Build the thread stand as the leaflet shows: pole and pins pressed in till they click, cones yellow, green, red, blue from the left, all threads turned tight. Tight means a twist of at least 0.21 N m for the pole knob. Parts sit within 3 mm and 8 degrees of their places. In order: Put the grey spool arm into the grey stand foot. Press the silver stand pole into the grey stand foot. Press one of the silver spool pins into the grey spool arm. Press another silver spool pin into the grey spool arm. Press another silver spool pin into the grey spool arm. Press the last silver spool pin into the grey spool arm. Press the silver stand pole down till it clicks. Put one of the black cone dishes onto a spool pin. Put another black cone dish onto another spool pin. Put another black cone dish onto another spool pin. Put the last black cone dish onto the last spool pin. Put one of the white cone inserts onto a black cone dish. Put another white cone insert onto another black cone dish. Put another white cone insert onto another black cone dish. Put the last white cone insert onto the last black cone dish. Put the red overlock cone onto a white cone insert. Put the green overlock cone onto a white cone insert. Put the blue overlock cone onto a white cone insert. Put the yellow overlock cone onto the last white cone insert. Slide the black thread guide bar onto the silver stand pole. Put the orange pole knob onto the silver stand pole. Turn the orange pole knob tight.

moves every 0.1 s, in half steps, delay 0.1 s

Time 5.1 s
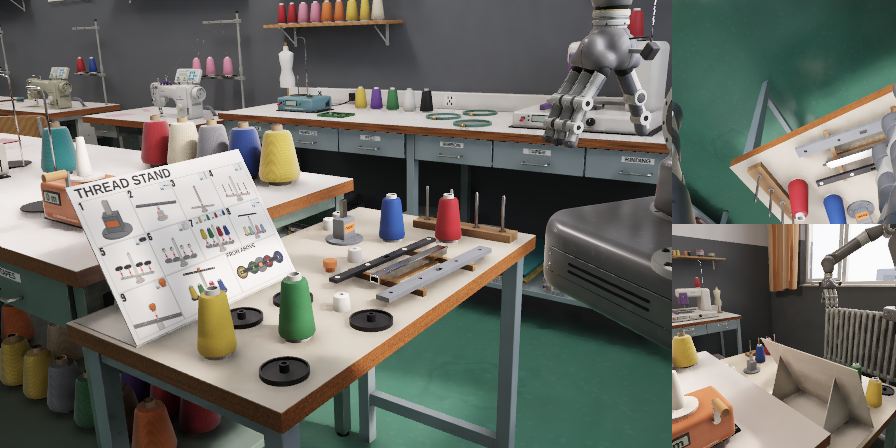C517 R618552544500600500406500467153t500408676i530590678m500590678r470590678e608439456

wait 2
R500502500e501492506
Re501484508
Re501478511
Re501474514
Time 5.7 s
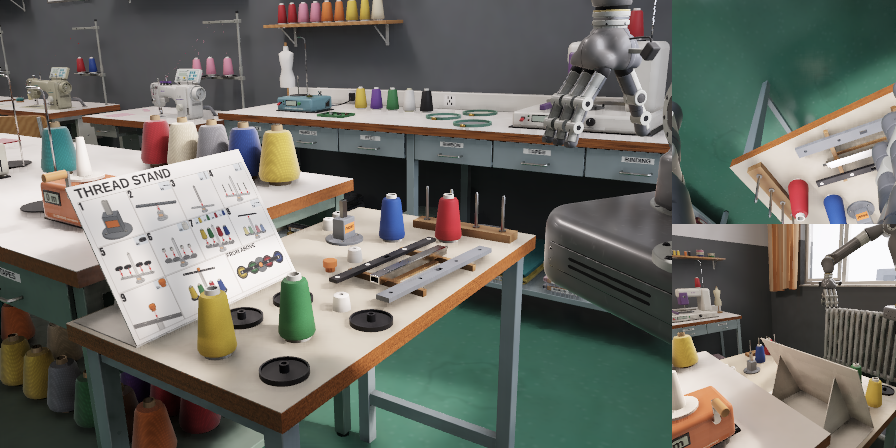C517 R618552544500600500406500467153t500408676i530590678m500590678r470590678e608436458

Re502470517
Re502470517
R500500500e501474514
Re503478513
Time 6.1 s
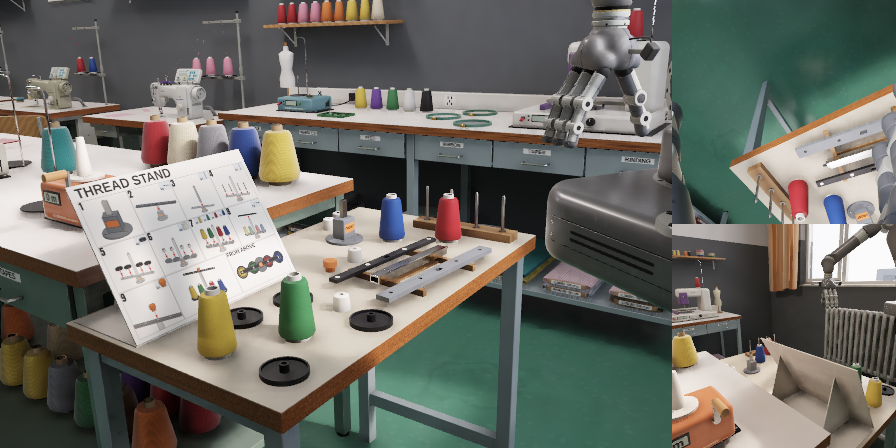C517 R618552544500600500406500467153t500408676i530590678m500590678r470590678e608430462

R498498499e502480510
Re501486506
hold
hold
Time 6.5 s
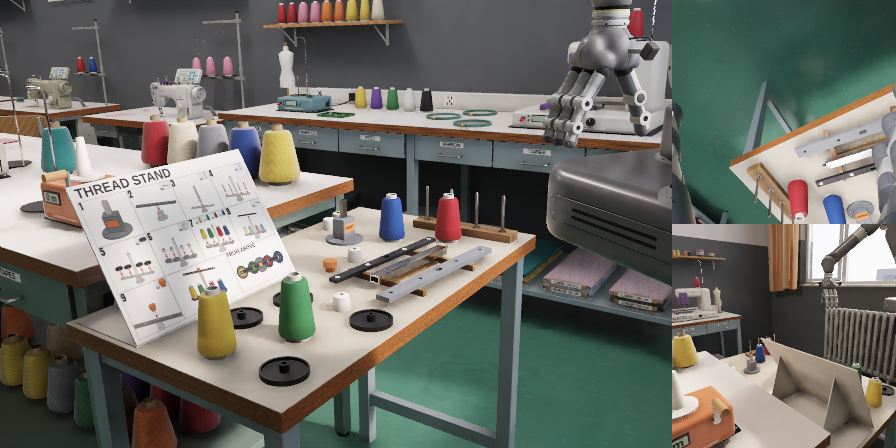C517 R618552544500600500406500467153t500408676i530590678m500590678r470590678e608427463

R502498501
hold
hold
R495502496500496500500t500504500i500496500m500496500r500496500
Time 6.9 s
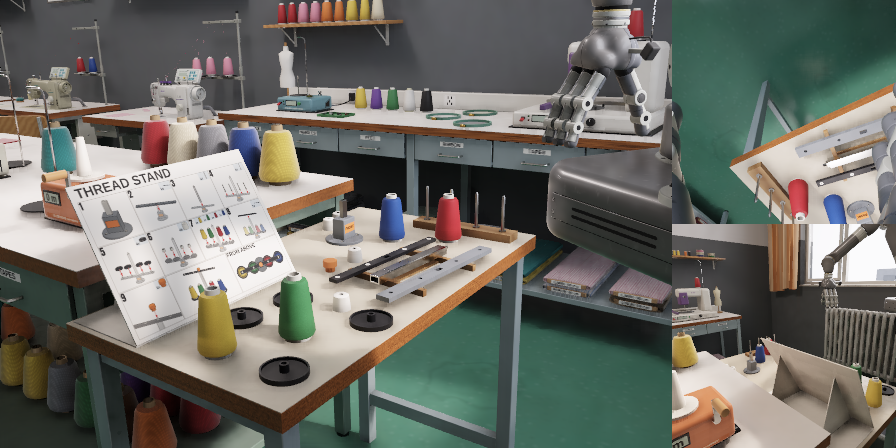C517 R618552544500600500406500467153t500408676i530590678m500590678r470590678e608427463

R489506491500492500500t500512500i500488500m500488500r500488500
R484512484500488500500
R478518479500484500500t500510499i500490499m500490499r500490499
R472520477500480500500t500508499i500490499m500490499r500490499
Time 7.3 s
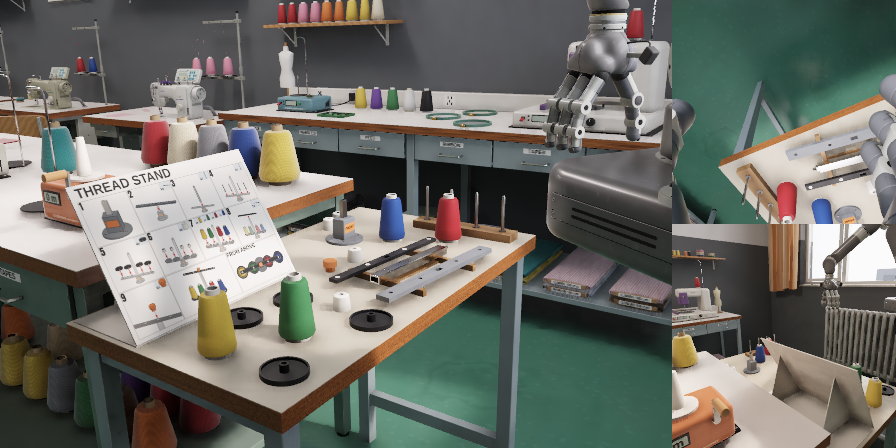C517 R615555541500600500409500458135t500419676i530578678m500578678r470578678e608427462

R468522473500478500500t500507500i500489500m500489500r500489500
R467524470500476500500t500506500i500488500m500488500r500488500
R467526470500476500500t500507500i500488500m500488500r500488500
R467526470500476500500t500507500i500488500m500488500r500488500
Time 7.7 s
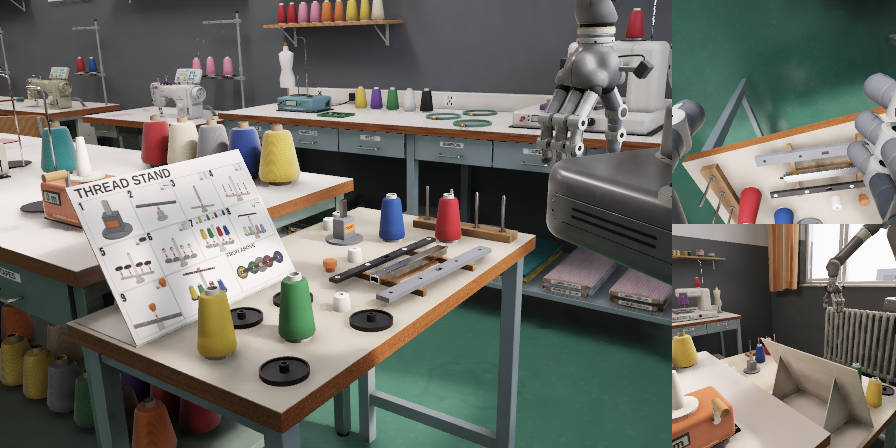C517 R608560535500600500418500442114t500427676i530564678m500564678r470564678e607426461

R467526470500476500500t500508499i500488500m500488500r500488500
R467524470500476500500t500509499i500488500m500488500r500488500
R467524470499474502500t500510499i500488500m500488500r500488500
R466526472499474502500t500510500i500488500m500488500r500488500
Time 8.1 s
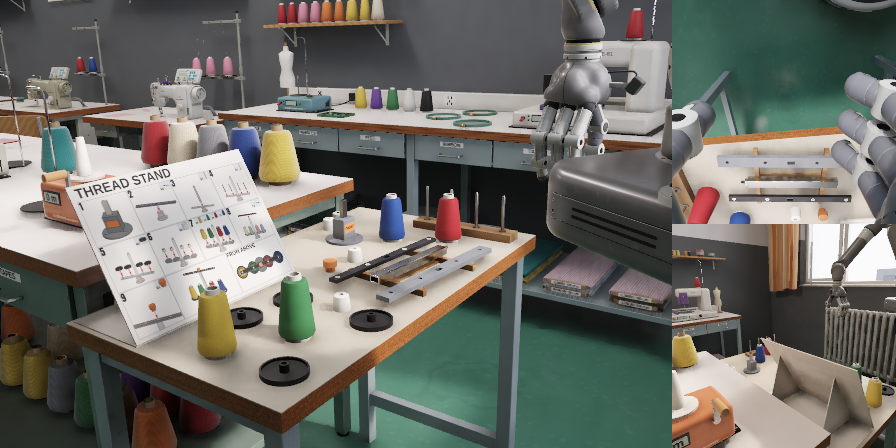C517 R600566528500600500431500427091t500436676i530550678m500550678r470550678e605426460

R467526470500476500500t500511500i500488500m500488500r500488500
R467526470500476500500t500511500i500488500m500488500r500488500
R467524470500476500500t500511500i500488500m500488500r500488500
R467526470500476500500t500512500i500495500m500495500r500495500
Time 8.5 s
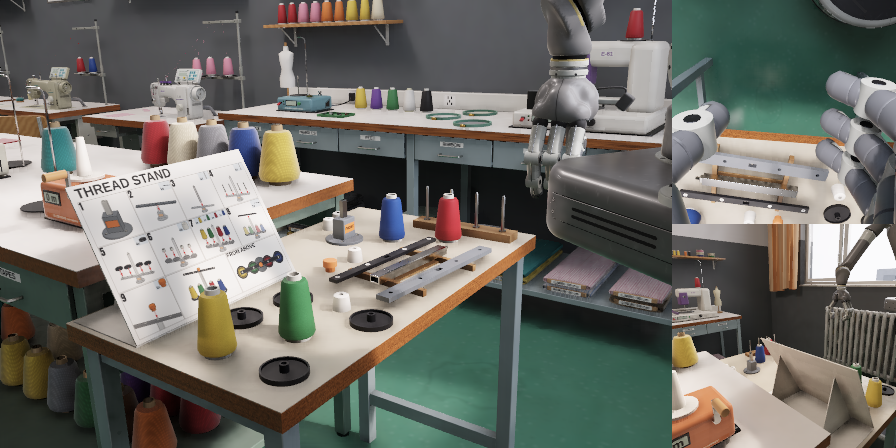C517 R593572522500600500446500416065t500448676i530536678m500536678r470536678e604426461

R466526472502476501500t500512500i500495500m500495500r500495500
R467524470499476502500t500512500i500497500m500497500r500497500
R467524470499476502500t500512500
R468526473500476500500t500503500i500498500m500498500r500498500
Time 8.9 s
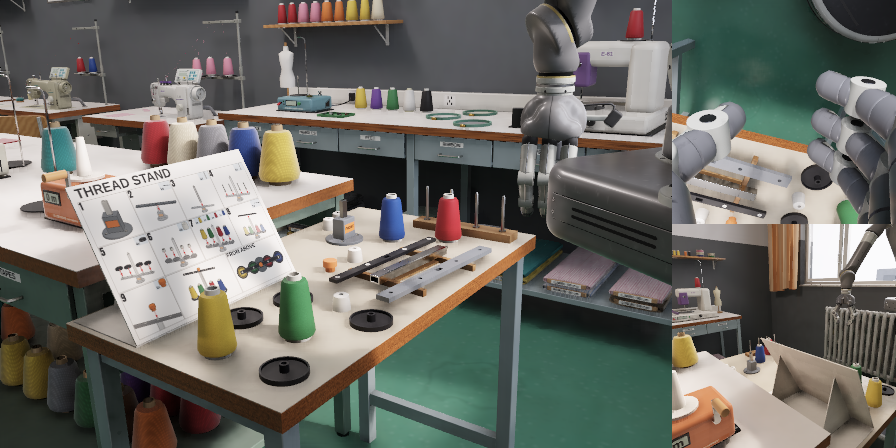C517 R585578515500600500463500407047t500461676i530531678m500531678r470531678e602427463

R467526470500476500500t500512497i500493498m500493498r500493498
R467524470500474500500t500502500i500499500m500499500r500499500
R467524470500474500500t500512497i500495499m500495499r500495499
R467526470500476500500t500500501i500503501m500503501r500503501
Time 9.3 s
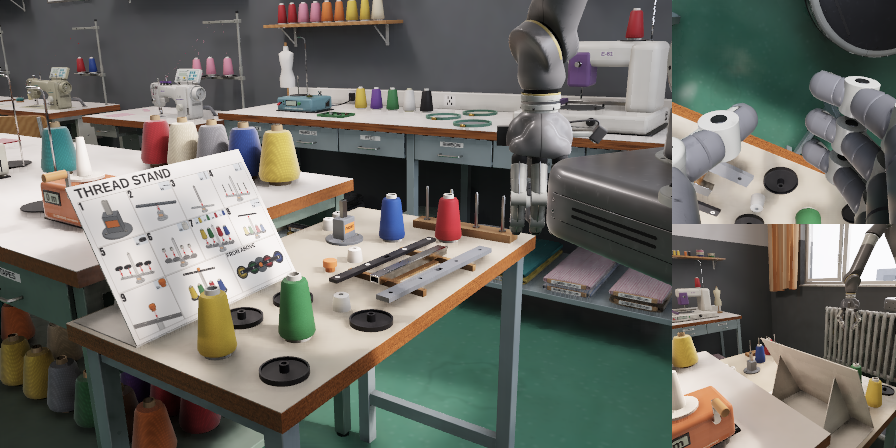C517 R578584509500600500483500402037t500468675i530528677m500528677r470528677e599428465

R466526472500476500500
R467526470499476502500
R467524470500476503500
R467524470502474501500r500501500
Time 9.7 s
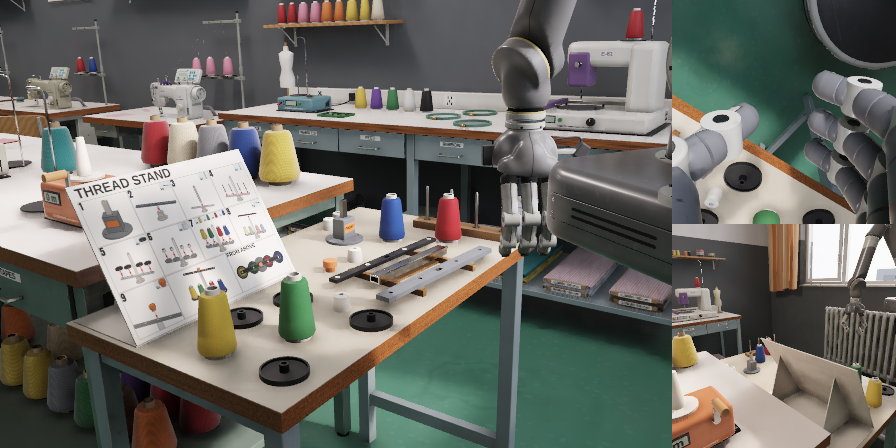C517 R570590503500600500501500400039t500468675i530530678m500530678r470530678e594431469

R467526470500474500500i500501500m500501500
R467526470500476500500
R466526472500476500500
R467526470500476500500
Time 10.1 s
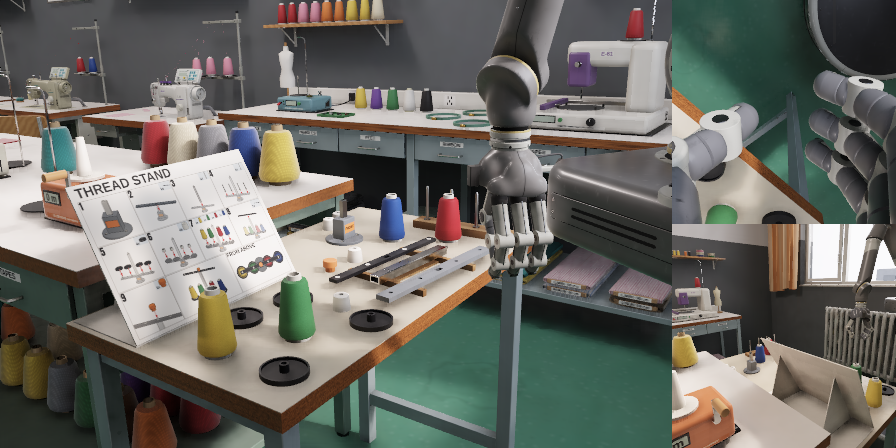C517 R563595496500600500521500402040t500468676i530530678m500530678r470530678e587433472

R467526470500476500500
R467524470500476500500
R469524472500476500500
R469524472499476502500
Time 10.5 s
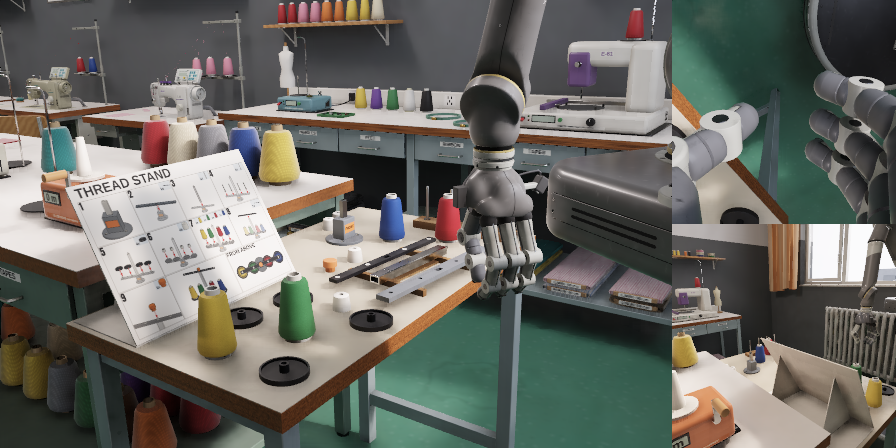C517 R556601489501600500539500408040t500468676i530531678m500531678r470530678e577437474

R468524473500476503500
R474522475500480500500
R478516479500484500500
R483512486500488500500
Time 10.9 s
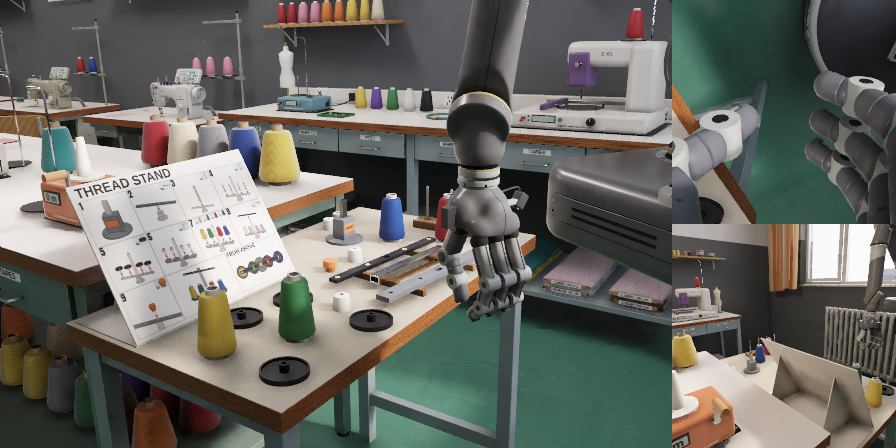C517 R549606484500600500553500415040t500468676i530531678m500531678r470530678e569441474

R491508492500492500500
R495502496
R498500499
hold
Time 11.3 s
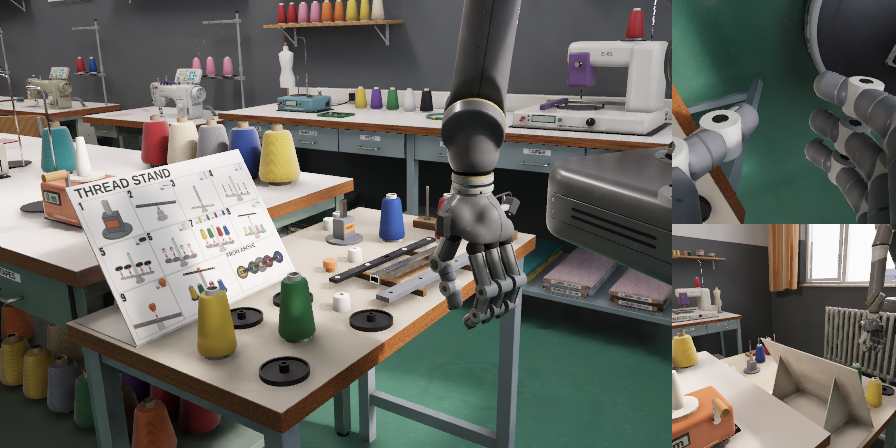C517 R548607483500600500556500417040t500468676i530531678m500531678r470530678e566441473

hold
B500500498
B500500492
B500500484
B500500476
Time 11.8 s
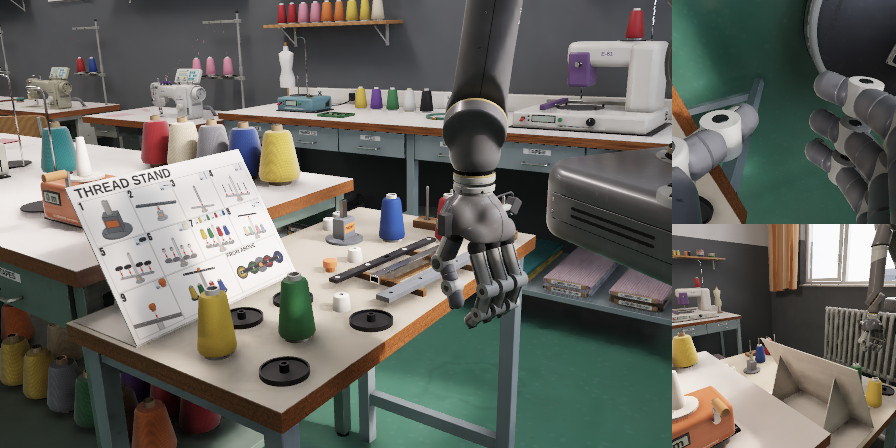C517 R550607484500600500554500416040t500468676i530531678m500531678r470530678e568441474

B500500467
B500500459
R502500501 B500500453
B500500447
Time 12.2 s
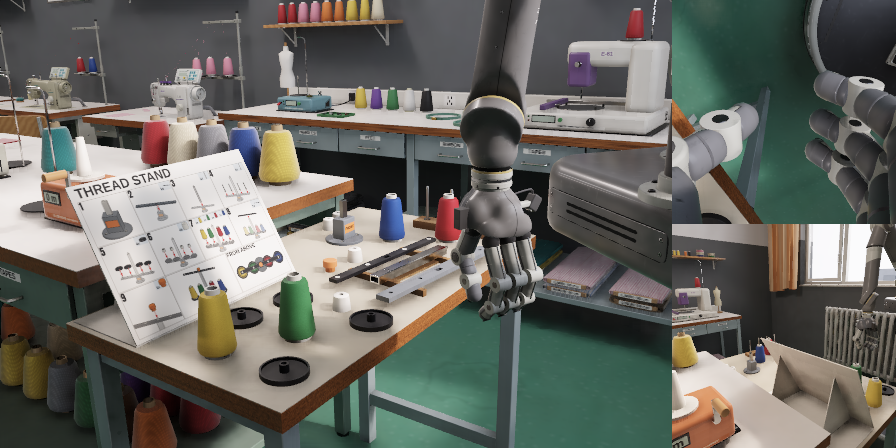C517 R559607491500600500544500410040t500468676i530531678m500531678r470530678e576441479

B500500440
B500500435
B500500431
B500500427
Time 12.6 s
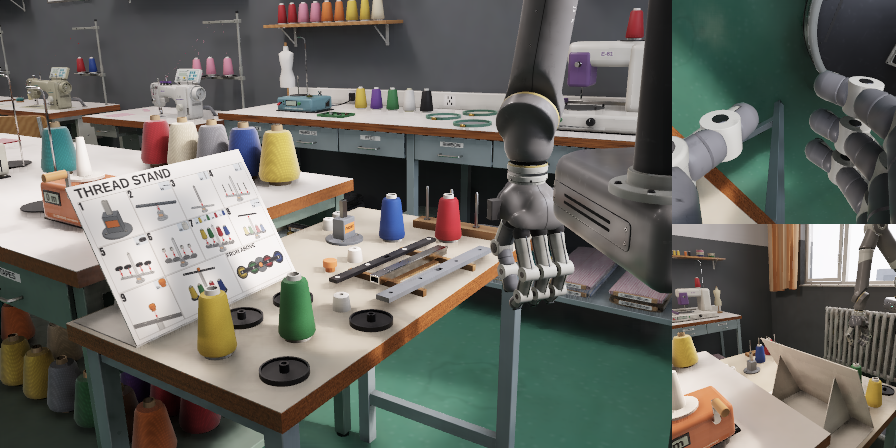C517 R577607499500600500525500403040t500468676i530531678m500531678r470530678e591441484

B500500423
R503500500 B500500422
B500500421
B500500420
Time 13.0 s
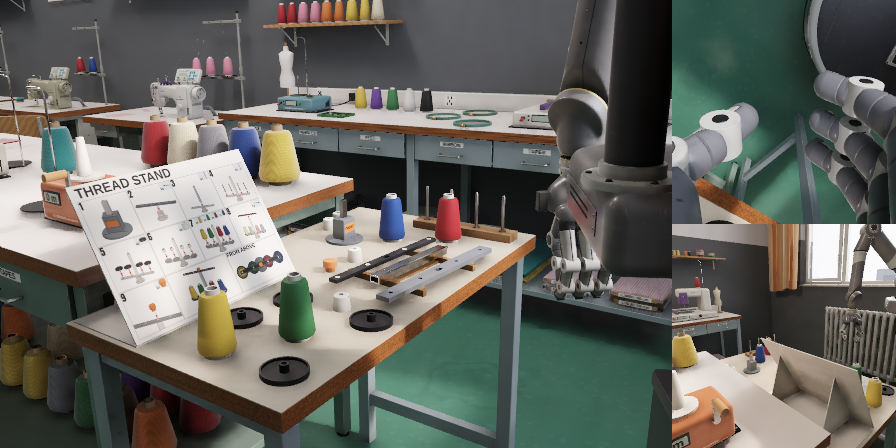C517 R600607504500600499501499400040t500468676i530531678m500531678r470530678e610441486

B500500420
B500500422
B500500424
B500500427
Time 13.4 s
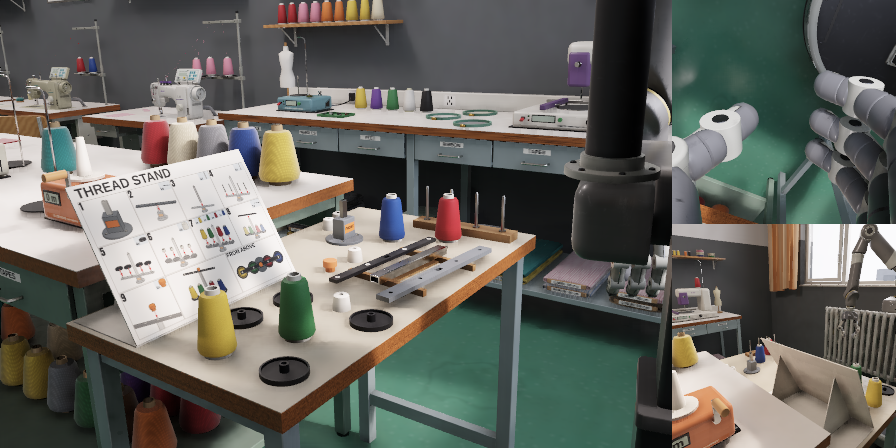C517 R624607504500600500476499403040t500468676i530531678m500531678r470530678e629441483

B500500431
B500500436
B500500441
B500500448
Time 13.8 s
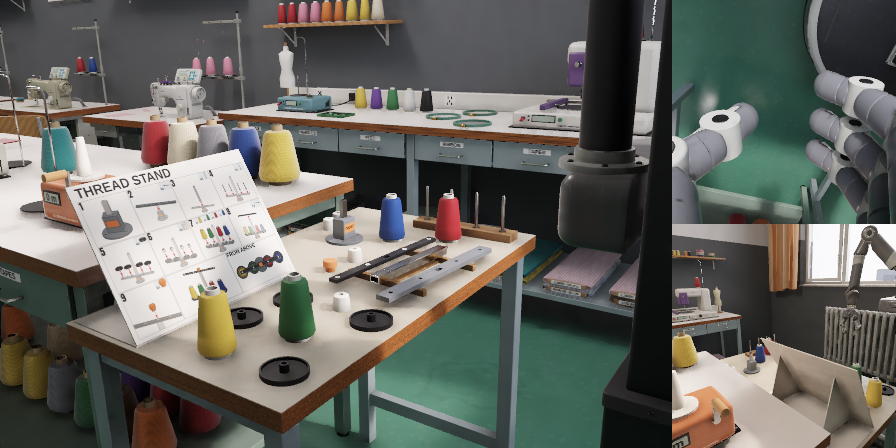C517 R643607499500600500457499410040t500468676i530531678m500531678r470530678e644441478

R499498502 B500500454
B500500461
B500500469
B500500477
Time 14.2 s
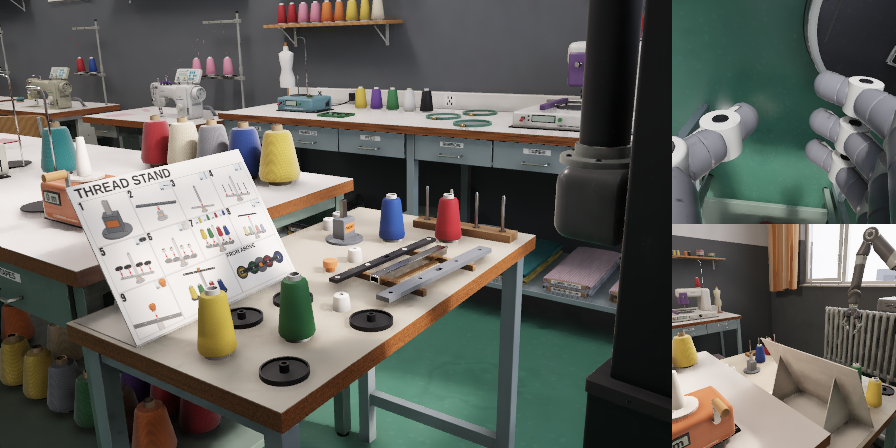C517 R653607494500600500446499416040t500468676i530531678m500531678r470530678e652441473

B500500485
R497500500
B502500502
B505500509
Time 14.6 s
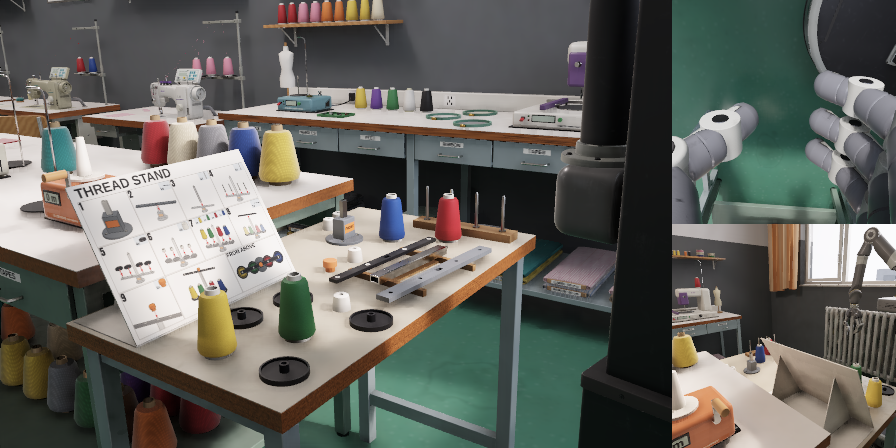C517 R655607493500600500444500417040t500468676i530531678m500531678r470530678e654441472

B509500517
B514500525
B518501532
R499500502500498500500 B522501538
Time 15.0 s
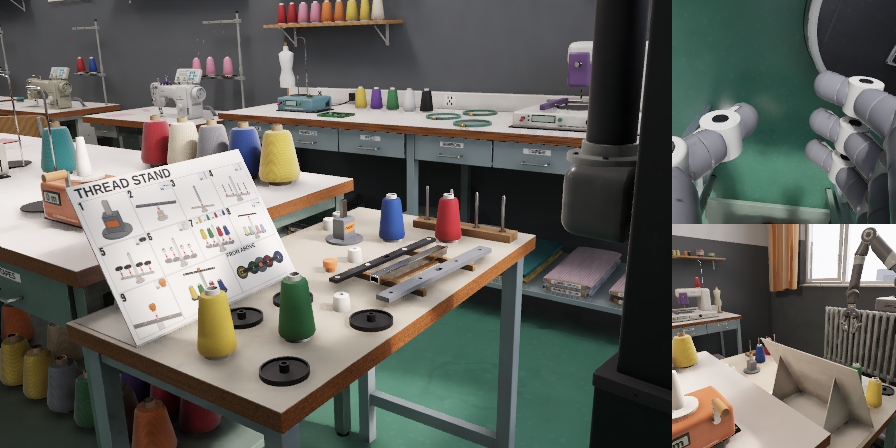C517 R653607500500600500450500413040t500468676i530531678m500531678r470530678e653441479

R499500502 B525501543
B529501549
B532502556
B535502561
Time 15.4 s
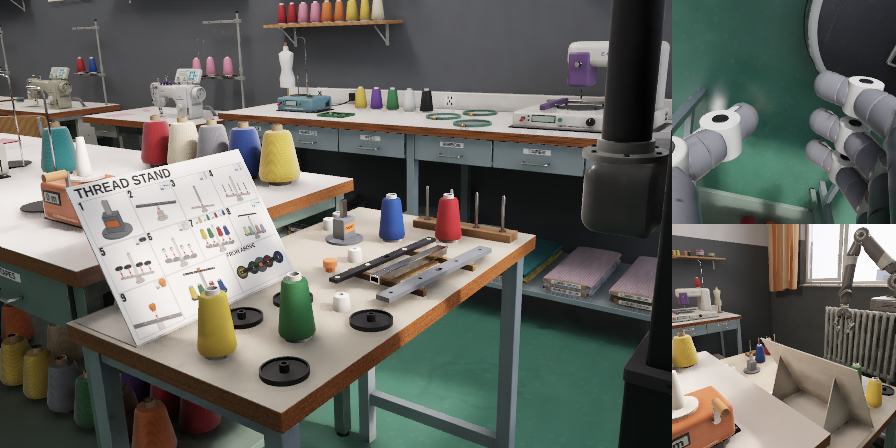C517 R648607515500600500465500406040t500468676i530531678m500531678r470530678e650441494

B538502564
B540503569
B542503574
B544503574
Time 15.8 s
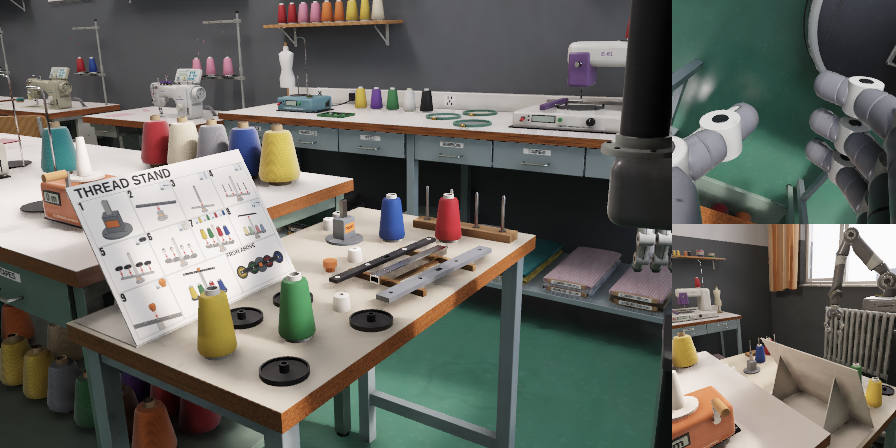C517 R636607534500600500486500401040t500468676i530531678m500531678r470530678e643441514

B545503576
B546504580
R498500499 B547504581
B547504579
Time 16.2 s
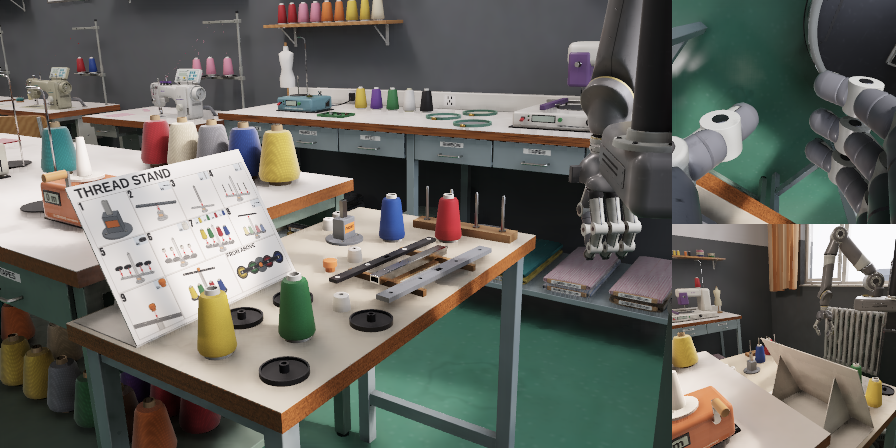C517 R617607552500600500511500401040t500468676i530531678m500531678r470530678e630441535

B547504579
B546504578
B545503576
B543503574
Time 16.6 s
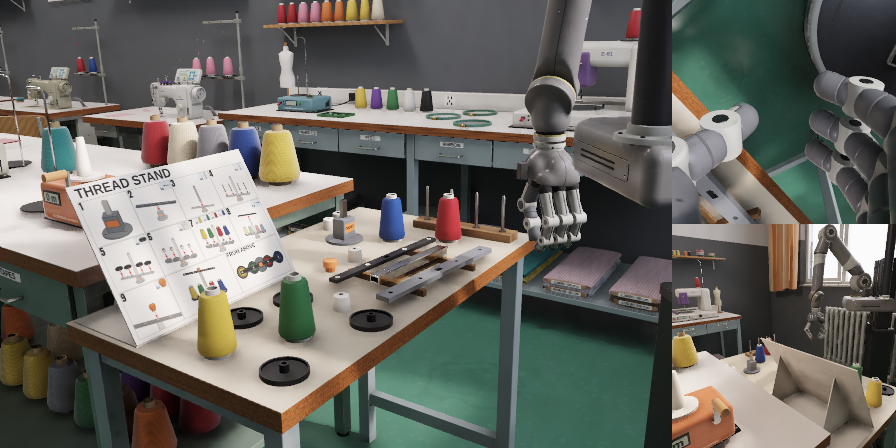C517 R596607566500600500535500406040t500468676i530531678m500531678r470530678e612441552

B541503572
B540503568
B537503563
B534502558
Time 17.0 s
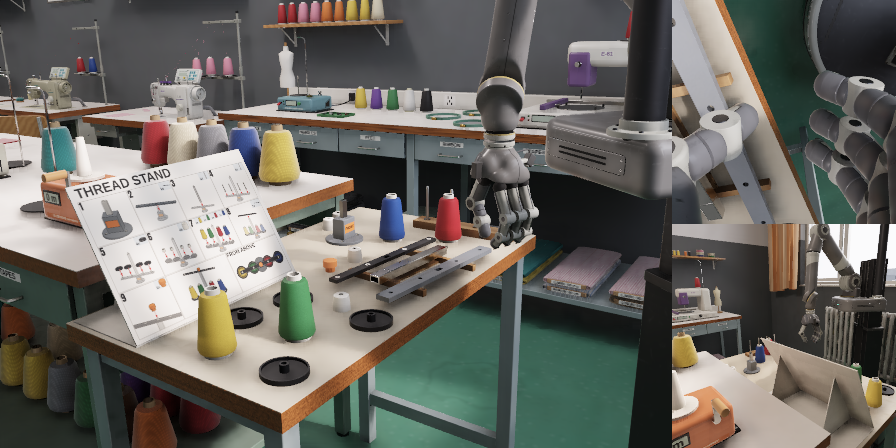C517 R574607572500600499555499416040t500468676i530531678m500531678r470530678e593441562

B531502552
B528502548
R500500500 B525502542
B521501534
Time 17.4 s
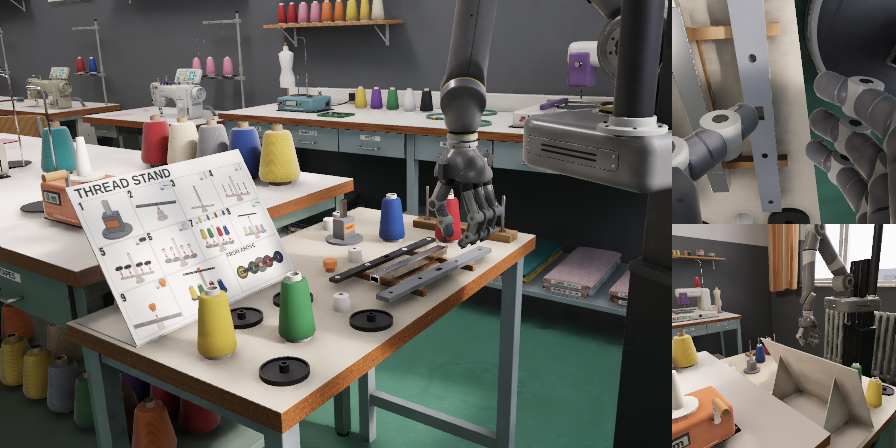C517 R558607574500600500567500426040t500468676i530531678m500531678r470530678e578441567

B516501527
B512501522
B508501516
R502500501 B504501509
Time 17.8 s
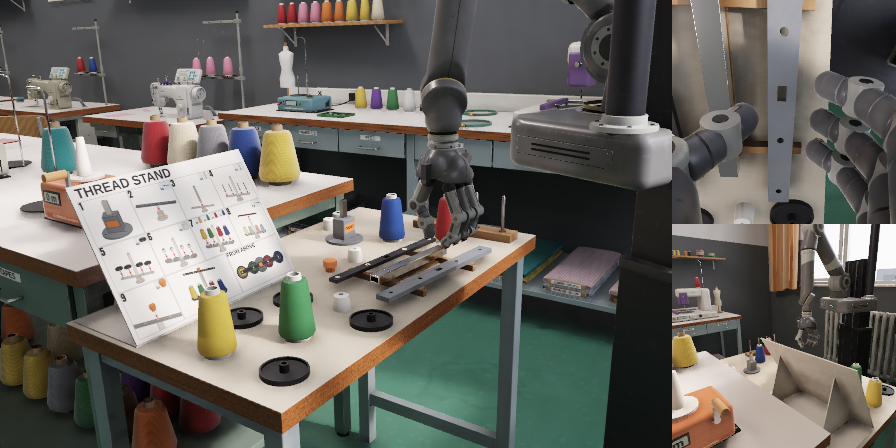C517 R551607575500600500572500430040t500468676i530531678m500531678r470530678e572441569

hold
hold
hold
hold
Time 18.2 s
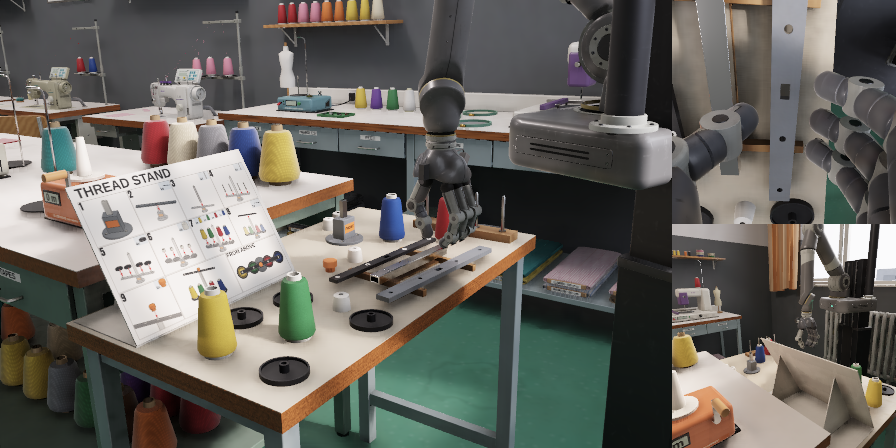C517 R551607575500600500572500430040t500468676i530531678m500531678r470530678e571441569

hold
hold
R501490498 B500500500
R500488497
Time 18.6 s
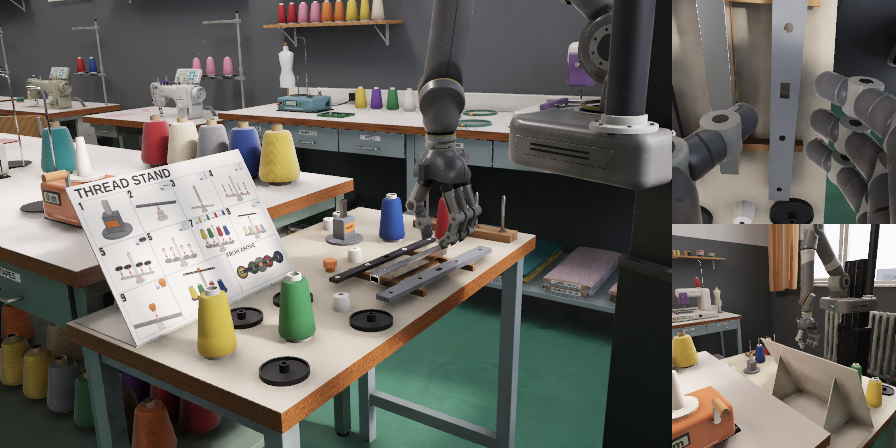C517 R551606574500600500572500431040t500468676i530531678m500531678r470530678e572441569

R499520494
R498554493
R497556495
R500538497
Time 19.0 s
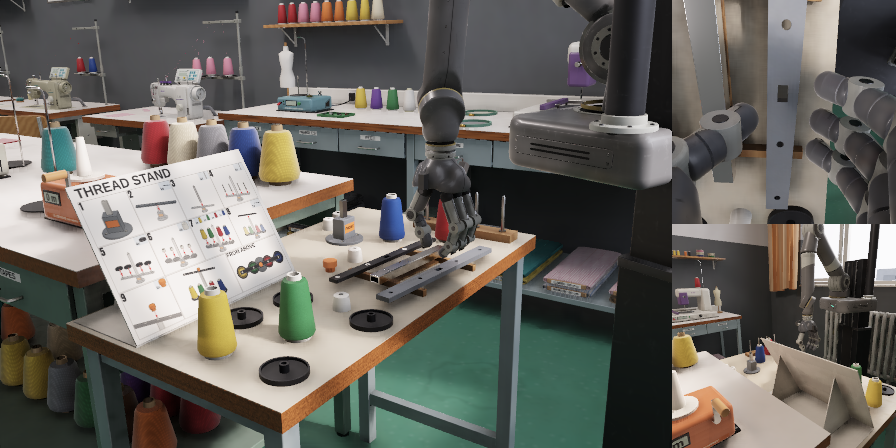C517 R550615573500600499572499431040t500468676i530531678m500531678r470530678e563447569

R503518500
R502504501502500501500
hold
hold
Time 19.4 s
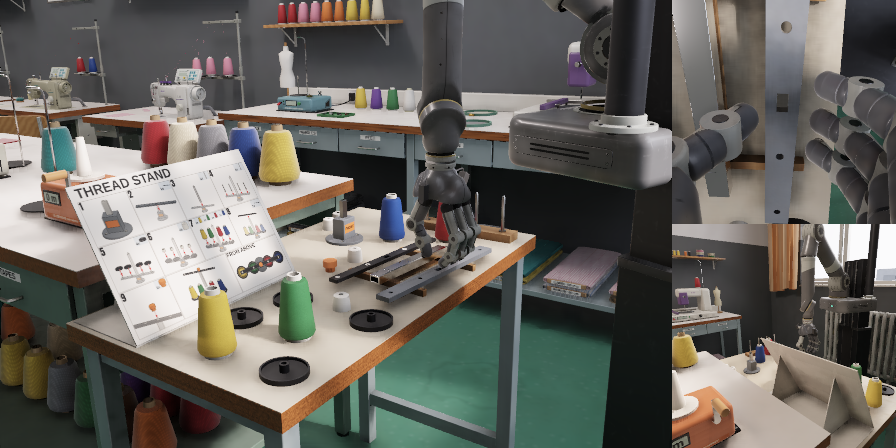C517 R551617573500600500572500431040t500468676i530531678m500531678r470530678e560449568

R500518500
R500536500
R500540500
R500534500
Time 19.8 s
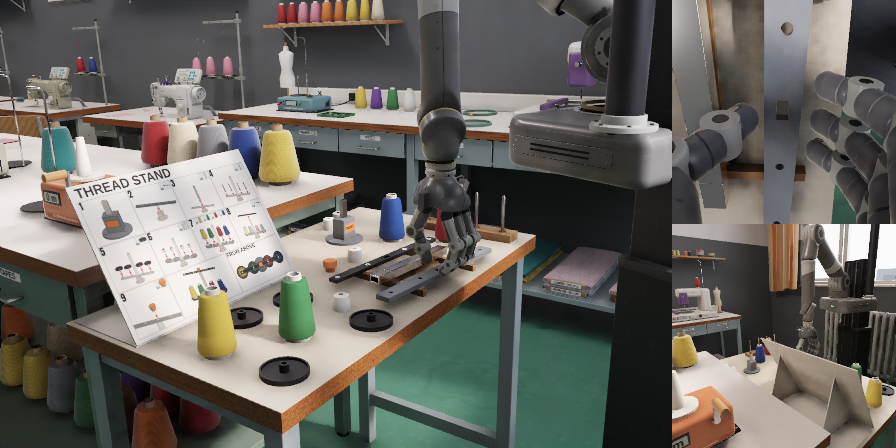C517 R551623573500600500572500431040t500468676i530531678m500531678r470530678e554455568

R502520501
hold
hold
hold
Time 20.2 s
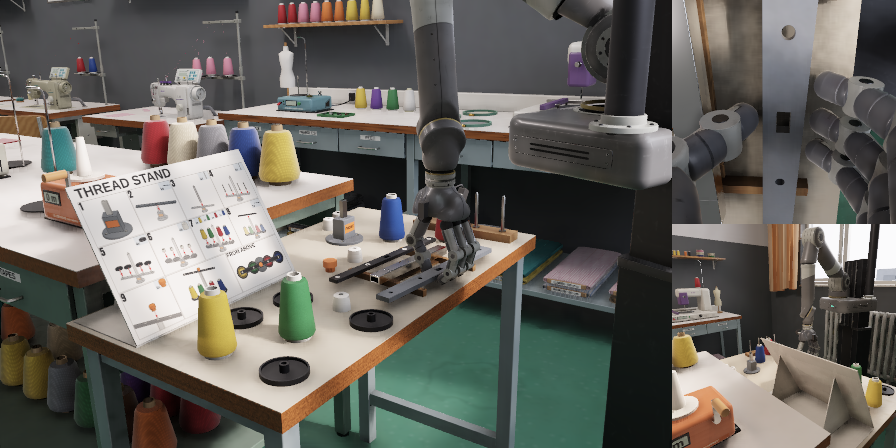C517 R551626573500600500572500431040t500468676i530531678m500531678r470530678e551458568

Rt500504500i500495500m500495500r500495500
hold
Rt500504500
Rt500504500i500495500m500495500r500495500
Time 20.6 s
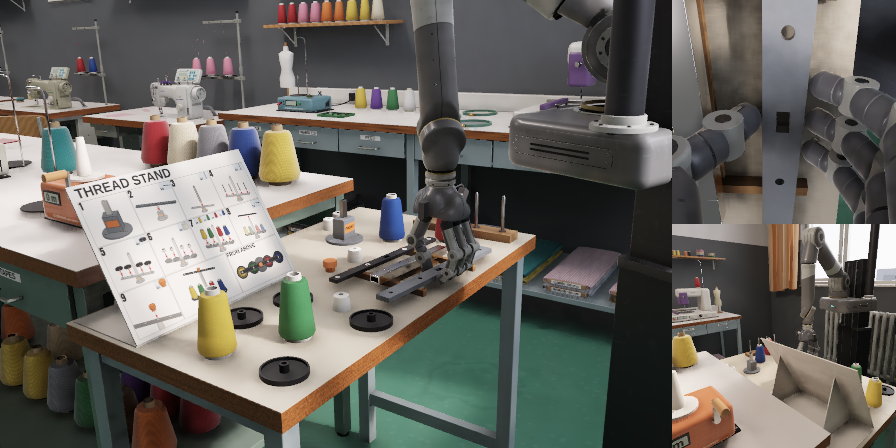C517 R551626573500600500572500431033t500471675i530526678m500526678r470526678e551458567

Rt500504500i500495500m500495500r500495500
Rt500499500i500495500m500495500
Rt500505499i500498499m500498499r500498499
Rt500518494i500492497m500492497r500492497
Rt500530488i500487495m500487495r500487495
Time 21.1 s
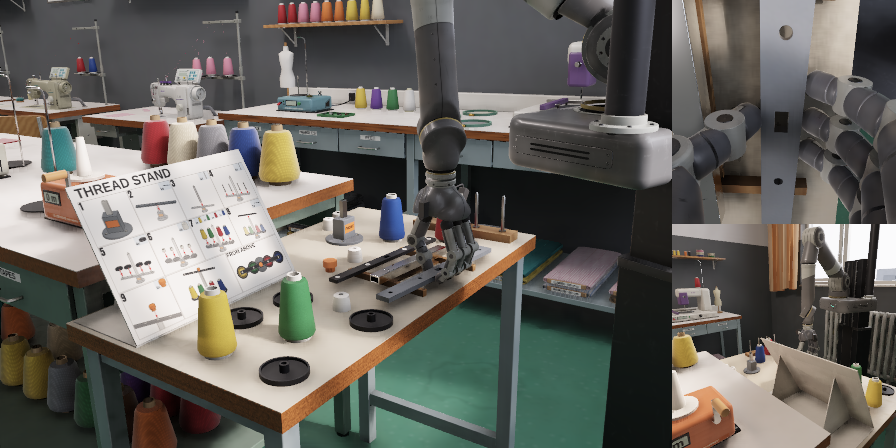C517 R551626573500600500572500431028t500472676i530523678m500523678r470523678e551458567

Rt500531485i500485494m500484494r500484494
R500490500t500531486i500483494m500483494r500483494
R500472500500502500500
R498462506500510500500
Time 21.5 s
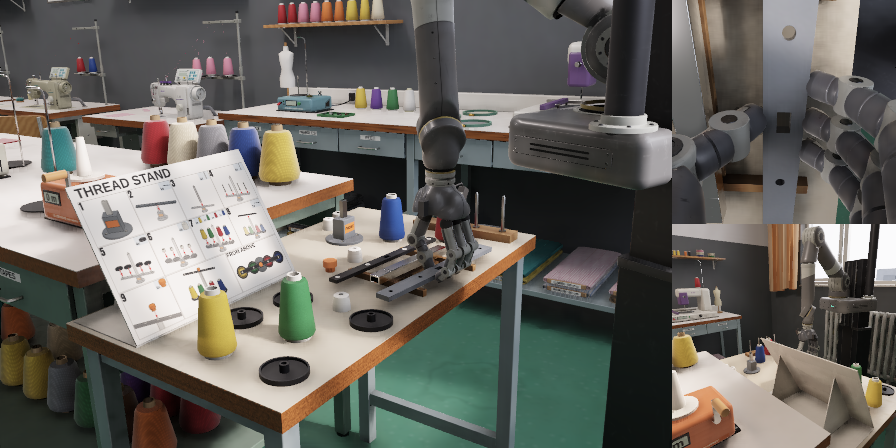C517 R551623573500600500572500430026t500475675i530523678m500523678r470523678e554455567

R493464518500522500500
R488470527500532500500
R486472530500536500500
R487472531500536500500
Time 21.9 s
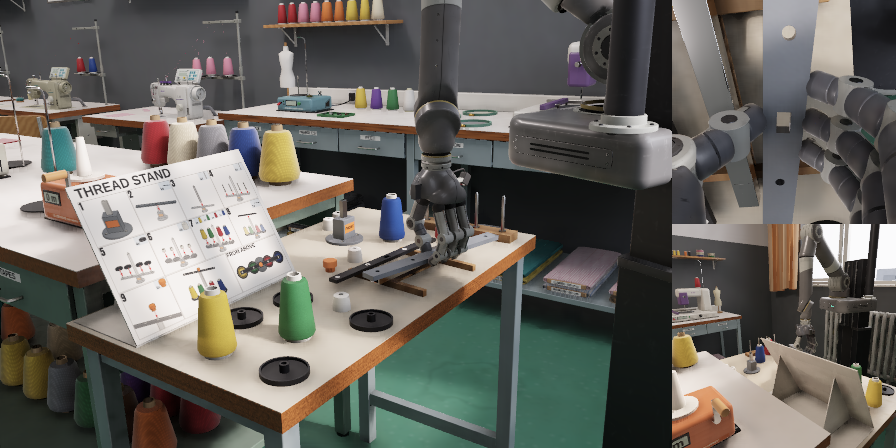C517 R548616579500600500554500416026t500475675i530523678m500523678r470523678e562449571

R487474531500536500500
R487474531500536500500
R484474531499538502500
R486474530499538502500
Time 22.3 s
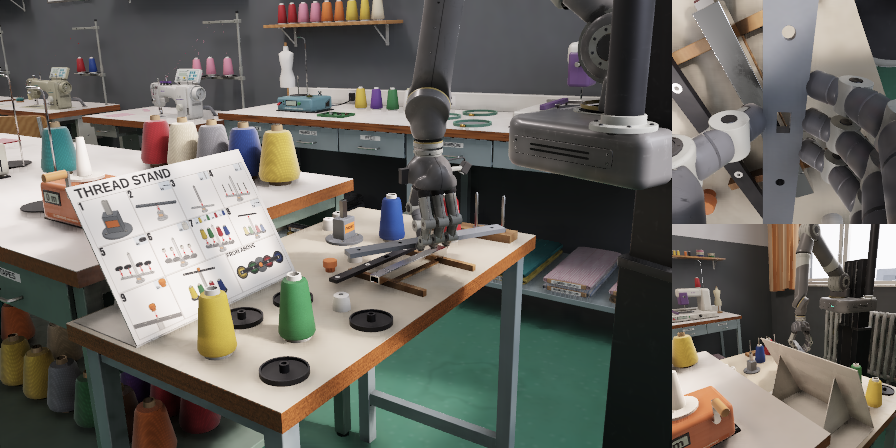C517 R545610585500600500528500404026t500475675i530523678m500523678r470523678e570446574

R487474531500536500500
R487474531500536500500e512488495
R484472531500536500500
R486472530500536500500
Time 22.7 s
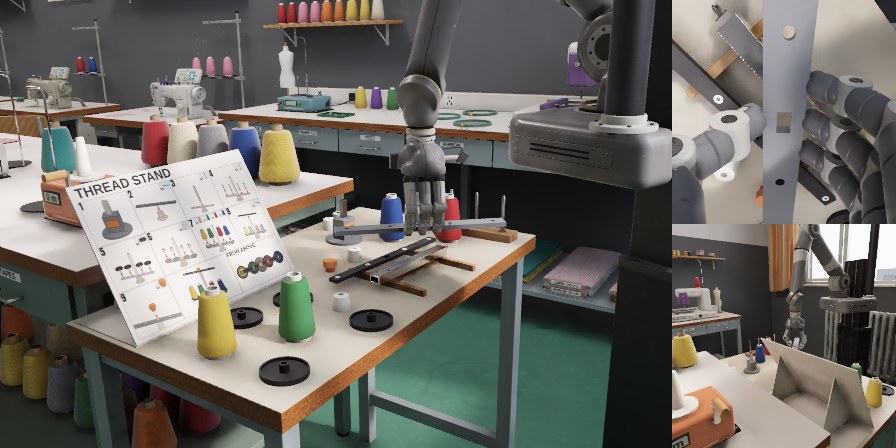C517 R542605592500600500499500400026t500475675i530523678m500523678r470523678e573443574

R487474531500536500500
R489474532500536500500
R487474531500536500500
R486476530500536500500
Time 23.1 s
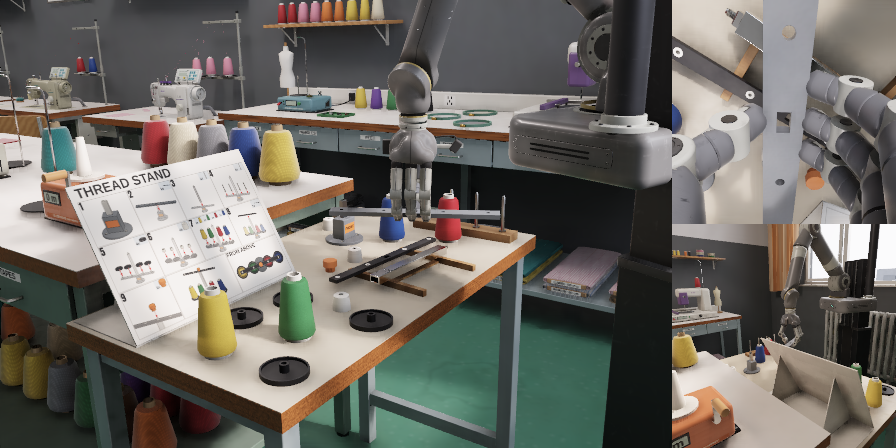C517 R540599599500600500471500404026t500475675i530523678m500523678r470523678e575442573

R486478530500536500500
R487478531500536500500
R487480531500536500500
R487484531502536501500
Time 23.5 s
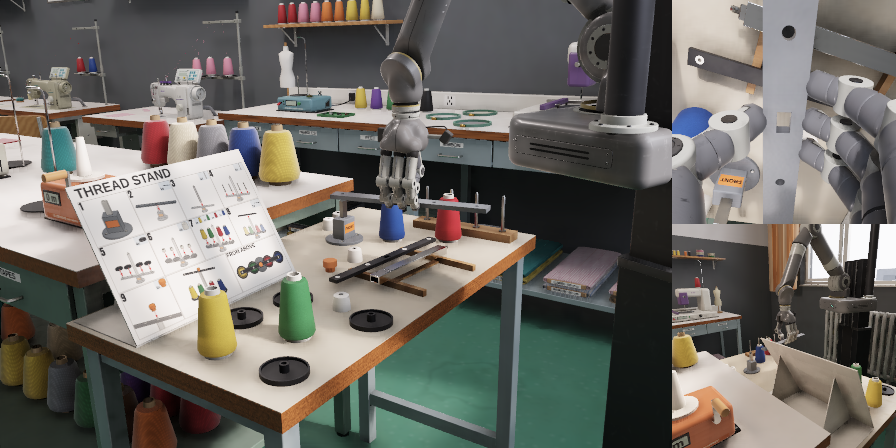C517 R536595606500600500445500416026t500475675i530523678m500523678r470523678e575441572

R487486531503536500500
R486488530500536500500
R487490531500536500500
R488494529500538500500
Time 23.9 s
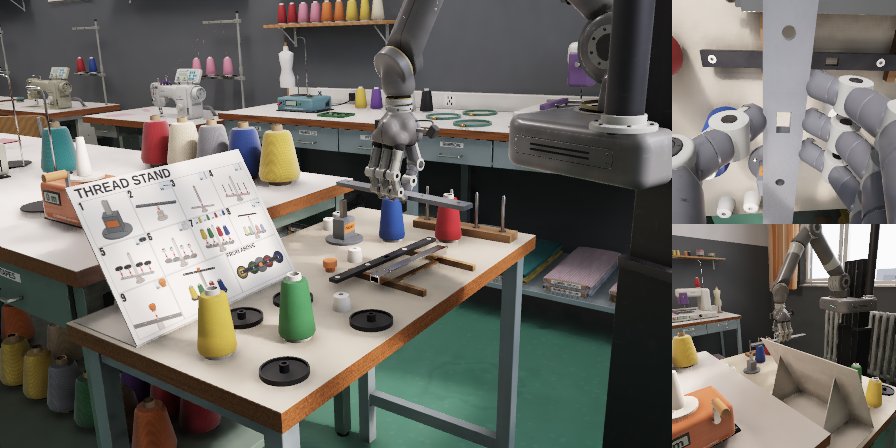C517 R533592613500600500424500435026t500475675i530523678m500523678r470523678e573442572

R487494531500538500500
R484496531500536500500
R487500531500536500500e477516499
R487502531502536501500
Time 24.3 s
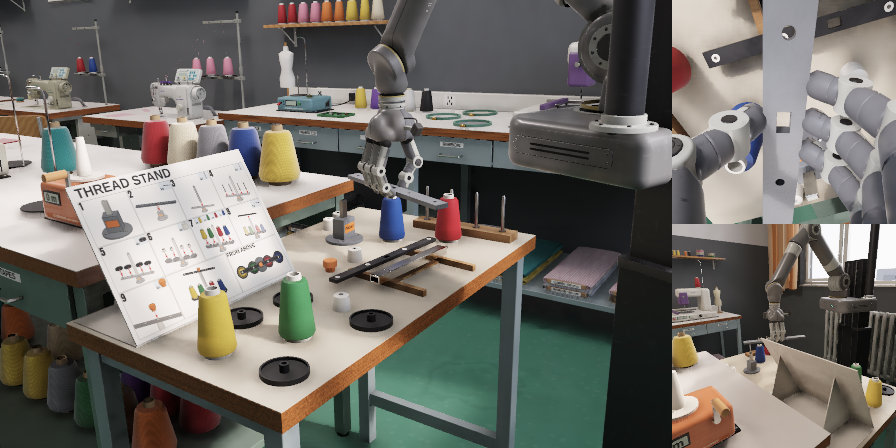C517 R531592620500600500408500460026t500475675i530523678m500523678r470523678e569446573

R486500530502536501500
R488502529500536500500
R487502531500536500500
R486502530502536501500
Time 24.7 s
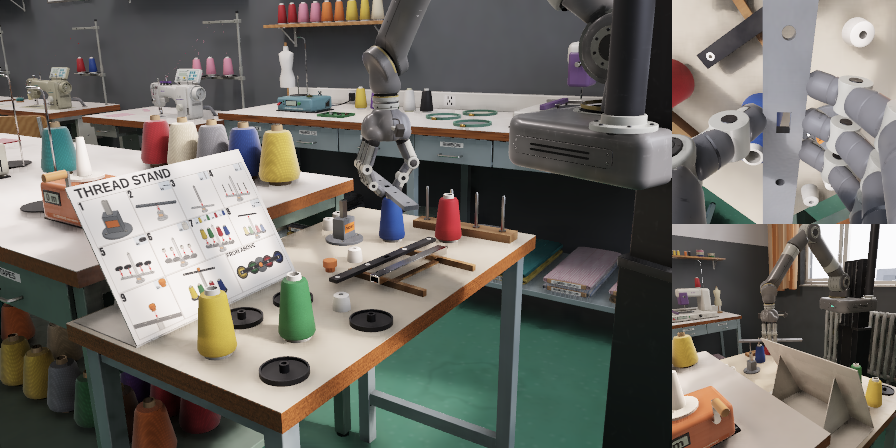C517 R527593627500600500401500488026t500475675i530523678m500523678r470523678e565450574

R487502531502536501500
R488502529500536500500
R487502531500536500500
R486502530500536500500
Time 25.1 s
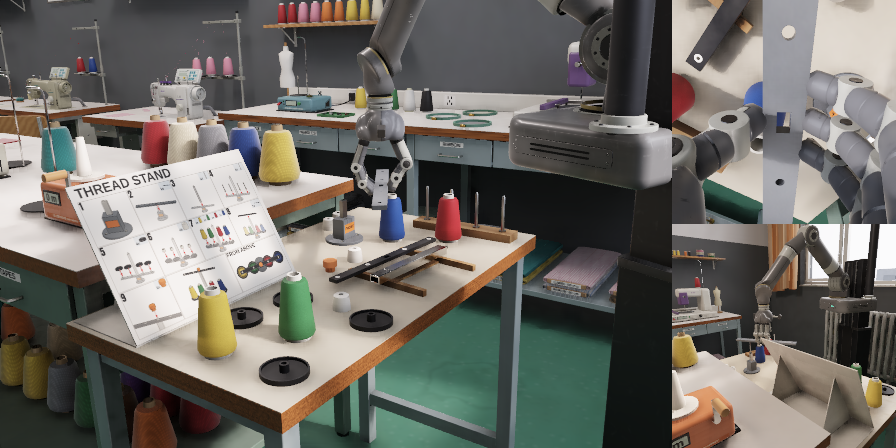C517 R524594634500600500401500517026t500475675i530523678m500523678r470523678e561454575

R487502531500536500500
R487502531502536501500
R487502531502536501500
R487502528500536500500
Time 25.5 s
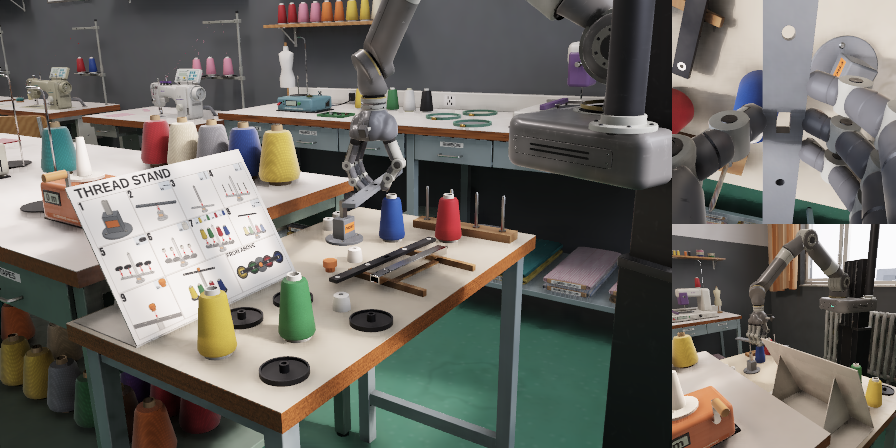C517 R522595641500600500410500544026t500475675i530523678m500523678r470523678e557459577

R487502528500534500500
R491506524502528501500
R494506516502518501500
R496504507500510500500
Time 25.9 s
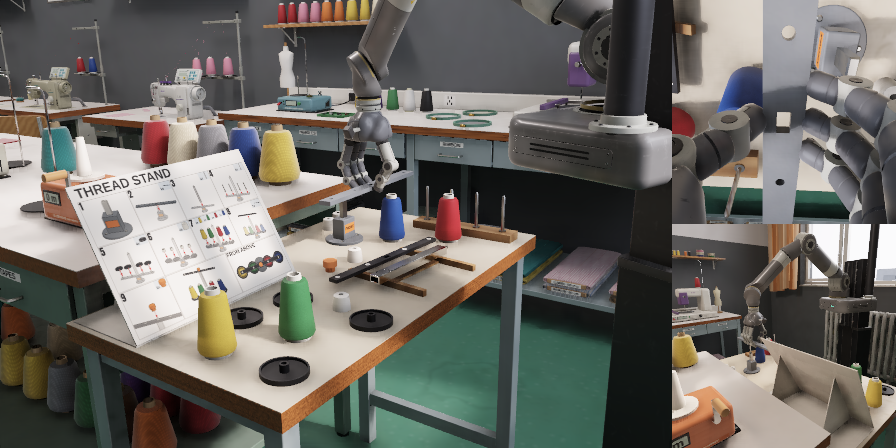C517 R519597646500600500422500562026t500475675i530523678m500523678r470523678e554464579

hold
hold
Rt500529488i500482494m500482494r500482494
R502498501
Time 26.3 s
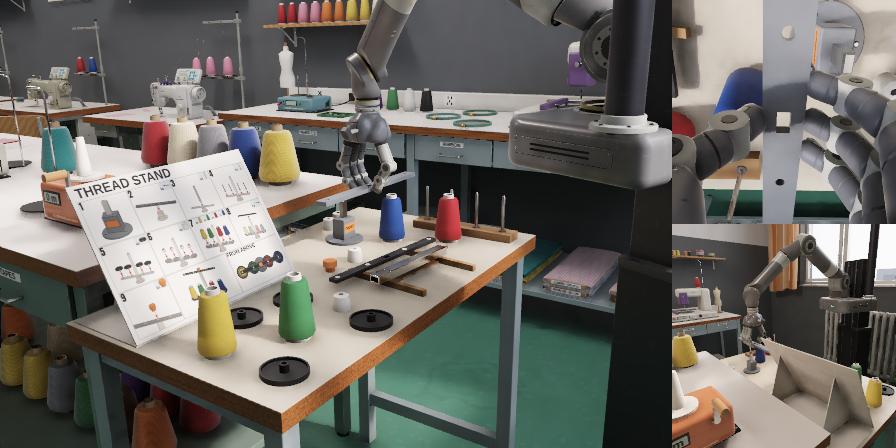C517 R519597647500600500423500564026t500475675i530523678m500523678r470523678e554465579

hold
hold
hold
R502498501
hold
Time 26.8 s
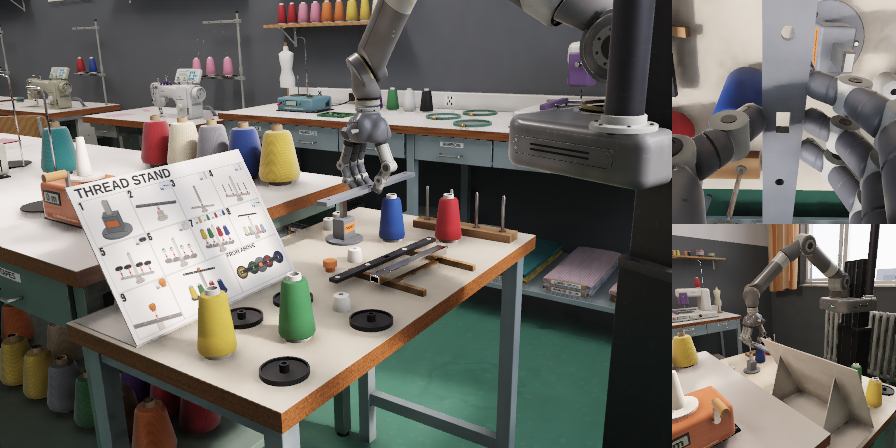C517 R519597647500600500423500564026t500474675i530523678m500523678r470523678e554465579

hold
hold
R482498500500502500500
R463502501
R449504499
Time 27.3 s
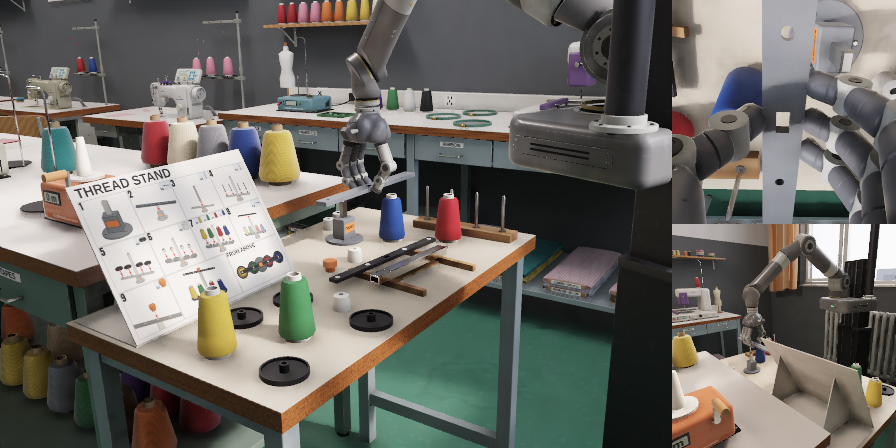C517 R516597647500600500423500564026t500474675i530523678m500523678r470523678e552467579

R443506499
R448512501
R457520501e473540498
R474522499e481530497
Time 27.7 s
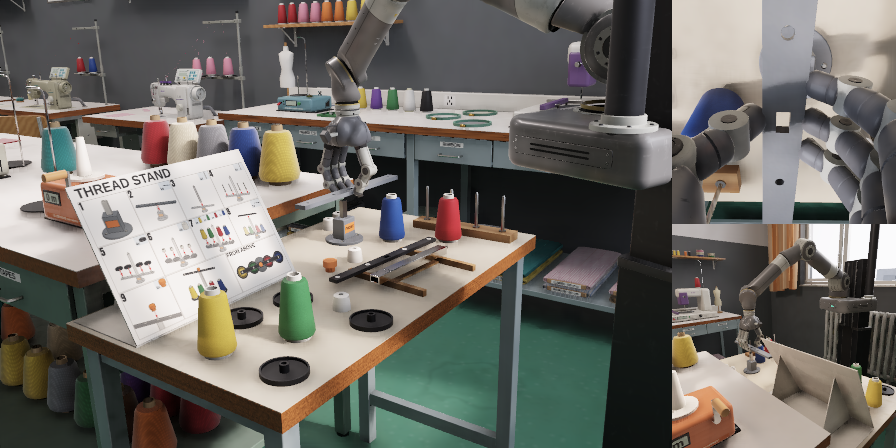C517 R505600647500600500423501564026t500474675i530523678m500523678r470523678e546475579

R490520499e492518504
R502518501e496512507
R502516501e499508504
R501510498e499504502
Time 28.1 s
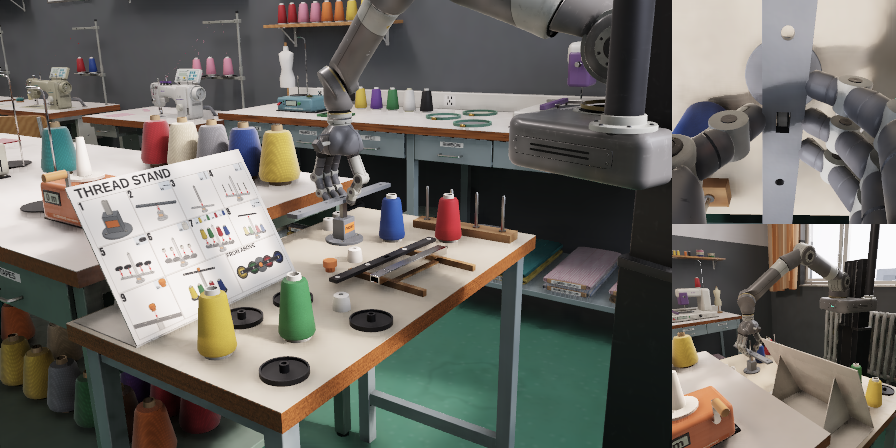C517 R503605647500600500423500564026t500474675i530523678m500523678r470523678e545479579

hold
hold
hold
R500508500
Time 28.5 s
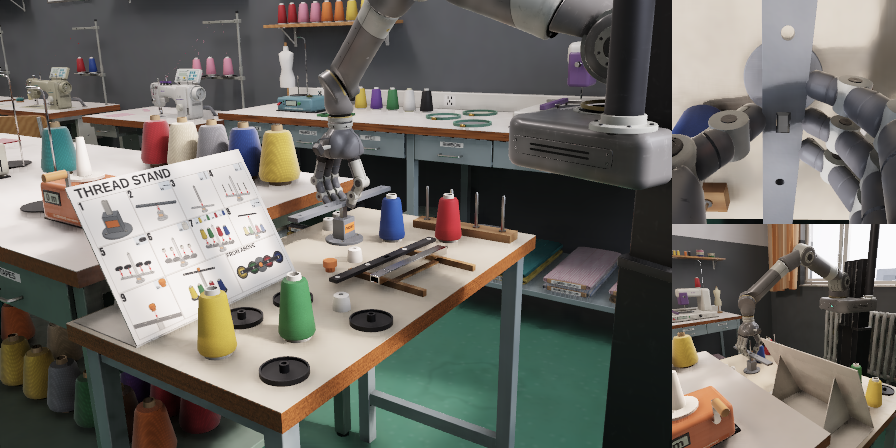C517 R503606647500600500423500564026t500474675i530523678m500523678r470523678e545479579

R500520500
R502528501
R502528501
R502524501
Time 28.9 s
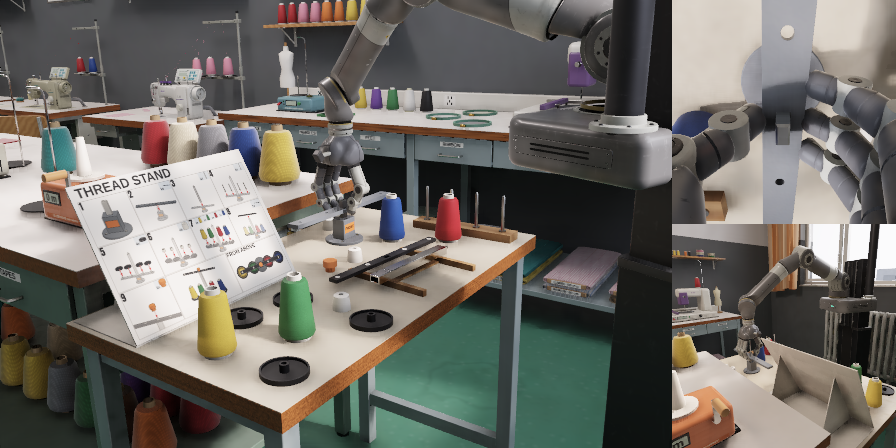C517 R503612647500600500423500564026t500474675i530523678m500523678r470523678e544483581

R502516501
R500508500
hold
hold
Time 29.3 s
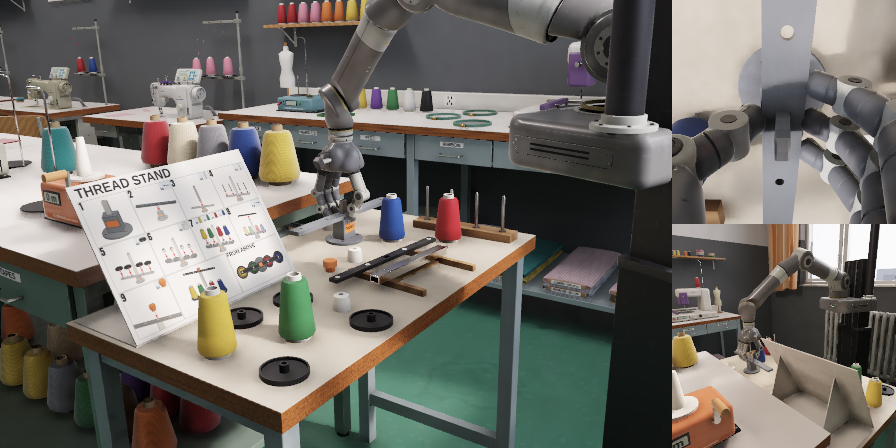C517 R503614647500600500423500564026t500474675i530523678m500523678r470523678e544484581

R502502501t500516494i500491497m500491497r500491497
Rt500499500i500499500m500499500r500499500
Rt500498500i500501500m500501500r500501500
Rt500498500i500503500m500503500r500503500
Rt500498500i500504500m500504500r500504500
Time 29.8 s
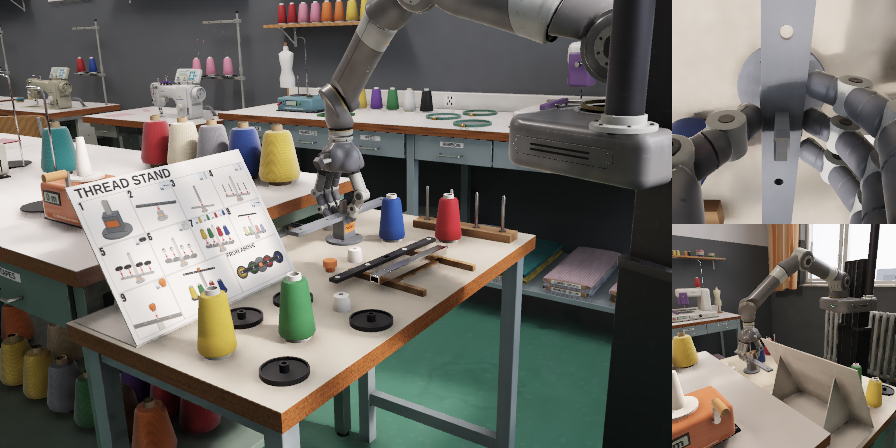C517 R503614648500600500423500564031t500471676i530524678m500524678r470525678e544484581

Rt500496500i500506500m500506500r500506500
Rt500496500m500506500
Rt500498500m500504500
Rt500499500m500501500
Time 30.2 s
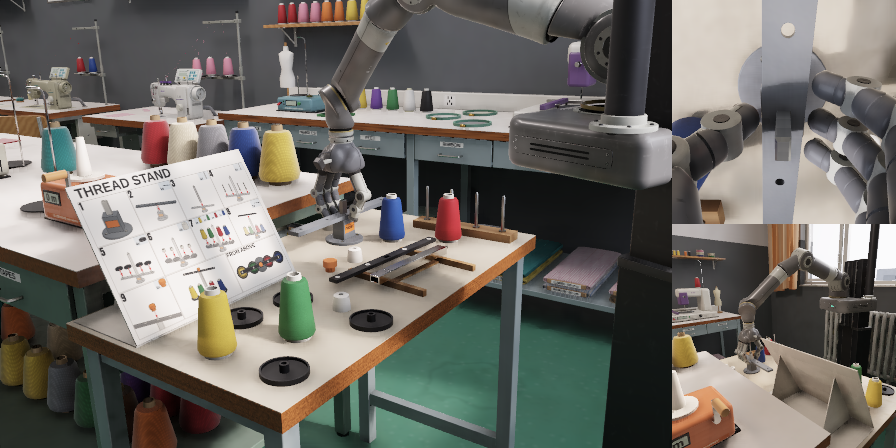C517 R503614648500600500423500564040t500468676i530530678m500531678r470530678e544485582

hold
R498492499
R498480499
R501472498
R501472498
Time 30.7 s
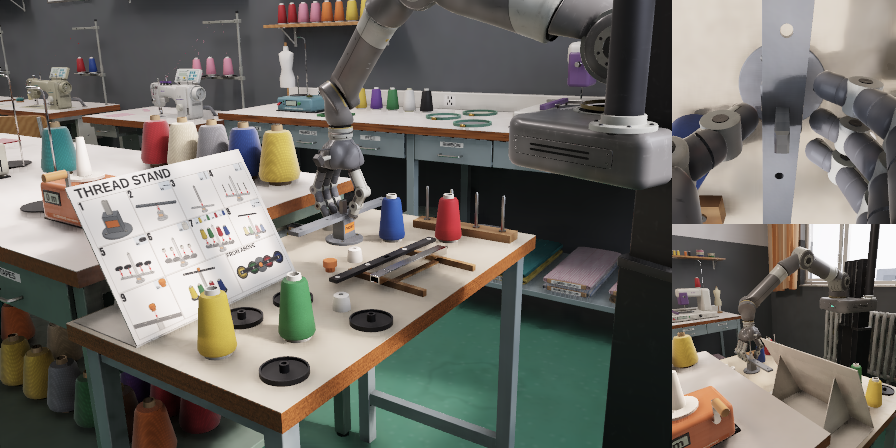C517 R503611648500600500423500564040t500468676i530530678m500531678r470530678e545482581

R500480500
R500492500
hold
hold
hold
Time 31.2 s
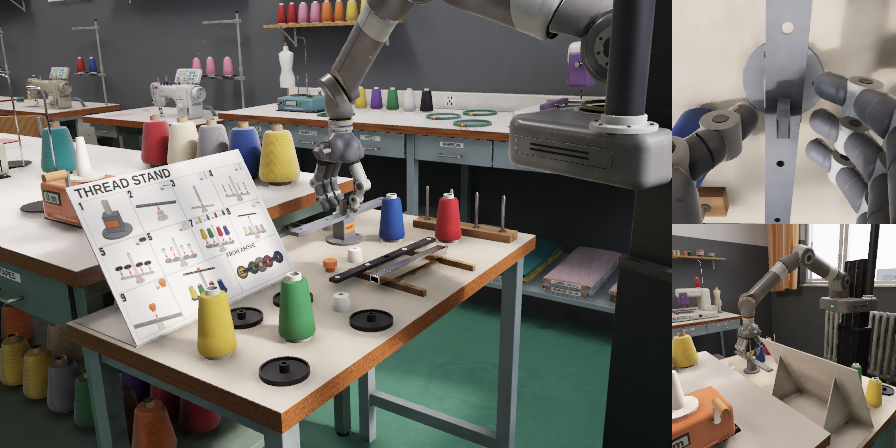C517 R503608647500600500423500564040t500468676i530530678m500531678r470530678e545480580

Ri500501500r500501500
Rt500491504i500513503m500509503r500513503
Rt500471506i500545503m500528505r500536504
Rt500452504i500566495m500543503r500571493
Rt500448497i500571483m500550497r500577479
Rt500463495i500548481m500536495r500559475
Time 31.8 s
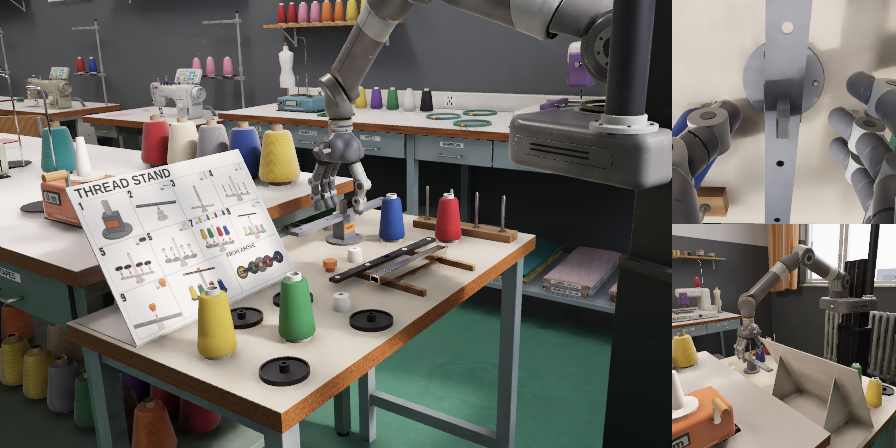C517 R503608647500600500423500564103t500437682i530581680m500562683r470580681e545480580

Ri500525486
Rt500491497i500515488
Ri500511491r500504496
Rt500502499m500497500r500502498
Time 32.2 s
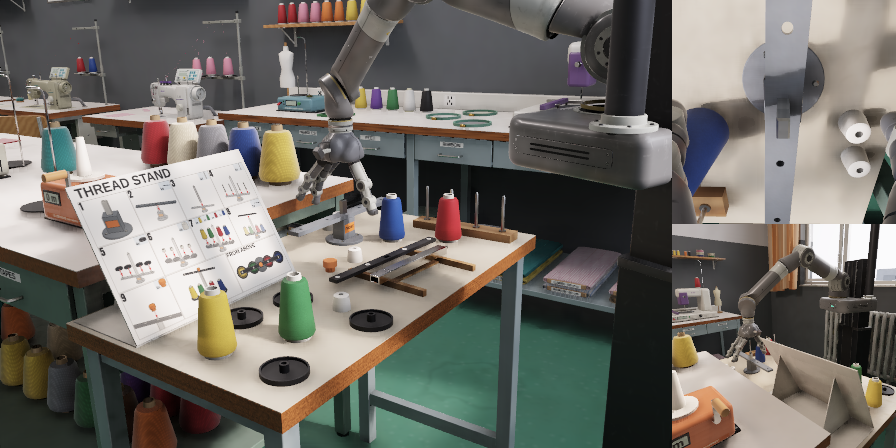C517 R503608647500600500423500564153t500409677i530619661m500590678r470623658e545480580

R503498497t500511499i500504497m500489500
R504496493t500510499m500489500
R505494488499500502500t500509499m500490499
R506492487496500502500t500508499m500490499
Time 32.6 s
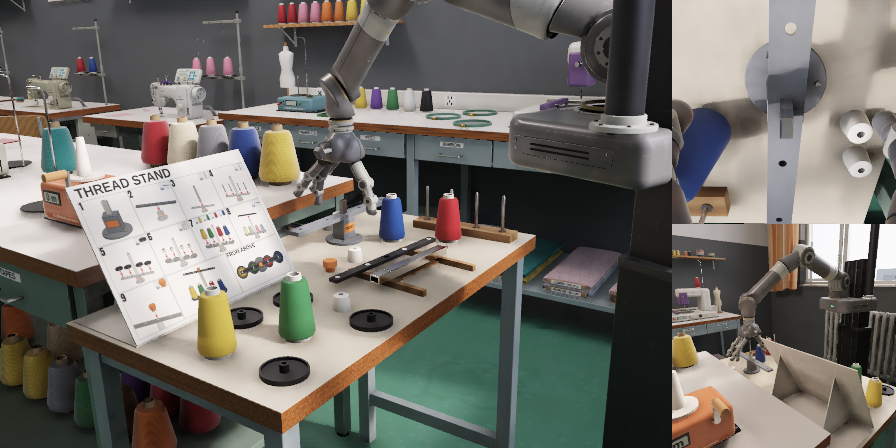C517 R503608646500600500423500564138t500418677i530625656m500579679r470625657e545478579

R510492485496500502500t500507500m500489500
R511492481497500503500t500507500m500488500
R512488476496502505500t500507500m500488500
R515486473495502503500t500507500m500488500
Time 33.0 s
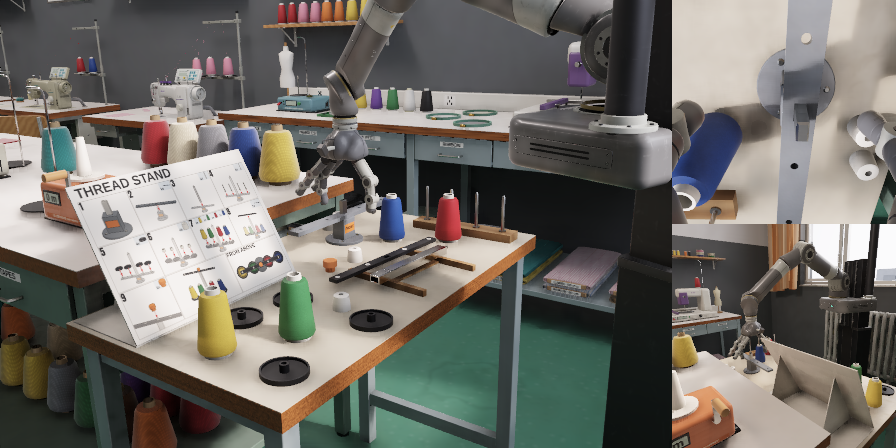C517 R505606642497600498423500564117t500426676i530625657m500566678r470625657e548473579

R514486470495500503500t500507499m500488500
R516486469495500503500t500508499m500488500
R517486467493502505500t500508499m500488500
R517486467493502505500t500509500m500488500
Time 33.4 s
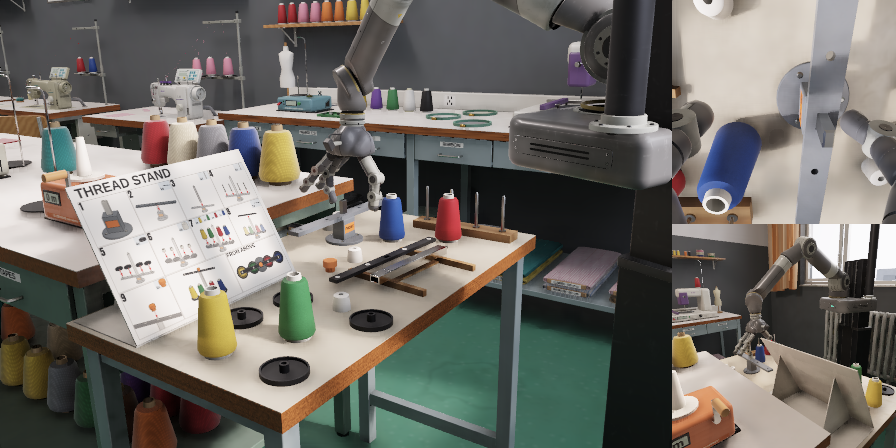C517 R508603635494600494424500565094t500435676i530625657m500552678r470625657e551466578

R517488467493502505500t500510500m500488500
R517490464493502505500t500510500m500488500
R518490466495500506500t500510500m500488500
R520492467496500505500t500509500m500488500
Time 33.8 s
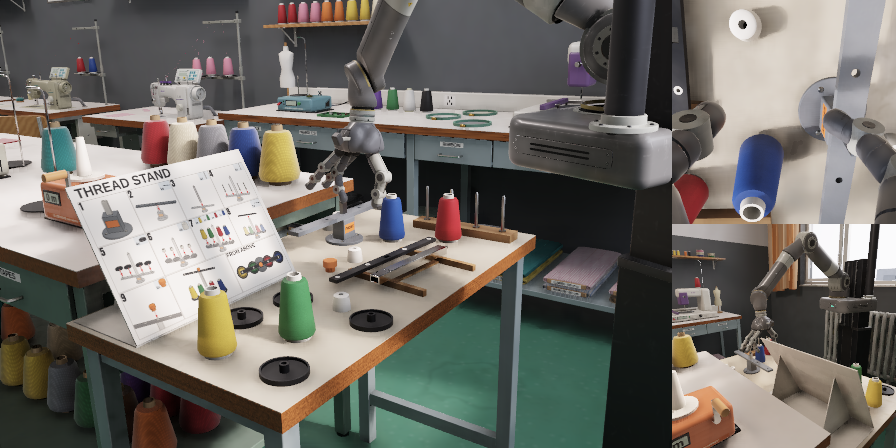C517 R512600627490599490425499566070t500445676i530625657m500538678r470625657e556460577

R517494467495502503500t500512500m500495500
R515496466493502505500t500512500m500495500
R517498464493502505500t500512500
R519498464493502505500t500512500
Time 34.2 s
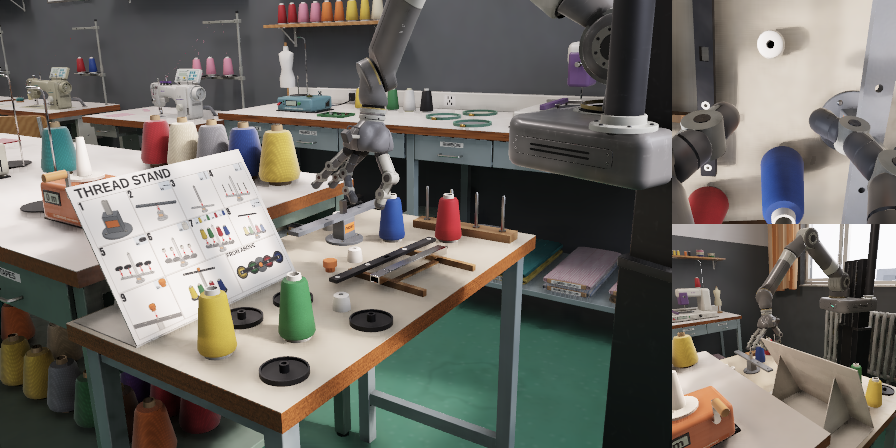C517 R515599620486598486426498567050t500457676i530625657m500530678r470625657e561455576

R518500466493500505500t500508500
R517502464493500505500t500507498i500497503m500488496r500497502e514488502
R518506466493502505500t500503500i500500501m500500499r500500501
R517506464495502506500t500505499i500499501m500494498
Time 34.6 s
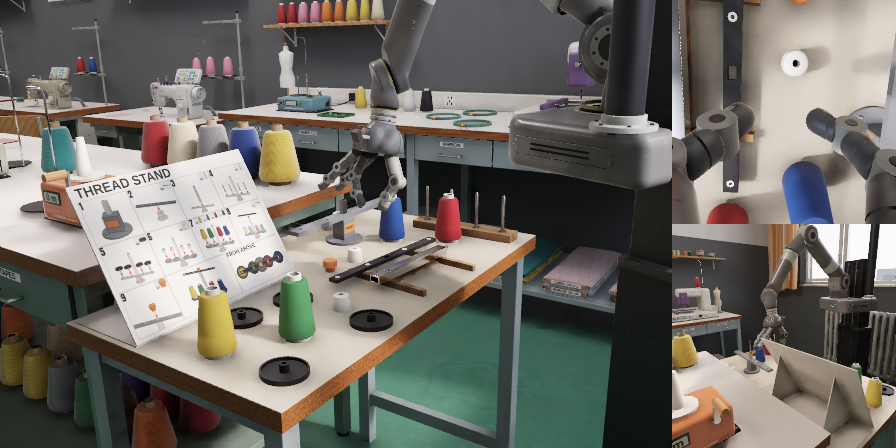C517 R519599612482597482426498567034t500466675i530624657m500523677r470623658e565452577

R518506466495502506500t500514497i500497503m500484495r500497503
R518508466493502505500t500501500i500501499m500502501r500501500
R517512467493500505500t500500501m500508503
R515512466495500506500
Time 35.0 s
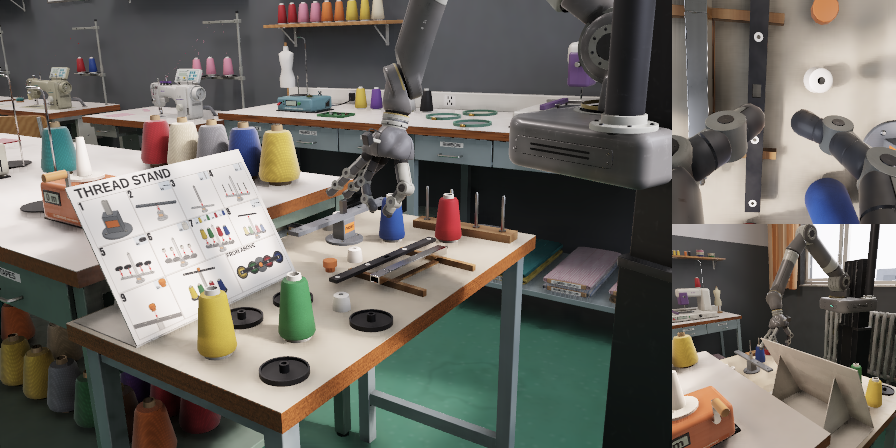C517 R523601604477595479427498568021t500473674i530623659m500517675r470623658e569450579

R517514467495502506500
R517514467493502505500
R516516469495502503500m500501500
R516518469496502505500
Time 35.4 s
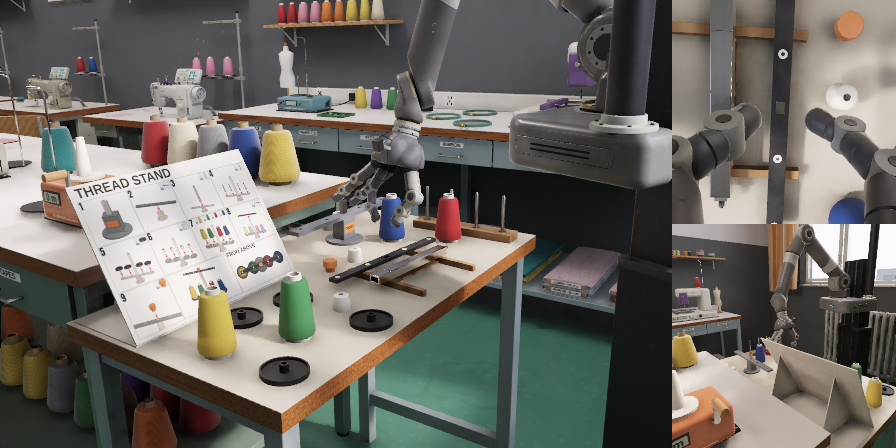C517 R526604596473593475428498569034t500470676i530625657m500527678r470624657e573450583

R517518467495500506500
R517518470495500506500
R515520473496502505500
R513520472495502503500e515514523
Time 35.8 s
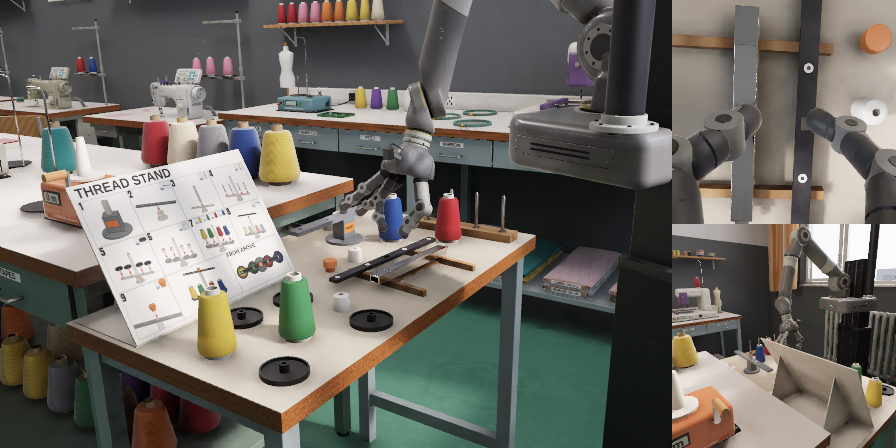C517 R530608589469591473428497570035t500470676i530625657m500528678r470624657e578453589

R513518475495502503500e515516526
R512518476496500505500e521518528
R511518481497500503500
R510518485497500503500
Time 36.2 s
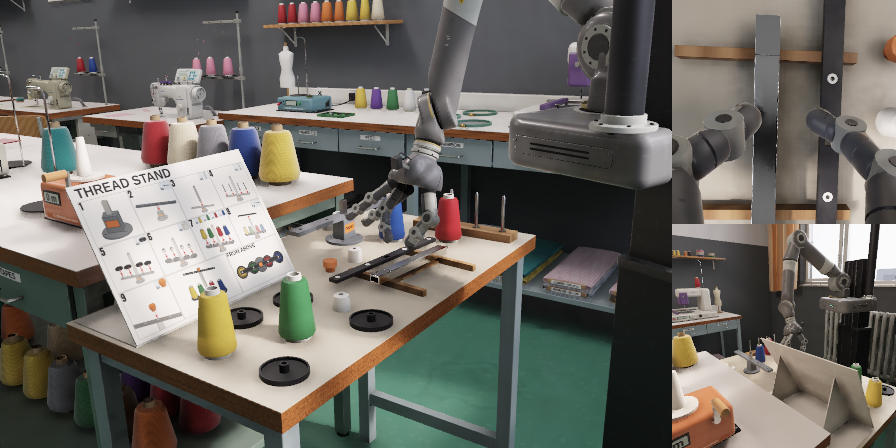C517 R532613584467589470429497570035t500470676i530625657m500528678r470624657e582457595

R505514488
R504514493
R501510498
R500508500
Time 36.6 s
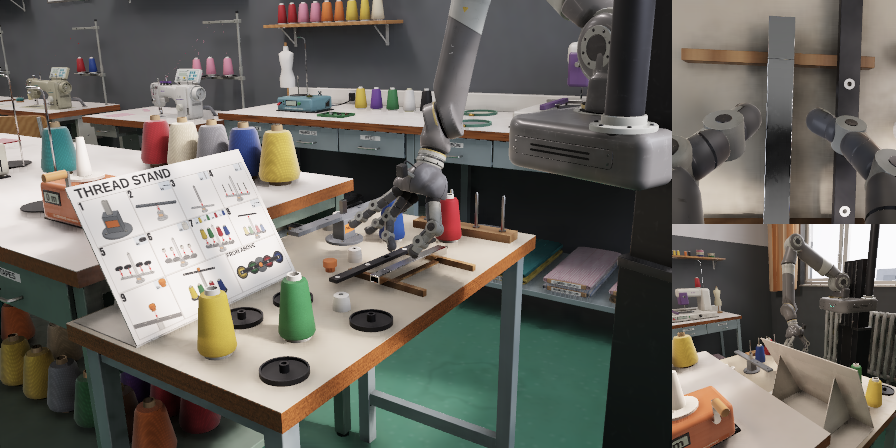C517 R533616581466589469429497570035t500470676i530625657m500528678r470624657e584460599

hold
hold
hold
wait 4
R501518498
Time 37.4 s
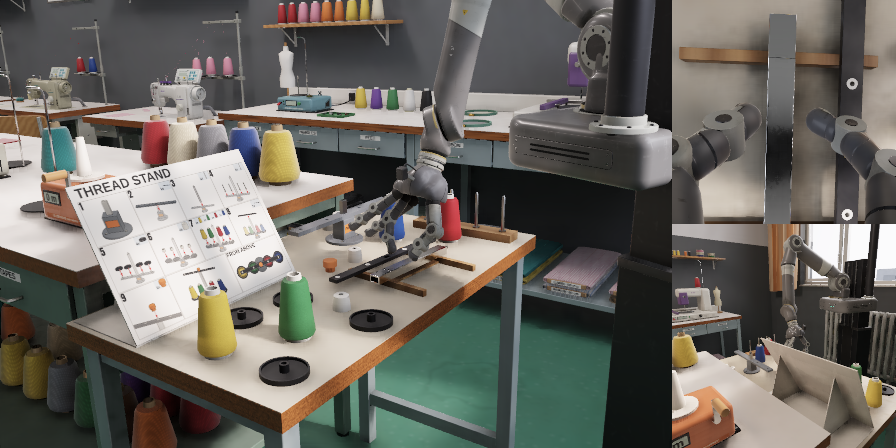C517 R533617581466589469429497570035t500470676i530625657m500528678r470624657e584460599

R501534498
R502538501
R503534503
R502520501
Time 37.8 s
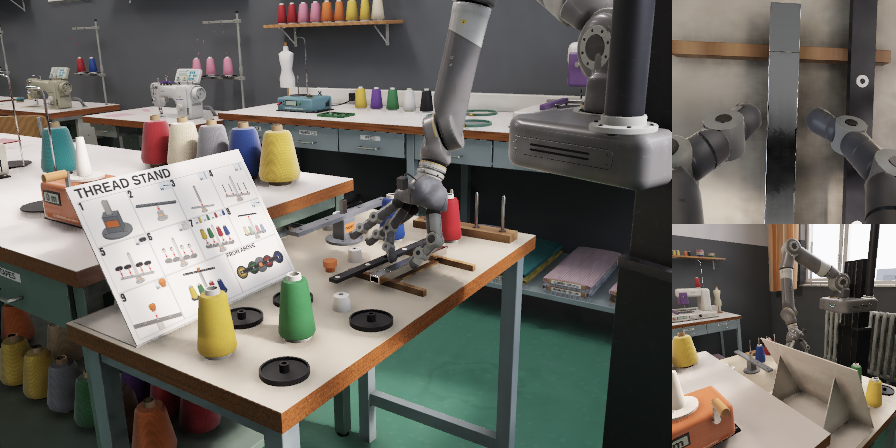C517 R534624581466589469429497570035t500470676i530625657m500528678r470624657e585468605

R500506500
hold
hold
Rt500505500m500494500
hold
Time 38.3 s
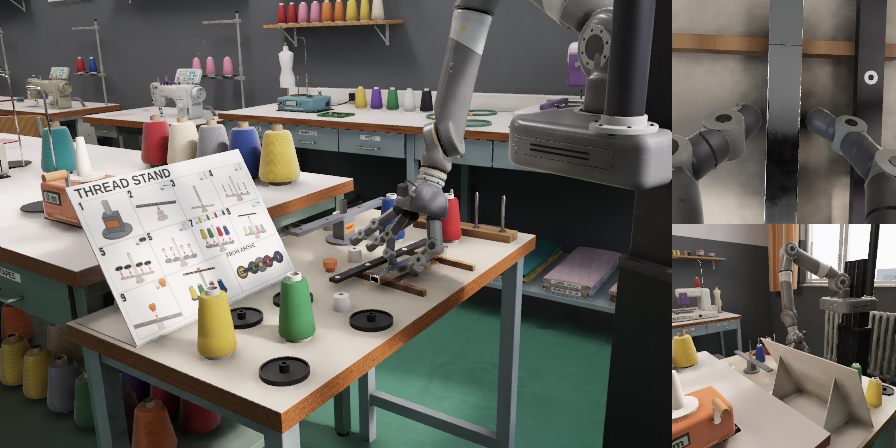C517 R534625581466589469429497570035t500470676i530625657m500528678r470624657e586469606

hold
Rt500505500m500494500
Rt500505500m500494500
Rt500500501m500494500
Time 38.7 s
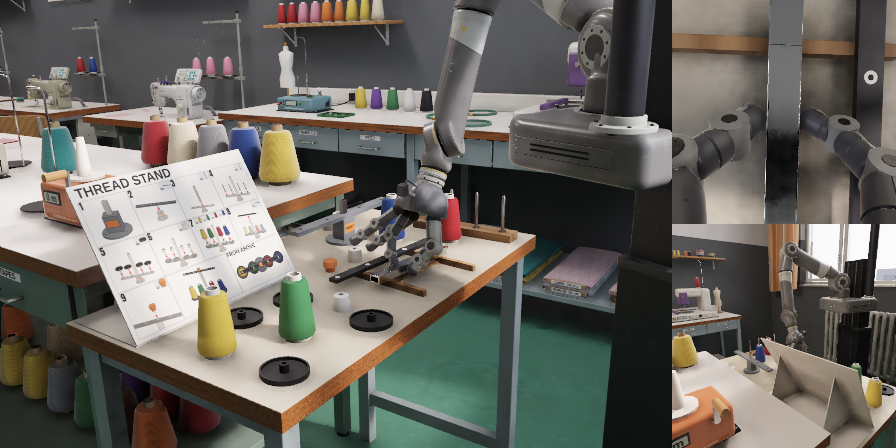C517 R534625581466589469429497570023t500475676i530625657m500521679r470624657e586469606

Rt500506498i500498501m500490496r500499501
Rt500518493i500495504m500473487r500495504
Rt500529486i500493506m500459476r500493506
Rt500531484i500492506m500456473r500493506
R500490500t500532485i500492506m500455473r500492506
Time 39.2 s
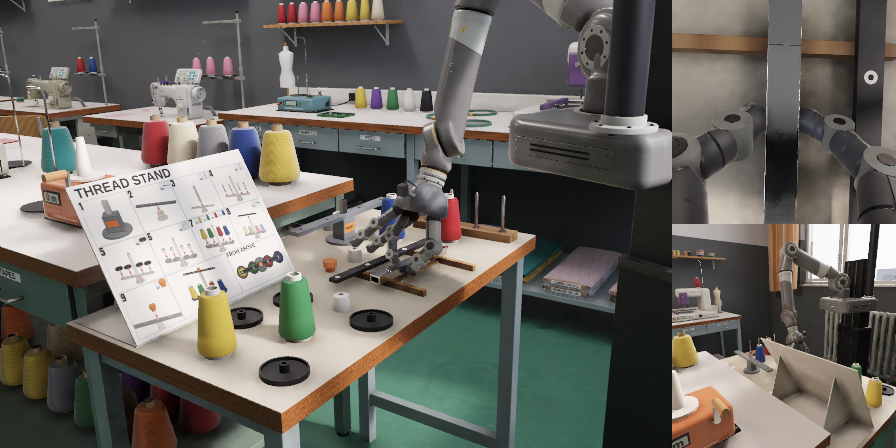C517 R534626581466589469429497570018t500477675i530620661m500518678r470620661e586469606

R500472500t500531485i500492506r500492506
R498464506503496497500i500492505r500492506
R492464516509486492500i500492505r500492505
R483466527516478487500i500492505r500492505
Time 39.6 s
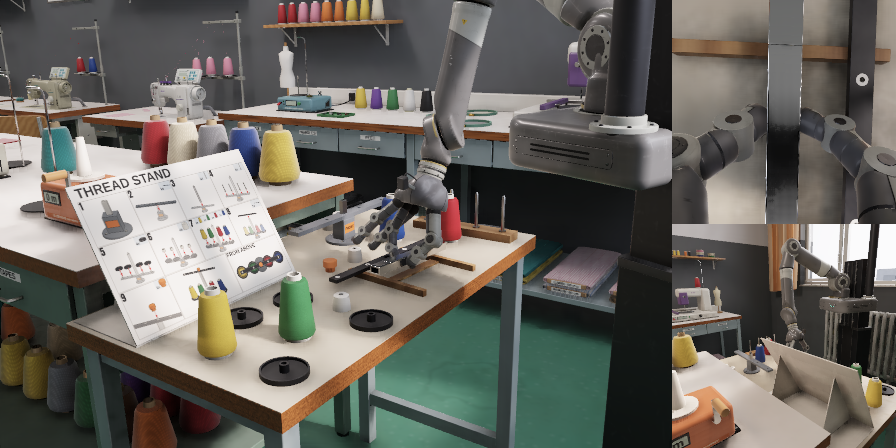C517 R534620582468590470427497569018t500478675i530610668m500519678r470611668e580461597

R480470533518476484500i500492505
R479472535521474484500i500492505r500494503
R481474536523472485500i500492504r500495503
R481474536524474486500
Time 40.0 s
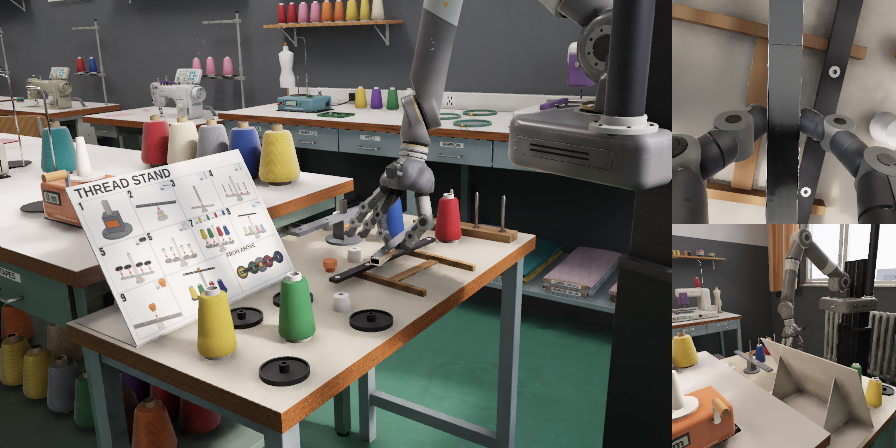C517 R530613590483596478415497553018t500478675i530601674m500519678r470603673e564454579

R479474535524474486500i500496502r500496502
R480476533525472489500
R481476536526472491500
R483474536526474491500
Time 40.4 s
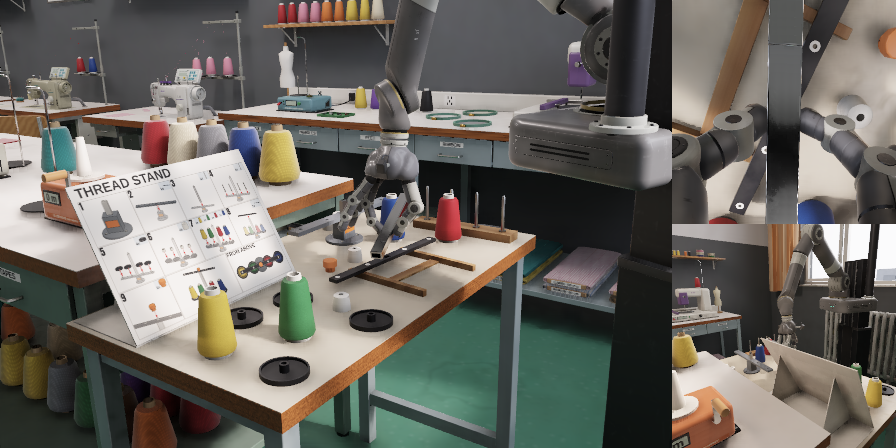C517 R526608598494600493406496534018t500478675i530596676m500519678r470598675e556451565

R482474534525474492500i500499500r500498500
R480476533526472493500
R482478534527474496500t500530486r500497501
R483476533528474497500
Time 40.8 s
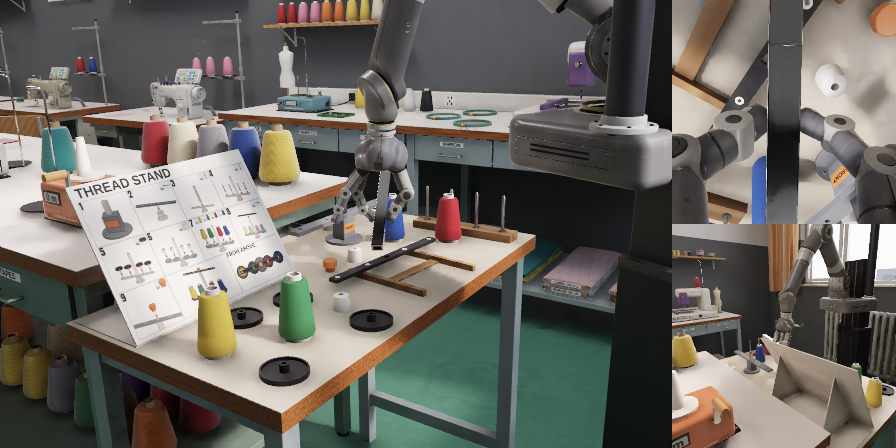C517 R522603606498599511401497513018t500478675i530595676m500519678r470596676e552450554

R486476533528474497500
R483476533527474499500
R483478533527472502500
R485478534526472503500
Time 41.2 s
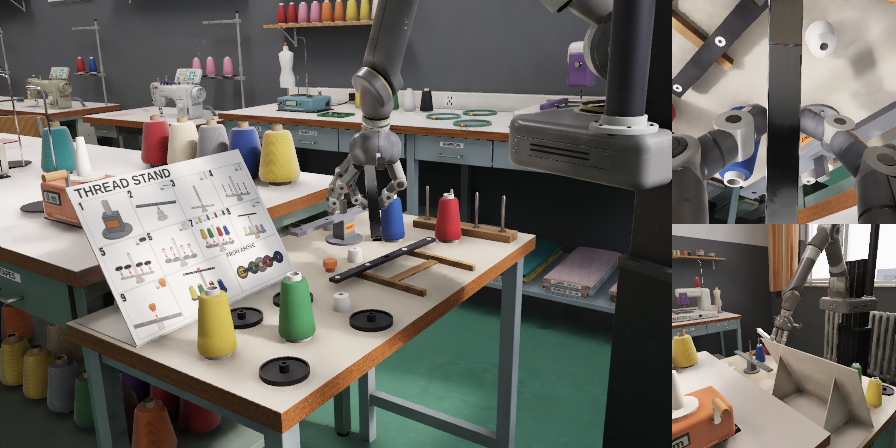C517 R518598614495595530400497492018t500478675i530595676m500519678r470594676e550449545

R487476534526474503500
R487476534527474505500
R486478533526474506500
R485478534525474508500
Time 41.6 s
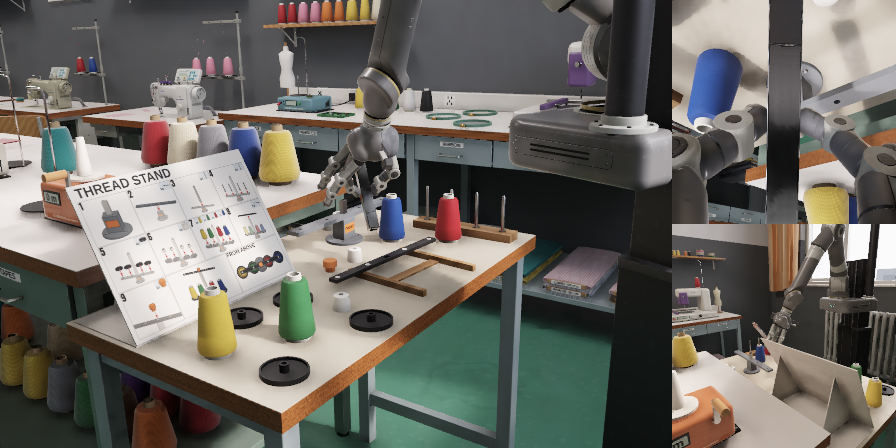C517 R515592622484587546404498471018t500478675i530595676m500519678r470594676e549449541

R486478535525474510500e503498513
R489478535524474512500e506498524
R489478535524474512500e505502528
R488478537523474514500e505506535
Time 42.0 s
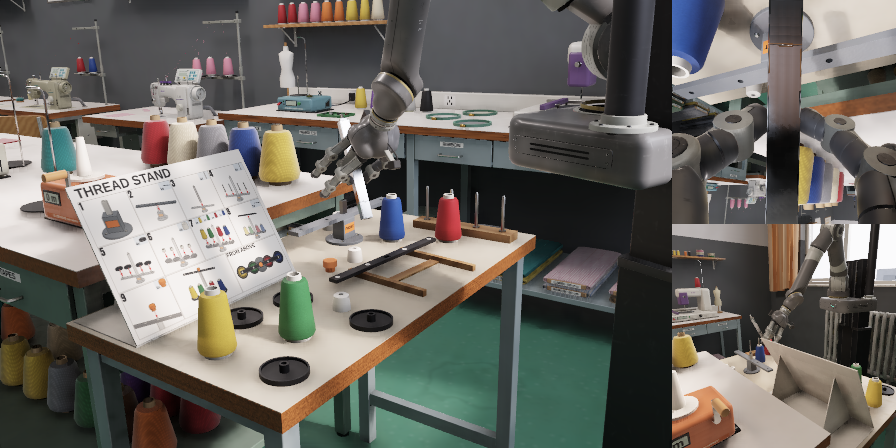C517 R511587630467576556412498452018t500478675i530595676m500519678r470594676e550449546

R488478537521474515500e505508541
R486478535521474515500e506512546
R488478537520474517500e506516552
R488480537519474518500
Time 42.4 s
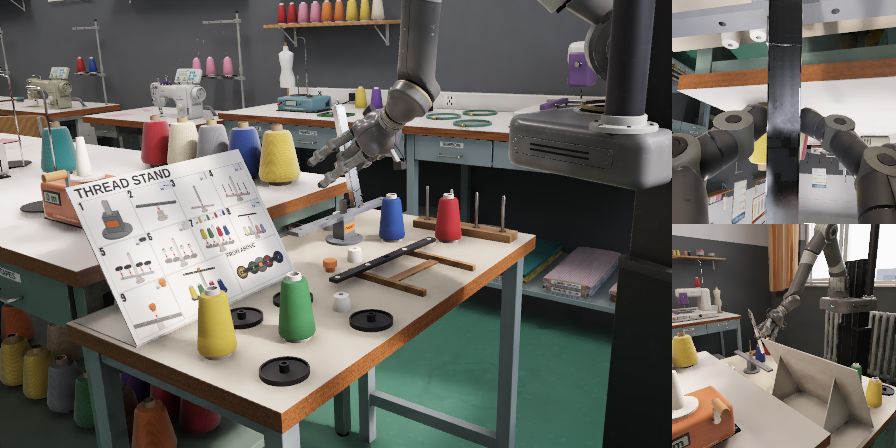C517 R507582638448562559424498435018t500478675i530595676m500519678r470594676e551451555

R489484535517474517500
R493488528514480514500
R495494519509486510500
R497500510505492507500
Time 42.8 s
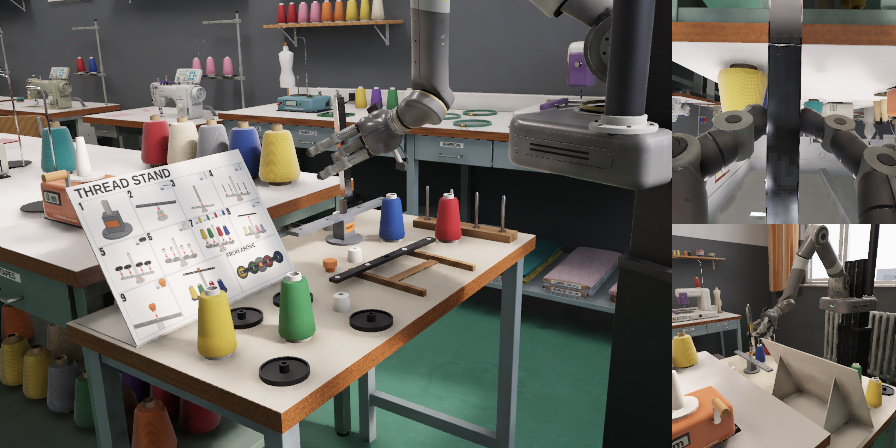C517 R505579645432548556436499423018t500478675i530595676m500519678r470594676e552456566

hold
hold
hold
R502504501499496502500
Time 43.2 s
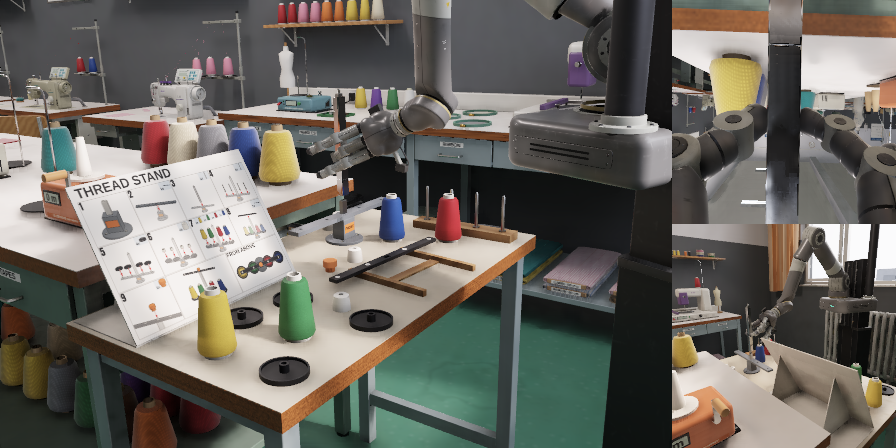C517 R504579646430546555438499422018t500478675i530595676m500519678r470594676e552457567

R503508503
R503510503499496502500
R500506500500496503500
R500502500
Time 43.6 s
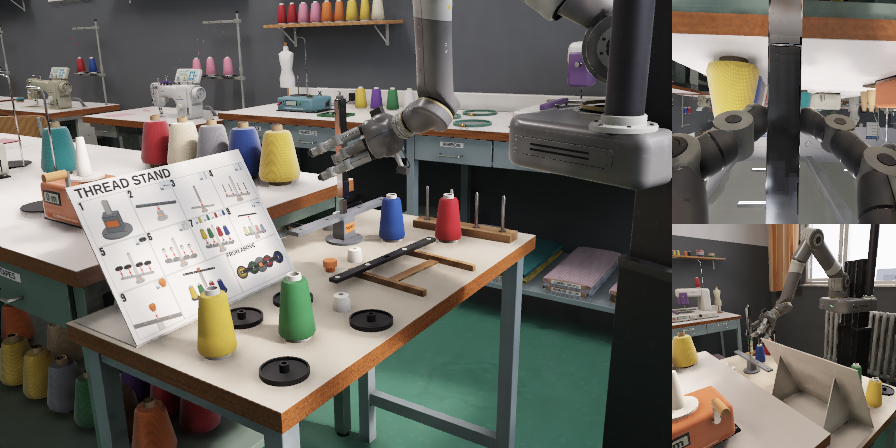C517 R505581646428546552440497420018t500478675i530595676m500519678r470594676e552459570

R500500500500498500500
hold
R502500501
hold
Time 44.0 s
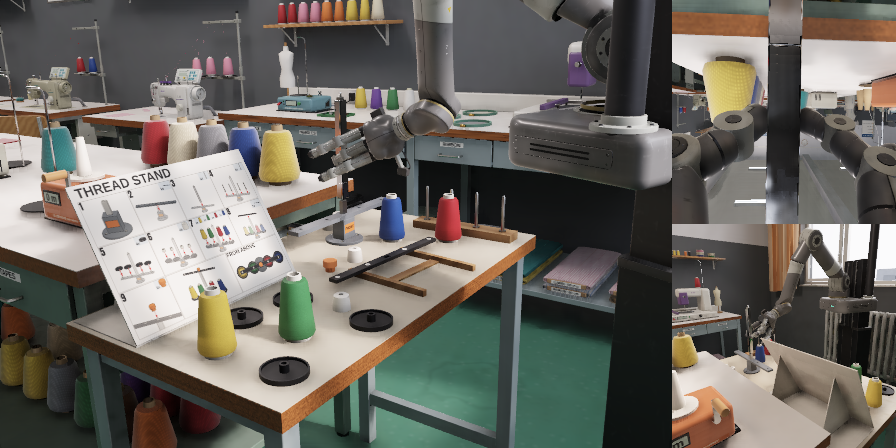C517 R504581646427546551441497419018t500478675i530595676m500519678r470594676e552459570

hold
R501502498
R501508498
R500510500
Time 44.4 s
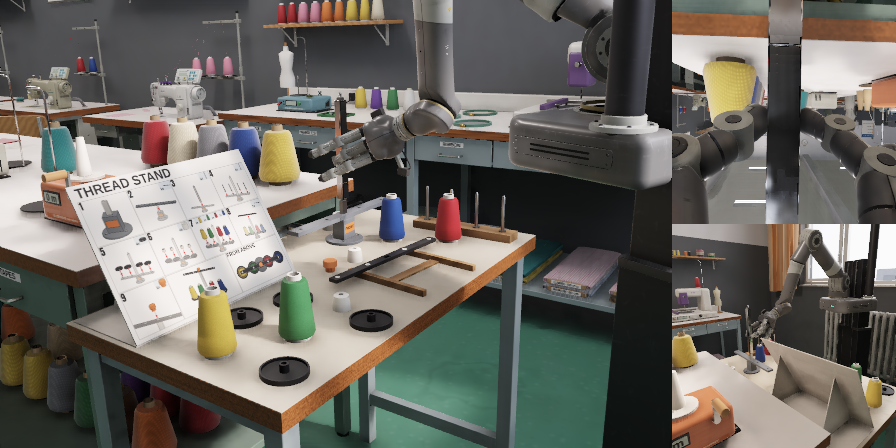C517 R505581646427546551441497419018t500478675i530595676m500519678r470594676e552460571

R500510500
R500510500
R500508500
R500504500
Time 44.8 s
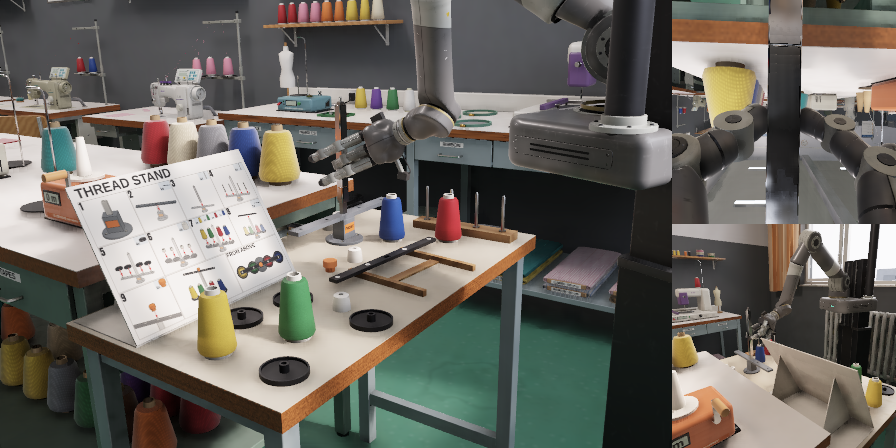C517 R504584646427546551441497419018t500478675i530595676m500519678r470594676e551462572

hold
hold
R501514498
R501526498
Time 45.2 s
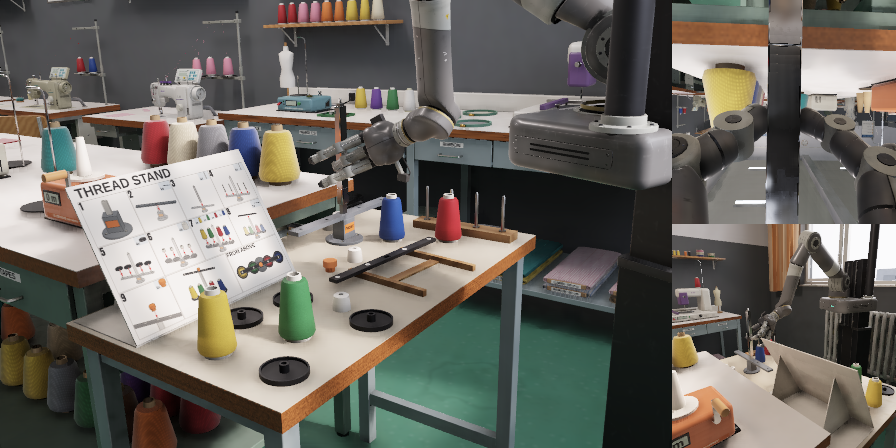C517 R504585646427545551441497419018t500478675i530595676m500519678r470594676e550463573

R500528500
R502522501
R503520500
R500518500
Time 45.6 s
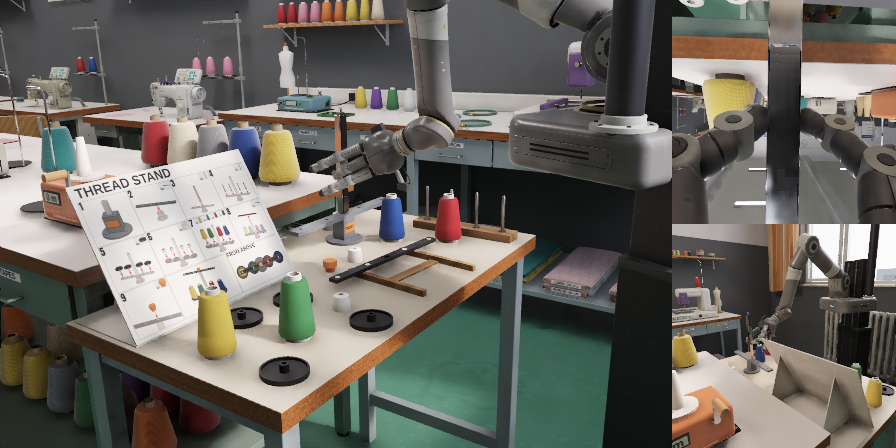C517 R504590646427545551441497419018t500478675i530595676m500519678r470594676e549467575

R501522498
R501528498
R501528498
R501526498
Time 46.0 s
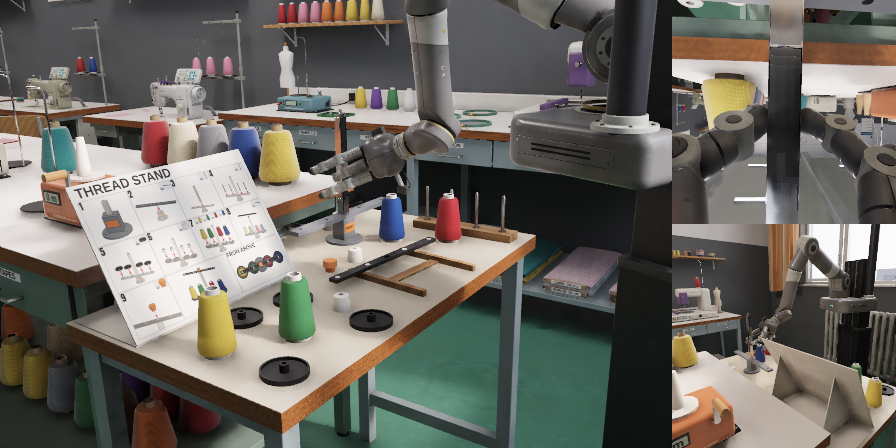C517 R504591646427544552441498419018t500478675i530595676m500519678r470594676e548469576

R501518498
R501508498
R501500498
R501492498
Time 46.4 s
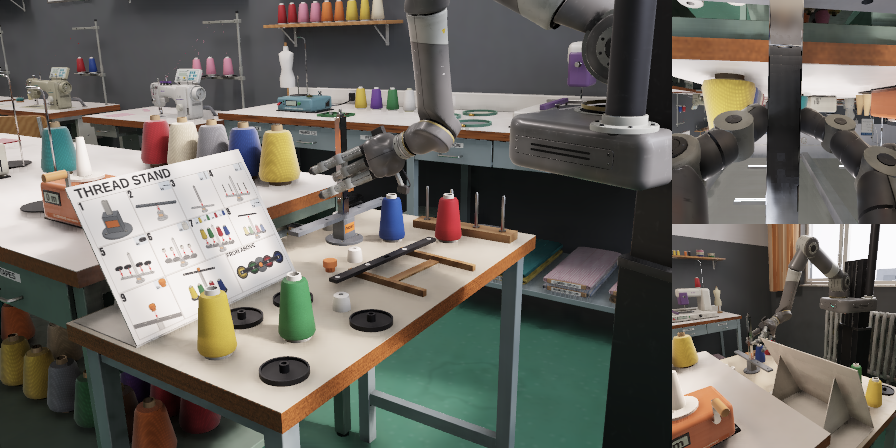C517 R504591646427545552441497419018t500478675i530595676m500519678r470594676e549467575

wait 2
Rt500523490m500464482
Rt500508497m500487495
Rt500499500m500501500
Rt500498500m500502500
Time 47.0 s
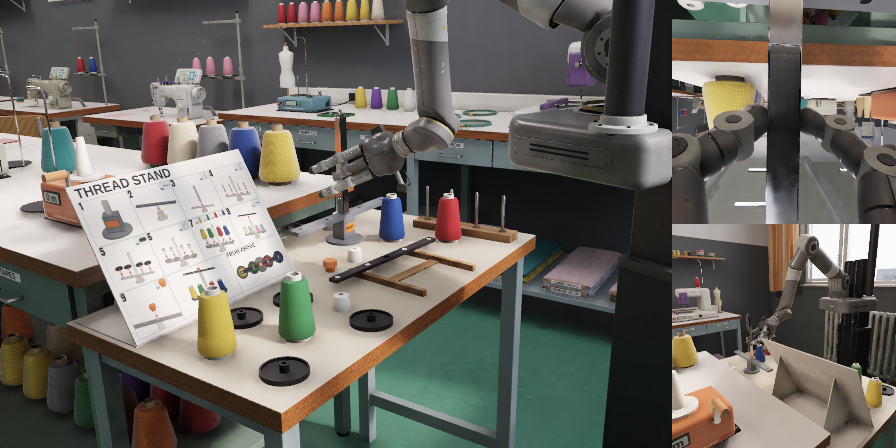C517 R504591646427546551441497419020t500477675i530595676m500519678r470594676e549467575

Rt500497500m500503500
Rt500496500m500503500
Rt500493500i500514492m500507499r500515492
Rt500495500i500517491r500520489
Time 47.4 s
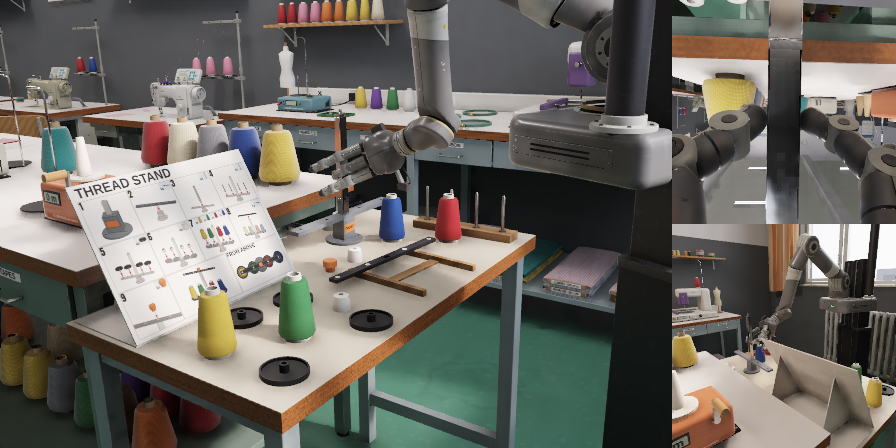C517 R504590646427545551441497419027t500473675i530595676m500523678r470594676e549466574

Rt500498501i500517490m500504500r500523486
Ri500515490r500517488
R503498500i500513490r500511491
R515492492i500511492r500507494
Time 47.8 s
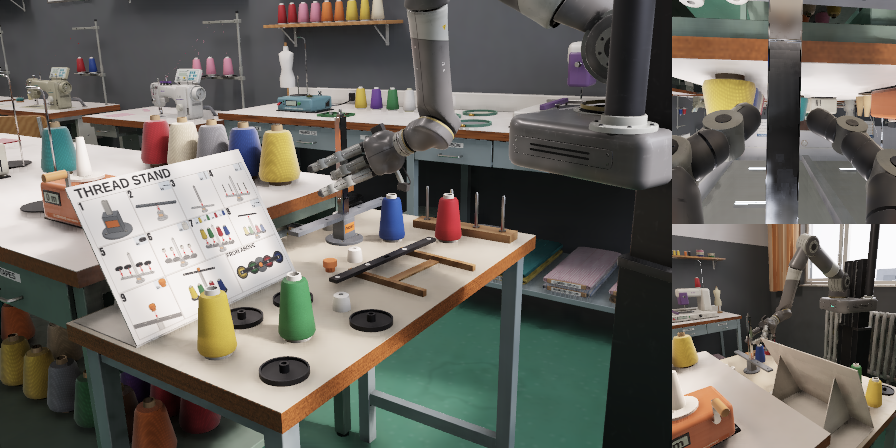C517 R504590646427546551441497419035t500470676i530615664m500528678r470619662e549466574

R530484483
R555482478497502495500i500503497
R577486476492506491500r500501499
R592496483489508488500
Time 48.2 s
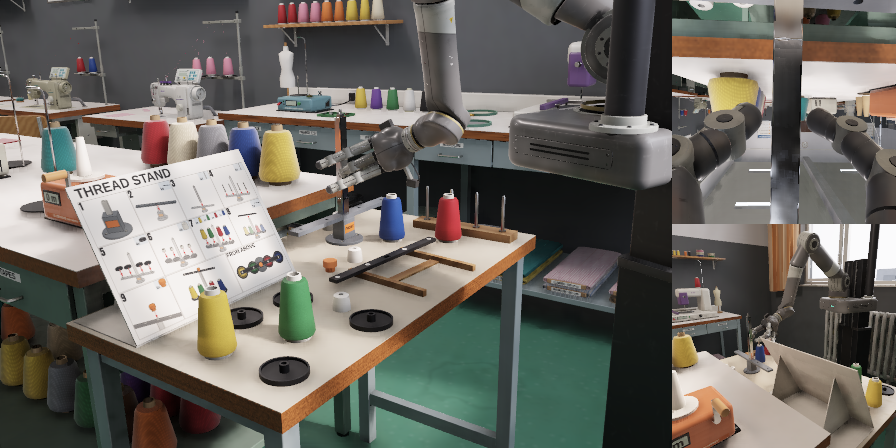C517 R514587642429548552440498420035t500470676i530624658m500528678r470624657e554459573

R600506492487510484500
R603510498484512482500t500499500e525472498
R603512498481512482500e526474501
R605512496483510483500e529476506
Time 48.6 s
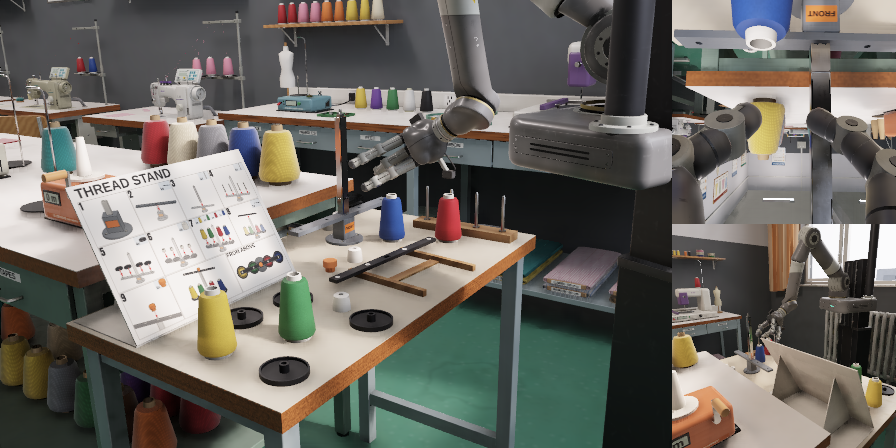C517 R536588640440562551433497425035t500470676i530624657m500528678r470624657e560453573

R606512497483510483500
R605512499481512482500
R603512498481512482500
R603512498481512482500
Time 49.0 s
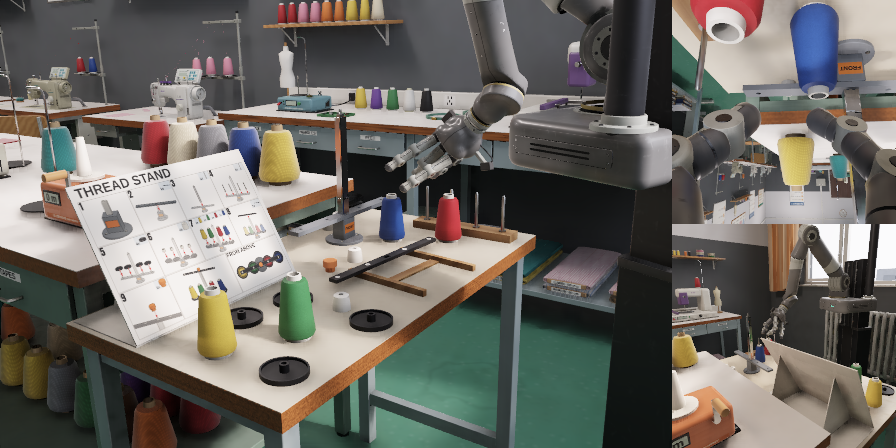C517 R560591638452575546427496432036t500469676i530624657m500528678r470624657e567449576

R605512499480512483500
R605512499480512483500e529494519
R603514498480512483500e525500520
R598518498482510485500e522506526
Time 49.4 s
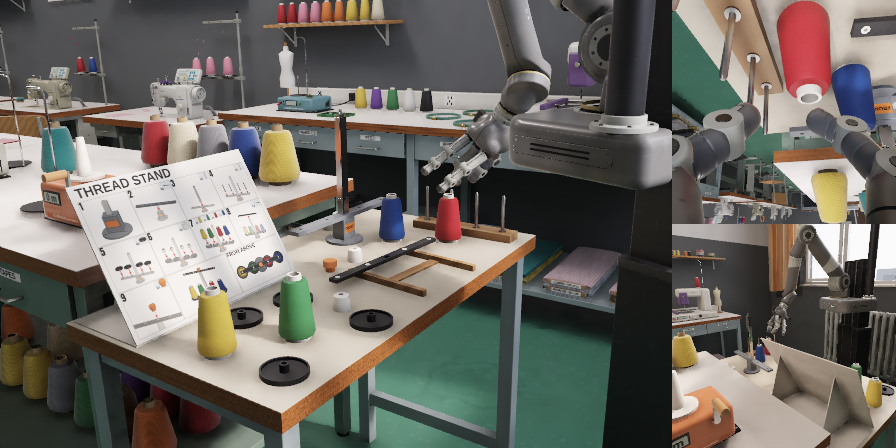C517 R583594637465586538421495439036t500469676i530624657m500528678r470624657e574447580

R588520501482510487500e518512528
R561522502486508491500
R534524500494504495500
R513516500
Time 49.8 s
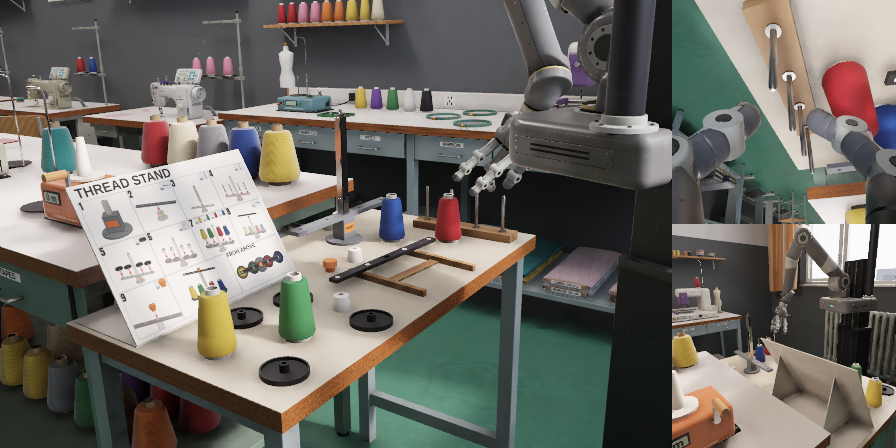C517 R600598637474592530417495445036t500469676i530624657m500528678r470624657e577451586

hold
R500500500
hold
R500502500t500505500m500496500
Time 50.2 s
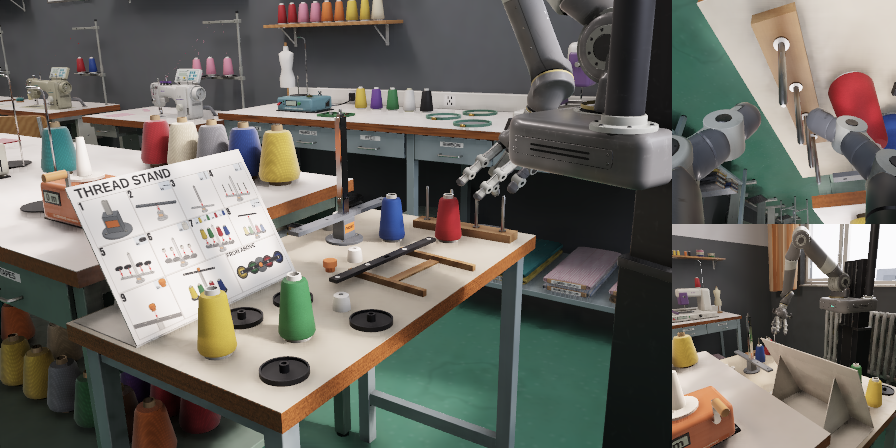C517 R601600637475592530417495445036t500469676i530624657m500528678r470624657e577451587

R500518500t500506500m500495500
R500536500t500506500m500495500
R500548500t500505500m500495500
R501556498t500508497i500498502m500488496r500498502
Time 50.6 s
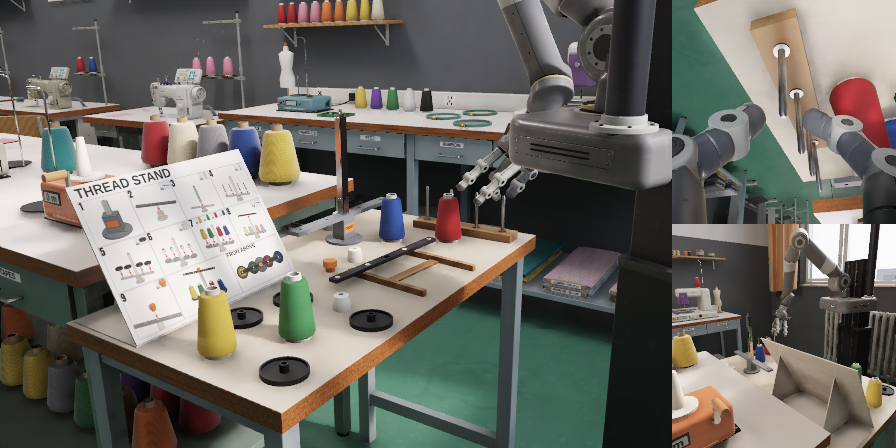C517 R600605637475592530417495445026t500475676i530624657m500524678r470624657e575457592

R500558497t500502500i500501500m500497500r500501500
R500558500
R500550500m500504502
R500536500e486538517
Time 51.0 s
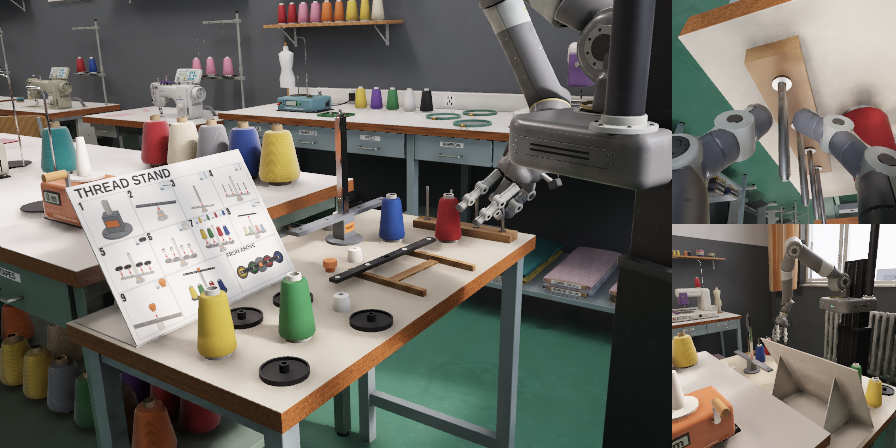C517 R601618637475592530417495445018t500478676i530625656m500519678r470624657e574469599

R501520498e488522508
hold
hold
Rt500505500m500496500
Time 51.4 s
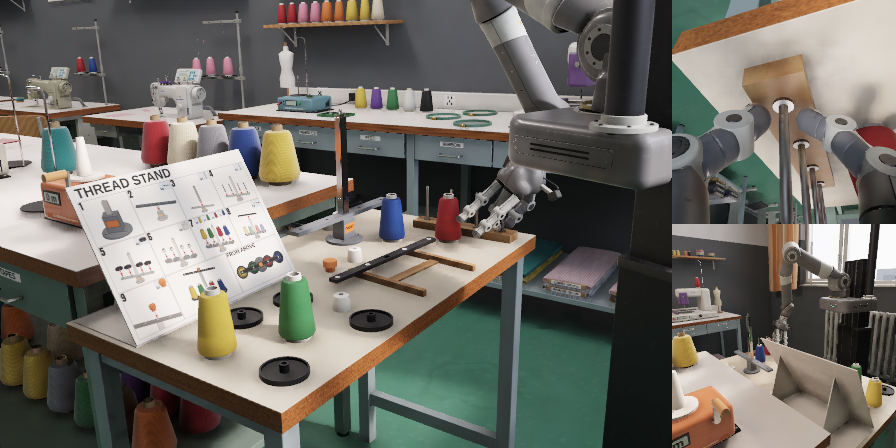C517 R601622636475592530417495445019t500478676i530625657m500520678r470623658e572472600

Rm500495500
Rt500505500m500495500
Rt500506500m500495500
Rt500506500m500495500
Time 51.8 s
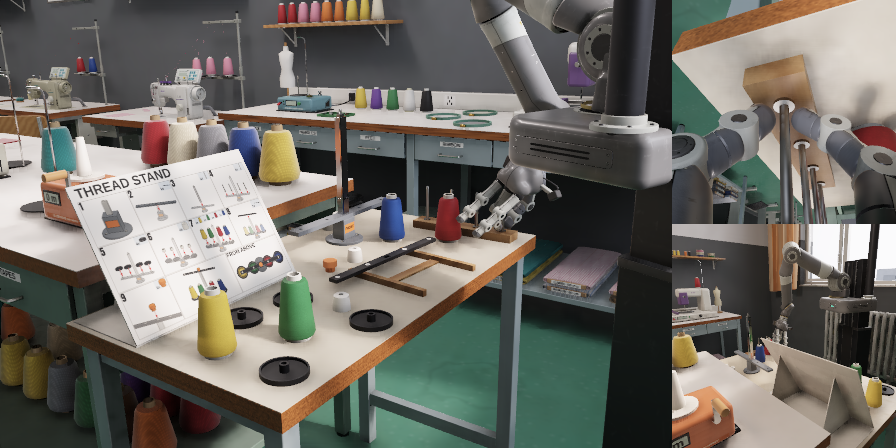C517 R601622637475592531417496445010t500482676i530625657m500515678r470623658e572472600

Rm500495500
Rt500503500m500498500
Rt500511495i500498502m500483492r500499500
R498502499t500522488i500494505m500466480r500496503
Rt500530482i500491507m500455470r500493506
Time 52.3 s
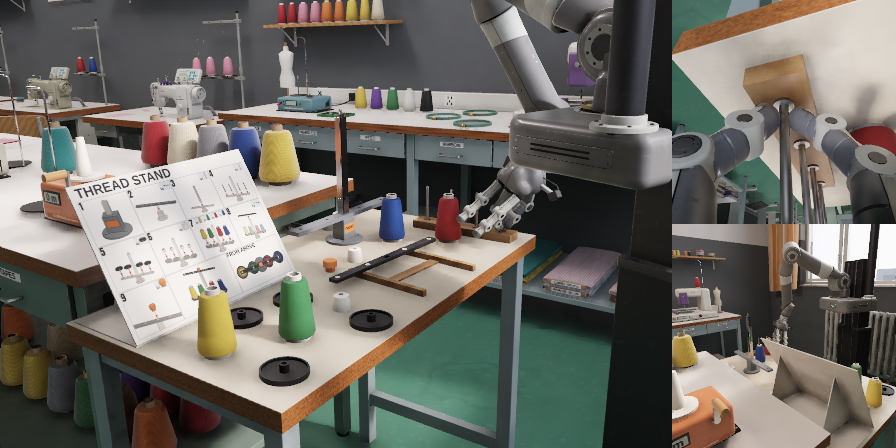C517 R601622636475592530417496445003t500486676i530624657m500512678r470621660e572472600

R500498500t500525487i500492507m500462477r500492506
R500482500t500518491i500492506m500470483r500492506
R500462500t500513495i500492506m500477489r500492506
R500436500t500511495i500492506m500479490r500494504
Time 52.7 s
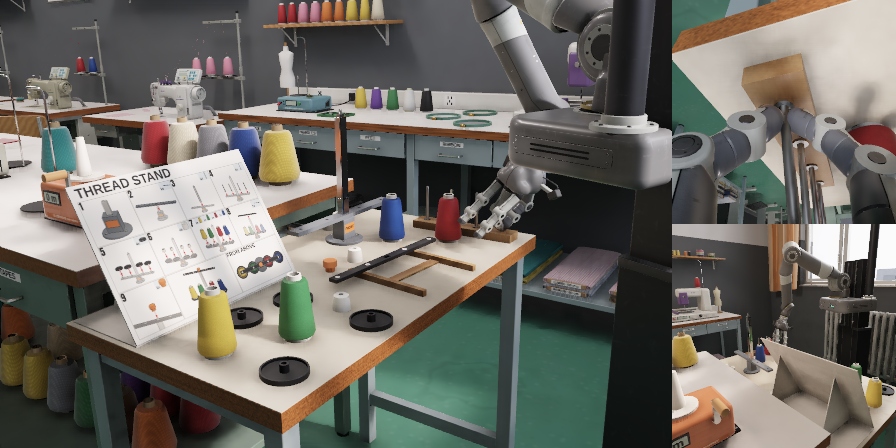C517 R601619636475592530417495445001t500487675i530614666m500512678r470611668e573468598

R496416502498502499500t500512495i500492505r500498501
R485406508498506499500t500514493i500493504m500477488
R470408517500508500500t500517491i500497502m500472485r500499500e512416424
R447428529500514500500t500520490i500496502m500468482r500497502e499438429
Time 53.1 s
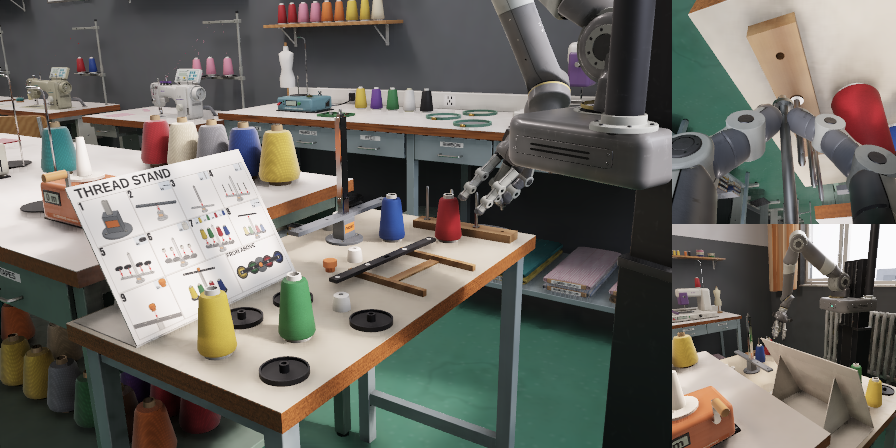C517 R598601638476592531415495447002t500487675i530605672m500512678r470607671e576449584

R425454539500522500500t500523488i500496502m500464478r500496502e488462443
R413480548500526500500t500525486i500498501m500460475r500495502e474488463
R408498551500526500500t500528484i500497501m500457471r500498501e467508480
R407508550500526500500i500497501r500496502e466516490
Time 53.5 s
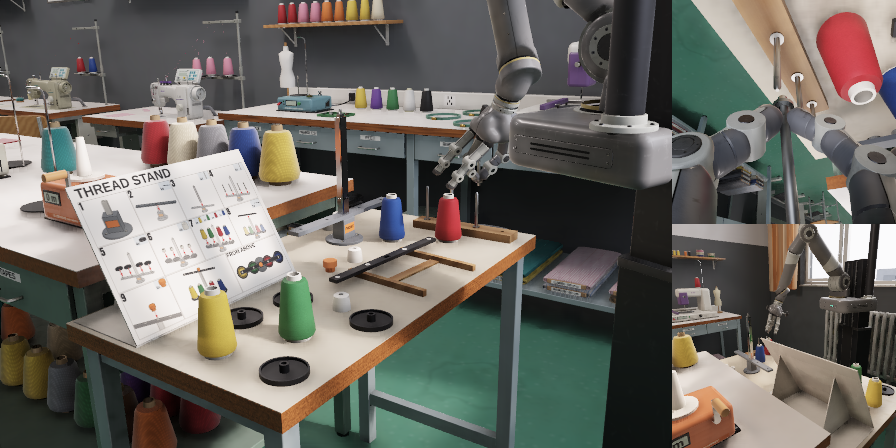C517 R582592647481592534408495462001t500487675i530602673m500511677r470601673e571446576

R409508549500526500500r500495502e470520496
R420506543500522500500i500496502r500496502e470520498
R430504538500520500500t500527485i500496502r500497501e464524496
R434504536502520501500r500497501e440538481
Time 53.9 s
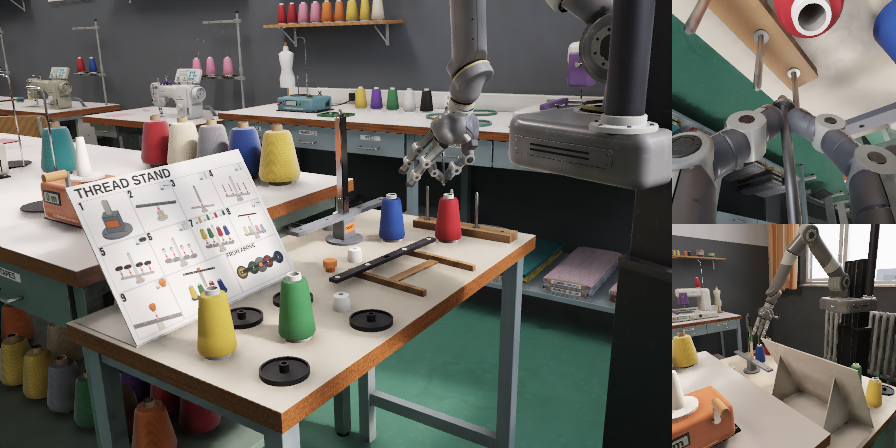C517 R563594658488592537402495480001t500488675i530598675m500511677r470597675e564451575

R434506536502520501500e416558466
R431506536500520500500e408572457
R428506539501520498500e409586456
R424506541503522500500e423588464
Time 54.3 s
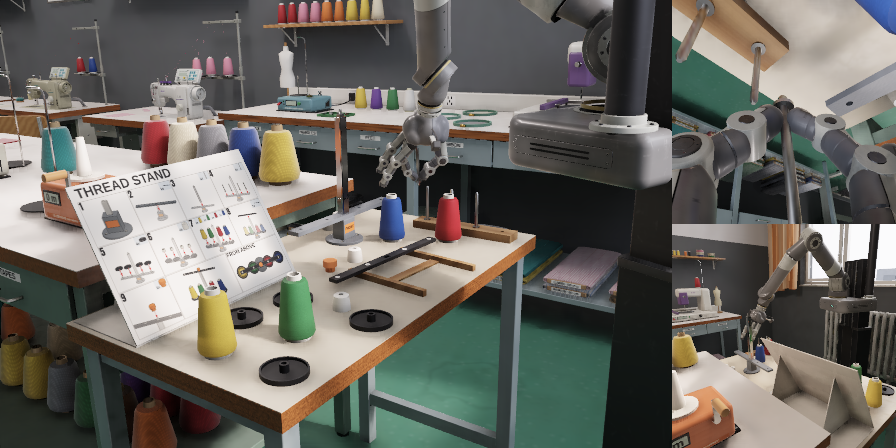C517 R548596666494592538400496495001t500488675i530595676m500511677r470594676e544467567

R420510543502524501500e441586480
R423520543502522501500
R439528535502518501500
R465532520502512501500
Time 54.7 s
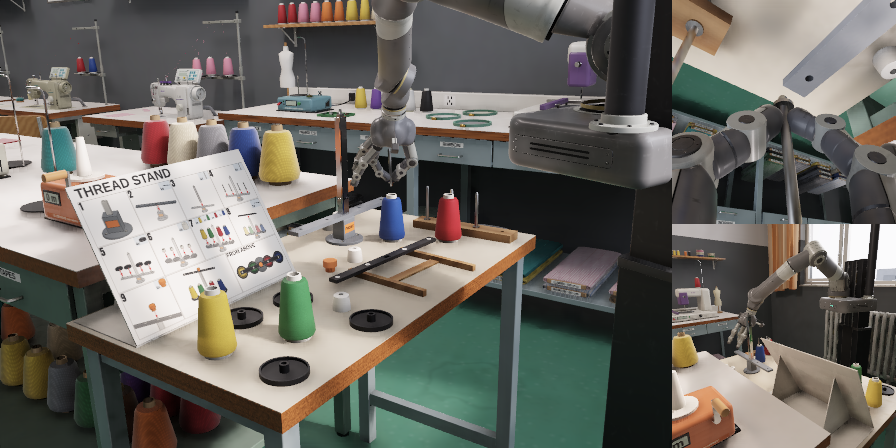C517 R531599675501592539401496512001t500488675i530595676m500511677r470594676e534486565

R486526507
Rt500526486i500499500m500458473
R500502500t500523488m500461476r500499500
Rt500518491i500496501m500468482r500497501
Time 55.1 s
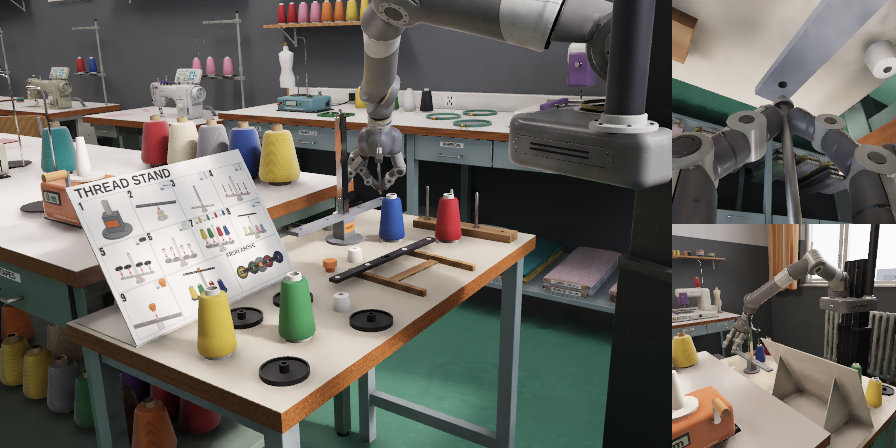C517 R528604677502592539401496515001t500487675i530594677m500511677r470594676e533490565

Rt500513494i500495502m500476488r500495502
R503502500499500502500t500511495i500498501m500479489r500498501
R504508501496498505500i500501500r500501500
R503510503492498506500
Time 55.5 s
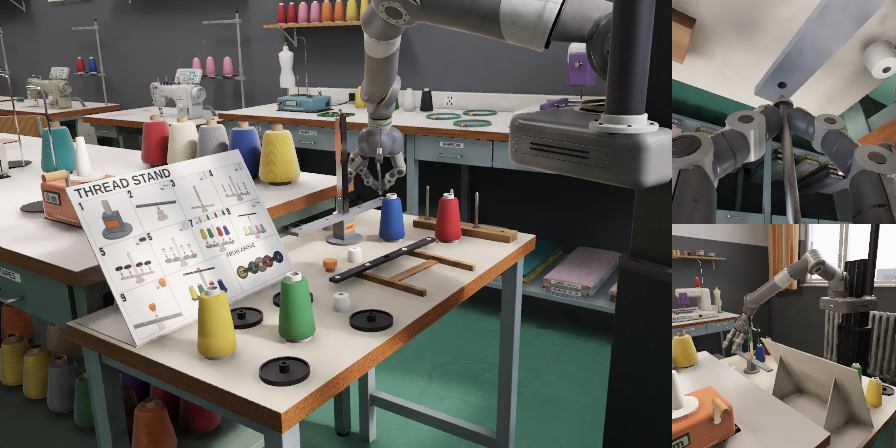C517 R528604677501592539401495515002t500486675i530591678m500511677r470591678e534489567

R503510503491498508500i500502499m500479490r500503499
R500508503494498508500
R500504503496498505500t500514494i500502499m500477489
Rt500512495m500479490
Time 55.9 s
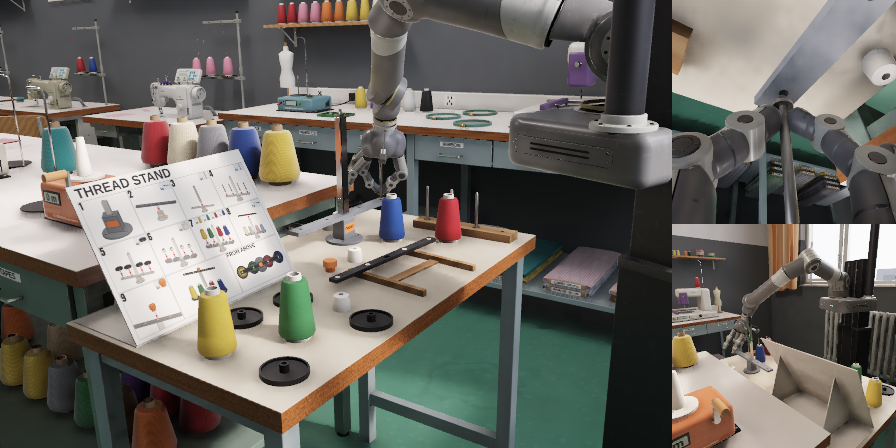C517 R529607678496594534401491514002t500486675i530593677m500511677r470593677e537488572

hold
R501498498
R501500498
R498506499500502500500
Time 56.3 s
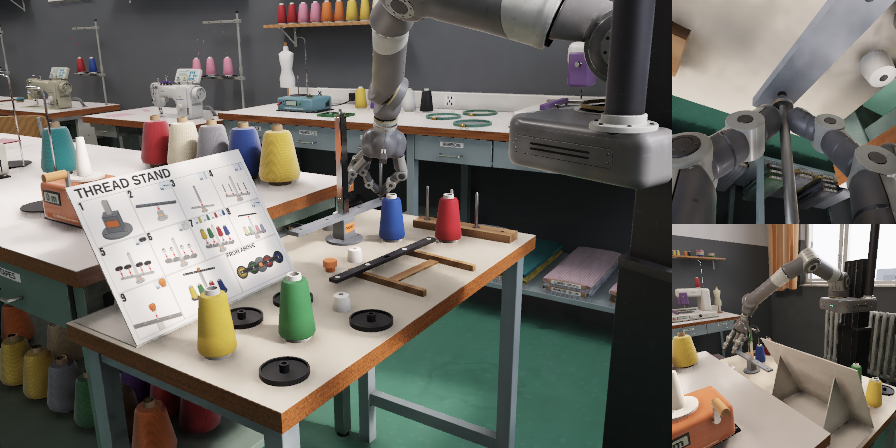C517 R529606678495594533401490513002t500486675i530594677m500511677r470594677e537487572

R498512499500502497500
R500514500
R500516500499500502500t500514494m500477489
R502520501495500503500t500517492m500473485
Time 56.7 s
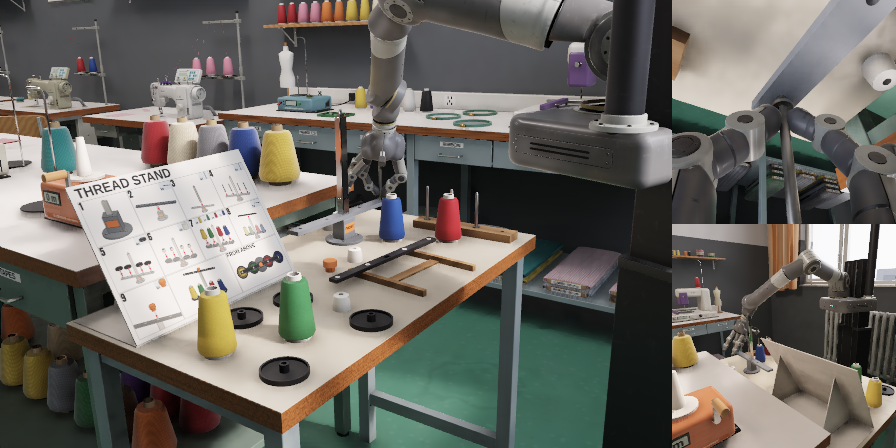C517 R528608678496594533401491514002t500486675i530594677m500511677r470594677e536490572

R502522501493500505500m500472485
R501524498493500505500
R501526498493500505500t500520491m500468482
R503530500493500505500t500522489m500464479
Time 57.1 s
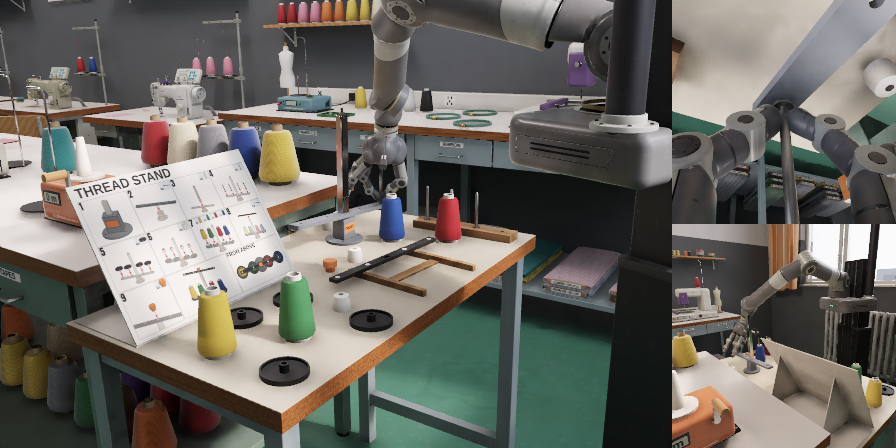C517 R529612678493595530402488515001t500487675i530594677m500511677r470594677e539491577

R501530498495500503500t500525487m500460475
R504526495t500527485m500456472
R502520494
R502508494503500497500
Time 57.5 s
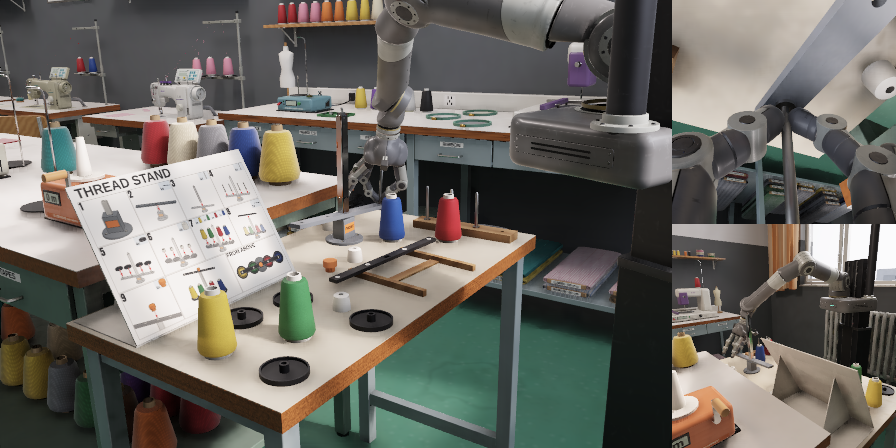C517 R529613678491596528402486515001t500488674i530594677m500512677r470594677e540491578

R502496491507500495500
R502486491508500496500
R501480496507500498500
R498486499504500498500t500526486m500458473
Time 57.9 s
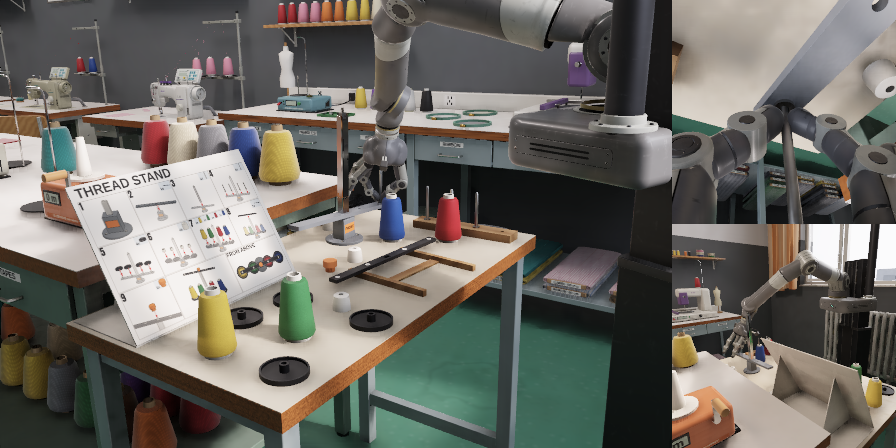C517 R529611677493594533402488515001t500488674i530594677m500512677r470594677e537489574

Rt500521490i500498501m500465480r500498501
R500500500t500516493i500494502m500472486r500494502
Rt500511495i500495502m500479490r500496502
Rt500512495i500499500r500499500
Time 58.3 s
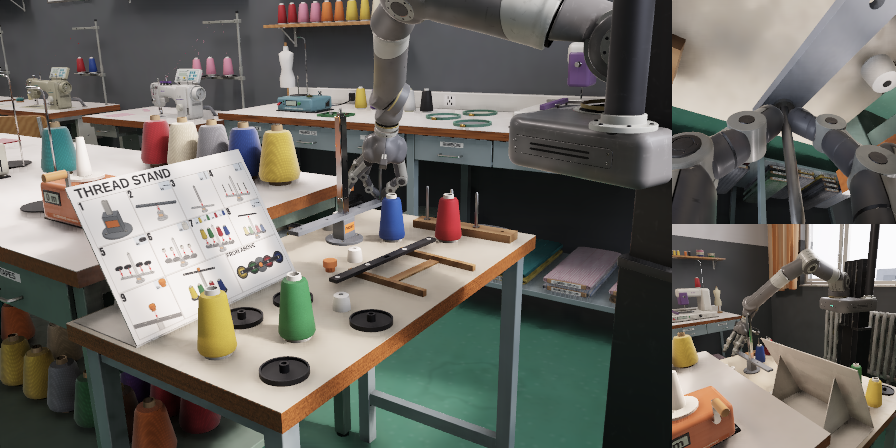C517 R529610677494594534402488515002t500488674i530591678m500512677r470591678e537488573

Ri500503499m500479490r500503499
hold
hold
Ri500502499r500502499
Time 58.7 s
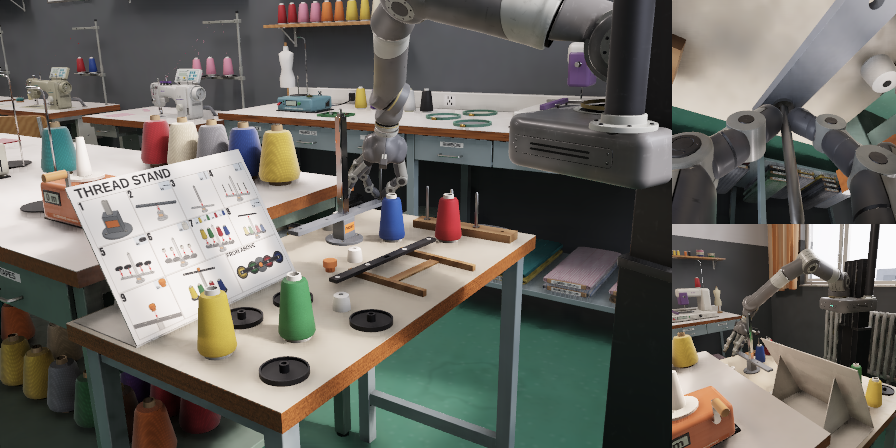C517 R529610677494594534402488515002t500487675i530592677m500512678r470592678e537488573

hold
hold
hold
hold
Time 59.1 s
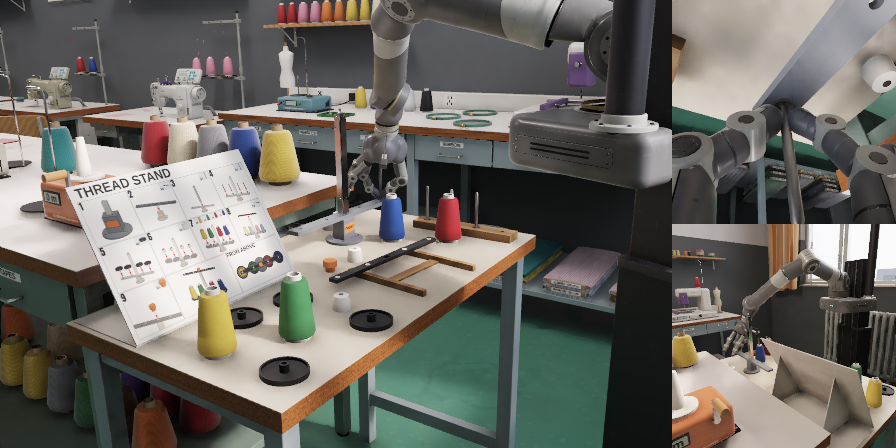C517 R529610677494594534402488515002t500487675i530594676m500512678r470594677e537488573

hold
hold
hold
hold
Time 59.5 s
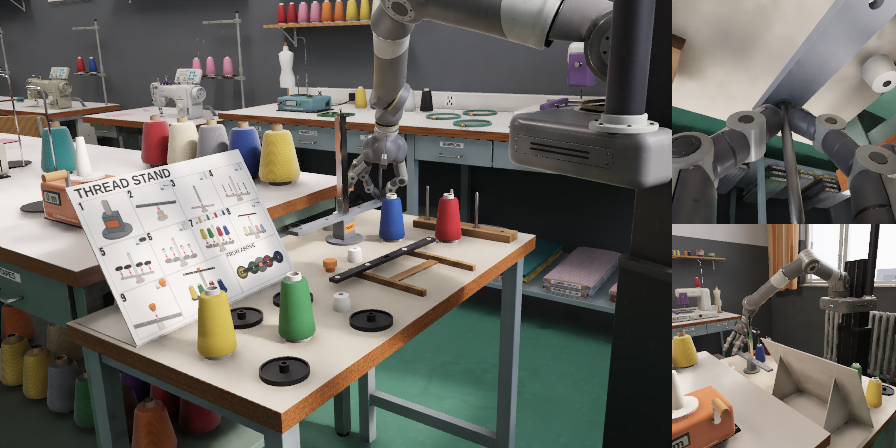C517 R529610677494594534402488515002t500487675i530594676m500512678r470594677e537488573

hold
Rt500510496m500483493
Rt500504499m500493498
Rt500499500m500501500
Rt500498500m500502500
Rt500497499m500503499
Rt500496499m500503499
Rt500493500i500514493m500505499r500514493
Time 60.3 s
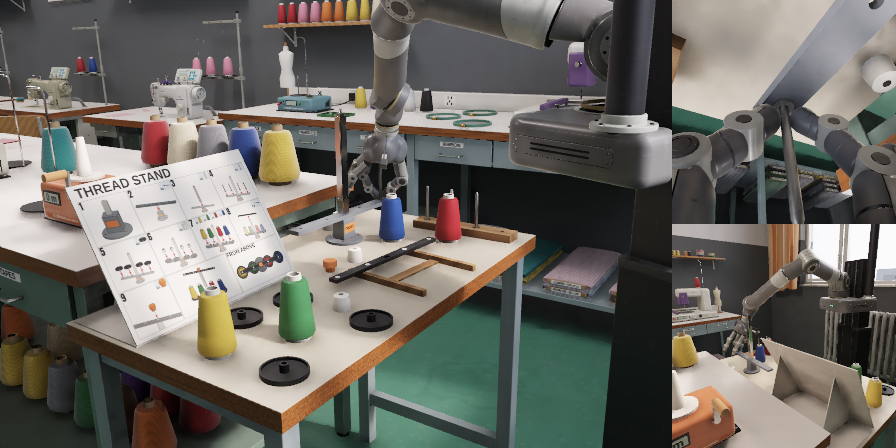C517 R529610677494594534402488515008t500485675i530594676m500515678r470594677e537488573

Rt500493501i500520489m500505500r500517491
Rt500495501i500520488r500517491
Ri500516489r500516489
Ri500512491r500514489
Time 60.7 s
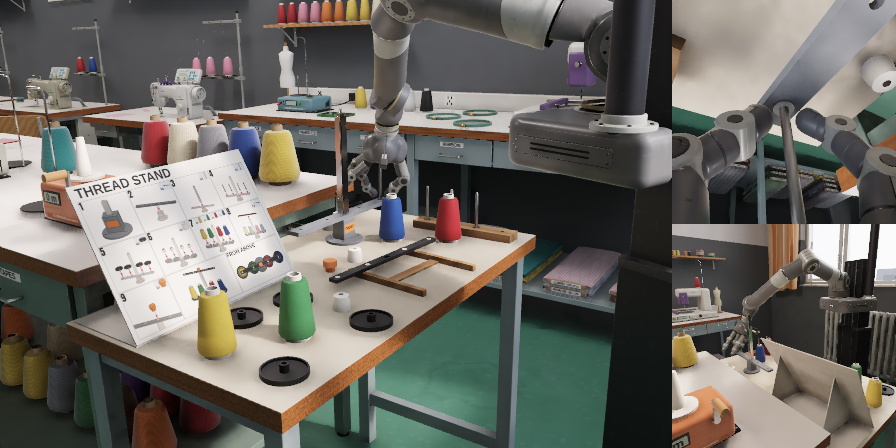C517 R529610677494594534402488515019t500478675i530613666m500520677r470611668e537488573

R503488503i500509493m500500501r500511491
R507474511500502500500i500506495r500507494
R523474535496512499500
R541486560492524501500
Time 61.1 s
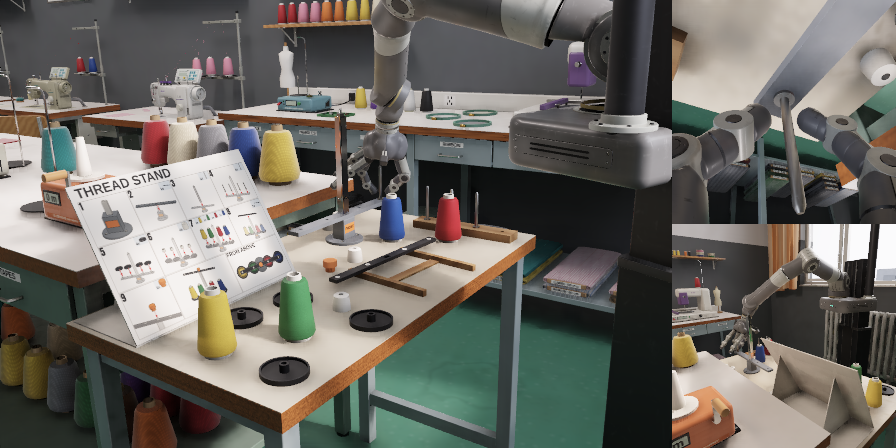C517 R530606679494594533402488517020t500478675i530624658m500521678r470623658e538488575

R552490578490530502500r500501499
R556488580489530501500
R553486570490532502500
R550490555490532502500
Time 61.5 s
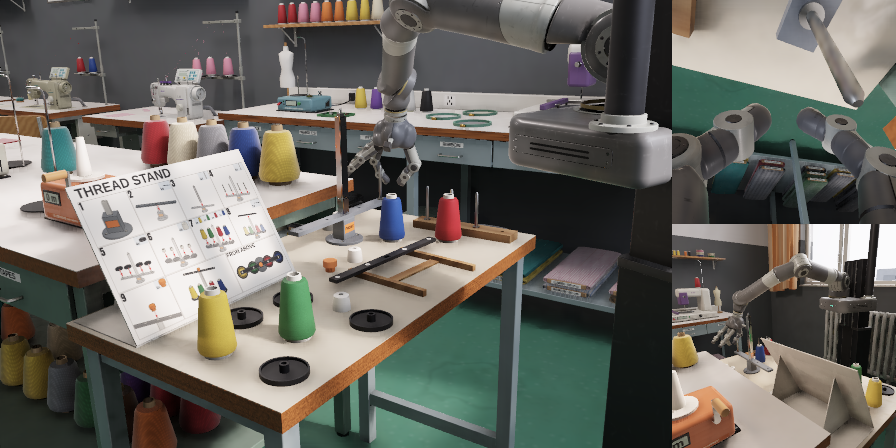C517 R542603696501596526409490539020t500478675i530624657m500520678r470624657e546496589

R546488536489532504500
R541486519491532505500
R535488498492532506500
R529488480491532505500
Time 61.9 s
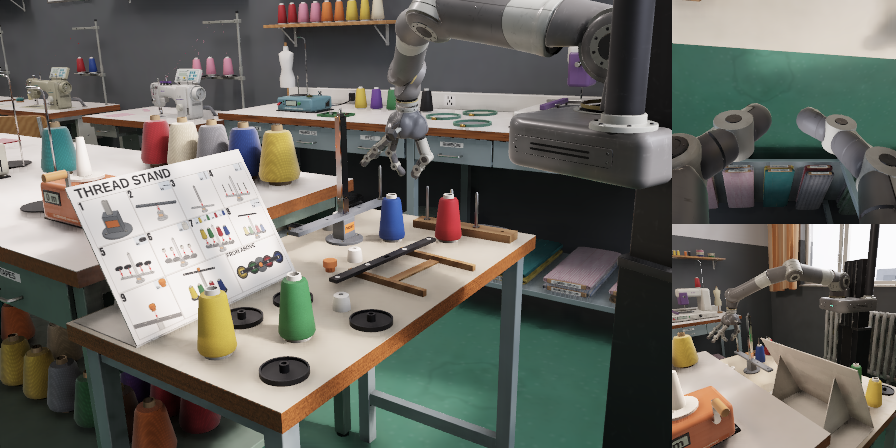C517 R552601702504598518422491562020t500478675i530624657m500520678r470625657e553497597

R525488461491534505500
R520486444492534506500
R516488422492532506500
R510488410491530508500
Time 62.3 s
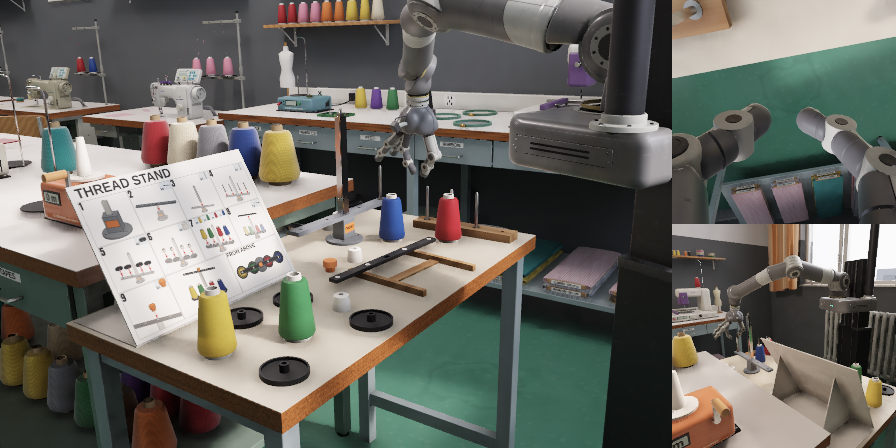C517 R557598692502599511441492580020t500478675i530624657m500520678r470625657e551489591

R507494410492528506500
R507500417492526506500
R505508441493518505500
R503516466494508501500
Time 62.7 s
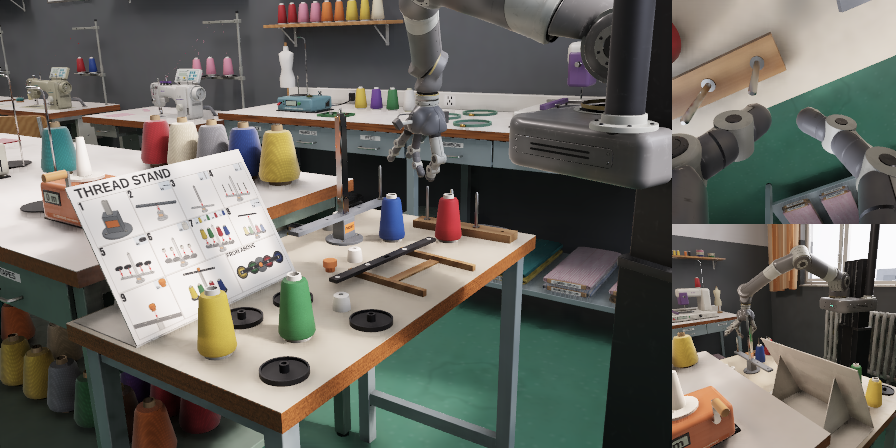C517 R558597672498600507460493591020t500478675i530624657m500520678r470625657e547480582

R502514486497504500500
hold
hold
hold
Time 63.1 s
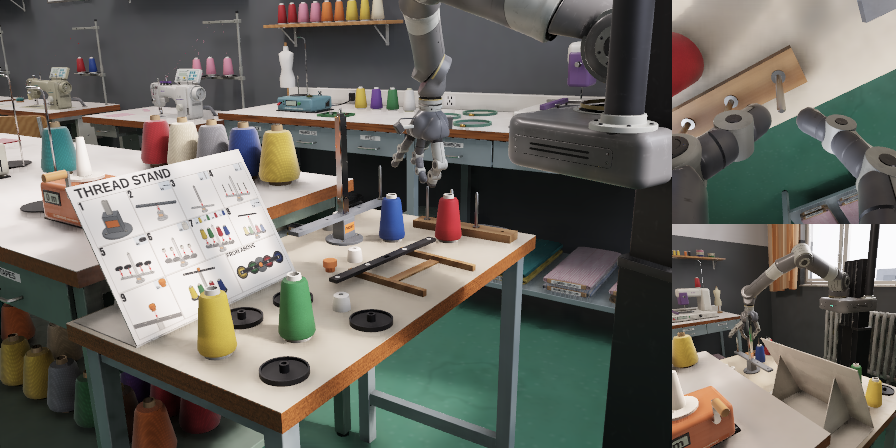C517 R558599669498600505462494593020t500478675i530624657m500520678r470625657e546480582

R500518500
R500538500
R502552501
R500556500
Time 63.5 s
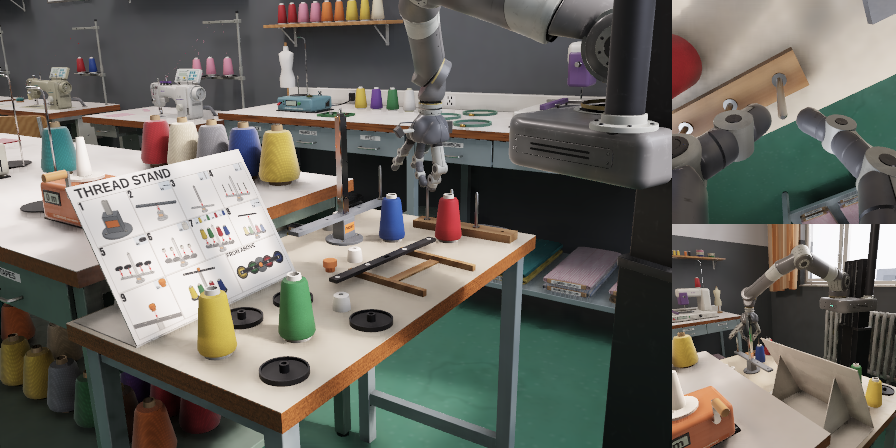C517 R558605670498600505462495592020t500478675i530624657m500520678r470625657e546484584

R500560500
R500558500
R500550500500500500500
R500538500
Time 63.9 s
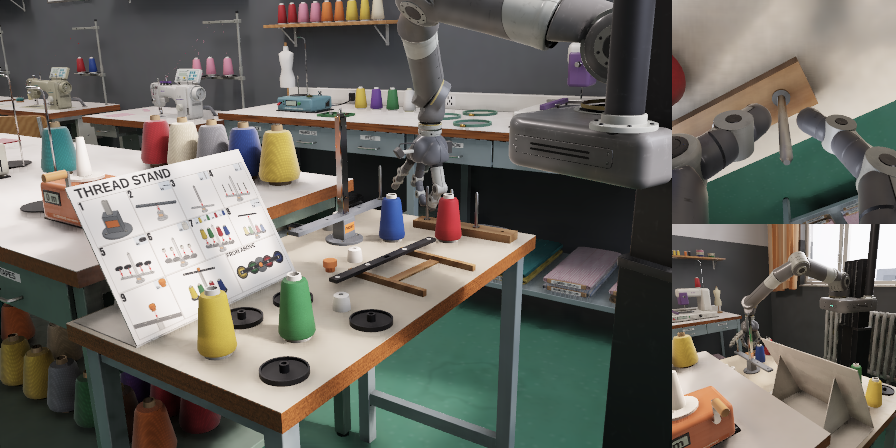C517 R558618670498600505462495592020t500478675i530624657m500520678r470625657e546493587

R501520498
hold
hold
hold
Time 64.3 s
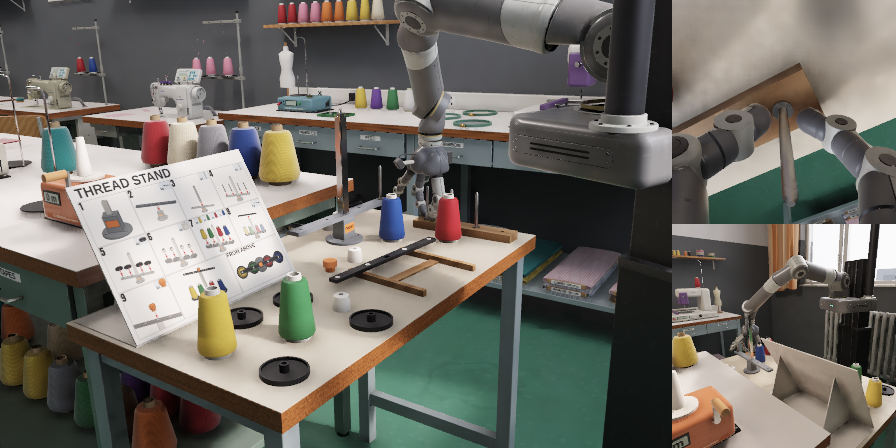C517 R559622669498600505462495592020t500478675i530624657m500520678r470625657e546494588

Rt500503501m500495500
R500500500t500504501m500494500
hold
Rt500505500m500494500
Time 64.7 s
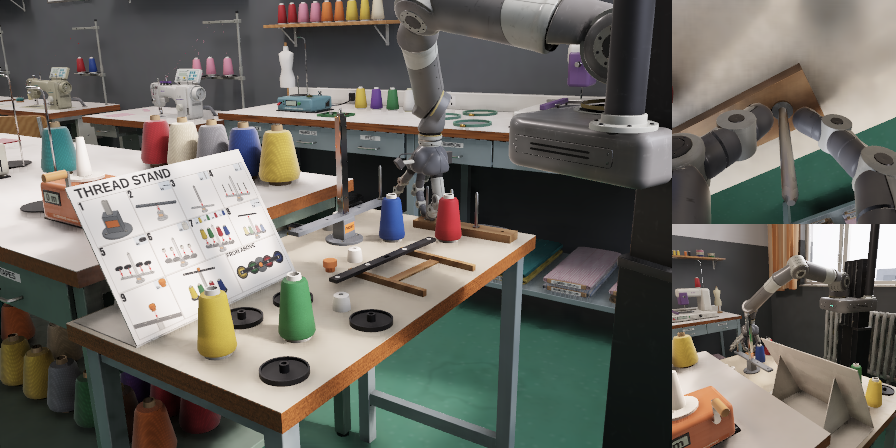C517 R559622669498600505462495592012t500481676i530624657m500515678r470625657e546494588

Rt500506500m500494500
R500500500t500506500m500494500
Rt500503500m500498500
Rt500511495i500497503m500482491r500497503
Rt500522488i500493506m500465479r500494505
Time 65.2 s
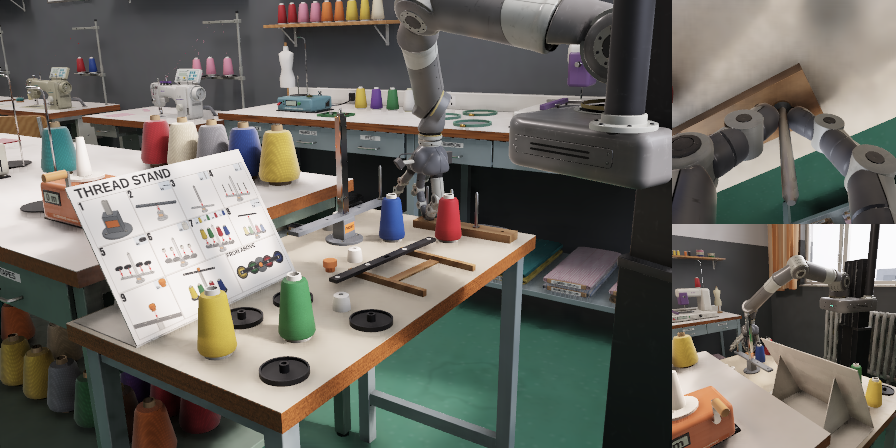C517 R559622669498600505462495592005t500484677i530624657m500512679r470625657e546494588

Rt500530482m500454468r500493506
R500496500i500492506m500456469r500492506
R500480500t500529484i500492506m500455469r500492506
R500460500i500492506r500492506
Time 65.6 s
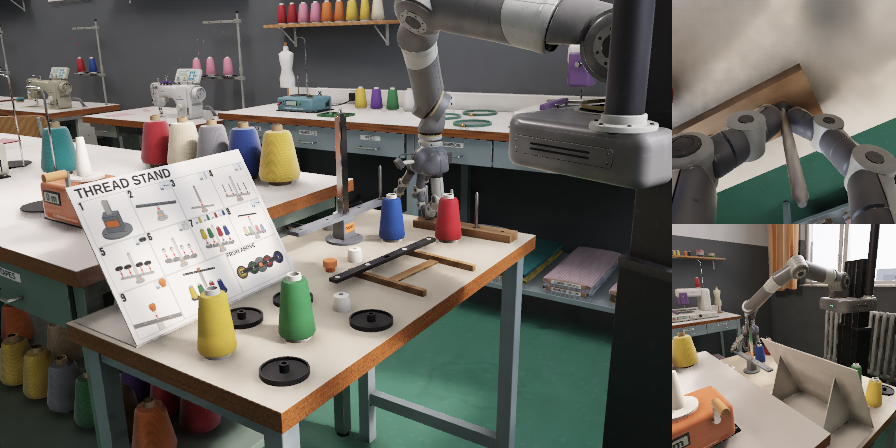C517 R559621670498600505462495592000t500487675i530616664m500511678r470617663e546493587

R500432497i500492505r500492505
R499410494500498500500i500492505r500492505
R497400479500496500500i500492505r500492505
R491406458498492499500i500492505r500492505
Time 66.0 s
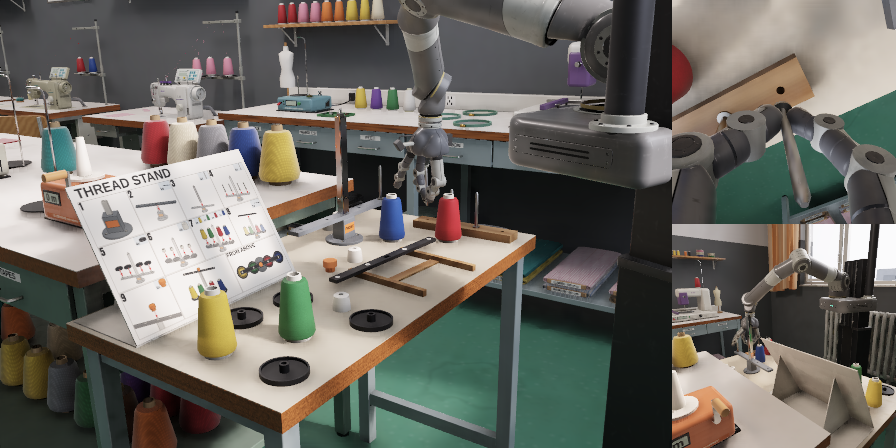C517 R558605668497600505461494592000t500487675i530607670m500511678r470607670e546480581

R484434432498486499500i500492504r500492505
R479464410498482499500i500495502r500493504
R476490397498480499500
R476504394498480499500t500528485i500496502
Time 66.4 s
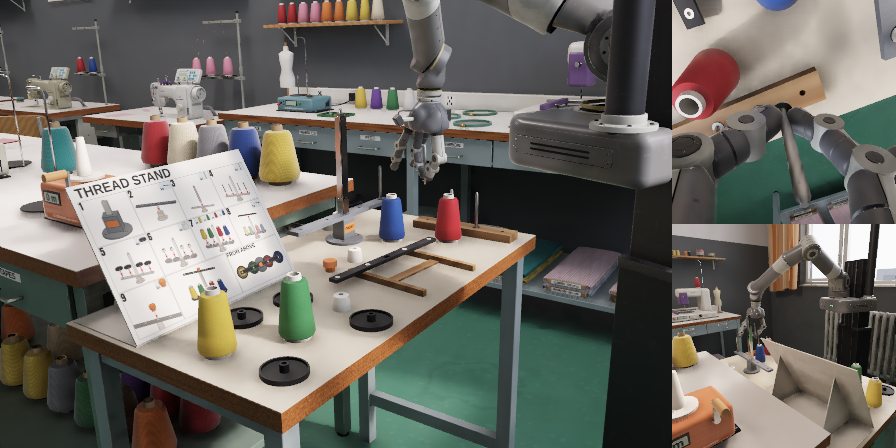C517 R554592652497600505451494587000t500487675i530598675m500511678r470598675e543467565

R473510394498480499500
R465510398498478499500
R454512405497476500500
R441514412497474500500
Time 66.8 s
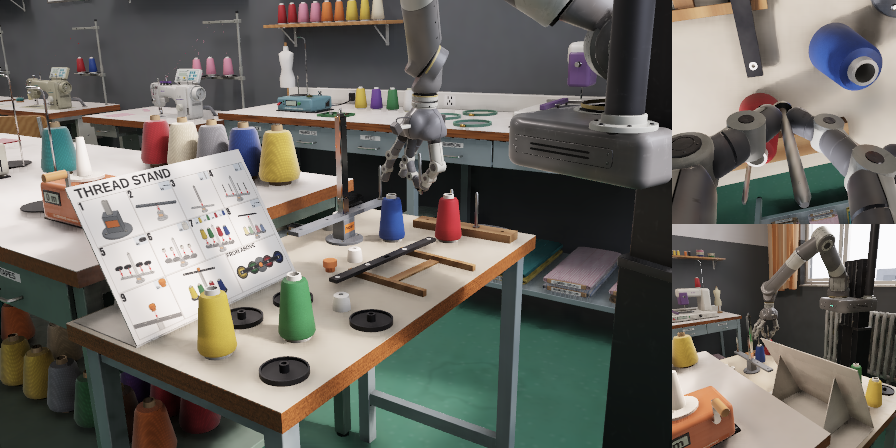C517 R547594629496600504437494578000t500487675i530595676m500511678r470597676e541460549

R427514426498474499500
R412512443498474499500
R403514463497474500500
R396512484499474502500
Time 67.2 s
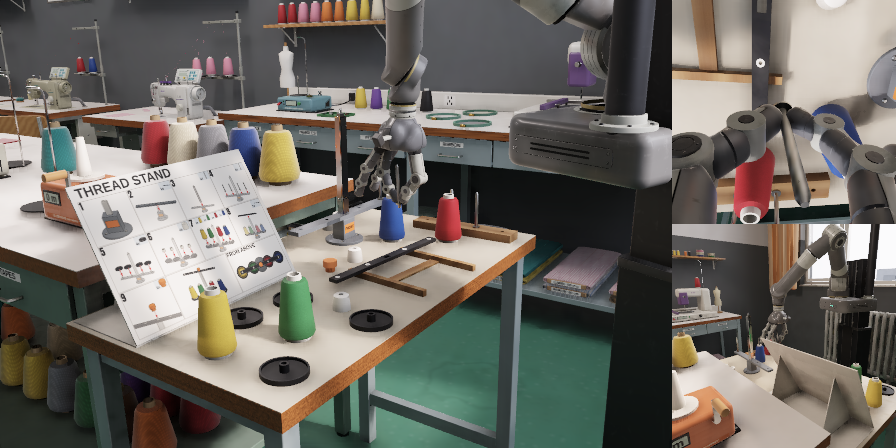C517 R529597614496600503423495563000t500487675i530595677m500511678r470597676e538462539

R393510500499476502500
R393510510499480502500
R394510518499480502500
R395510519499480502500
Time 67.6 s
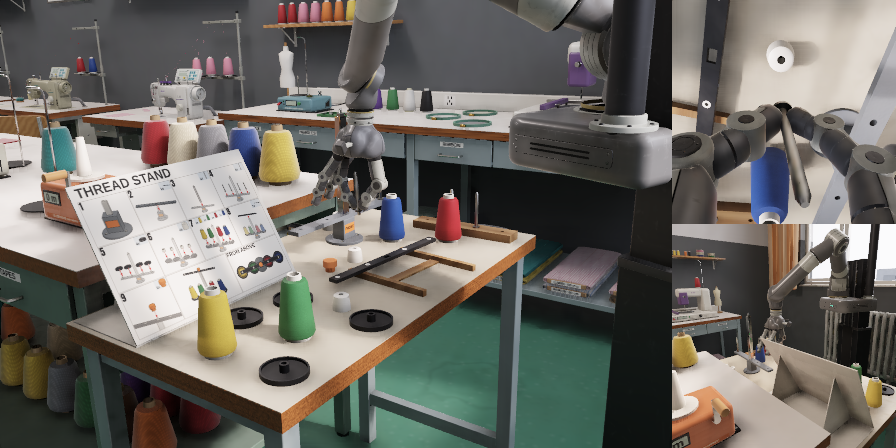C517 R505600614496600501413496549000t500487675i530595677m500511678r470597676e532472540

R400510520500482503500
R409510518500482503500
R434510513500488503500
R460510511500492503500
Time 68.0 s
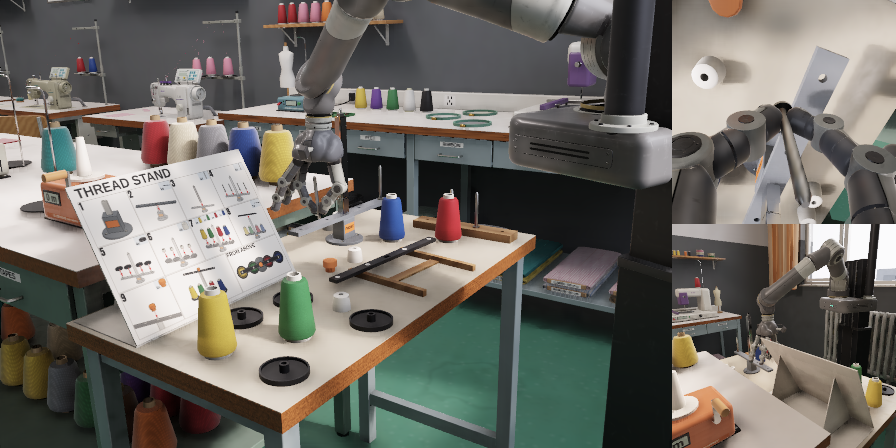C517 R484602618496600500407496536000t500487675i530595677m500511678r470597676e528482546

R481506505
hold
hold
R501498498502500501500
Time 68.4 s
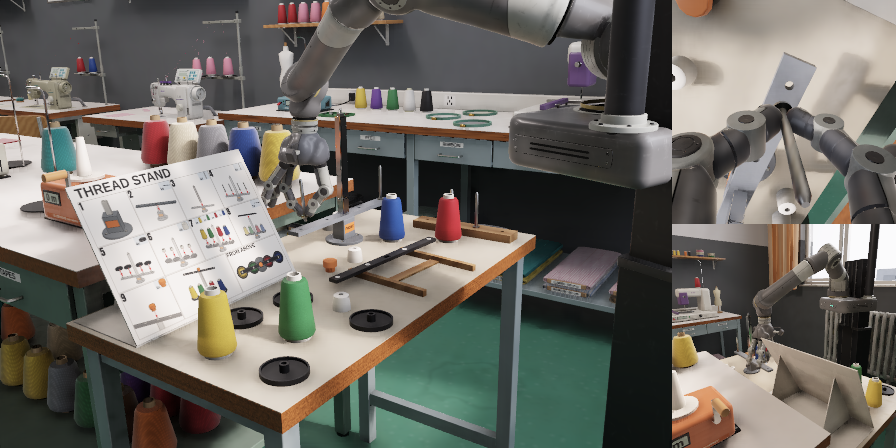C517 R480603619495600500406495534000t500487675i530595677m500511678r470597676e528484547

hold
hold
R494502495502500504500
R489504488505500509500
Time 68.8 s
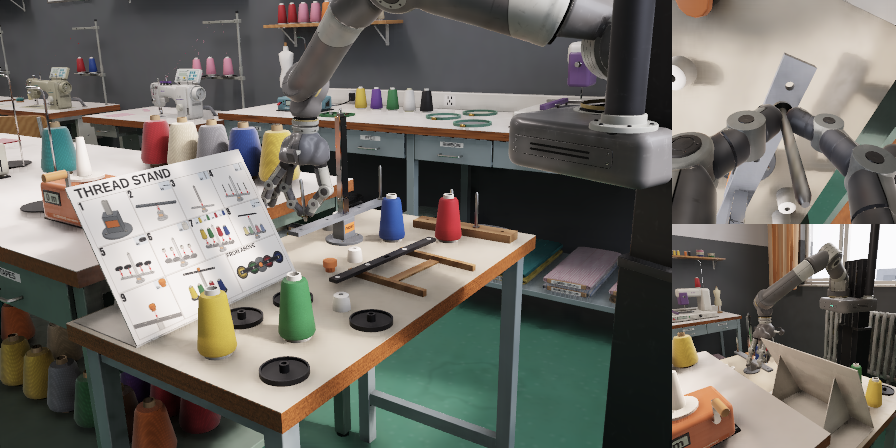C517 R480603619494600501406494533000t500487675i530595677m500511678r470597676e528484546

R489510485505500509500
R492516491502500507500
R497512497
R502504501
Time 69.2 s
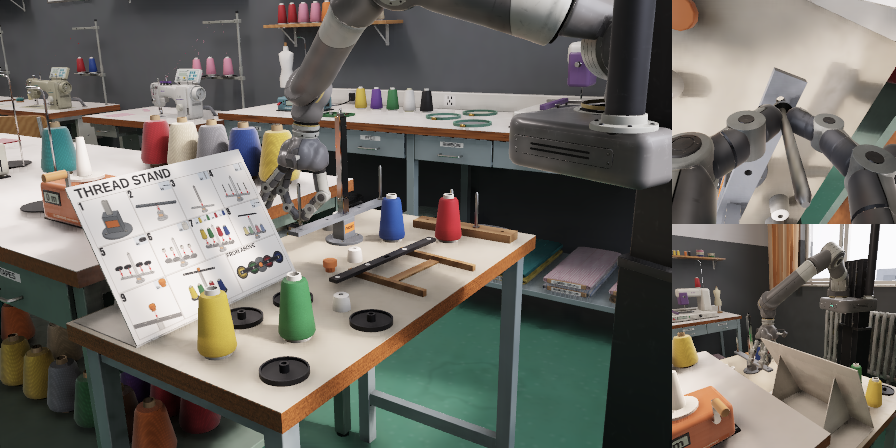C517 R477606617488599503406488533000t500487675i530595677m500511678r470597676e528483544

hold
hold
R500504500
R500510500
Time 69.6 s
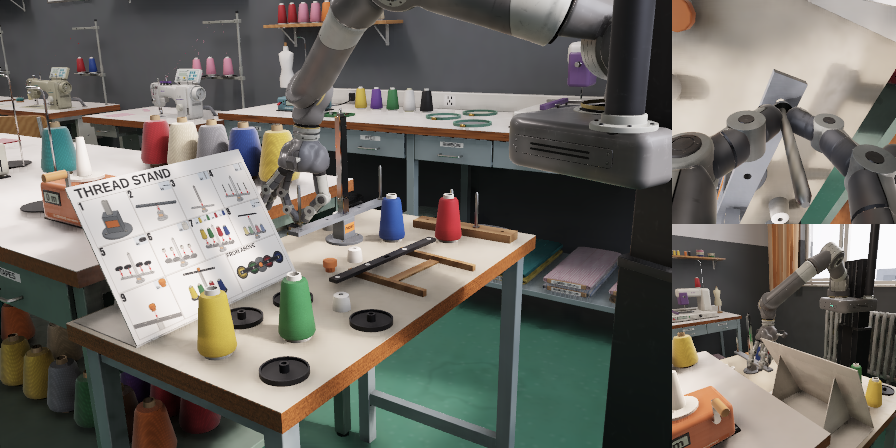C517 R478606617488599503406488533000t500487675i530595677m500511678r470597676e528483544

R500514500
R500516500503500500500
R500518497504500498500
R500520497505500497500
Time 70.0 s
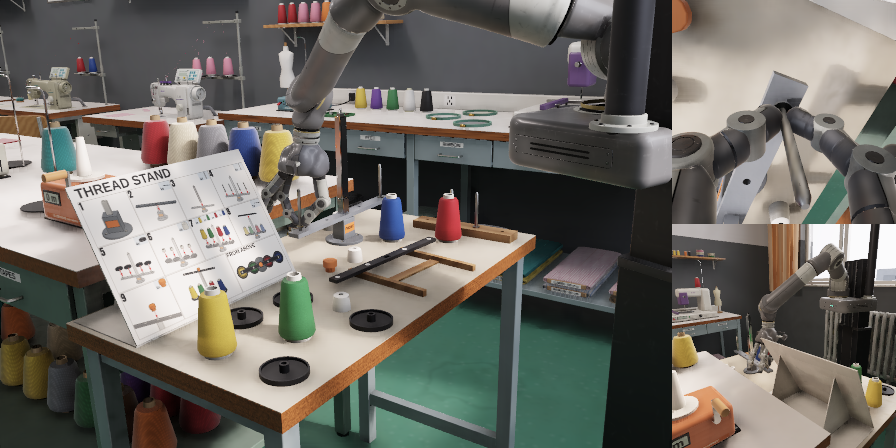C517 R477610617488599504406488533000t500487675i530595677m500511678r470597676e527486543

R498522499507500495500
R497524497507500495500
R498528496507500495500
R500530497504500495500t500527485m500454468r500499500
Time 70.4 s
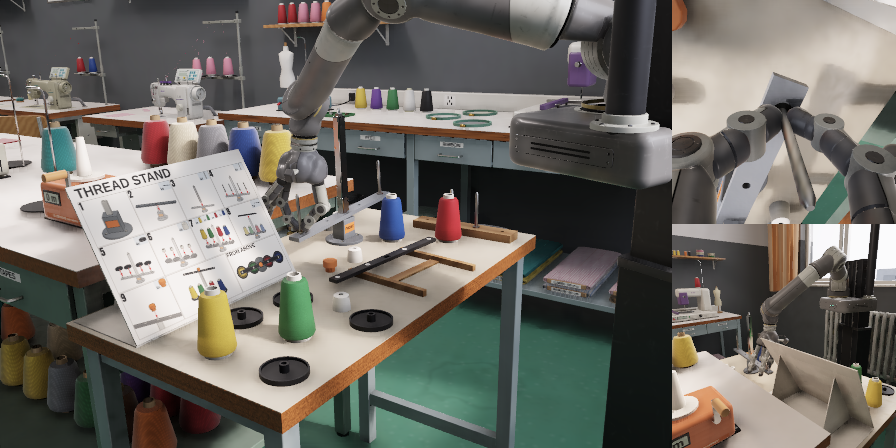C517 R477612616492599509406489533000t500487675i530595677m500511678r470597676e525489540

R497524500t500528485m500455470
R496522502500500500500
R496516502497502503500r500498500
R497508503498500506500
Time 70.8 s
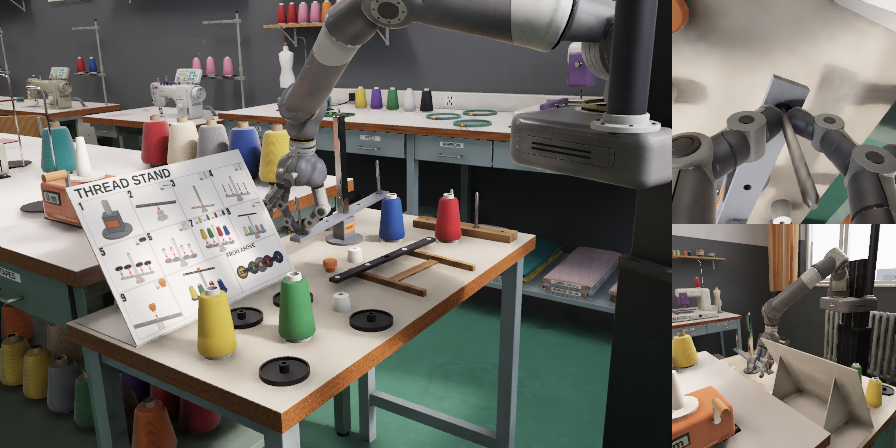C517 R478613616493599510406490533000t500488674i530595677m500511678r470596676e525490539

R497498503495500509500
R500488503494500510500
R500484503494500508500
R502484501495500506500
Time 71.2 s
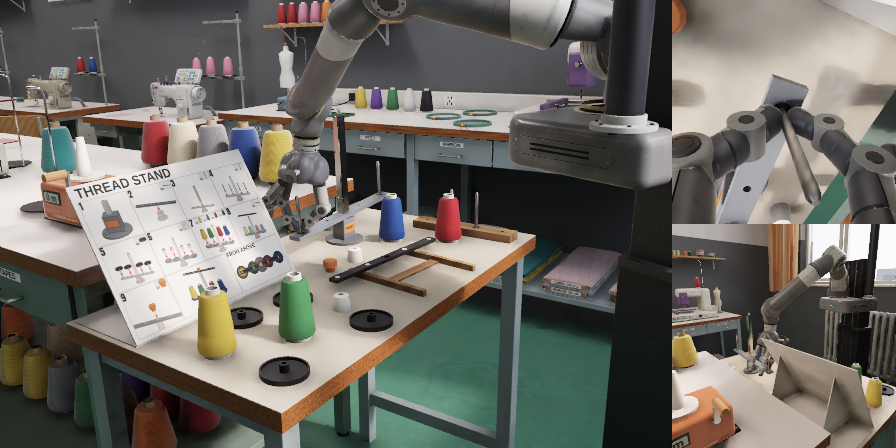C517 R478611616487599506407486533000t500487674i530595677m500511678r470594676e527485542

R500490500
R500498500499500502500
hold
hold
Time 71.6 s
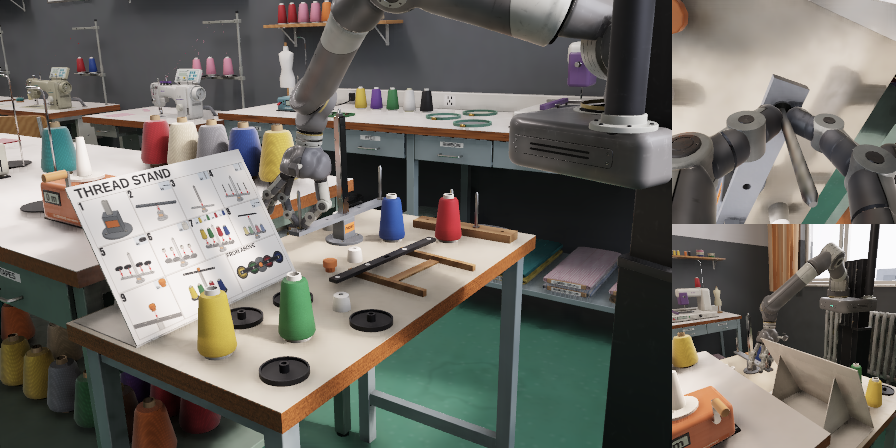C517 R478610617485599505407485533000t500487675i530595677m500511678r470594676e528484543

hold
hold
hold
hold
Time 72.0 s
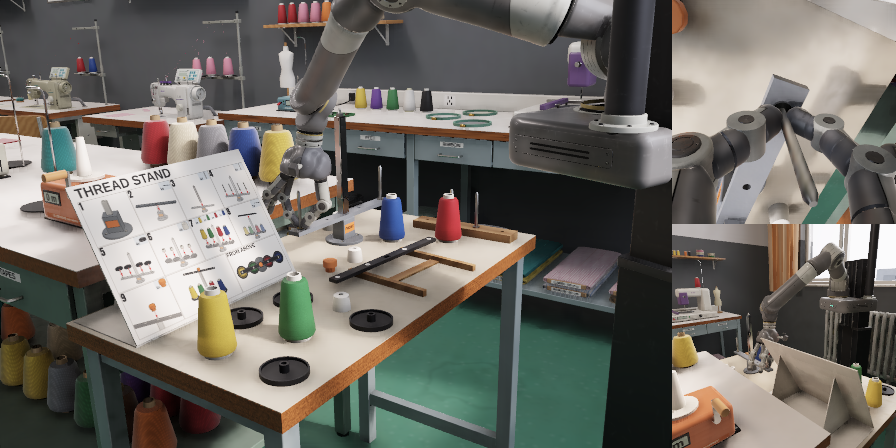C517 R478610617485599505407485533000t500487675i530595677m500511678r470594676e528484543

hold
hold
hold
hold
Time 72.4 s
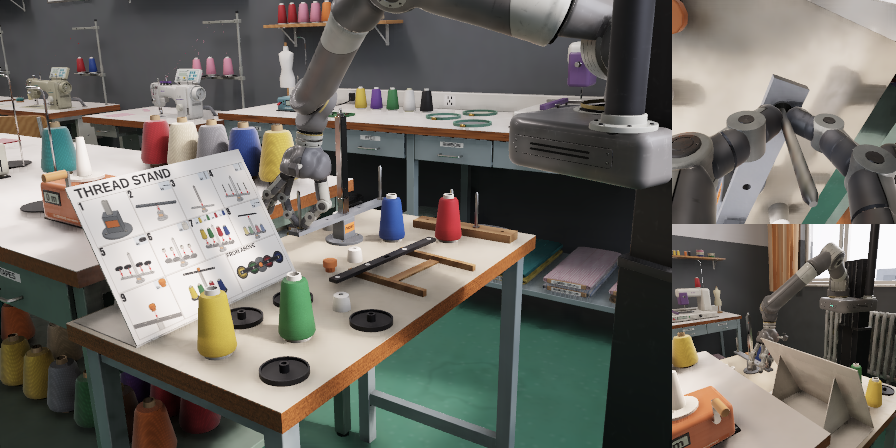C517 R478610617485599505407485533000t500487675i530595677m500511678r470594676e528484543

hold
Rt500518491m500470484
Rt500503499m500494498
Rt500499500m500501500
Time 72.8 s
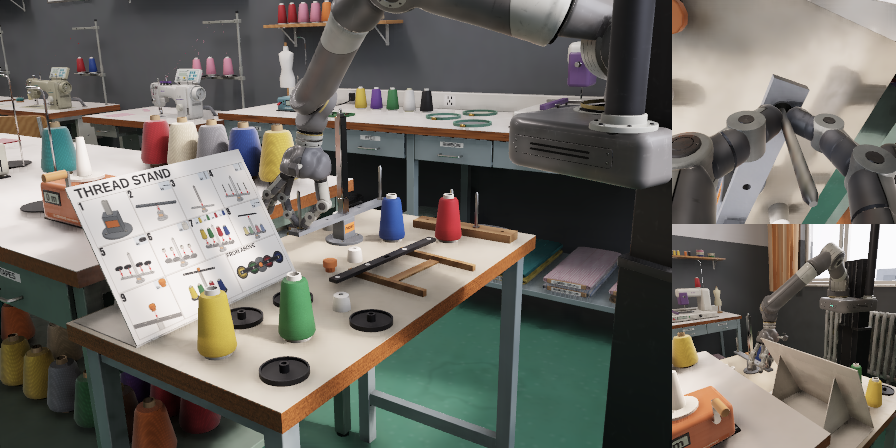C517 R478610617485599505407485533001t500487675i530595677m500511678r470594676e528484543

Rt500498500m500502500
Rt500497499m500503499
Rt500494500i500506497m500507499r500506498
Rt500491500i500517491m500508499r500518491
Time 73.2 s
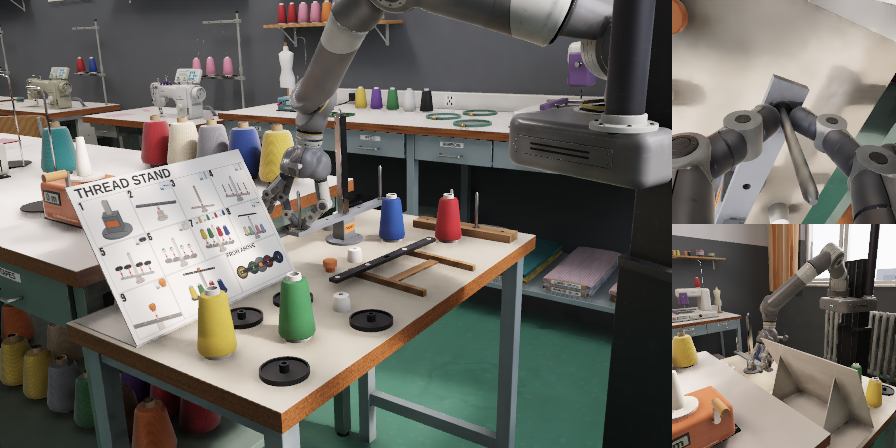C517 R478609616485599505407485533008t500484675i530595677m500514678r470594676e528484543

Rt500492501i500519489m500506500r500520489
Rt500493501i500516490m500502500r500518488
Rt500498501i500513490r500515489
R502494501t500501500i500511491r500511492
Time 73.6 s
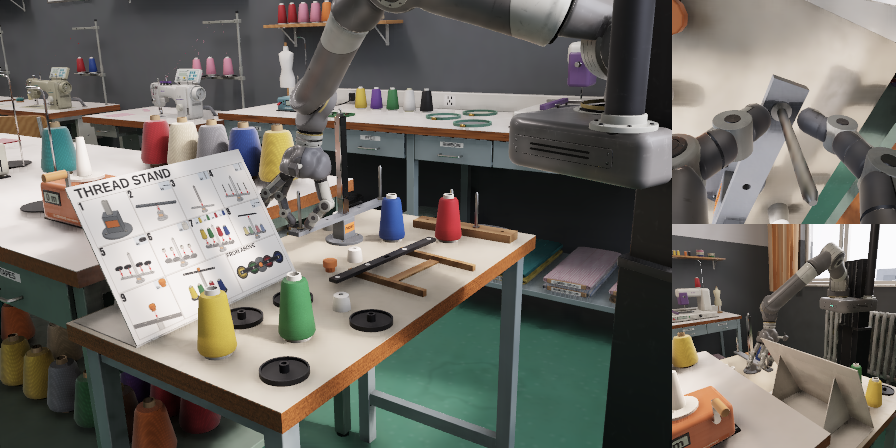C517 R478609616485599505407485533022t500476675i530614666m500521678r470615665e528484543

R502478501t500502500i500509493
R500454500r500502498
R500428500r500502498
R503410500
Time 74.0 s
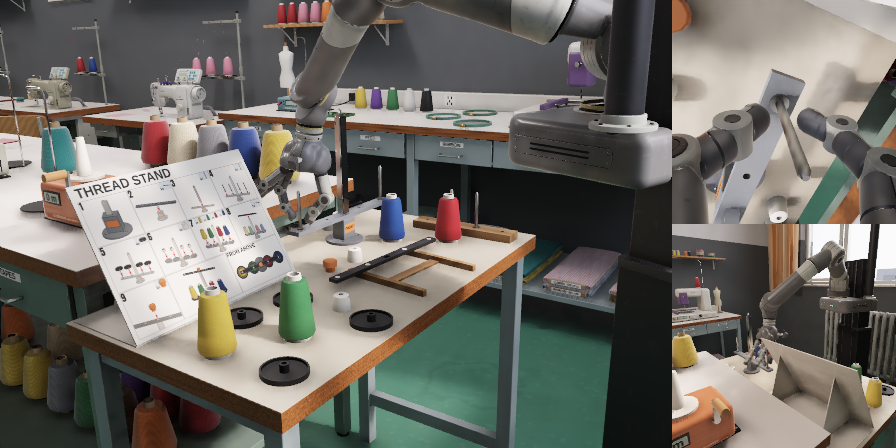C517 R478602617485599505407484533020t500477675i530624657m500521678r470622660e530478541

R507402501500498500500
R516402506501492498500
R532408508503486497500
R550424515504480495500r500503497
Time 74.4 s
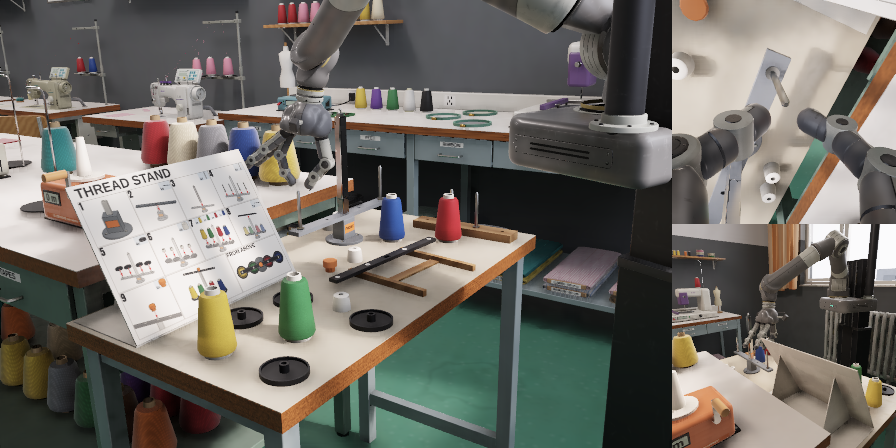C517 R480581617485599505406484529020t500478675i530624657m500521678r470623659e536464538

R569456521507472495500
R577488523507468495500
R580510525507466495500
R580518525508466496500
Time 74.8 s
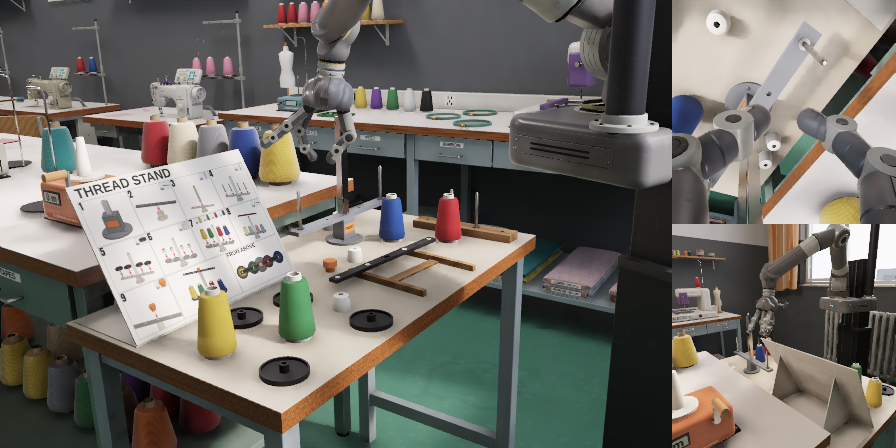C517 R496573622486599507401486507020t500478675i530624657m500521678r470622659e542456539

R582520524510466498500
R583520522510466498500
R582520524510466498500e528476529
R582522524508466499500
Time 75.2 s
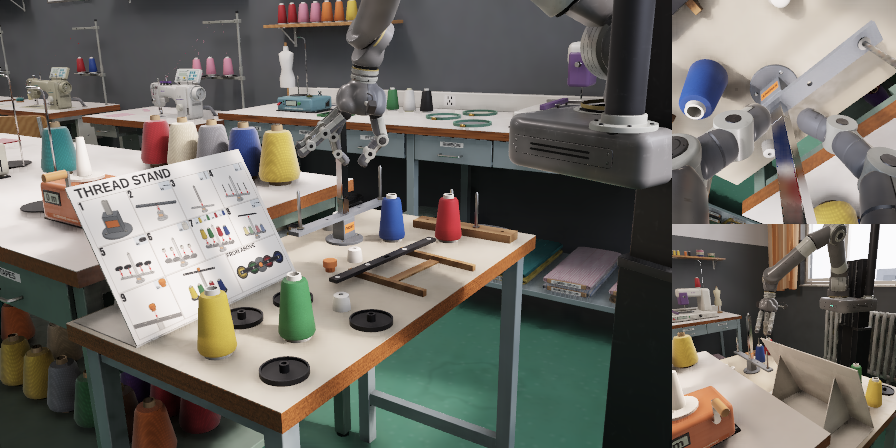C517 R514577627485598510403488479020t500478675i530624657m500521678r470622659e547451544

R583520525508466499500
R583520522510466501500
R583520522510466501500
R585520524509466502500
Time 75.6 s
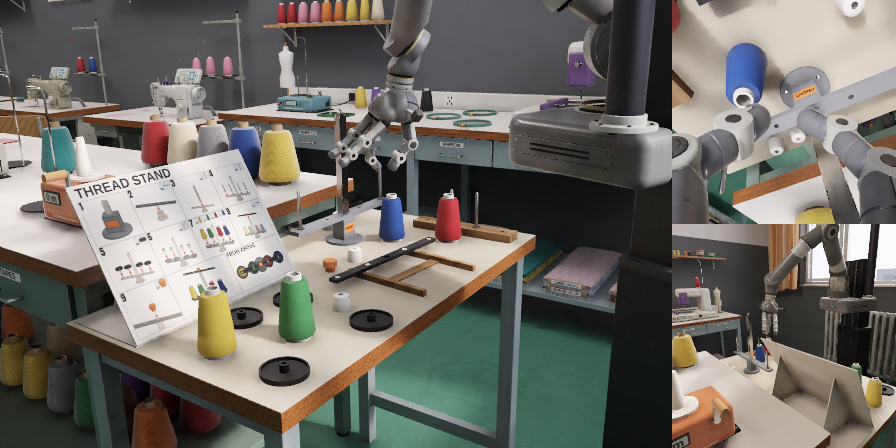C517 R533582632482598513412490453020t500478675i530624657m500521678r470622659e555446554

R583520525507466504500
R583520525509466505500
R583520522509466505500
R583520525507466504500
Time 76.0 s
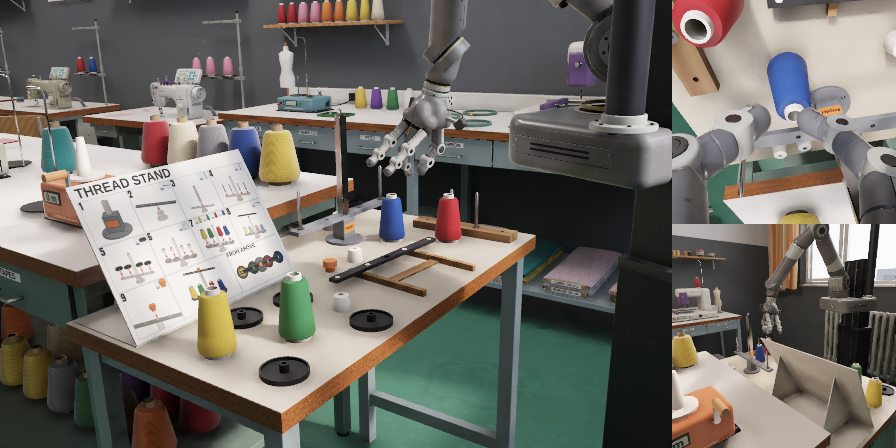C517 R551587637476596514428491431020t500478675i530624657m500521678r470622659e566444567

R583520525507466504500
R583520525508466506500
R586520525508466506500
R583524525508466506500
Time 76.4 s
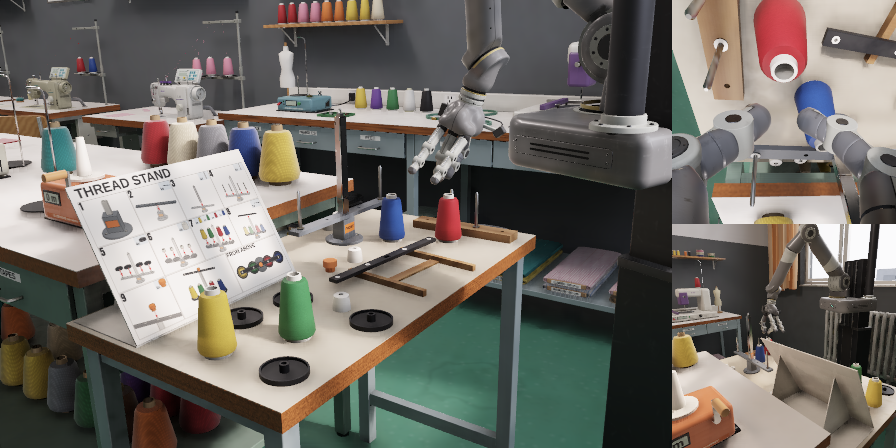C517 R570591643469594512449494414020t500478675i530624657m500521678r470622659e576447581

R577526523505468507500e536534564
R564526520503474505500
R542526512502484504500
R522524505502492501500
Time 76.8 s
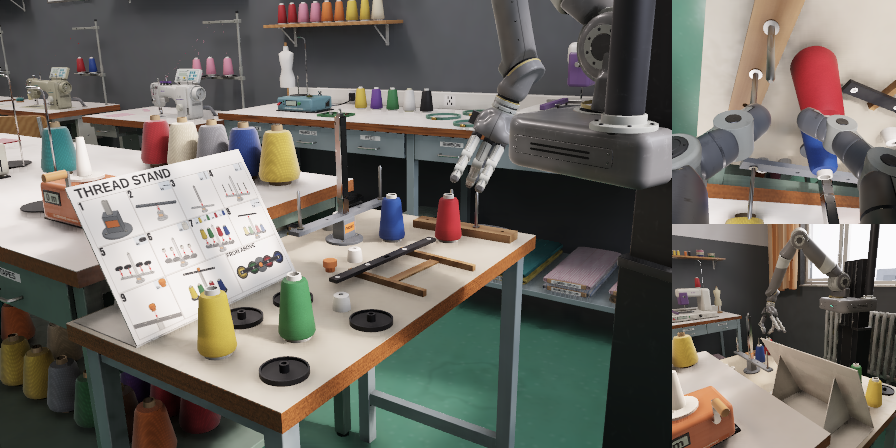C517 R586597647462592507469495405020t500478675i530624657m500521678r470622659e583454593

R507512504
hold
hold
hold
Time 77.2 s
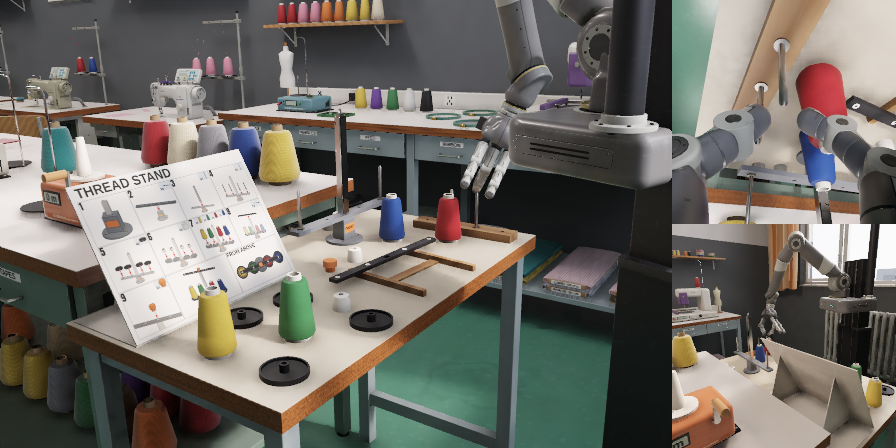C517 R587599648462592507472496404020t500478675i530624657m500521678r470622659e584455594

R498518499
R498538499
R500550500
R502556501
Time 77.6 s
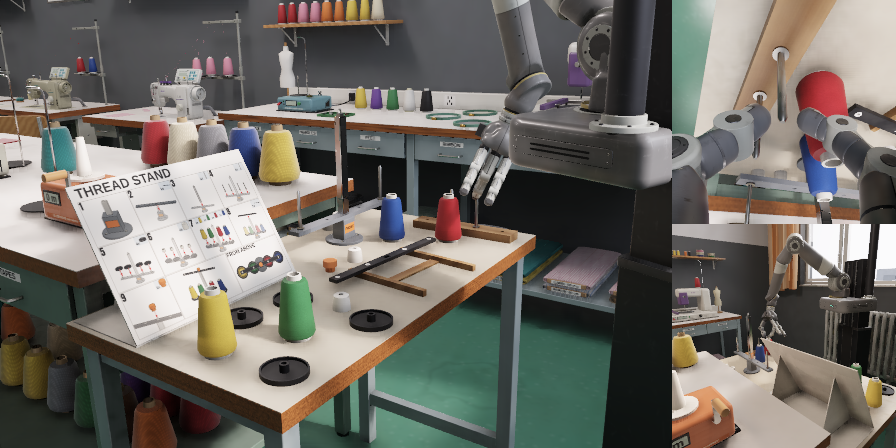C517 R587607648462592507472495404020t500478675i530624657m500521678r470622659e583460598

R500560500
R500558500
R500550500
R501538498
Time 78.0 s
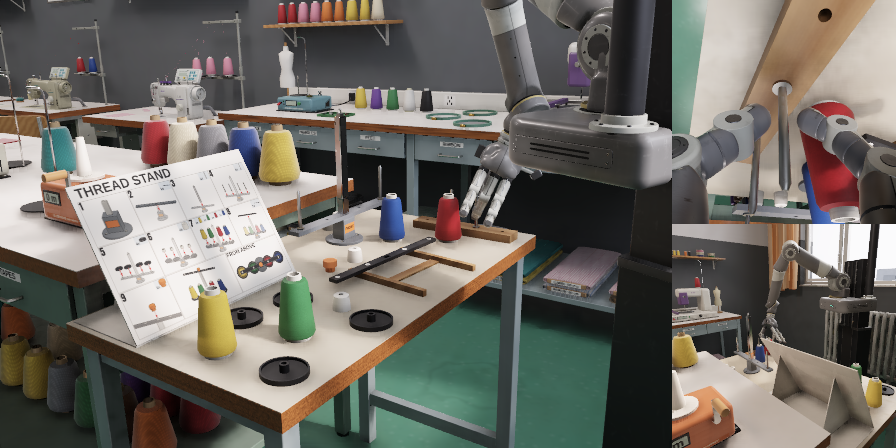C517 R587619648462592507472495404020t500478675i530624657m500521678r470622659e583470605

R500520497
R500506500
hold
Rt500499501
R500500500t500503501m500497501r500503498
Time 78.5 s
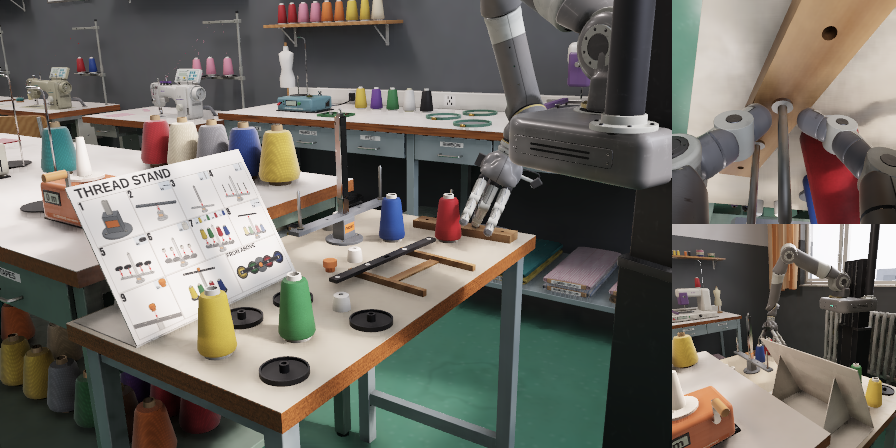C517 R587622648462592507472496404019t500478675i530624657m500521678r470622659e583472606

Rt500504501m500496501
Rm500495500
R500502500499500502500t500505500m500494500
Rt500506500m500494500
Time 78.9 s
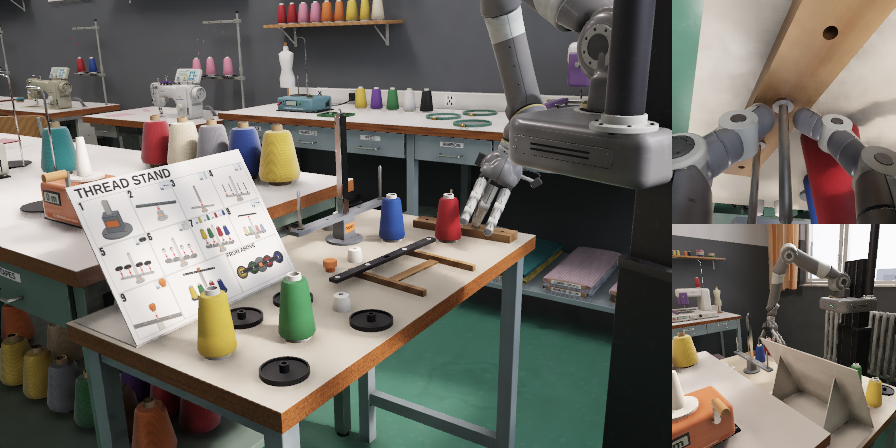C517 R587622648462592507471496404011t500481676i530624657m500516678r470624657e584471606

Rt500506500m500494500
Rt500506500m500494500
Rt500506498m500491496r500499501
Rt500517492i500497503m500473486r500494505
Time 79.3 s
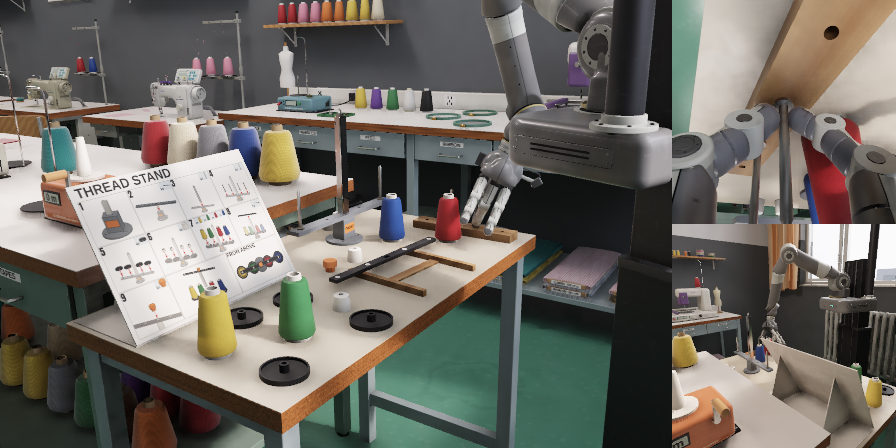C517 R587622648461592507471496404005t500485677i530624657m500512679r470624657e584471606

Rt500527484i500493506m500459473r500493506
R500498497t500531482i500492507m500456470r500492506
R501482498t500528484i500490508m500457472r500492506
R506462499t500522489i500490507m500464479r500492506
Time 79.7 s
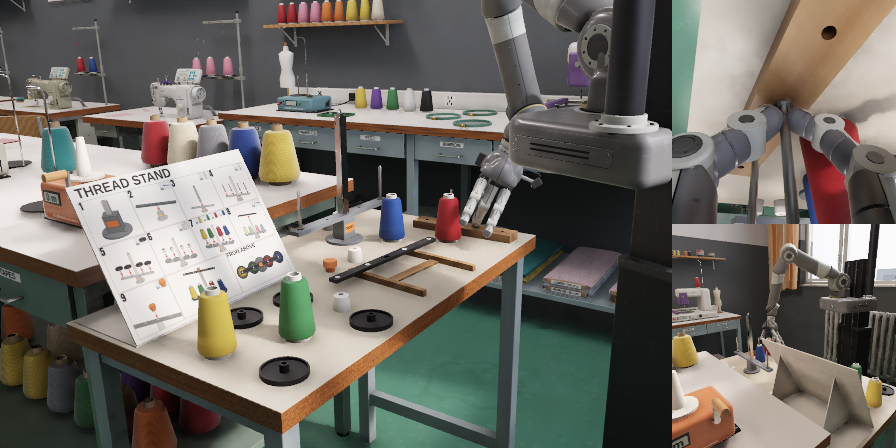C517 R587620648461592507472495404001t500487675i530616665m500511678r470616664e584470606

R514436496t500517492i500490507m500471485r500492505e500454472
R518416491500502500500t500513494m500477489r500492505
R515406482500506500500t500515493i500495503m500474487r500492505
R505410465500512500500t500518492i500498501m500470484r500492505
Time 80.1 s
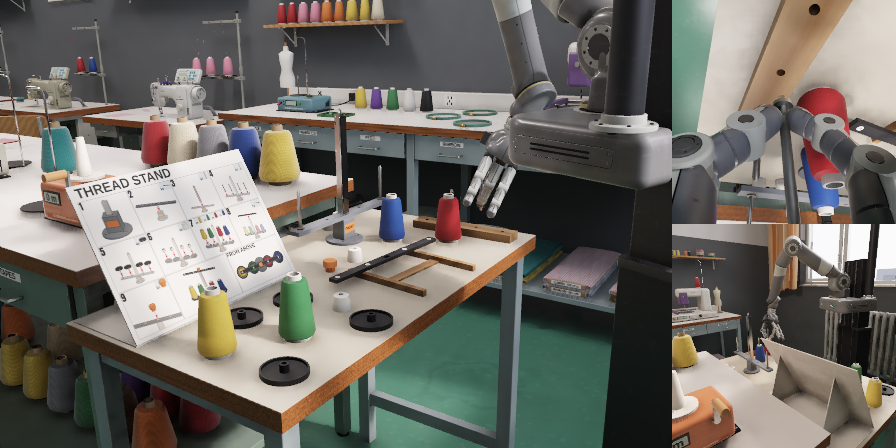C517 R591603645462592508469496405002t500486675i530606671m500511678r470606670e585456597

R479442444500522500500t500522489m500466480r500492505
R452476429498530499500t500525488i500498501m500462477r500491504
R439496433498534499500t500527485i500497501m500458473r500494503
R433504446499536502500t500530483m500455469r500496502
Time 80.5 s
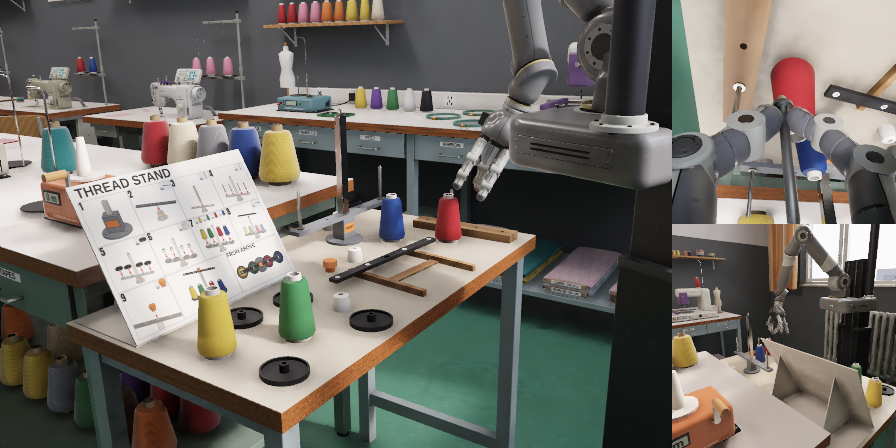C517 R582595632465592517449496414001t500487675i530603673m500511678r470597675e583444582

R432506459499536502500i500497501r500498501
R431506471498534499500i500495502e462492455
R427506481498534499500t500529484i500495503
R428506487500536500500i500495502
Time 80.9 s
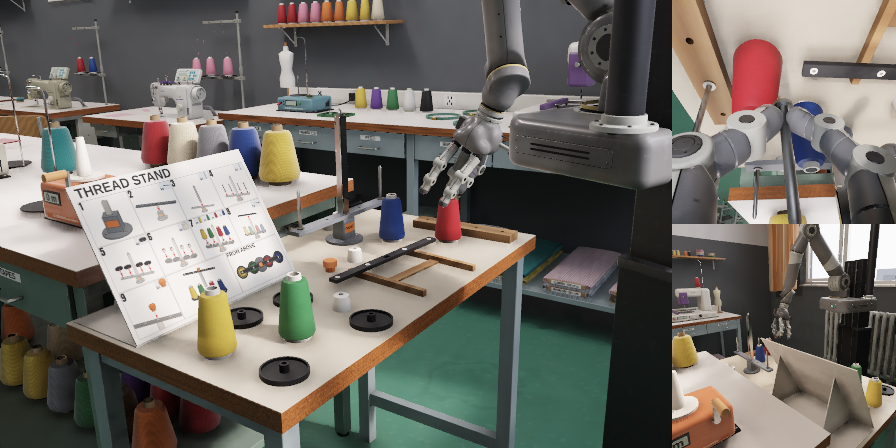C517 R566597626470592525427495431000t500487675i530598675m500511678r470595676e575442573

R429506495500536500500
R428506499500536500500
R424504504501536498500
R421504507501534498500
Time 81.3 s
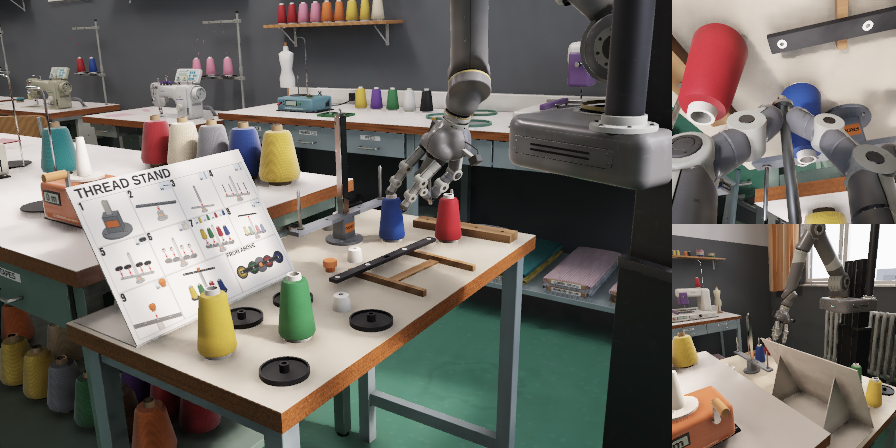C517 R550598626479592532411496455000t500487675i530595676m500511678r470594676e566443565

R424504510502534501500
R424506510502536501500
R424506510500536500500
R424506510500534500500
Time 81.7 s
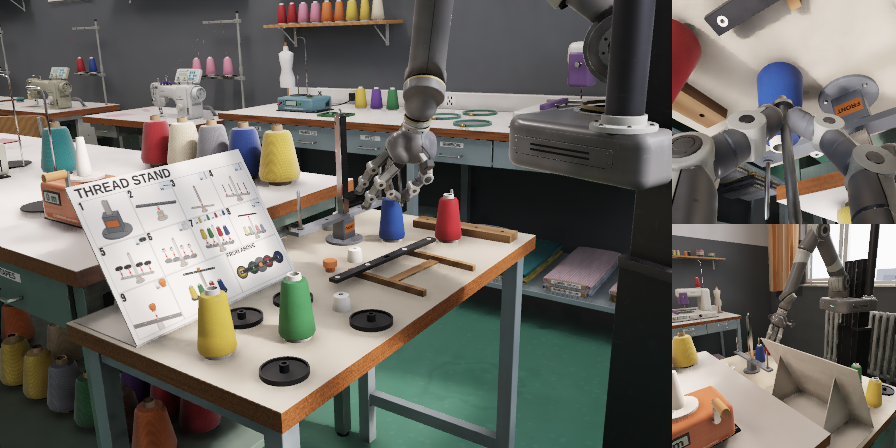C517 R533599628489592537402496481000t500487675i530595676m500511678r470594676e557448561

R423504511500534500500
R423504511500536500500
R424506510501536498500
R424506510501534498500
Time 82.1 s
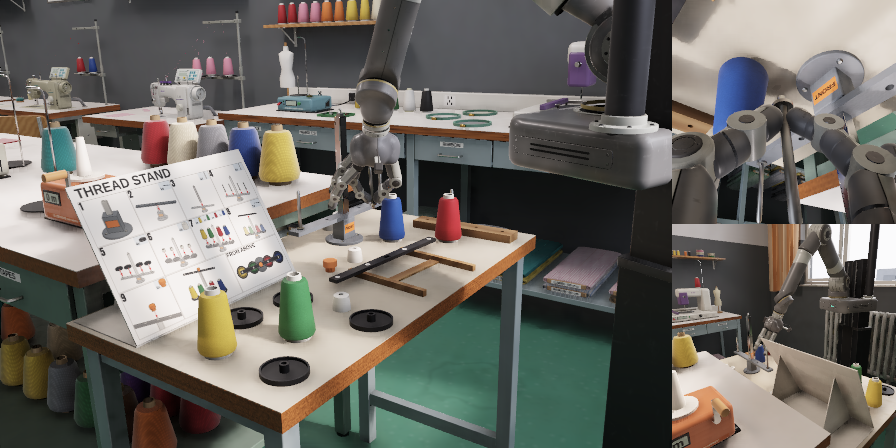C517 R516601631500592538401496510000t500487675i530595676m500511678r470594676e548456558

R423504511502534501500
R424506513502534501500
R429506511502534501500
R435508509502530501500
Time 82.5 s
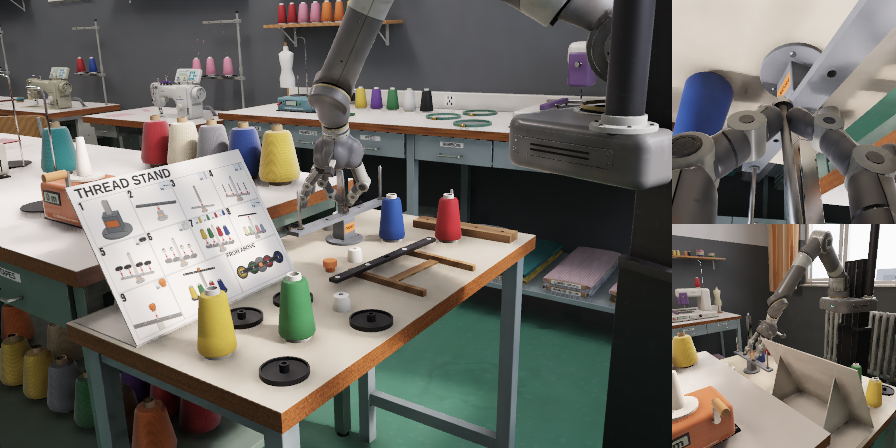C517 R499602633511592537407496536000t500487675i530595676m500511678r470594676e539467557

R452508507502520501500
R469508506500512500500
R485504503499506502500
Rt500524487i500498501m500460475r500498501
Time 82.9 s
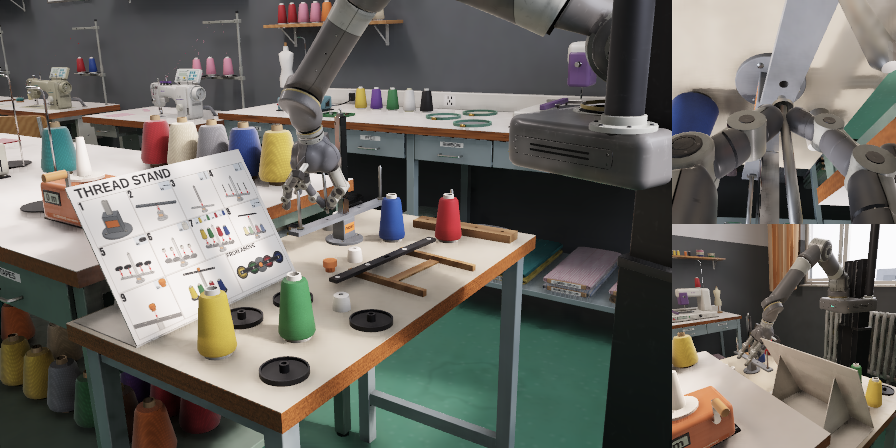C517 R492604634515592535412496547000t500487675i530595676m500511678r470594676e536475558

R502498501502500501500t500519491i500494503m500467481r500494502
Rt500514494i500493503m500474487
Rt500513495i500497501m500476488r500498501
R501502498i500501499r500502499
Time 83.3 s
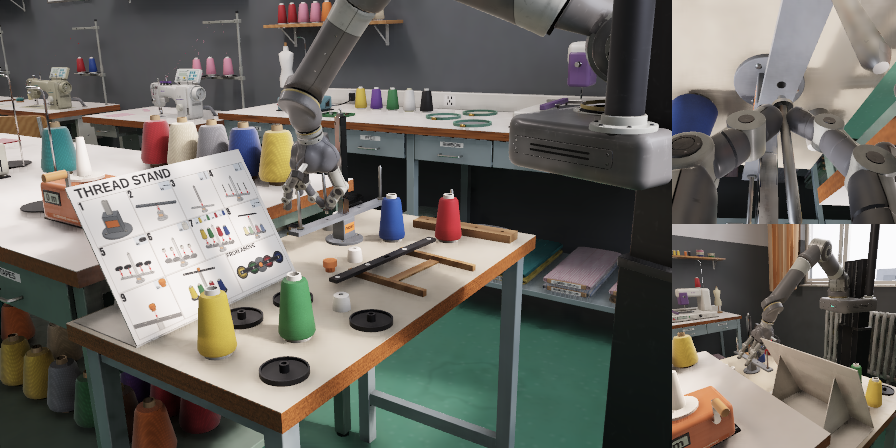C517 R492604634515592536412496547002t500486676i530589678m500511678r470590678e535475558

R501504498502498504500i500504498r500504499
R503508497502498507500
R504510498501496508500
R501508498501496508500
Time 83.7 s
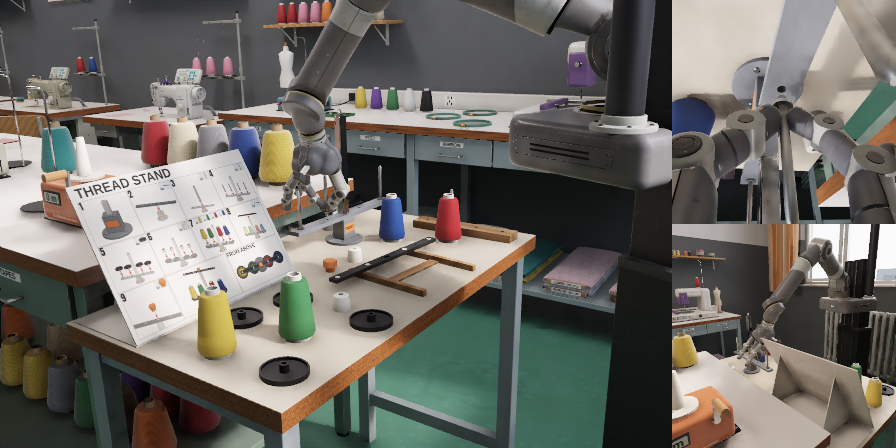C517 R492606634510592537411491545002t500486676i530593677m500511678r470594677e536474558

R501504498
R501502498502500501500
hold
hold
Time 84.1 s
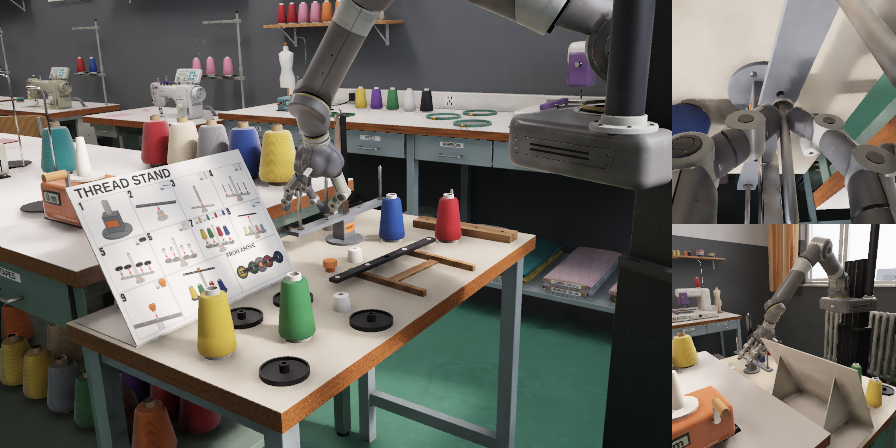C517 R492606634508592538411489545002t500486676i530593677m500511678r470594677e536473557

R502502501498500499500
R500506503497502497500
R500512503
R500514500500500497500
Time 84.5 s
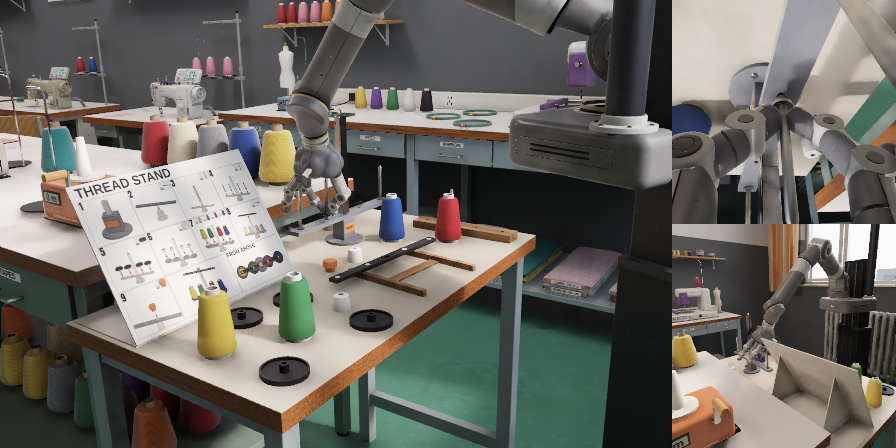C517 R492608634509593537412491546002t500486676i530593677m500511678r470594677e536475559

R500516497503500497500t500516493i500502500m500474487r500501499
R498520499507500495500t500519491m500470483
R500524497507500495500t500522489m500465480
R498526496507500495500t500524487m500461476
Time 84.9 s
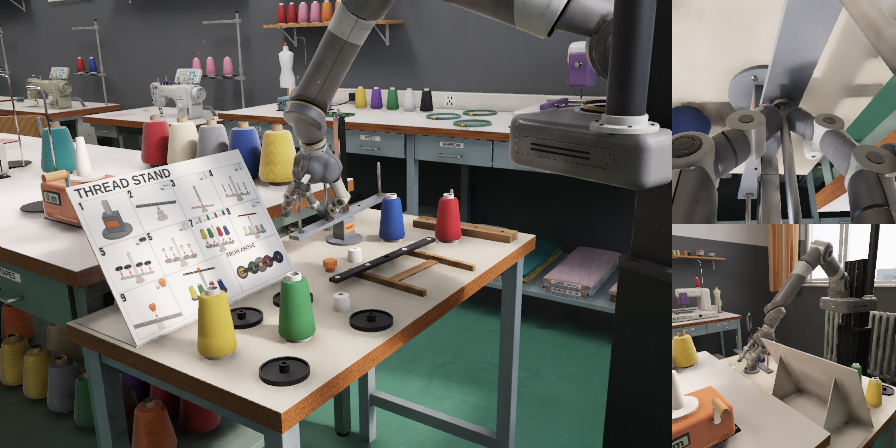C517 R492610634512591540411492545001t500487675i530595676m500511678r470594676e533478556

Rt500526486m500458473
Rt500529484m500455470
R502512501497500503500
R503504503494500508500
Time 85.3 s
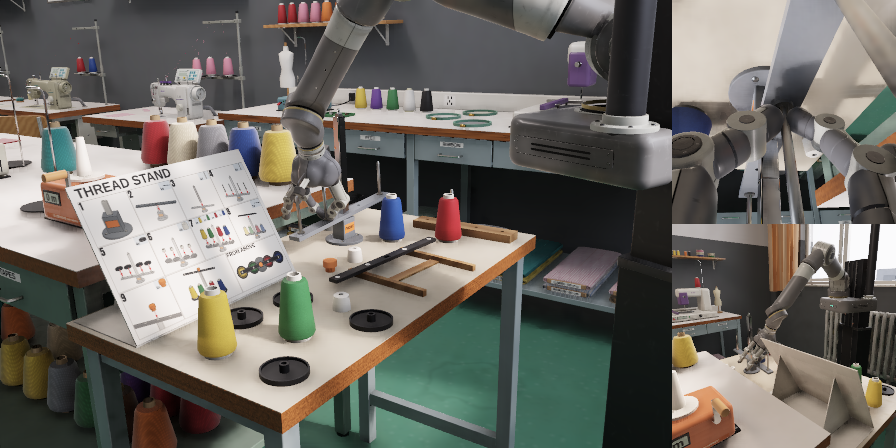C517 R492610634513590541411492545000t500488675i530595677m500511678r470595676e532479555

R503498503494500510500
R504494501495500509500
R502494501
R500498500t500524487i500498500m500460475r500498501
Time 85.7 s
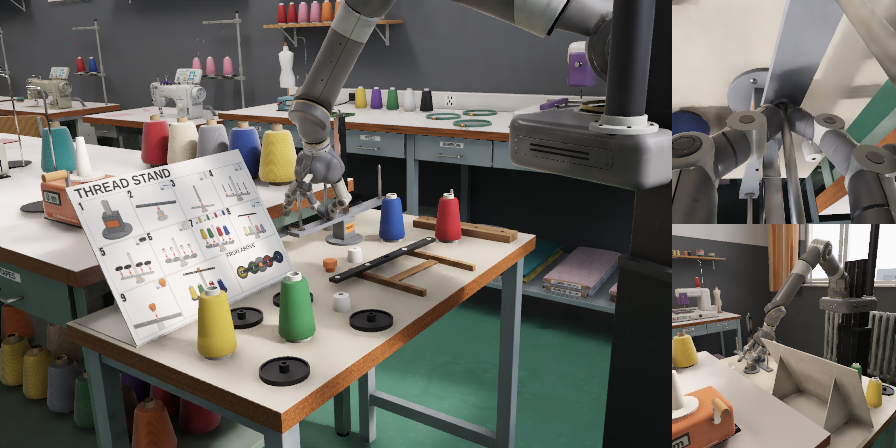C517 R492609634508592538412488546000t500488675i530595677m500511678r470595676e535475558

Rt500520490m500467481
Rt500515493i500497501m500474487r500496502
Rt500510496m500482492r500498501
Rt500504499i500501500m500493498r500501500
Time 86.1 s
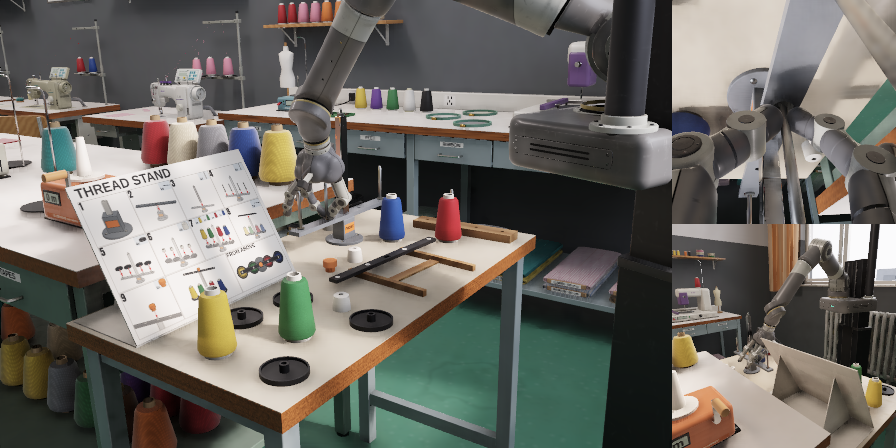C517 R492609634508592538412488546002t500487675i530592677m500512678r470592678e535475558

Rt500499500m500501500r500502499
Rt500498500m500501500
Rt500497499m500502499
Rt500496499m500503499
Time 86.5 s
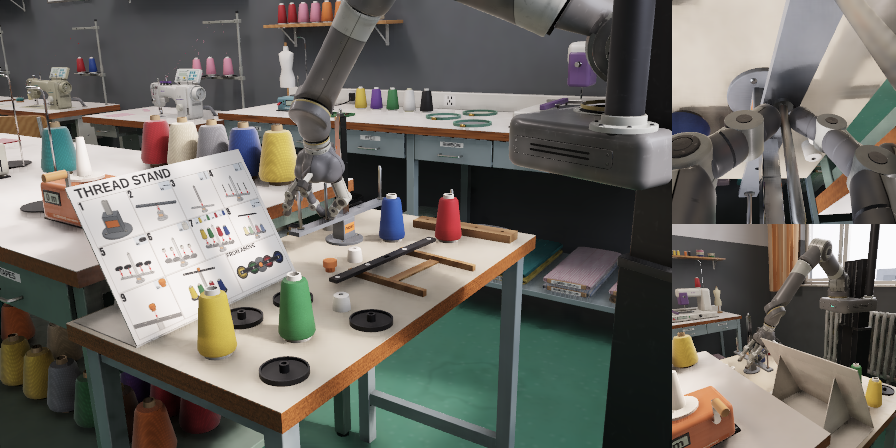C517 R492609634508592538412488546006t500485675i530593677m500514679r470593677e535475558

Rt500492500i500515492m500508499r500515492
Rt500490501i500523487m500507500r500520489
Rt500495501i500524485m500504500r500522487
Ri500516489r500518488
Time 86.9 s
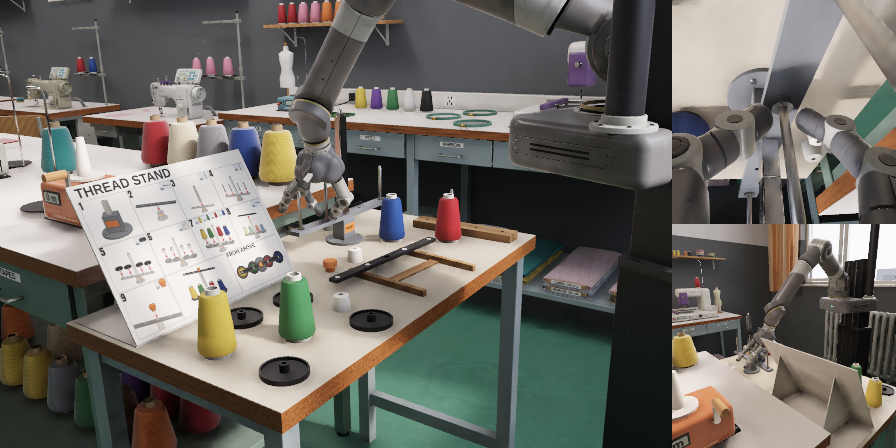C517 R492609634507592538412488546021t500477675i530613666m500521678r470611667e535475558

R502496501i500510492r500512491
R502482501i500507495r500508494
R500464500r500503497
R500436500i500502498r500503497
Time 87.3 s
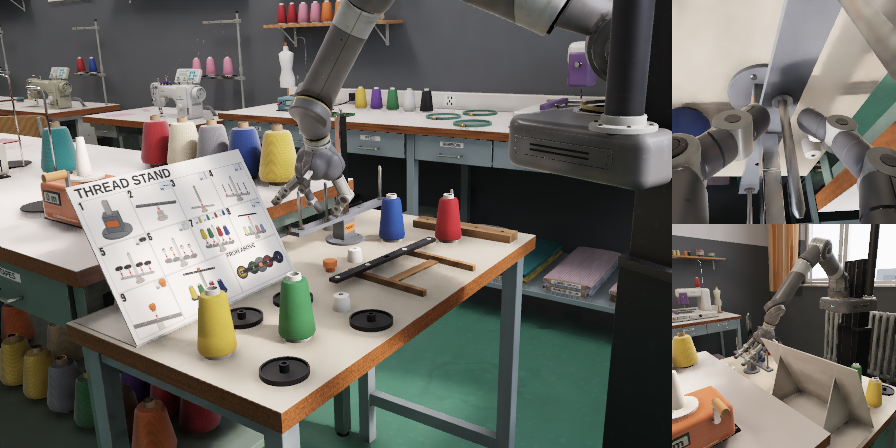C517 R492605634507592538412488546021t500477676i530624657m500521678r470623659e537472557

R501416498r500502498
R505404497i500502498
R514400493500498500500i500504496
R527404486498498499500
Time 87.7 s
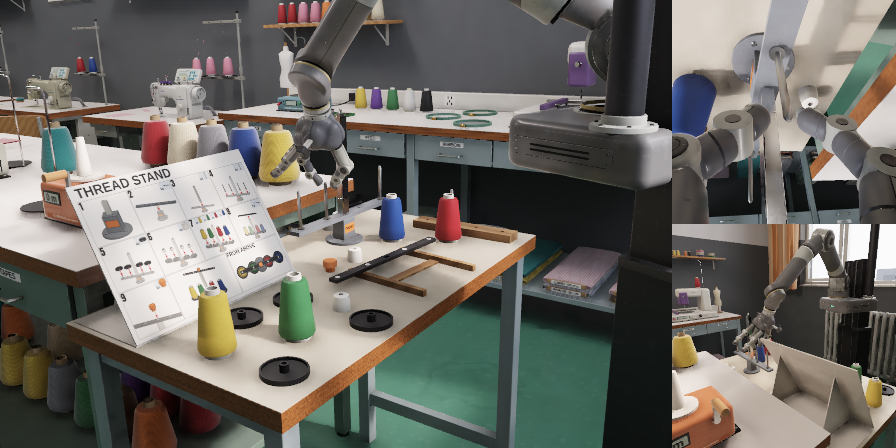C517 R494585633506592539411487545021t500477676i530622660m500521678r470625657e544458554

R543416476498496499500
R564448464498494499500
R580480454497494497500
R587506452494494498500
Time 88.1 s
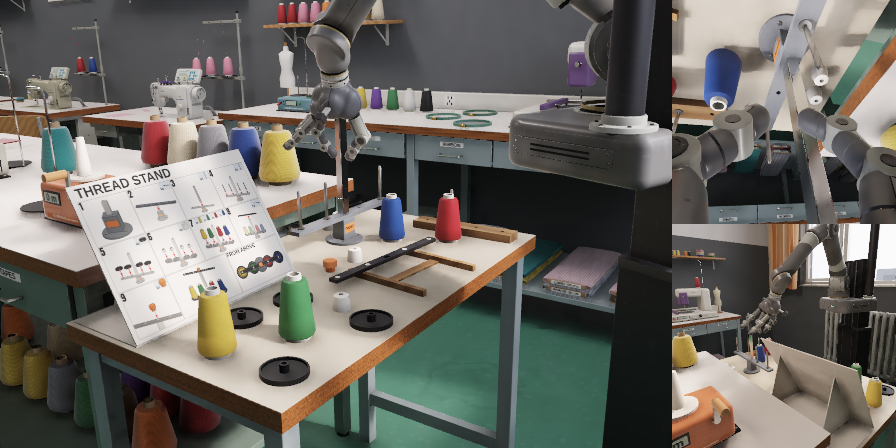C517 R507572625505593538410488541021t500477676i530622659m500521678r470625657e557443548

R589520452496492499500
R593524457497492497500
R593526463497490497500
R595528480494490498500
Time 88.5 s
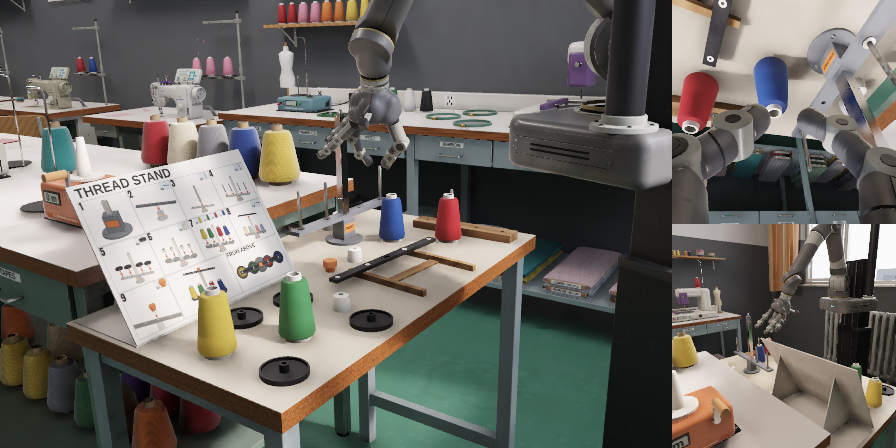C517 R527577615503593536407489534021t500477676i530622659m500521678r470625657e566435544

R596530497494490498500
R594530518496490499500
R589532537496488499500
R578530557494488498500e522508568
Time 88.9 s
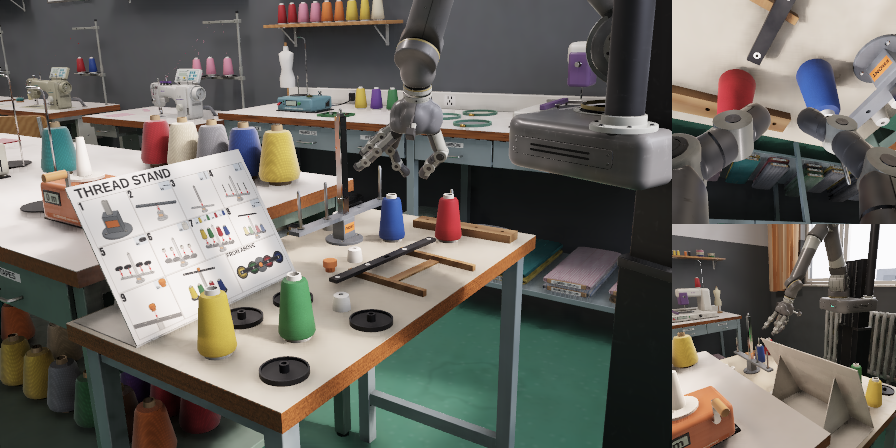C517 R548584618500595532404491526021t500477676i530622659m500521678r470625657e572434552

R569528573495490496500e519516573
R556524583497492497500e526520579
R549522588497492500500e530524580
R547522591497492500500e537526580
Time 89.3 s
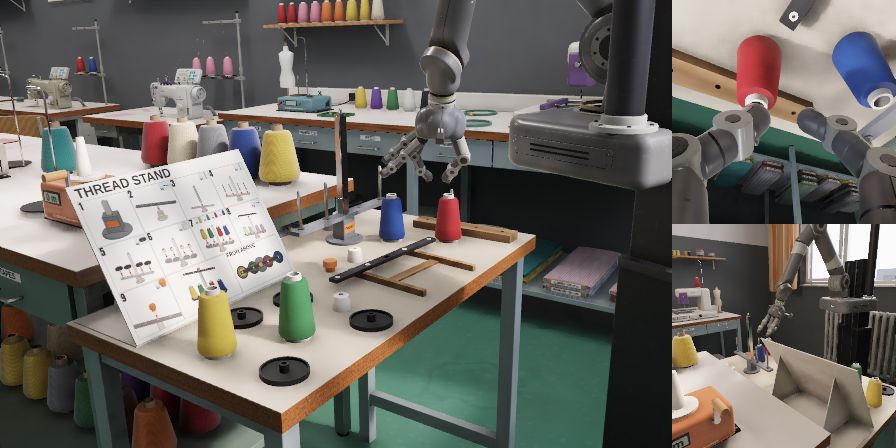C517 R561590636500596529402494519021t500477676i530622659m500521678r470625657e578438569

R544524588498492499500
R540524583498492499500
R535526573497492500500
R524526549
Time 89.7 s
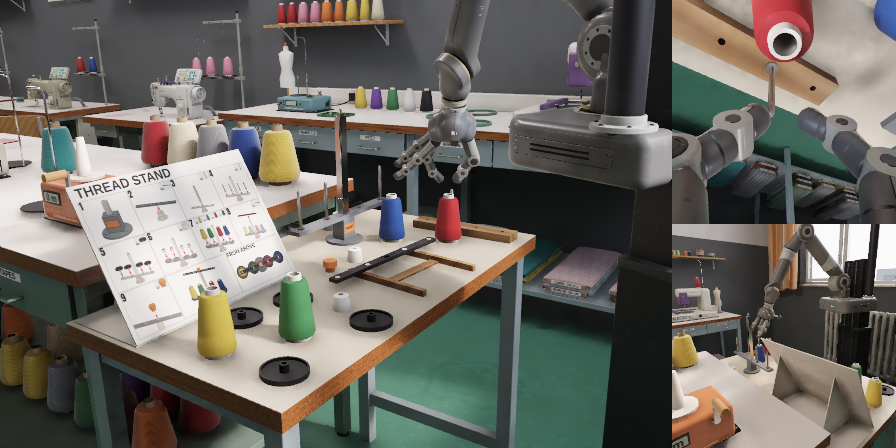C517 R571596655499596527401495513021t500477676i530622659m500521678r470625657e587445586

R512524526502498501500
R502514510
hold
R501500498500500500500
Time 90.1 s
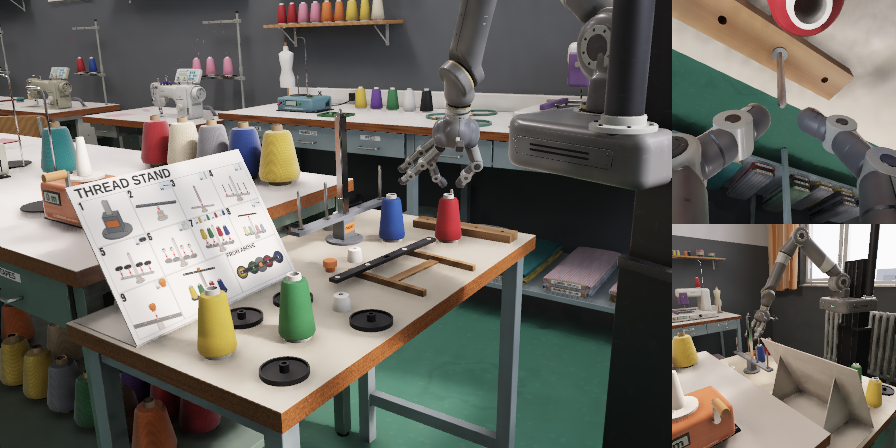C517 R572599658498596527401495512021t500477676i530622659m500521678r470625657e588448590

hold
R500502500
R500518500
R500536500
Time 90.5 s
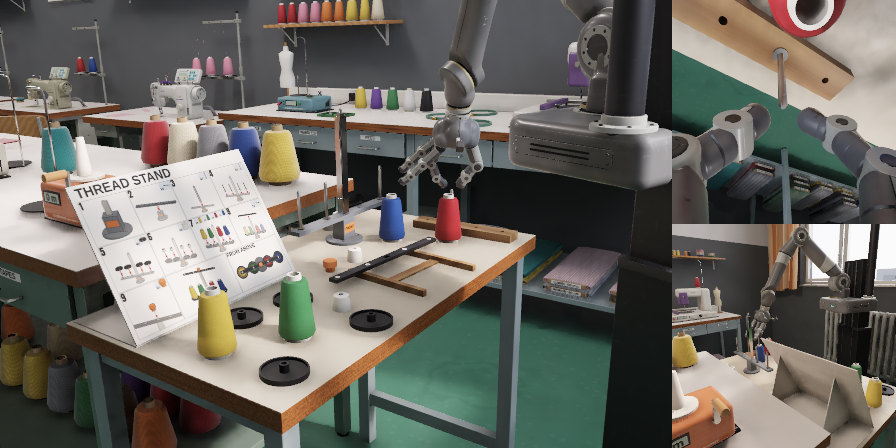C517 R572601658499596527401495512021t500477676i530622659m500521678r470625657e588449591

R500550500
R500556500
R500558500
R500558500
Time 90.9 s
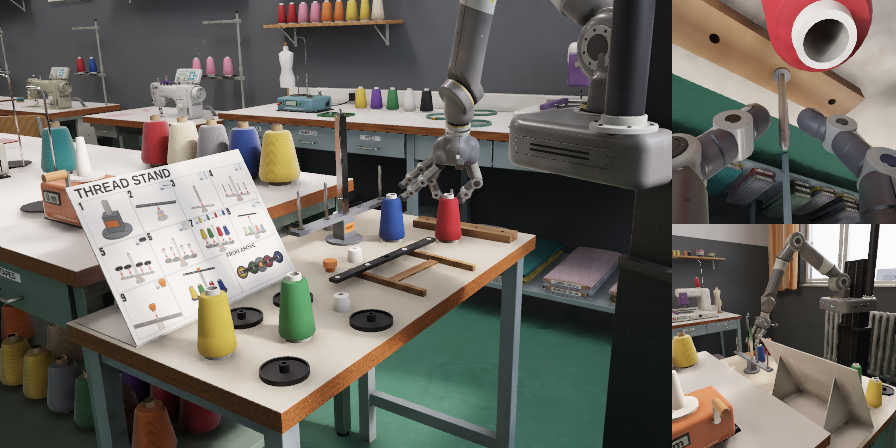C517 R572613658499596527401495512021t500477676i530622659m500521678r470625657e584458597

R500550500
R500538500
R500520500
hold
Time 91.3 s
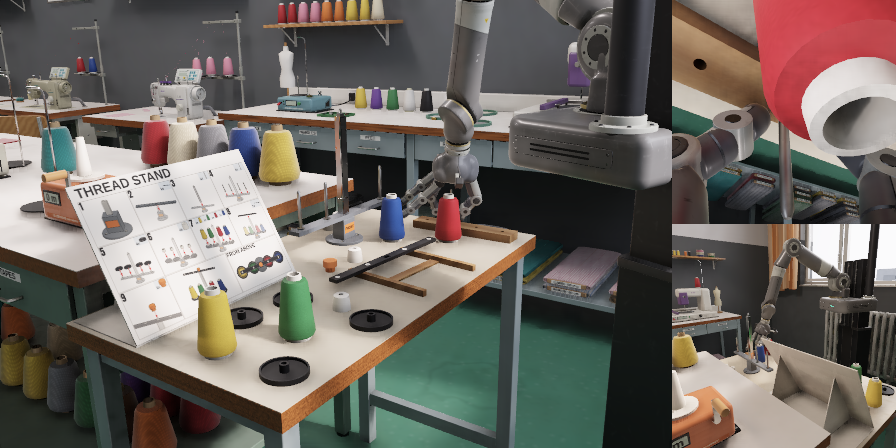C517 R572622658499596527401495512020t500477676i530622659m500521678r470625657e581465601

hold
Rt500504500i500503497m500496500
Rm500495500
Rt500504500m500495500
Rt500504500i500503497m500495500
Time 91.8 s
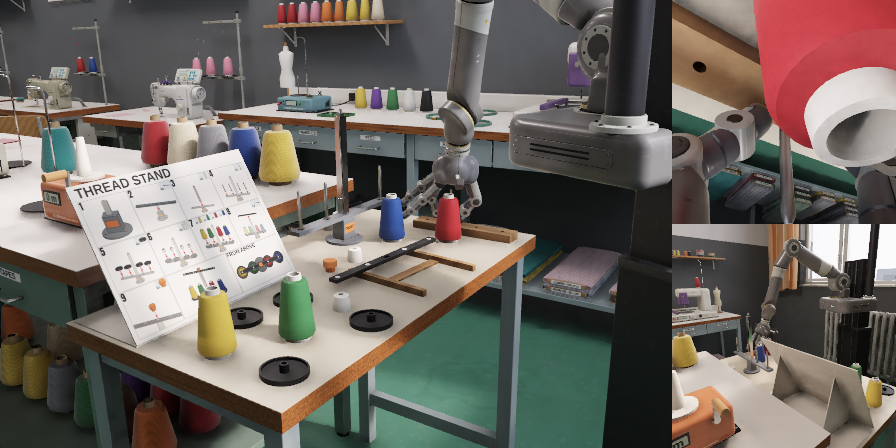C517 R572622658499596527401495512014t500480676i530621660m500517678r470625657e581465601

Rt500504500m500495500
Rt500504500m500495500
Rt500504500m500495500
Rt500501500m500499499
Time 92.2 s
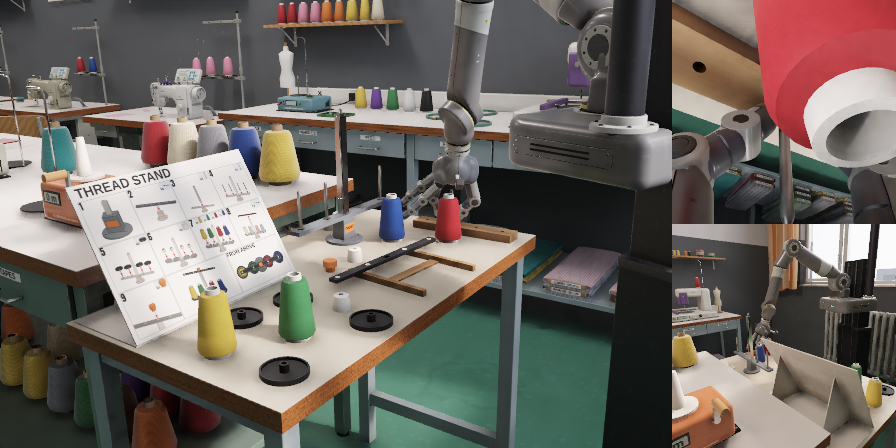C517 R572622658498596527401495512006t500484676i530621661m500512679r470625657e581465601

Rt500510496i500502498m500483492r500497503
Rt500521489i500499501m500467480r500493506
R500498500t500530483i500495504m500456470
R500482500i500493505m500458472r500492506
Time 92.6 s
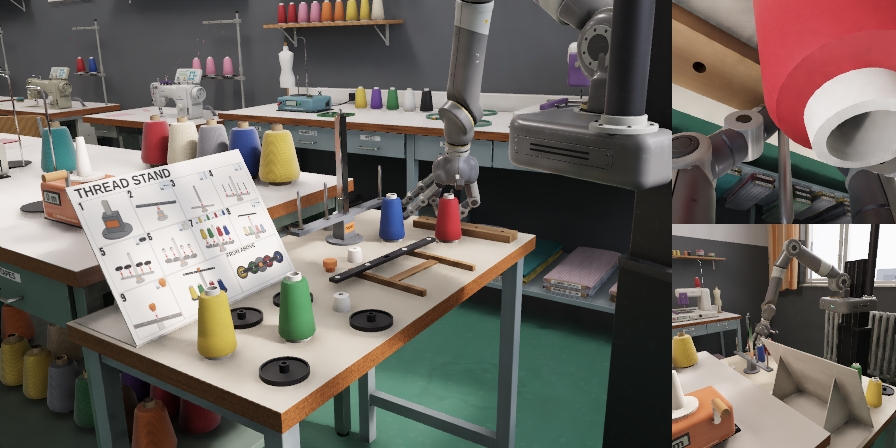C517 R572622658498596527401495512001t500486675i530618663m500510677r470619662e581465601

R498462499500498500500i500492506m500458472r500492506
R494438501500494500500t500527485i500492506r500492506
R487420500500490500500i500492505m500457472r500492505
R476416501498480499500i500495503r500492505
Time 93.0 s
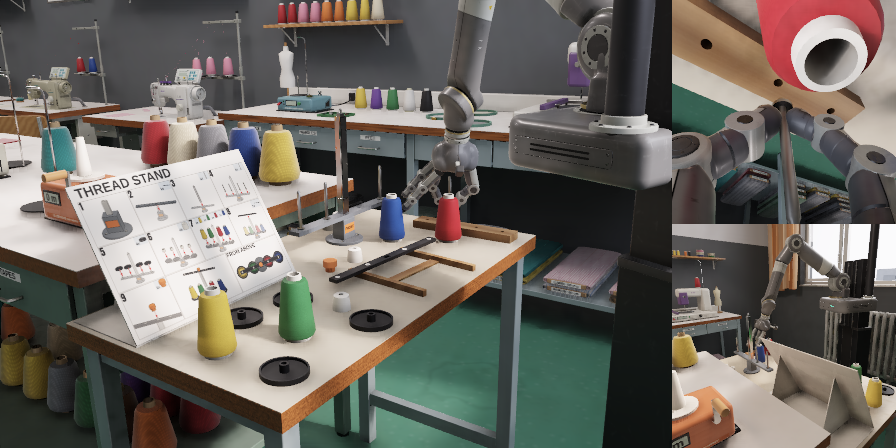C517 R571609658497596528400495508001t500486674i530609670m500510677r470611668e586455595

R465420502498470499500i500498501r500492505
R460430501500466500500i500496502r500492505
R459438502500464500500r500492504
R459444502497464500500
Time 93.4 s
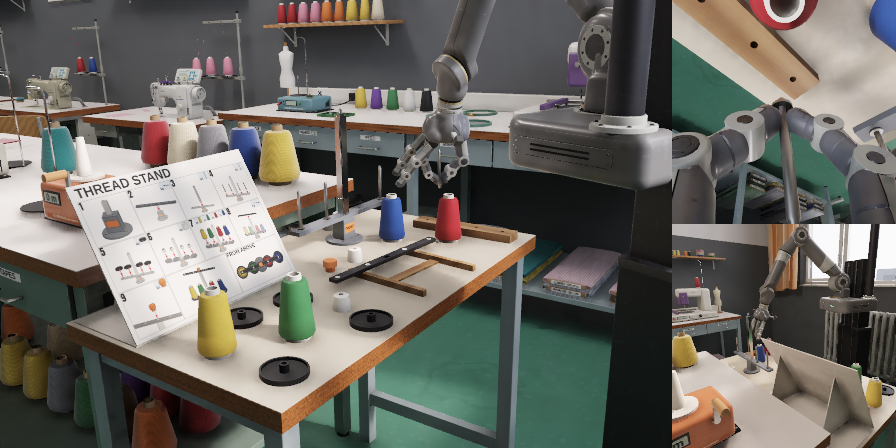C517 R562593658491596526402496483001t500486674i530604672m500510677r470601674e595446590

R459446502499464502500i500496502
R459450502499464502500i500496502r500496501
R459458502500466500500
R458466504500466500500i500496502
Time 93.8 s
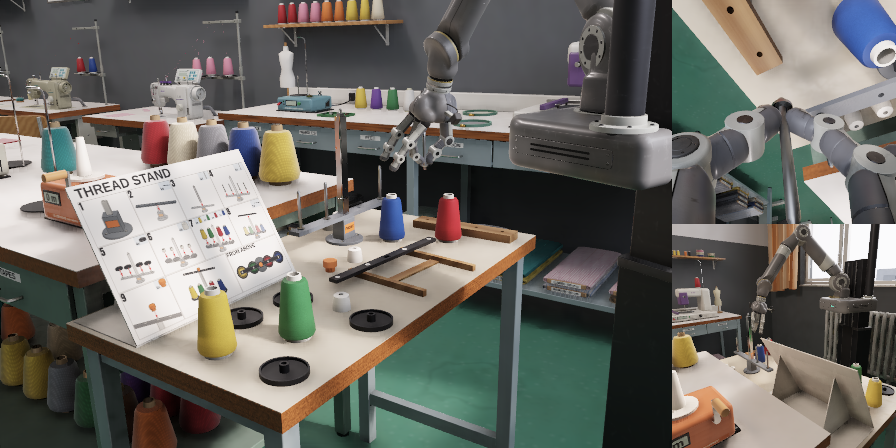C517 R553582659485596522410496456001t500486674i530600674m500510677r470595676e603443589

R457474501499464502500
R459482502499466502500
R461488504499466502500
R457498501499466502500
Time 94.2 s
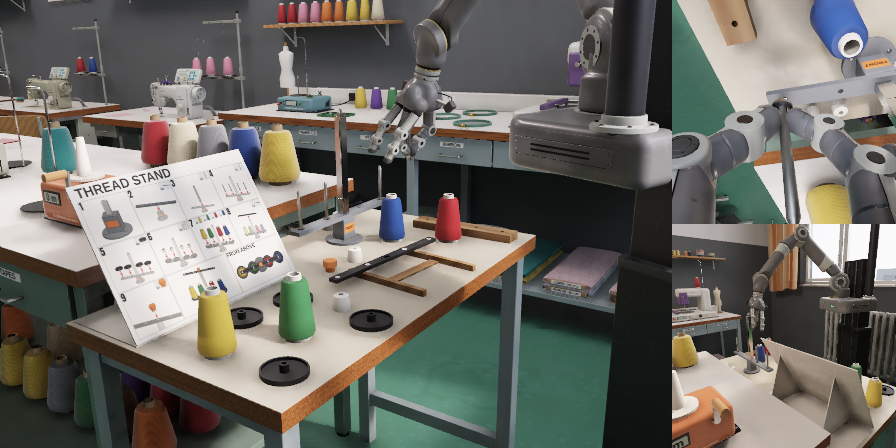C517 R543577659479596517425495433001t500486674i530597676m500510677r470594676e607445593

R459504502500466500500
R459512502500464500500
R457520501499464502500
R459530502502466501500
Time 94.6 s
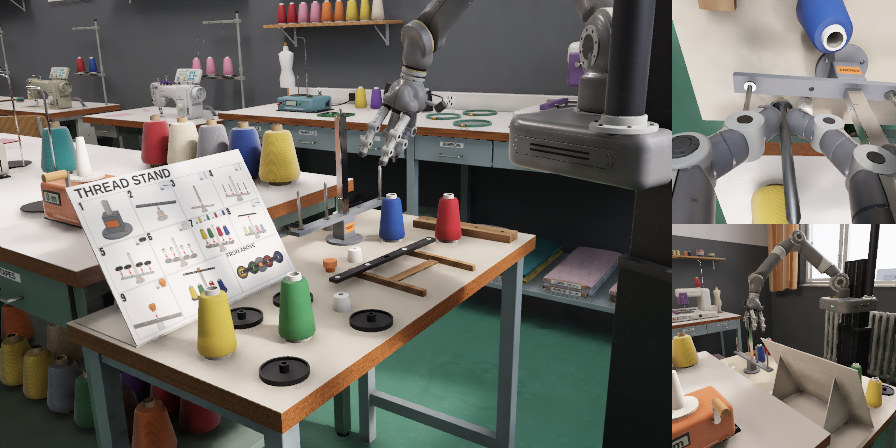C517 R534580659475596510447495416001t500486674i530597676m500510677r470594676e608452600

R459536502502466501500
R457542501500466500500
R459548502500466500500
R457550501502466501500
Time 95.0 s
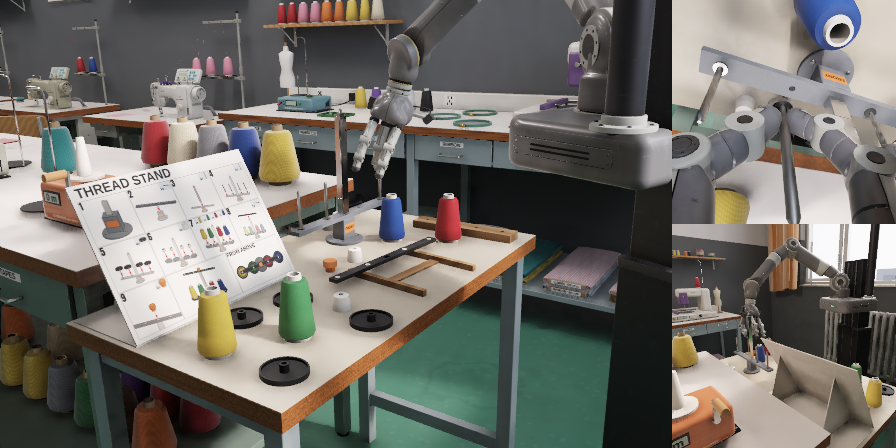C517 R524589660474596503471495404001t500486674i530597676m500510677r470594676e605464608

R459550502502466501500
R460546501500468500500
R465544502500472500500
R473536501502478501500
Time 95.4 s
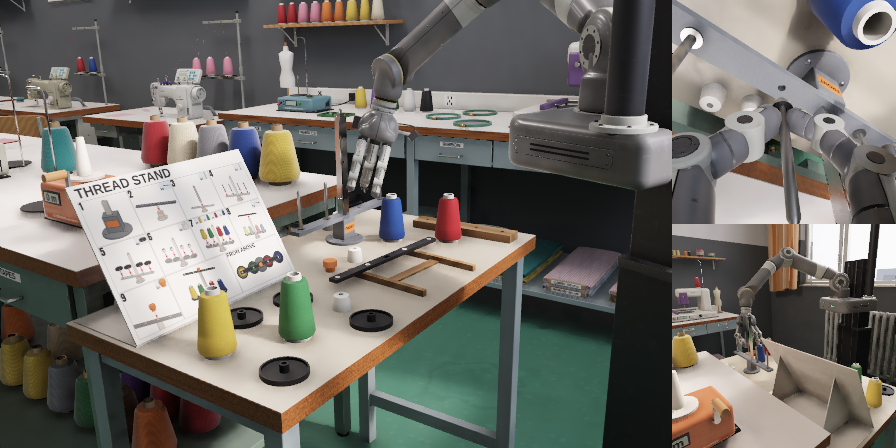C517 R516600660474597496496495400001t500486674i530597676m500510677r470594676e599478614

R484526500500486503500
R494512501
hold
hold
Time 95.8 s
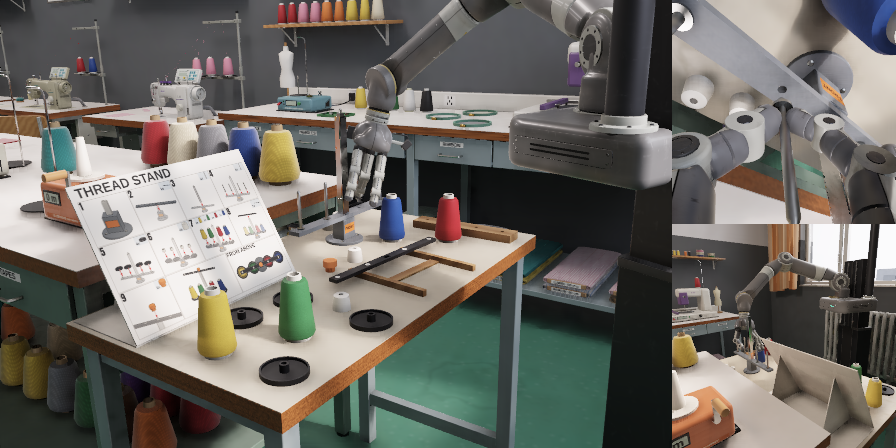C517 R513604660473596494503495400001t500486674i530597676m500510677r470594676e598482616

hold
R500504500498500499500
R500510500495498496500
R498512499494498498500
R498510499496498499500
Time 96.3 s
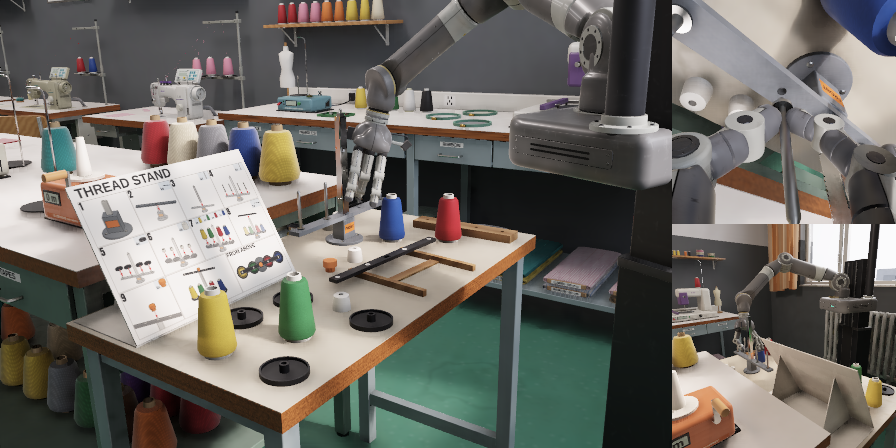C517 R513605660475596492503493400001t500486674i530597676m500510677r470594676e597485616

hold
R500502500498500499500
R500500500
hold
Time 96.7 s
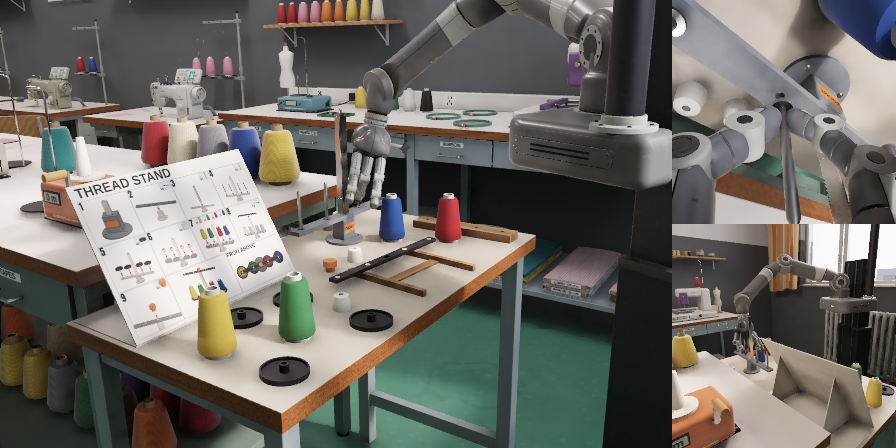C517 R513606660476596490504491401001t500486674i530597676m500510677r470594676e597486617

hold
R502504501
R502510501
R502512501499500502500
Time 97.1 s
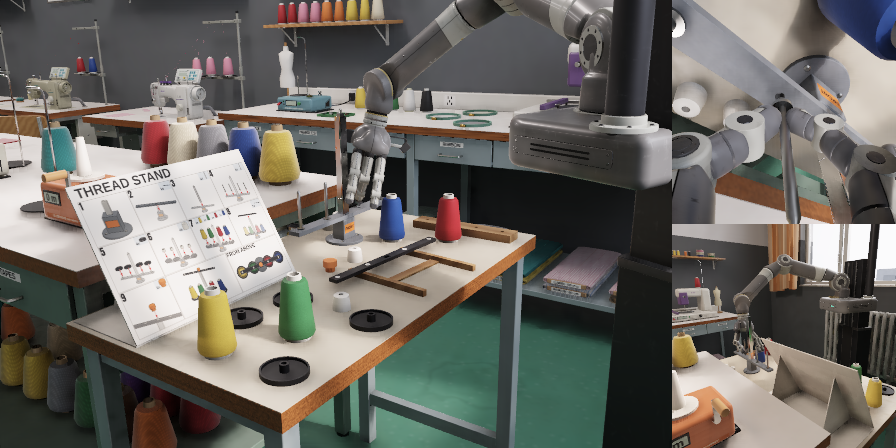C517 R513607660476596490504491401001t500486674i530597676m500510677r470594676e597487617

R500512500
R502518501497500503500
R502522501495500506500
R503524503493500505500
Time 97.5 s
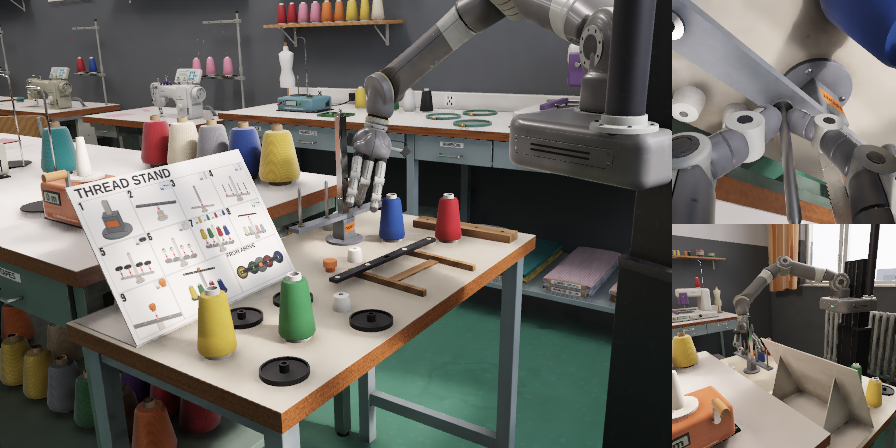C517 R513609660473596488504489401000t500487674i530597676m500510677r470594676e598490618

R503526503495500503500
hold
hold
R501510498500500497500
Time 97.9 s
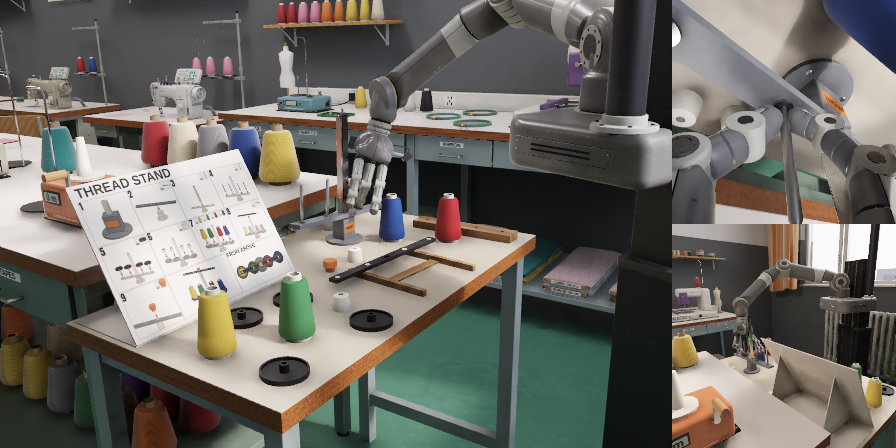C517 R513611661471595486505487401000t500487674i530597676m500511677r470594676e599493619

R501502498501500496500
R500498497502500494500
R500492497502500494500
hold
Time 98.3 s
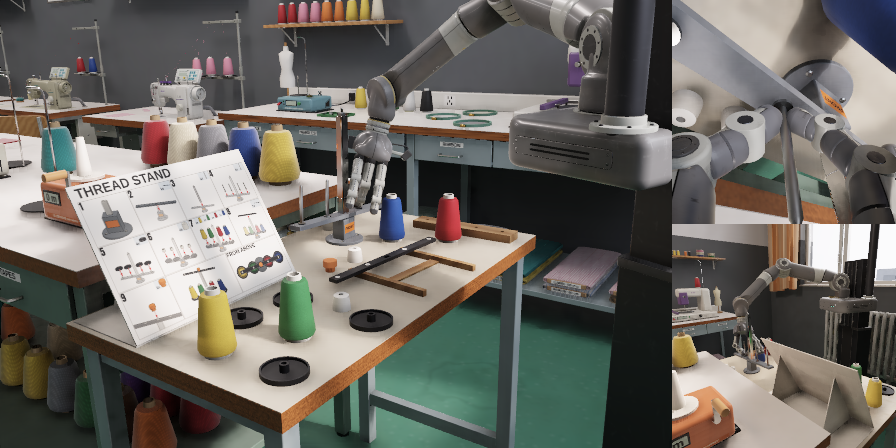C517 R513610660474596487504488401000t500487674i530597676m500511677r470594676e597490618

hold
hold
hold
hold
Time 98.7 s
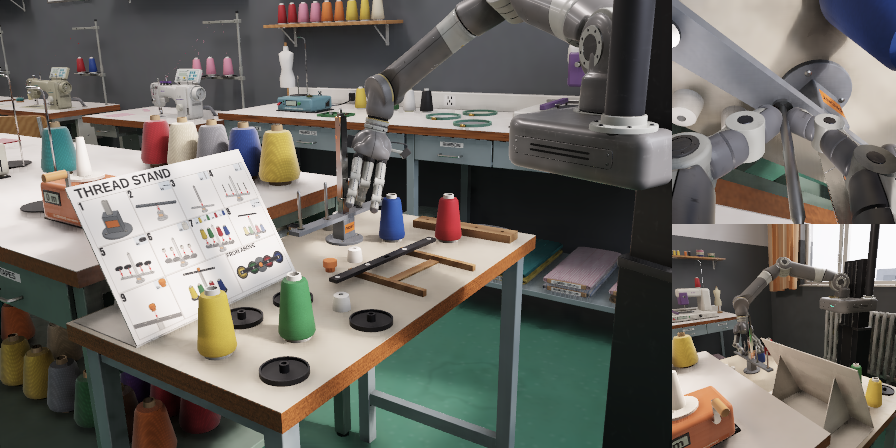C517 R513610660475596488504488401000t500487674i530597676m500511677r470594676e597490618

hold
hold
hold
hold
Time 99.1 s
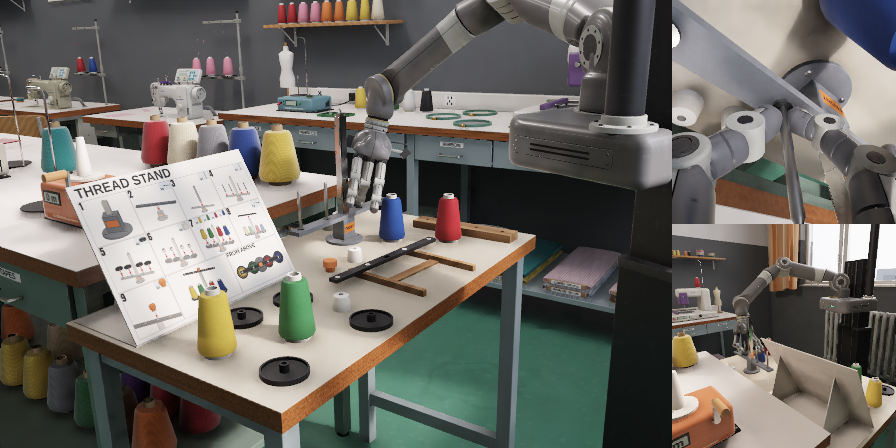C517 R513610660475596488504488401000t500487674i530597676m500511677r470594676e597490618

hold
Rt500514494m500476488
Rt500501500m500499500
Rt500498500m500501500
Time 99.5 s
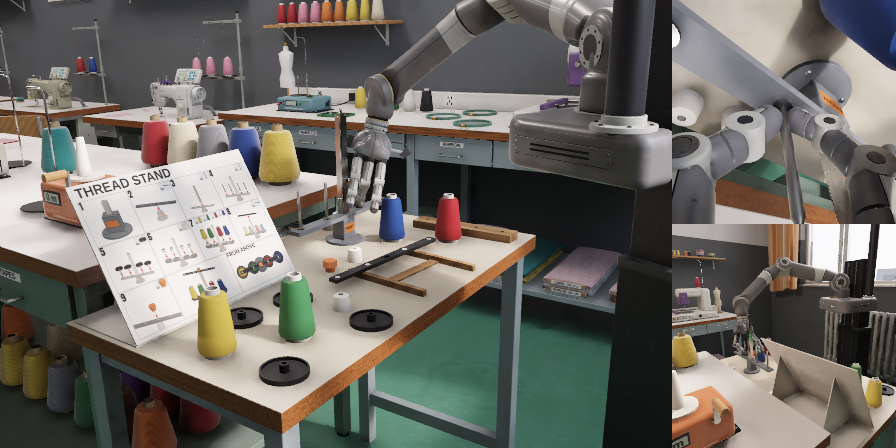C517 R513610660475596488504488401001t500487674i530597676m500511678r470594676e597490618

Rt500497500m500502500
Rt500496499m500502499
Rt500491500i500508496m500509499r500509496
Rt500481501i500516490m500518499r500516492
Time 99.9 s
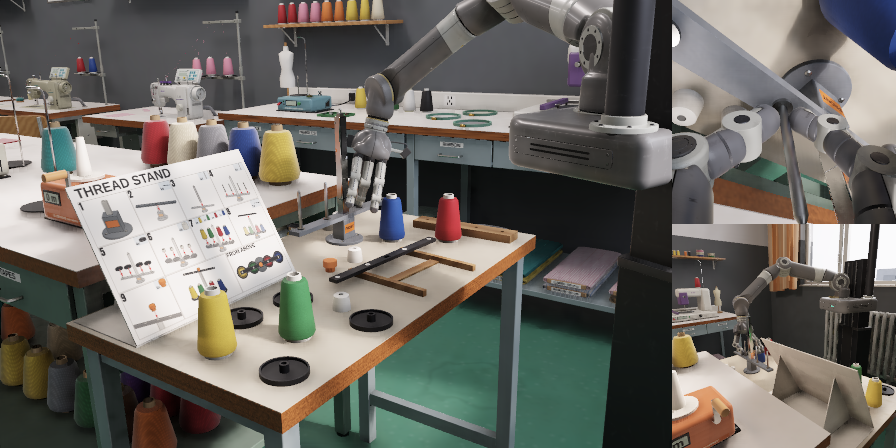C517 R513610660475596487504488401008t500484674i530597676m500514678r470594676e597490618

Rt500478502i500516490m500515501r500521488
Rt500479502i500516489m500509501r500519487
Rt500484501i500513490r500514490
R500490500t500499501i500511492r500510492
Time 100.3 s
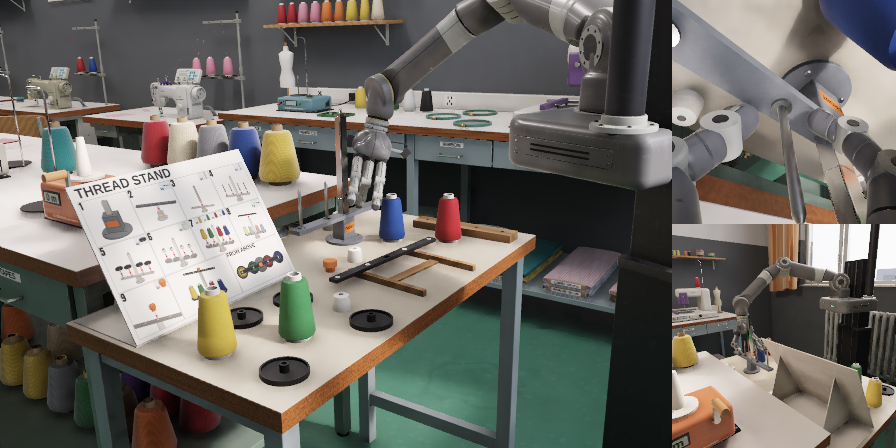C517 R513610660475596487504488401043t500463676i530615664m500529678r470617663e597490618

R500474500t500506500
R500452500t500509500i500504497
R501430498500502500500
R505412491500504500500r500501499
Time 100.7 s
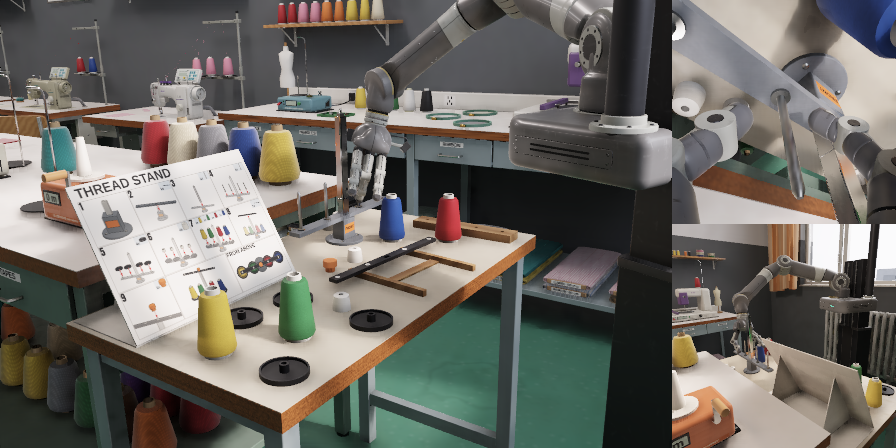C517 R513602660474596488504488401041t500466676i530625657m500529678r470624657e599483616

R511406481501508498500
R520410467501516498500
R528418453501524498500
R528422448501528498500
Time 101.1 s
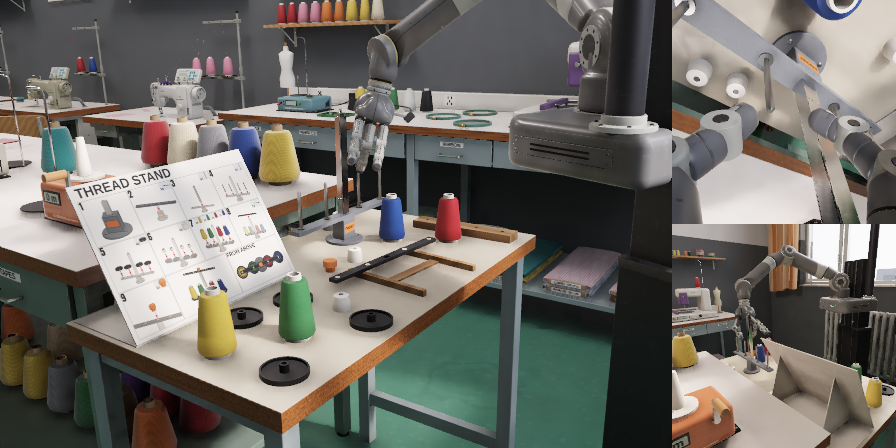C517 R517582655474596492494490401039t500468676i530625657m500529678r470625657e605463607

R519422449501530498500
R506422458503532497500
R489424470503534497500
R472424484503534497500
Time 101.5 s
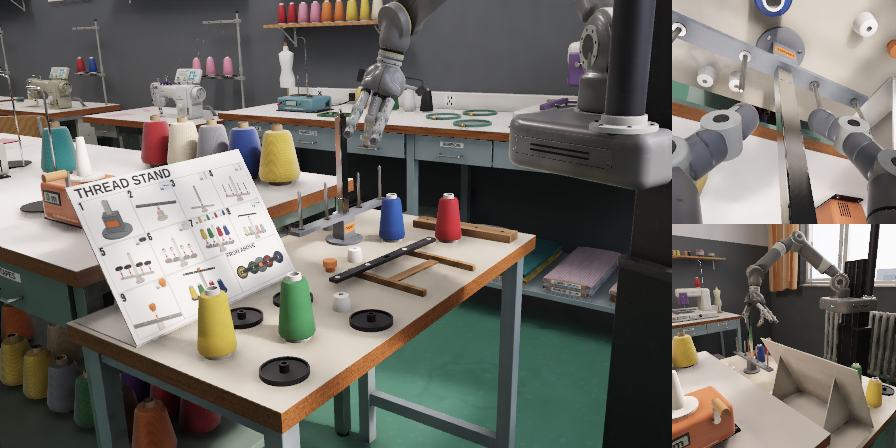C517 R520564645474596501469493405039t500468676i530625657m500529678r470625657e606445593

R456424497503532497500
R445428506503530497500
R440438515503530497500
R448458516503524497500
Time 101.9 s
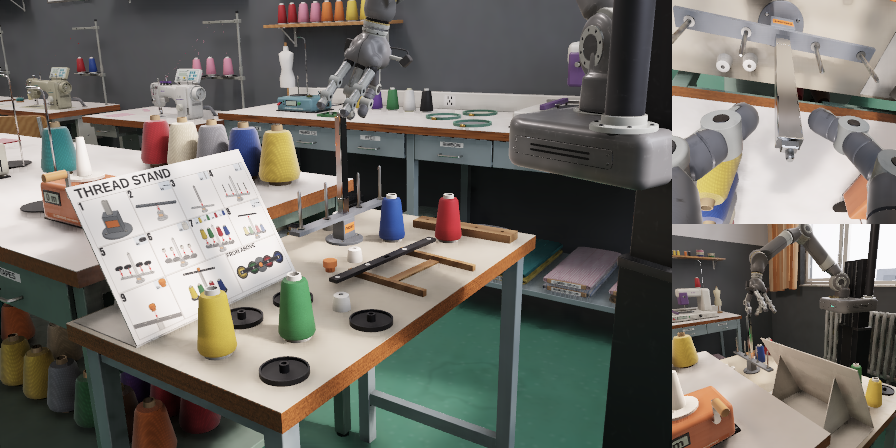C517 R510548645477597510446496416039t500468676i530625657m500529678r470625657e597441585

R465486510501514498500
R483504504
R496504502502502501500
hold
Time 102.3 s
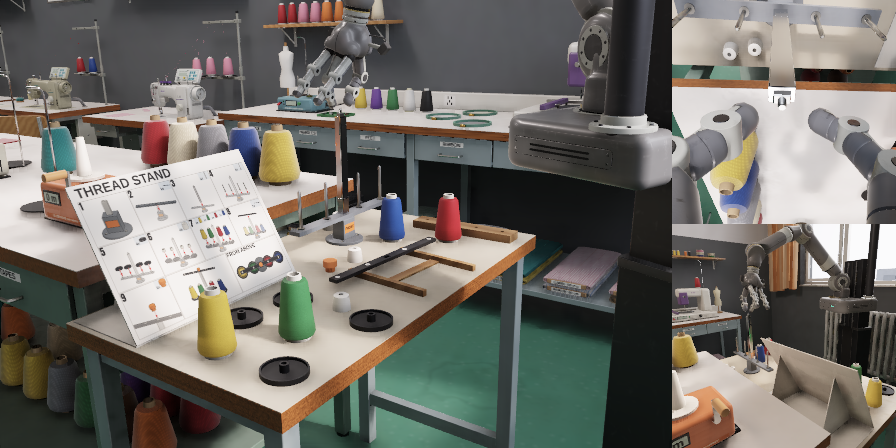C517 R503545647479597512438497421039t500468676i530625657m500529678r470625657e593442585

hold
hold
R500514500
R500528500
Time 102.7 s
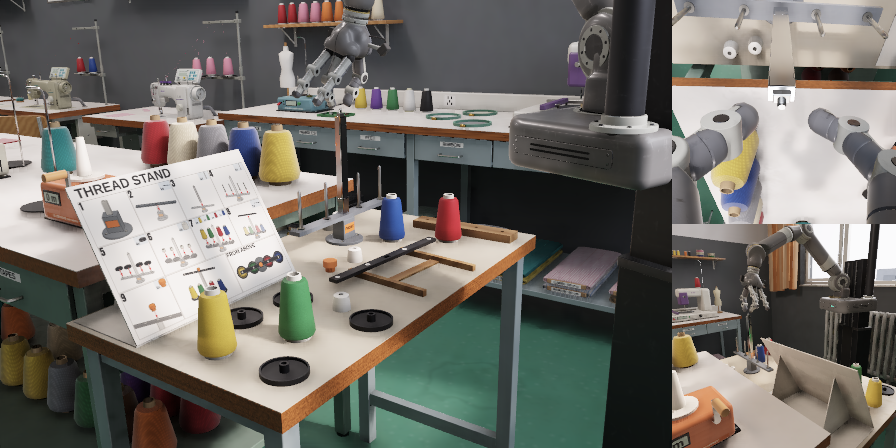C517 R503545647479597513438497422039t500468676i530625657m500529678r470625657e593442585

R500542500
R502548501
R500542500
R500528500
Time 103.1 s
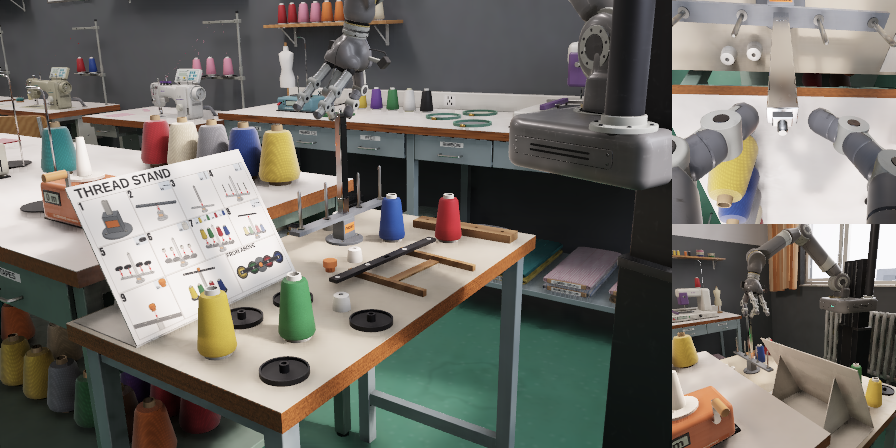C517 R503555647479597513438497422039t500468676i530625657m500529678r470625657e591445588

R501514498
hold
hold
Rt500504500m500496500
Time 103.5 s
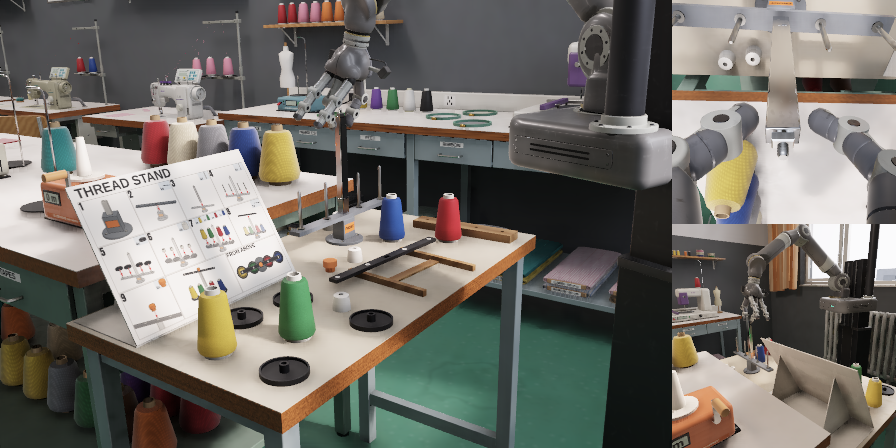C517 R503557647479597513438497422038t500468676i530625657m500529678r470625657e591446588

Rt500505500m500495500
Rm500495500
Rt500505500m500495500
Rt500505500m500495500
Rt500505500m500495500
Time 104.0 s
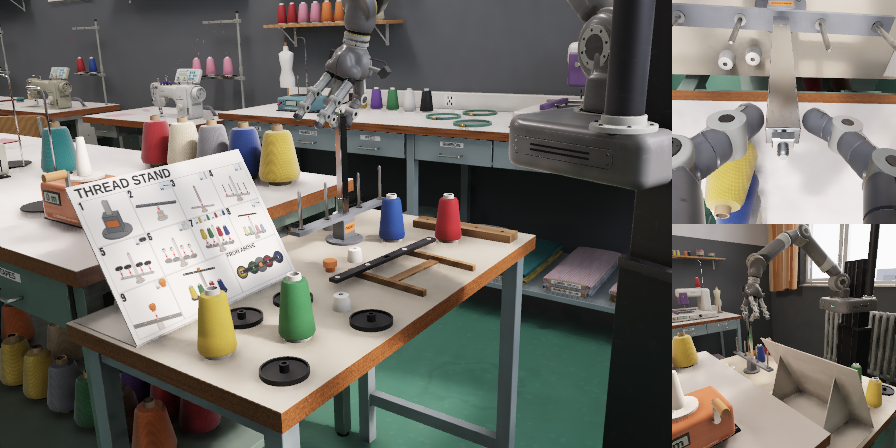C517 R503557647479597513438497422027t500473676i530625657m500524678r470625657e591446588

Rt500505500m500495500
Rt500501500m500498500
Rt500511496i500498502m500482493r500496503
Rt500522490i500494505m500465482r500493506
R500502500t500531485i500491508m500455473r500493506
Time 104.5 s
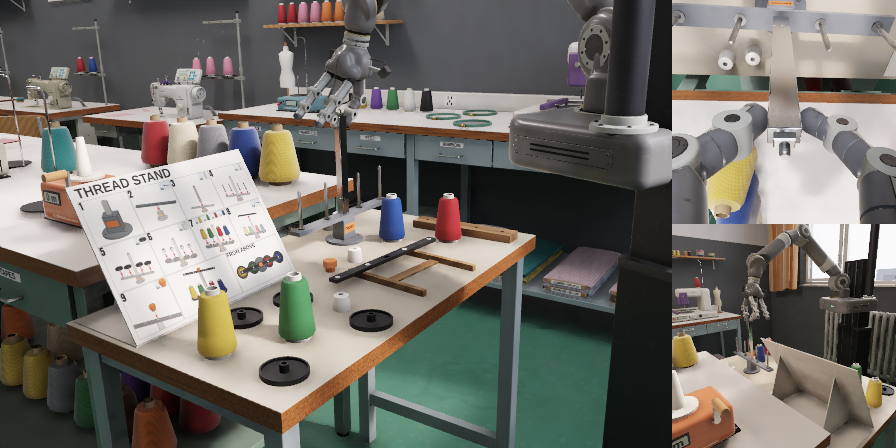C517 R503557647479597513438497422020t500477676i530624658m500520678r470623658e591446588

R500508500t500530485i500491507r500492506
R500516500t500530485i500492506m500456474r500492506
R501522498t500529486i500492506r500492506
R503528500i500492505r500492505
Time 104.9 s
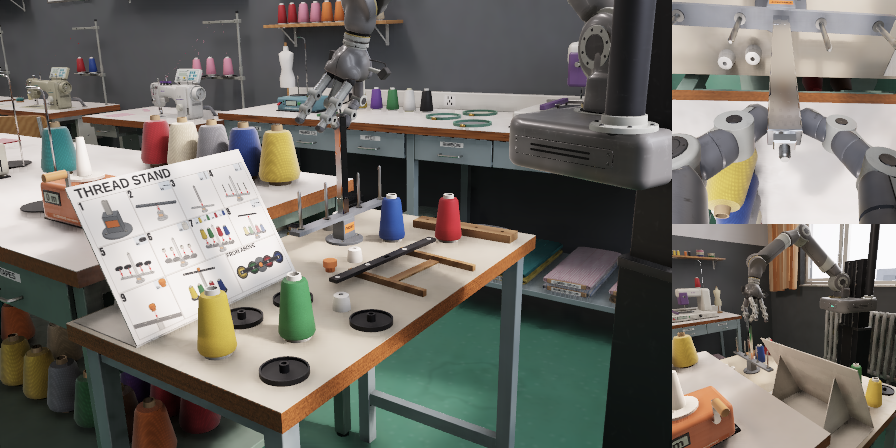C517 R503558647478597513438497421018t500479674i530614666m500519677r470614665e590446589

Ri500492505r500492505
Rr500492505
R501516498i500494503r500492505
R501508498i500494503r500492504
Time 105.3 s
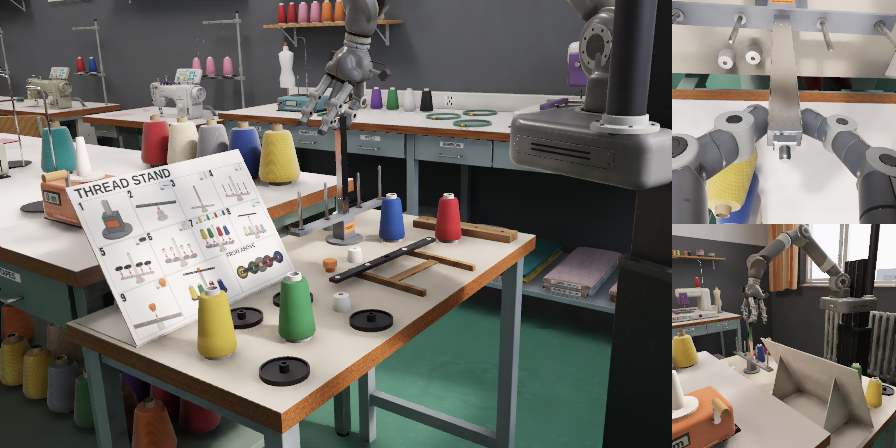C517 R503558647478597514438497421018t500479674i530605671m500519677r470604671e591446589

R500500500i500494503r500493503
R501492498i500494503r500495502
R501492498i500495502r500497502
R500492500
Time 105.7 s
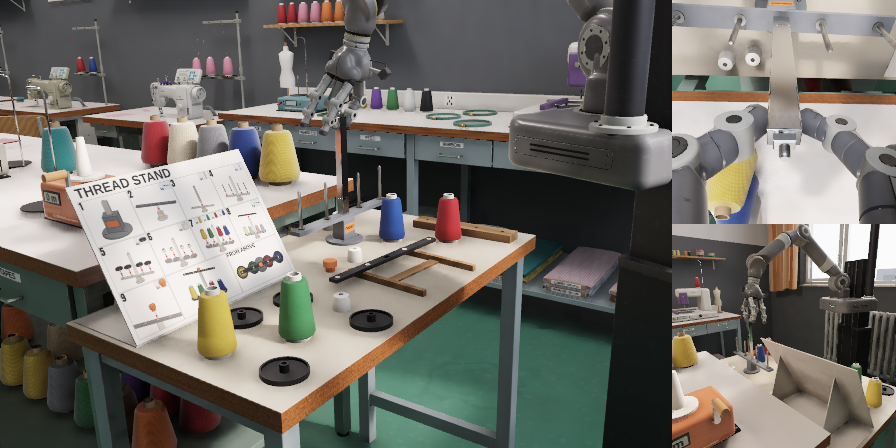C517 R503558647479597513438497422018t500478675i530598675m500519677r470596675e591446588

hold
hold
Rt500516494m500476490
Rt500501500m500499500r500501500
Rt500499500m500501500
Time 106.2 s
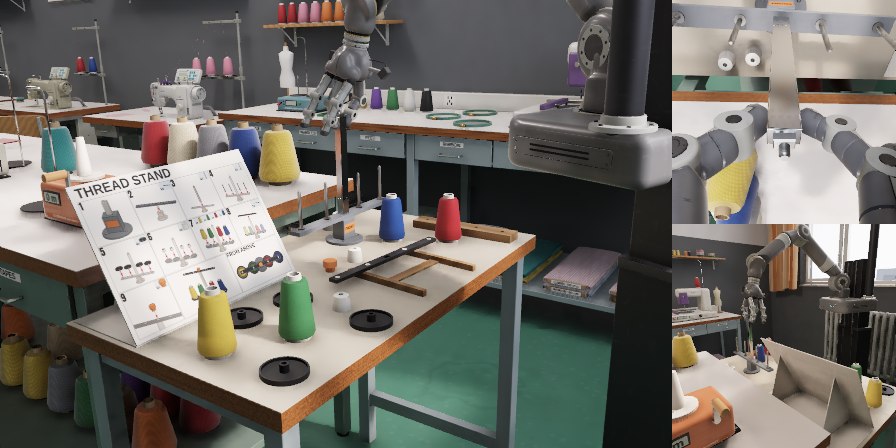C517 R503558647479597513438497422020t500477675i530595676m500520678r470595677e591446588

Rt500498500m500502500
Rt500497499m500502499
Rt500494499i500509496m500506499r500508495
R501502498t500493500i500516491m500506500r500518489
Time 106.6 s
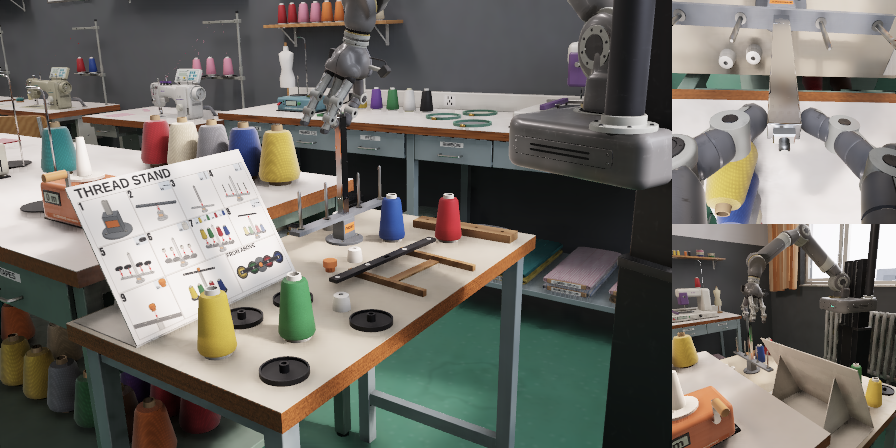C517 R503557647479597513438497422026t500474675i530597675m500523677r470597676e591445588

Rt500496501i500517490r500519488
Rt500498501i500516489r500519487
Ri500514490r500513490
R500494500i500511492
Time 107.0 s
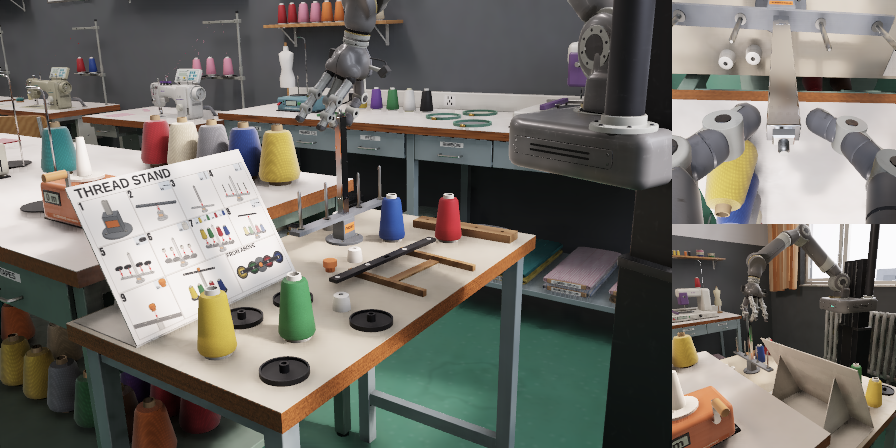C517 R503557647479597513438497422035t500469676i530617663m500528678r470620661e591445588

R500480500i500507494r500504496
R500472500i500503497r500503497
R501472498
R500480500i500505496r500505496
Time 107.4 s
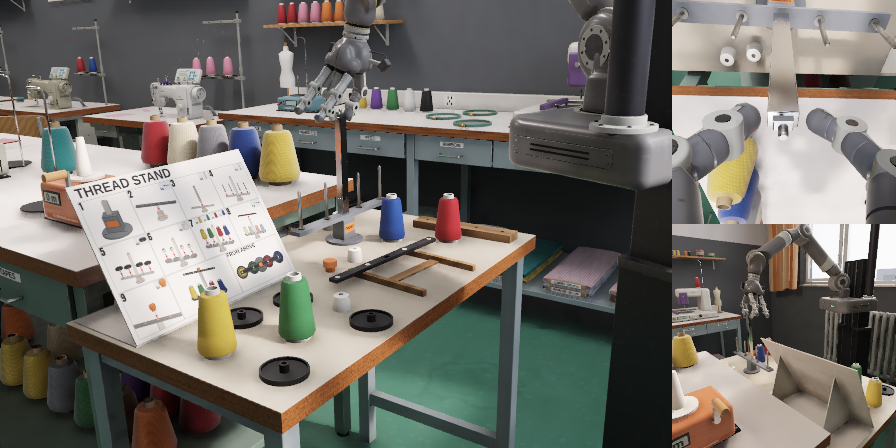C517 R503552647479597513438497422036t500469676i530620661m500528678r470621660e592444586

R500490500i500505496
Rr500503497
hold
hold
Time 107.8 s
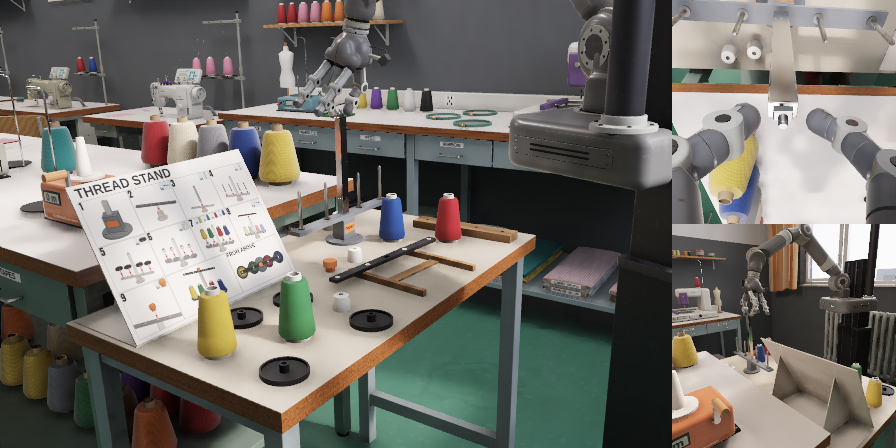C517 R503550647479597513438497422036t500469676i530624657m500528678r470625657e592443586

Rt500497501m500504501
Rt500482506m500518505
Rt500460506m500540505
Rt500446500m500553500
Rt500455496m500546495
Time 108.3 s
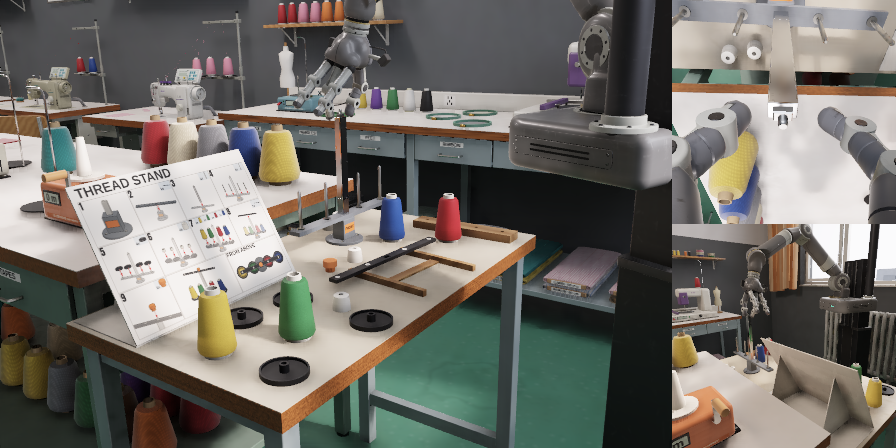C517 R503551647479597513438497422084t500447682i530625657m500554684r470625657e592443586

Rt500473495
Rt500484495
Rt500490497
Rt500494498m500501500
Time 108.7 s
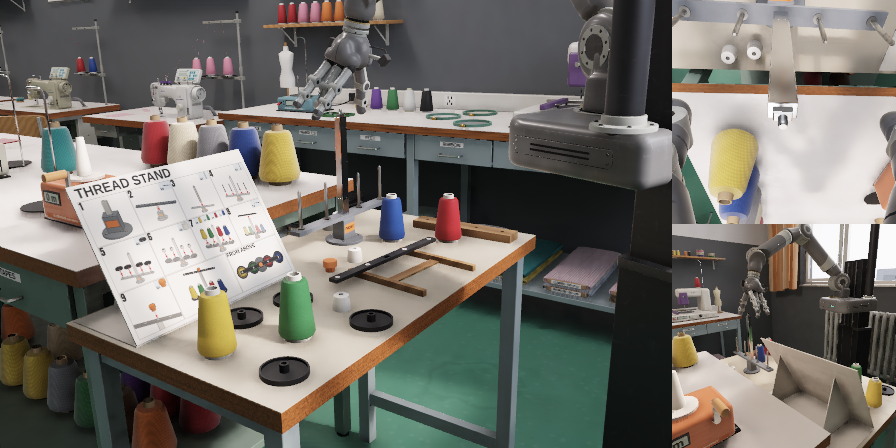C517 R503551647479597513438497422153t500411677i530625657m500590678r470625657e592443586

R500502497t500506499m500491500
R501506490t500513500m500488500
R502508478t500511499m500489500
R503512469500498500500t500509499m500489500
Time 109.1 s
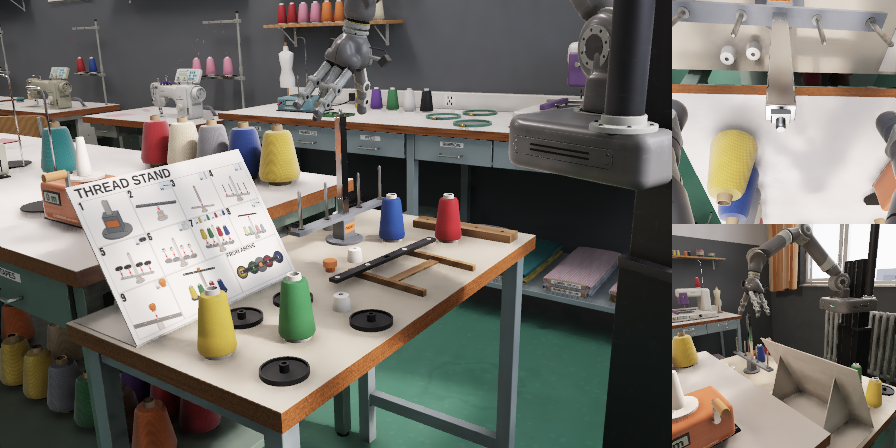C517 R503552645479597513438497422141t500416677i530625657m500580678r470625657e592443585

R502518460498498499500t500507499m500489500
R503522453t500507500m500489500
R505524447t500507500m500489500
R505526441498498499500t500507500m500489500
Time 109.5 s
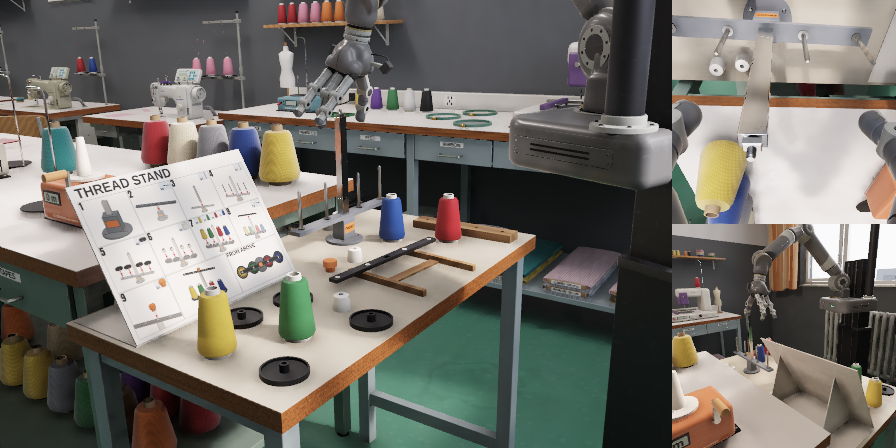C517 R504556636479597512439497421120t500425676i530625657m500568678r470625657e592440582

R505526441t500507500m500489500
R505528441t500508500m500489500
R505526441498498499500t500508500m500489500
R505524441t500509500m500488498
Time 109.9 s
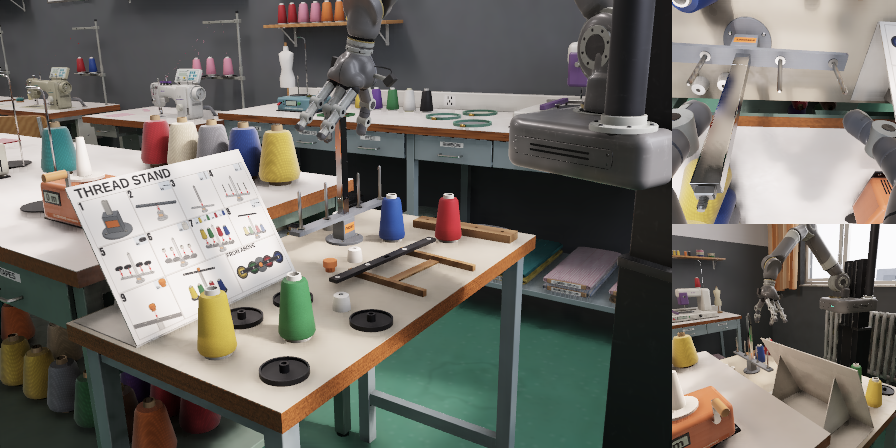C517 R505562622480597511439497421099t500433676i530625657m500555678r470625657e591437578

R505526444t500509500m500488493
R506528443498498499500t500509499m500488487
R505526441t500509499m500488484
R505526441498500499500t500509499m500489488
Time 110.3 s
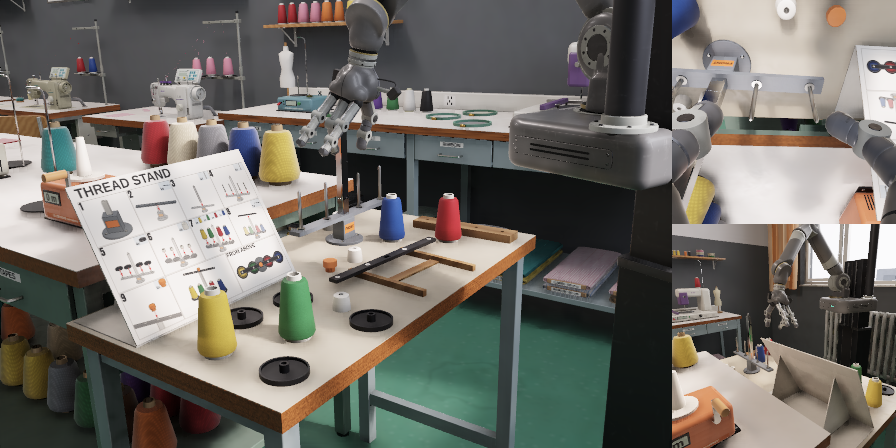C517 R506568609480598510440497420074t500442676i530625657m500539669r470625657e588436573

R505526441497500497500t500510497m500490494
R503526443t500512490m500491498
R505526441498498499500t500512487m500495500
R505526441t500513485m500496500
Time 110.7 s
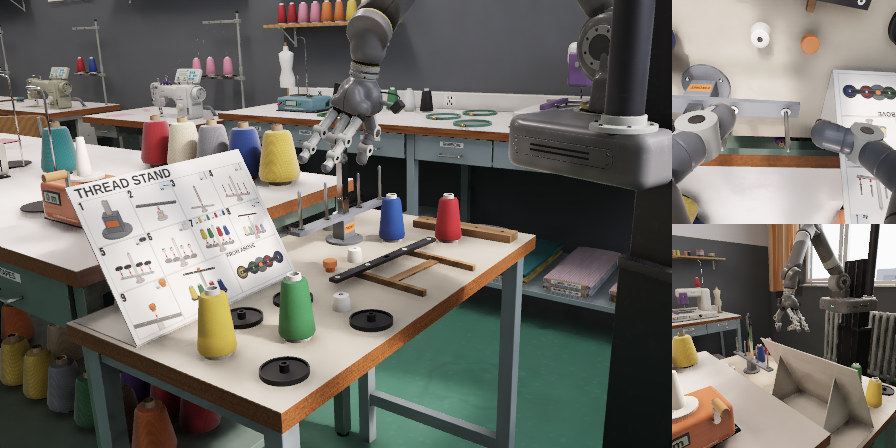C517 R506574596481598509440496420049t500455671i530625657m500527660r470625657e585435570

R505526441498498499500t500511490
R506526443t500509495
R506526443t500506499
R503526443498498499500t500505500
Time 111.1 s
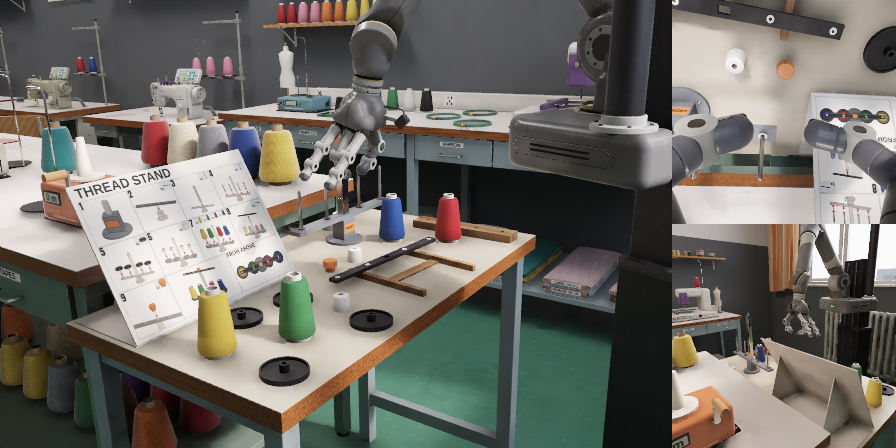C517 R508580583482598508441496419033t500468658i530625657m500525660r470625657e580435565

R505526441t500502500m500499500
R505526441t500504500
R505526441500498497500
R505526441
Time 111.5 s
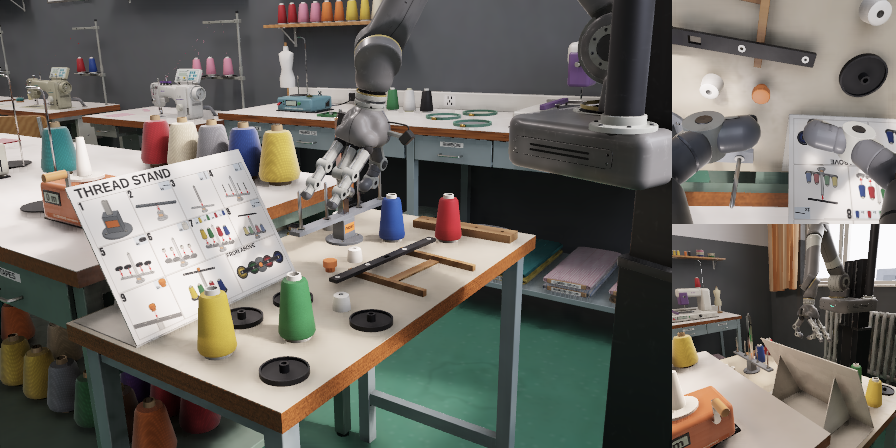C517 R508586570483598507442496419029t500472658i530625657m500524660r470625657e573436559

R503526443t500501500
R505526441
R507528441498498499500
R505526441
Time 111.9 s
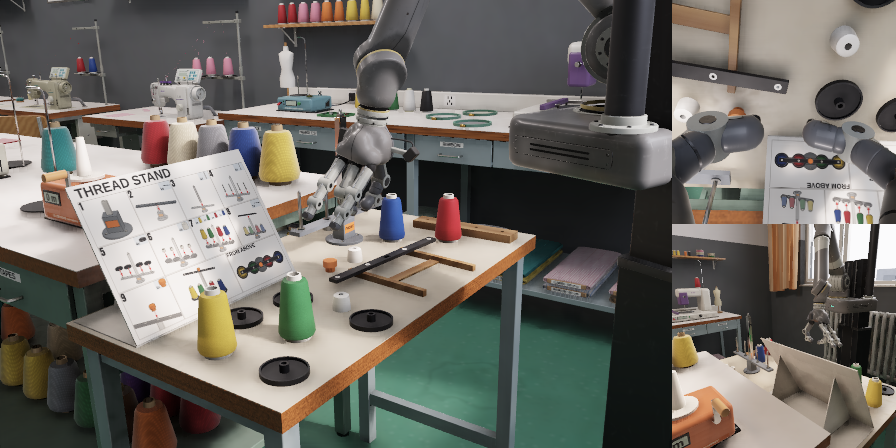C517 R509592557484598507443497418027t500474658i530625657m500524660r470625657e566437551

R503526443498498499500
R505526441
R506526443
R505526441498498499500
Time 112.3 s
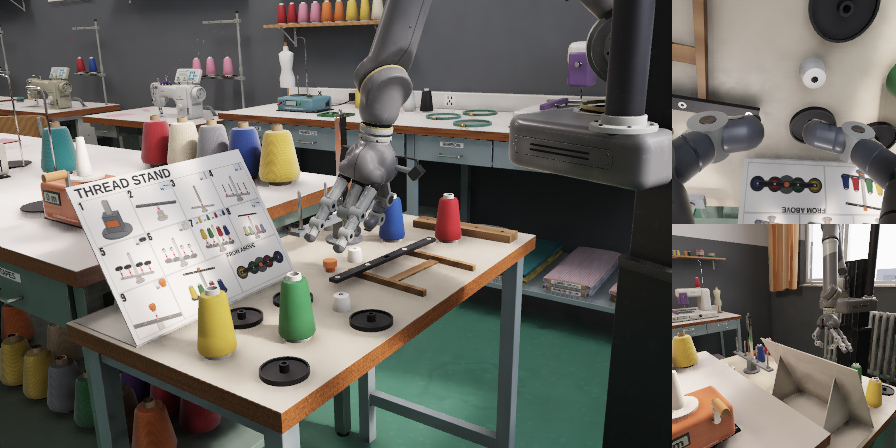C517 R510598544485599506443496418027t500474658i530625657m500524660r470625657e559440540

R505528444
R504532449
R503536453
R503540459498498499500
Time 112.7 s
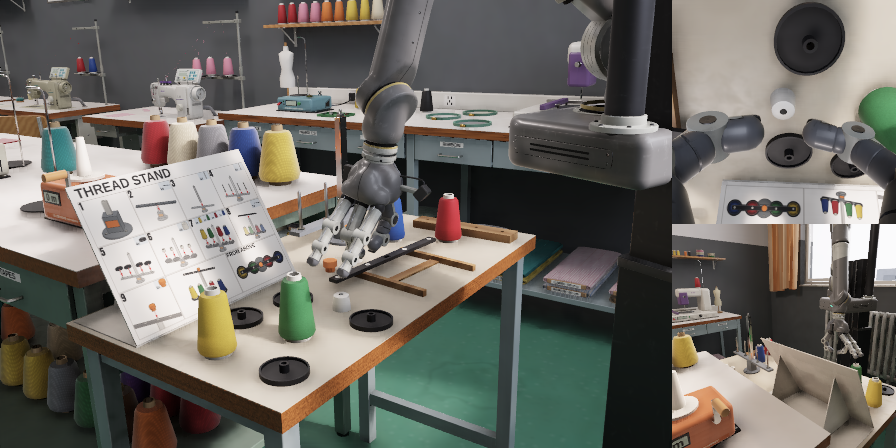C517 R511605531486599505444496417027t500474658i530625657m500524660r470625657e552444528

R503544466
R502546476
R503546484
R502540491
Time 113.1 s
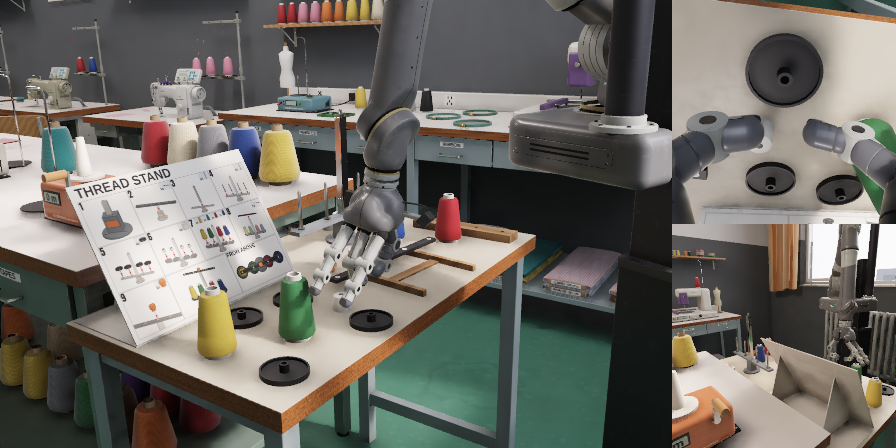C517 R511615524486599504445496417027t500474658i530625657m500524660r470625657e545452518

R501532498
R500522500
R500512500
R500504500
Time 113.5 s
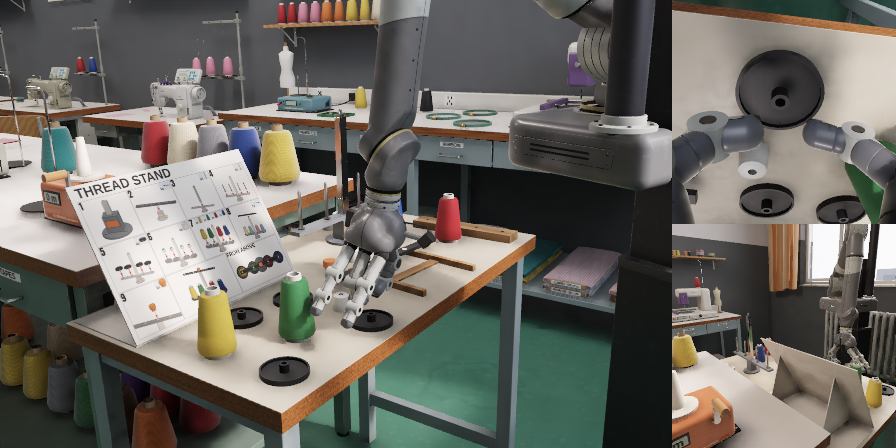C517 R511622524486599504445496417027t500474658i530625657m500524660r470625657e541457514

hold
hold
R500518500
R502534501
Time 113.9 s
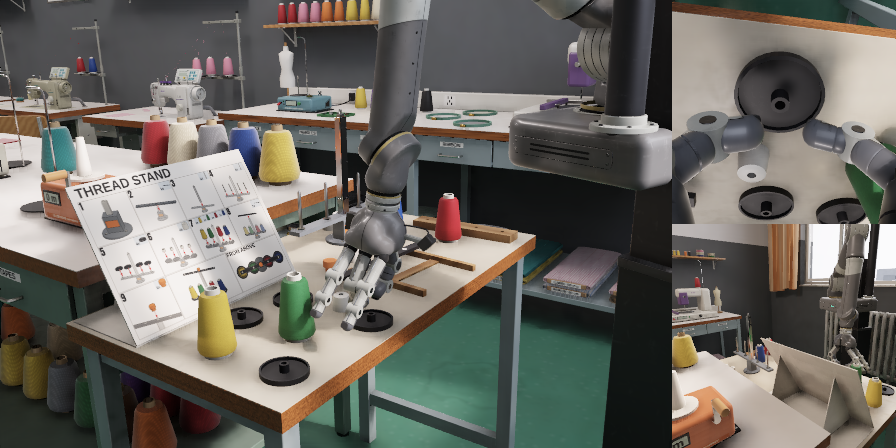C517 R511624524486599504445496417027t500474658i530625657m500524660r470625656e540459513

R502540501
R503534500
R502520501
hold
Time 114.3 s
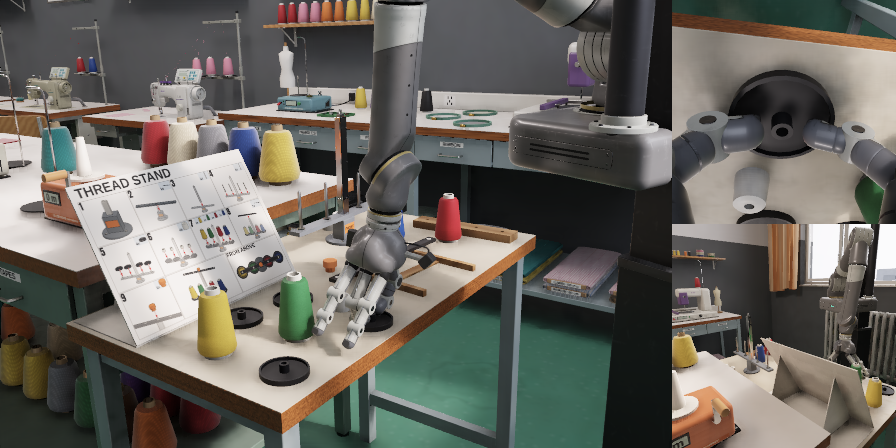C517 R512631524486599505445496417027t500474657i530625657m500524660r470625656e537465509

hold
Rt500503501m500496500
Rt500504501m500495500
Rm500495500
Rt500504500m500495500
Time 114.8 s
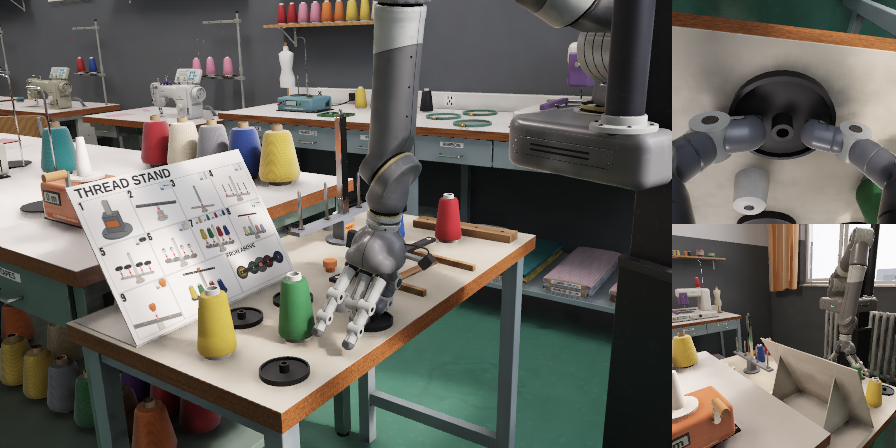C517 R512631524486599505445496417021t500477658i530625657m500520660r470625656e537465509

Rt500503500m500495500
Rt500503500m500495500
Rt500504500m500495500
Rt500500499i500499501m500498498r500499501
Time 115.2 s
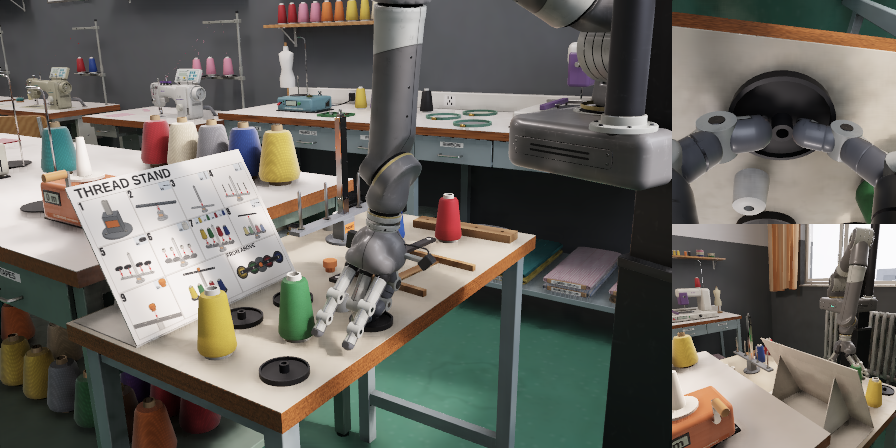C517 R512631524486599505445496417013t500480658i530625657m500516661r470625657e536465509

Rt500502498i500496503m500495497r500494505
Rt500504496i500493506m500491494r500493506
R500496500t500505497i500493506r500493506
R500480500t500506498i500492506m500491496r500492506
R500462500i500492506r500492506
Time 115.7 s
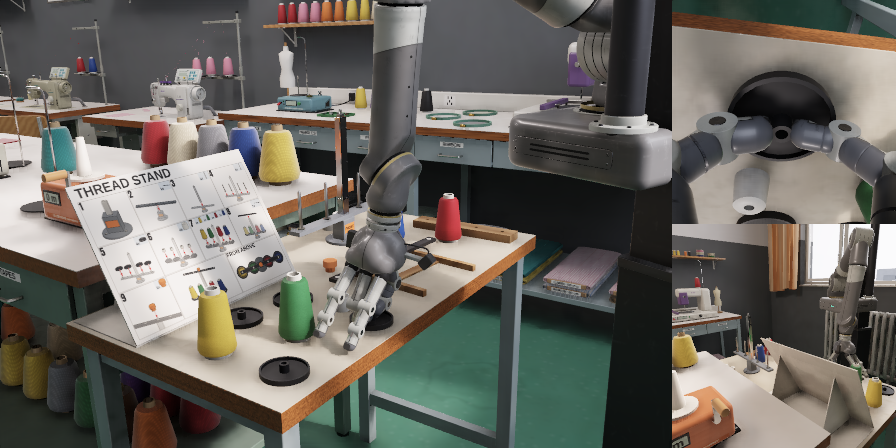C517 R512629524486599504445496417011t500480657i530617663m500514659r470617663e537464510

R500436500i500492506r500492506
R500414503500502500500i500492505r500492505
R497402513500506500500i500492505r500492505
R495400527500510500500r500492505
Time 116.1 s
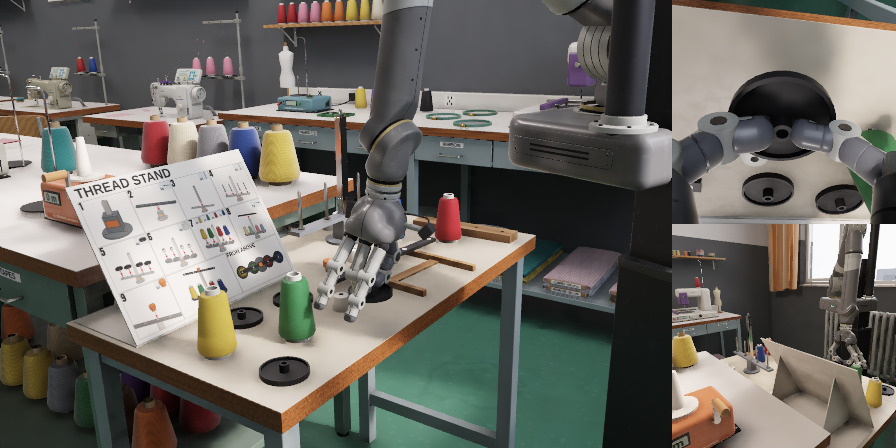C517 R511611525485599505443496418011t500481657i530607670m500515660r470607670e548448521

R490406544500518497500i500493504r500492505
R485416558500524497500
R483432574500530497500
R481444583498534499500i500496502
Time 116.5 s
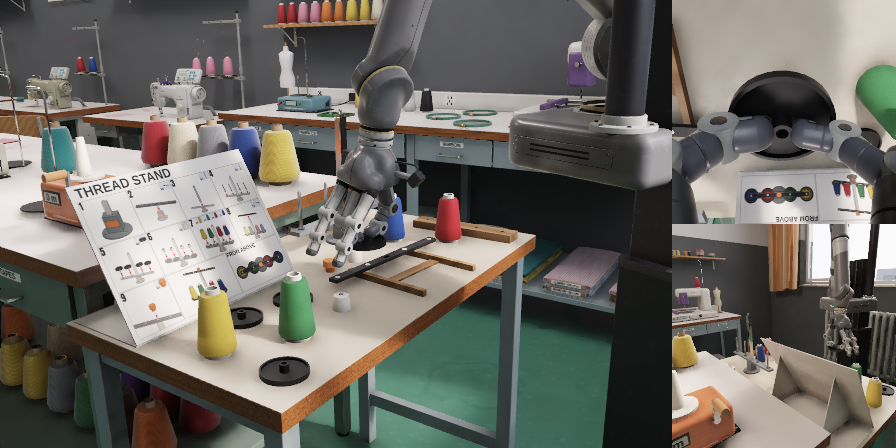C517 R509593538487599508430496429011t500481657i530601674m500515660r470600675e562437538

R480454587498536499500
R478462589500536497500
R478468589500536497500
R478474589498536499500i500498501
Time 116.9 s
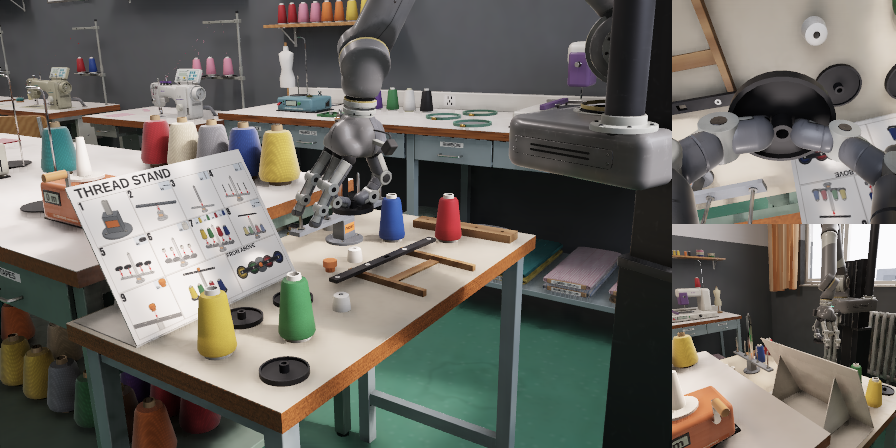C517 R504584557491599510413497451011t500481657i530598675m500515660r470599675e568435547

R478480589500538500500
R478486589501536498500
R478490589501536498500
R480496587500536500500
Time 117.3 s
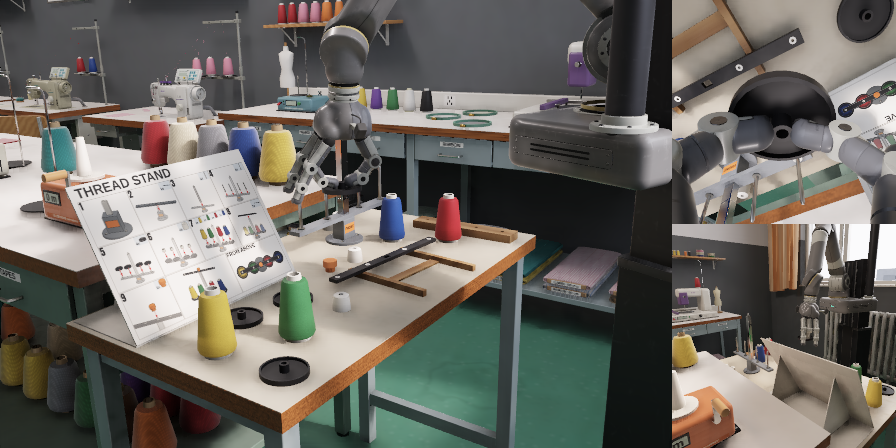C517 R500580577495599511402498478011t500481657i530597676m500515660r470599675e567438554

R480500587500536500500
R481506588500536500500
R478512589500536500500
R478516589500534500500
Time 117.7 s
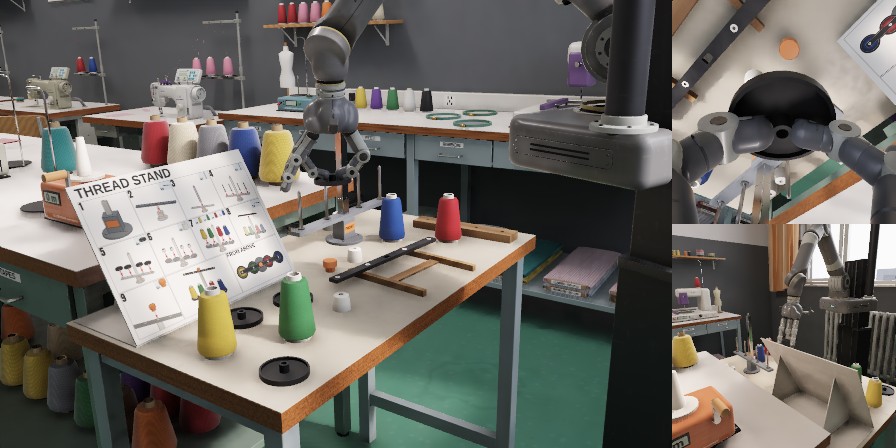C517 R495582597499599511400498507011t500481657i530597676m500515660r470599675e562444561

R479518584500532500500
R483520577500530500500
R488518555500524500500
R492514535502514501500
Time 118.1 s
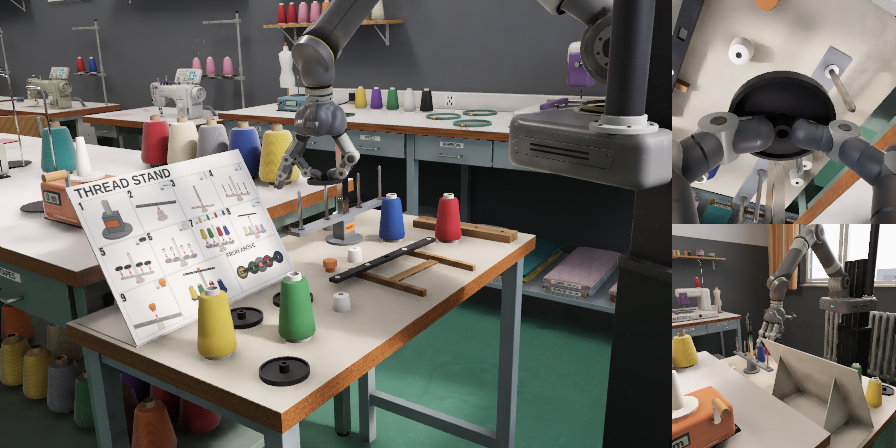C517 R492586614503599510404500530011t500481657i530597676m500515660r470599675e556454569

R497506516502506501500
hold
hold
R500500500
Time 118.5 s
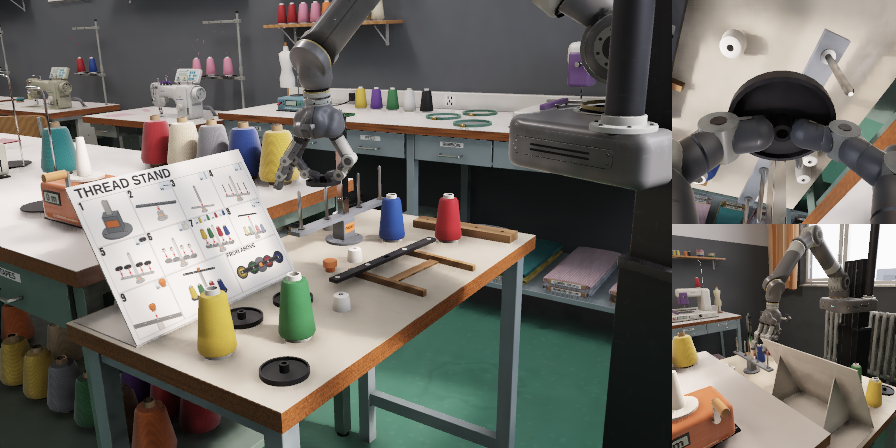C517 R491587616502599511405499532011t500481657i530597676m500515660r470599675e555455570

R500500503
R502500517
R503500534
R502500548499500502500
R501500555
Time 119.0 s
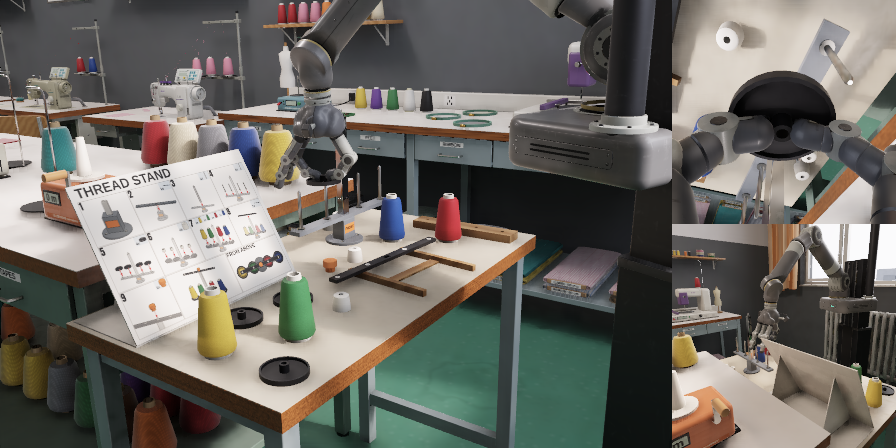C517 R492587621502599511405499532011t500481657i530597676m500515660r470599675e556457573

R503500559500500503500
R502502554
R501510543
R501518527
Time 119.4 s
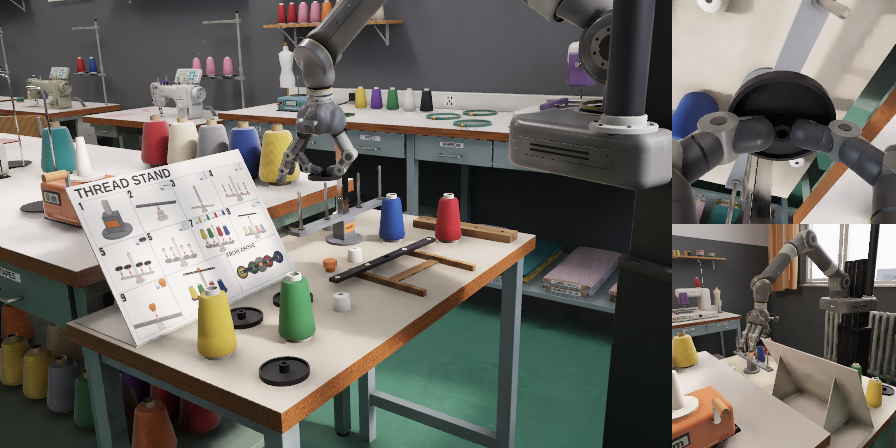C517 R492587633501599510405498532011t500481657i530597676m500515660r470599675e556462579

R500512513
hold
hold
hold
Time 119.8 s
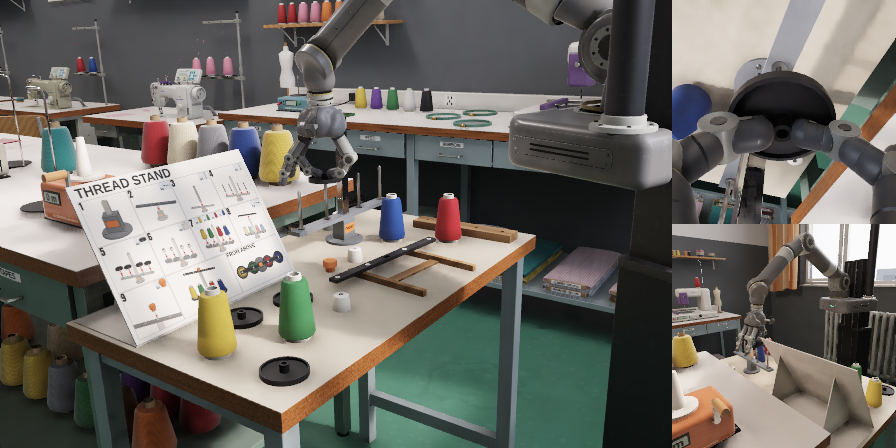C517 R492590636501599510405498532011t500481657i530597676m500515660r470599675e556464580

hold
R500504500
R501510498
R503514500
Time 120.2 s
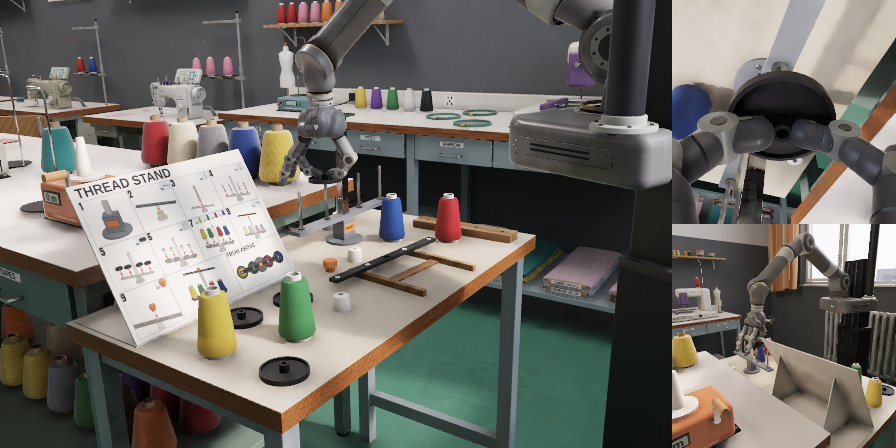C517 R492591636501599510405497532011t500481657i530597676m500515660r470599675e556464581

R502512501
R500506500499500502500
hold
hold
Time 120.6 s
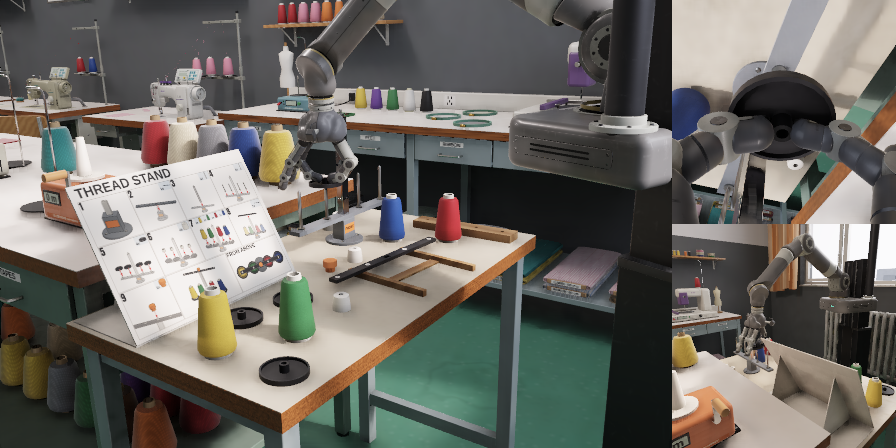C517 R492592636500600510405497532011t500481657i530597676m500515660r470599675e556465581

R498504499501500498500
R498510499503500497500
R500520497503500497500
R501528498
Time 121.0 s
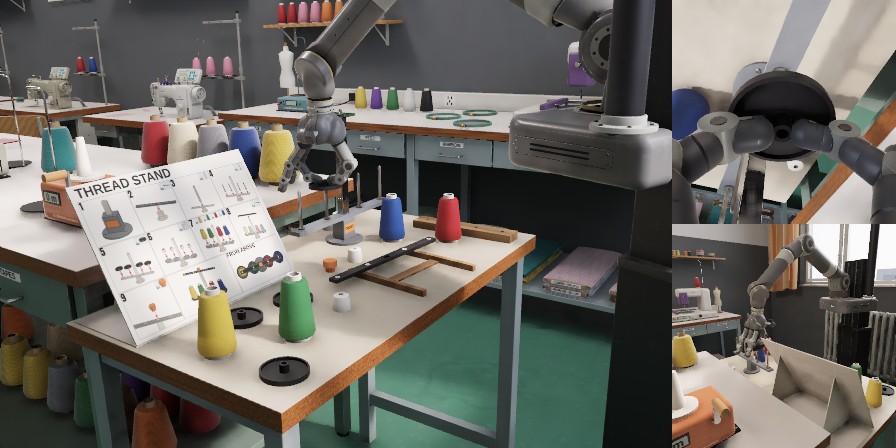C517 R492595635502599511405498532011t500481657i530597676m500515660r470599675e554467581

R503542500
R502554501
R501558498
R501552498
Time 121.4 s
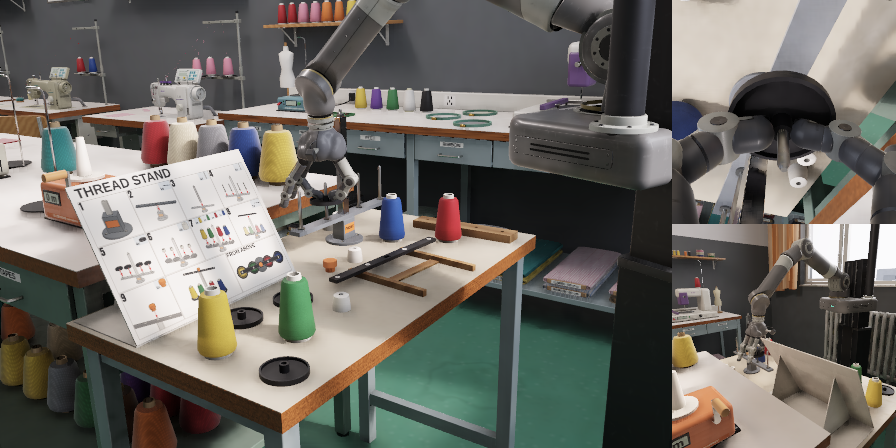C517 R492606635502599511405499532011t500481657i530597676m500515660r470599675e551473583

R501538498
R501526498
R501512498
hold
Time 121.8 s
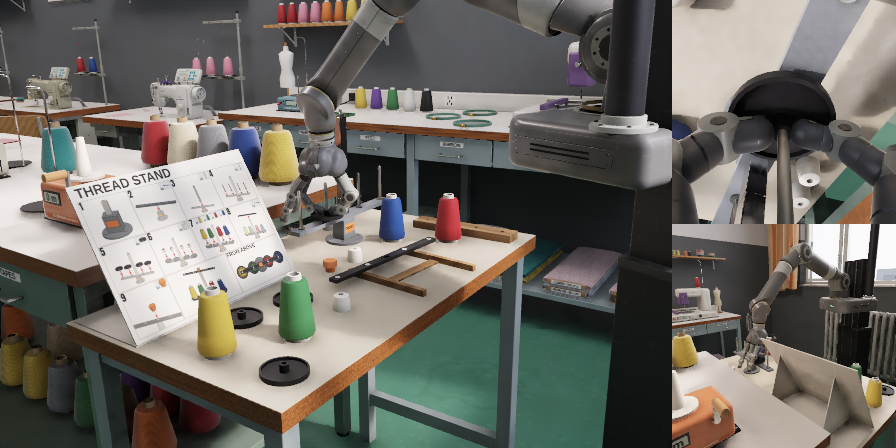C517 R492613635502599511405499532011t500481657i530597676m500515660r470599675e549477584

R500500500
R500500500
Rt500504498m500493496
Rt500501499m500497499
Rt500499500m500501500
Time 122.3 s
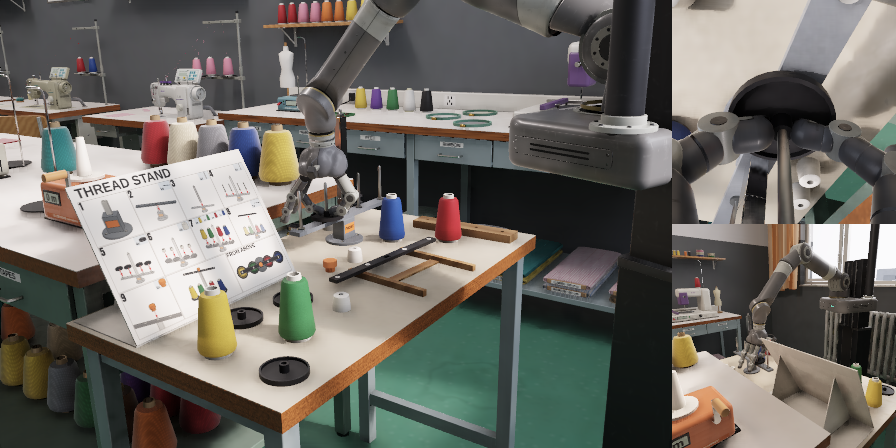C517 R492613635502599511405498532011t500481657i530597676m500515660r470599675e549477584

Rt500498500m500502500
Rt500497500m500503500
Rt500495500m500504500
Rt500493500i500514492m500507500r500512492
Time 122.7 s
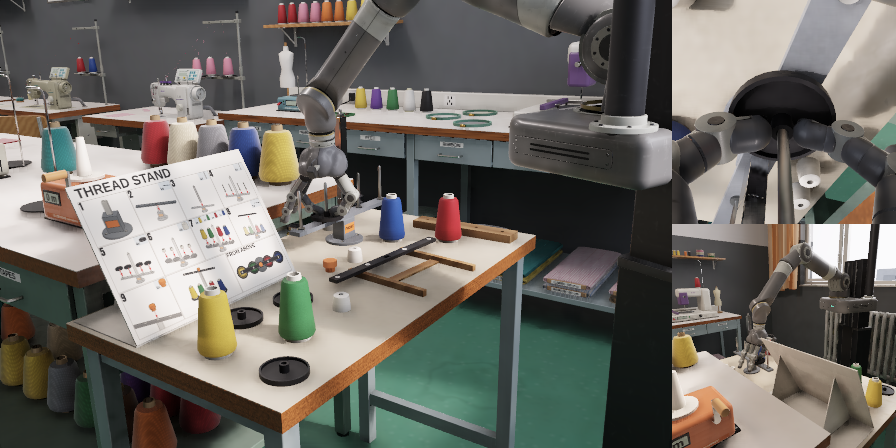C517 R492612635502599511405498532016t500478658i530597676m500517660r470599675e549477584

Rt500496500i500517490r500519488
Ri500516490r500519487
Ri500514490r500514489
R500498500i500512490r500506495
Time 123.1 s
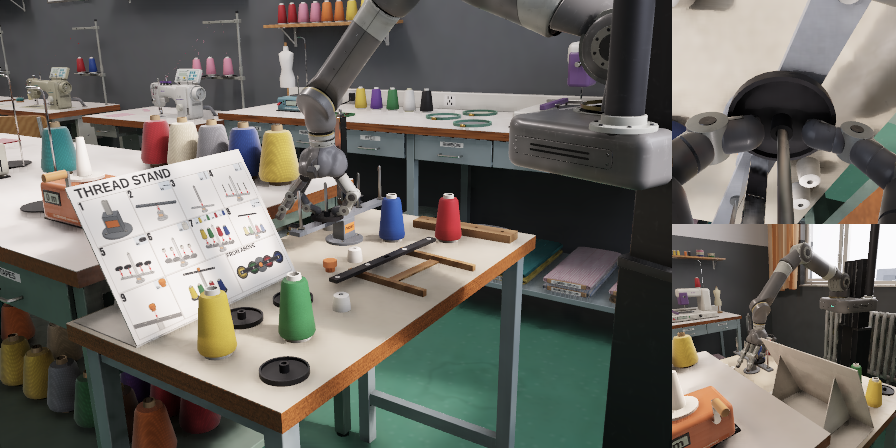C517 R492612635502599511405498532027t500474657i530613667m500524660r470617663e549477584

R500484497500502500500t500500501i500510492r500507494
R497466487500506500500r500507494
R494452466501518498500
R489446444504528498500i500501499r500503497
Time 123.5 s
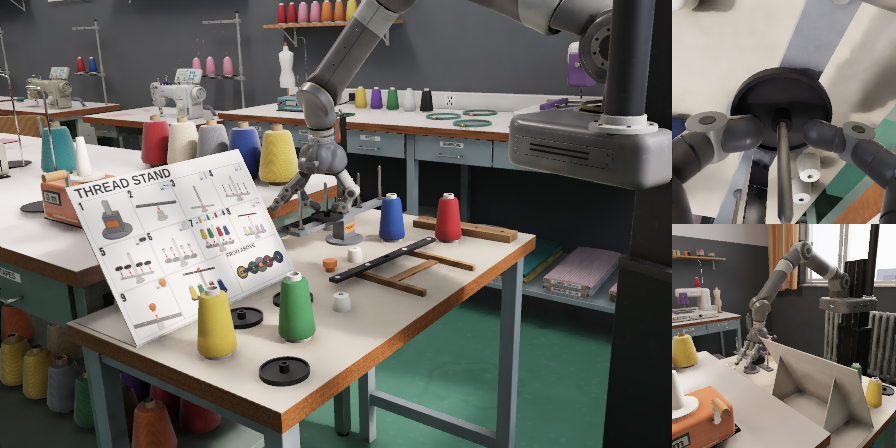C517 R492607633503599511407498536028t500473658i530624657m500524660r470622659e550472580

R487444434504534498500
R487442432503538497500
R488444433503538497500r500504497
R487448432503536497500
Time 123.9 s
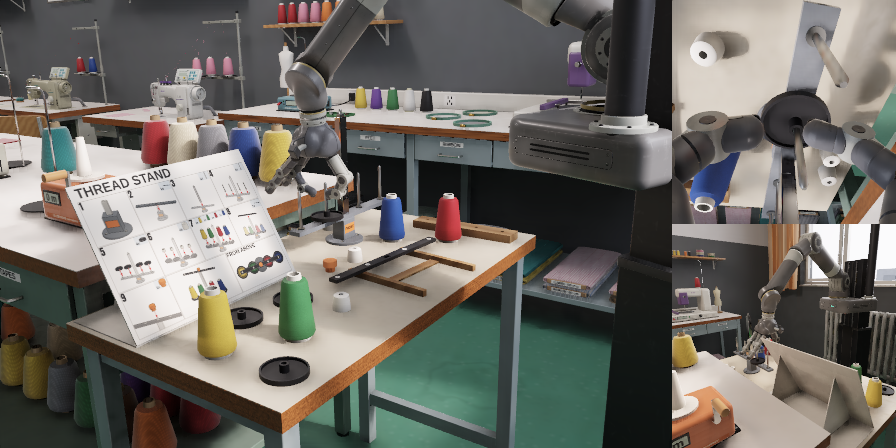C517 R489595619507599513420498560027t500473658i530625657m500524660r470621660e547462566

R485458430503536497500r500503497
R485466430503538497500
R487476432501538496500
R487486432501536496500
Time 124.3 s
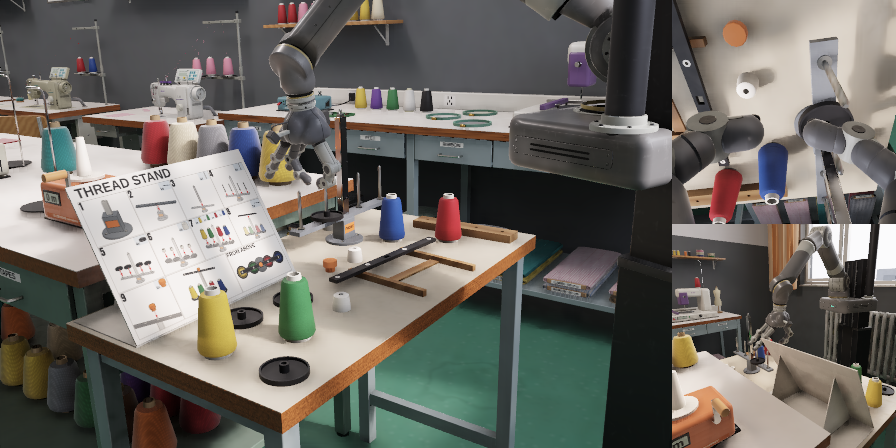C517 R486586603512599513441497580027t500473658i530625657m500524660r470625657e545457554

R487498434503536497500
R485506433503536497500
R485516433501536496500
R485524433500536497500
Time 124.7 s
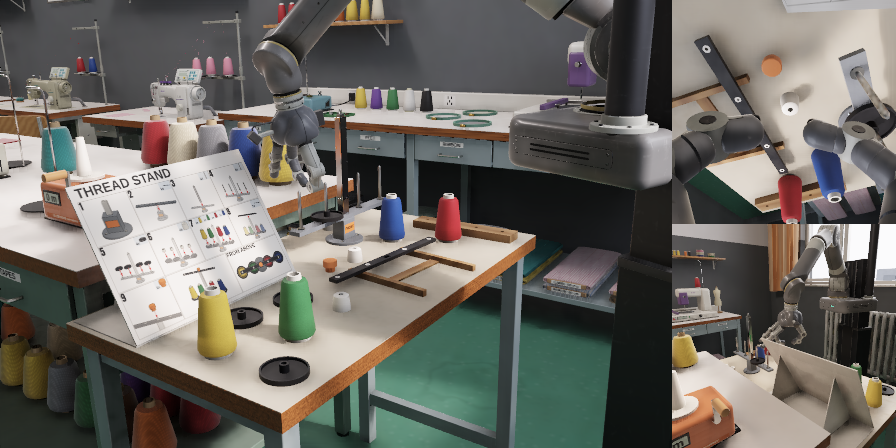C517 R483586588517598510466496594027t500473658i530625657m500524660r470625657e541459545

R487536434500536497500
R488544433501536496500
R487554432501536496500
R487562432500536497500
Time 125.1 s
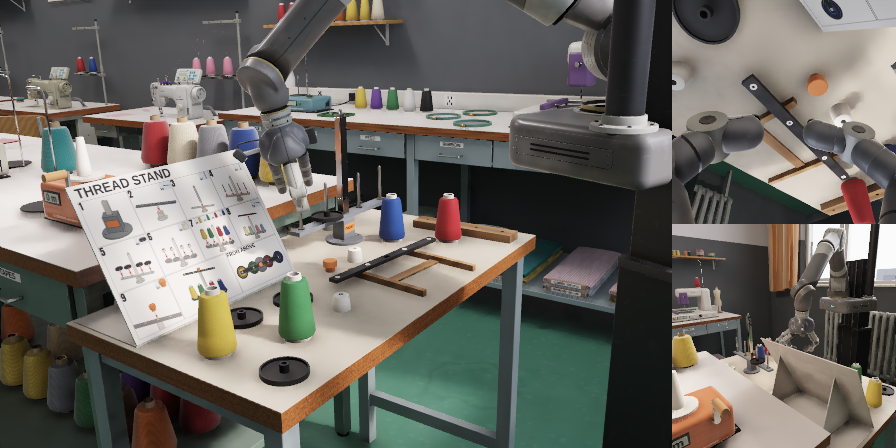C517 R480594572523597505494496600027t500473658i530625657m500524660r470625657e535467538

R487566434500536497500
R487568437500536497500
R489574444498532499500
R492576454500524500500
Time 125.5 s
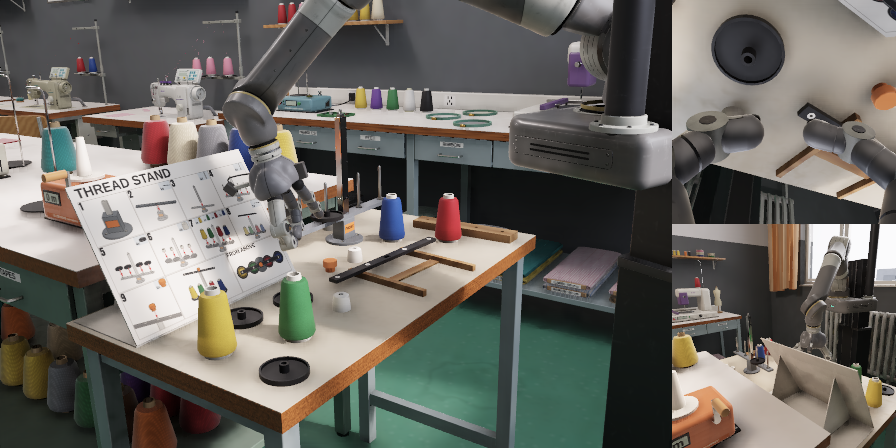C517 R477610558526597498522496597027t500473658i530625657m500524660r470625657e528479533

R496562473500514500500
R499542489499506502500
R498520499
hold
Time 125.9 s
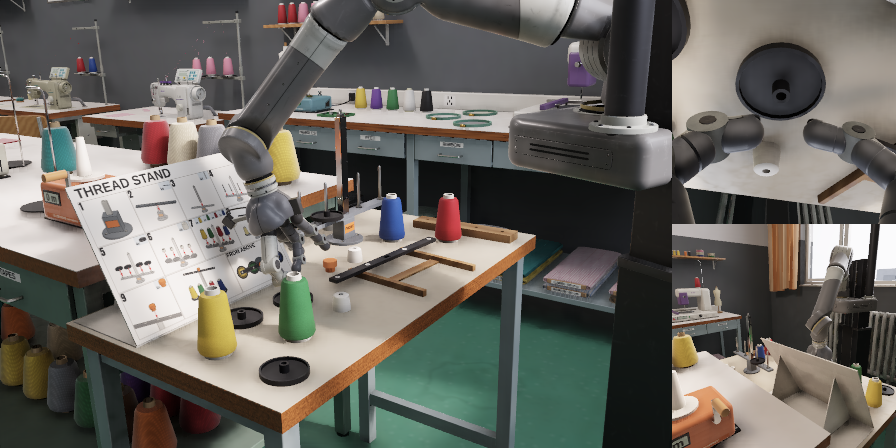C517 R476622552526596495532496595027t500473658i530625657m500524660r470625657e525487532

hold
hold
R502518501
R502534501
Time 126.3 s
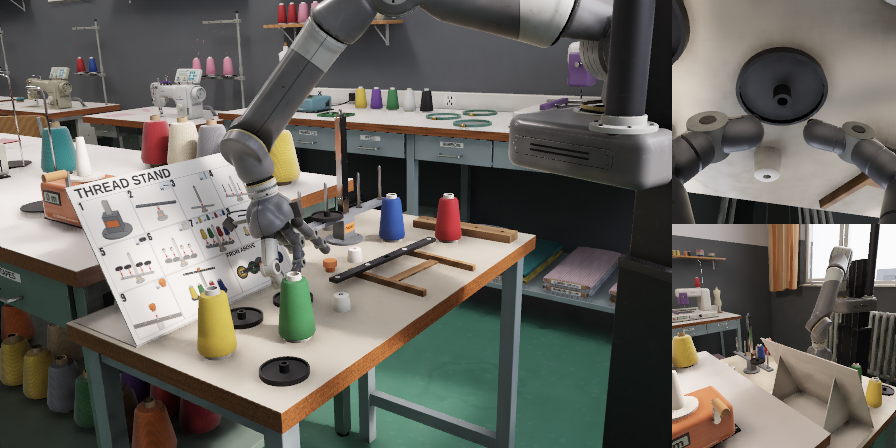C517 R475622553526597495532496595027t500473658i530625657m500524660r470625657e525488533

R502540501
R500534500
R503520500
hold
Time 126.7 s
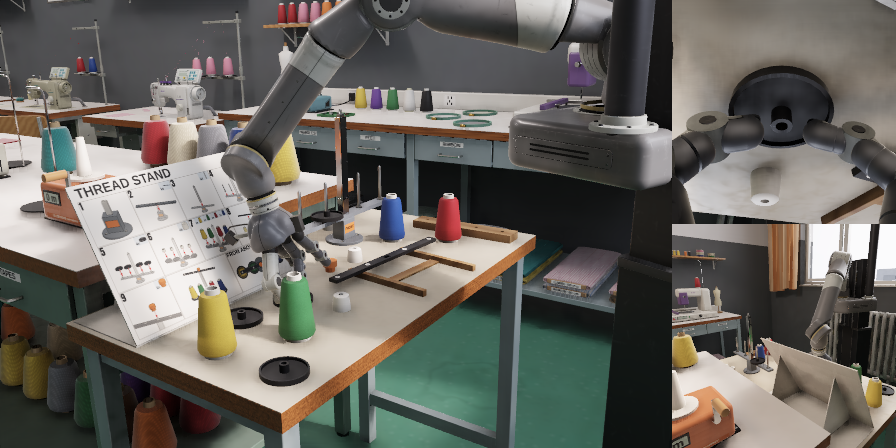C517 R476630553526596495532496595027t500474658i530625657m500524660r470625657e524493533

hold
hold
Rt500505500m500495500
hold
Rm500495500
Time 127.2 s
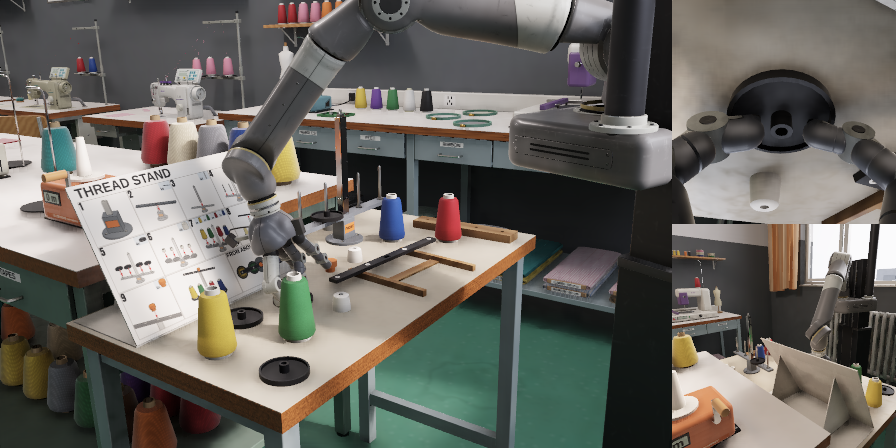C517 R476630553526597495532496595024t500475658i530625657m500522660r470625657e524493533

Rt500504500m500495500
R500500500m500495500
Rt500503500m500495500
Rt500504500m500499500
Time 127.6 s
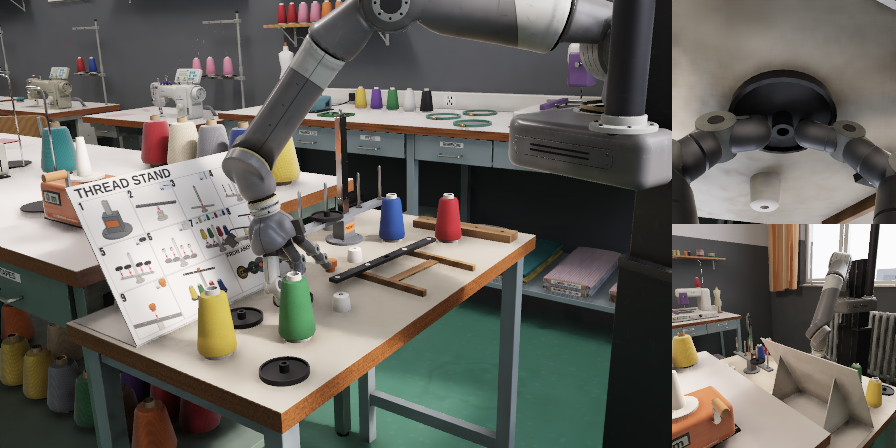C517 R476631553526597495532496595014t500479659i530625657m500516660r470625657e524493533

Rt500501498i500499501m500497498r500499501
Rt500503497i500493506m500494496r500493506
Rt500504496m500490494
R500490500i500493506m500491495r500493506
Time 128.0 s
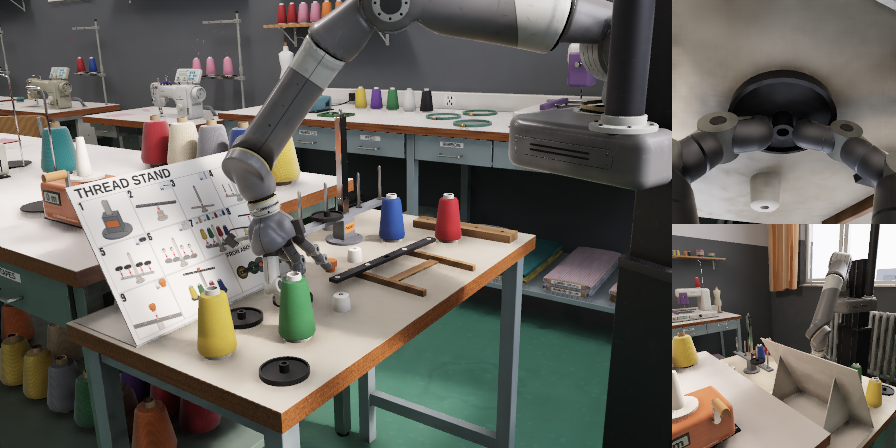C517 R476631553526597495532496595012t500480657i530620661m500515659r470620661e524493533

R500472500t500505498i500492506m500491496r500492506
R510454513500504500500i500492506r500492506
R526440535500510500500i500492506r500492506
R542434553500516500500i500492505m500492497r500492505
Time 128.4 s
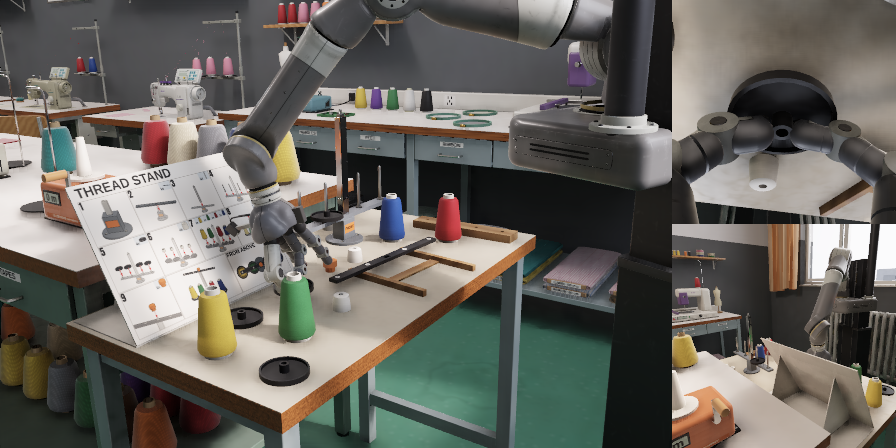C517 R478621556525597495535496593011t500480657i530612667m500514659r470612667e526484535

R550438565500522500500i500492505m500493497r500492505
R553444570498524499500m500492497r500493504
R555446572498524499500i500493504r500492504
R556446573501526498500
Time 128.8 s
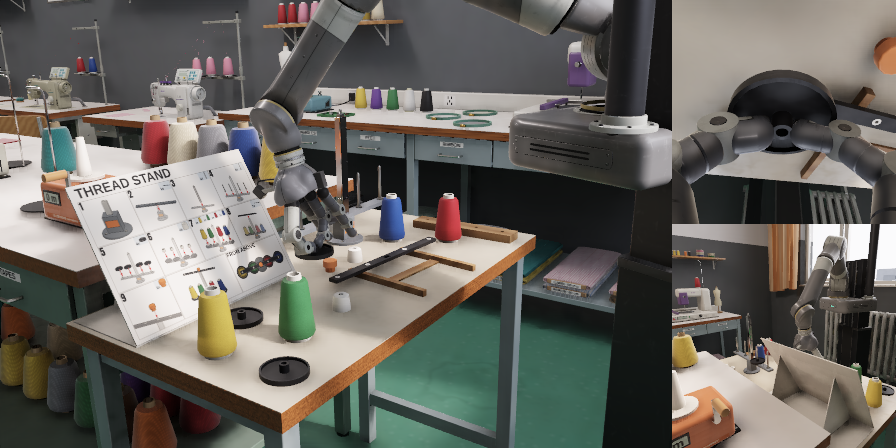C517 R490608571523597490551497586011t500480657i530604672m500514659r470603673e533470542

R558448571501526498500r500494503
R556448573498524499500i500497501r500495502
R556448573498524499500t500504498m500493497r500495502
R556446573501524498500i500498501m500494497
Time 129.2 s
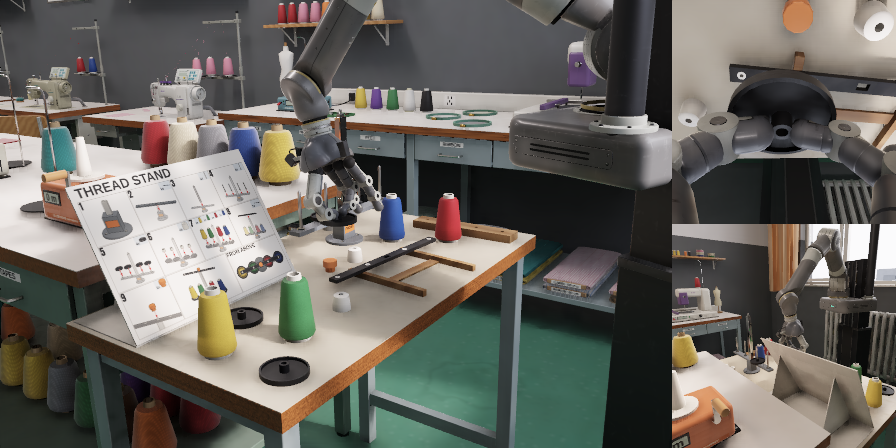C517 R503597587521597486567497574011t500480657i530598675m500514660r470596676e541460550

R556446573501524498500t500502499i500497501m500497498r500499500
R556448573498524499500i500499500r500503499
R556448573498524499500i500501499m500495498
R555448575500526500500i500502499
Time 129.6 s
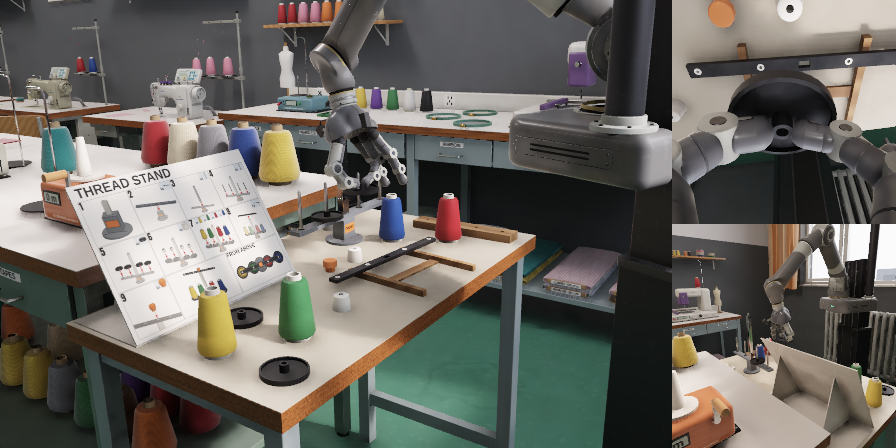C517 R516585604518597482580497560012t500480658i530597675m500515660r470597675e550453557

R551446573500526500500i500501500
R547446578501524498500t500503499i500499501r500499500
R540446583501524498500i500498501m500494497r500498501
R532448584500524500500t500504498i500497501r500498501
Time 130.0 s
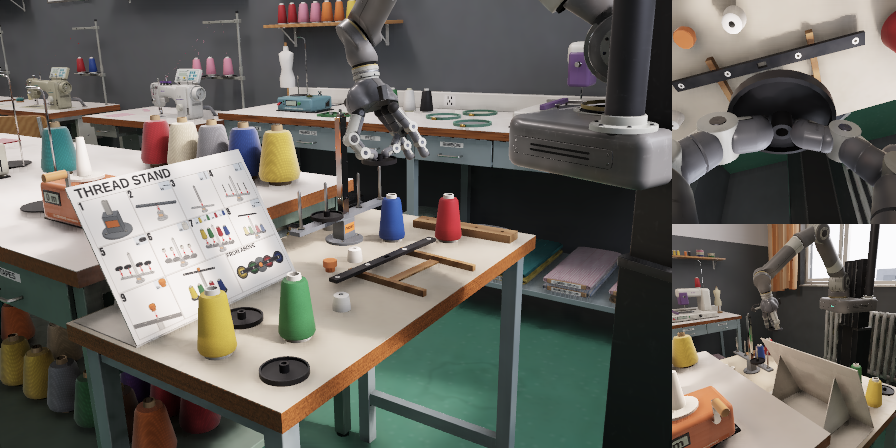C517 R526572621513597480590496543012t500480658i530597675m500515660r470597675e557450563

R524448587500524500500r500498501
R513450591500524500500m500493497
R498452592500524500500t500505497m500492496
R487464591500522500500m500491496
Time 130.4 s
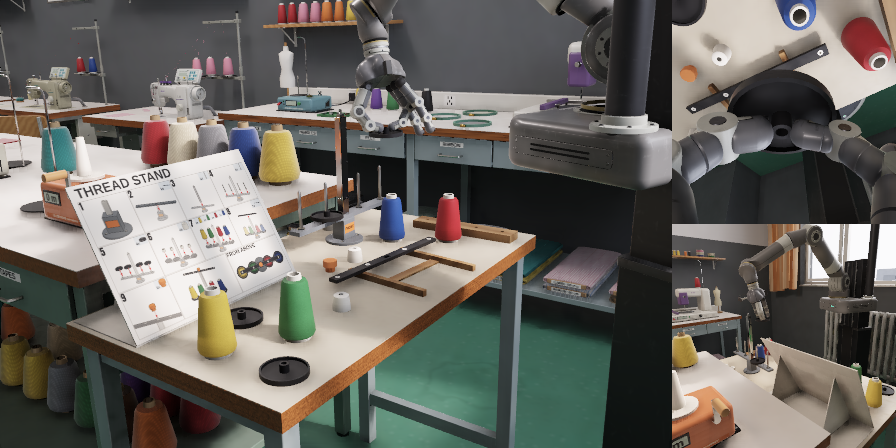C517 R529561641509597478597497524011t500480658i530595676m500514659r470595676e559454574

R477482590500520500500m500492496
R474516575500516500500t500506498m500491496
R482558547500510500500
R489582522502504501500
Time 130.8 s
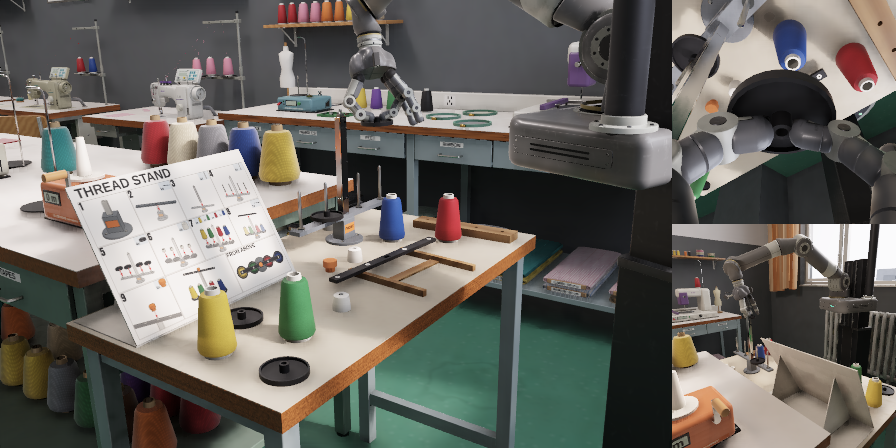C517 R525564657507597476599496513011t500480658i530595676m500514659r470595676e557469587

R495586509
R497574503
R500556500
R498532499
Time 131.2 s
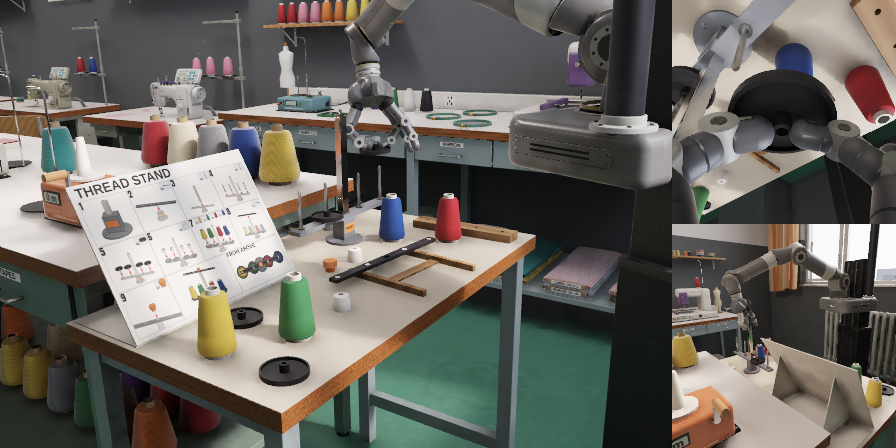C517 R524580658507597476599496512011t500481658i530595676m500514660r470595676e555477590

R500512497
Ri500499500m500492496r500499500
Rt500503498m500495498
Rt500502499i500503499m500496499r500502499
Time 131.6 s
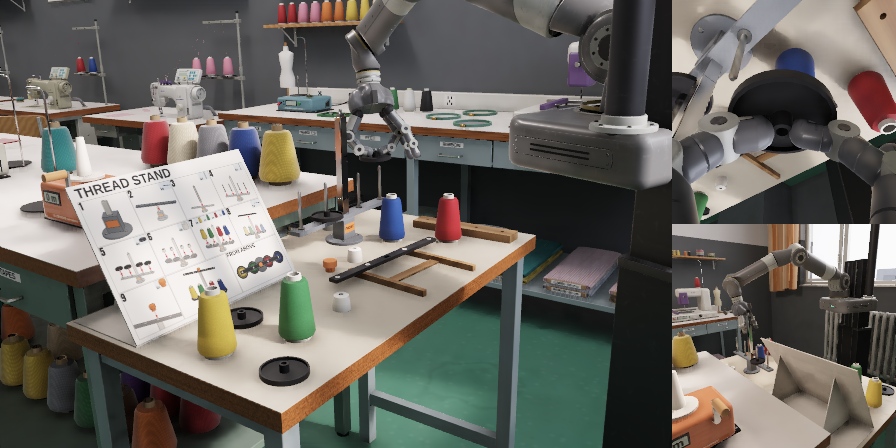C517 R524582658506597477599496512011t500481658i530594676m500514660r470594676e555477590

R492504501i500505498r500505498
R477510502500502503500t500503499i500506497m500496498r500506497
R465516502i500504498r500505498
R457520501502500504500
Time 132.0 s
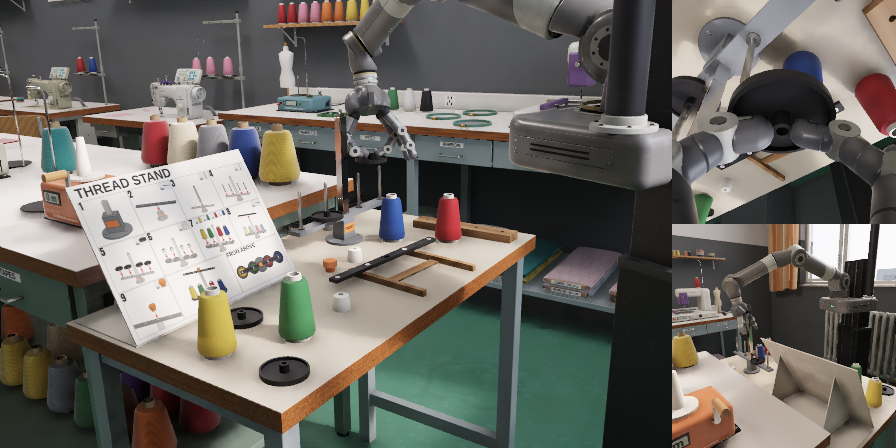C517 R520584659505597477599497511012t500480658i530600674m500515660r470600674e554481591

R460526501i500503499r500503499
R474528499i500501499m500495497r500501499
R489522501500502503500m500495498
hold
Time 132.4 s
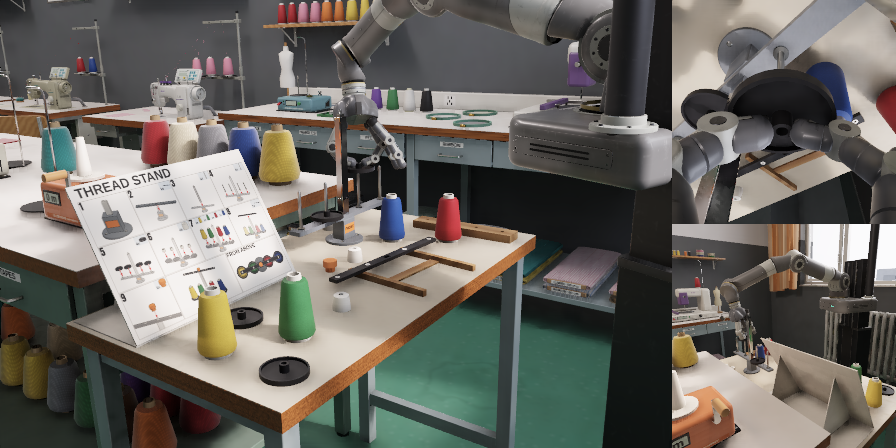C517 R513589659503597477599499511011t500480658i530601673m500514660r470602673e552486592

Ri500501500
hold
hold
R500506500500498497500
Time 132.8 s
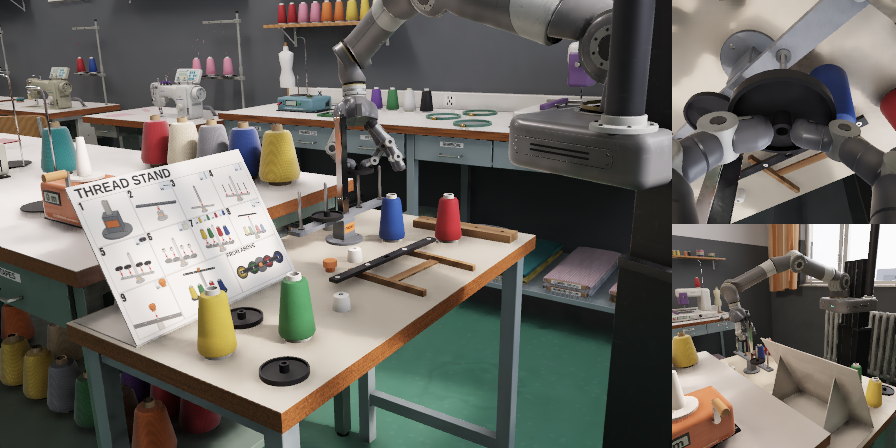C517 R513589659503597477599500511012t500480658i530603673m500515660r470602672e552486592

R500510500
R498512499
R500510500
R500506500
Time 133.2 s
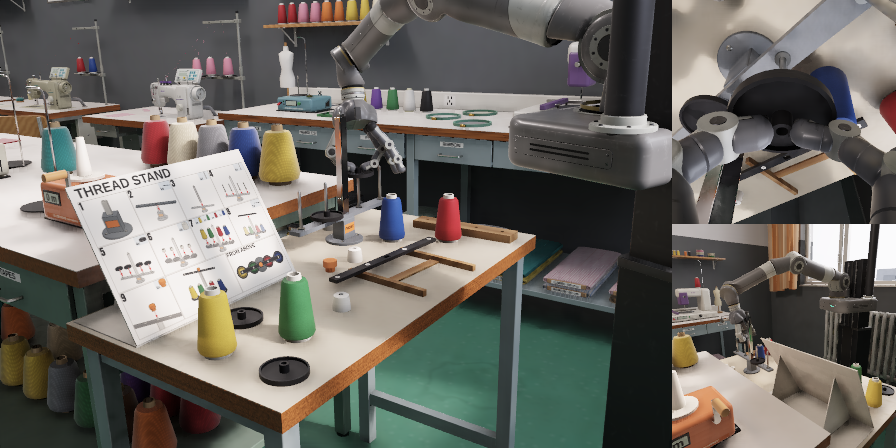C517 R513592659504597477599498512012t500480658i530602673m500515660r470602672e552488592

hold
hold
hold
R502514501
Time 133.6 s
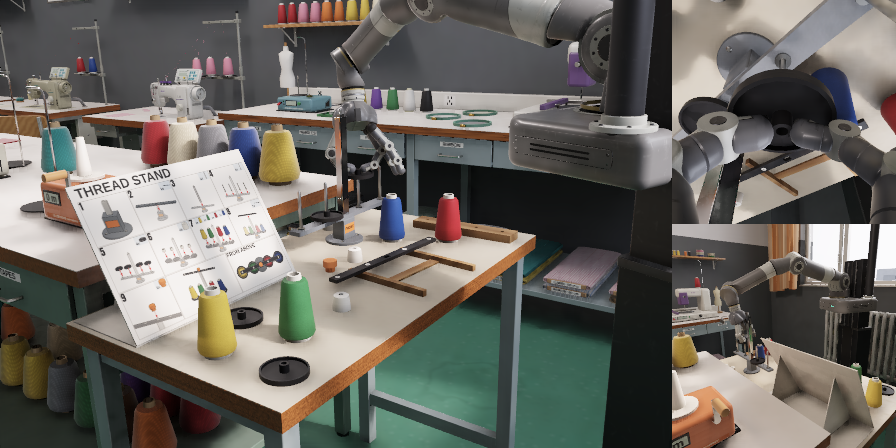C517 R513592659504597477599498512012t500480658i530602673m500515660r470602672e552488592

R502530501
R502548501
R500558500
R500560500m500495497
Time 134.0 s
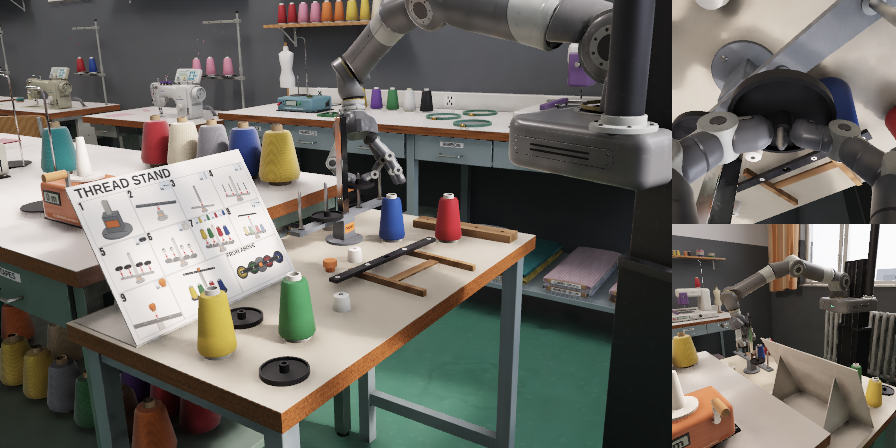C517 R514602659505597477599498512012t500480658i530602673m500515660r470602672e551495594

R500556503
R500542503t500504498i500497501m500494497r500498501
R499528502t500503498i500496502m500495498r500496502
R500512500m500496498r500497502
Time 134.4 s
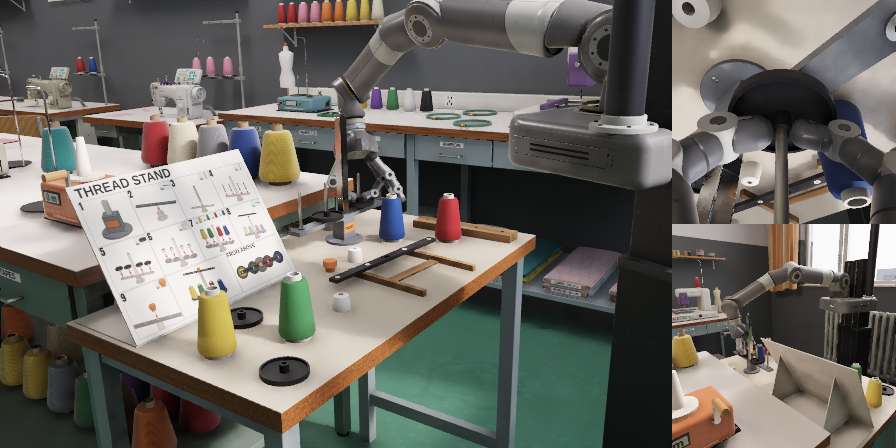C517 R513612659504597477599498512011t500480658i530600674m500514660r470601673e551502596

Ri500501500r500500501
Ri500502499r500502499
R500500500t500503499i500503499r500502499
Rt500502499i500501499m500496498
Rt500501500i500499500m500499500r500500501
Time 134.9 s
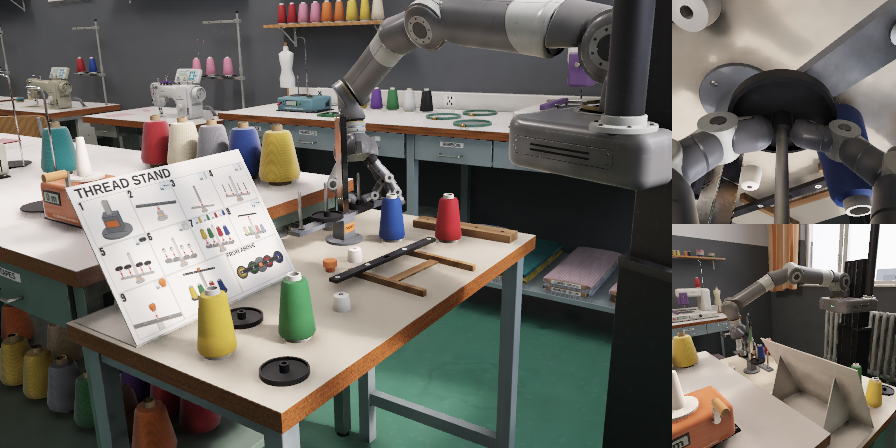C517 R513612659504597477599498512012t500480658i530602673m500515660r470601673e551502596

Rt500499500i500498501m500501500r500499501
Rt500498500m500502500
Rt500496500m500503500
Rt500495500m500504500
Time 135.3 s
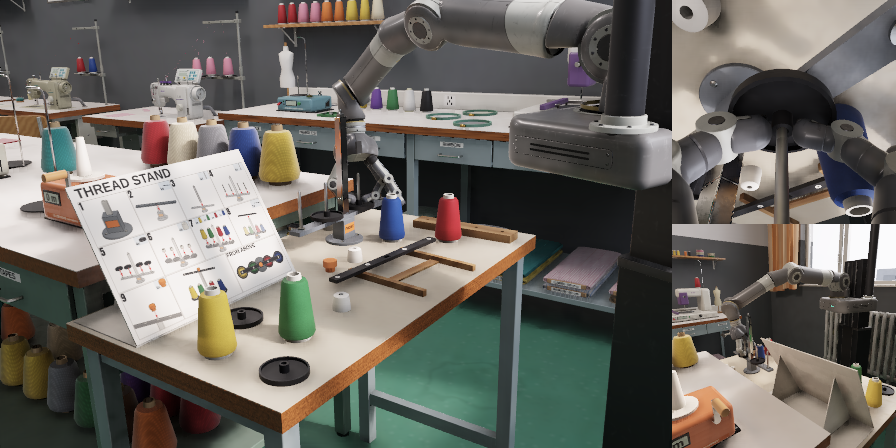C517 R513612659504597477599498512016t500478658i530600674m500517660r470600674e551502596

Rt500494500i500512493m500508500r500512493
Rt500497500i500516490m500506500r500515490
Ri500516489r500515490
Ri500514489r500513491
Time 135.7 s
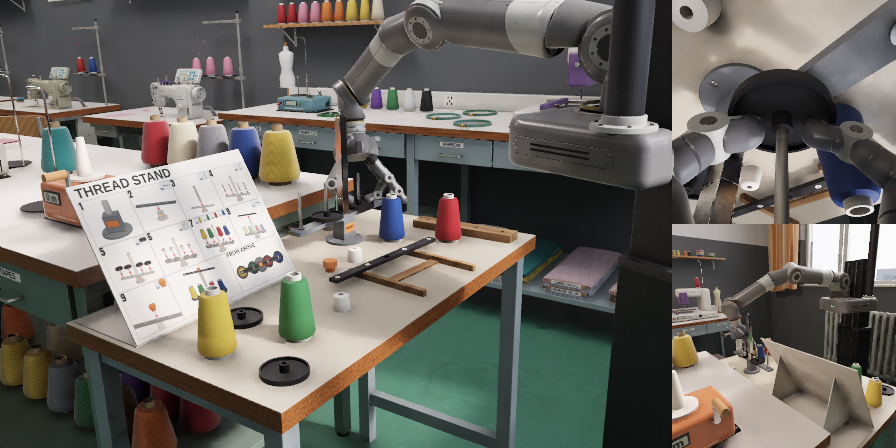C517 R513612659504597477599498512027t500474658i530613666m500524660r470613666e551502596

Ri500510492r500511491
Ri500507494
R500496500i500504497r500505496
R500480500
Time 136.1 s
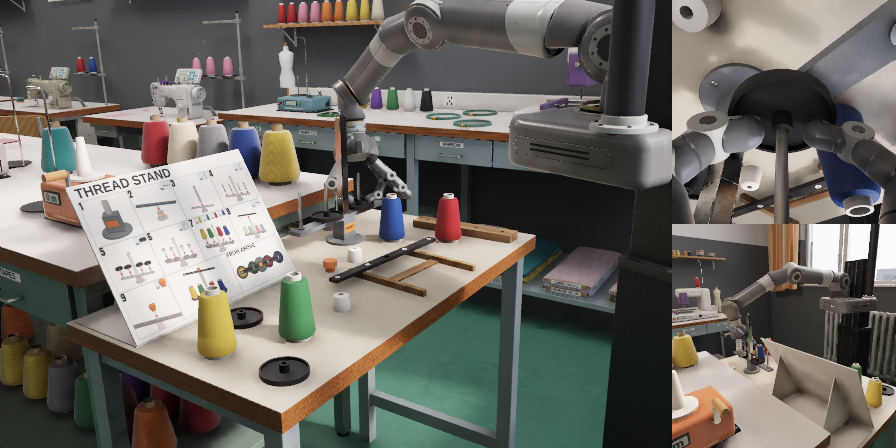C517 R513612659504597477599498512027t500474658i530623658m500524660r470624658e551502596

R500460500r500501499
R500432500
R500408500
R501396498
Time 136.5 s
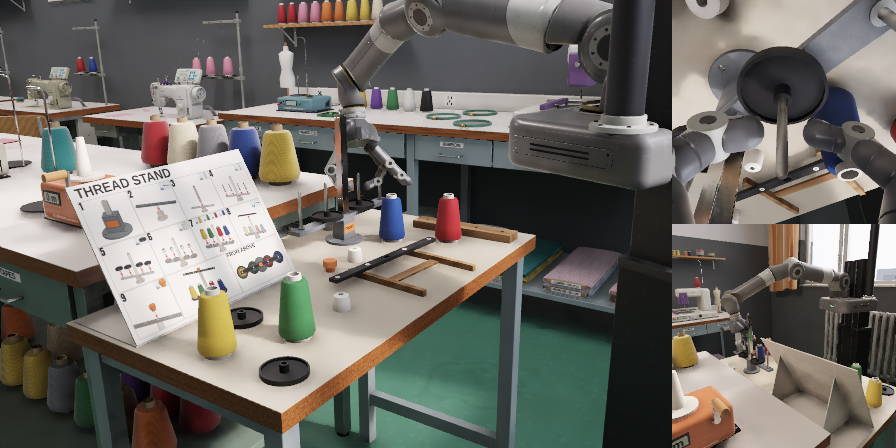C517 R513598659504597478599499511027t500474658i530625657m500524660r470621660e552492594

R500392497r500503497
R498390499500500497500r500503497
R498390499
R498390496r500503497
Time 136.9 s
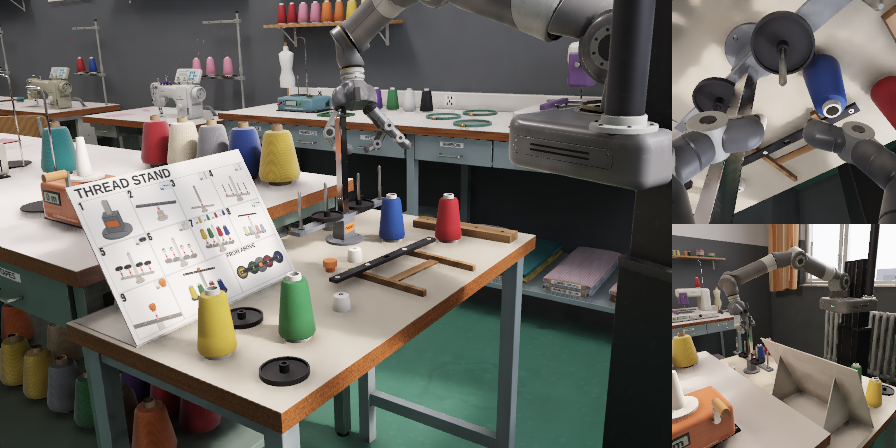C517 R513573659504598478599498511027t500474658i530625657m500524660r470619662e554479589

R498392493r500503497
R496392489r500503497
R493392486r500503497
R488396477r500503497
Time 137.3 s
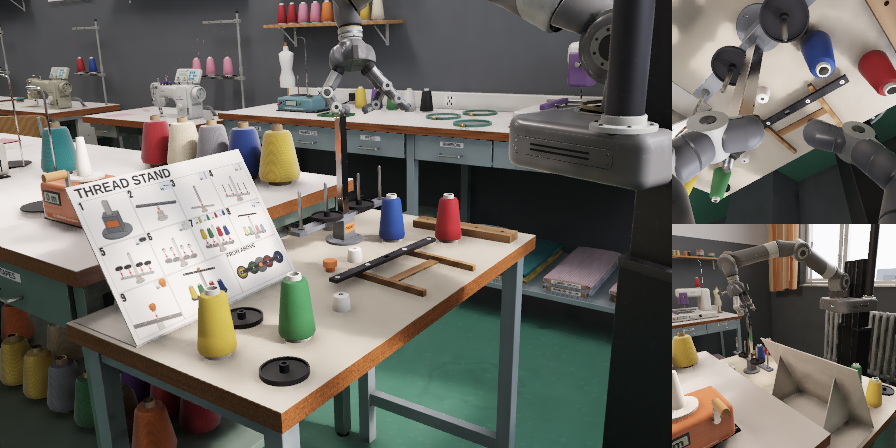C517 R512549657504598478599498511027t500474658i530625657m500524660r470617663e556469586

R484408463
R472450440500500500500r500505496
R463500420
R460536414501500498500
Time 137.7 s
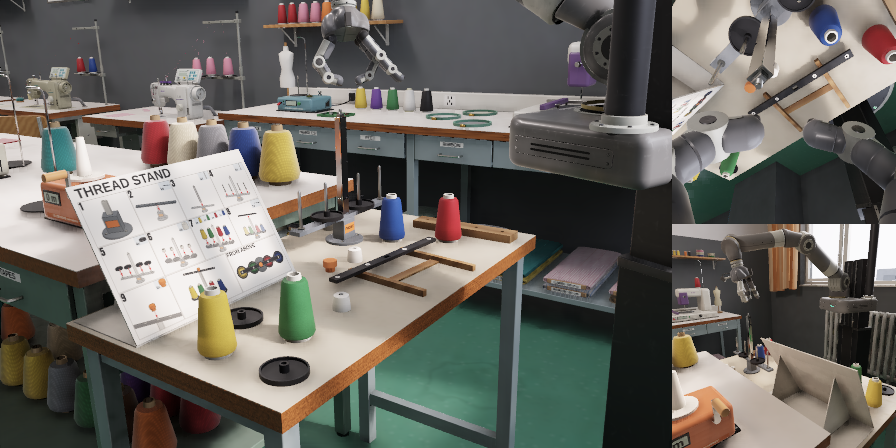C517 R506538644504598479599498511027t500474658i530625657m500524660r470619662e556460576

R460552417r500505496
R463558417r500504496
R463558417503500500500e474490444
R463558417r500504496e474496444
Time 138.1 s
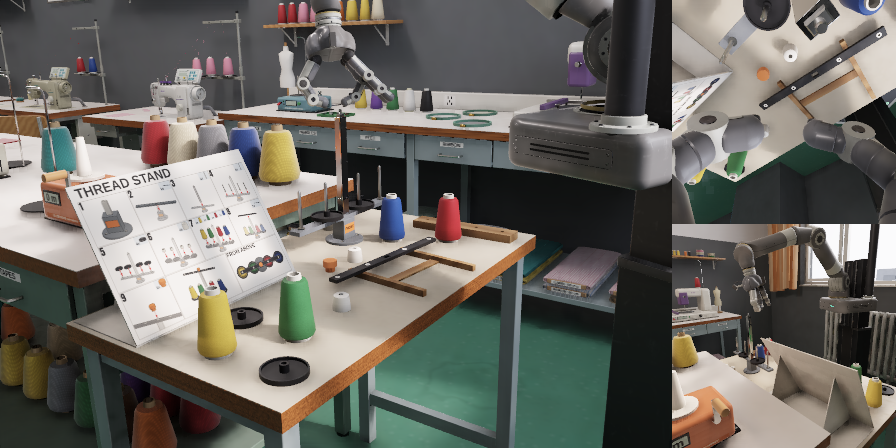C517 R498551626505598480599497511027t500474658i530625657m500524660r470621660e550456563

R461558418r500503497
R461560418
R463558417503500500500
R463558417r500503497
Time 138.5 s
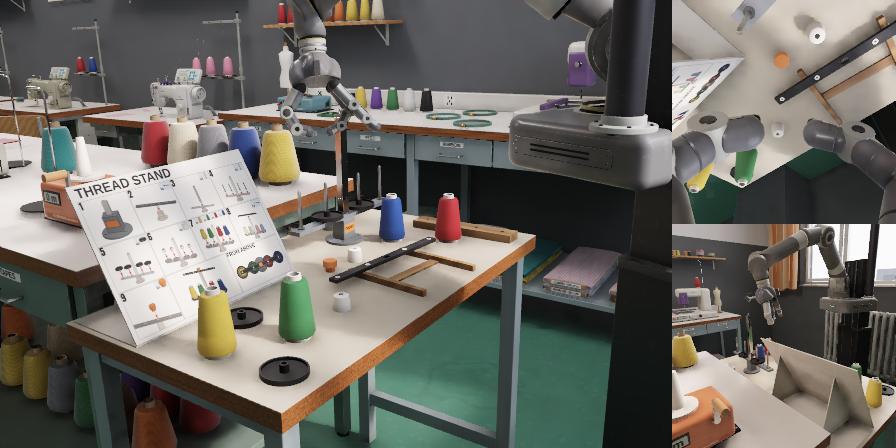C517 R489564607505598481599497511027t500474658i530625657m500524660r470620661e545457552

R463558417
R463560420503500500500r500503497
R461558418r500503497
R461558415r500503497
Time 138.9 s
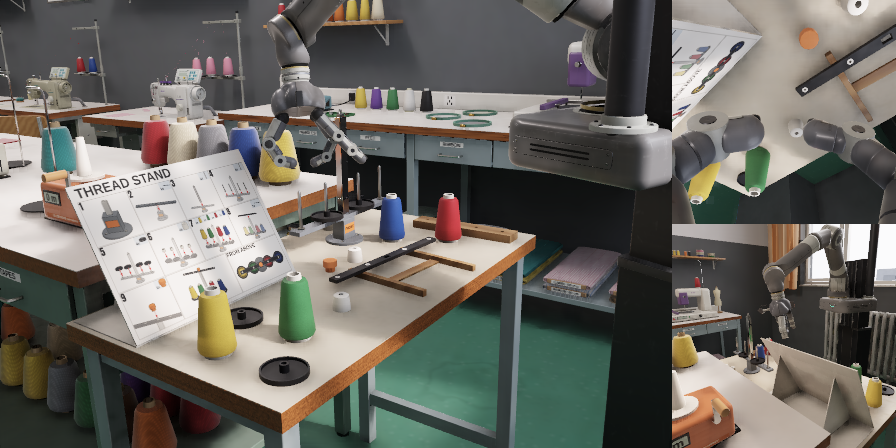C517 R480577589506598482599496511027t500474658i530625657m500524660r470618663e540461543

R463558417502500501500r500503497
R464558418r500503497
R463558417502500501500
R463560417503498500500r500505496
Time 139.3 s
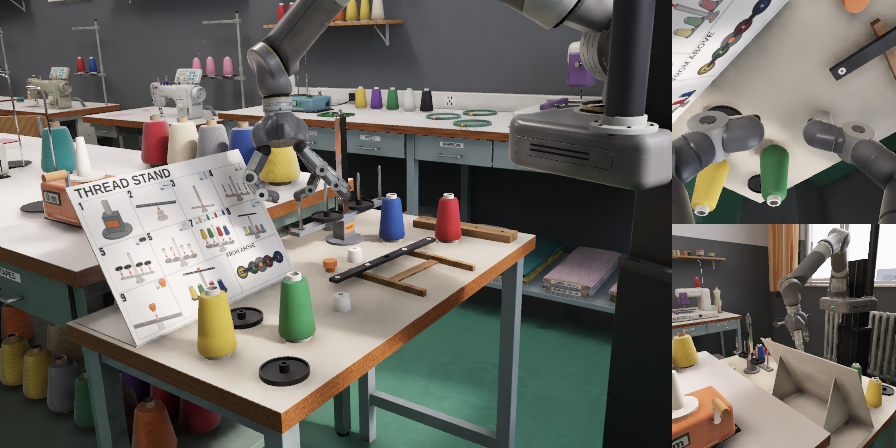C517 R471591570506598483599496511027t500474658i530625657m500524660r470616665e534467534

R461558418
R461558418503500503500
R461558418r500505496
R463558417r500505496
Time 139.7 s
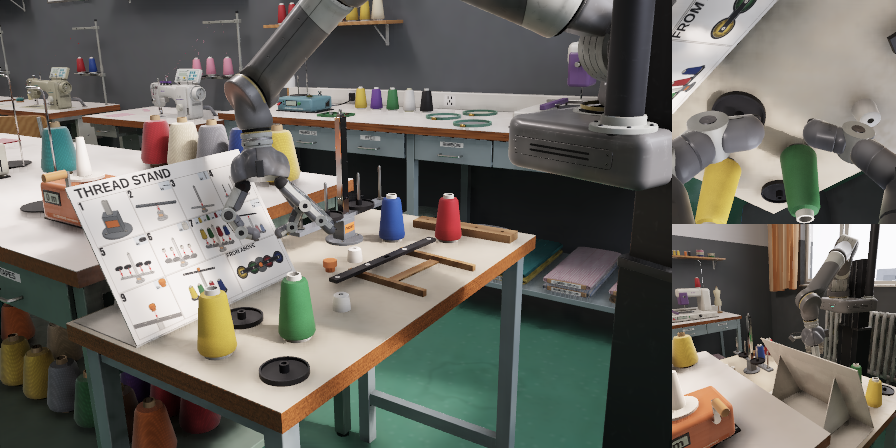C517 R462604552506599485599496511027t500474658i530625657m500524660r470621661e529477525

R464560418502500501500
R466558425
R470556433502500501500
R479546456
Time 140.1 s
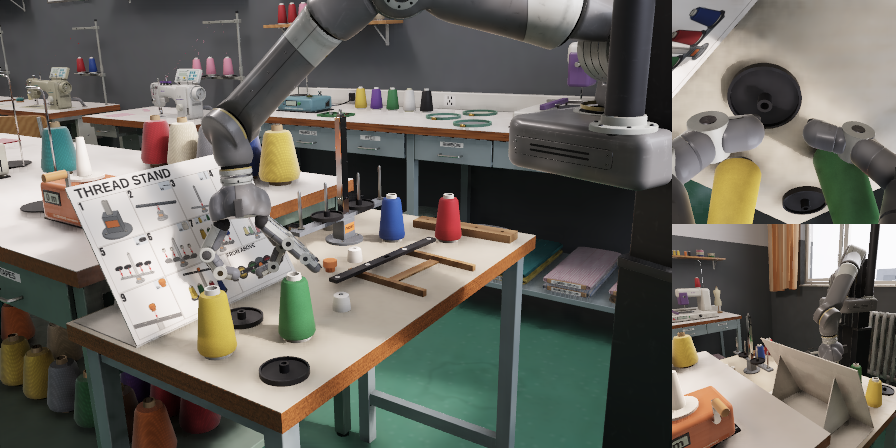C517 R454617535506599486599495511027t500474658i530625657m500524660r470624657e525490517

R490534478
R496518492
hold
hold
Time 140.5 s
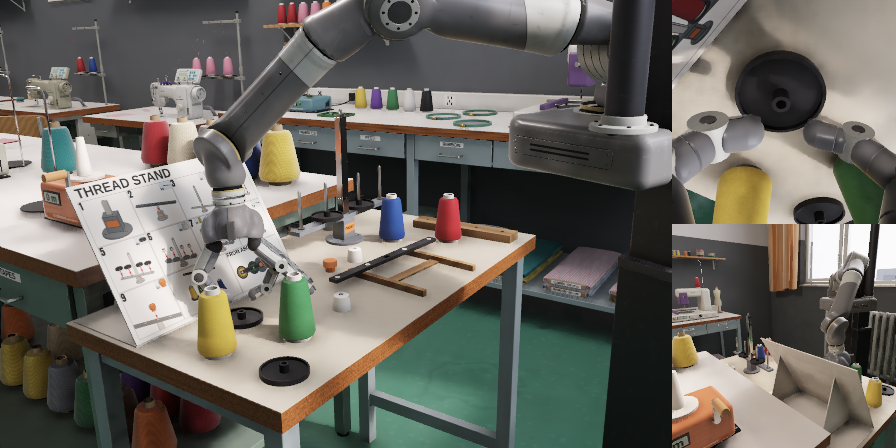C517 R453622531506599487599496511027t500474658i530625657m500524660r470625657e524495515

R500498503
hold
hold
R500516500
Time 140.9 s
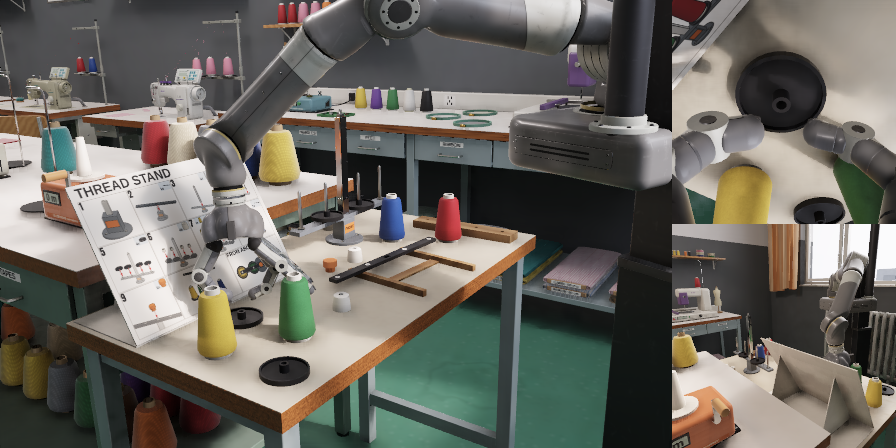C517 R453622532506599487599496511027t500474658i530625657m500524660r470625657e524494516

R502534501
R502540501
R500534500
R502520501
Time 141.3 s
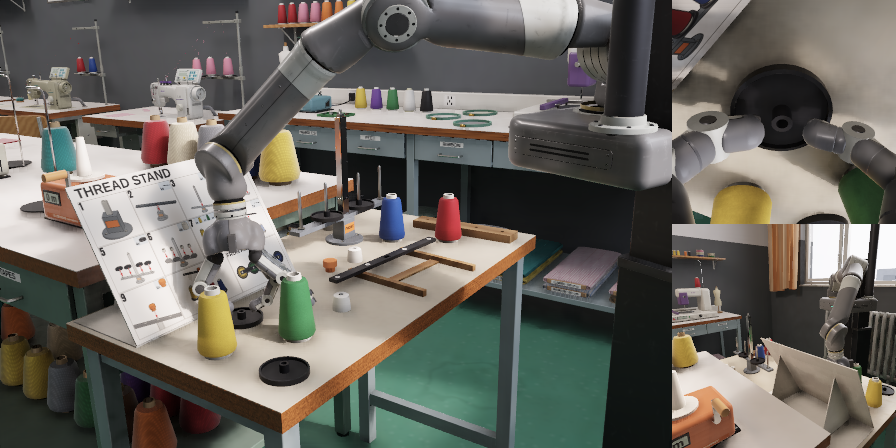C517 R453630532506599487599496511027t500474658i530625657m500524660r470625657e522500516

R502506501
hold
hold
Rt500505500m500494500
hold
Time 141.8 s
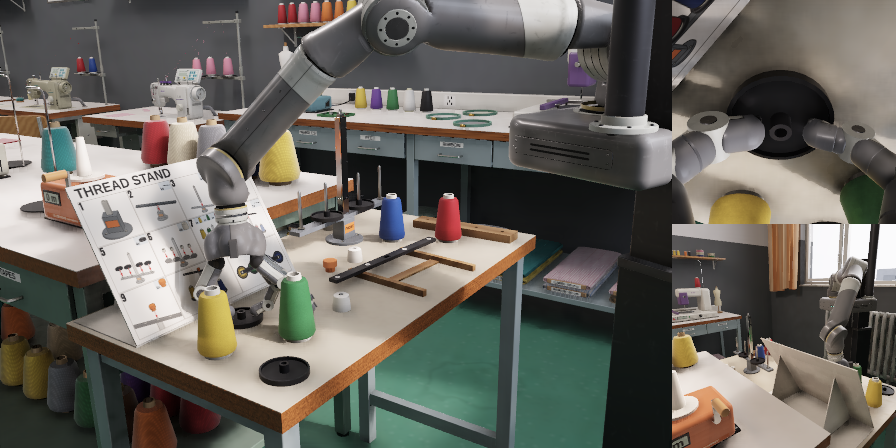C517 R453631532505599487599496511027t500474658i530625657m500524660r470625657e522500517

hold
Rt500503500m500494499
Rt500503500m500494500
Rt500503500
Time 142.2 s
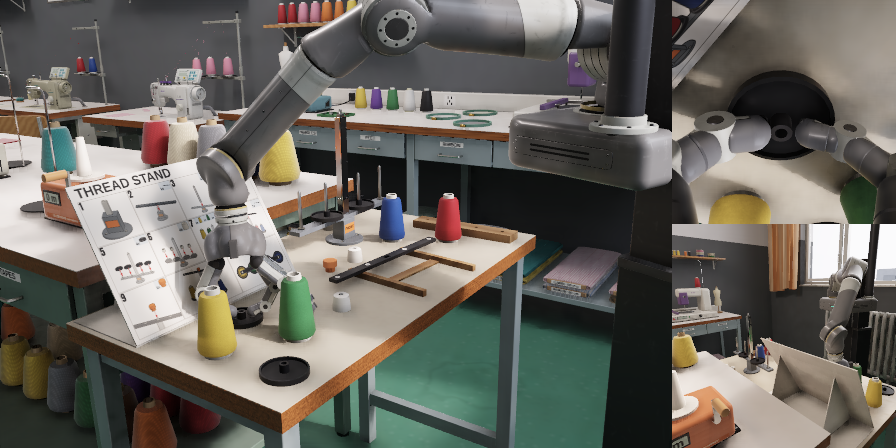C517 R453631532505599487599496511015t500479658i530625657m500517660r470625657e522501517

Rt500499500m500499500
Rt500501499i500499501m500497498r500498501
Rt500503498i500495505m500493496r500494505
Rt500505497i500493506m500491495r500493506
R500490503i500492507r500492506
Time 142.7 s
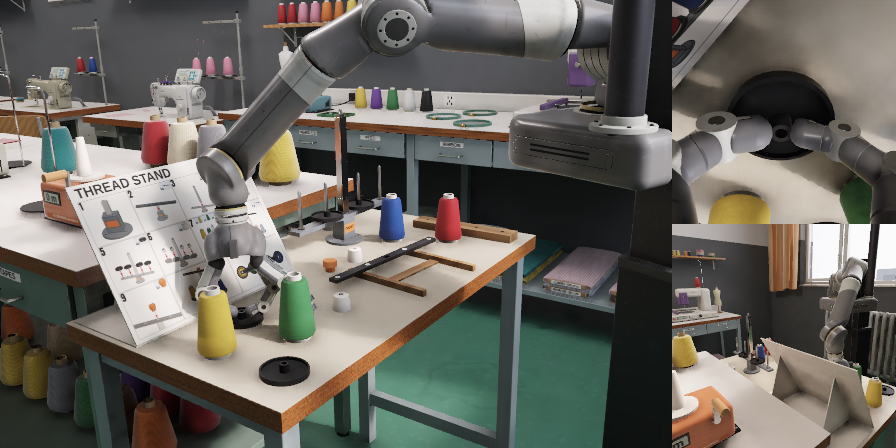C517 R453631532506599487599496511011t500480658i530623659m500514660r470621660e522501517

R502474507t500506497i500490507m500491495r500492506
R508460528500502500500i500493505m500491496r500492506
R519456558i500494504r500492505
R527452580i500492505r500492505
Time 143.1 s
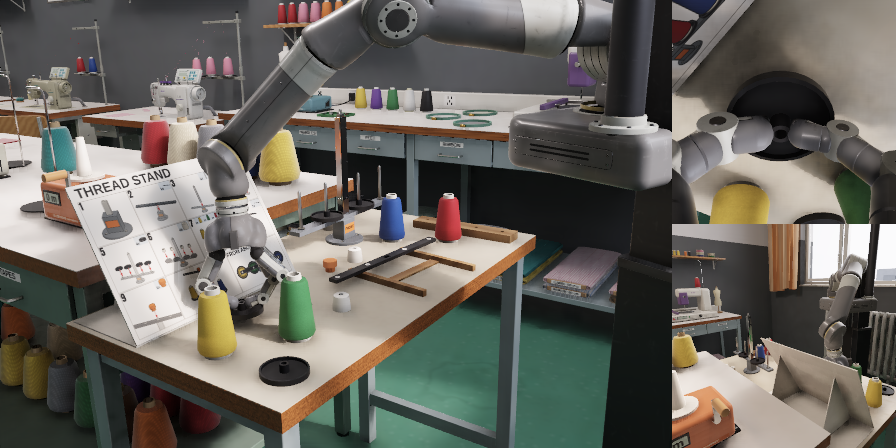C517 R454625536505599487599496510010t500480657i530611668m500513659r470612667e524494519

R529450587500502497500r500492505
R529448590500504497500r500492505
R529448590i500496502r500492505
R531448591501502498500
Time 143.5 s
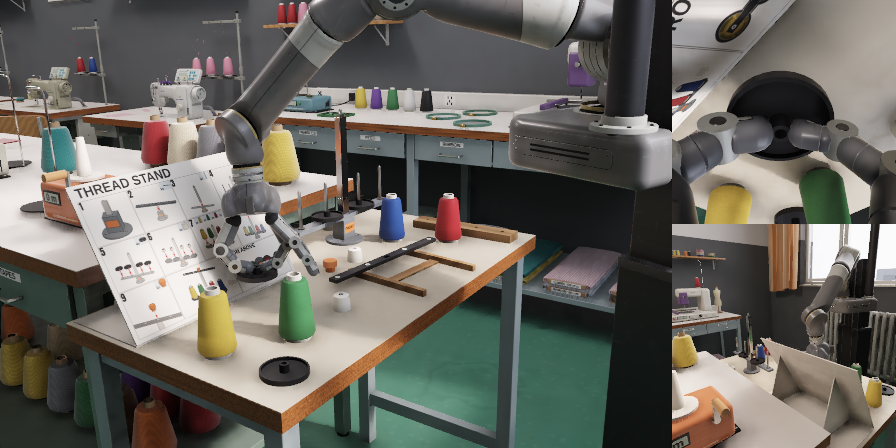C517 R461613556505599486600496509010t500480657i530604672m500513660r470602673e526484529

R531448591500504497500i500496502r500496502
R529450590498504499500i500496502
R528450591
R528448591501502498500t500506498i500497501r500498500
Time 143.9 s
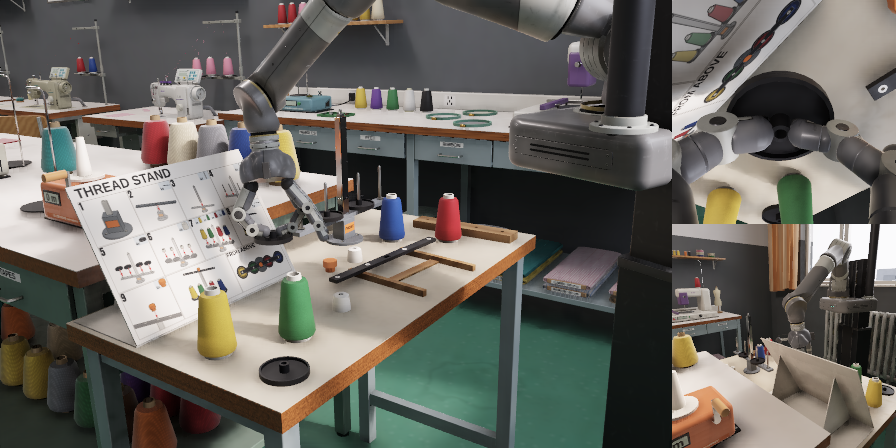C517 R468602576505599486600496506010t500480657i530600674m500513660r470597676e530476539

R529448590501504498500
R529452587i500498501r500498501
R527456583498502499500i500497501
R523464569498502499500
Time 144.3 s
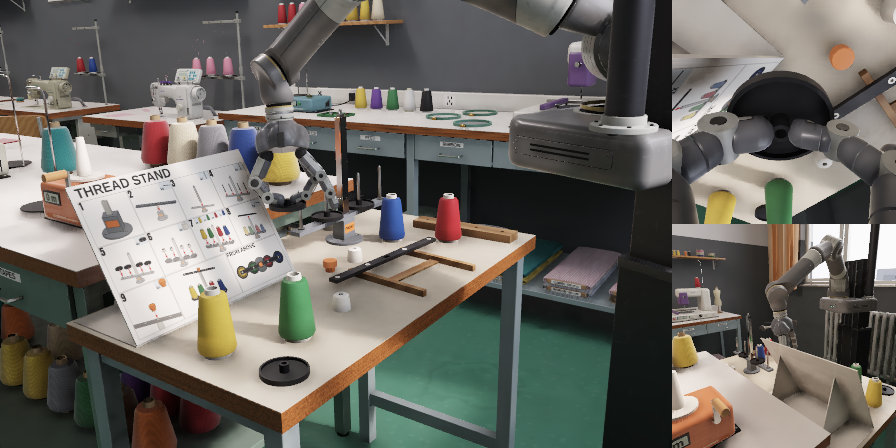C517 R475591596506599486600495504010t500480658i530597675m500513660r470595676e534473549

R516480547501502498500
R507492526
R504498511
hold
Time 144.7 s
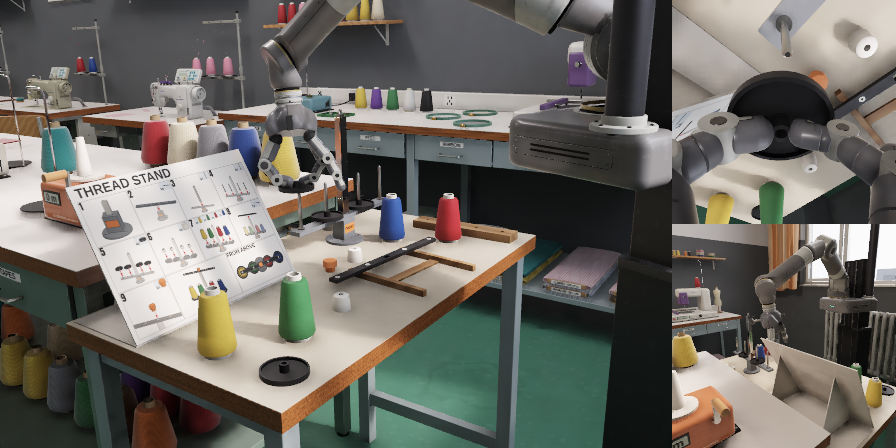C517 R478587605506599486600494503010t500481658i530594676m500513660r470595677e535473552

hold
hold
R500500513
R501500527
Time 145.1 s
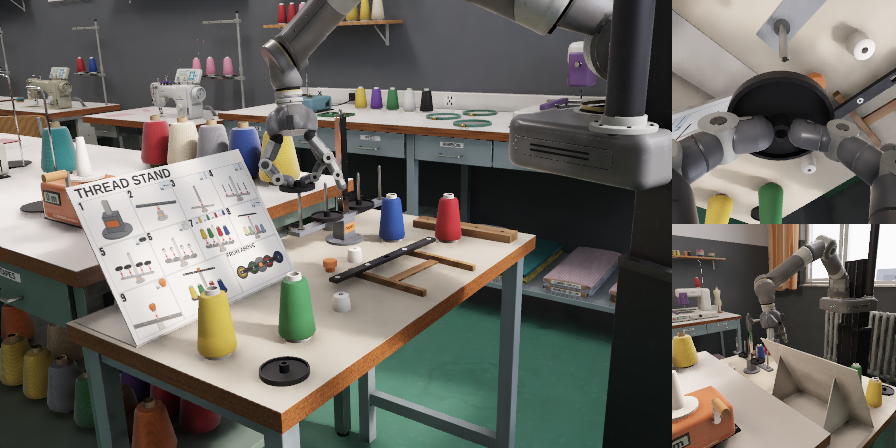C517 R478587606506599486600494503010t500481658i530594676m500513660r470595677e535473553

R501502540501500498500
R500504544
R500510534
R502516520500500500500
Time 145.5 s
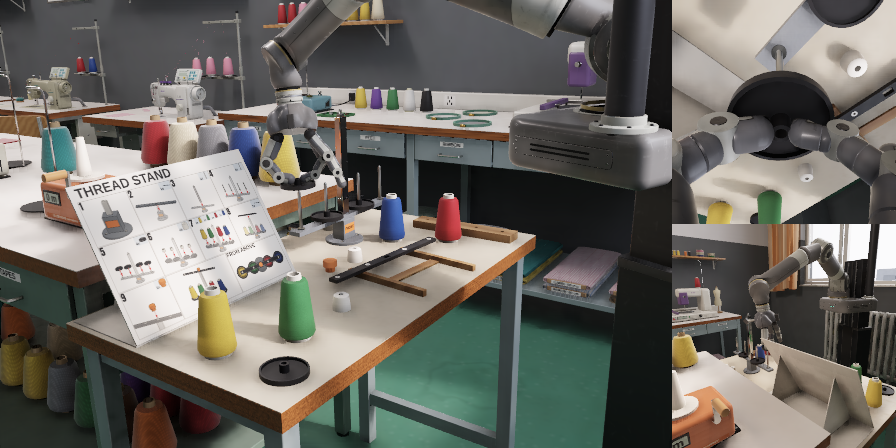C517 R478588614507599487600493503010t500481658i530594676m500513660r470595677e534478559

hold
hold
hold
R500500500
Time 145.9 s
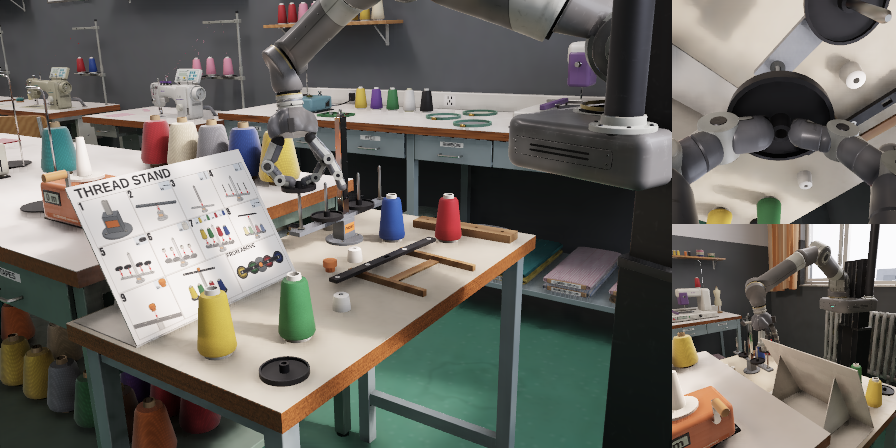C517 R478589616507599487600493503010t500481658i530594676m500513660r470595677e534479559

hold
R500506500
R500510500
R502512501
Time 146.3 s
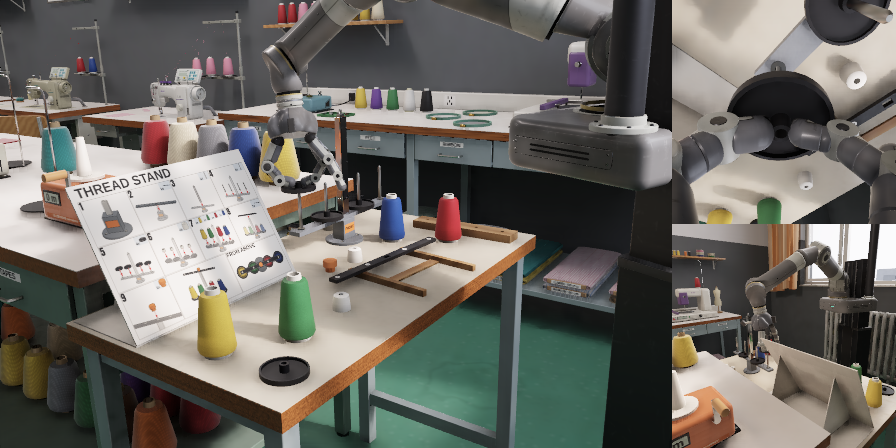C517 R478590616507599487600493503010t500481658i530594676m500513660r470595677e534480560

R500510500
R500506500
hold
hold
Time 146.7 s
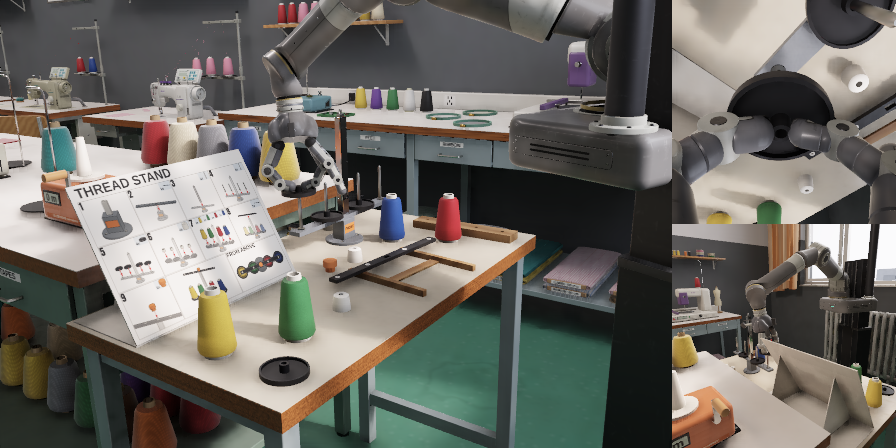C517 R478592616507599487600493503010t500481658i530594676m500513660r470595677e534481560

R500514500
R501530498
R503548500
R502558501
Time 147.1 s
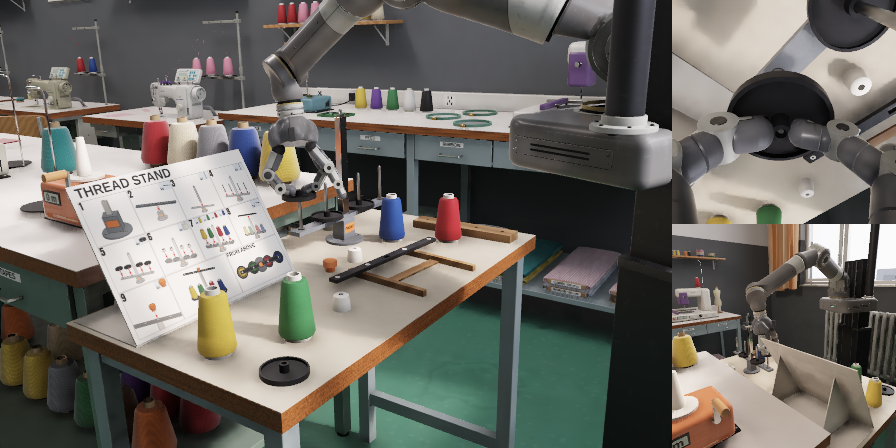C517 R478597616507599487600493503010t500481658i530594676m500513660r470595677e533484561

R503560500
R503554500
R503542500
R501528498500500500500
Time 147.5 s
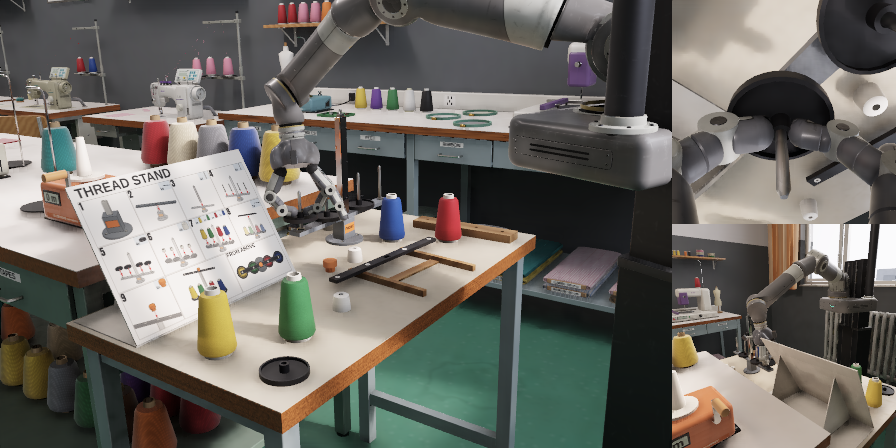C517 R478610616508599487600493503010t500480658i530594676m500513660r470595677e531492563

R500512500
hold
hold
hold
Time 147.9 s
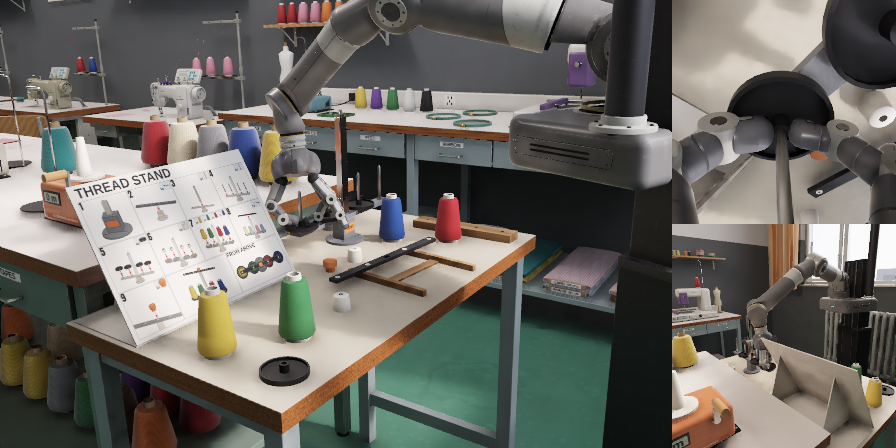C517 R479612616508599487600493503010t500480658i530594676m500513660r470595677e531493563

Rt500503499m500495498
R500500500t500500499m500499500
Rt500498500m500501500
Rt500497500m500503500
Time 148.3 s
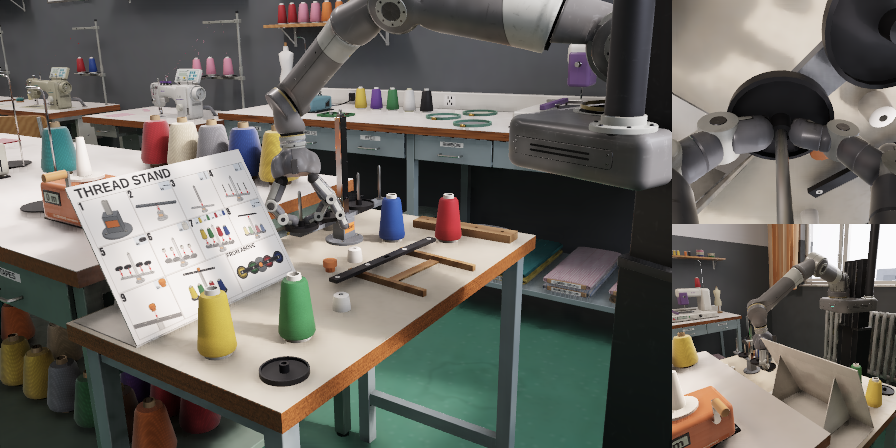C517 R479612616508599487600493503011t500480658i530594676m500514661r470595677e531493563

Rt500496500m500504499
Rt500492501i500509496m500510499r500509496
Rt500495500i500517491m500508500r500517491
Rt500498500i500517491r500521487
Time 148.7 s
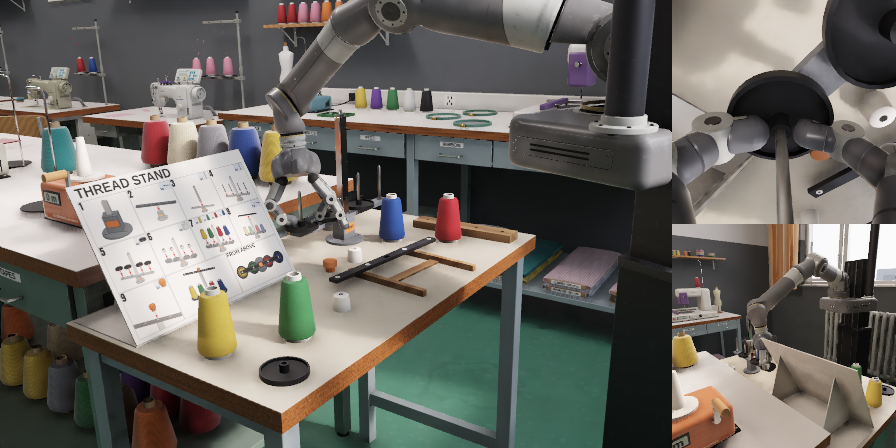C517 R479612616508599487600493503023t500475658i530598675m500520660r470599675e531493563

Ri500516490r500518488
Ri500515489r500514489
R500490500i500512491r500509492
R500472500i500508493
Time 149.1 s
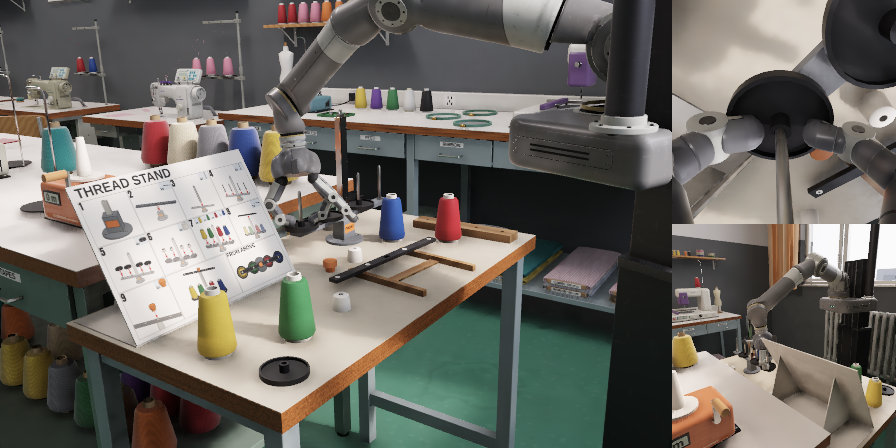C517 R479612616508599487600493503027t500474658i530619662m500524660r470620661e531492563

R501444498r500503497
R500418497i500503498
R502404486i500504496
R501402467501498498500i500503497
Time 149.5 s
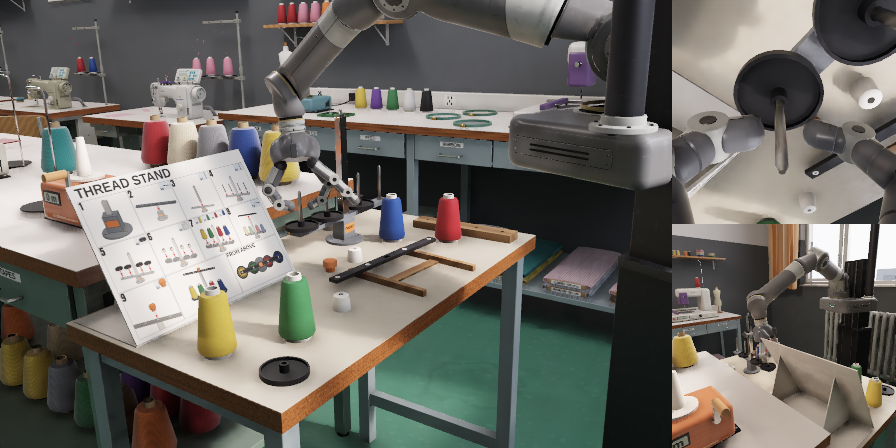C517 R478598615507599487600493503027t500474658i530623659m500524660r470624657e533481559

R500422440500496497500
R499456413498494499500
R499486398498494499500
R499504392498494499500
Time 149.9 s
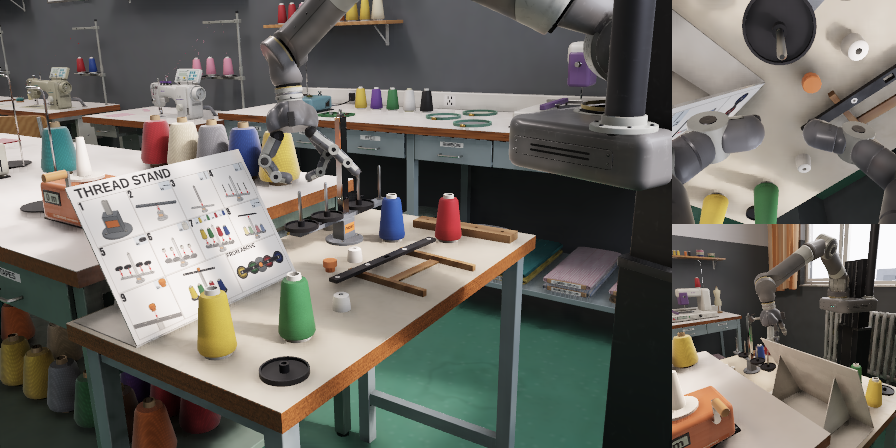C517 R478584600507599487600494506027t500474658i530625657m500524660r470624657e536467546

R499512392500494500500
R499514392500494500500
R500514391498494499500
R500514391498494499500
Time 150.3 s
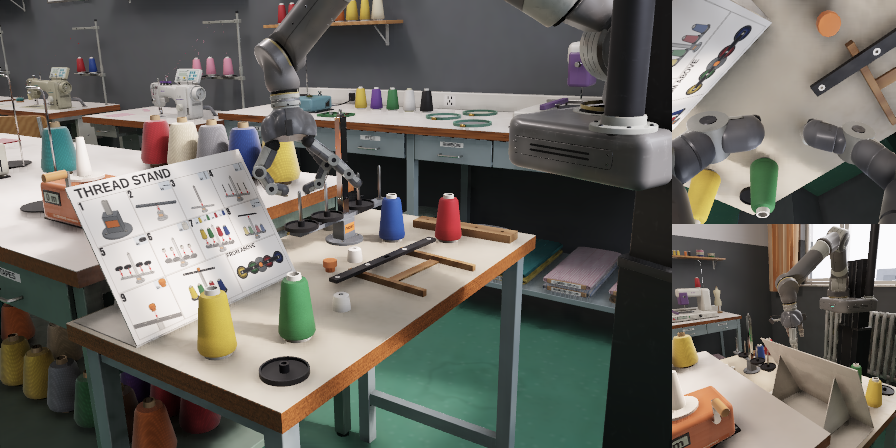C517 R478587576508599488599494511027t500474658i530625657m500524660r470624657e537462532

R499514392500494500500
R499514392499494502500
R499514392499494502500
R499514392500494500500
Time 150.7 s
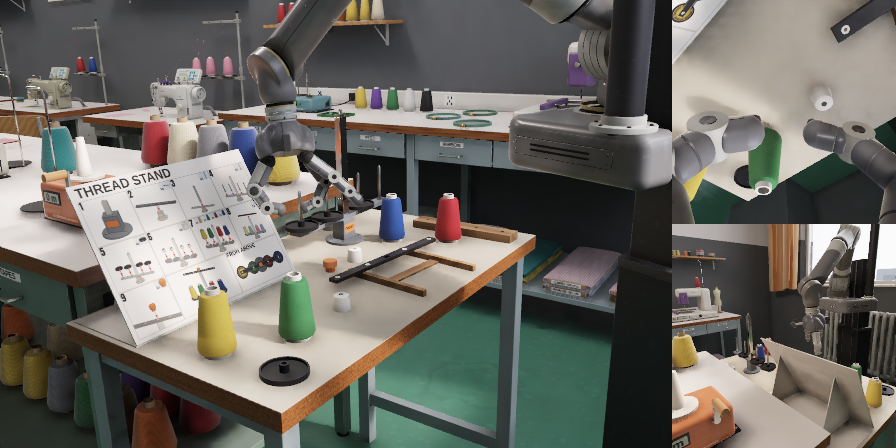C517 R477590551507599487599495515027t500474658i530625657m500524660r470624657e539459520

R499516392500494500500
R499514392499494502500
R500514393499494502500
R500514393500494500500
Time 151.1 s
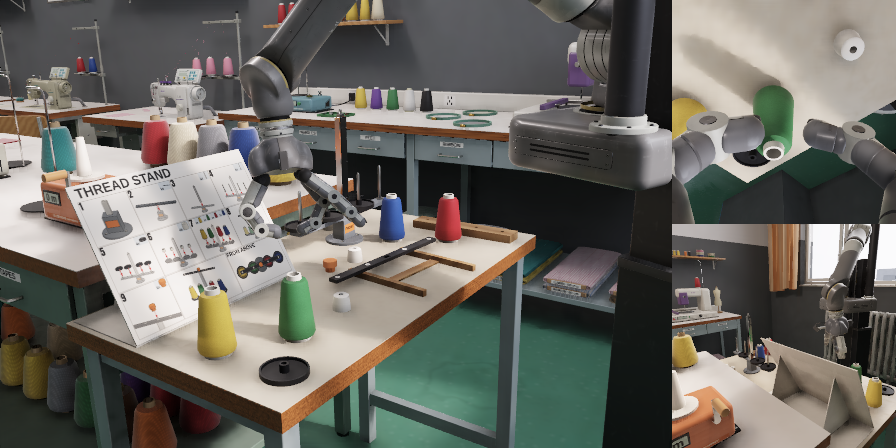C517 R477593527507599488598495520027t500474658i530625657m500524660r470624657e541459508

R500516391500494500500
R499514392499494502500
R499516395499494502500
R499522398
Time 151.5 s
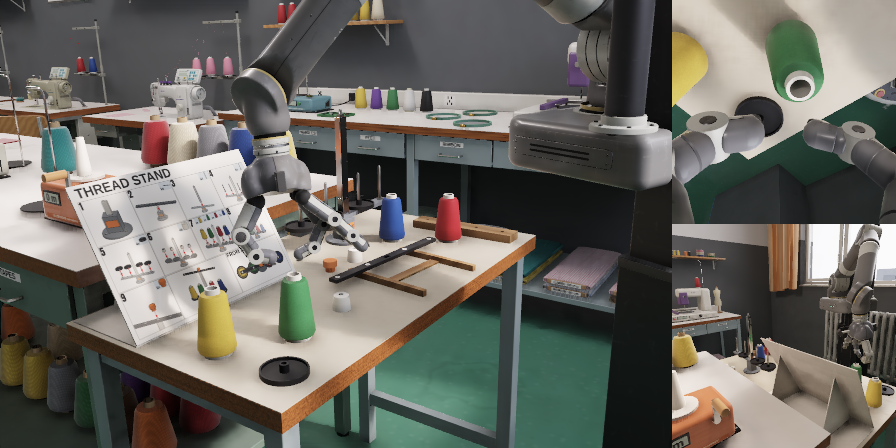C517 R476597503508599488597495524027t500474658i530625657m500524660r470624657e543462496

R500536406499496502500
R500556422499494502500
R499572448
R500580472
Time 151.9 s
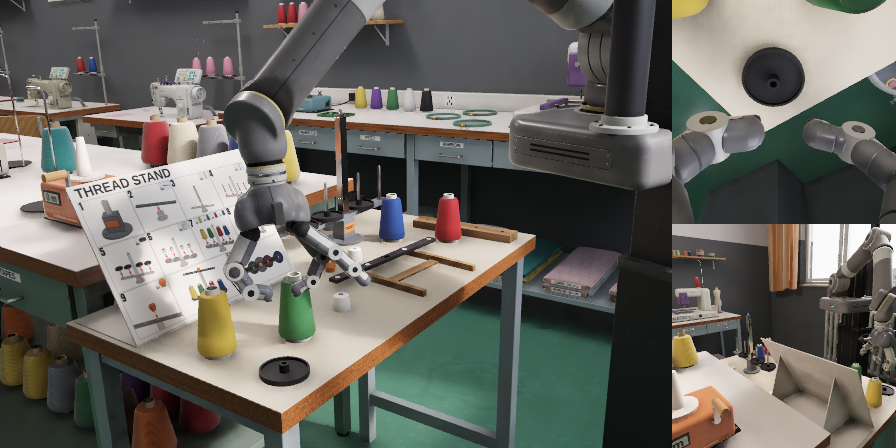C517 R476607483508599488596496528027t500474658i530625657m500524660r470624657e541471487

R500574487
R500556497
R500532503
R500512503
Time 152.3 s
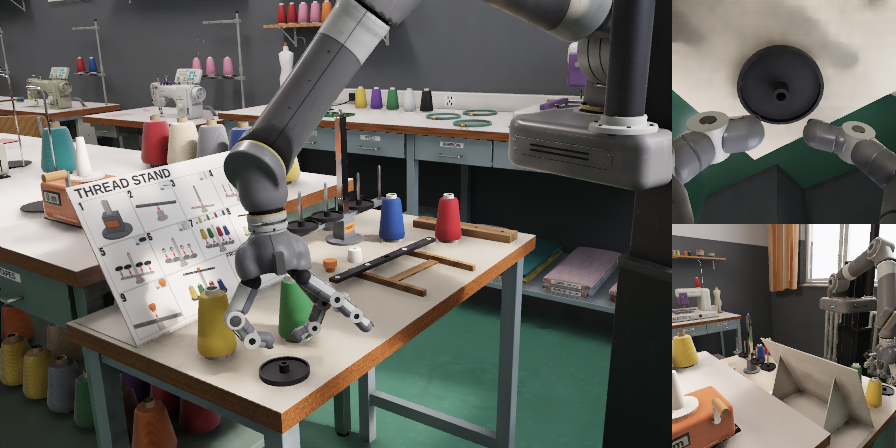C517 R476622480508599488596496528027t500474658i530625657m500524660r470624657e537480486

hold
hold
hold
R500516500
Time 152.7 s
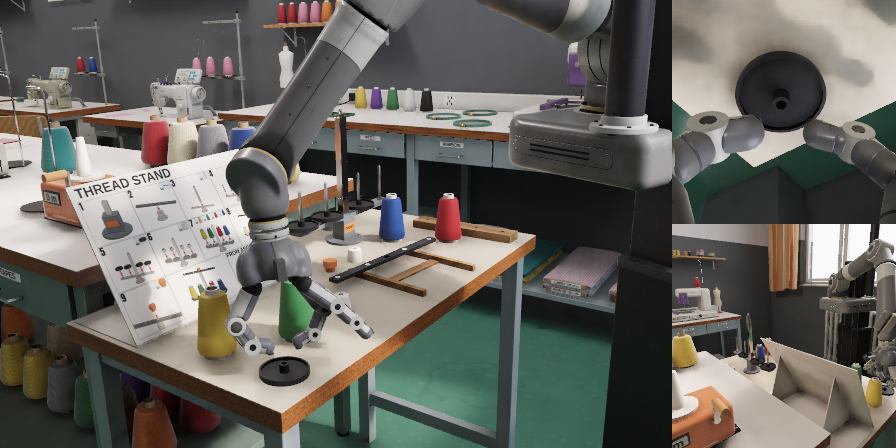C517 R476622480508599488596496528027t500474658i530625657m500524660r470624657e537480486

R502534501
R502540501
R502534501
R502520501
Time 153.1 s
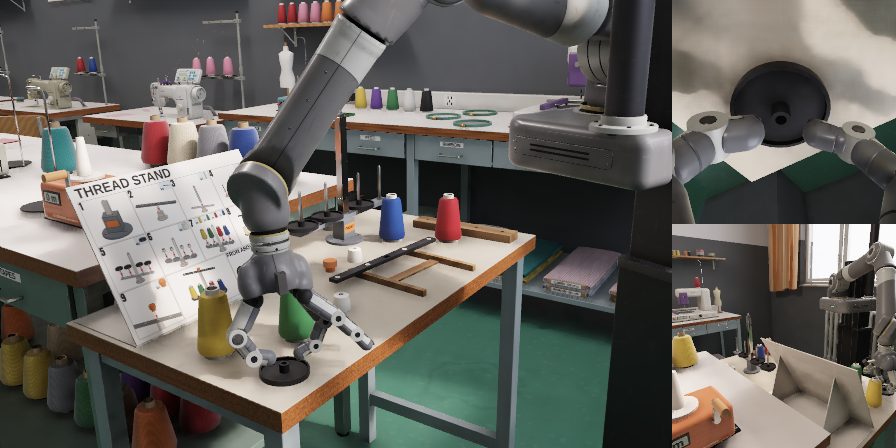C517 R476629481508599488596496528027t500474658i530625657m500524660r470624657e535486486

hold
hold
Rt500504500m500496500
Rt500505500m500495500
Rm500495500
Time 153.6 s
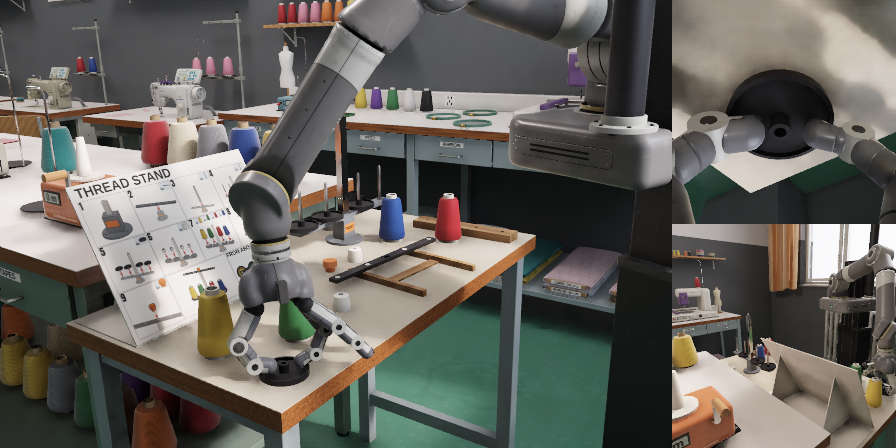C517 R476631481507599488596496528024t500475658i530625657m500522660r470624657e534486486

Rt500503500m500495500
Rt500503500m500495500
Rt500503500m500495500
Rt500503500m500495500
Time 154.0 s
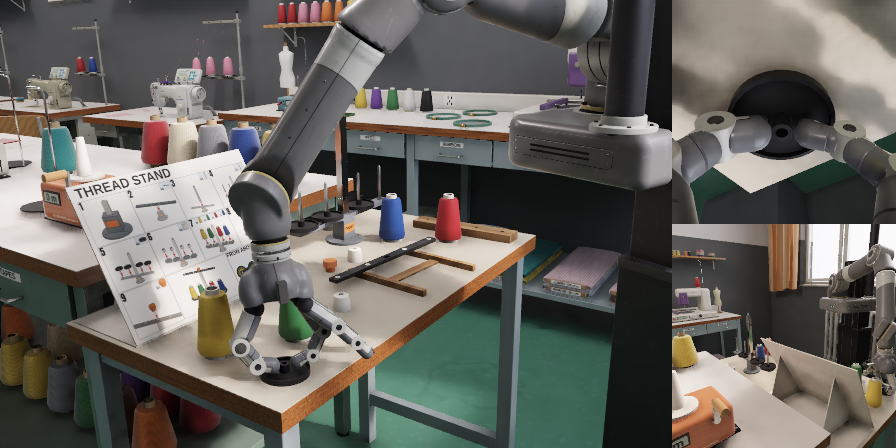C517 R476631481507599488596496528014t500479658i530625657m500517660r470624657e534486486

Rt500499500m500499499
Rt500501498i500497502m500496497r500498502
Rt500503497i500493506m500492495r500494505
R500498500t500505497i500493506m500491495r500493506
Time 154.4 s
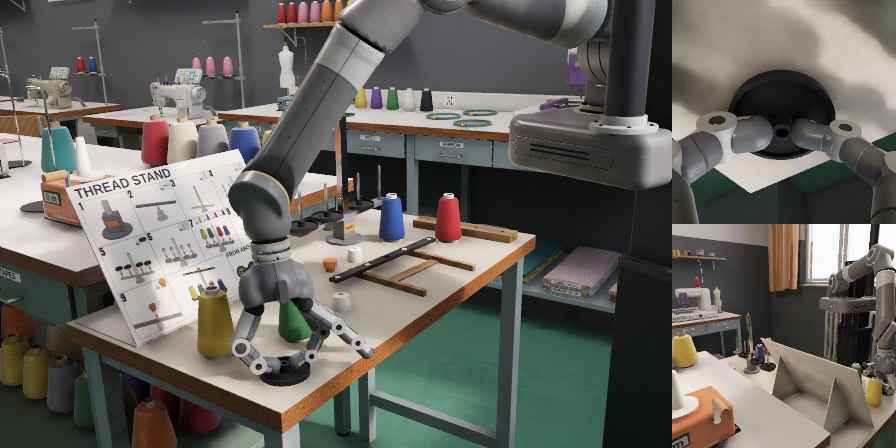C517 R476631481507599488596496528012t500480657i530622659m500514659r470622659e534486486

R500480500i500492506r500492506
R500458500t500506498i500492506m500492496r500492506
R502430501i500492506r500492506
R505410507i500492505r500492505
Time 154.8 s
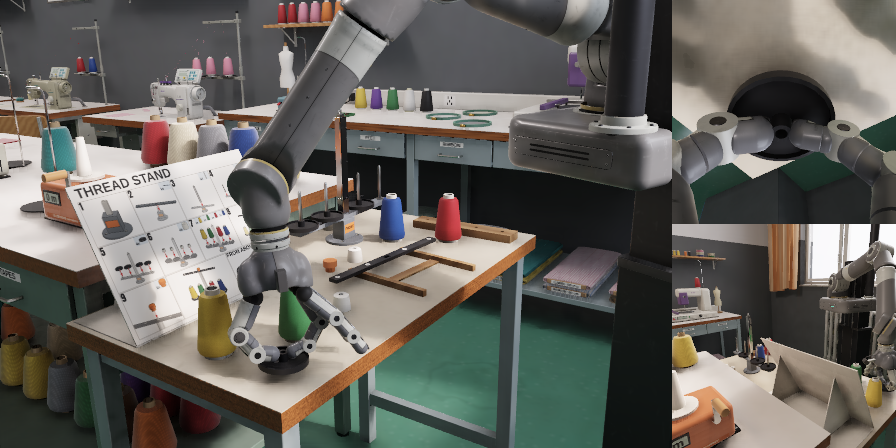C517 R476622481507599488596497528010t500481657i530613666m500514659r470613666e537480486

R510400519498498499500i500492505m500491496r500492505
R519404534i500492505r500492505
R532424558i500492505r500492505
R545446577i500492504r500492504
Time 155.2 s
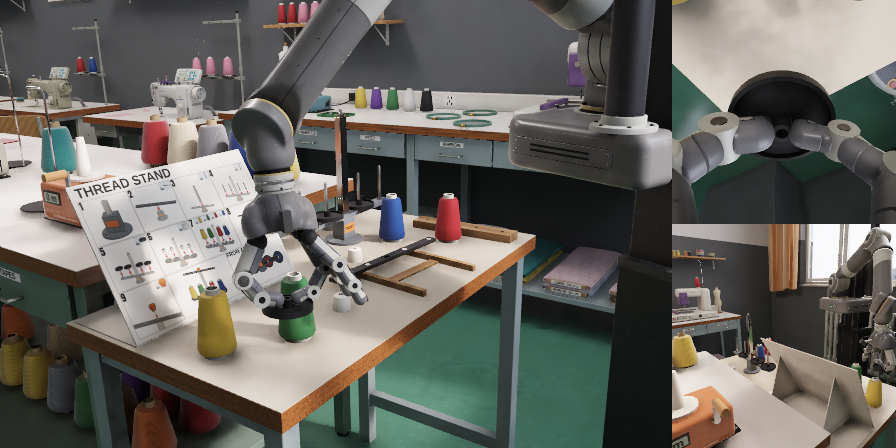C517 R481602489507599487596497528010t500481657i530604672m500514660r470604672e545463491

R552470588501498498500i500493503r500492504
R554486594
R554492594500498497500i500496502r500496502
R554492594
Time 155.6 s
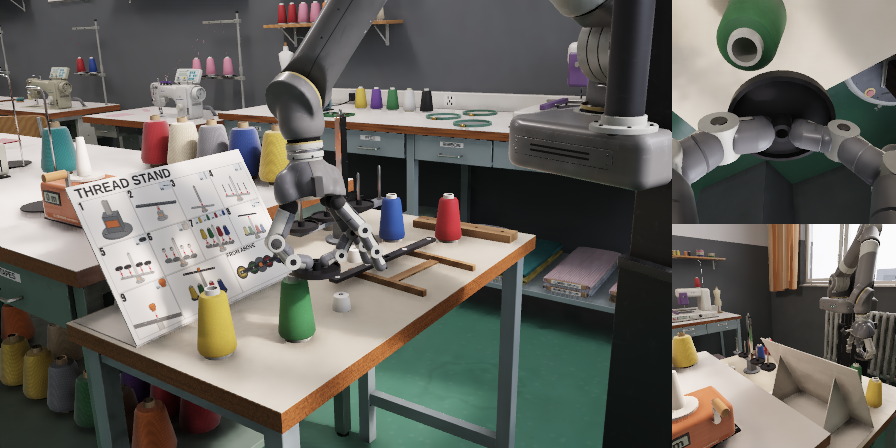C517 R493597509507599487595497530010t500481657i530596675m500514660r470596676e548452502

R556492596
R556492596501498498500
R554494594
R554494594
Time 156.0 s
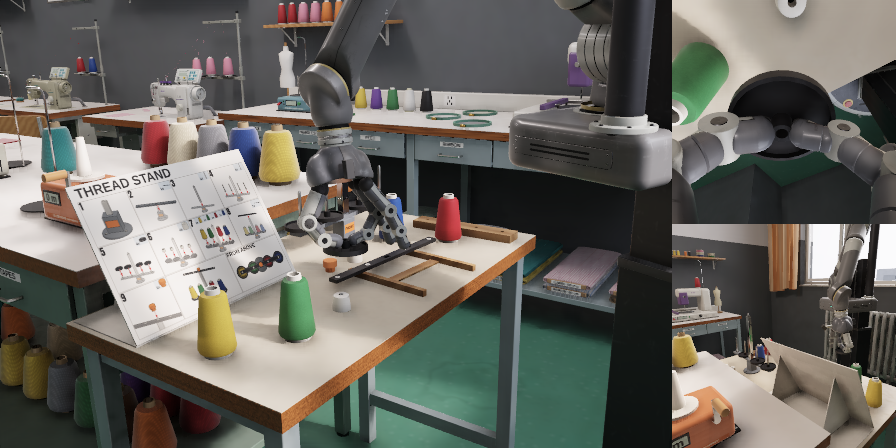C517 R505596530508599487595497531010t500481657i530594676m500514660r470595676e551447514

R554492594500498500500
R554492594
R554492594
R555492593
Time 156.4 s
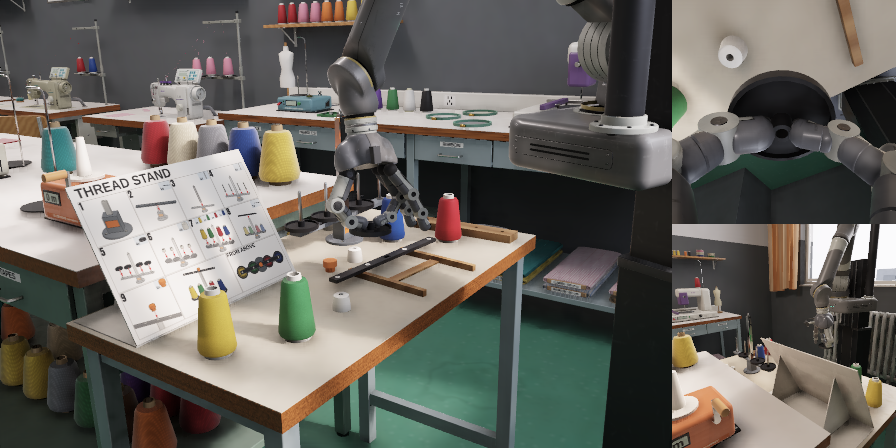C517 R517594551507599487595497532010t500481657i530594676m500514660r470595676e554443526

R555492593501498498500
R554492594
R554492594
R554492594500498500500
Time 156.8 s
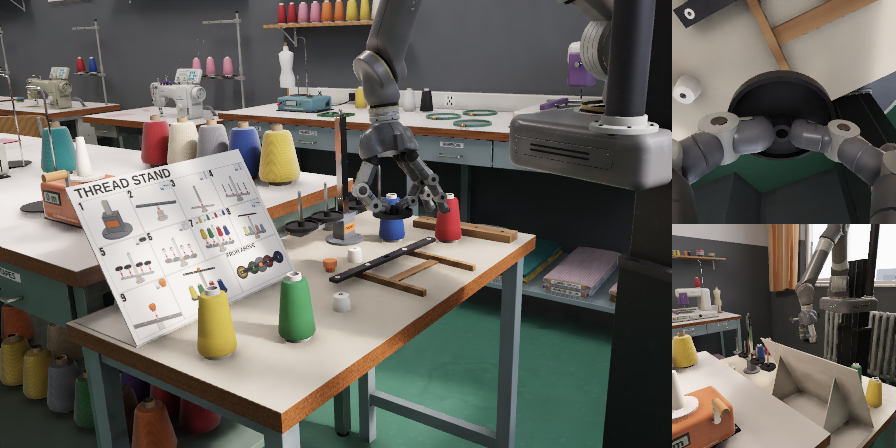C517 R530592572508599487595497532010t500481657i530594676m500514660r470595676e557441538

R554492594
R554492594
R551492595
R546492598500498500500
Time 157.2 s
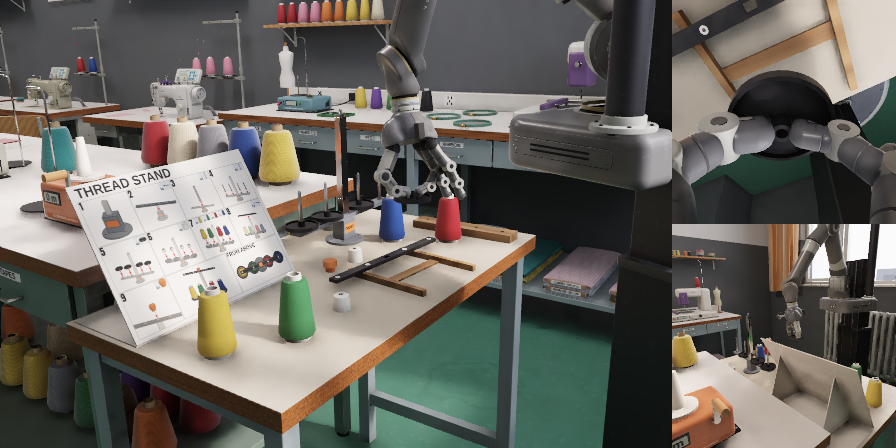C517 R542590594507599487594497533010t500481657i530594676m500514660r470595676e560441550

R539492600
R528492604
R513492607501498498500
R501494608
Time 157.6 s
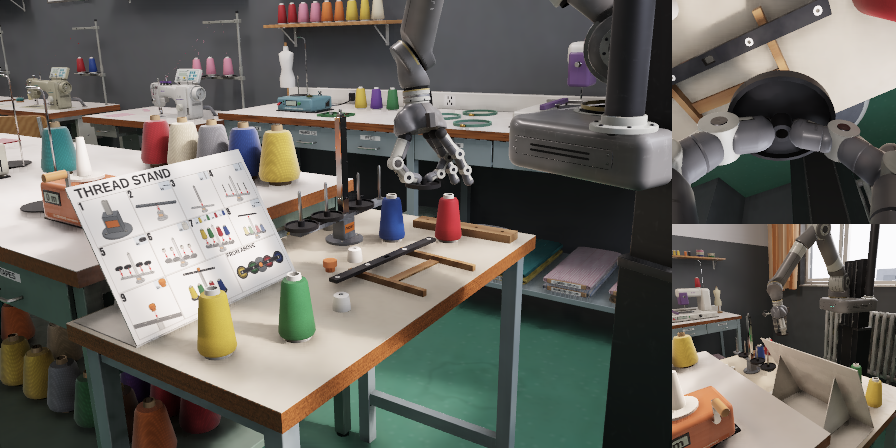C517 R548589617508599487594497535010t500481657i530594676m500514660r470595676e561446563

R487494606
R474492603
R462492599502498501500
R451494597
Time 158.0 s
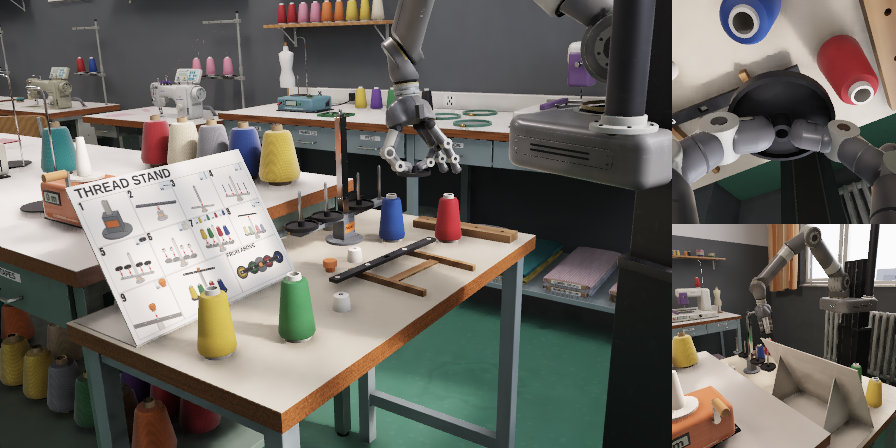C517 R543587640508599487593497536010t500481657i530594676m500514660r470595676e558457575

R443496593
R441496589
R441496583
R444498576502498501500
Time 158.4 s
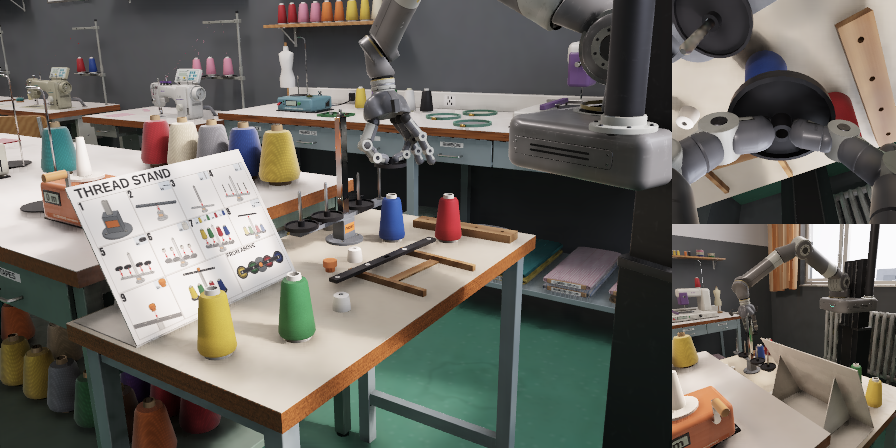C517 R531586660509599487593497536010t500481657i530594676m500514660r470595676e555473587

R458504556
R475506536
R489502517
hold
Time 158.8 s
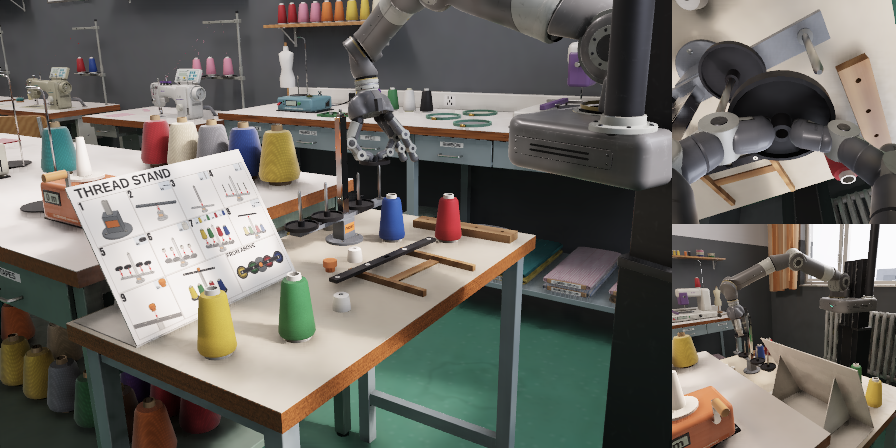C517 R524587669509599487593497537010t500481657i530594676m500514660r470595676e555484593

hold
R505500512
R509500526
R516502537502500501500
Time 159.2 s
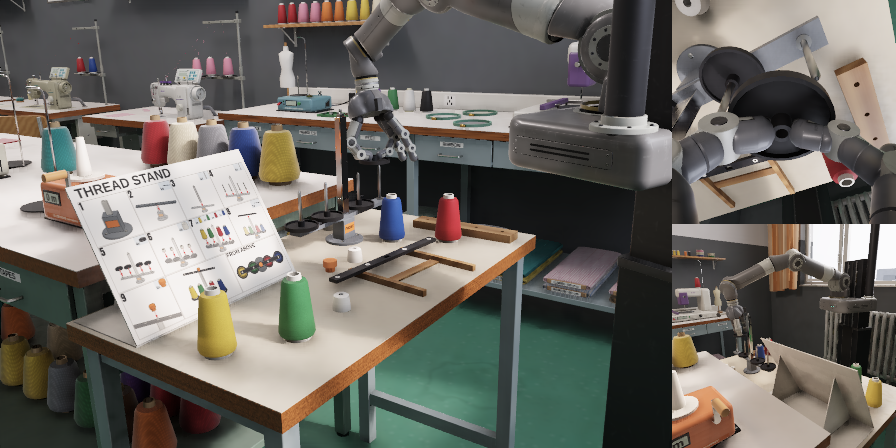C517 R525587672509599487593497537010t500481657i530594676m500514660r470595676e556486595

R516504540
R513512529
R507518516
R502512507503500500500
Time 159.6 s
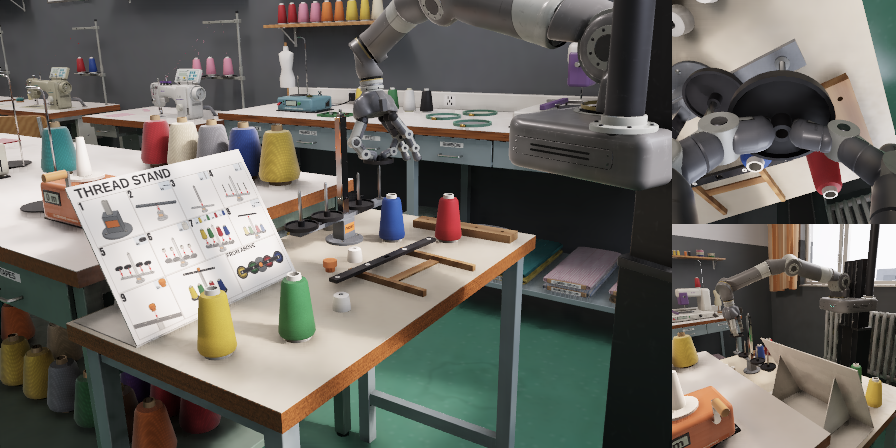C517 R528589679508599488593497537010t500481657i530594676m500514660r470595676e559492600

hold
hold
hold
R502506501498500499500
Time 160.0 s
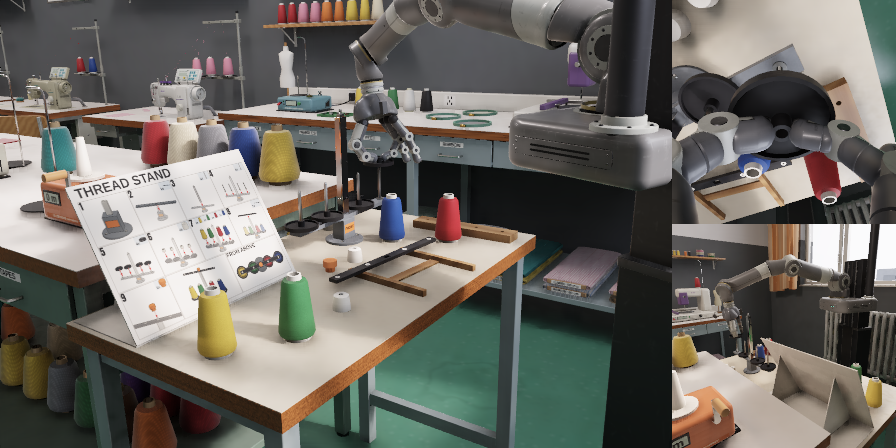C517 R528590679508599489593496537010t500481657i530594676m500514660r470595676e559491600

R502510501
R500514500
R500512500
R500506500
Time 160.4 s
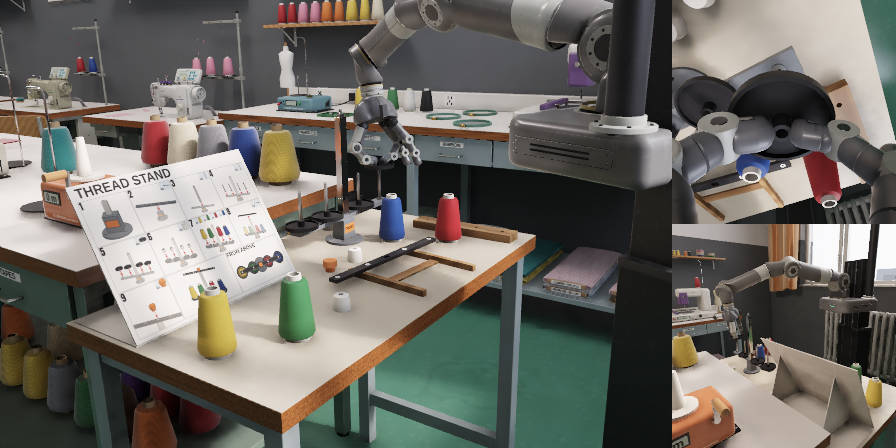C517 R528592679509599488593496537010t500481657i530594676m500514660r470595676e559494600

hold
hold
R500504497501500498500
R498510496504500498500
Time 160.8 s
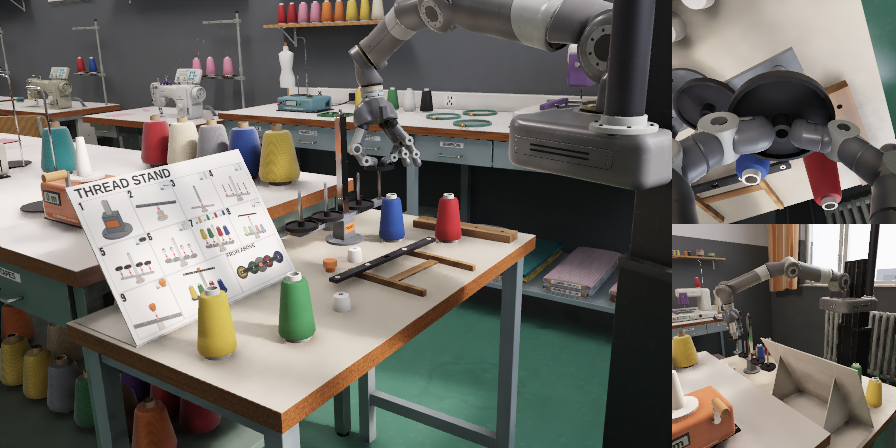C517 R528593679509599489593496537010t500481657i530594676m500514660r470595676e559494600

R498520499
R500528500
R503544500
R501554498
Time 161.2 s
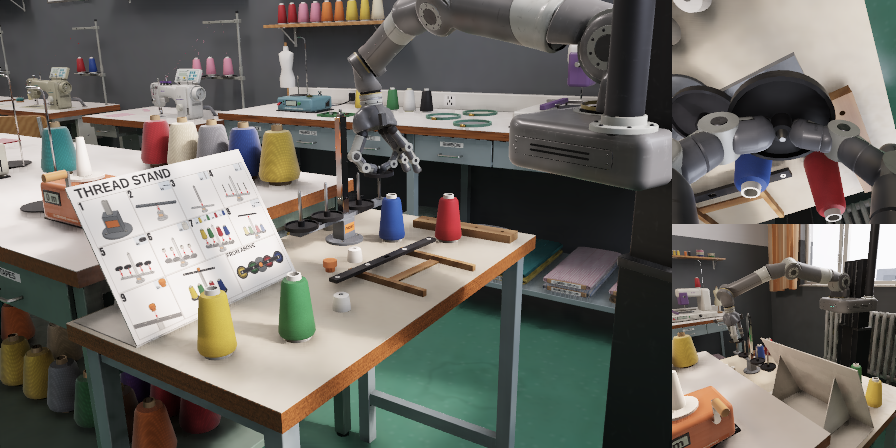C517 R528599679510599490593495537010t500481657i530594676m500514660r470595676e558497600

R501558498
R500552500
R500540500
R500526500
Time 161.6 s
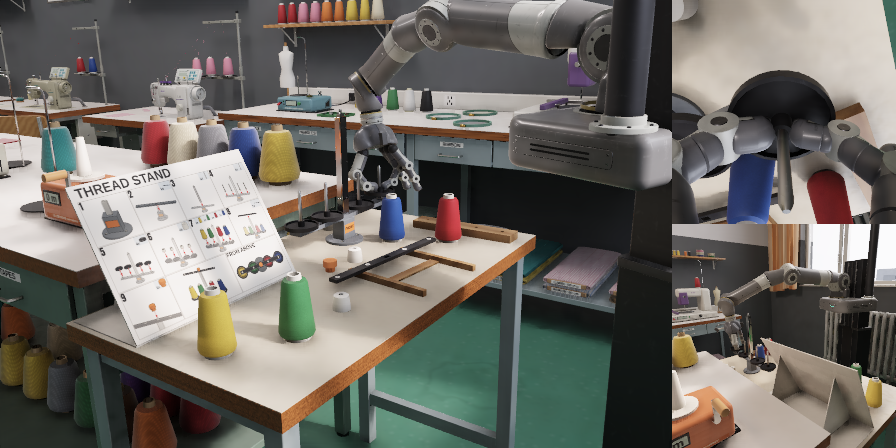C517 R528611678510599490593495537010t500481657i530594676m500514660r470595676e558504602

R500512500
hold
hold
hold
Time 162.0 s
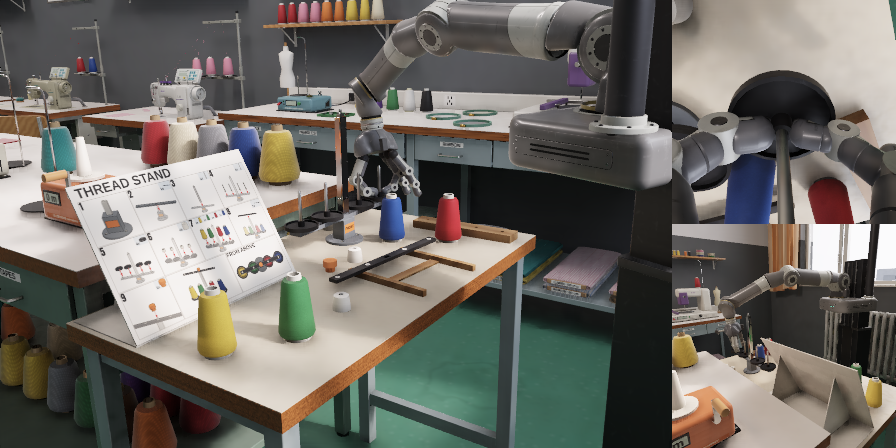C517 R528613678510599490593495537010t500481657i530594676m500514660r470595676e558505602

Rt500503499m500495498
Rt500500499m500499500
Rt500498500m500501500
Rt500497500m500503500
Rt500496500m500504499
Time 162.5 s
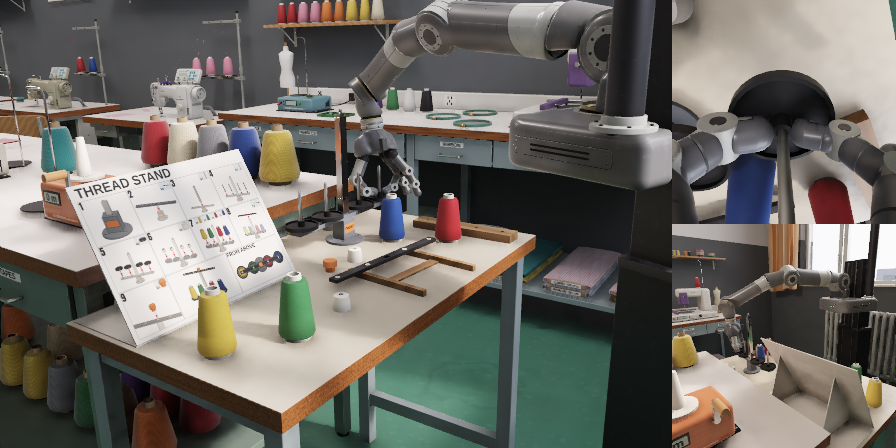C517 R528612678510599490593495537013t500479657i530594676m500515660r470595676e558505602

Rt500493500i500509496m500509499r500508496
Rt500495500i500519490m500507500r500517491
Ri500523486r500517491
Ri500519487r500516490
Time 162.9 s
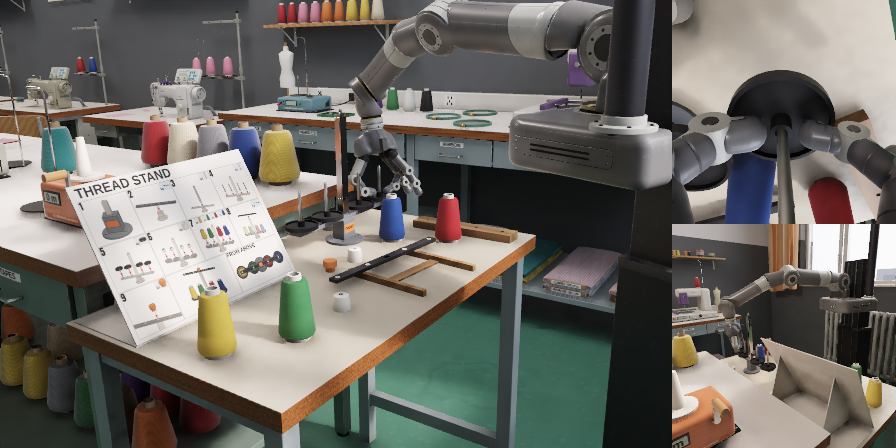C517 R528612678510599490593495537026t500474657i530607671m500523660r470606671e558505602

Rt500499501r500513490
R500494500i500508493r500510492
R500484500r500508493
R500472500
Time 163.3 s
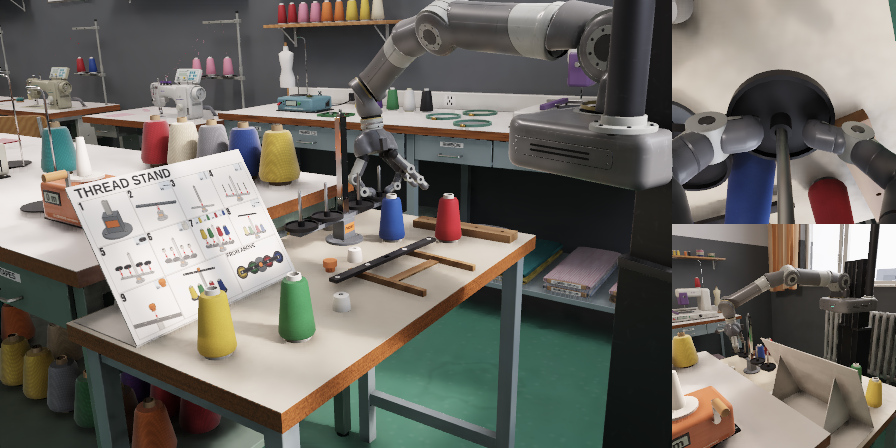C517 R528612678510599490593495537028t500473658i530622660m500523660r470621660e558504602

R500462500t500501500i500502498
R500462500
R501472498r500501499
R500482500
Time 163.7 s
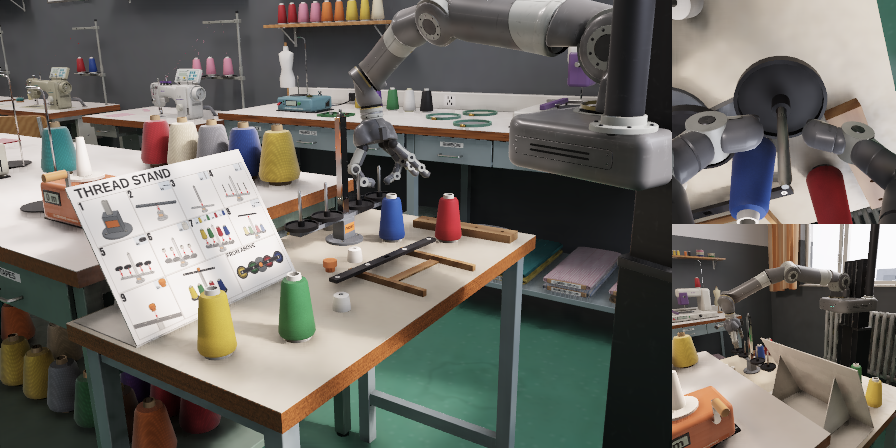C517 R528604678509599490593495537027t500473658i530624657m500523660r470624657e557498600

hold
hold
hold
hold
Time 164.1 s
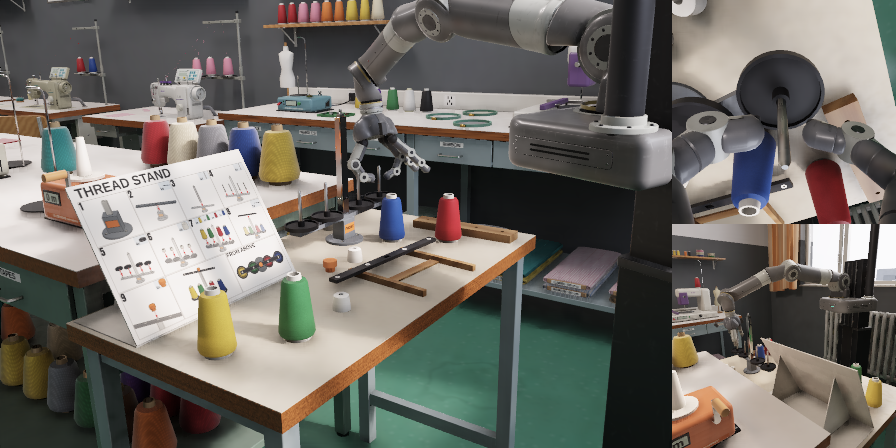C517 R528602678510599490593495537027t500474658i530624657m500523660r470625657e557498600

Rm500501501
Rt500493508m500508508
Rt500473519m500529518
Rt500448520m500551519
Rt500445512m500557510
hold
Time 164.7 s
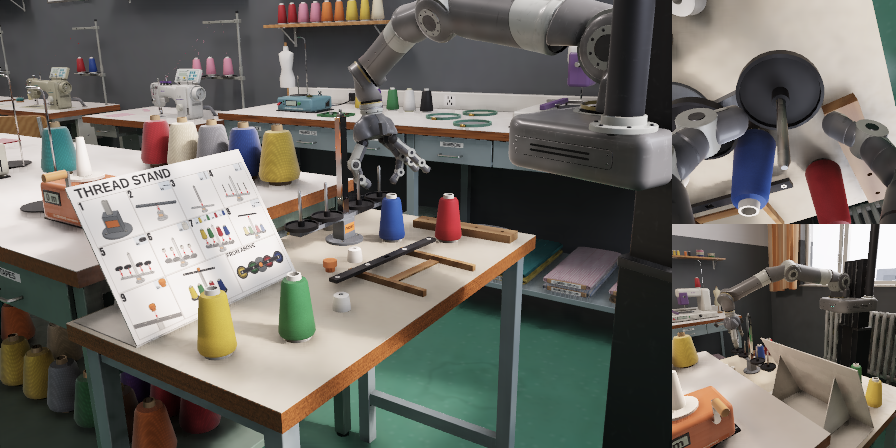C517 R528603678510599490593495537096t500441678i530624657m500561680r470625657e557498601

Rt500478497m500520497
Rt500489497
hold
R500498500t500501499m500497500
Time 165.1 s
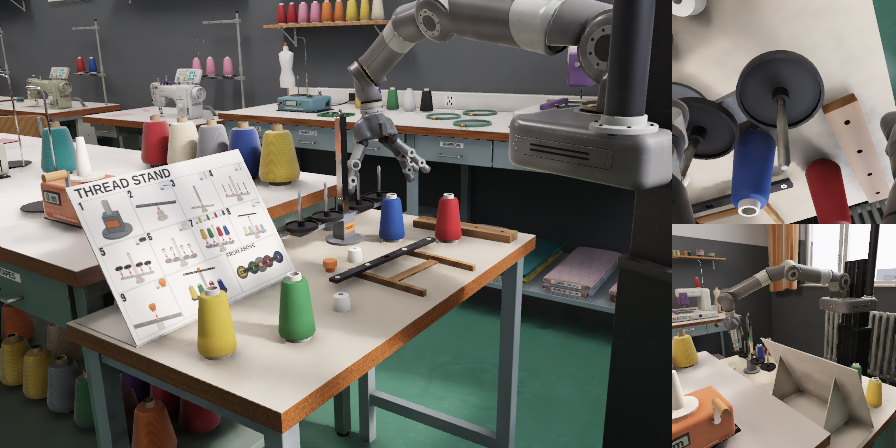C517 R528603678510599490593495537153t500410677i530624657m500590678r470625657e557498601

R500492500t500511499m500489499
R500486500
R501476498t500510499m500490499
R501466498t500508500m500489500
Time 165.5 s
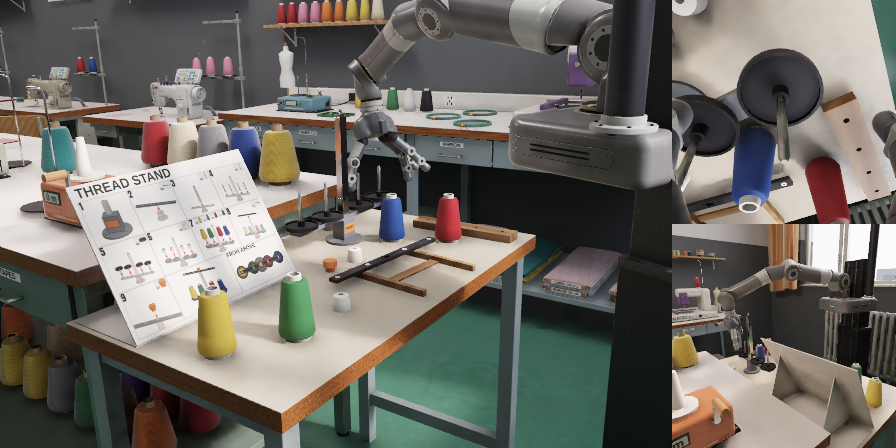C517 R528600678510599490593495537137t500419676i530624657m500579678r470625657e557496600

R500456500t500507500m500487500
R501452498t500506500m500488500
R502446494498498499500t500506499m500488500
R506446487t500507499m500488500
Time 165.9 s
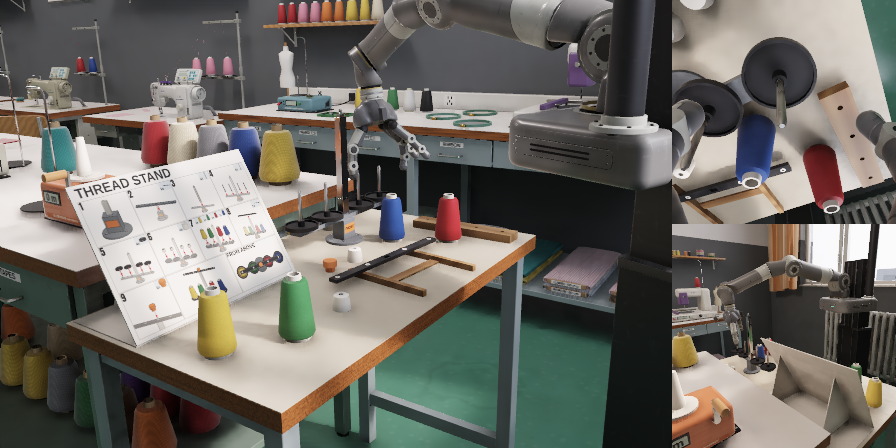C517 R528590678510599490593495537116t500426676i530624657m500566678r470625657e558489598

R508450475498496499500t500507499m500488500
R513456466498494499500t500508500m500488500
R516470459498492499500t500509500m500488500
R518486450497490497500t500510500m500488500e491452464
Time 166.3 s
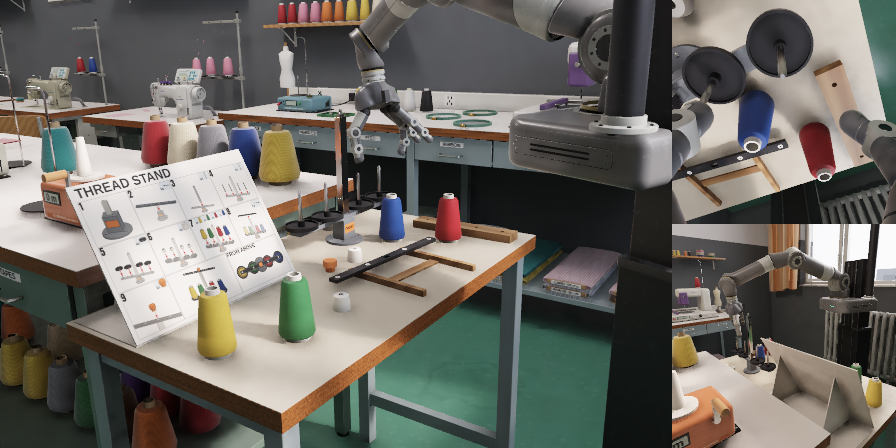C517 R531580672510599490591495541094t500434676i530624657m500552678r470625657e557476591

R519502446496490499500t500510500m500488500e491458464
R518510447496490499500t500510500m500488500
R518514447497490497500t500510500m500490500
R516516446497488497500t500510500m500495500
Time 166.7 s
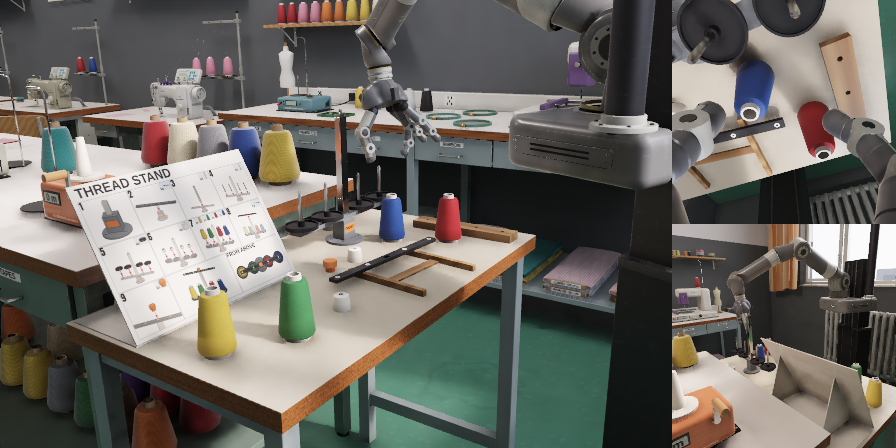C517 R535581660512599489588495548070t500445676i530624657m500538678r470625657e556467584

R512516445497488497500t500512500m500496500
R511516446498490499500t500512500
R508516447498490499500t500512500
R505516444497490497500t500501500m500498500
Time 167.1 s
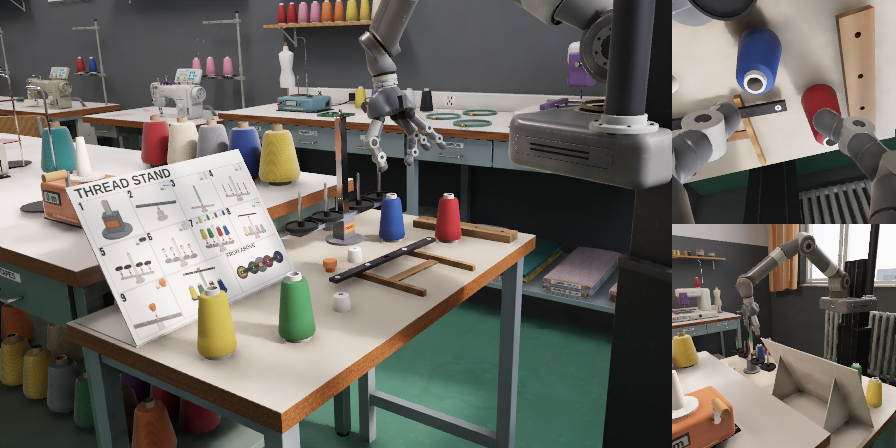C517 R537584648513598488583495555053t500457676i530624657m500533678r470625657e555461577

R501518443496490499500t500503499i500498502m500493498r500497503
R498518446496488499500t500505500i500501500m500500501r500500501
R496518445497488497500t500505499i500499501m500496499r500499501
R494518445498490499500t500502500i500501499m500504501r500501499
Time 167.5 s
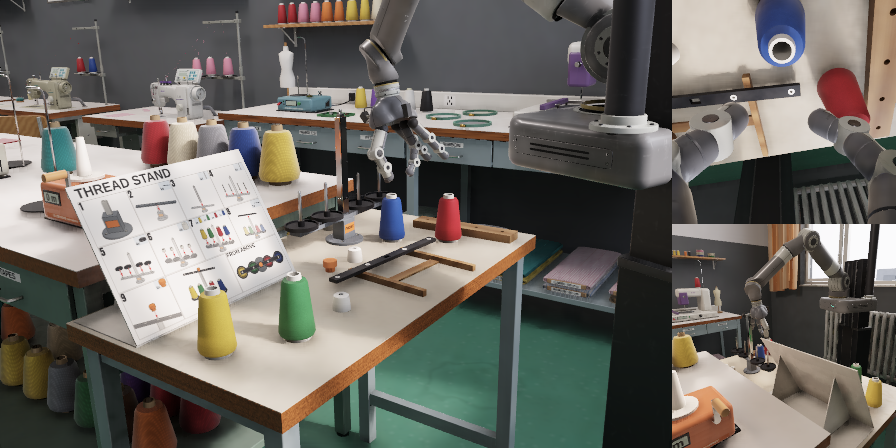C517 R537589635515598487578496563045t500462676i530625657m500530678r470624657e554458572

R488516446498490499500t500503500
R485516446497488497500i500504496r500503497
R482518446497488497500i500504496
R480518449498490499500
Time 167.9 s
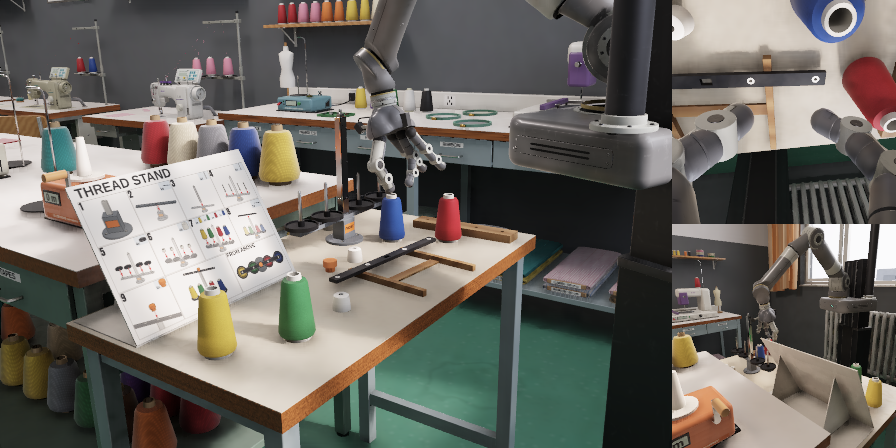C517 R535592623518598487572496569044t500465675i530622660m500532678r470622659e552457566

R477516450497490500500i500504496
R475516448496490499500r500504496
R473516451497490497500
R469516453498490499500
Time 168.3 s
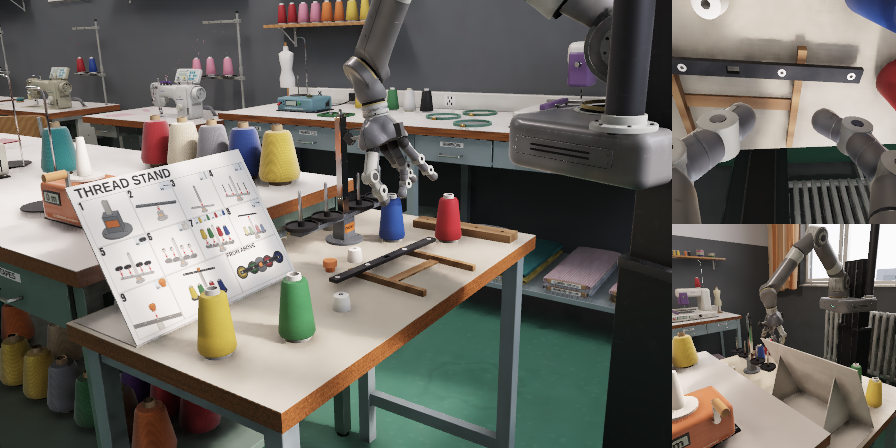C517 R529596612520597487566497575044t500466676i530622660m500532678r470622659e548457561

R470516454498490499500
R470516454498490499500
R471514457498490499500
R472512461498492499500
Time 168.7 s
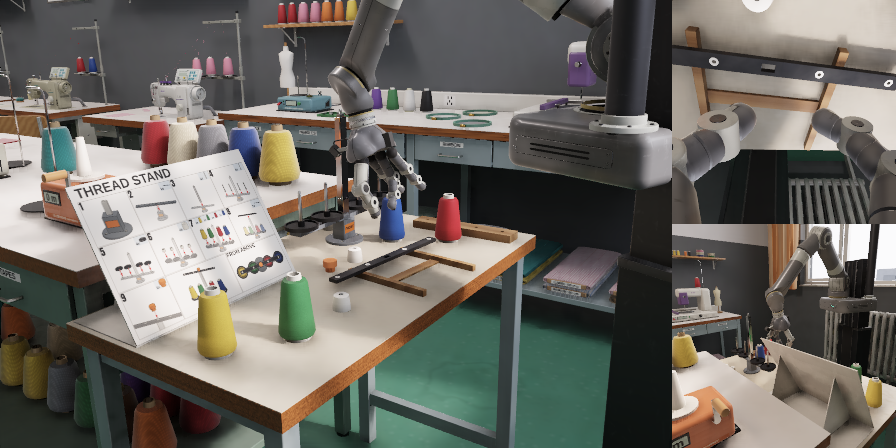C517 R522600601522597487560497580043t500466676i530622660m500532678r470622659e545459556

R477512468498494499500
R482510475498494499500
R487506481
R492504488499498502500
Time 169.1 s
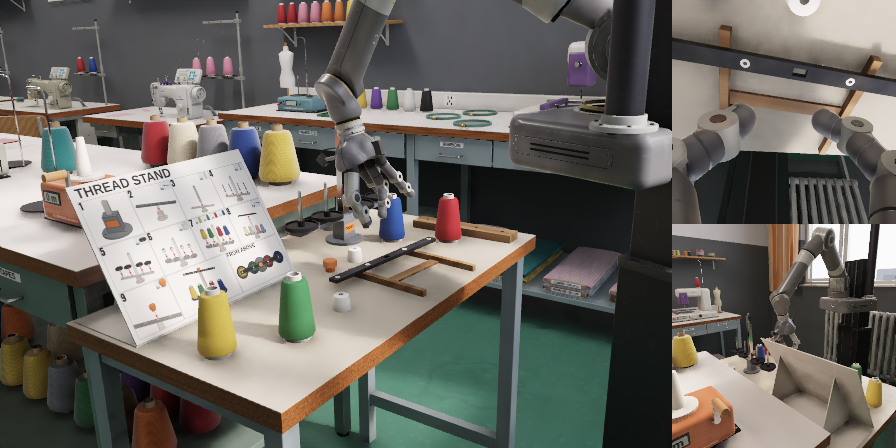C517 R517602595524596488556497583043t500466676i530622660m500532678r470622659e542461554

R497502495
R500500500500500500500
hold
hold
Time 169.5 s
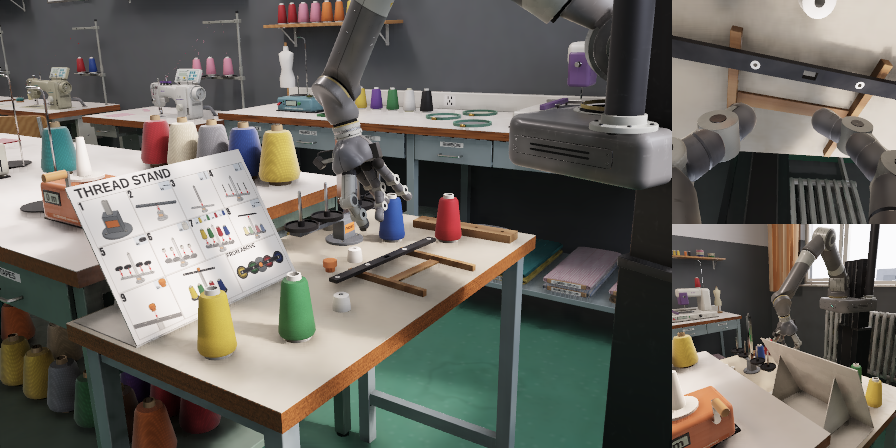C517 R517603594524596487555497583043t500466676i530622660m500532678r470622659e542461553

R500500500 B501500500
B510500500
B525500500
B536500500
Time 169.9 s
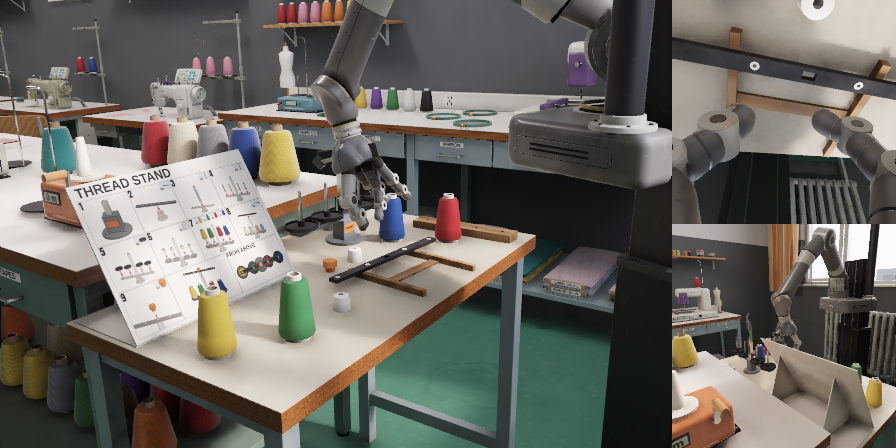C517 R515602596523596488555497583043t500466676i530622660m500532678r470622659e539461558

B538500499
B530500499
B515500500
hold
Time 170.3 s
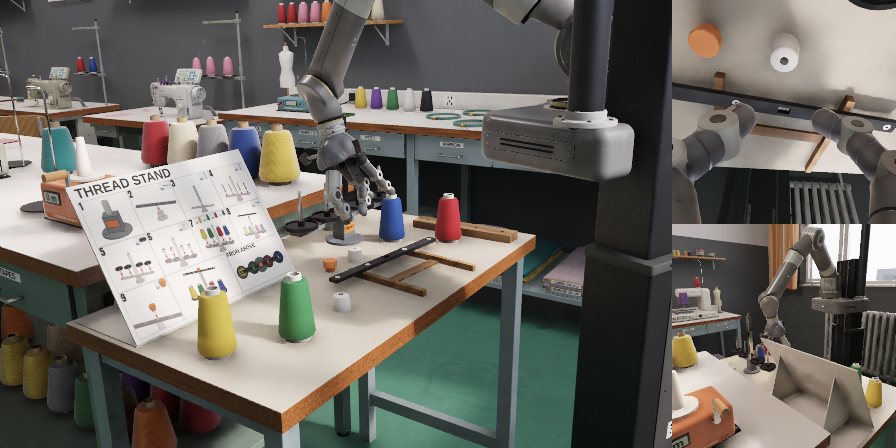C517 R507603609524596487555498583044t500466676i530622660m500532678r470622659e533461569

hold
hold
hold
hold
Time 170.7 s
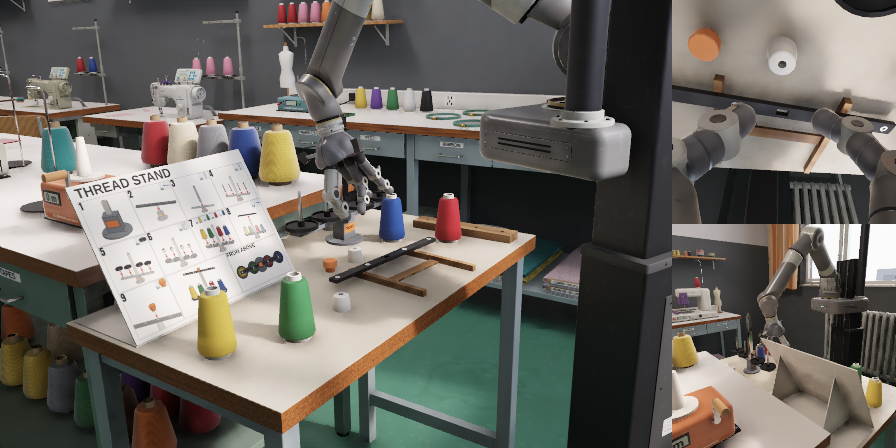C517 R507603609524596487555497583044t500466676i530622660m500532678r470622659e533461569

hold
R500488500
R500482500
R501510498505500507500
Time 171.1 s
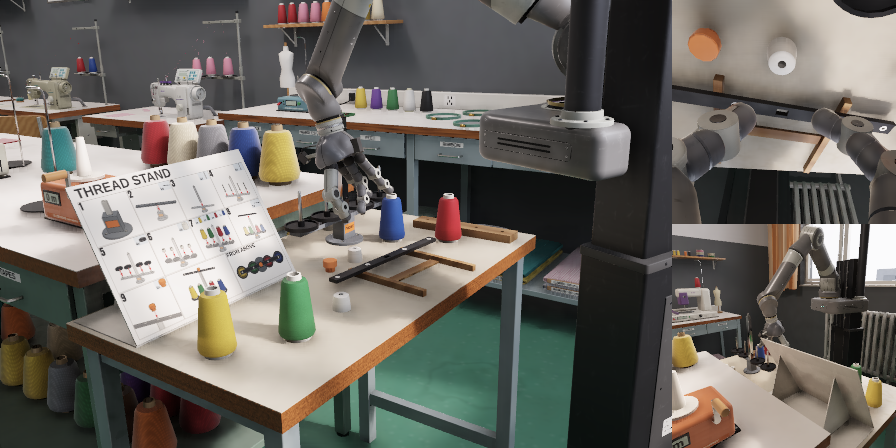C517 R507601609523596487555497583044t500466676i530622660m500532678r470622659e534460568

R505546497508500512500
R504562498510500513500
R503558500508500512500
R503544497505500509500
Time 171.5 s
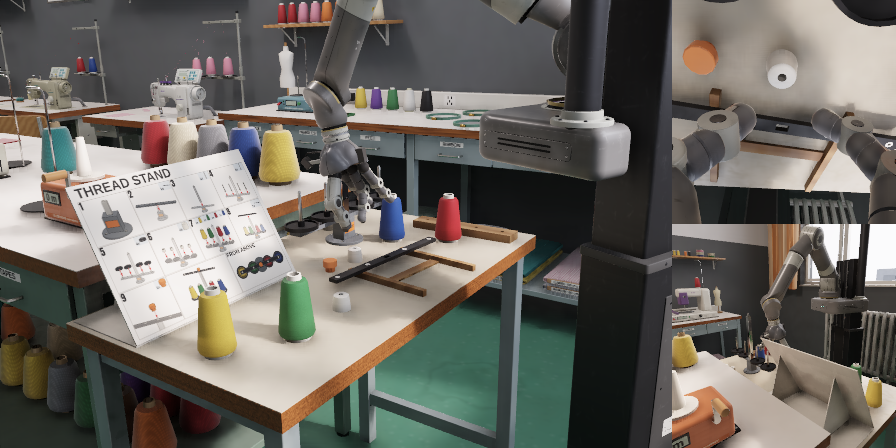C517 R508611609516598493556497583044t500466676i530622660m500532678r470622659e532462569

R501530498
R500514500
hold
hold
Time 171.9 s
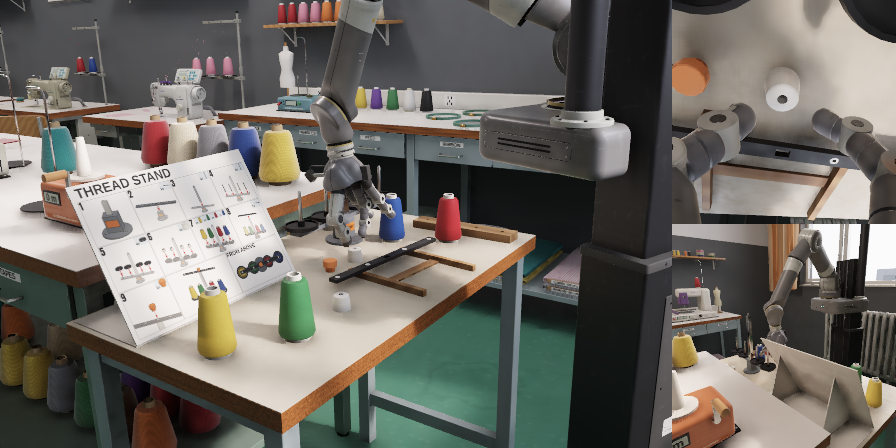C517 R508616608513599494556497583044t500466676i530622660m500532678r470622659e531464570

hold
R500510500
R500522500
R501534498
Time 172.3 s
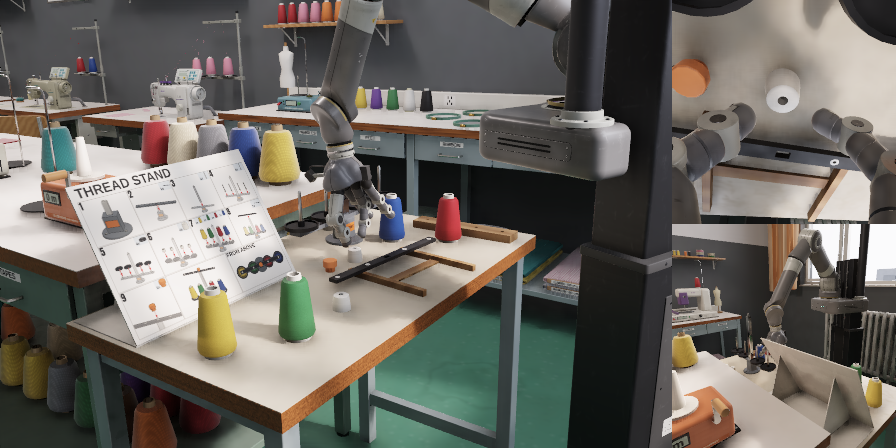C517 R508618608513599495556497583044t500466676i530622660m500532678r470622659e531466571

R500538500
R500532503
R502522501
R501512498
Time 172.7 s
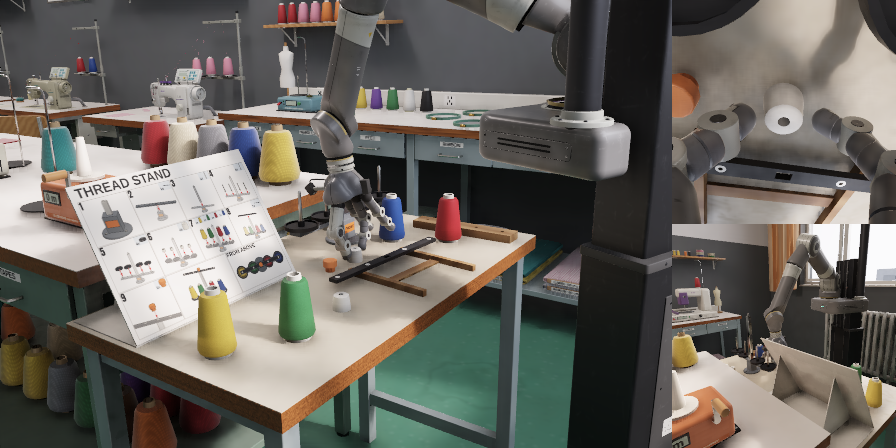C517 R508625608513599494556497583044t500466676i530622660m500532678r470622659e528471573

hold
hold
hold
Rt500504500i500503497m500495500r500503498
hold
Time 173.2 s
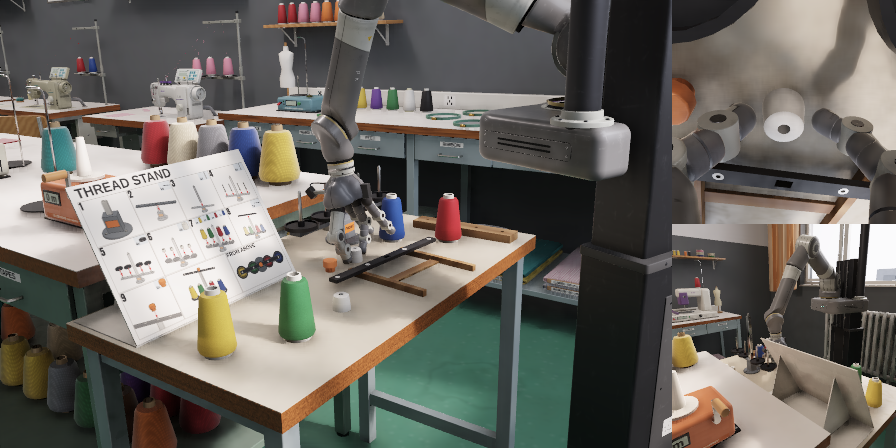C517 R508626608513599495556497583043t500466676i530622660m500532678r470622659e528472573

Rt500504500m500495500
Rt500504500m500495500
Rt500504500m500495500
Rt500504500m500495500
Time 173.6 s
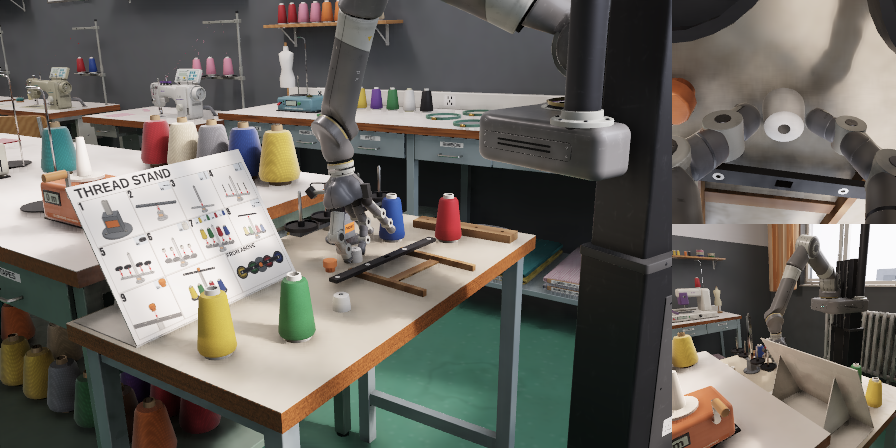C517 R508626608513599495556497583033t500471675i530621660m500526678r470624657e528472573

Rt500504500m500495500
Rt500502499i500503497m500495498r500499501
Rt500507498i500500499m500488496r500494505
Rt500512496i500496503m500480492r500493506
R500490500t500513496i500494505r500492506
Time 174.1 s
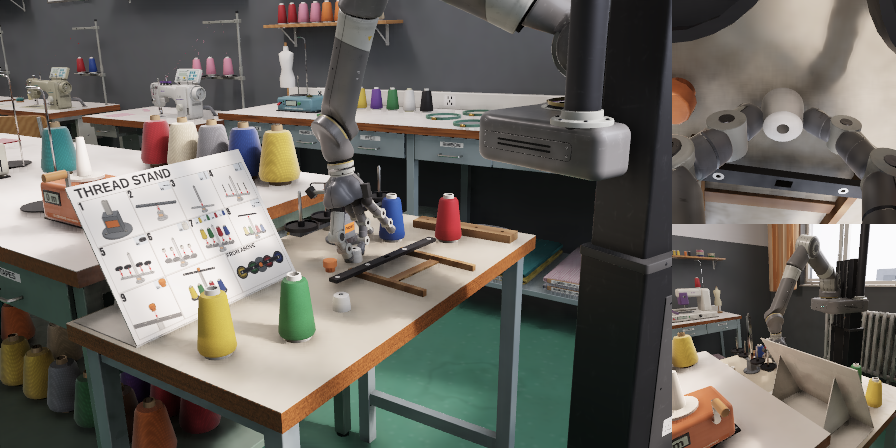C517 R508626608513599495556497583028t500472676i530619662m500523678r470622659e528472573

R500474500t500514496i500494504m500480493r500492506
R502450501i500496503r500492506
R502426501i500496503r500492505
R497408500i500494504r500492505
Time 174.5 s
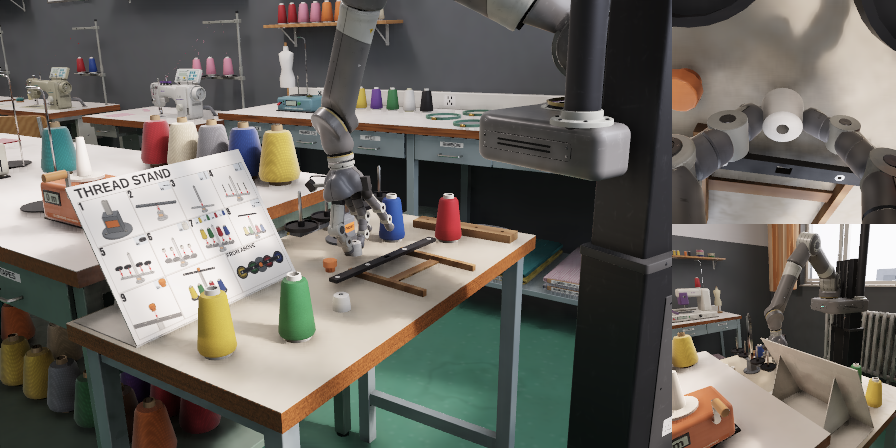C517 R508618608513599495556497583026t500473675i530611668m500523678r470612666e532463570

R494402498498498499500i500497502r500492505
R485400496498494499500r500492505
R472402493500490497500i500499500r500492505
R454414490500484497500r500492504
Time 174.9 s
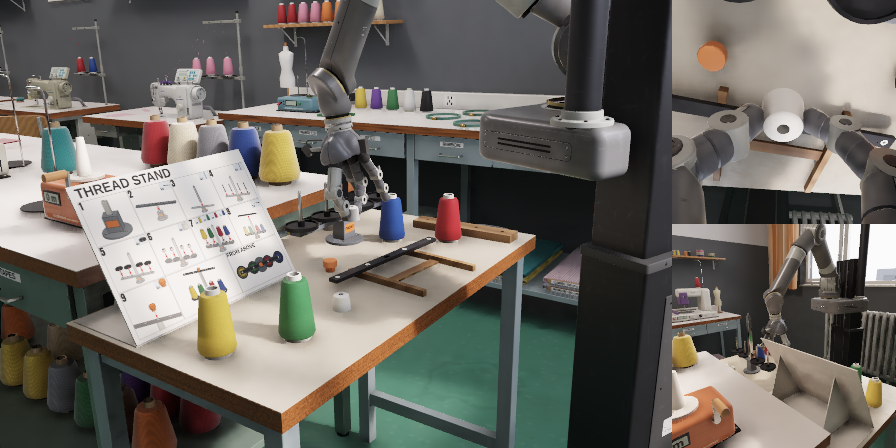C517 R505596608512599495553498585026t500474675i530607671m500523678r470603672e540450563

R430434484498476499500
R418458483498468499500i500495503r500496502
R415478484498466499500
R421488489500466500500i500494503r500498501
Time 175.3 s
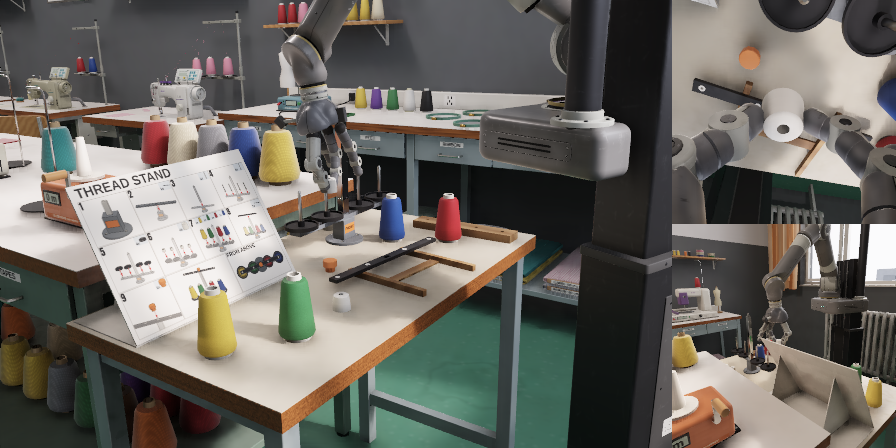C517 R490583605514599497535498594026t500474675i530604672m500523678r470596676e538451560

R436492496500464500500
R453492503500464500500
R469490513499466502500i500497501
R485490521499466502500
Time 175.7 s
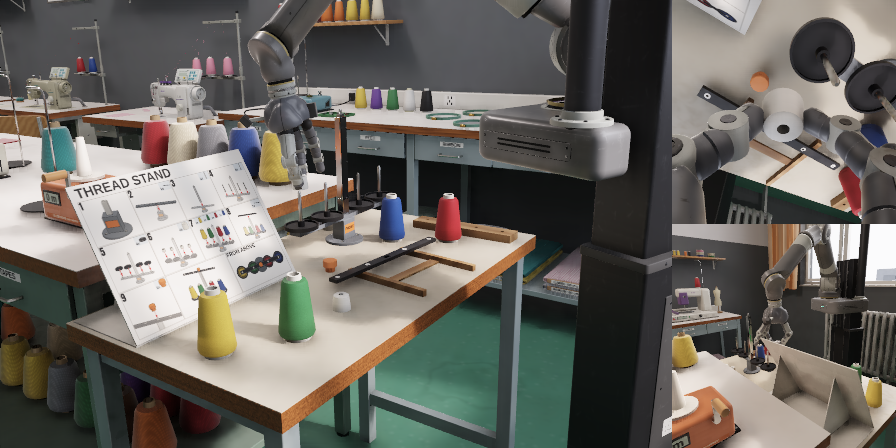C517 R477581604515599501508498600026t500474675i530599675m500523678r470595676e535455561

R500490531500464500500i500497501
R513490537500464500500
R528490544499466502500
R546490554499466502500
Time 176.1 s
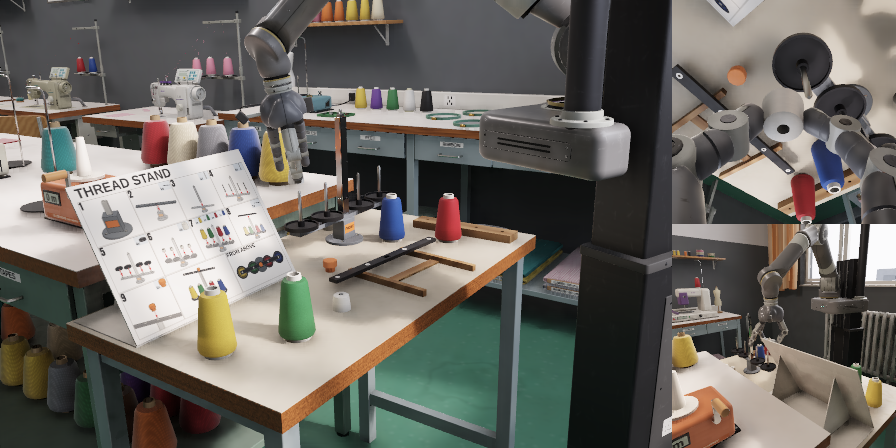C517 R478579612514599505480498598026t500474675i530595676m500523678r470595676e538454565

R561490561500466500500
R567496564498468499500
R565506559498470499500
R548516545500476500500
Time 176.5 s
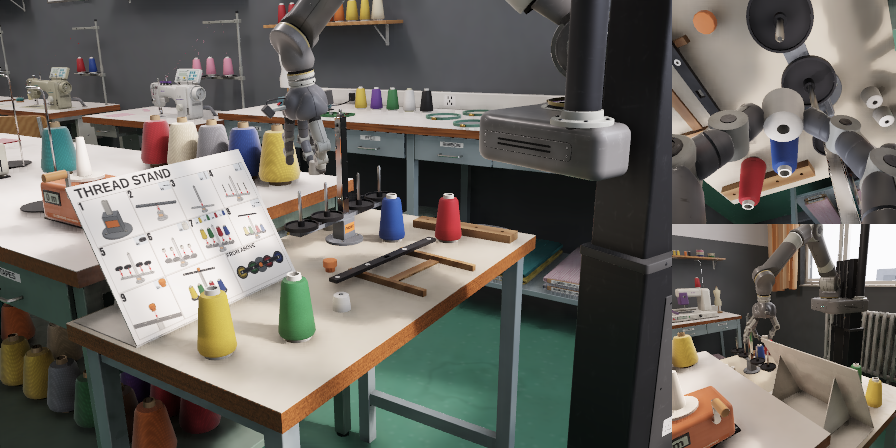C517 R491578625512599507455499590026t500474675i530595676m500523678r470595676e545449573

R526524525501488498500
R509522508501496498500
R502512501
hold
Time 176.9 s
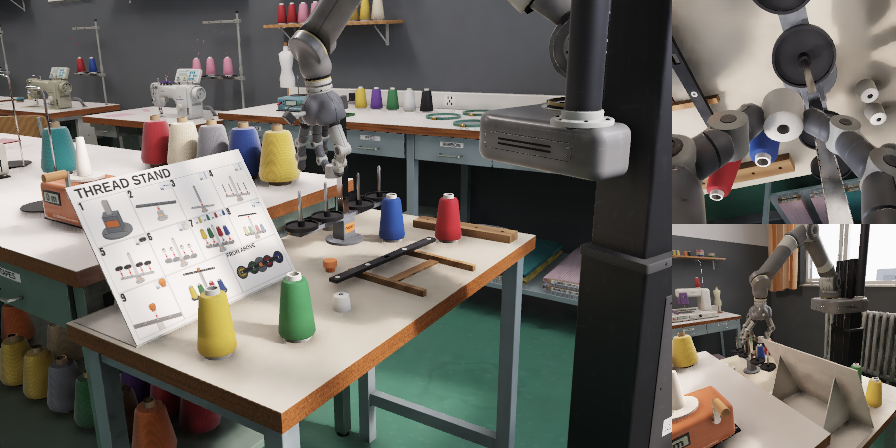C517 R496582630512599508448499585026t500474675i530595676m500523678r470595676e546450575

hold
hold
R490500512
R480502525
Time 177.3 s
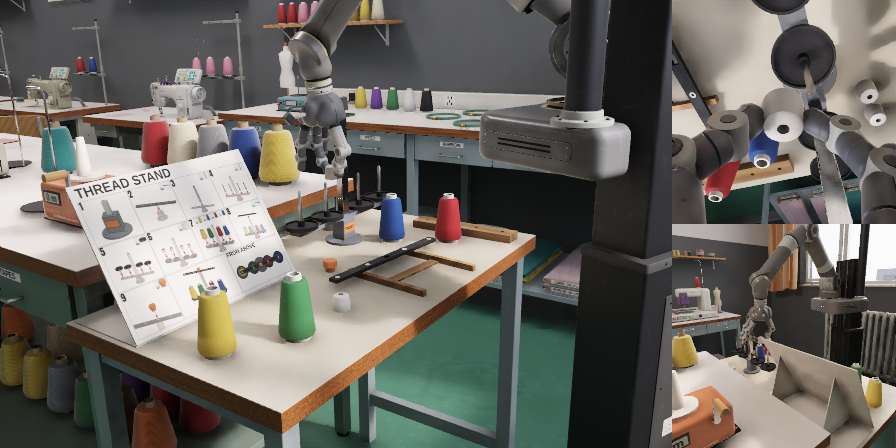C517 R496582630512599508448499585026t500474675i530595676m500523678r470595676e545451576

R480510525498500499500
R486516517
R492512509
hold
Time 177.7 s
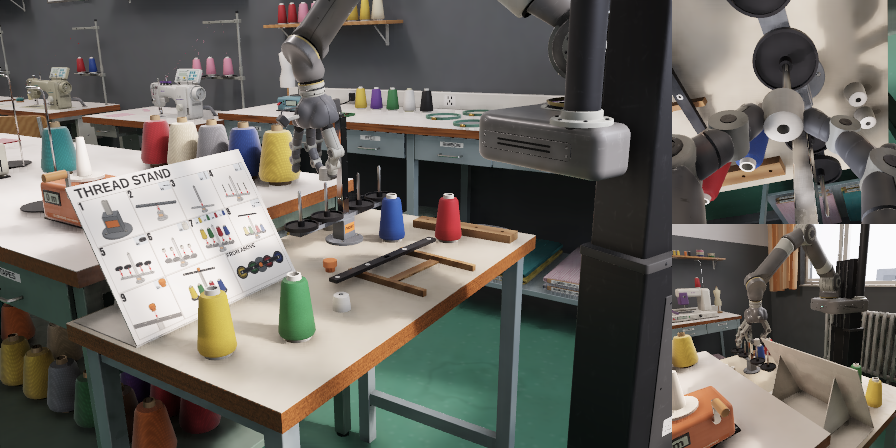C517 R492585635513599507448500585026t500474675i530595676m500523678r470595676e542455579

hold
hold
R501506498502498501500
R501512498
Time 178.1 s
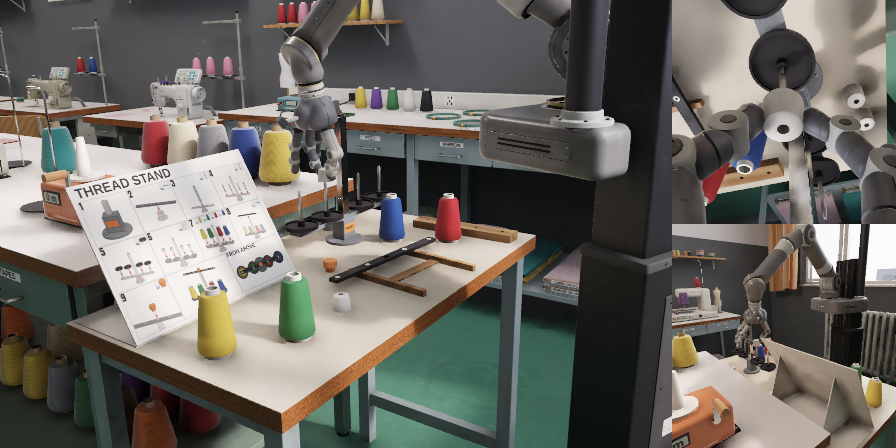C517 R492585635512599508448500585026t500474675i530595676m500523678r470595676e542455579

R500512500
R500510500
R500506500
R500502500
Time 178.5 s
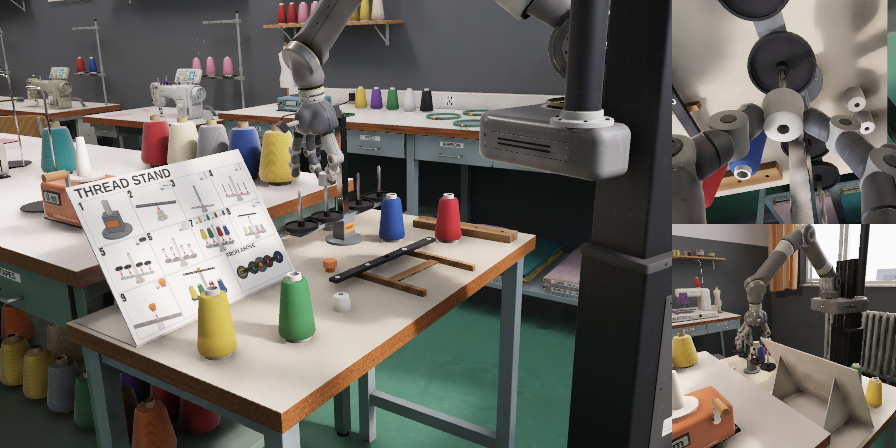C517 R492588635512599508447499585026t500474675i530595676m500523678r470595676e541456579

hold
hold
R500516500
R501536498
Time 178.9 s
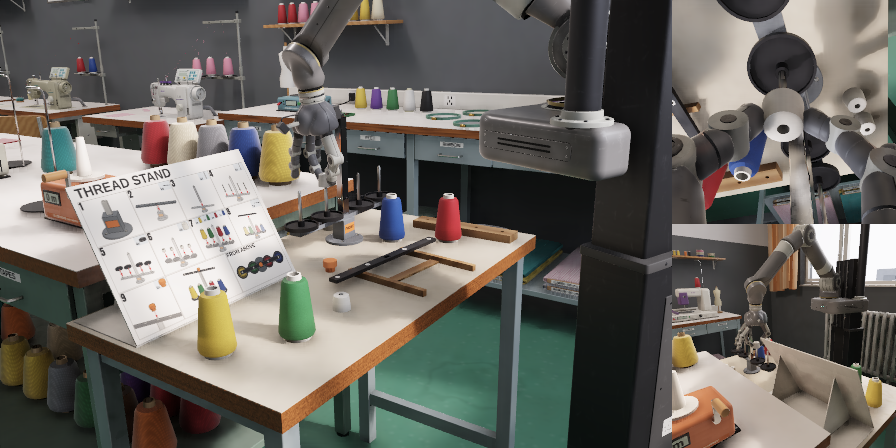C517 R492589635512599508447499585026t500474675i530595676m500523678r470595676e541457580

R501554498
R501560498
R503550500
R502534501
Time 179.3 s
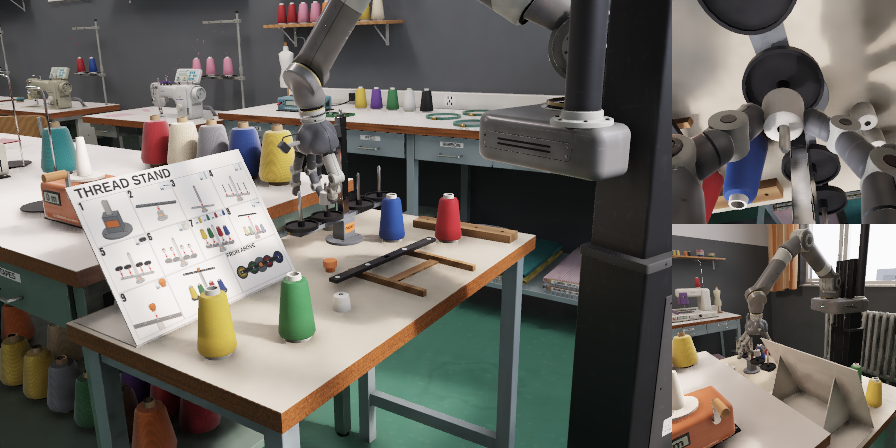C517 R492601635512599508447500585026t500474675i530595676m500523678r470595676e537464582

R502516501
hold
R501500498
hold
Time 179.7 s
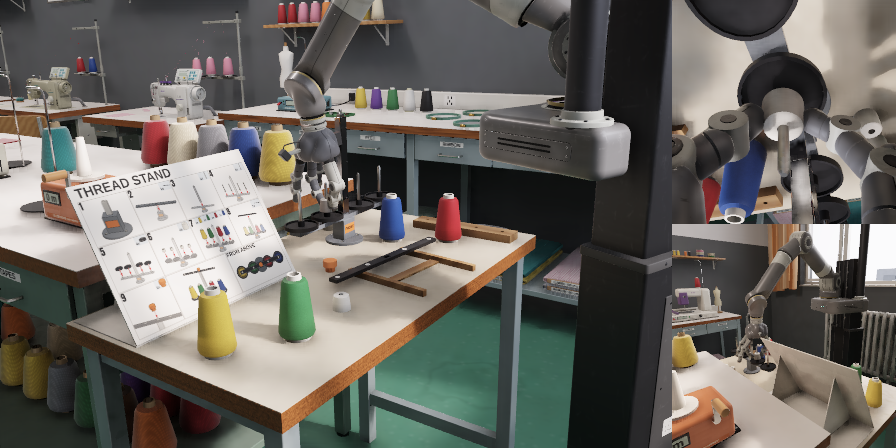C517 R493603635512599508447499585026t500474675i530595676m500523678r470595676e537465583

Rt500509497i500499500m500485495
Rt500503499i500499500m500495499
Rt500499500i500501500m500501500
Rt500498500i500501500m500502500
Rt500497500m500503500
Rt500496500m500504500
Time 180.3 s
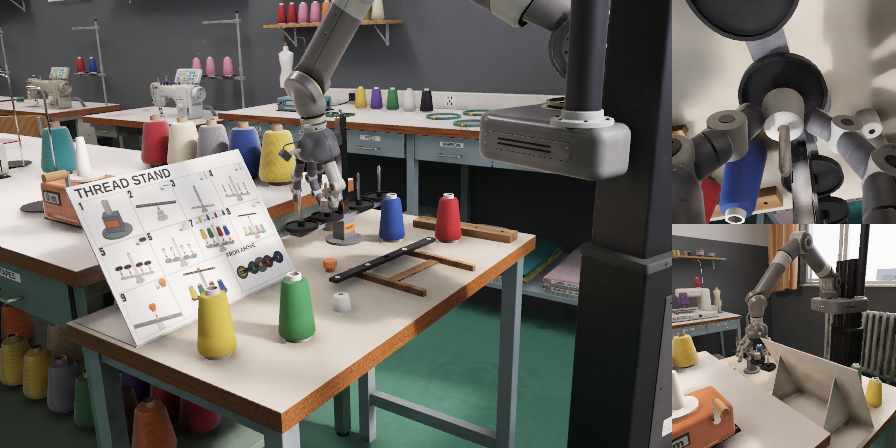C517 R493603635512599508447499585031t500472676i530596676m500525678r470595676e537465582

Rt500493500i500514492m500507500r500515492
Rt500495500i500519489r500517491
Ri500523486r500517490
Ri500517488m500501500r500516489
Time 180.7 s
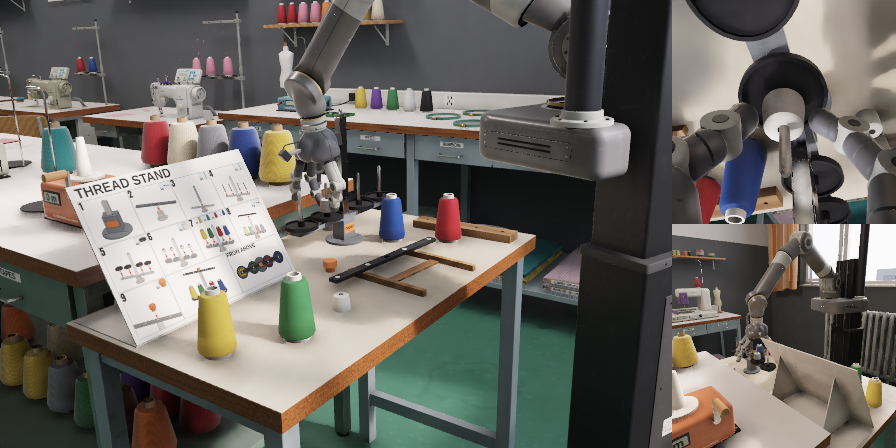C517 R493603635512599508447499585043t500466676i530610668m500532678r470608670e537465582

R500496500i500510492r500513490
R500482500i500505496r500510492
R500462500i500505496r500505496
R501436496r500504496
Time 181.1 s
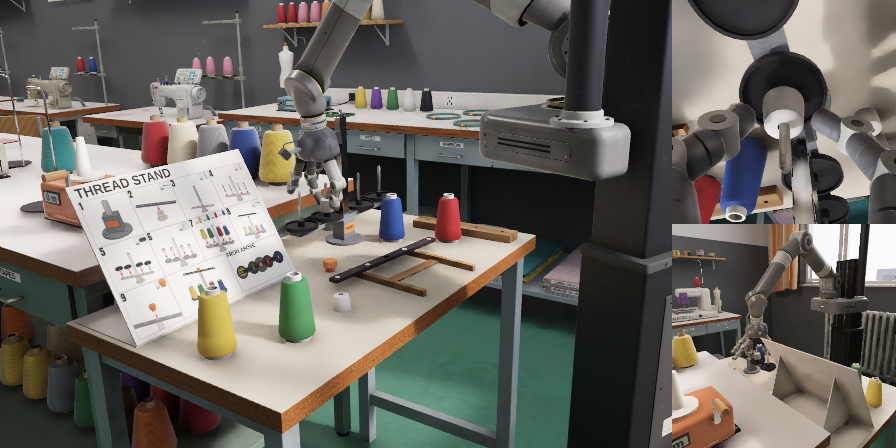C517 R493601635512599508447499585044t500466676i530621660m500532678r470621660e538462582

R501420483500496500500r500503497
R504430451501484498500
R507454420501472496500i500502498
R505486403501468496500
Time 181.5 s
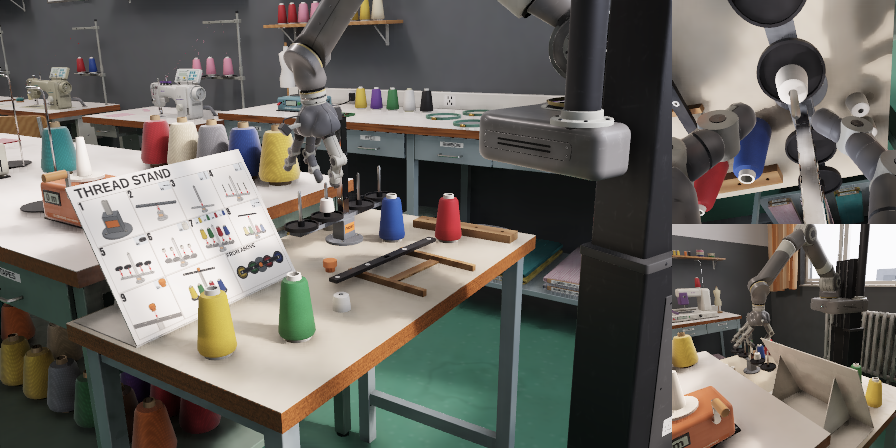C517 R493586627511599510440499580044t500466676i530623658m500532678r470625657e544450573

R506510399503466497500
R508520397504466495500
R507520394503466497500
R509522396503464497500
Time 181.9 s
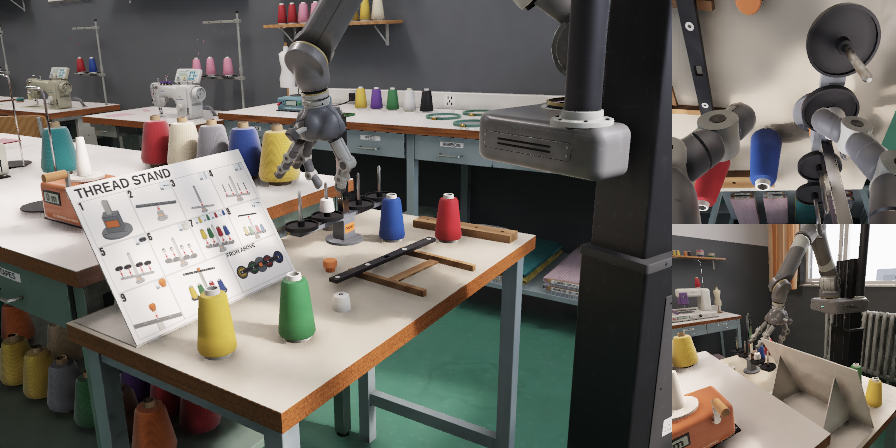C517 R494587604510598515421499561044t500466676i530623659m500532678r470625657e545445561

R509522398504464498500
R509522398504466498500
R508522397504466498500
R508522397503466500500
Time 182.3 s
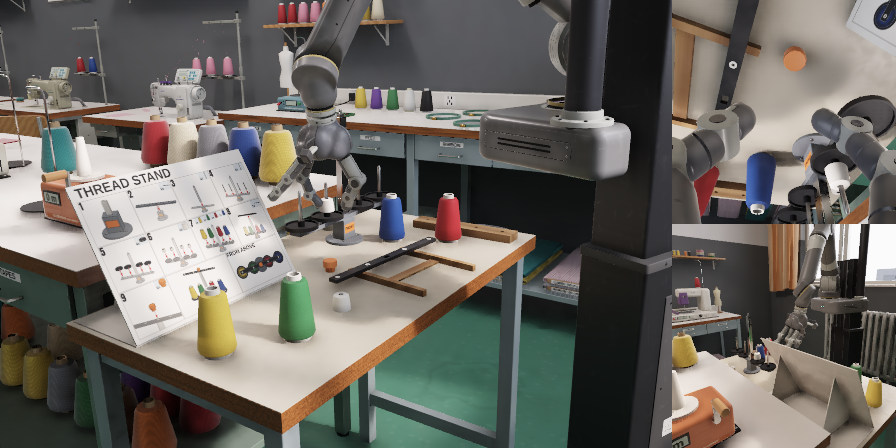C517 R496592581506598521407498537044t500466676i530623659m500532678r470625657e544443548

R509522398503466500500
R509522398503466500500
R509524398503466500500
R508532406503468500500
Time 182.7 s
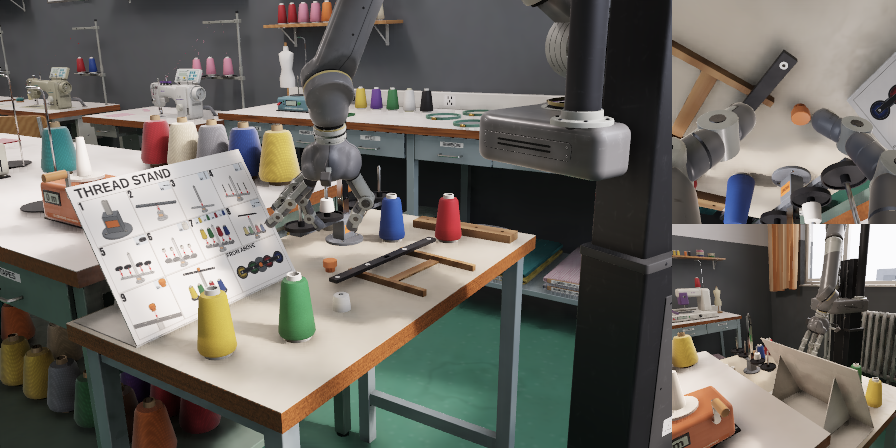C517 R498597558500597524401498511044t500466676i530623659m500532678r470625657e544444533

R508544415503470500500
R507558435502478501500
R505568457502486501500
R503558481
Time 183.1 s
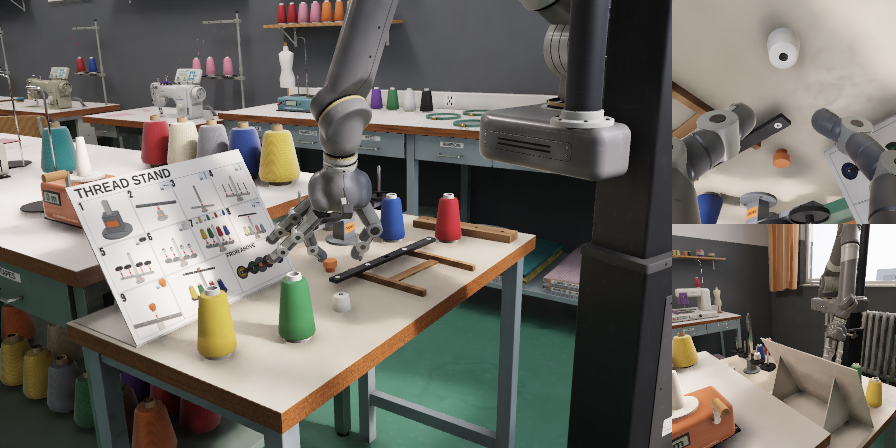C517 R499609541495596526400498491044t500466676i530623659m500532678r470625657e539452519

R499540494
R500520500
hold
hold
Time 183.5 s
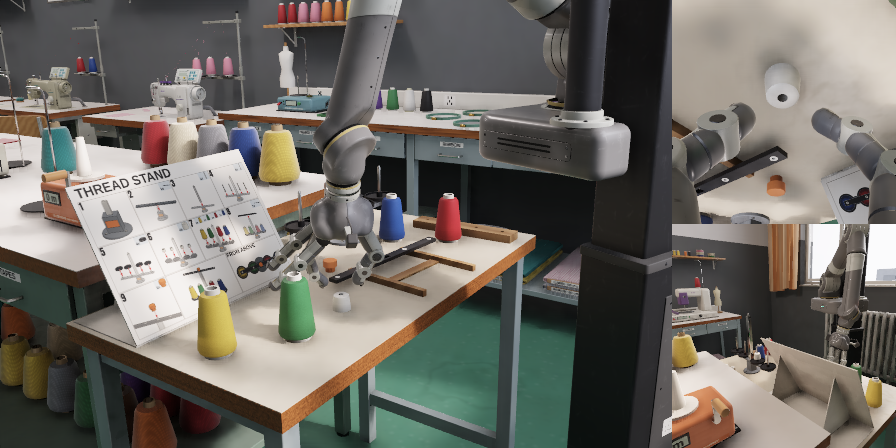C517 R499616540495596526401498489044t500466676i530623659m500532678r470625657e536457516

hold
R500510500
R500522500
R500532500
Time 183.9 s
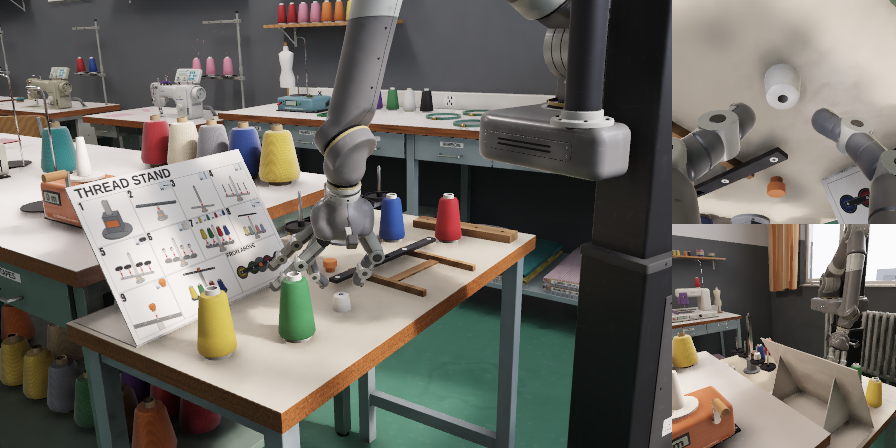C517 R499618540495596526401497490044t500466676i530623659m500532678r470625657e535459515

R500536500
R500532500
R500524500
hold
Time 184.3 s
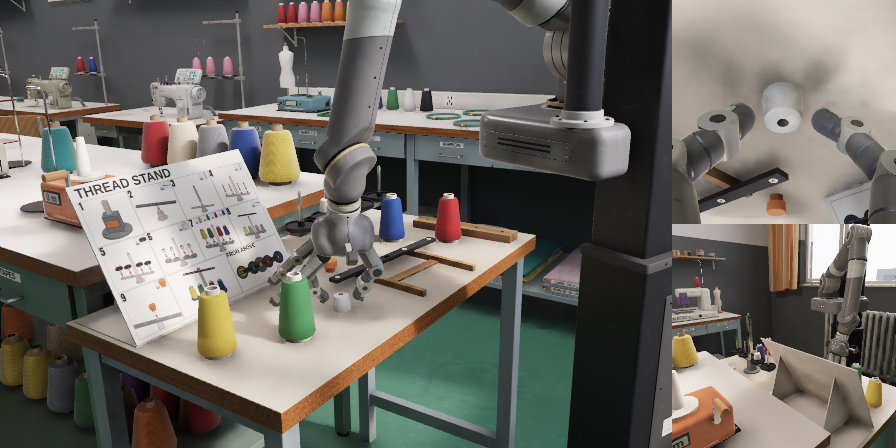C517 R499625540495596526401498490044t500466676i530623659m500532678r470625657e531465512

R500502500
R500500500
hold
Rt500504500i500502498m500495500
hold
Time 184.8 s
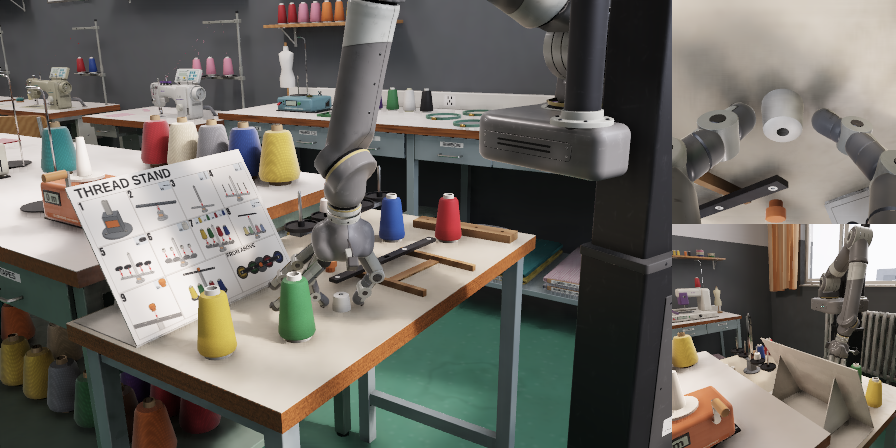C517 R499626540495596526401497490043t500466676i530623659m500532678r470625657e531465512

Rt500504500m500494500
Rt500504500m500494500
Rt500504500m500494500
Rt500504501m500494500
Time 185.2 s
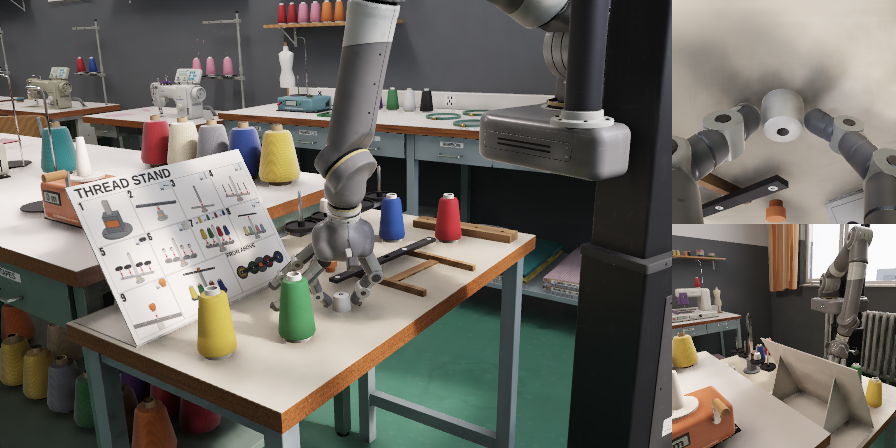C517 R499626540495596526401497490031t500471676i530622660m500525678r470625657e531465512

Rt500499500m500499499
Rt500504499i500501499m500492497r500498502
Rt500509497i500498502m500484494r500493506
Rt500514495i500494505m500479492
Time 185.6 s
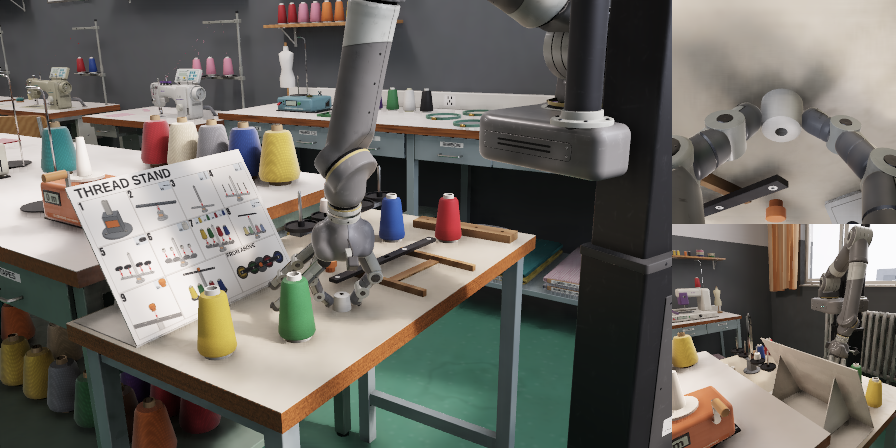C517 R499626540495596526401497490028t500471676i530621661m500522678r470623659e531465512

R502498501500498500500i500492507m500481493r500492506
R502484504t500514496i500491506m500481493r500492506
R504470514500496500500i500493505r500492506
R517466543500484500500i500493505r500492505
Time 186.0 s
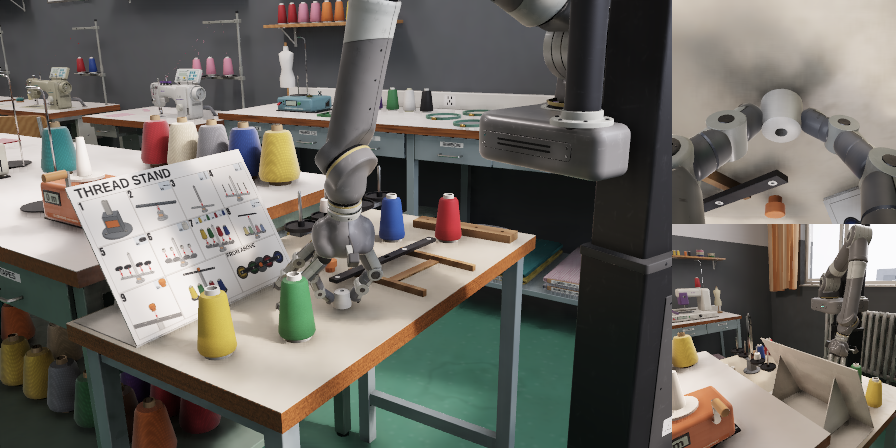C517 R499623541494596526401497487027t500472675i530611668m500522678r470613666e533462514

R526468571500474500500i500492505r500492505
R532466587500468500500i500495503r500492505
R535466592500466500500i500499500r500492505
R535466592501466498500i500498501r500492505
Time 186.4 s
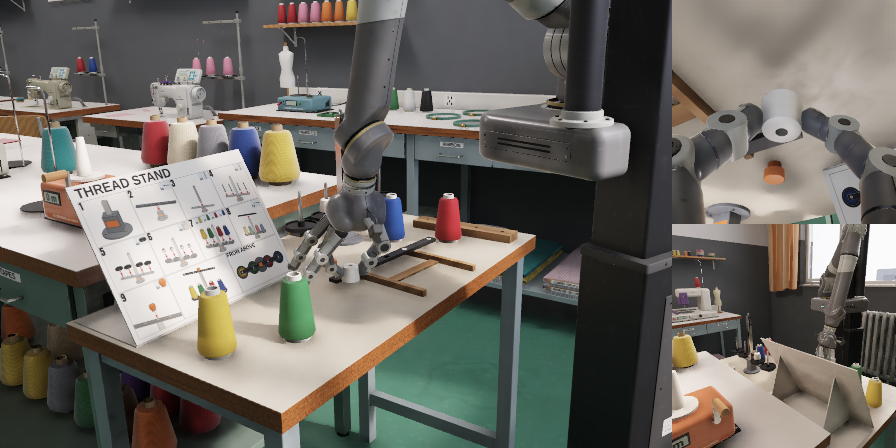C517 R506615559488596524407497464026t500472675i530605672m500522678r470604672e536455520

R534466593501466498500
R534466593501466498500i500495503
R534466593500466500500
R533466592500466500500
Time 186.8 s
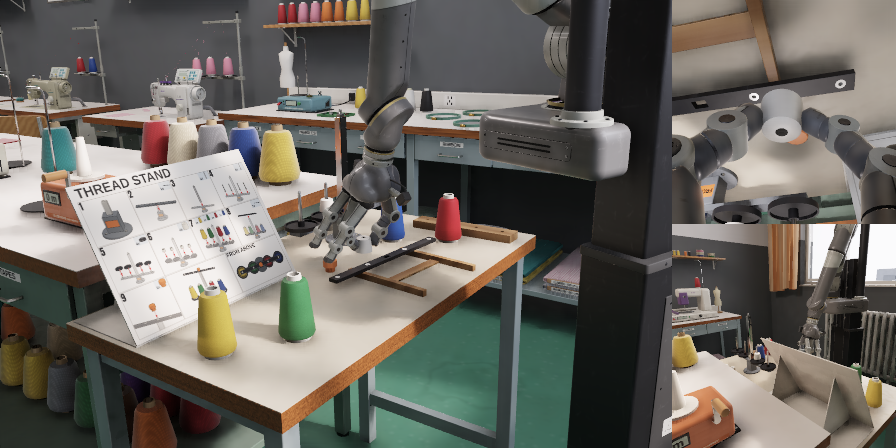C517 R514608580482596520420498440026t500472675i530601674m500522678r470598675e538450531

R534466593503466500500
R534466593503466500500e508488553
R531466594500466500500e508490559
R529466597500466500500
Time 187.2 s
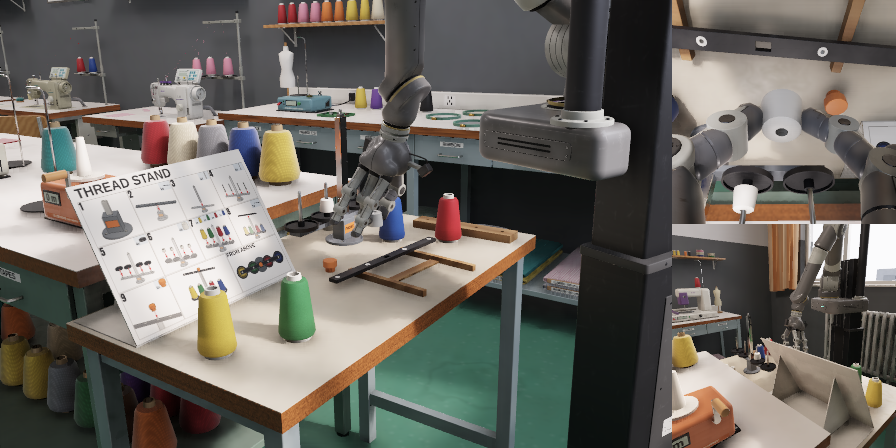C517 R521600601478596515439498421026t500472675i530600675m500522678r470598675e540446544

R524466596501466498500
R519466596501466498500
R510466597502466501500e502508557
R502468598502466501500e498516553
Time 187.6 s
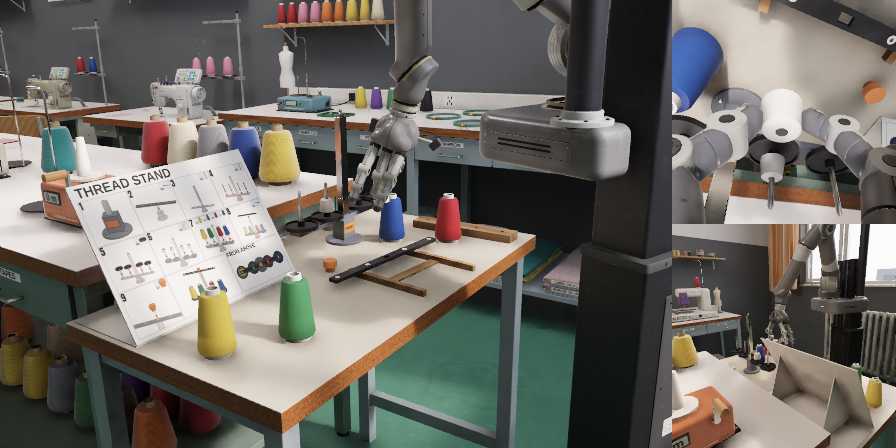C517 R526592622474596509463499407026t500472675i530600675m500522678r470598675e542446557

R492468597500466500500e495520553
R479466594500468500500
R466468591502470501500
R455474582502472501500
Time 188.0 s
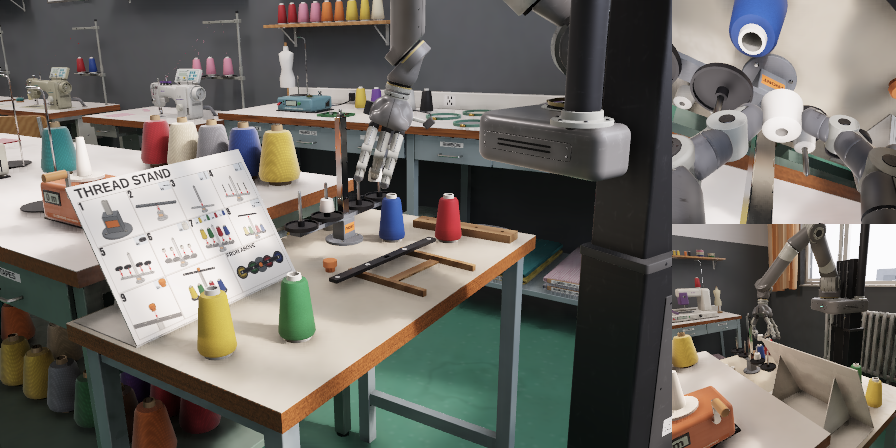C517 R521585643473596502489499401026t500472675i530600675m500522678r470598675e542451569

R450480570503476500500
R459488552502484501500
R474496531502490501500
R490500515
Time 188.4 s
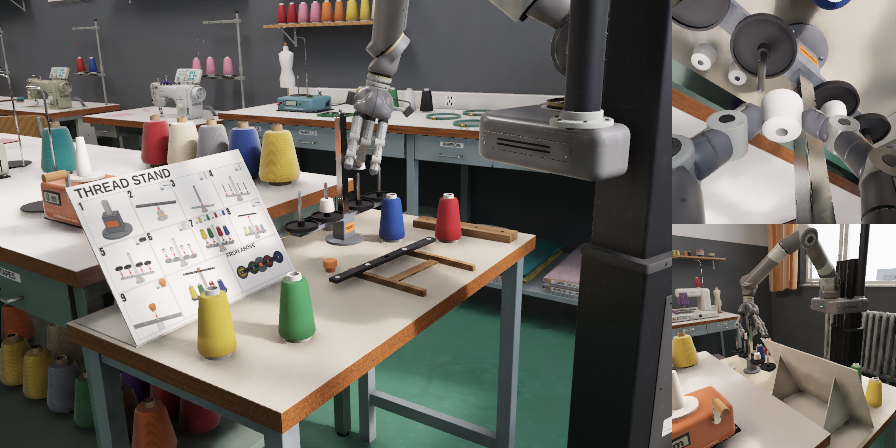C517 R513582655473596498503499400026t500472675i530600675m500522678r470598675e540457577

hold
hold
hold
R504502508
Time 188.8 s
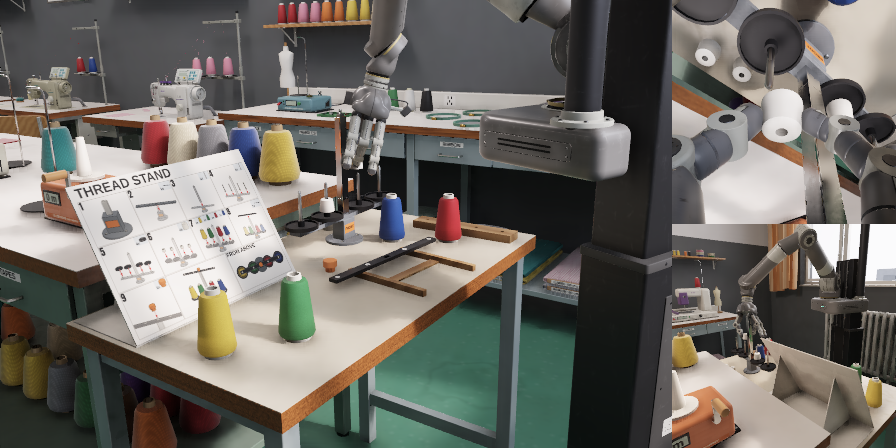C517 R513582656473596499503500400026t500472675i530600675m500522678r470598675e540457577

R507506516502500501500
R507512516
R505516509
R500510503
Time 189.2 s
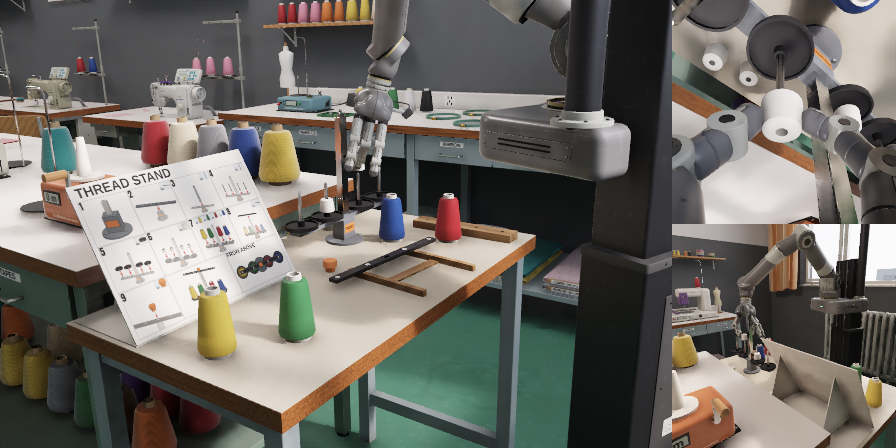C517 R514585659473596499503500400026t500472675i530600675m500522678r470598675e539459580

R500502500
hold
hold
R499506502501500498500
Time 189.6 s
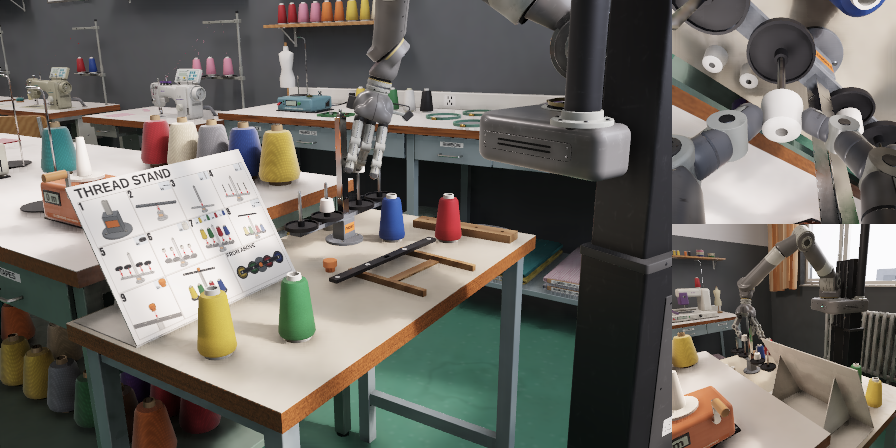C517 R514585659473596500503500400026t500472675i530600675m500522678r470598675e539460580

R499510502
R500512500
R500512500
R500508500
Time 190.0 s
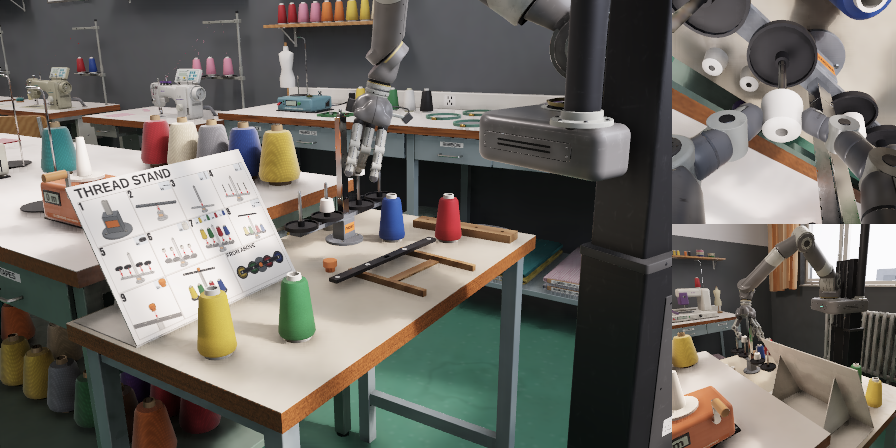C517 R514588659473596500503501400026t500472675i530600675m500522678r470598675e538461581

hold
hold
R500518500
R500538500
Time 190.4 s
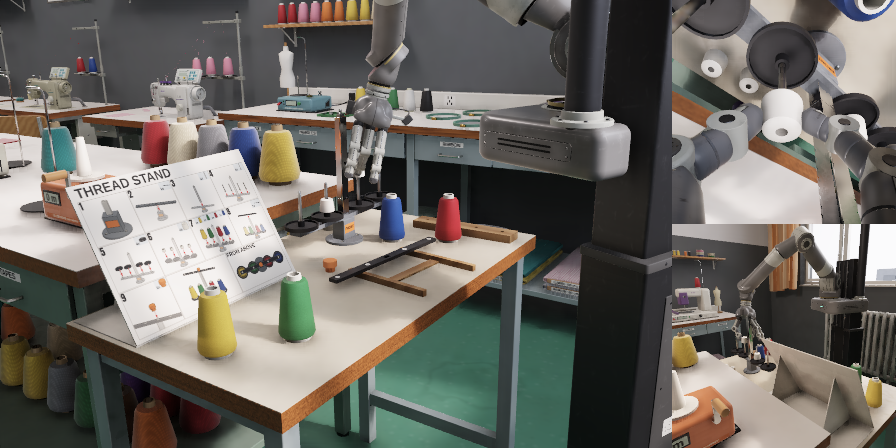C517 R514589659473596500503501400026t500472675i530600675m500522678r470598675e538462581

R502554501
R502558501e483538517
R500550500
R499534502
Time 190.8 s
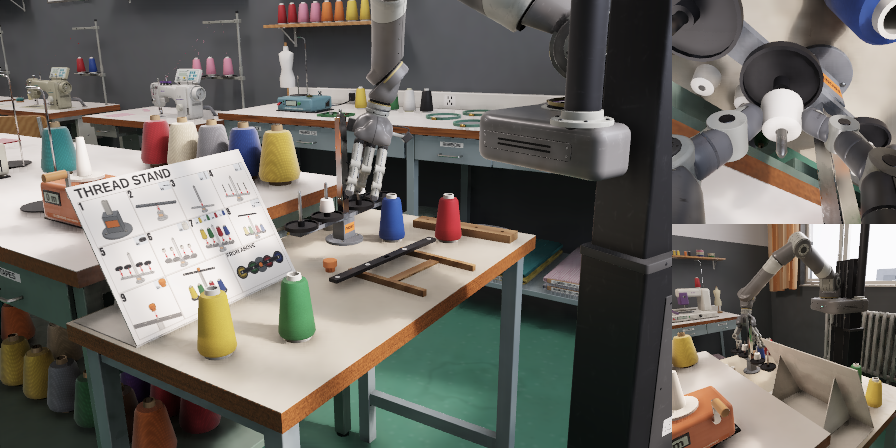C517 R514601659473596500503501400026t500472675i530600675m500522678r470598675e535470585

R500516503
hold
hold
Rt500510497m500486496
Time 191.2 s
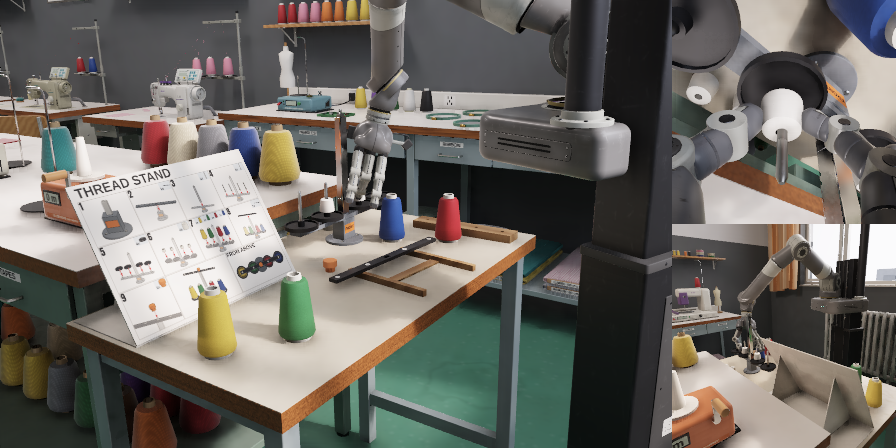C517 R514604660473596500503501400026t500472675i530600675m500522678r470598675e535471586

Rt500503499m500495499
Rt500499500m500501500
Rt500498500m500502500
Rt500497500m500503499
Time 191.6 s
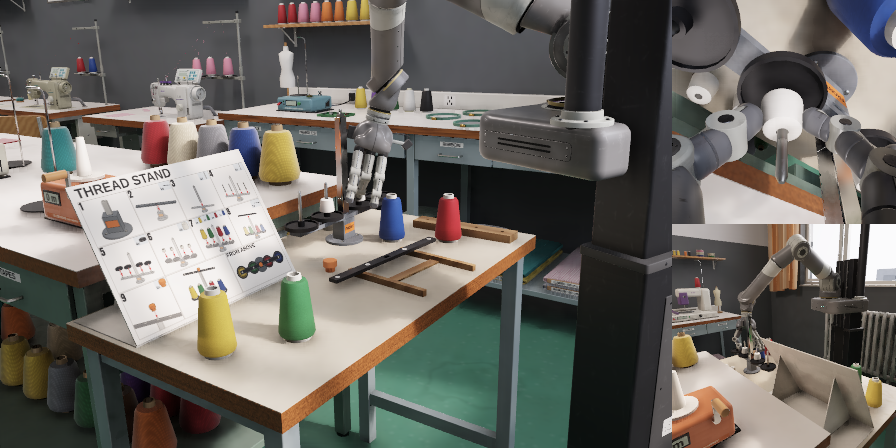C517 R514603660473596500503501400030t500471676i530600675m500524678r470598675e535471586

Rt500496500m500504500
Rt500493500i500512493m500508500r500513492
Rt500496500i500518488r500519487
Ri500517488r500520487
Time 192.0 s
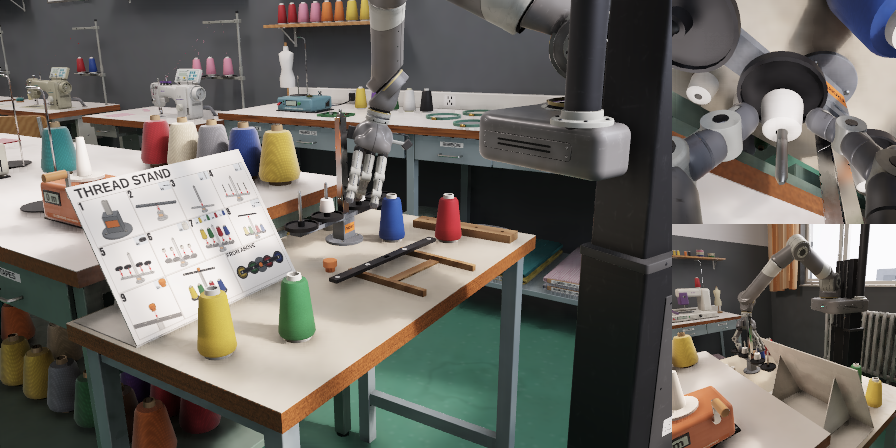C517 R514604660473596500503501400042t500466676i530610669m500531678r470607670e535471586

Ri500510492r500515489
R501496498i500509492r500509493
R501482498i500508493r500504496
R499464502500498500500i500508493r500505496
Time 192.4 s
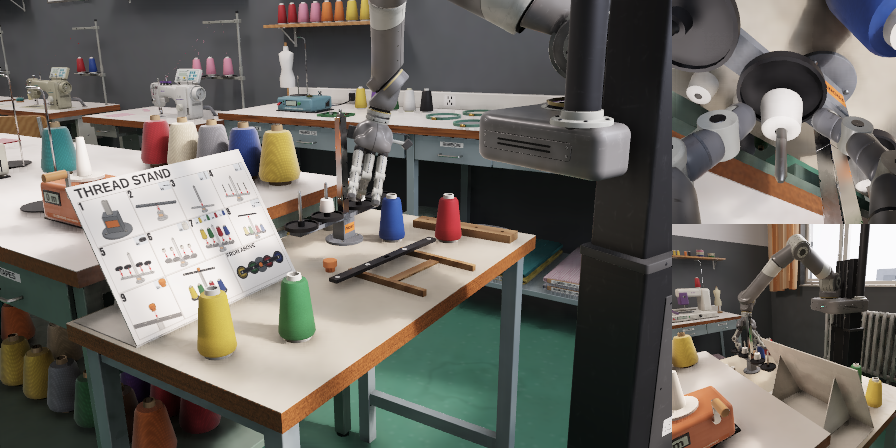C517 R514602659473596500503501400044t500465676i530616664m500533678r470620661e535470585

R496450507500488497500i500508494
R495444512500476497500i500507494r500503497
R491448514500468497500r500504496
R493456515499466494500i500503497
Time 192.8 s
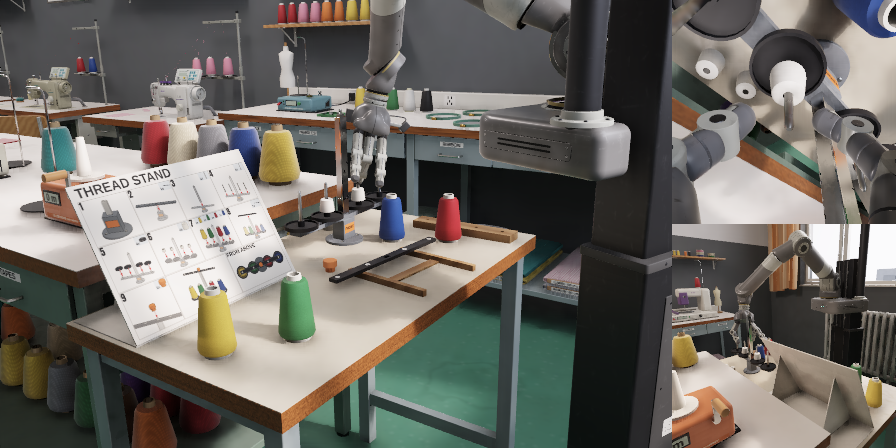C517 R512590661475597496519501402044t500465676i530623659m500533678r470621660e537465584

R494462516499466494500r500503497
R492466516501464496500
R492466516501464496500r500503497
R492466516501466496500r500503497
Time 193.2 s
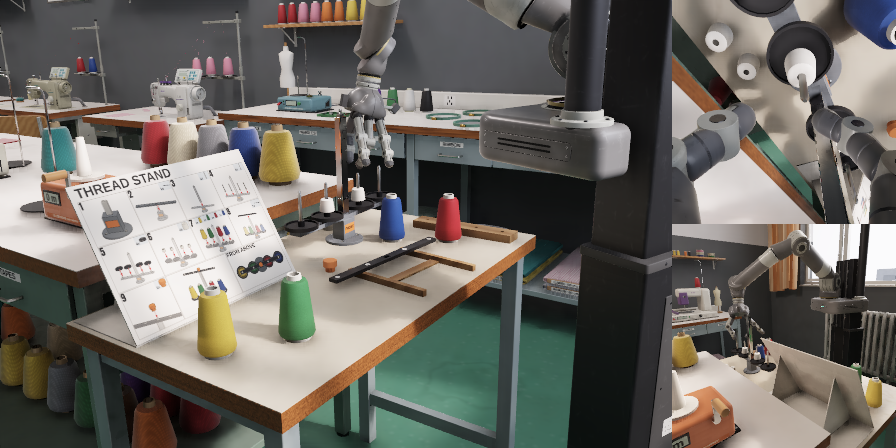C517 R511582665481598491546500411044t500465676i530624657m500533678r470620661e539465587

R492466516503466497500
R491466514503464497500r500503497
R491468514501464496500r500503497
R490474515501466496500r500503497
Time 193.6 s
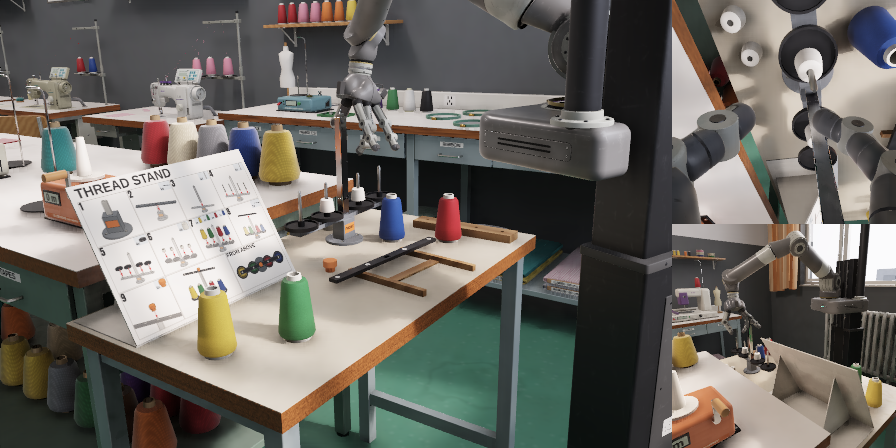C517 R509574668487598488569500427044t500465676i530624657m500533678r470618663e540466589

R490482515503466497500r500503497
R490488515504466498500r500503497
R491494514504466498500
R493500515503464497500r500505496
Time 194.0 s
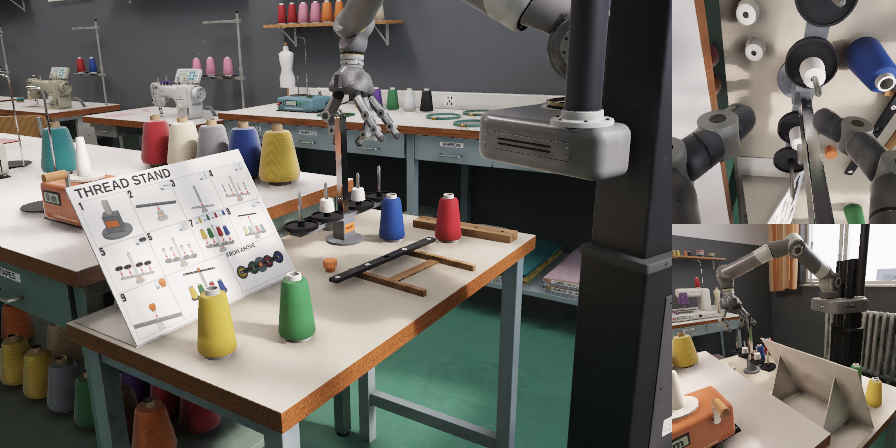C517 R507571671493599487586499448044t500465676i530624657m500533678r470616665e540469592

R493506515504464498500
R491512514504466498500
R491518514504466498500r500505496
R490526515504466498500r500505496
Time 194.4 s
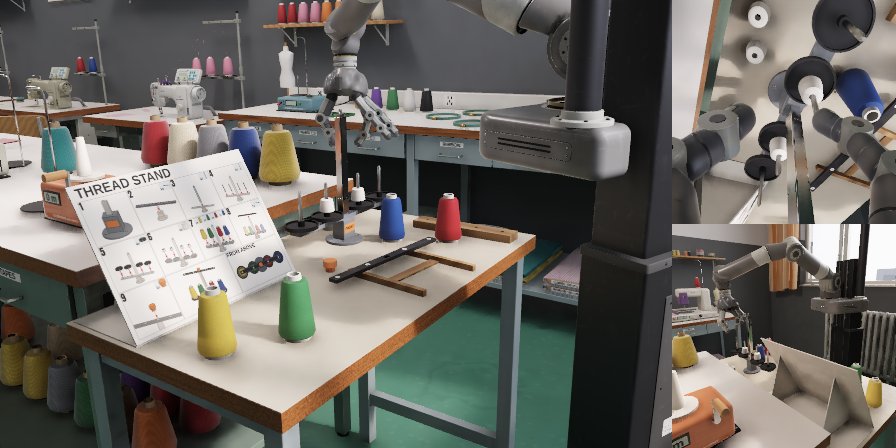C517 R506574675499599489597498474044t500465676i530624657m500533678r470621660e539474595

R493532515506466499500
R493538515506466499500
R491542514506466499500r500502498
R491548514504466501500
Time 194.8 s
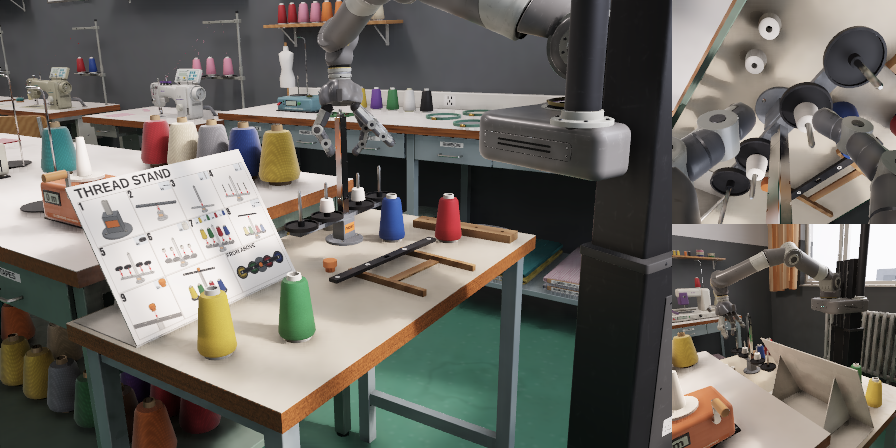C517 R504582678502600492600498501044t500465676i530624657m500533678r470623659e537481597

R493548512504466501500
R493548515506464499500
R491548514507464501500
R491552514506466502500
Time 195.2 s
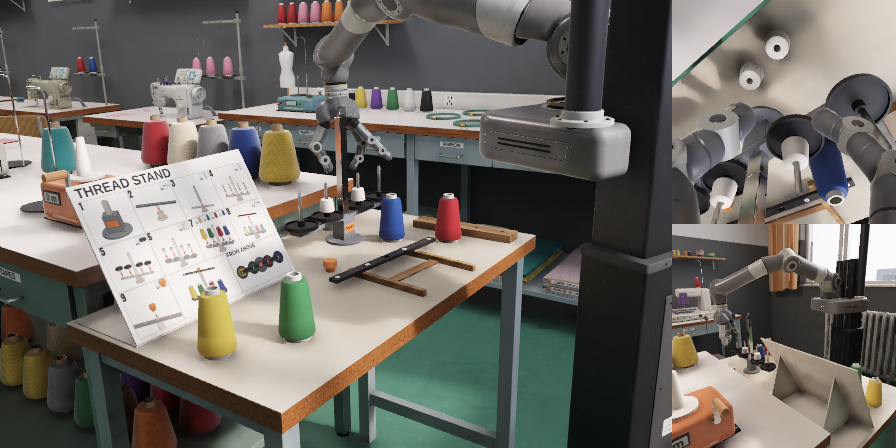C517 R502594682504600496596497529044t500465676i530624657m500533678r470623659e536488599

R491552514506466502500
R494554513506466502500
R494564513504470501500
R495570512503474503500
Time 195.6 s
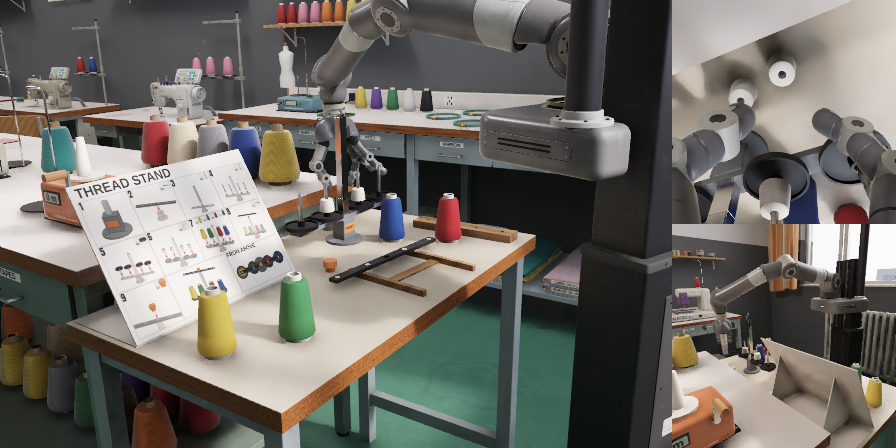C517 R500606685503600500585497553044t500465676i530624657m500533678r470623659e535497602

R498560506503484503500
R499538502
R500518500
hold
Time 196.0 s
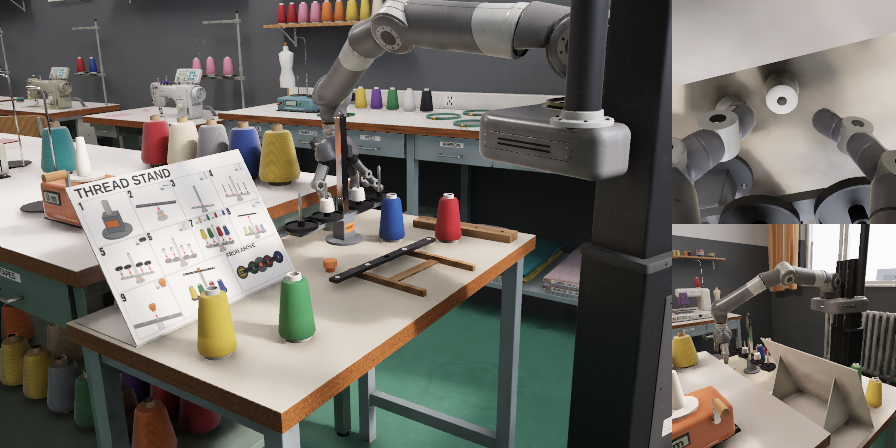C517 R500616685502600502581497559044t500465676i530624657m500533678r470623659e535503604

hold
hold
R498510499
R500522500
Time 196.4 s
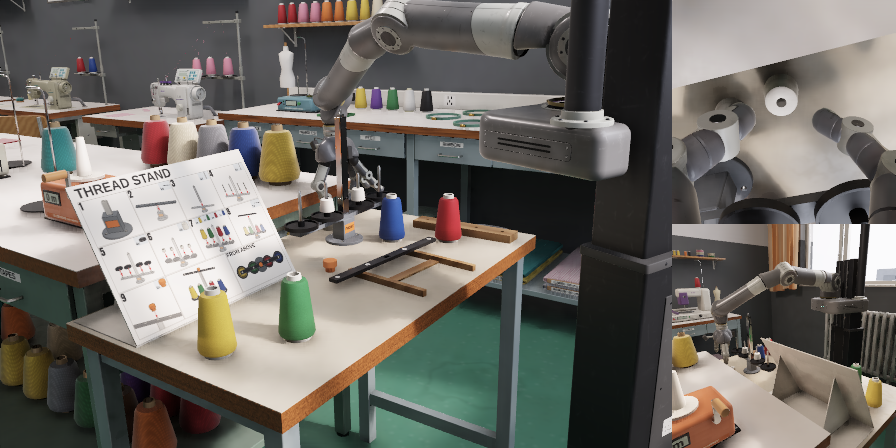C517 R500617685502600502581497558044t500465676i530624657m500533678r470623659e535504604

R500534500
R499538502
R500532500
R500522500
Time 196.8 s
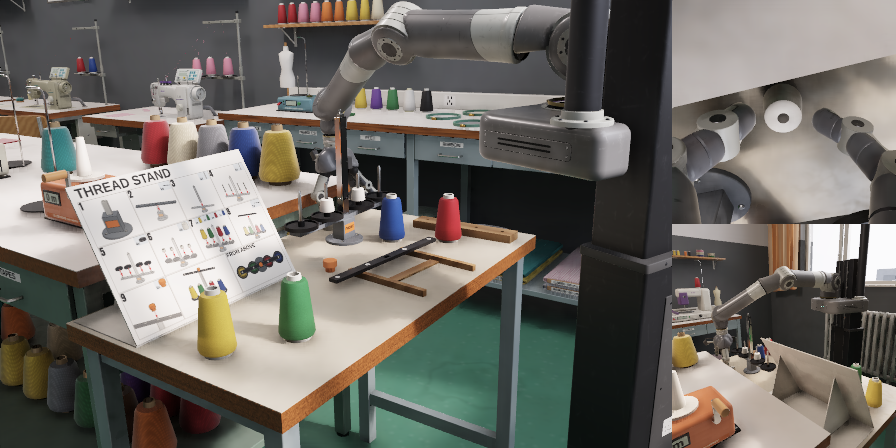C517 R500625686502600502581497558044t500465676i530624657m500533678r470623659e535510605

R500512500
hold
hold
hold
Rt500505500m500495500r500502498
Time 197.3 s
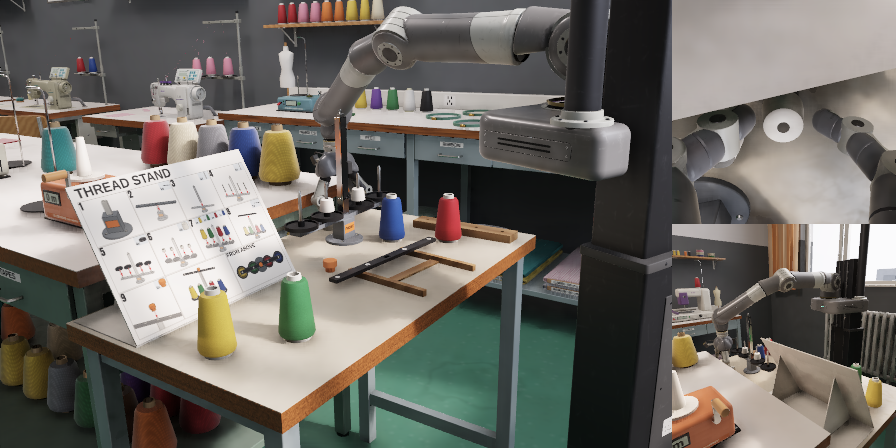C517 R500626686502600502581497558044t500465676i530624657m500533678r470623659e535511605

hold
Rm500495500
Rt500504500m500495500
Rt500504500m500495500
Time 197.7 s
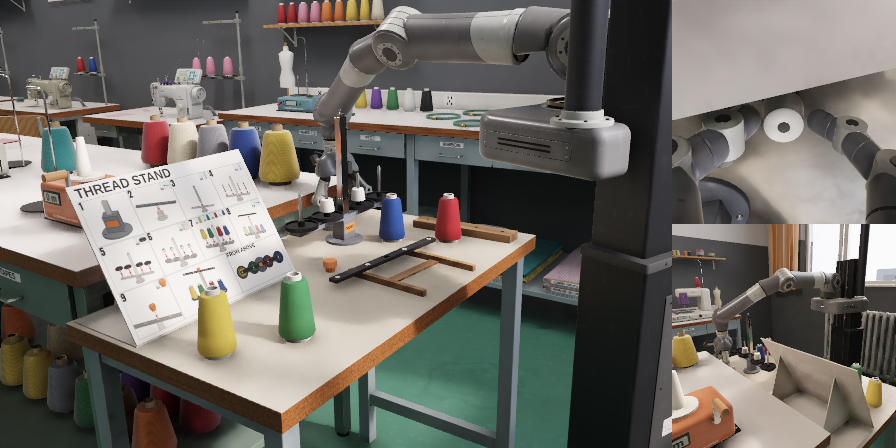C517 R500626686502600502581497558034t500470676i530624657m500527678r470622659e535511605

Rt500504500m500495500
Rt500504500m500499500
Rt500504499i500499501m500493498r500502498
Rt500508497i500493506m500485495r500498502
Rt500512496m500478492r500494505
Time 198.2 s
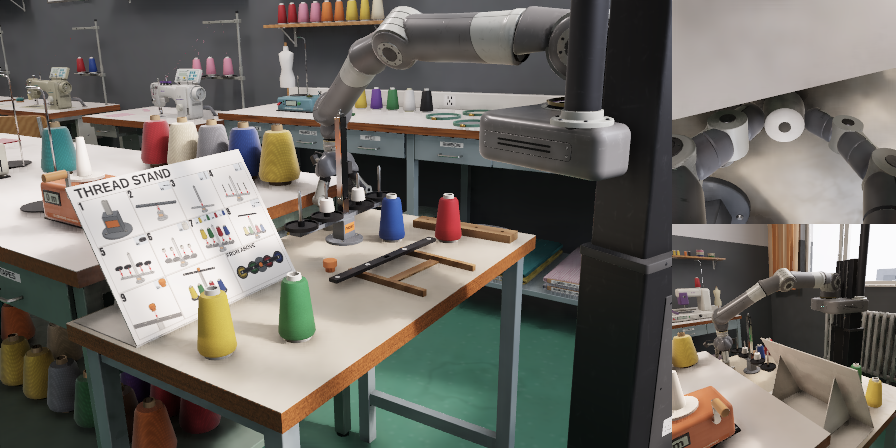C517 R500626686502600502581497558028t500473676i530623658m500524678r470621660e535511605

R500492500i500492506r500492507
R500476500t500513496i500492506m500479492r500491506
R501454498i500492506r500493505
R503434500i500492505r500493504
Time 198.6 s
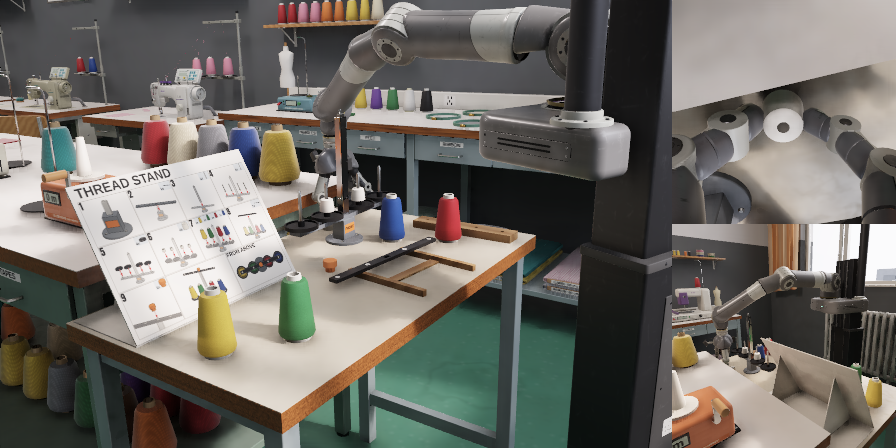C517 R500621685502600502581497558027t500473676i530613666m500523678r470611668e535507604

R504418498i500492505r500492505
R508410496498504499500i500492505
R518410491498508499500i500492505r500493504
R531414487498512499500i500492505
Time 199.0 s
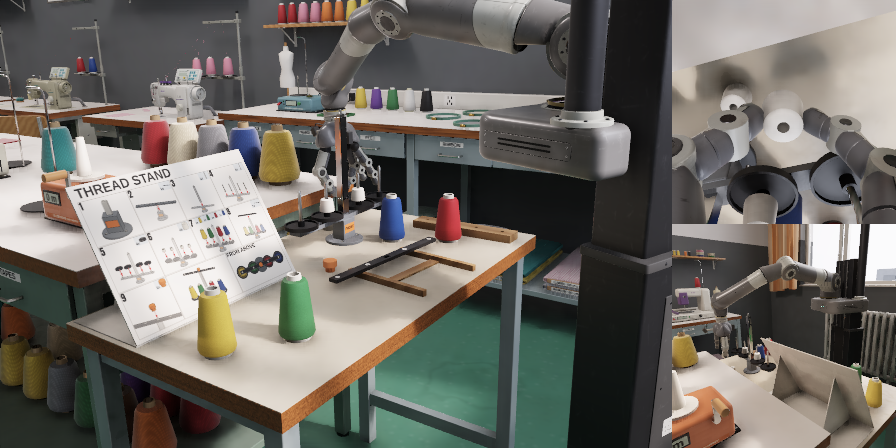C517 R502602685502600502583497556027t500473676i530604672m500523678r470603673e535492600

R546422479498518499500
R558434471498524499500i500495502r500497501
R565446469498526499500
R565458469498526499500r500497501
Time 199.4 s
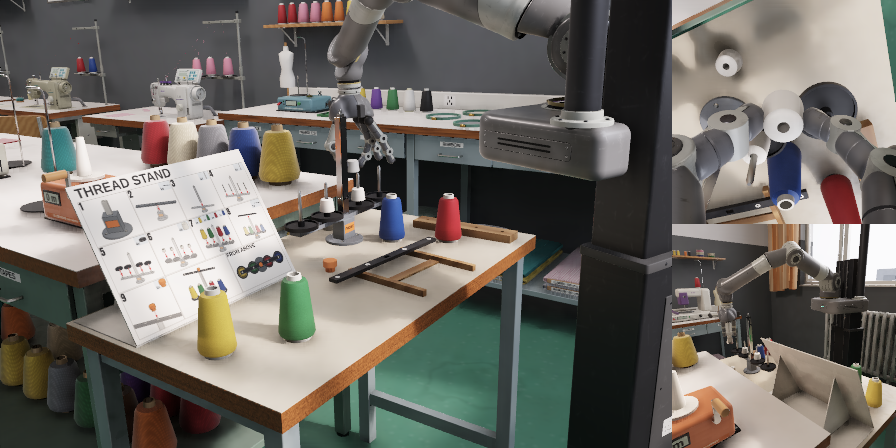C517 R514586679502600502591498541027t500473676i530597676m500523678r470598675e537474592

R556472474498522499500i500498501r500496501
R538486482498516499500
R520496491497510497500
R508500496
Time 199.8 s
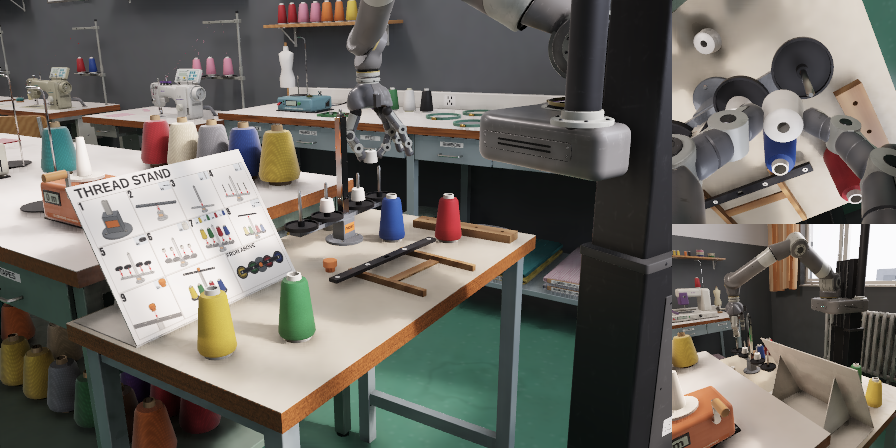C517 R523582674502600500596498529027t500473676i530595676m500523678r470594676e538467588

hold
hold
R512500510
R522504521
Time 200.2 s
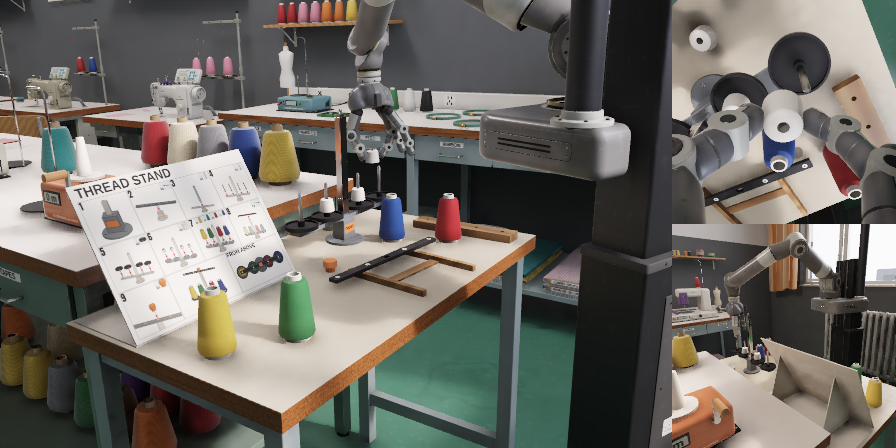C517 R524582675503600500596497529027t500473676i530595677m500523678r470594676e539468589

R522512521
R516516516
R506510508
R503502503
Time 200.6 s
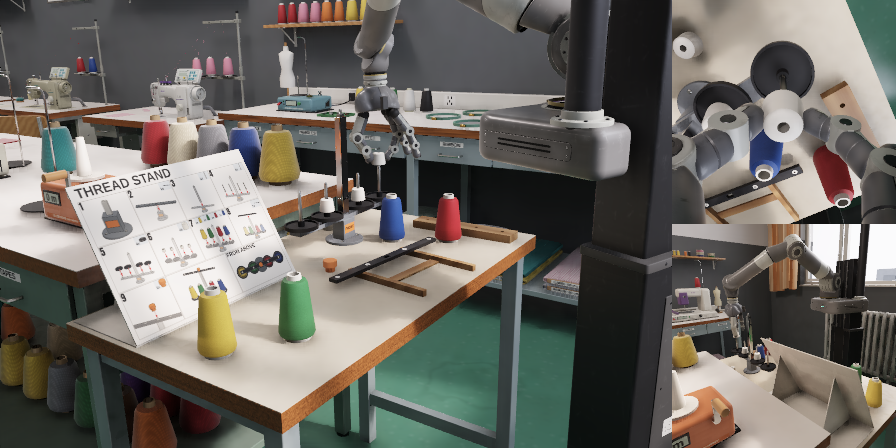C517 R528585678503600500596497529027t500473676i530595677m500523678r470594676e540470592

hold
hold
R500506500
R500510500501500498500
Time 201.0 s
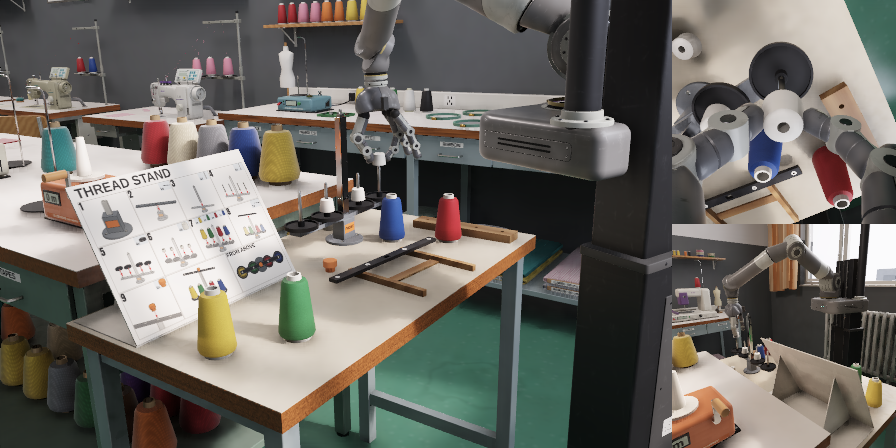C517 R528585678503600500596497529027t500473676i530595677m500523678r470594676e540470592

R500512500
R500512500
R500508500
hold
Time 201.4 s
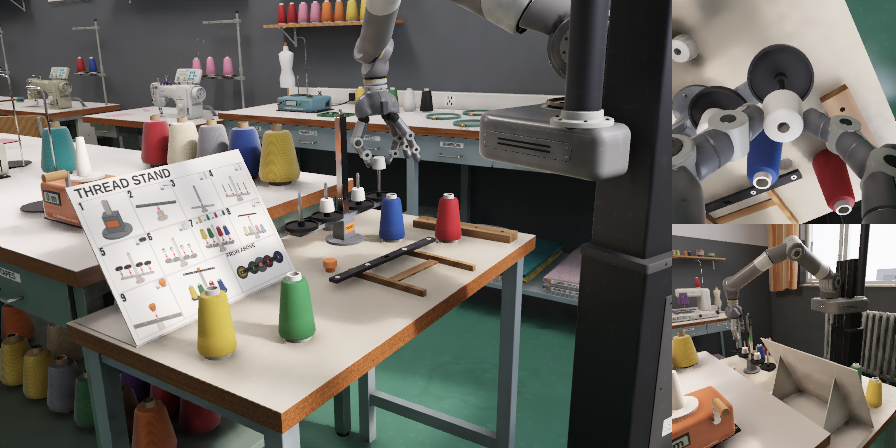C517 R528588679504600500596497529027t500473676i530595677m500523678r470594676e539471593

hold
R500516500
R500536500
R500554500
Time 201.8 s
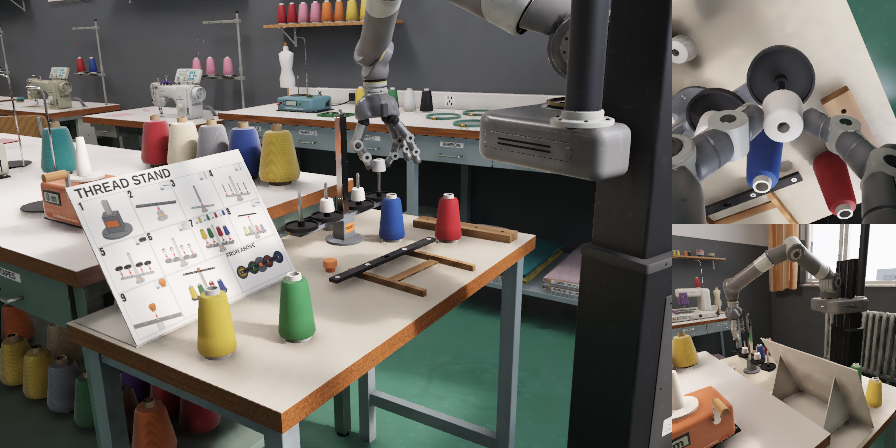C517 R528592679504600500596496529027t500473676i530595677m500523678r470594676e538474594

R501560498499500502500
R501552498
R500534500
R498516499
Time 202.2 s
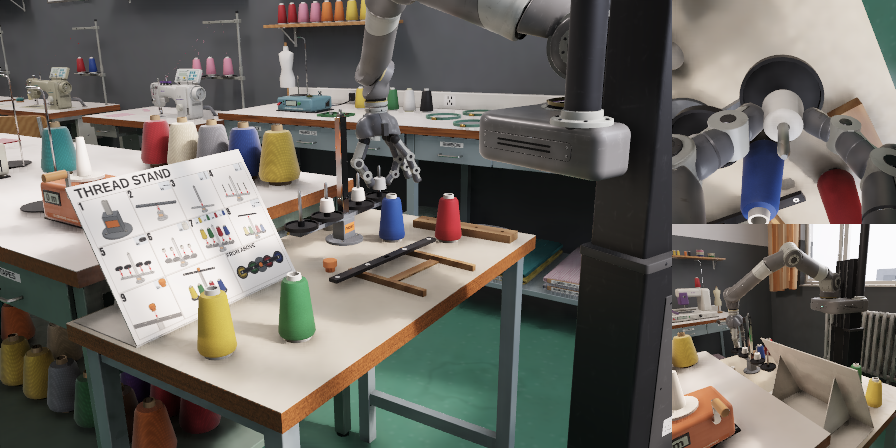C517 R528603679503600499596497529027t500473676i530595677m500523678r470594676e537480597

hold
R500500500
hold
Rt500510497m500485495
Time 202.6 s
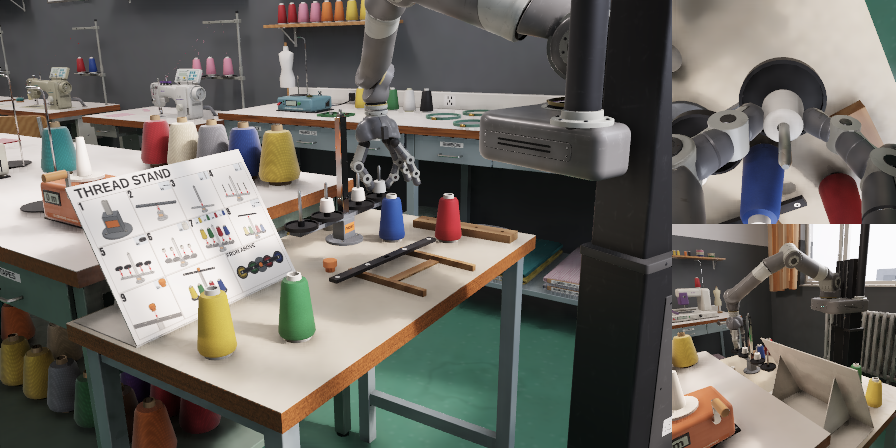C517 R528603678503600500596497529027t500473676i530595677m500523678r470594676e537480597

Rt500503499m500495499
Rt500499500m500501500
Rt500498500m500502500
Rt500497500m500503500
Rt500496500m500504500
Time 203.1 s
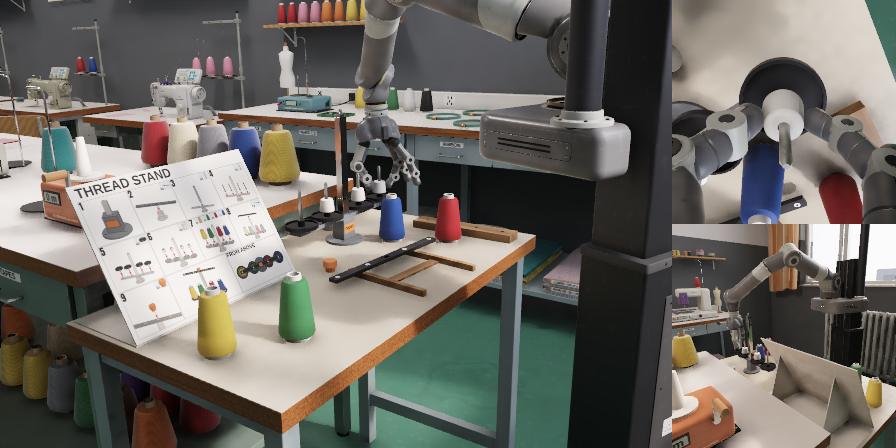C517 R528603678503600500596497529031t500472676i530595677m500526678r470594676e537480597

Rt500493500i500515492m500507500r500514493
Rt500495500i500522487m500505500r500517491
Rt500497500i500523486r500521488
Ri500515489r500515490
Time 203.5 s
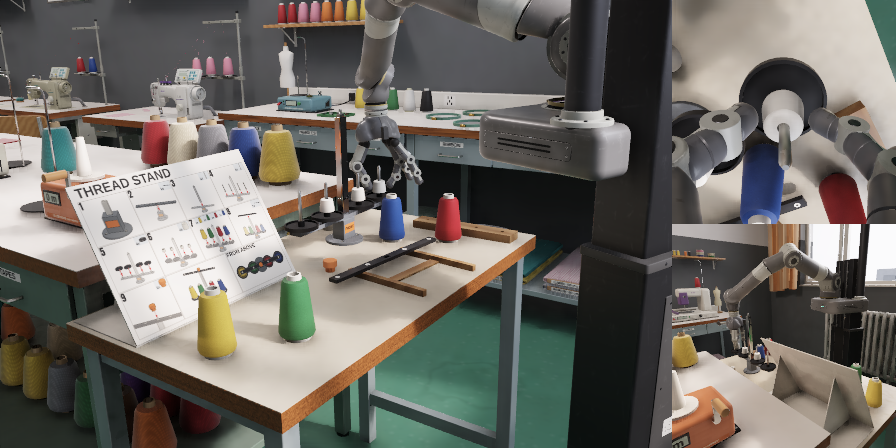C517 R528603678503600500596497529043t500466676i530610668m500532678r470607670e537480597

R500496500i500510492r500512491
R500482500i500506495r500509493
R497468503500498500500i500504496
R476472522499490502500i500502498
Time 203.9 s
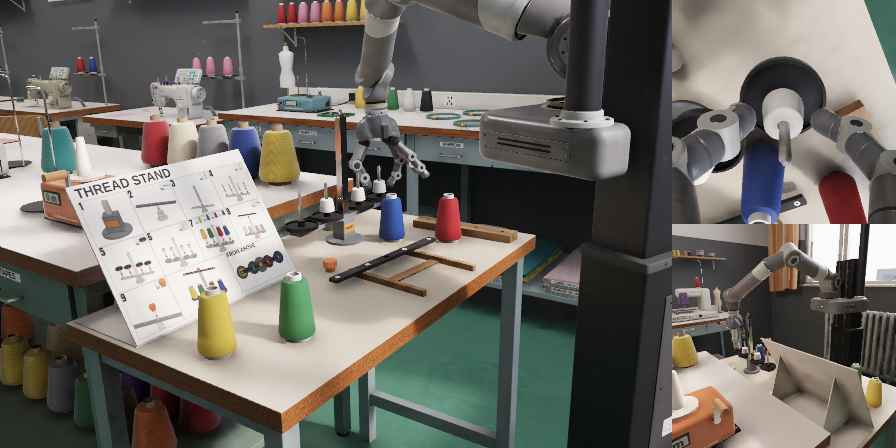C517 R527601679503600500596497529043t500466676i530624658m500532678r470623659e537478596

R451484543499480504500r500501499
R436508551499474504500i500504496
R429528545498470506500
R427536525496466507500
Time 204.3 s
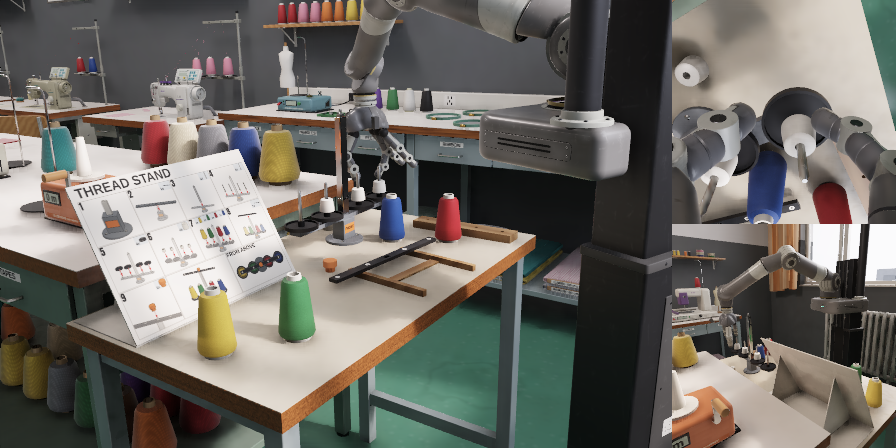C517 R516599687501600499590500544043t500466676i530621660m500532678r470624657e540488604

R430536499498466509500
R436536467498466509500
R441536443496468507500
R451536433498472506500
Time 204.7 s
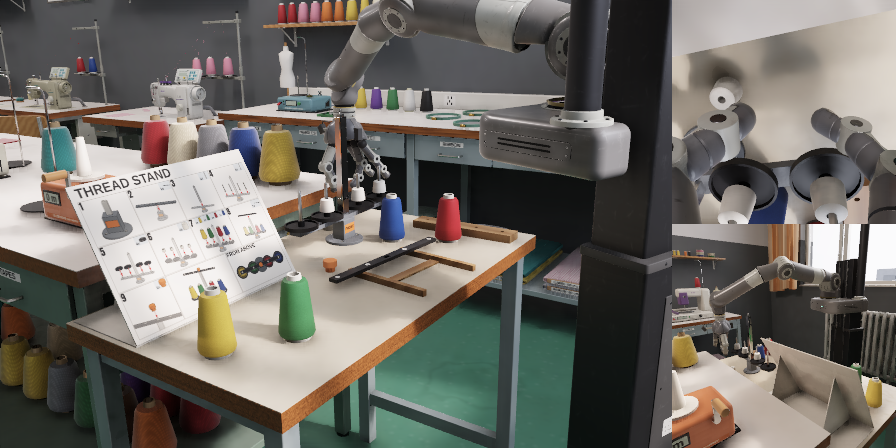C517 R501607685496600495575506566043t500466676i530621660m500532678r470625657e538496605

R463534435498476506500
R476530454497484503500
R488526477499492502500
R496516492
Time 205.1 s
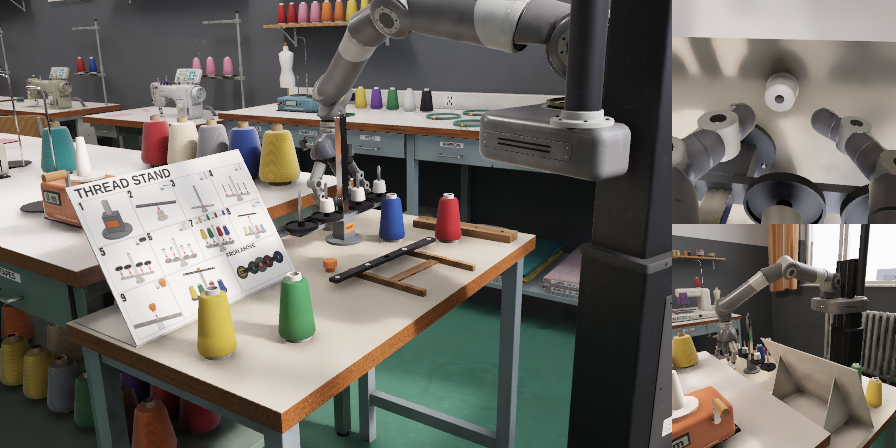C517 R494615673495600493563509577043t500466676i530621660m500532678r470625657e534497600

hold
hold
hold
R502512501
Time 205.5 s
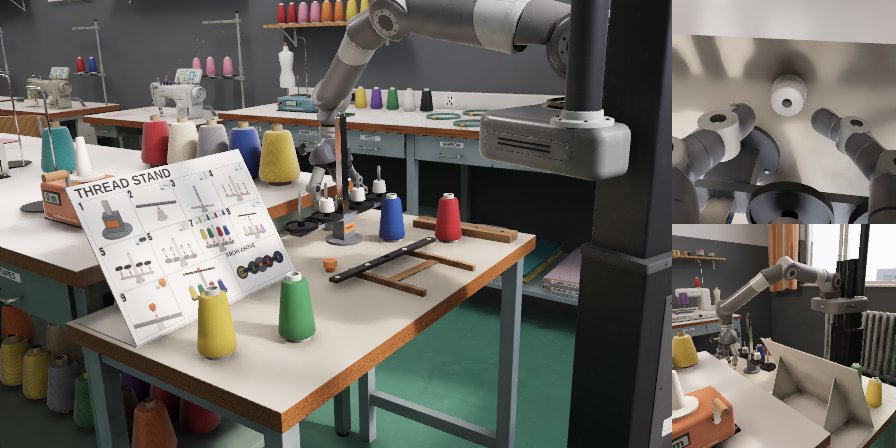C517 R494616672494600493563509577043t500466676i530621660m500532678r470625657e534497600

R502522501
R500532500
R500538500
R500534500
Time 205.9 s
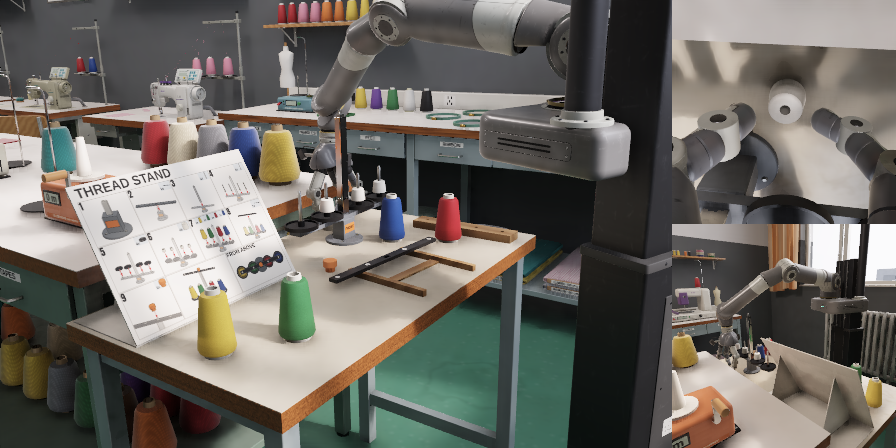C517 R494622672494600493563509577043t500466676i530621660m500532678r470625657e534502602

R500524500
R500510500
hold
hold
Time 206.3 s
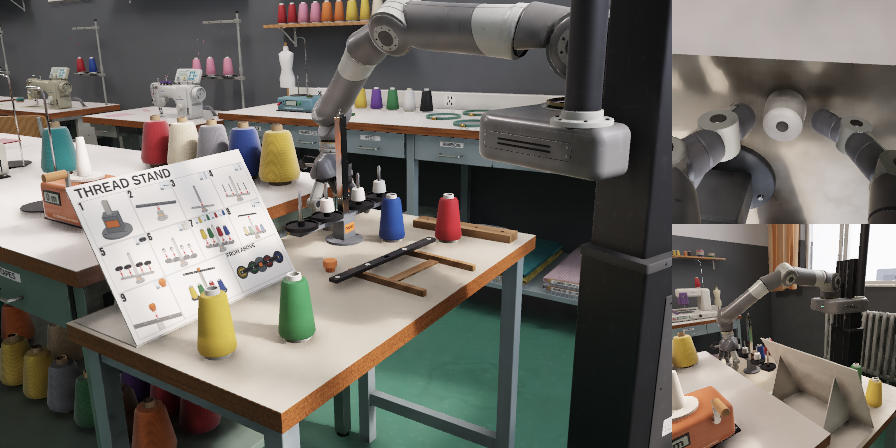C517 R494626672494600493563509577043t500466676i530621660m500532678r470625657e534504602

Rt500504500i500503497m500495500
R500500500t500505500
Rm500494500
Rt500505500m500494500
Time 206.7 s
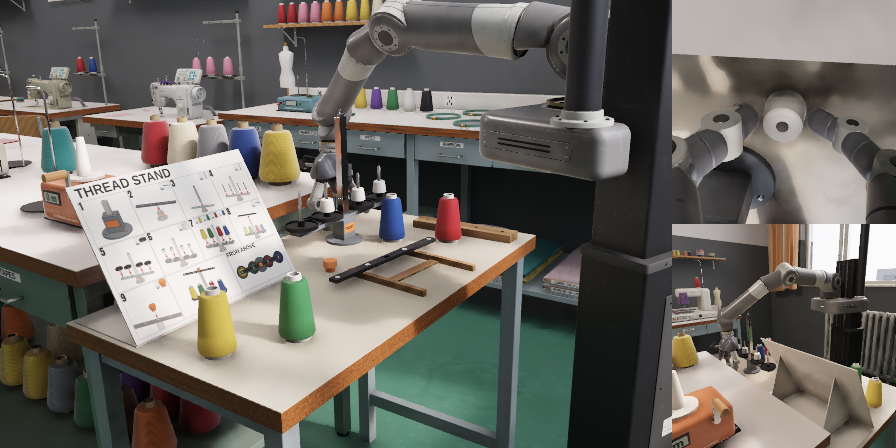C517 R494626672494600493563509577035t500469676i530620661m500527678r470625657e534504602

Rt500505500m500494500
Rt500505500m500494500
Rt500502499m500495498r500499501
Rt500507497i500501499m500487495r500495504
Rt500512496i500497502m500480492r500493506
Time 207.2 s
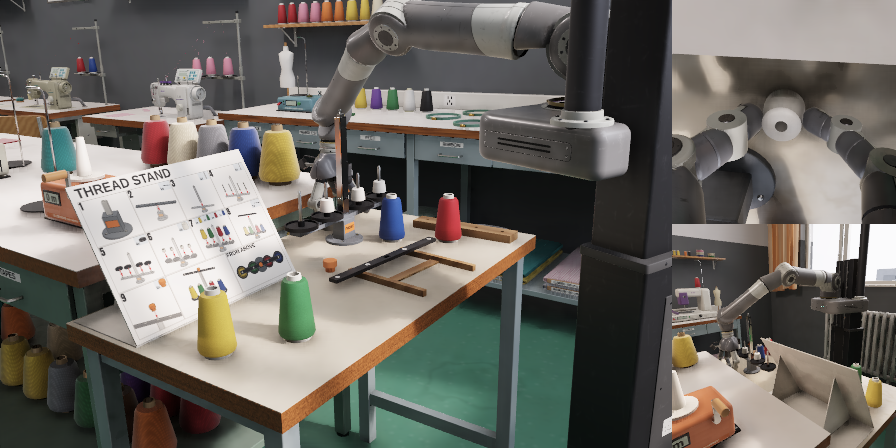C517 R494626672494600493563509577029t500472676i530620661m500524678r470624658e534504602

Rt500513496i500494505m500480492r500493506
R500496500t500513496i500493505m500480492r500492506
R497482497500502500500t500513496i500495503r500492506
R489466491500504500500i500496503r500492506
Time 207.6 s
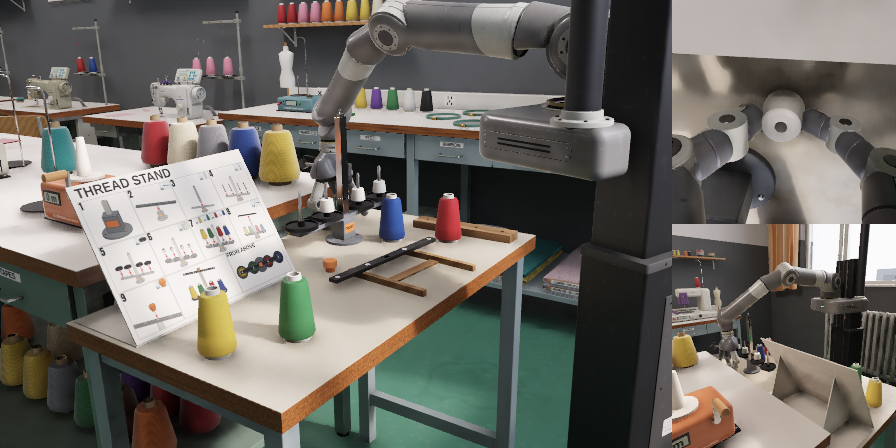C517 R493625672494600493563509577027t500473675i530611668m500523678r470614665e533503602

R466450475500510500500i500494504r500492505
R445440460500516500500i500493504r500492505
R433436449501520498500i500497502r500493504
R431436448500520497500i500498501r500493504
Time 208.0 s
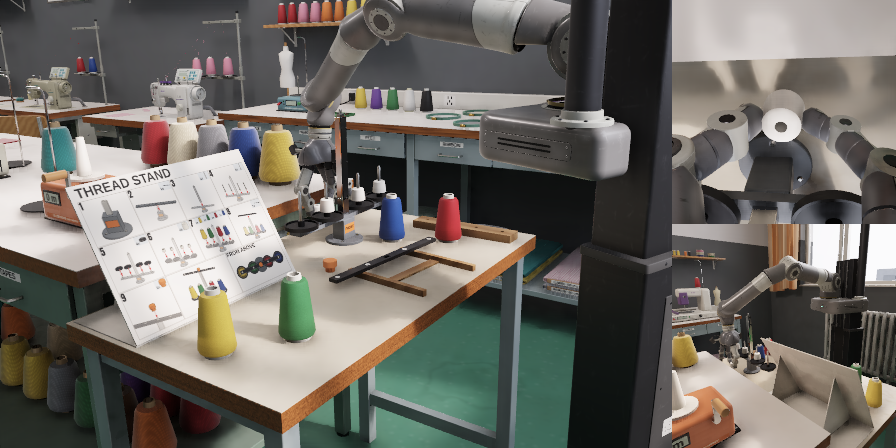C517 R482612664493600494572509569027t500473675i530604672m500523678r470605671e529494593

R431436448498520499500i500497501r500494503
R430434447500520500500i500498501r500495503
R430434447500520500500i500497501r500496502
R430432447500522500500i500496502r500496502
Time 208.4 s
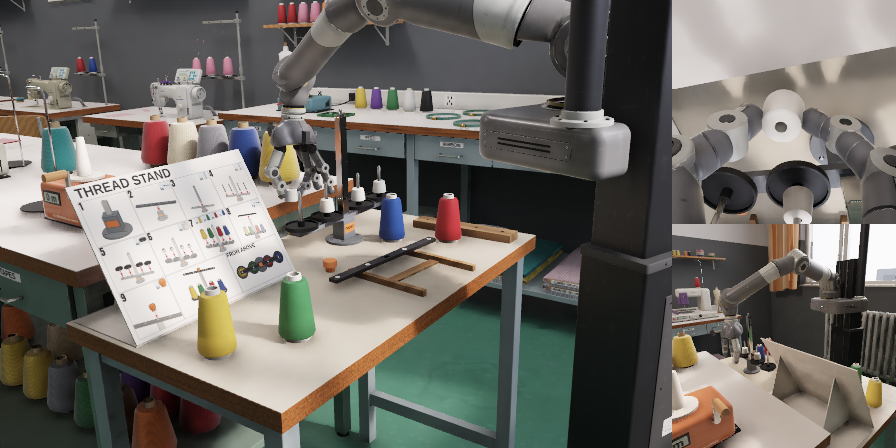C517 R467597653493600496582509557027t500473675i530603673m500523678r470599675e526488583

R440432444498522499500i500496502r500498501
R449428439498522499500i500496502r500498500
R468426432500524500500
R489426429500524500500
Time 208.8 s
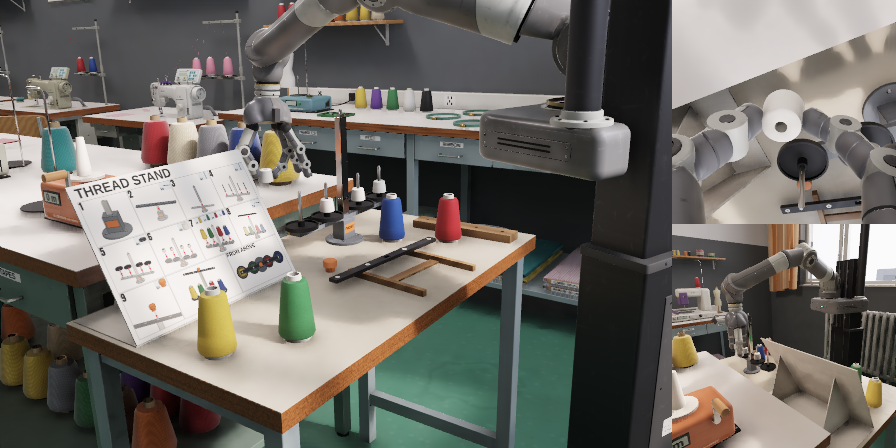C517 R455581639492600497591508540027t500473675i530598675m500523678r470596676e524479572

R524430431498522499500i500498501r500499500
R554440435498518499500
R577452442498514499500
R589466449498512499500
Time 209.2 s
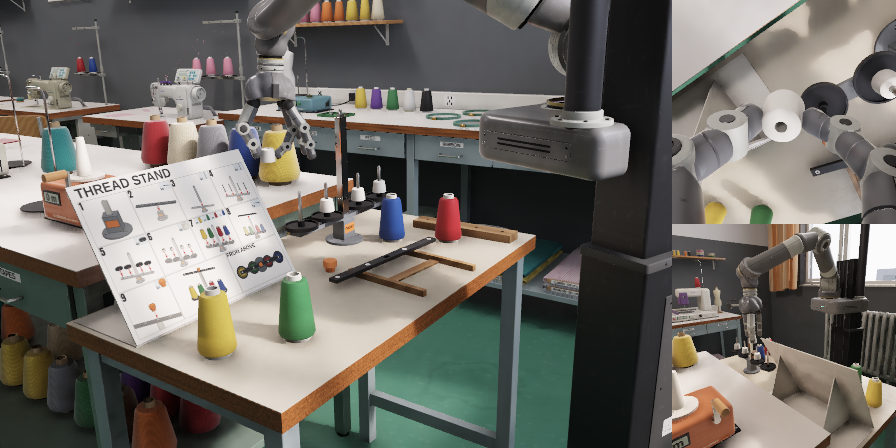C517 R465568624491600498596509526027t500473675i530596676m500523678r470595676e530460556

R593492457500510497500
R586520465500508497500
R559550476
R533572488
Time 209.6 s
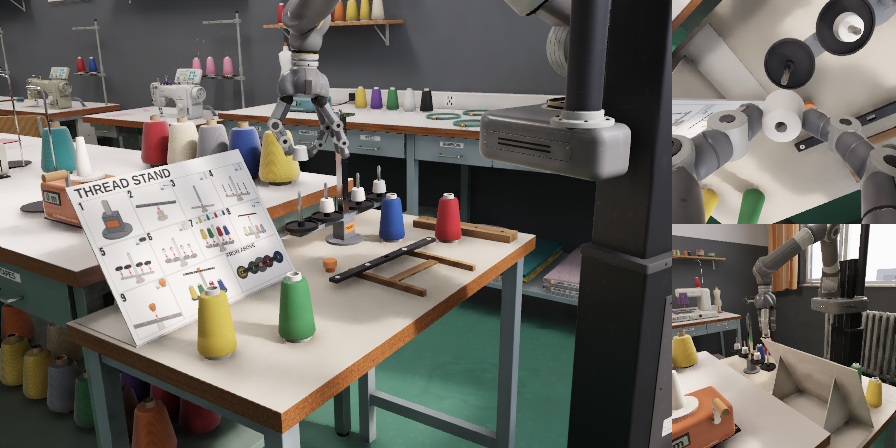C517 R482571616491600498598509520027t500473675i530596676m500523678r470595676e537450549

R514568496500500497500
R504546498
R503520500
hold
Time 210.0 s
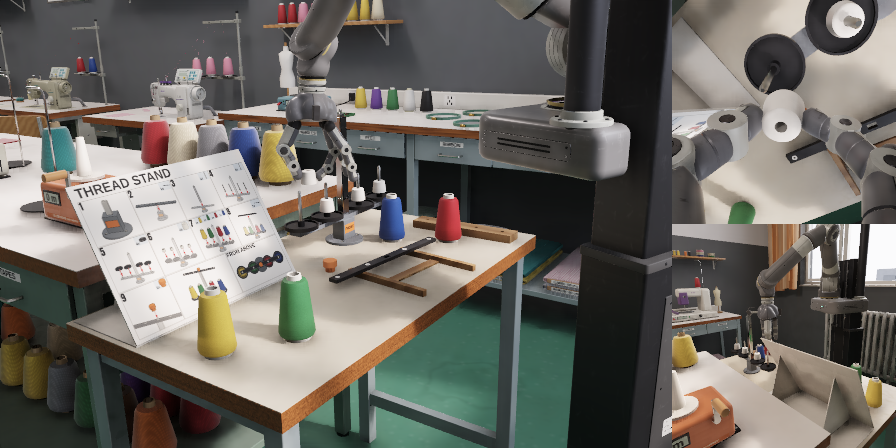C517 R484582615492600498598508520027t500473675i530596676m500523678r470595676e533455550

hold
R500500500
R497500500
R484500500498500499500
R472504503
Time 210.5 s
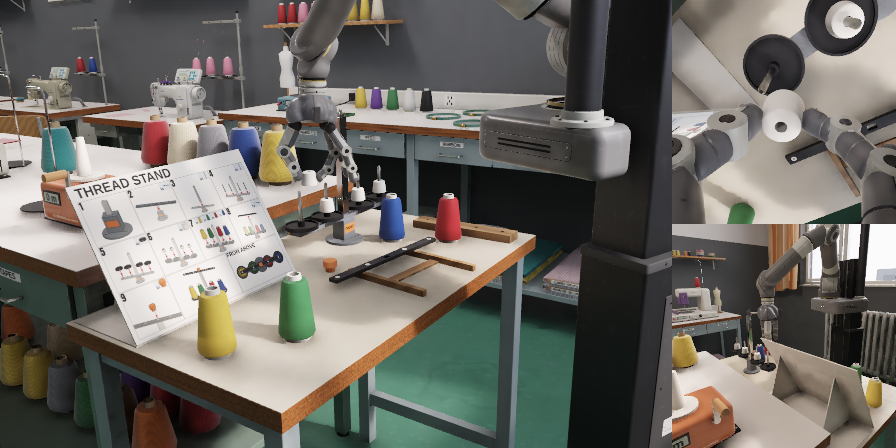C517 R483582615492600498598508520027t500473675i530596676m500523678r470595676e533456550

R472512503500500497500
R479518501
R490512499
hold
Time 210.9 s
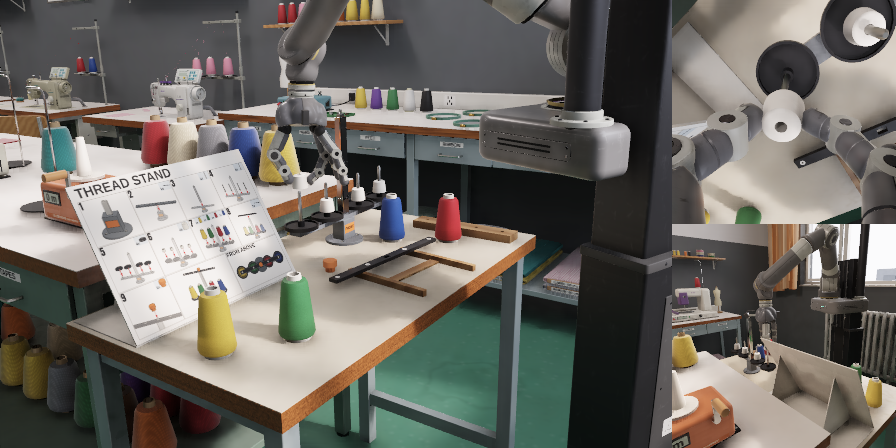C517 R478585616494600498598506520027t500473675i530596676m500523678r470595676e530460551

hold
hold
R500506500
R500512500
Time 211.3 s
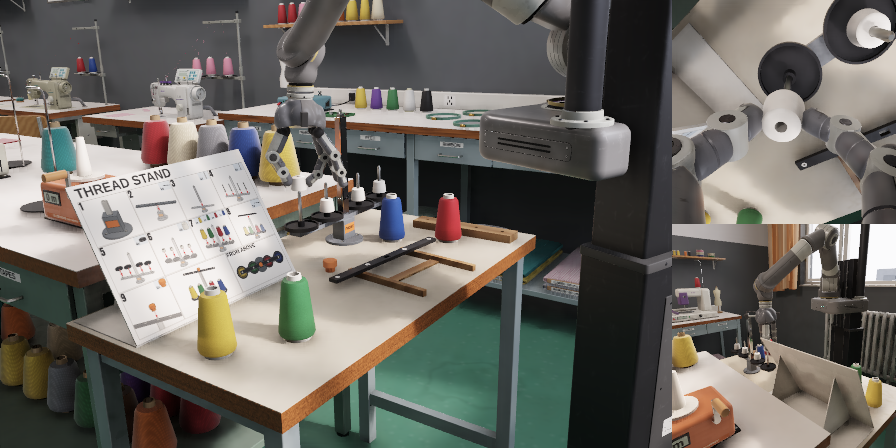C517 R478585616494600498598507520027t500473675i530596676m500523678r470595676e530460551

R502512501
R502510501
R502508501
hold
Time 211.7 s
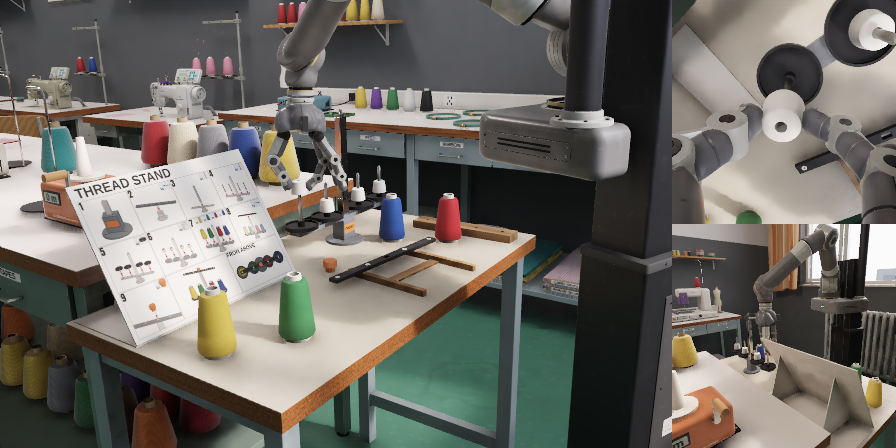C517 R478588616494600498598507520027t500473675i530596676m500523678r470595676e529461552

hold
R500498500
R500502500
R500516500
R501534498
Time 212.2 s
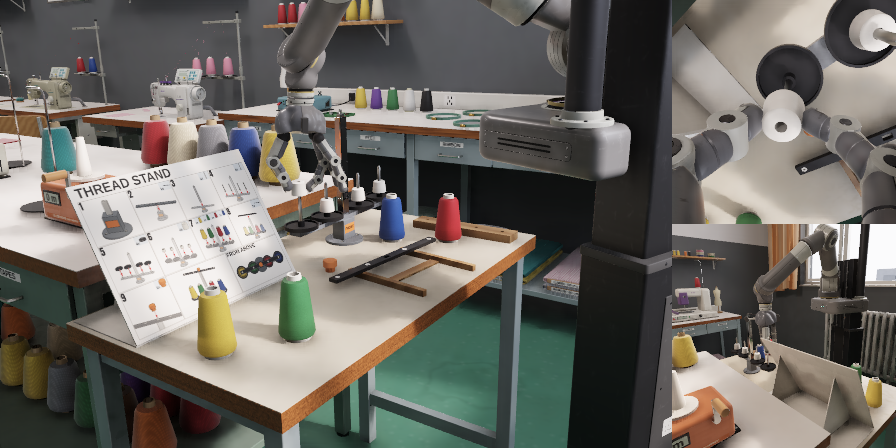C517 R478588616494600498598507520027t500473675i530596676m500523678r470595676e528462552

R503552500
R503562500
R501550498
R501534498
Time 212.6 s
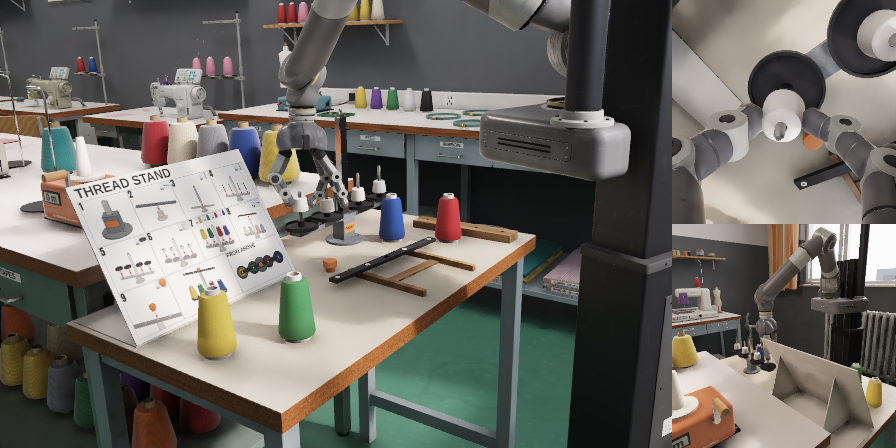C517 R478600616494600497598506520027t500473675i530596676m500523678r470595676e525469554

R503516500
hold
hold
hold
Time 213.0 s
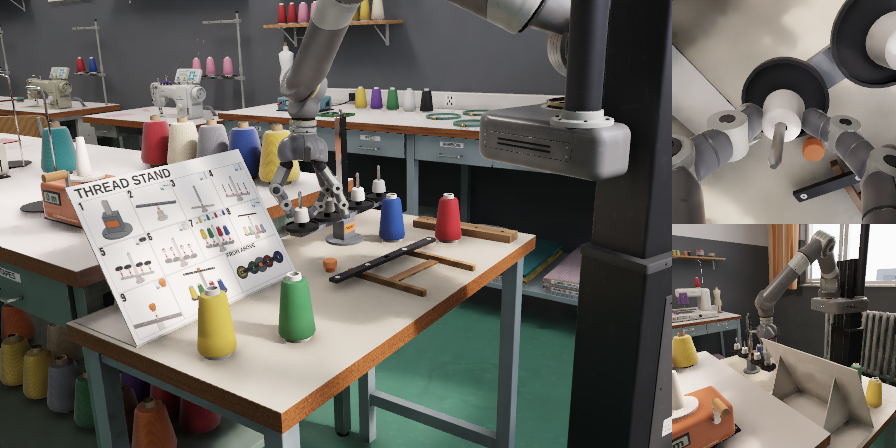C517 R479603616494600498598507520027t500473675i530596676m500523678r470595676e524470555

Rt500510497i500499500m500485495
Rt500503499m500495499
Rt500499500i500501500m500501500
Rt500498500i500501500m500502500
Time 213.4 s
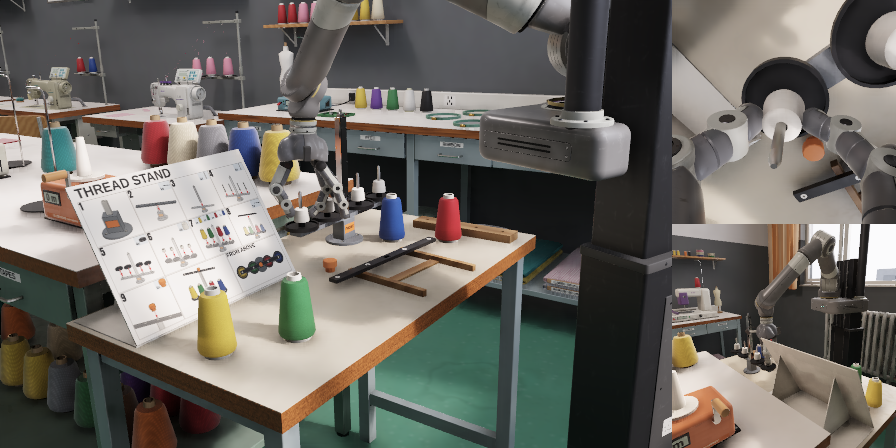C517 R479603616494600498598507520029t500472675i530596676m500524678r470595676e524470555

Rt500496500m500503500
Rt500496500m500504500
R500500500t500487500i500513492m500513500r500514493
Rt500487500i500520487m500515500r500520489
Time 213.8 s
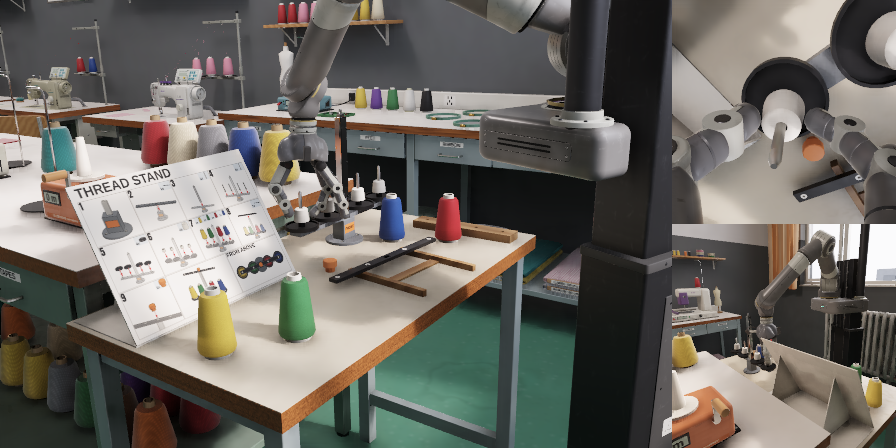C517 R479603616494600498598507520039t500467676i530598675m500530678r470597675e524470555

Ri500520487r500517490
Ri500515489r500515490
Ri500510493r500512491
Ri500507494
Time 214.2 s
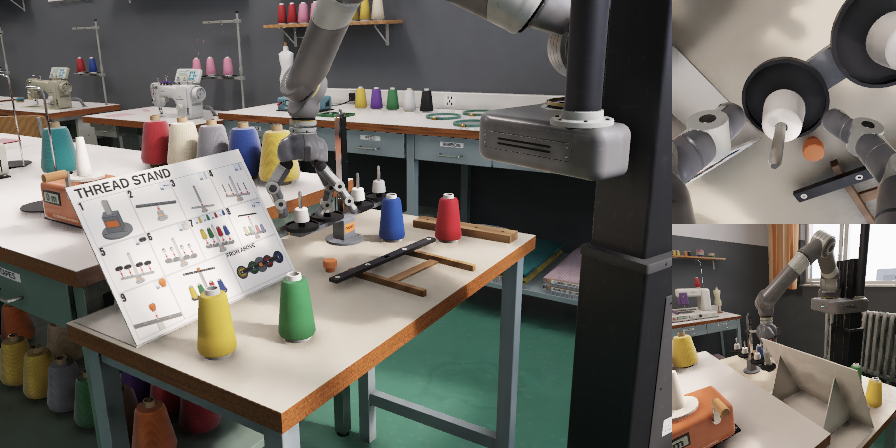C517 R479603616494600498598507520061t500457676i530620661m500541678r470618662e524470555

R500496500r500506495
R500482500i500501499
R505468497i500505496
R528462482497506500500i500505496
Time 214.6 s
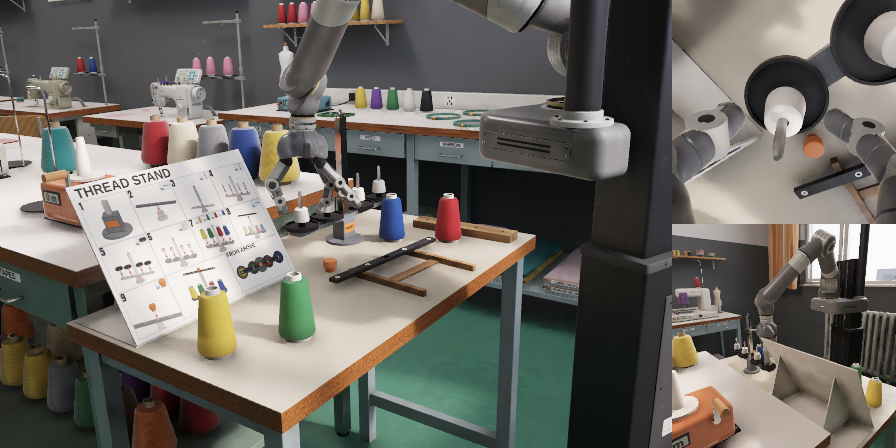C517 R479600616494600498598507520062t500457675i530621660m500542678r470624658e525467554

R552464465494512498500
R573476459493516496500
R586492462490520497500
R595498480488524495500
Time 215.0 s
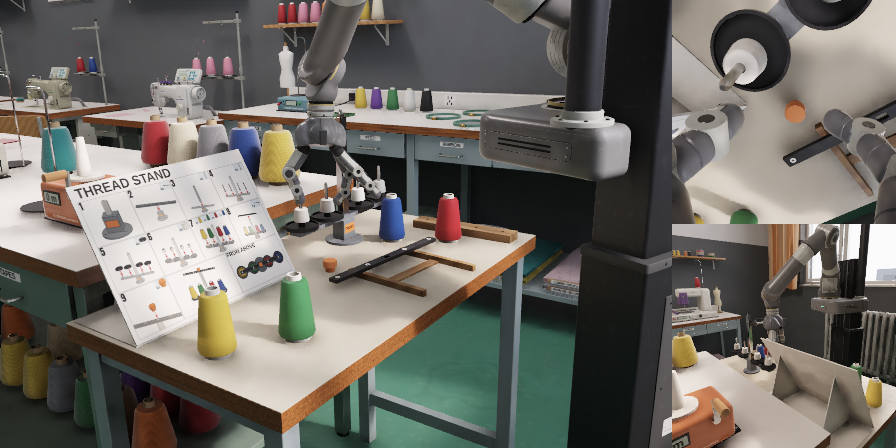C517 R494594607494600493600506507062t500457675i530623658m500542678r470624657e532456550

R601498498487526497500
R601498516485528496500e522482536
R599500531485528496500e517490545
R594500540486528498500e517494558
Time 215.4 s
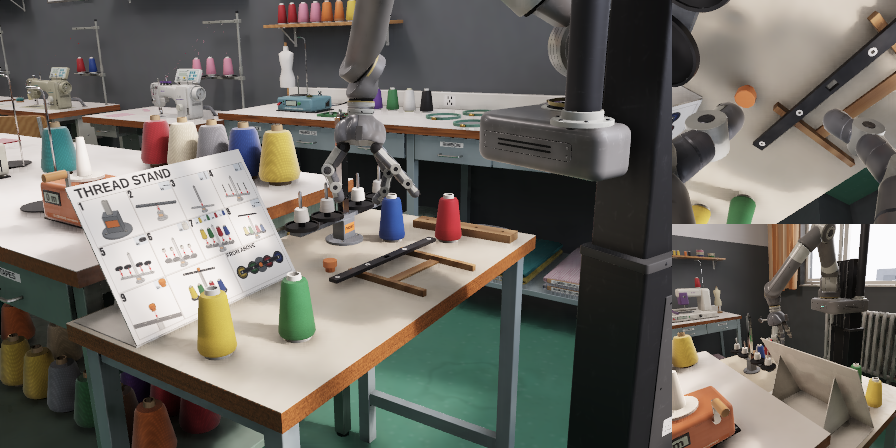C517 R516594609494599485599504485062t500457675i530623658m500542678r470624657e538451558

R592498548486528498500
R591498553486526498500
R589500553486526501500
R587500555487526503500
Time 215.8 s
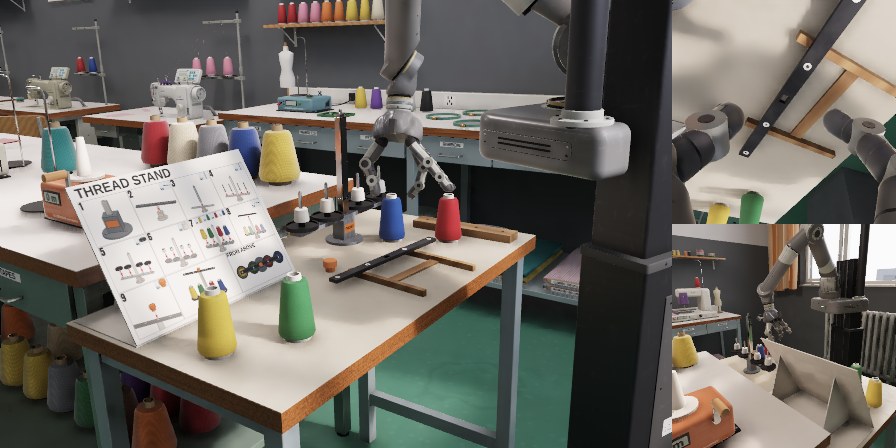C517 R536594620489596476593502464062t500457675i530623658m500542678r470624657e543451573

R589498556487526503500
R586498556487526503500
R586500556487526503500
R581504552489524504500
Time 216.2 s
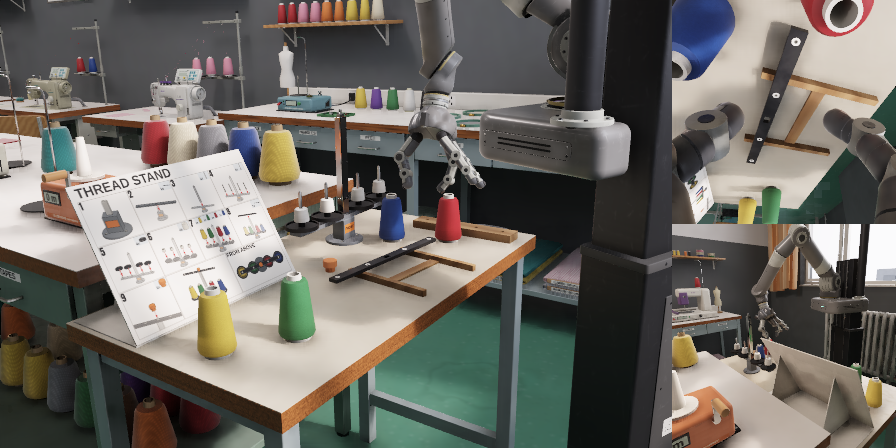C517 R556593632481593470584499446062t500457675i530623658m500542678r470624657e551454591

R572508545492522504500e533528564
R550514531493516502500
R527518517496508502500
R510514506
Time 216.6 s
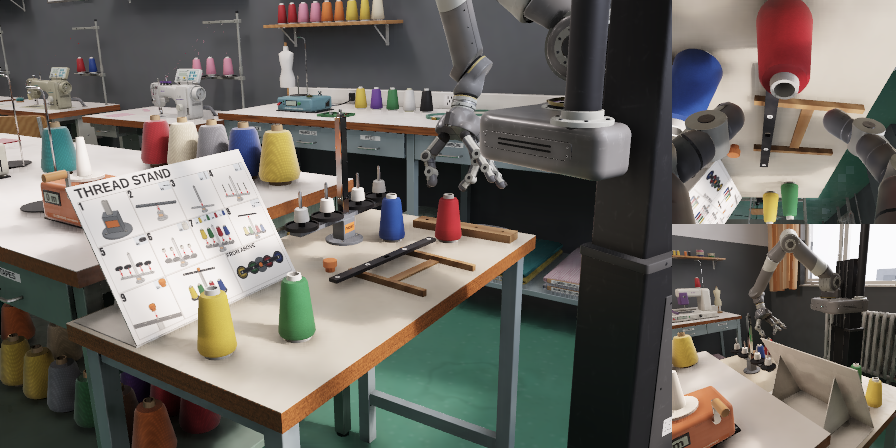C517 R568596640475591467577498436062t500457675i530623658m500542678r470624657e557460602

hold
hold
hold
R500514500
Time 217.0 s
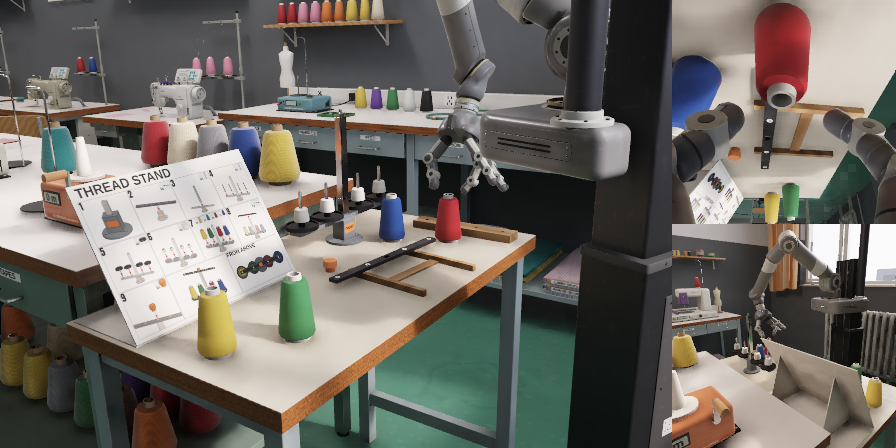C517 R568597640475591467577498436062t500457675i530623658m500542678r470624657e557460603

R500528500
R500540500
R499546502
R500542500
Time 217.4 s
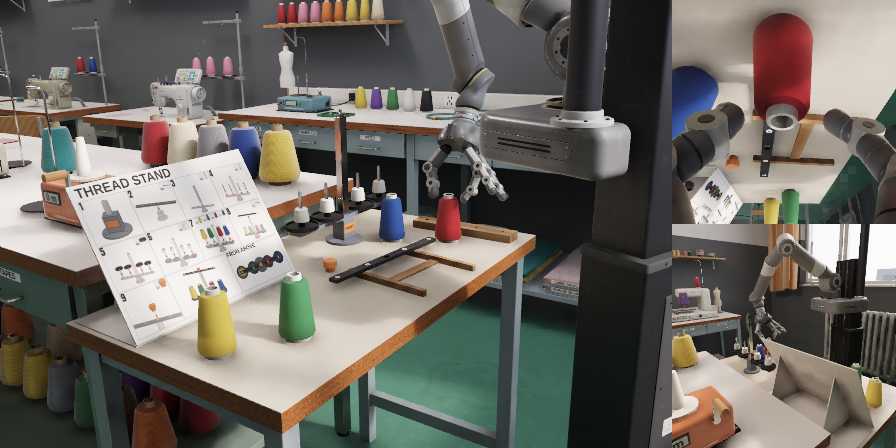C517 R568605640475591467577498436062t500457675i530623658m500542678r470624657e556466607

R500530500
R500514500
hold
hold
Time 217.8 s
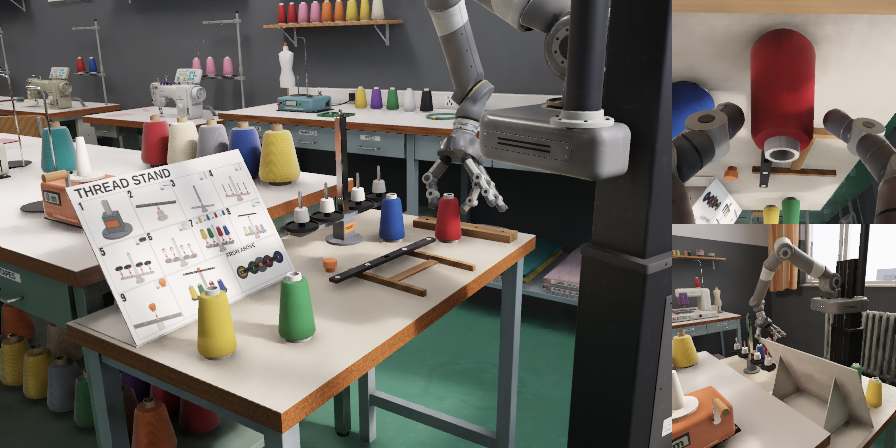C517 R568609640475591467577498436062t500457675i530623658m500542678r470624657e556469608

hold
Rt500505501m500495500
hold
Rt500505500m500495500
Rt500505500m500494500
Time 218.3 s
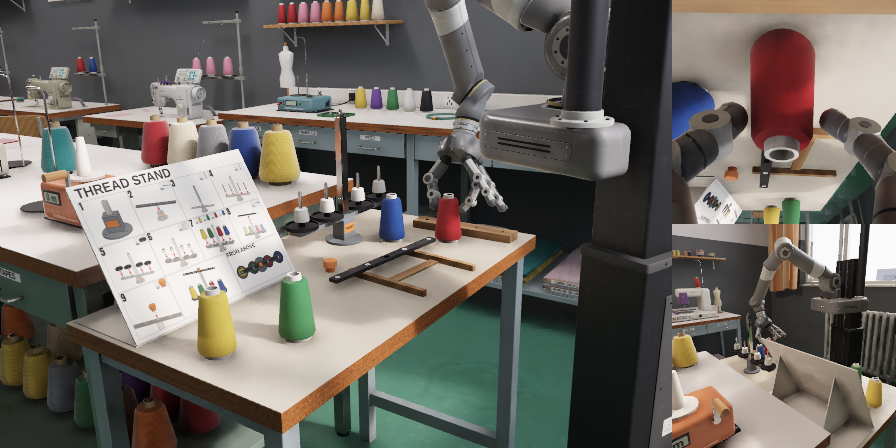C517 R568609640475591467577498436054t500461676i530623658m500538678r470624657e556469608

Rt500506500m500494500
Rm500494500
Rt500500499m500494500
Rt500507498i500500499m500488497r500498502
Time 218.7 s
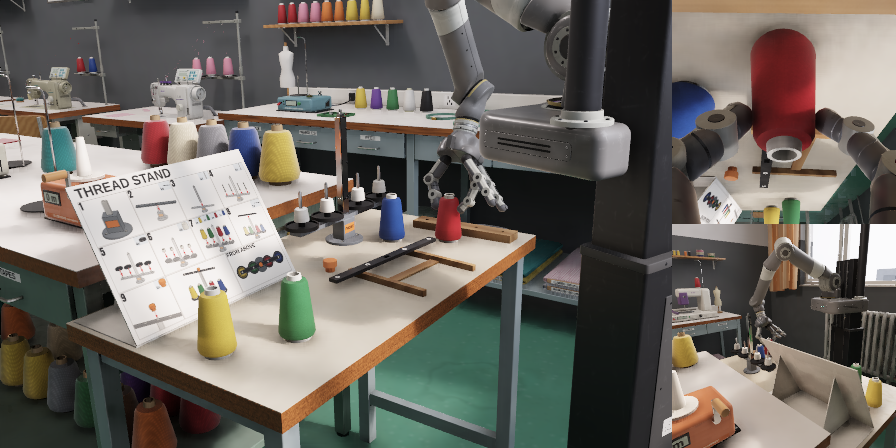C517 R568609640475591467577498436047t500464676i530623658m500533679r470624657e556469608

Rt500516495i500496503m500476492r500493506
Rt500524493i500493506m500468488
R500490500i500493506r500492506
R500474500t500523493i500494504m500468488r500492506
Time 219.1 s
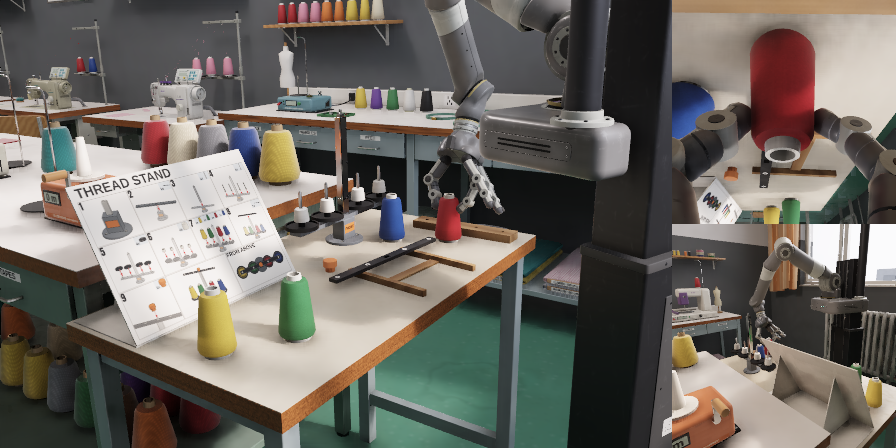C517 R568609640475591467577498436043t500465676i530615665m500531678r470617663e556468608

R500450500i500495504r500492506
R499424502i500495503r500492505
R492410501500502500500i500494504r500492505
R482404506500506500500r500492505e511440449
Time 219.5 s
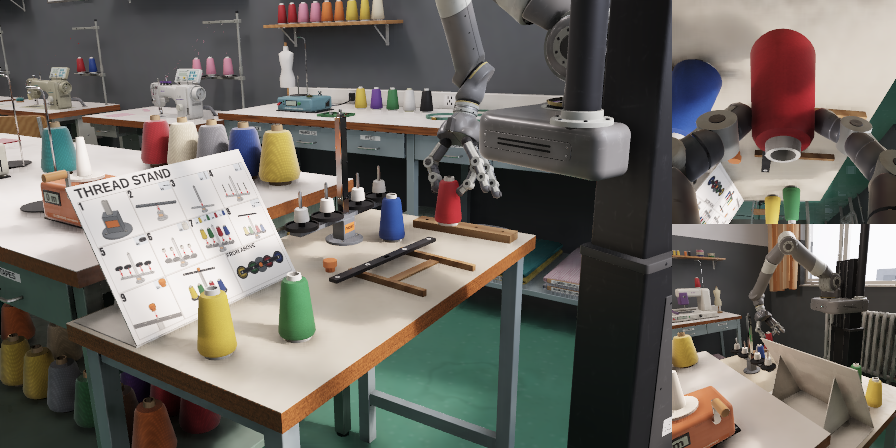C517 R567593640475591468576499435043t500465676i530608670m500531678r470608670e558457601

R465410510500512500500i500495503r500492505
R446422518500518500500r500493504
R428438524500524500500
R416456529499528502500i500498501
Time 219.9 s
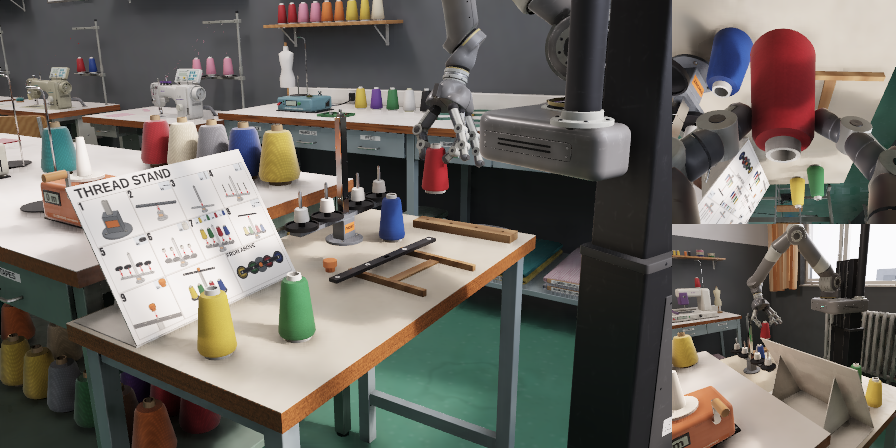C517 R556576644471592473566499425043t500465675i530603673m500531678r470600675e559447590

R409470531499532502500
R406474531500532500500i500498501r500498501
R408474530502532501500
R408476530502532501500
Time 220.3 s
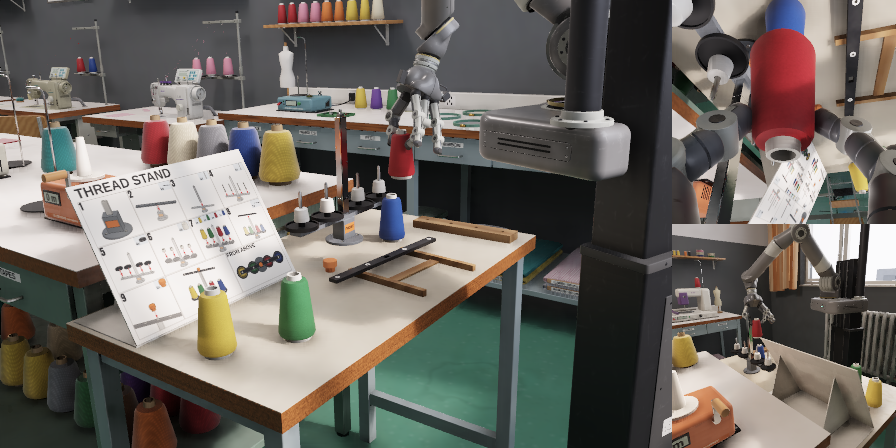C517 R535569651465592481546499411043t500465675i530601674m500531678r470598675e557446586

R412478531502532501500i500498501
R417480527502530501500
R431486520502524501500
R453492516503516500500
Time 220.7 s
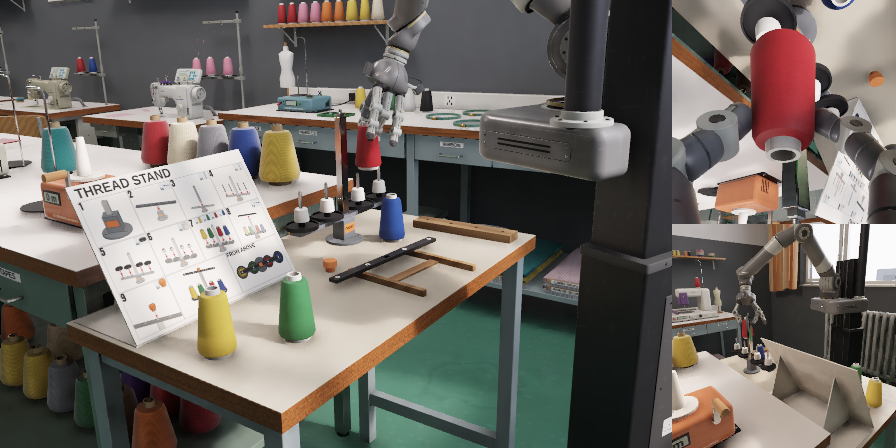C517 R516565658462592489525499403043t500465675i530600674m500531678r470598676e552448583

R474498509502508501500
R492500504
hold
hold
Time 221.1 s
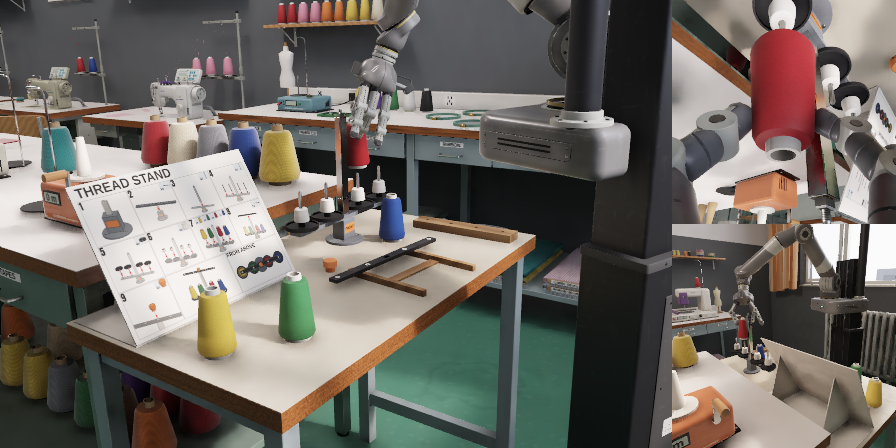C517 R513565659461592491521499402043t500465675i530600675m500531678r470597676e551449582

hold
R500518500
R502538501e482522509
R502554501
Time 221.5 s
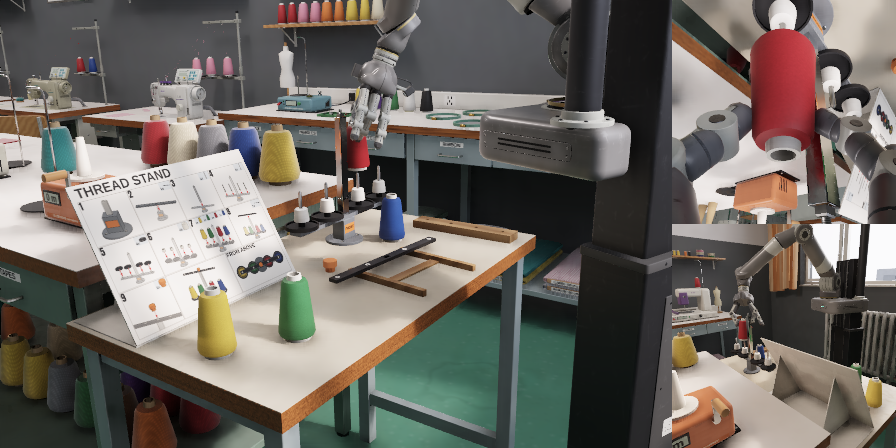C517 R513569659461592491521500402043t500465675i530600675m500531678r470597676e549451583

R500562500
R502556501
R502544501
R502538501
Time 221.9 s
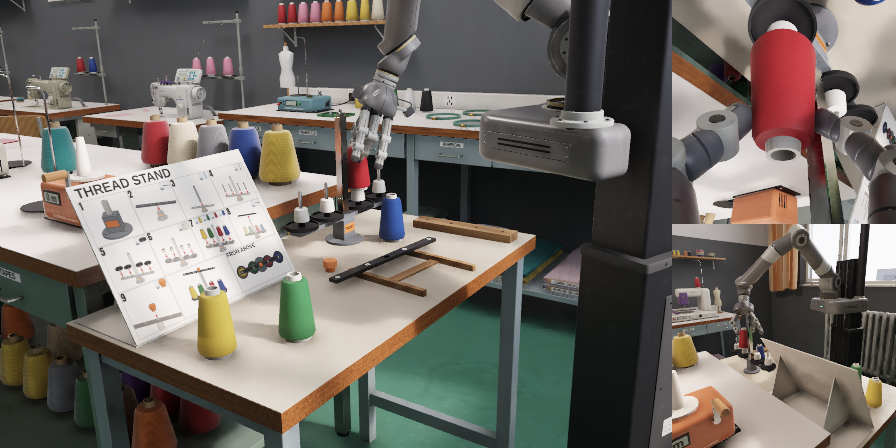C517 R513582659461592491521499402043t500465675i530600675m500531678r470597676e546458588

R502536501
R502532501
R502526501501500498500
R502514501
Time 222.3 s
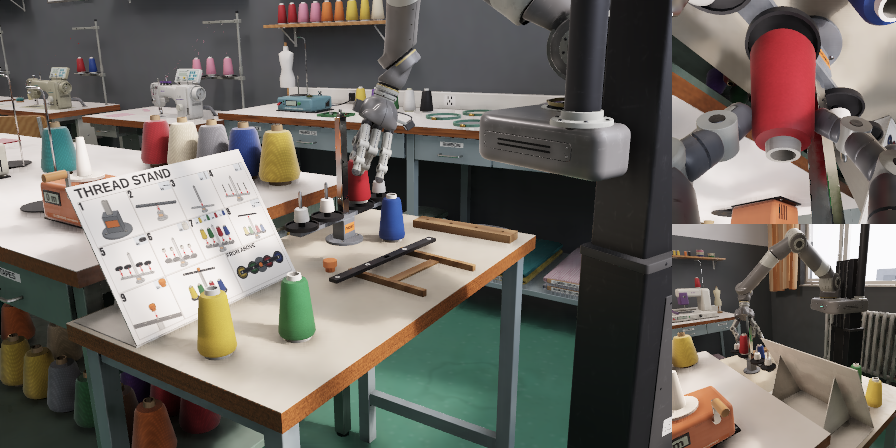C517 R513589660462592491521500402043t500465675i530600675m500531678r470597676e544462590

hold
R502498501
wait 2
Rt500511497m500483495
Rt500501500m500499500
Rt500498500m500501500
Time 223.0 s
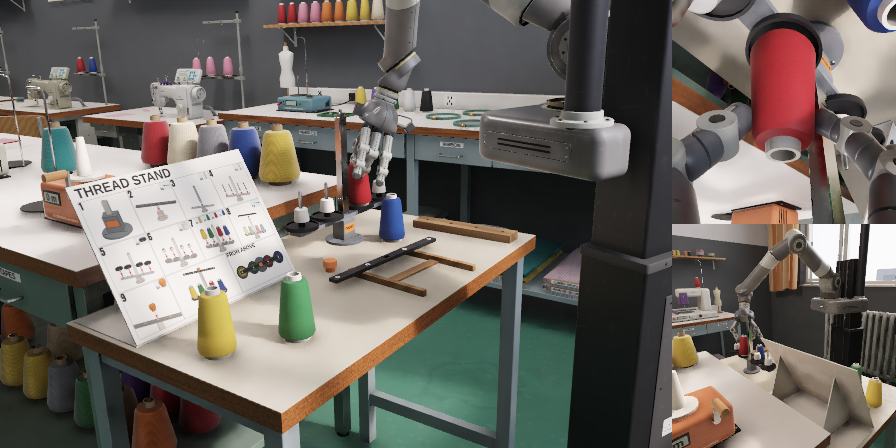C517 R514590660462592492521500402044t500465676i530600675m500532678r470597676e544462591

Rt500497500m500502500
Rt500496500m500503500
Rt500492500i500507496m500509500r500508496
R500500500i500514491m500508500r500516491
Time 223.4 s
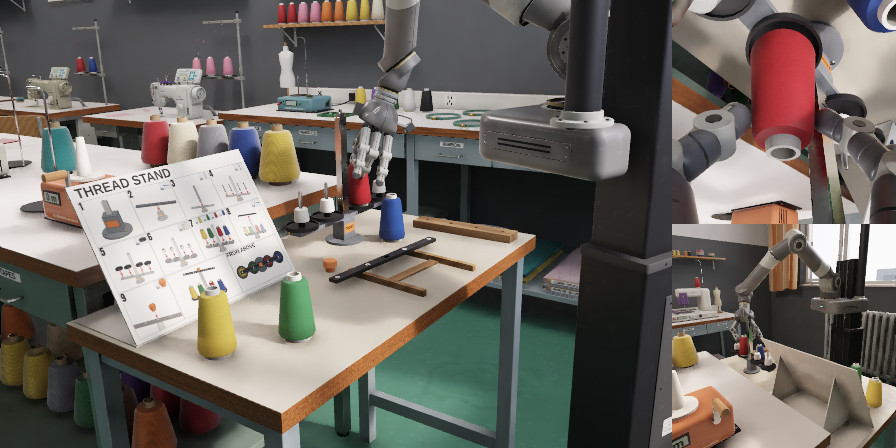C517 R514590660462592492521500402051t500461676i530600675m500535678r470598676e544462590

Rt500496500i500515490r500516490
Ri500514490r500512492
Ri500513490r500506495
Rr500507494
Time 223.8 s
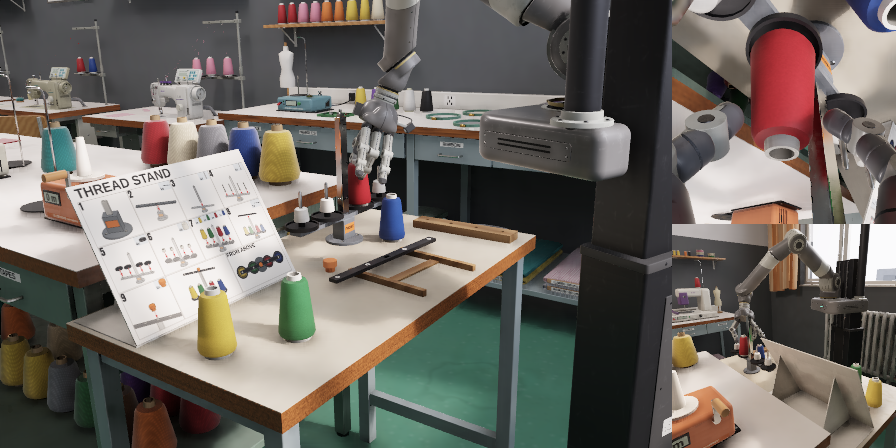C517 R514590660462592492521500402063t500456676i530616664m500542678r470613667e544462590

Ri500506495r500505496
Rr500506495
hold
Ri500501499
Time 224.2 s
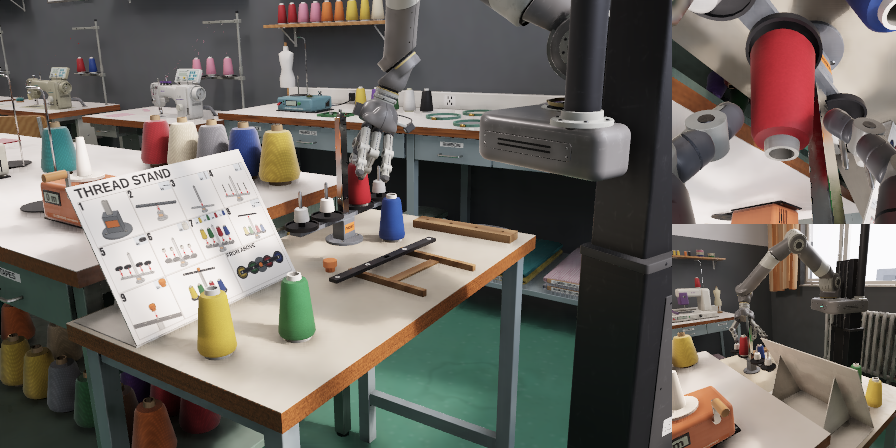C517 R514590660462592492521500402063t500456676i530624658m500542678r470615665e544462590

R500490500r500505496
R500472500
R505452491r500505496
R512436473r500505496
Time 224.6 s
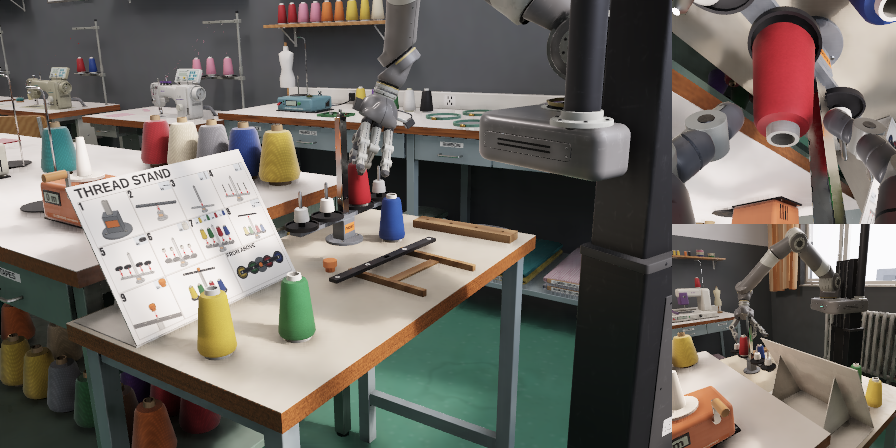C517 R514584659462592492521500402063t500456676i530624657m500542678r470619662e546458588

R521444450r500505495
R534472424
R536496407r500504496
R531508401497502500500e515460448
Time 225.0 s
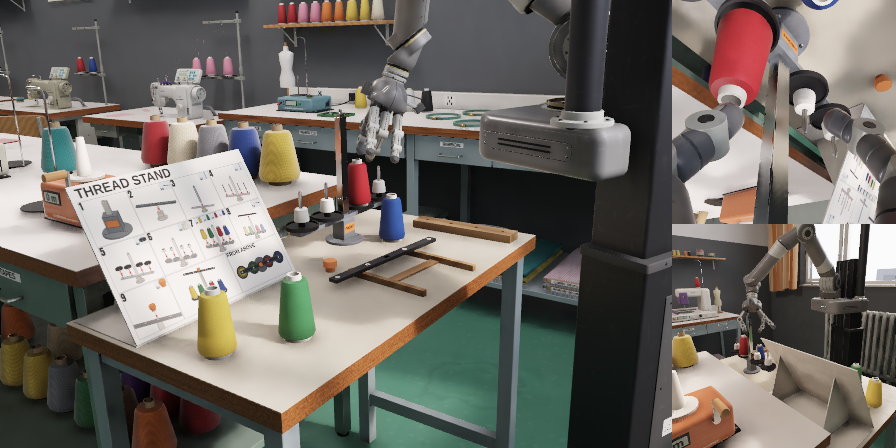C517 R520576644461592492521500402063t500456676i530624657m500542678r470620661e551446577

R520512397
R508512397
R499512398
R491512396r500505496
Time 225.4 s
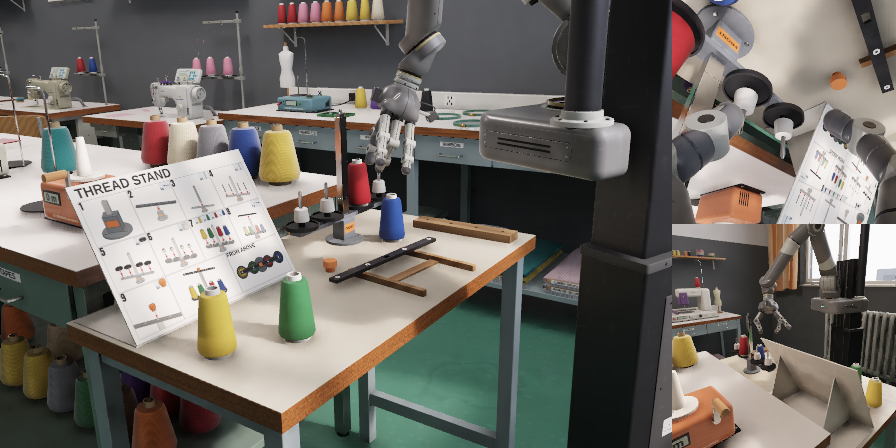C517 R522579620461592492520500402063t500456676i530624657m500542678r470621660e555438565

R481512398
R474514400
R470514402r500501499e504488451
R464512402e501492452
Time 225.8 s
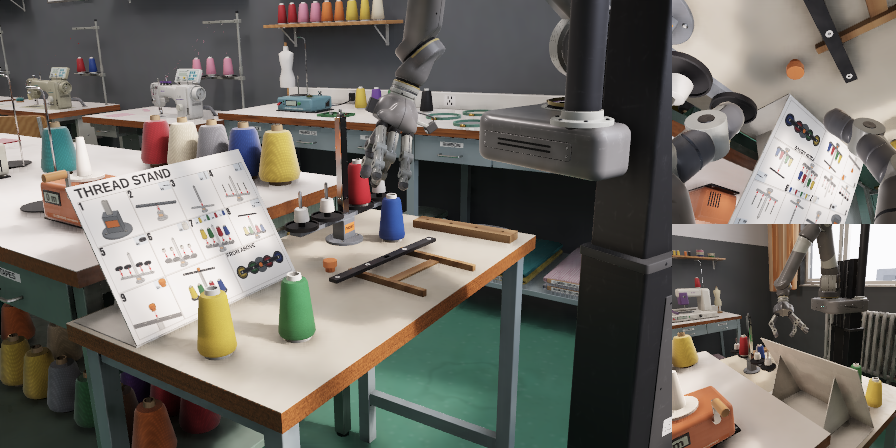C517 R517582598461592492520499402063t500456676i530624657m500542678r470625657e557434554

R461510403499502502500e503492456
R460512404
R462512406
R460512404
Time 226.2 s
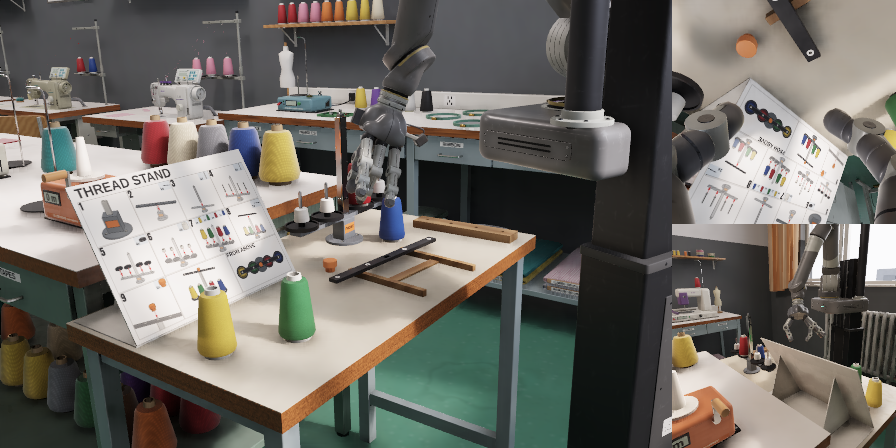C517 R508585576461592492519499402063t500456676i530624657m500542678r470625657e557433544

R460512404
R460512404
R460510404497500500500e493508450
R460510404e492510447
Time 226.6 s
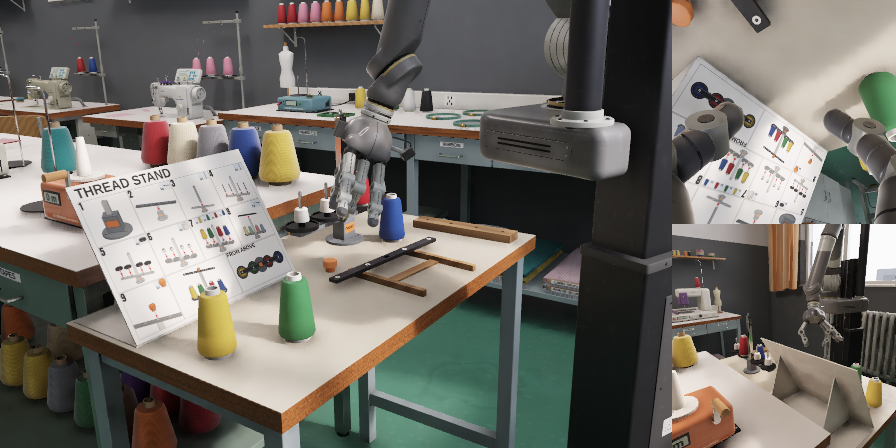C517 R498588555461592491518499402063t500456676i530624657m500542678r470625657e556434534

R460512404e493512452
R460512404
R460512404
R460512404499502502500
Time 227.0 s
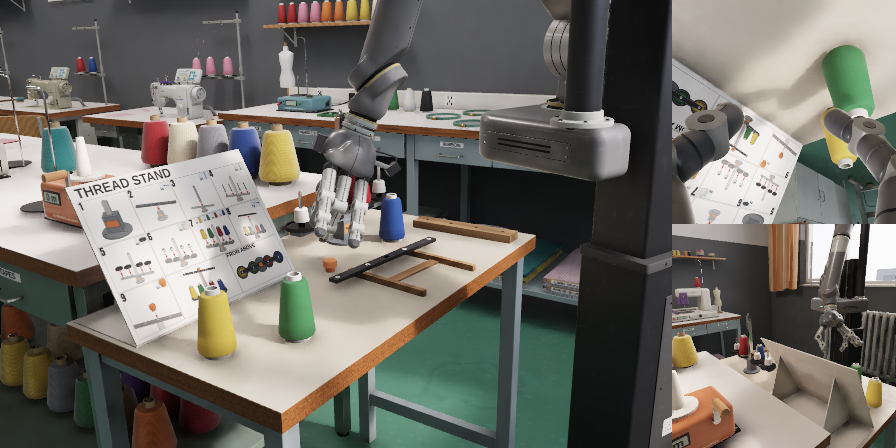C517 R489591533461592491519498402063t500456676i530624657m500542678r470625657e554437524

R462512408
R465516417
R471520434
R483522457
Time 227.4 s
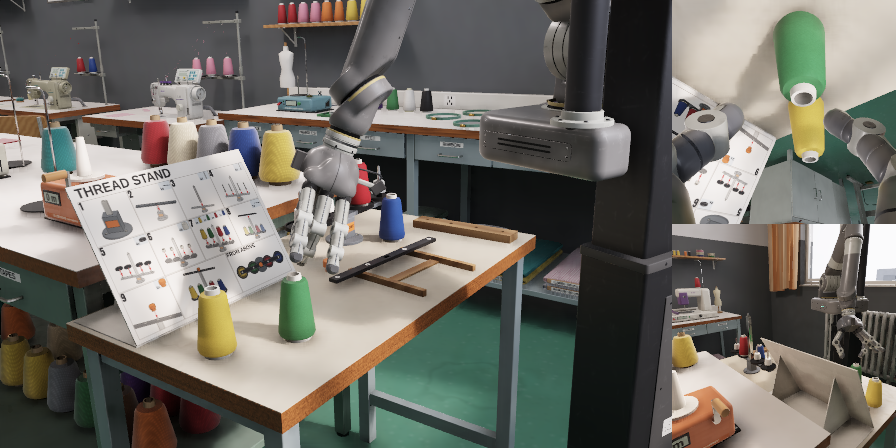C517 R481594515461592491517498402063t500456676i530624657m500542678r470625657e551442516

R493518481
hold
hold
hold
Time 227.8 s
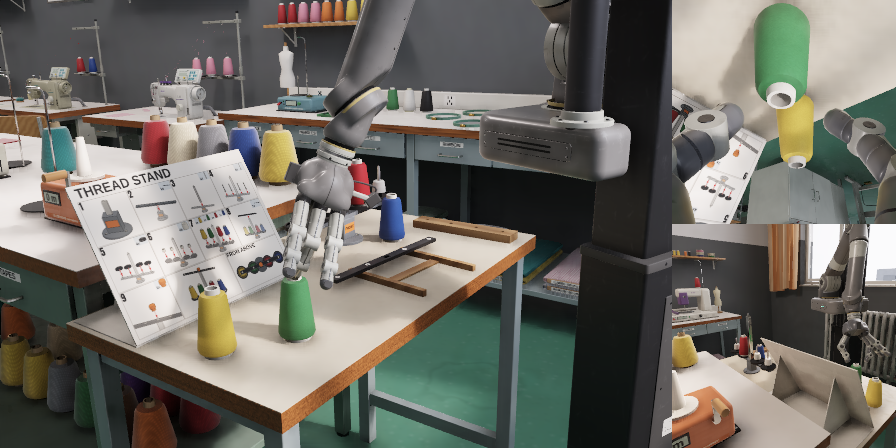C517 R480597512460591491518498402063t500456676i530624657m500542678r470625657e549444513

hold
R500514500
R502530501
R500540500
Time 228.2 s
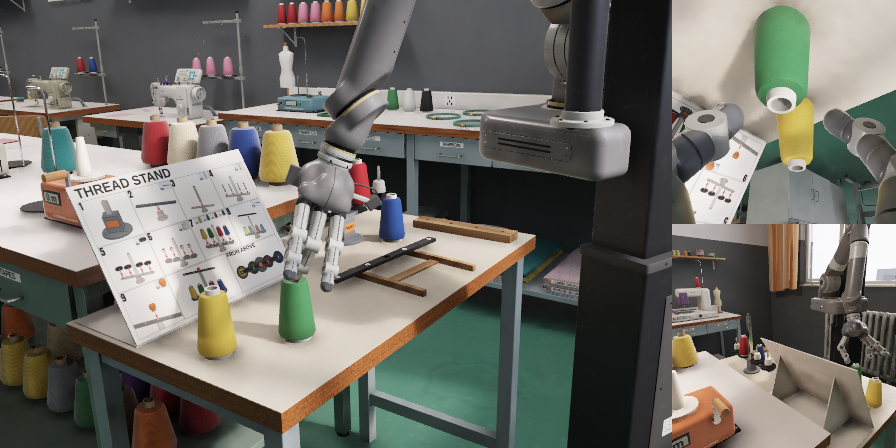C517 R480600512461591491518498402063t500456676i530624657m500542678r470625657e548447510

R500544500
R502540501
R500530503
R502516501
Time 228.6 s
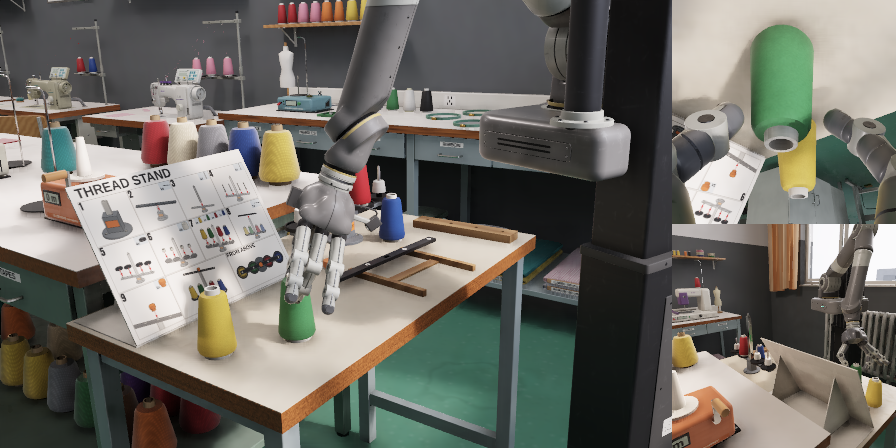C517 R480609512461591491518498402063t500456676i530624657m500542678r470625657e543455504

hold
hold
hold
Rt500504500m500495500
R500500500t500505500
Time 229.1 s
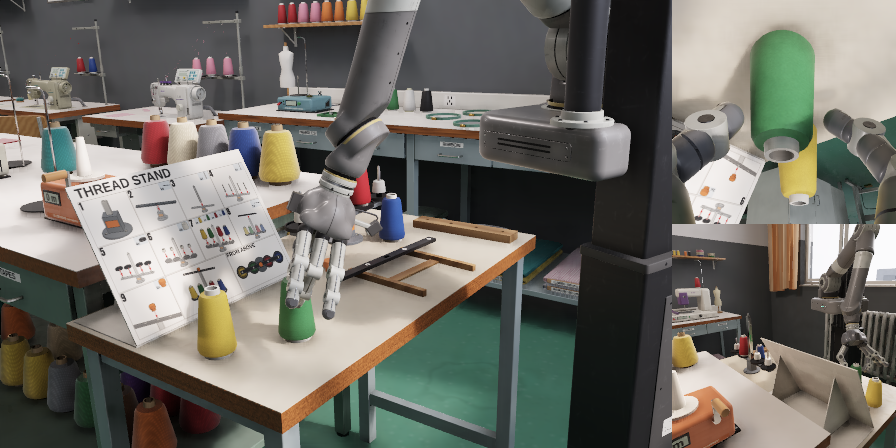C517 R480609513460591491518498402062t500457676i530624657m500542678r470625657e543455503

Rm500495500
Rt500505500m500494500
Rt500505500m500494500
Rt500505500m500494500
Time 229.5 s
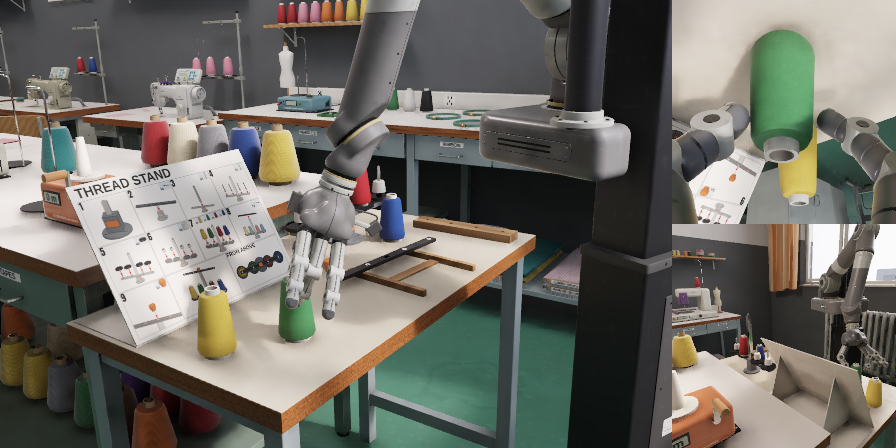C517 R480609513460591491518498402050t500462676i530624657m500535678r470625657e543455503

Rt500505500m500494500
Rt500501500m500498499
Rt500508498i500497503m500486496r500497503
Rt500516495i500493506m500475491r500493506
R500496500t500522493m500467488r500493506
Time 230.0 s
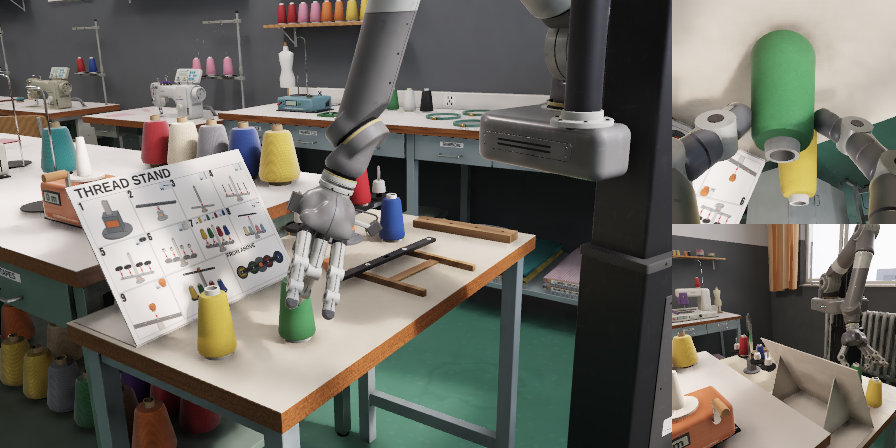C517 R480609513460591491518498402044t500464676i530622659m500531678r470623659e543455503

R501484506500502500500i500492506r500492506
R503470515500506500500t500522494i500492506m500468488r500492506
R505464544500516500500i500492506r500492506e517470520
R507462573500528500500i500492505r500492505e515468528
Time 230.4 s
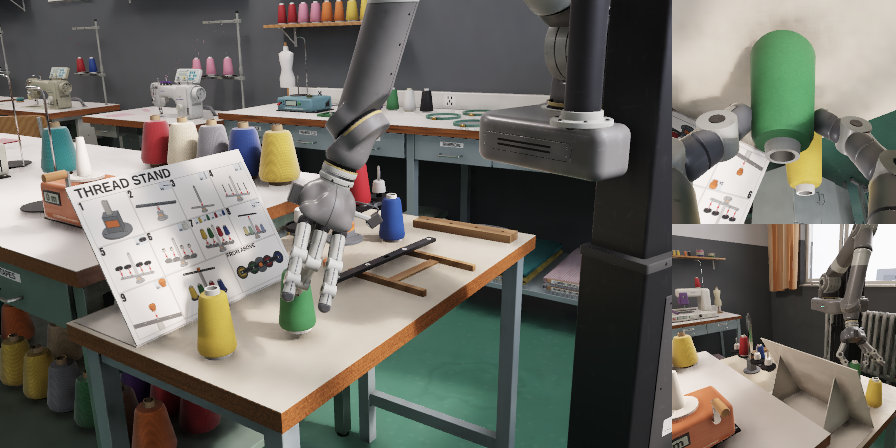C517 R481604517460591494512498401043t500465675i530613667m500531678r470613666e546451506

R509462589500534500500t500521494i500492505r500492505
R510462597500534500500i500492505r500492505
R510462597500534500500i500492505r500492505
R509462596501536498500i500493504r500493504
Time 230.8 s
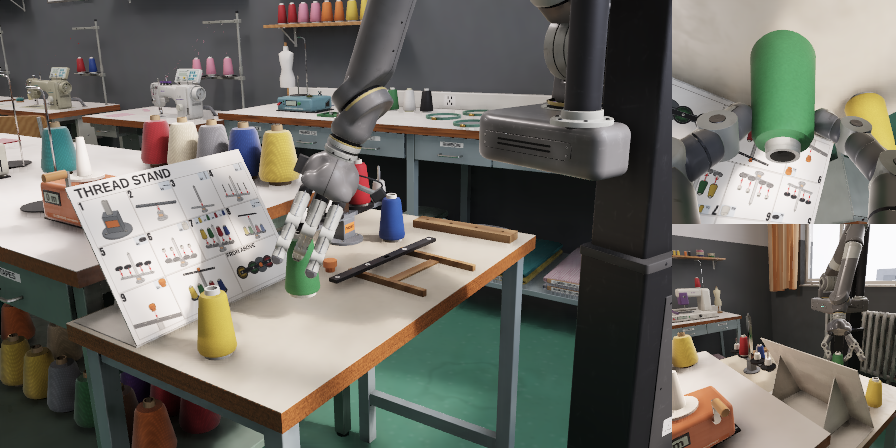C517 R483595539459591504485498401043t500465675i530603672m500531678r470604672e549443517

R509462596501536498500
R509462596500536500500
R509462599500536500500i500498501r500498501
R509462596501536498500
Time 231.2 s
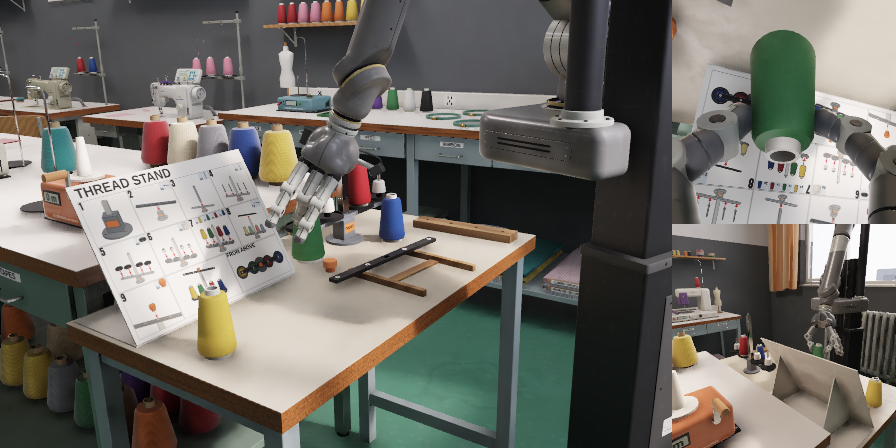C517 R485587560462591515458498409043t500465675i530599675m500531678r470599675e553436531

R509460596501536498500
R509460596500536500500
R507462597500534500500
R507462597501534498500
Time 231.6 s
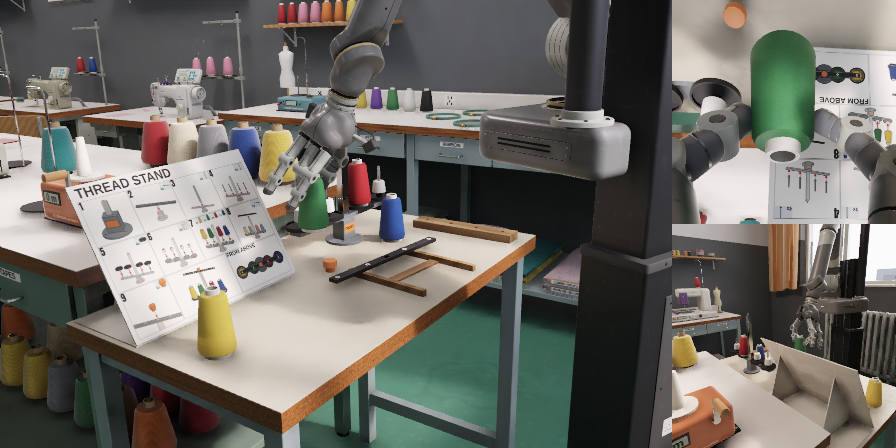C517 R487579582468592525435498424043t500465675i530598675m500531678r470598675e559432545

R507462597501536498500
R509462596500536500500
R509462596500536500500
R507460597500536500500
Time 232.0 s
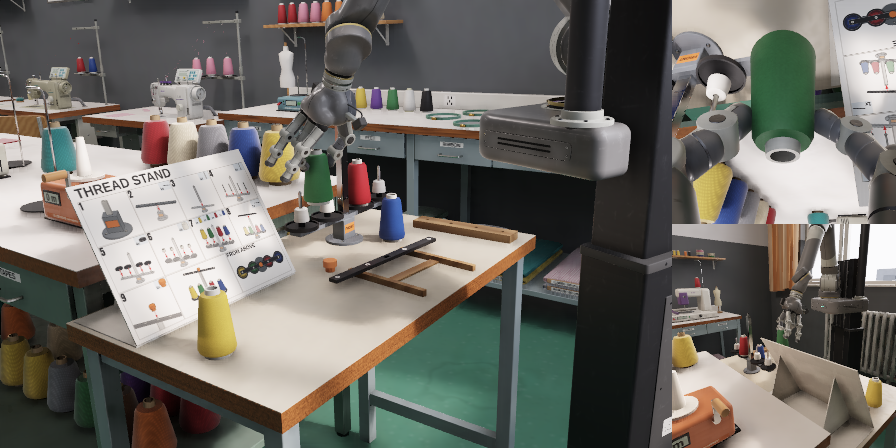C517 R490570604477592532416498445043t500465675i530598675m500531678r470598675e563431555

R507462597500534500500
R509464596500534500500
R507472592500534500500
R506484583501530498500
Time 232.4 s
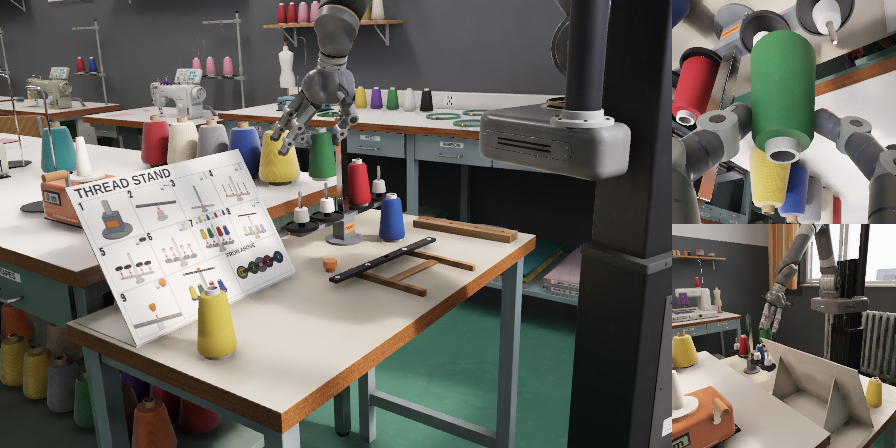C517 R492563626486592537405498469043t500465675i530598675m500531678r470598675e563432562

R504504555501520498500
R502520525502510501500
R501516506
hold
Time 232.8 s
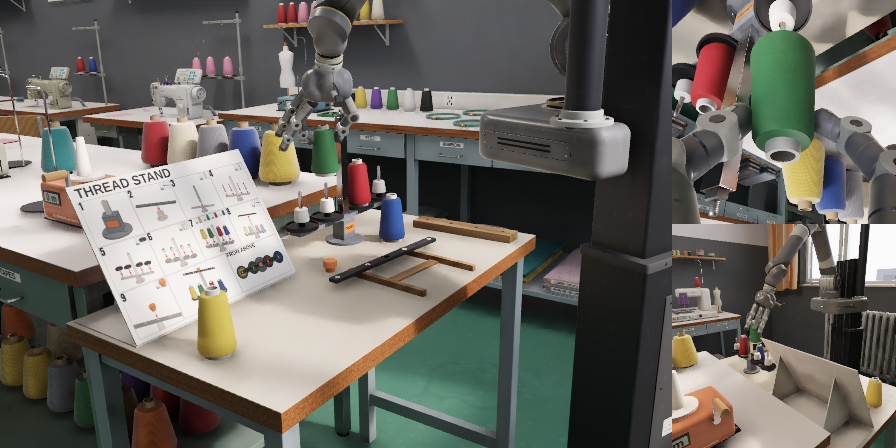C517 R492565634490592538402498479043t500465675i530598675m500531678r470598675e559435565

hold
hold
R502518501
R502538501
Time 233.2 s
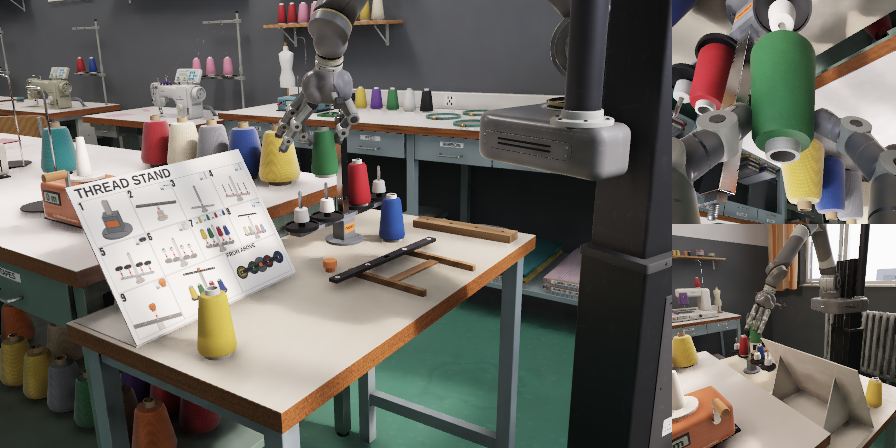C517 R493566634490592539402498479043t500465675i530598675m500531678r470598675e558436565

R502556501
R501562498
R501556498
R500544500
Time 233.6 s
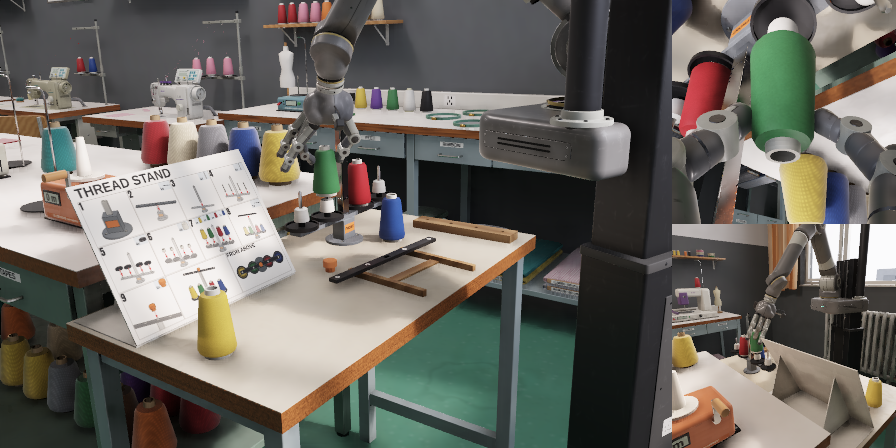C517 R493579634490592538402498479043t500465675i530598675m500531678r470598675e551442567

R501538498
R501536498
R501532498
R500526500
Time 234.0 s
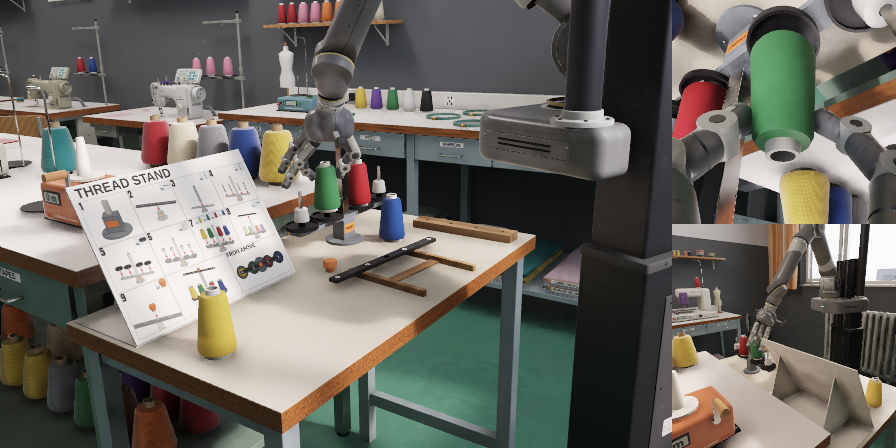C517 R493588634490592539402498479043t500465675i530598675m500531678r470598675e545446567

R500514500
R500502500
hold
hold
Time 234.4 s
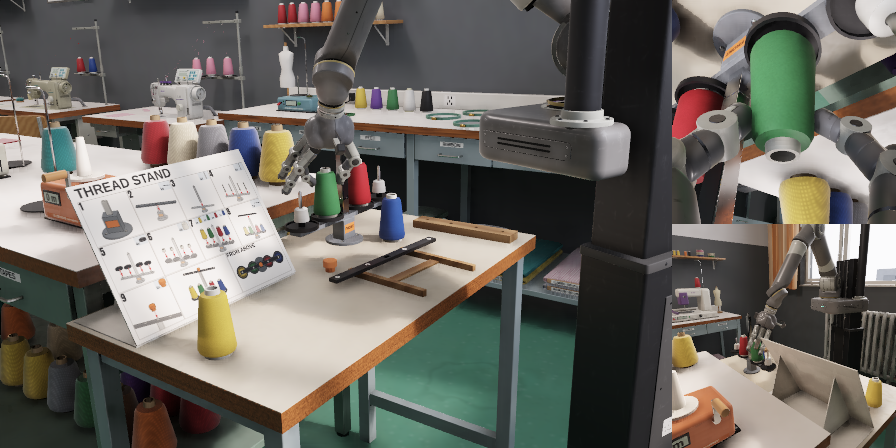C517 R493590634490592539402498479043t500465675i530598675m500531678r470598675e544447567

R500500500t500516495i500499500m500475492
Rt500506499m500491498
Rt500499500i500501500m500501500
Rt500498500i500501500m500502500
Rt500497500m500503500
Rt500496500m500503500
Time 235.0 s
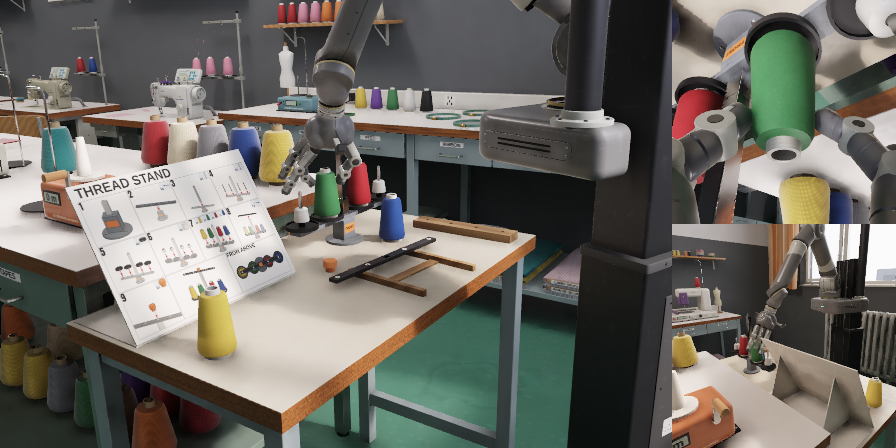C517 R493590634490592539402498479048t500463676i530598675m500534678r470598675e544447567

Rt500492500i500513492m500508500r500513492
Rt500493500i500519488r500519488
Rt500496500i500520487r500520487
Ri500514490m500502500r500515489
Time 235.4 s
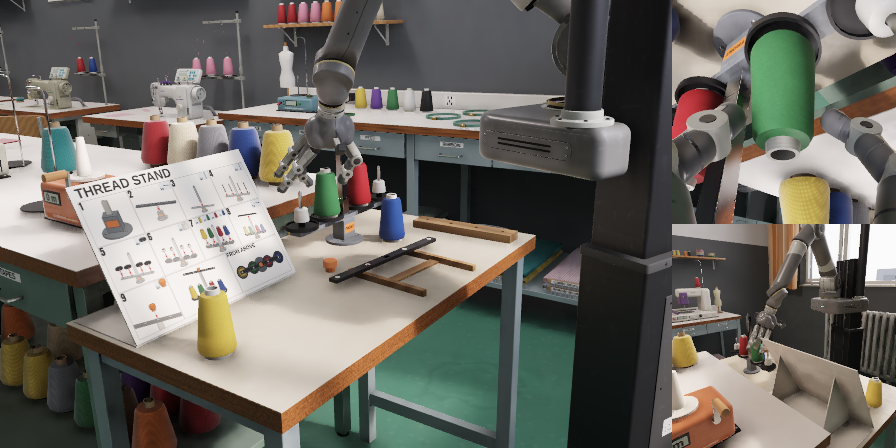C517 R493590634490592539402498479062t500457676i530615665m500541678r470614665e544447567

Ri500509493r500509492
Ri500505495r500506495
Ri500504497
hold
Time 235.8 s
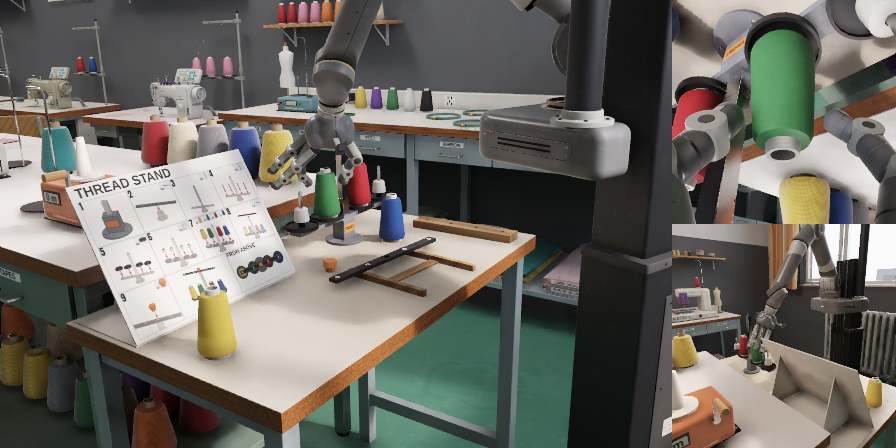C517 R493590634490592539402498479062t500457676i530623659m500541678r470625657e544447567

hold
R501482498i500501499
R505462497500498500500
R519442493500494500500
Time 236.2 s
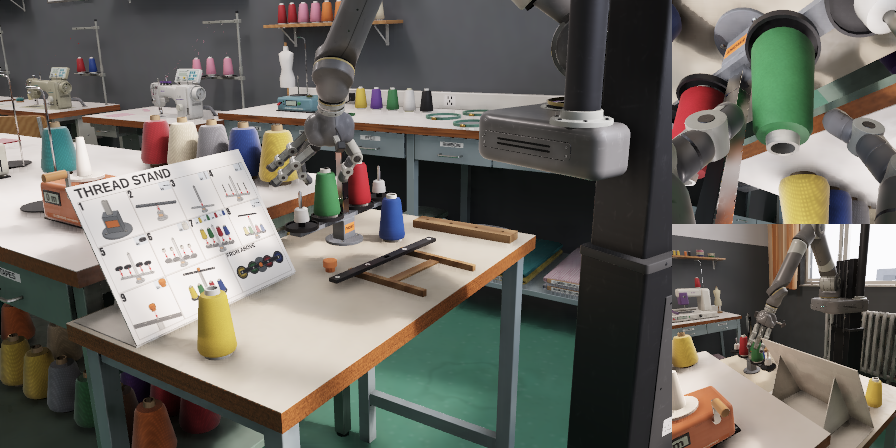C517 R493586633489592539402498478062t500457676i530624657m500541678r470624657e547445567

R538436492496490499500
R566458508494480498500
R590490526493470496500e575468541
R591508531490470497500e566482549
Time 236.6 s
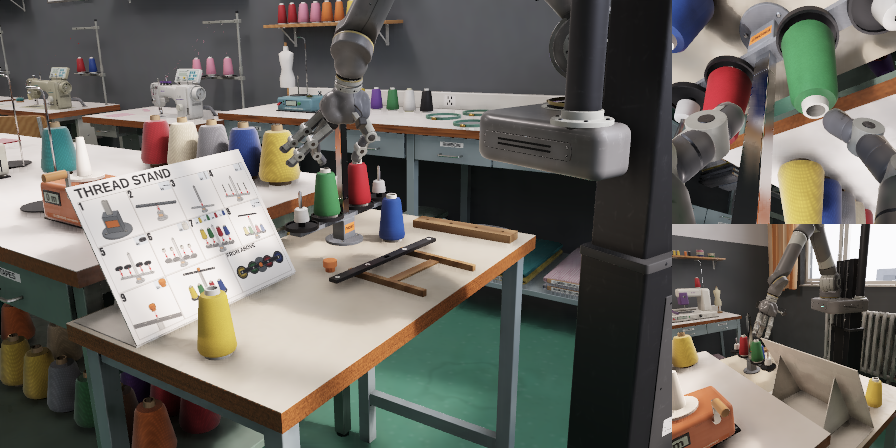C517 R507577635485593534407498463062t500457676i530625657m500541678r470624657e563435571

R579514530490472497500e560490556
R578520528491472495500e557498560
R581530531493472496500e554506563
R573544527493476496500e545516568
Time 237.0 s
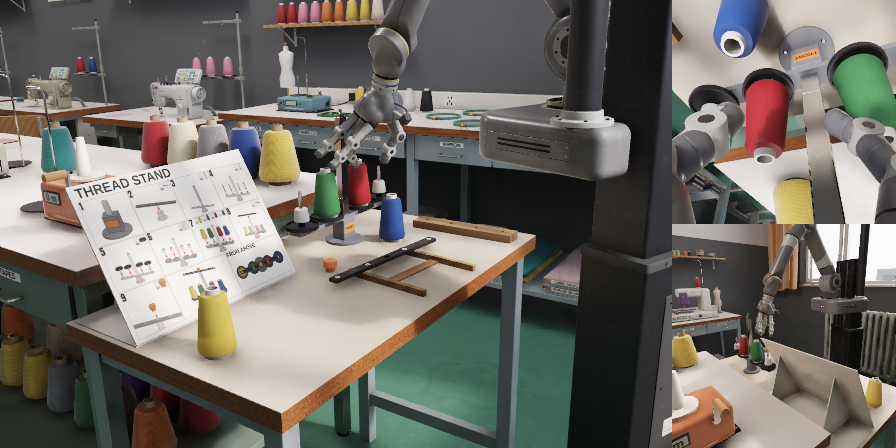C517 R525581641482595524417498444062t500457676i530625657m500541678r470624657e575434583

R555562522495482496500
R534568513497488497500
R515554504
R504534501
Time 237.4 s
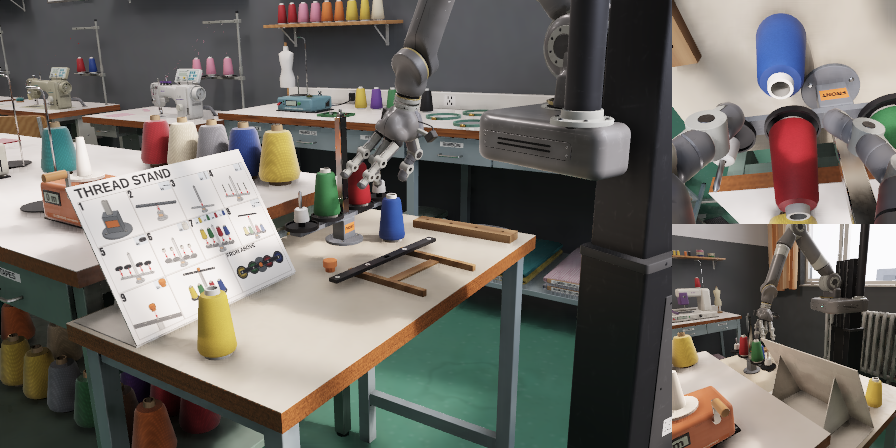C517 R533595644481596519423498436062t500457676i530625657m500541678r470624657e577441596

R501514498500500500500
R500504500
hold
hold
R500512500
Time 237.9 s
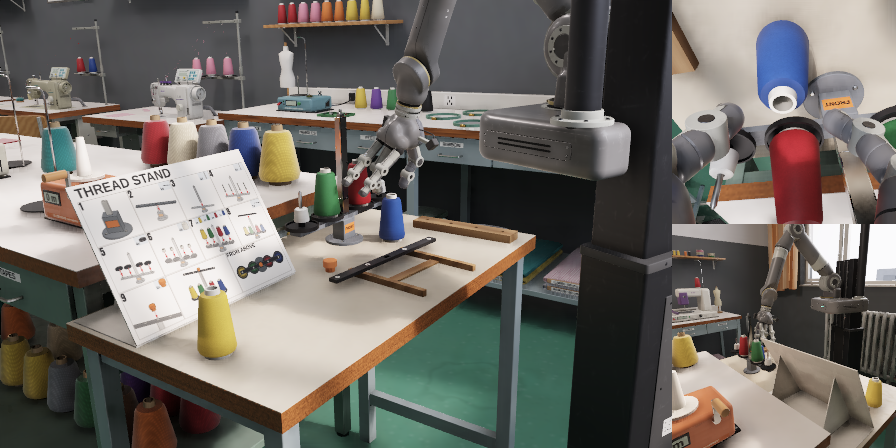C517 R533597644481596519423498436062t500457676i530625657m500541678r470624657e576442597

R500528500
R500542500
R498546499
R498540499
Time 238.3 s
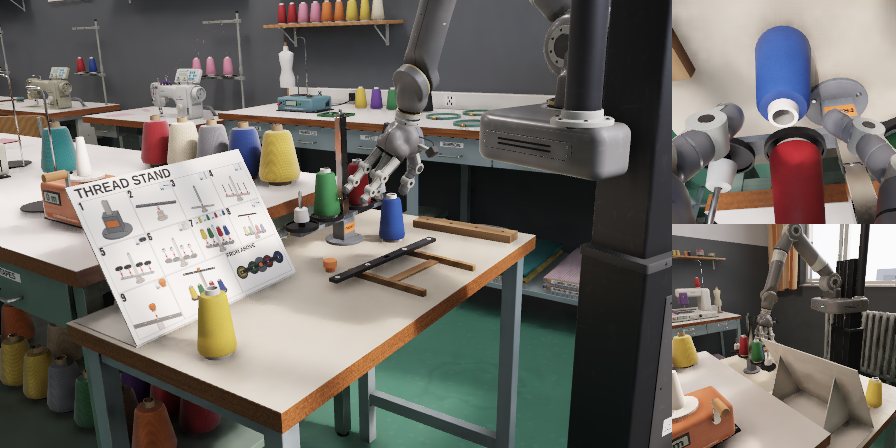C517 R533604644481596519423498436062t500457676i530625657m500541678r470624657e572448601

R501530498
R501516498
R500504500
hold
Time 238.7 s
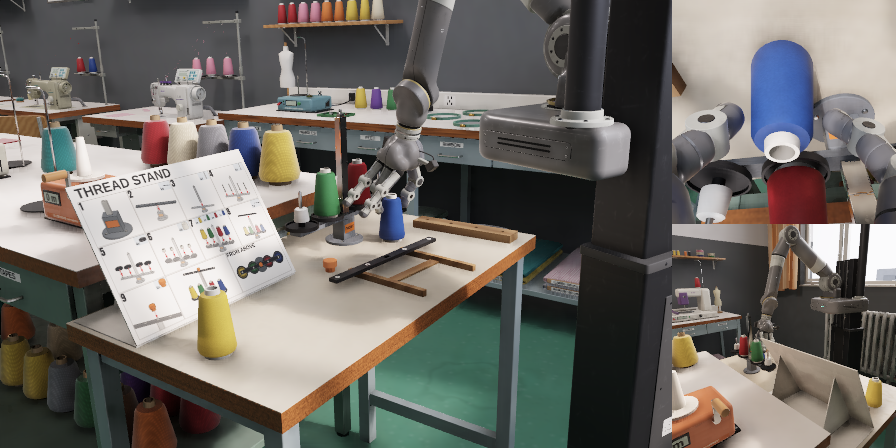C517 R533609643481596519423498436062t500457676i530625657m500541678r470624657e570451603

hold
Rt500504500m500496500
Rt500505500m500495500
Rm500495500
Rt500505500m500495500
Rt500505500m500495500
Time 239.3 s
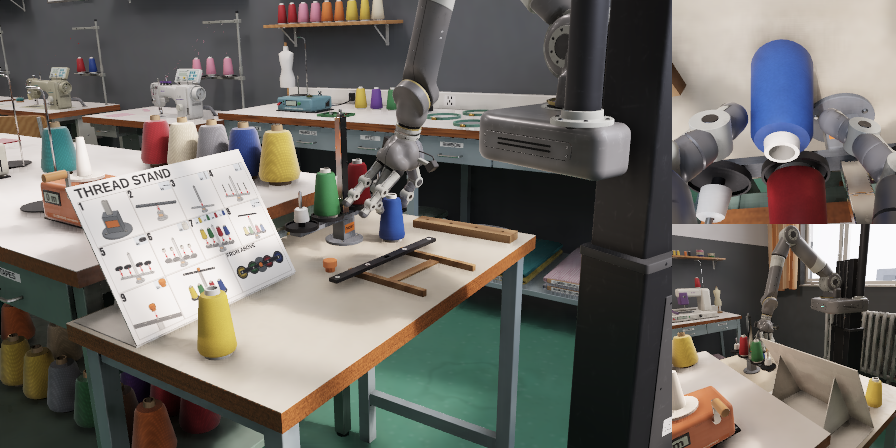C517 R533609643481596519423498436054t500460676i530625657m500537678r470624657e570451603

Rt500505500m500495500
Rt500505500m500495500
Rt500501500m500499500
Rt500507498i500497503m500487496r500498501
Rt500515496i500493506m500475492r500495504
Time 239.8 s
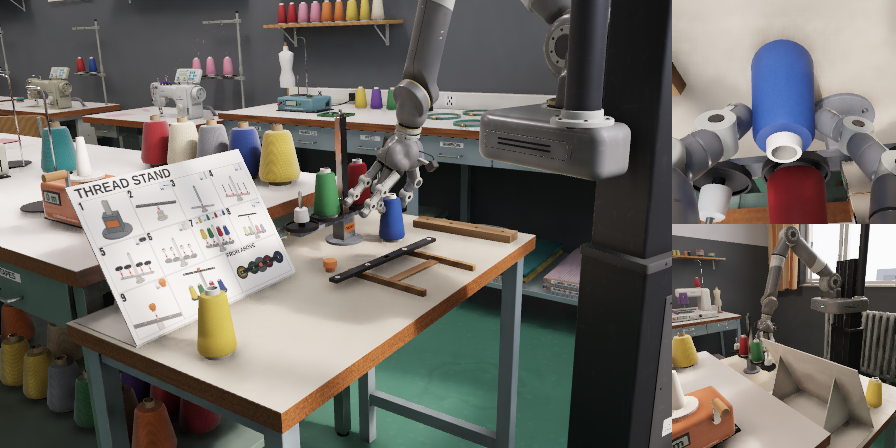C517 R533609644481596519423498436047t500464676i530625657m500534679r470624657e570451603

R500498500t500522493i500493506m500467487r500492506
R500482500i500492506m500469489r500492506
R500464500t500522493i500492506m500469488r500492506
R502438501i500492506r500492505
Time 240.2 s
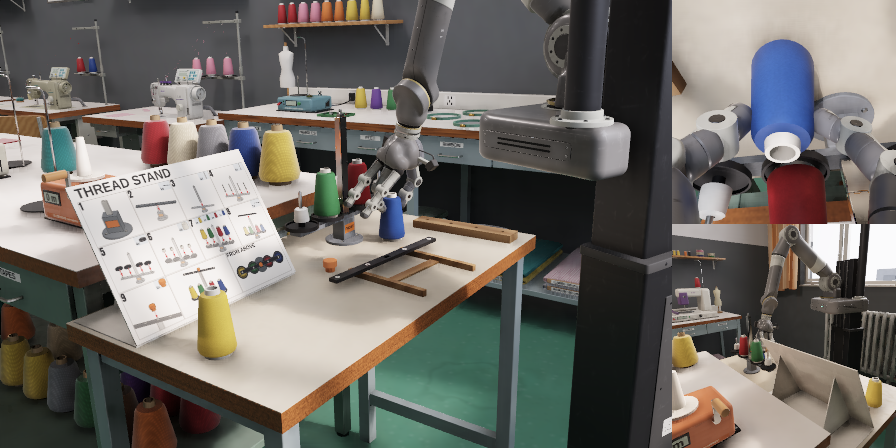C517 R533607644481596519423498436043t500465675i530616664m500531677r470616664e572448601

R502418501i500492505r500492505
R506406505500502500500i500492505r500492505
R513404513500506500500i500492505r500492505
R525412526498512499500i500492505r500492505
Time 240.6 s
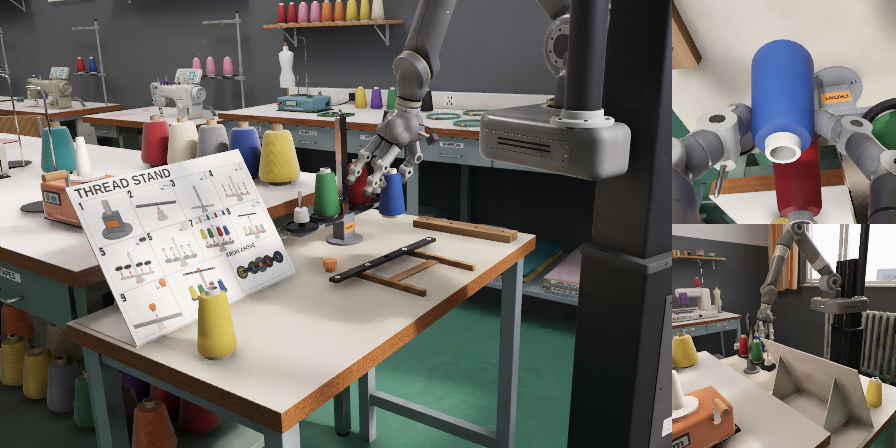C517 R534588644481596520423498437043t500465675i530607670m500531677r470607670e583436591

R537426544498520499500i500492505r500492504e537470465
R542448559498528499500i500494503r500491504
R540466567498532499500
R524472572500534500500
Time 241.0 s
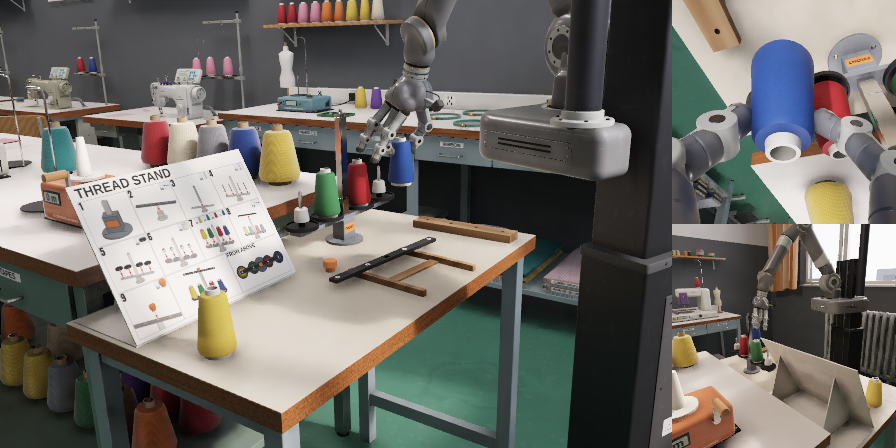C517 R542574655486596522413498451043t500465675i530598675m500531677r470597675e588432587

R502474567500534500500i500498501
R474474559501534498500
R452474554501534498500
R436476548501532498500
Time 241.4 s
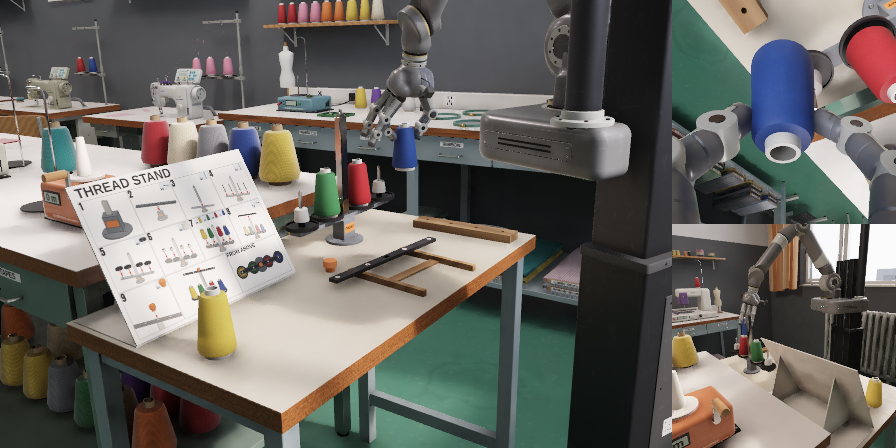C517 R540568669492596525403498476043t500465675i530596676m500531677r470595676e581435589

R433480540501528498500
R444490529500520500500
R465498517500512500500
R485500508
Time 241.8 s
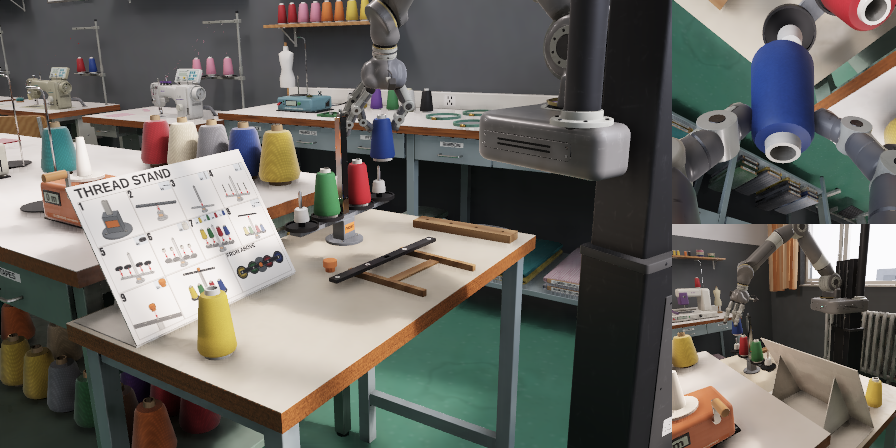C517 R528565678498597525400499495043t500465675i530596676m500531677r470595676e571441592

hold
R501498498502500501500
hold
R500502500
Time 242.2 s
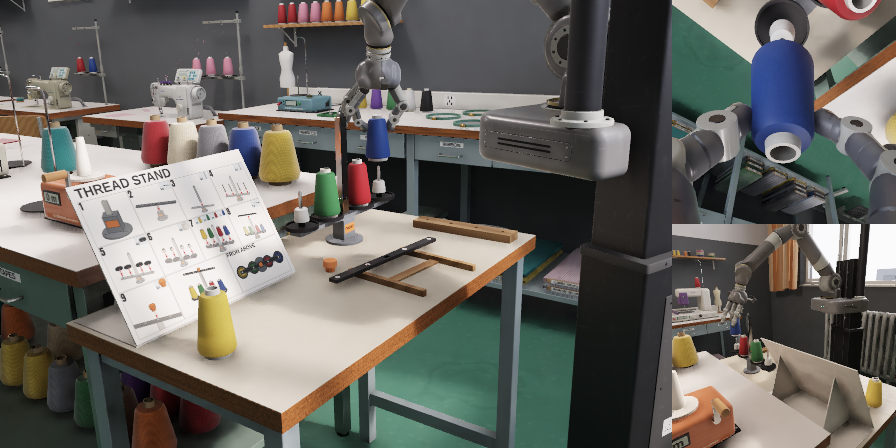C517 R527565678498597526400499496043t500465675i530596676m500531677r470595676e571441591

R500518500
R501536498
R503554500
R502562501
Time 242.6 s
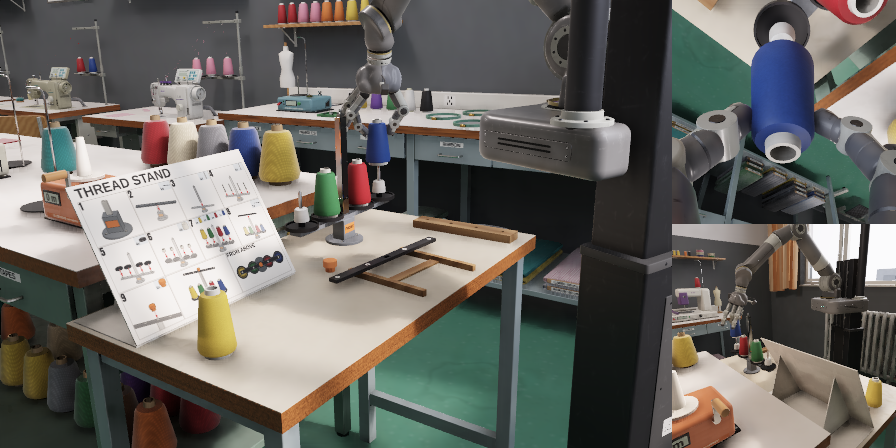C517 R527571678498597526400499496043t500465675i530596676m500531677r470595676e569444594

R500556500
R500544497
R501538498
R501536498
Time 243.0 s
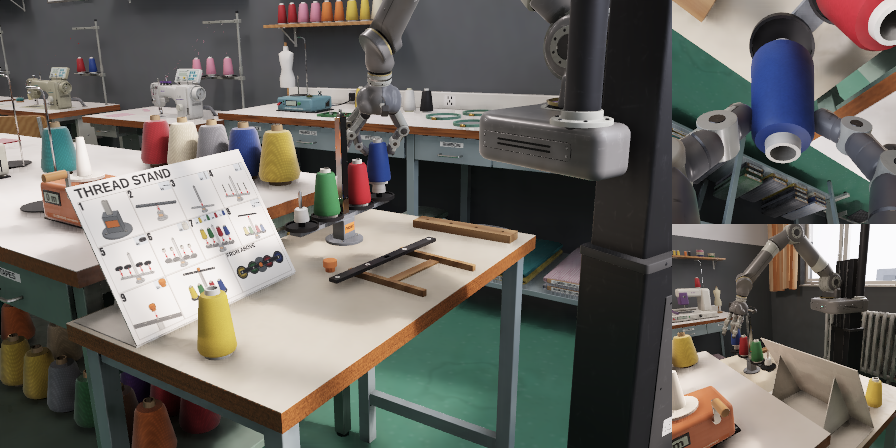C517 R527583678498597526400499496043t500465675i530596676m500531677r470595676e566449598

R502534501
R503528500
R501514498
hold
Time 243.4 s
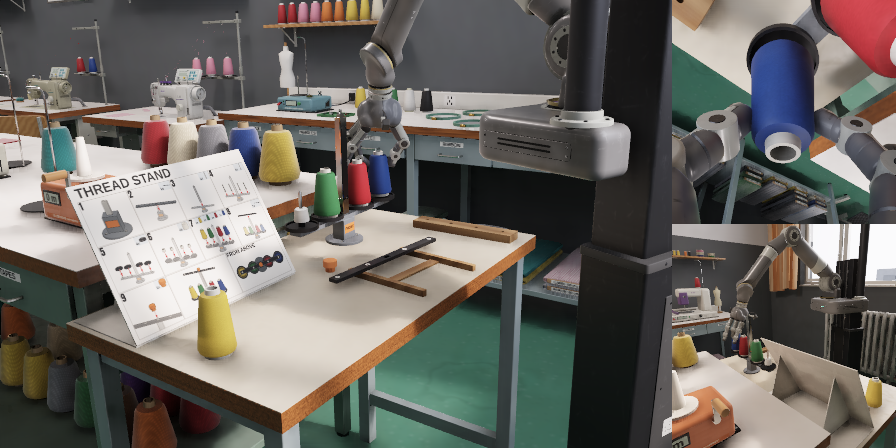C517 R527590678498597526400499496043t500465675i530596676m500531677r470595676e564452600

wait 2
Rt500517496m500476493
Rt500506499m500492498
Rt500499500m500501500
Rt500498500m500502500
Rt500497500m500502500
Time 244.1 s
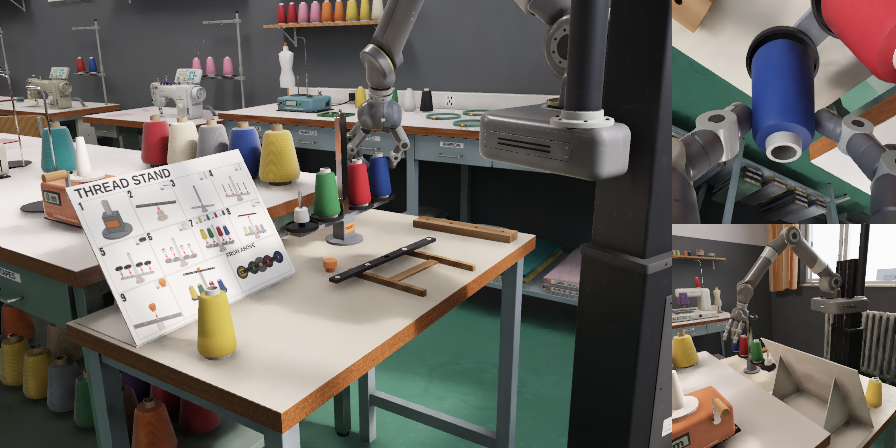C517 R527590678498596526400499496047t500464676i530596676m500534678r470595676e564452600

Rt500496500m500503500
Rt500492500i500514492m500508500r500513493
Rt500493500i500517490m500507500r500520489
Rt500496500i500517490
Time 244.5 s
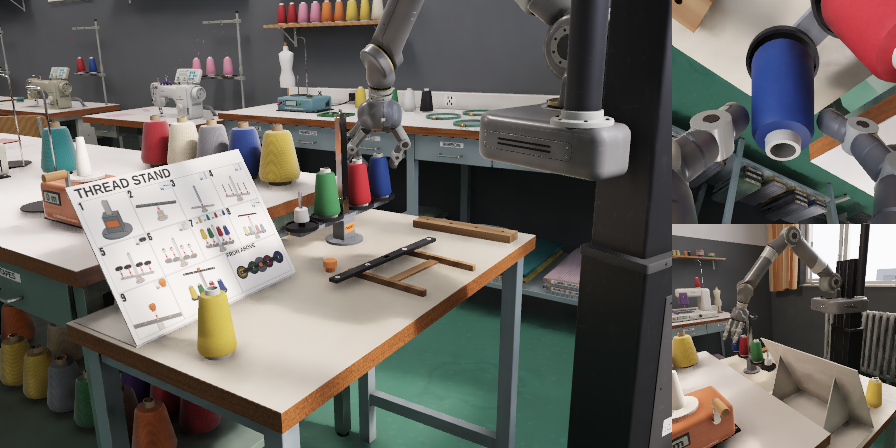C517 R527590678498596526400499496059t500458676i530605671m500540678r470604671e564452600

Ri500516489r500517488
Ri500513490r500511492
Ri500509492r500509493
Rr500505496
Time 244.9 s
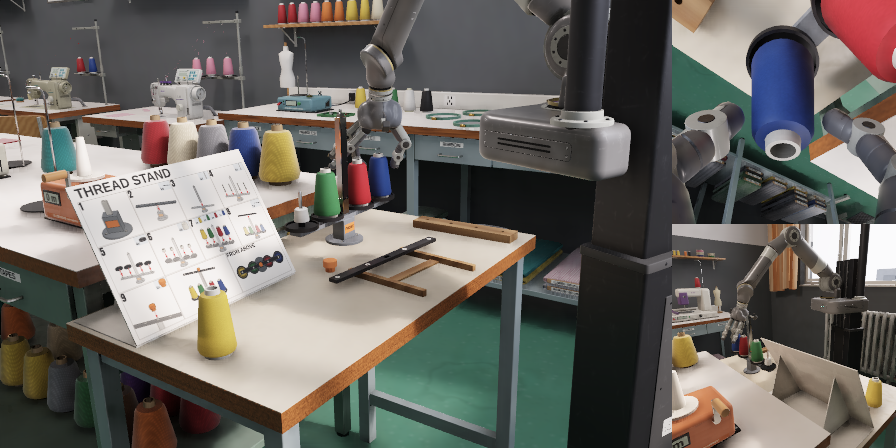C517 R527590678498596526400499496062t500457676i530621660m500541678r470622659e564452600

Ri500504496r500503498
Ri500503497
R500498500i500503497
R500482500
R500460500i500503497
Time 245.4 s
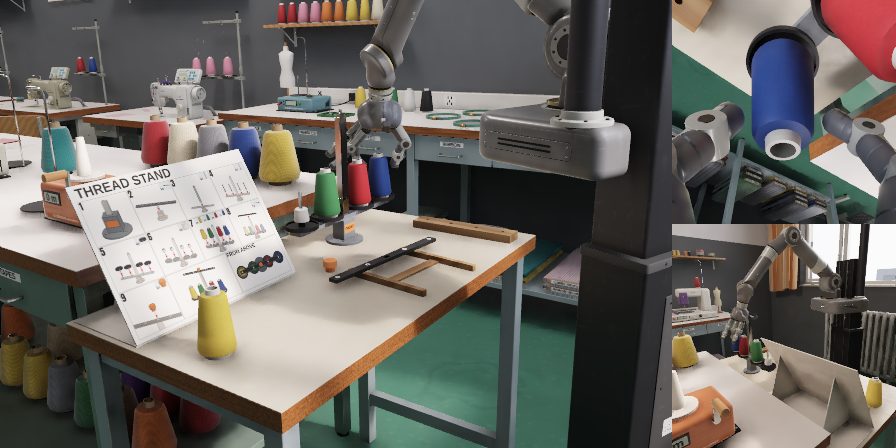C517 R527588678498596526400499496062t500457676i530618663m500541678r470625657e565451600

R500430500i500507494
R501408498
R498396496
R496394489
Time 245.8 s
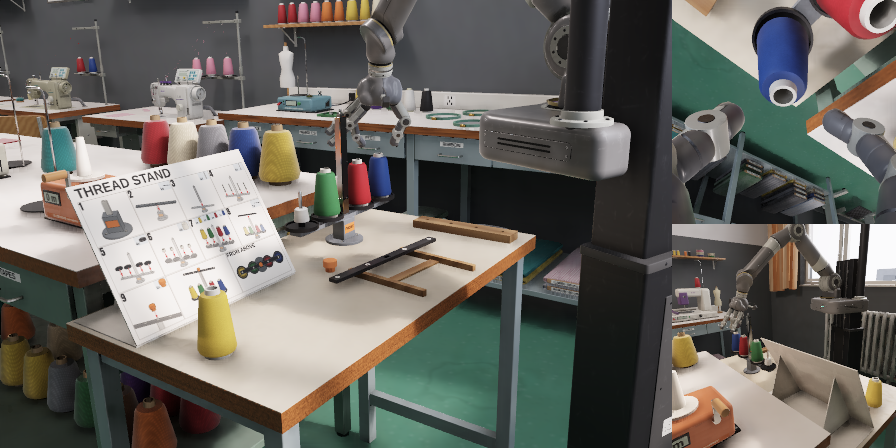C517 R527569677497596527400498496062t500457676i530624658m500541678r470625657e570442593

R490396478498502499500e518460450
R484402466
R474420444498504499500
R466440425497506500500
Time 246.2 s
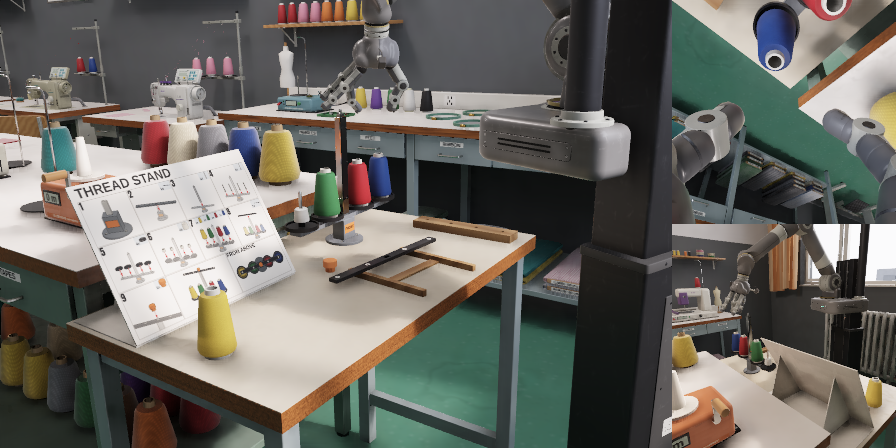C517 R523548669498596526400498498062t500457676i530625657m500541678r470625657e575433581

R459462411496506499500
R456478403497506497500
R455490400498506499500
R455496400497506500500
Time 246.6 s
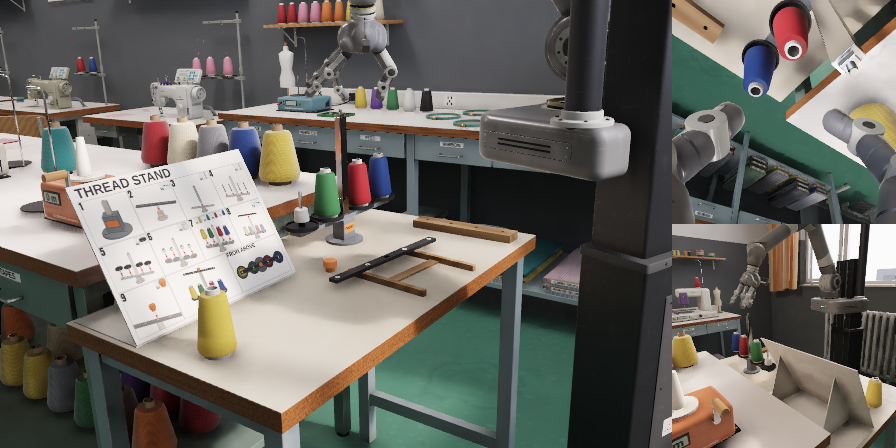C517 R514542649499597525400498502062t500457676i530625657m500541678r470625657e576428569

R457502402496506499500
R457508402496508499500
R456514403497506500500
R457518402497506500500
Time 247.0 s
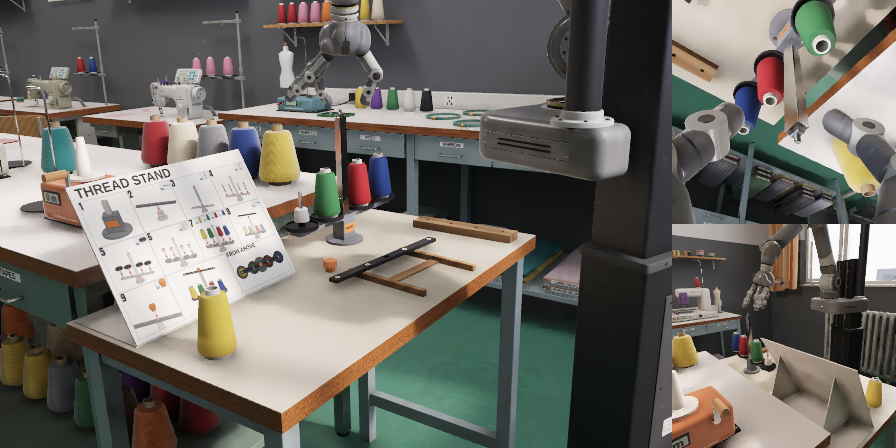C517 R504543626500597523400498507062t500457676i530625657m500541678r470625657e574427562

R457522402497506500500
R457526404497506500500
R457530404497506500500
R457530404497504500500
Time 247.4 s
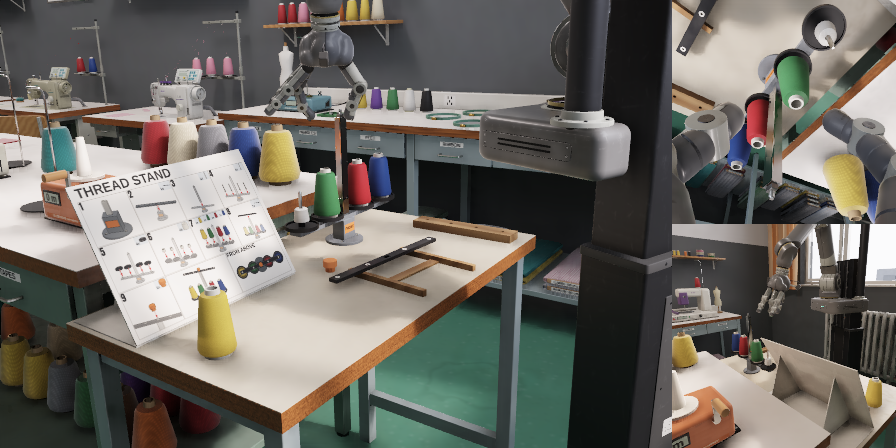C517 R494549605501598522401498513062t500457676i530625657m500541678r470625657e569428557

R459528406497504500500
R459528406497506500500
R457528404497506500500
R457530404497506500500
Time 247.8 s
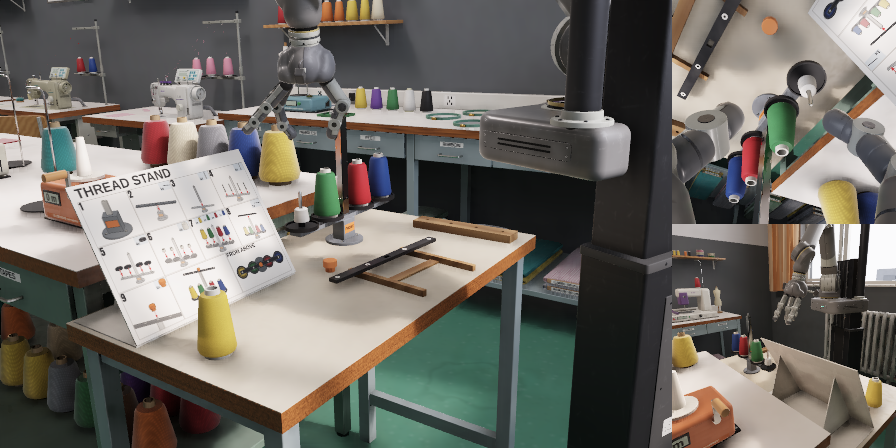C517 R484556583502598520401499517062t500457676i530625657m500541678r470625657e562431552

R457528404496506502500
R459528406496504502500e461522465
R459528406499504502500e461524462
R457530404499506502500e460528467
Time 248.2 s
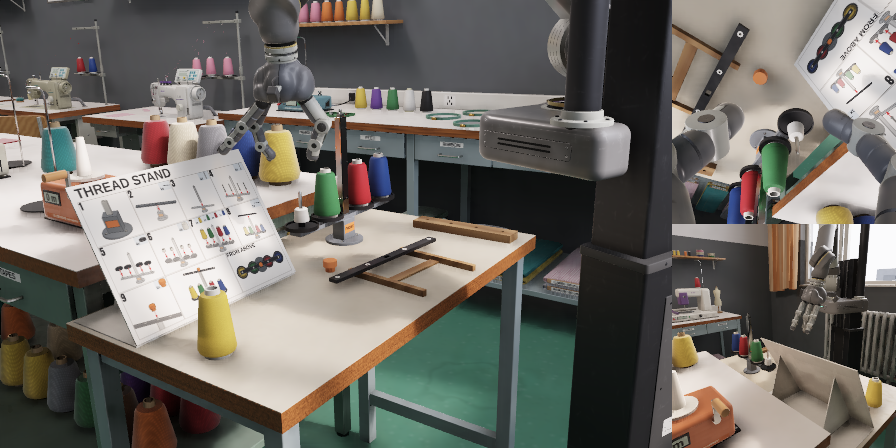C517 R474562562503598519402499521062t500457676i530625657m500541678r470625657e553436545

R457530404497506503500e460530467
R459528406496504502500e460532464
R459528406497504500500e461536462
R457530404499506502500
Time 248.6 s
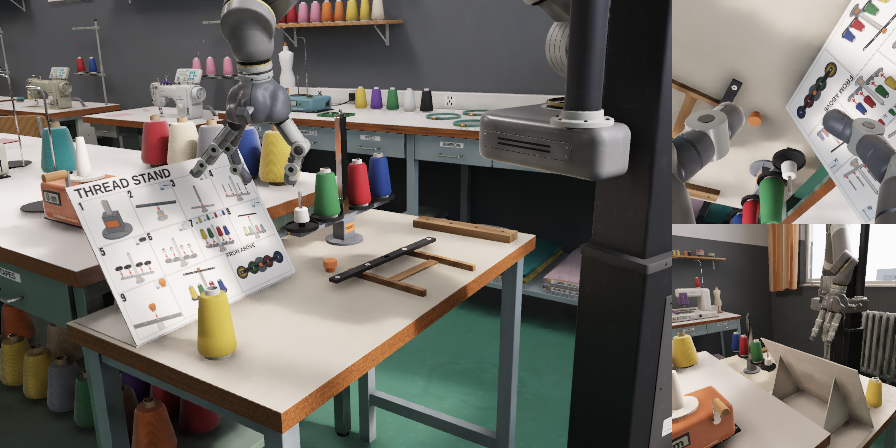C517 R465569541503599517403499526062t500457676i530625657m500541678r470625657e543444536

R457530404497506503500
R459528406497504503500
R459528406497504503500
R460530407496506502500
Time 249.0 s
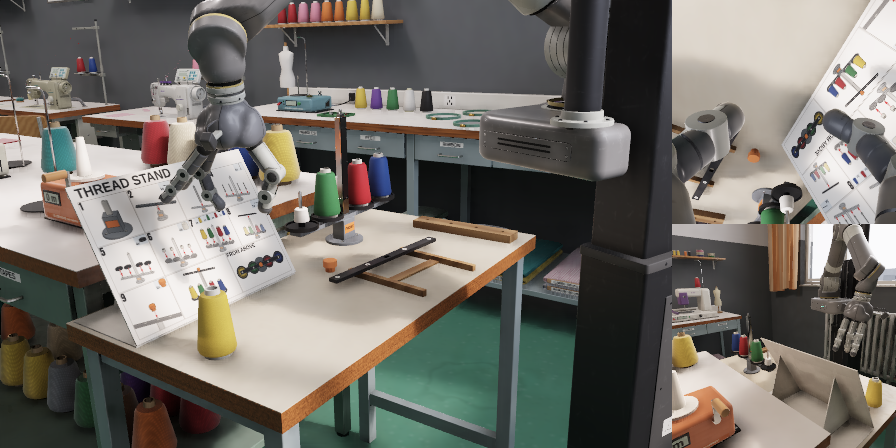C517 R455576519503599516405498530062t500457676i530625657m500541678r470625657e534455527

R461538413497506500500
R464548421499504502500
R473562439497502503500
R482570462497502503500
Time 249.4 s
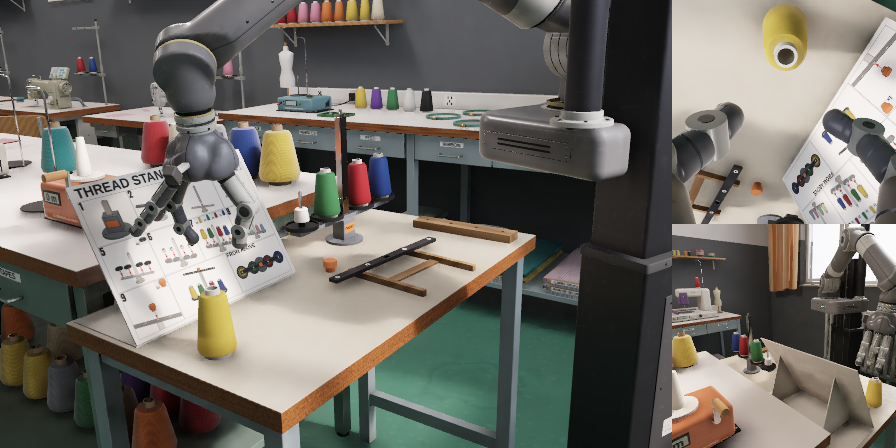C517 R447586501504599514406499534062t500457676i530625657m500541678r470625657e527469518

R492562485
R498544496
R500520500
R502506501
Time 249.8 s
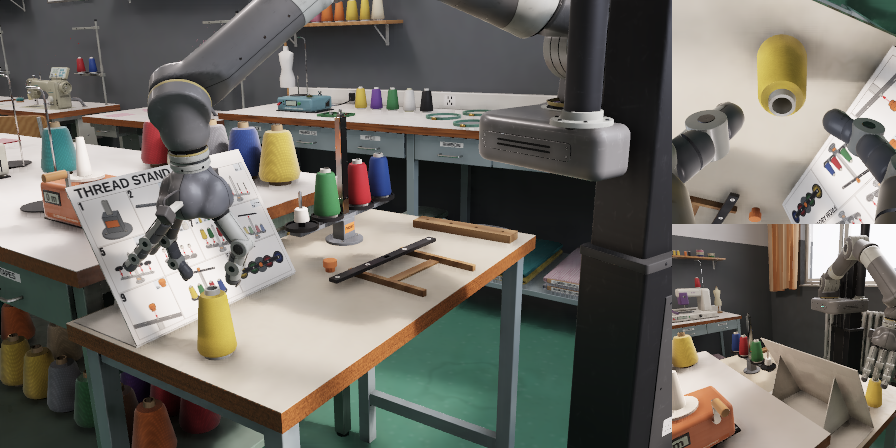C517 R446597499503599514406498535062t500457676i530625657m500541678r470625657e524476516

hold
hold
R502512501
R502528501
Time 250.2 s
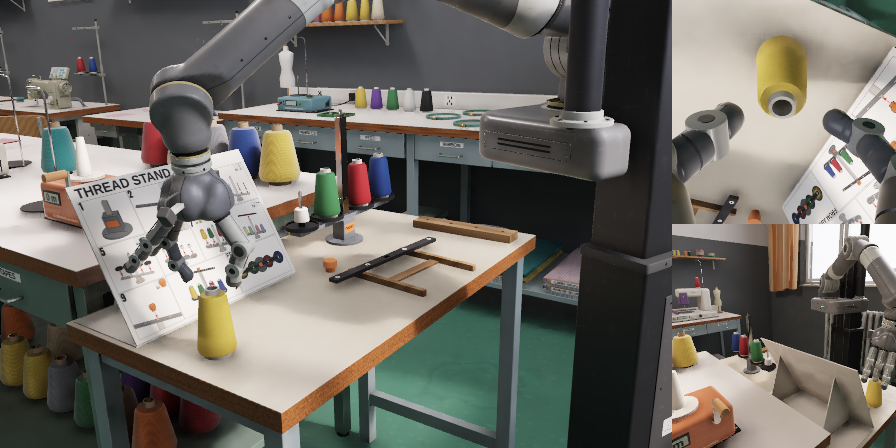C517 R446598499503599513406498534062t500457676i530625657m500541678r470625657e523477516

R502542501
R500546500
R502540501
R500528500
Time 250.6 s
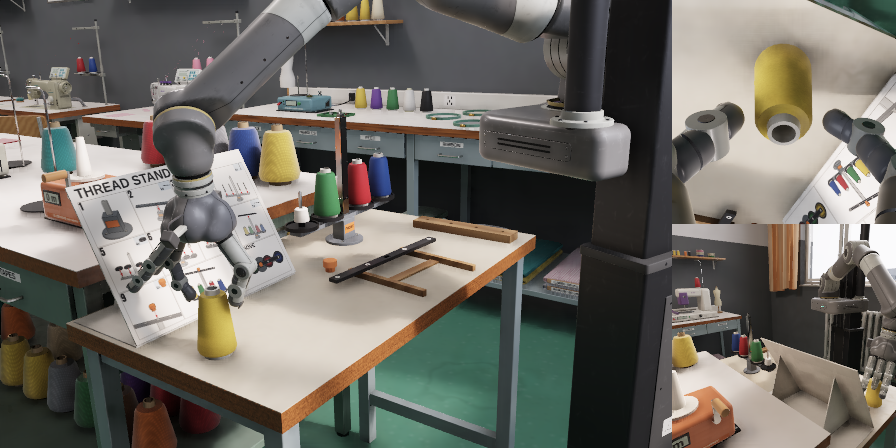C517 R446607499503599514406498535062t500457676i530625657m500541678r470625657e521483516

R500514500
R500504500
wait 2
Rt500505500m500495500
hold
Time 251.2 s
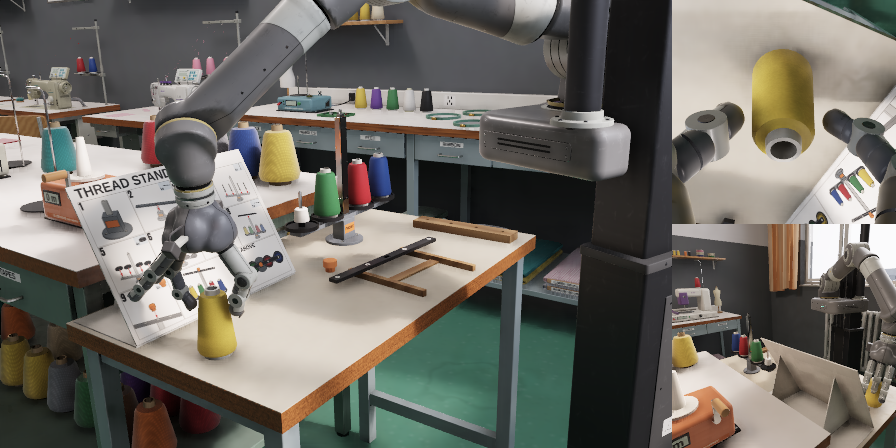C517 R446609499503599513406498534061t500457676i530625657m500541678r470625657e521484516

hold
Rt500505500m500495500
Rt500505500m500495500
Rm500495500
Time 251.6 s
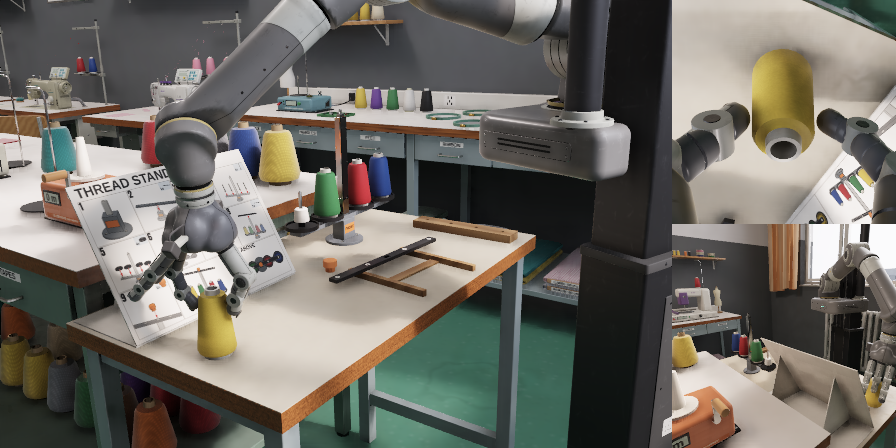C517 R446609499503599513406498534049t500463676i530625657m500535678r470625657e521484516

Rt500505500m500495500
Rt500503500m500495499
Rt500511497i500497503m500483495r500497503
Rt500519494i500493506m500471490r500493506
R502490501t500521493i500491508m500468488r500492507
R502472501t500522493i500492507m500468488r500492506
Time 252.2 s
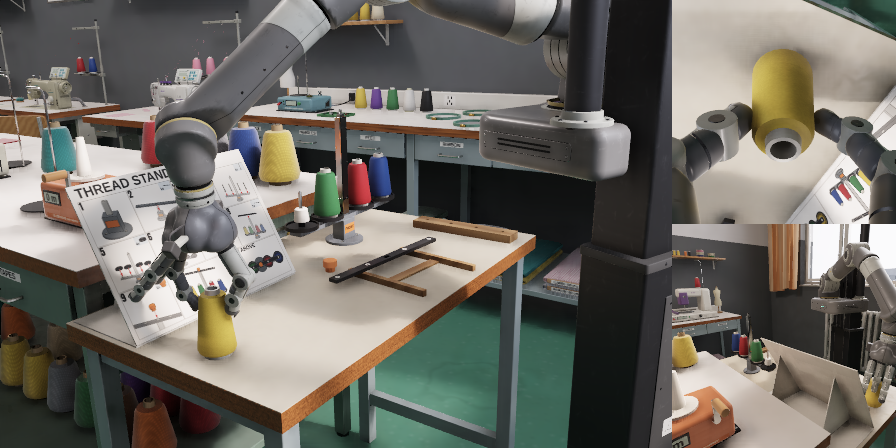C517 R446609499503599513406498534043t500465675i530621661m500532678r470621661e521483516

R501450508i500492506r500492506
R506430521t500521494i500492506r500492506
R511424543501502498500i500494504r500492505
R519434568i500495503r500492505
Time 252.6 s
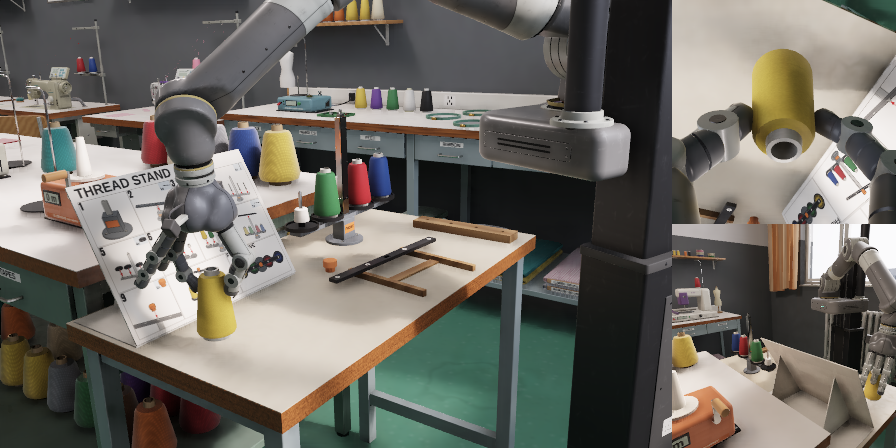C517 R447597503502599513406498534043t500466675i530611668m500532678r470612668e525472519

R522450586501504498500r500496503
R524460593i500496502r500494503
R524464596501504498500i500495503r500496502
R526464594i500494503r500499500
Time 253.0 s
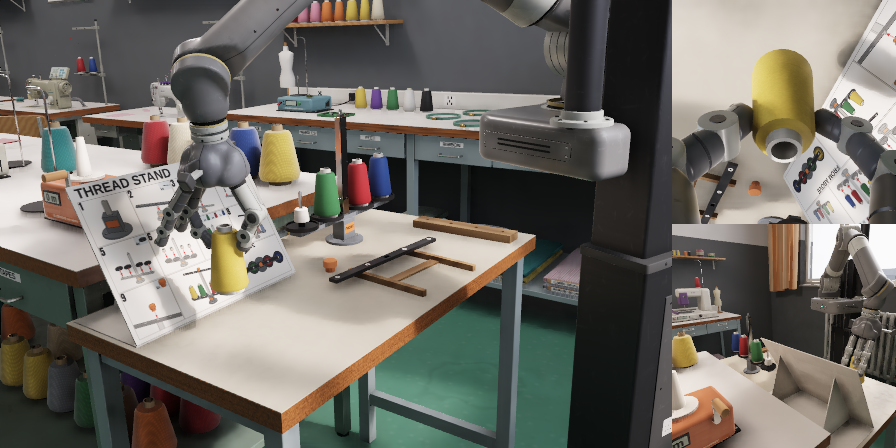C517 R452586522503599514407498537043t500466675i530606671m500532678r470604673e530460529

R526464594498504499500i500495503r500497501
R526464594
R524466596501504498500i500496502r500495502
R524466593i500498501r500495502
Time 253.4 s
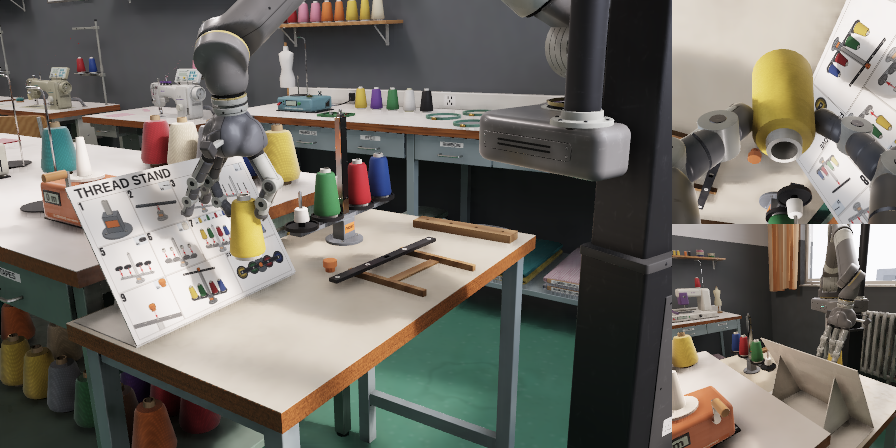C517 R458578543504599513408498539043t500466675i530600674m500532678r470600674e536451540

R524466593501502498500
R524464596501504498500i500499500r500497502
R524464596
R524464593500504500500
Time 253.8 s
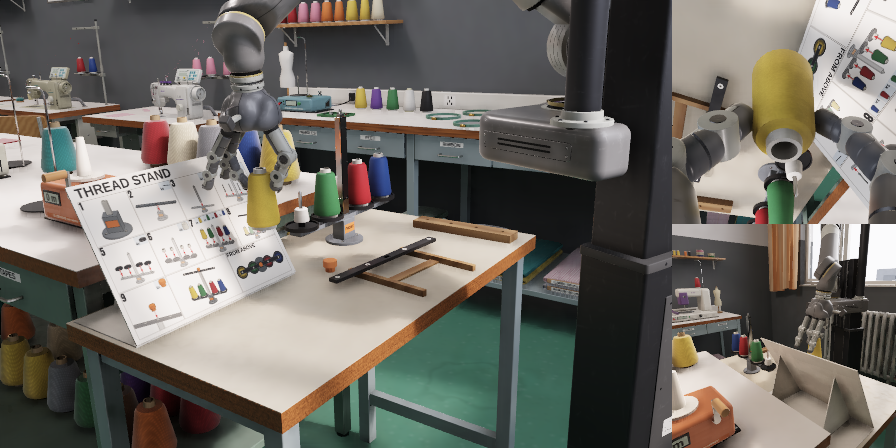C517 R463571564504599514409498541043t500466675i530598675m500532678r470596676e542445548

R526466594i500497501
R524466596500504497500
R526466594500504497500
R523464594501504498500
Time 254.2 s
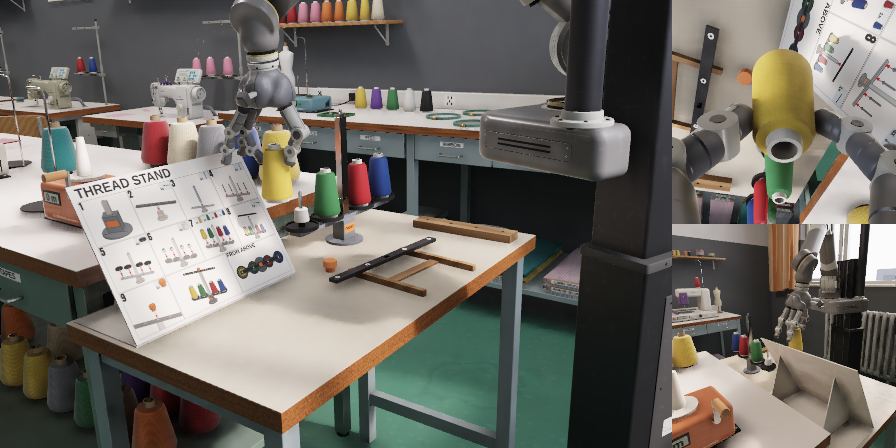C517 R469563585505599513410499544043t500466675i530595676m500532678r470595677e547442557

R526466594
R526472594500504500500
R522492586
R518520572501502498500
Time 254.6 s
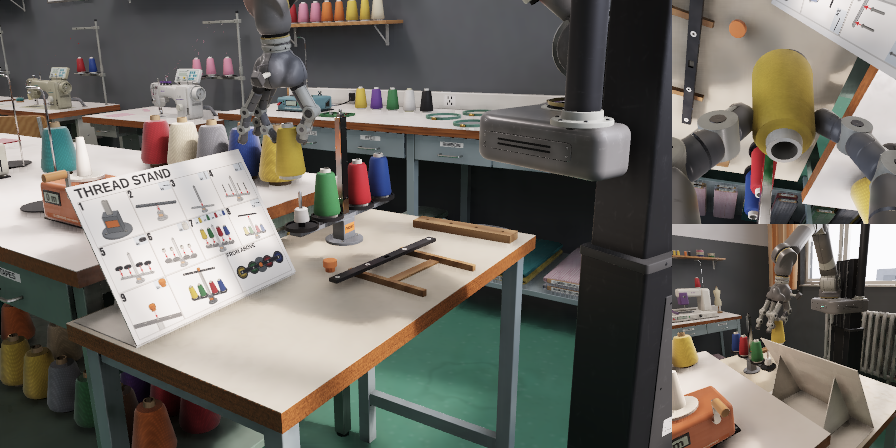C517 R475557606506599513411499546043t500466675i530595676m500532678r470595677e551441564

R513536547
R505538519
R502526504
R501512498
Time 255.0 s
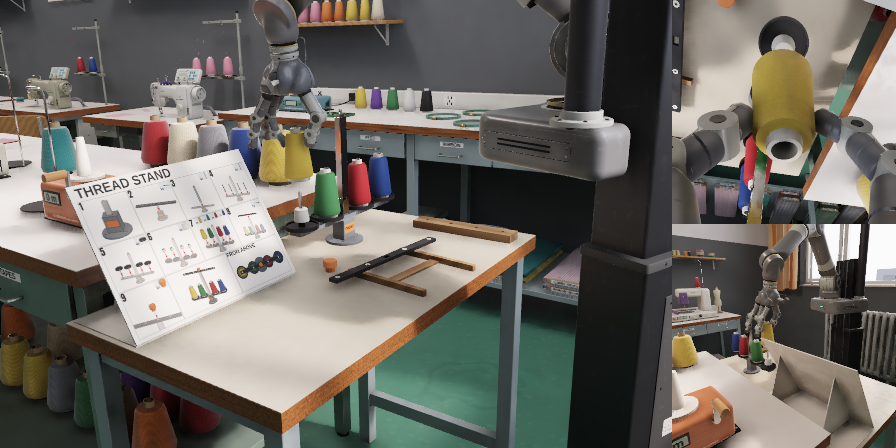C517 R477564615507599513412500547043t500466675i530595676m500532678r470595677e548445568

hold
hold
hold
R500518500500500503500
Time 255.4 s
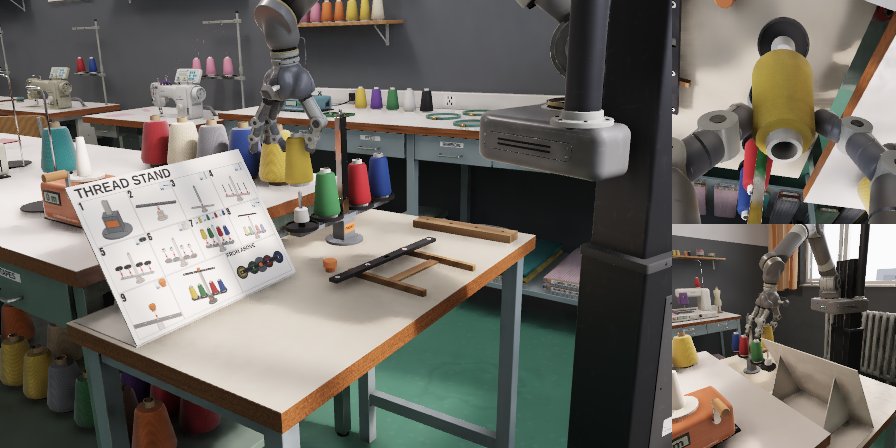C517 R477565615507599513412500547043t500466675i530595676m500532678r470595677e548445568

R502538501
R502554501
R500562500
R501558498
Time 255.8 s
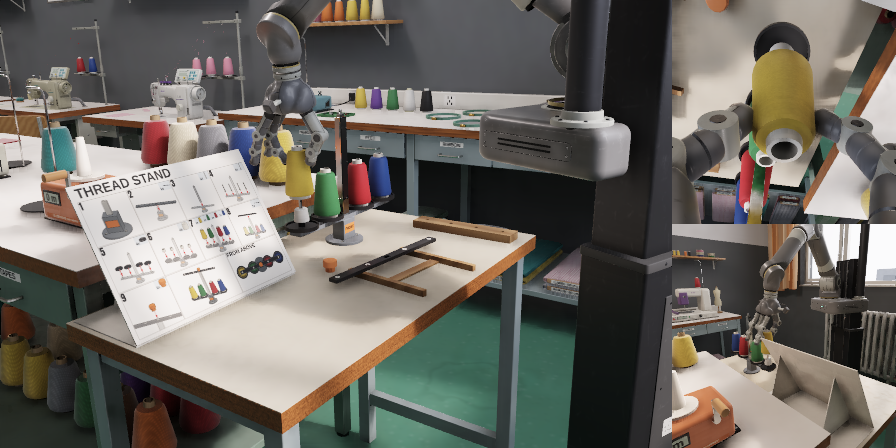C517 R477576615506599513412499547043t500466675i530595676m500532678r470595677e544449570

R502544501
R502536501
R503536500
R501534498
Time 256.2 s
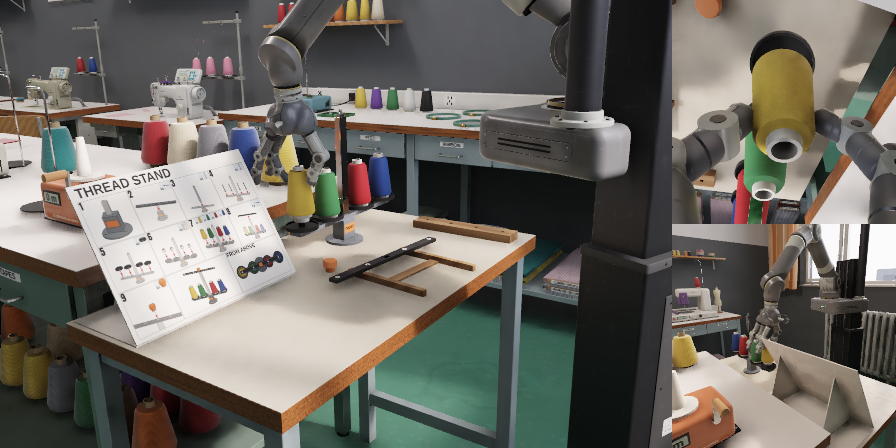C517 R477586615506599513412499547043t500466675i530595676m500532678r470595677e541453572

R502528501499500502500
R502514501
hold
hold
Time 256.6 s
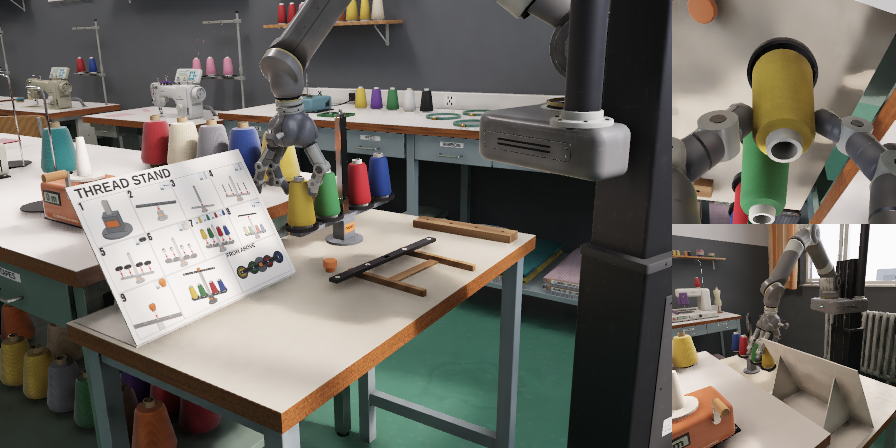C517 R478590615505599513412498547043t500466675i530595676m500532678r470595677e539455573

hold
Rt500516496m500475492
Rt500505499m500491498
Rt500499500m500501500
Rt500498500m500502500
Rt500497500m500503500
Rt500496500m500503500
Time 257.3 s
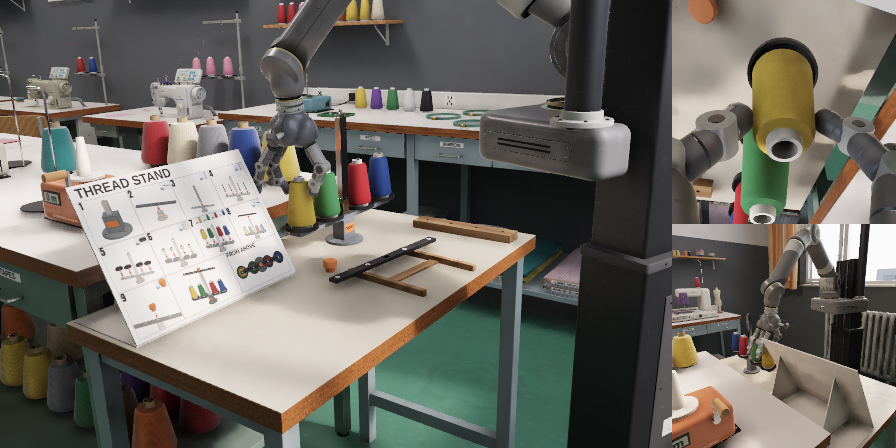C517 R478590615505599513412498547048t500463676i530595676m500535678r470595677e539455573

Rt500492500i500514492m500508500r500514492
Rt500494500i500517491m500507500r500521488
Ri500517490m500505500r500522486
Rt500498500i500515490r500515489
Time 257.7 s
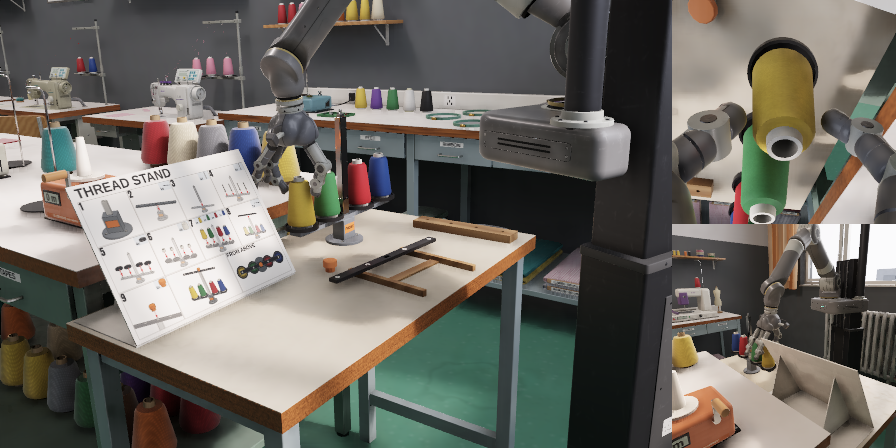C517 R478590615505599513412498547061t500457676i530610668m500541678r470614666e539455573

Ri500514490
Rr500508493
Ri500506495
Rr500508493
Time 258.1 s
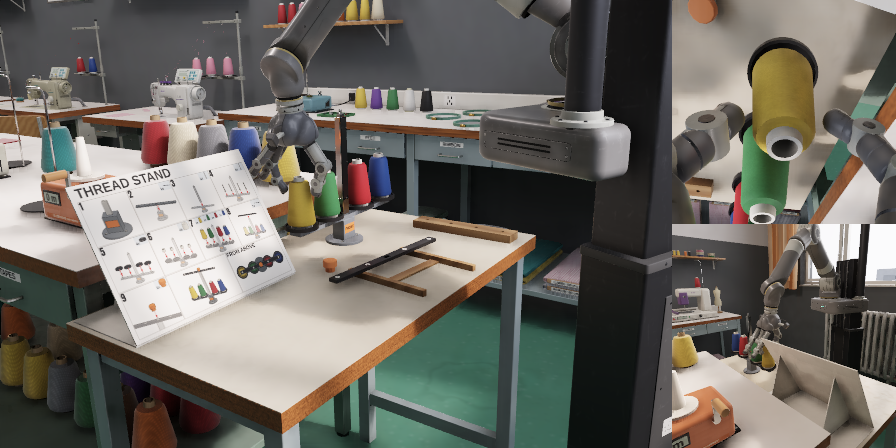C517 R478590615505599513412498547062t500457676i530623658m500542678r470618663e539455573

Ri500502498r500506494
R500498500r500503497
R500482500r500503497
R503464500r500503497
R518444494499504502500r500503497
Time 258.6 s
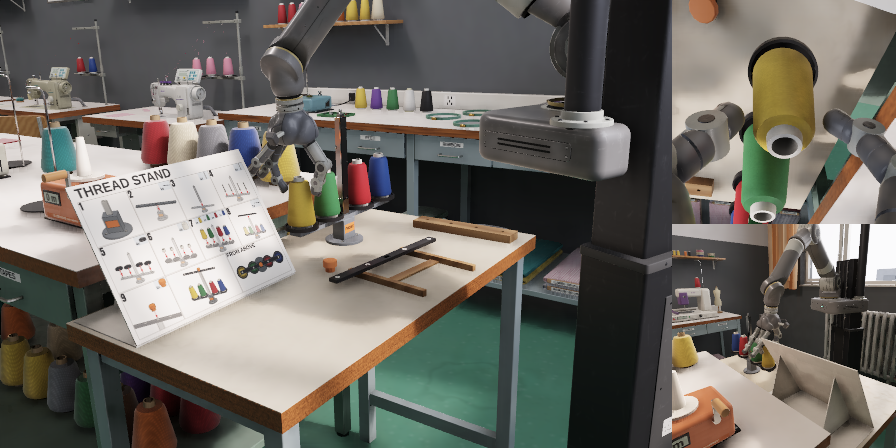C517 R478587615505599513412498547062t500457676i530625657m500542678r470618663e541453572

R540434486499508502500r500503497
R566450477496510502500r500503497
R588476469493514505500r500504496
R598492467493516505500r500505496
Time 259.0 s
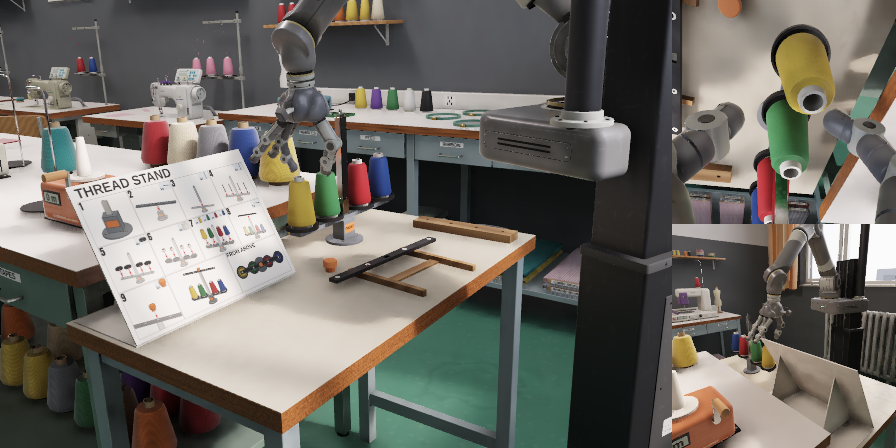C517 R489576611503599511415497552062t500457676i530625657m500542678r470616665e554440568

R599500465492516504500r500506495
R596506466492516504500
R592514467493516505500r500505496
R581536471495514503500r500505496
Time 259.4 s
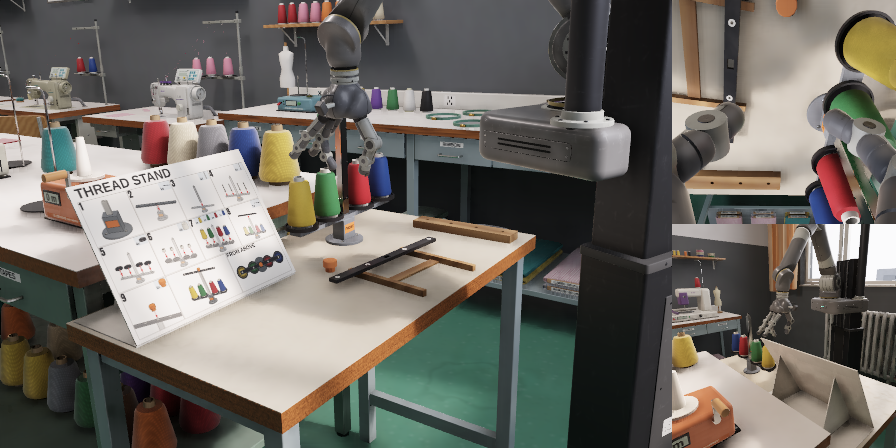C517 R510576603500600506422496563062t500457676i530625657m500542678r470619662e567431566

R566560477496512502500r500505496
R544576485496508502500r500503497
R529584490497504500500
R518586494r500502498
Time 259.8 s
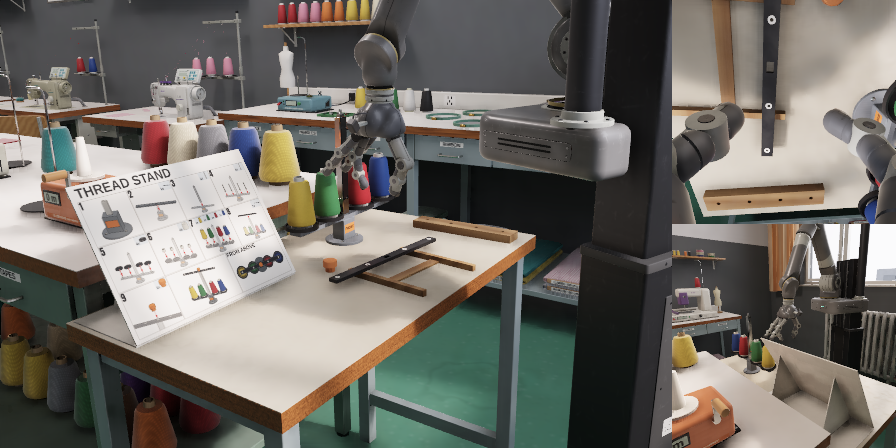C517 R523590598498600503427496569062t500457675i530625657m500542678r470623658e562436571

R511586496499502502500
R504582498
R503576500
R501560498
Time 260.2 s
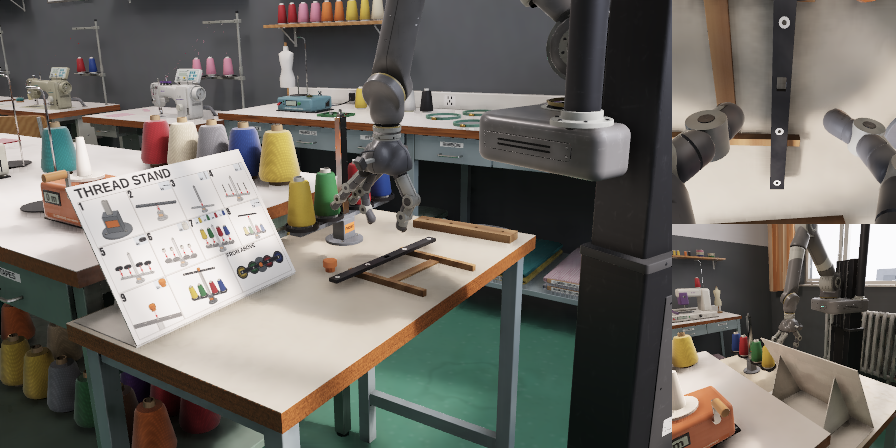C517 R525610598498600502428497570062t500457675i530625657m500542678r470625657e551448580

R500540500
R500520500
hold
hold
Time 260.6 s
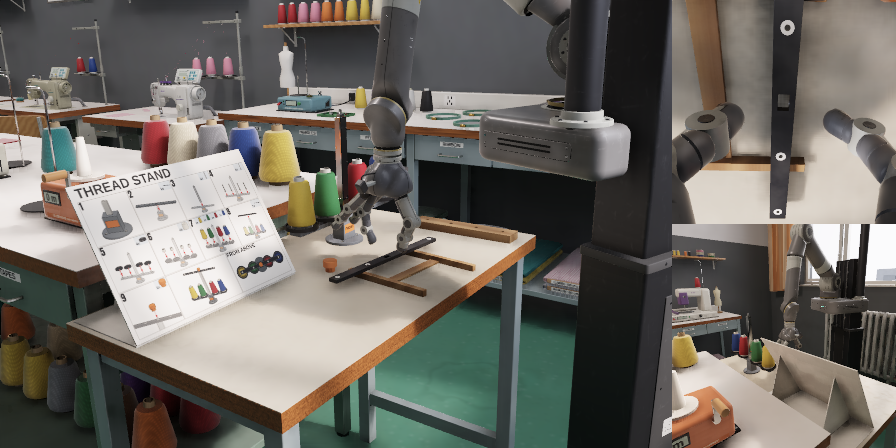C517 R525617597497600502428497570062t500457676i530625657m500542678r470625657e547452582

hold
R500504500t500504500m500496500
R500508500t500512500m500488500
R500514500
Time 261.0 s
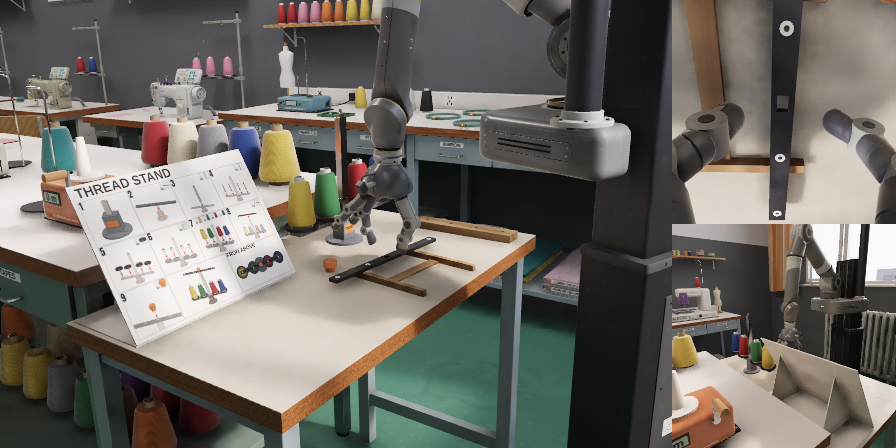C517 R525618597497600502428496569056t500460676i530625657m500538678r470625657e547453583

R500518500t500512500m500488500
R499520502t500505499i500498502m500493498r500499501
R499520502t500502500i500500501m500498500r500501500
R502520501t500504499i500499501m500494498r500499501
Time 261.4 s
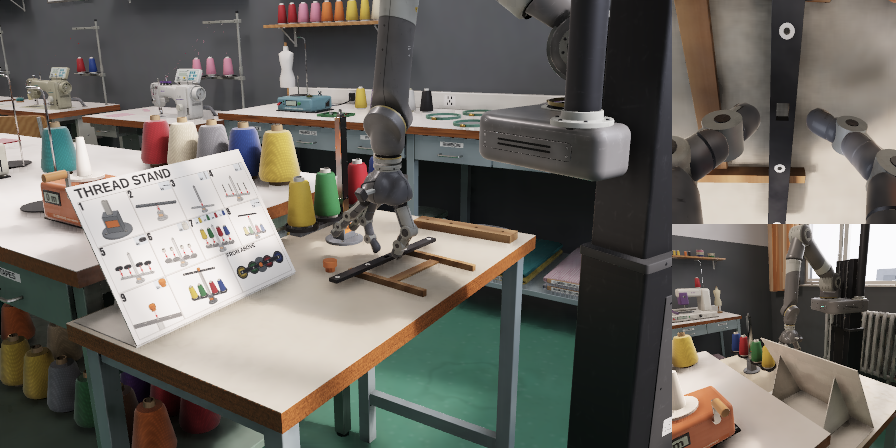C517 R525623598497600502428497569034t500469675i530624657m500527677r470625657e544457584

R501516498t500511497i500496504m500483495r500495504
R501512498t500502500i500499500m500497500r500499500
R500508500t500509498i500499501m500489497r500499500
Rt500496502i500504497m500510504r500508493
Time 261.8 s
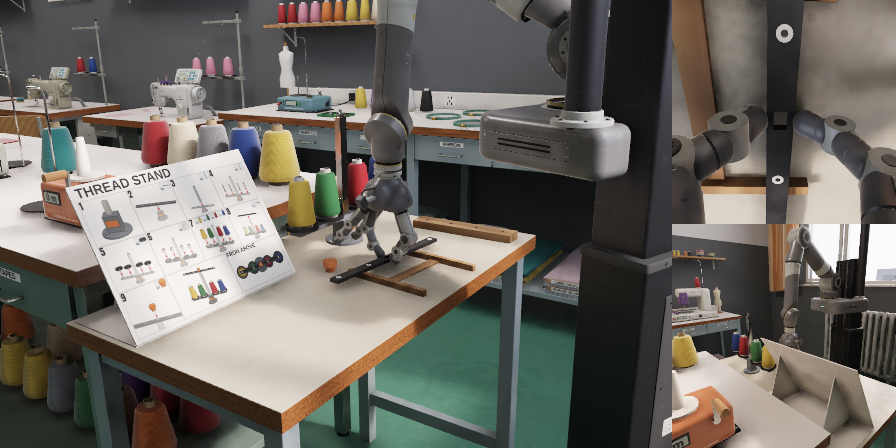C517 R525626597497600502428497569021t500475674i530622659m500519675r470618663e543459585

Rt500495502r500509492
Rm500511503r500508493
Rt500497501m500504501r500502498
Rt500504500m500495500
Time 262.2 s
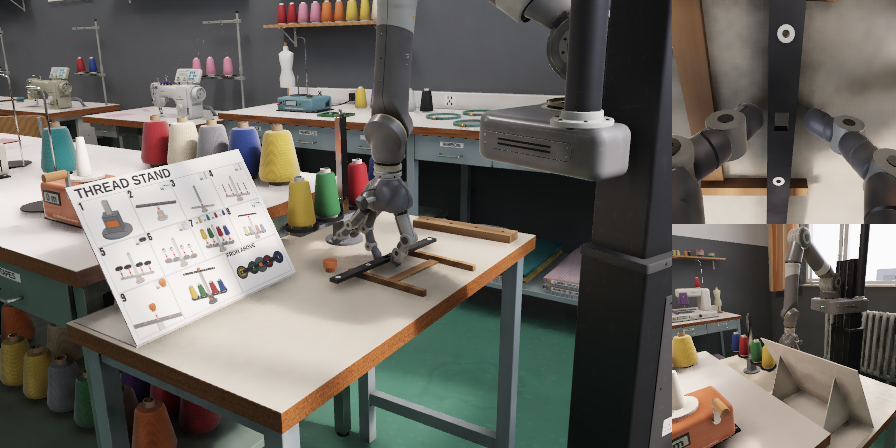C517 R525626598497600502428496570034t500471676i530623658m500527678r470625657e543460585

Rt500505500m500494500
Rt500505500m500494500
Rt500505500m500494500
Rt500505500m500494500
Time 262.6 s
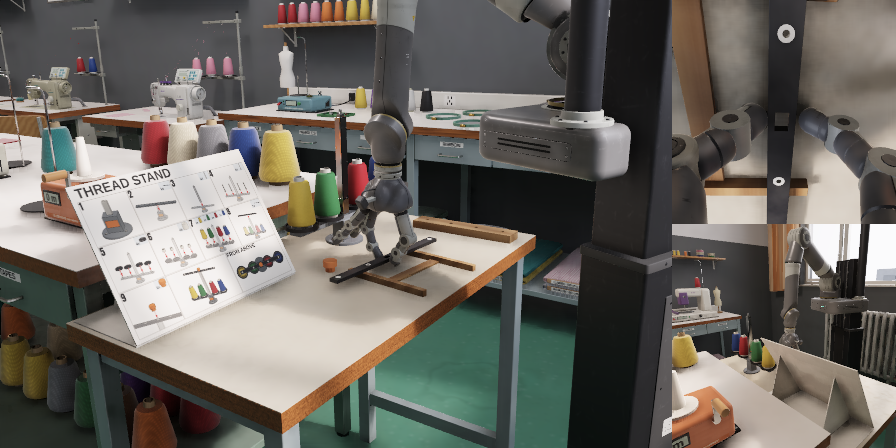C517 R525626597497600502428496570022t500476676i530623658m500521678r470624657e543460585

Rt500505500m500494500
Rt500505498i500501499m500491497
Rt500517493i500498502m500474488r500495504
Rt500527487i500494505m500459476r500493506
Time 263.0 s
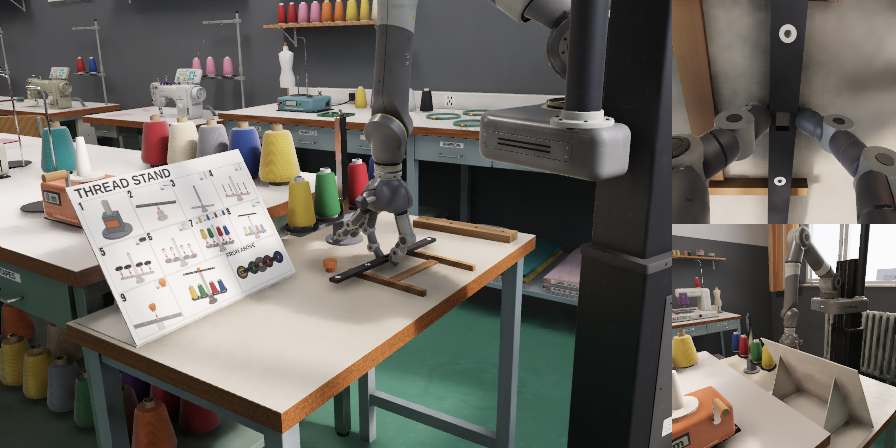C517 R525626597497600502428496569017t500478676i530623659m500518678r470623658e543459585

Rt500530485i500491507m500455472r500493506
R500498500t500531485i500491507m500455472r500492506
R500482500t500530485i500493505r500492506
R500460500i500497502r500492506
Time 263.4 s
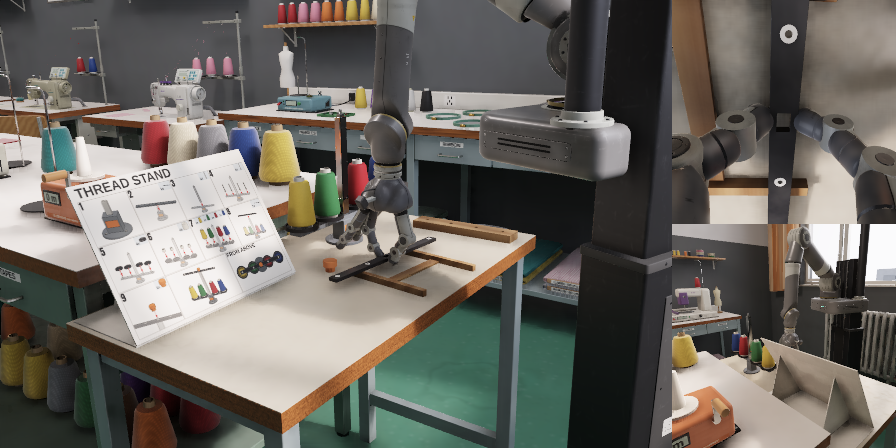C517 R525624598497600502428497570015t500480675i530609669m500518678r470614666e543458585

R500432500r500492505
R500410500i500501499r500492505
R502398501r500493504
R500396503r500493504
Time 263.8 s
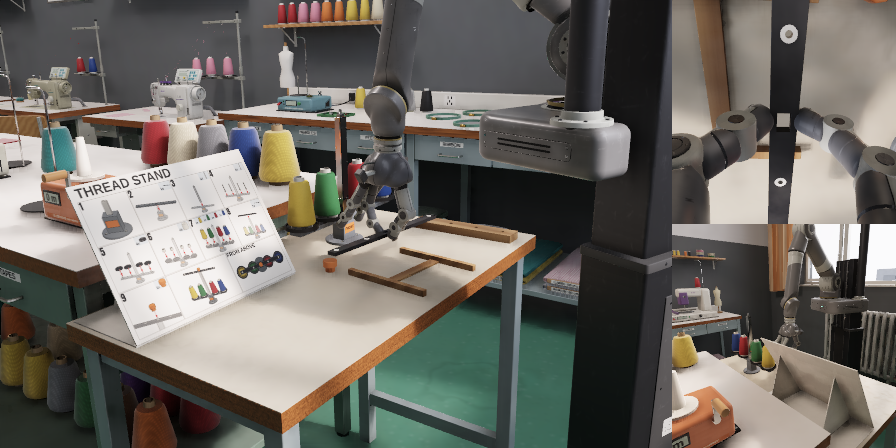C517 R525606598497600503428496569015t500480675i530604673m500518678r470605672e555443578

R499394504
R498392506m500454472r500495502
R497394510
R496396515500498497500r500497501
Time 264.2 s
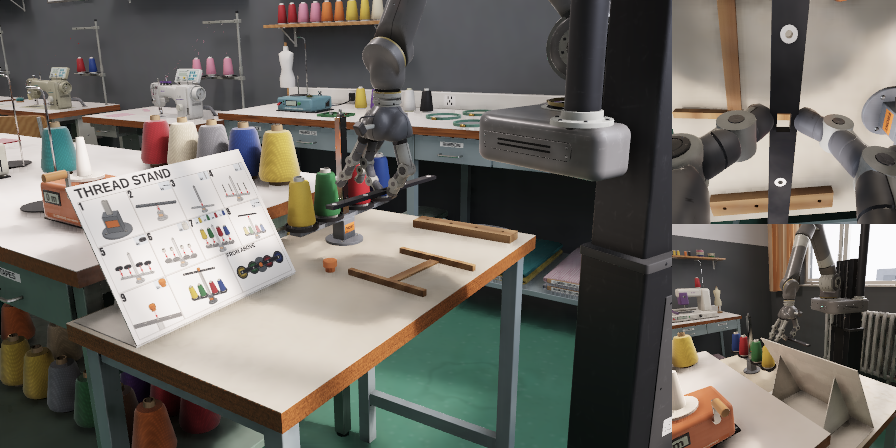C517 R525582599497600503428496569015t500480675i530603673m500518678r470598675e571430567

R491396524i500505497r500496502
R486398533498498499500
R483406546498496499500
R478414560
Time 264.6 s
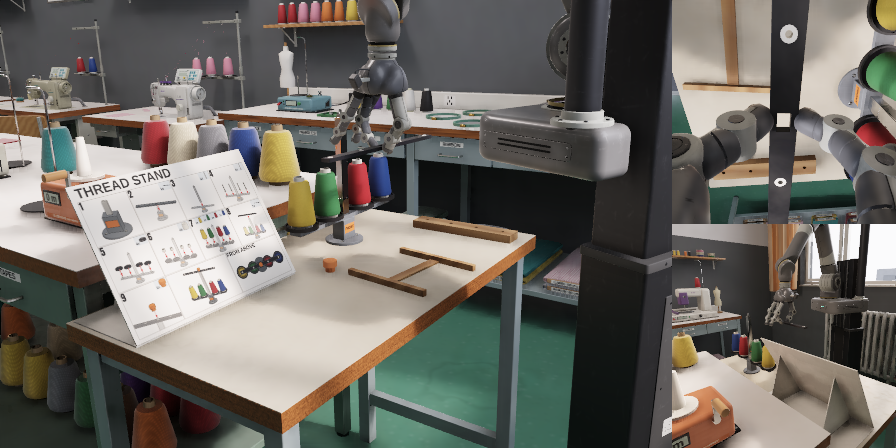C517 R523559606497600502427496568015t500480675i530607671m500518678r470595676e583424561

R474422572498496499500
R473430579498494499500
R471444585501494498500
R469460591501496498500
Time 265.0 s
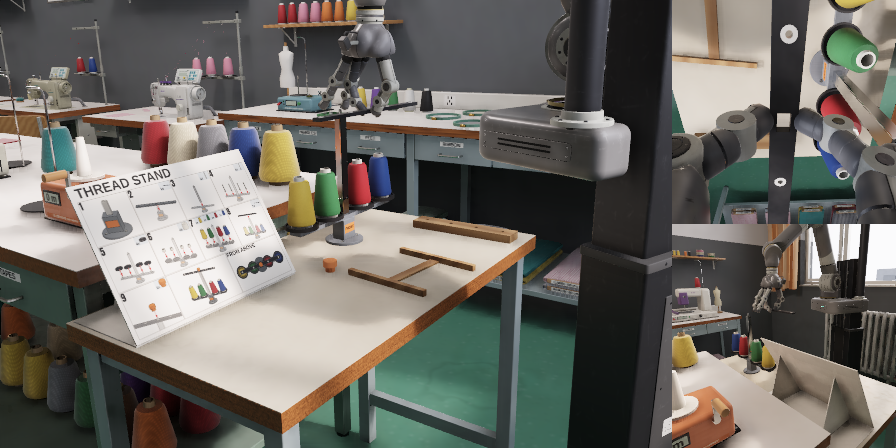C517 R517544623497600502424497565015t500480675i530608670m500518678r470594677e582425565

R469482591500496500500
R470500587500494500500
R479510566
R486512538502498501500
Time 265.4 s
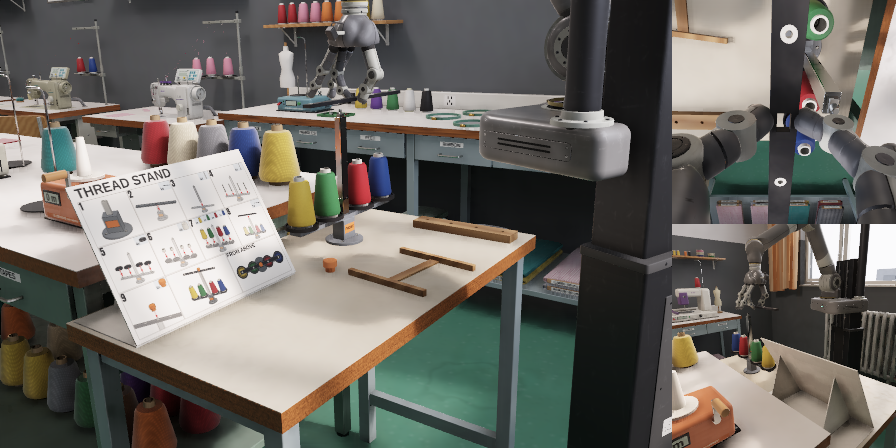C517 R511542642498600501422498562015t500480675i530608670m500518678r470594677e574431576

R494506516
hold
hold
hold
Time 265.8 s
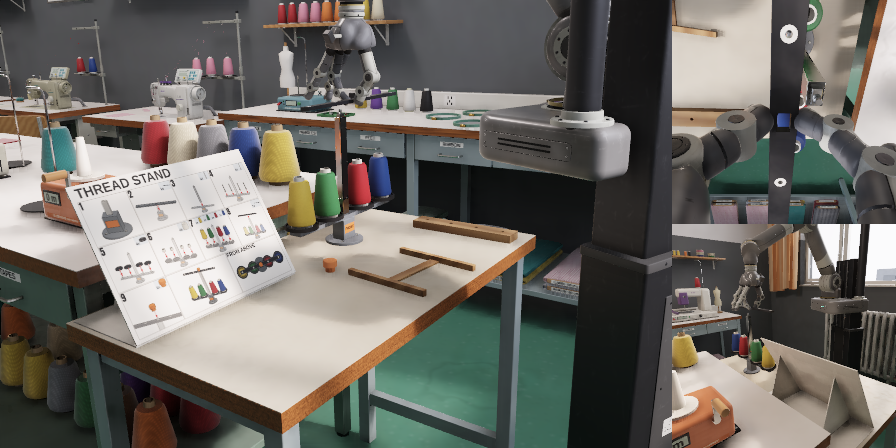C517 R510543644498600502422497562015t500480675i530608670m500518678r470594677e573432577

R488500505502500501500
R474500512
R467508514503498503500e475514508
R469516513502498504500
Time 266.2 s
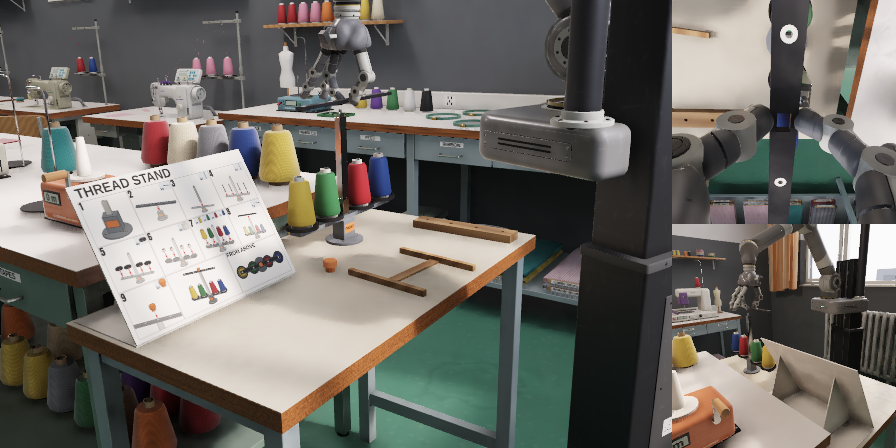C517 R505544646497600503421496562015t500480675i530608670m500518678r470594677e570434579

R482518506
R495518503
R500518500502500501500
R501518498
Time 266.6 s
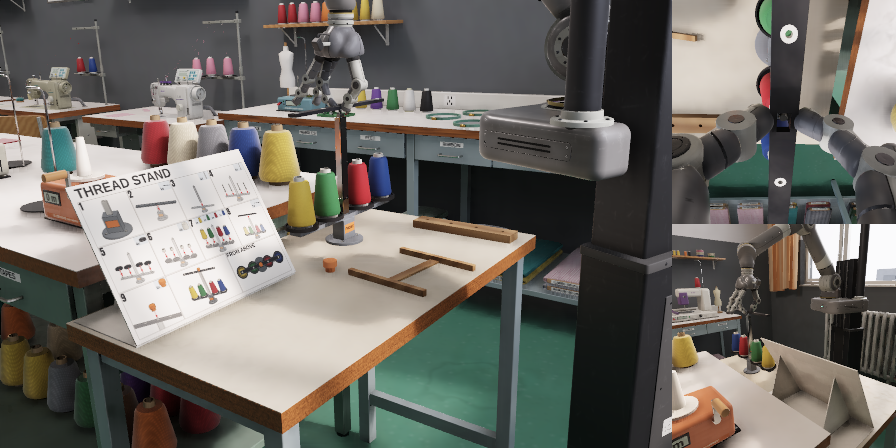C517 R503548647495600503421494561015t500480675i530608670m500518678r470594677e568436581

R500516500
R500514500
R500508500
hold
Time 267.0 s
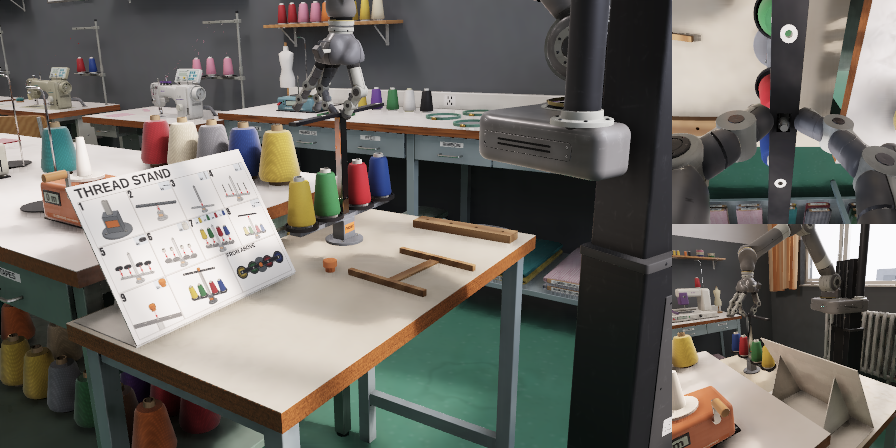C517 R503552647495600504421494561015t500480675i530608670m500518678r470594677e567437581

R501500498
hold
hold
R500504500
R500512500
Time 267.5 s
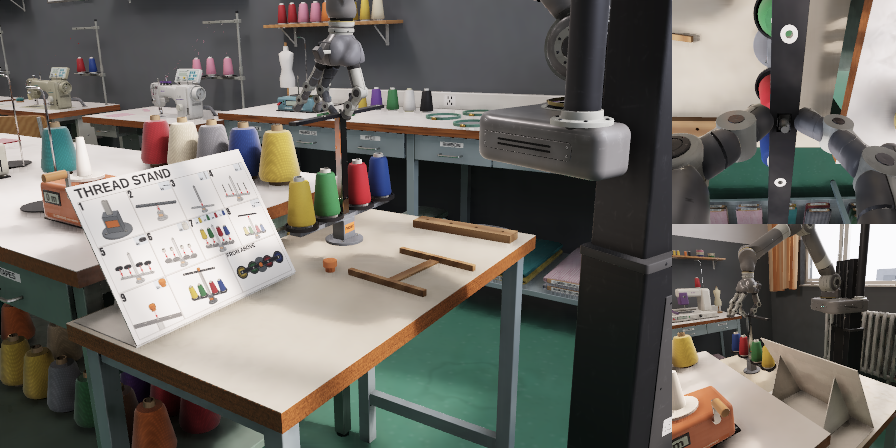C517 R503552647495600504421494561015t500480675i530608670m500518678r470594677e567437581

R500514500
R500518500
R500520500
R500516500
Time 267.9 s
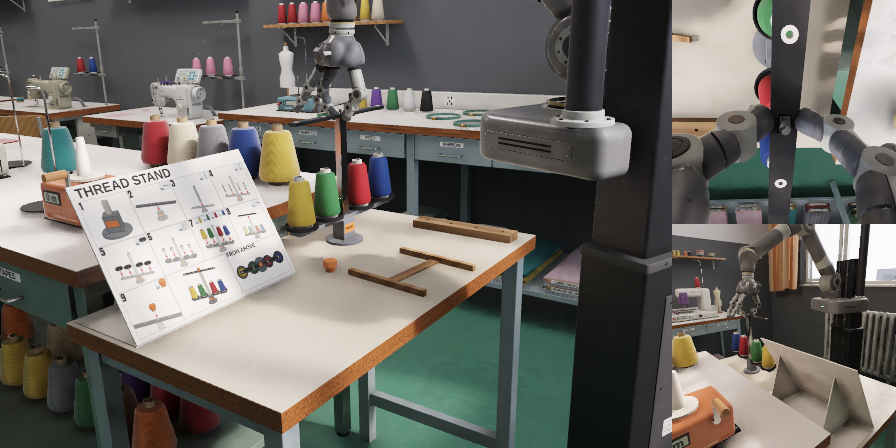C517 R503552647495600504421493561015t500480674i530608670m500518678r470594677e567437582

R500508500
R500502500
R500500500
hold
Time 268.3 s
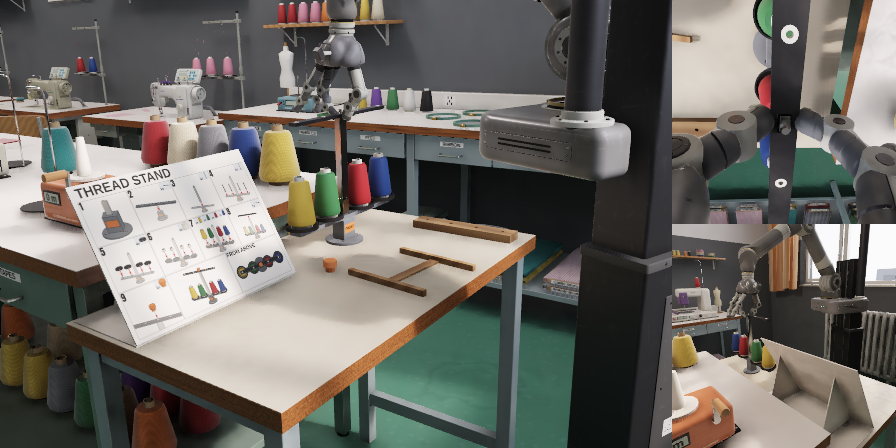C517 R503552647495600504421494561015t500480675i530608670m500518678r470594677e567437581

hold
R500502500t500515494m500475489
Rt500501500m500499500
Rt500499500m500501500
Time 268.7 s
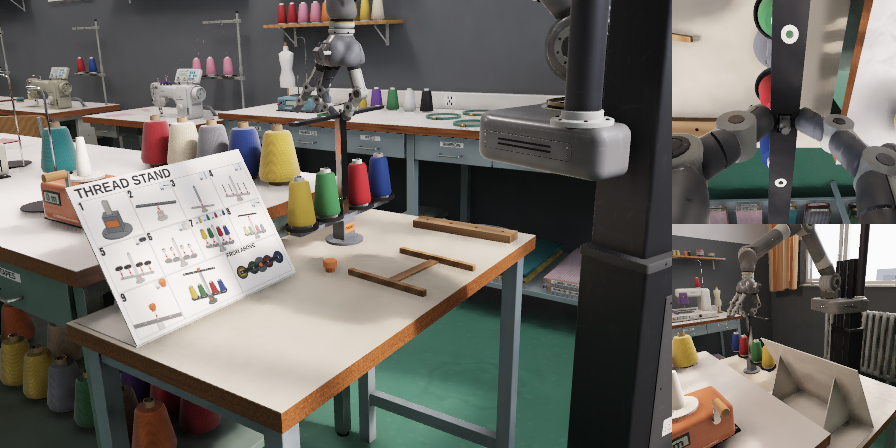C517 R503552647495600504421494561016t500479675i530608670m500519678r470594677e567437581

Rt500498500m500502500
Rt500497500m500503500
Rt500491500i500505497m500509500r500509496
Rt500486500i500510492m500512499r500517491
Rt500490501i500511492m500509500r500517490
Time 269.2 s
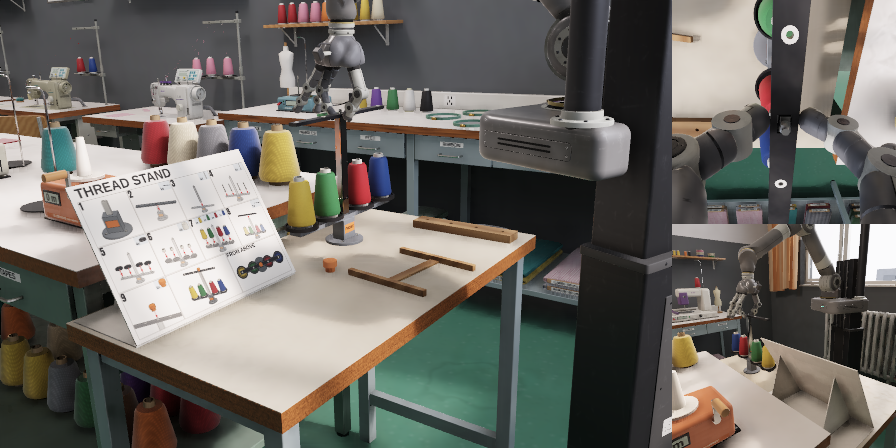C517 R503552647495600503421494561028t500474675i530609670m500525678r470599675e567437581

Rt500495501i500508494m500504500r500515490
Rr500513490
R498492499i500505496r500512490
R498478496500498500500i500505495r500509493
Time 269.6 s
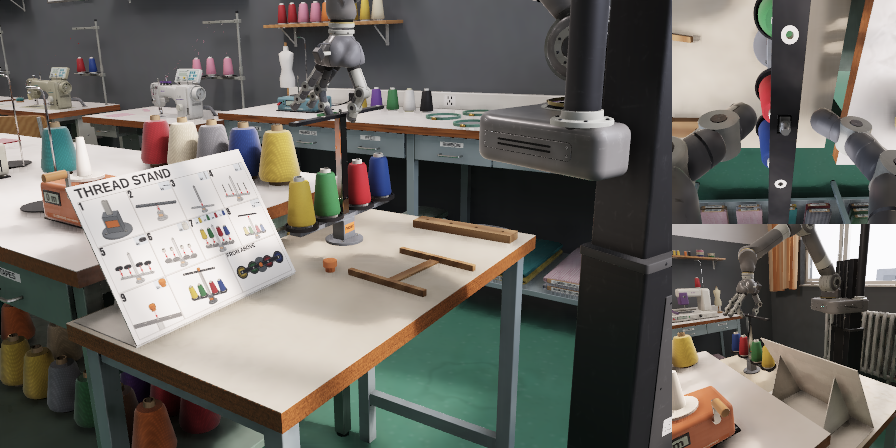C517 R503552647495600503421494561042t500466676i530617663m500531678r470617663e567437581

R498468483500488500500i500505495
R497470469500476500500i500505496
R495474459498468499500
R493474452498464499500i500505496
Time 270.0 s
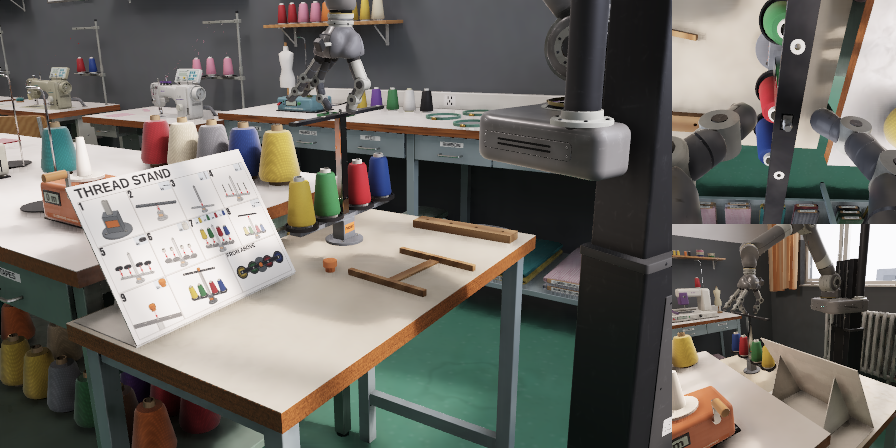C517 R502546642495600503414494551042t500466676i530619662m500531678r470625657e570434578

R493480452500462497500i500505496
R493484452500462497500
R493490452498464499500
R493500452498464499500i500502498
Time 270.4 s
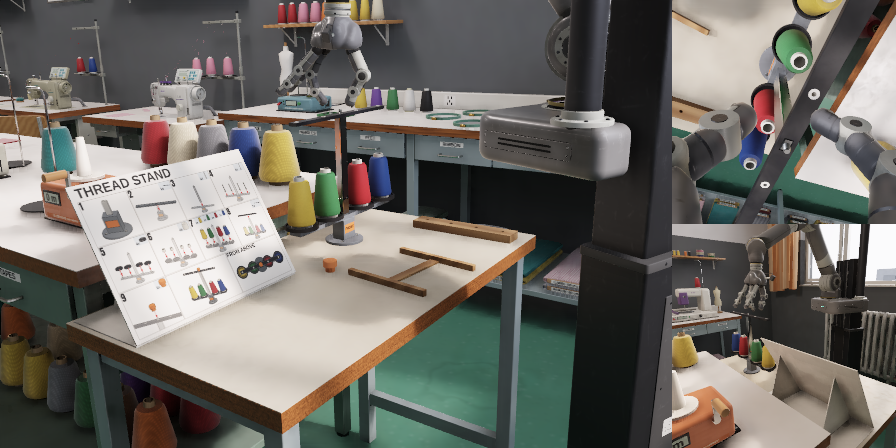C517 R500542631495600501403495523042t500466676i530623659m500531678r470624657e573431573

R493510452500464500500
R491520451500464500500
R493532452498462499500i500503497
R493542452498462499500
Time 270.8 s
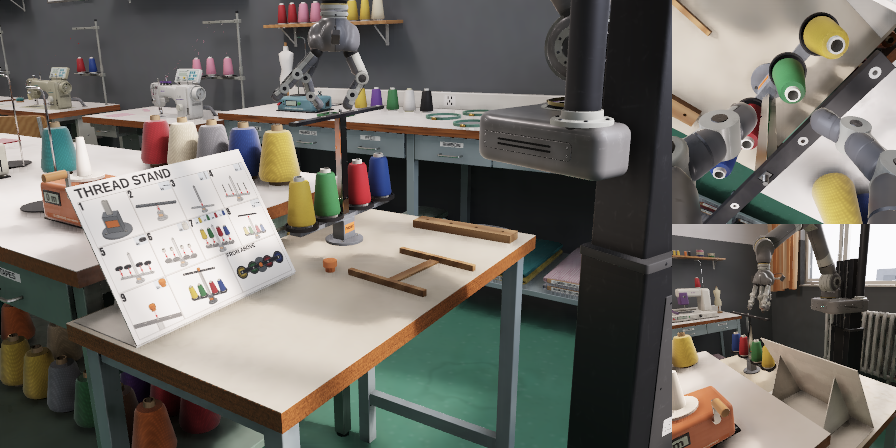C517 R498545620495600500400495495042t500466676i530623659m500531678r470624657e574430572

R493554452500464500500
R493566452500464500500
R493578452500464500500
R493590455500464500500
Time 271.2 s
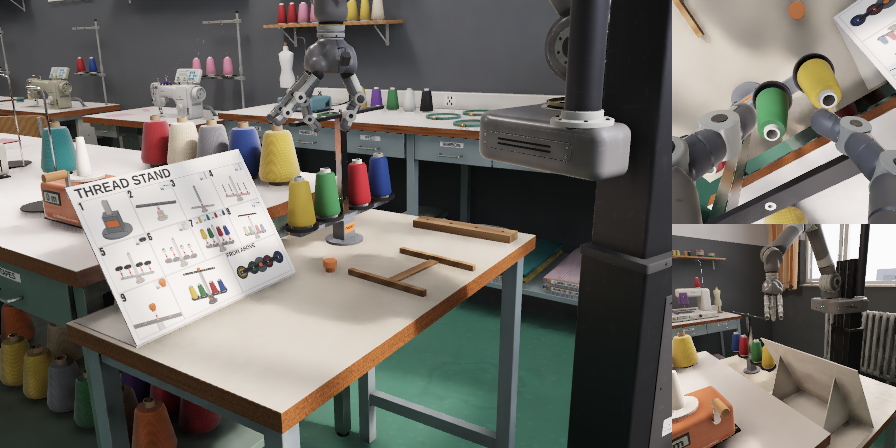C517 R496558609497600498406496466042t500466676i530623659m500531678r470624657e569433574

R493596455500466500500
R493598455500466500500
R493596458502468501500
R495596462502472501500
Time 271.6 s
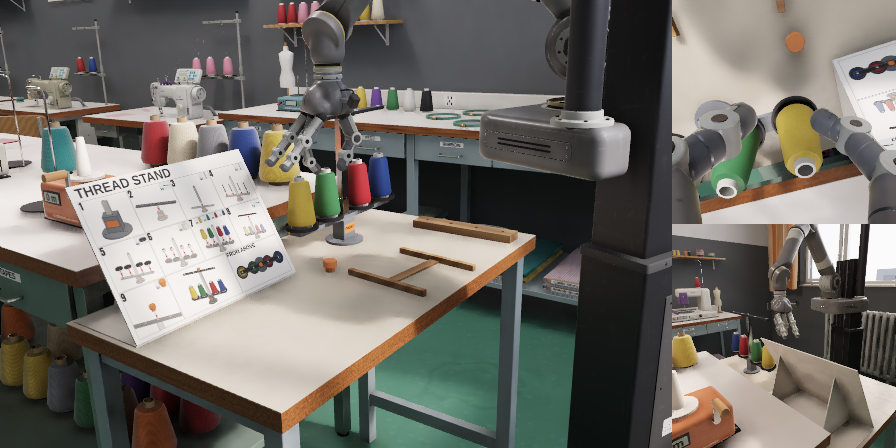C517 R495580599498600498419497442042t500466676i530623659m500531678r470624657e559441579

R496594471502478501500
R497594479502484501500
R499592486500488500500
R499588492
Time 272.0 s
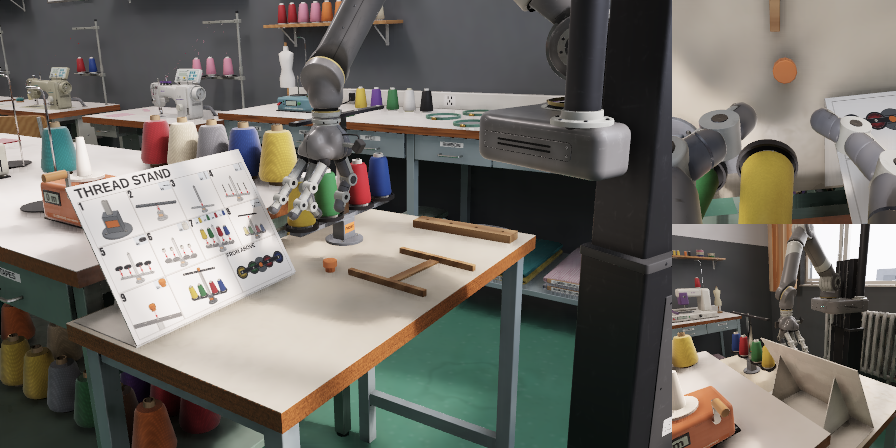C517 R494602593499600498429498430042t500466676i530623659m500531678r470624657e547452583

R500574497500498503500
R501554498
R500530500
R500512500
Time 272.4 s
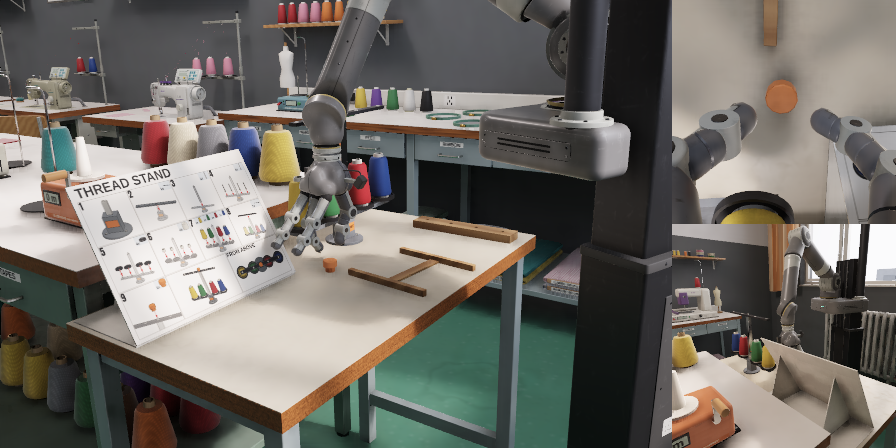C517 R494616592498600498430497428042t500466676i530623659m500531678r470624657e541461585

hold
hold
hold
hold
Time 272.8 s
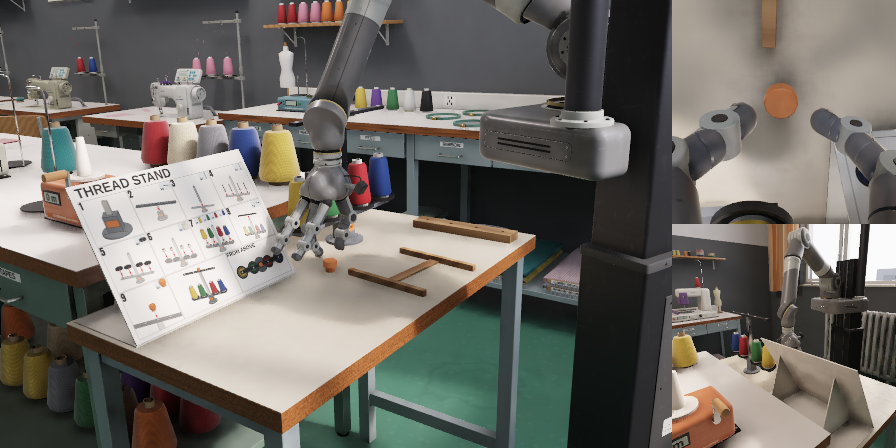C517 R494617592498600498430497428042t500466676i530623659m500531678r470624657e541461585

R500518500
R500534500
R503540500
R502534501
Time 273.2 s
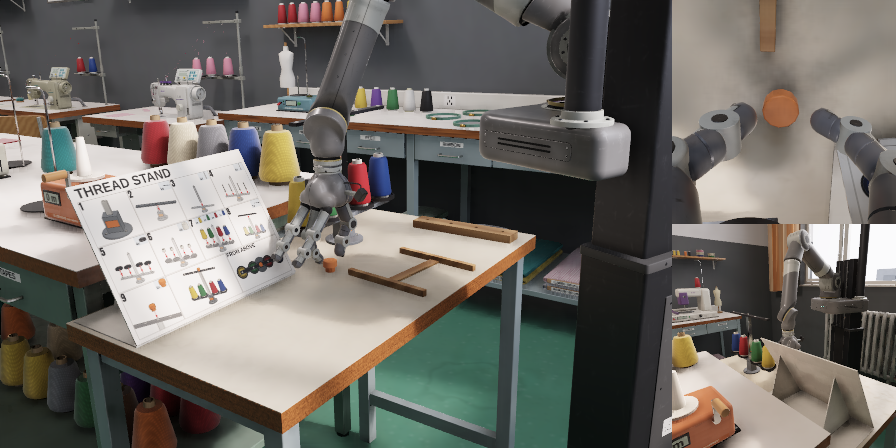C517 R494623592498600498430497428042t500466676i530623659m500531678r470624657e538466586

R502520501
R500506500
hold
hold
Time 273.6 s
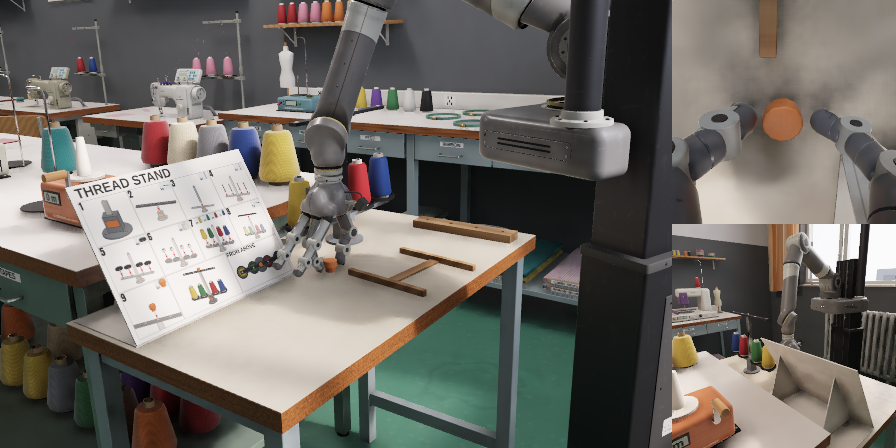C517 R494626592498600498430497428042t500466676i530623659m500531678r470624657e537468586

Rt500505500i500502498m500496500
Rm500495500
Rt500506500m500495500
Rt500506500m500495500
Rt500505500m500495500
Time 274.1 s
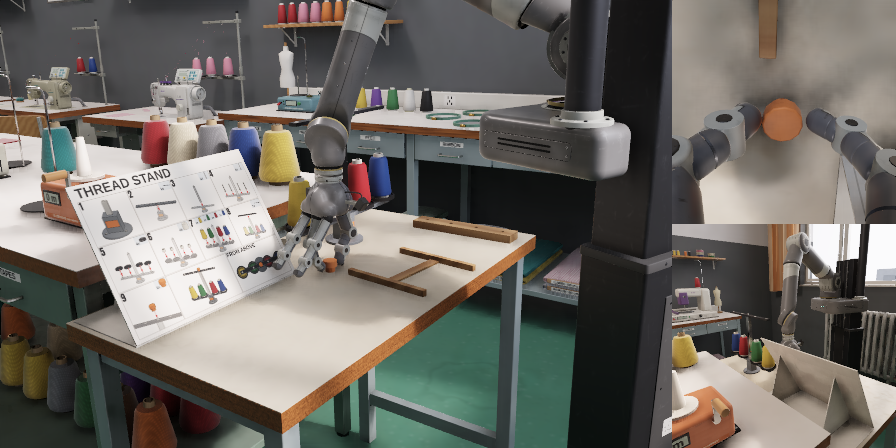C517 R494626592498600498430497428032t500471676i530622660m500527678r470624657e537468586

Rt500506500m500495500
Rt500506498m500491497
Rt500517493i500499500m500474489r500497503
Rt500528487i500496503m500458478r500493506
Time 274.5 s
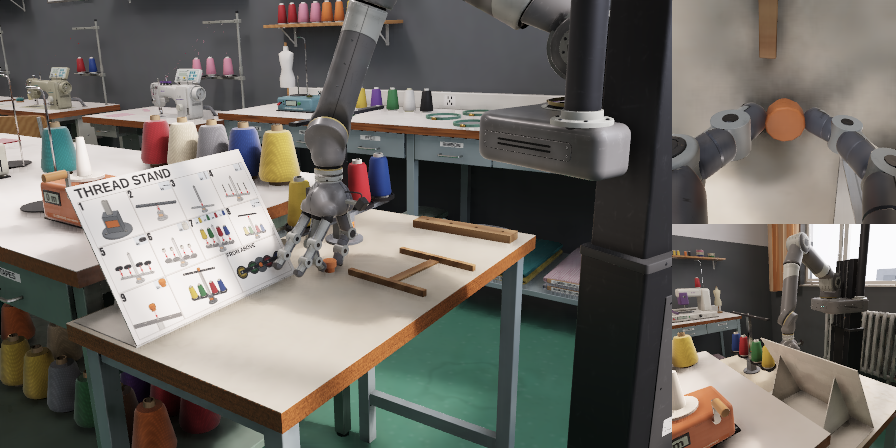C517 R494626592498600498430497428026t500475676i530621660m500524678r470624658e537468586

Rt500530485i500493506m500454474r500491508
R500496500t500530485i500494505r500492507
R500482500t500530486i500495503r500492506
R500464500i500496503m500454474r500492505
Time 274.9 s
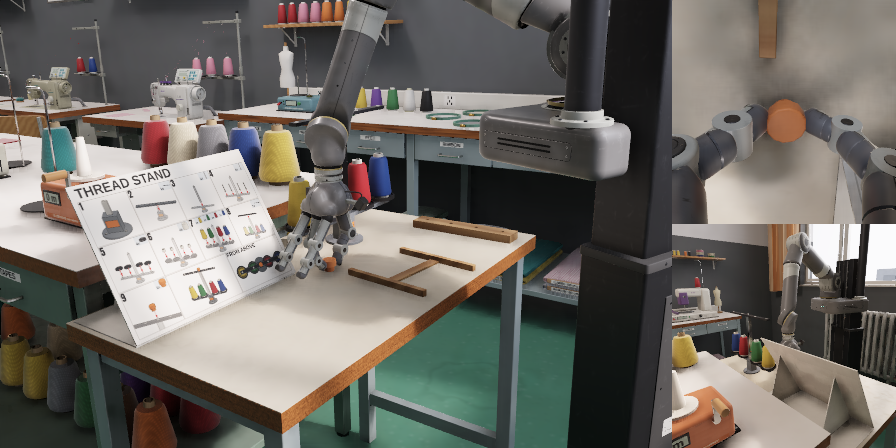C517 R494624592498600498430497428024t500477675i530611668m500524678r470614666e538466586

R500438500i500498502r500494504
R502418501m500453474r500494504e535442483
R502408507500496500500r500492505
R502404510500492500500i500498501r500494503
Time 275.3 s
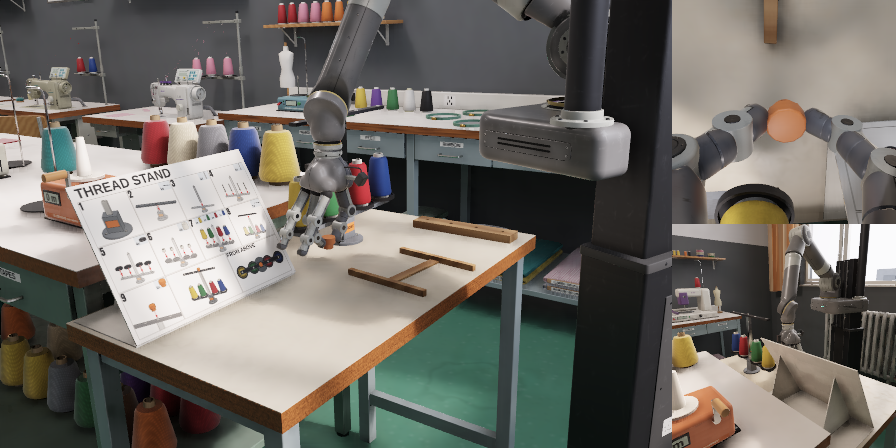C517 R494608593497600498431497427024t500477675i530608670m500524678r470606671e546454583

R502402520500490497500i500496502r500497502
R504402529500486497500r500498501
R505406538498480499500i500496502r500497501
R508412546498476499500i500495502r500499500
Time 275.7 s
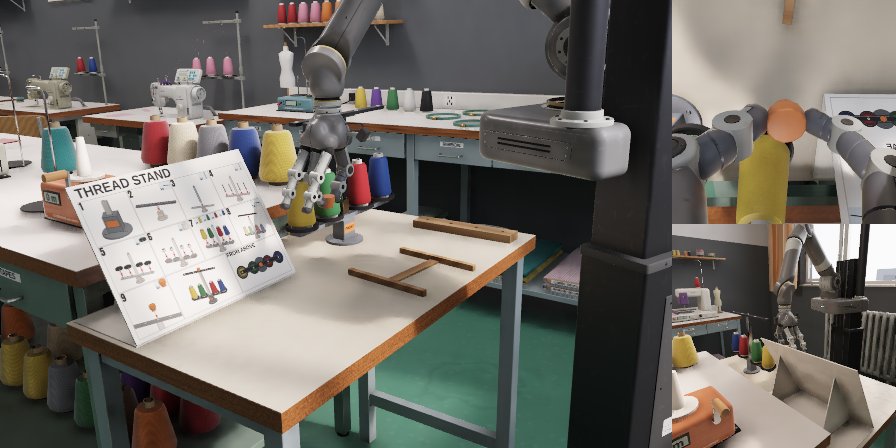C517 R495586599498600498440497420024t500477675i530604672m500524678r470601674e559442582

R509414552498472499500i500495503r500498501
R509416555498470499500i500495502r500496502
R509416557501470498500t500529487i500495502r500496502
R509416557501470498500
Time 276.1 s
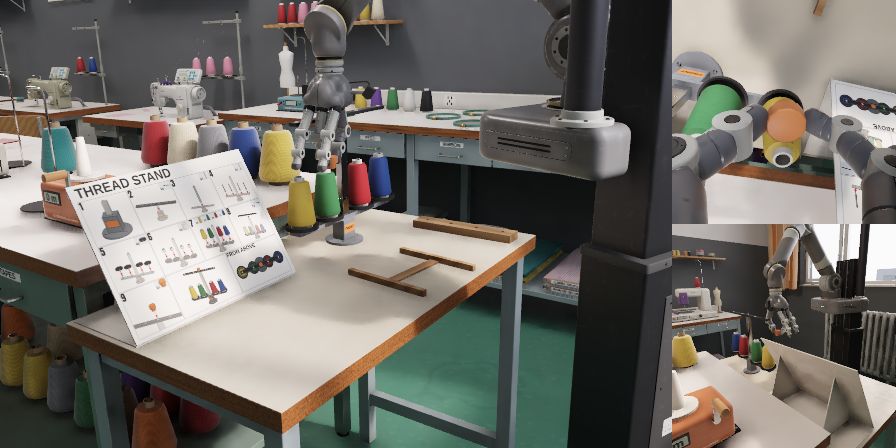C517 R497567610498600498459497409024t500477675i530597675m500524678r470597675e570436583

R508418556498470499500
R508420559498468499500
R510420563501468498500i500499500r500498500
R510424563501466498500
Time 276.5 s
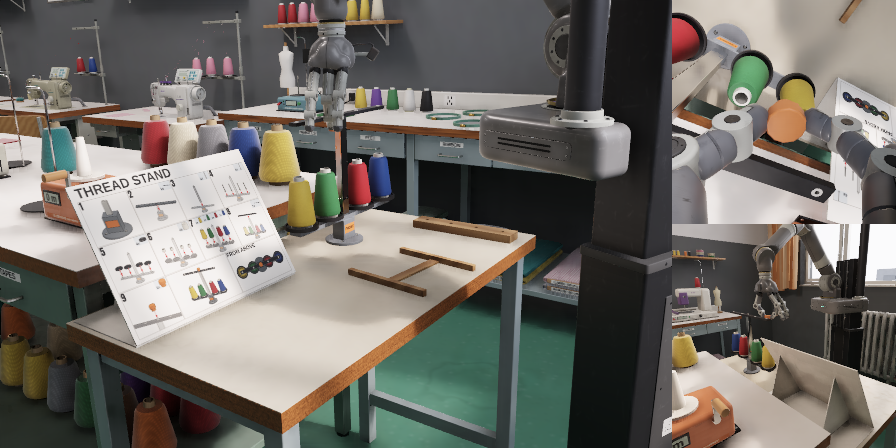C517 R499548623499600498483498401024t500477675i530595676m500524678r470596676e577434584

R510436563498466499500
R509450565498466499500
R508476562500468500500
R508500553501472498500
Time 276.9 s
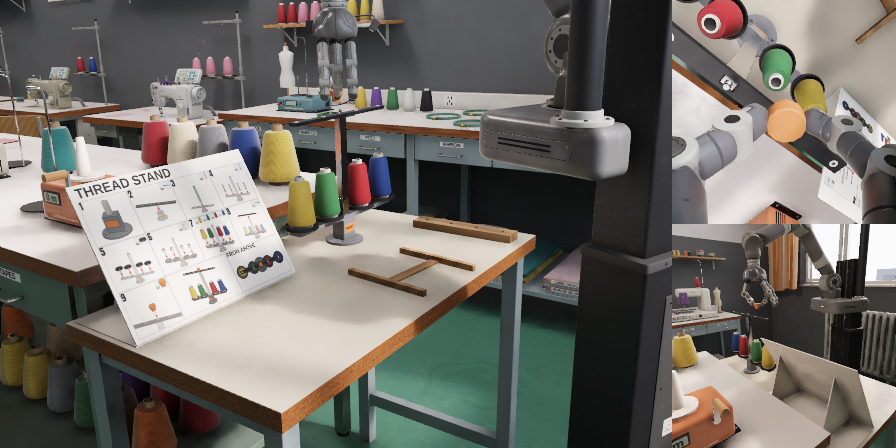C517 R501537637500600497509497401024t500477675i530594676m500524678r470595676e580435588

R506514539501480498500
R504518524500488500500
R503512513502494501500
hold
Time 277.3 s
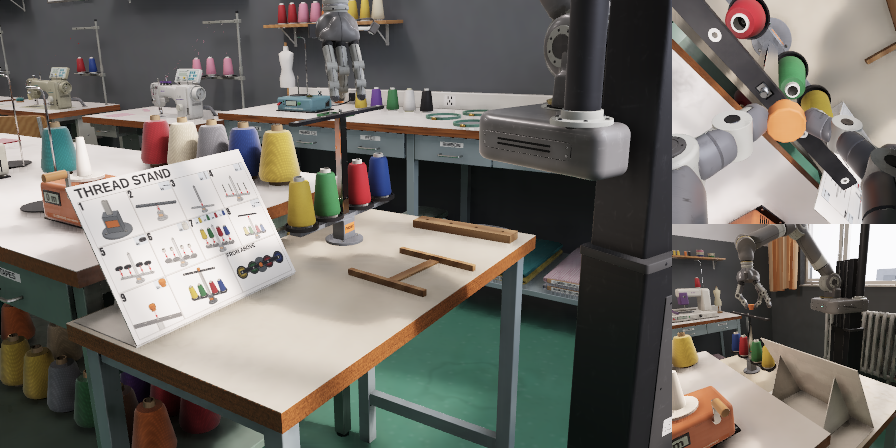C517 R502540643501600497521497402024t500477675i530594676m500524678r470595676e579438593

hold
hold
R500502513500500497500
R501506524499500494500
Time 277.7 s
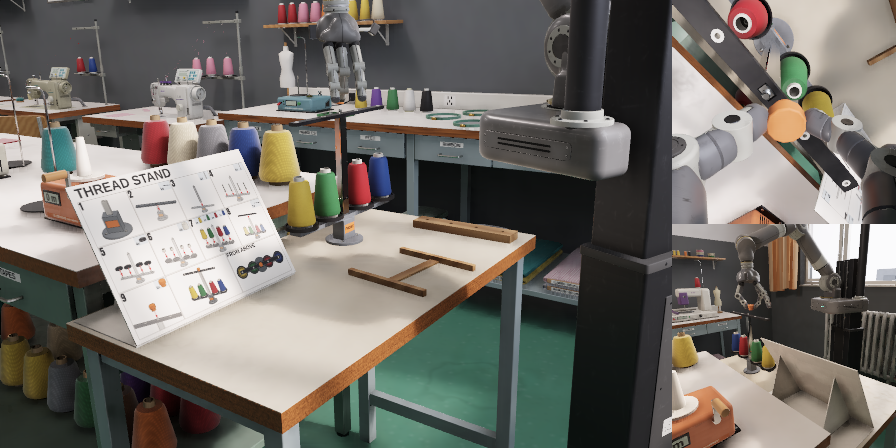C517 R503540644501600498521497402024t500477675i530594676m500524678r470595676e578439593

R501514521499500494500
R500522513498500496500
R499520504
R500516500
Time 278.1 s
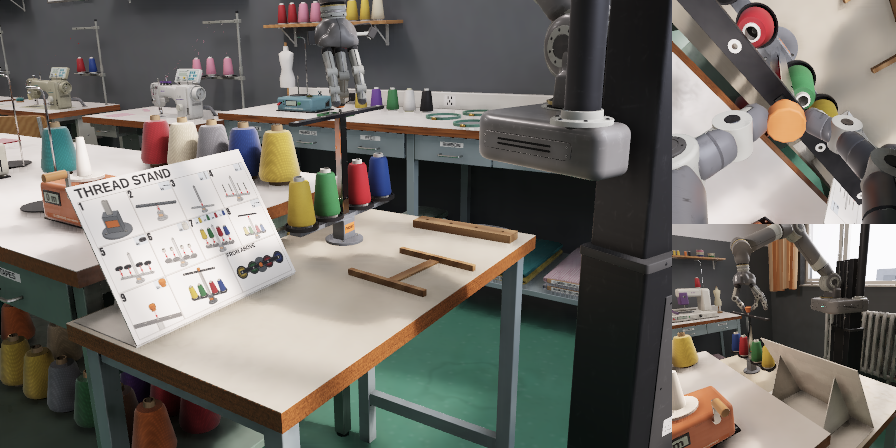C517 R503544648504600496521495402024t500477675i530594676m500524678r470595676e576442597

R501508498
hold
hold
R498502499502500501500
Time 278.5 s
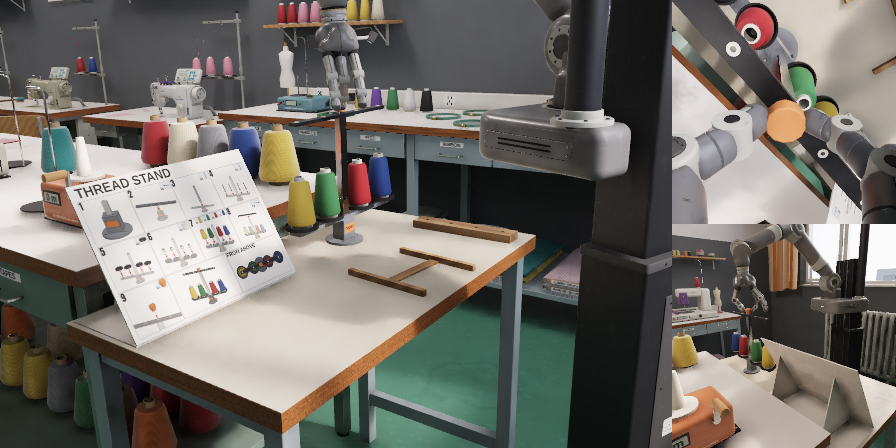C517 R503546648504600496520496402024t500476675i530594676m500523677r470595676e576442597

R498502499502508501500
R501502498500544500500
R500502500500580500500
R501502498501596498500
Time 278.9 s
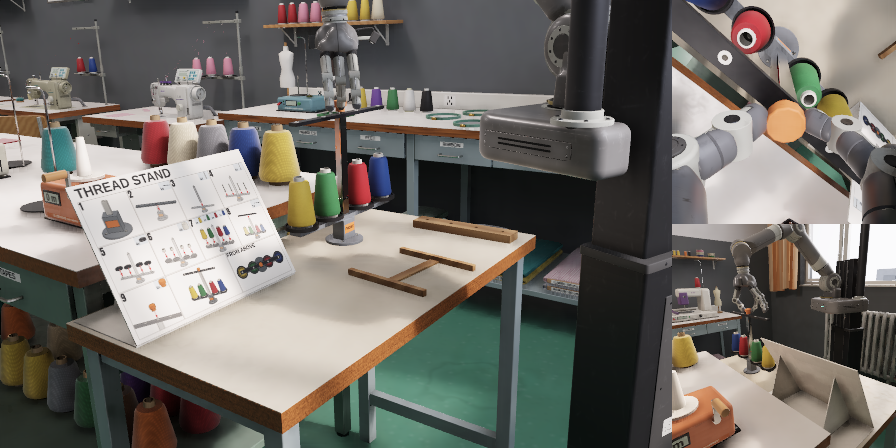C517 R503546648503600496488496401024t500477675i530594676m500523677r470595676e575442596

R501502498501600498500
R501502498500600500500
R501502498500600500500
R500502497500600500500
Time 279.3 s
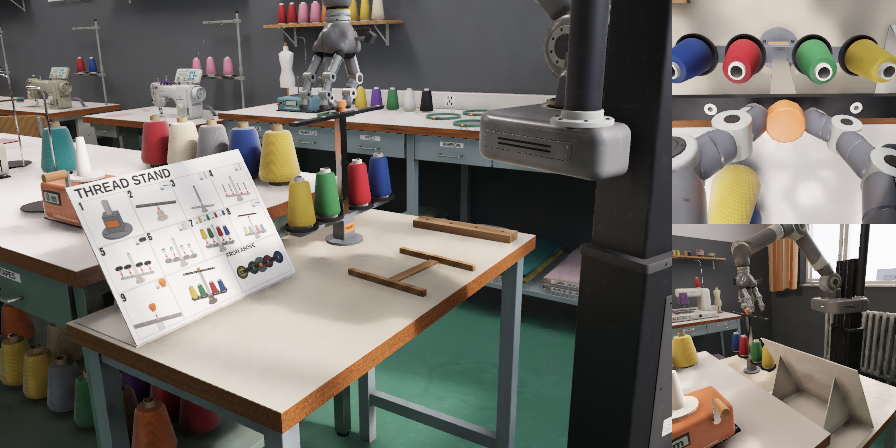C517 R503546647499600495422496438024t500477675i530594676m500523677r470595676e574440592

R500502497500600500500
R500502497500598500500
R500502497500598500500
R500502497500598500500
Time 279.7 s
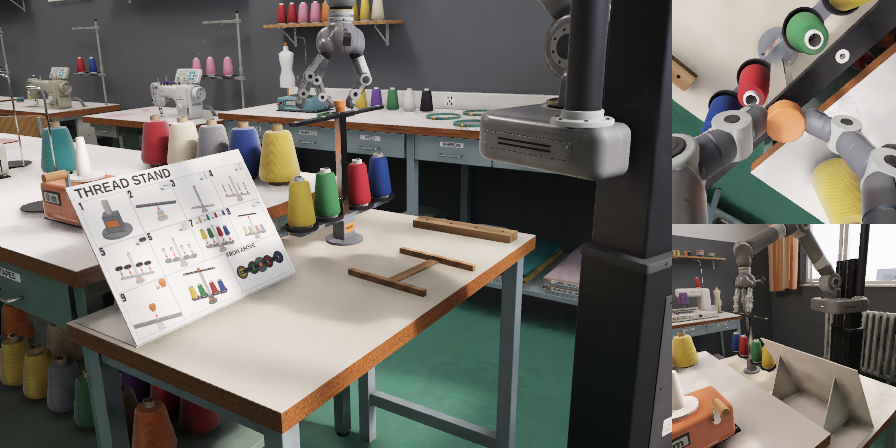C517 R503546647496600497401496511024t500476675i530594676m500523677r470595676e572437587

R500502497500600500500
R500502497500600500500
R498502499500598500500e477498471
R498502499500598500500
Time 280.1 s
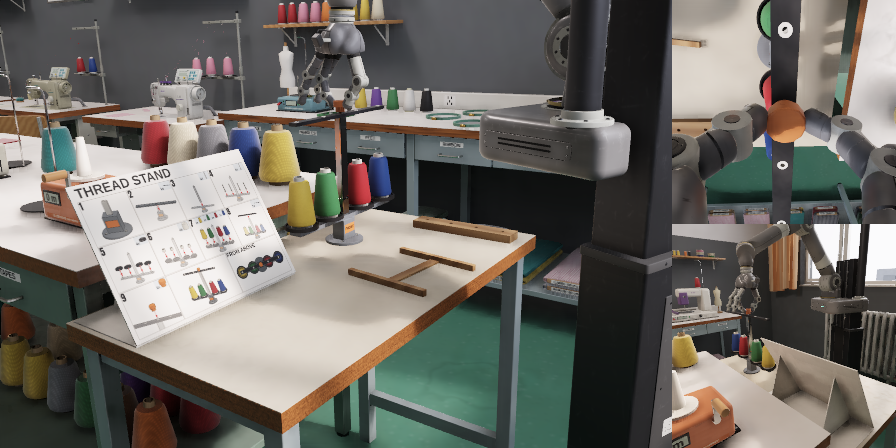C517 R503546647495600501437496577024t500477675i530594676m500523677r470595676e568436581

R498502499500600500500
R498502499500598500500
R498502499500598500500
R498502499500598500500
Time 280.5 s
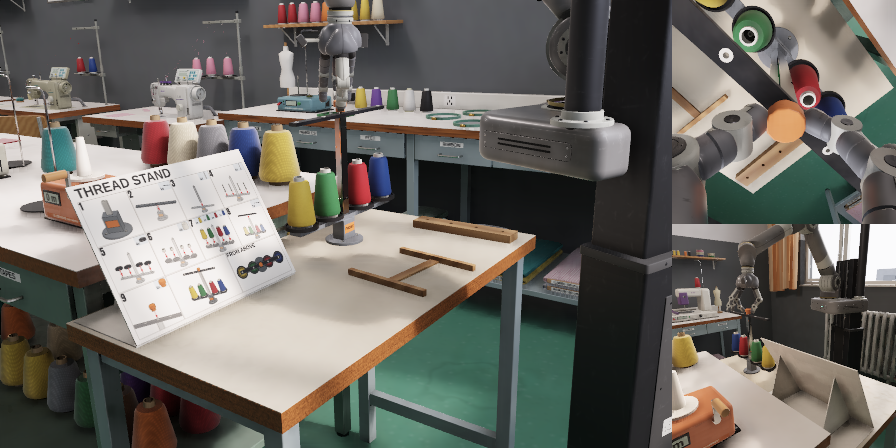C517 R503546647497600505509496599024t500477675i530594676m500524677r470595676e564436575

R498502499500600500500
R498502499500600500500
R498502499500598500500
R498502499499598502500
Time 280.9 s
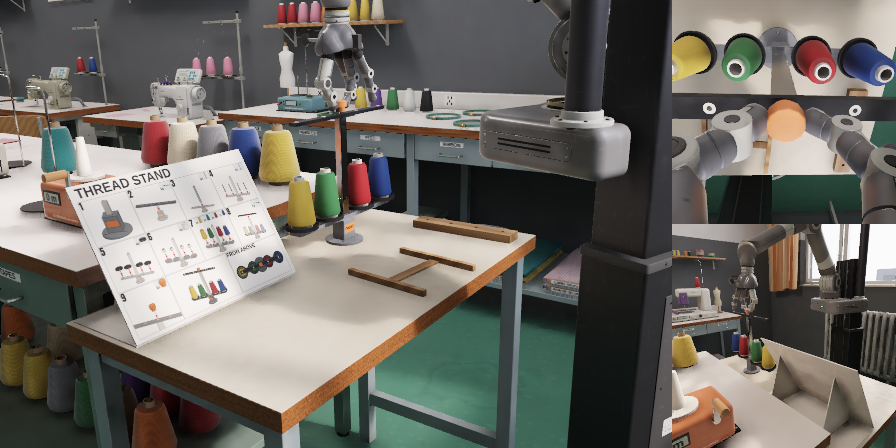C517 R502546647501600506576496565024t500477675i530594676m500524677r470595676e558438571

R500502500499598502500
R500502500500600500500
R498502499500600500500
R500502500500598500500
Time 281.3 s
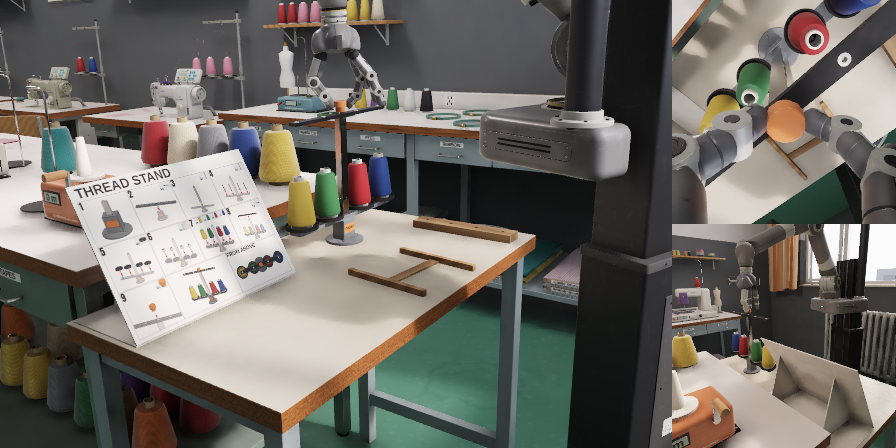C517 R502546647504600503600496492024t500477675i530594676m500523677r470595676e551442568

R500502500500598500500
R500504500500600500500
R500502500500592500500
R498502499500556500500
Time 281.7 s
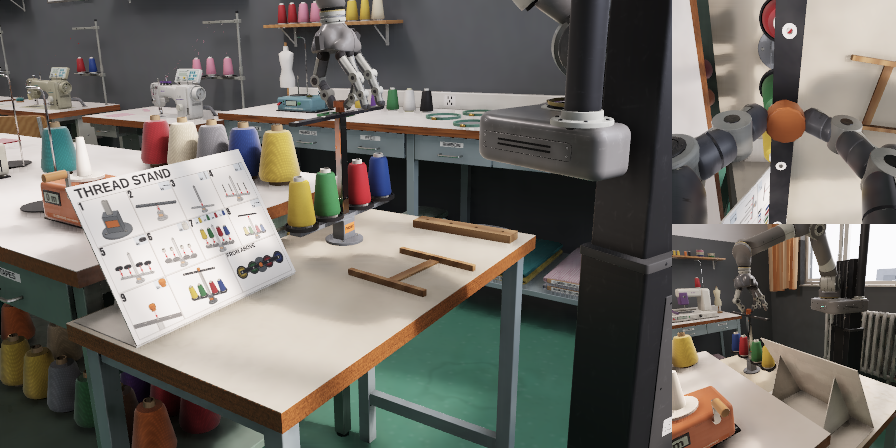C517 R503546648505600500568496427024t500476675i530594676m500523677r470595676e545446566

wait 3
Rt500515495m500474490
Rt500499500m500499500
Rt500498500m500501500
Rt500498500m500502500
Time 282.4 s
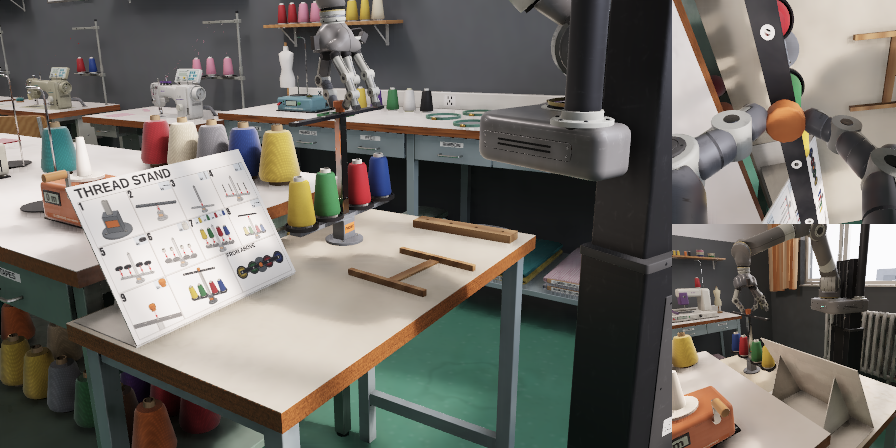C517 R503546648505600499561496421027t500475676i530594676m500524678r470595676e544447565

Rt500497500m500503500
R500502500t500495500i500509496m500505500r500508496
R502500501500500500500t500493500i500516492m500505500r500516491
R502500501t500495500i500521488m500503500r500522487
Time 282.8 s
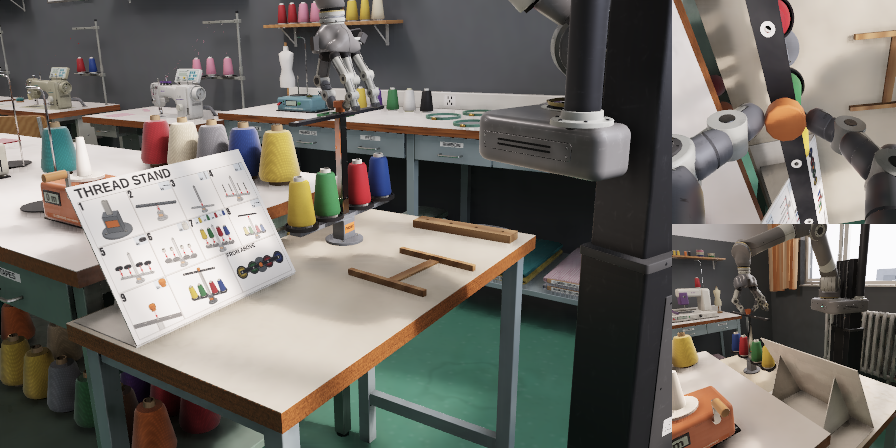C517 R502546647505600499562496421035t500471676i530598674m500529678r470598674e544447565

Ri500519488r500519488
Ri500514489r500514490
R501498498499500502500i500509493r500509493
R503498497498500506500i500504496
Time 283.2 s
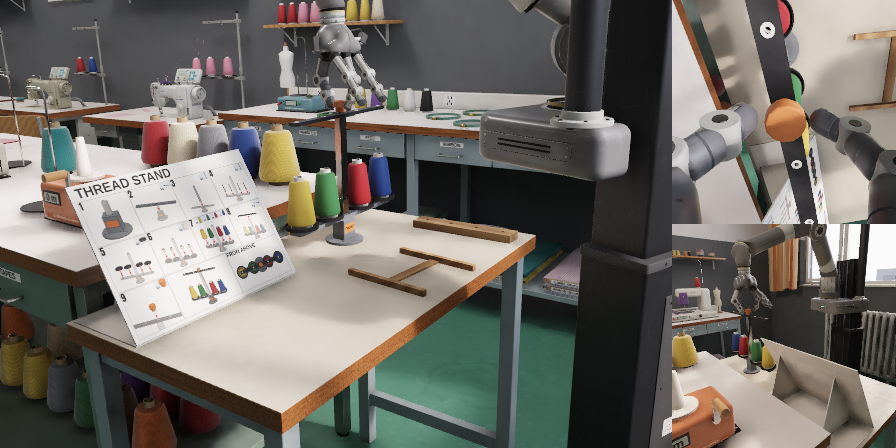C517 R502546647505600499562496421040t500467676i530621661m500531678r470620661e544447566

R504498498498476506500i500505496
R504500498497436503500
R500500500499408502500i500504496
R500500500500402500500i500501498
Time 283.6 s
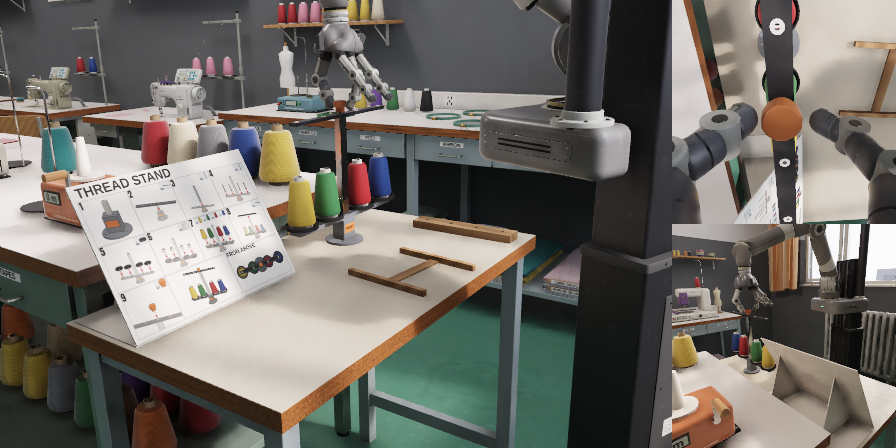C517 R503546647502600498584497446041t500467676i530624658m500531678r470624657e549444568

R500498500500402500500
R500498500500402500500
R502500501500402500500i500501500
R502500501500400500500i500500501
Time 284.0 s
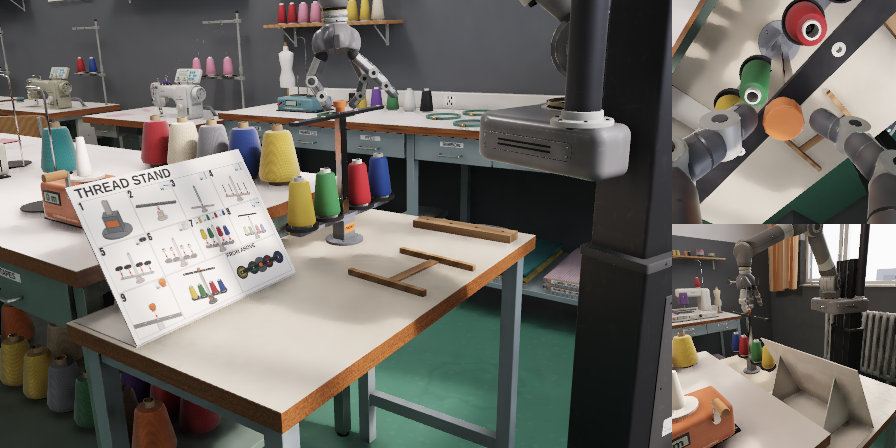C517 R503546647503600501598497520041t500467676i530624657m500531678r470624657e554441572

R500500500500402500500i500500501
R500498500499402502500
R500500500500402500500
R499500502500402500500
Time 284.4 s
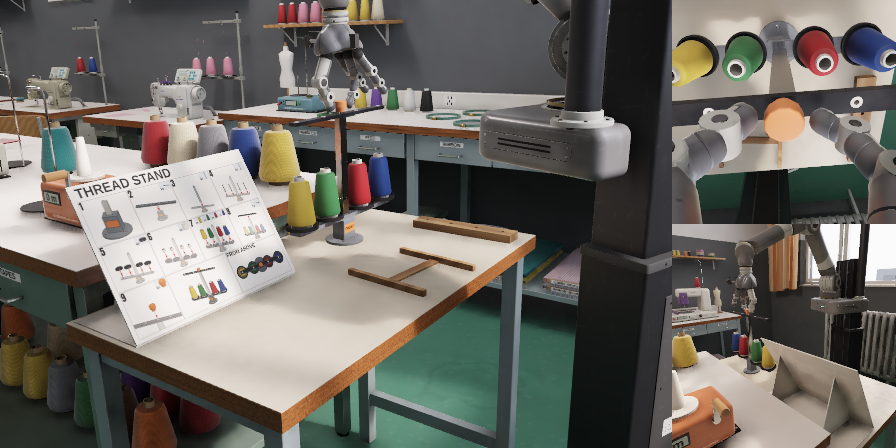C517 R503546647502600502555497583041t500467676i530624658m500531678r470624657e560439575

R500500500498402499500i500501499
R500500500500402500500
R500500500499402502500
R501498498498402499500
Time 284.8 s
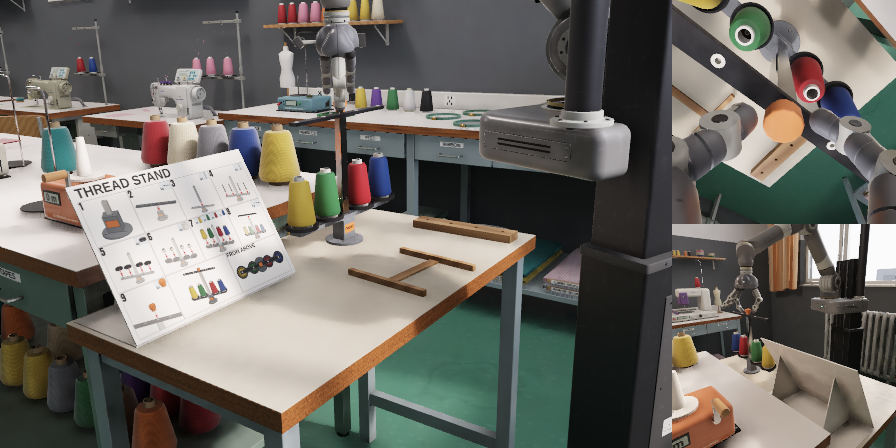C517 R502546647500600503481497598041t500467676i530623658m500531678r470624657e565437579

R500500500500402500500i500502498
R500500500500402500500
R500498500500402500500
R500498500500402500500
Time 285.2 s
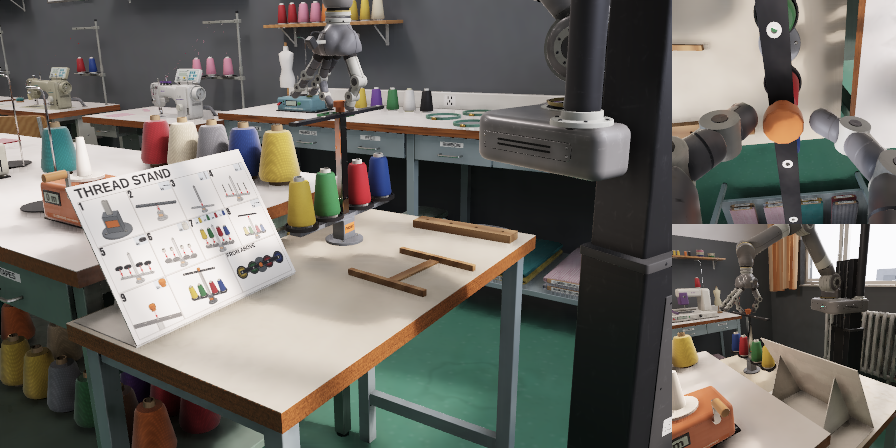C517 R503546647498600502418497557041t500467676i530623659m500531678r470624657e569437583

R500500500500402500500
R500502500498402499500
R500500500498402499500
R500500500500402500500
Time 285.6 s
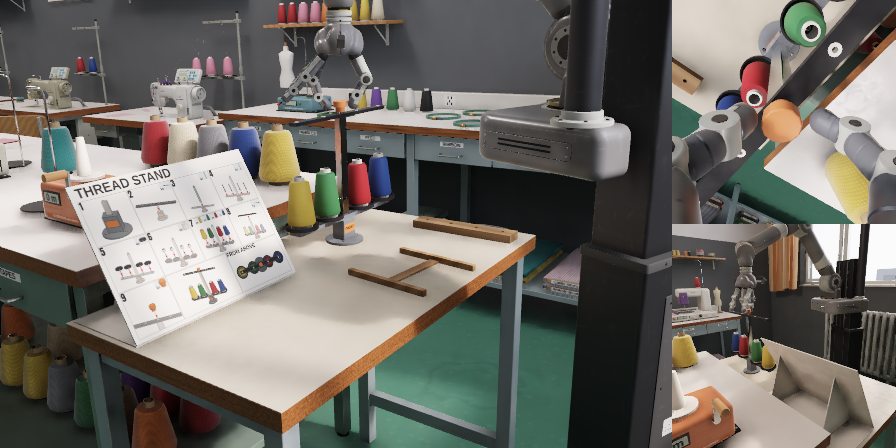C517 R502546647498600500401498483041t500467676i530623659m500531678r470624657e573438588

R500500500500402500500
R501500498498402499500
R500500500498402499500
R500500500500400500500
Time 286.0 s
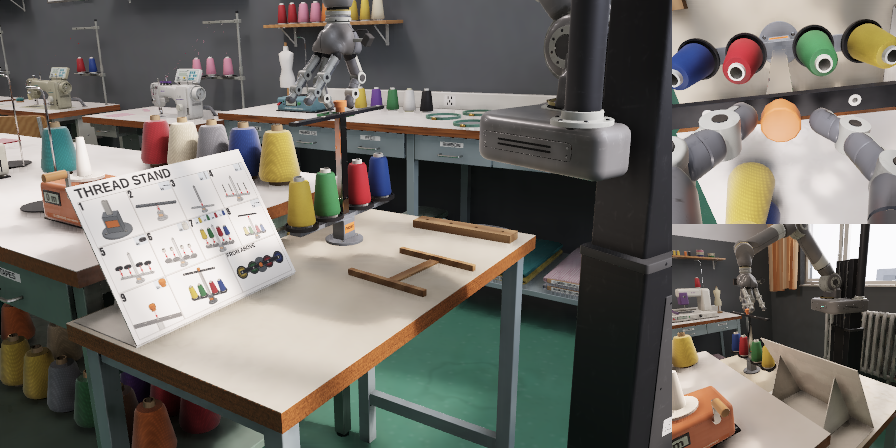C517 R502546647499600498441498419041t500467676i530623659m500531678r470624657e575440592

R503500500500402500500
R503500500500402500500
R500500500500426500500
R498500499500466500500
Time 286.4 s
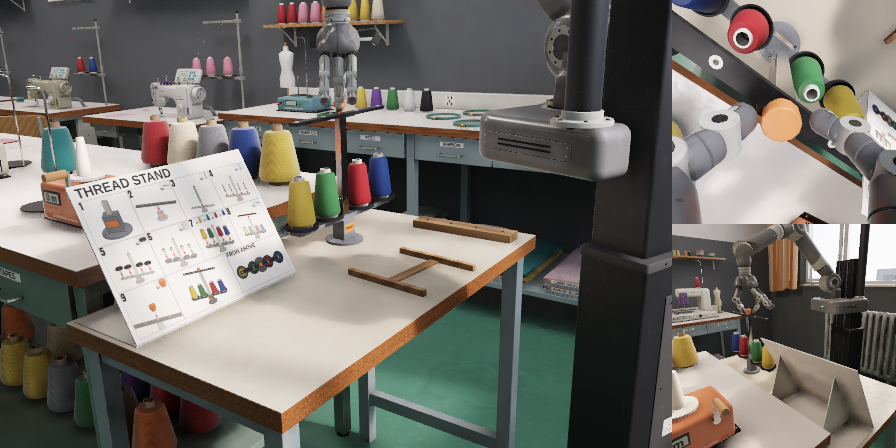C517 R503546647500600498513498401041t500467676i530623659m500531678r470624657e578441596

hold
R500500500
hold
Rt500508500i500502498m500492500
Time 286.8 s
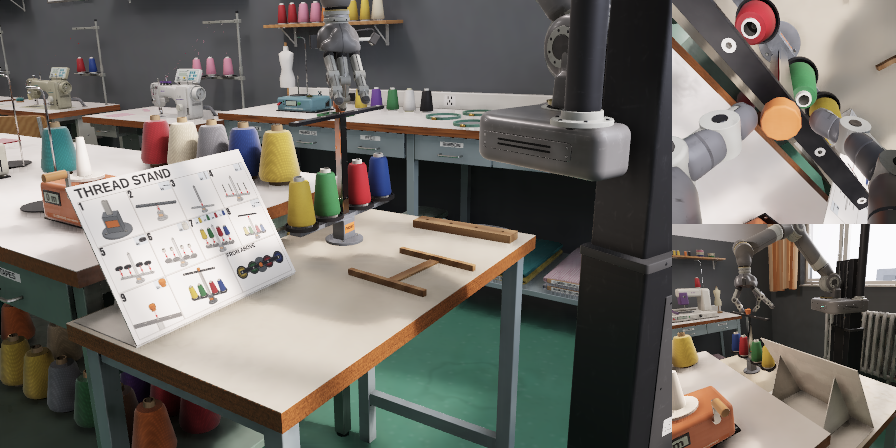C517 R503546647501600498521498402041t500467676i530623659m500531678r470624657e578441596

Rt500502500m500497500
Rt500508498i500499500m500488497r500496503
Rt500499500i500502498m500495500r500501499
Rt500499500i500503497
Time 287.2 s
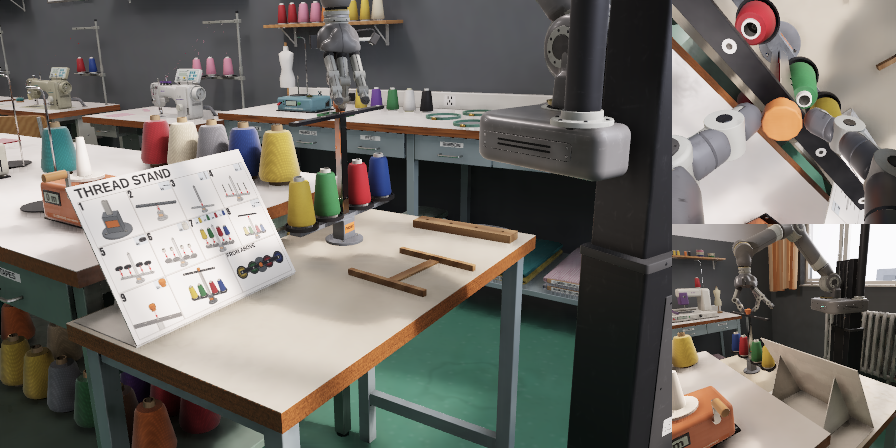C517 R503546647501600498521498402029t500471675i530620661m500523677r470622659e578441596

Rt500503499m500497499r500502499
Rt500512497i500501499m500486495r500495505
Rt500519494i500497503m500476490r500493506
R500500500500524500500t500519494i500493505m500475489r500493506
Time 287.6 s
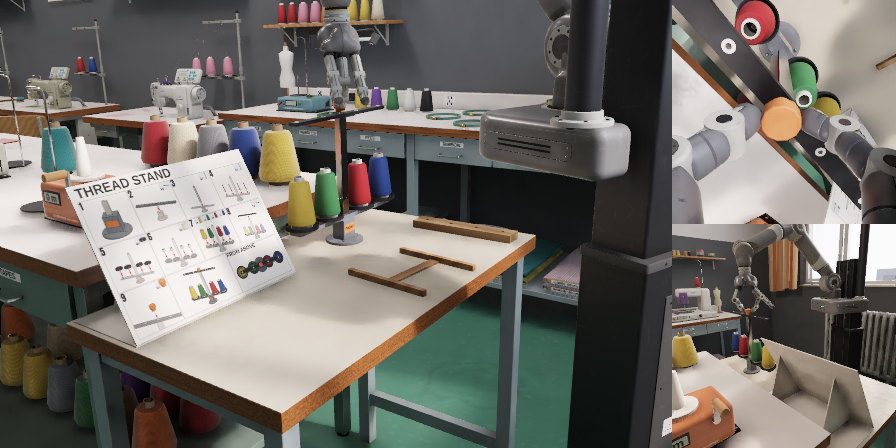C517 R503546647501600498521498402027t500472675i530619662m500522677r470622659e578441596

R500500500500564500500t500519494i500493505m500474489r500492506
R500500500500590500500i500493505r500492506
R500500500500598500500i500492505m500473489r500492506
R500500500500600500500i500492505r500492505
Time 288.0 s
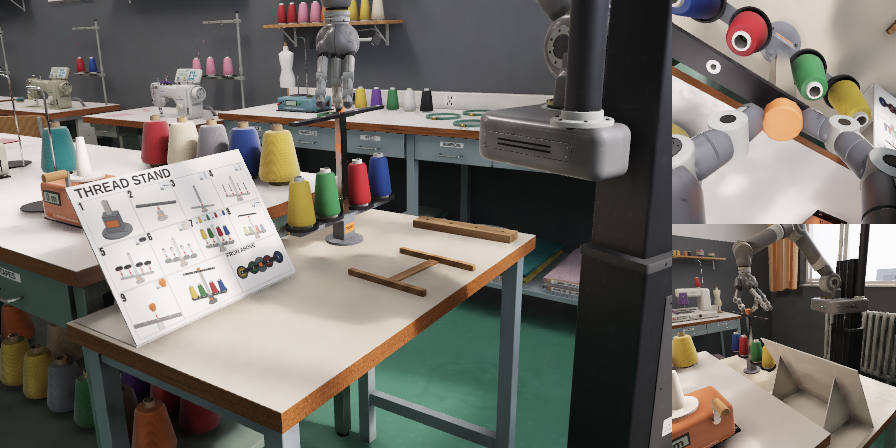C517 R502546647500600498469498405025t500474675i530611668m500522677r470613667e576440593

R501500498500600500500i500493504r500493505
R501500498500598500500i500493504
R501500498500598500500i500494503r500495503
R501500498500600500500i500495503r500501499
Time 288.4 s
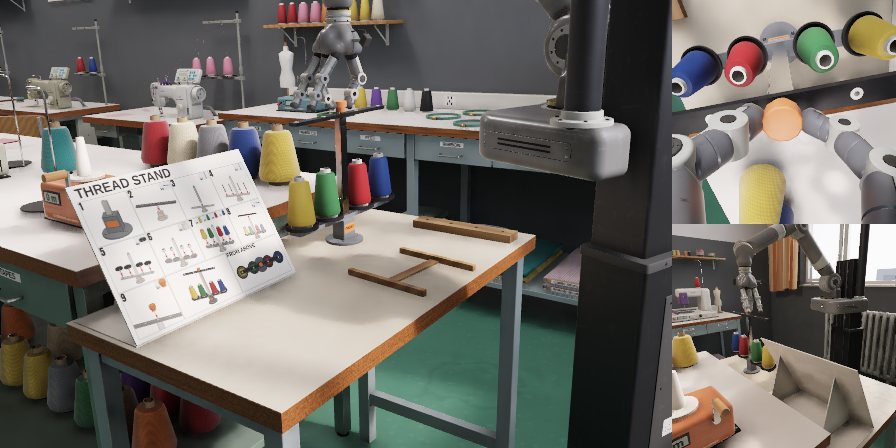C517 R502546647498600499411498454025t500474675i530602673m500522677r470606672e573438589

R500500497500600500500
R500500497502598501500i500497501r500500499
R500500497502598501500
R500500497500598500500i500499500r500495503
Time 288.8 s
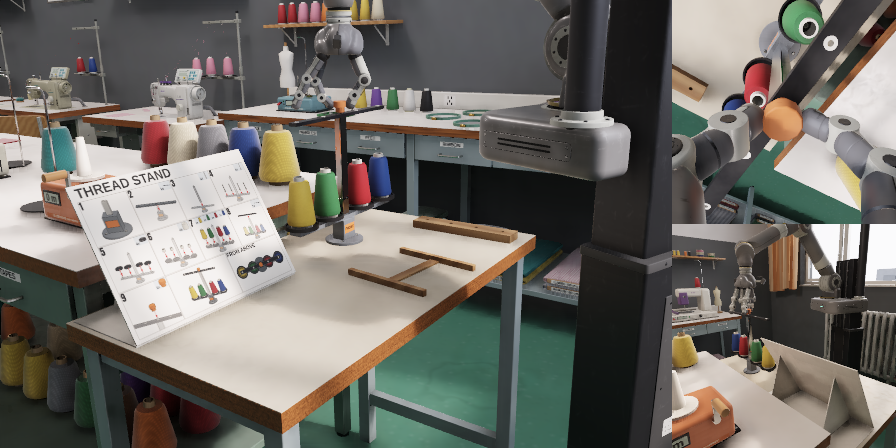C517 R503546647497600501405497530025t500474675i530598675m500522677r470605672e570437584

R498500499500598500500i500497501r500493503e475500477
R498500499500598500500
R500500497500600500500
R501500498500600500500r500496502
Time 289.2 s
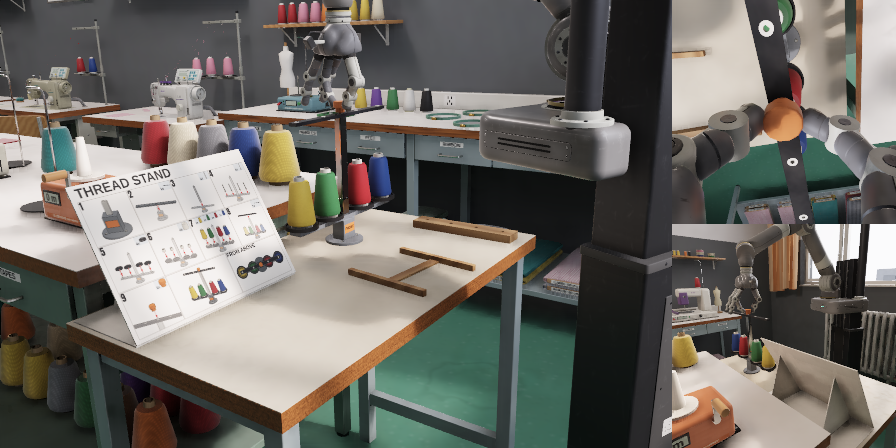C517 R503546647499600503453497588025t500474675i530595676m500522677r470597675e565437579

R498500499500598500500
R498500499500598500500
R498500499500598500500
R498500499500598500500
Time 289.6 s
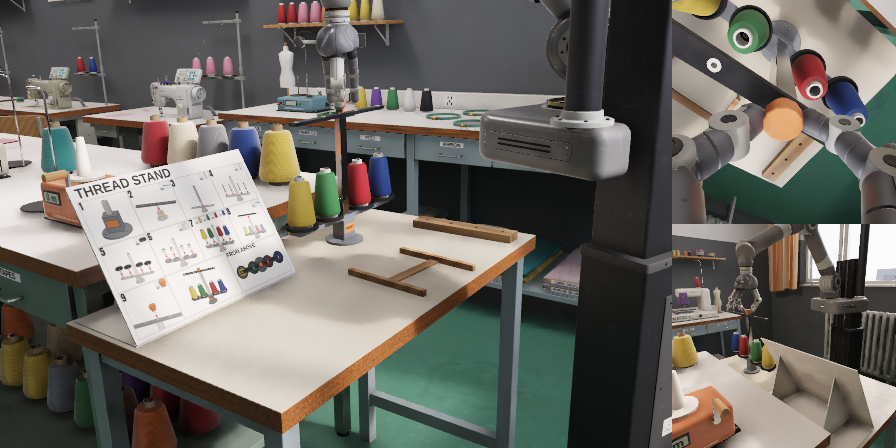C517 R503546647501600502528497596025t500474675i530594676m500522677r470594677e560439576

R500500497500600500500
R500500500500600500500
R500500500500598500500
R498500499501598498500
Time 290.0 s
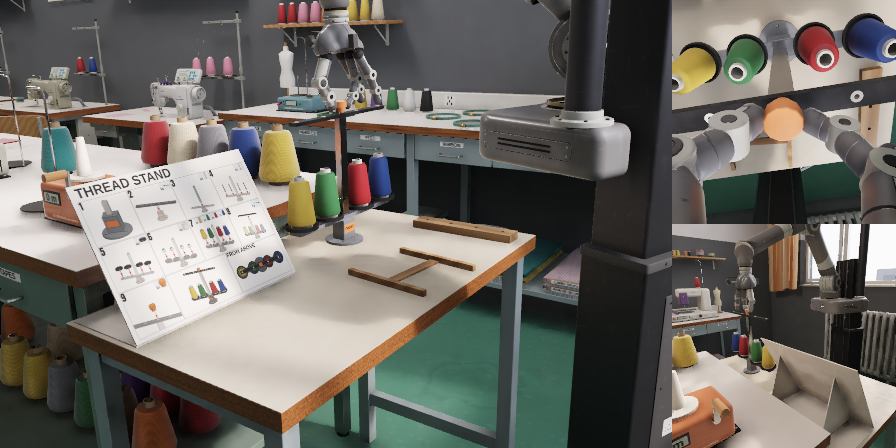C517 R503546647502600501587497549025t500474675i530594676m500522677r470594677e555440573

R500500500501598498500
R501500498500598500500
R500500500502598501500
R498500499500600500500
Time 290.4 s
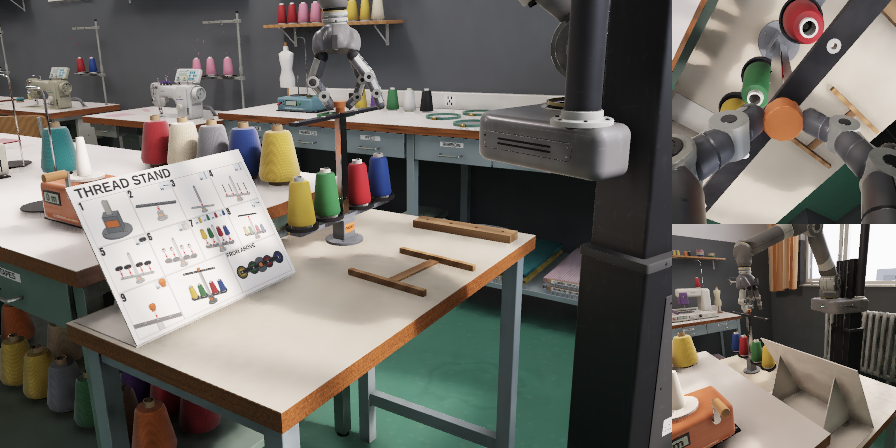C517 R503546647503600499596497474025t500474675i530594676m500522677r470594677e550443569

R500500497500600500500
R500500500500574500500
R501500498500534500500
hold
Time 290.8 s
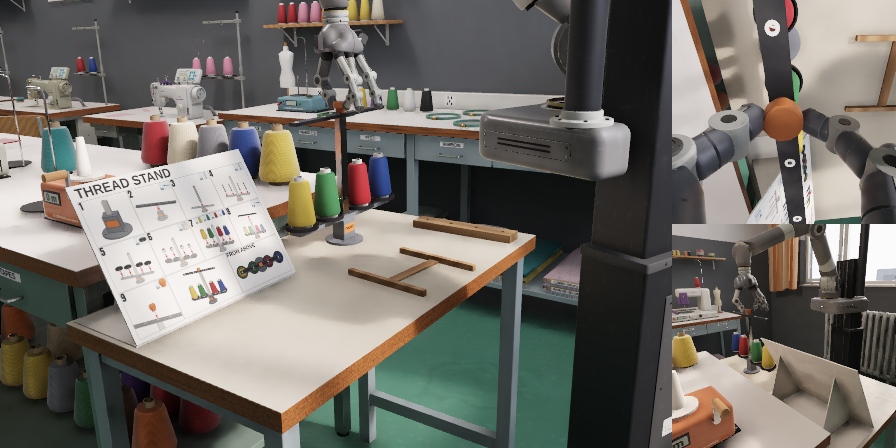C517 R503546647502600498562497422025t500474675i530594676m500522677r470594677e546445566

hold
Rt500513496m500479492
Rt500505499m500493498
Rt500499500m500501500
Rt500498500m500502500
Rt500497500m500503500
Rt500496500m500504500
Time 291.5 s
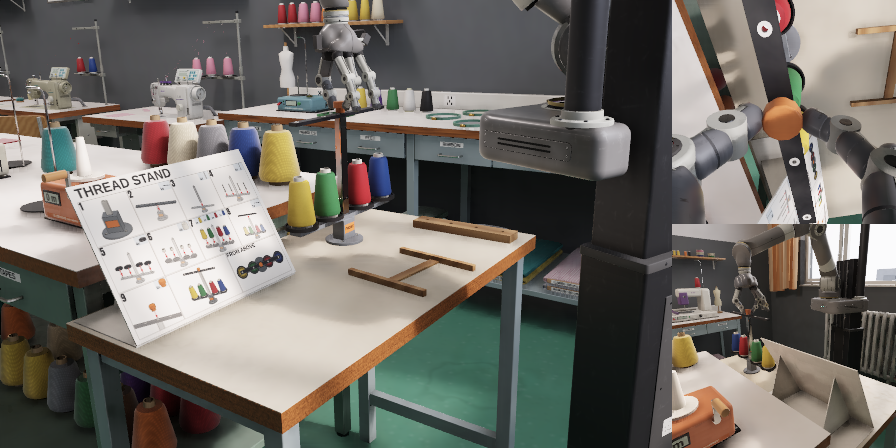C517 R503546647502600498562497421029t500471676i530594676m500524678r470594677e546445566

Rt500495500i500515492m500506500r500515492
Ri500520489r500520488
Rt500499500i500522486r500521487
Ri500517488r500516489
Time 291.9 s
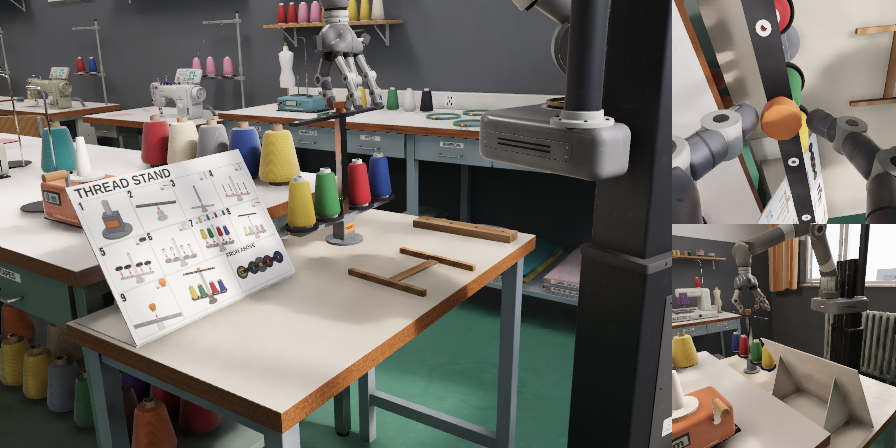C517 R503546647502600498562497421039t500467676i530609669m500529678r470608669e546445566

R500500500500492500500i500512491r500511492
R500500500500458500500r500508494
R500500503500420500500i500503497r500505496
R502500501500402500500i500501499
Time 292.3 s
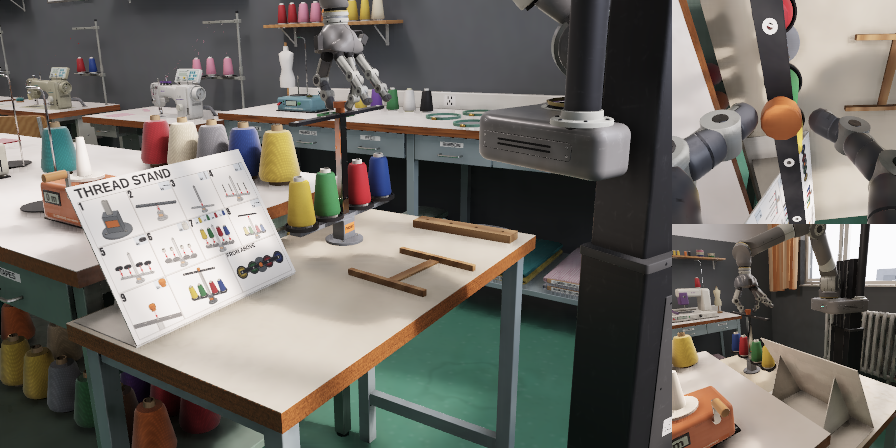C517 R503546647502600498578497438040t500467676i530624658m500530678r470623659e548444568

R502500501500400500500i500501499r500501499
R500498500500402500500i500504496
R500498500500402500500
R500500500500402500500i500503497
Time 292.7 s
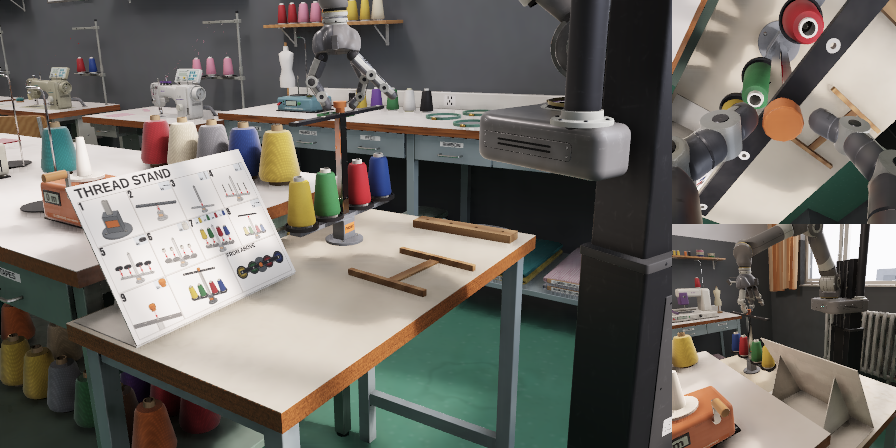C517 R503546647503600500599497511040t500467676i530622659m500530678r470623658e554441571

R501500498500402500500i500504496r500502498
R500500500500402500500i500504496
R500498500500402500500
R502500501500402500500
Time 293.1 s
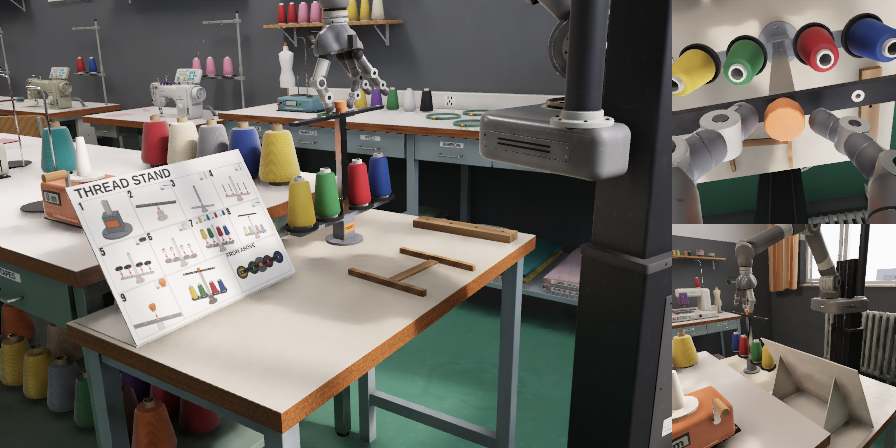C517 R503546647502600503563497577040t500467676i530622659m500530678r470623659e559439575

R502500501500402500500
R500500500498402499500r500503497
R500500500498402499500
R500500500499402502500
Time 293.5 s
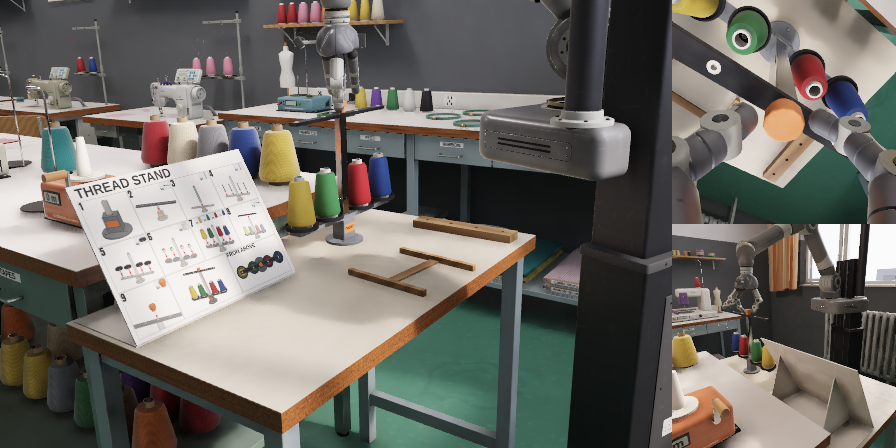C517 R503546647500600503491497600040t500467676i530622659m500530678r470623659e564438579

R500500500499402502500
R500498500500402500500
R500498500500402500500
R500500500500402500500
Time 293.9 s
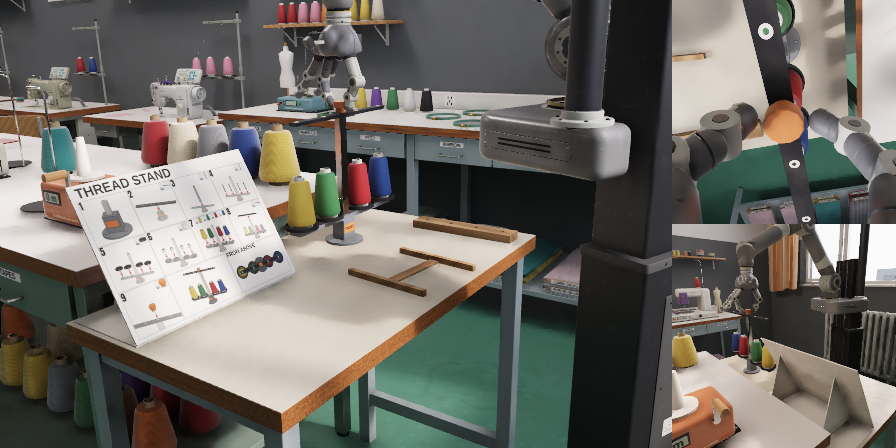C517 R502546647498600502424497565040t500467676i530622659m500530678r470622659e569437583

R500500500500402500500
R500500500500402500500
R500500500500402500500
R500500500498400499500
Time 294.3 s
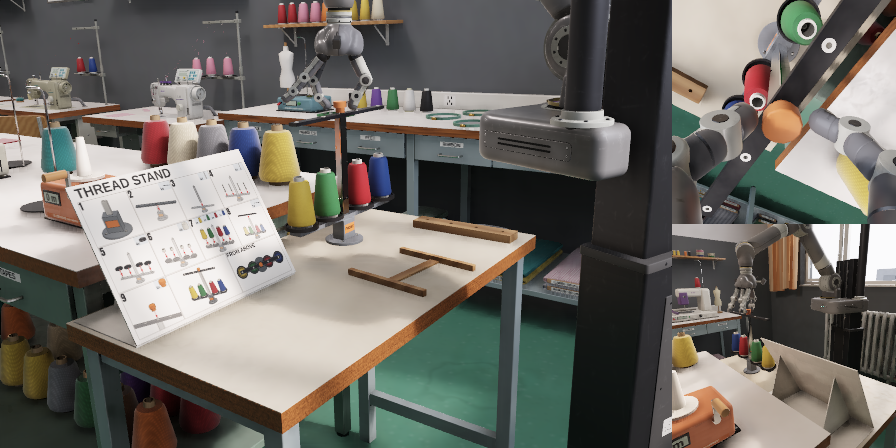C517 R502546647497600500400497493040t500467676i530622659m500530678r470622659e573438587

R500500500498400499500
R500502500500402500500
R501500498500402500500
R501498498500402500500
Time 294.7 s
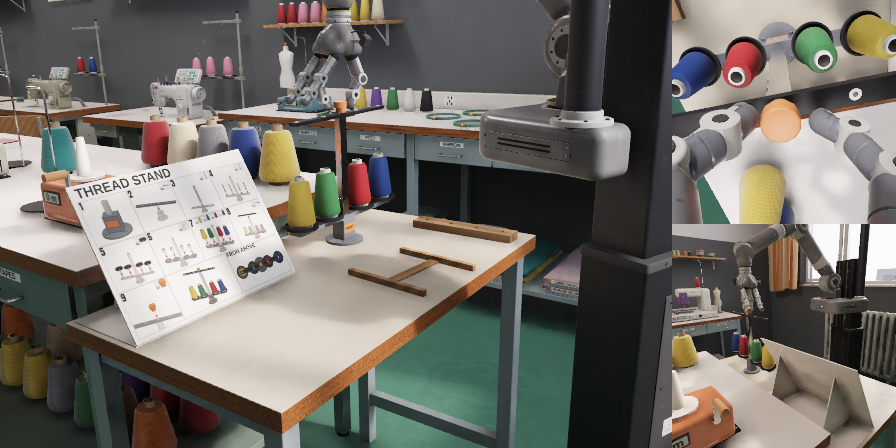C517 R502546647498600498434497425040t500467676i530622659m500530678r470622659e575439592

R500500500500402500500
R502502501500402500500
R502500501500410500500
R500498500500444500500
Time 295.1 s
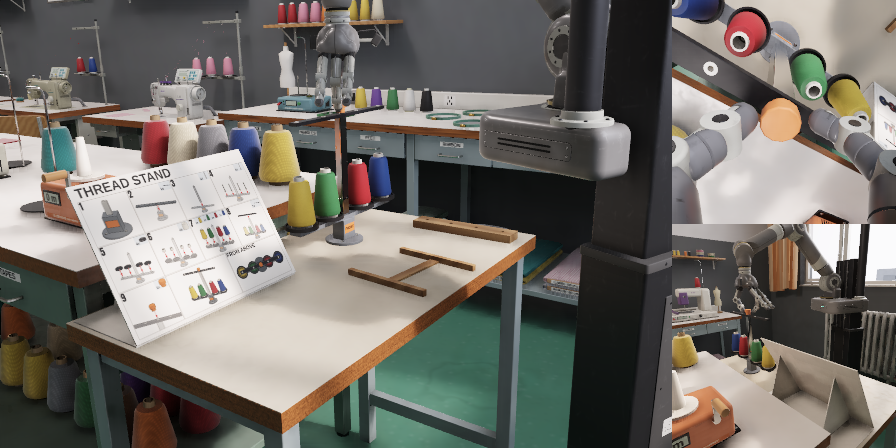C517 R503546647500600497505497400040t500467676i530622659m500530678r470622659e578441596

hold
hold
hold
Rt500504500i500503497m500497500r500502498
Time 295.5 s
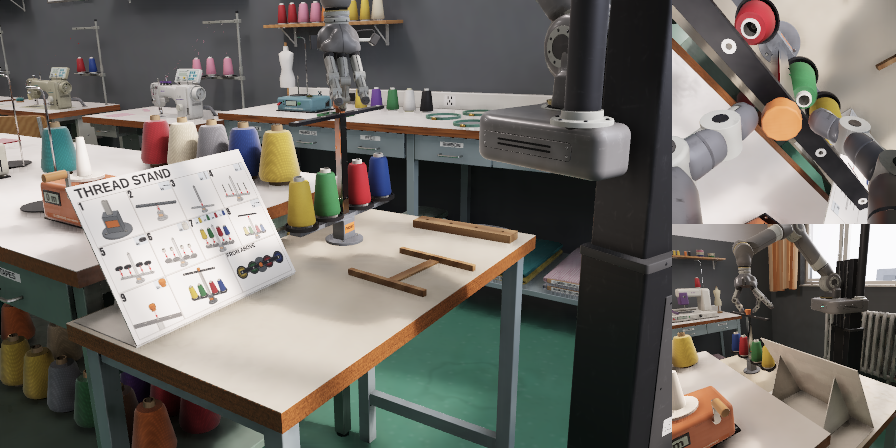C517 R503546647501600497521497402040t500467676i530622659m500530678r470622659e578441596

Rt500511500m500490500
Rt500505499i500502498m500494499r500501499
Rt500503500i500503497m500499500r500503497
Rt500503499m500498500
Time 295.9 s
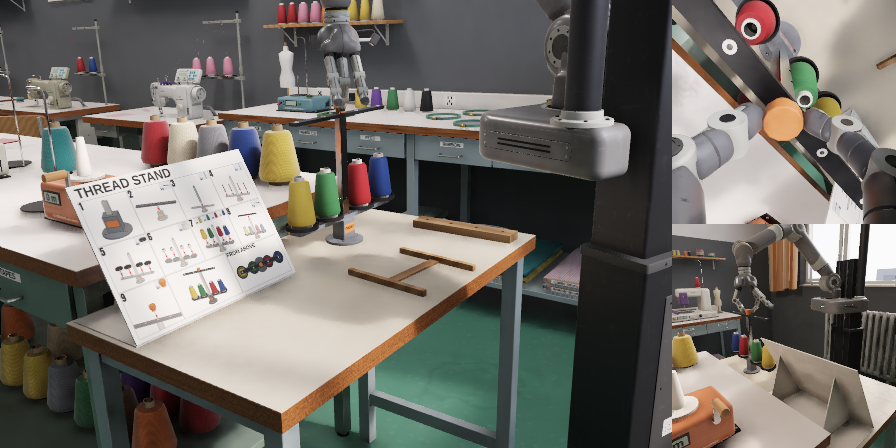C517 R503546647501600498520497402030t500472676i530621661m500525678r470621660e578441596

Rt500511497i500501499m500486496r500501499
Rt500518494i500498502m500476491r500497502
Rt500521492i500494505m500473488r500494505
R501500498500506500500i500493506r500493506
R501500498500542500500i500492506m500473489r500495504
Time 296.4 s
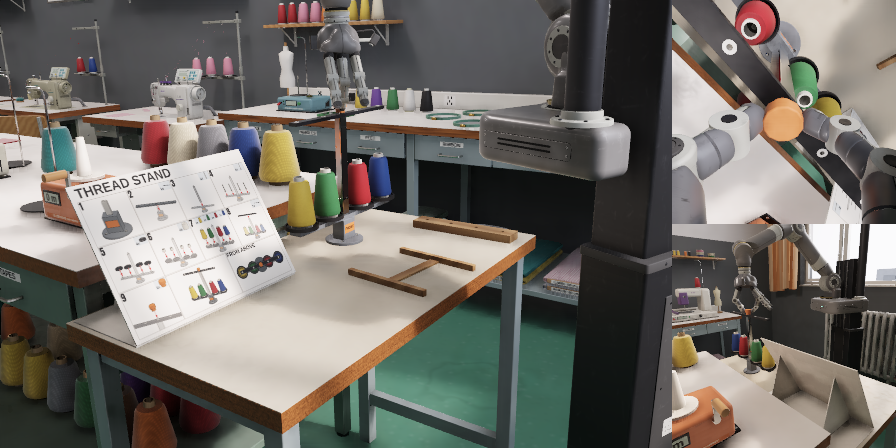C517 R503546647500600498518498402025t500474676i530616665m500522677r470614666e578441596

R500500497500582500500i500494505r500495503
R500500497500598500500i500495504r500496503
R500500497500600500500
R501500498500600500500r500495503
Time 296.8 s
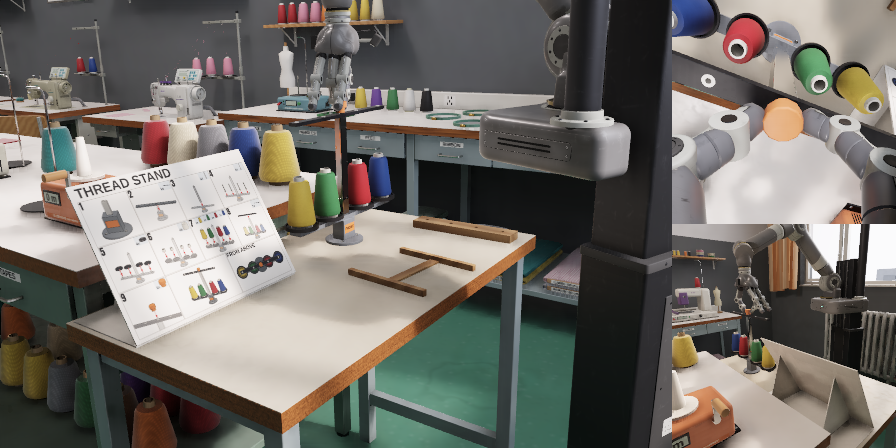C517 R503546647499600498452498413025t500474676i530608670m500522677r470609669e576440593

R500500497500600500500r500499501
R500500497500600500500
R500500497500602500500i500499500r500499500
R500500497500602500500r500499500
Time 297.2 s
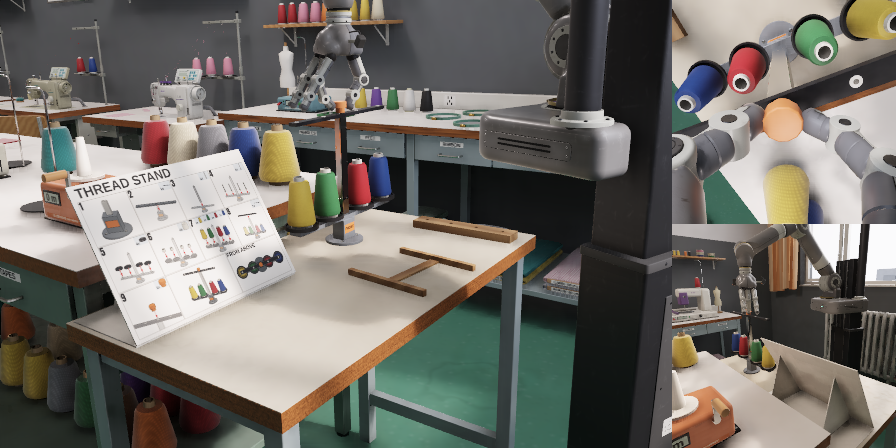C517 R503546647498600499404498472025t500474675i530607671m500522677r470607671e573438588

R500500497500600500500i500498501r500499501
R500500497500600500500i500495503r500496502e481496473
R500500497500600500500
R498500499500600500500r500498501
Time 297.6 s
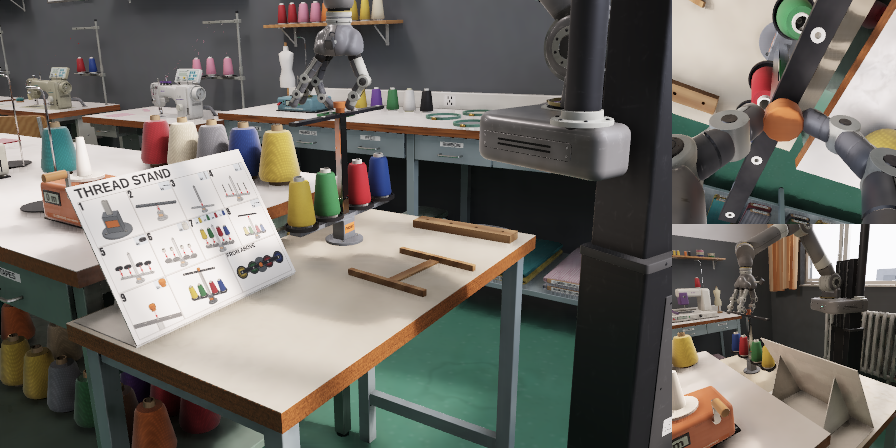C517 R503546647498600501412498547025t500474675i530603673m500522677r470602673e569437583

R498500499500600500500r500497501
R500500497500600500500
R500500497502600501500
R498500499500600500500t500519493i500499500r500496502
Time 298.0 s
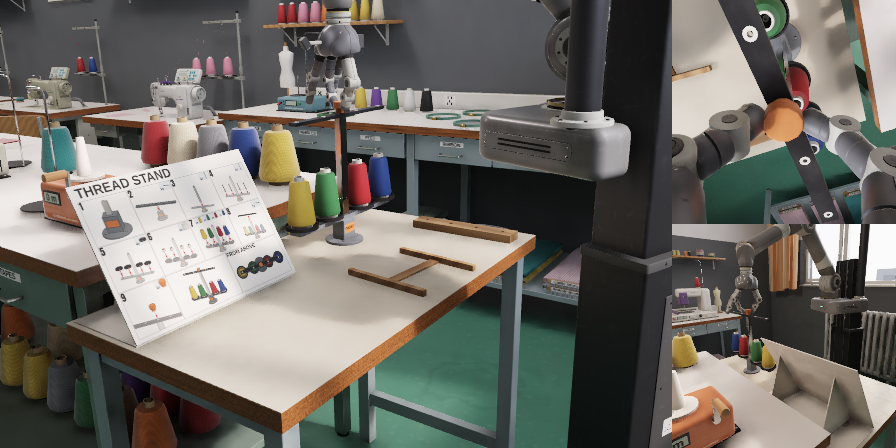C517 R503547647499600503470497595025t500474675i530602674m500522677r470599674e565437579

R498500499500600500500
R498500499500600500500
R501500498500600500500i500497501r500497501
R500500500500600500500
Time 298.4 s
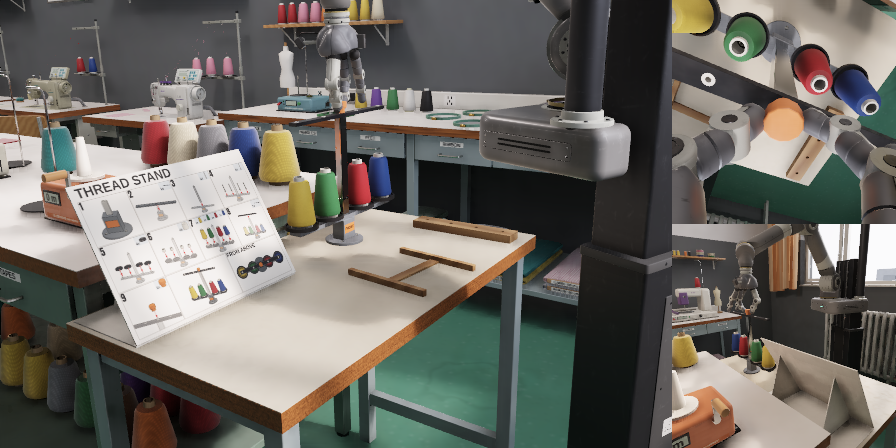C517 R503547647501600502546497589025t500474675i530600674m500522677r470596676e560439576

R498500499500598500500i500496502
R498500499500598500500i500496501
R500500500500598500500
R501500498500598500500
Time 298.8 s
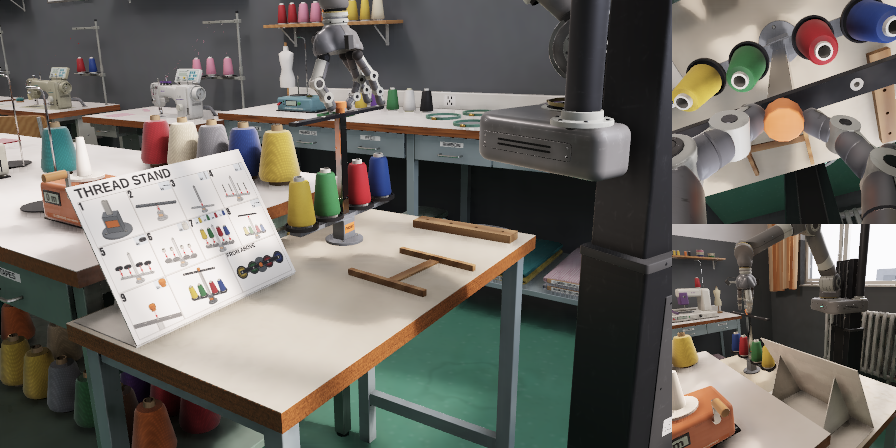C517 R503547647503600501595497531025t500474675i530594676m500522677r470595676e555441572

R501500498500600500500
R500500500500600500500
R500500500500598500500
R501500498501598498500
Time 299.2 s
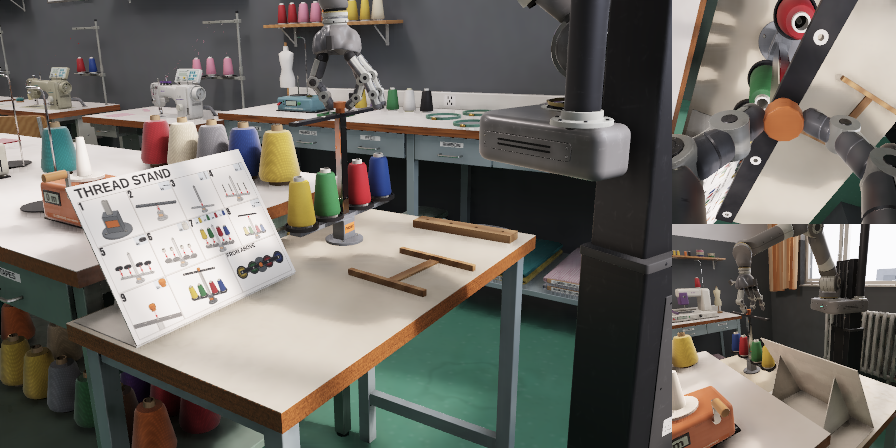C517 R503547647502600498589497455025t500474675i530594676m500522677r470595676e549444569

R501500498501592498500
R501500498500554500500
R501500498500516500500
R501500498500502500500
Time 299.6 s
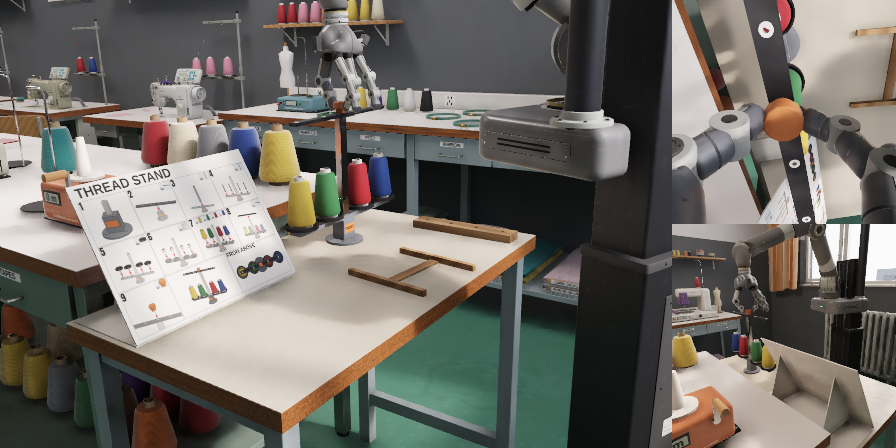C517 R503547647502600498561497421025t500474675i530594676m500522677r470595676e546446566

hold
Rt500515495m500479492
Rt500505499m500493498
Rt500499500m500501500
Rt500498500m500502500
Rt500497500m500503500
R500500500t500497500m500504500
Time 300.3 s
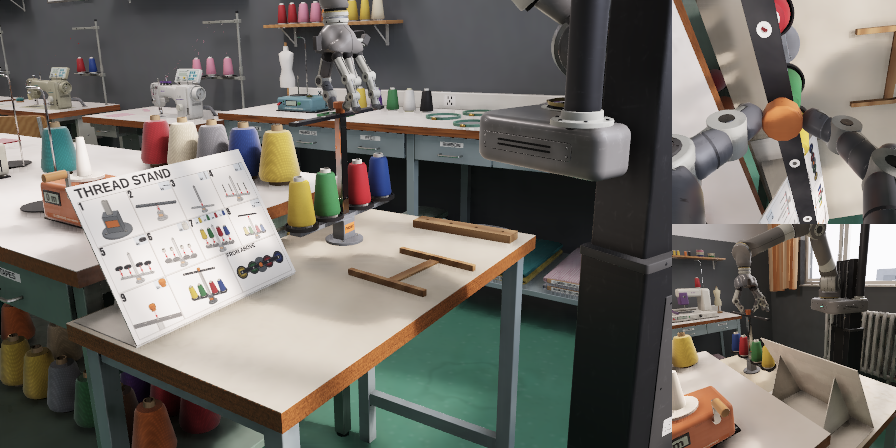C517 R503547647502600498561497421030t500471676i530594676m500524677r470595676e546446566

Rt500495499i500513493m500505500r500515492
Rt500496500i500517491r500517491
Rt500498500i500522488m500503501r500517490
Ri500515491r500516489
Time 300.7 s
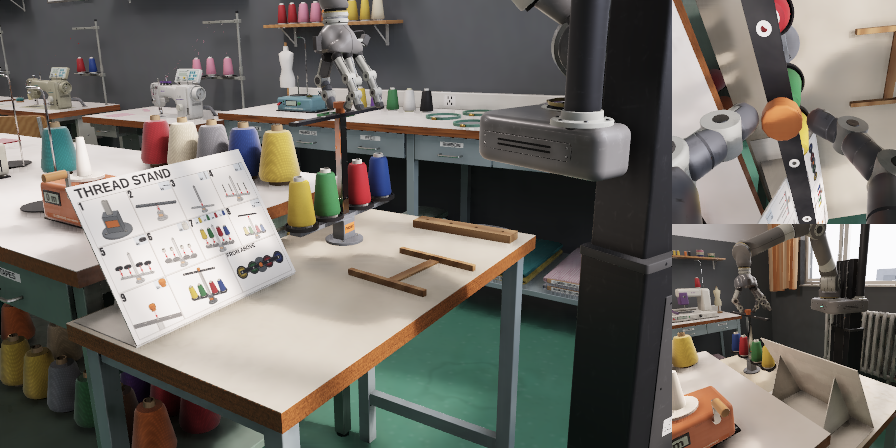C517 R503547647502600498562497421039t500467676i530610668m500529678r470610668e546446566

R500500500500492500500i500512491r500514490
R500500500500456500500i500507494r500511492
R502500501500420500500i500507494
R502498501500404500500i500507494r500502498
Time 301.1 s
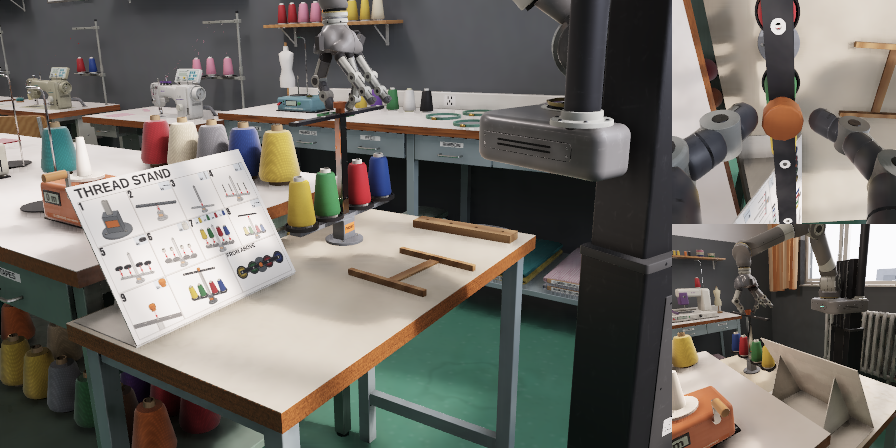C517 R503547647503600499584497446040t500467676i530620661m500530678r470623658e548444568

R500500500500400500500
R500500500500400500500
R501500498500402500500
R500498500499402502500
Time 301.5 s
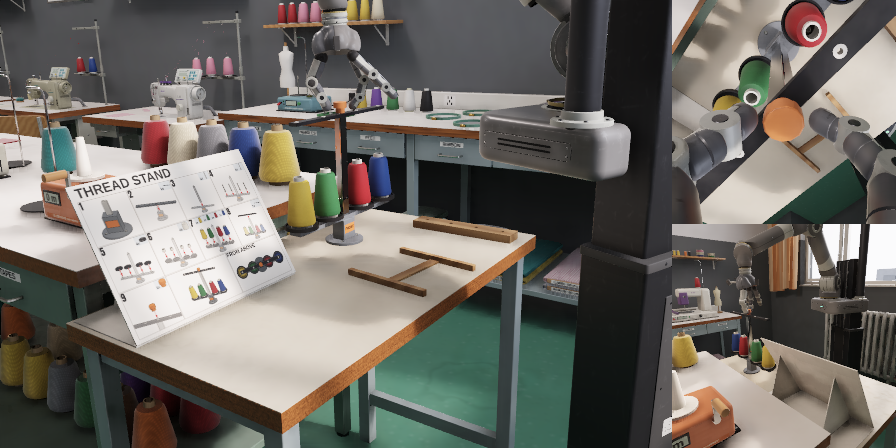C517 R503547647503600501598497521040t500467676i530624657m500530678r470624657e554441571

R500500500499402502500
R502500501500402500500
R500500500500402500500
R500498500500402500500
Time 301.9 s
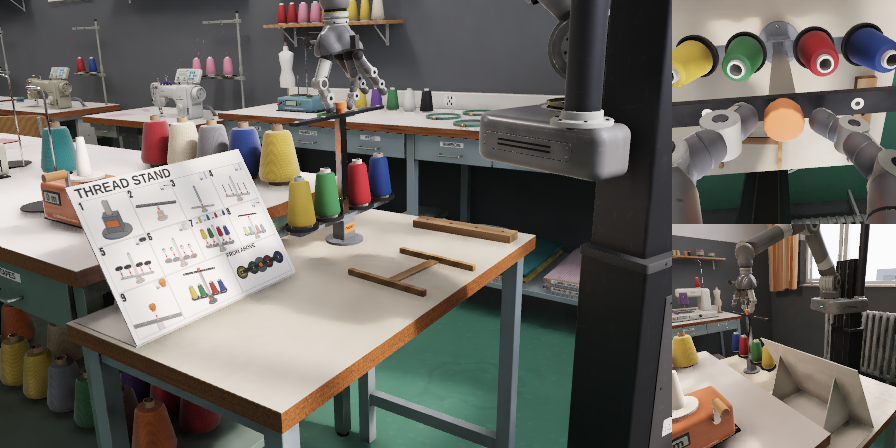C517 R503547647502600503555497583040t500467676i530625657m500530678r470624657e559439575

R500498500500402500500
R500500500500402500500
R500500500498402499500
R500500500498402499500
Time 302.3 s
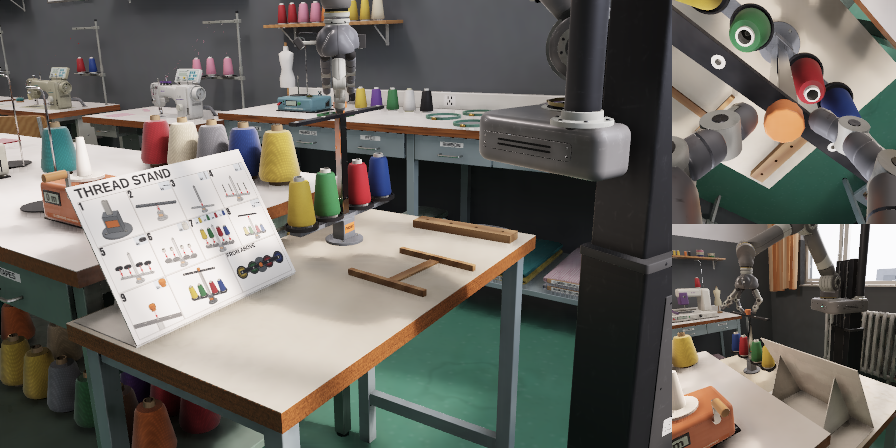C517 R502547647500600503481497598040t500467676i530625657m500530678r470624657e564438579

R500500500500402500500
R501500498500402500500
R500498500500402500500
R499500502500402500500
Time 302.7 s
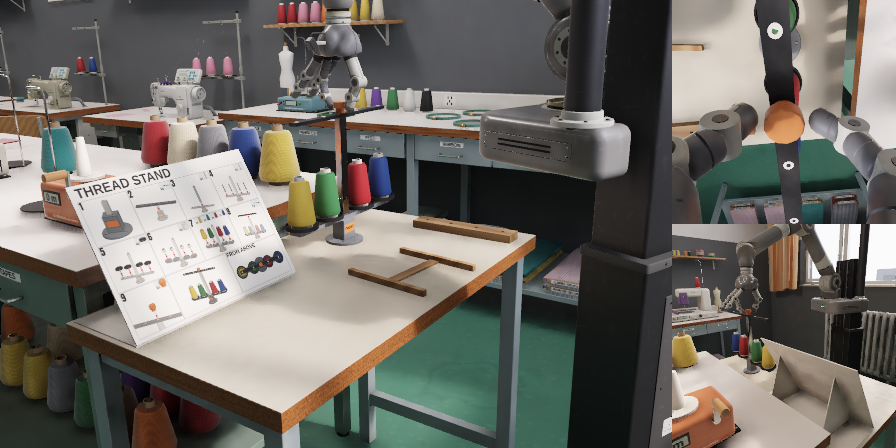C517 R502547647498600502418497557040t500467676i530625657m500530678r470624657e569437583

R500500500499402502500
R502500501498402499500
R502500501500402500500
R500500500500402500500
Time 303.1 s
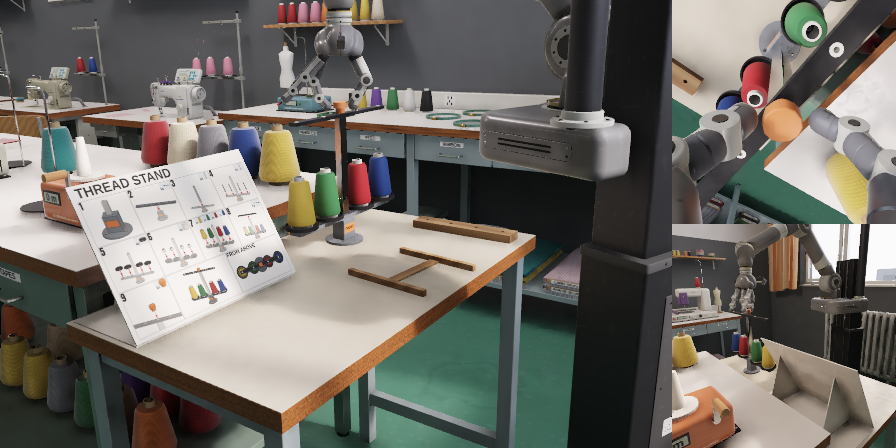C517 R502546647497600500402497483040t500467676i530625657m500530678r470624657e573438588

R501500498498402499500
R501500498498402499500
R500500500500402500500
R500500500500402500500
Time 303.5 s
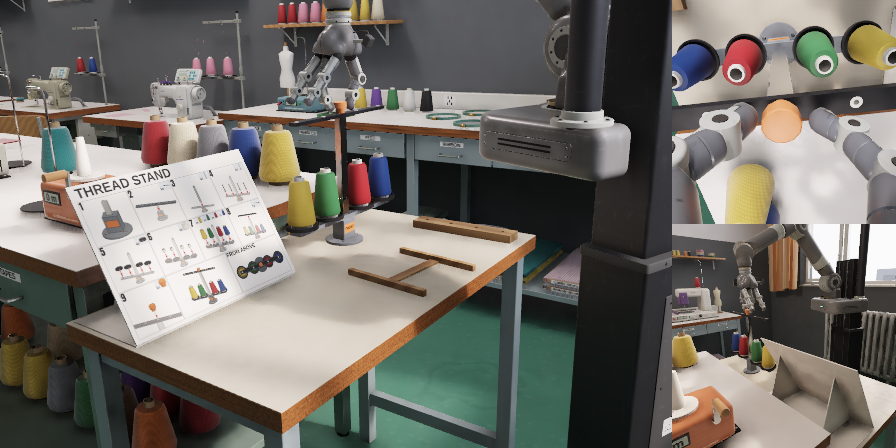C517 R503547647499600498442498419040t500467676i530625657m500530678r470624657e576439592

R500500500500402500500
R500502500500402500500
R500500500500408500500
R500498500500444500500
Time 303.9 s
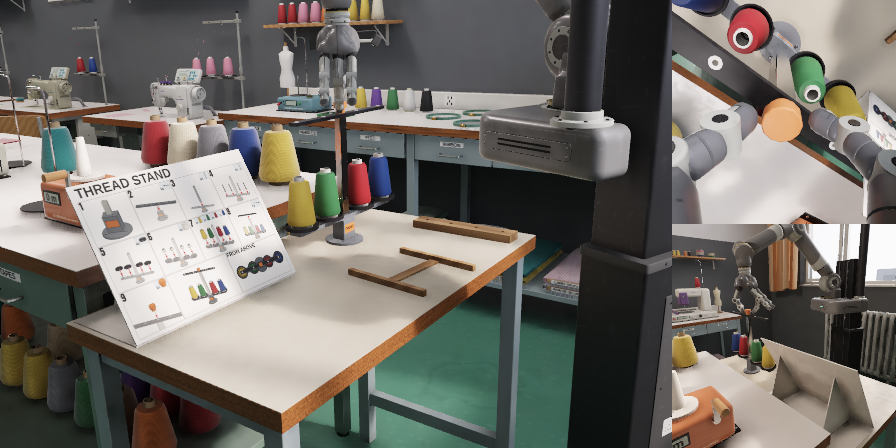C517 R503547647500600498513498401040t500467676i530625657m500530678r470624657e578441596

R500500500
hold
hold
Rt500504500m500495500
Rt500511500m500494500
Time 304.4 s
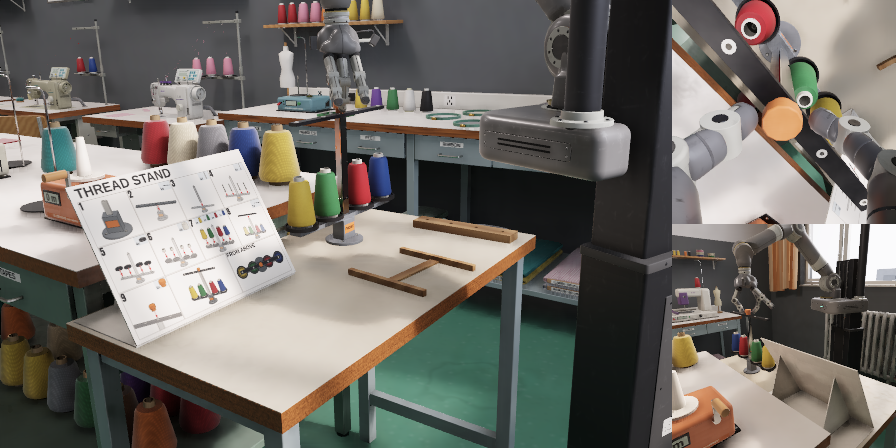C517 R503547647501600498520498402040t500467676i530625657m500530678r470624657e578441597

hold
Rt500505500m500494500
Rt500501499m500498499
Rt500507497i500498501m500488496r500497502
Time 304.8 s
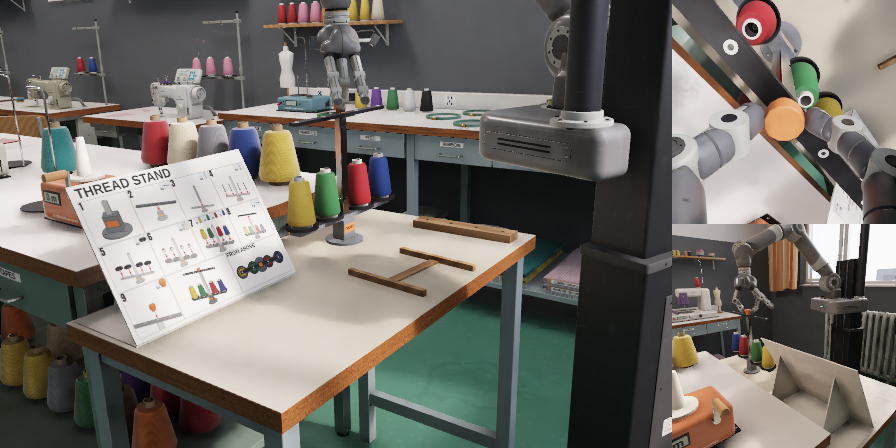C517 R503547647501600498520498402029t500473676i530625657m500524678r470624657e578441597

Rt500515494i500495505m500478491r500493506
R501500498t500521492i500492507m500472488r500493506
R501500498500506500500i500492506r500492506
R501498498500542500500i500492506r500492506
R501498498500580500500i500492506r500492506
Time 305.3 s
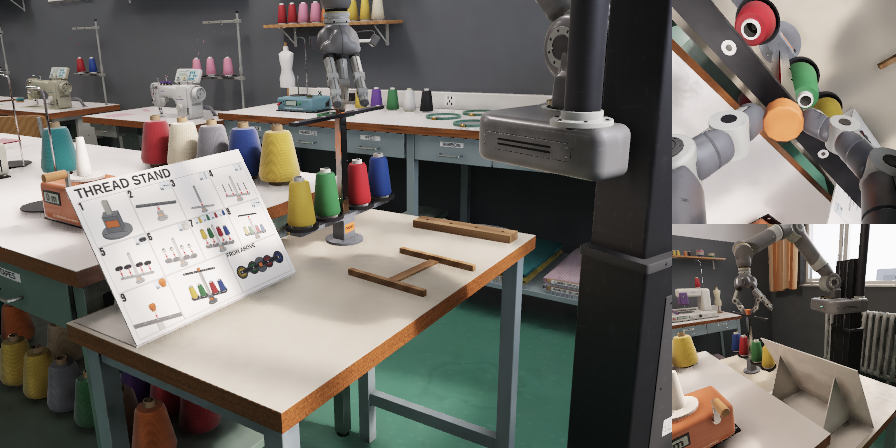C517 R503547647500600498514498401025t500474675i530616664m500522677r470616664e578441596

R500498497500598500500i500492505r500492505
R500498497500602500500i500492505r500492505
R501498498499600502500i500493504r500492505
R500498497499600502500i500492504r500492505
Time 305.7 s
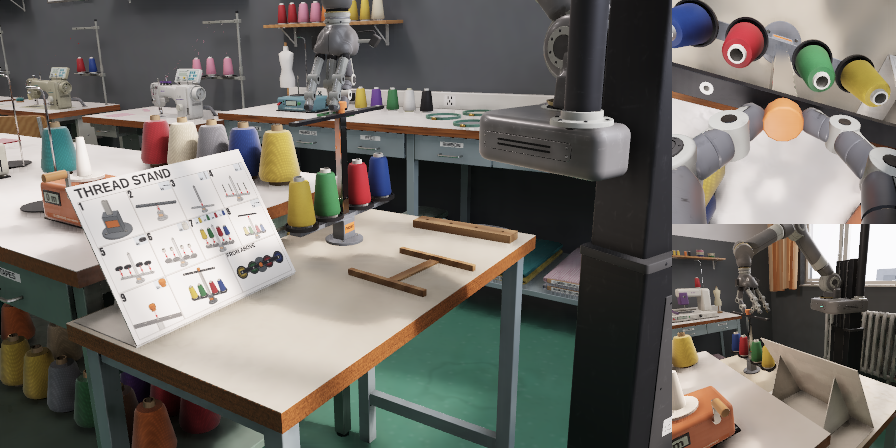C517 R502547647499600498443498418025t500474675i530606671m500522677r470606670e575439592

R500498497500600500500i500492504r500492504
R500498497500600500500
R500498497500600500500i500494503
R500498497500600500500r500497501e479494472
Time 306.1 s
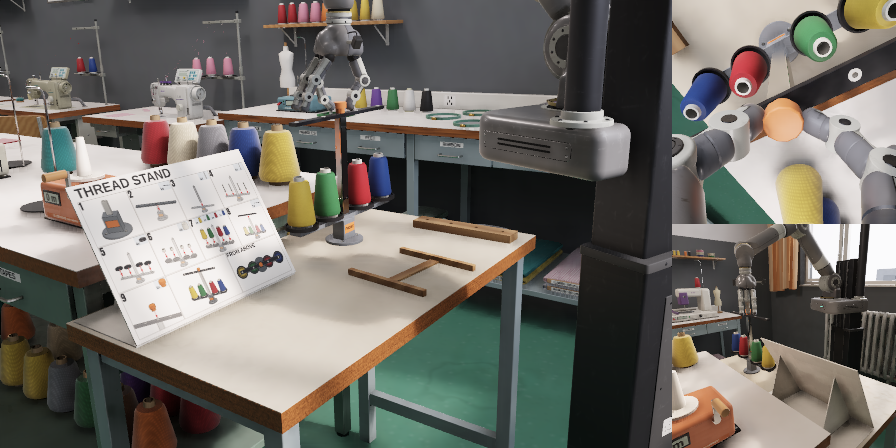C517 R503547647497600500402497481025t500474675i530599674m500522677r470598675e572438588

R500498497500600500500
R500498497500600500500
R498498499500600500500
R498498499502600501500
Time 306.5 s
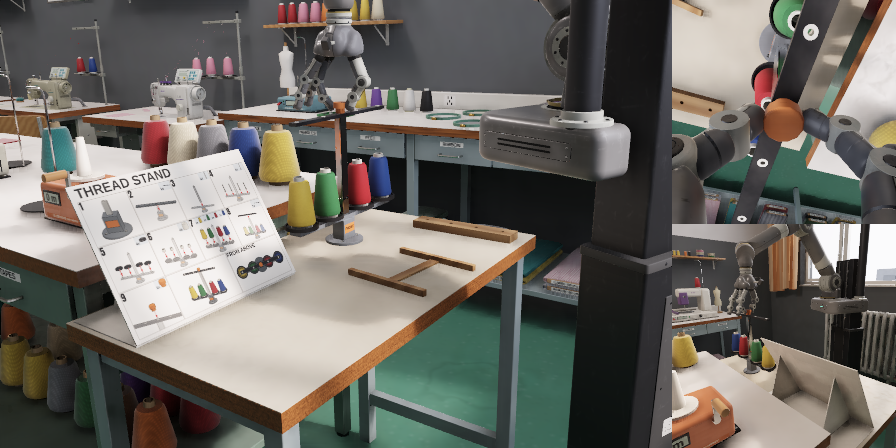C517 R503547647498600501417498555025t500474675i530595676m500522677r470595676e568438582

R498498499502600501500
R498498499500600500500
R498498499500600500500
R498498499500600500500
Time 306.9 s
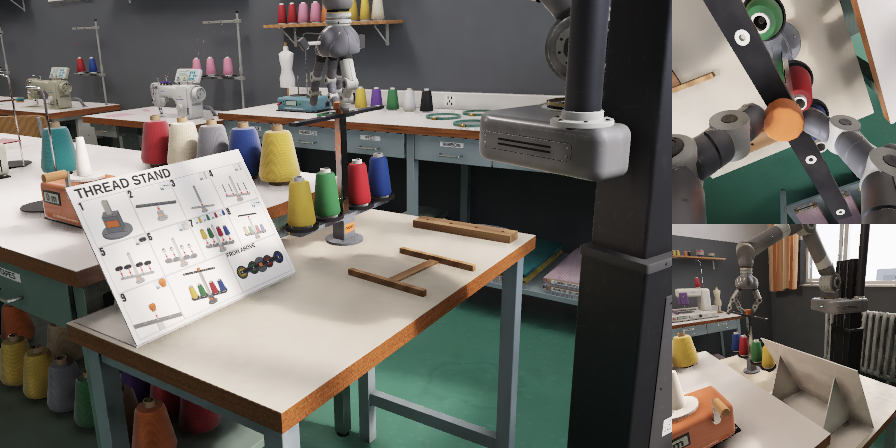C517 R503547647500600503480497598025t500474675i530595676m500522677r470595676e563438578

R498498499500600500500
R498498499500600500500
R498498499502600501500
R498498499501598498500
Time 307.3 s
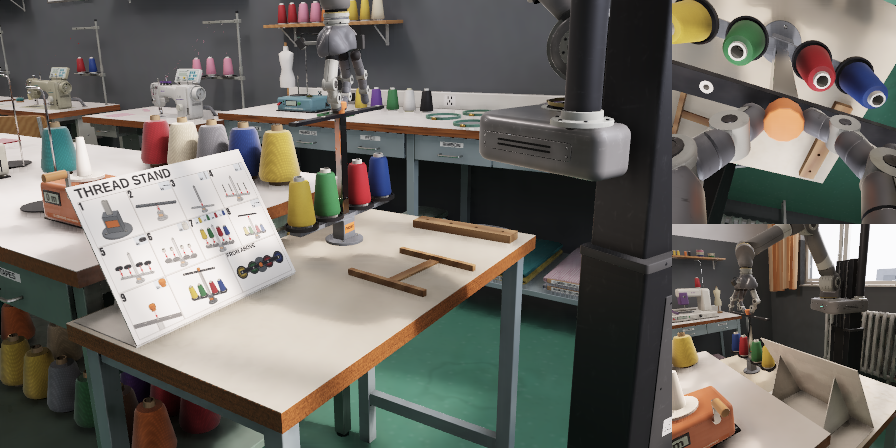C517 R503547647502600502555497584025t500474675i530595676m500523678r470595676e559439575

R500498500500598500500
R500498500500598500500
R501498498500598500500
R500498500500598500500
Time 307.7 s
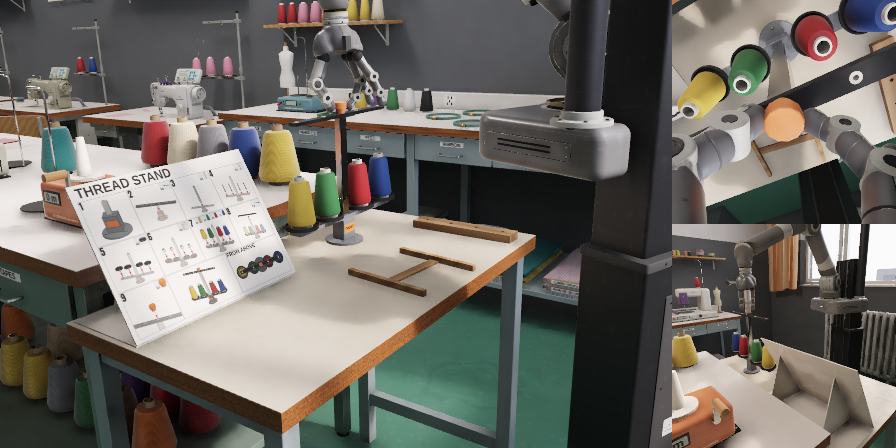C517 R503547647503600500598497522025t500475675i530595676m500523678r470595676e553442571

R501498498500598500500
R501498498501598498500
R501498498501600498500
R501498498500592500500
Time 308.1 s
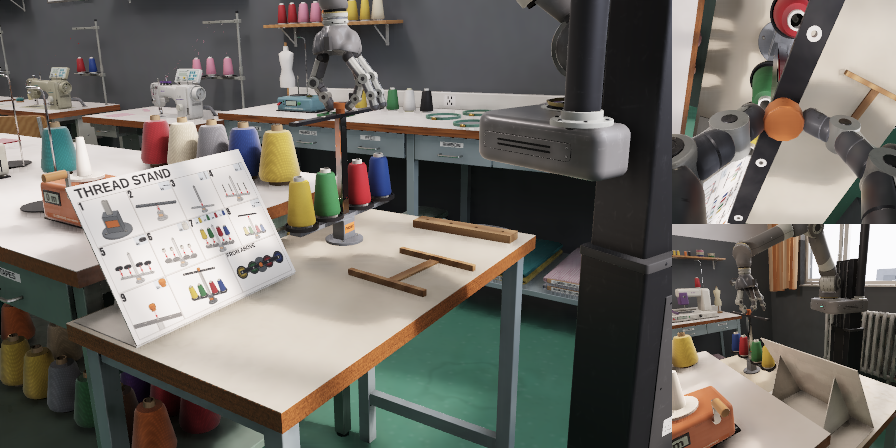C517 R503547647503600498585497447025t500474675i530595676m500522678r470595676e548445568

R501498498500556500500
hold
hold
hold
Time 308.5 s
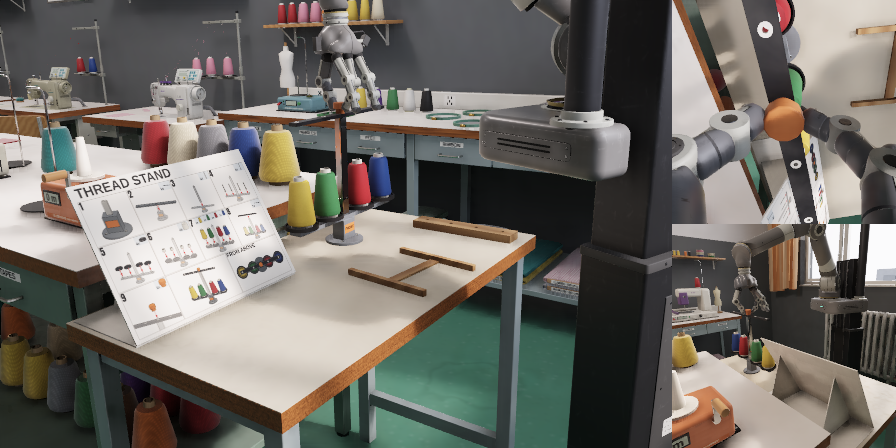C517 R503547647502600498561497421025t500474675i530595676m500522678r470595676e546446566

Rt500510497m500486495
Rt500499500m500499500
Rt500498500m500501500
R501498498t500498500m500503500
Rt500497500m500504500
R500500500500500500500t500496500i500508496m500506500r500508496
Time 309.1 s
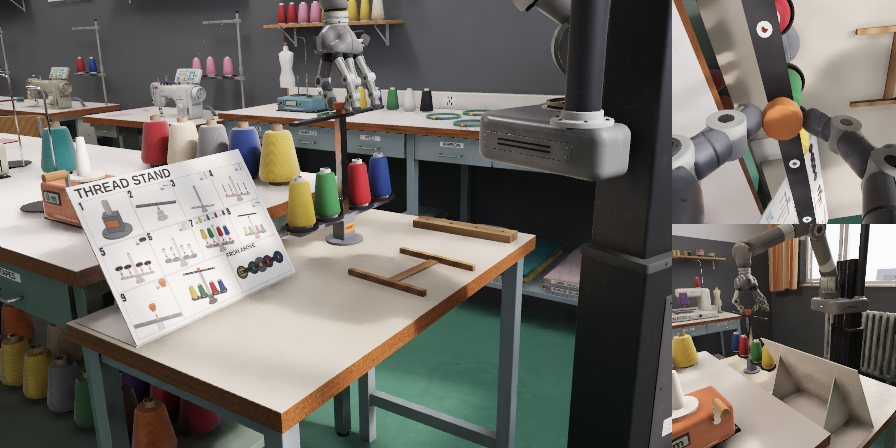C517 R503547647502600498562497421031t500471676i530595676m500525678r470595676e546446566

Rt500495500i500517491r500518490
Rt500497500i500517490r500520488
Rt500499500i500516489r500519488
Ri500513490r500513490
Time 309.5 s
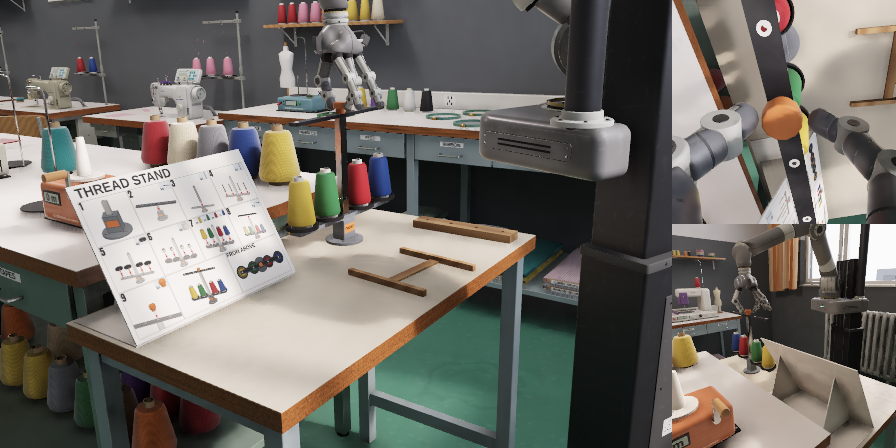C517 R503547647502600498562497421040t500467676i530610668m500530678r470612666e546446566

R502498501500476500500i500512491r500509493
R502498501500432500500
R500500500500404500500i500504497r500503497
R500500500500396500500i500501499r500501499
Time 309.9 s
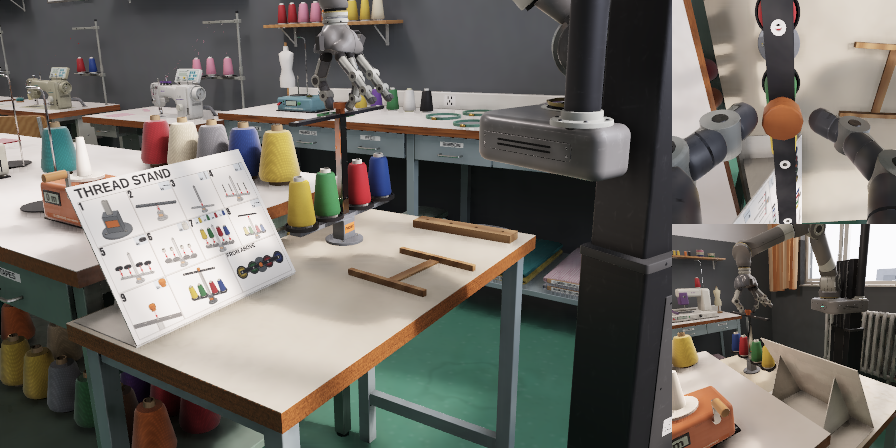C517 R503547647503600499585497447040t500467676i530624658m500530678r470624658e549444569

R500500500500394500500
R501500498500396500500
R500500500500396500500i500502498
R500498500500396500500
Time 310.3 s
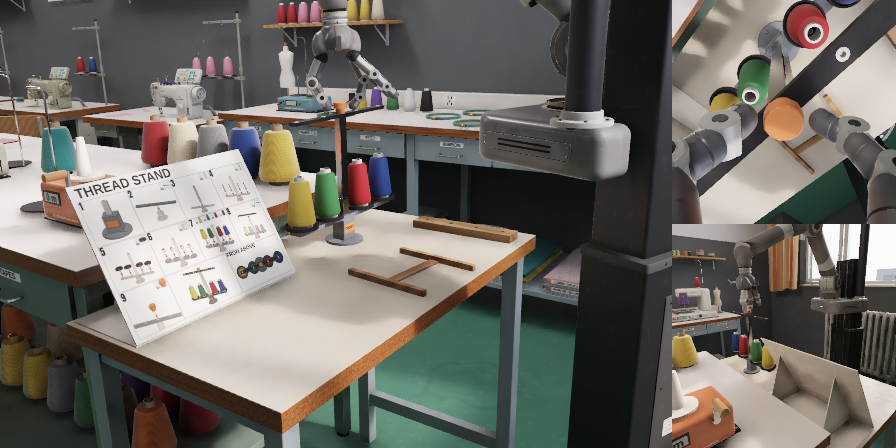C517 R503547647503600501596497527040t500467676i530623659m500530678r470625657e555441572

R502500501500396500500
R502500501498398499500
R500500500498398499500
R498498499499396502500
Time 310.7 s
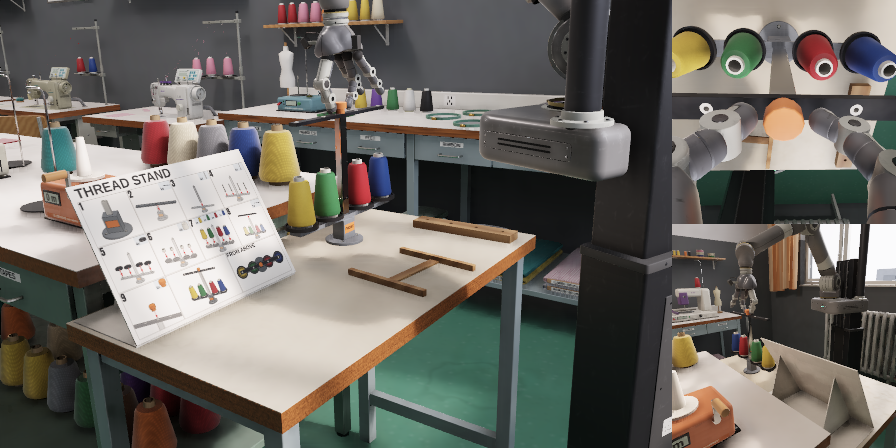C517 R503547647502600503547496588040t500467676i530623659m500530678r470625657e560439576

R500498500499396502500
R502500501500400500500
R500500500500402500500
R500500500500402500500
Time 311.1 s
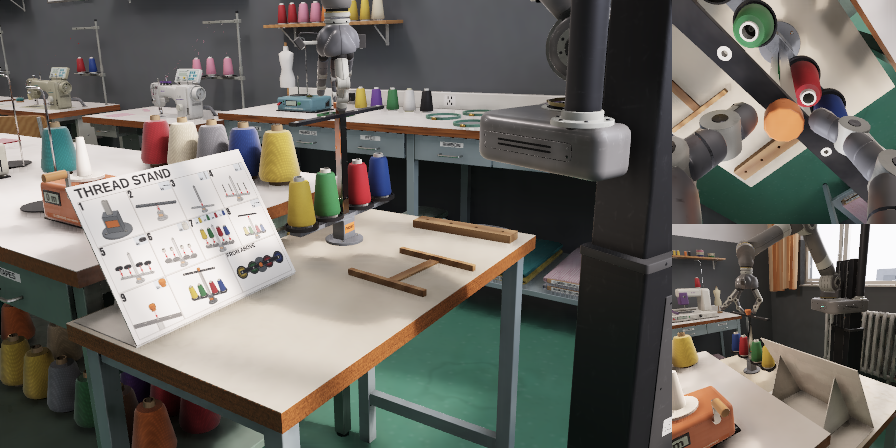C517 R503547647499600503469497595040t500467676i530623659m500530678r470625657e566437580

R500498500500402500500
R500500500498402499500
R500500500498402499500
R500500500500400500500
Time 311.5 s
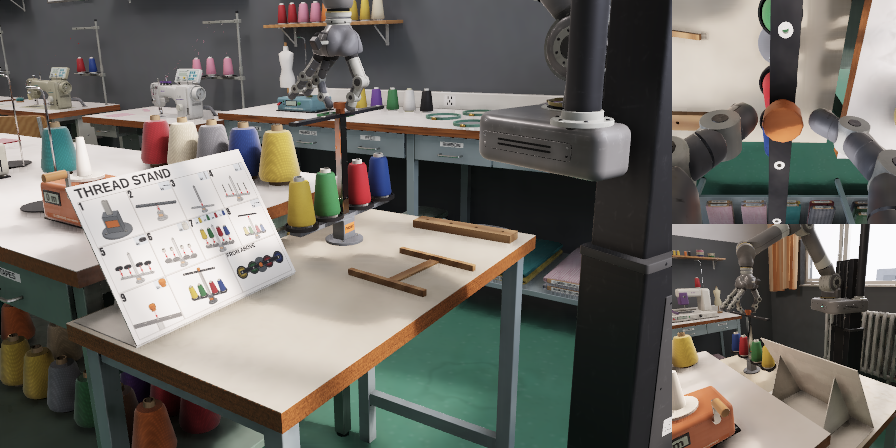C517 R502547647498600501411498546040t500467676i530623659m500530678r470625657e570437584

R501500498500400500500
R501500498500402500500
R500500500500410500500
R502500501498444499500
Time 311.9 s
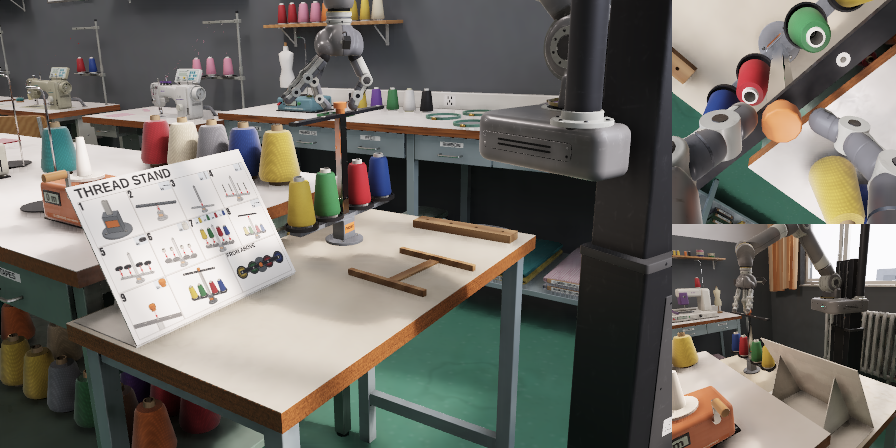C517 R502547647497600500404497471040t500467676i530623659m500530678r470625657e573438588

hold
hold
R498500499
R498500499500500500500t500505500i500502498m500496500
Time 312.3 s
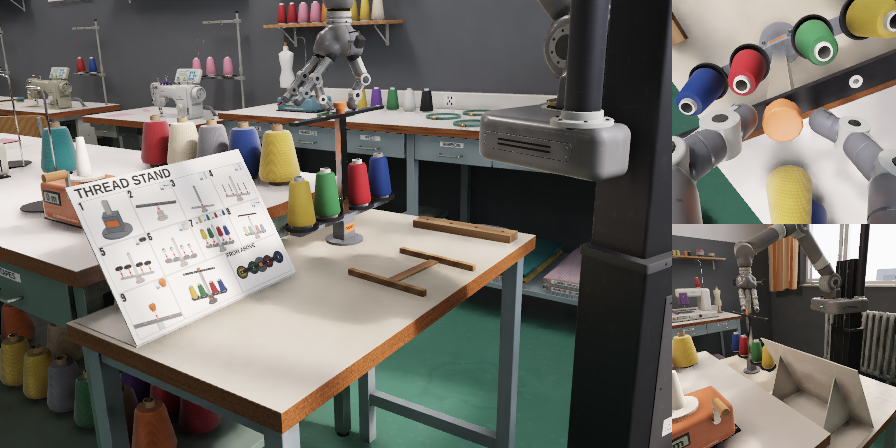C517 R503547647498600499410498456040t500467676i530623659m500530678r470625657e573439589

R500500500t500508500m500493500
Rt500508498i500501499m500488497r500497502
Rt500503500i500503497m500498500r500501500
Rt500499500i500503497m500500501
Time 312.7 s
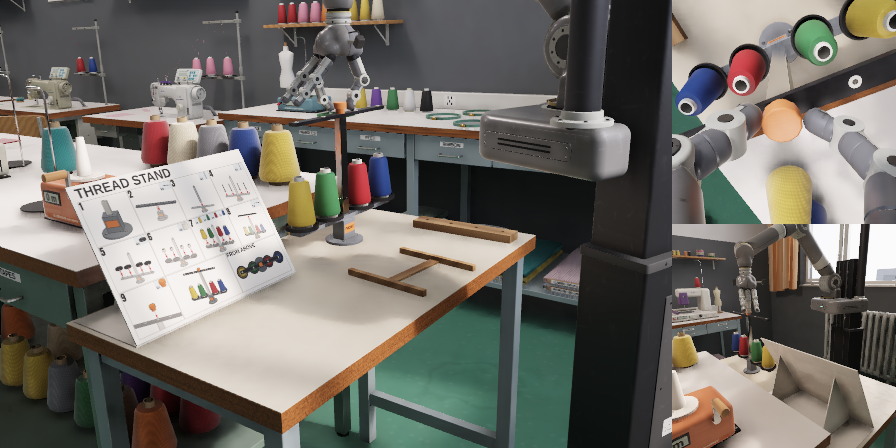C517 R503547647498600499410498456028t500472676i530622660m500523677r470623658e573439589

Rt500512496i500501499m500483494r500498502
Rt500524490i500498502m500465484r500494505
Rt500533485i500494505m500456475r500493506
R500498500500508500500i500492506r500492506
R500498500502542501500i500492506m500457476r500492506
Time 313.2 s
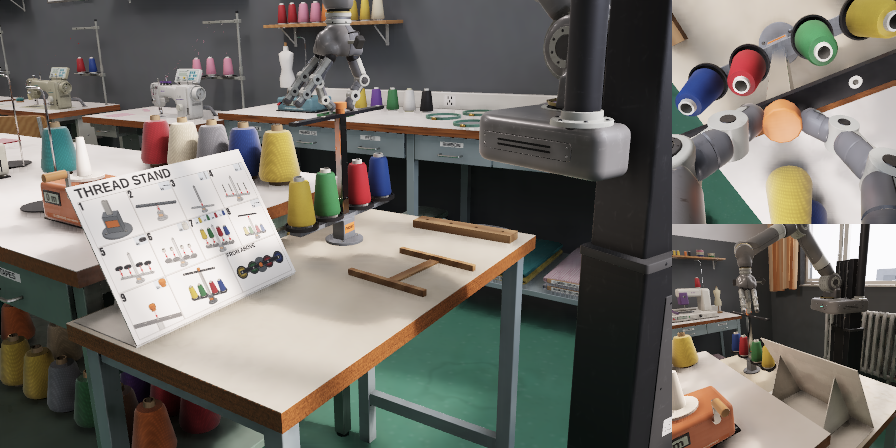C517 R503547647498600499410498456024t500474675i530618663m500521677r470619662e573439589

R500498500502580501500i500493505r500492506
R500498500500596500500r500492505
R500498500500598500500r500492505
R500498500500596500500i500501499r500492505
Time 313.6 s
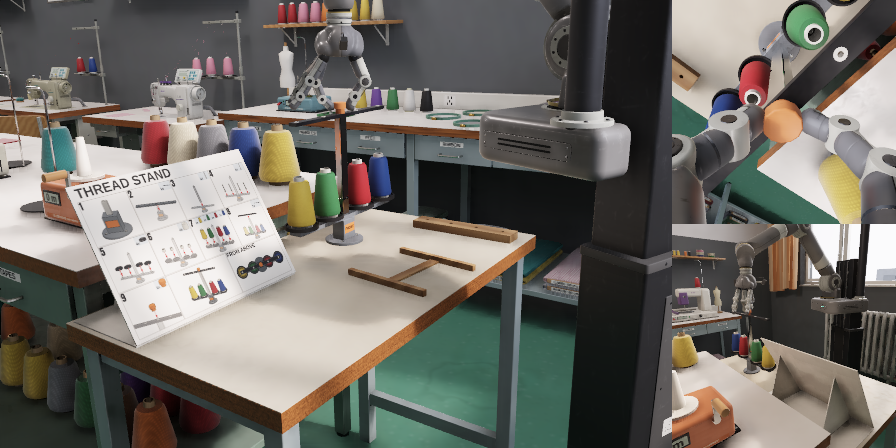C517 R502547647498600501401498515024t500474675i530607671m500521677r470609669e570438585

R500498500500598500500r500492505
R500498500500600500500r500492504
R501498498500600500500
R501498498500600500500r500495502
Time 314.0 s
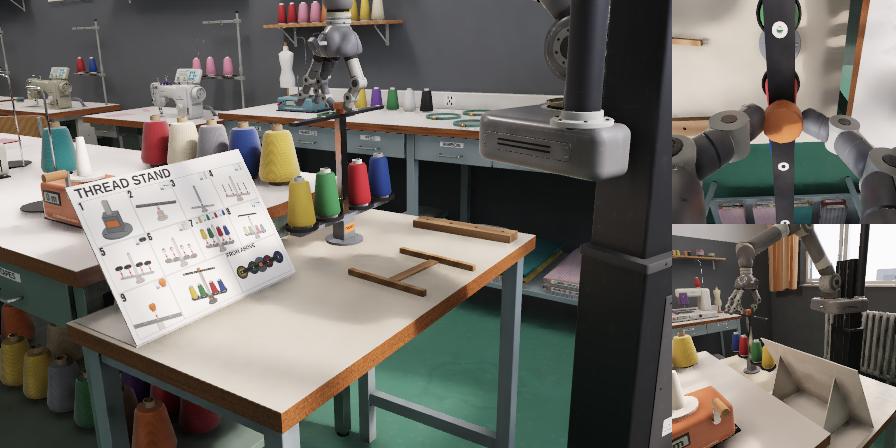C517 R502547647499600502440498580024t500474675i530603673m500522677r470599674e566437581

R501498498500600500500r500496502
R501496498500570500500
R501496498500528500500
hold
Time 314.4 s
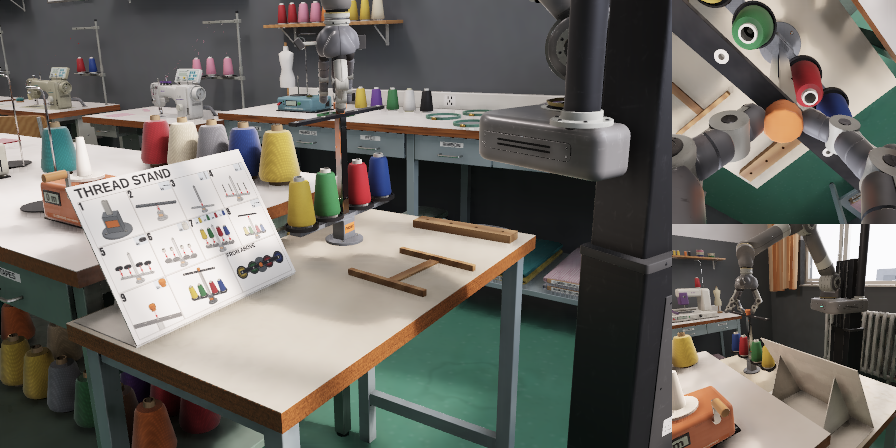C517 R502547647500600503497497600024t500475675i530603673m500522677r470595676e564438578

hold
R501498498500542500500
R501496498500584500500
R501496498500594500500
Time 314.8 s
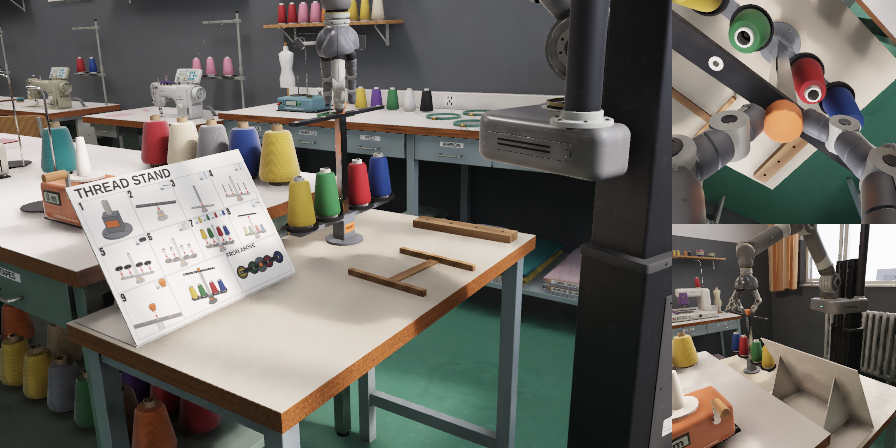C517 R503547647500600503521497598024t500475675i530603673m500522677r470595676e562438577

R501496498500588500500
R501496498500554500500
R501496498500518500500
hold
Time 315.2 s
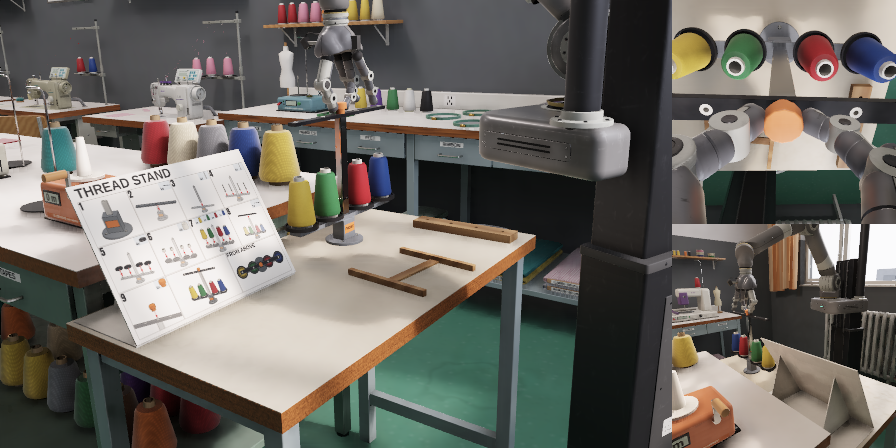C517 R503547647502600502566497575024t500475675i530603673m500522677r470595676e559439575

hold
R501496498500526500500
R501496498500548500500
R501496498500534500500
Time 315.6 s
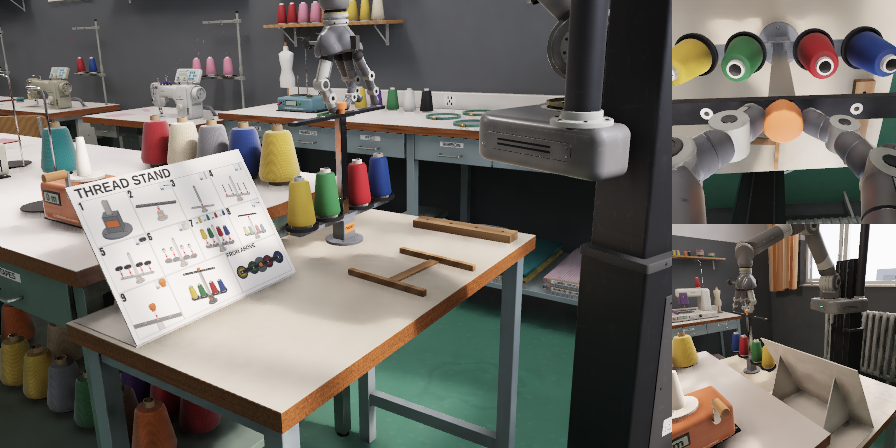C517 R503547647502600502575497566024t500475675i530603673m500522677r470595676e557440574

R500496497500514500500
hold
hold
Rt500523491i500504498m500466484
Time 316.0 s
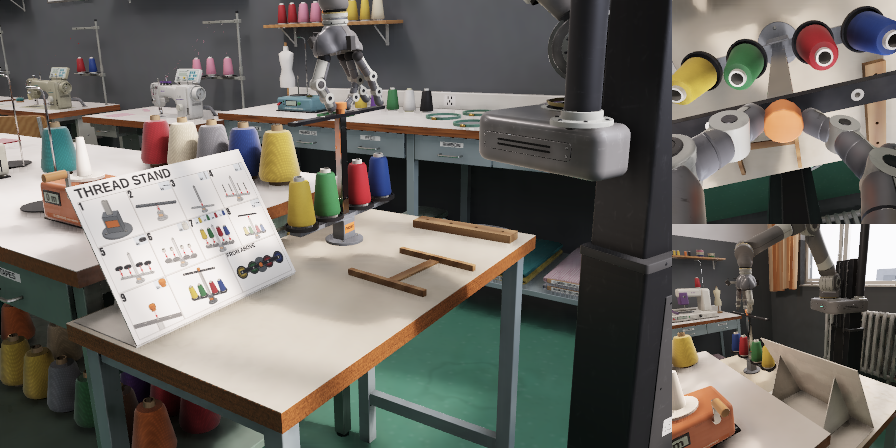C517 R503547647503600502582497557024t500475675i530603673m500522677r470595676e557440574

Rt500508498i500501499m500487496
Rt500499500i500499500m500501500
R501498498t500498500i500499501m500502500
Rt500497500m500502500
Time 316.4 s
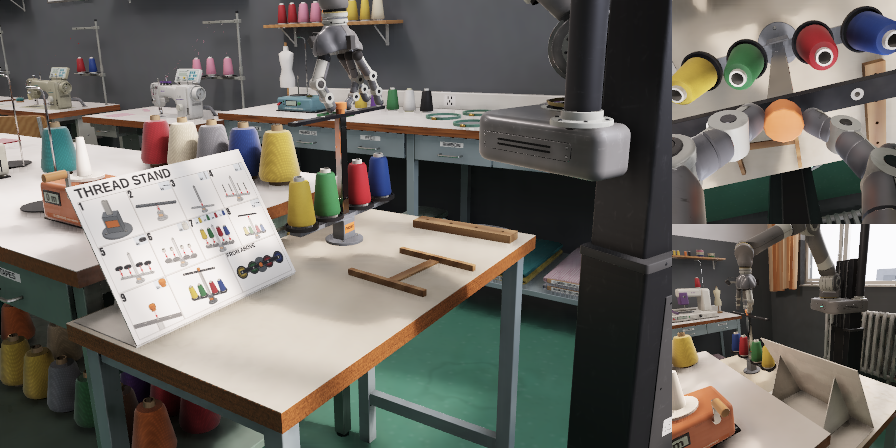C517 R503547647503600502582497557029t500473675i530603673m500525678r470595676e557440574

Rt500496500m500503500
Rt500494500i500510494m500506500r500515492
Rt500496500i500511492r500520489
Ri500517488r500524485
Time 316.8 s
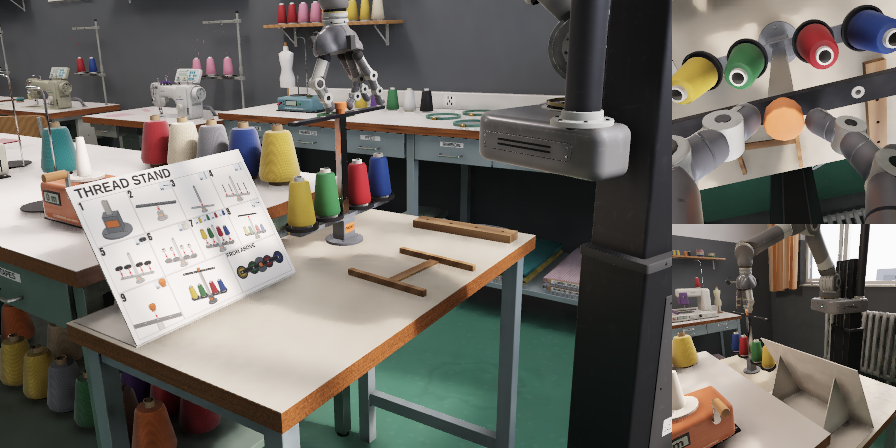C517 R503547647503600502582497557039t500468676i530610669m500530678r470606671e557440574

Rt500499500r500516489
R500496500i500510492r500511491
R500482500
R501462498r500503497
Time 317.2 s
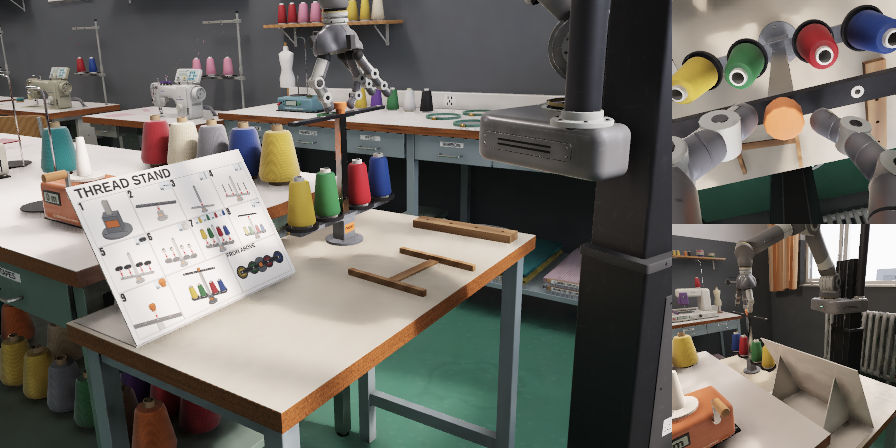C517 R503545647503600502582497557041t500467676i530623658m500531678r470621660e558439574

R501434498i500501499r500504496
R500412500
R500406500
R500412500
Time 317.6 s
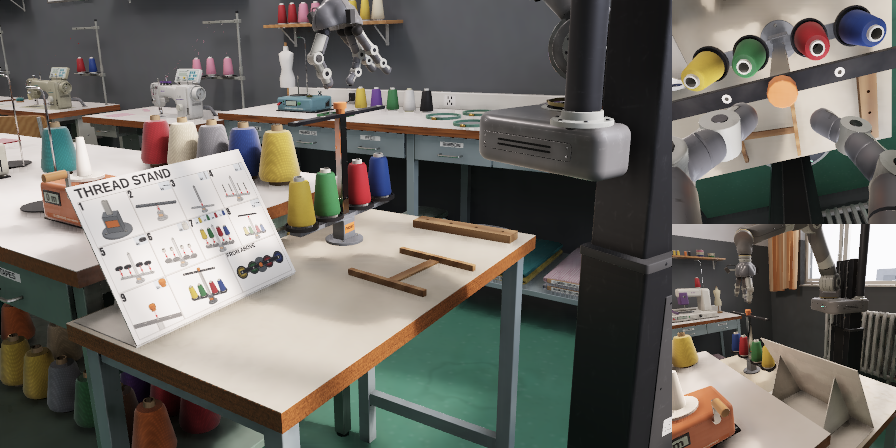C517 R503527647502600502582497557041t500467676i530624657m500531678r470621660e562436571

R500432500
R502456501
R502480501
hold
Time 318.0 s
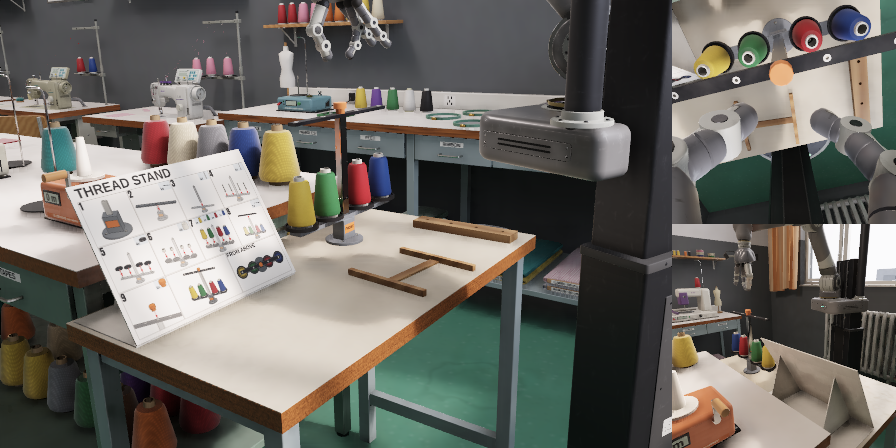C517 R503517647502600502582497557041t500467676i530624657m500531678r470621660e564434570

hold
hold
R500500500
hold
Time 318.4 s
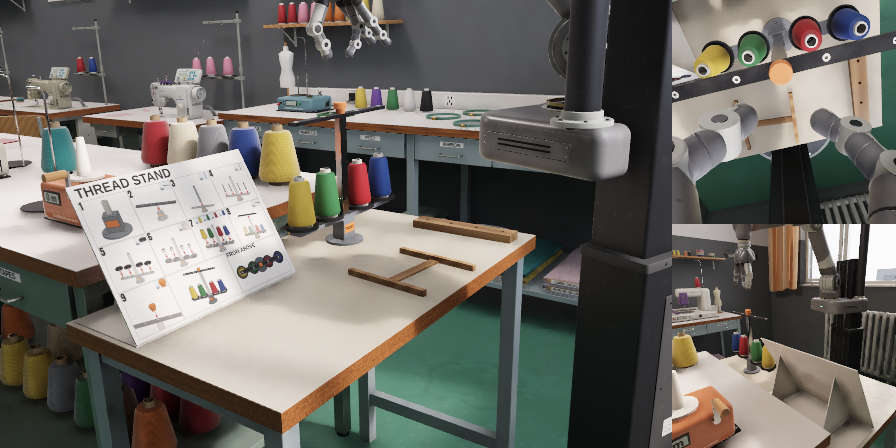C517 R503517647503600502582497557041t500467676i530624657m500531678r470621660e564434570

hold
hold
hold
hold
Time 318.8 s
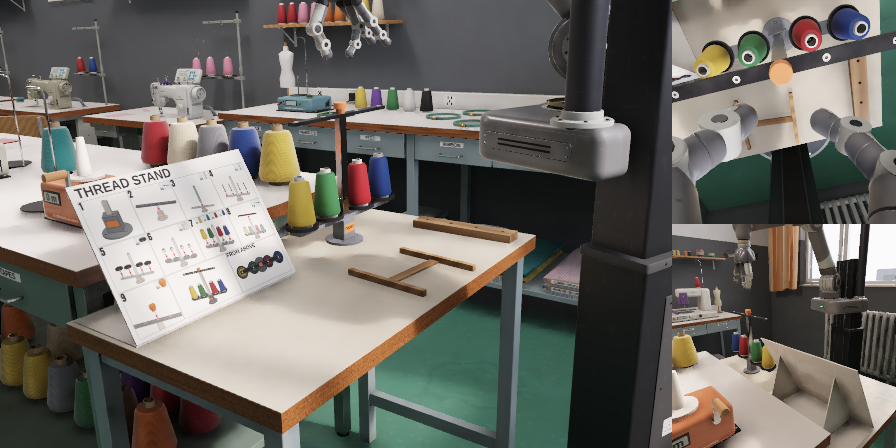C517 R503517647503600502582497557041t500467676i530624657m500531678r470621660e564434570

done
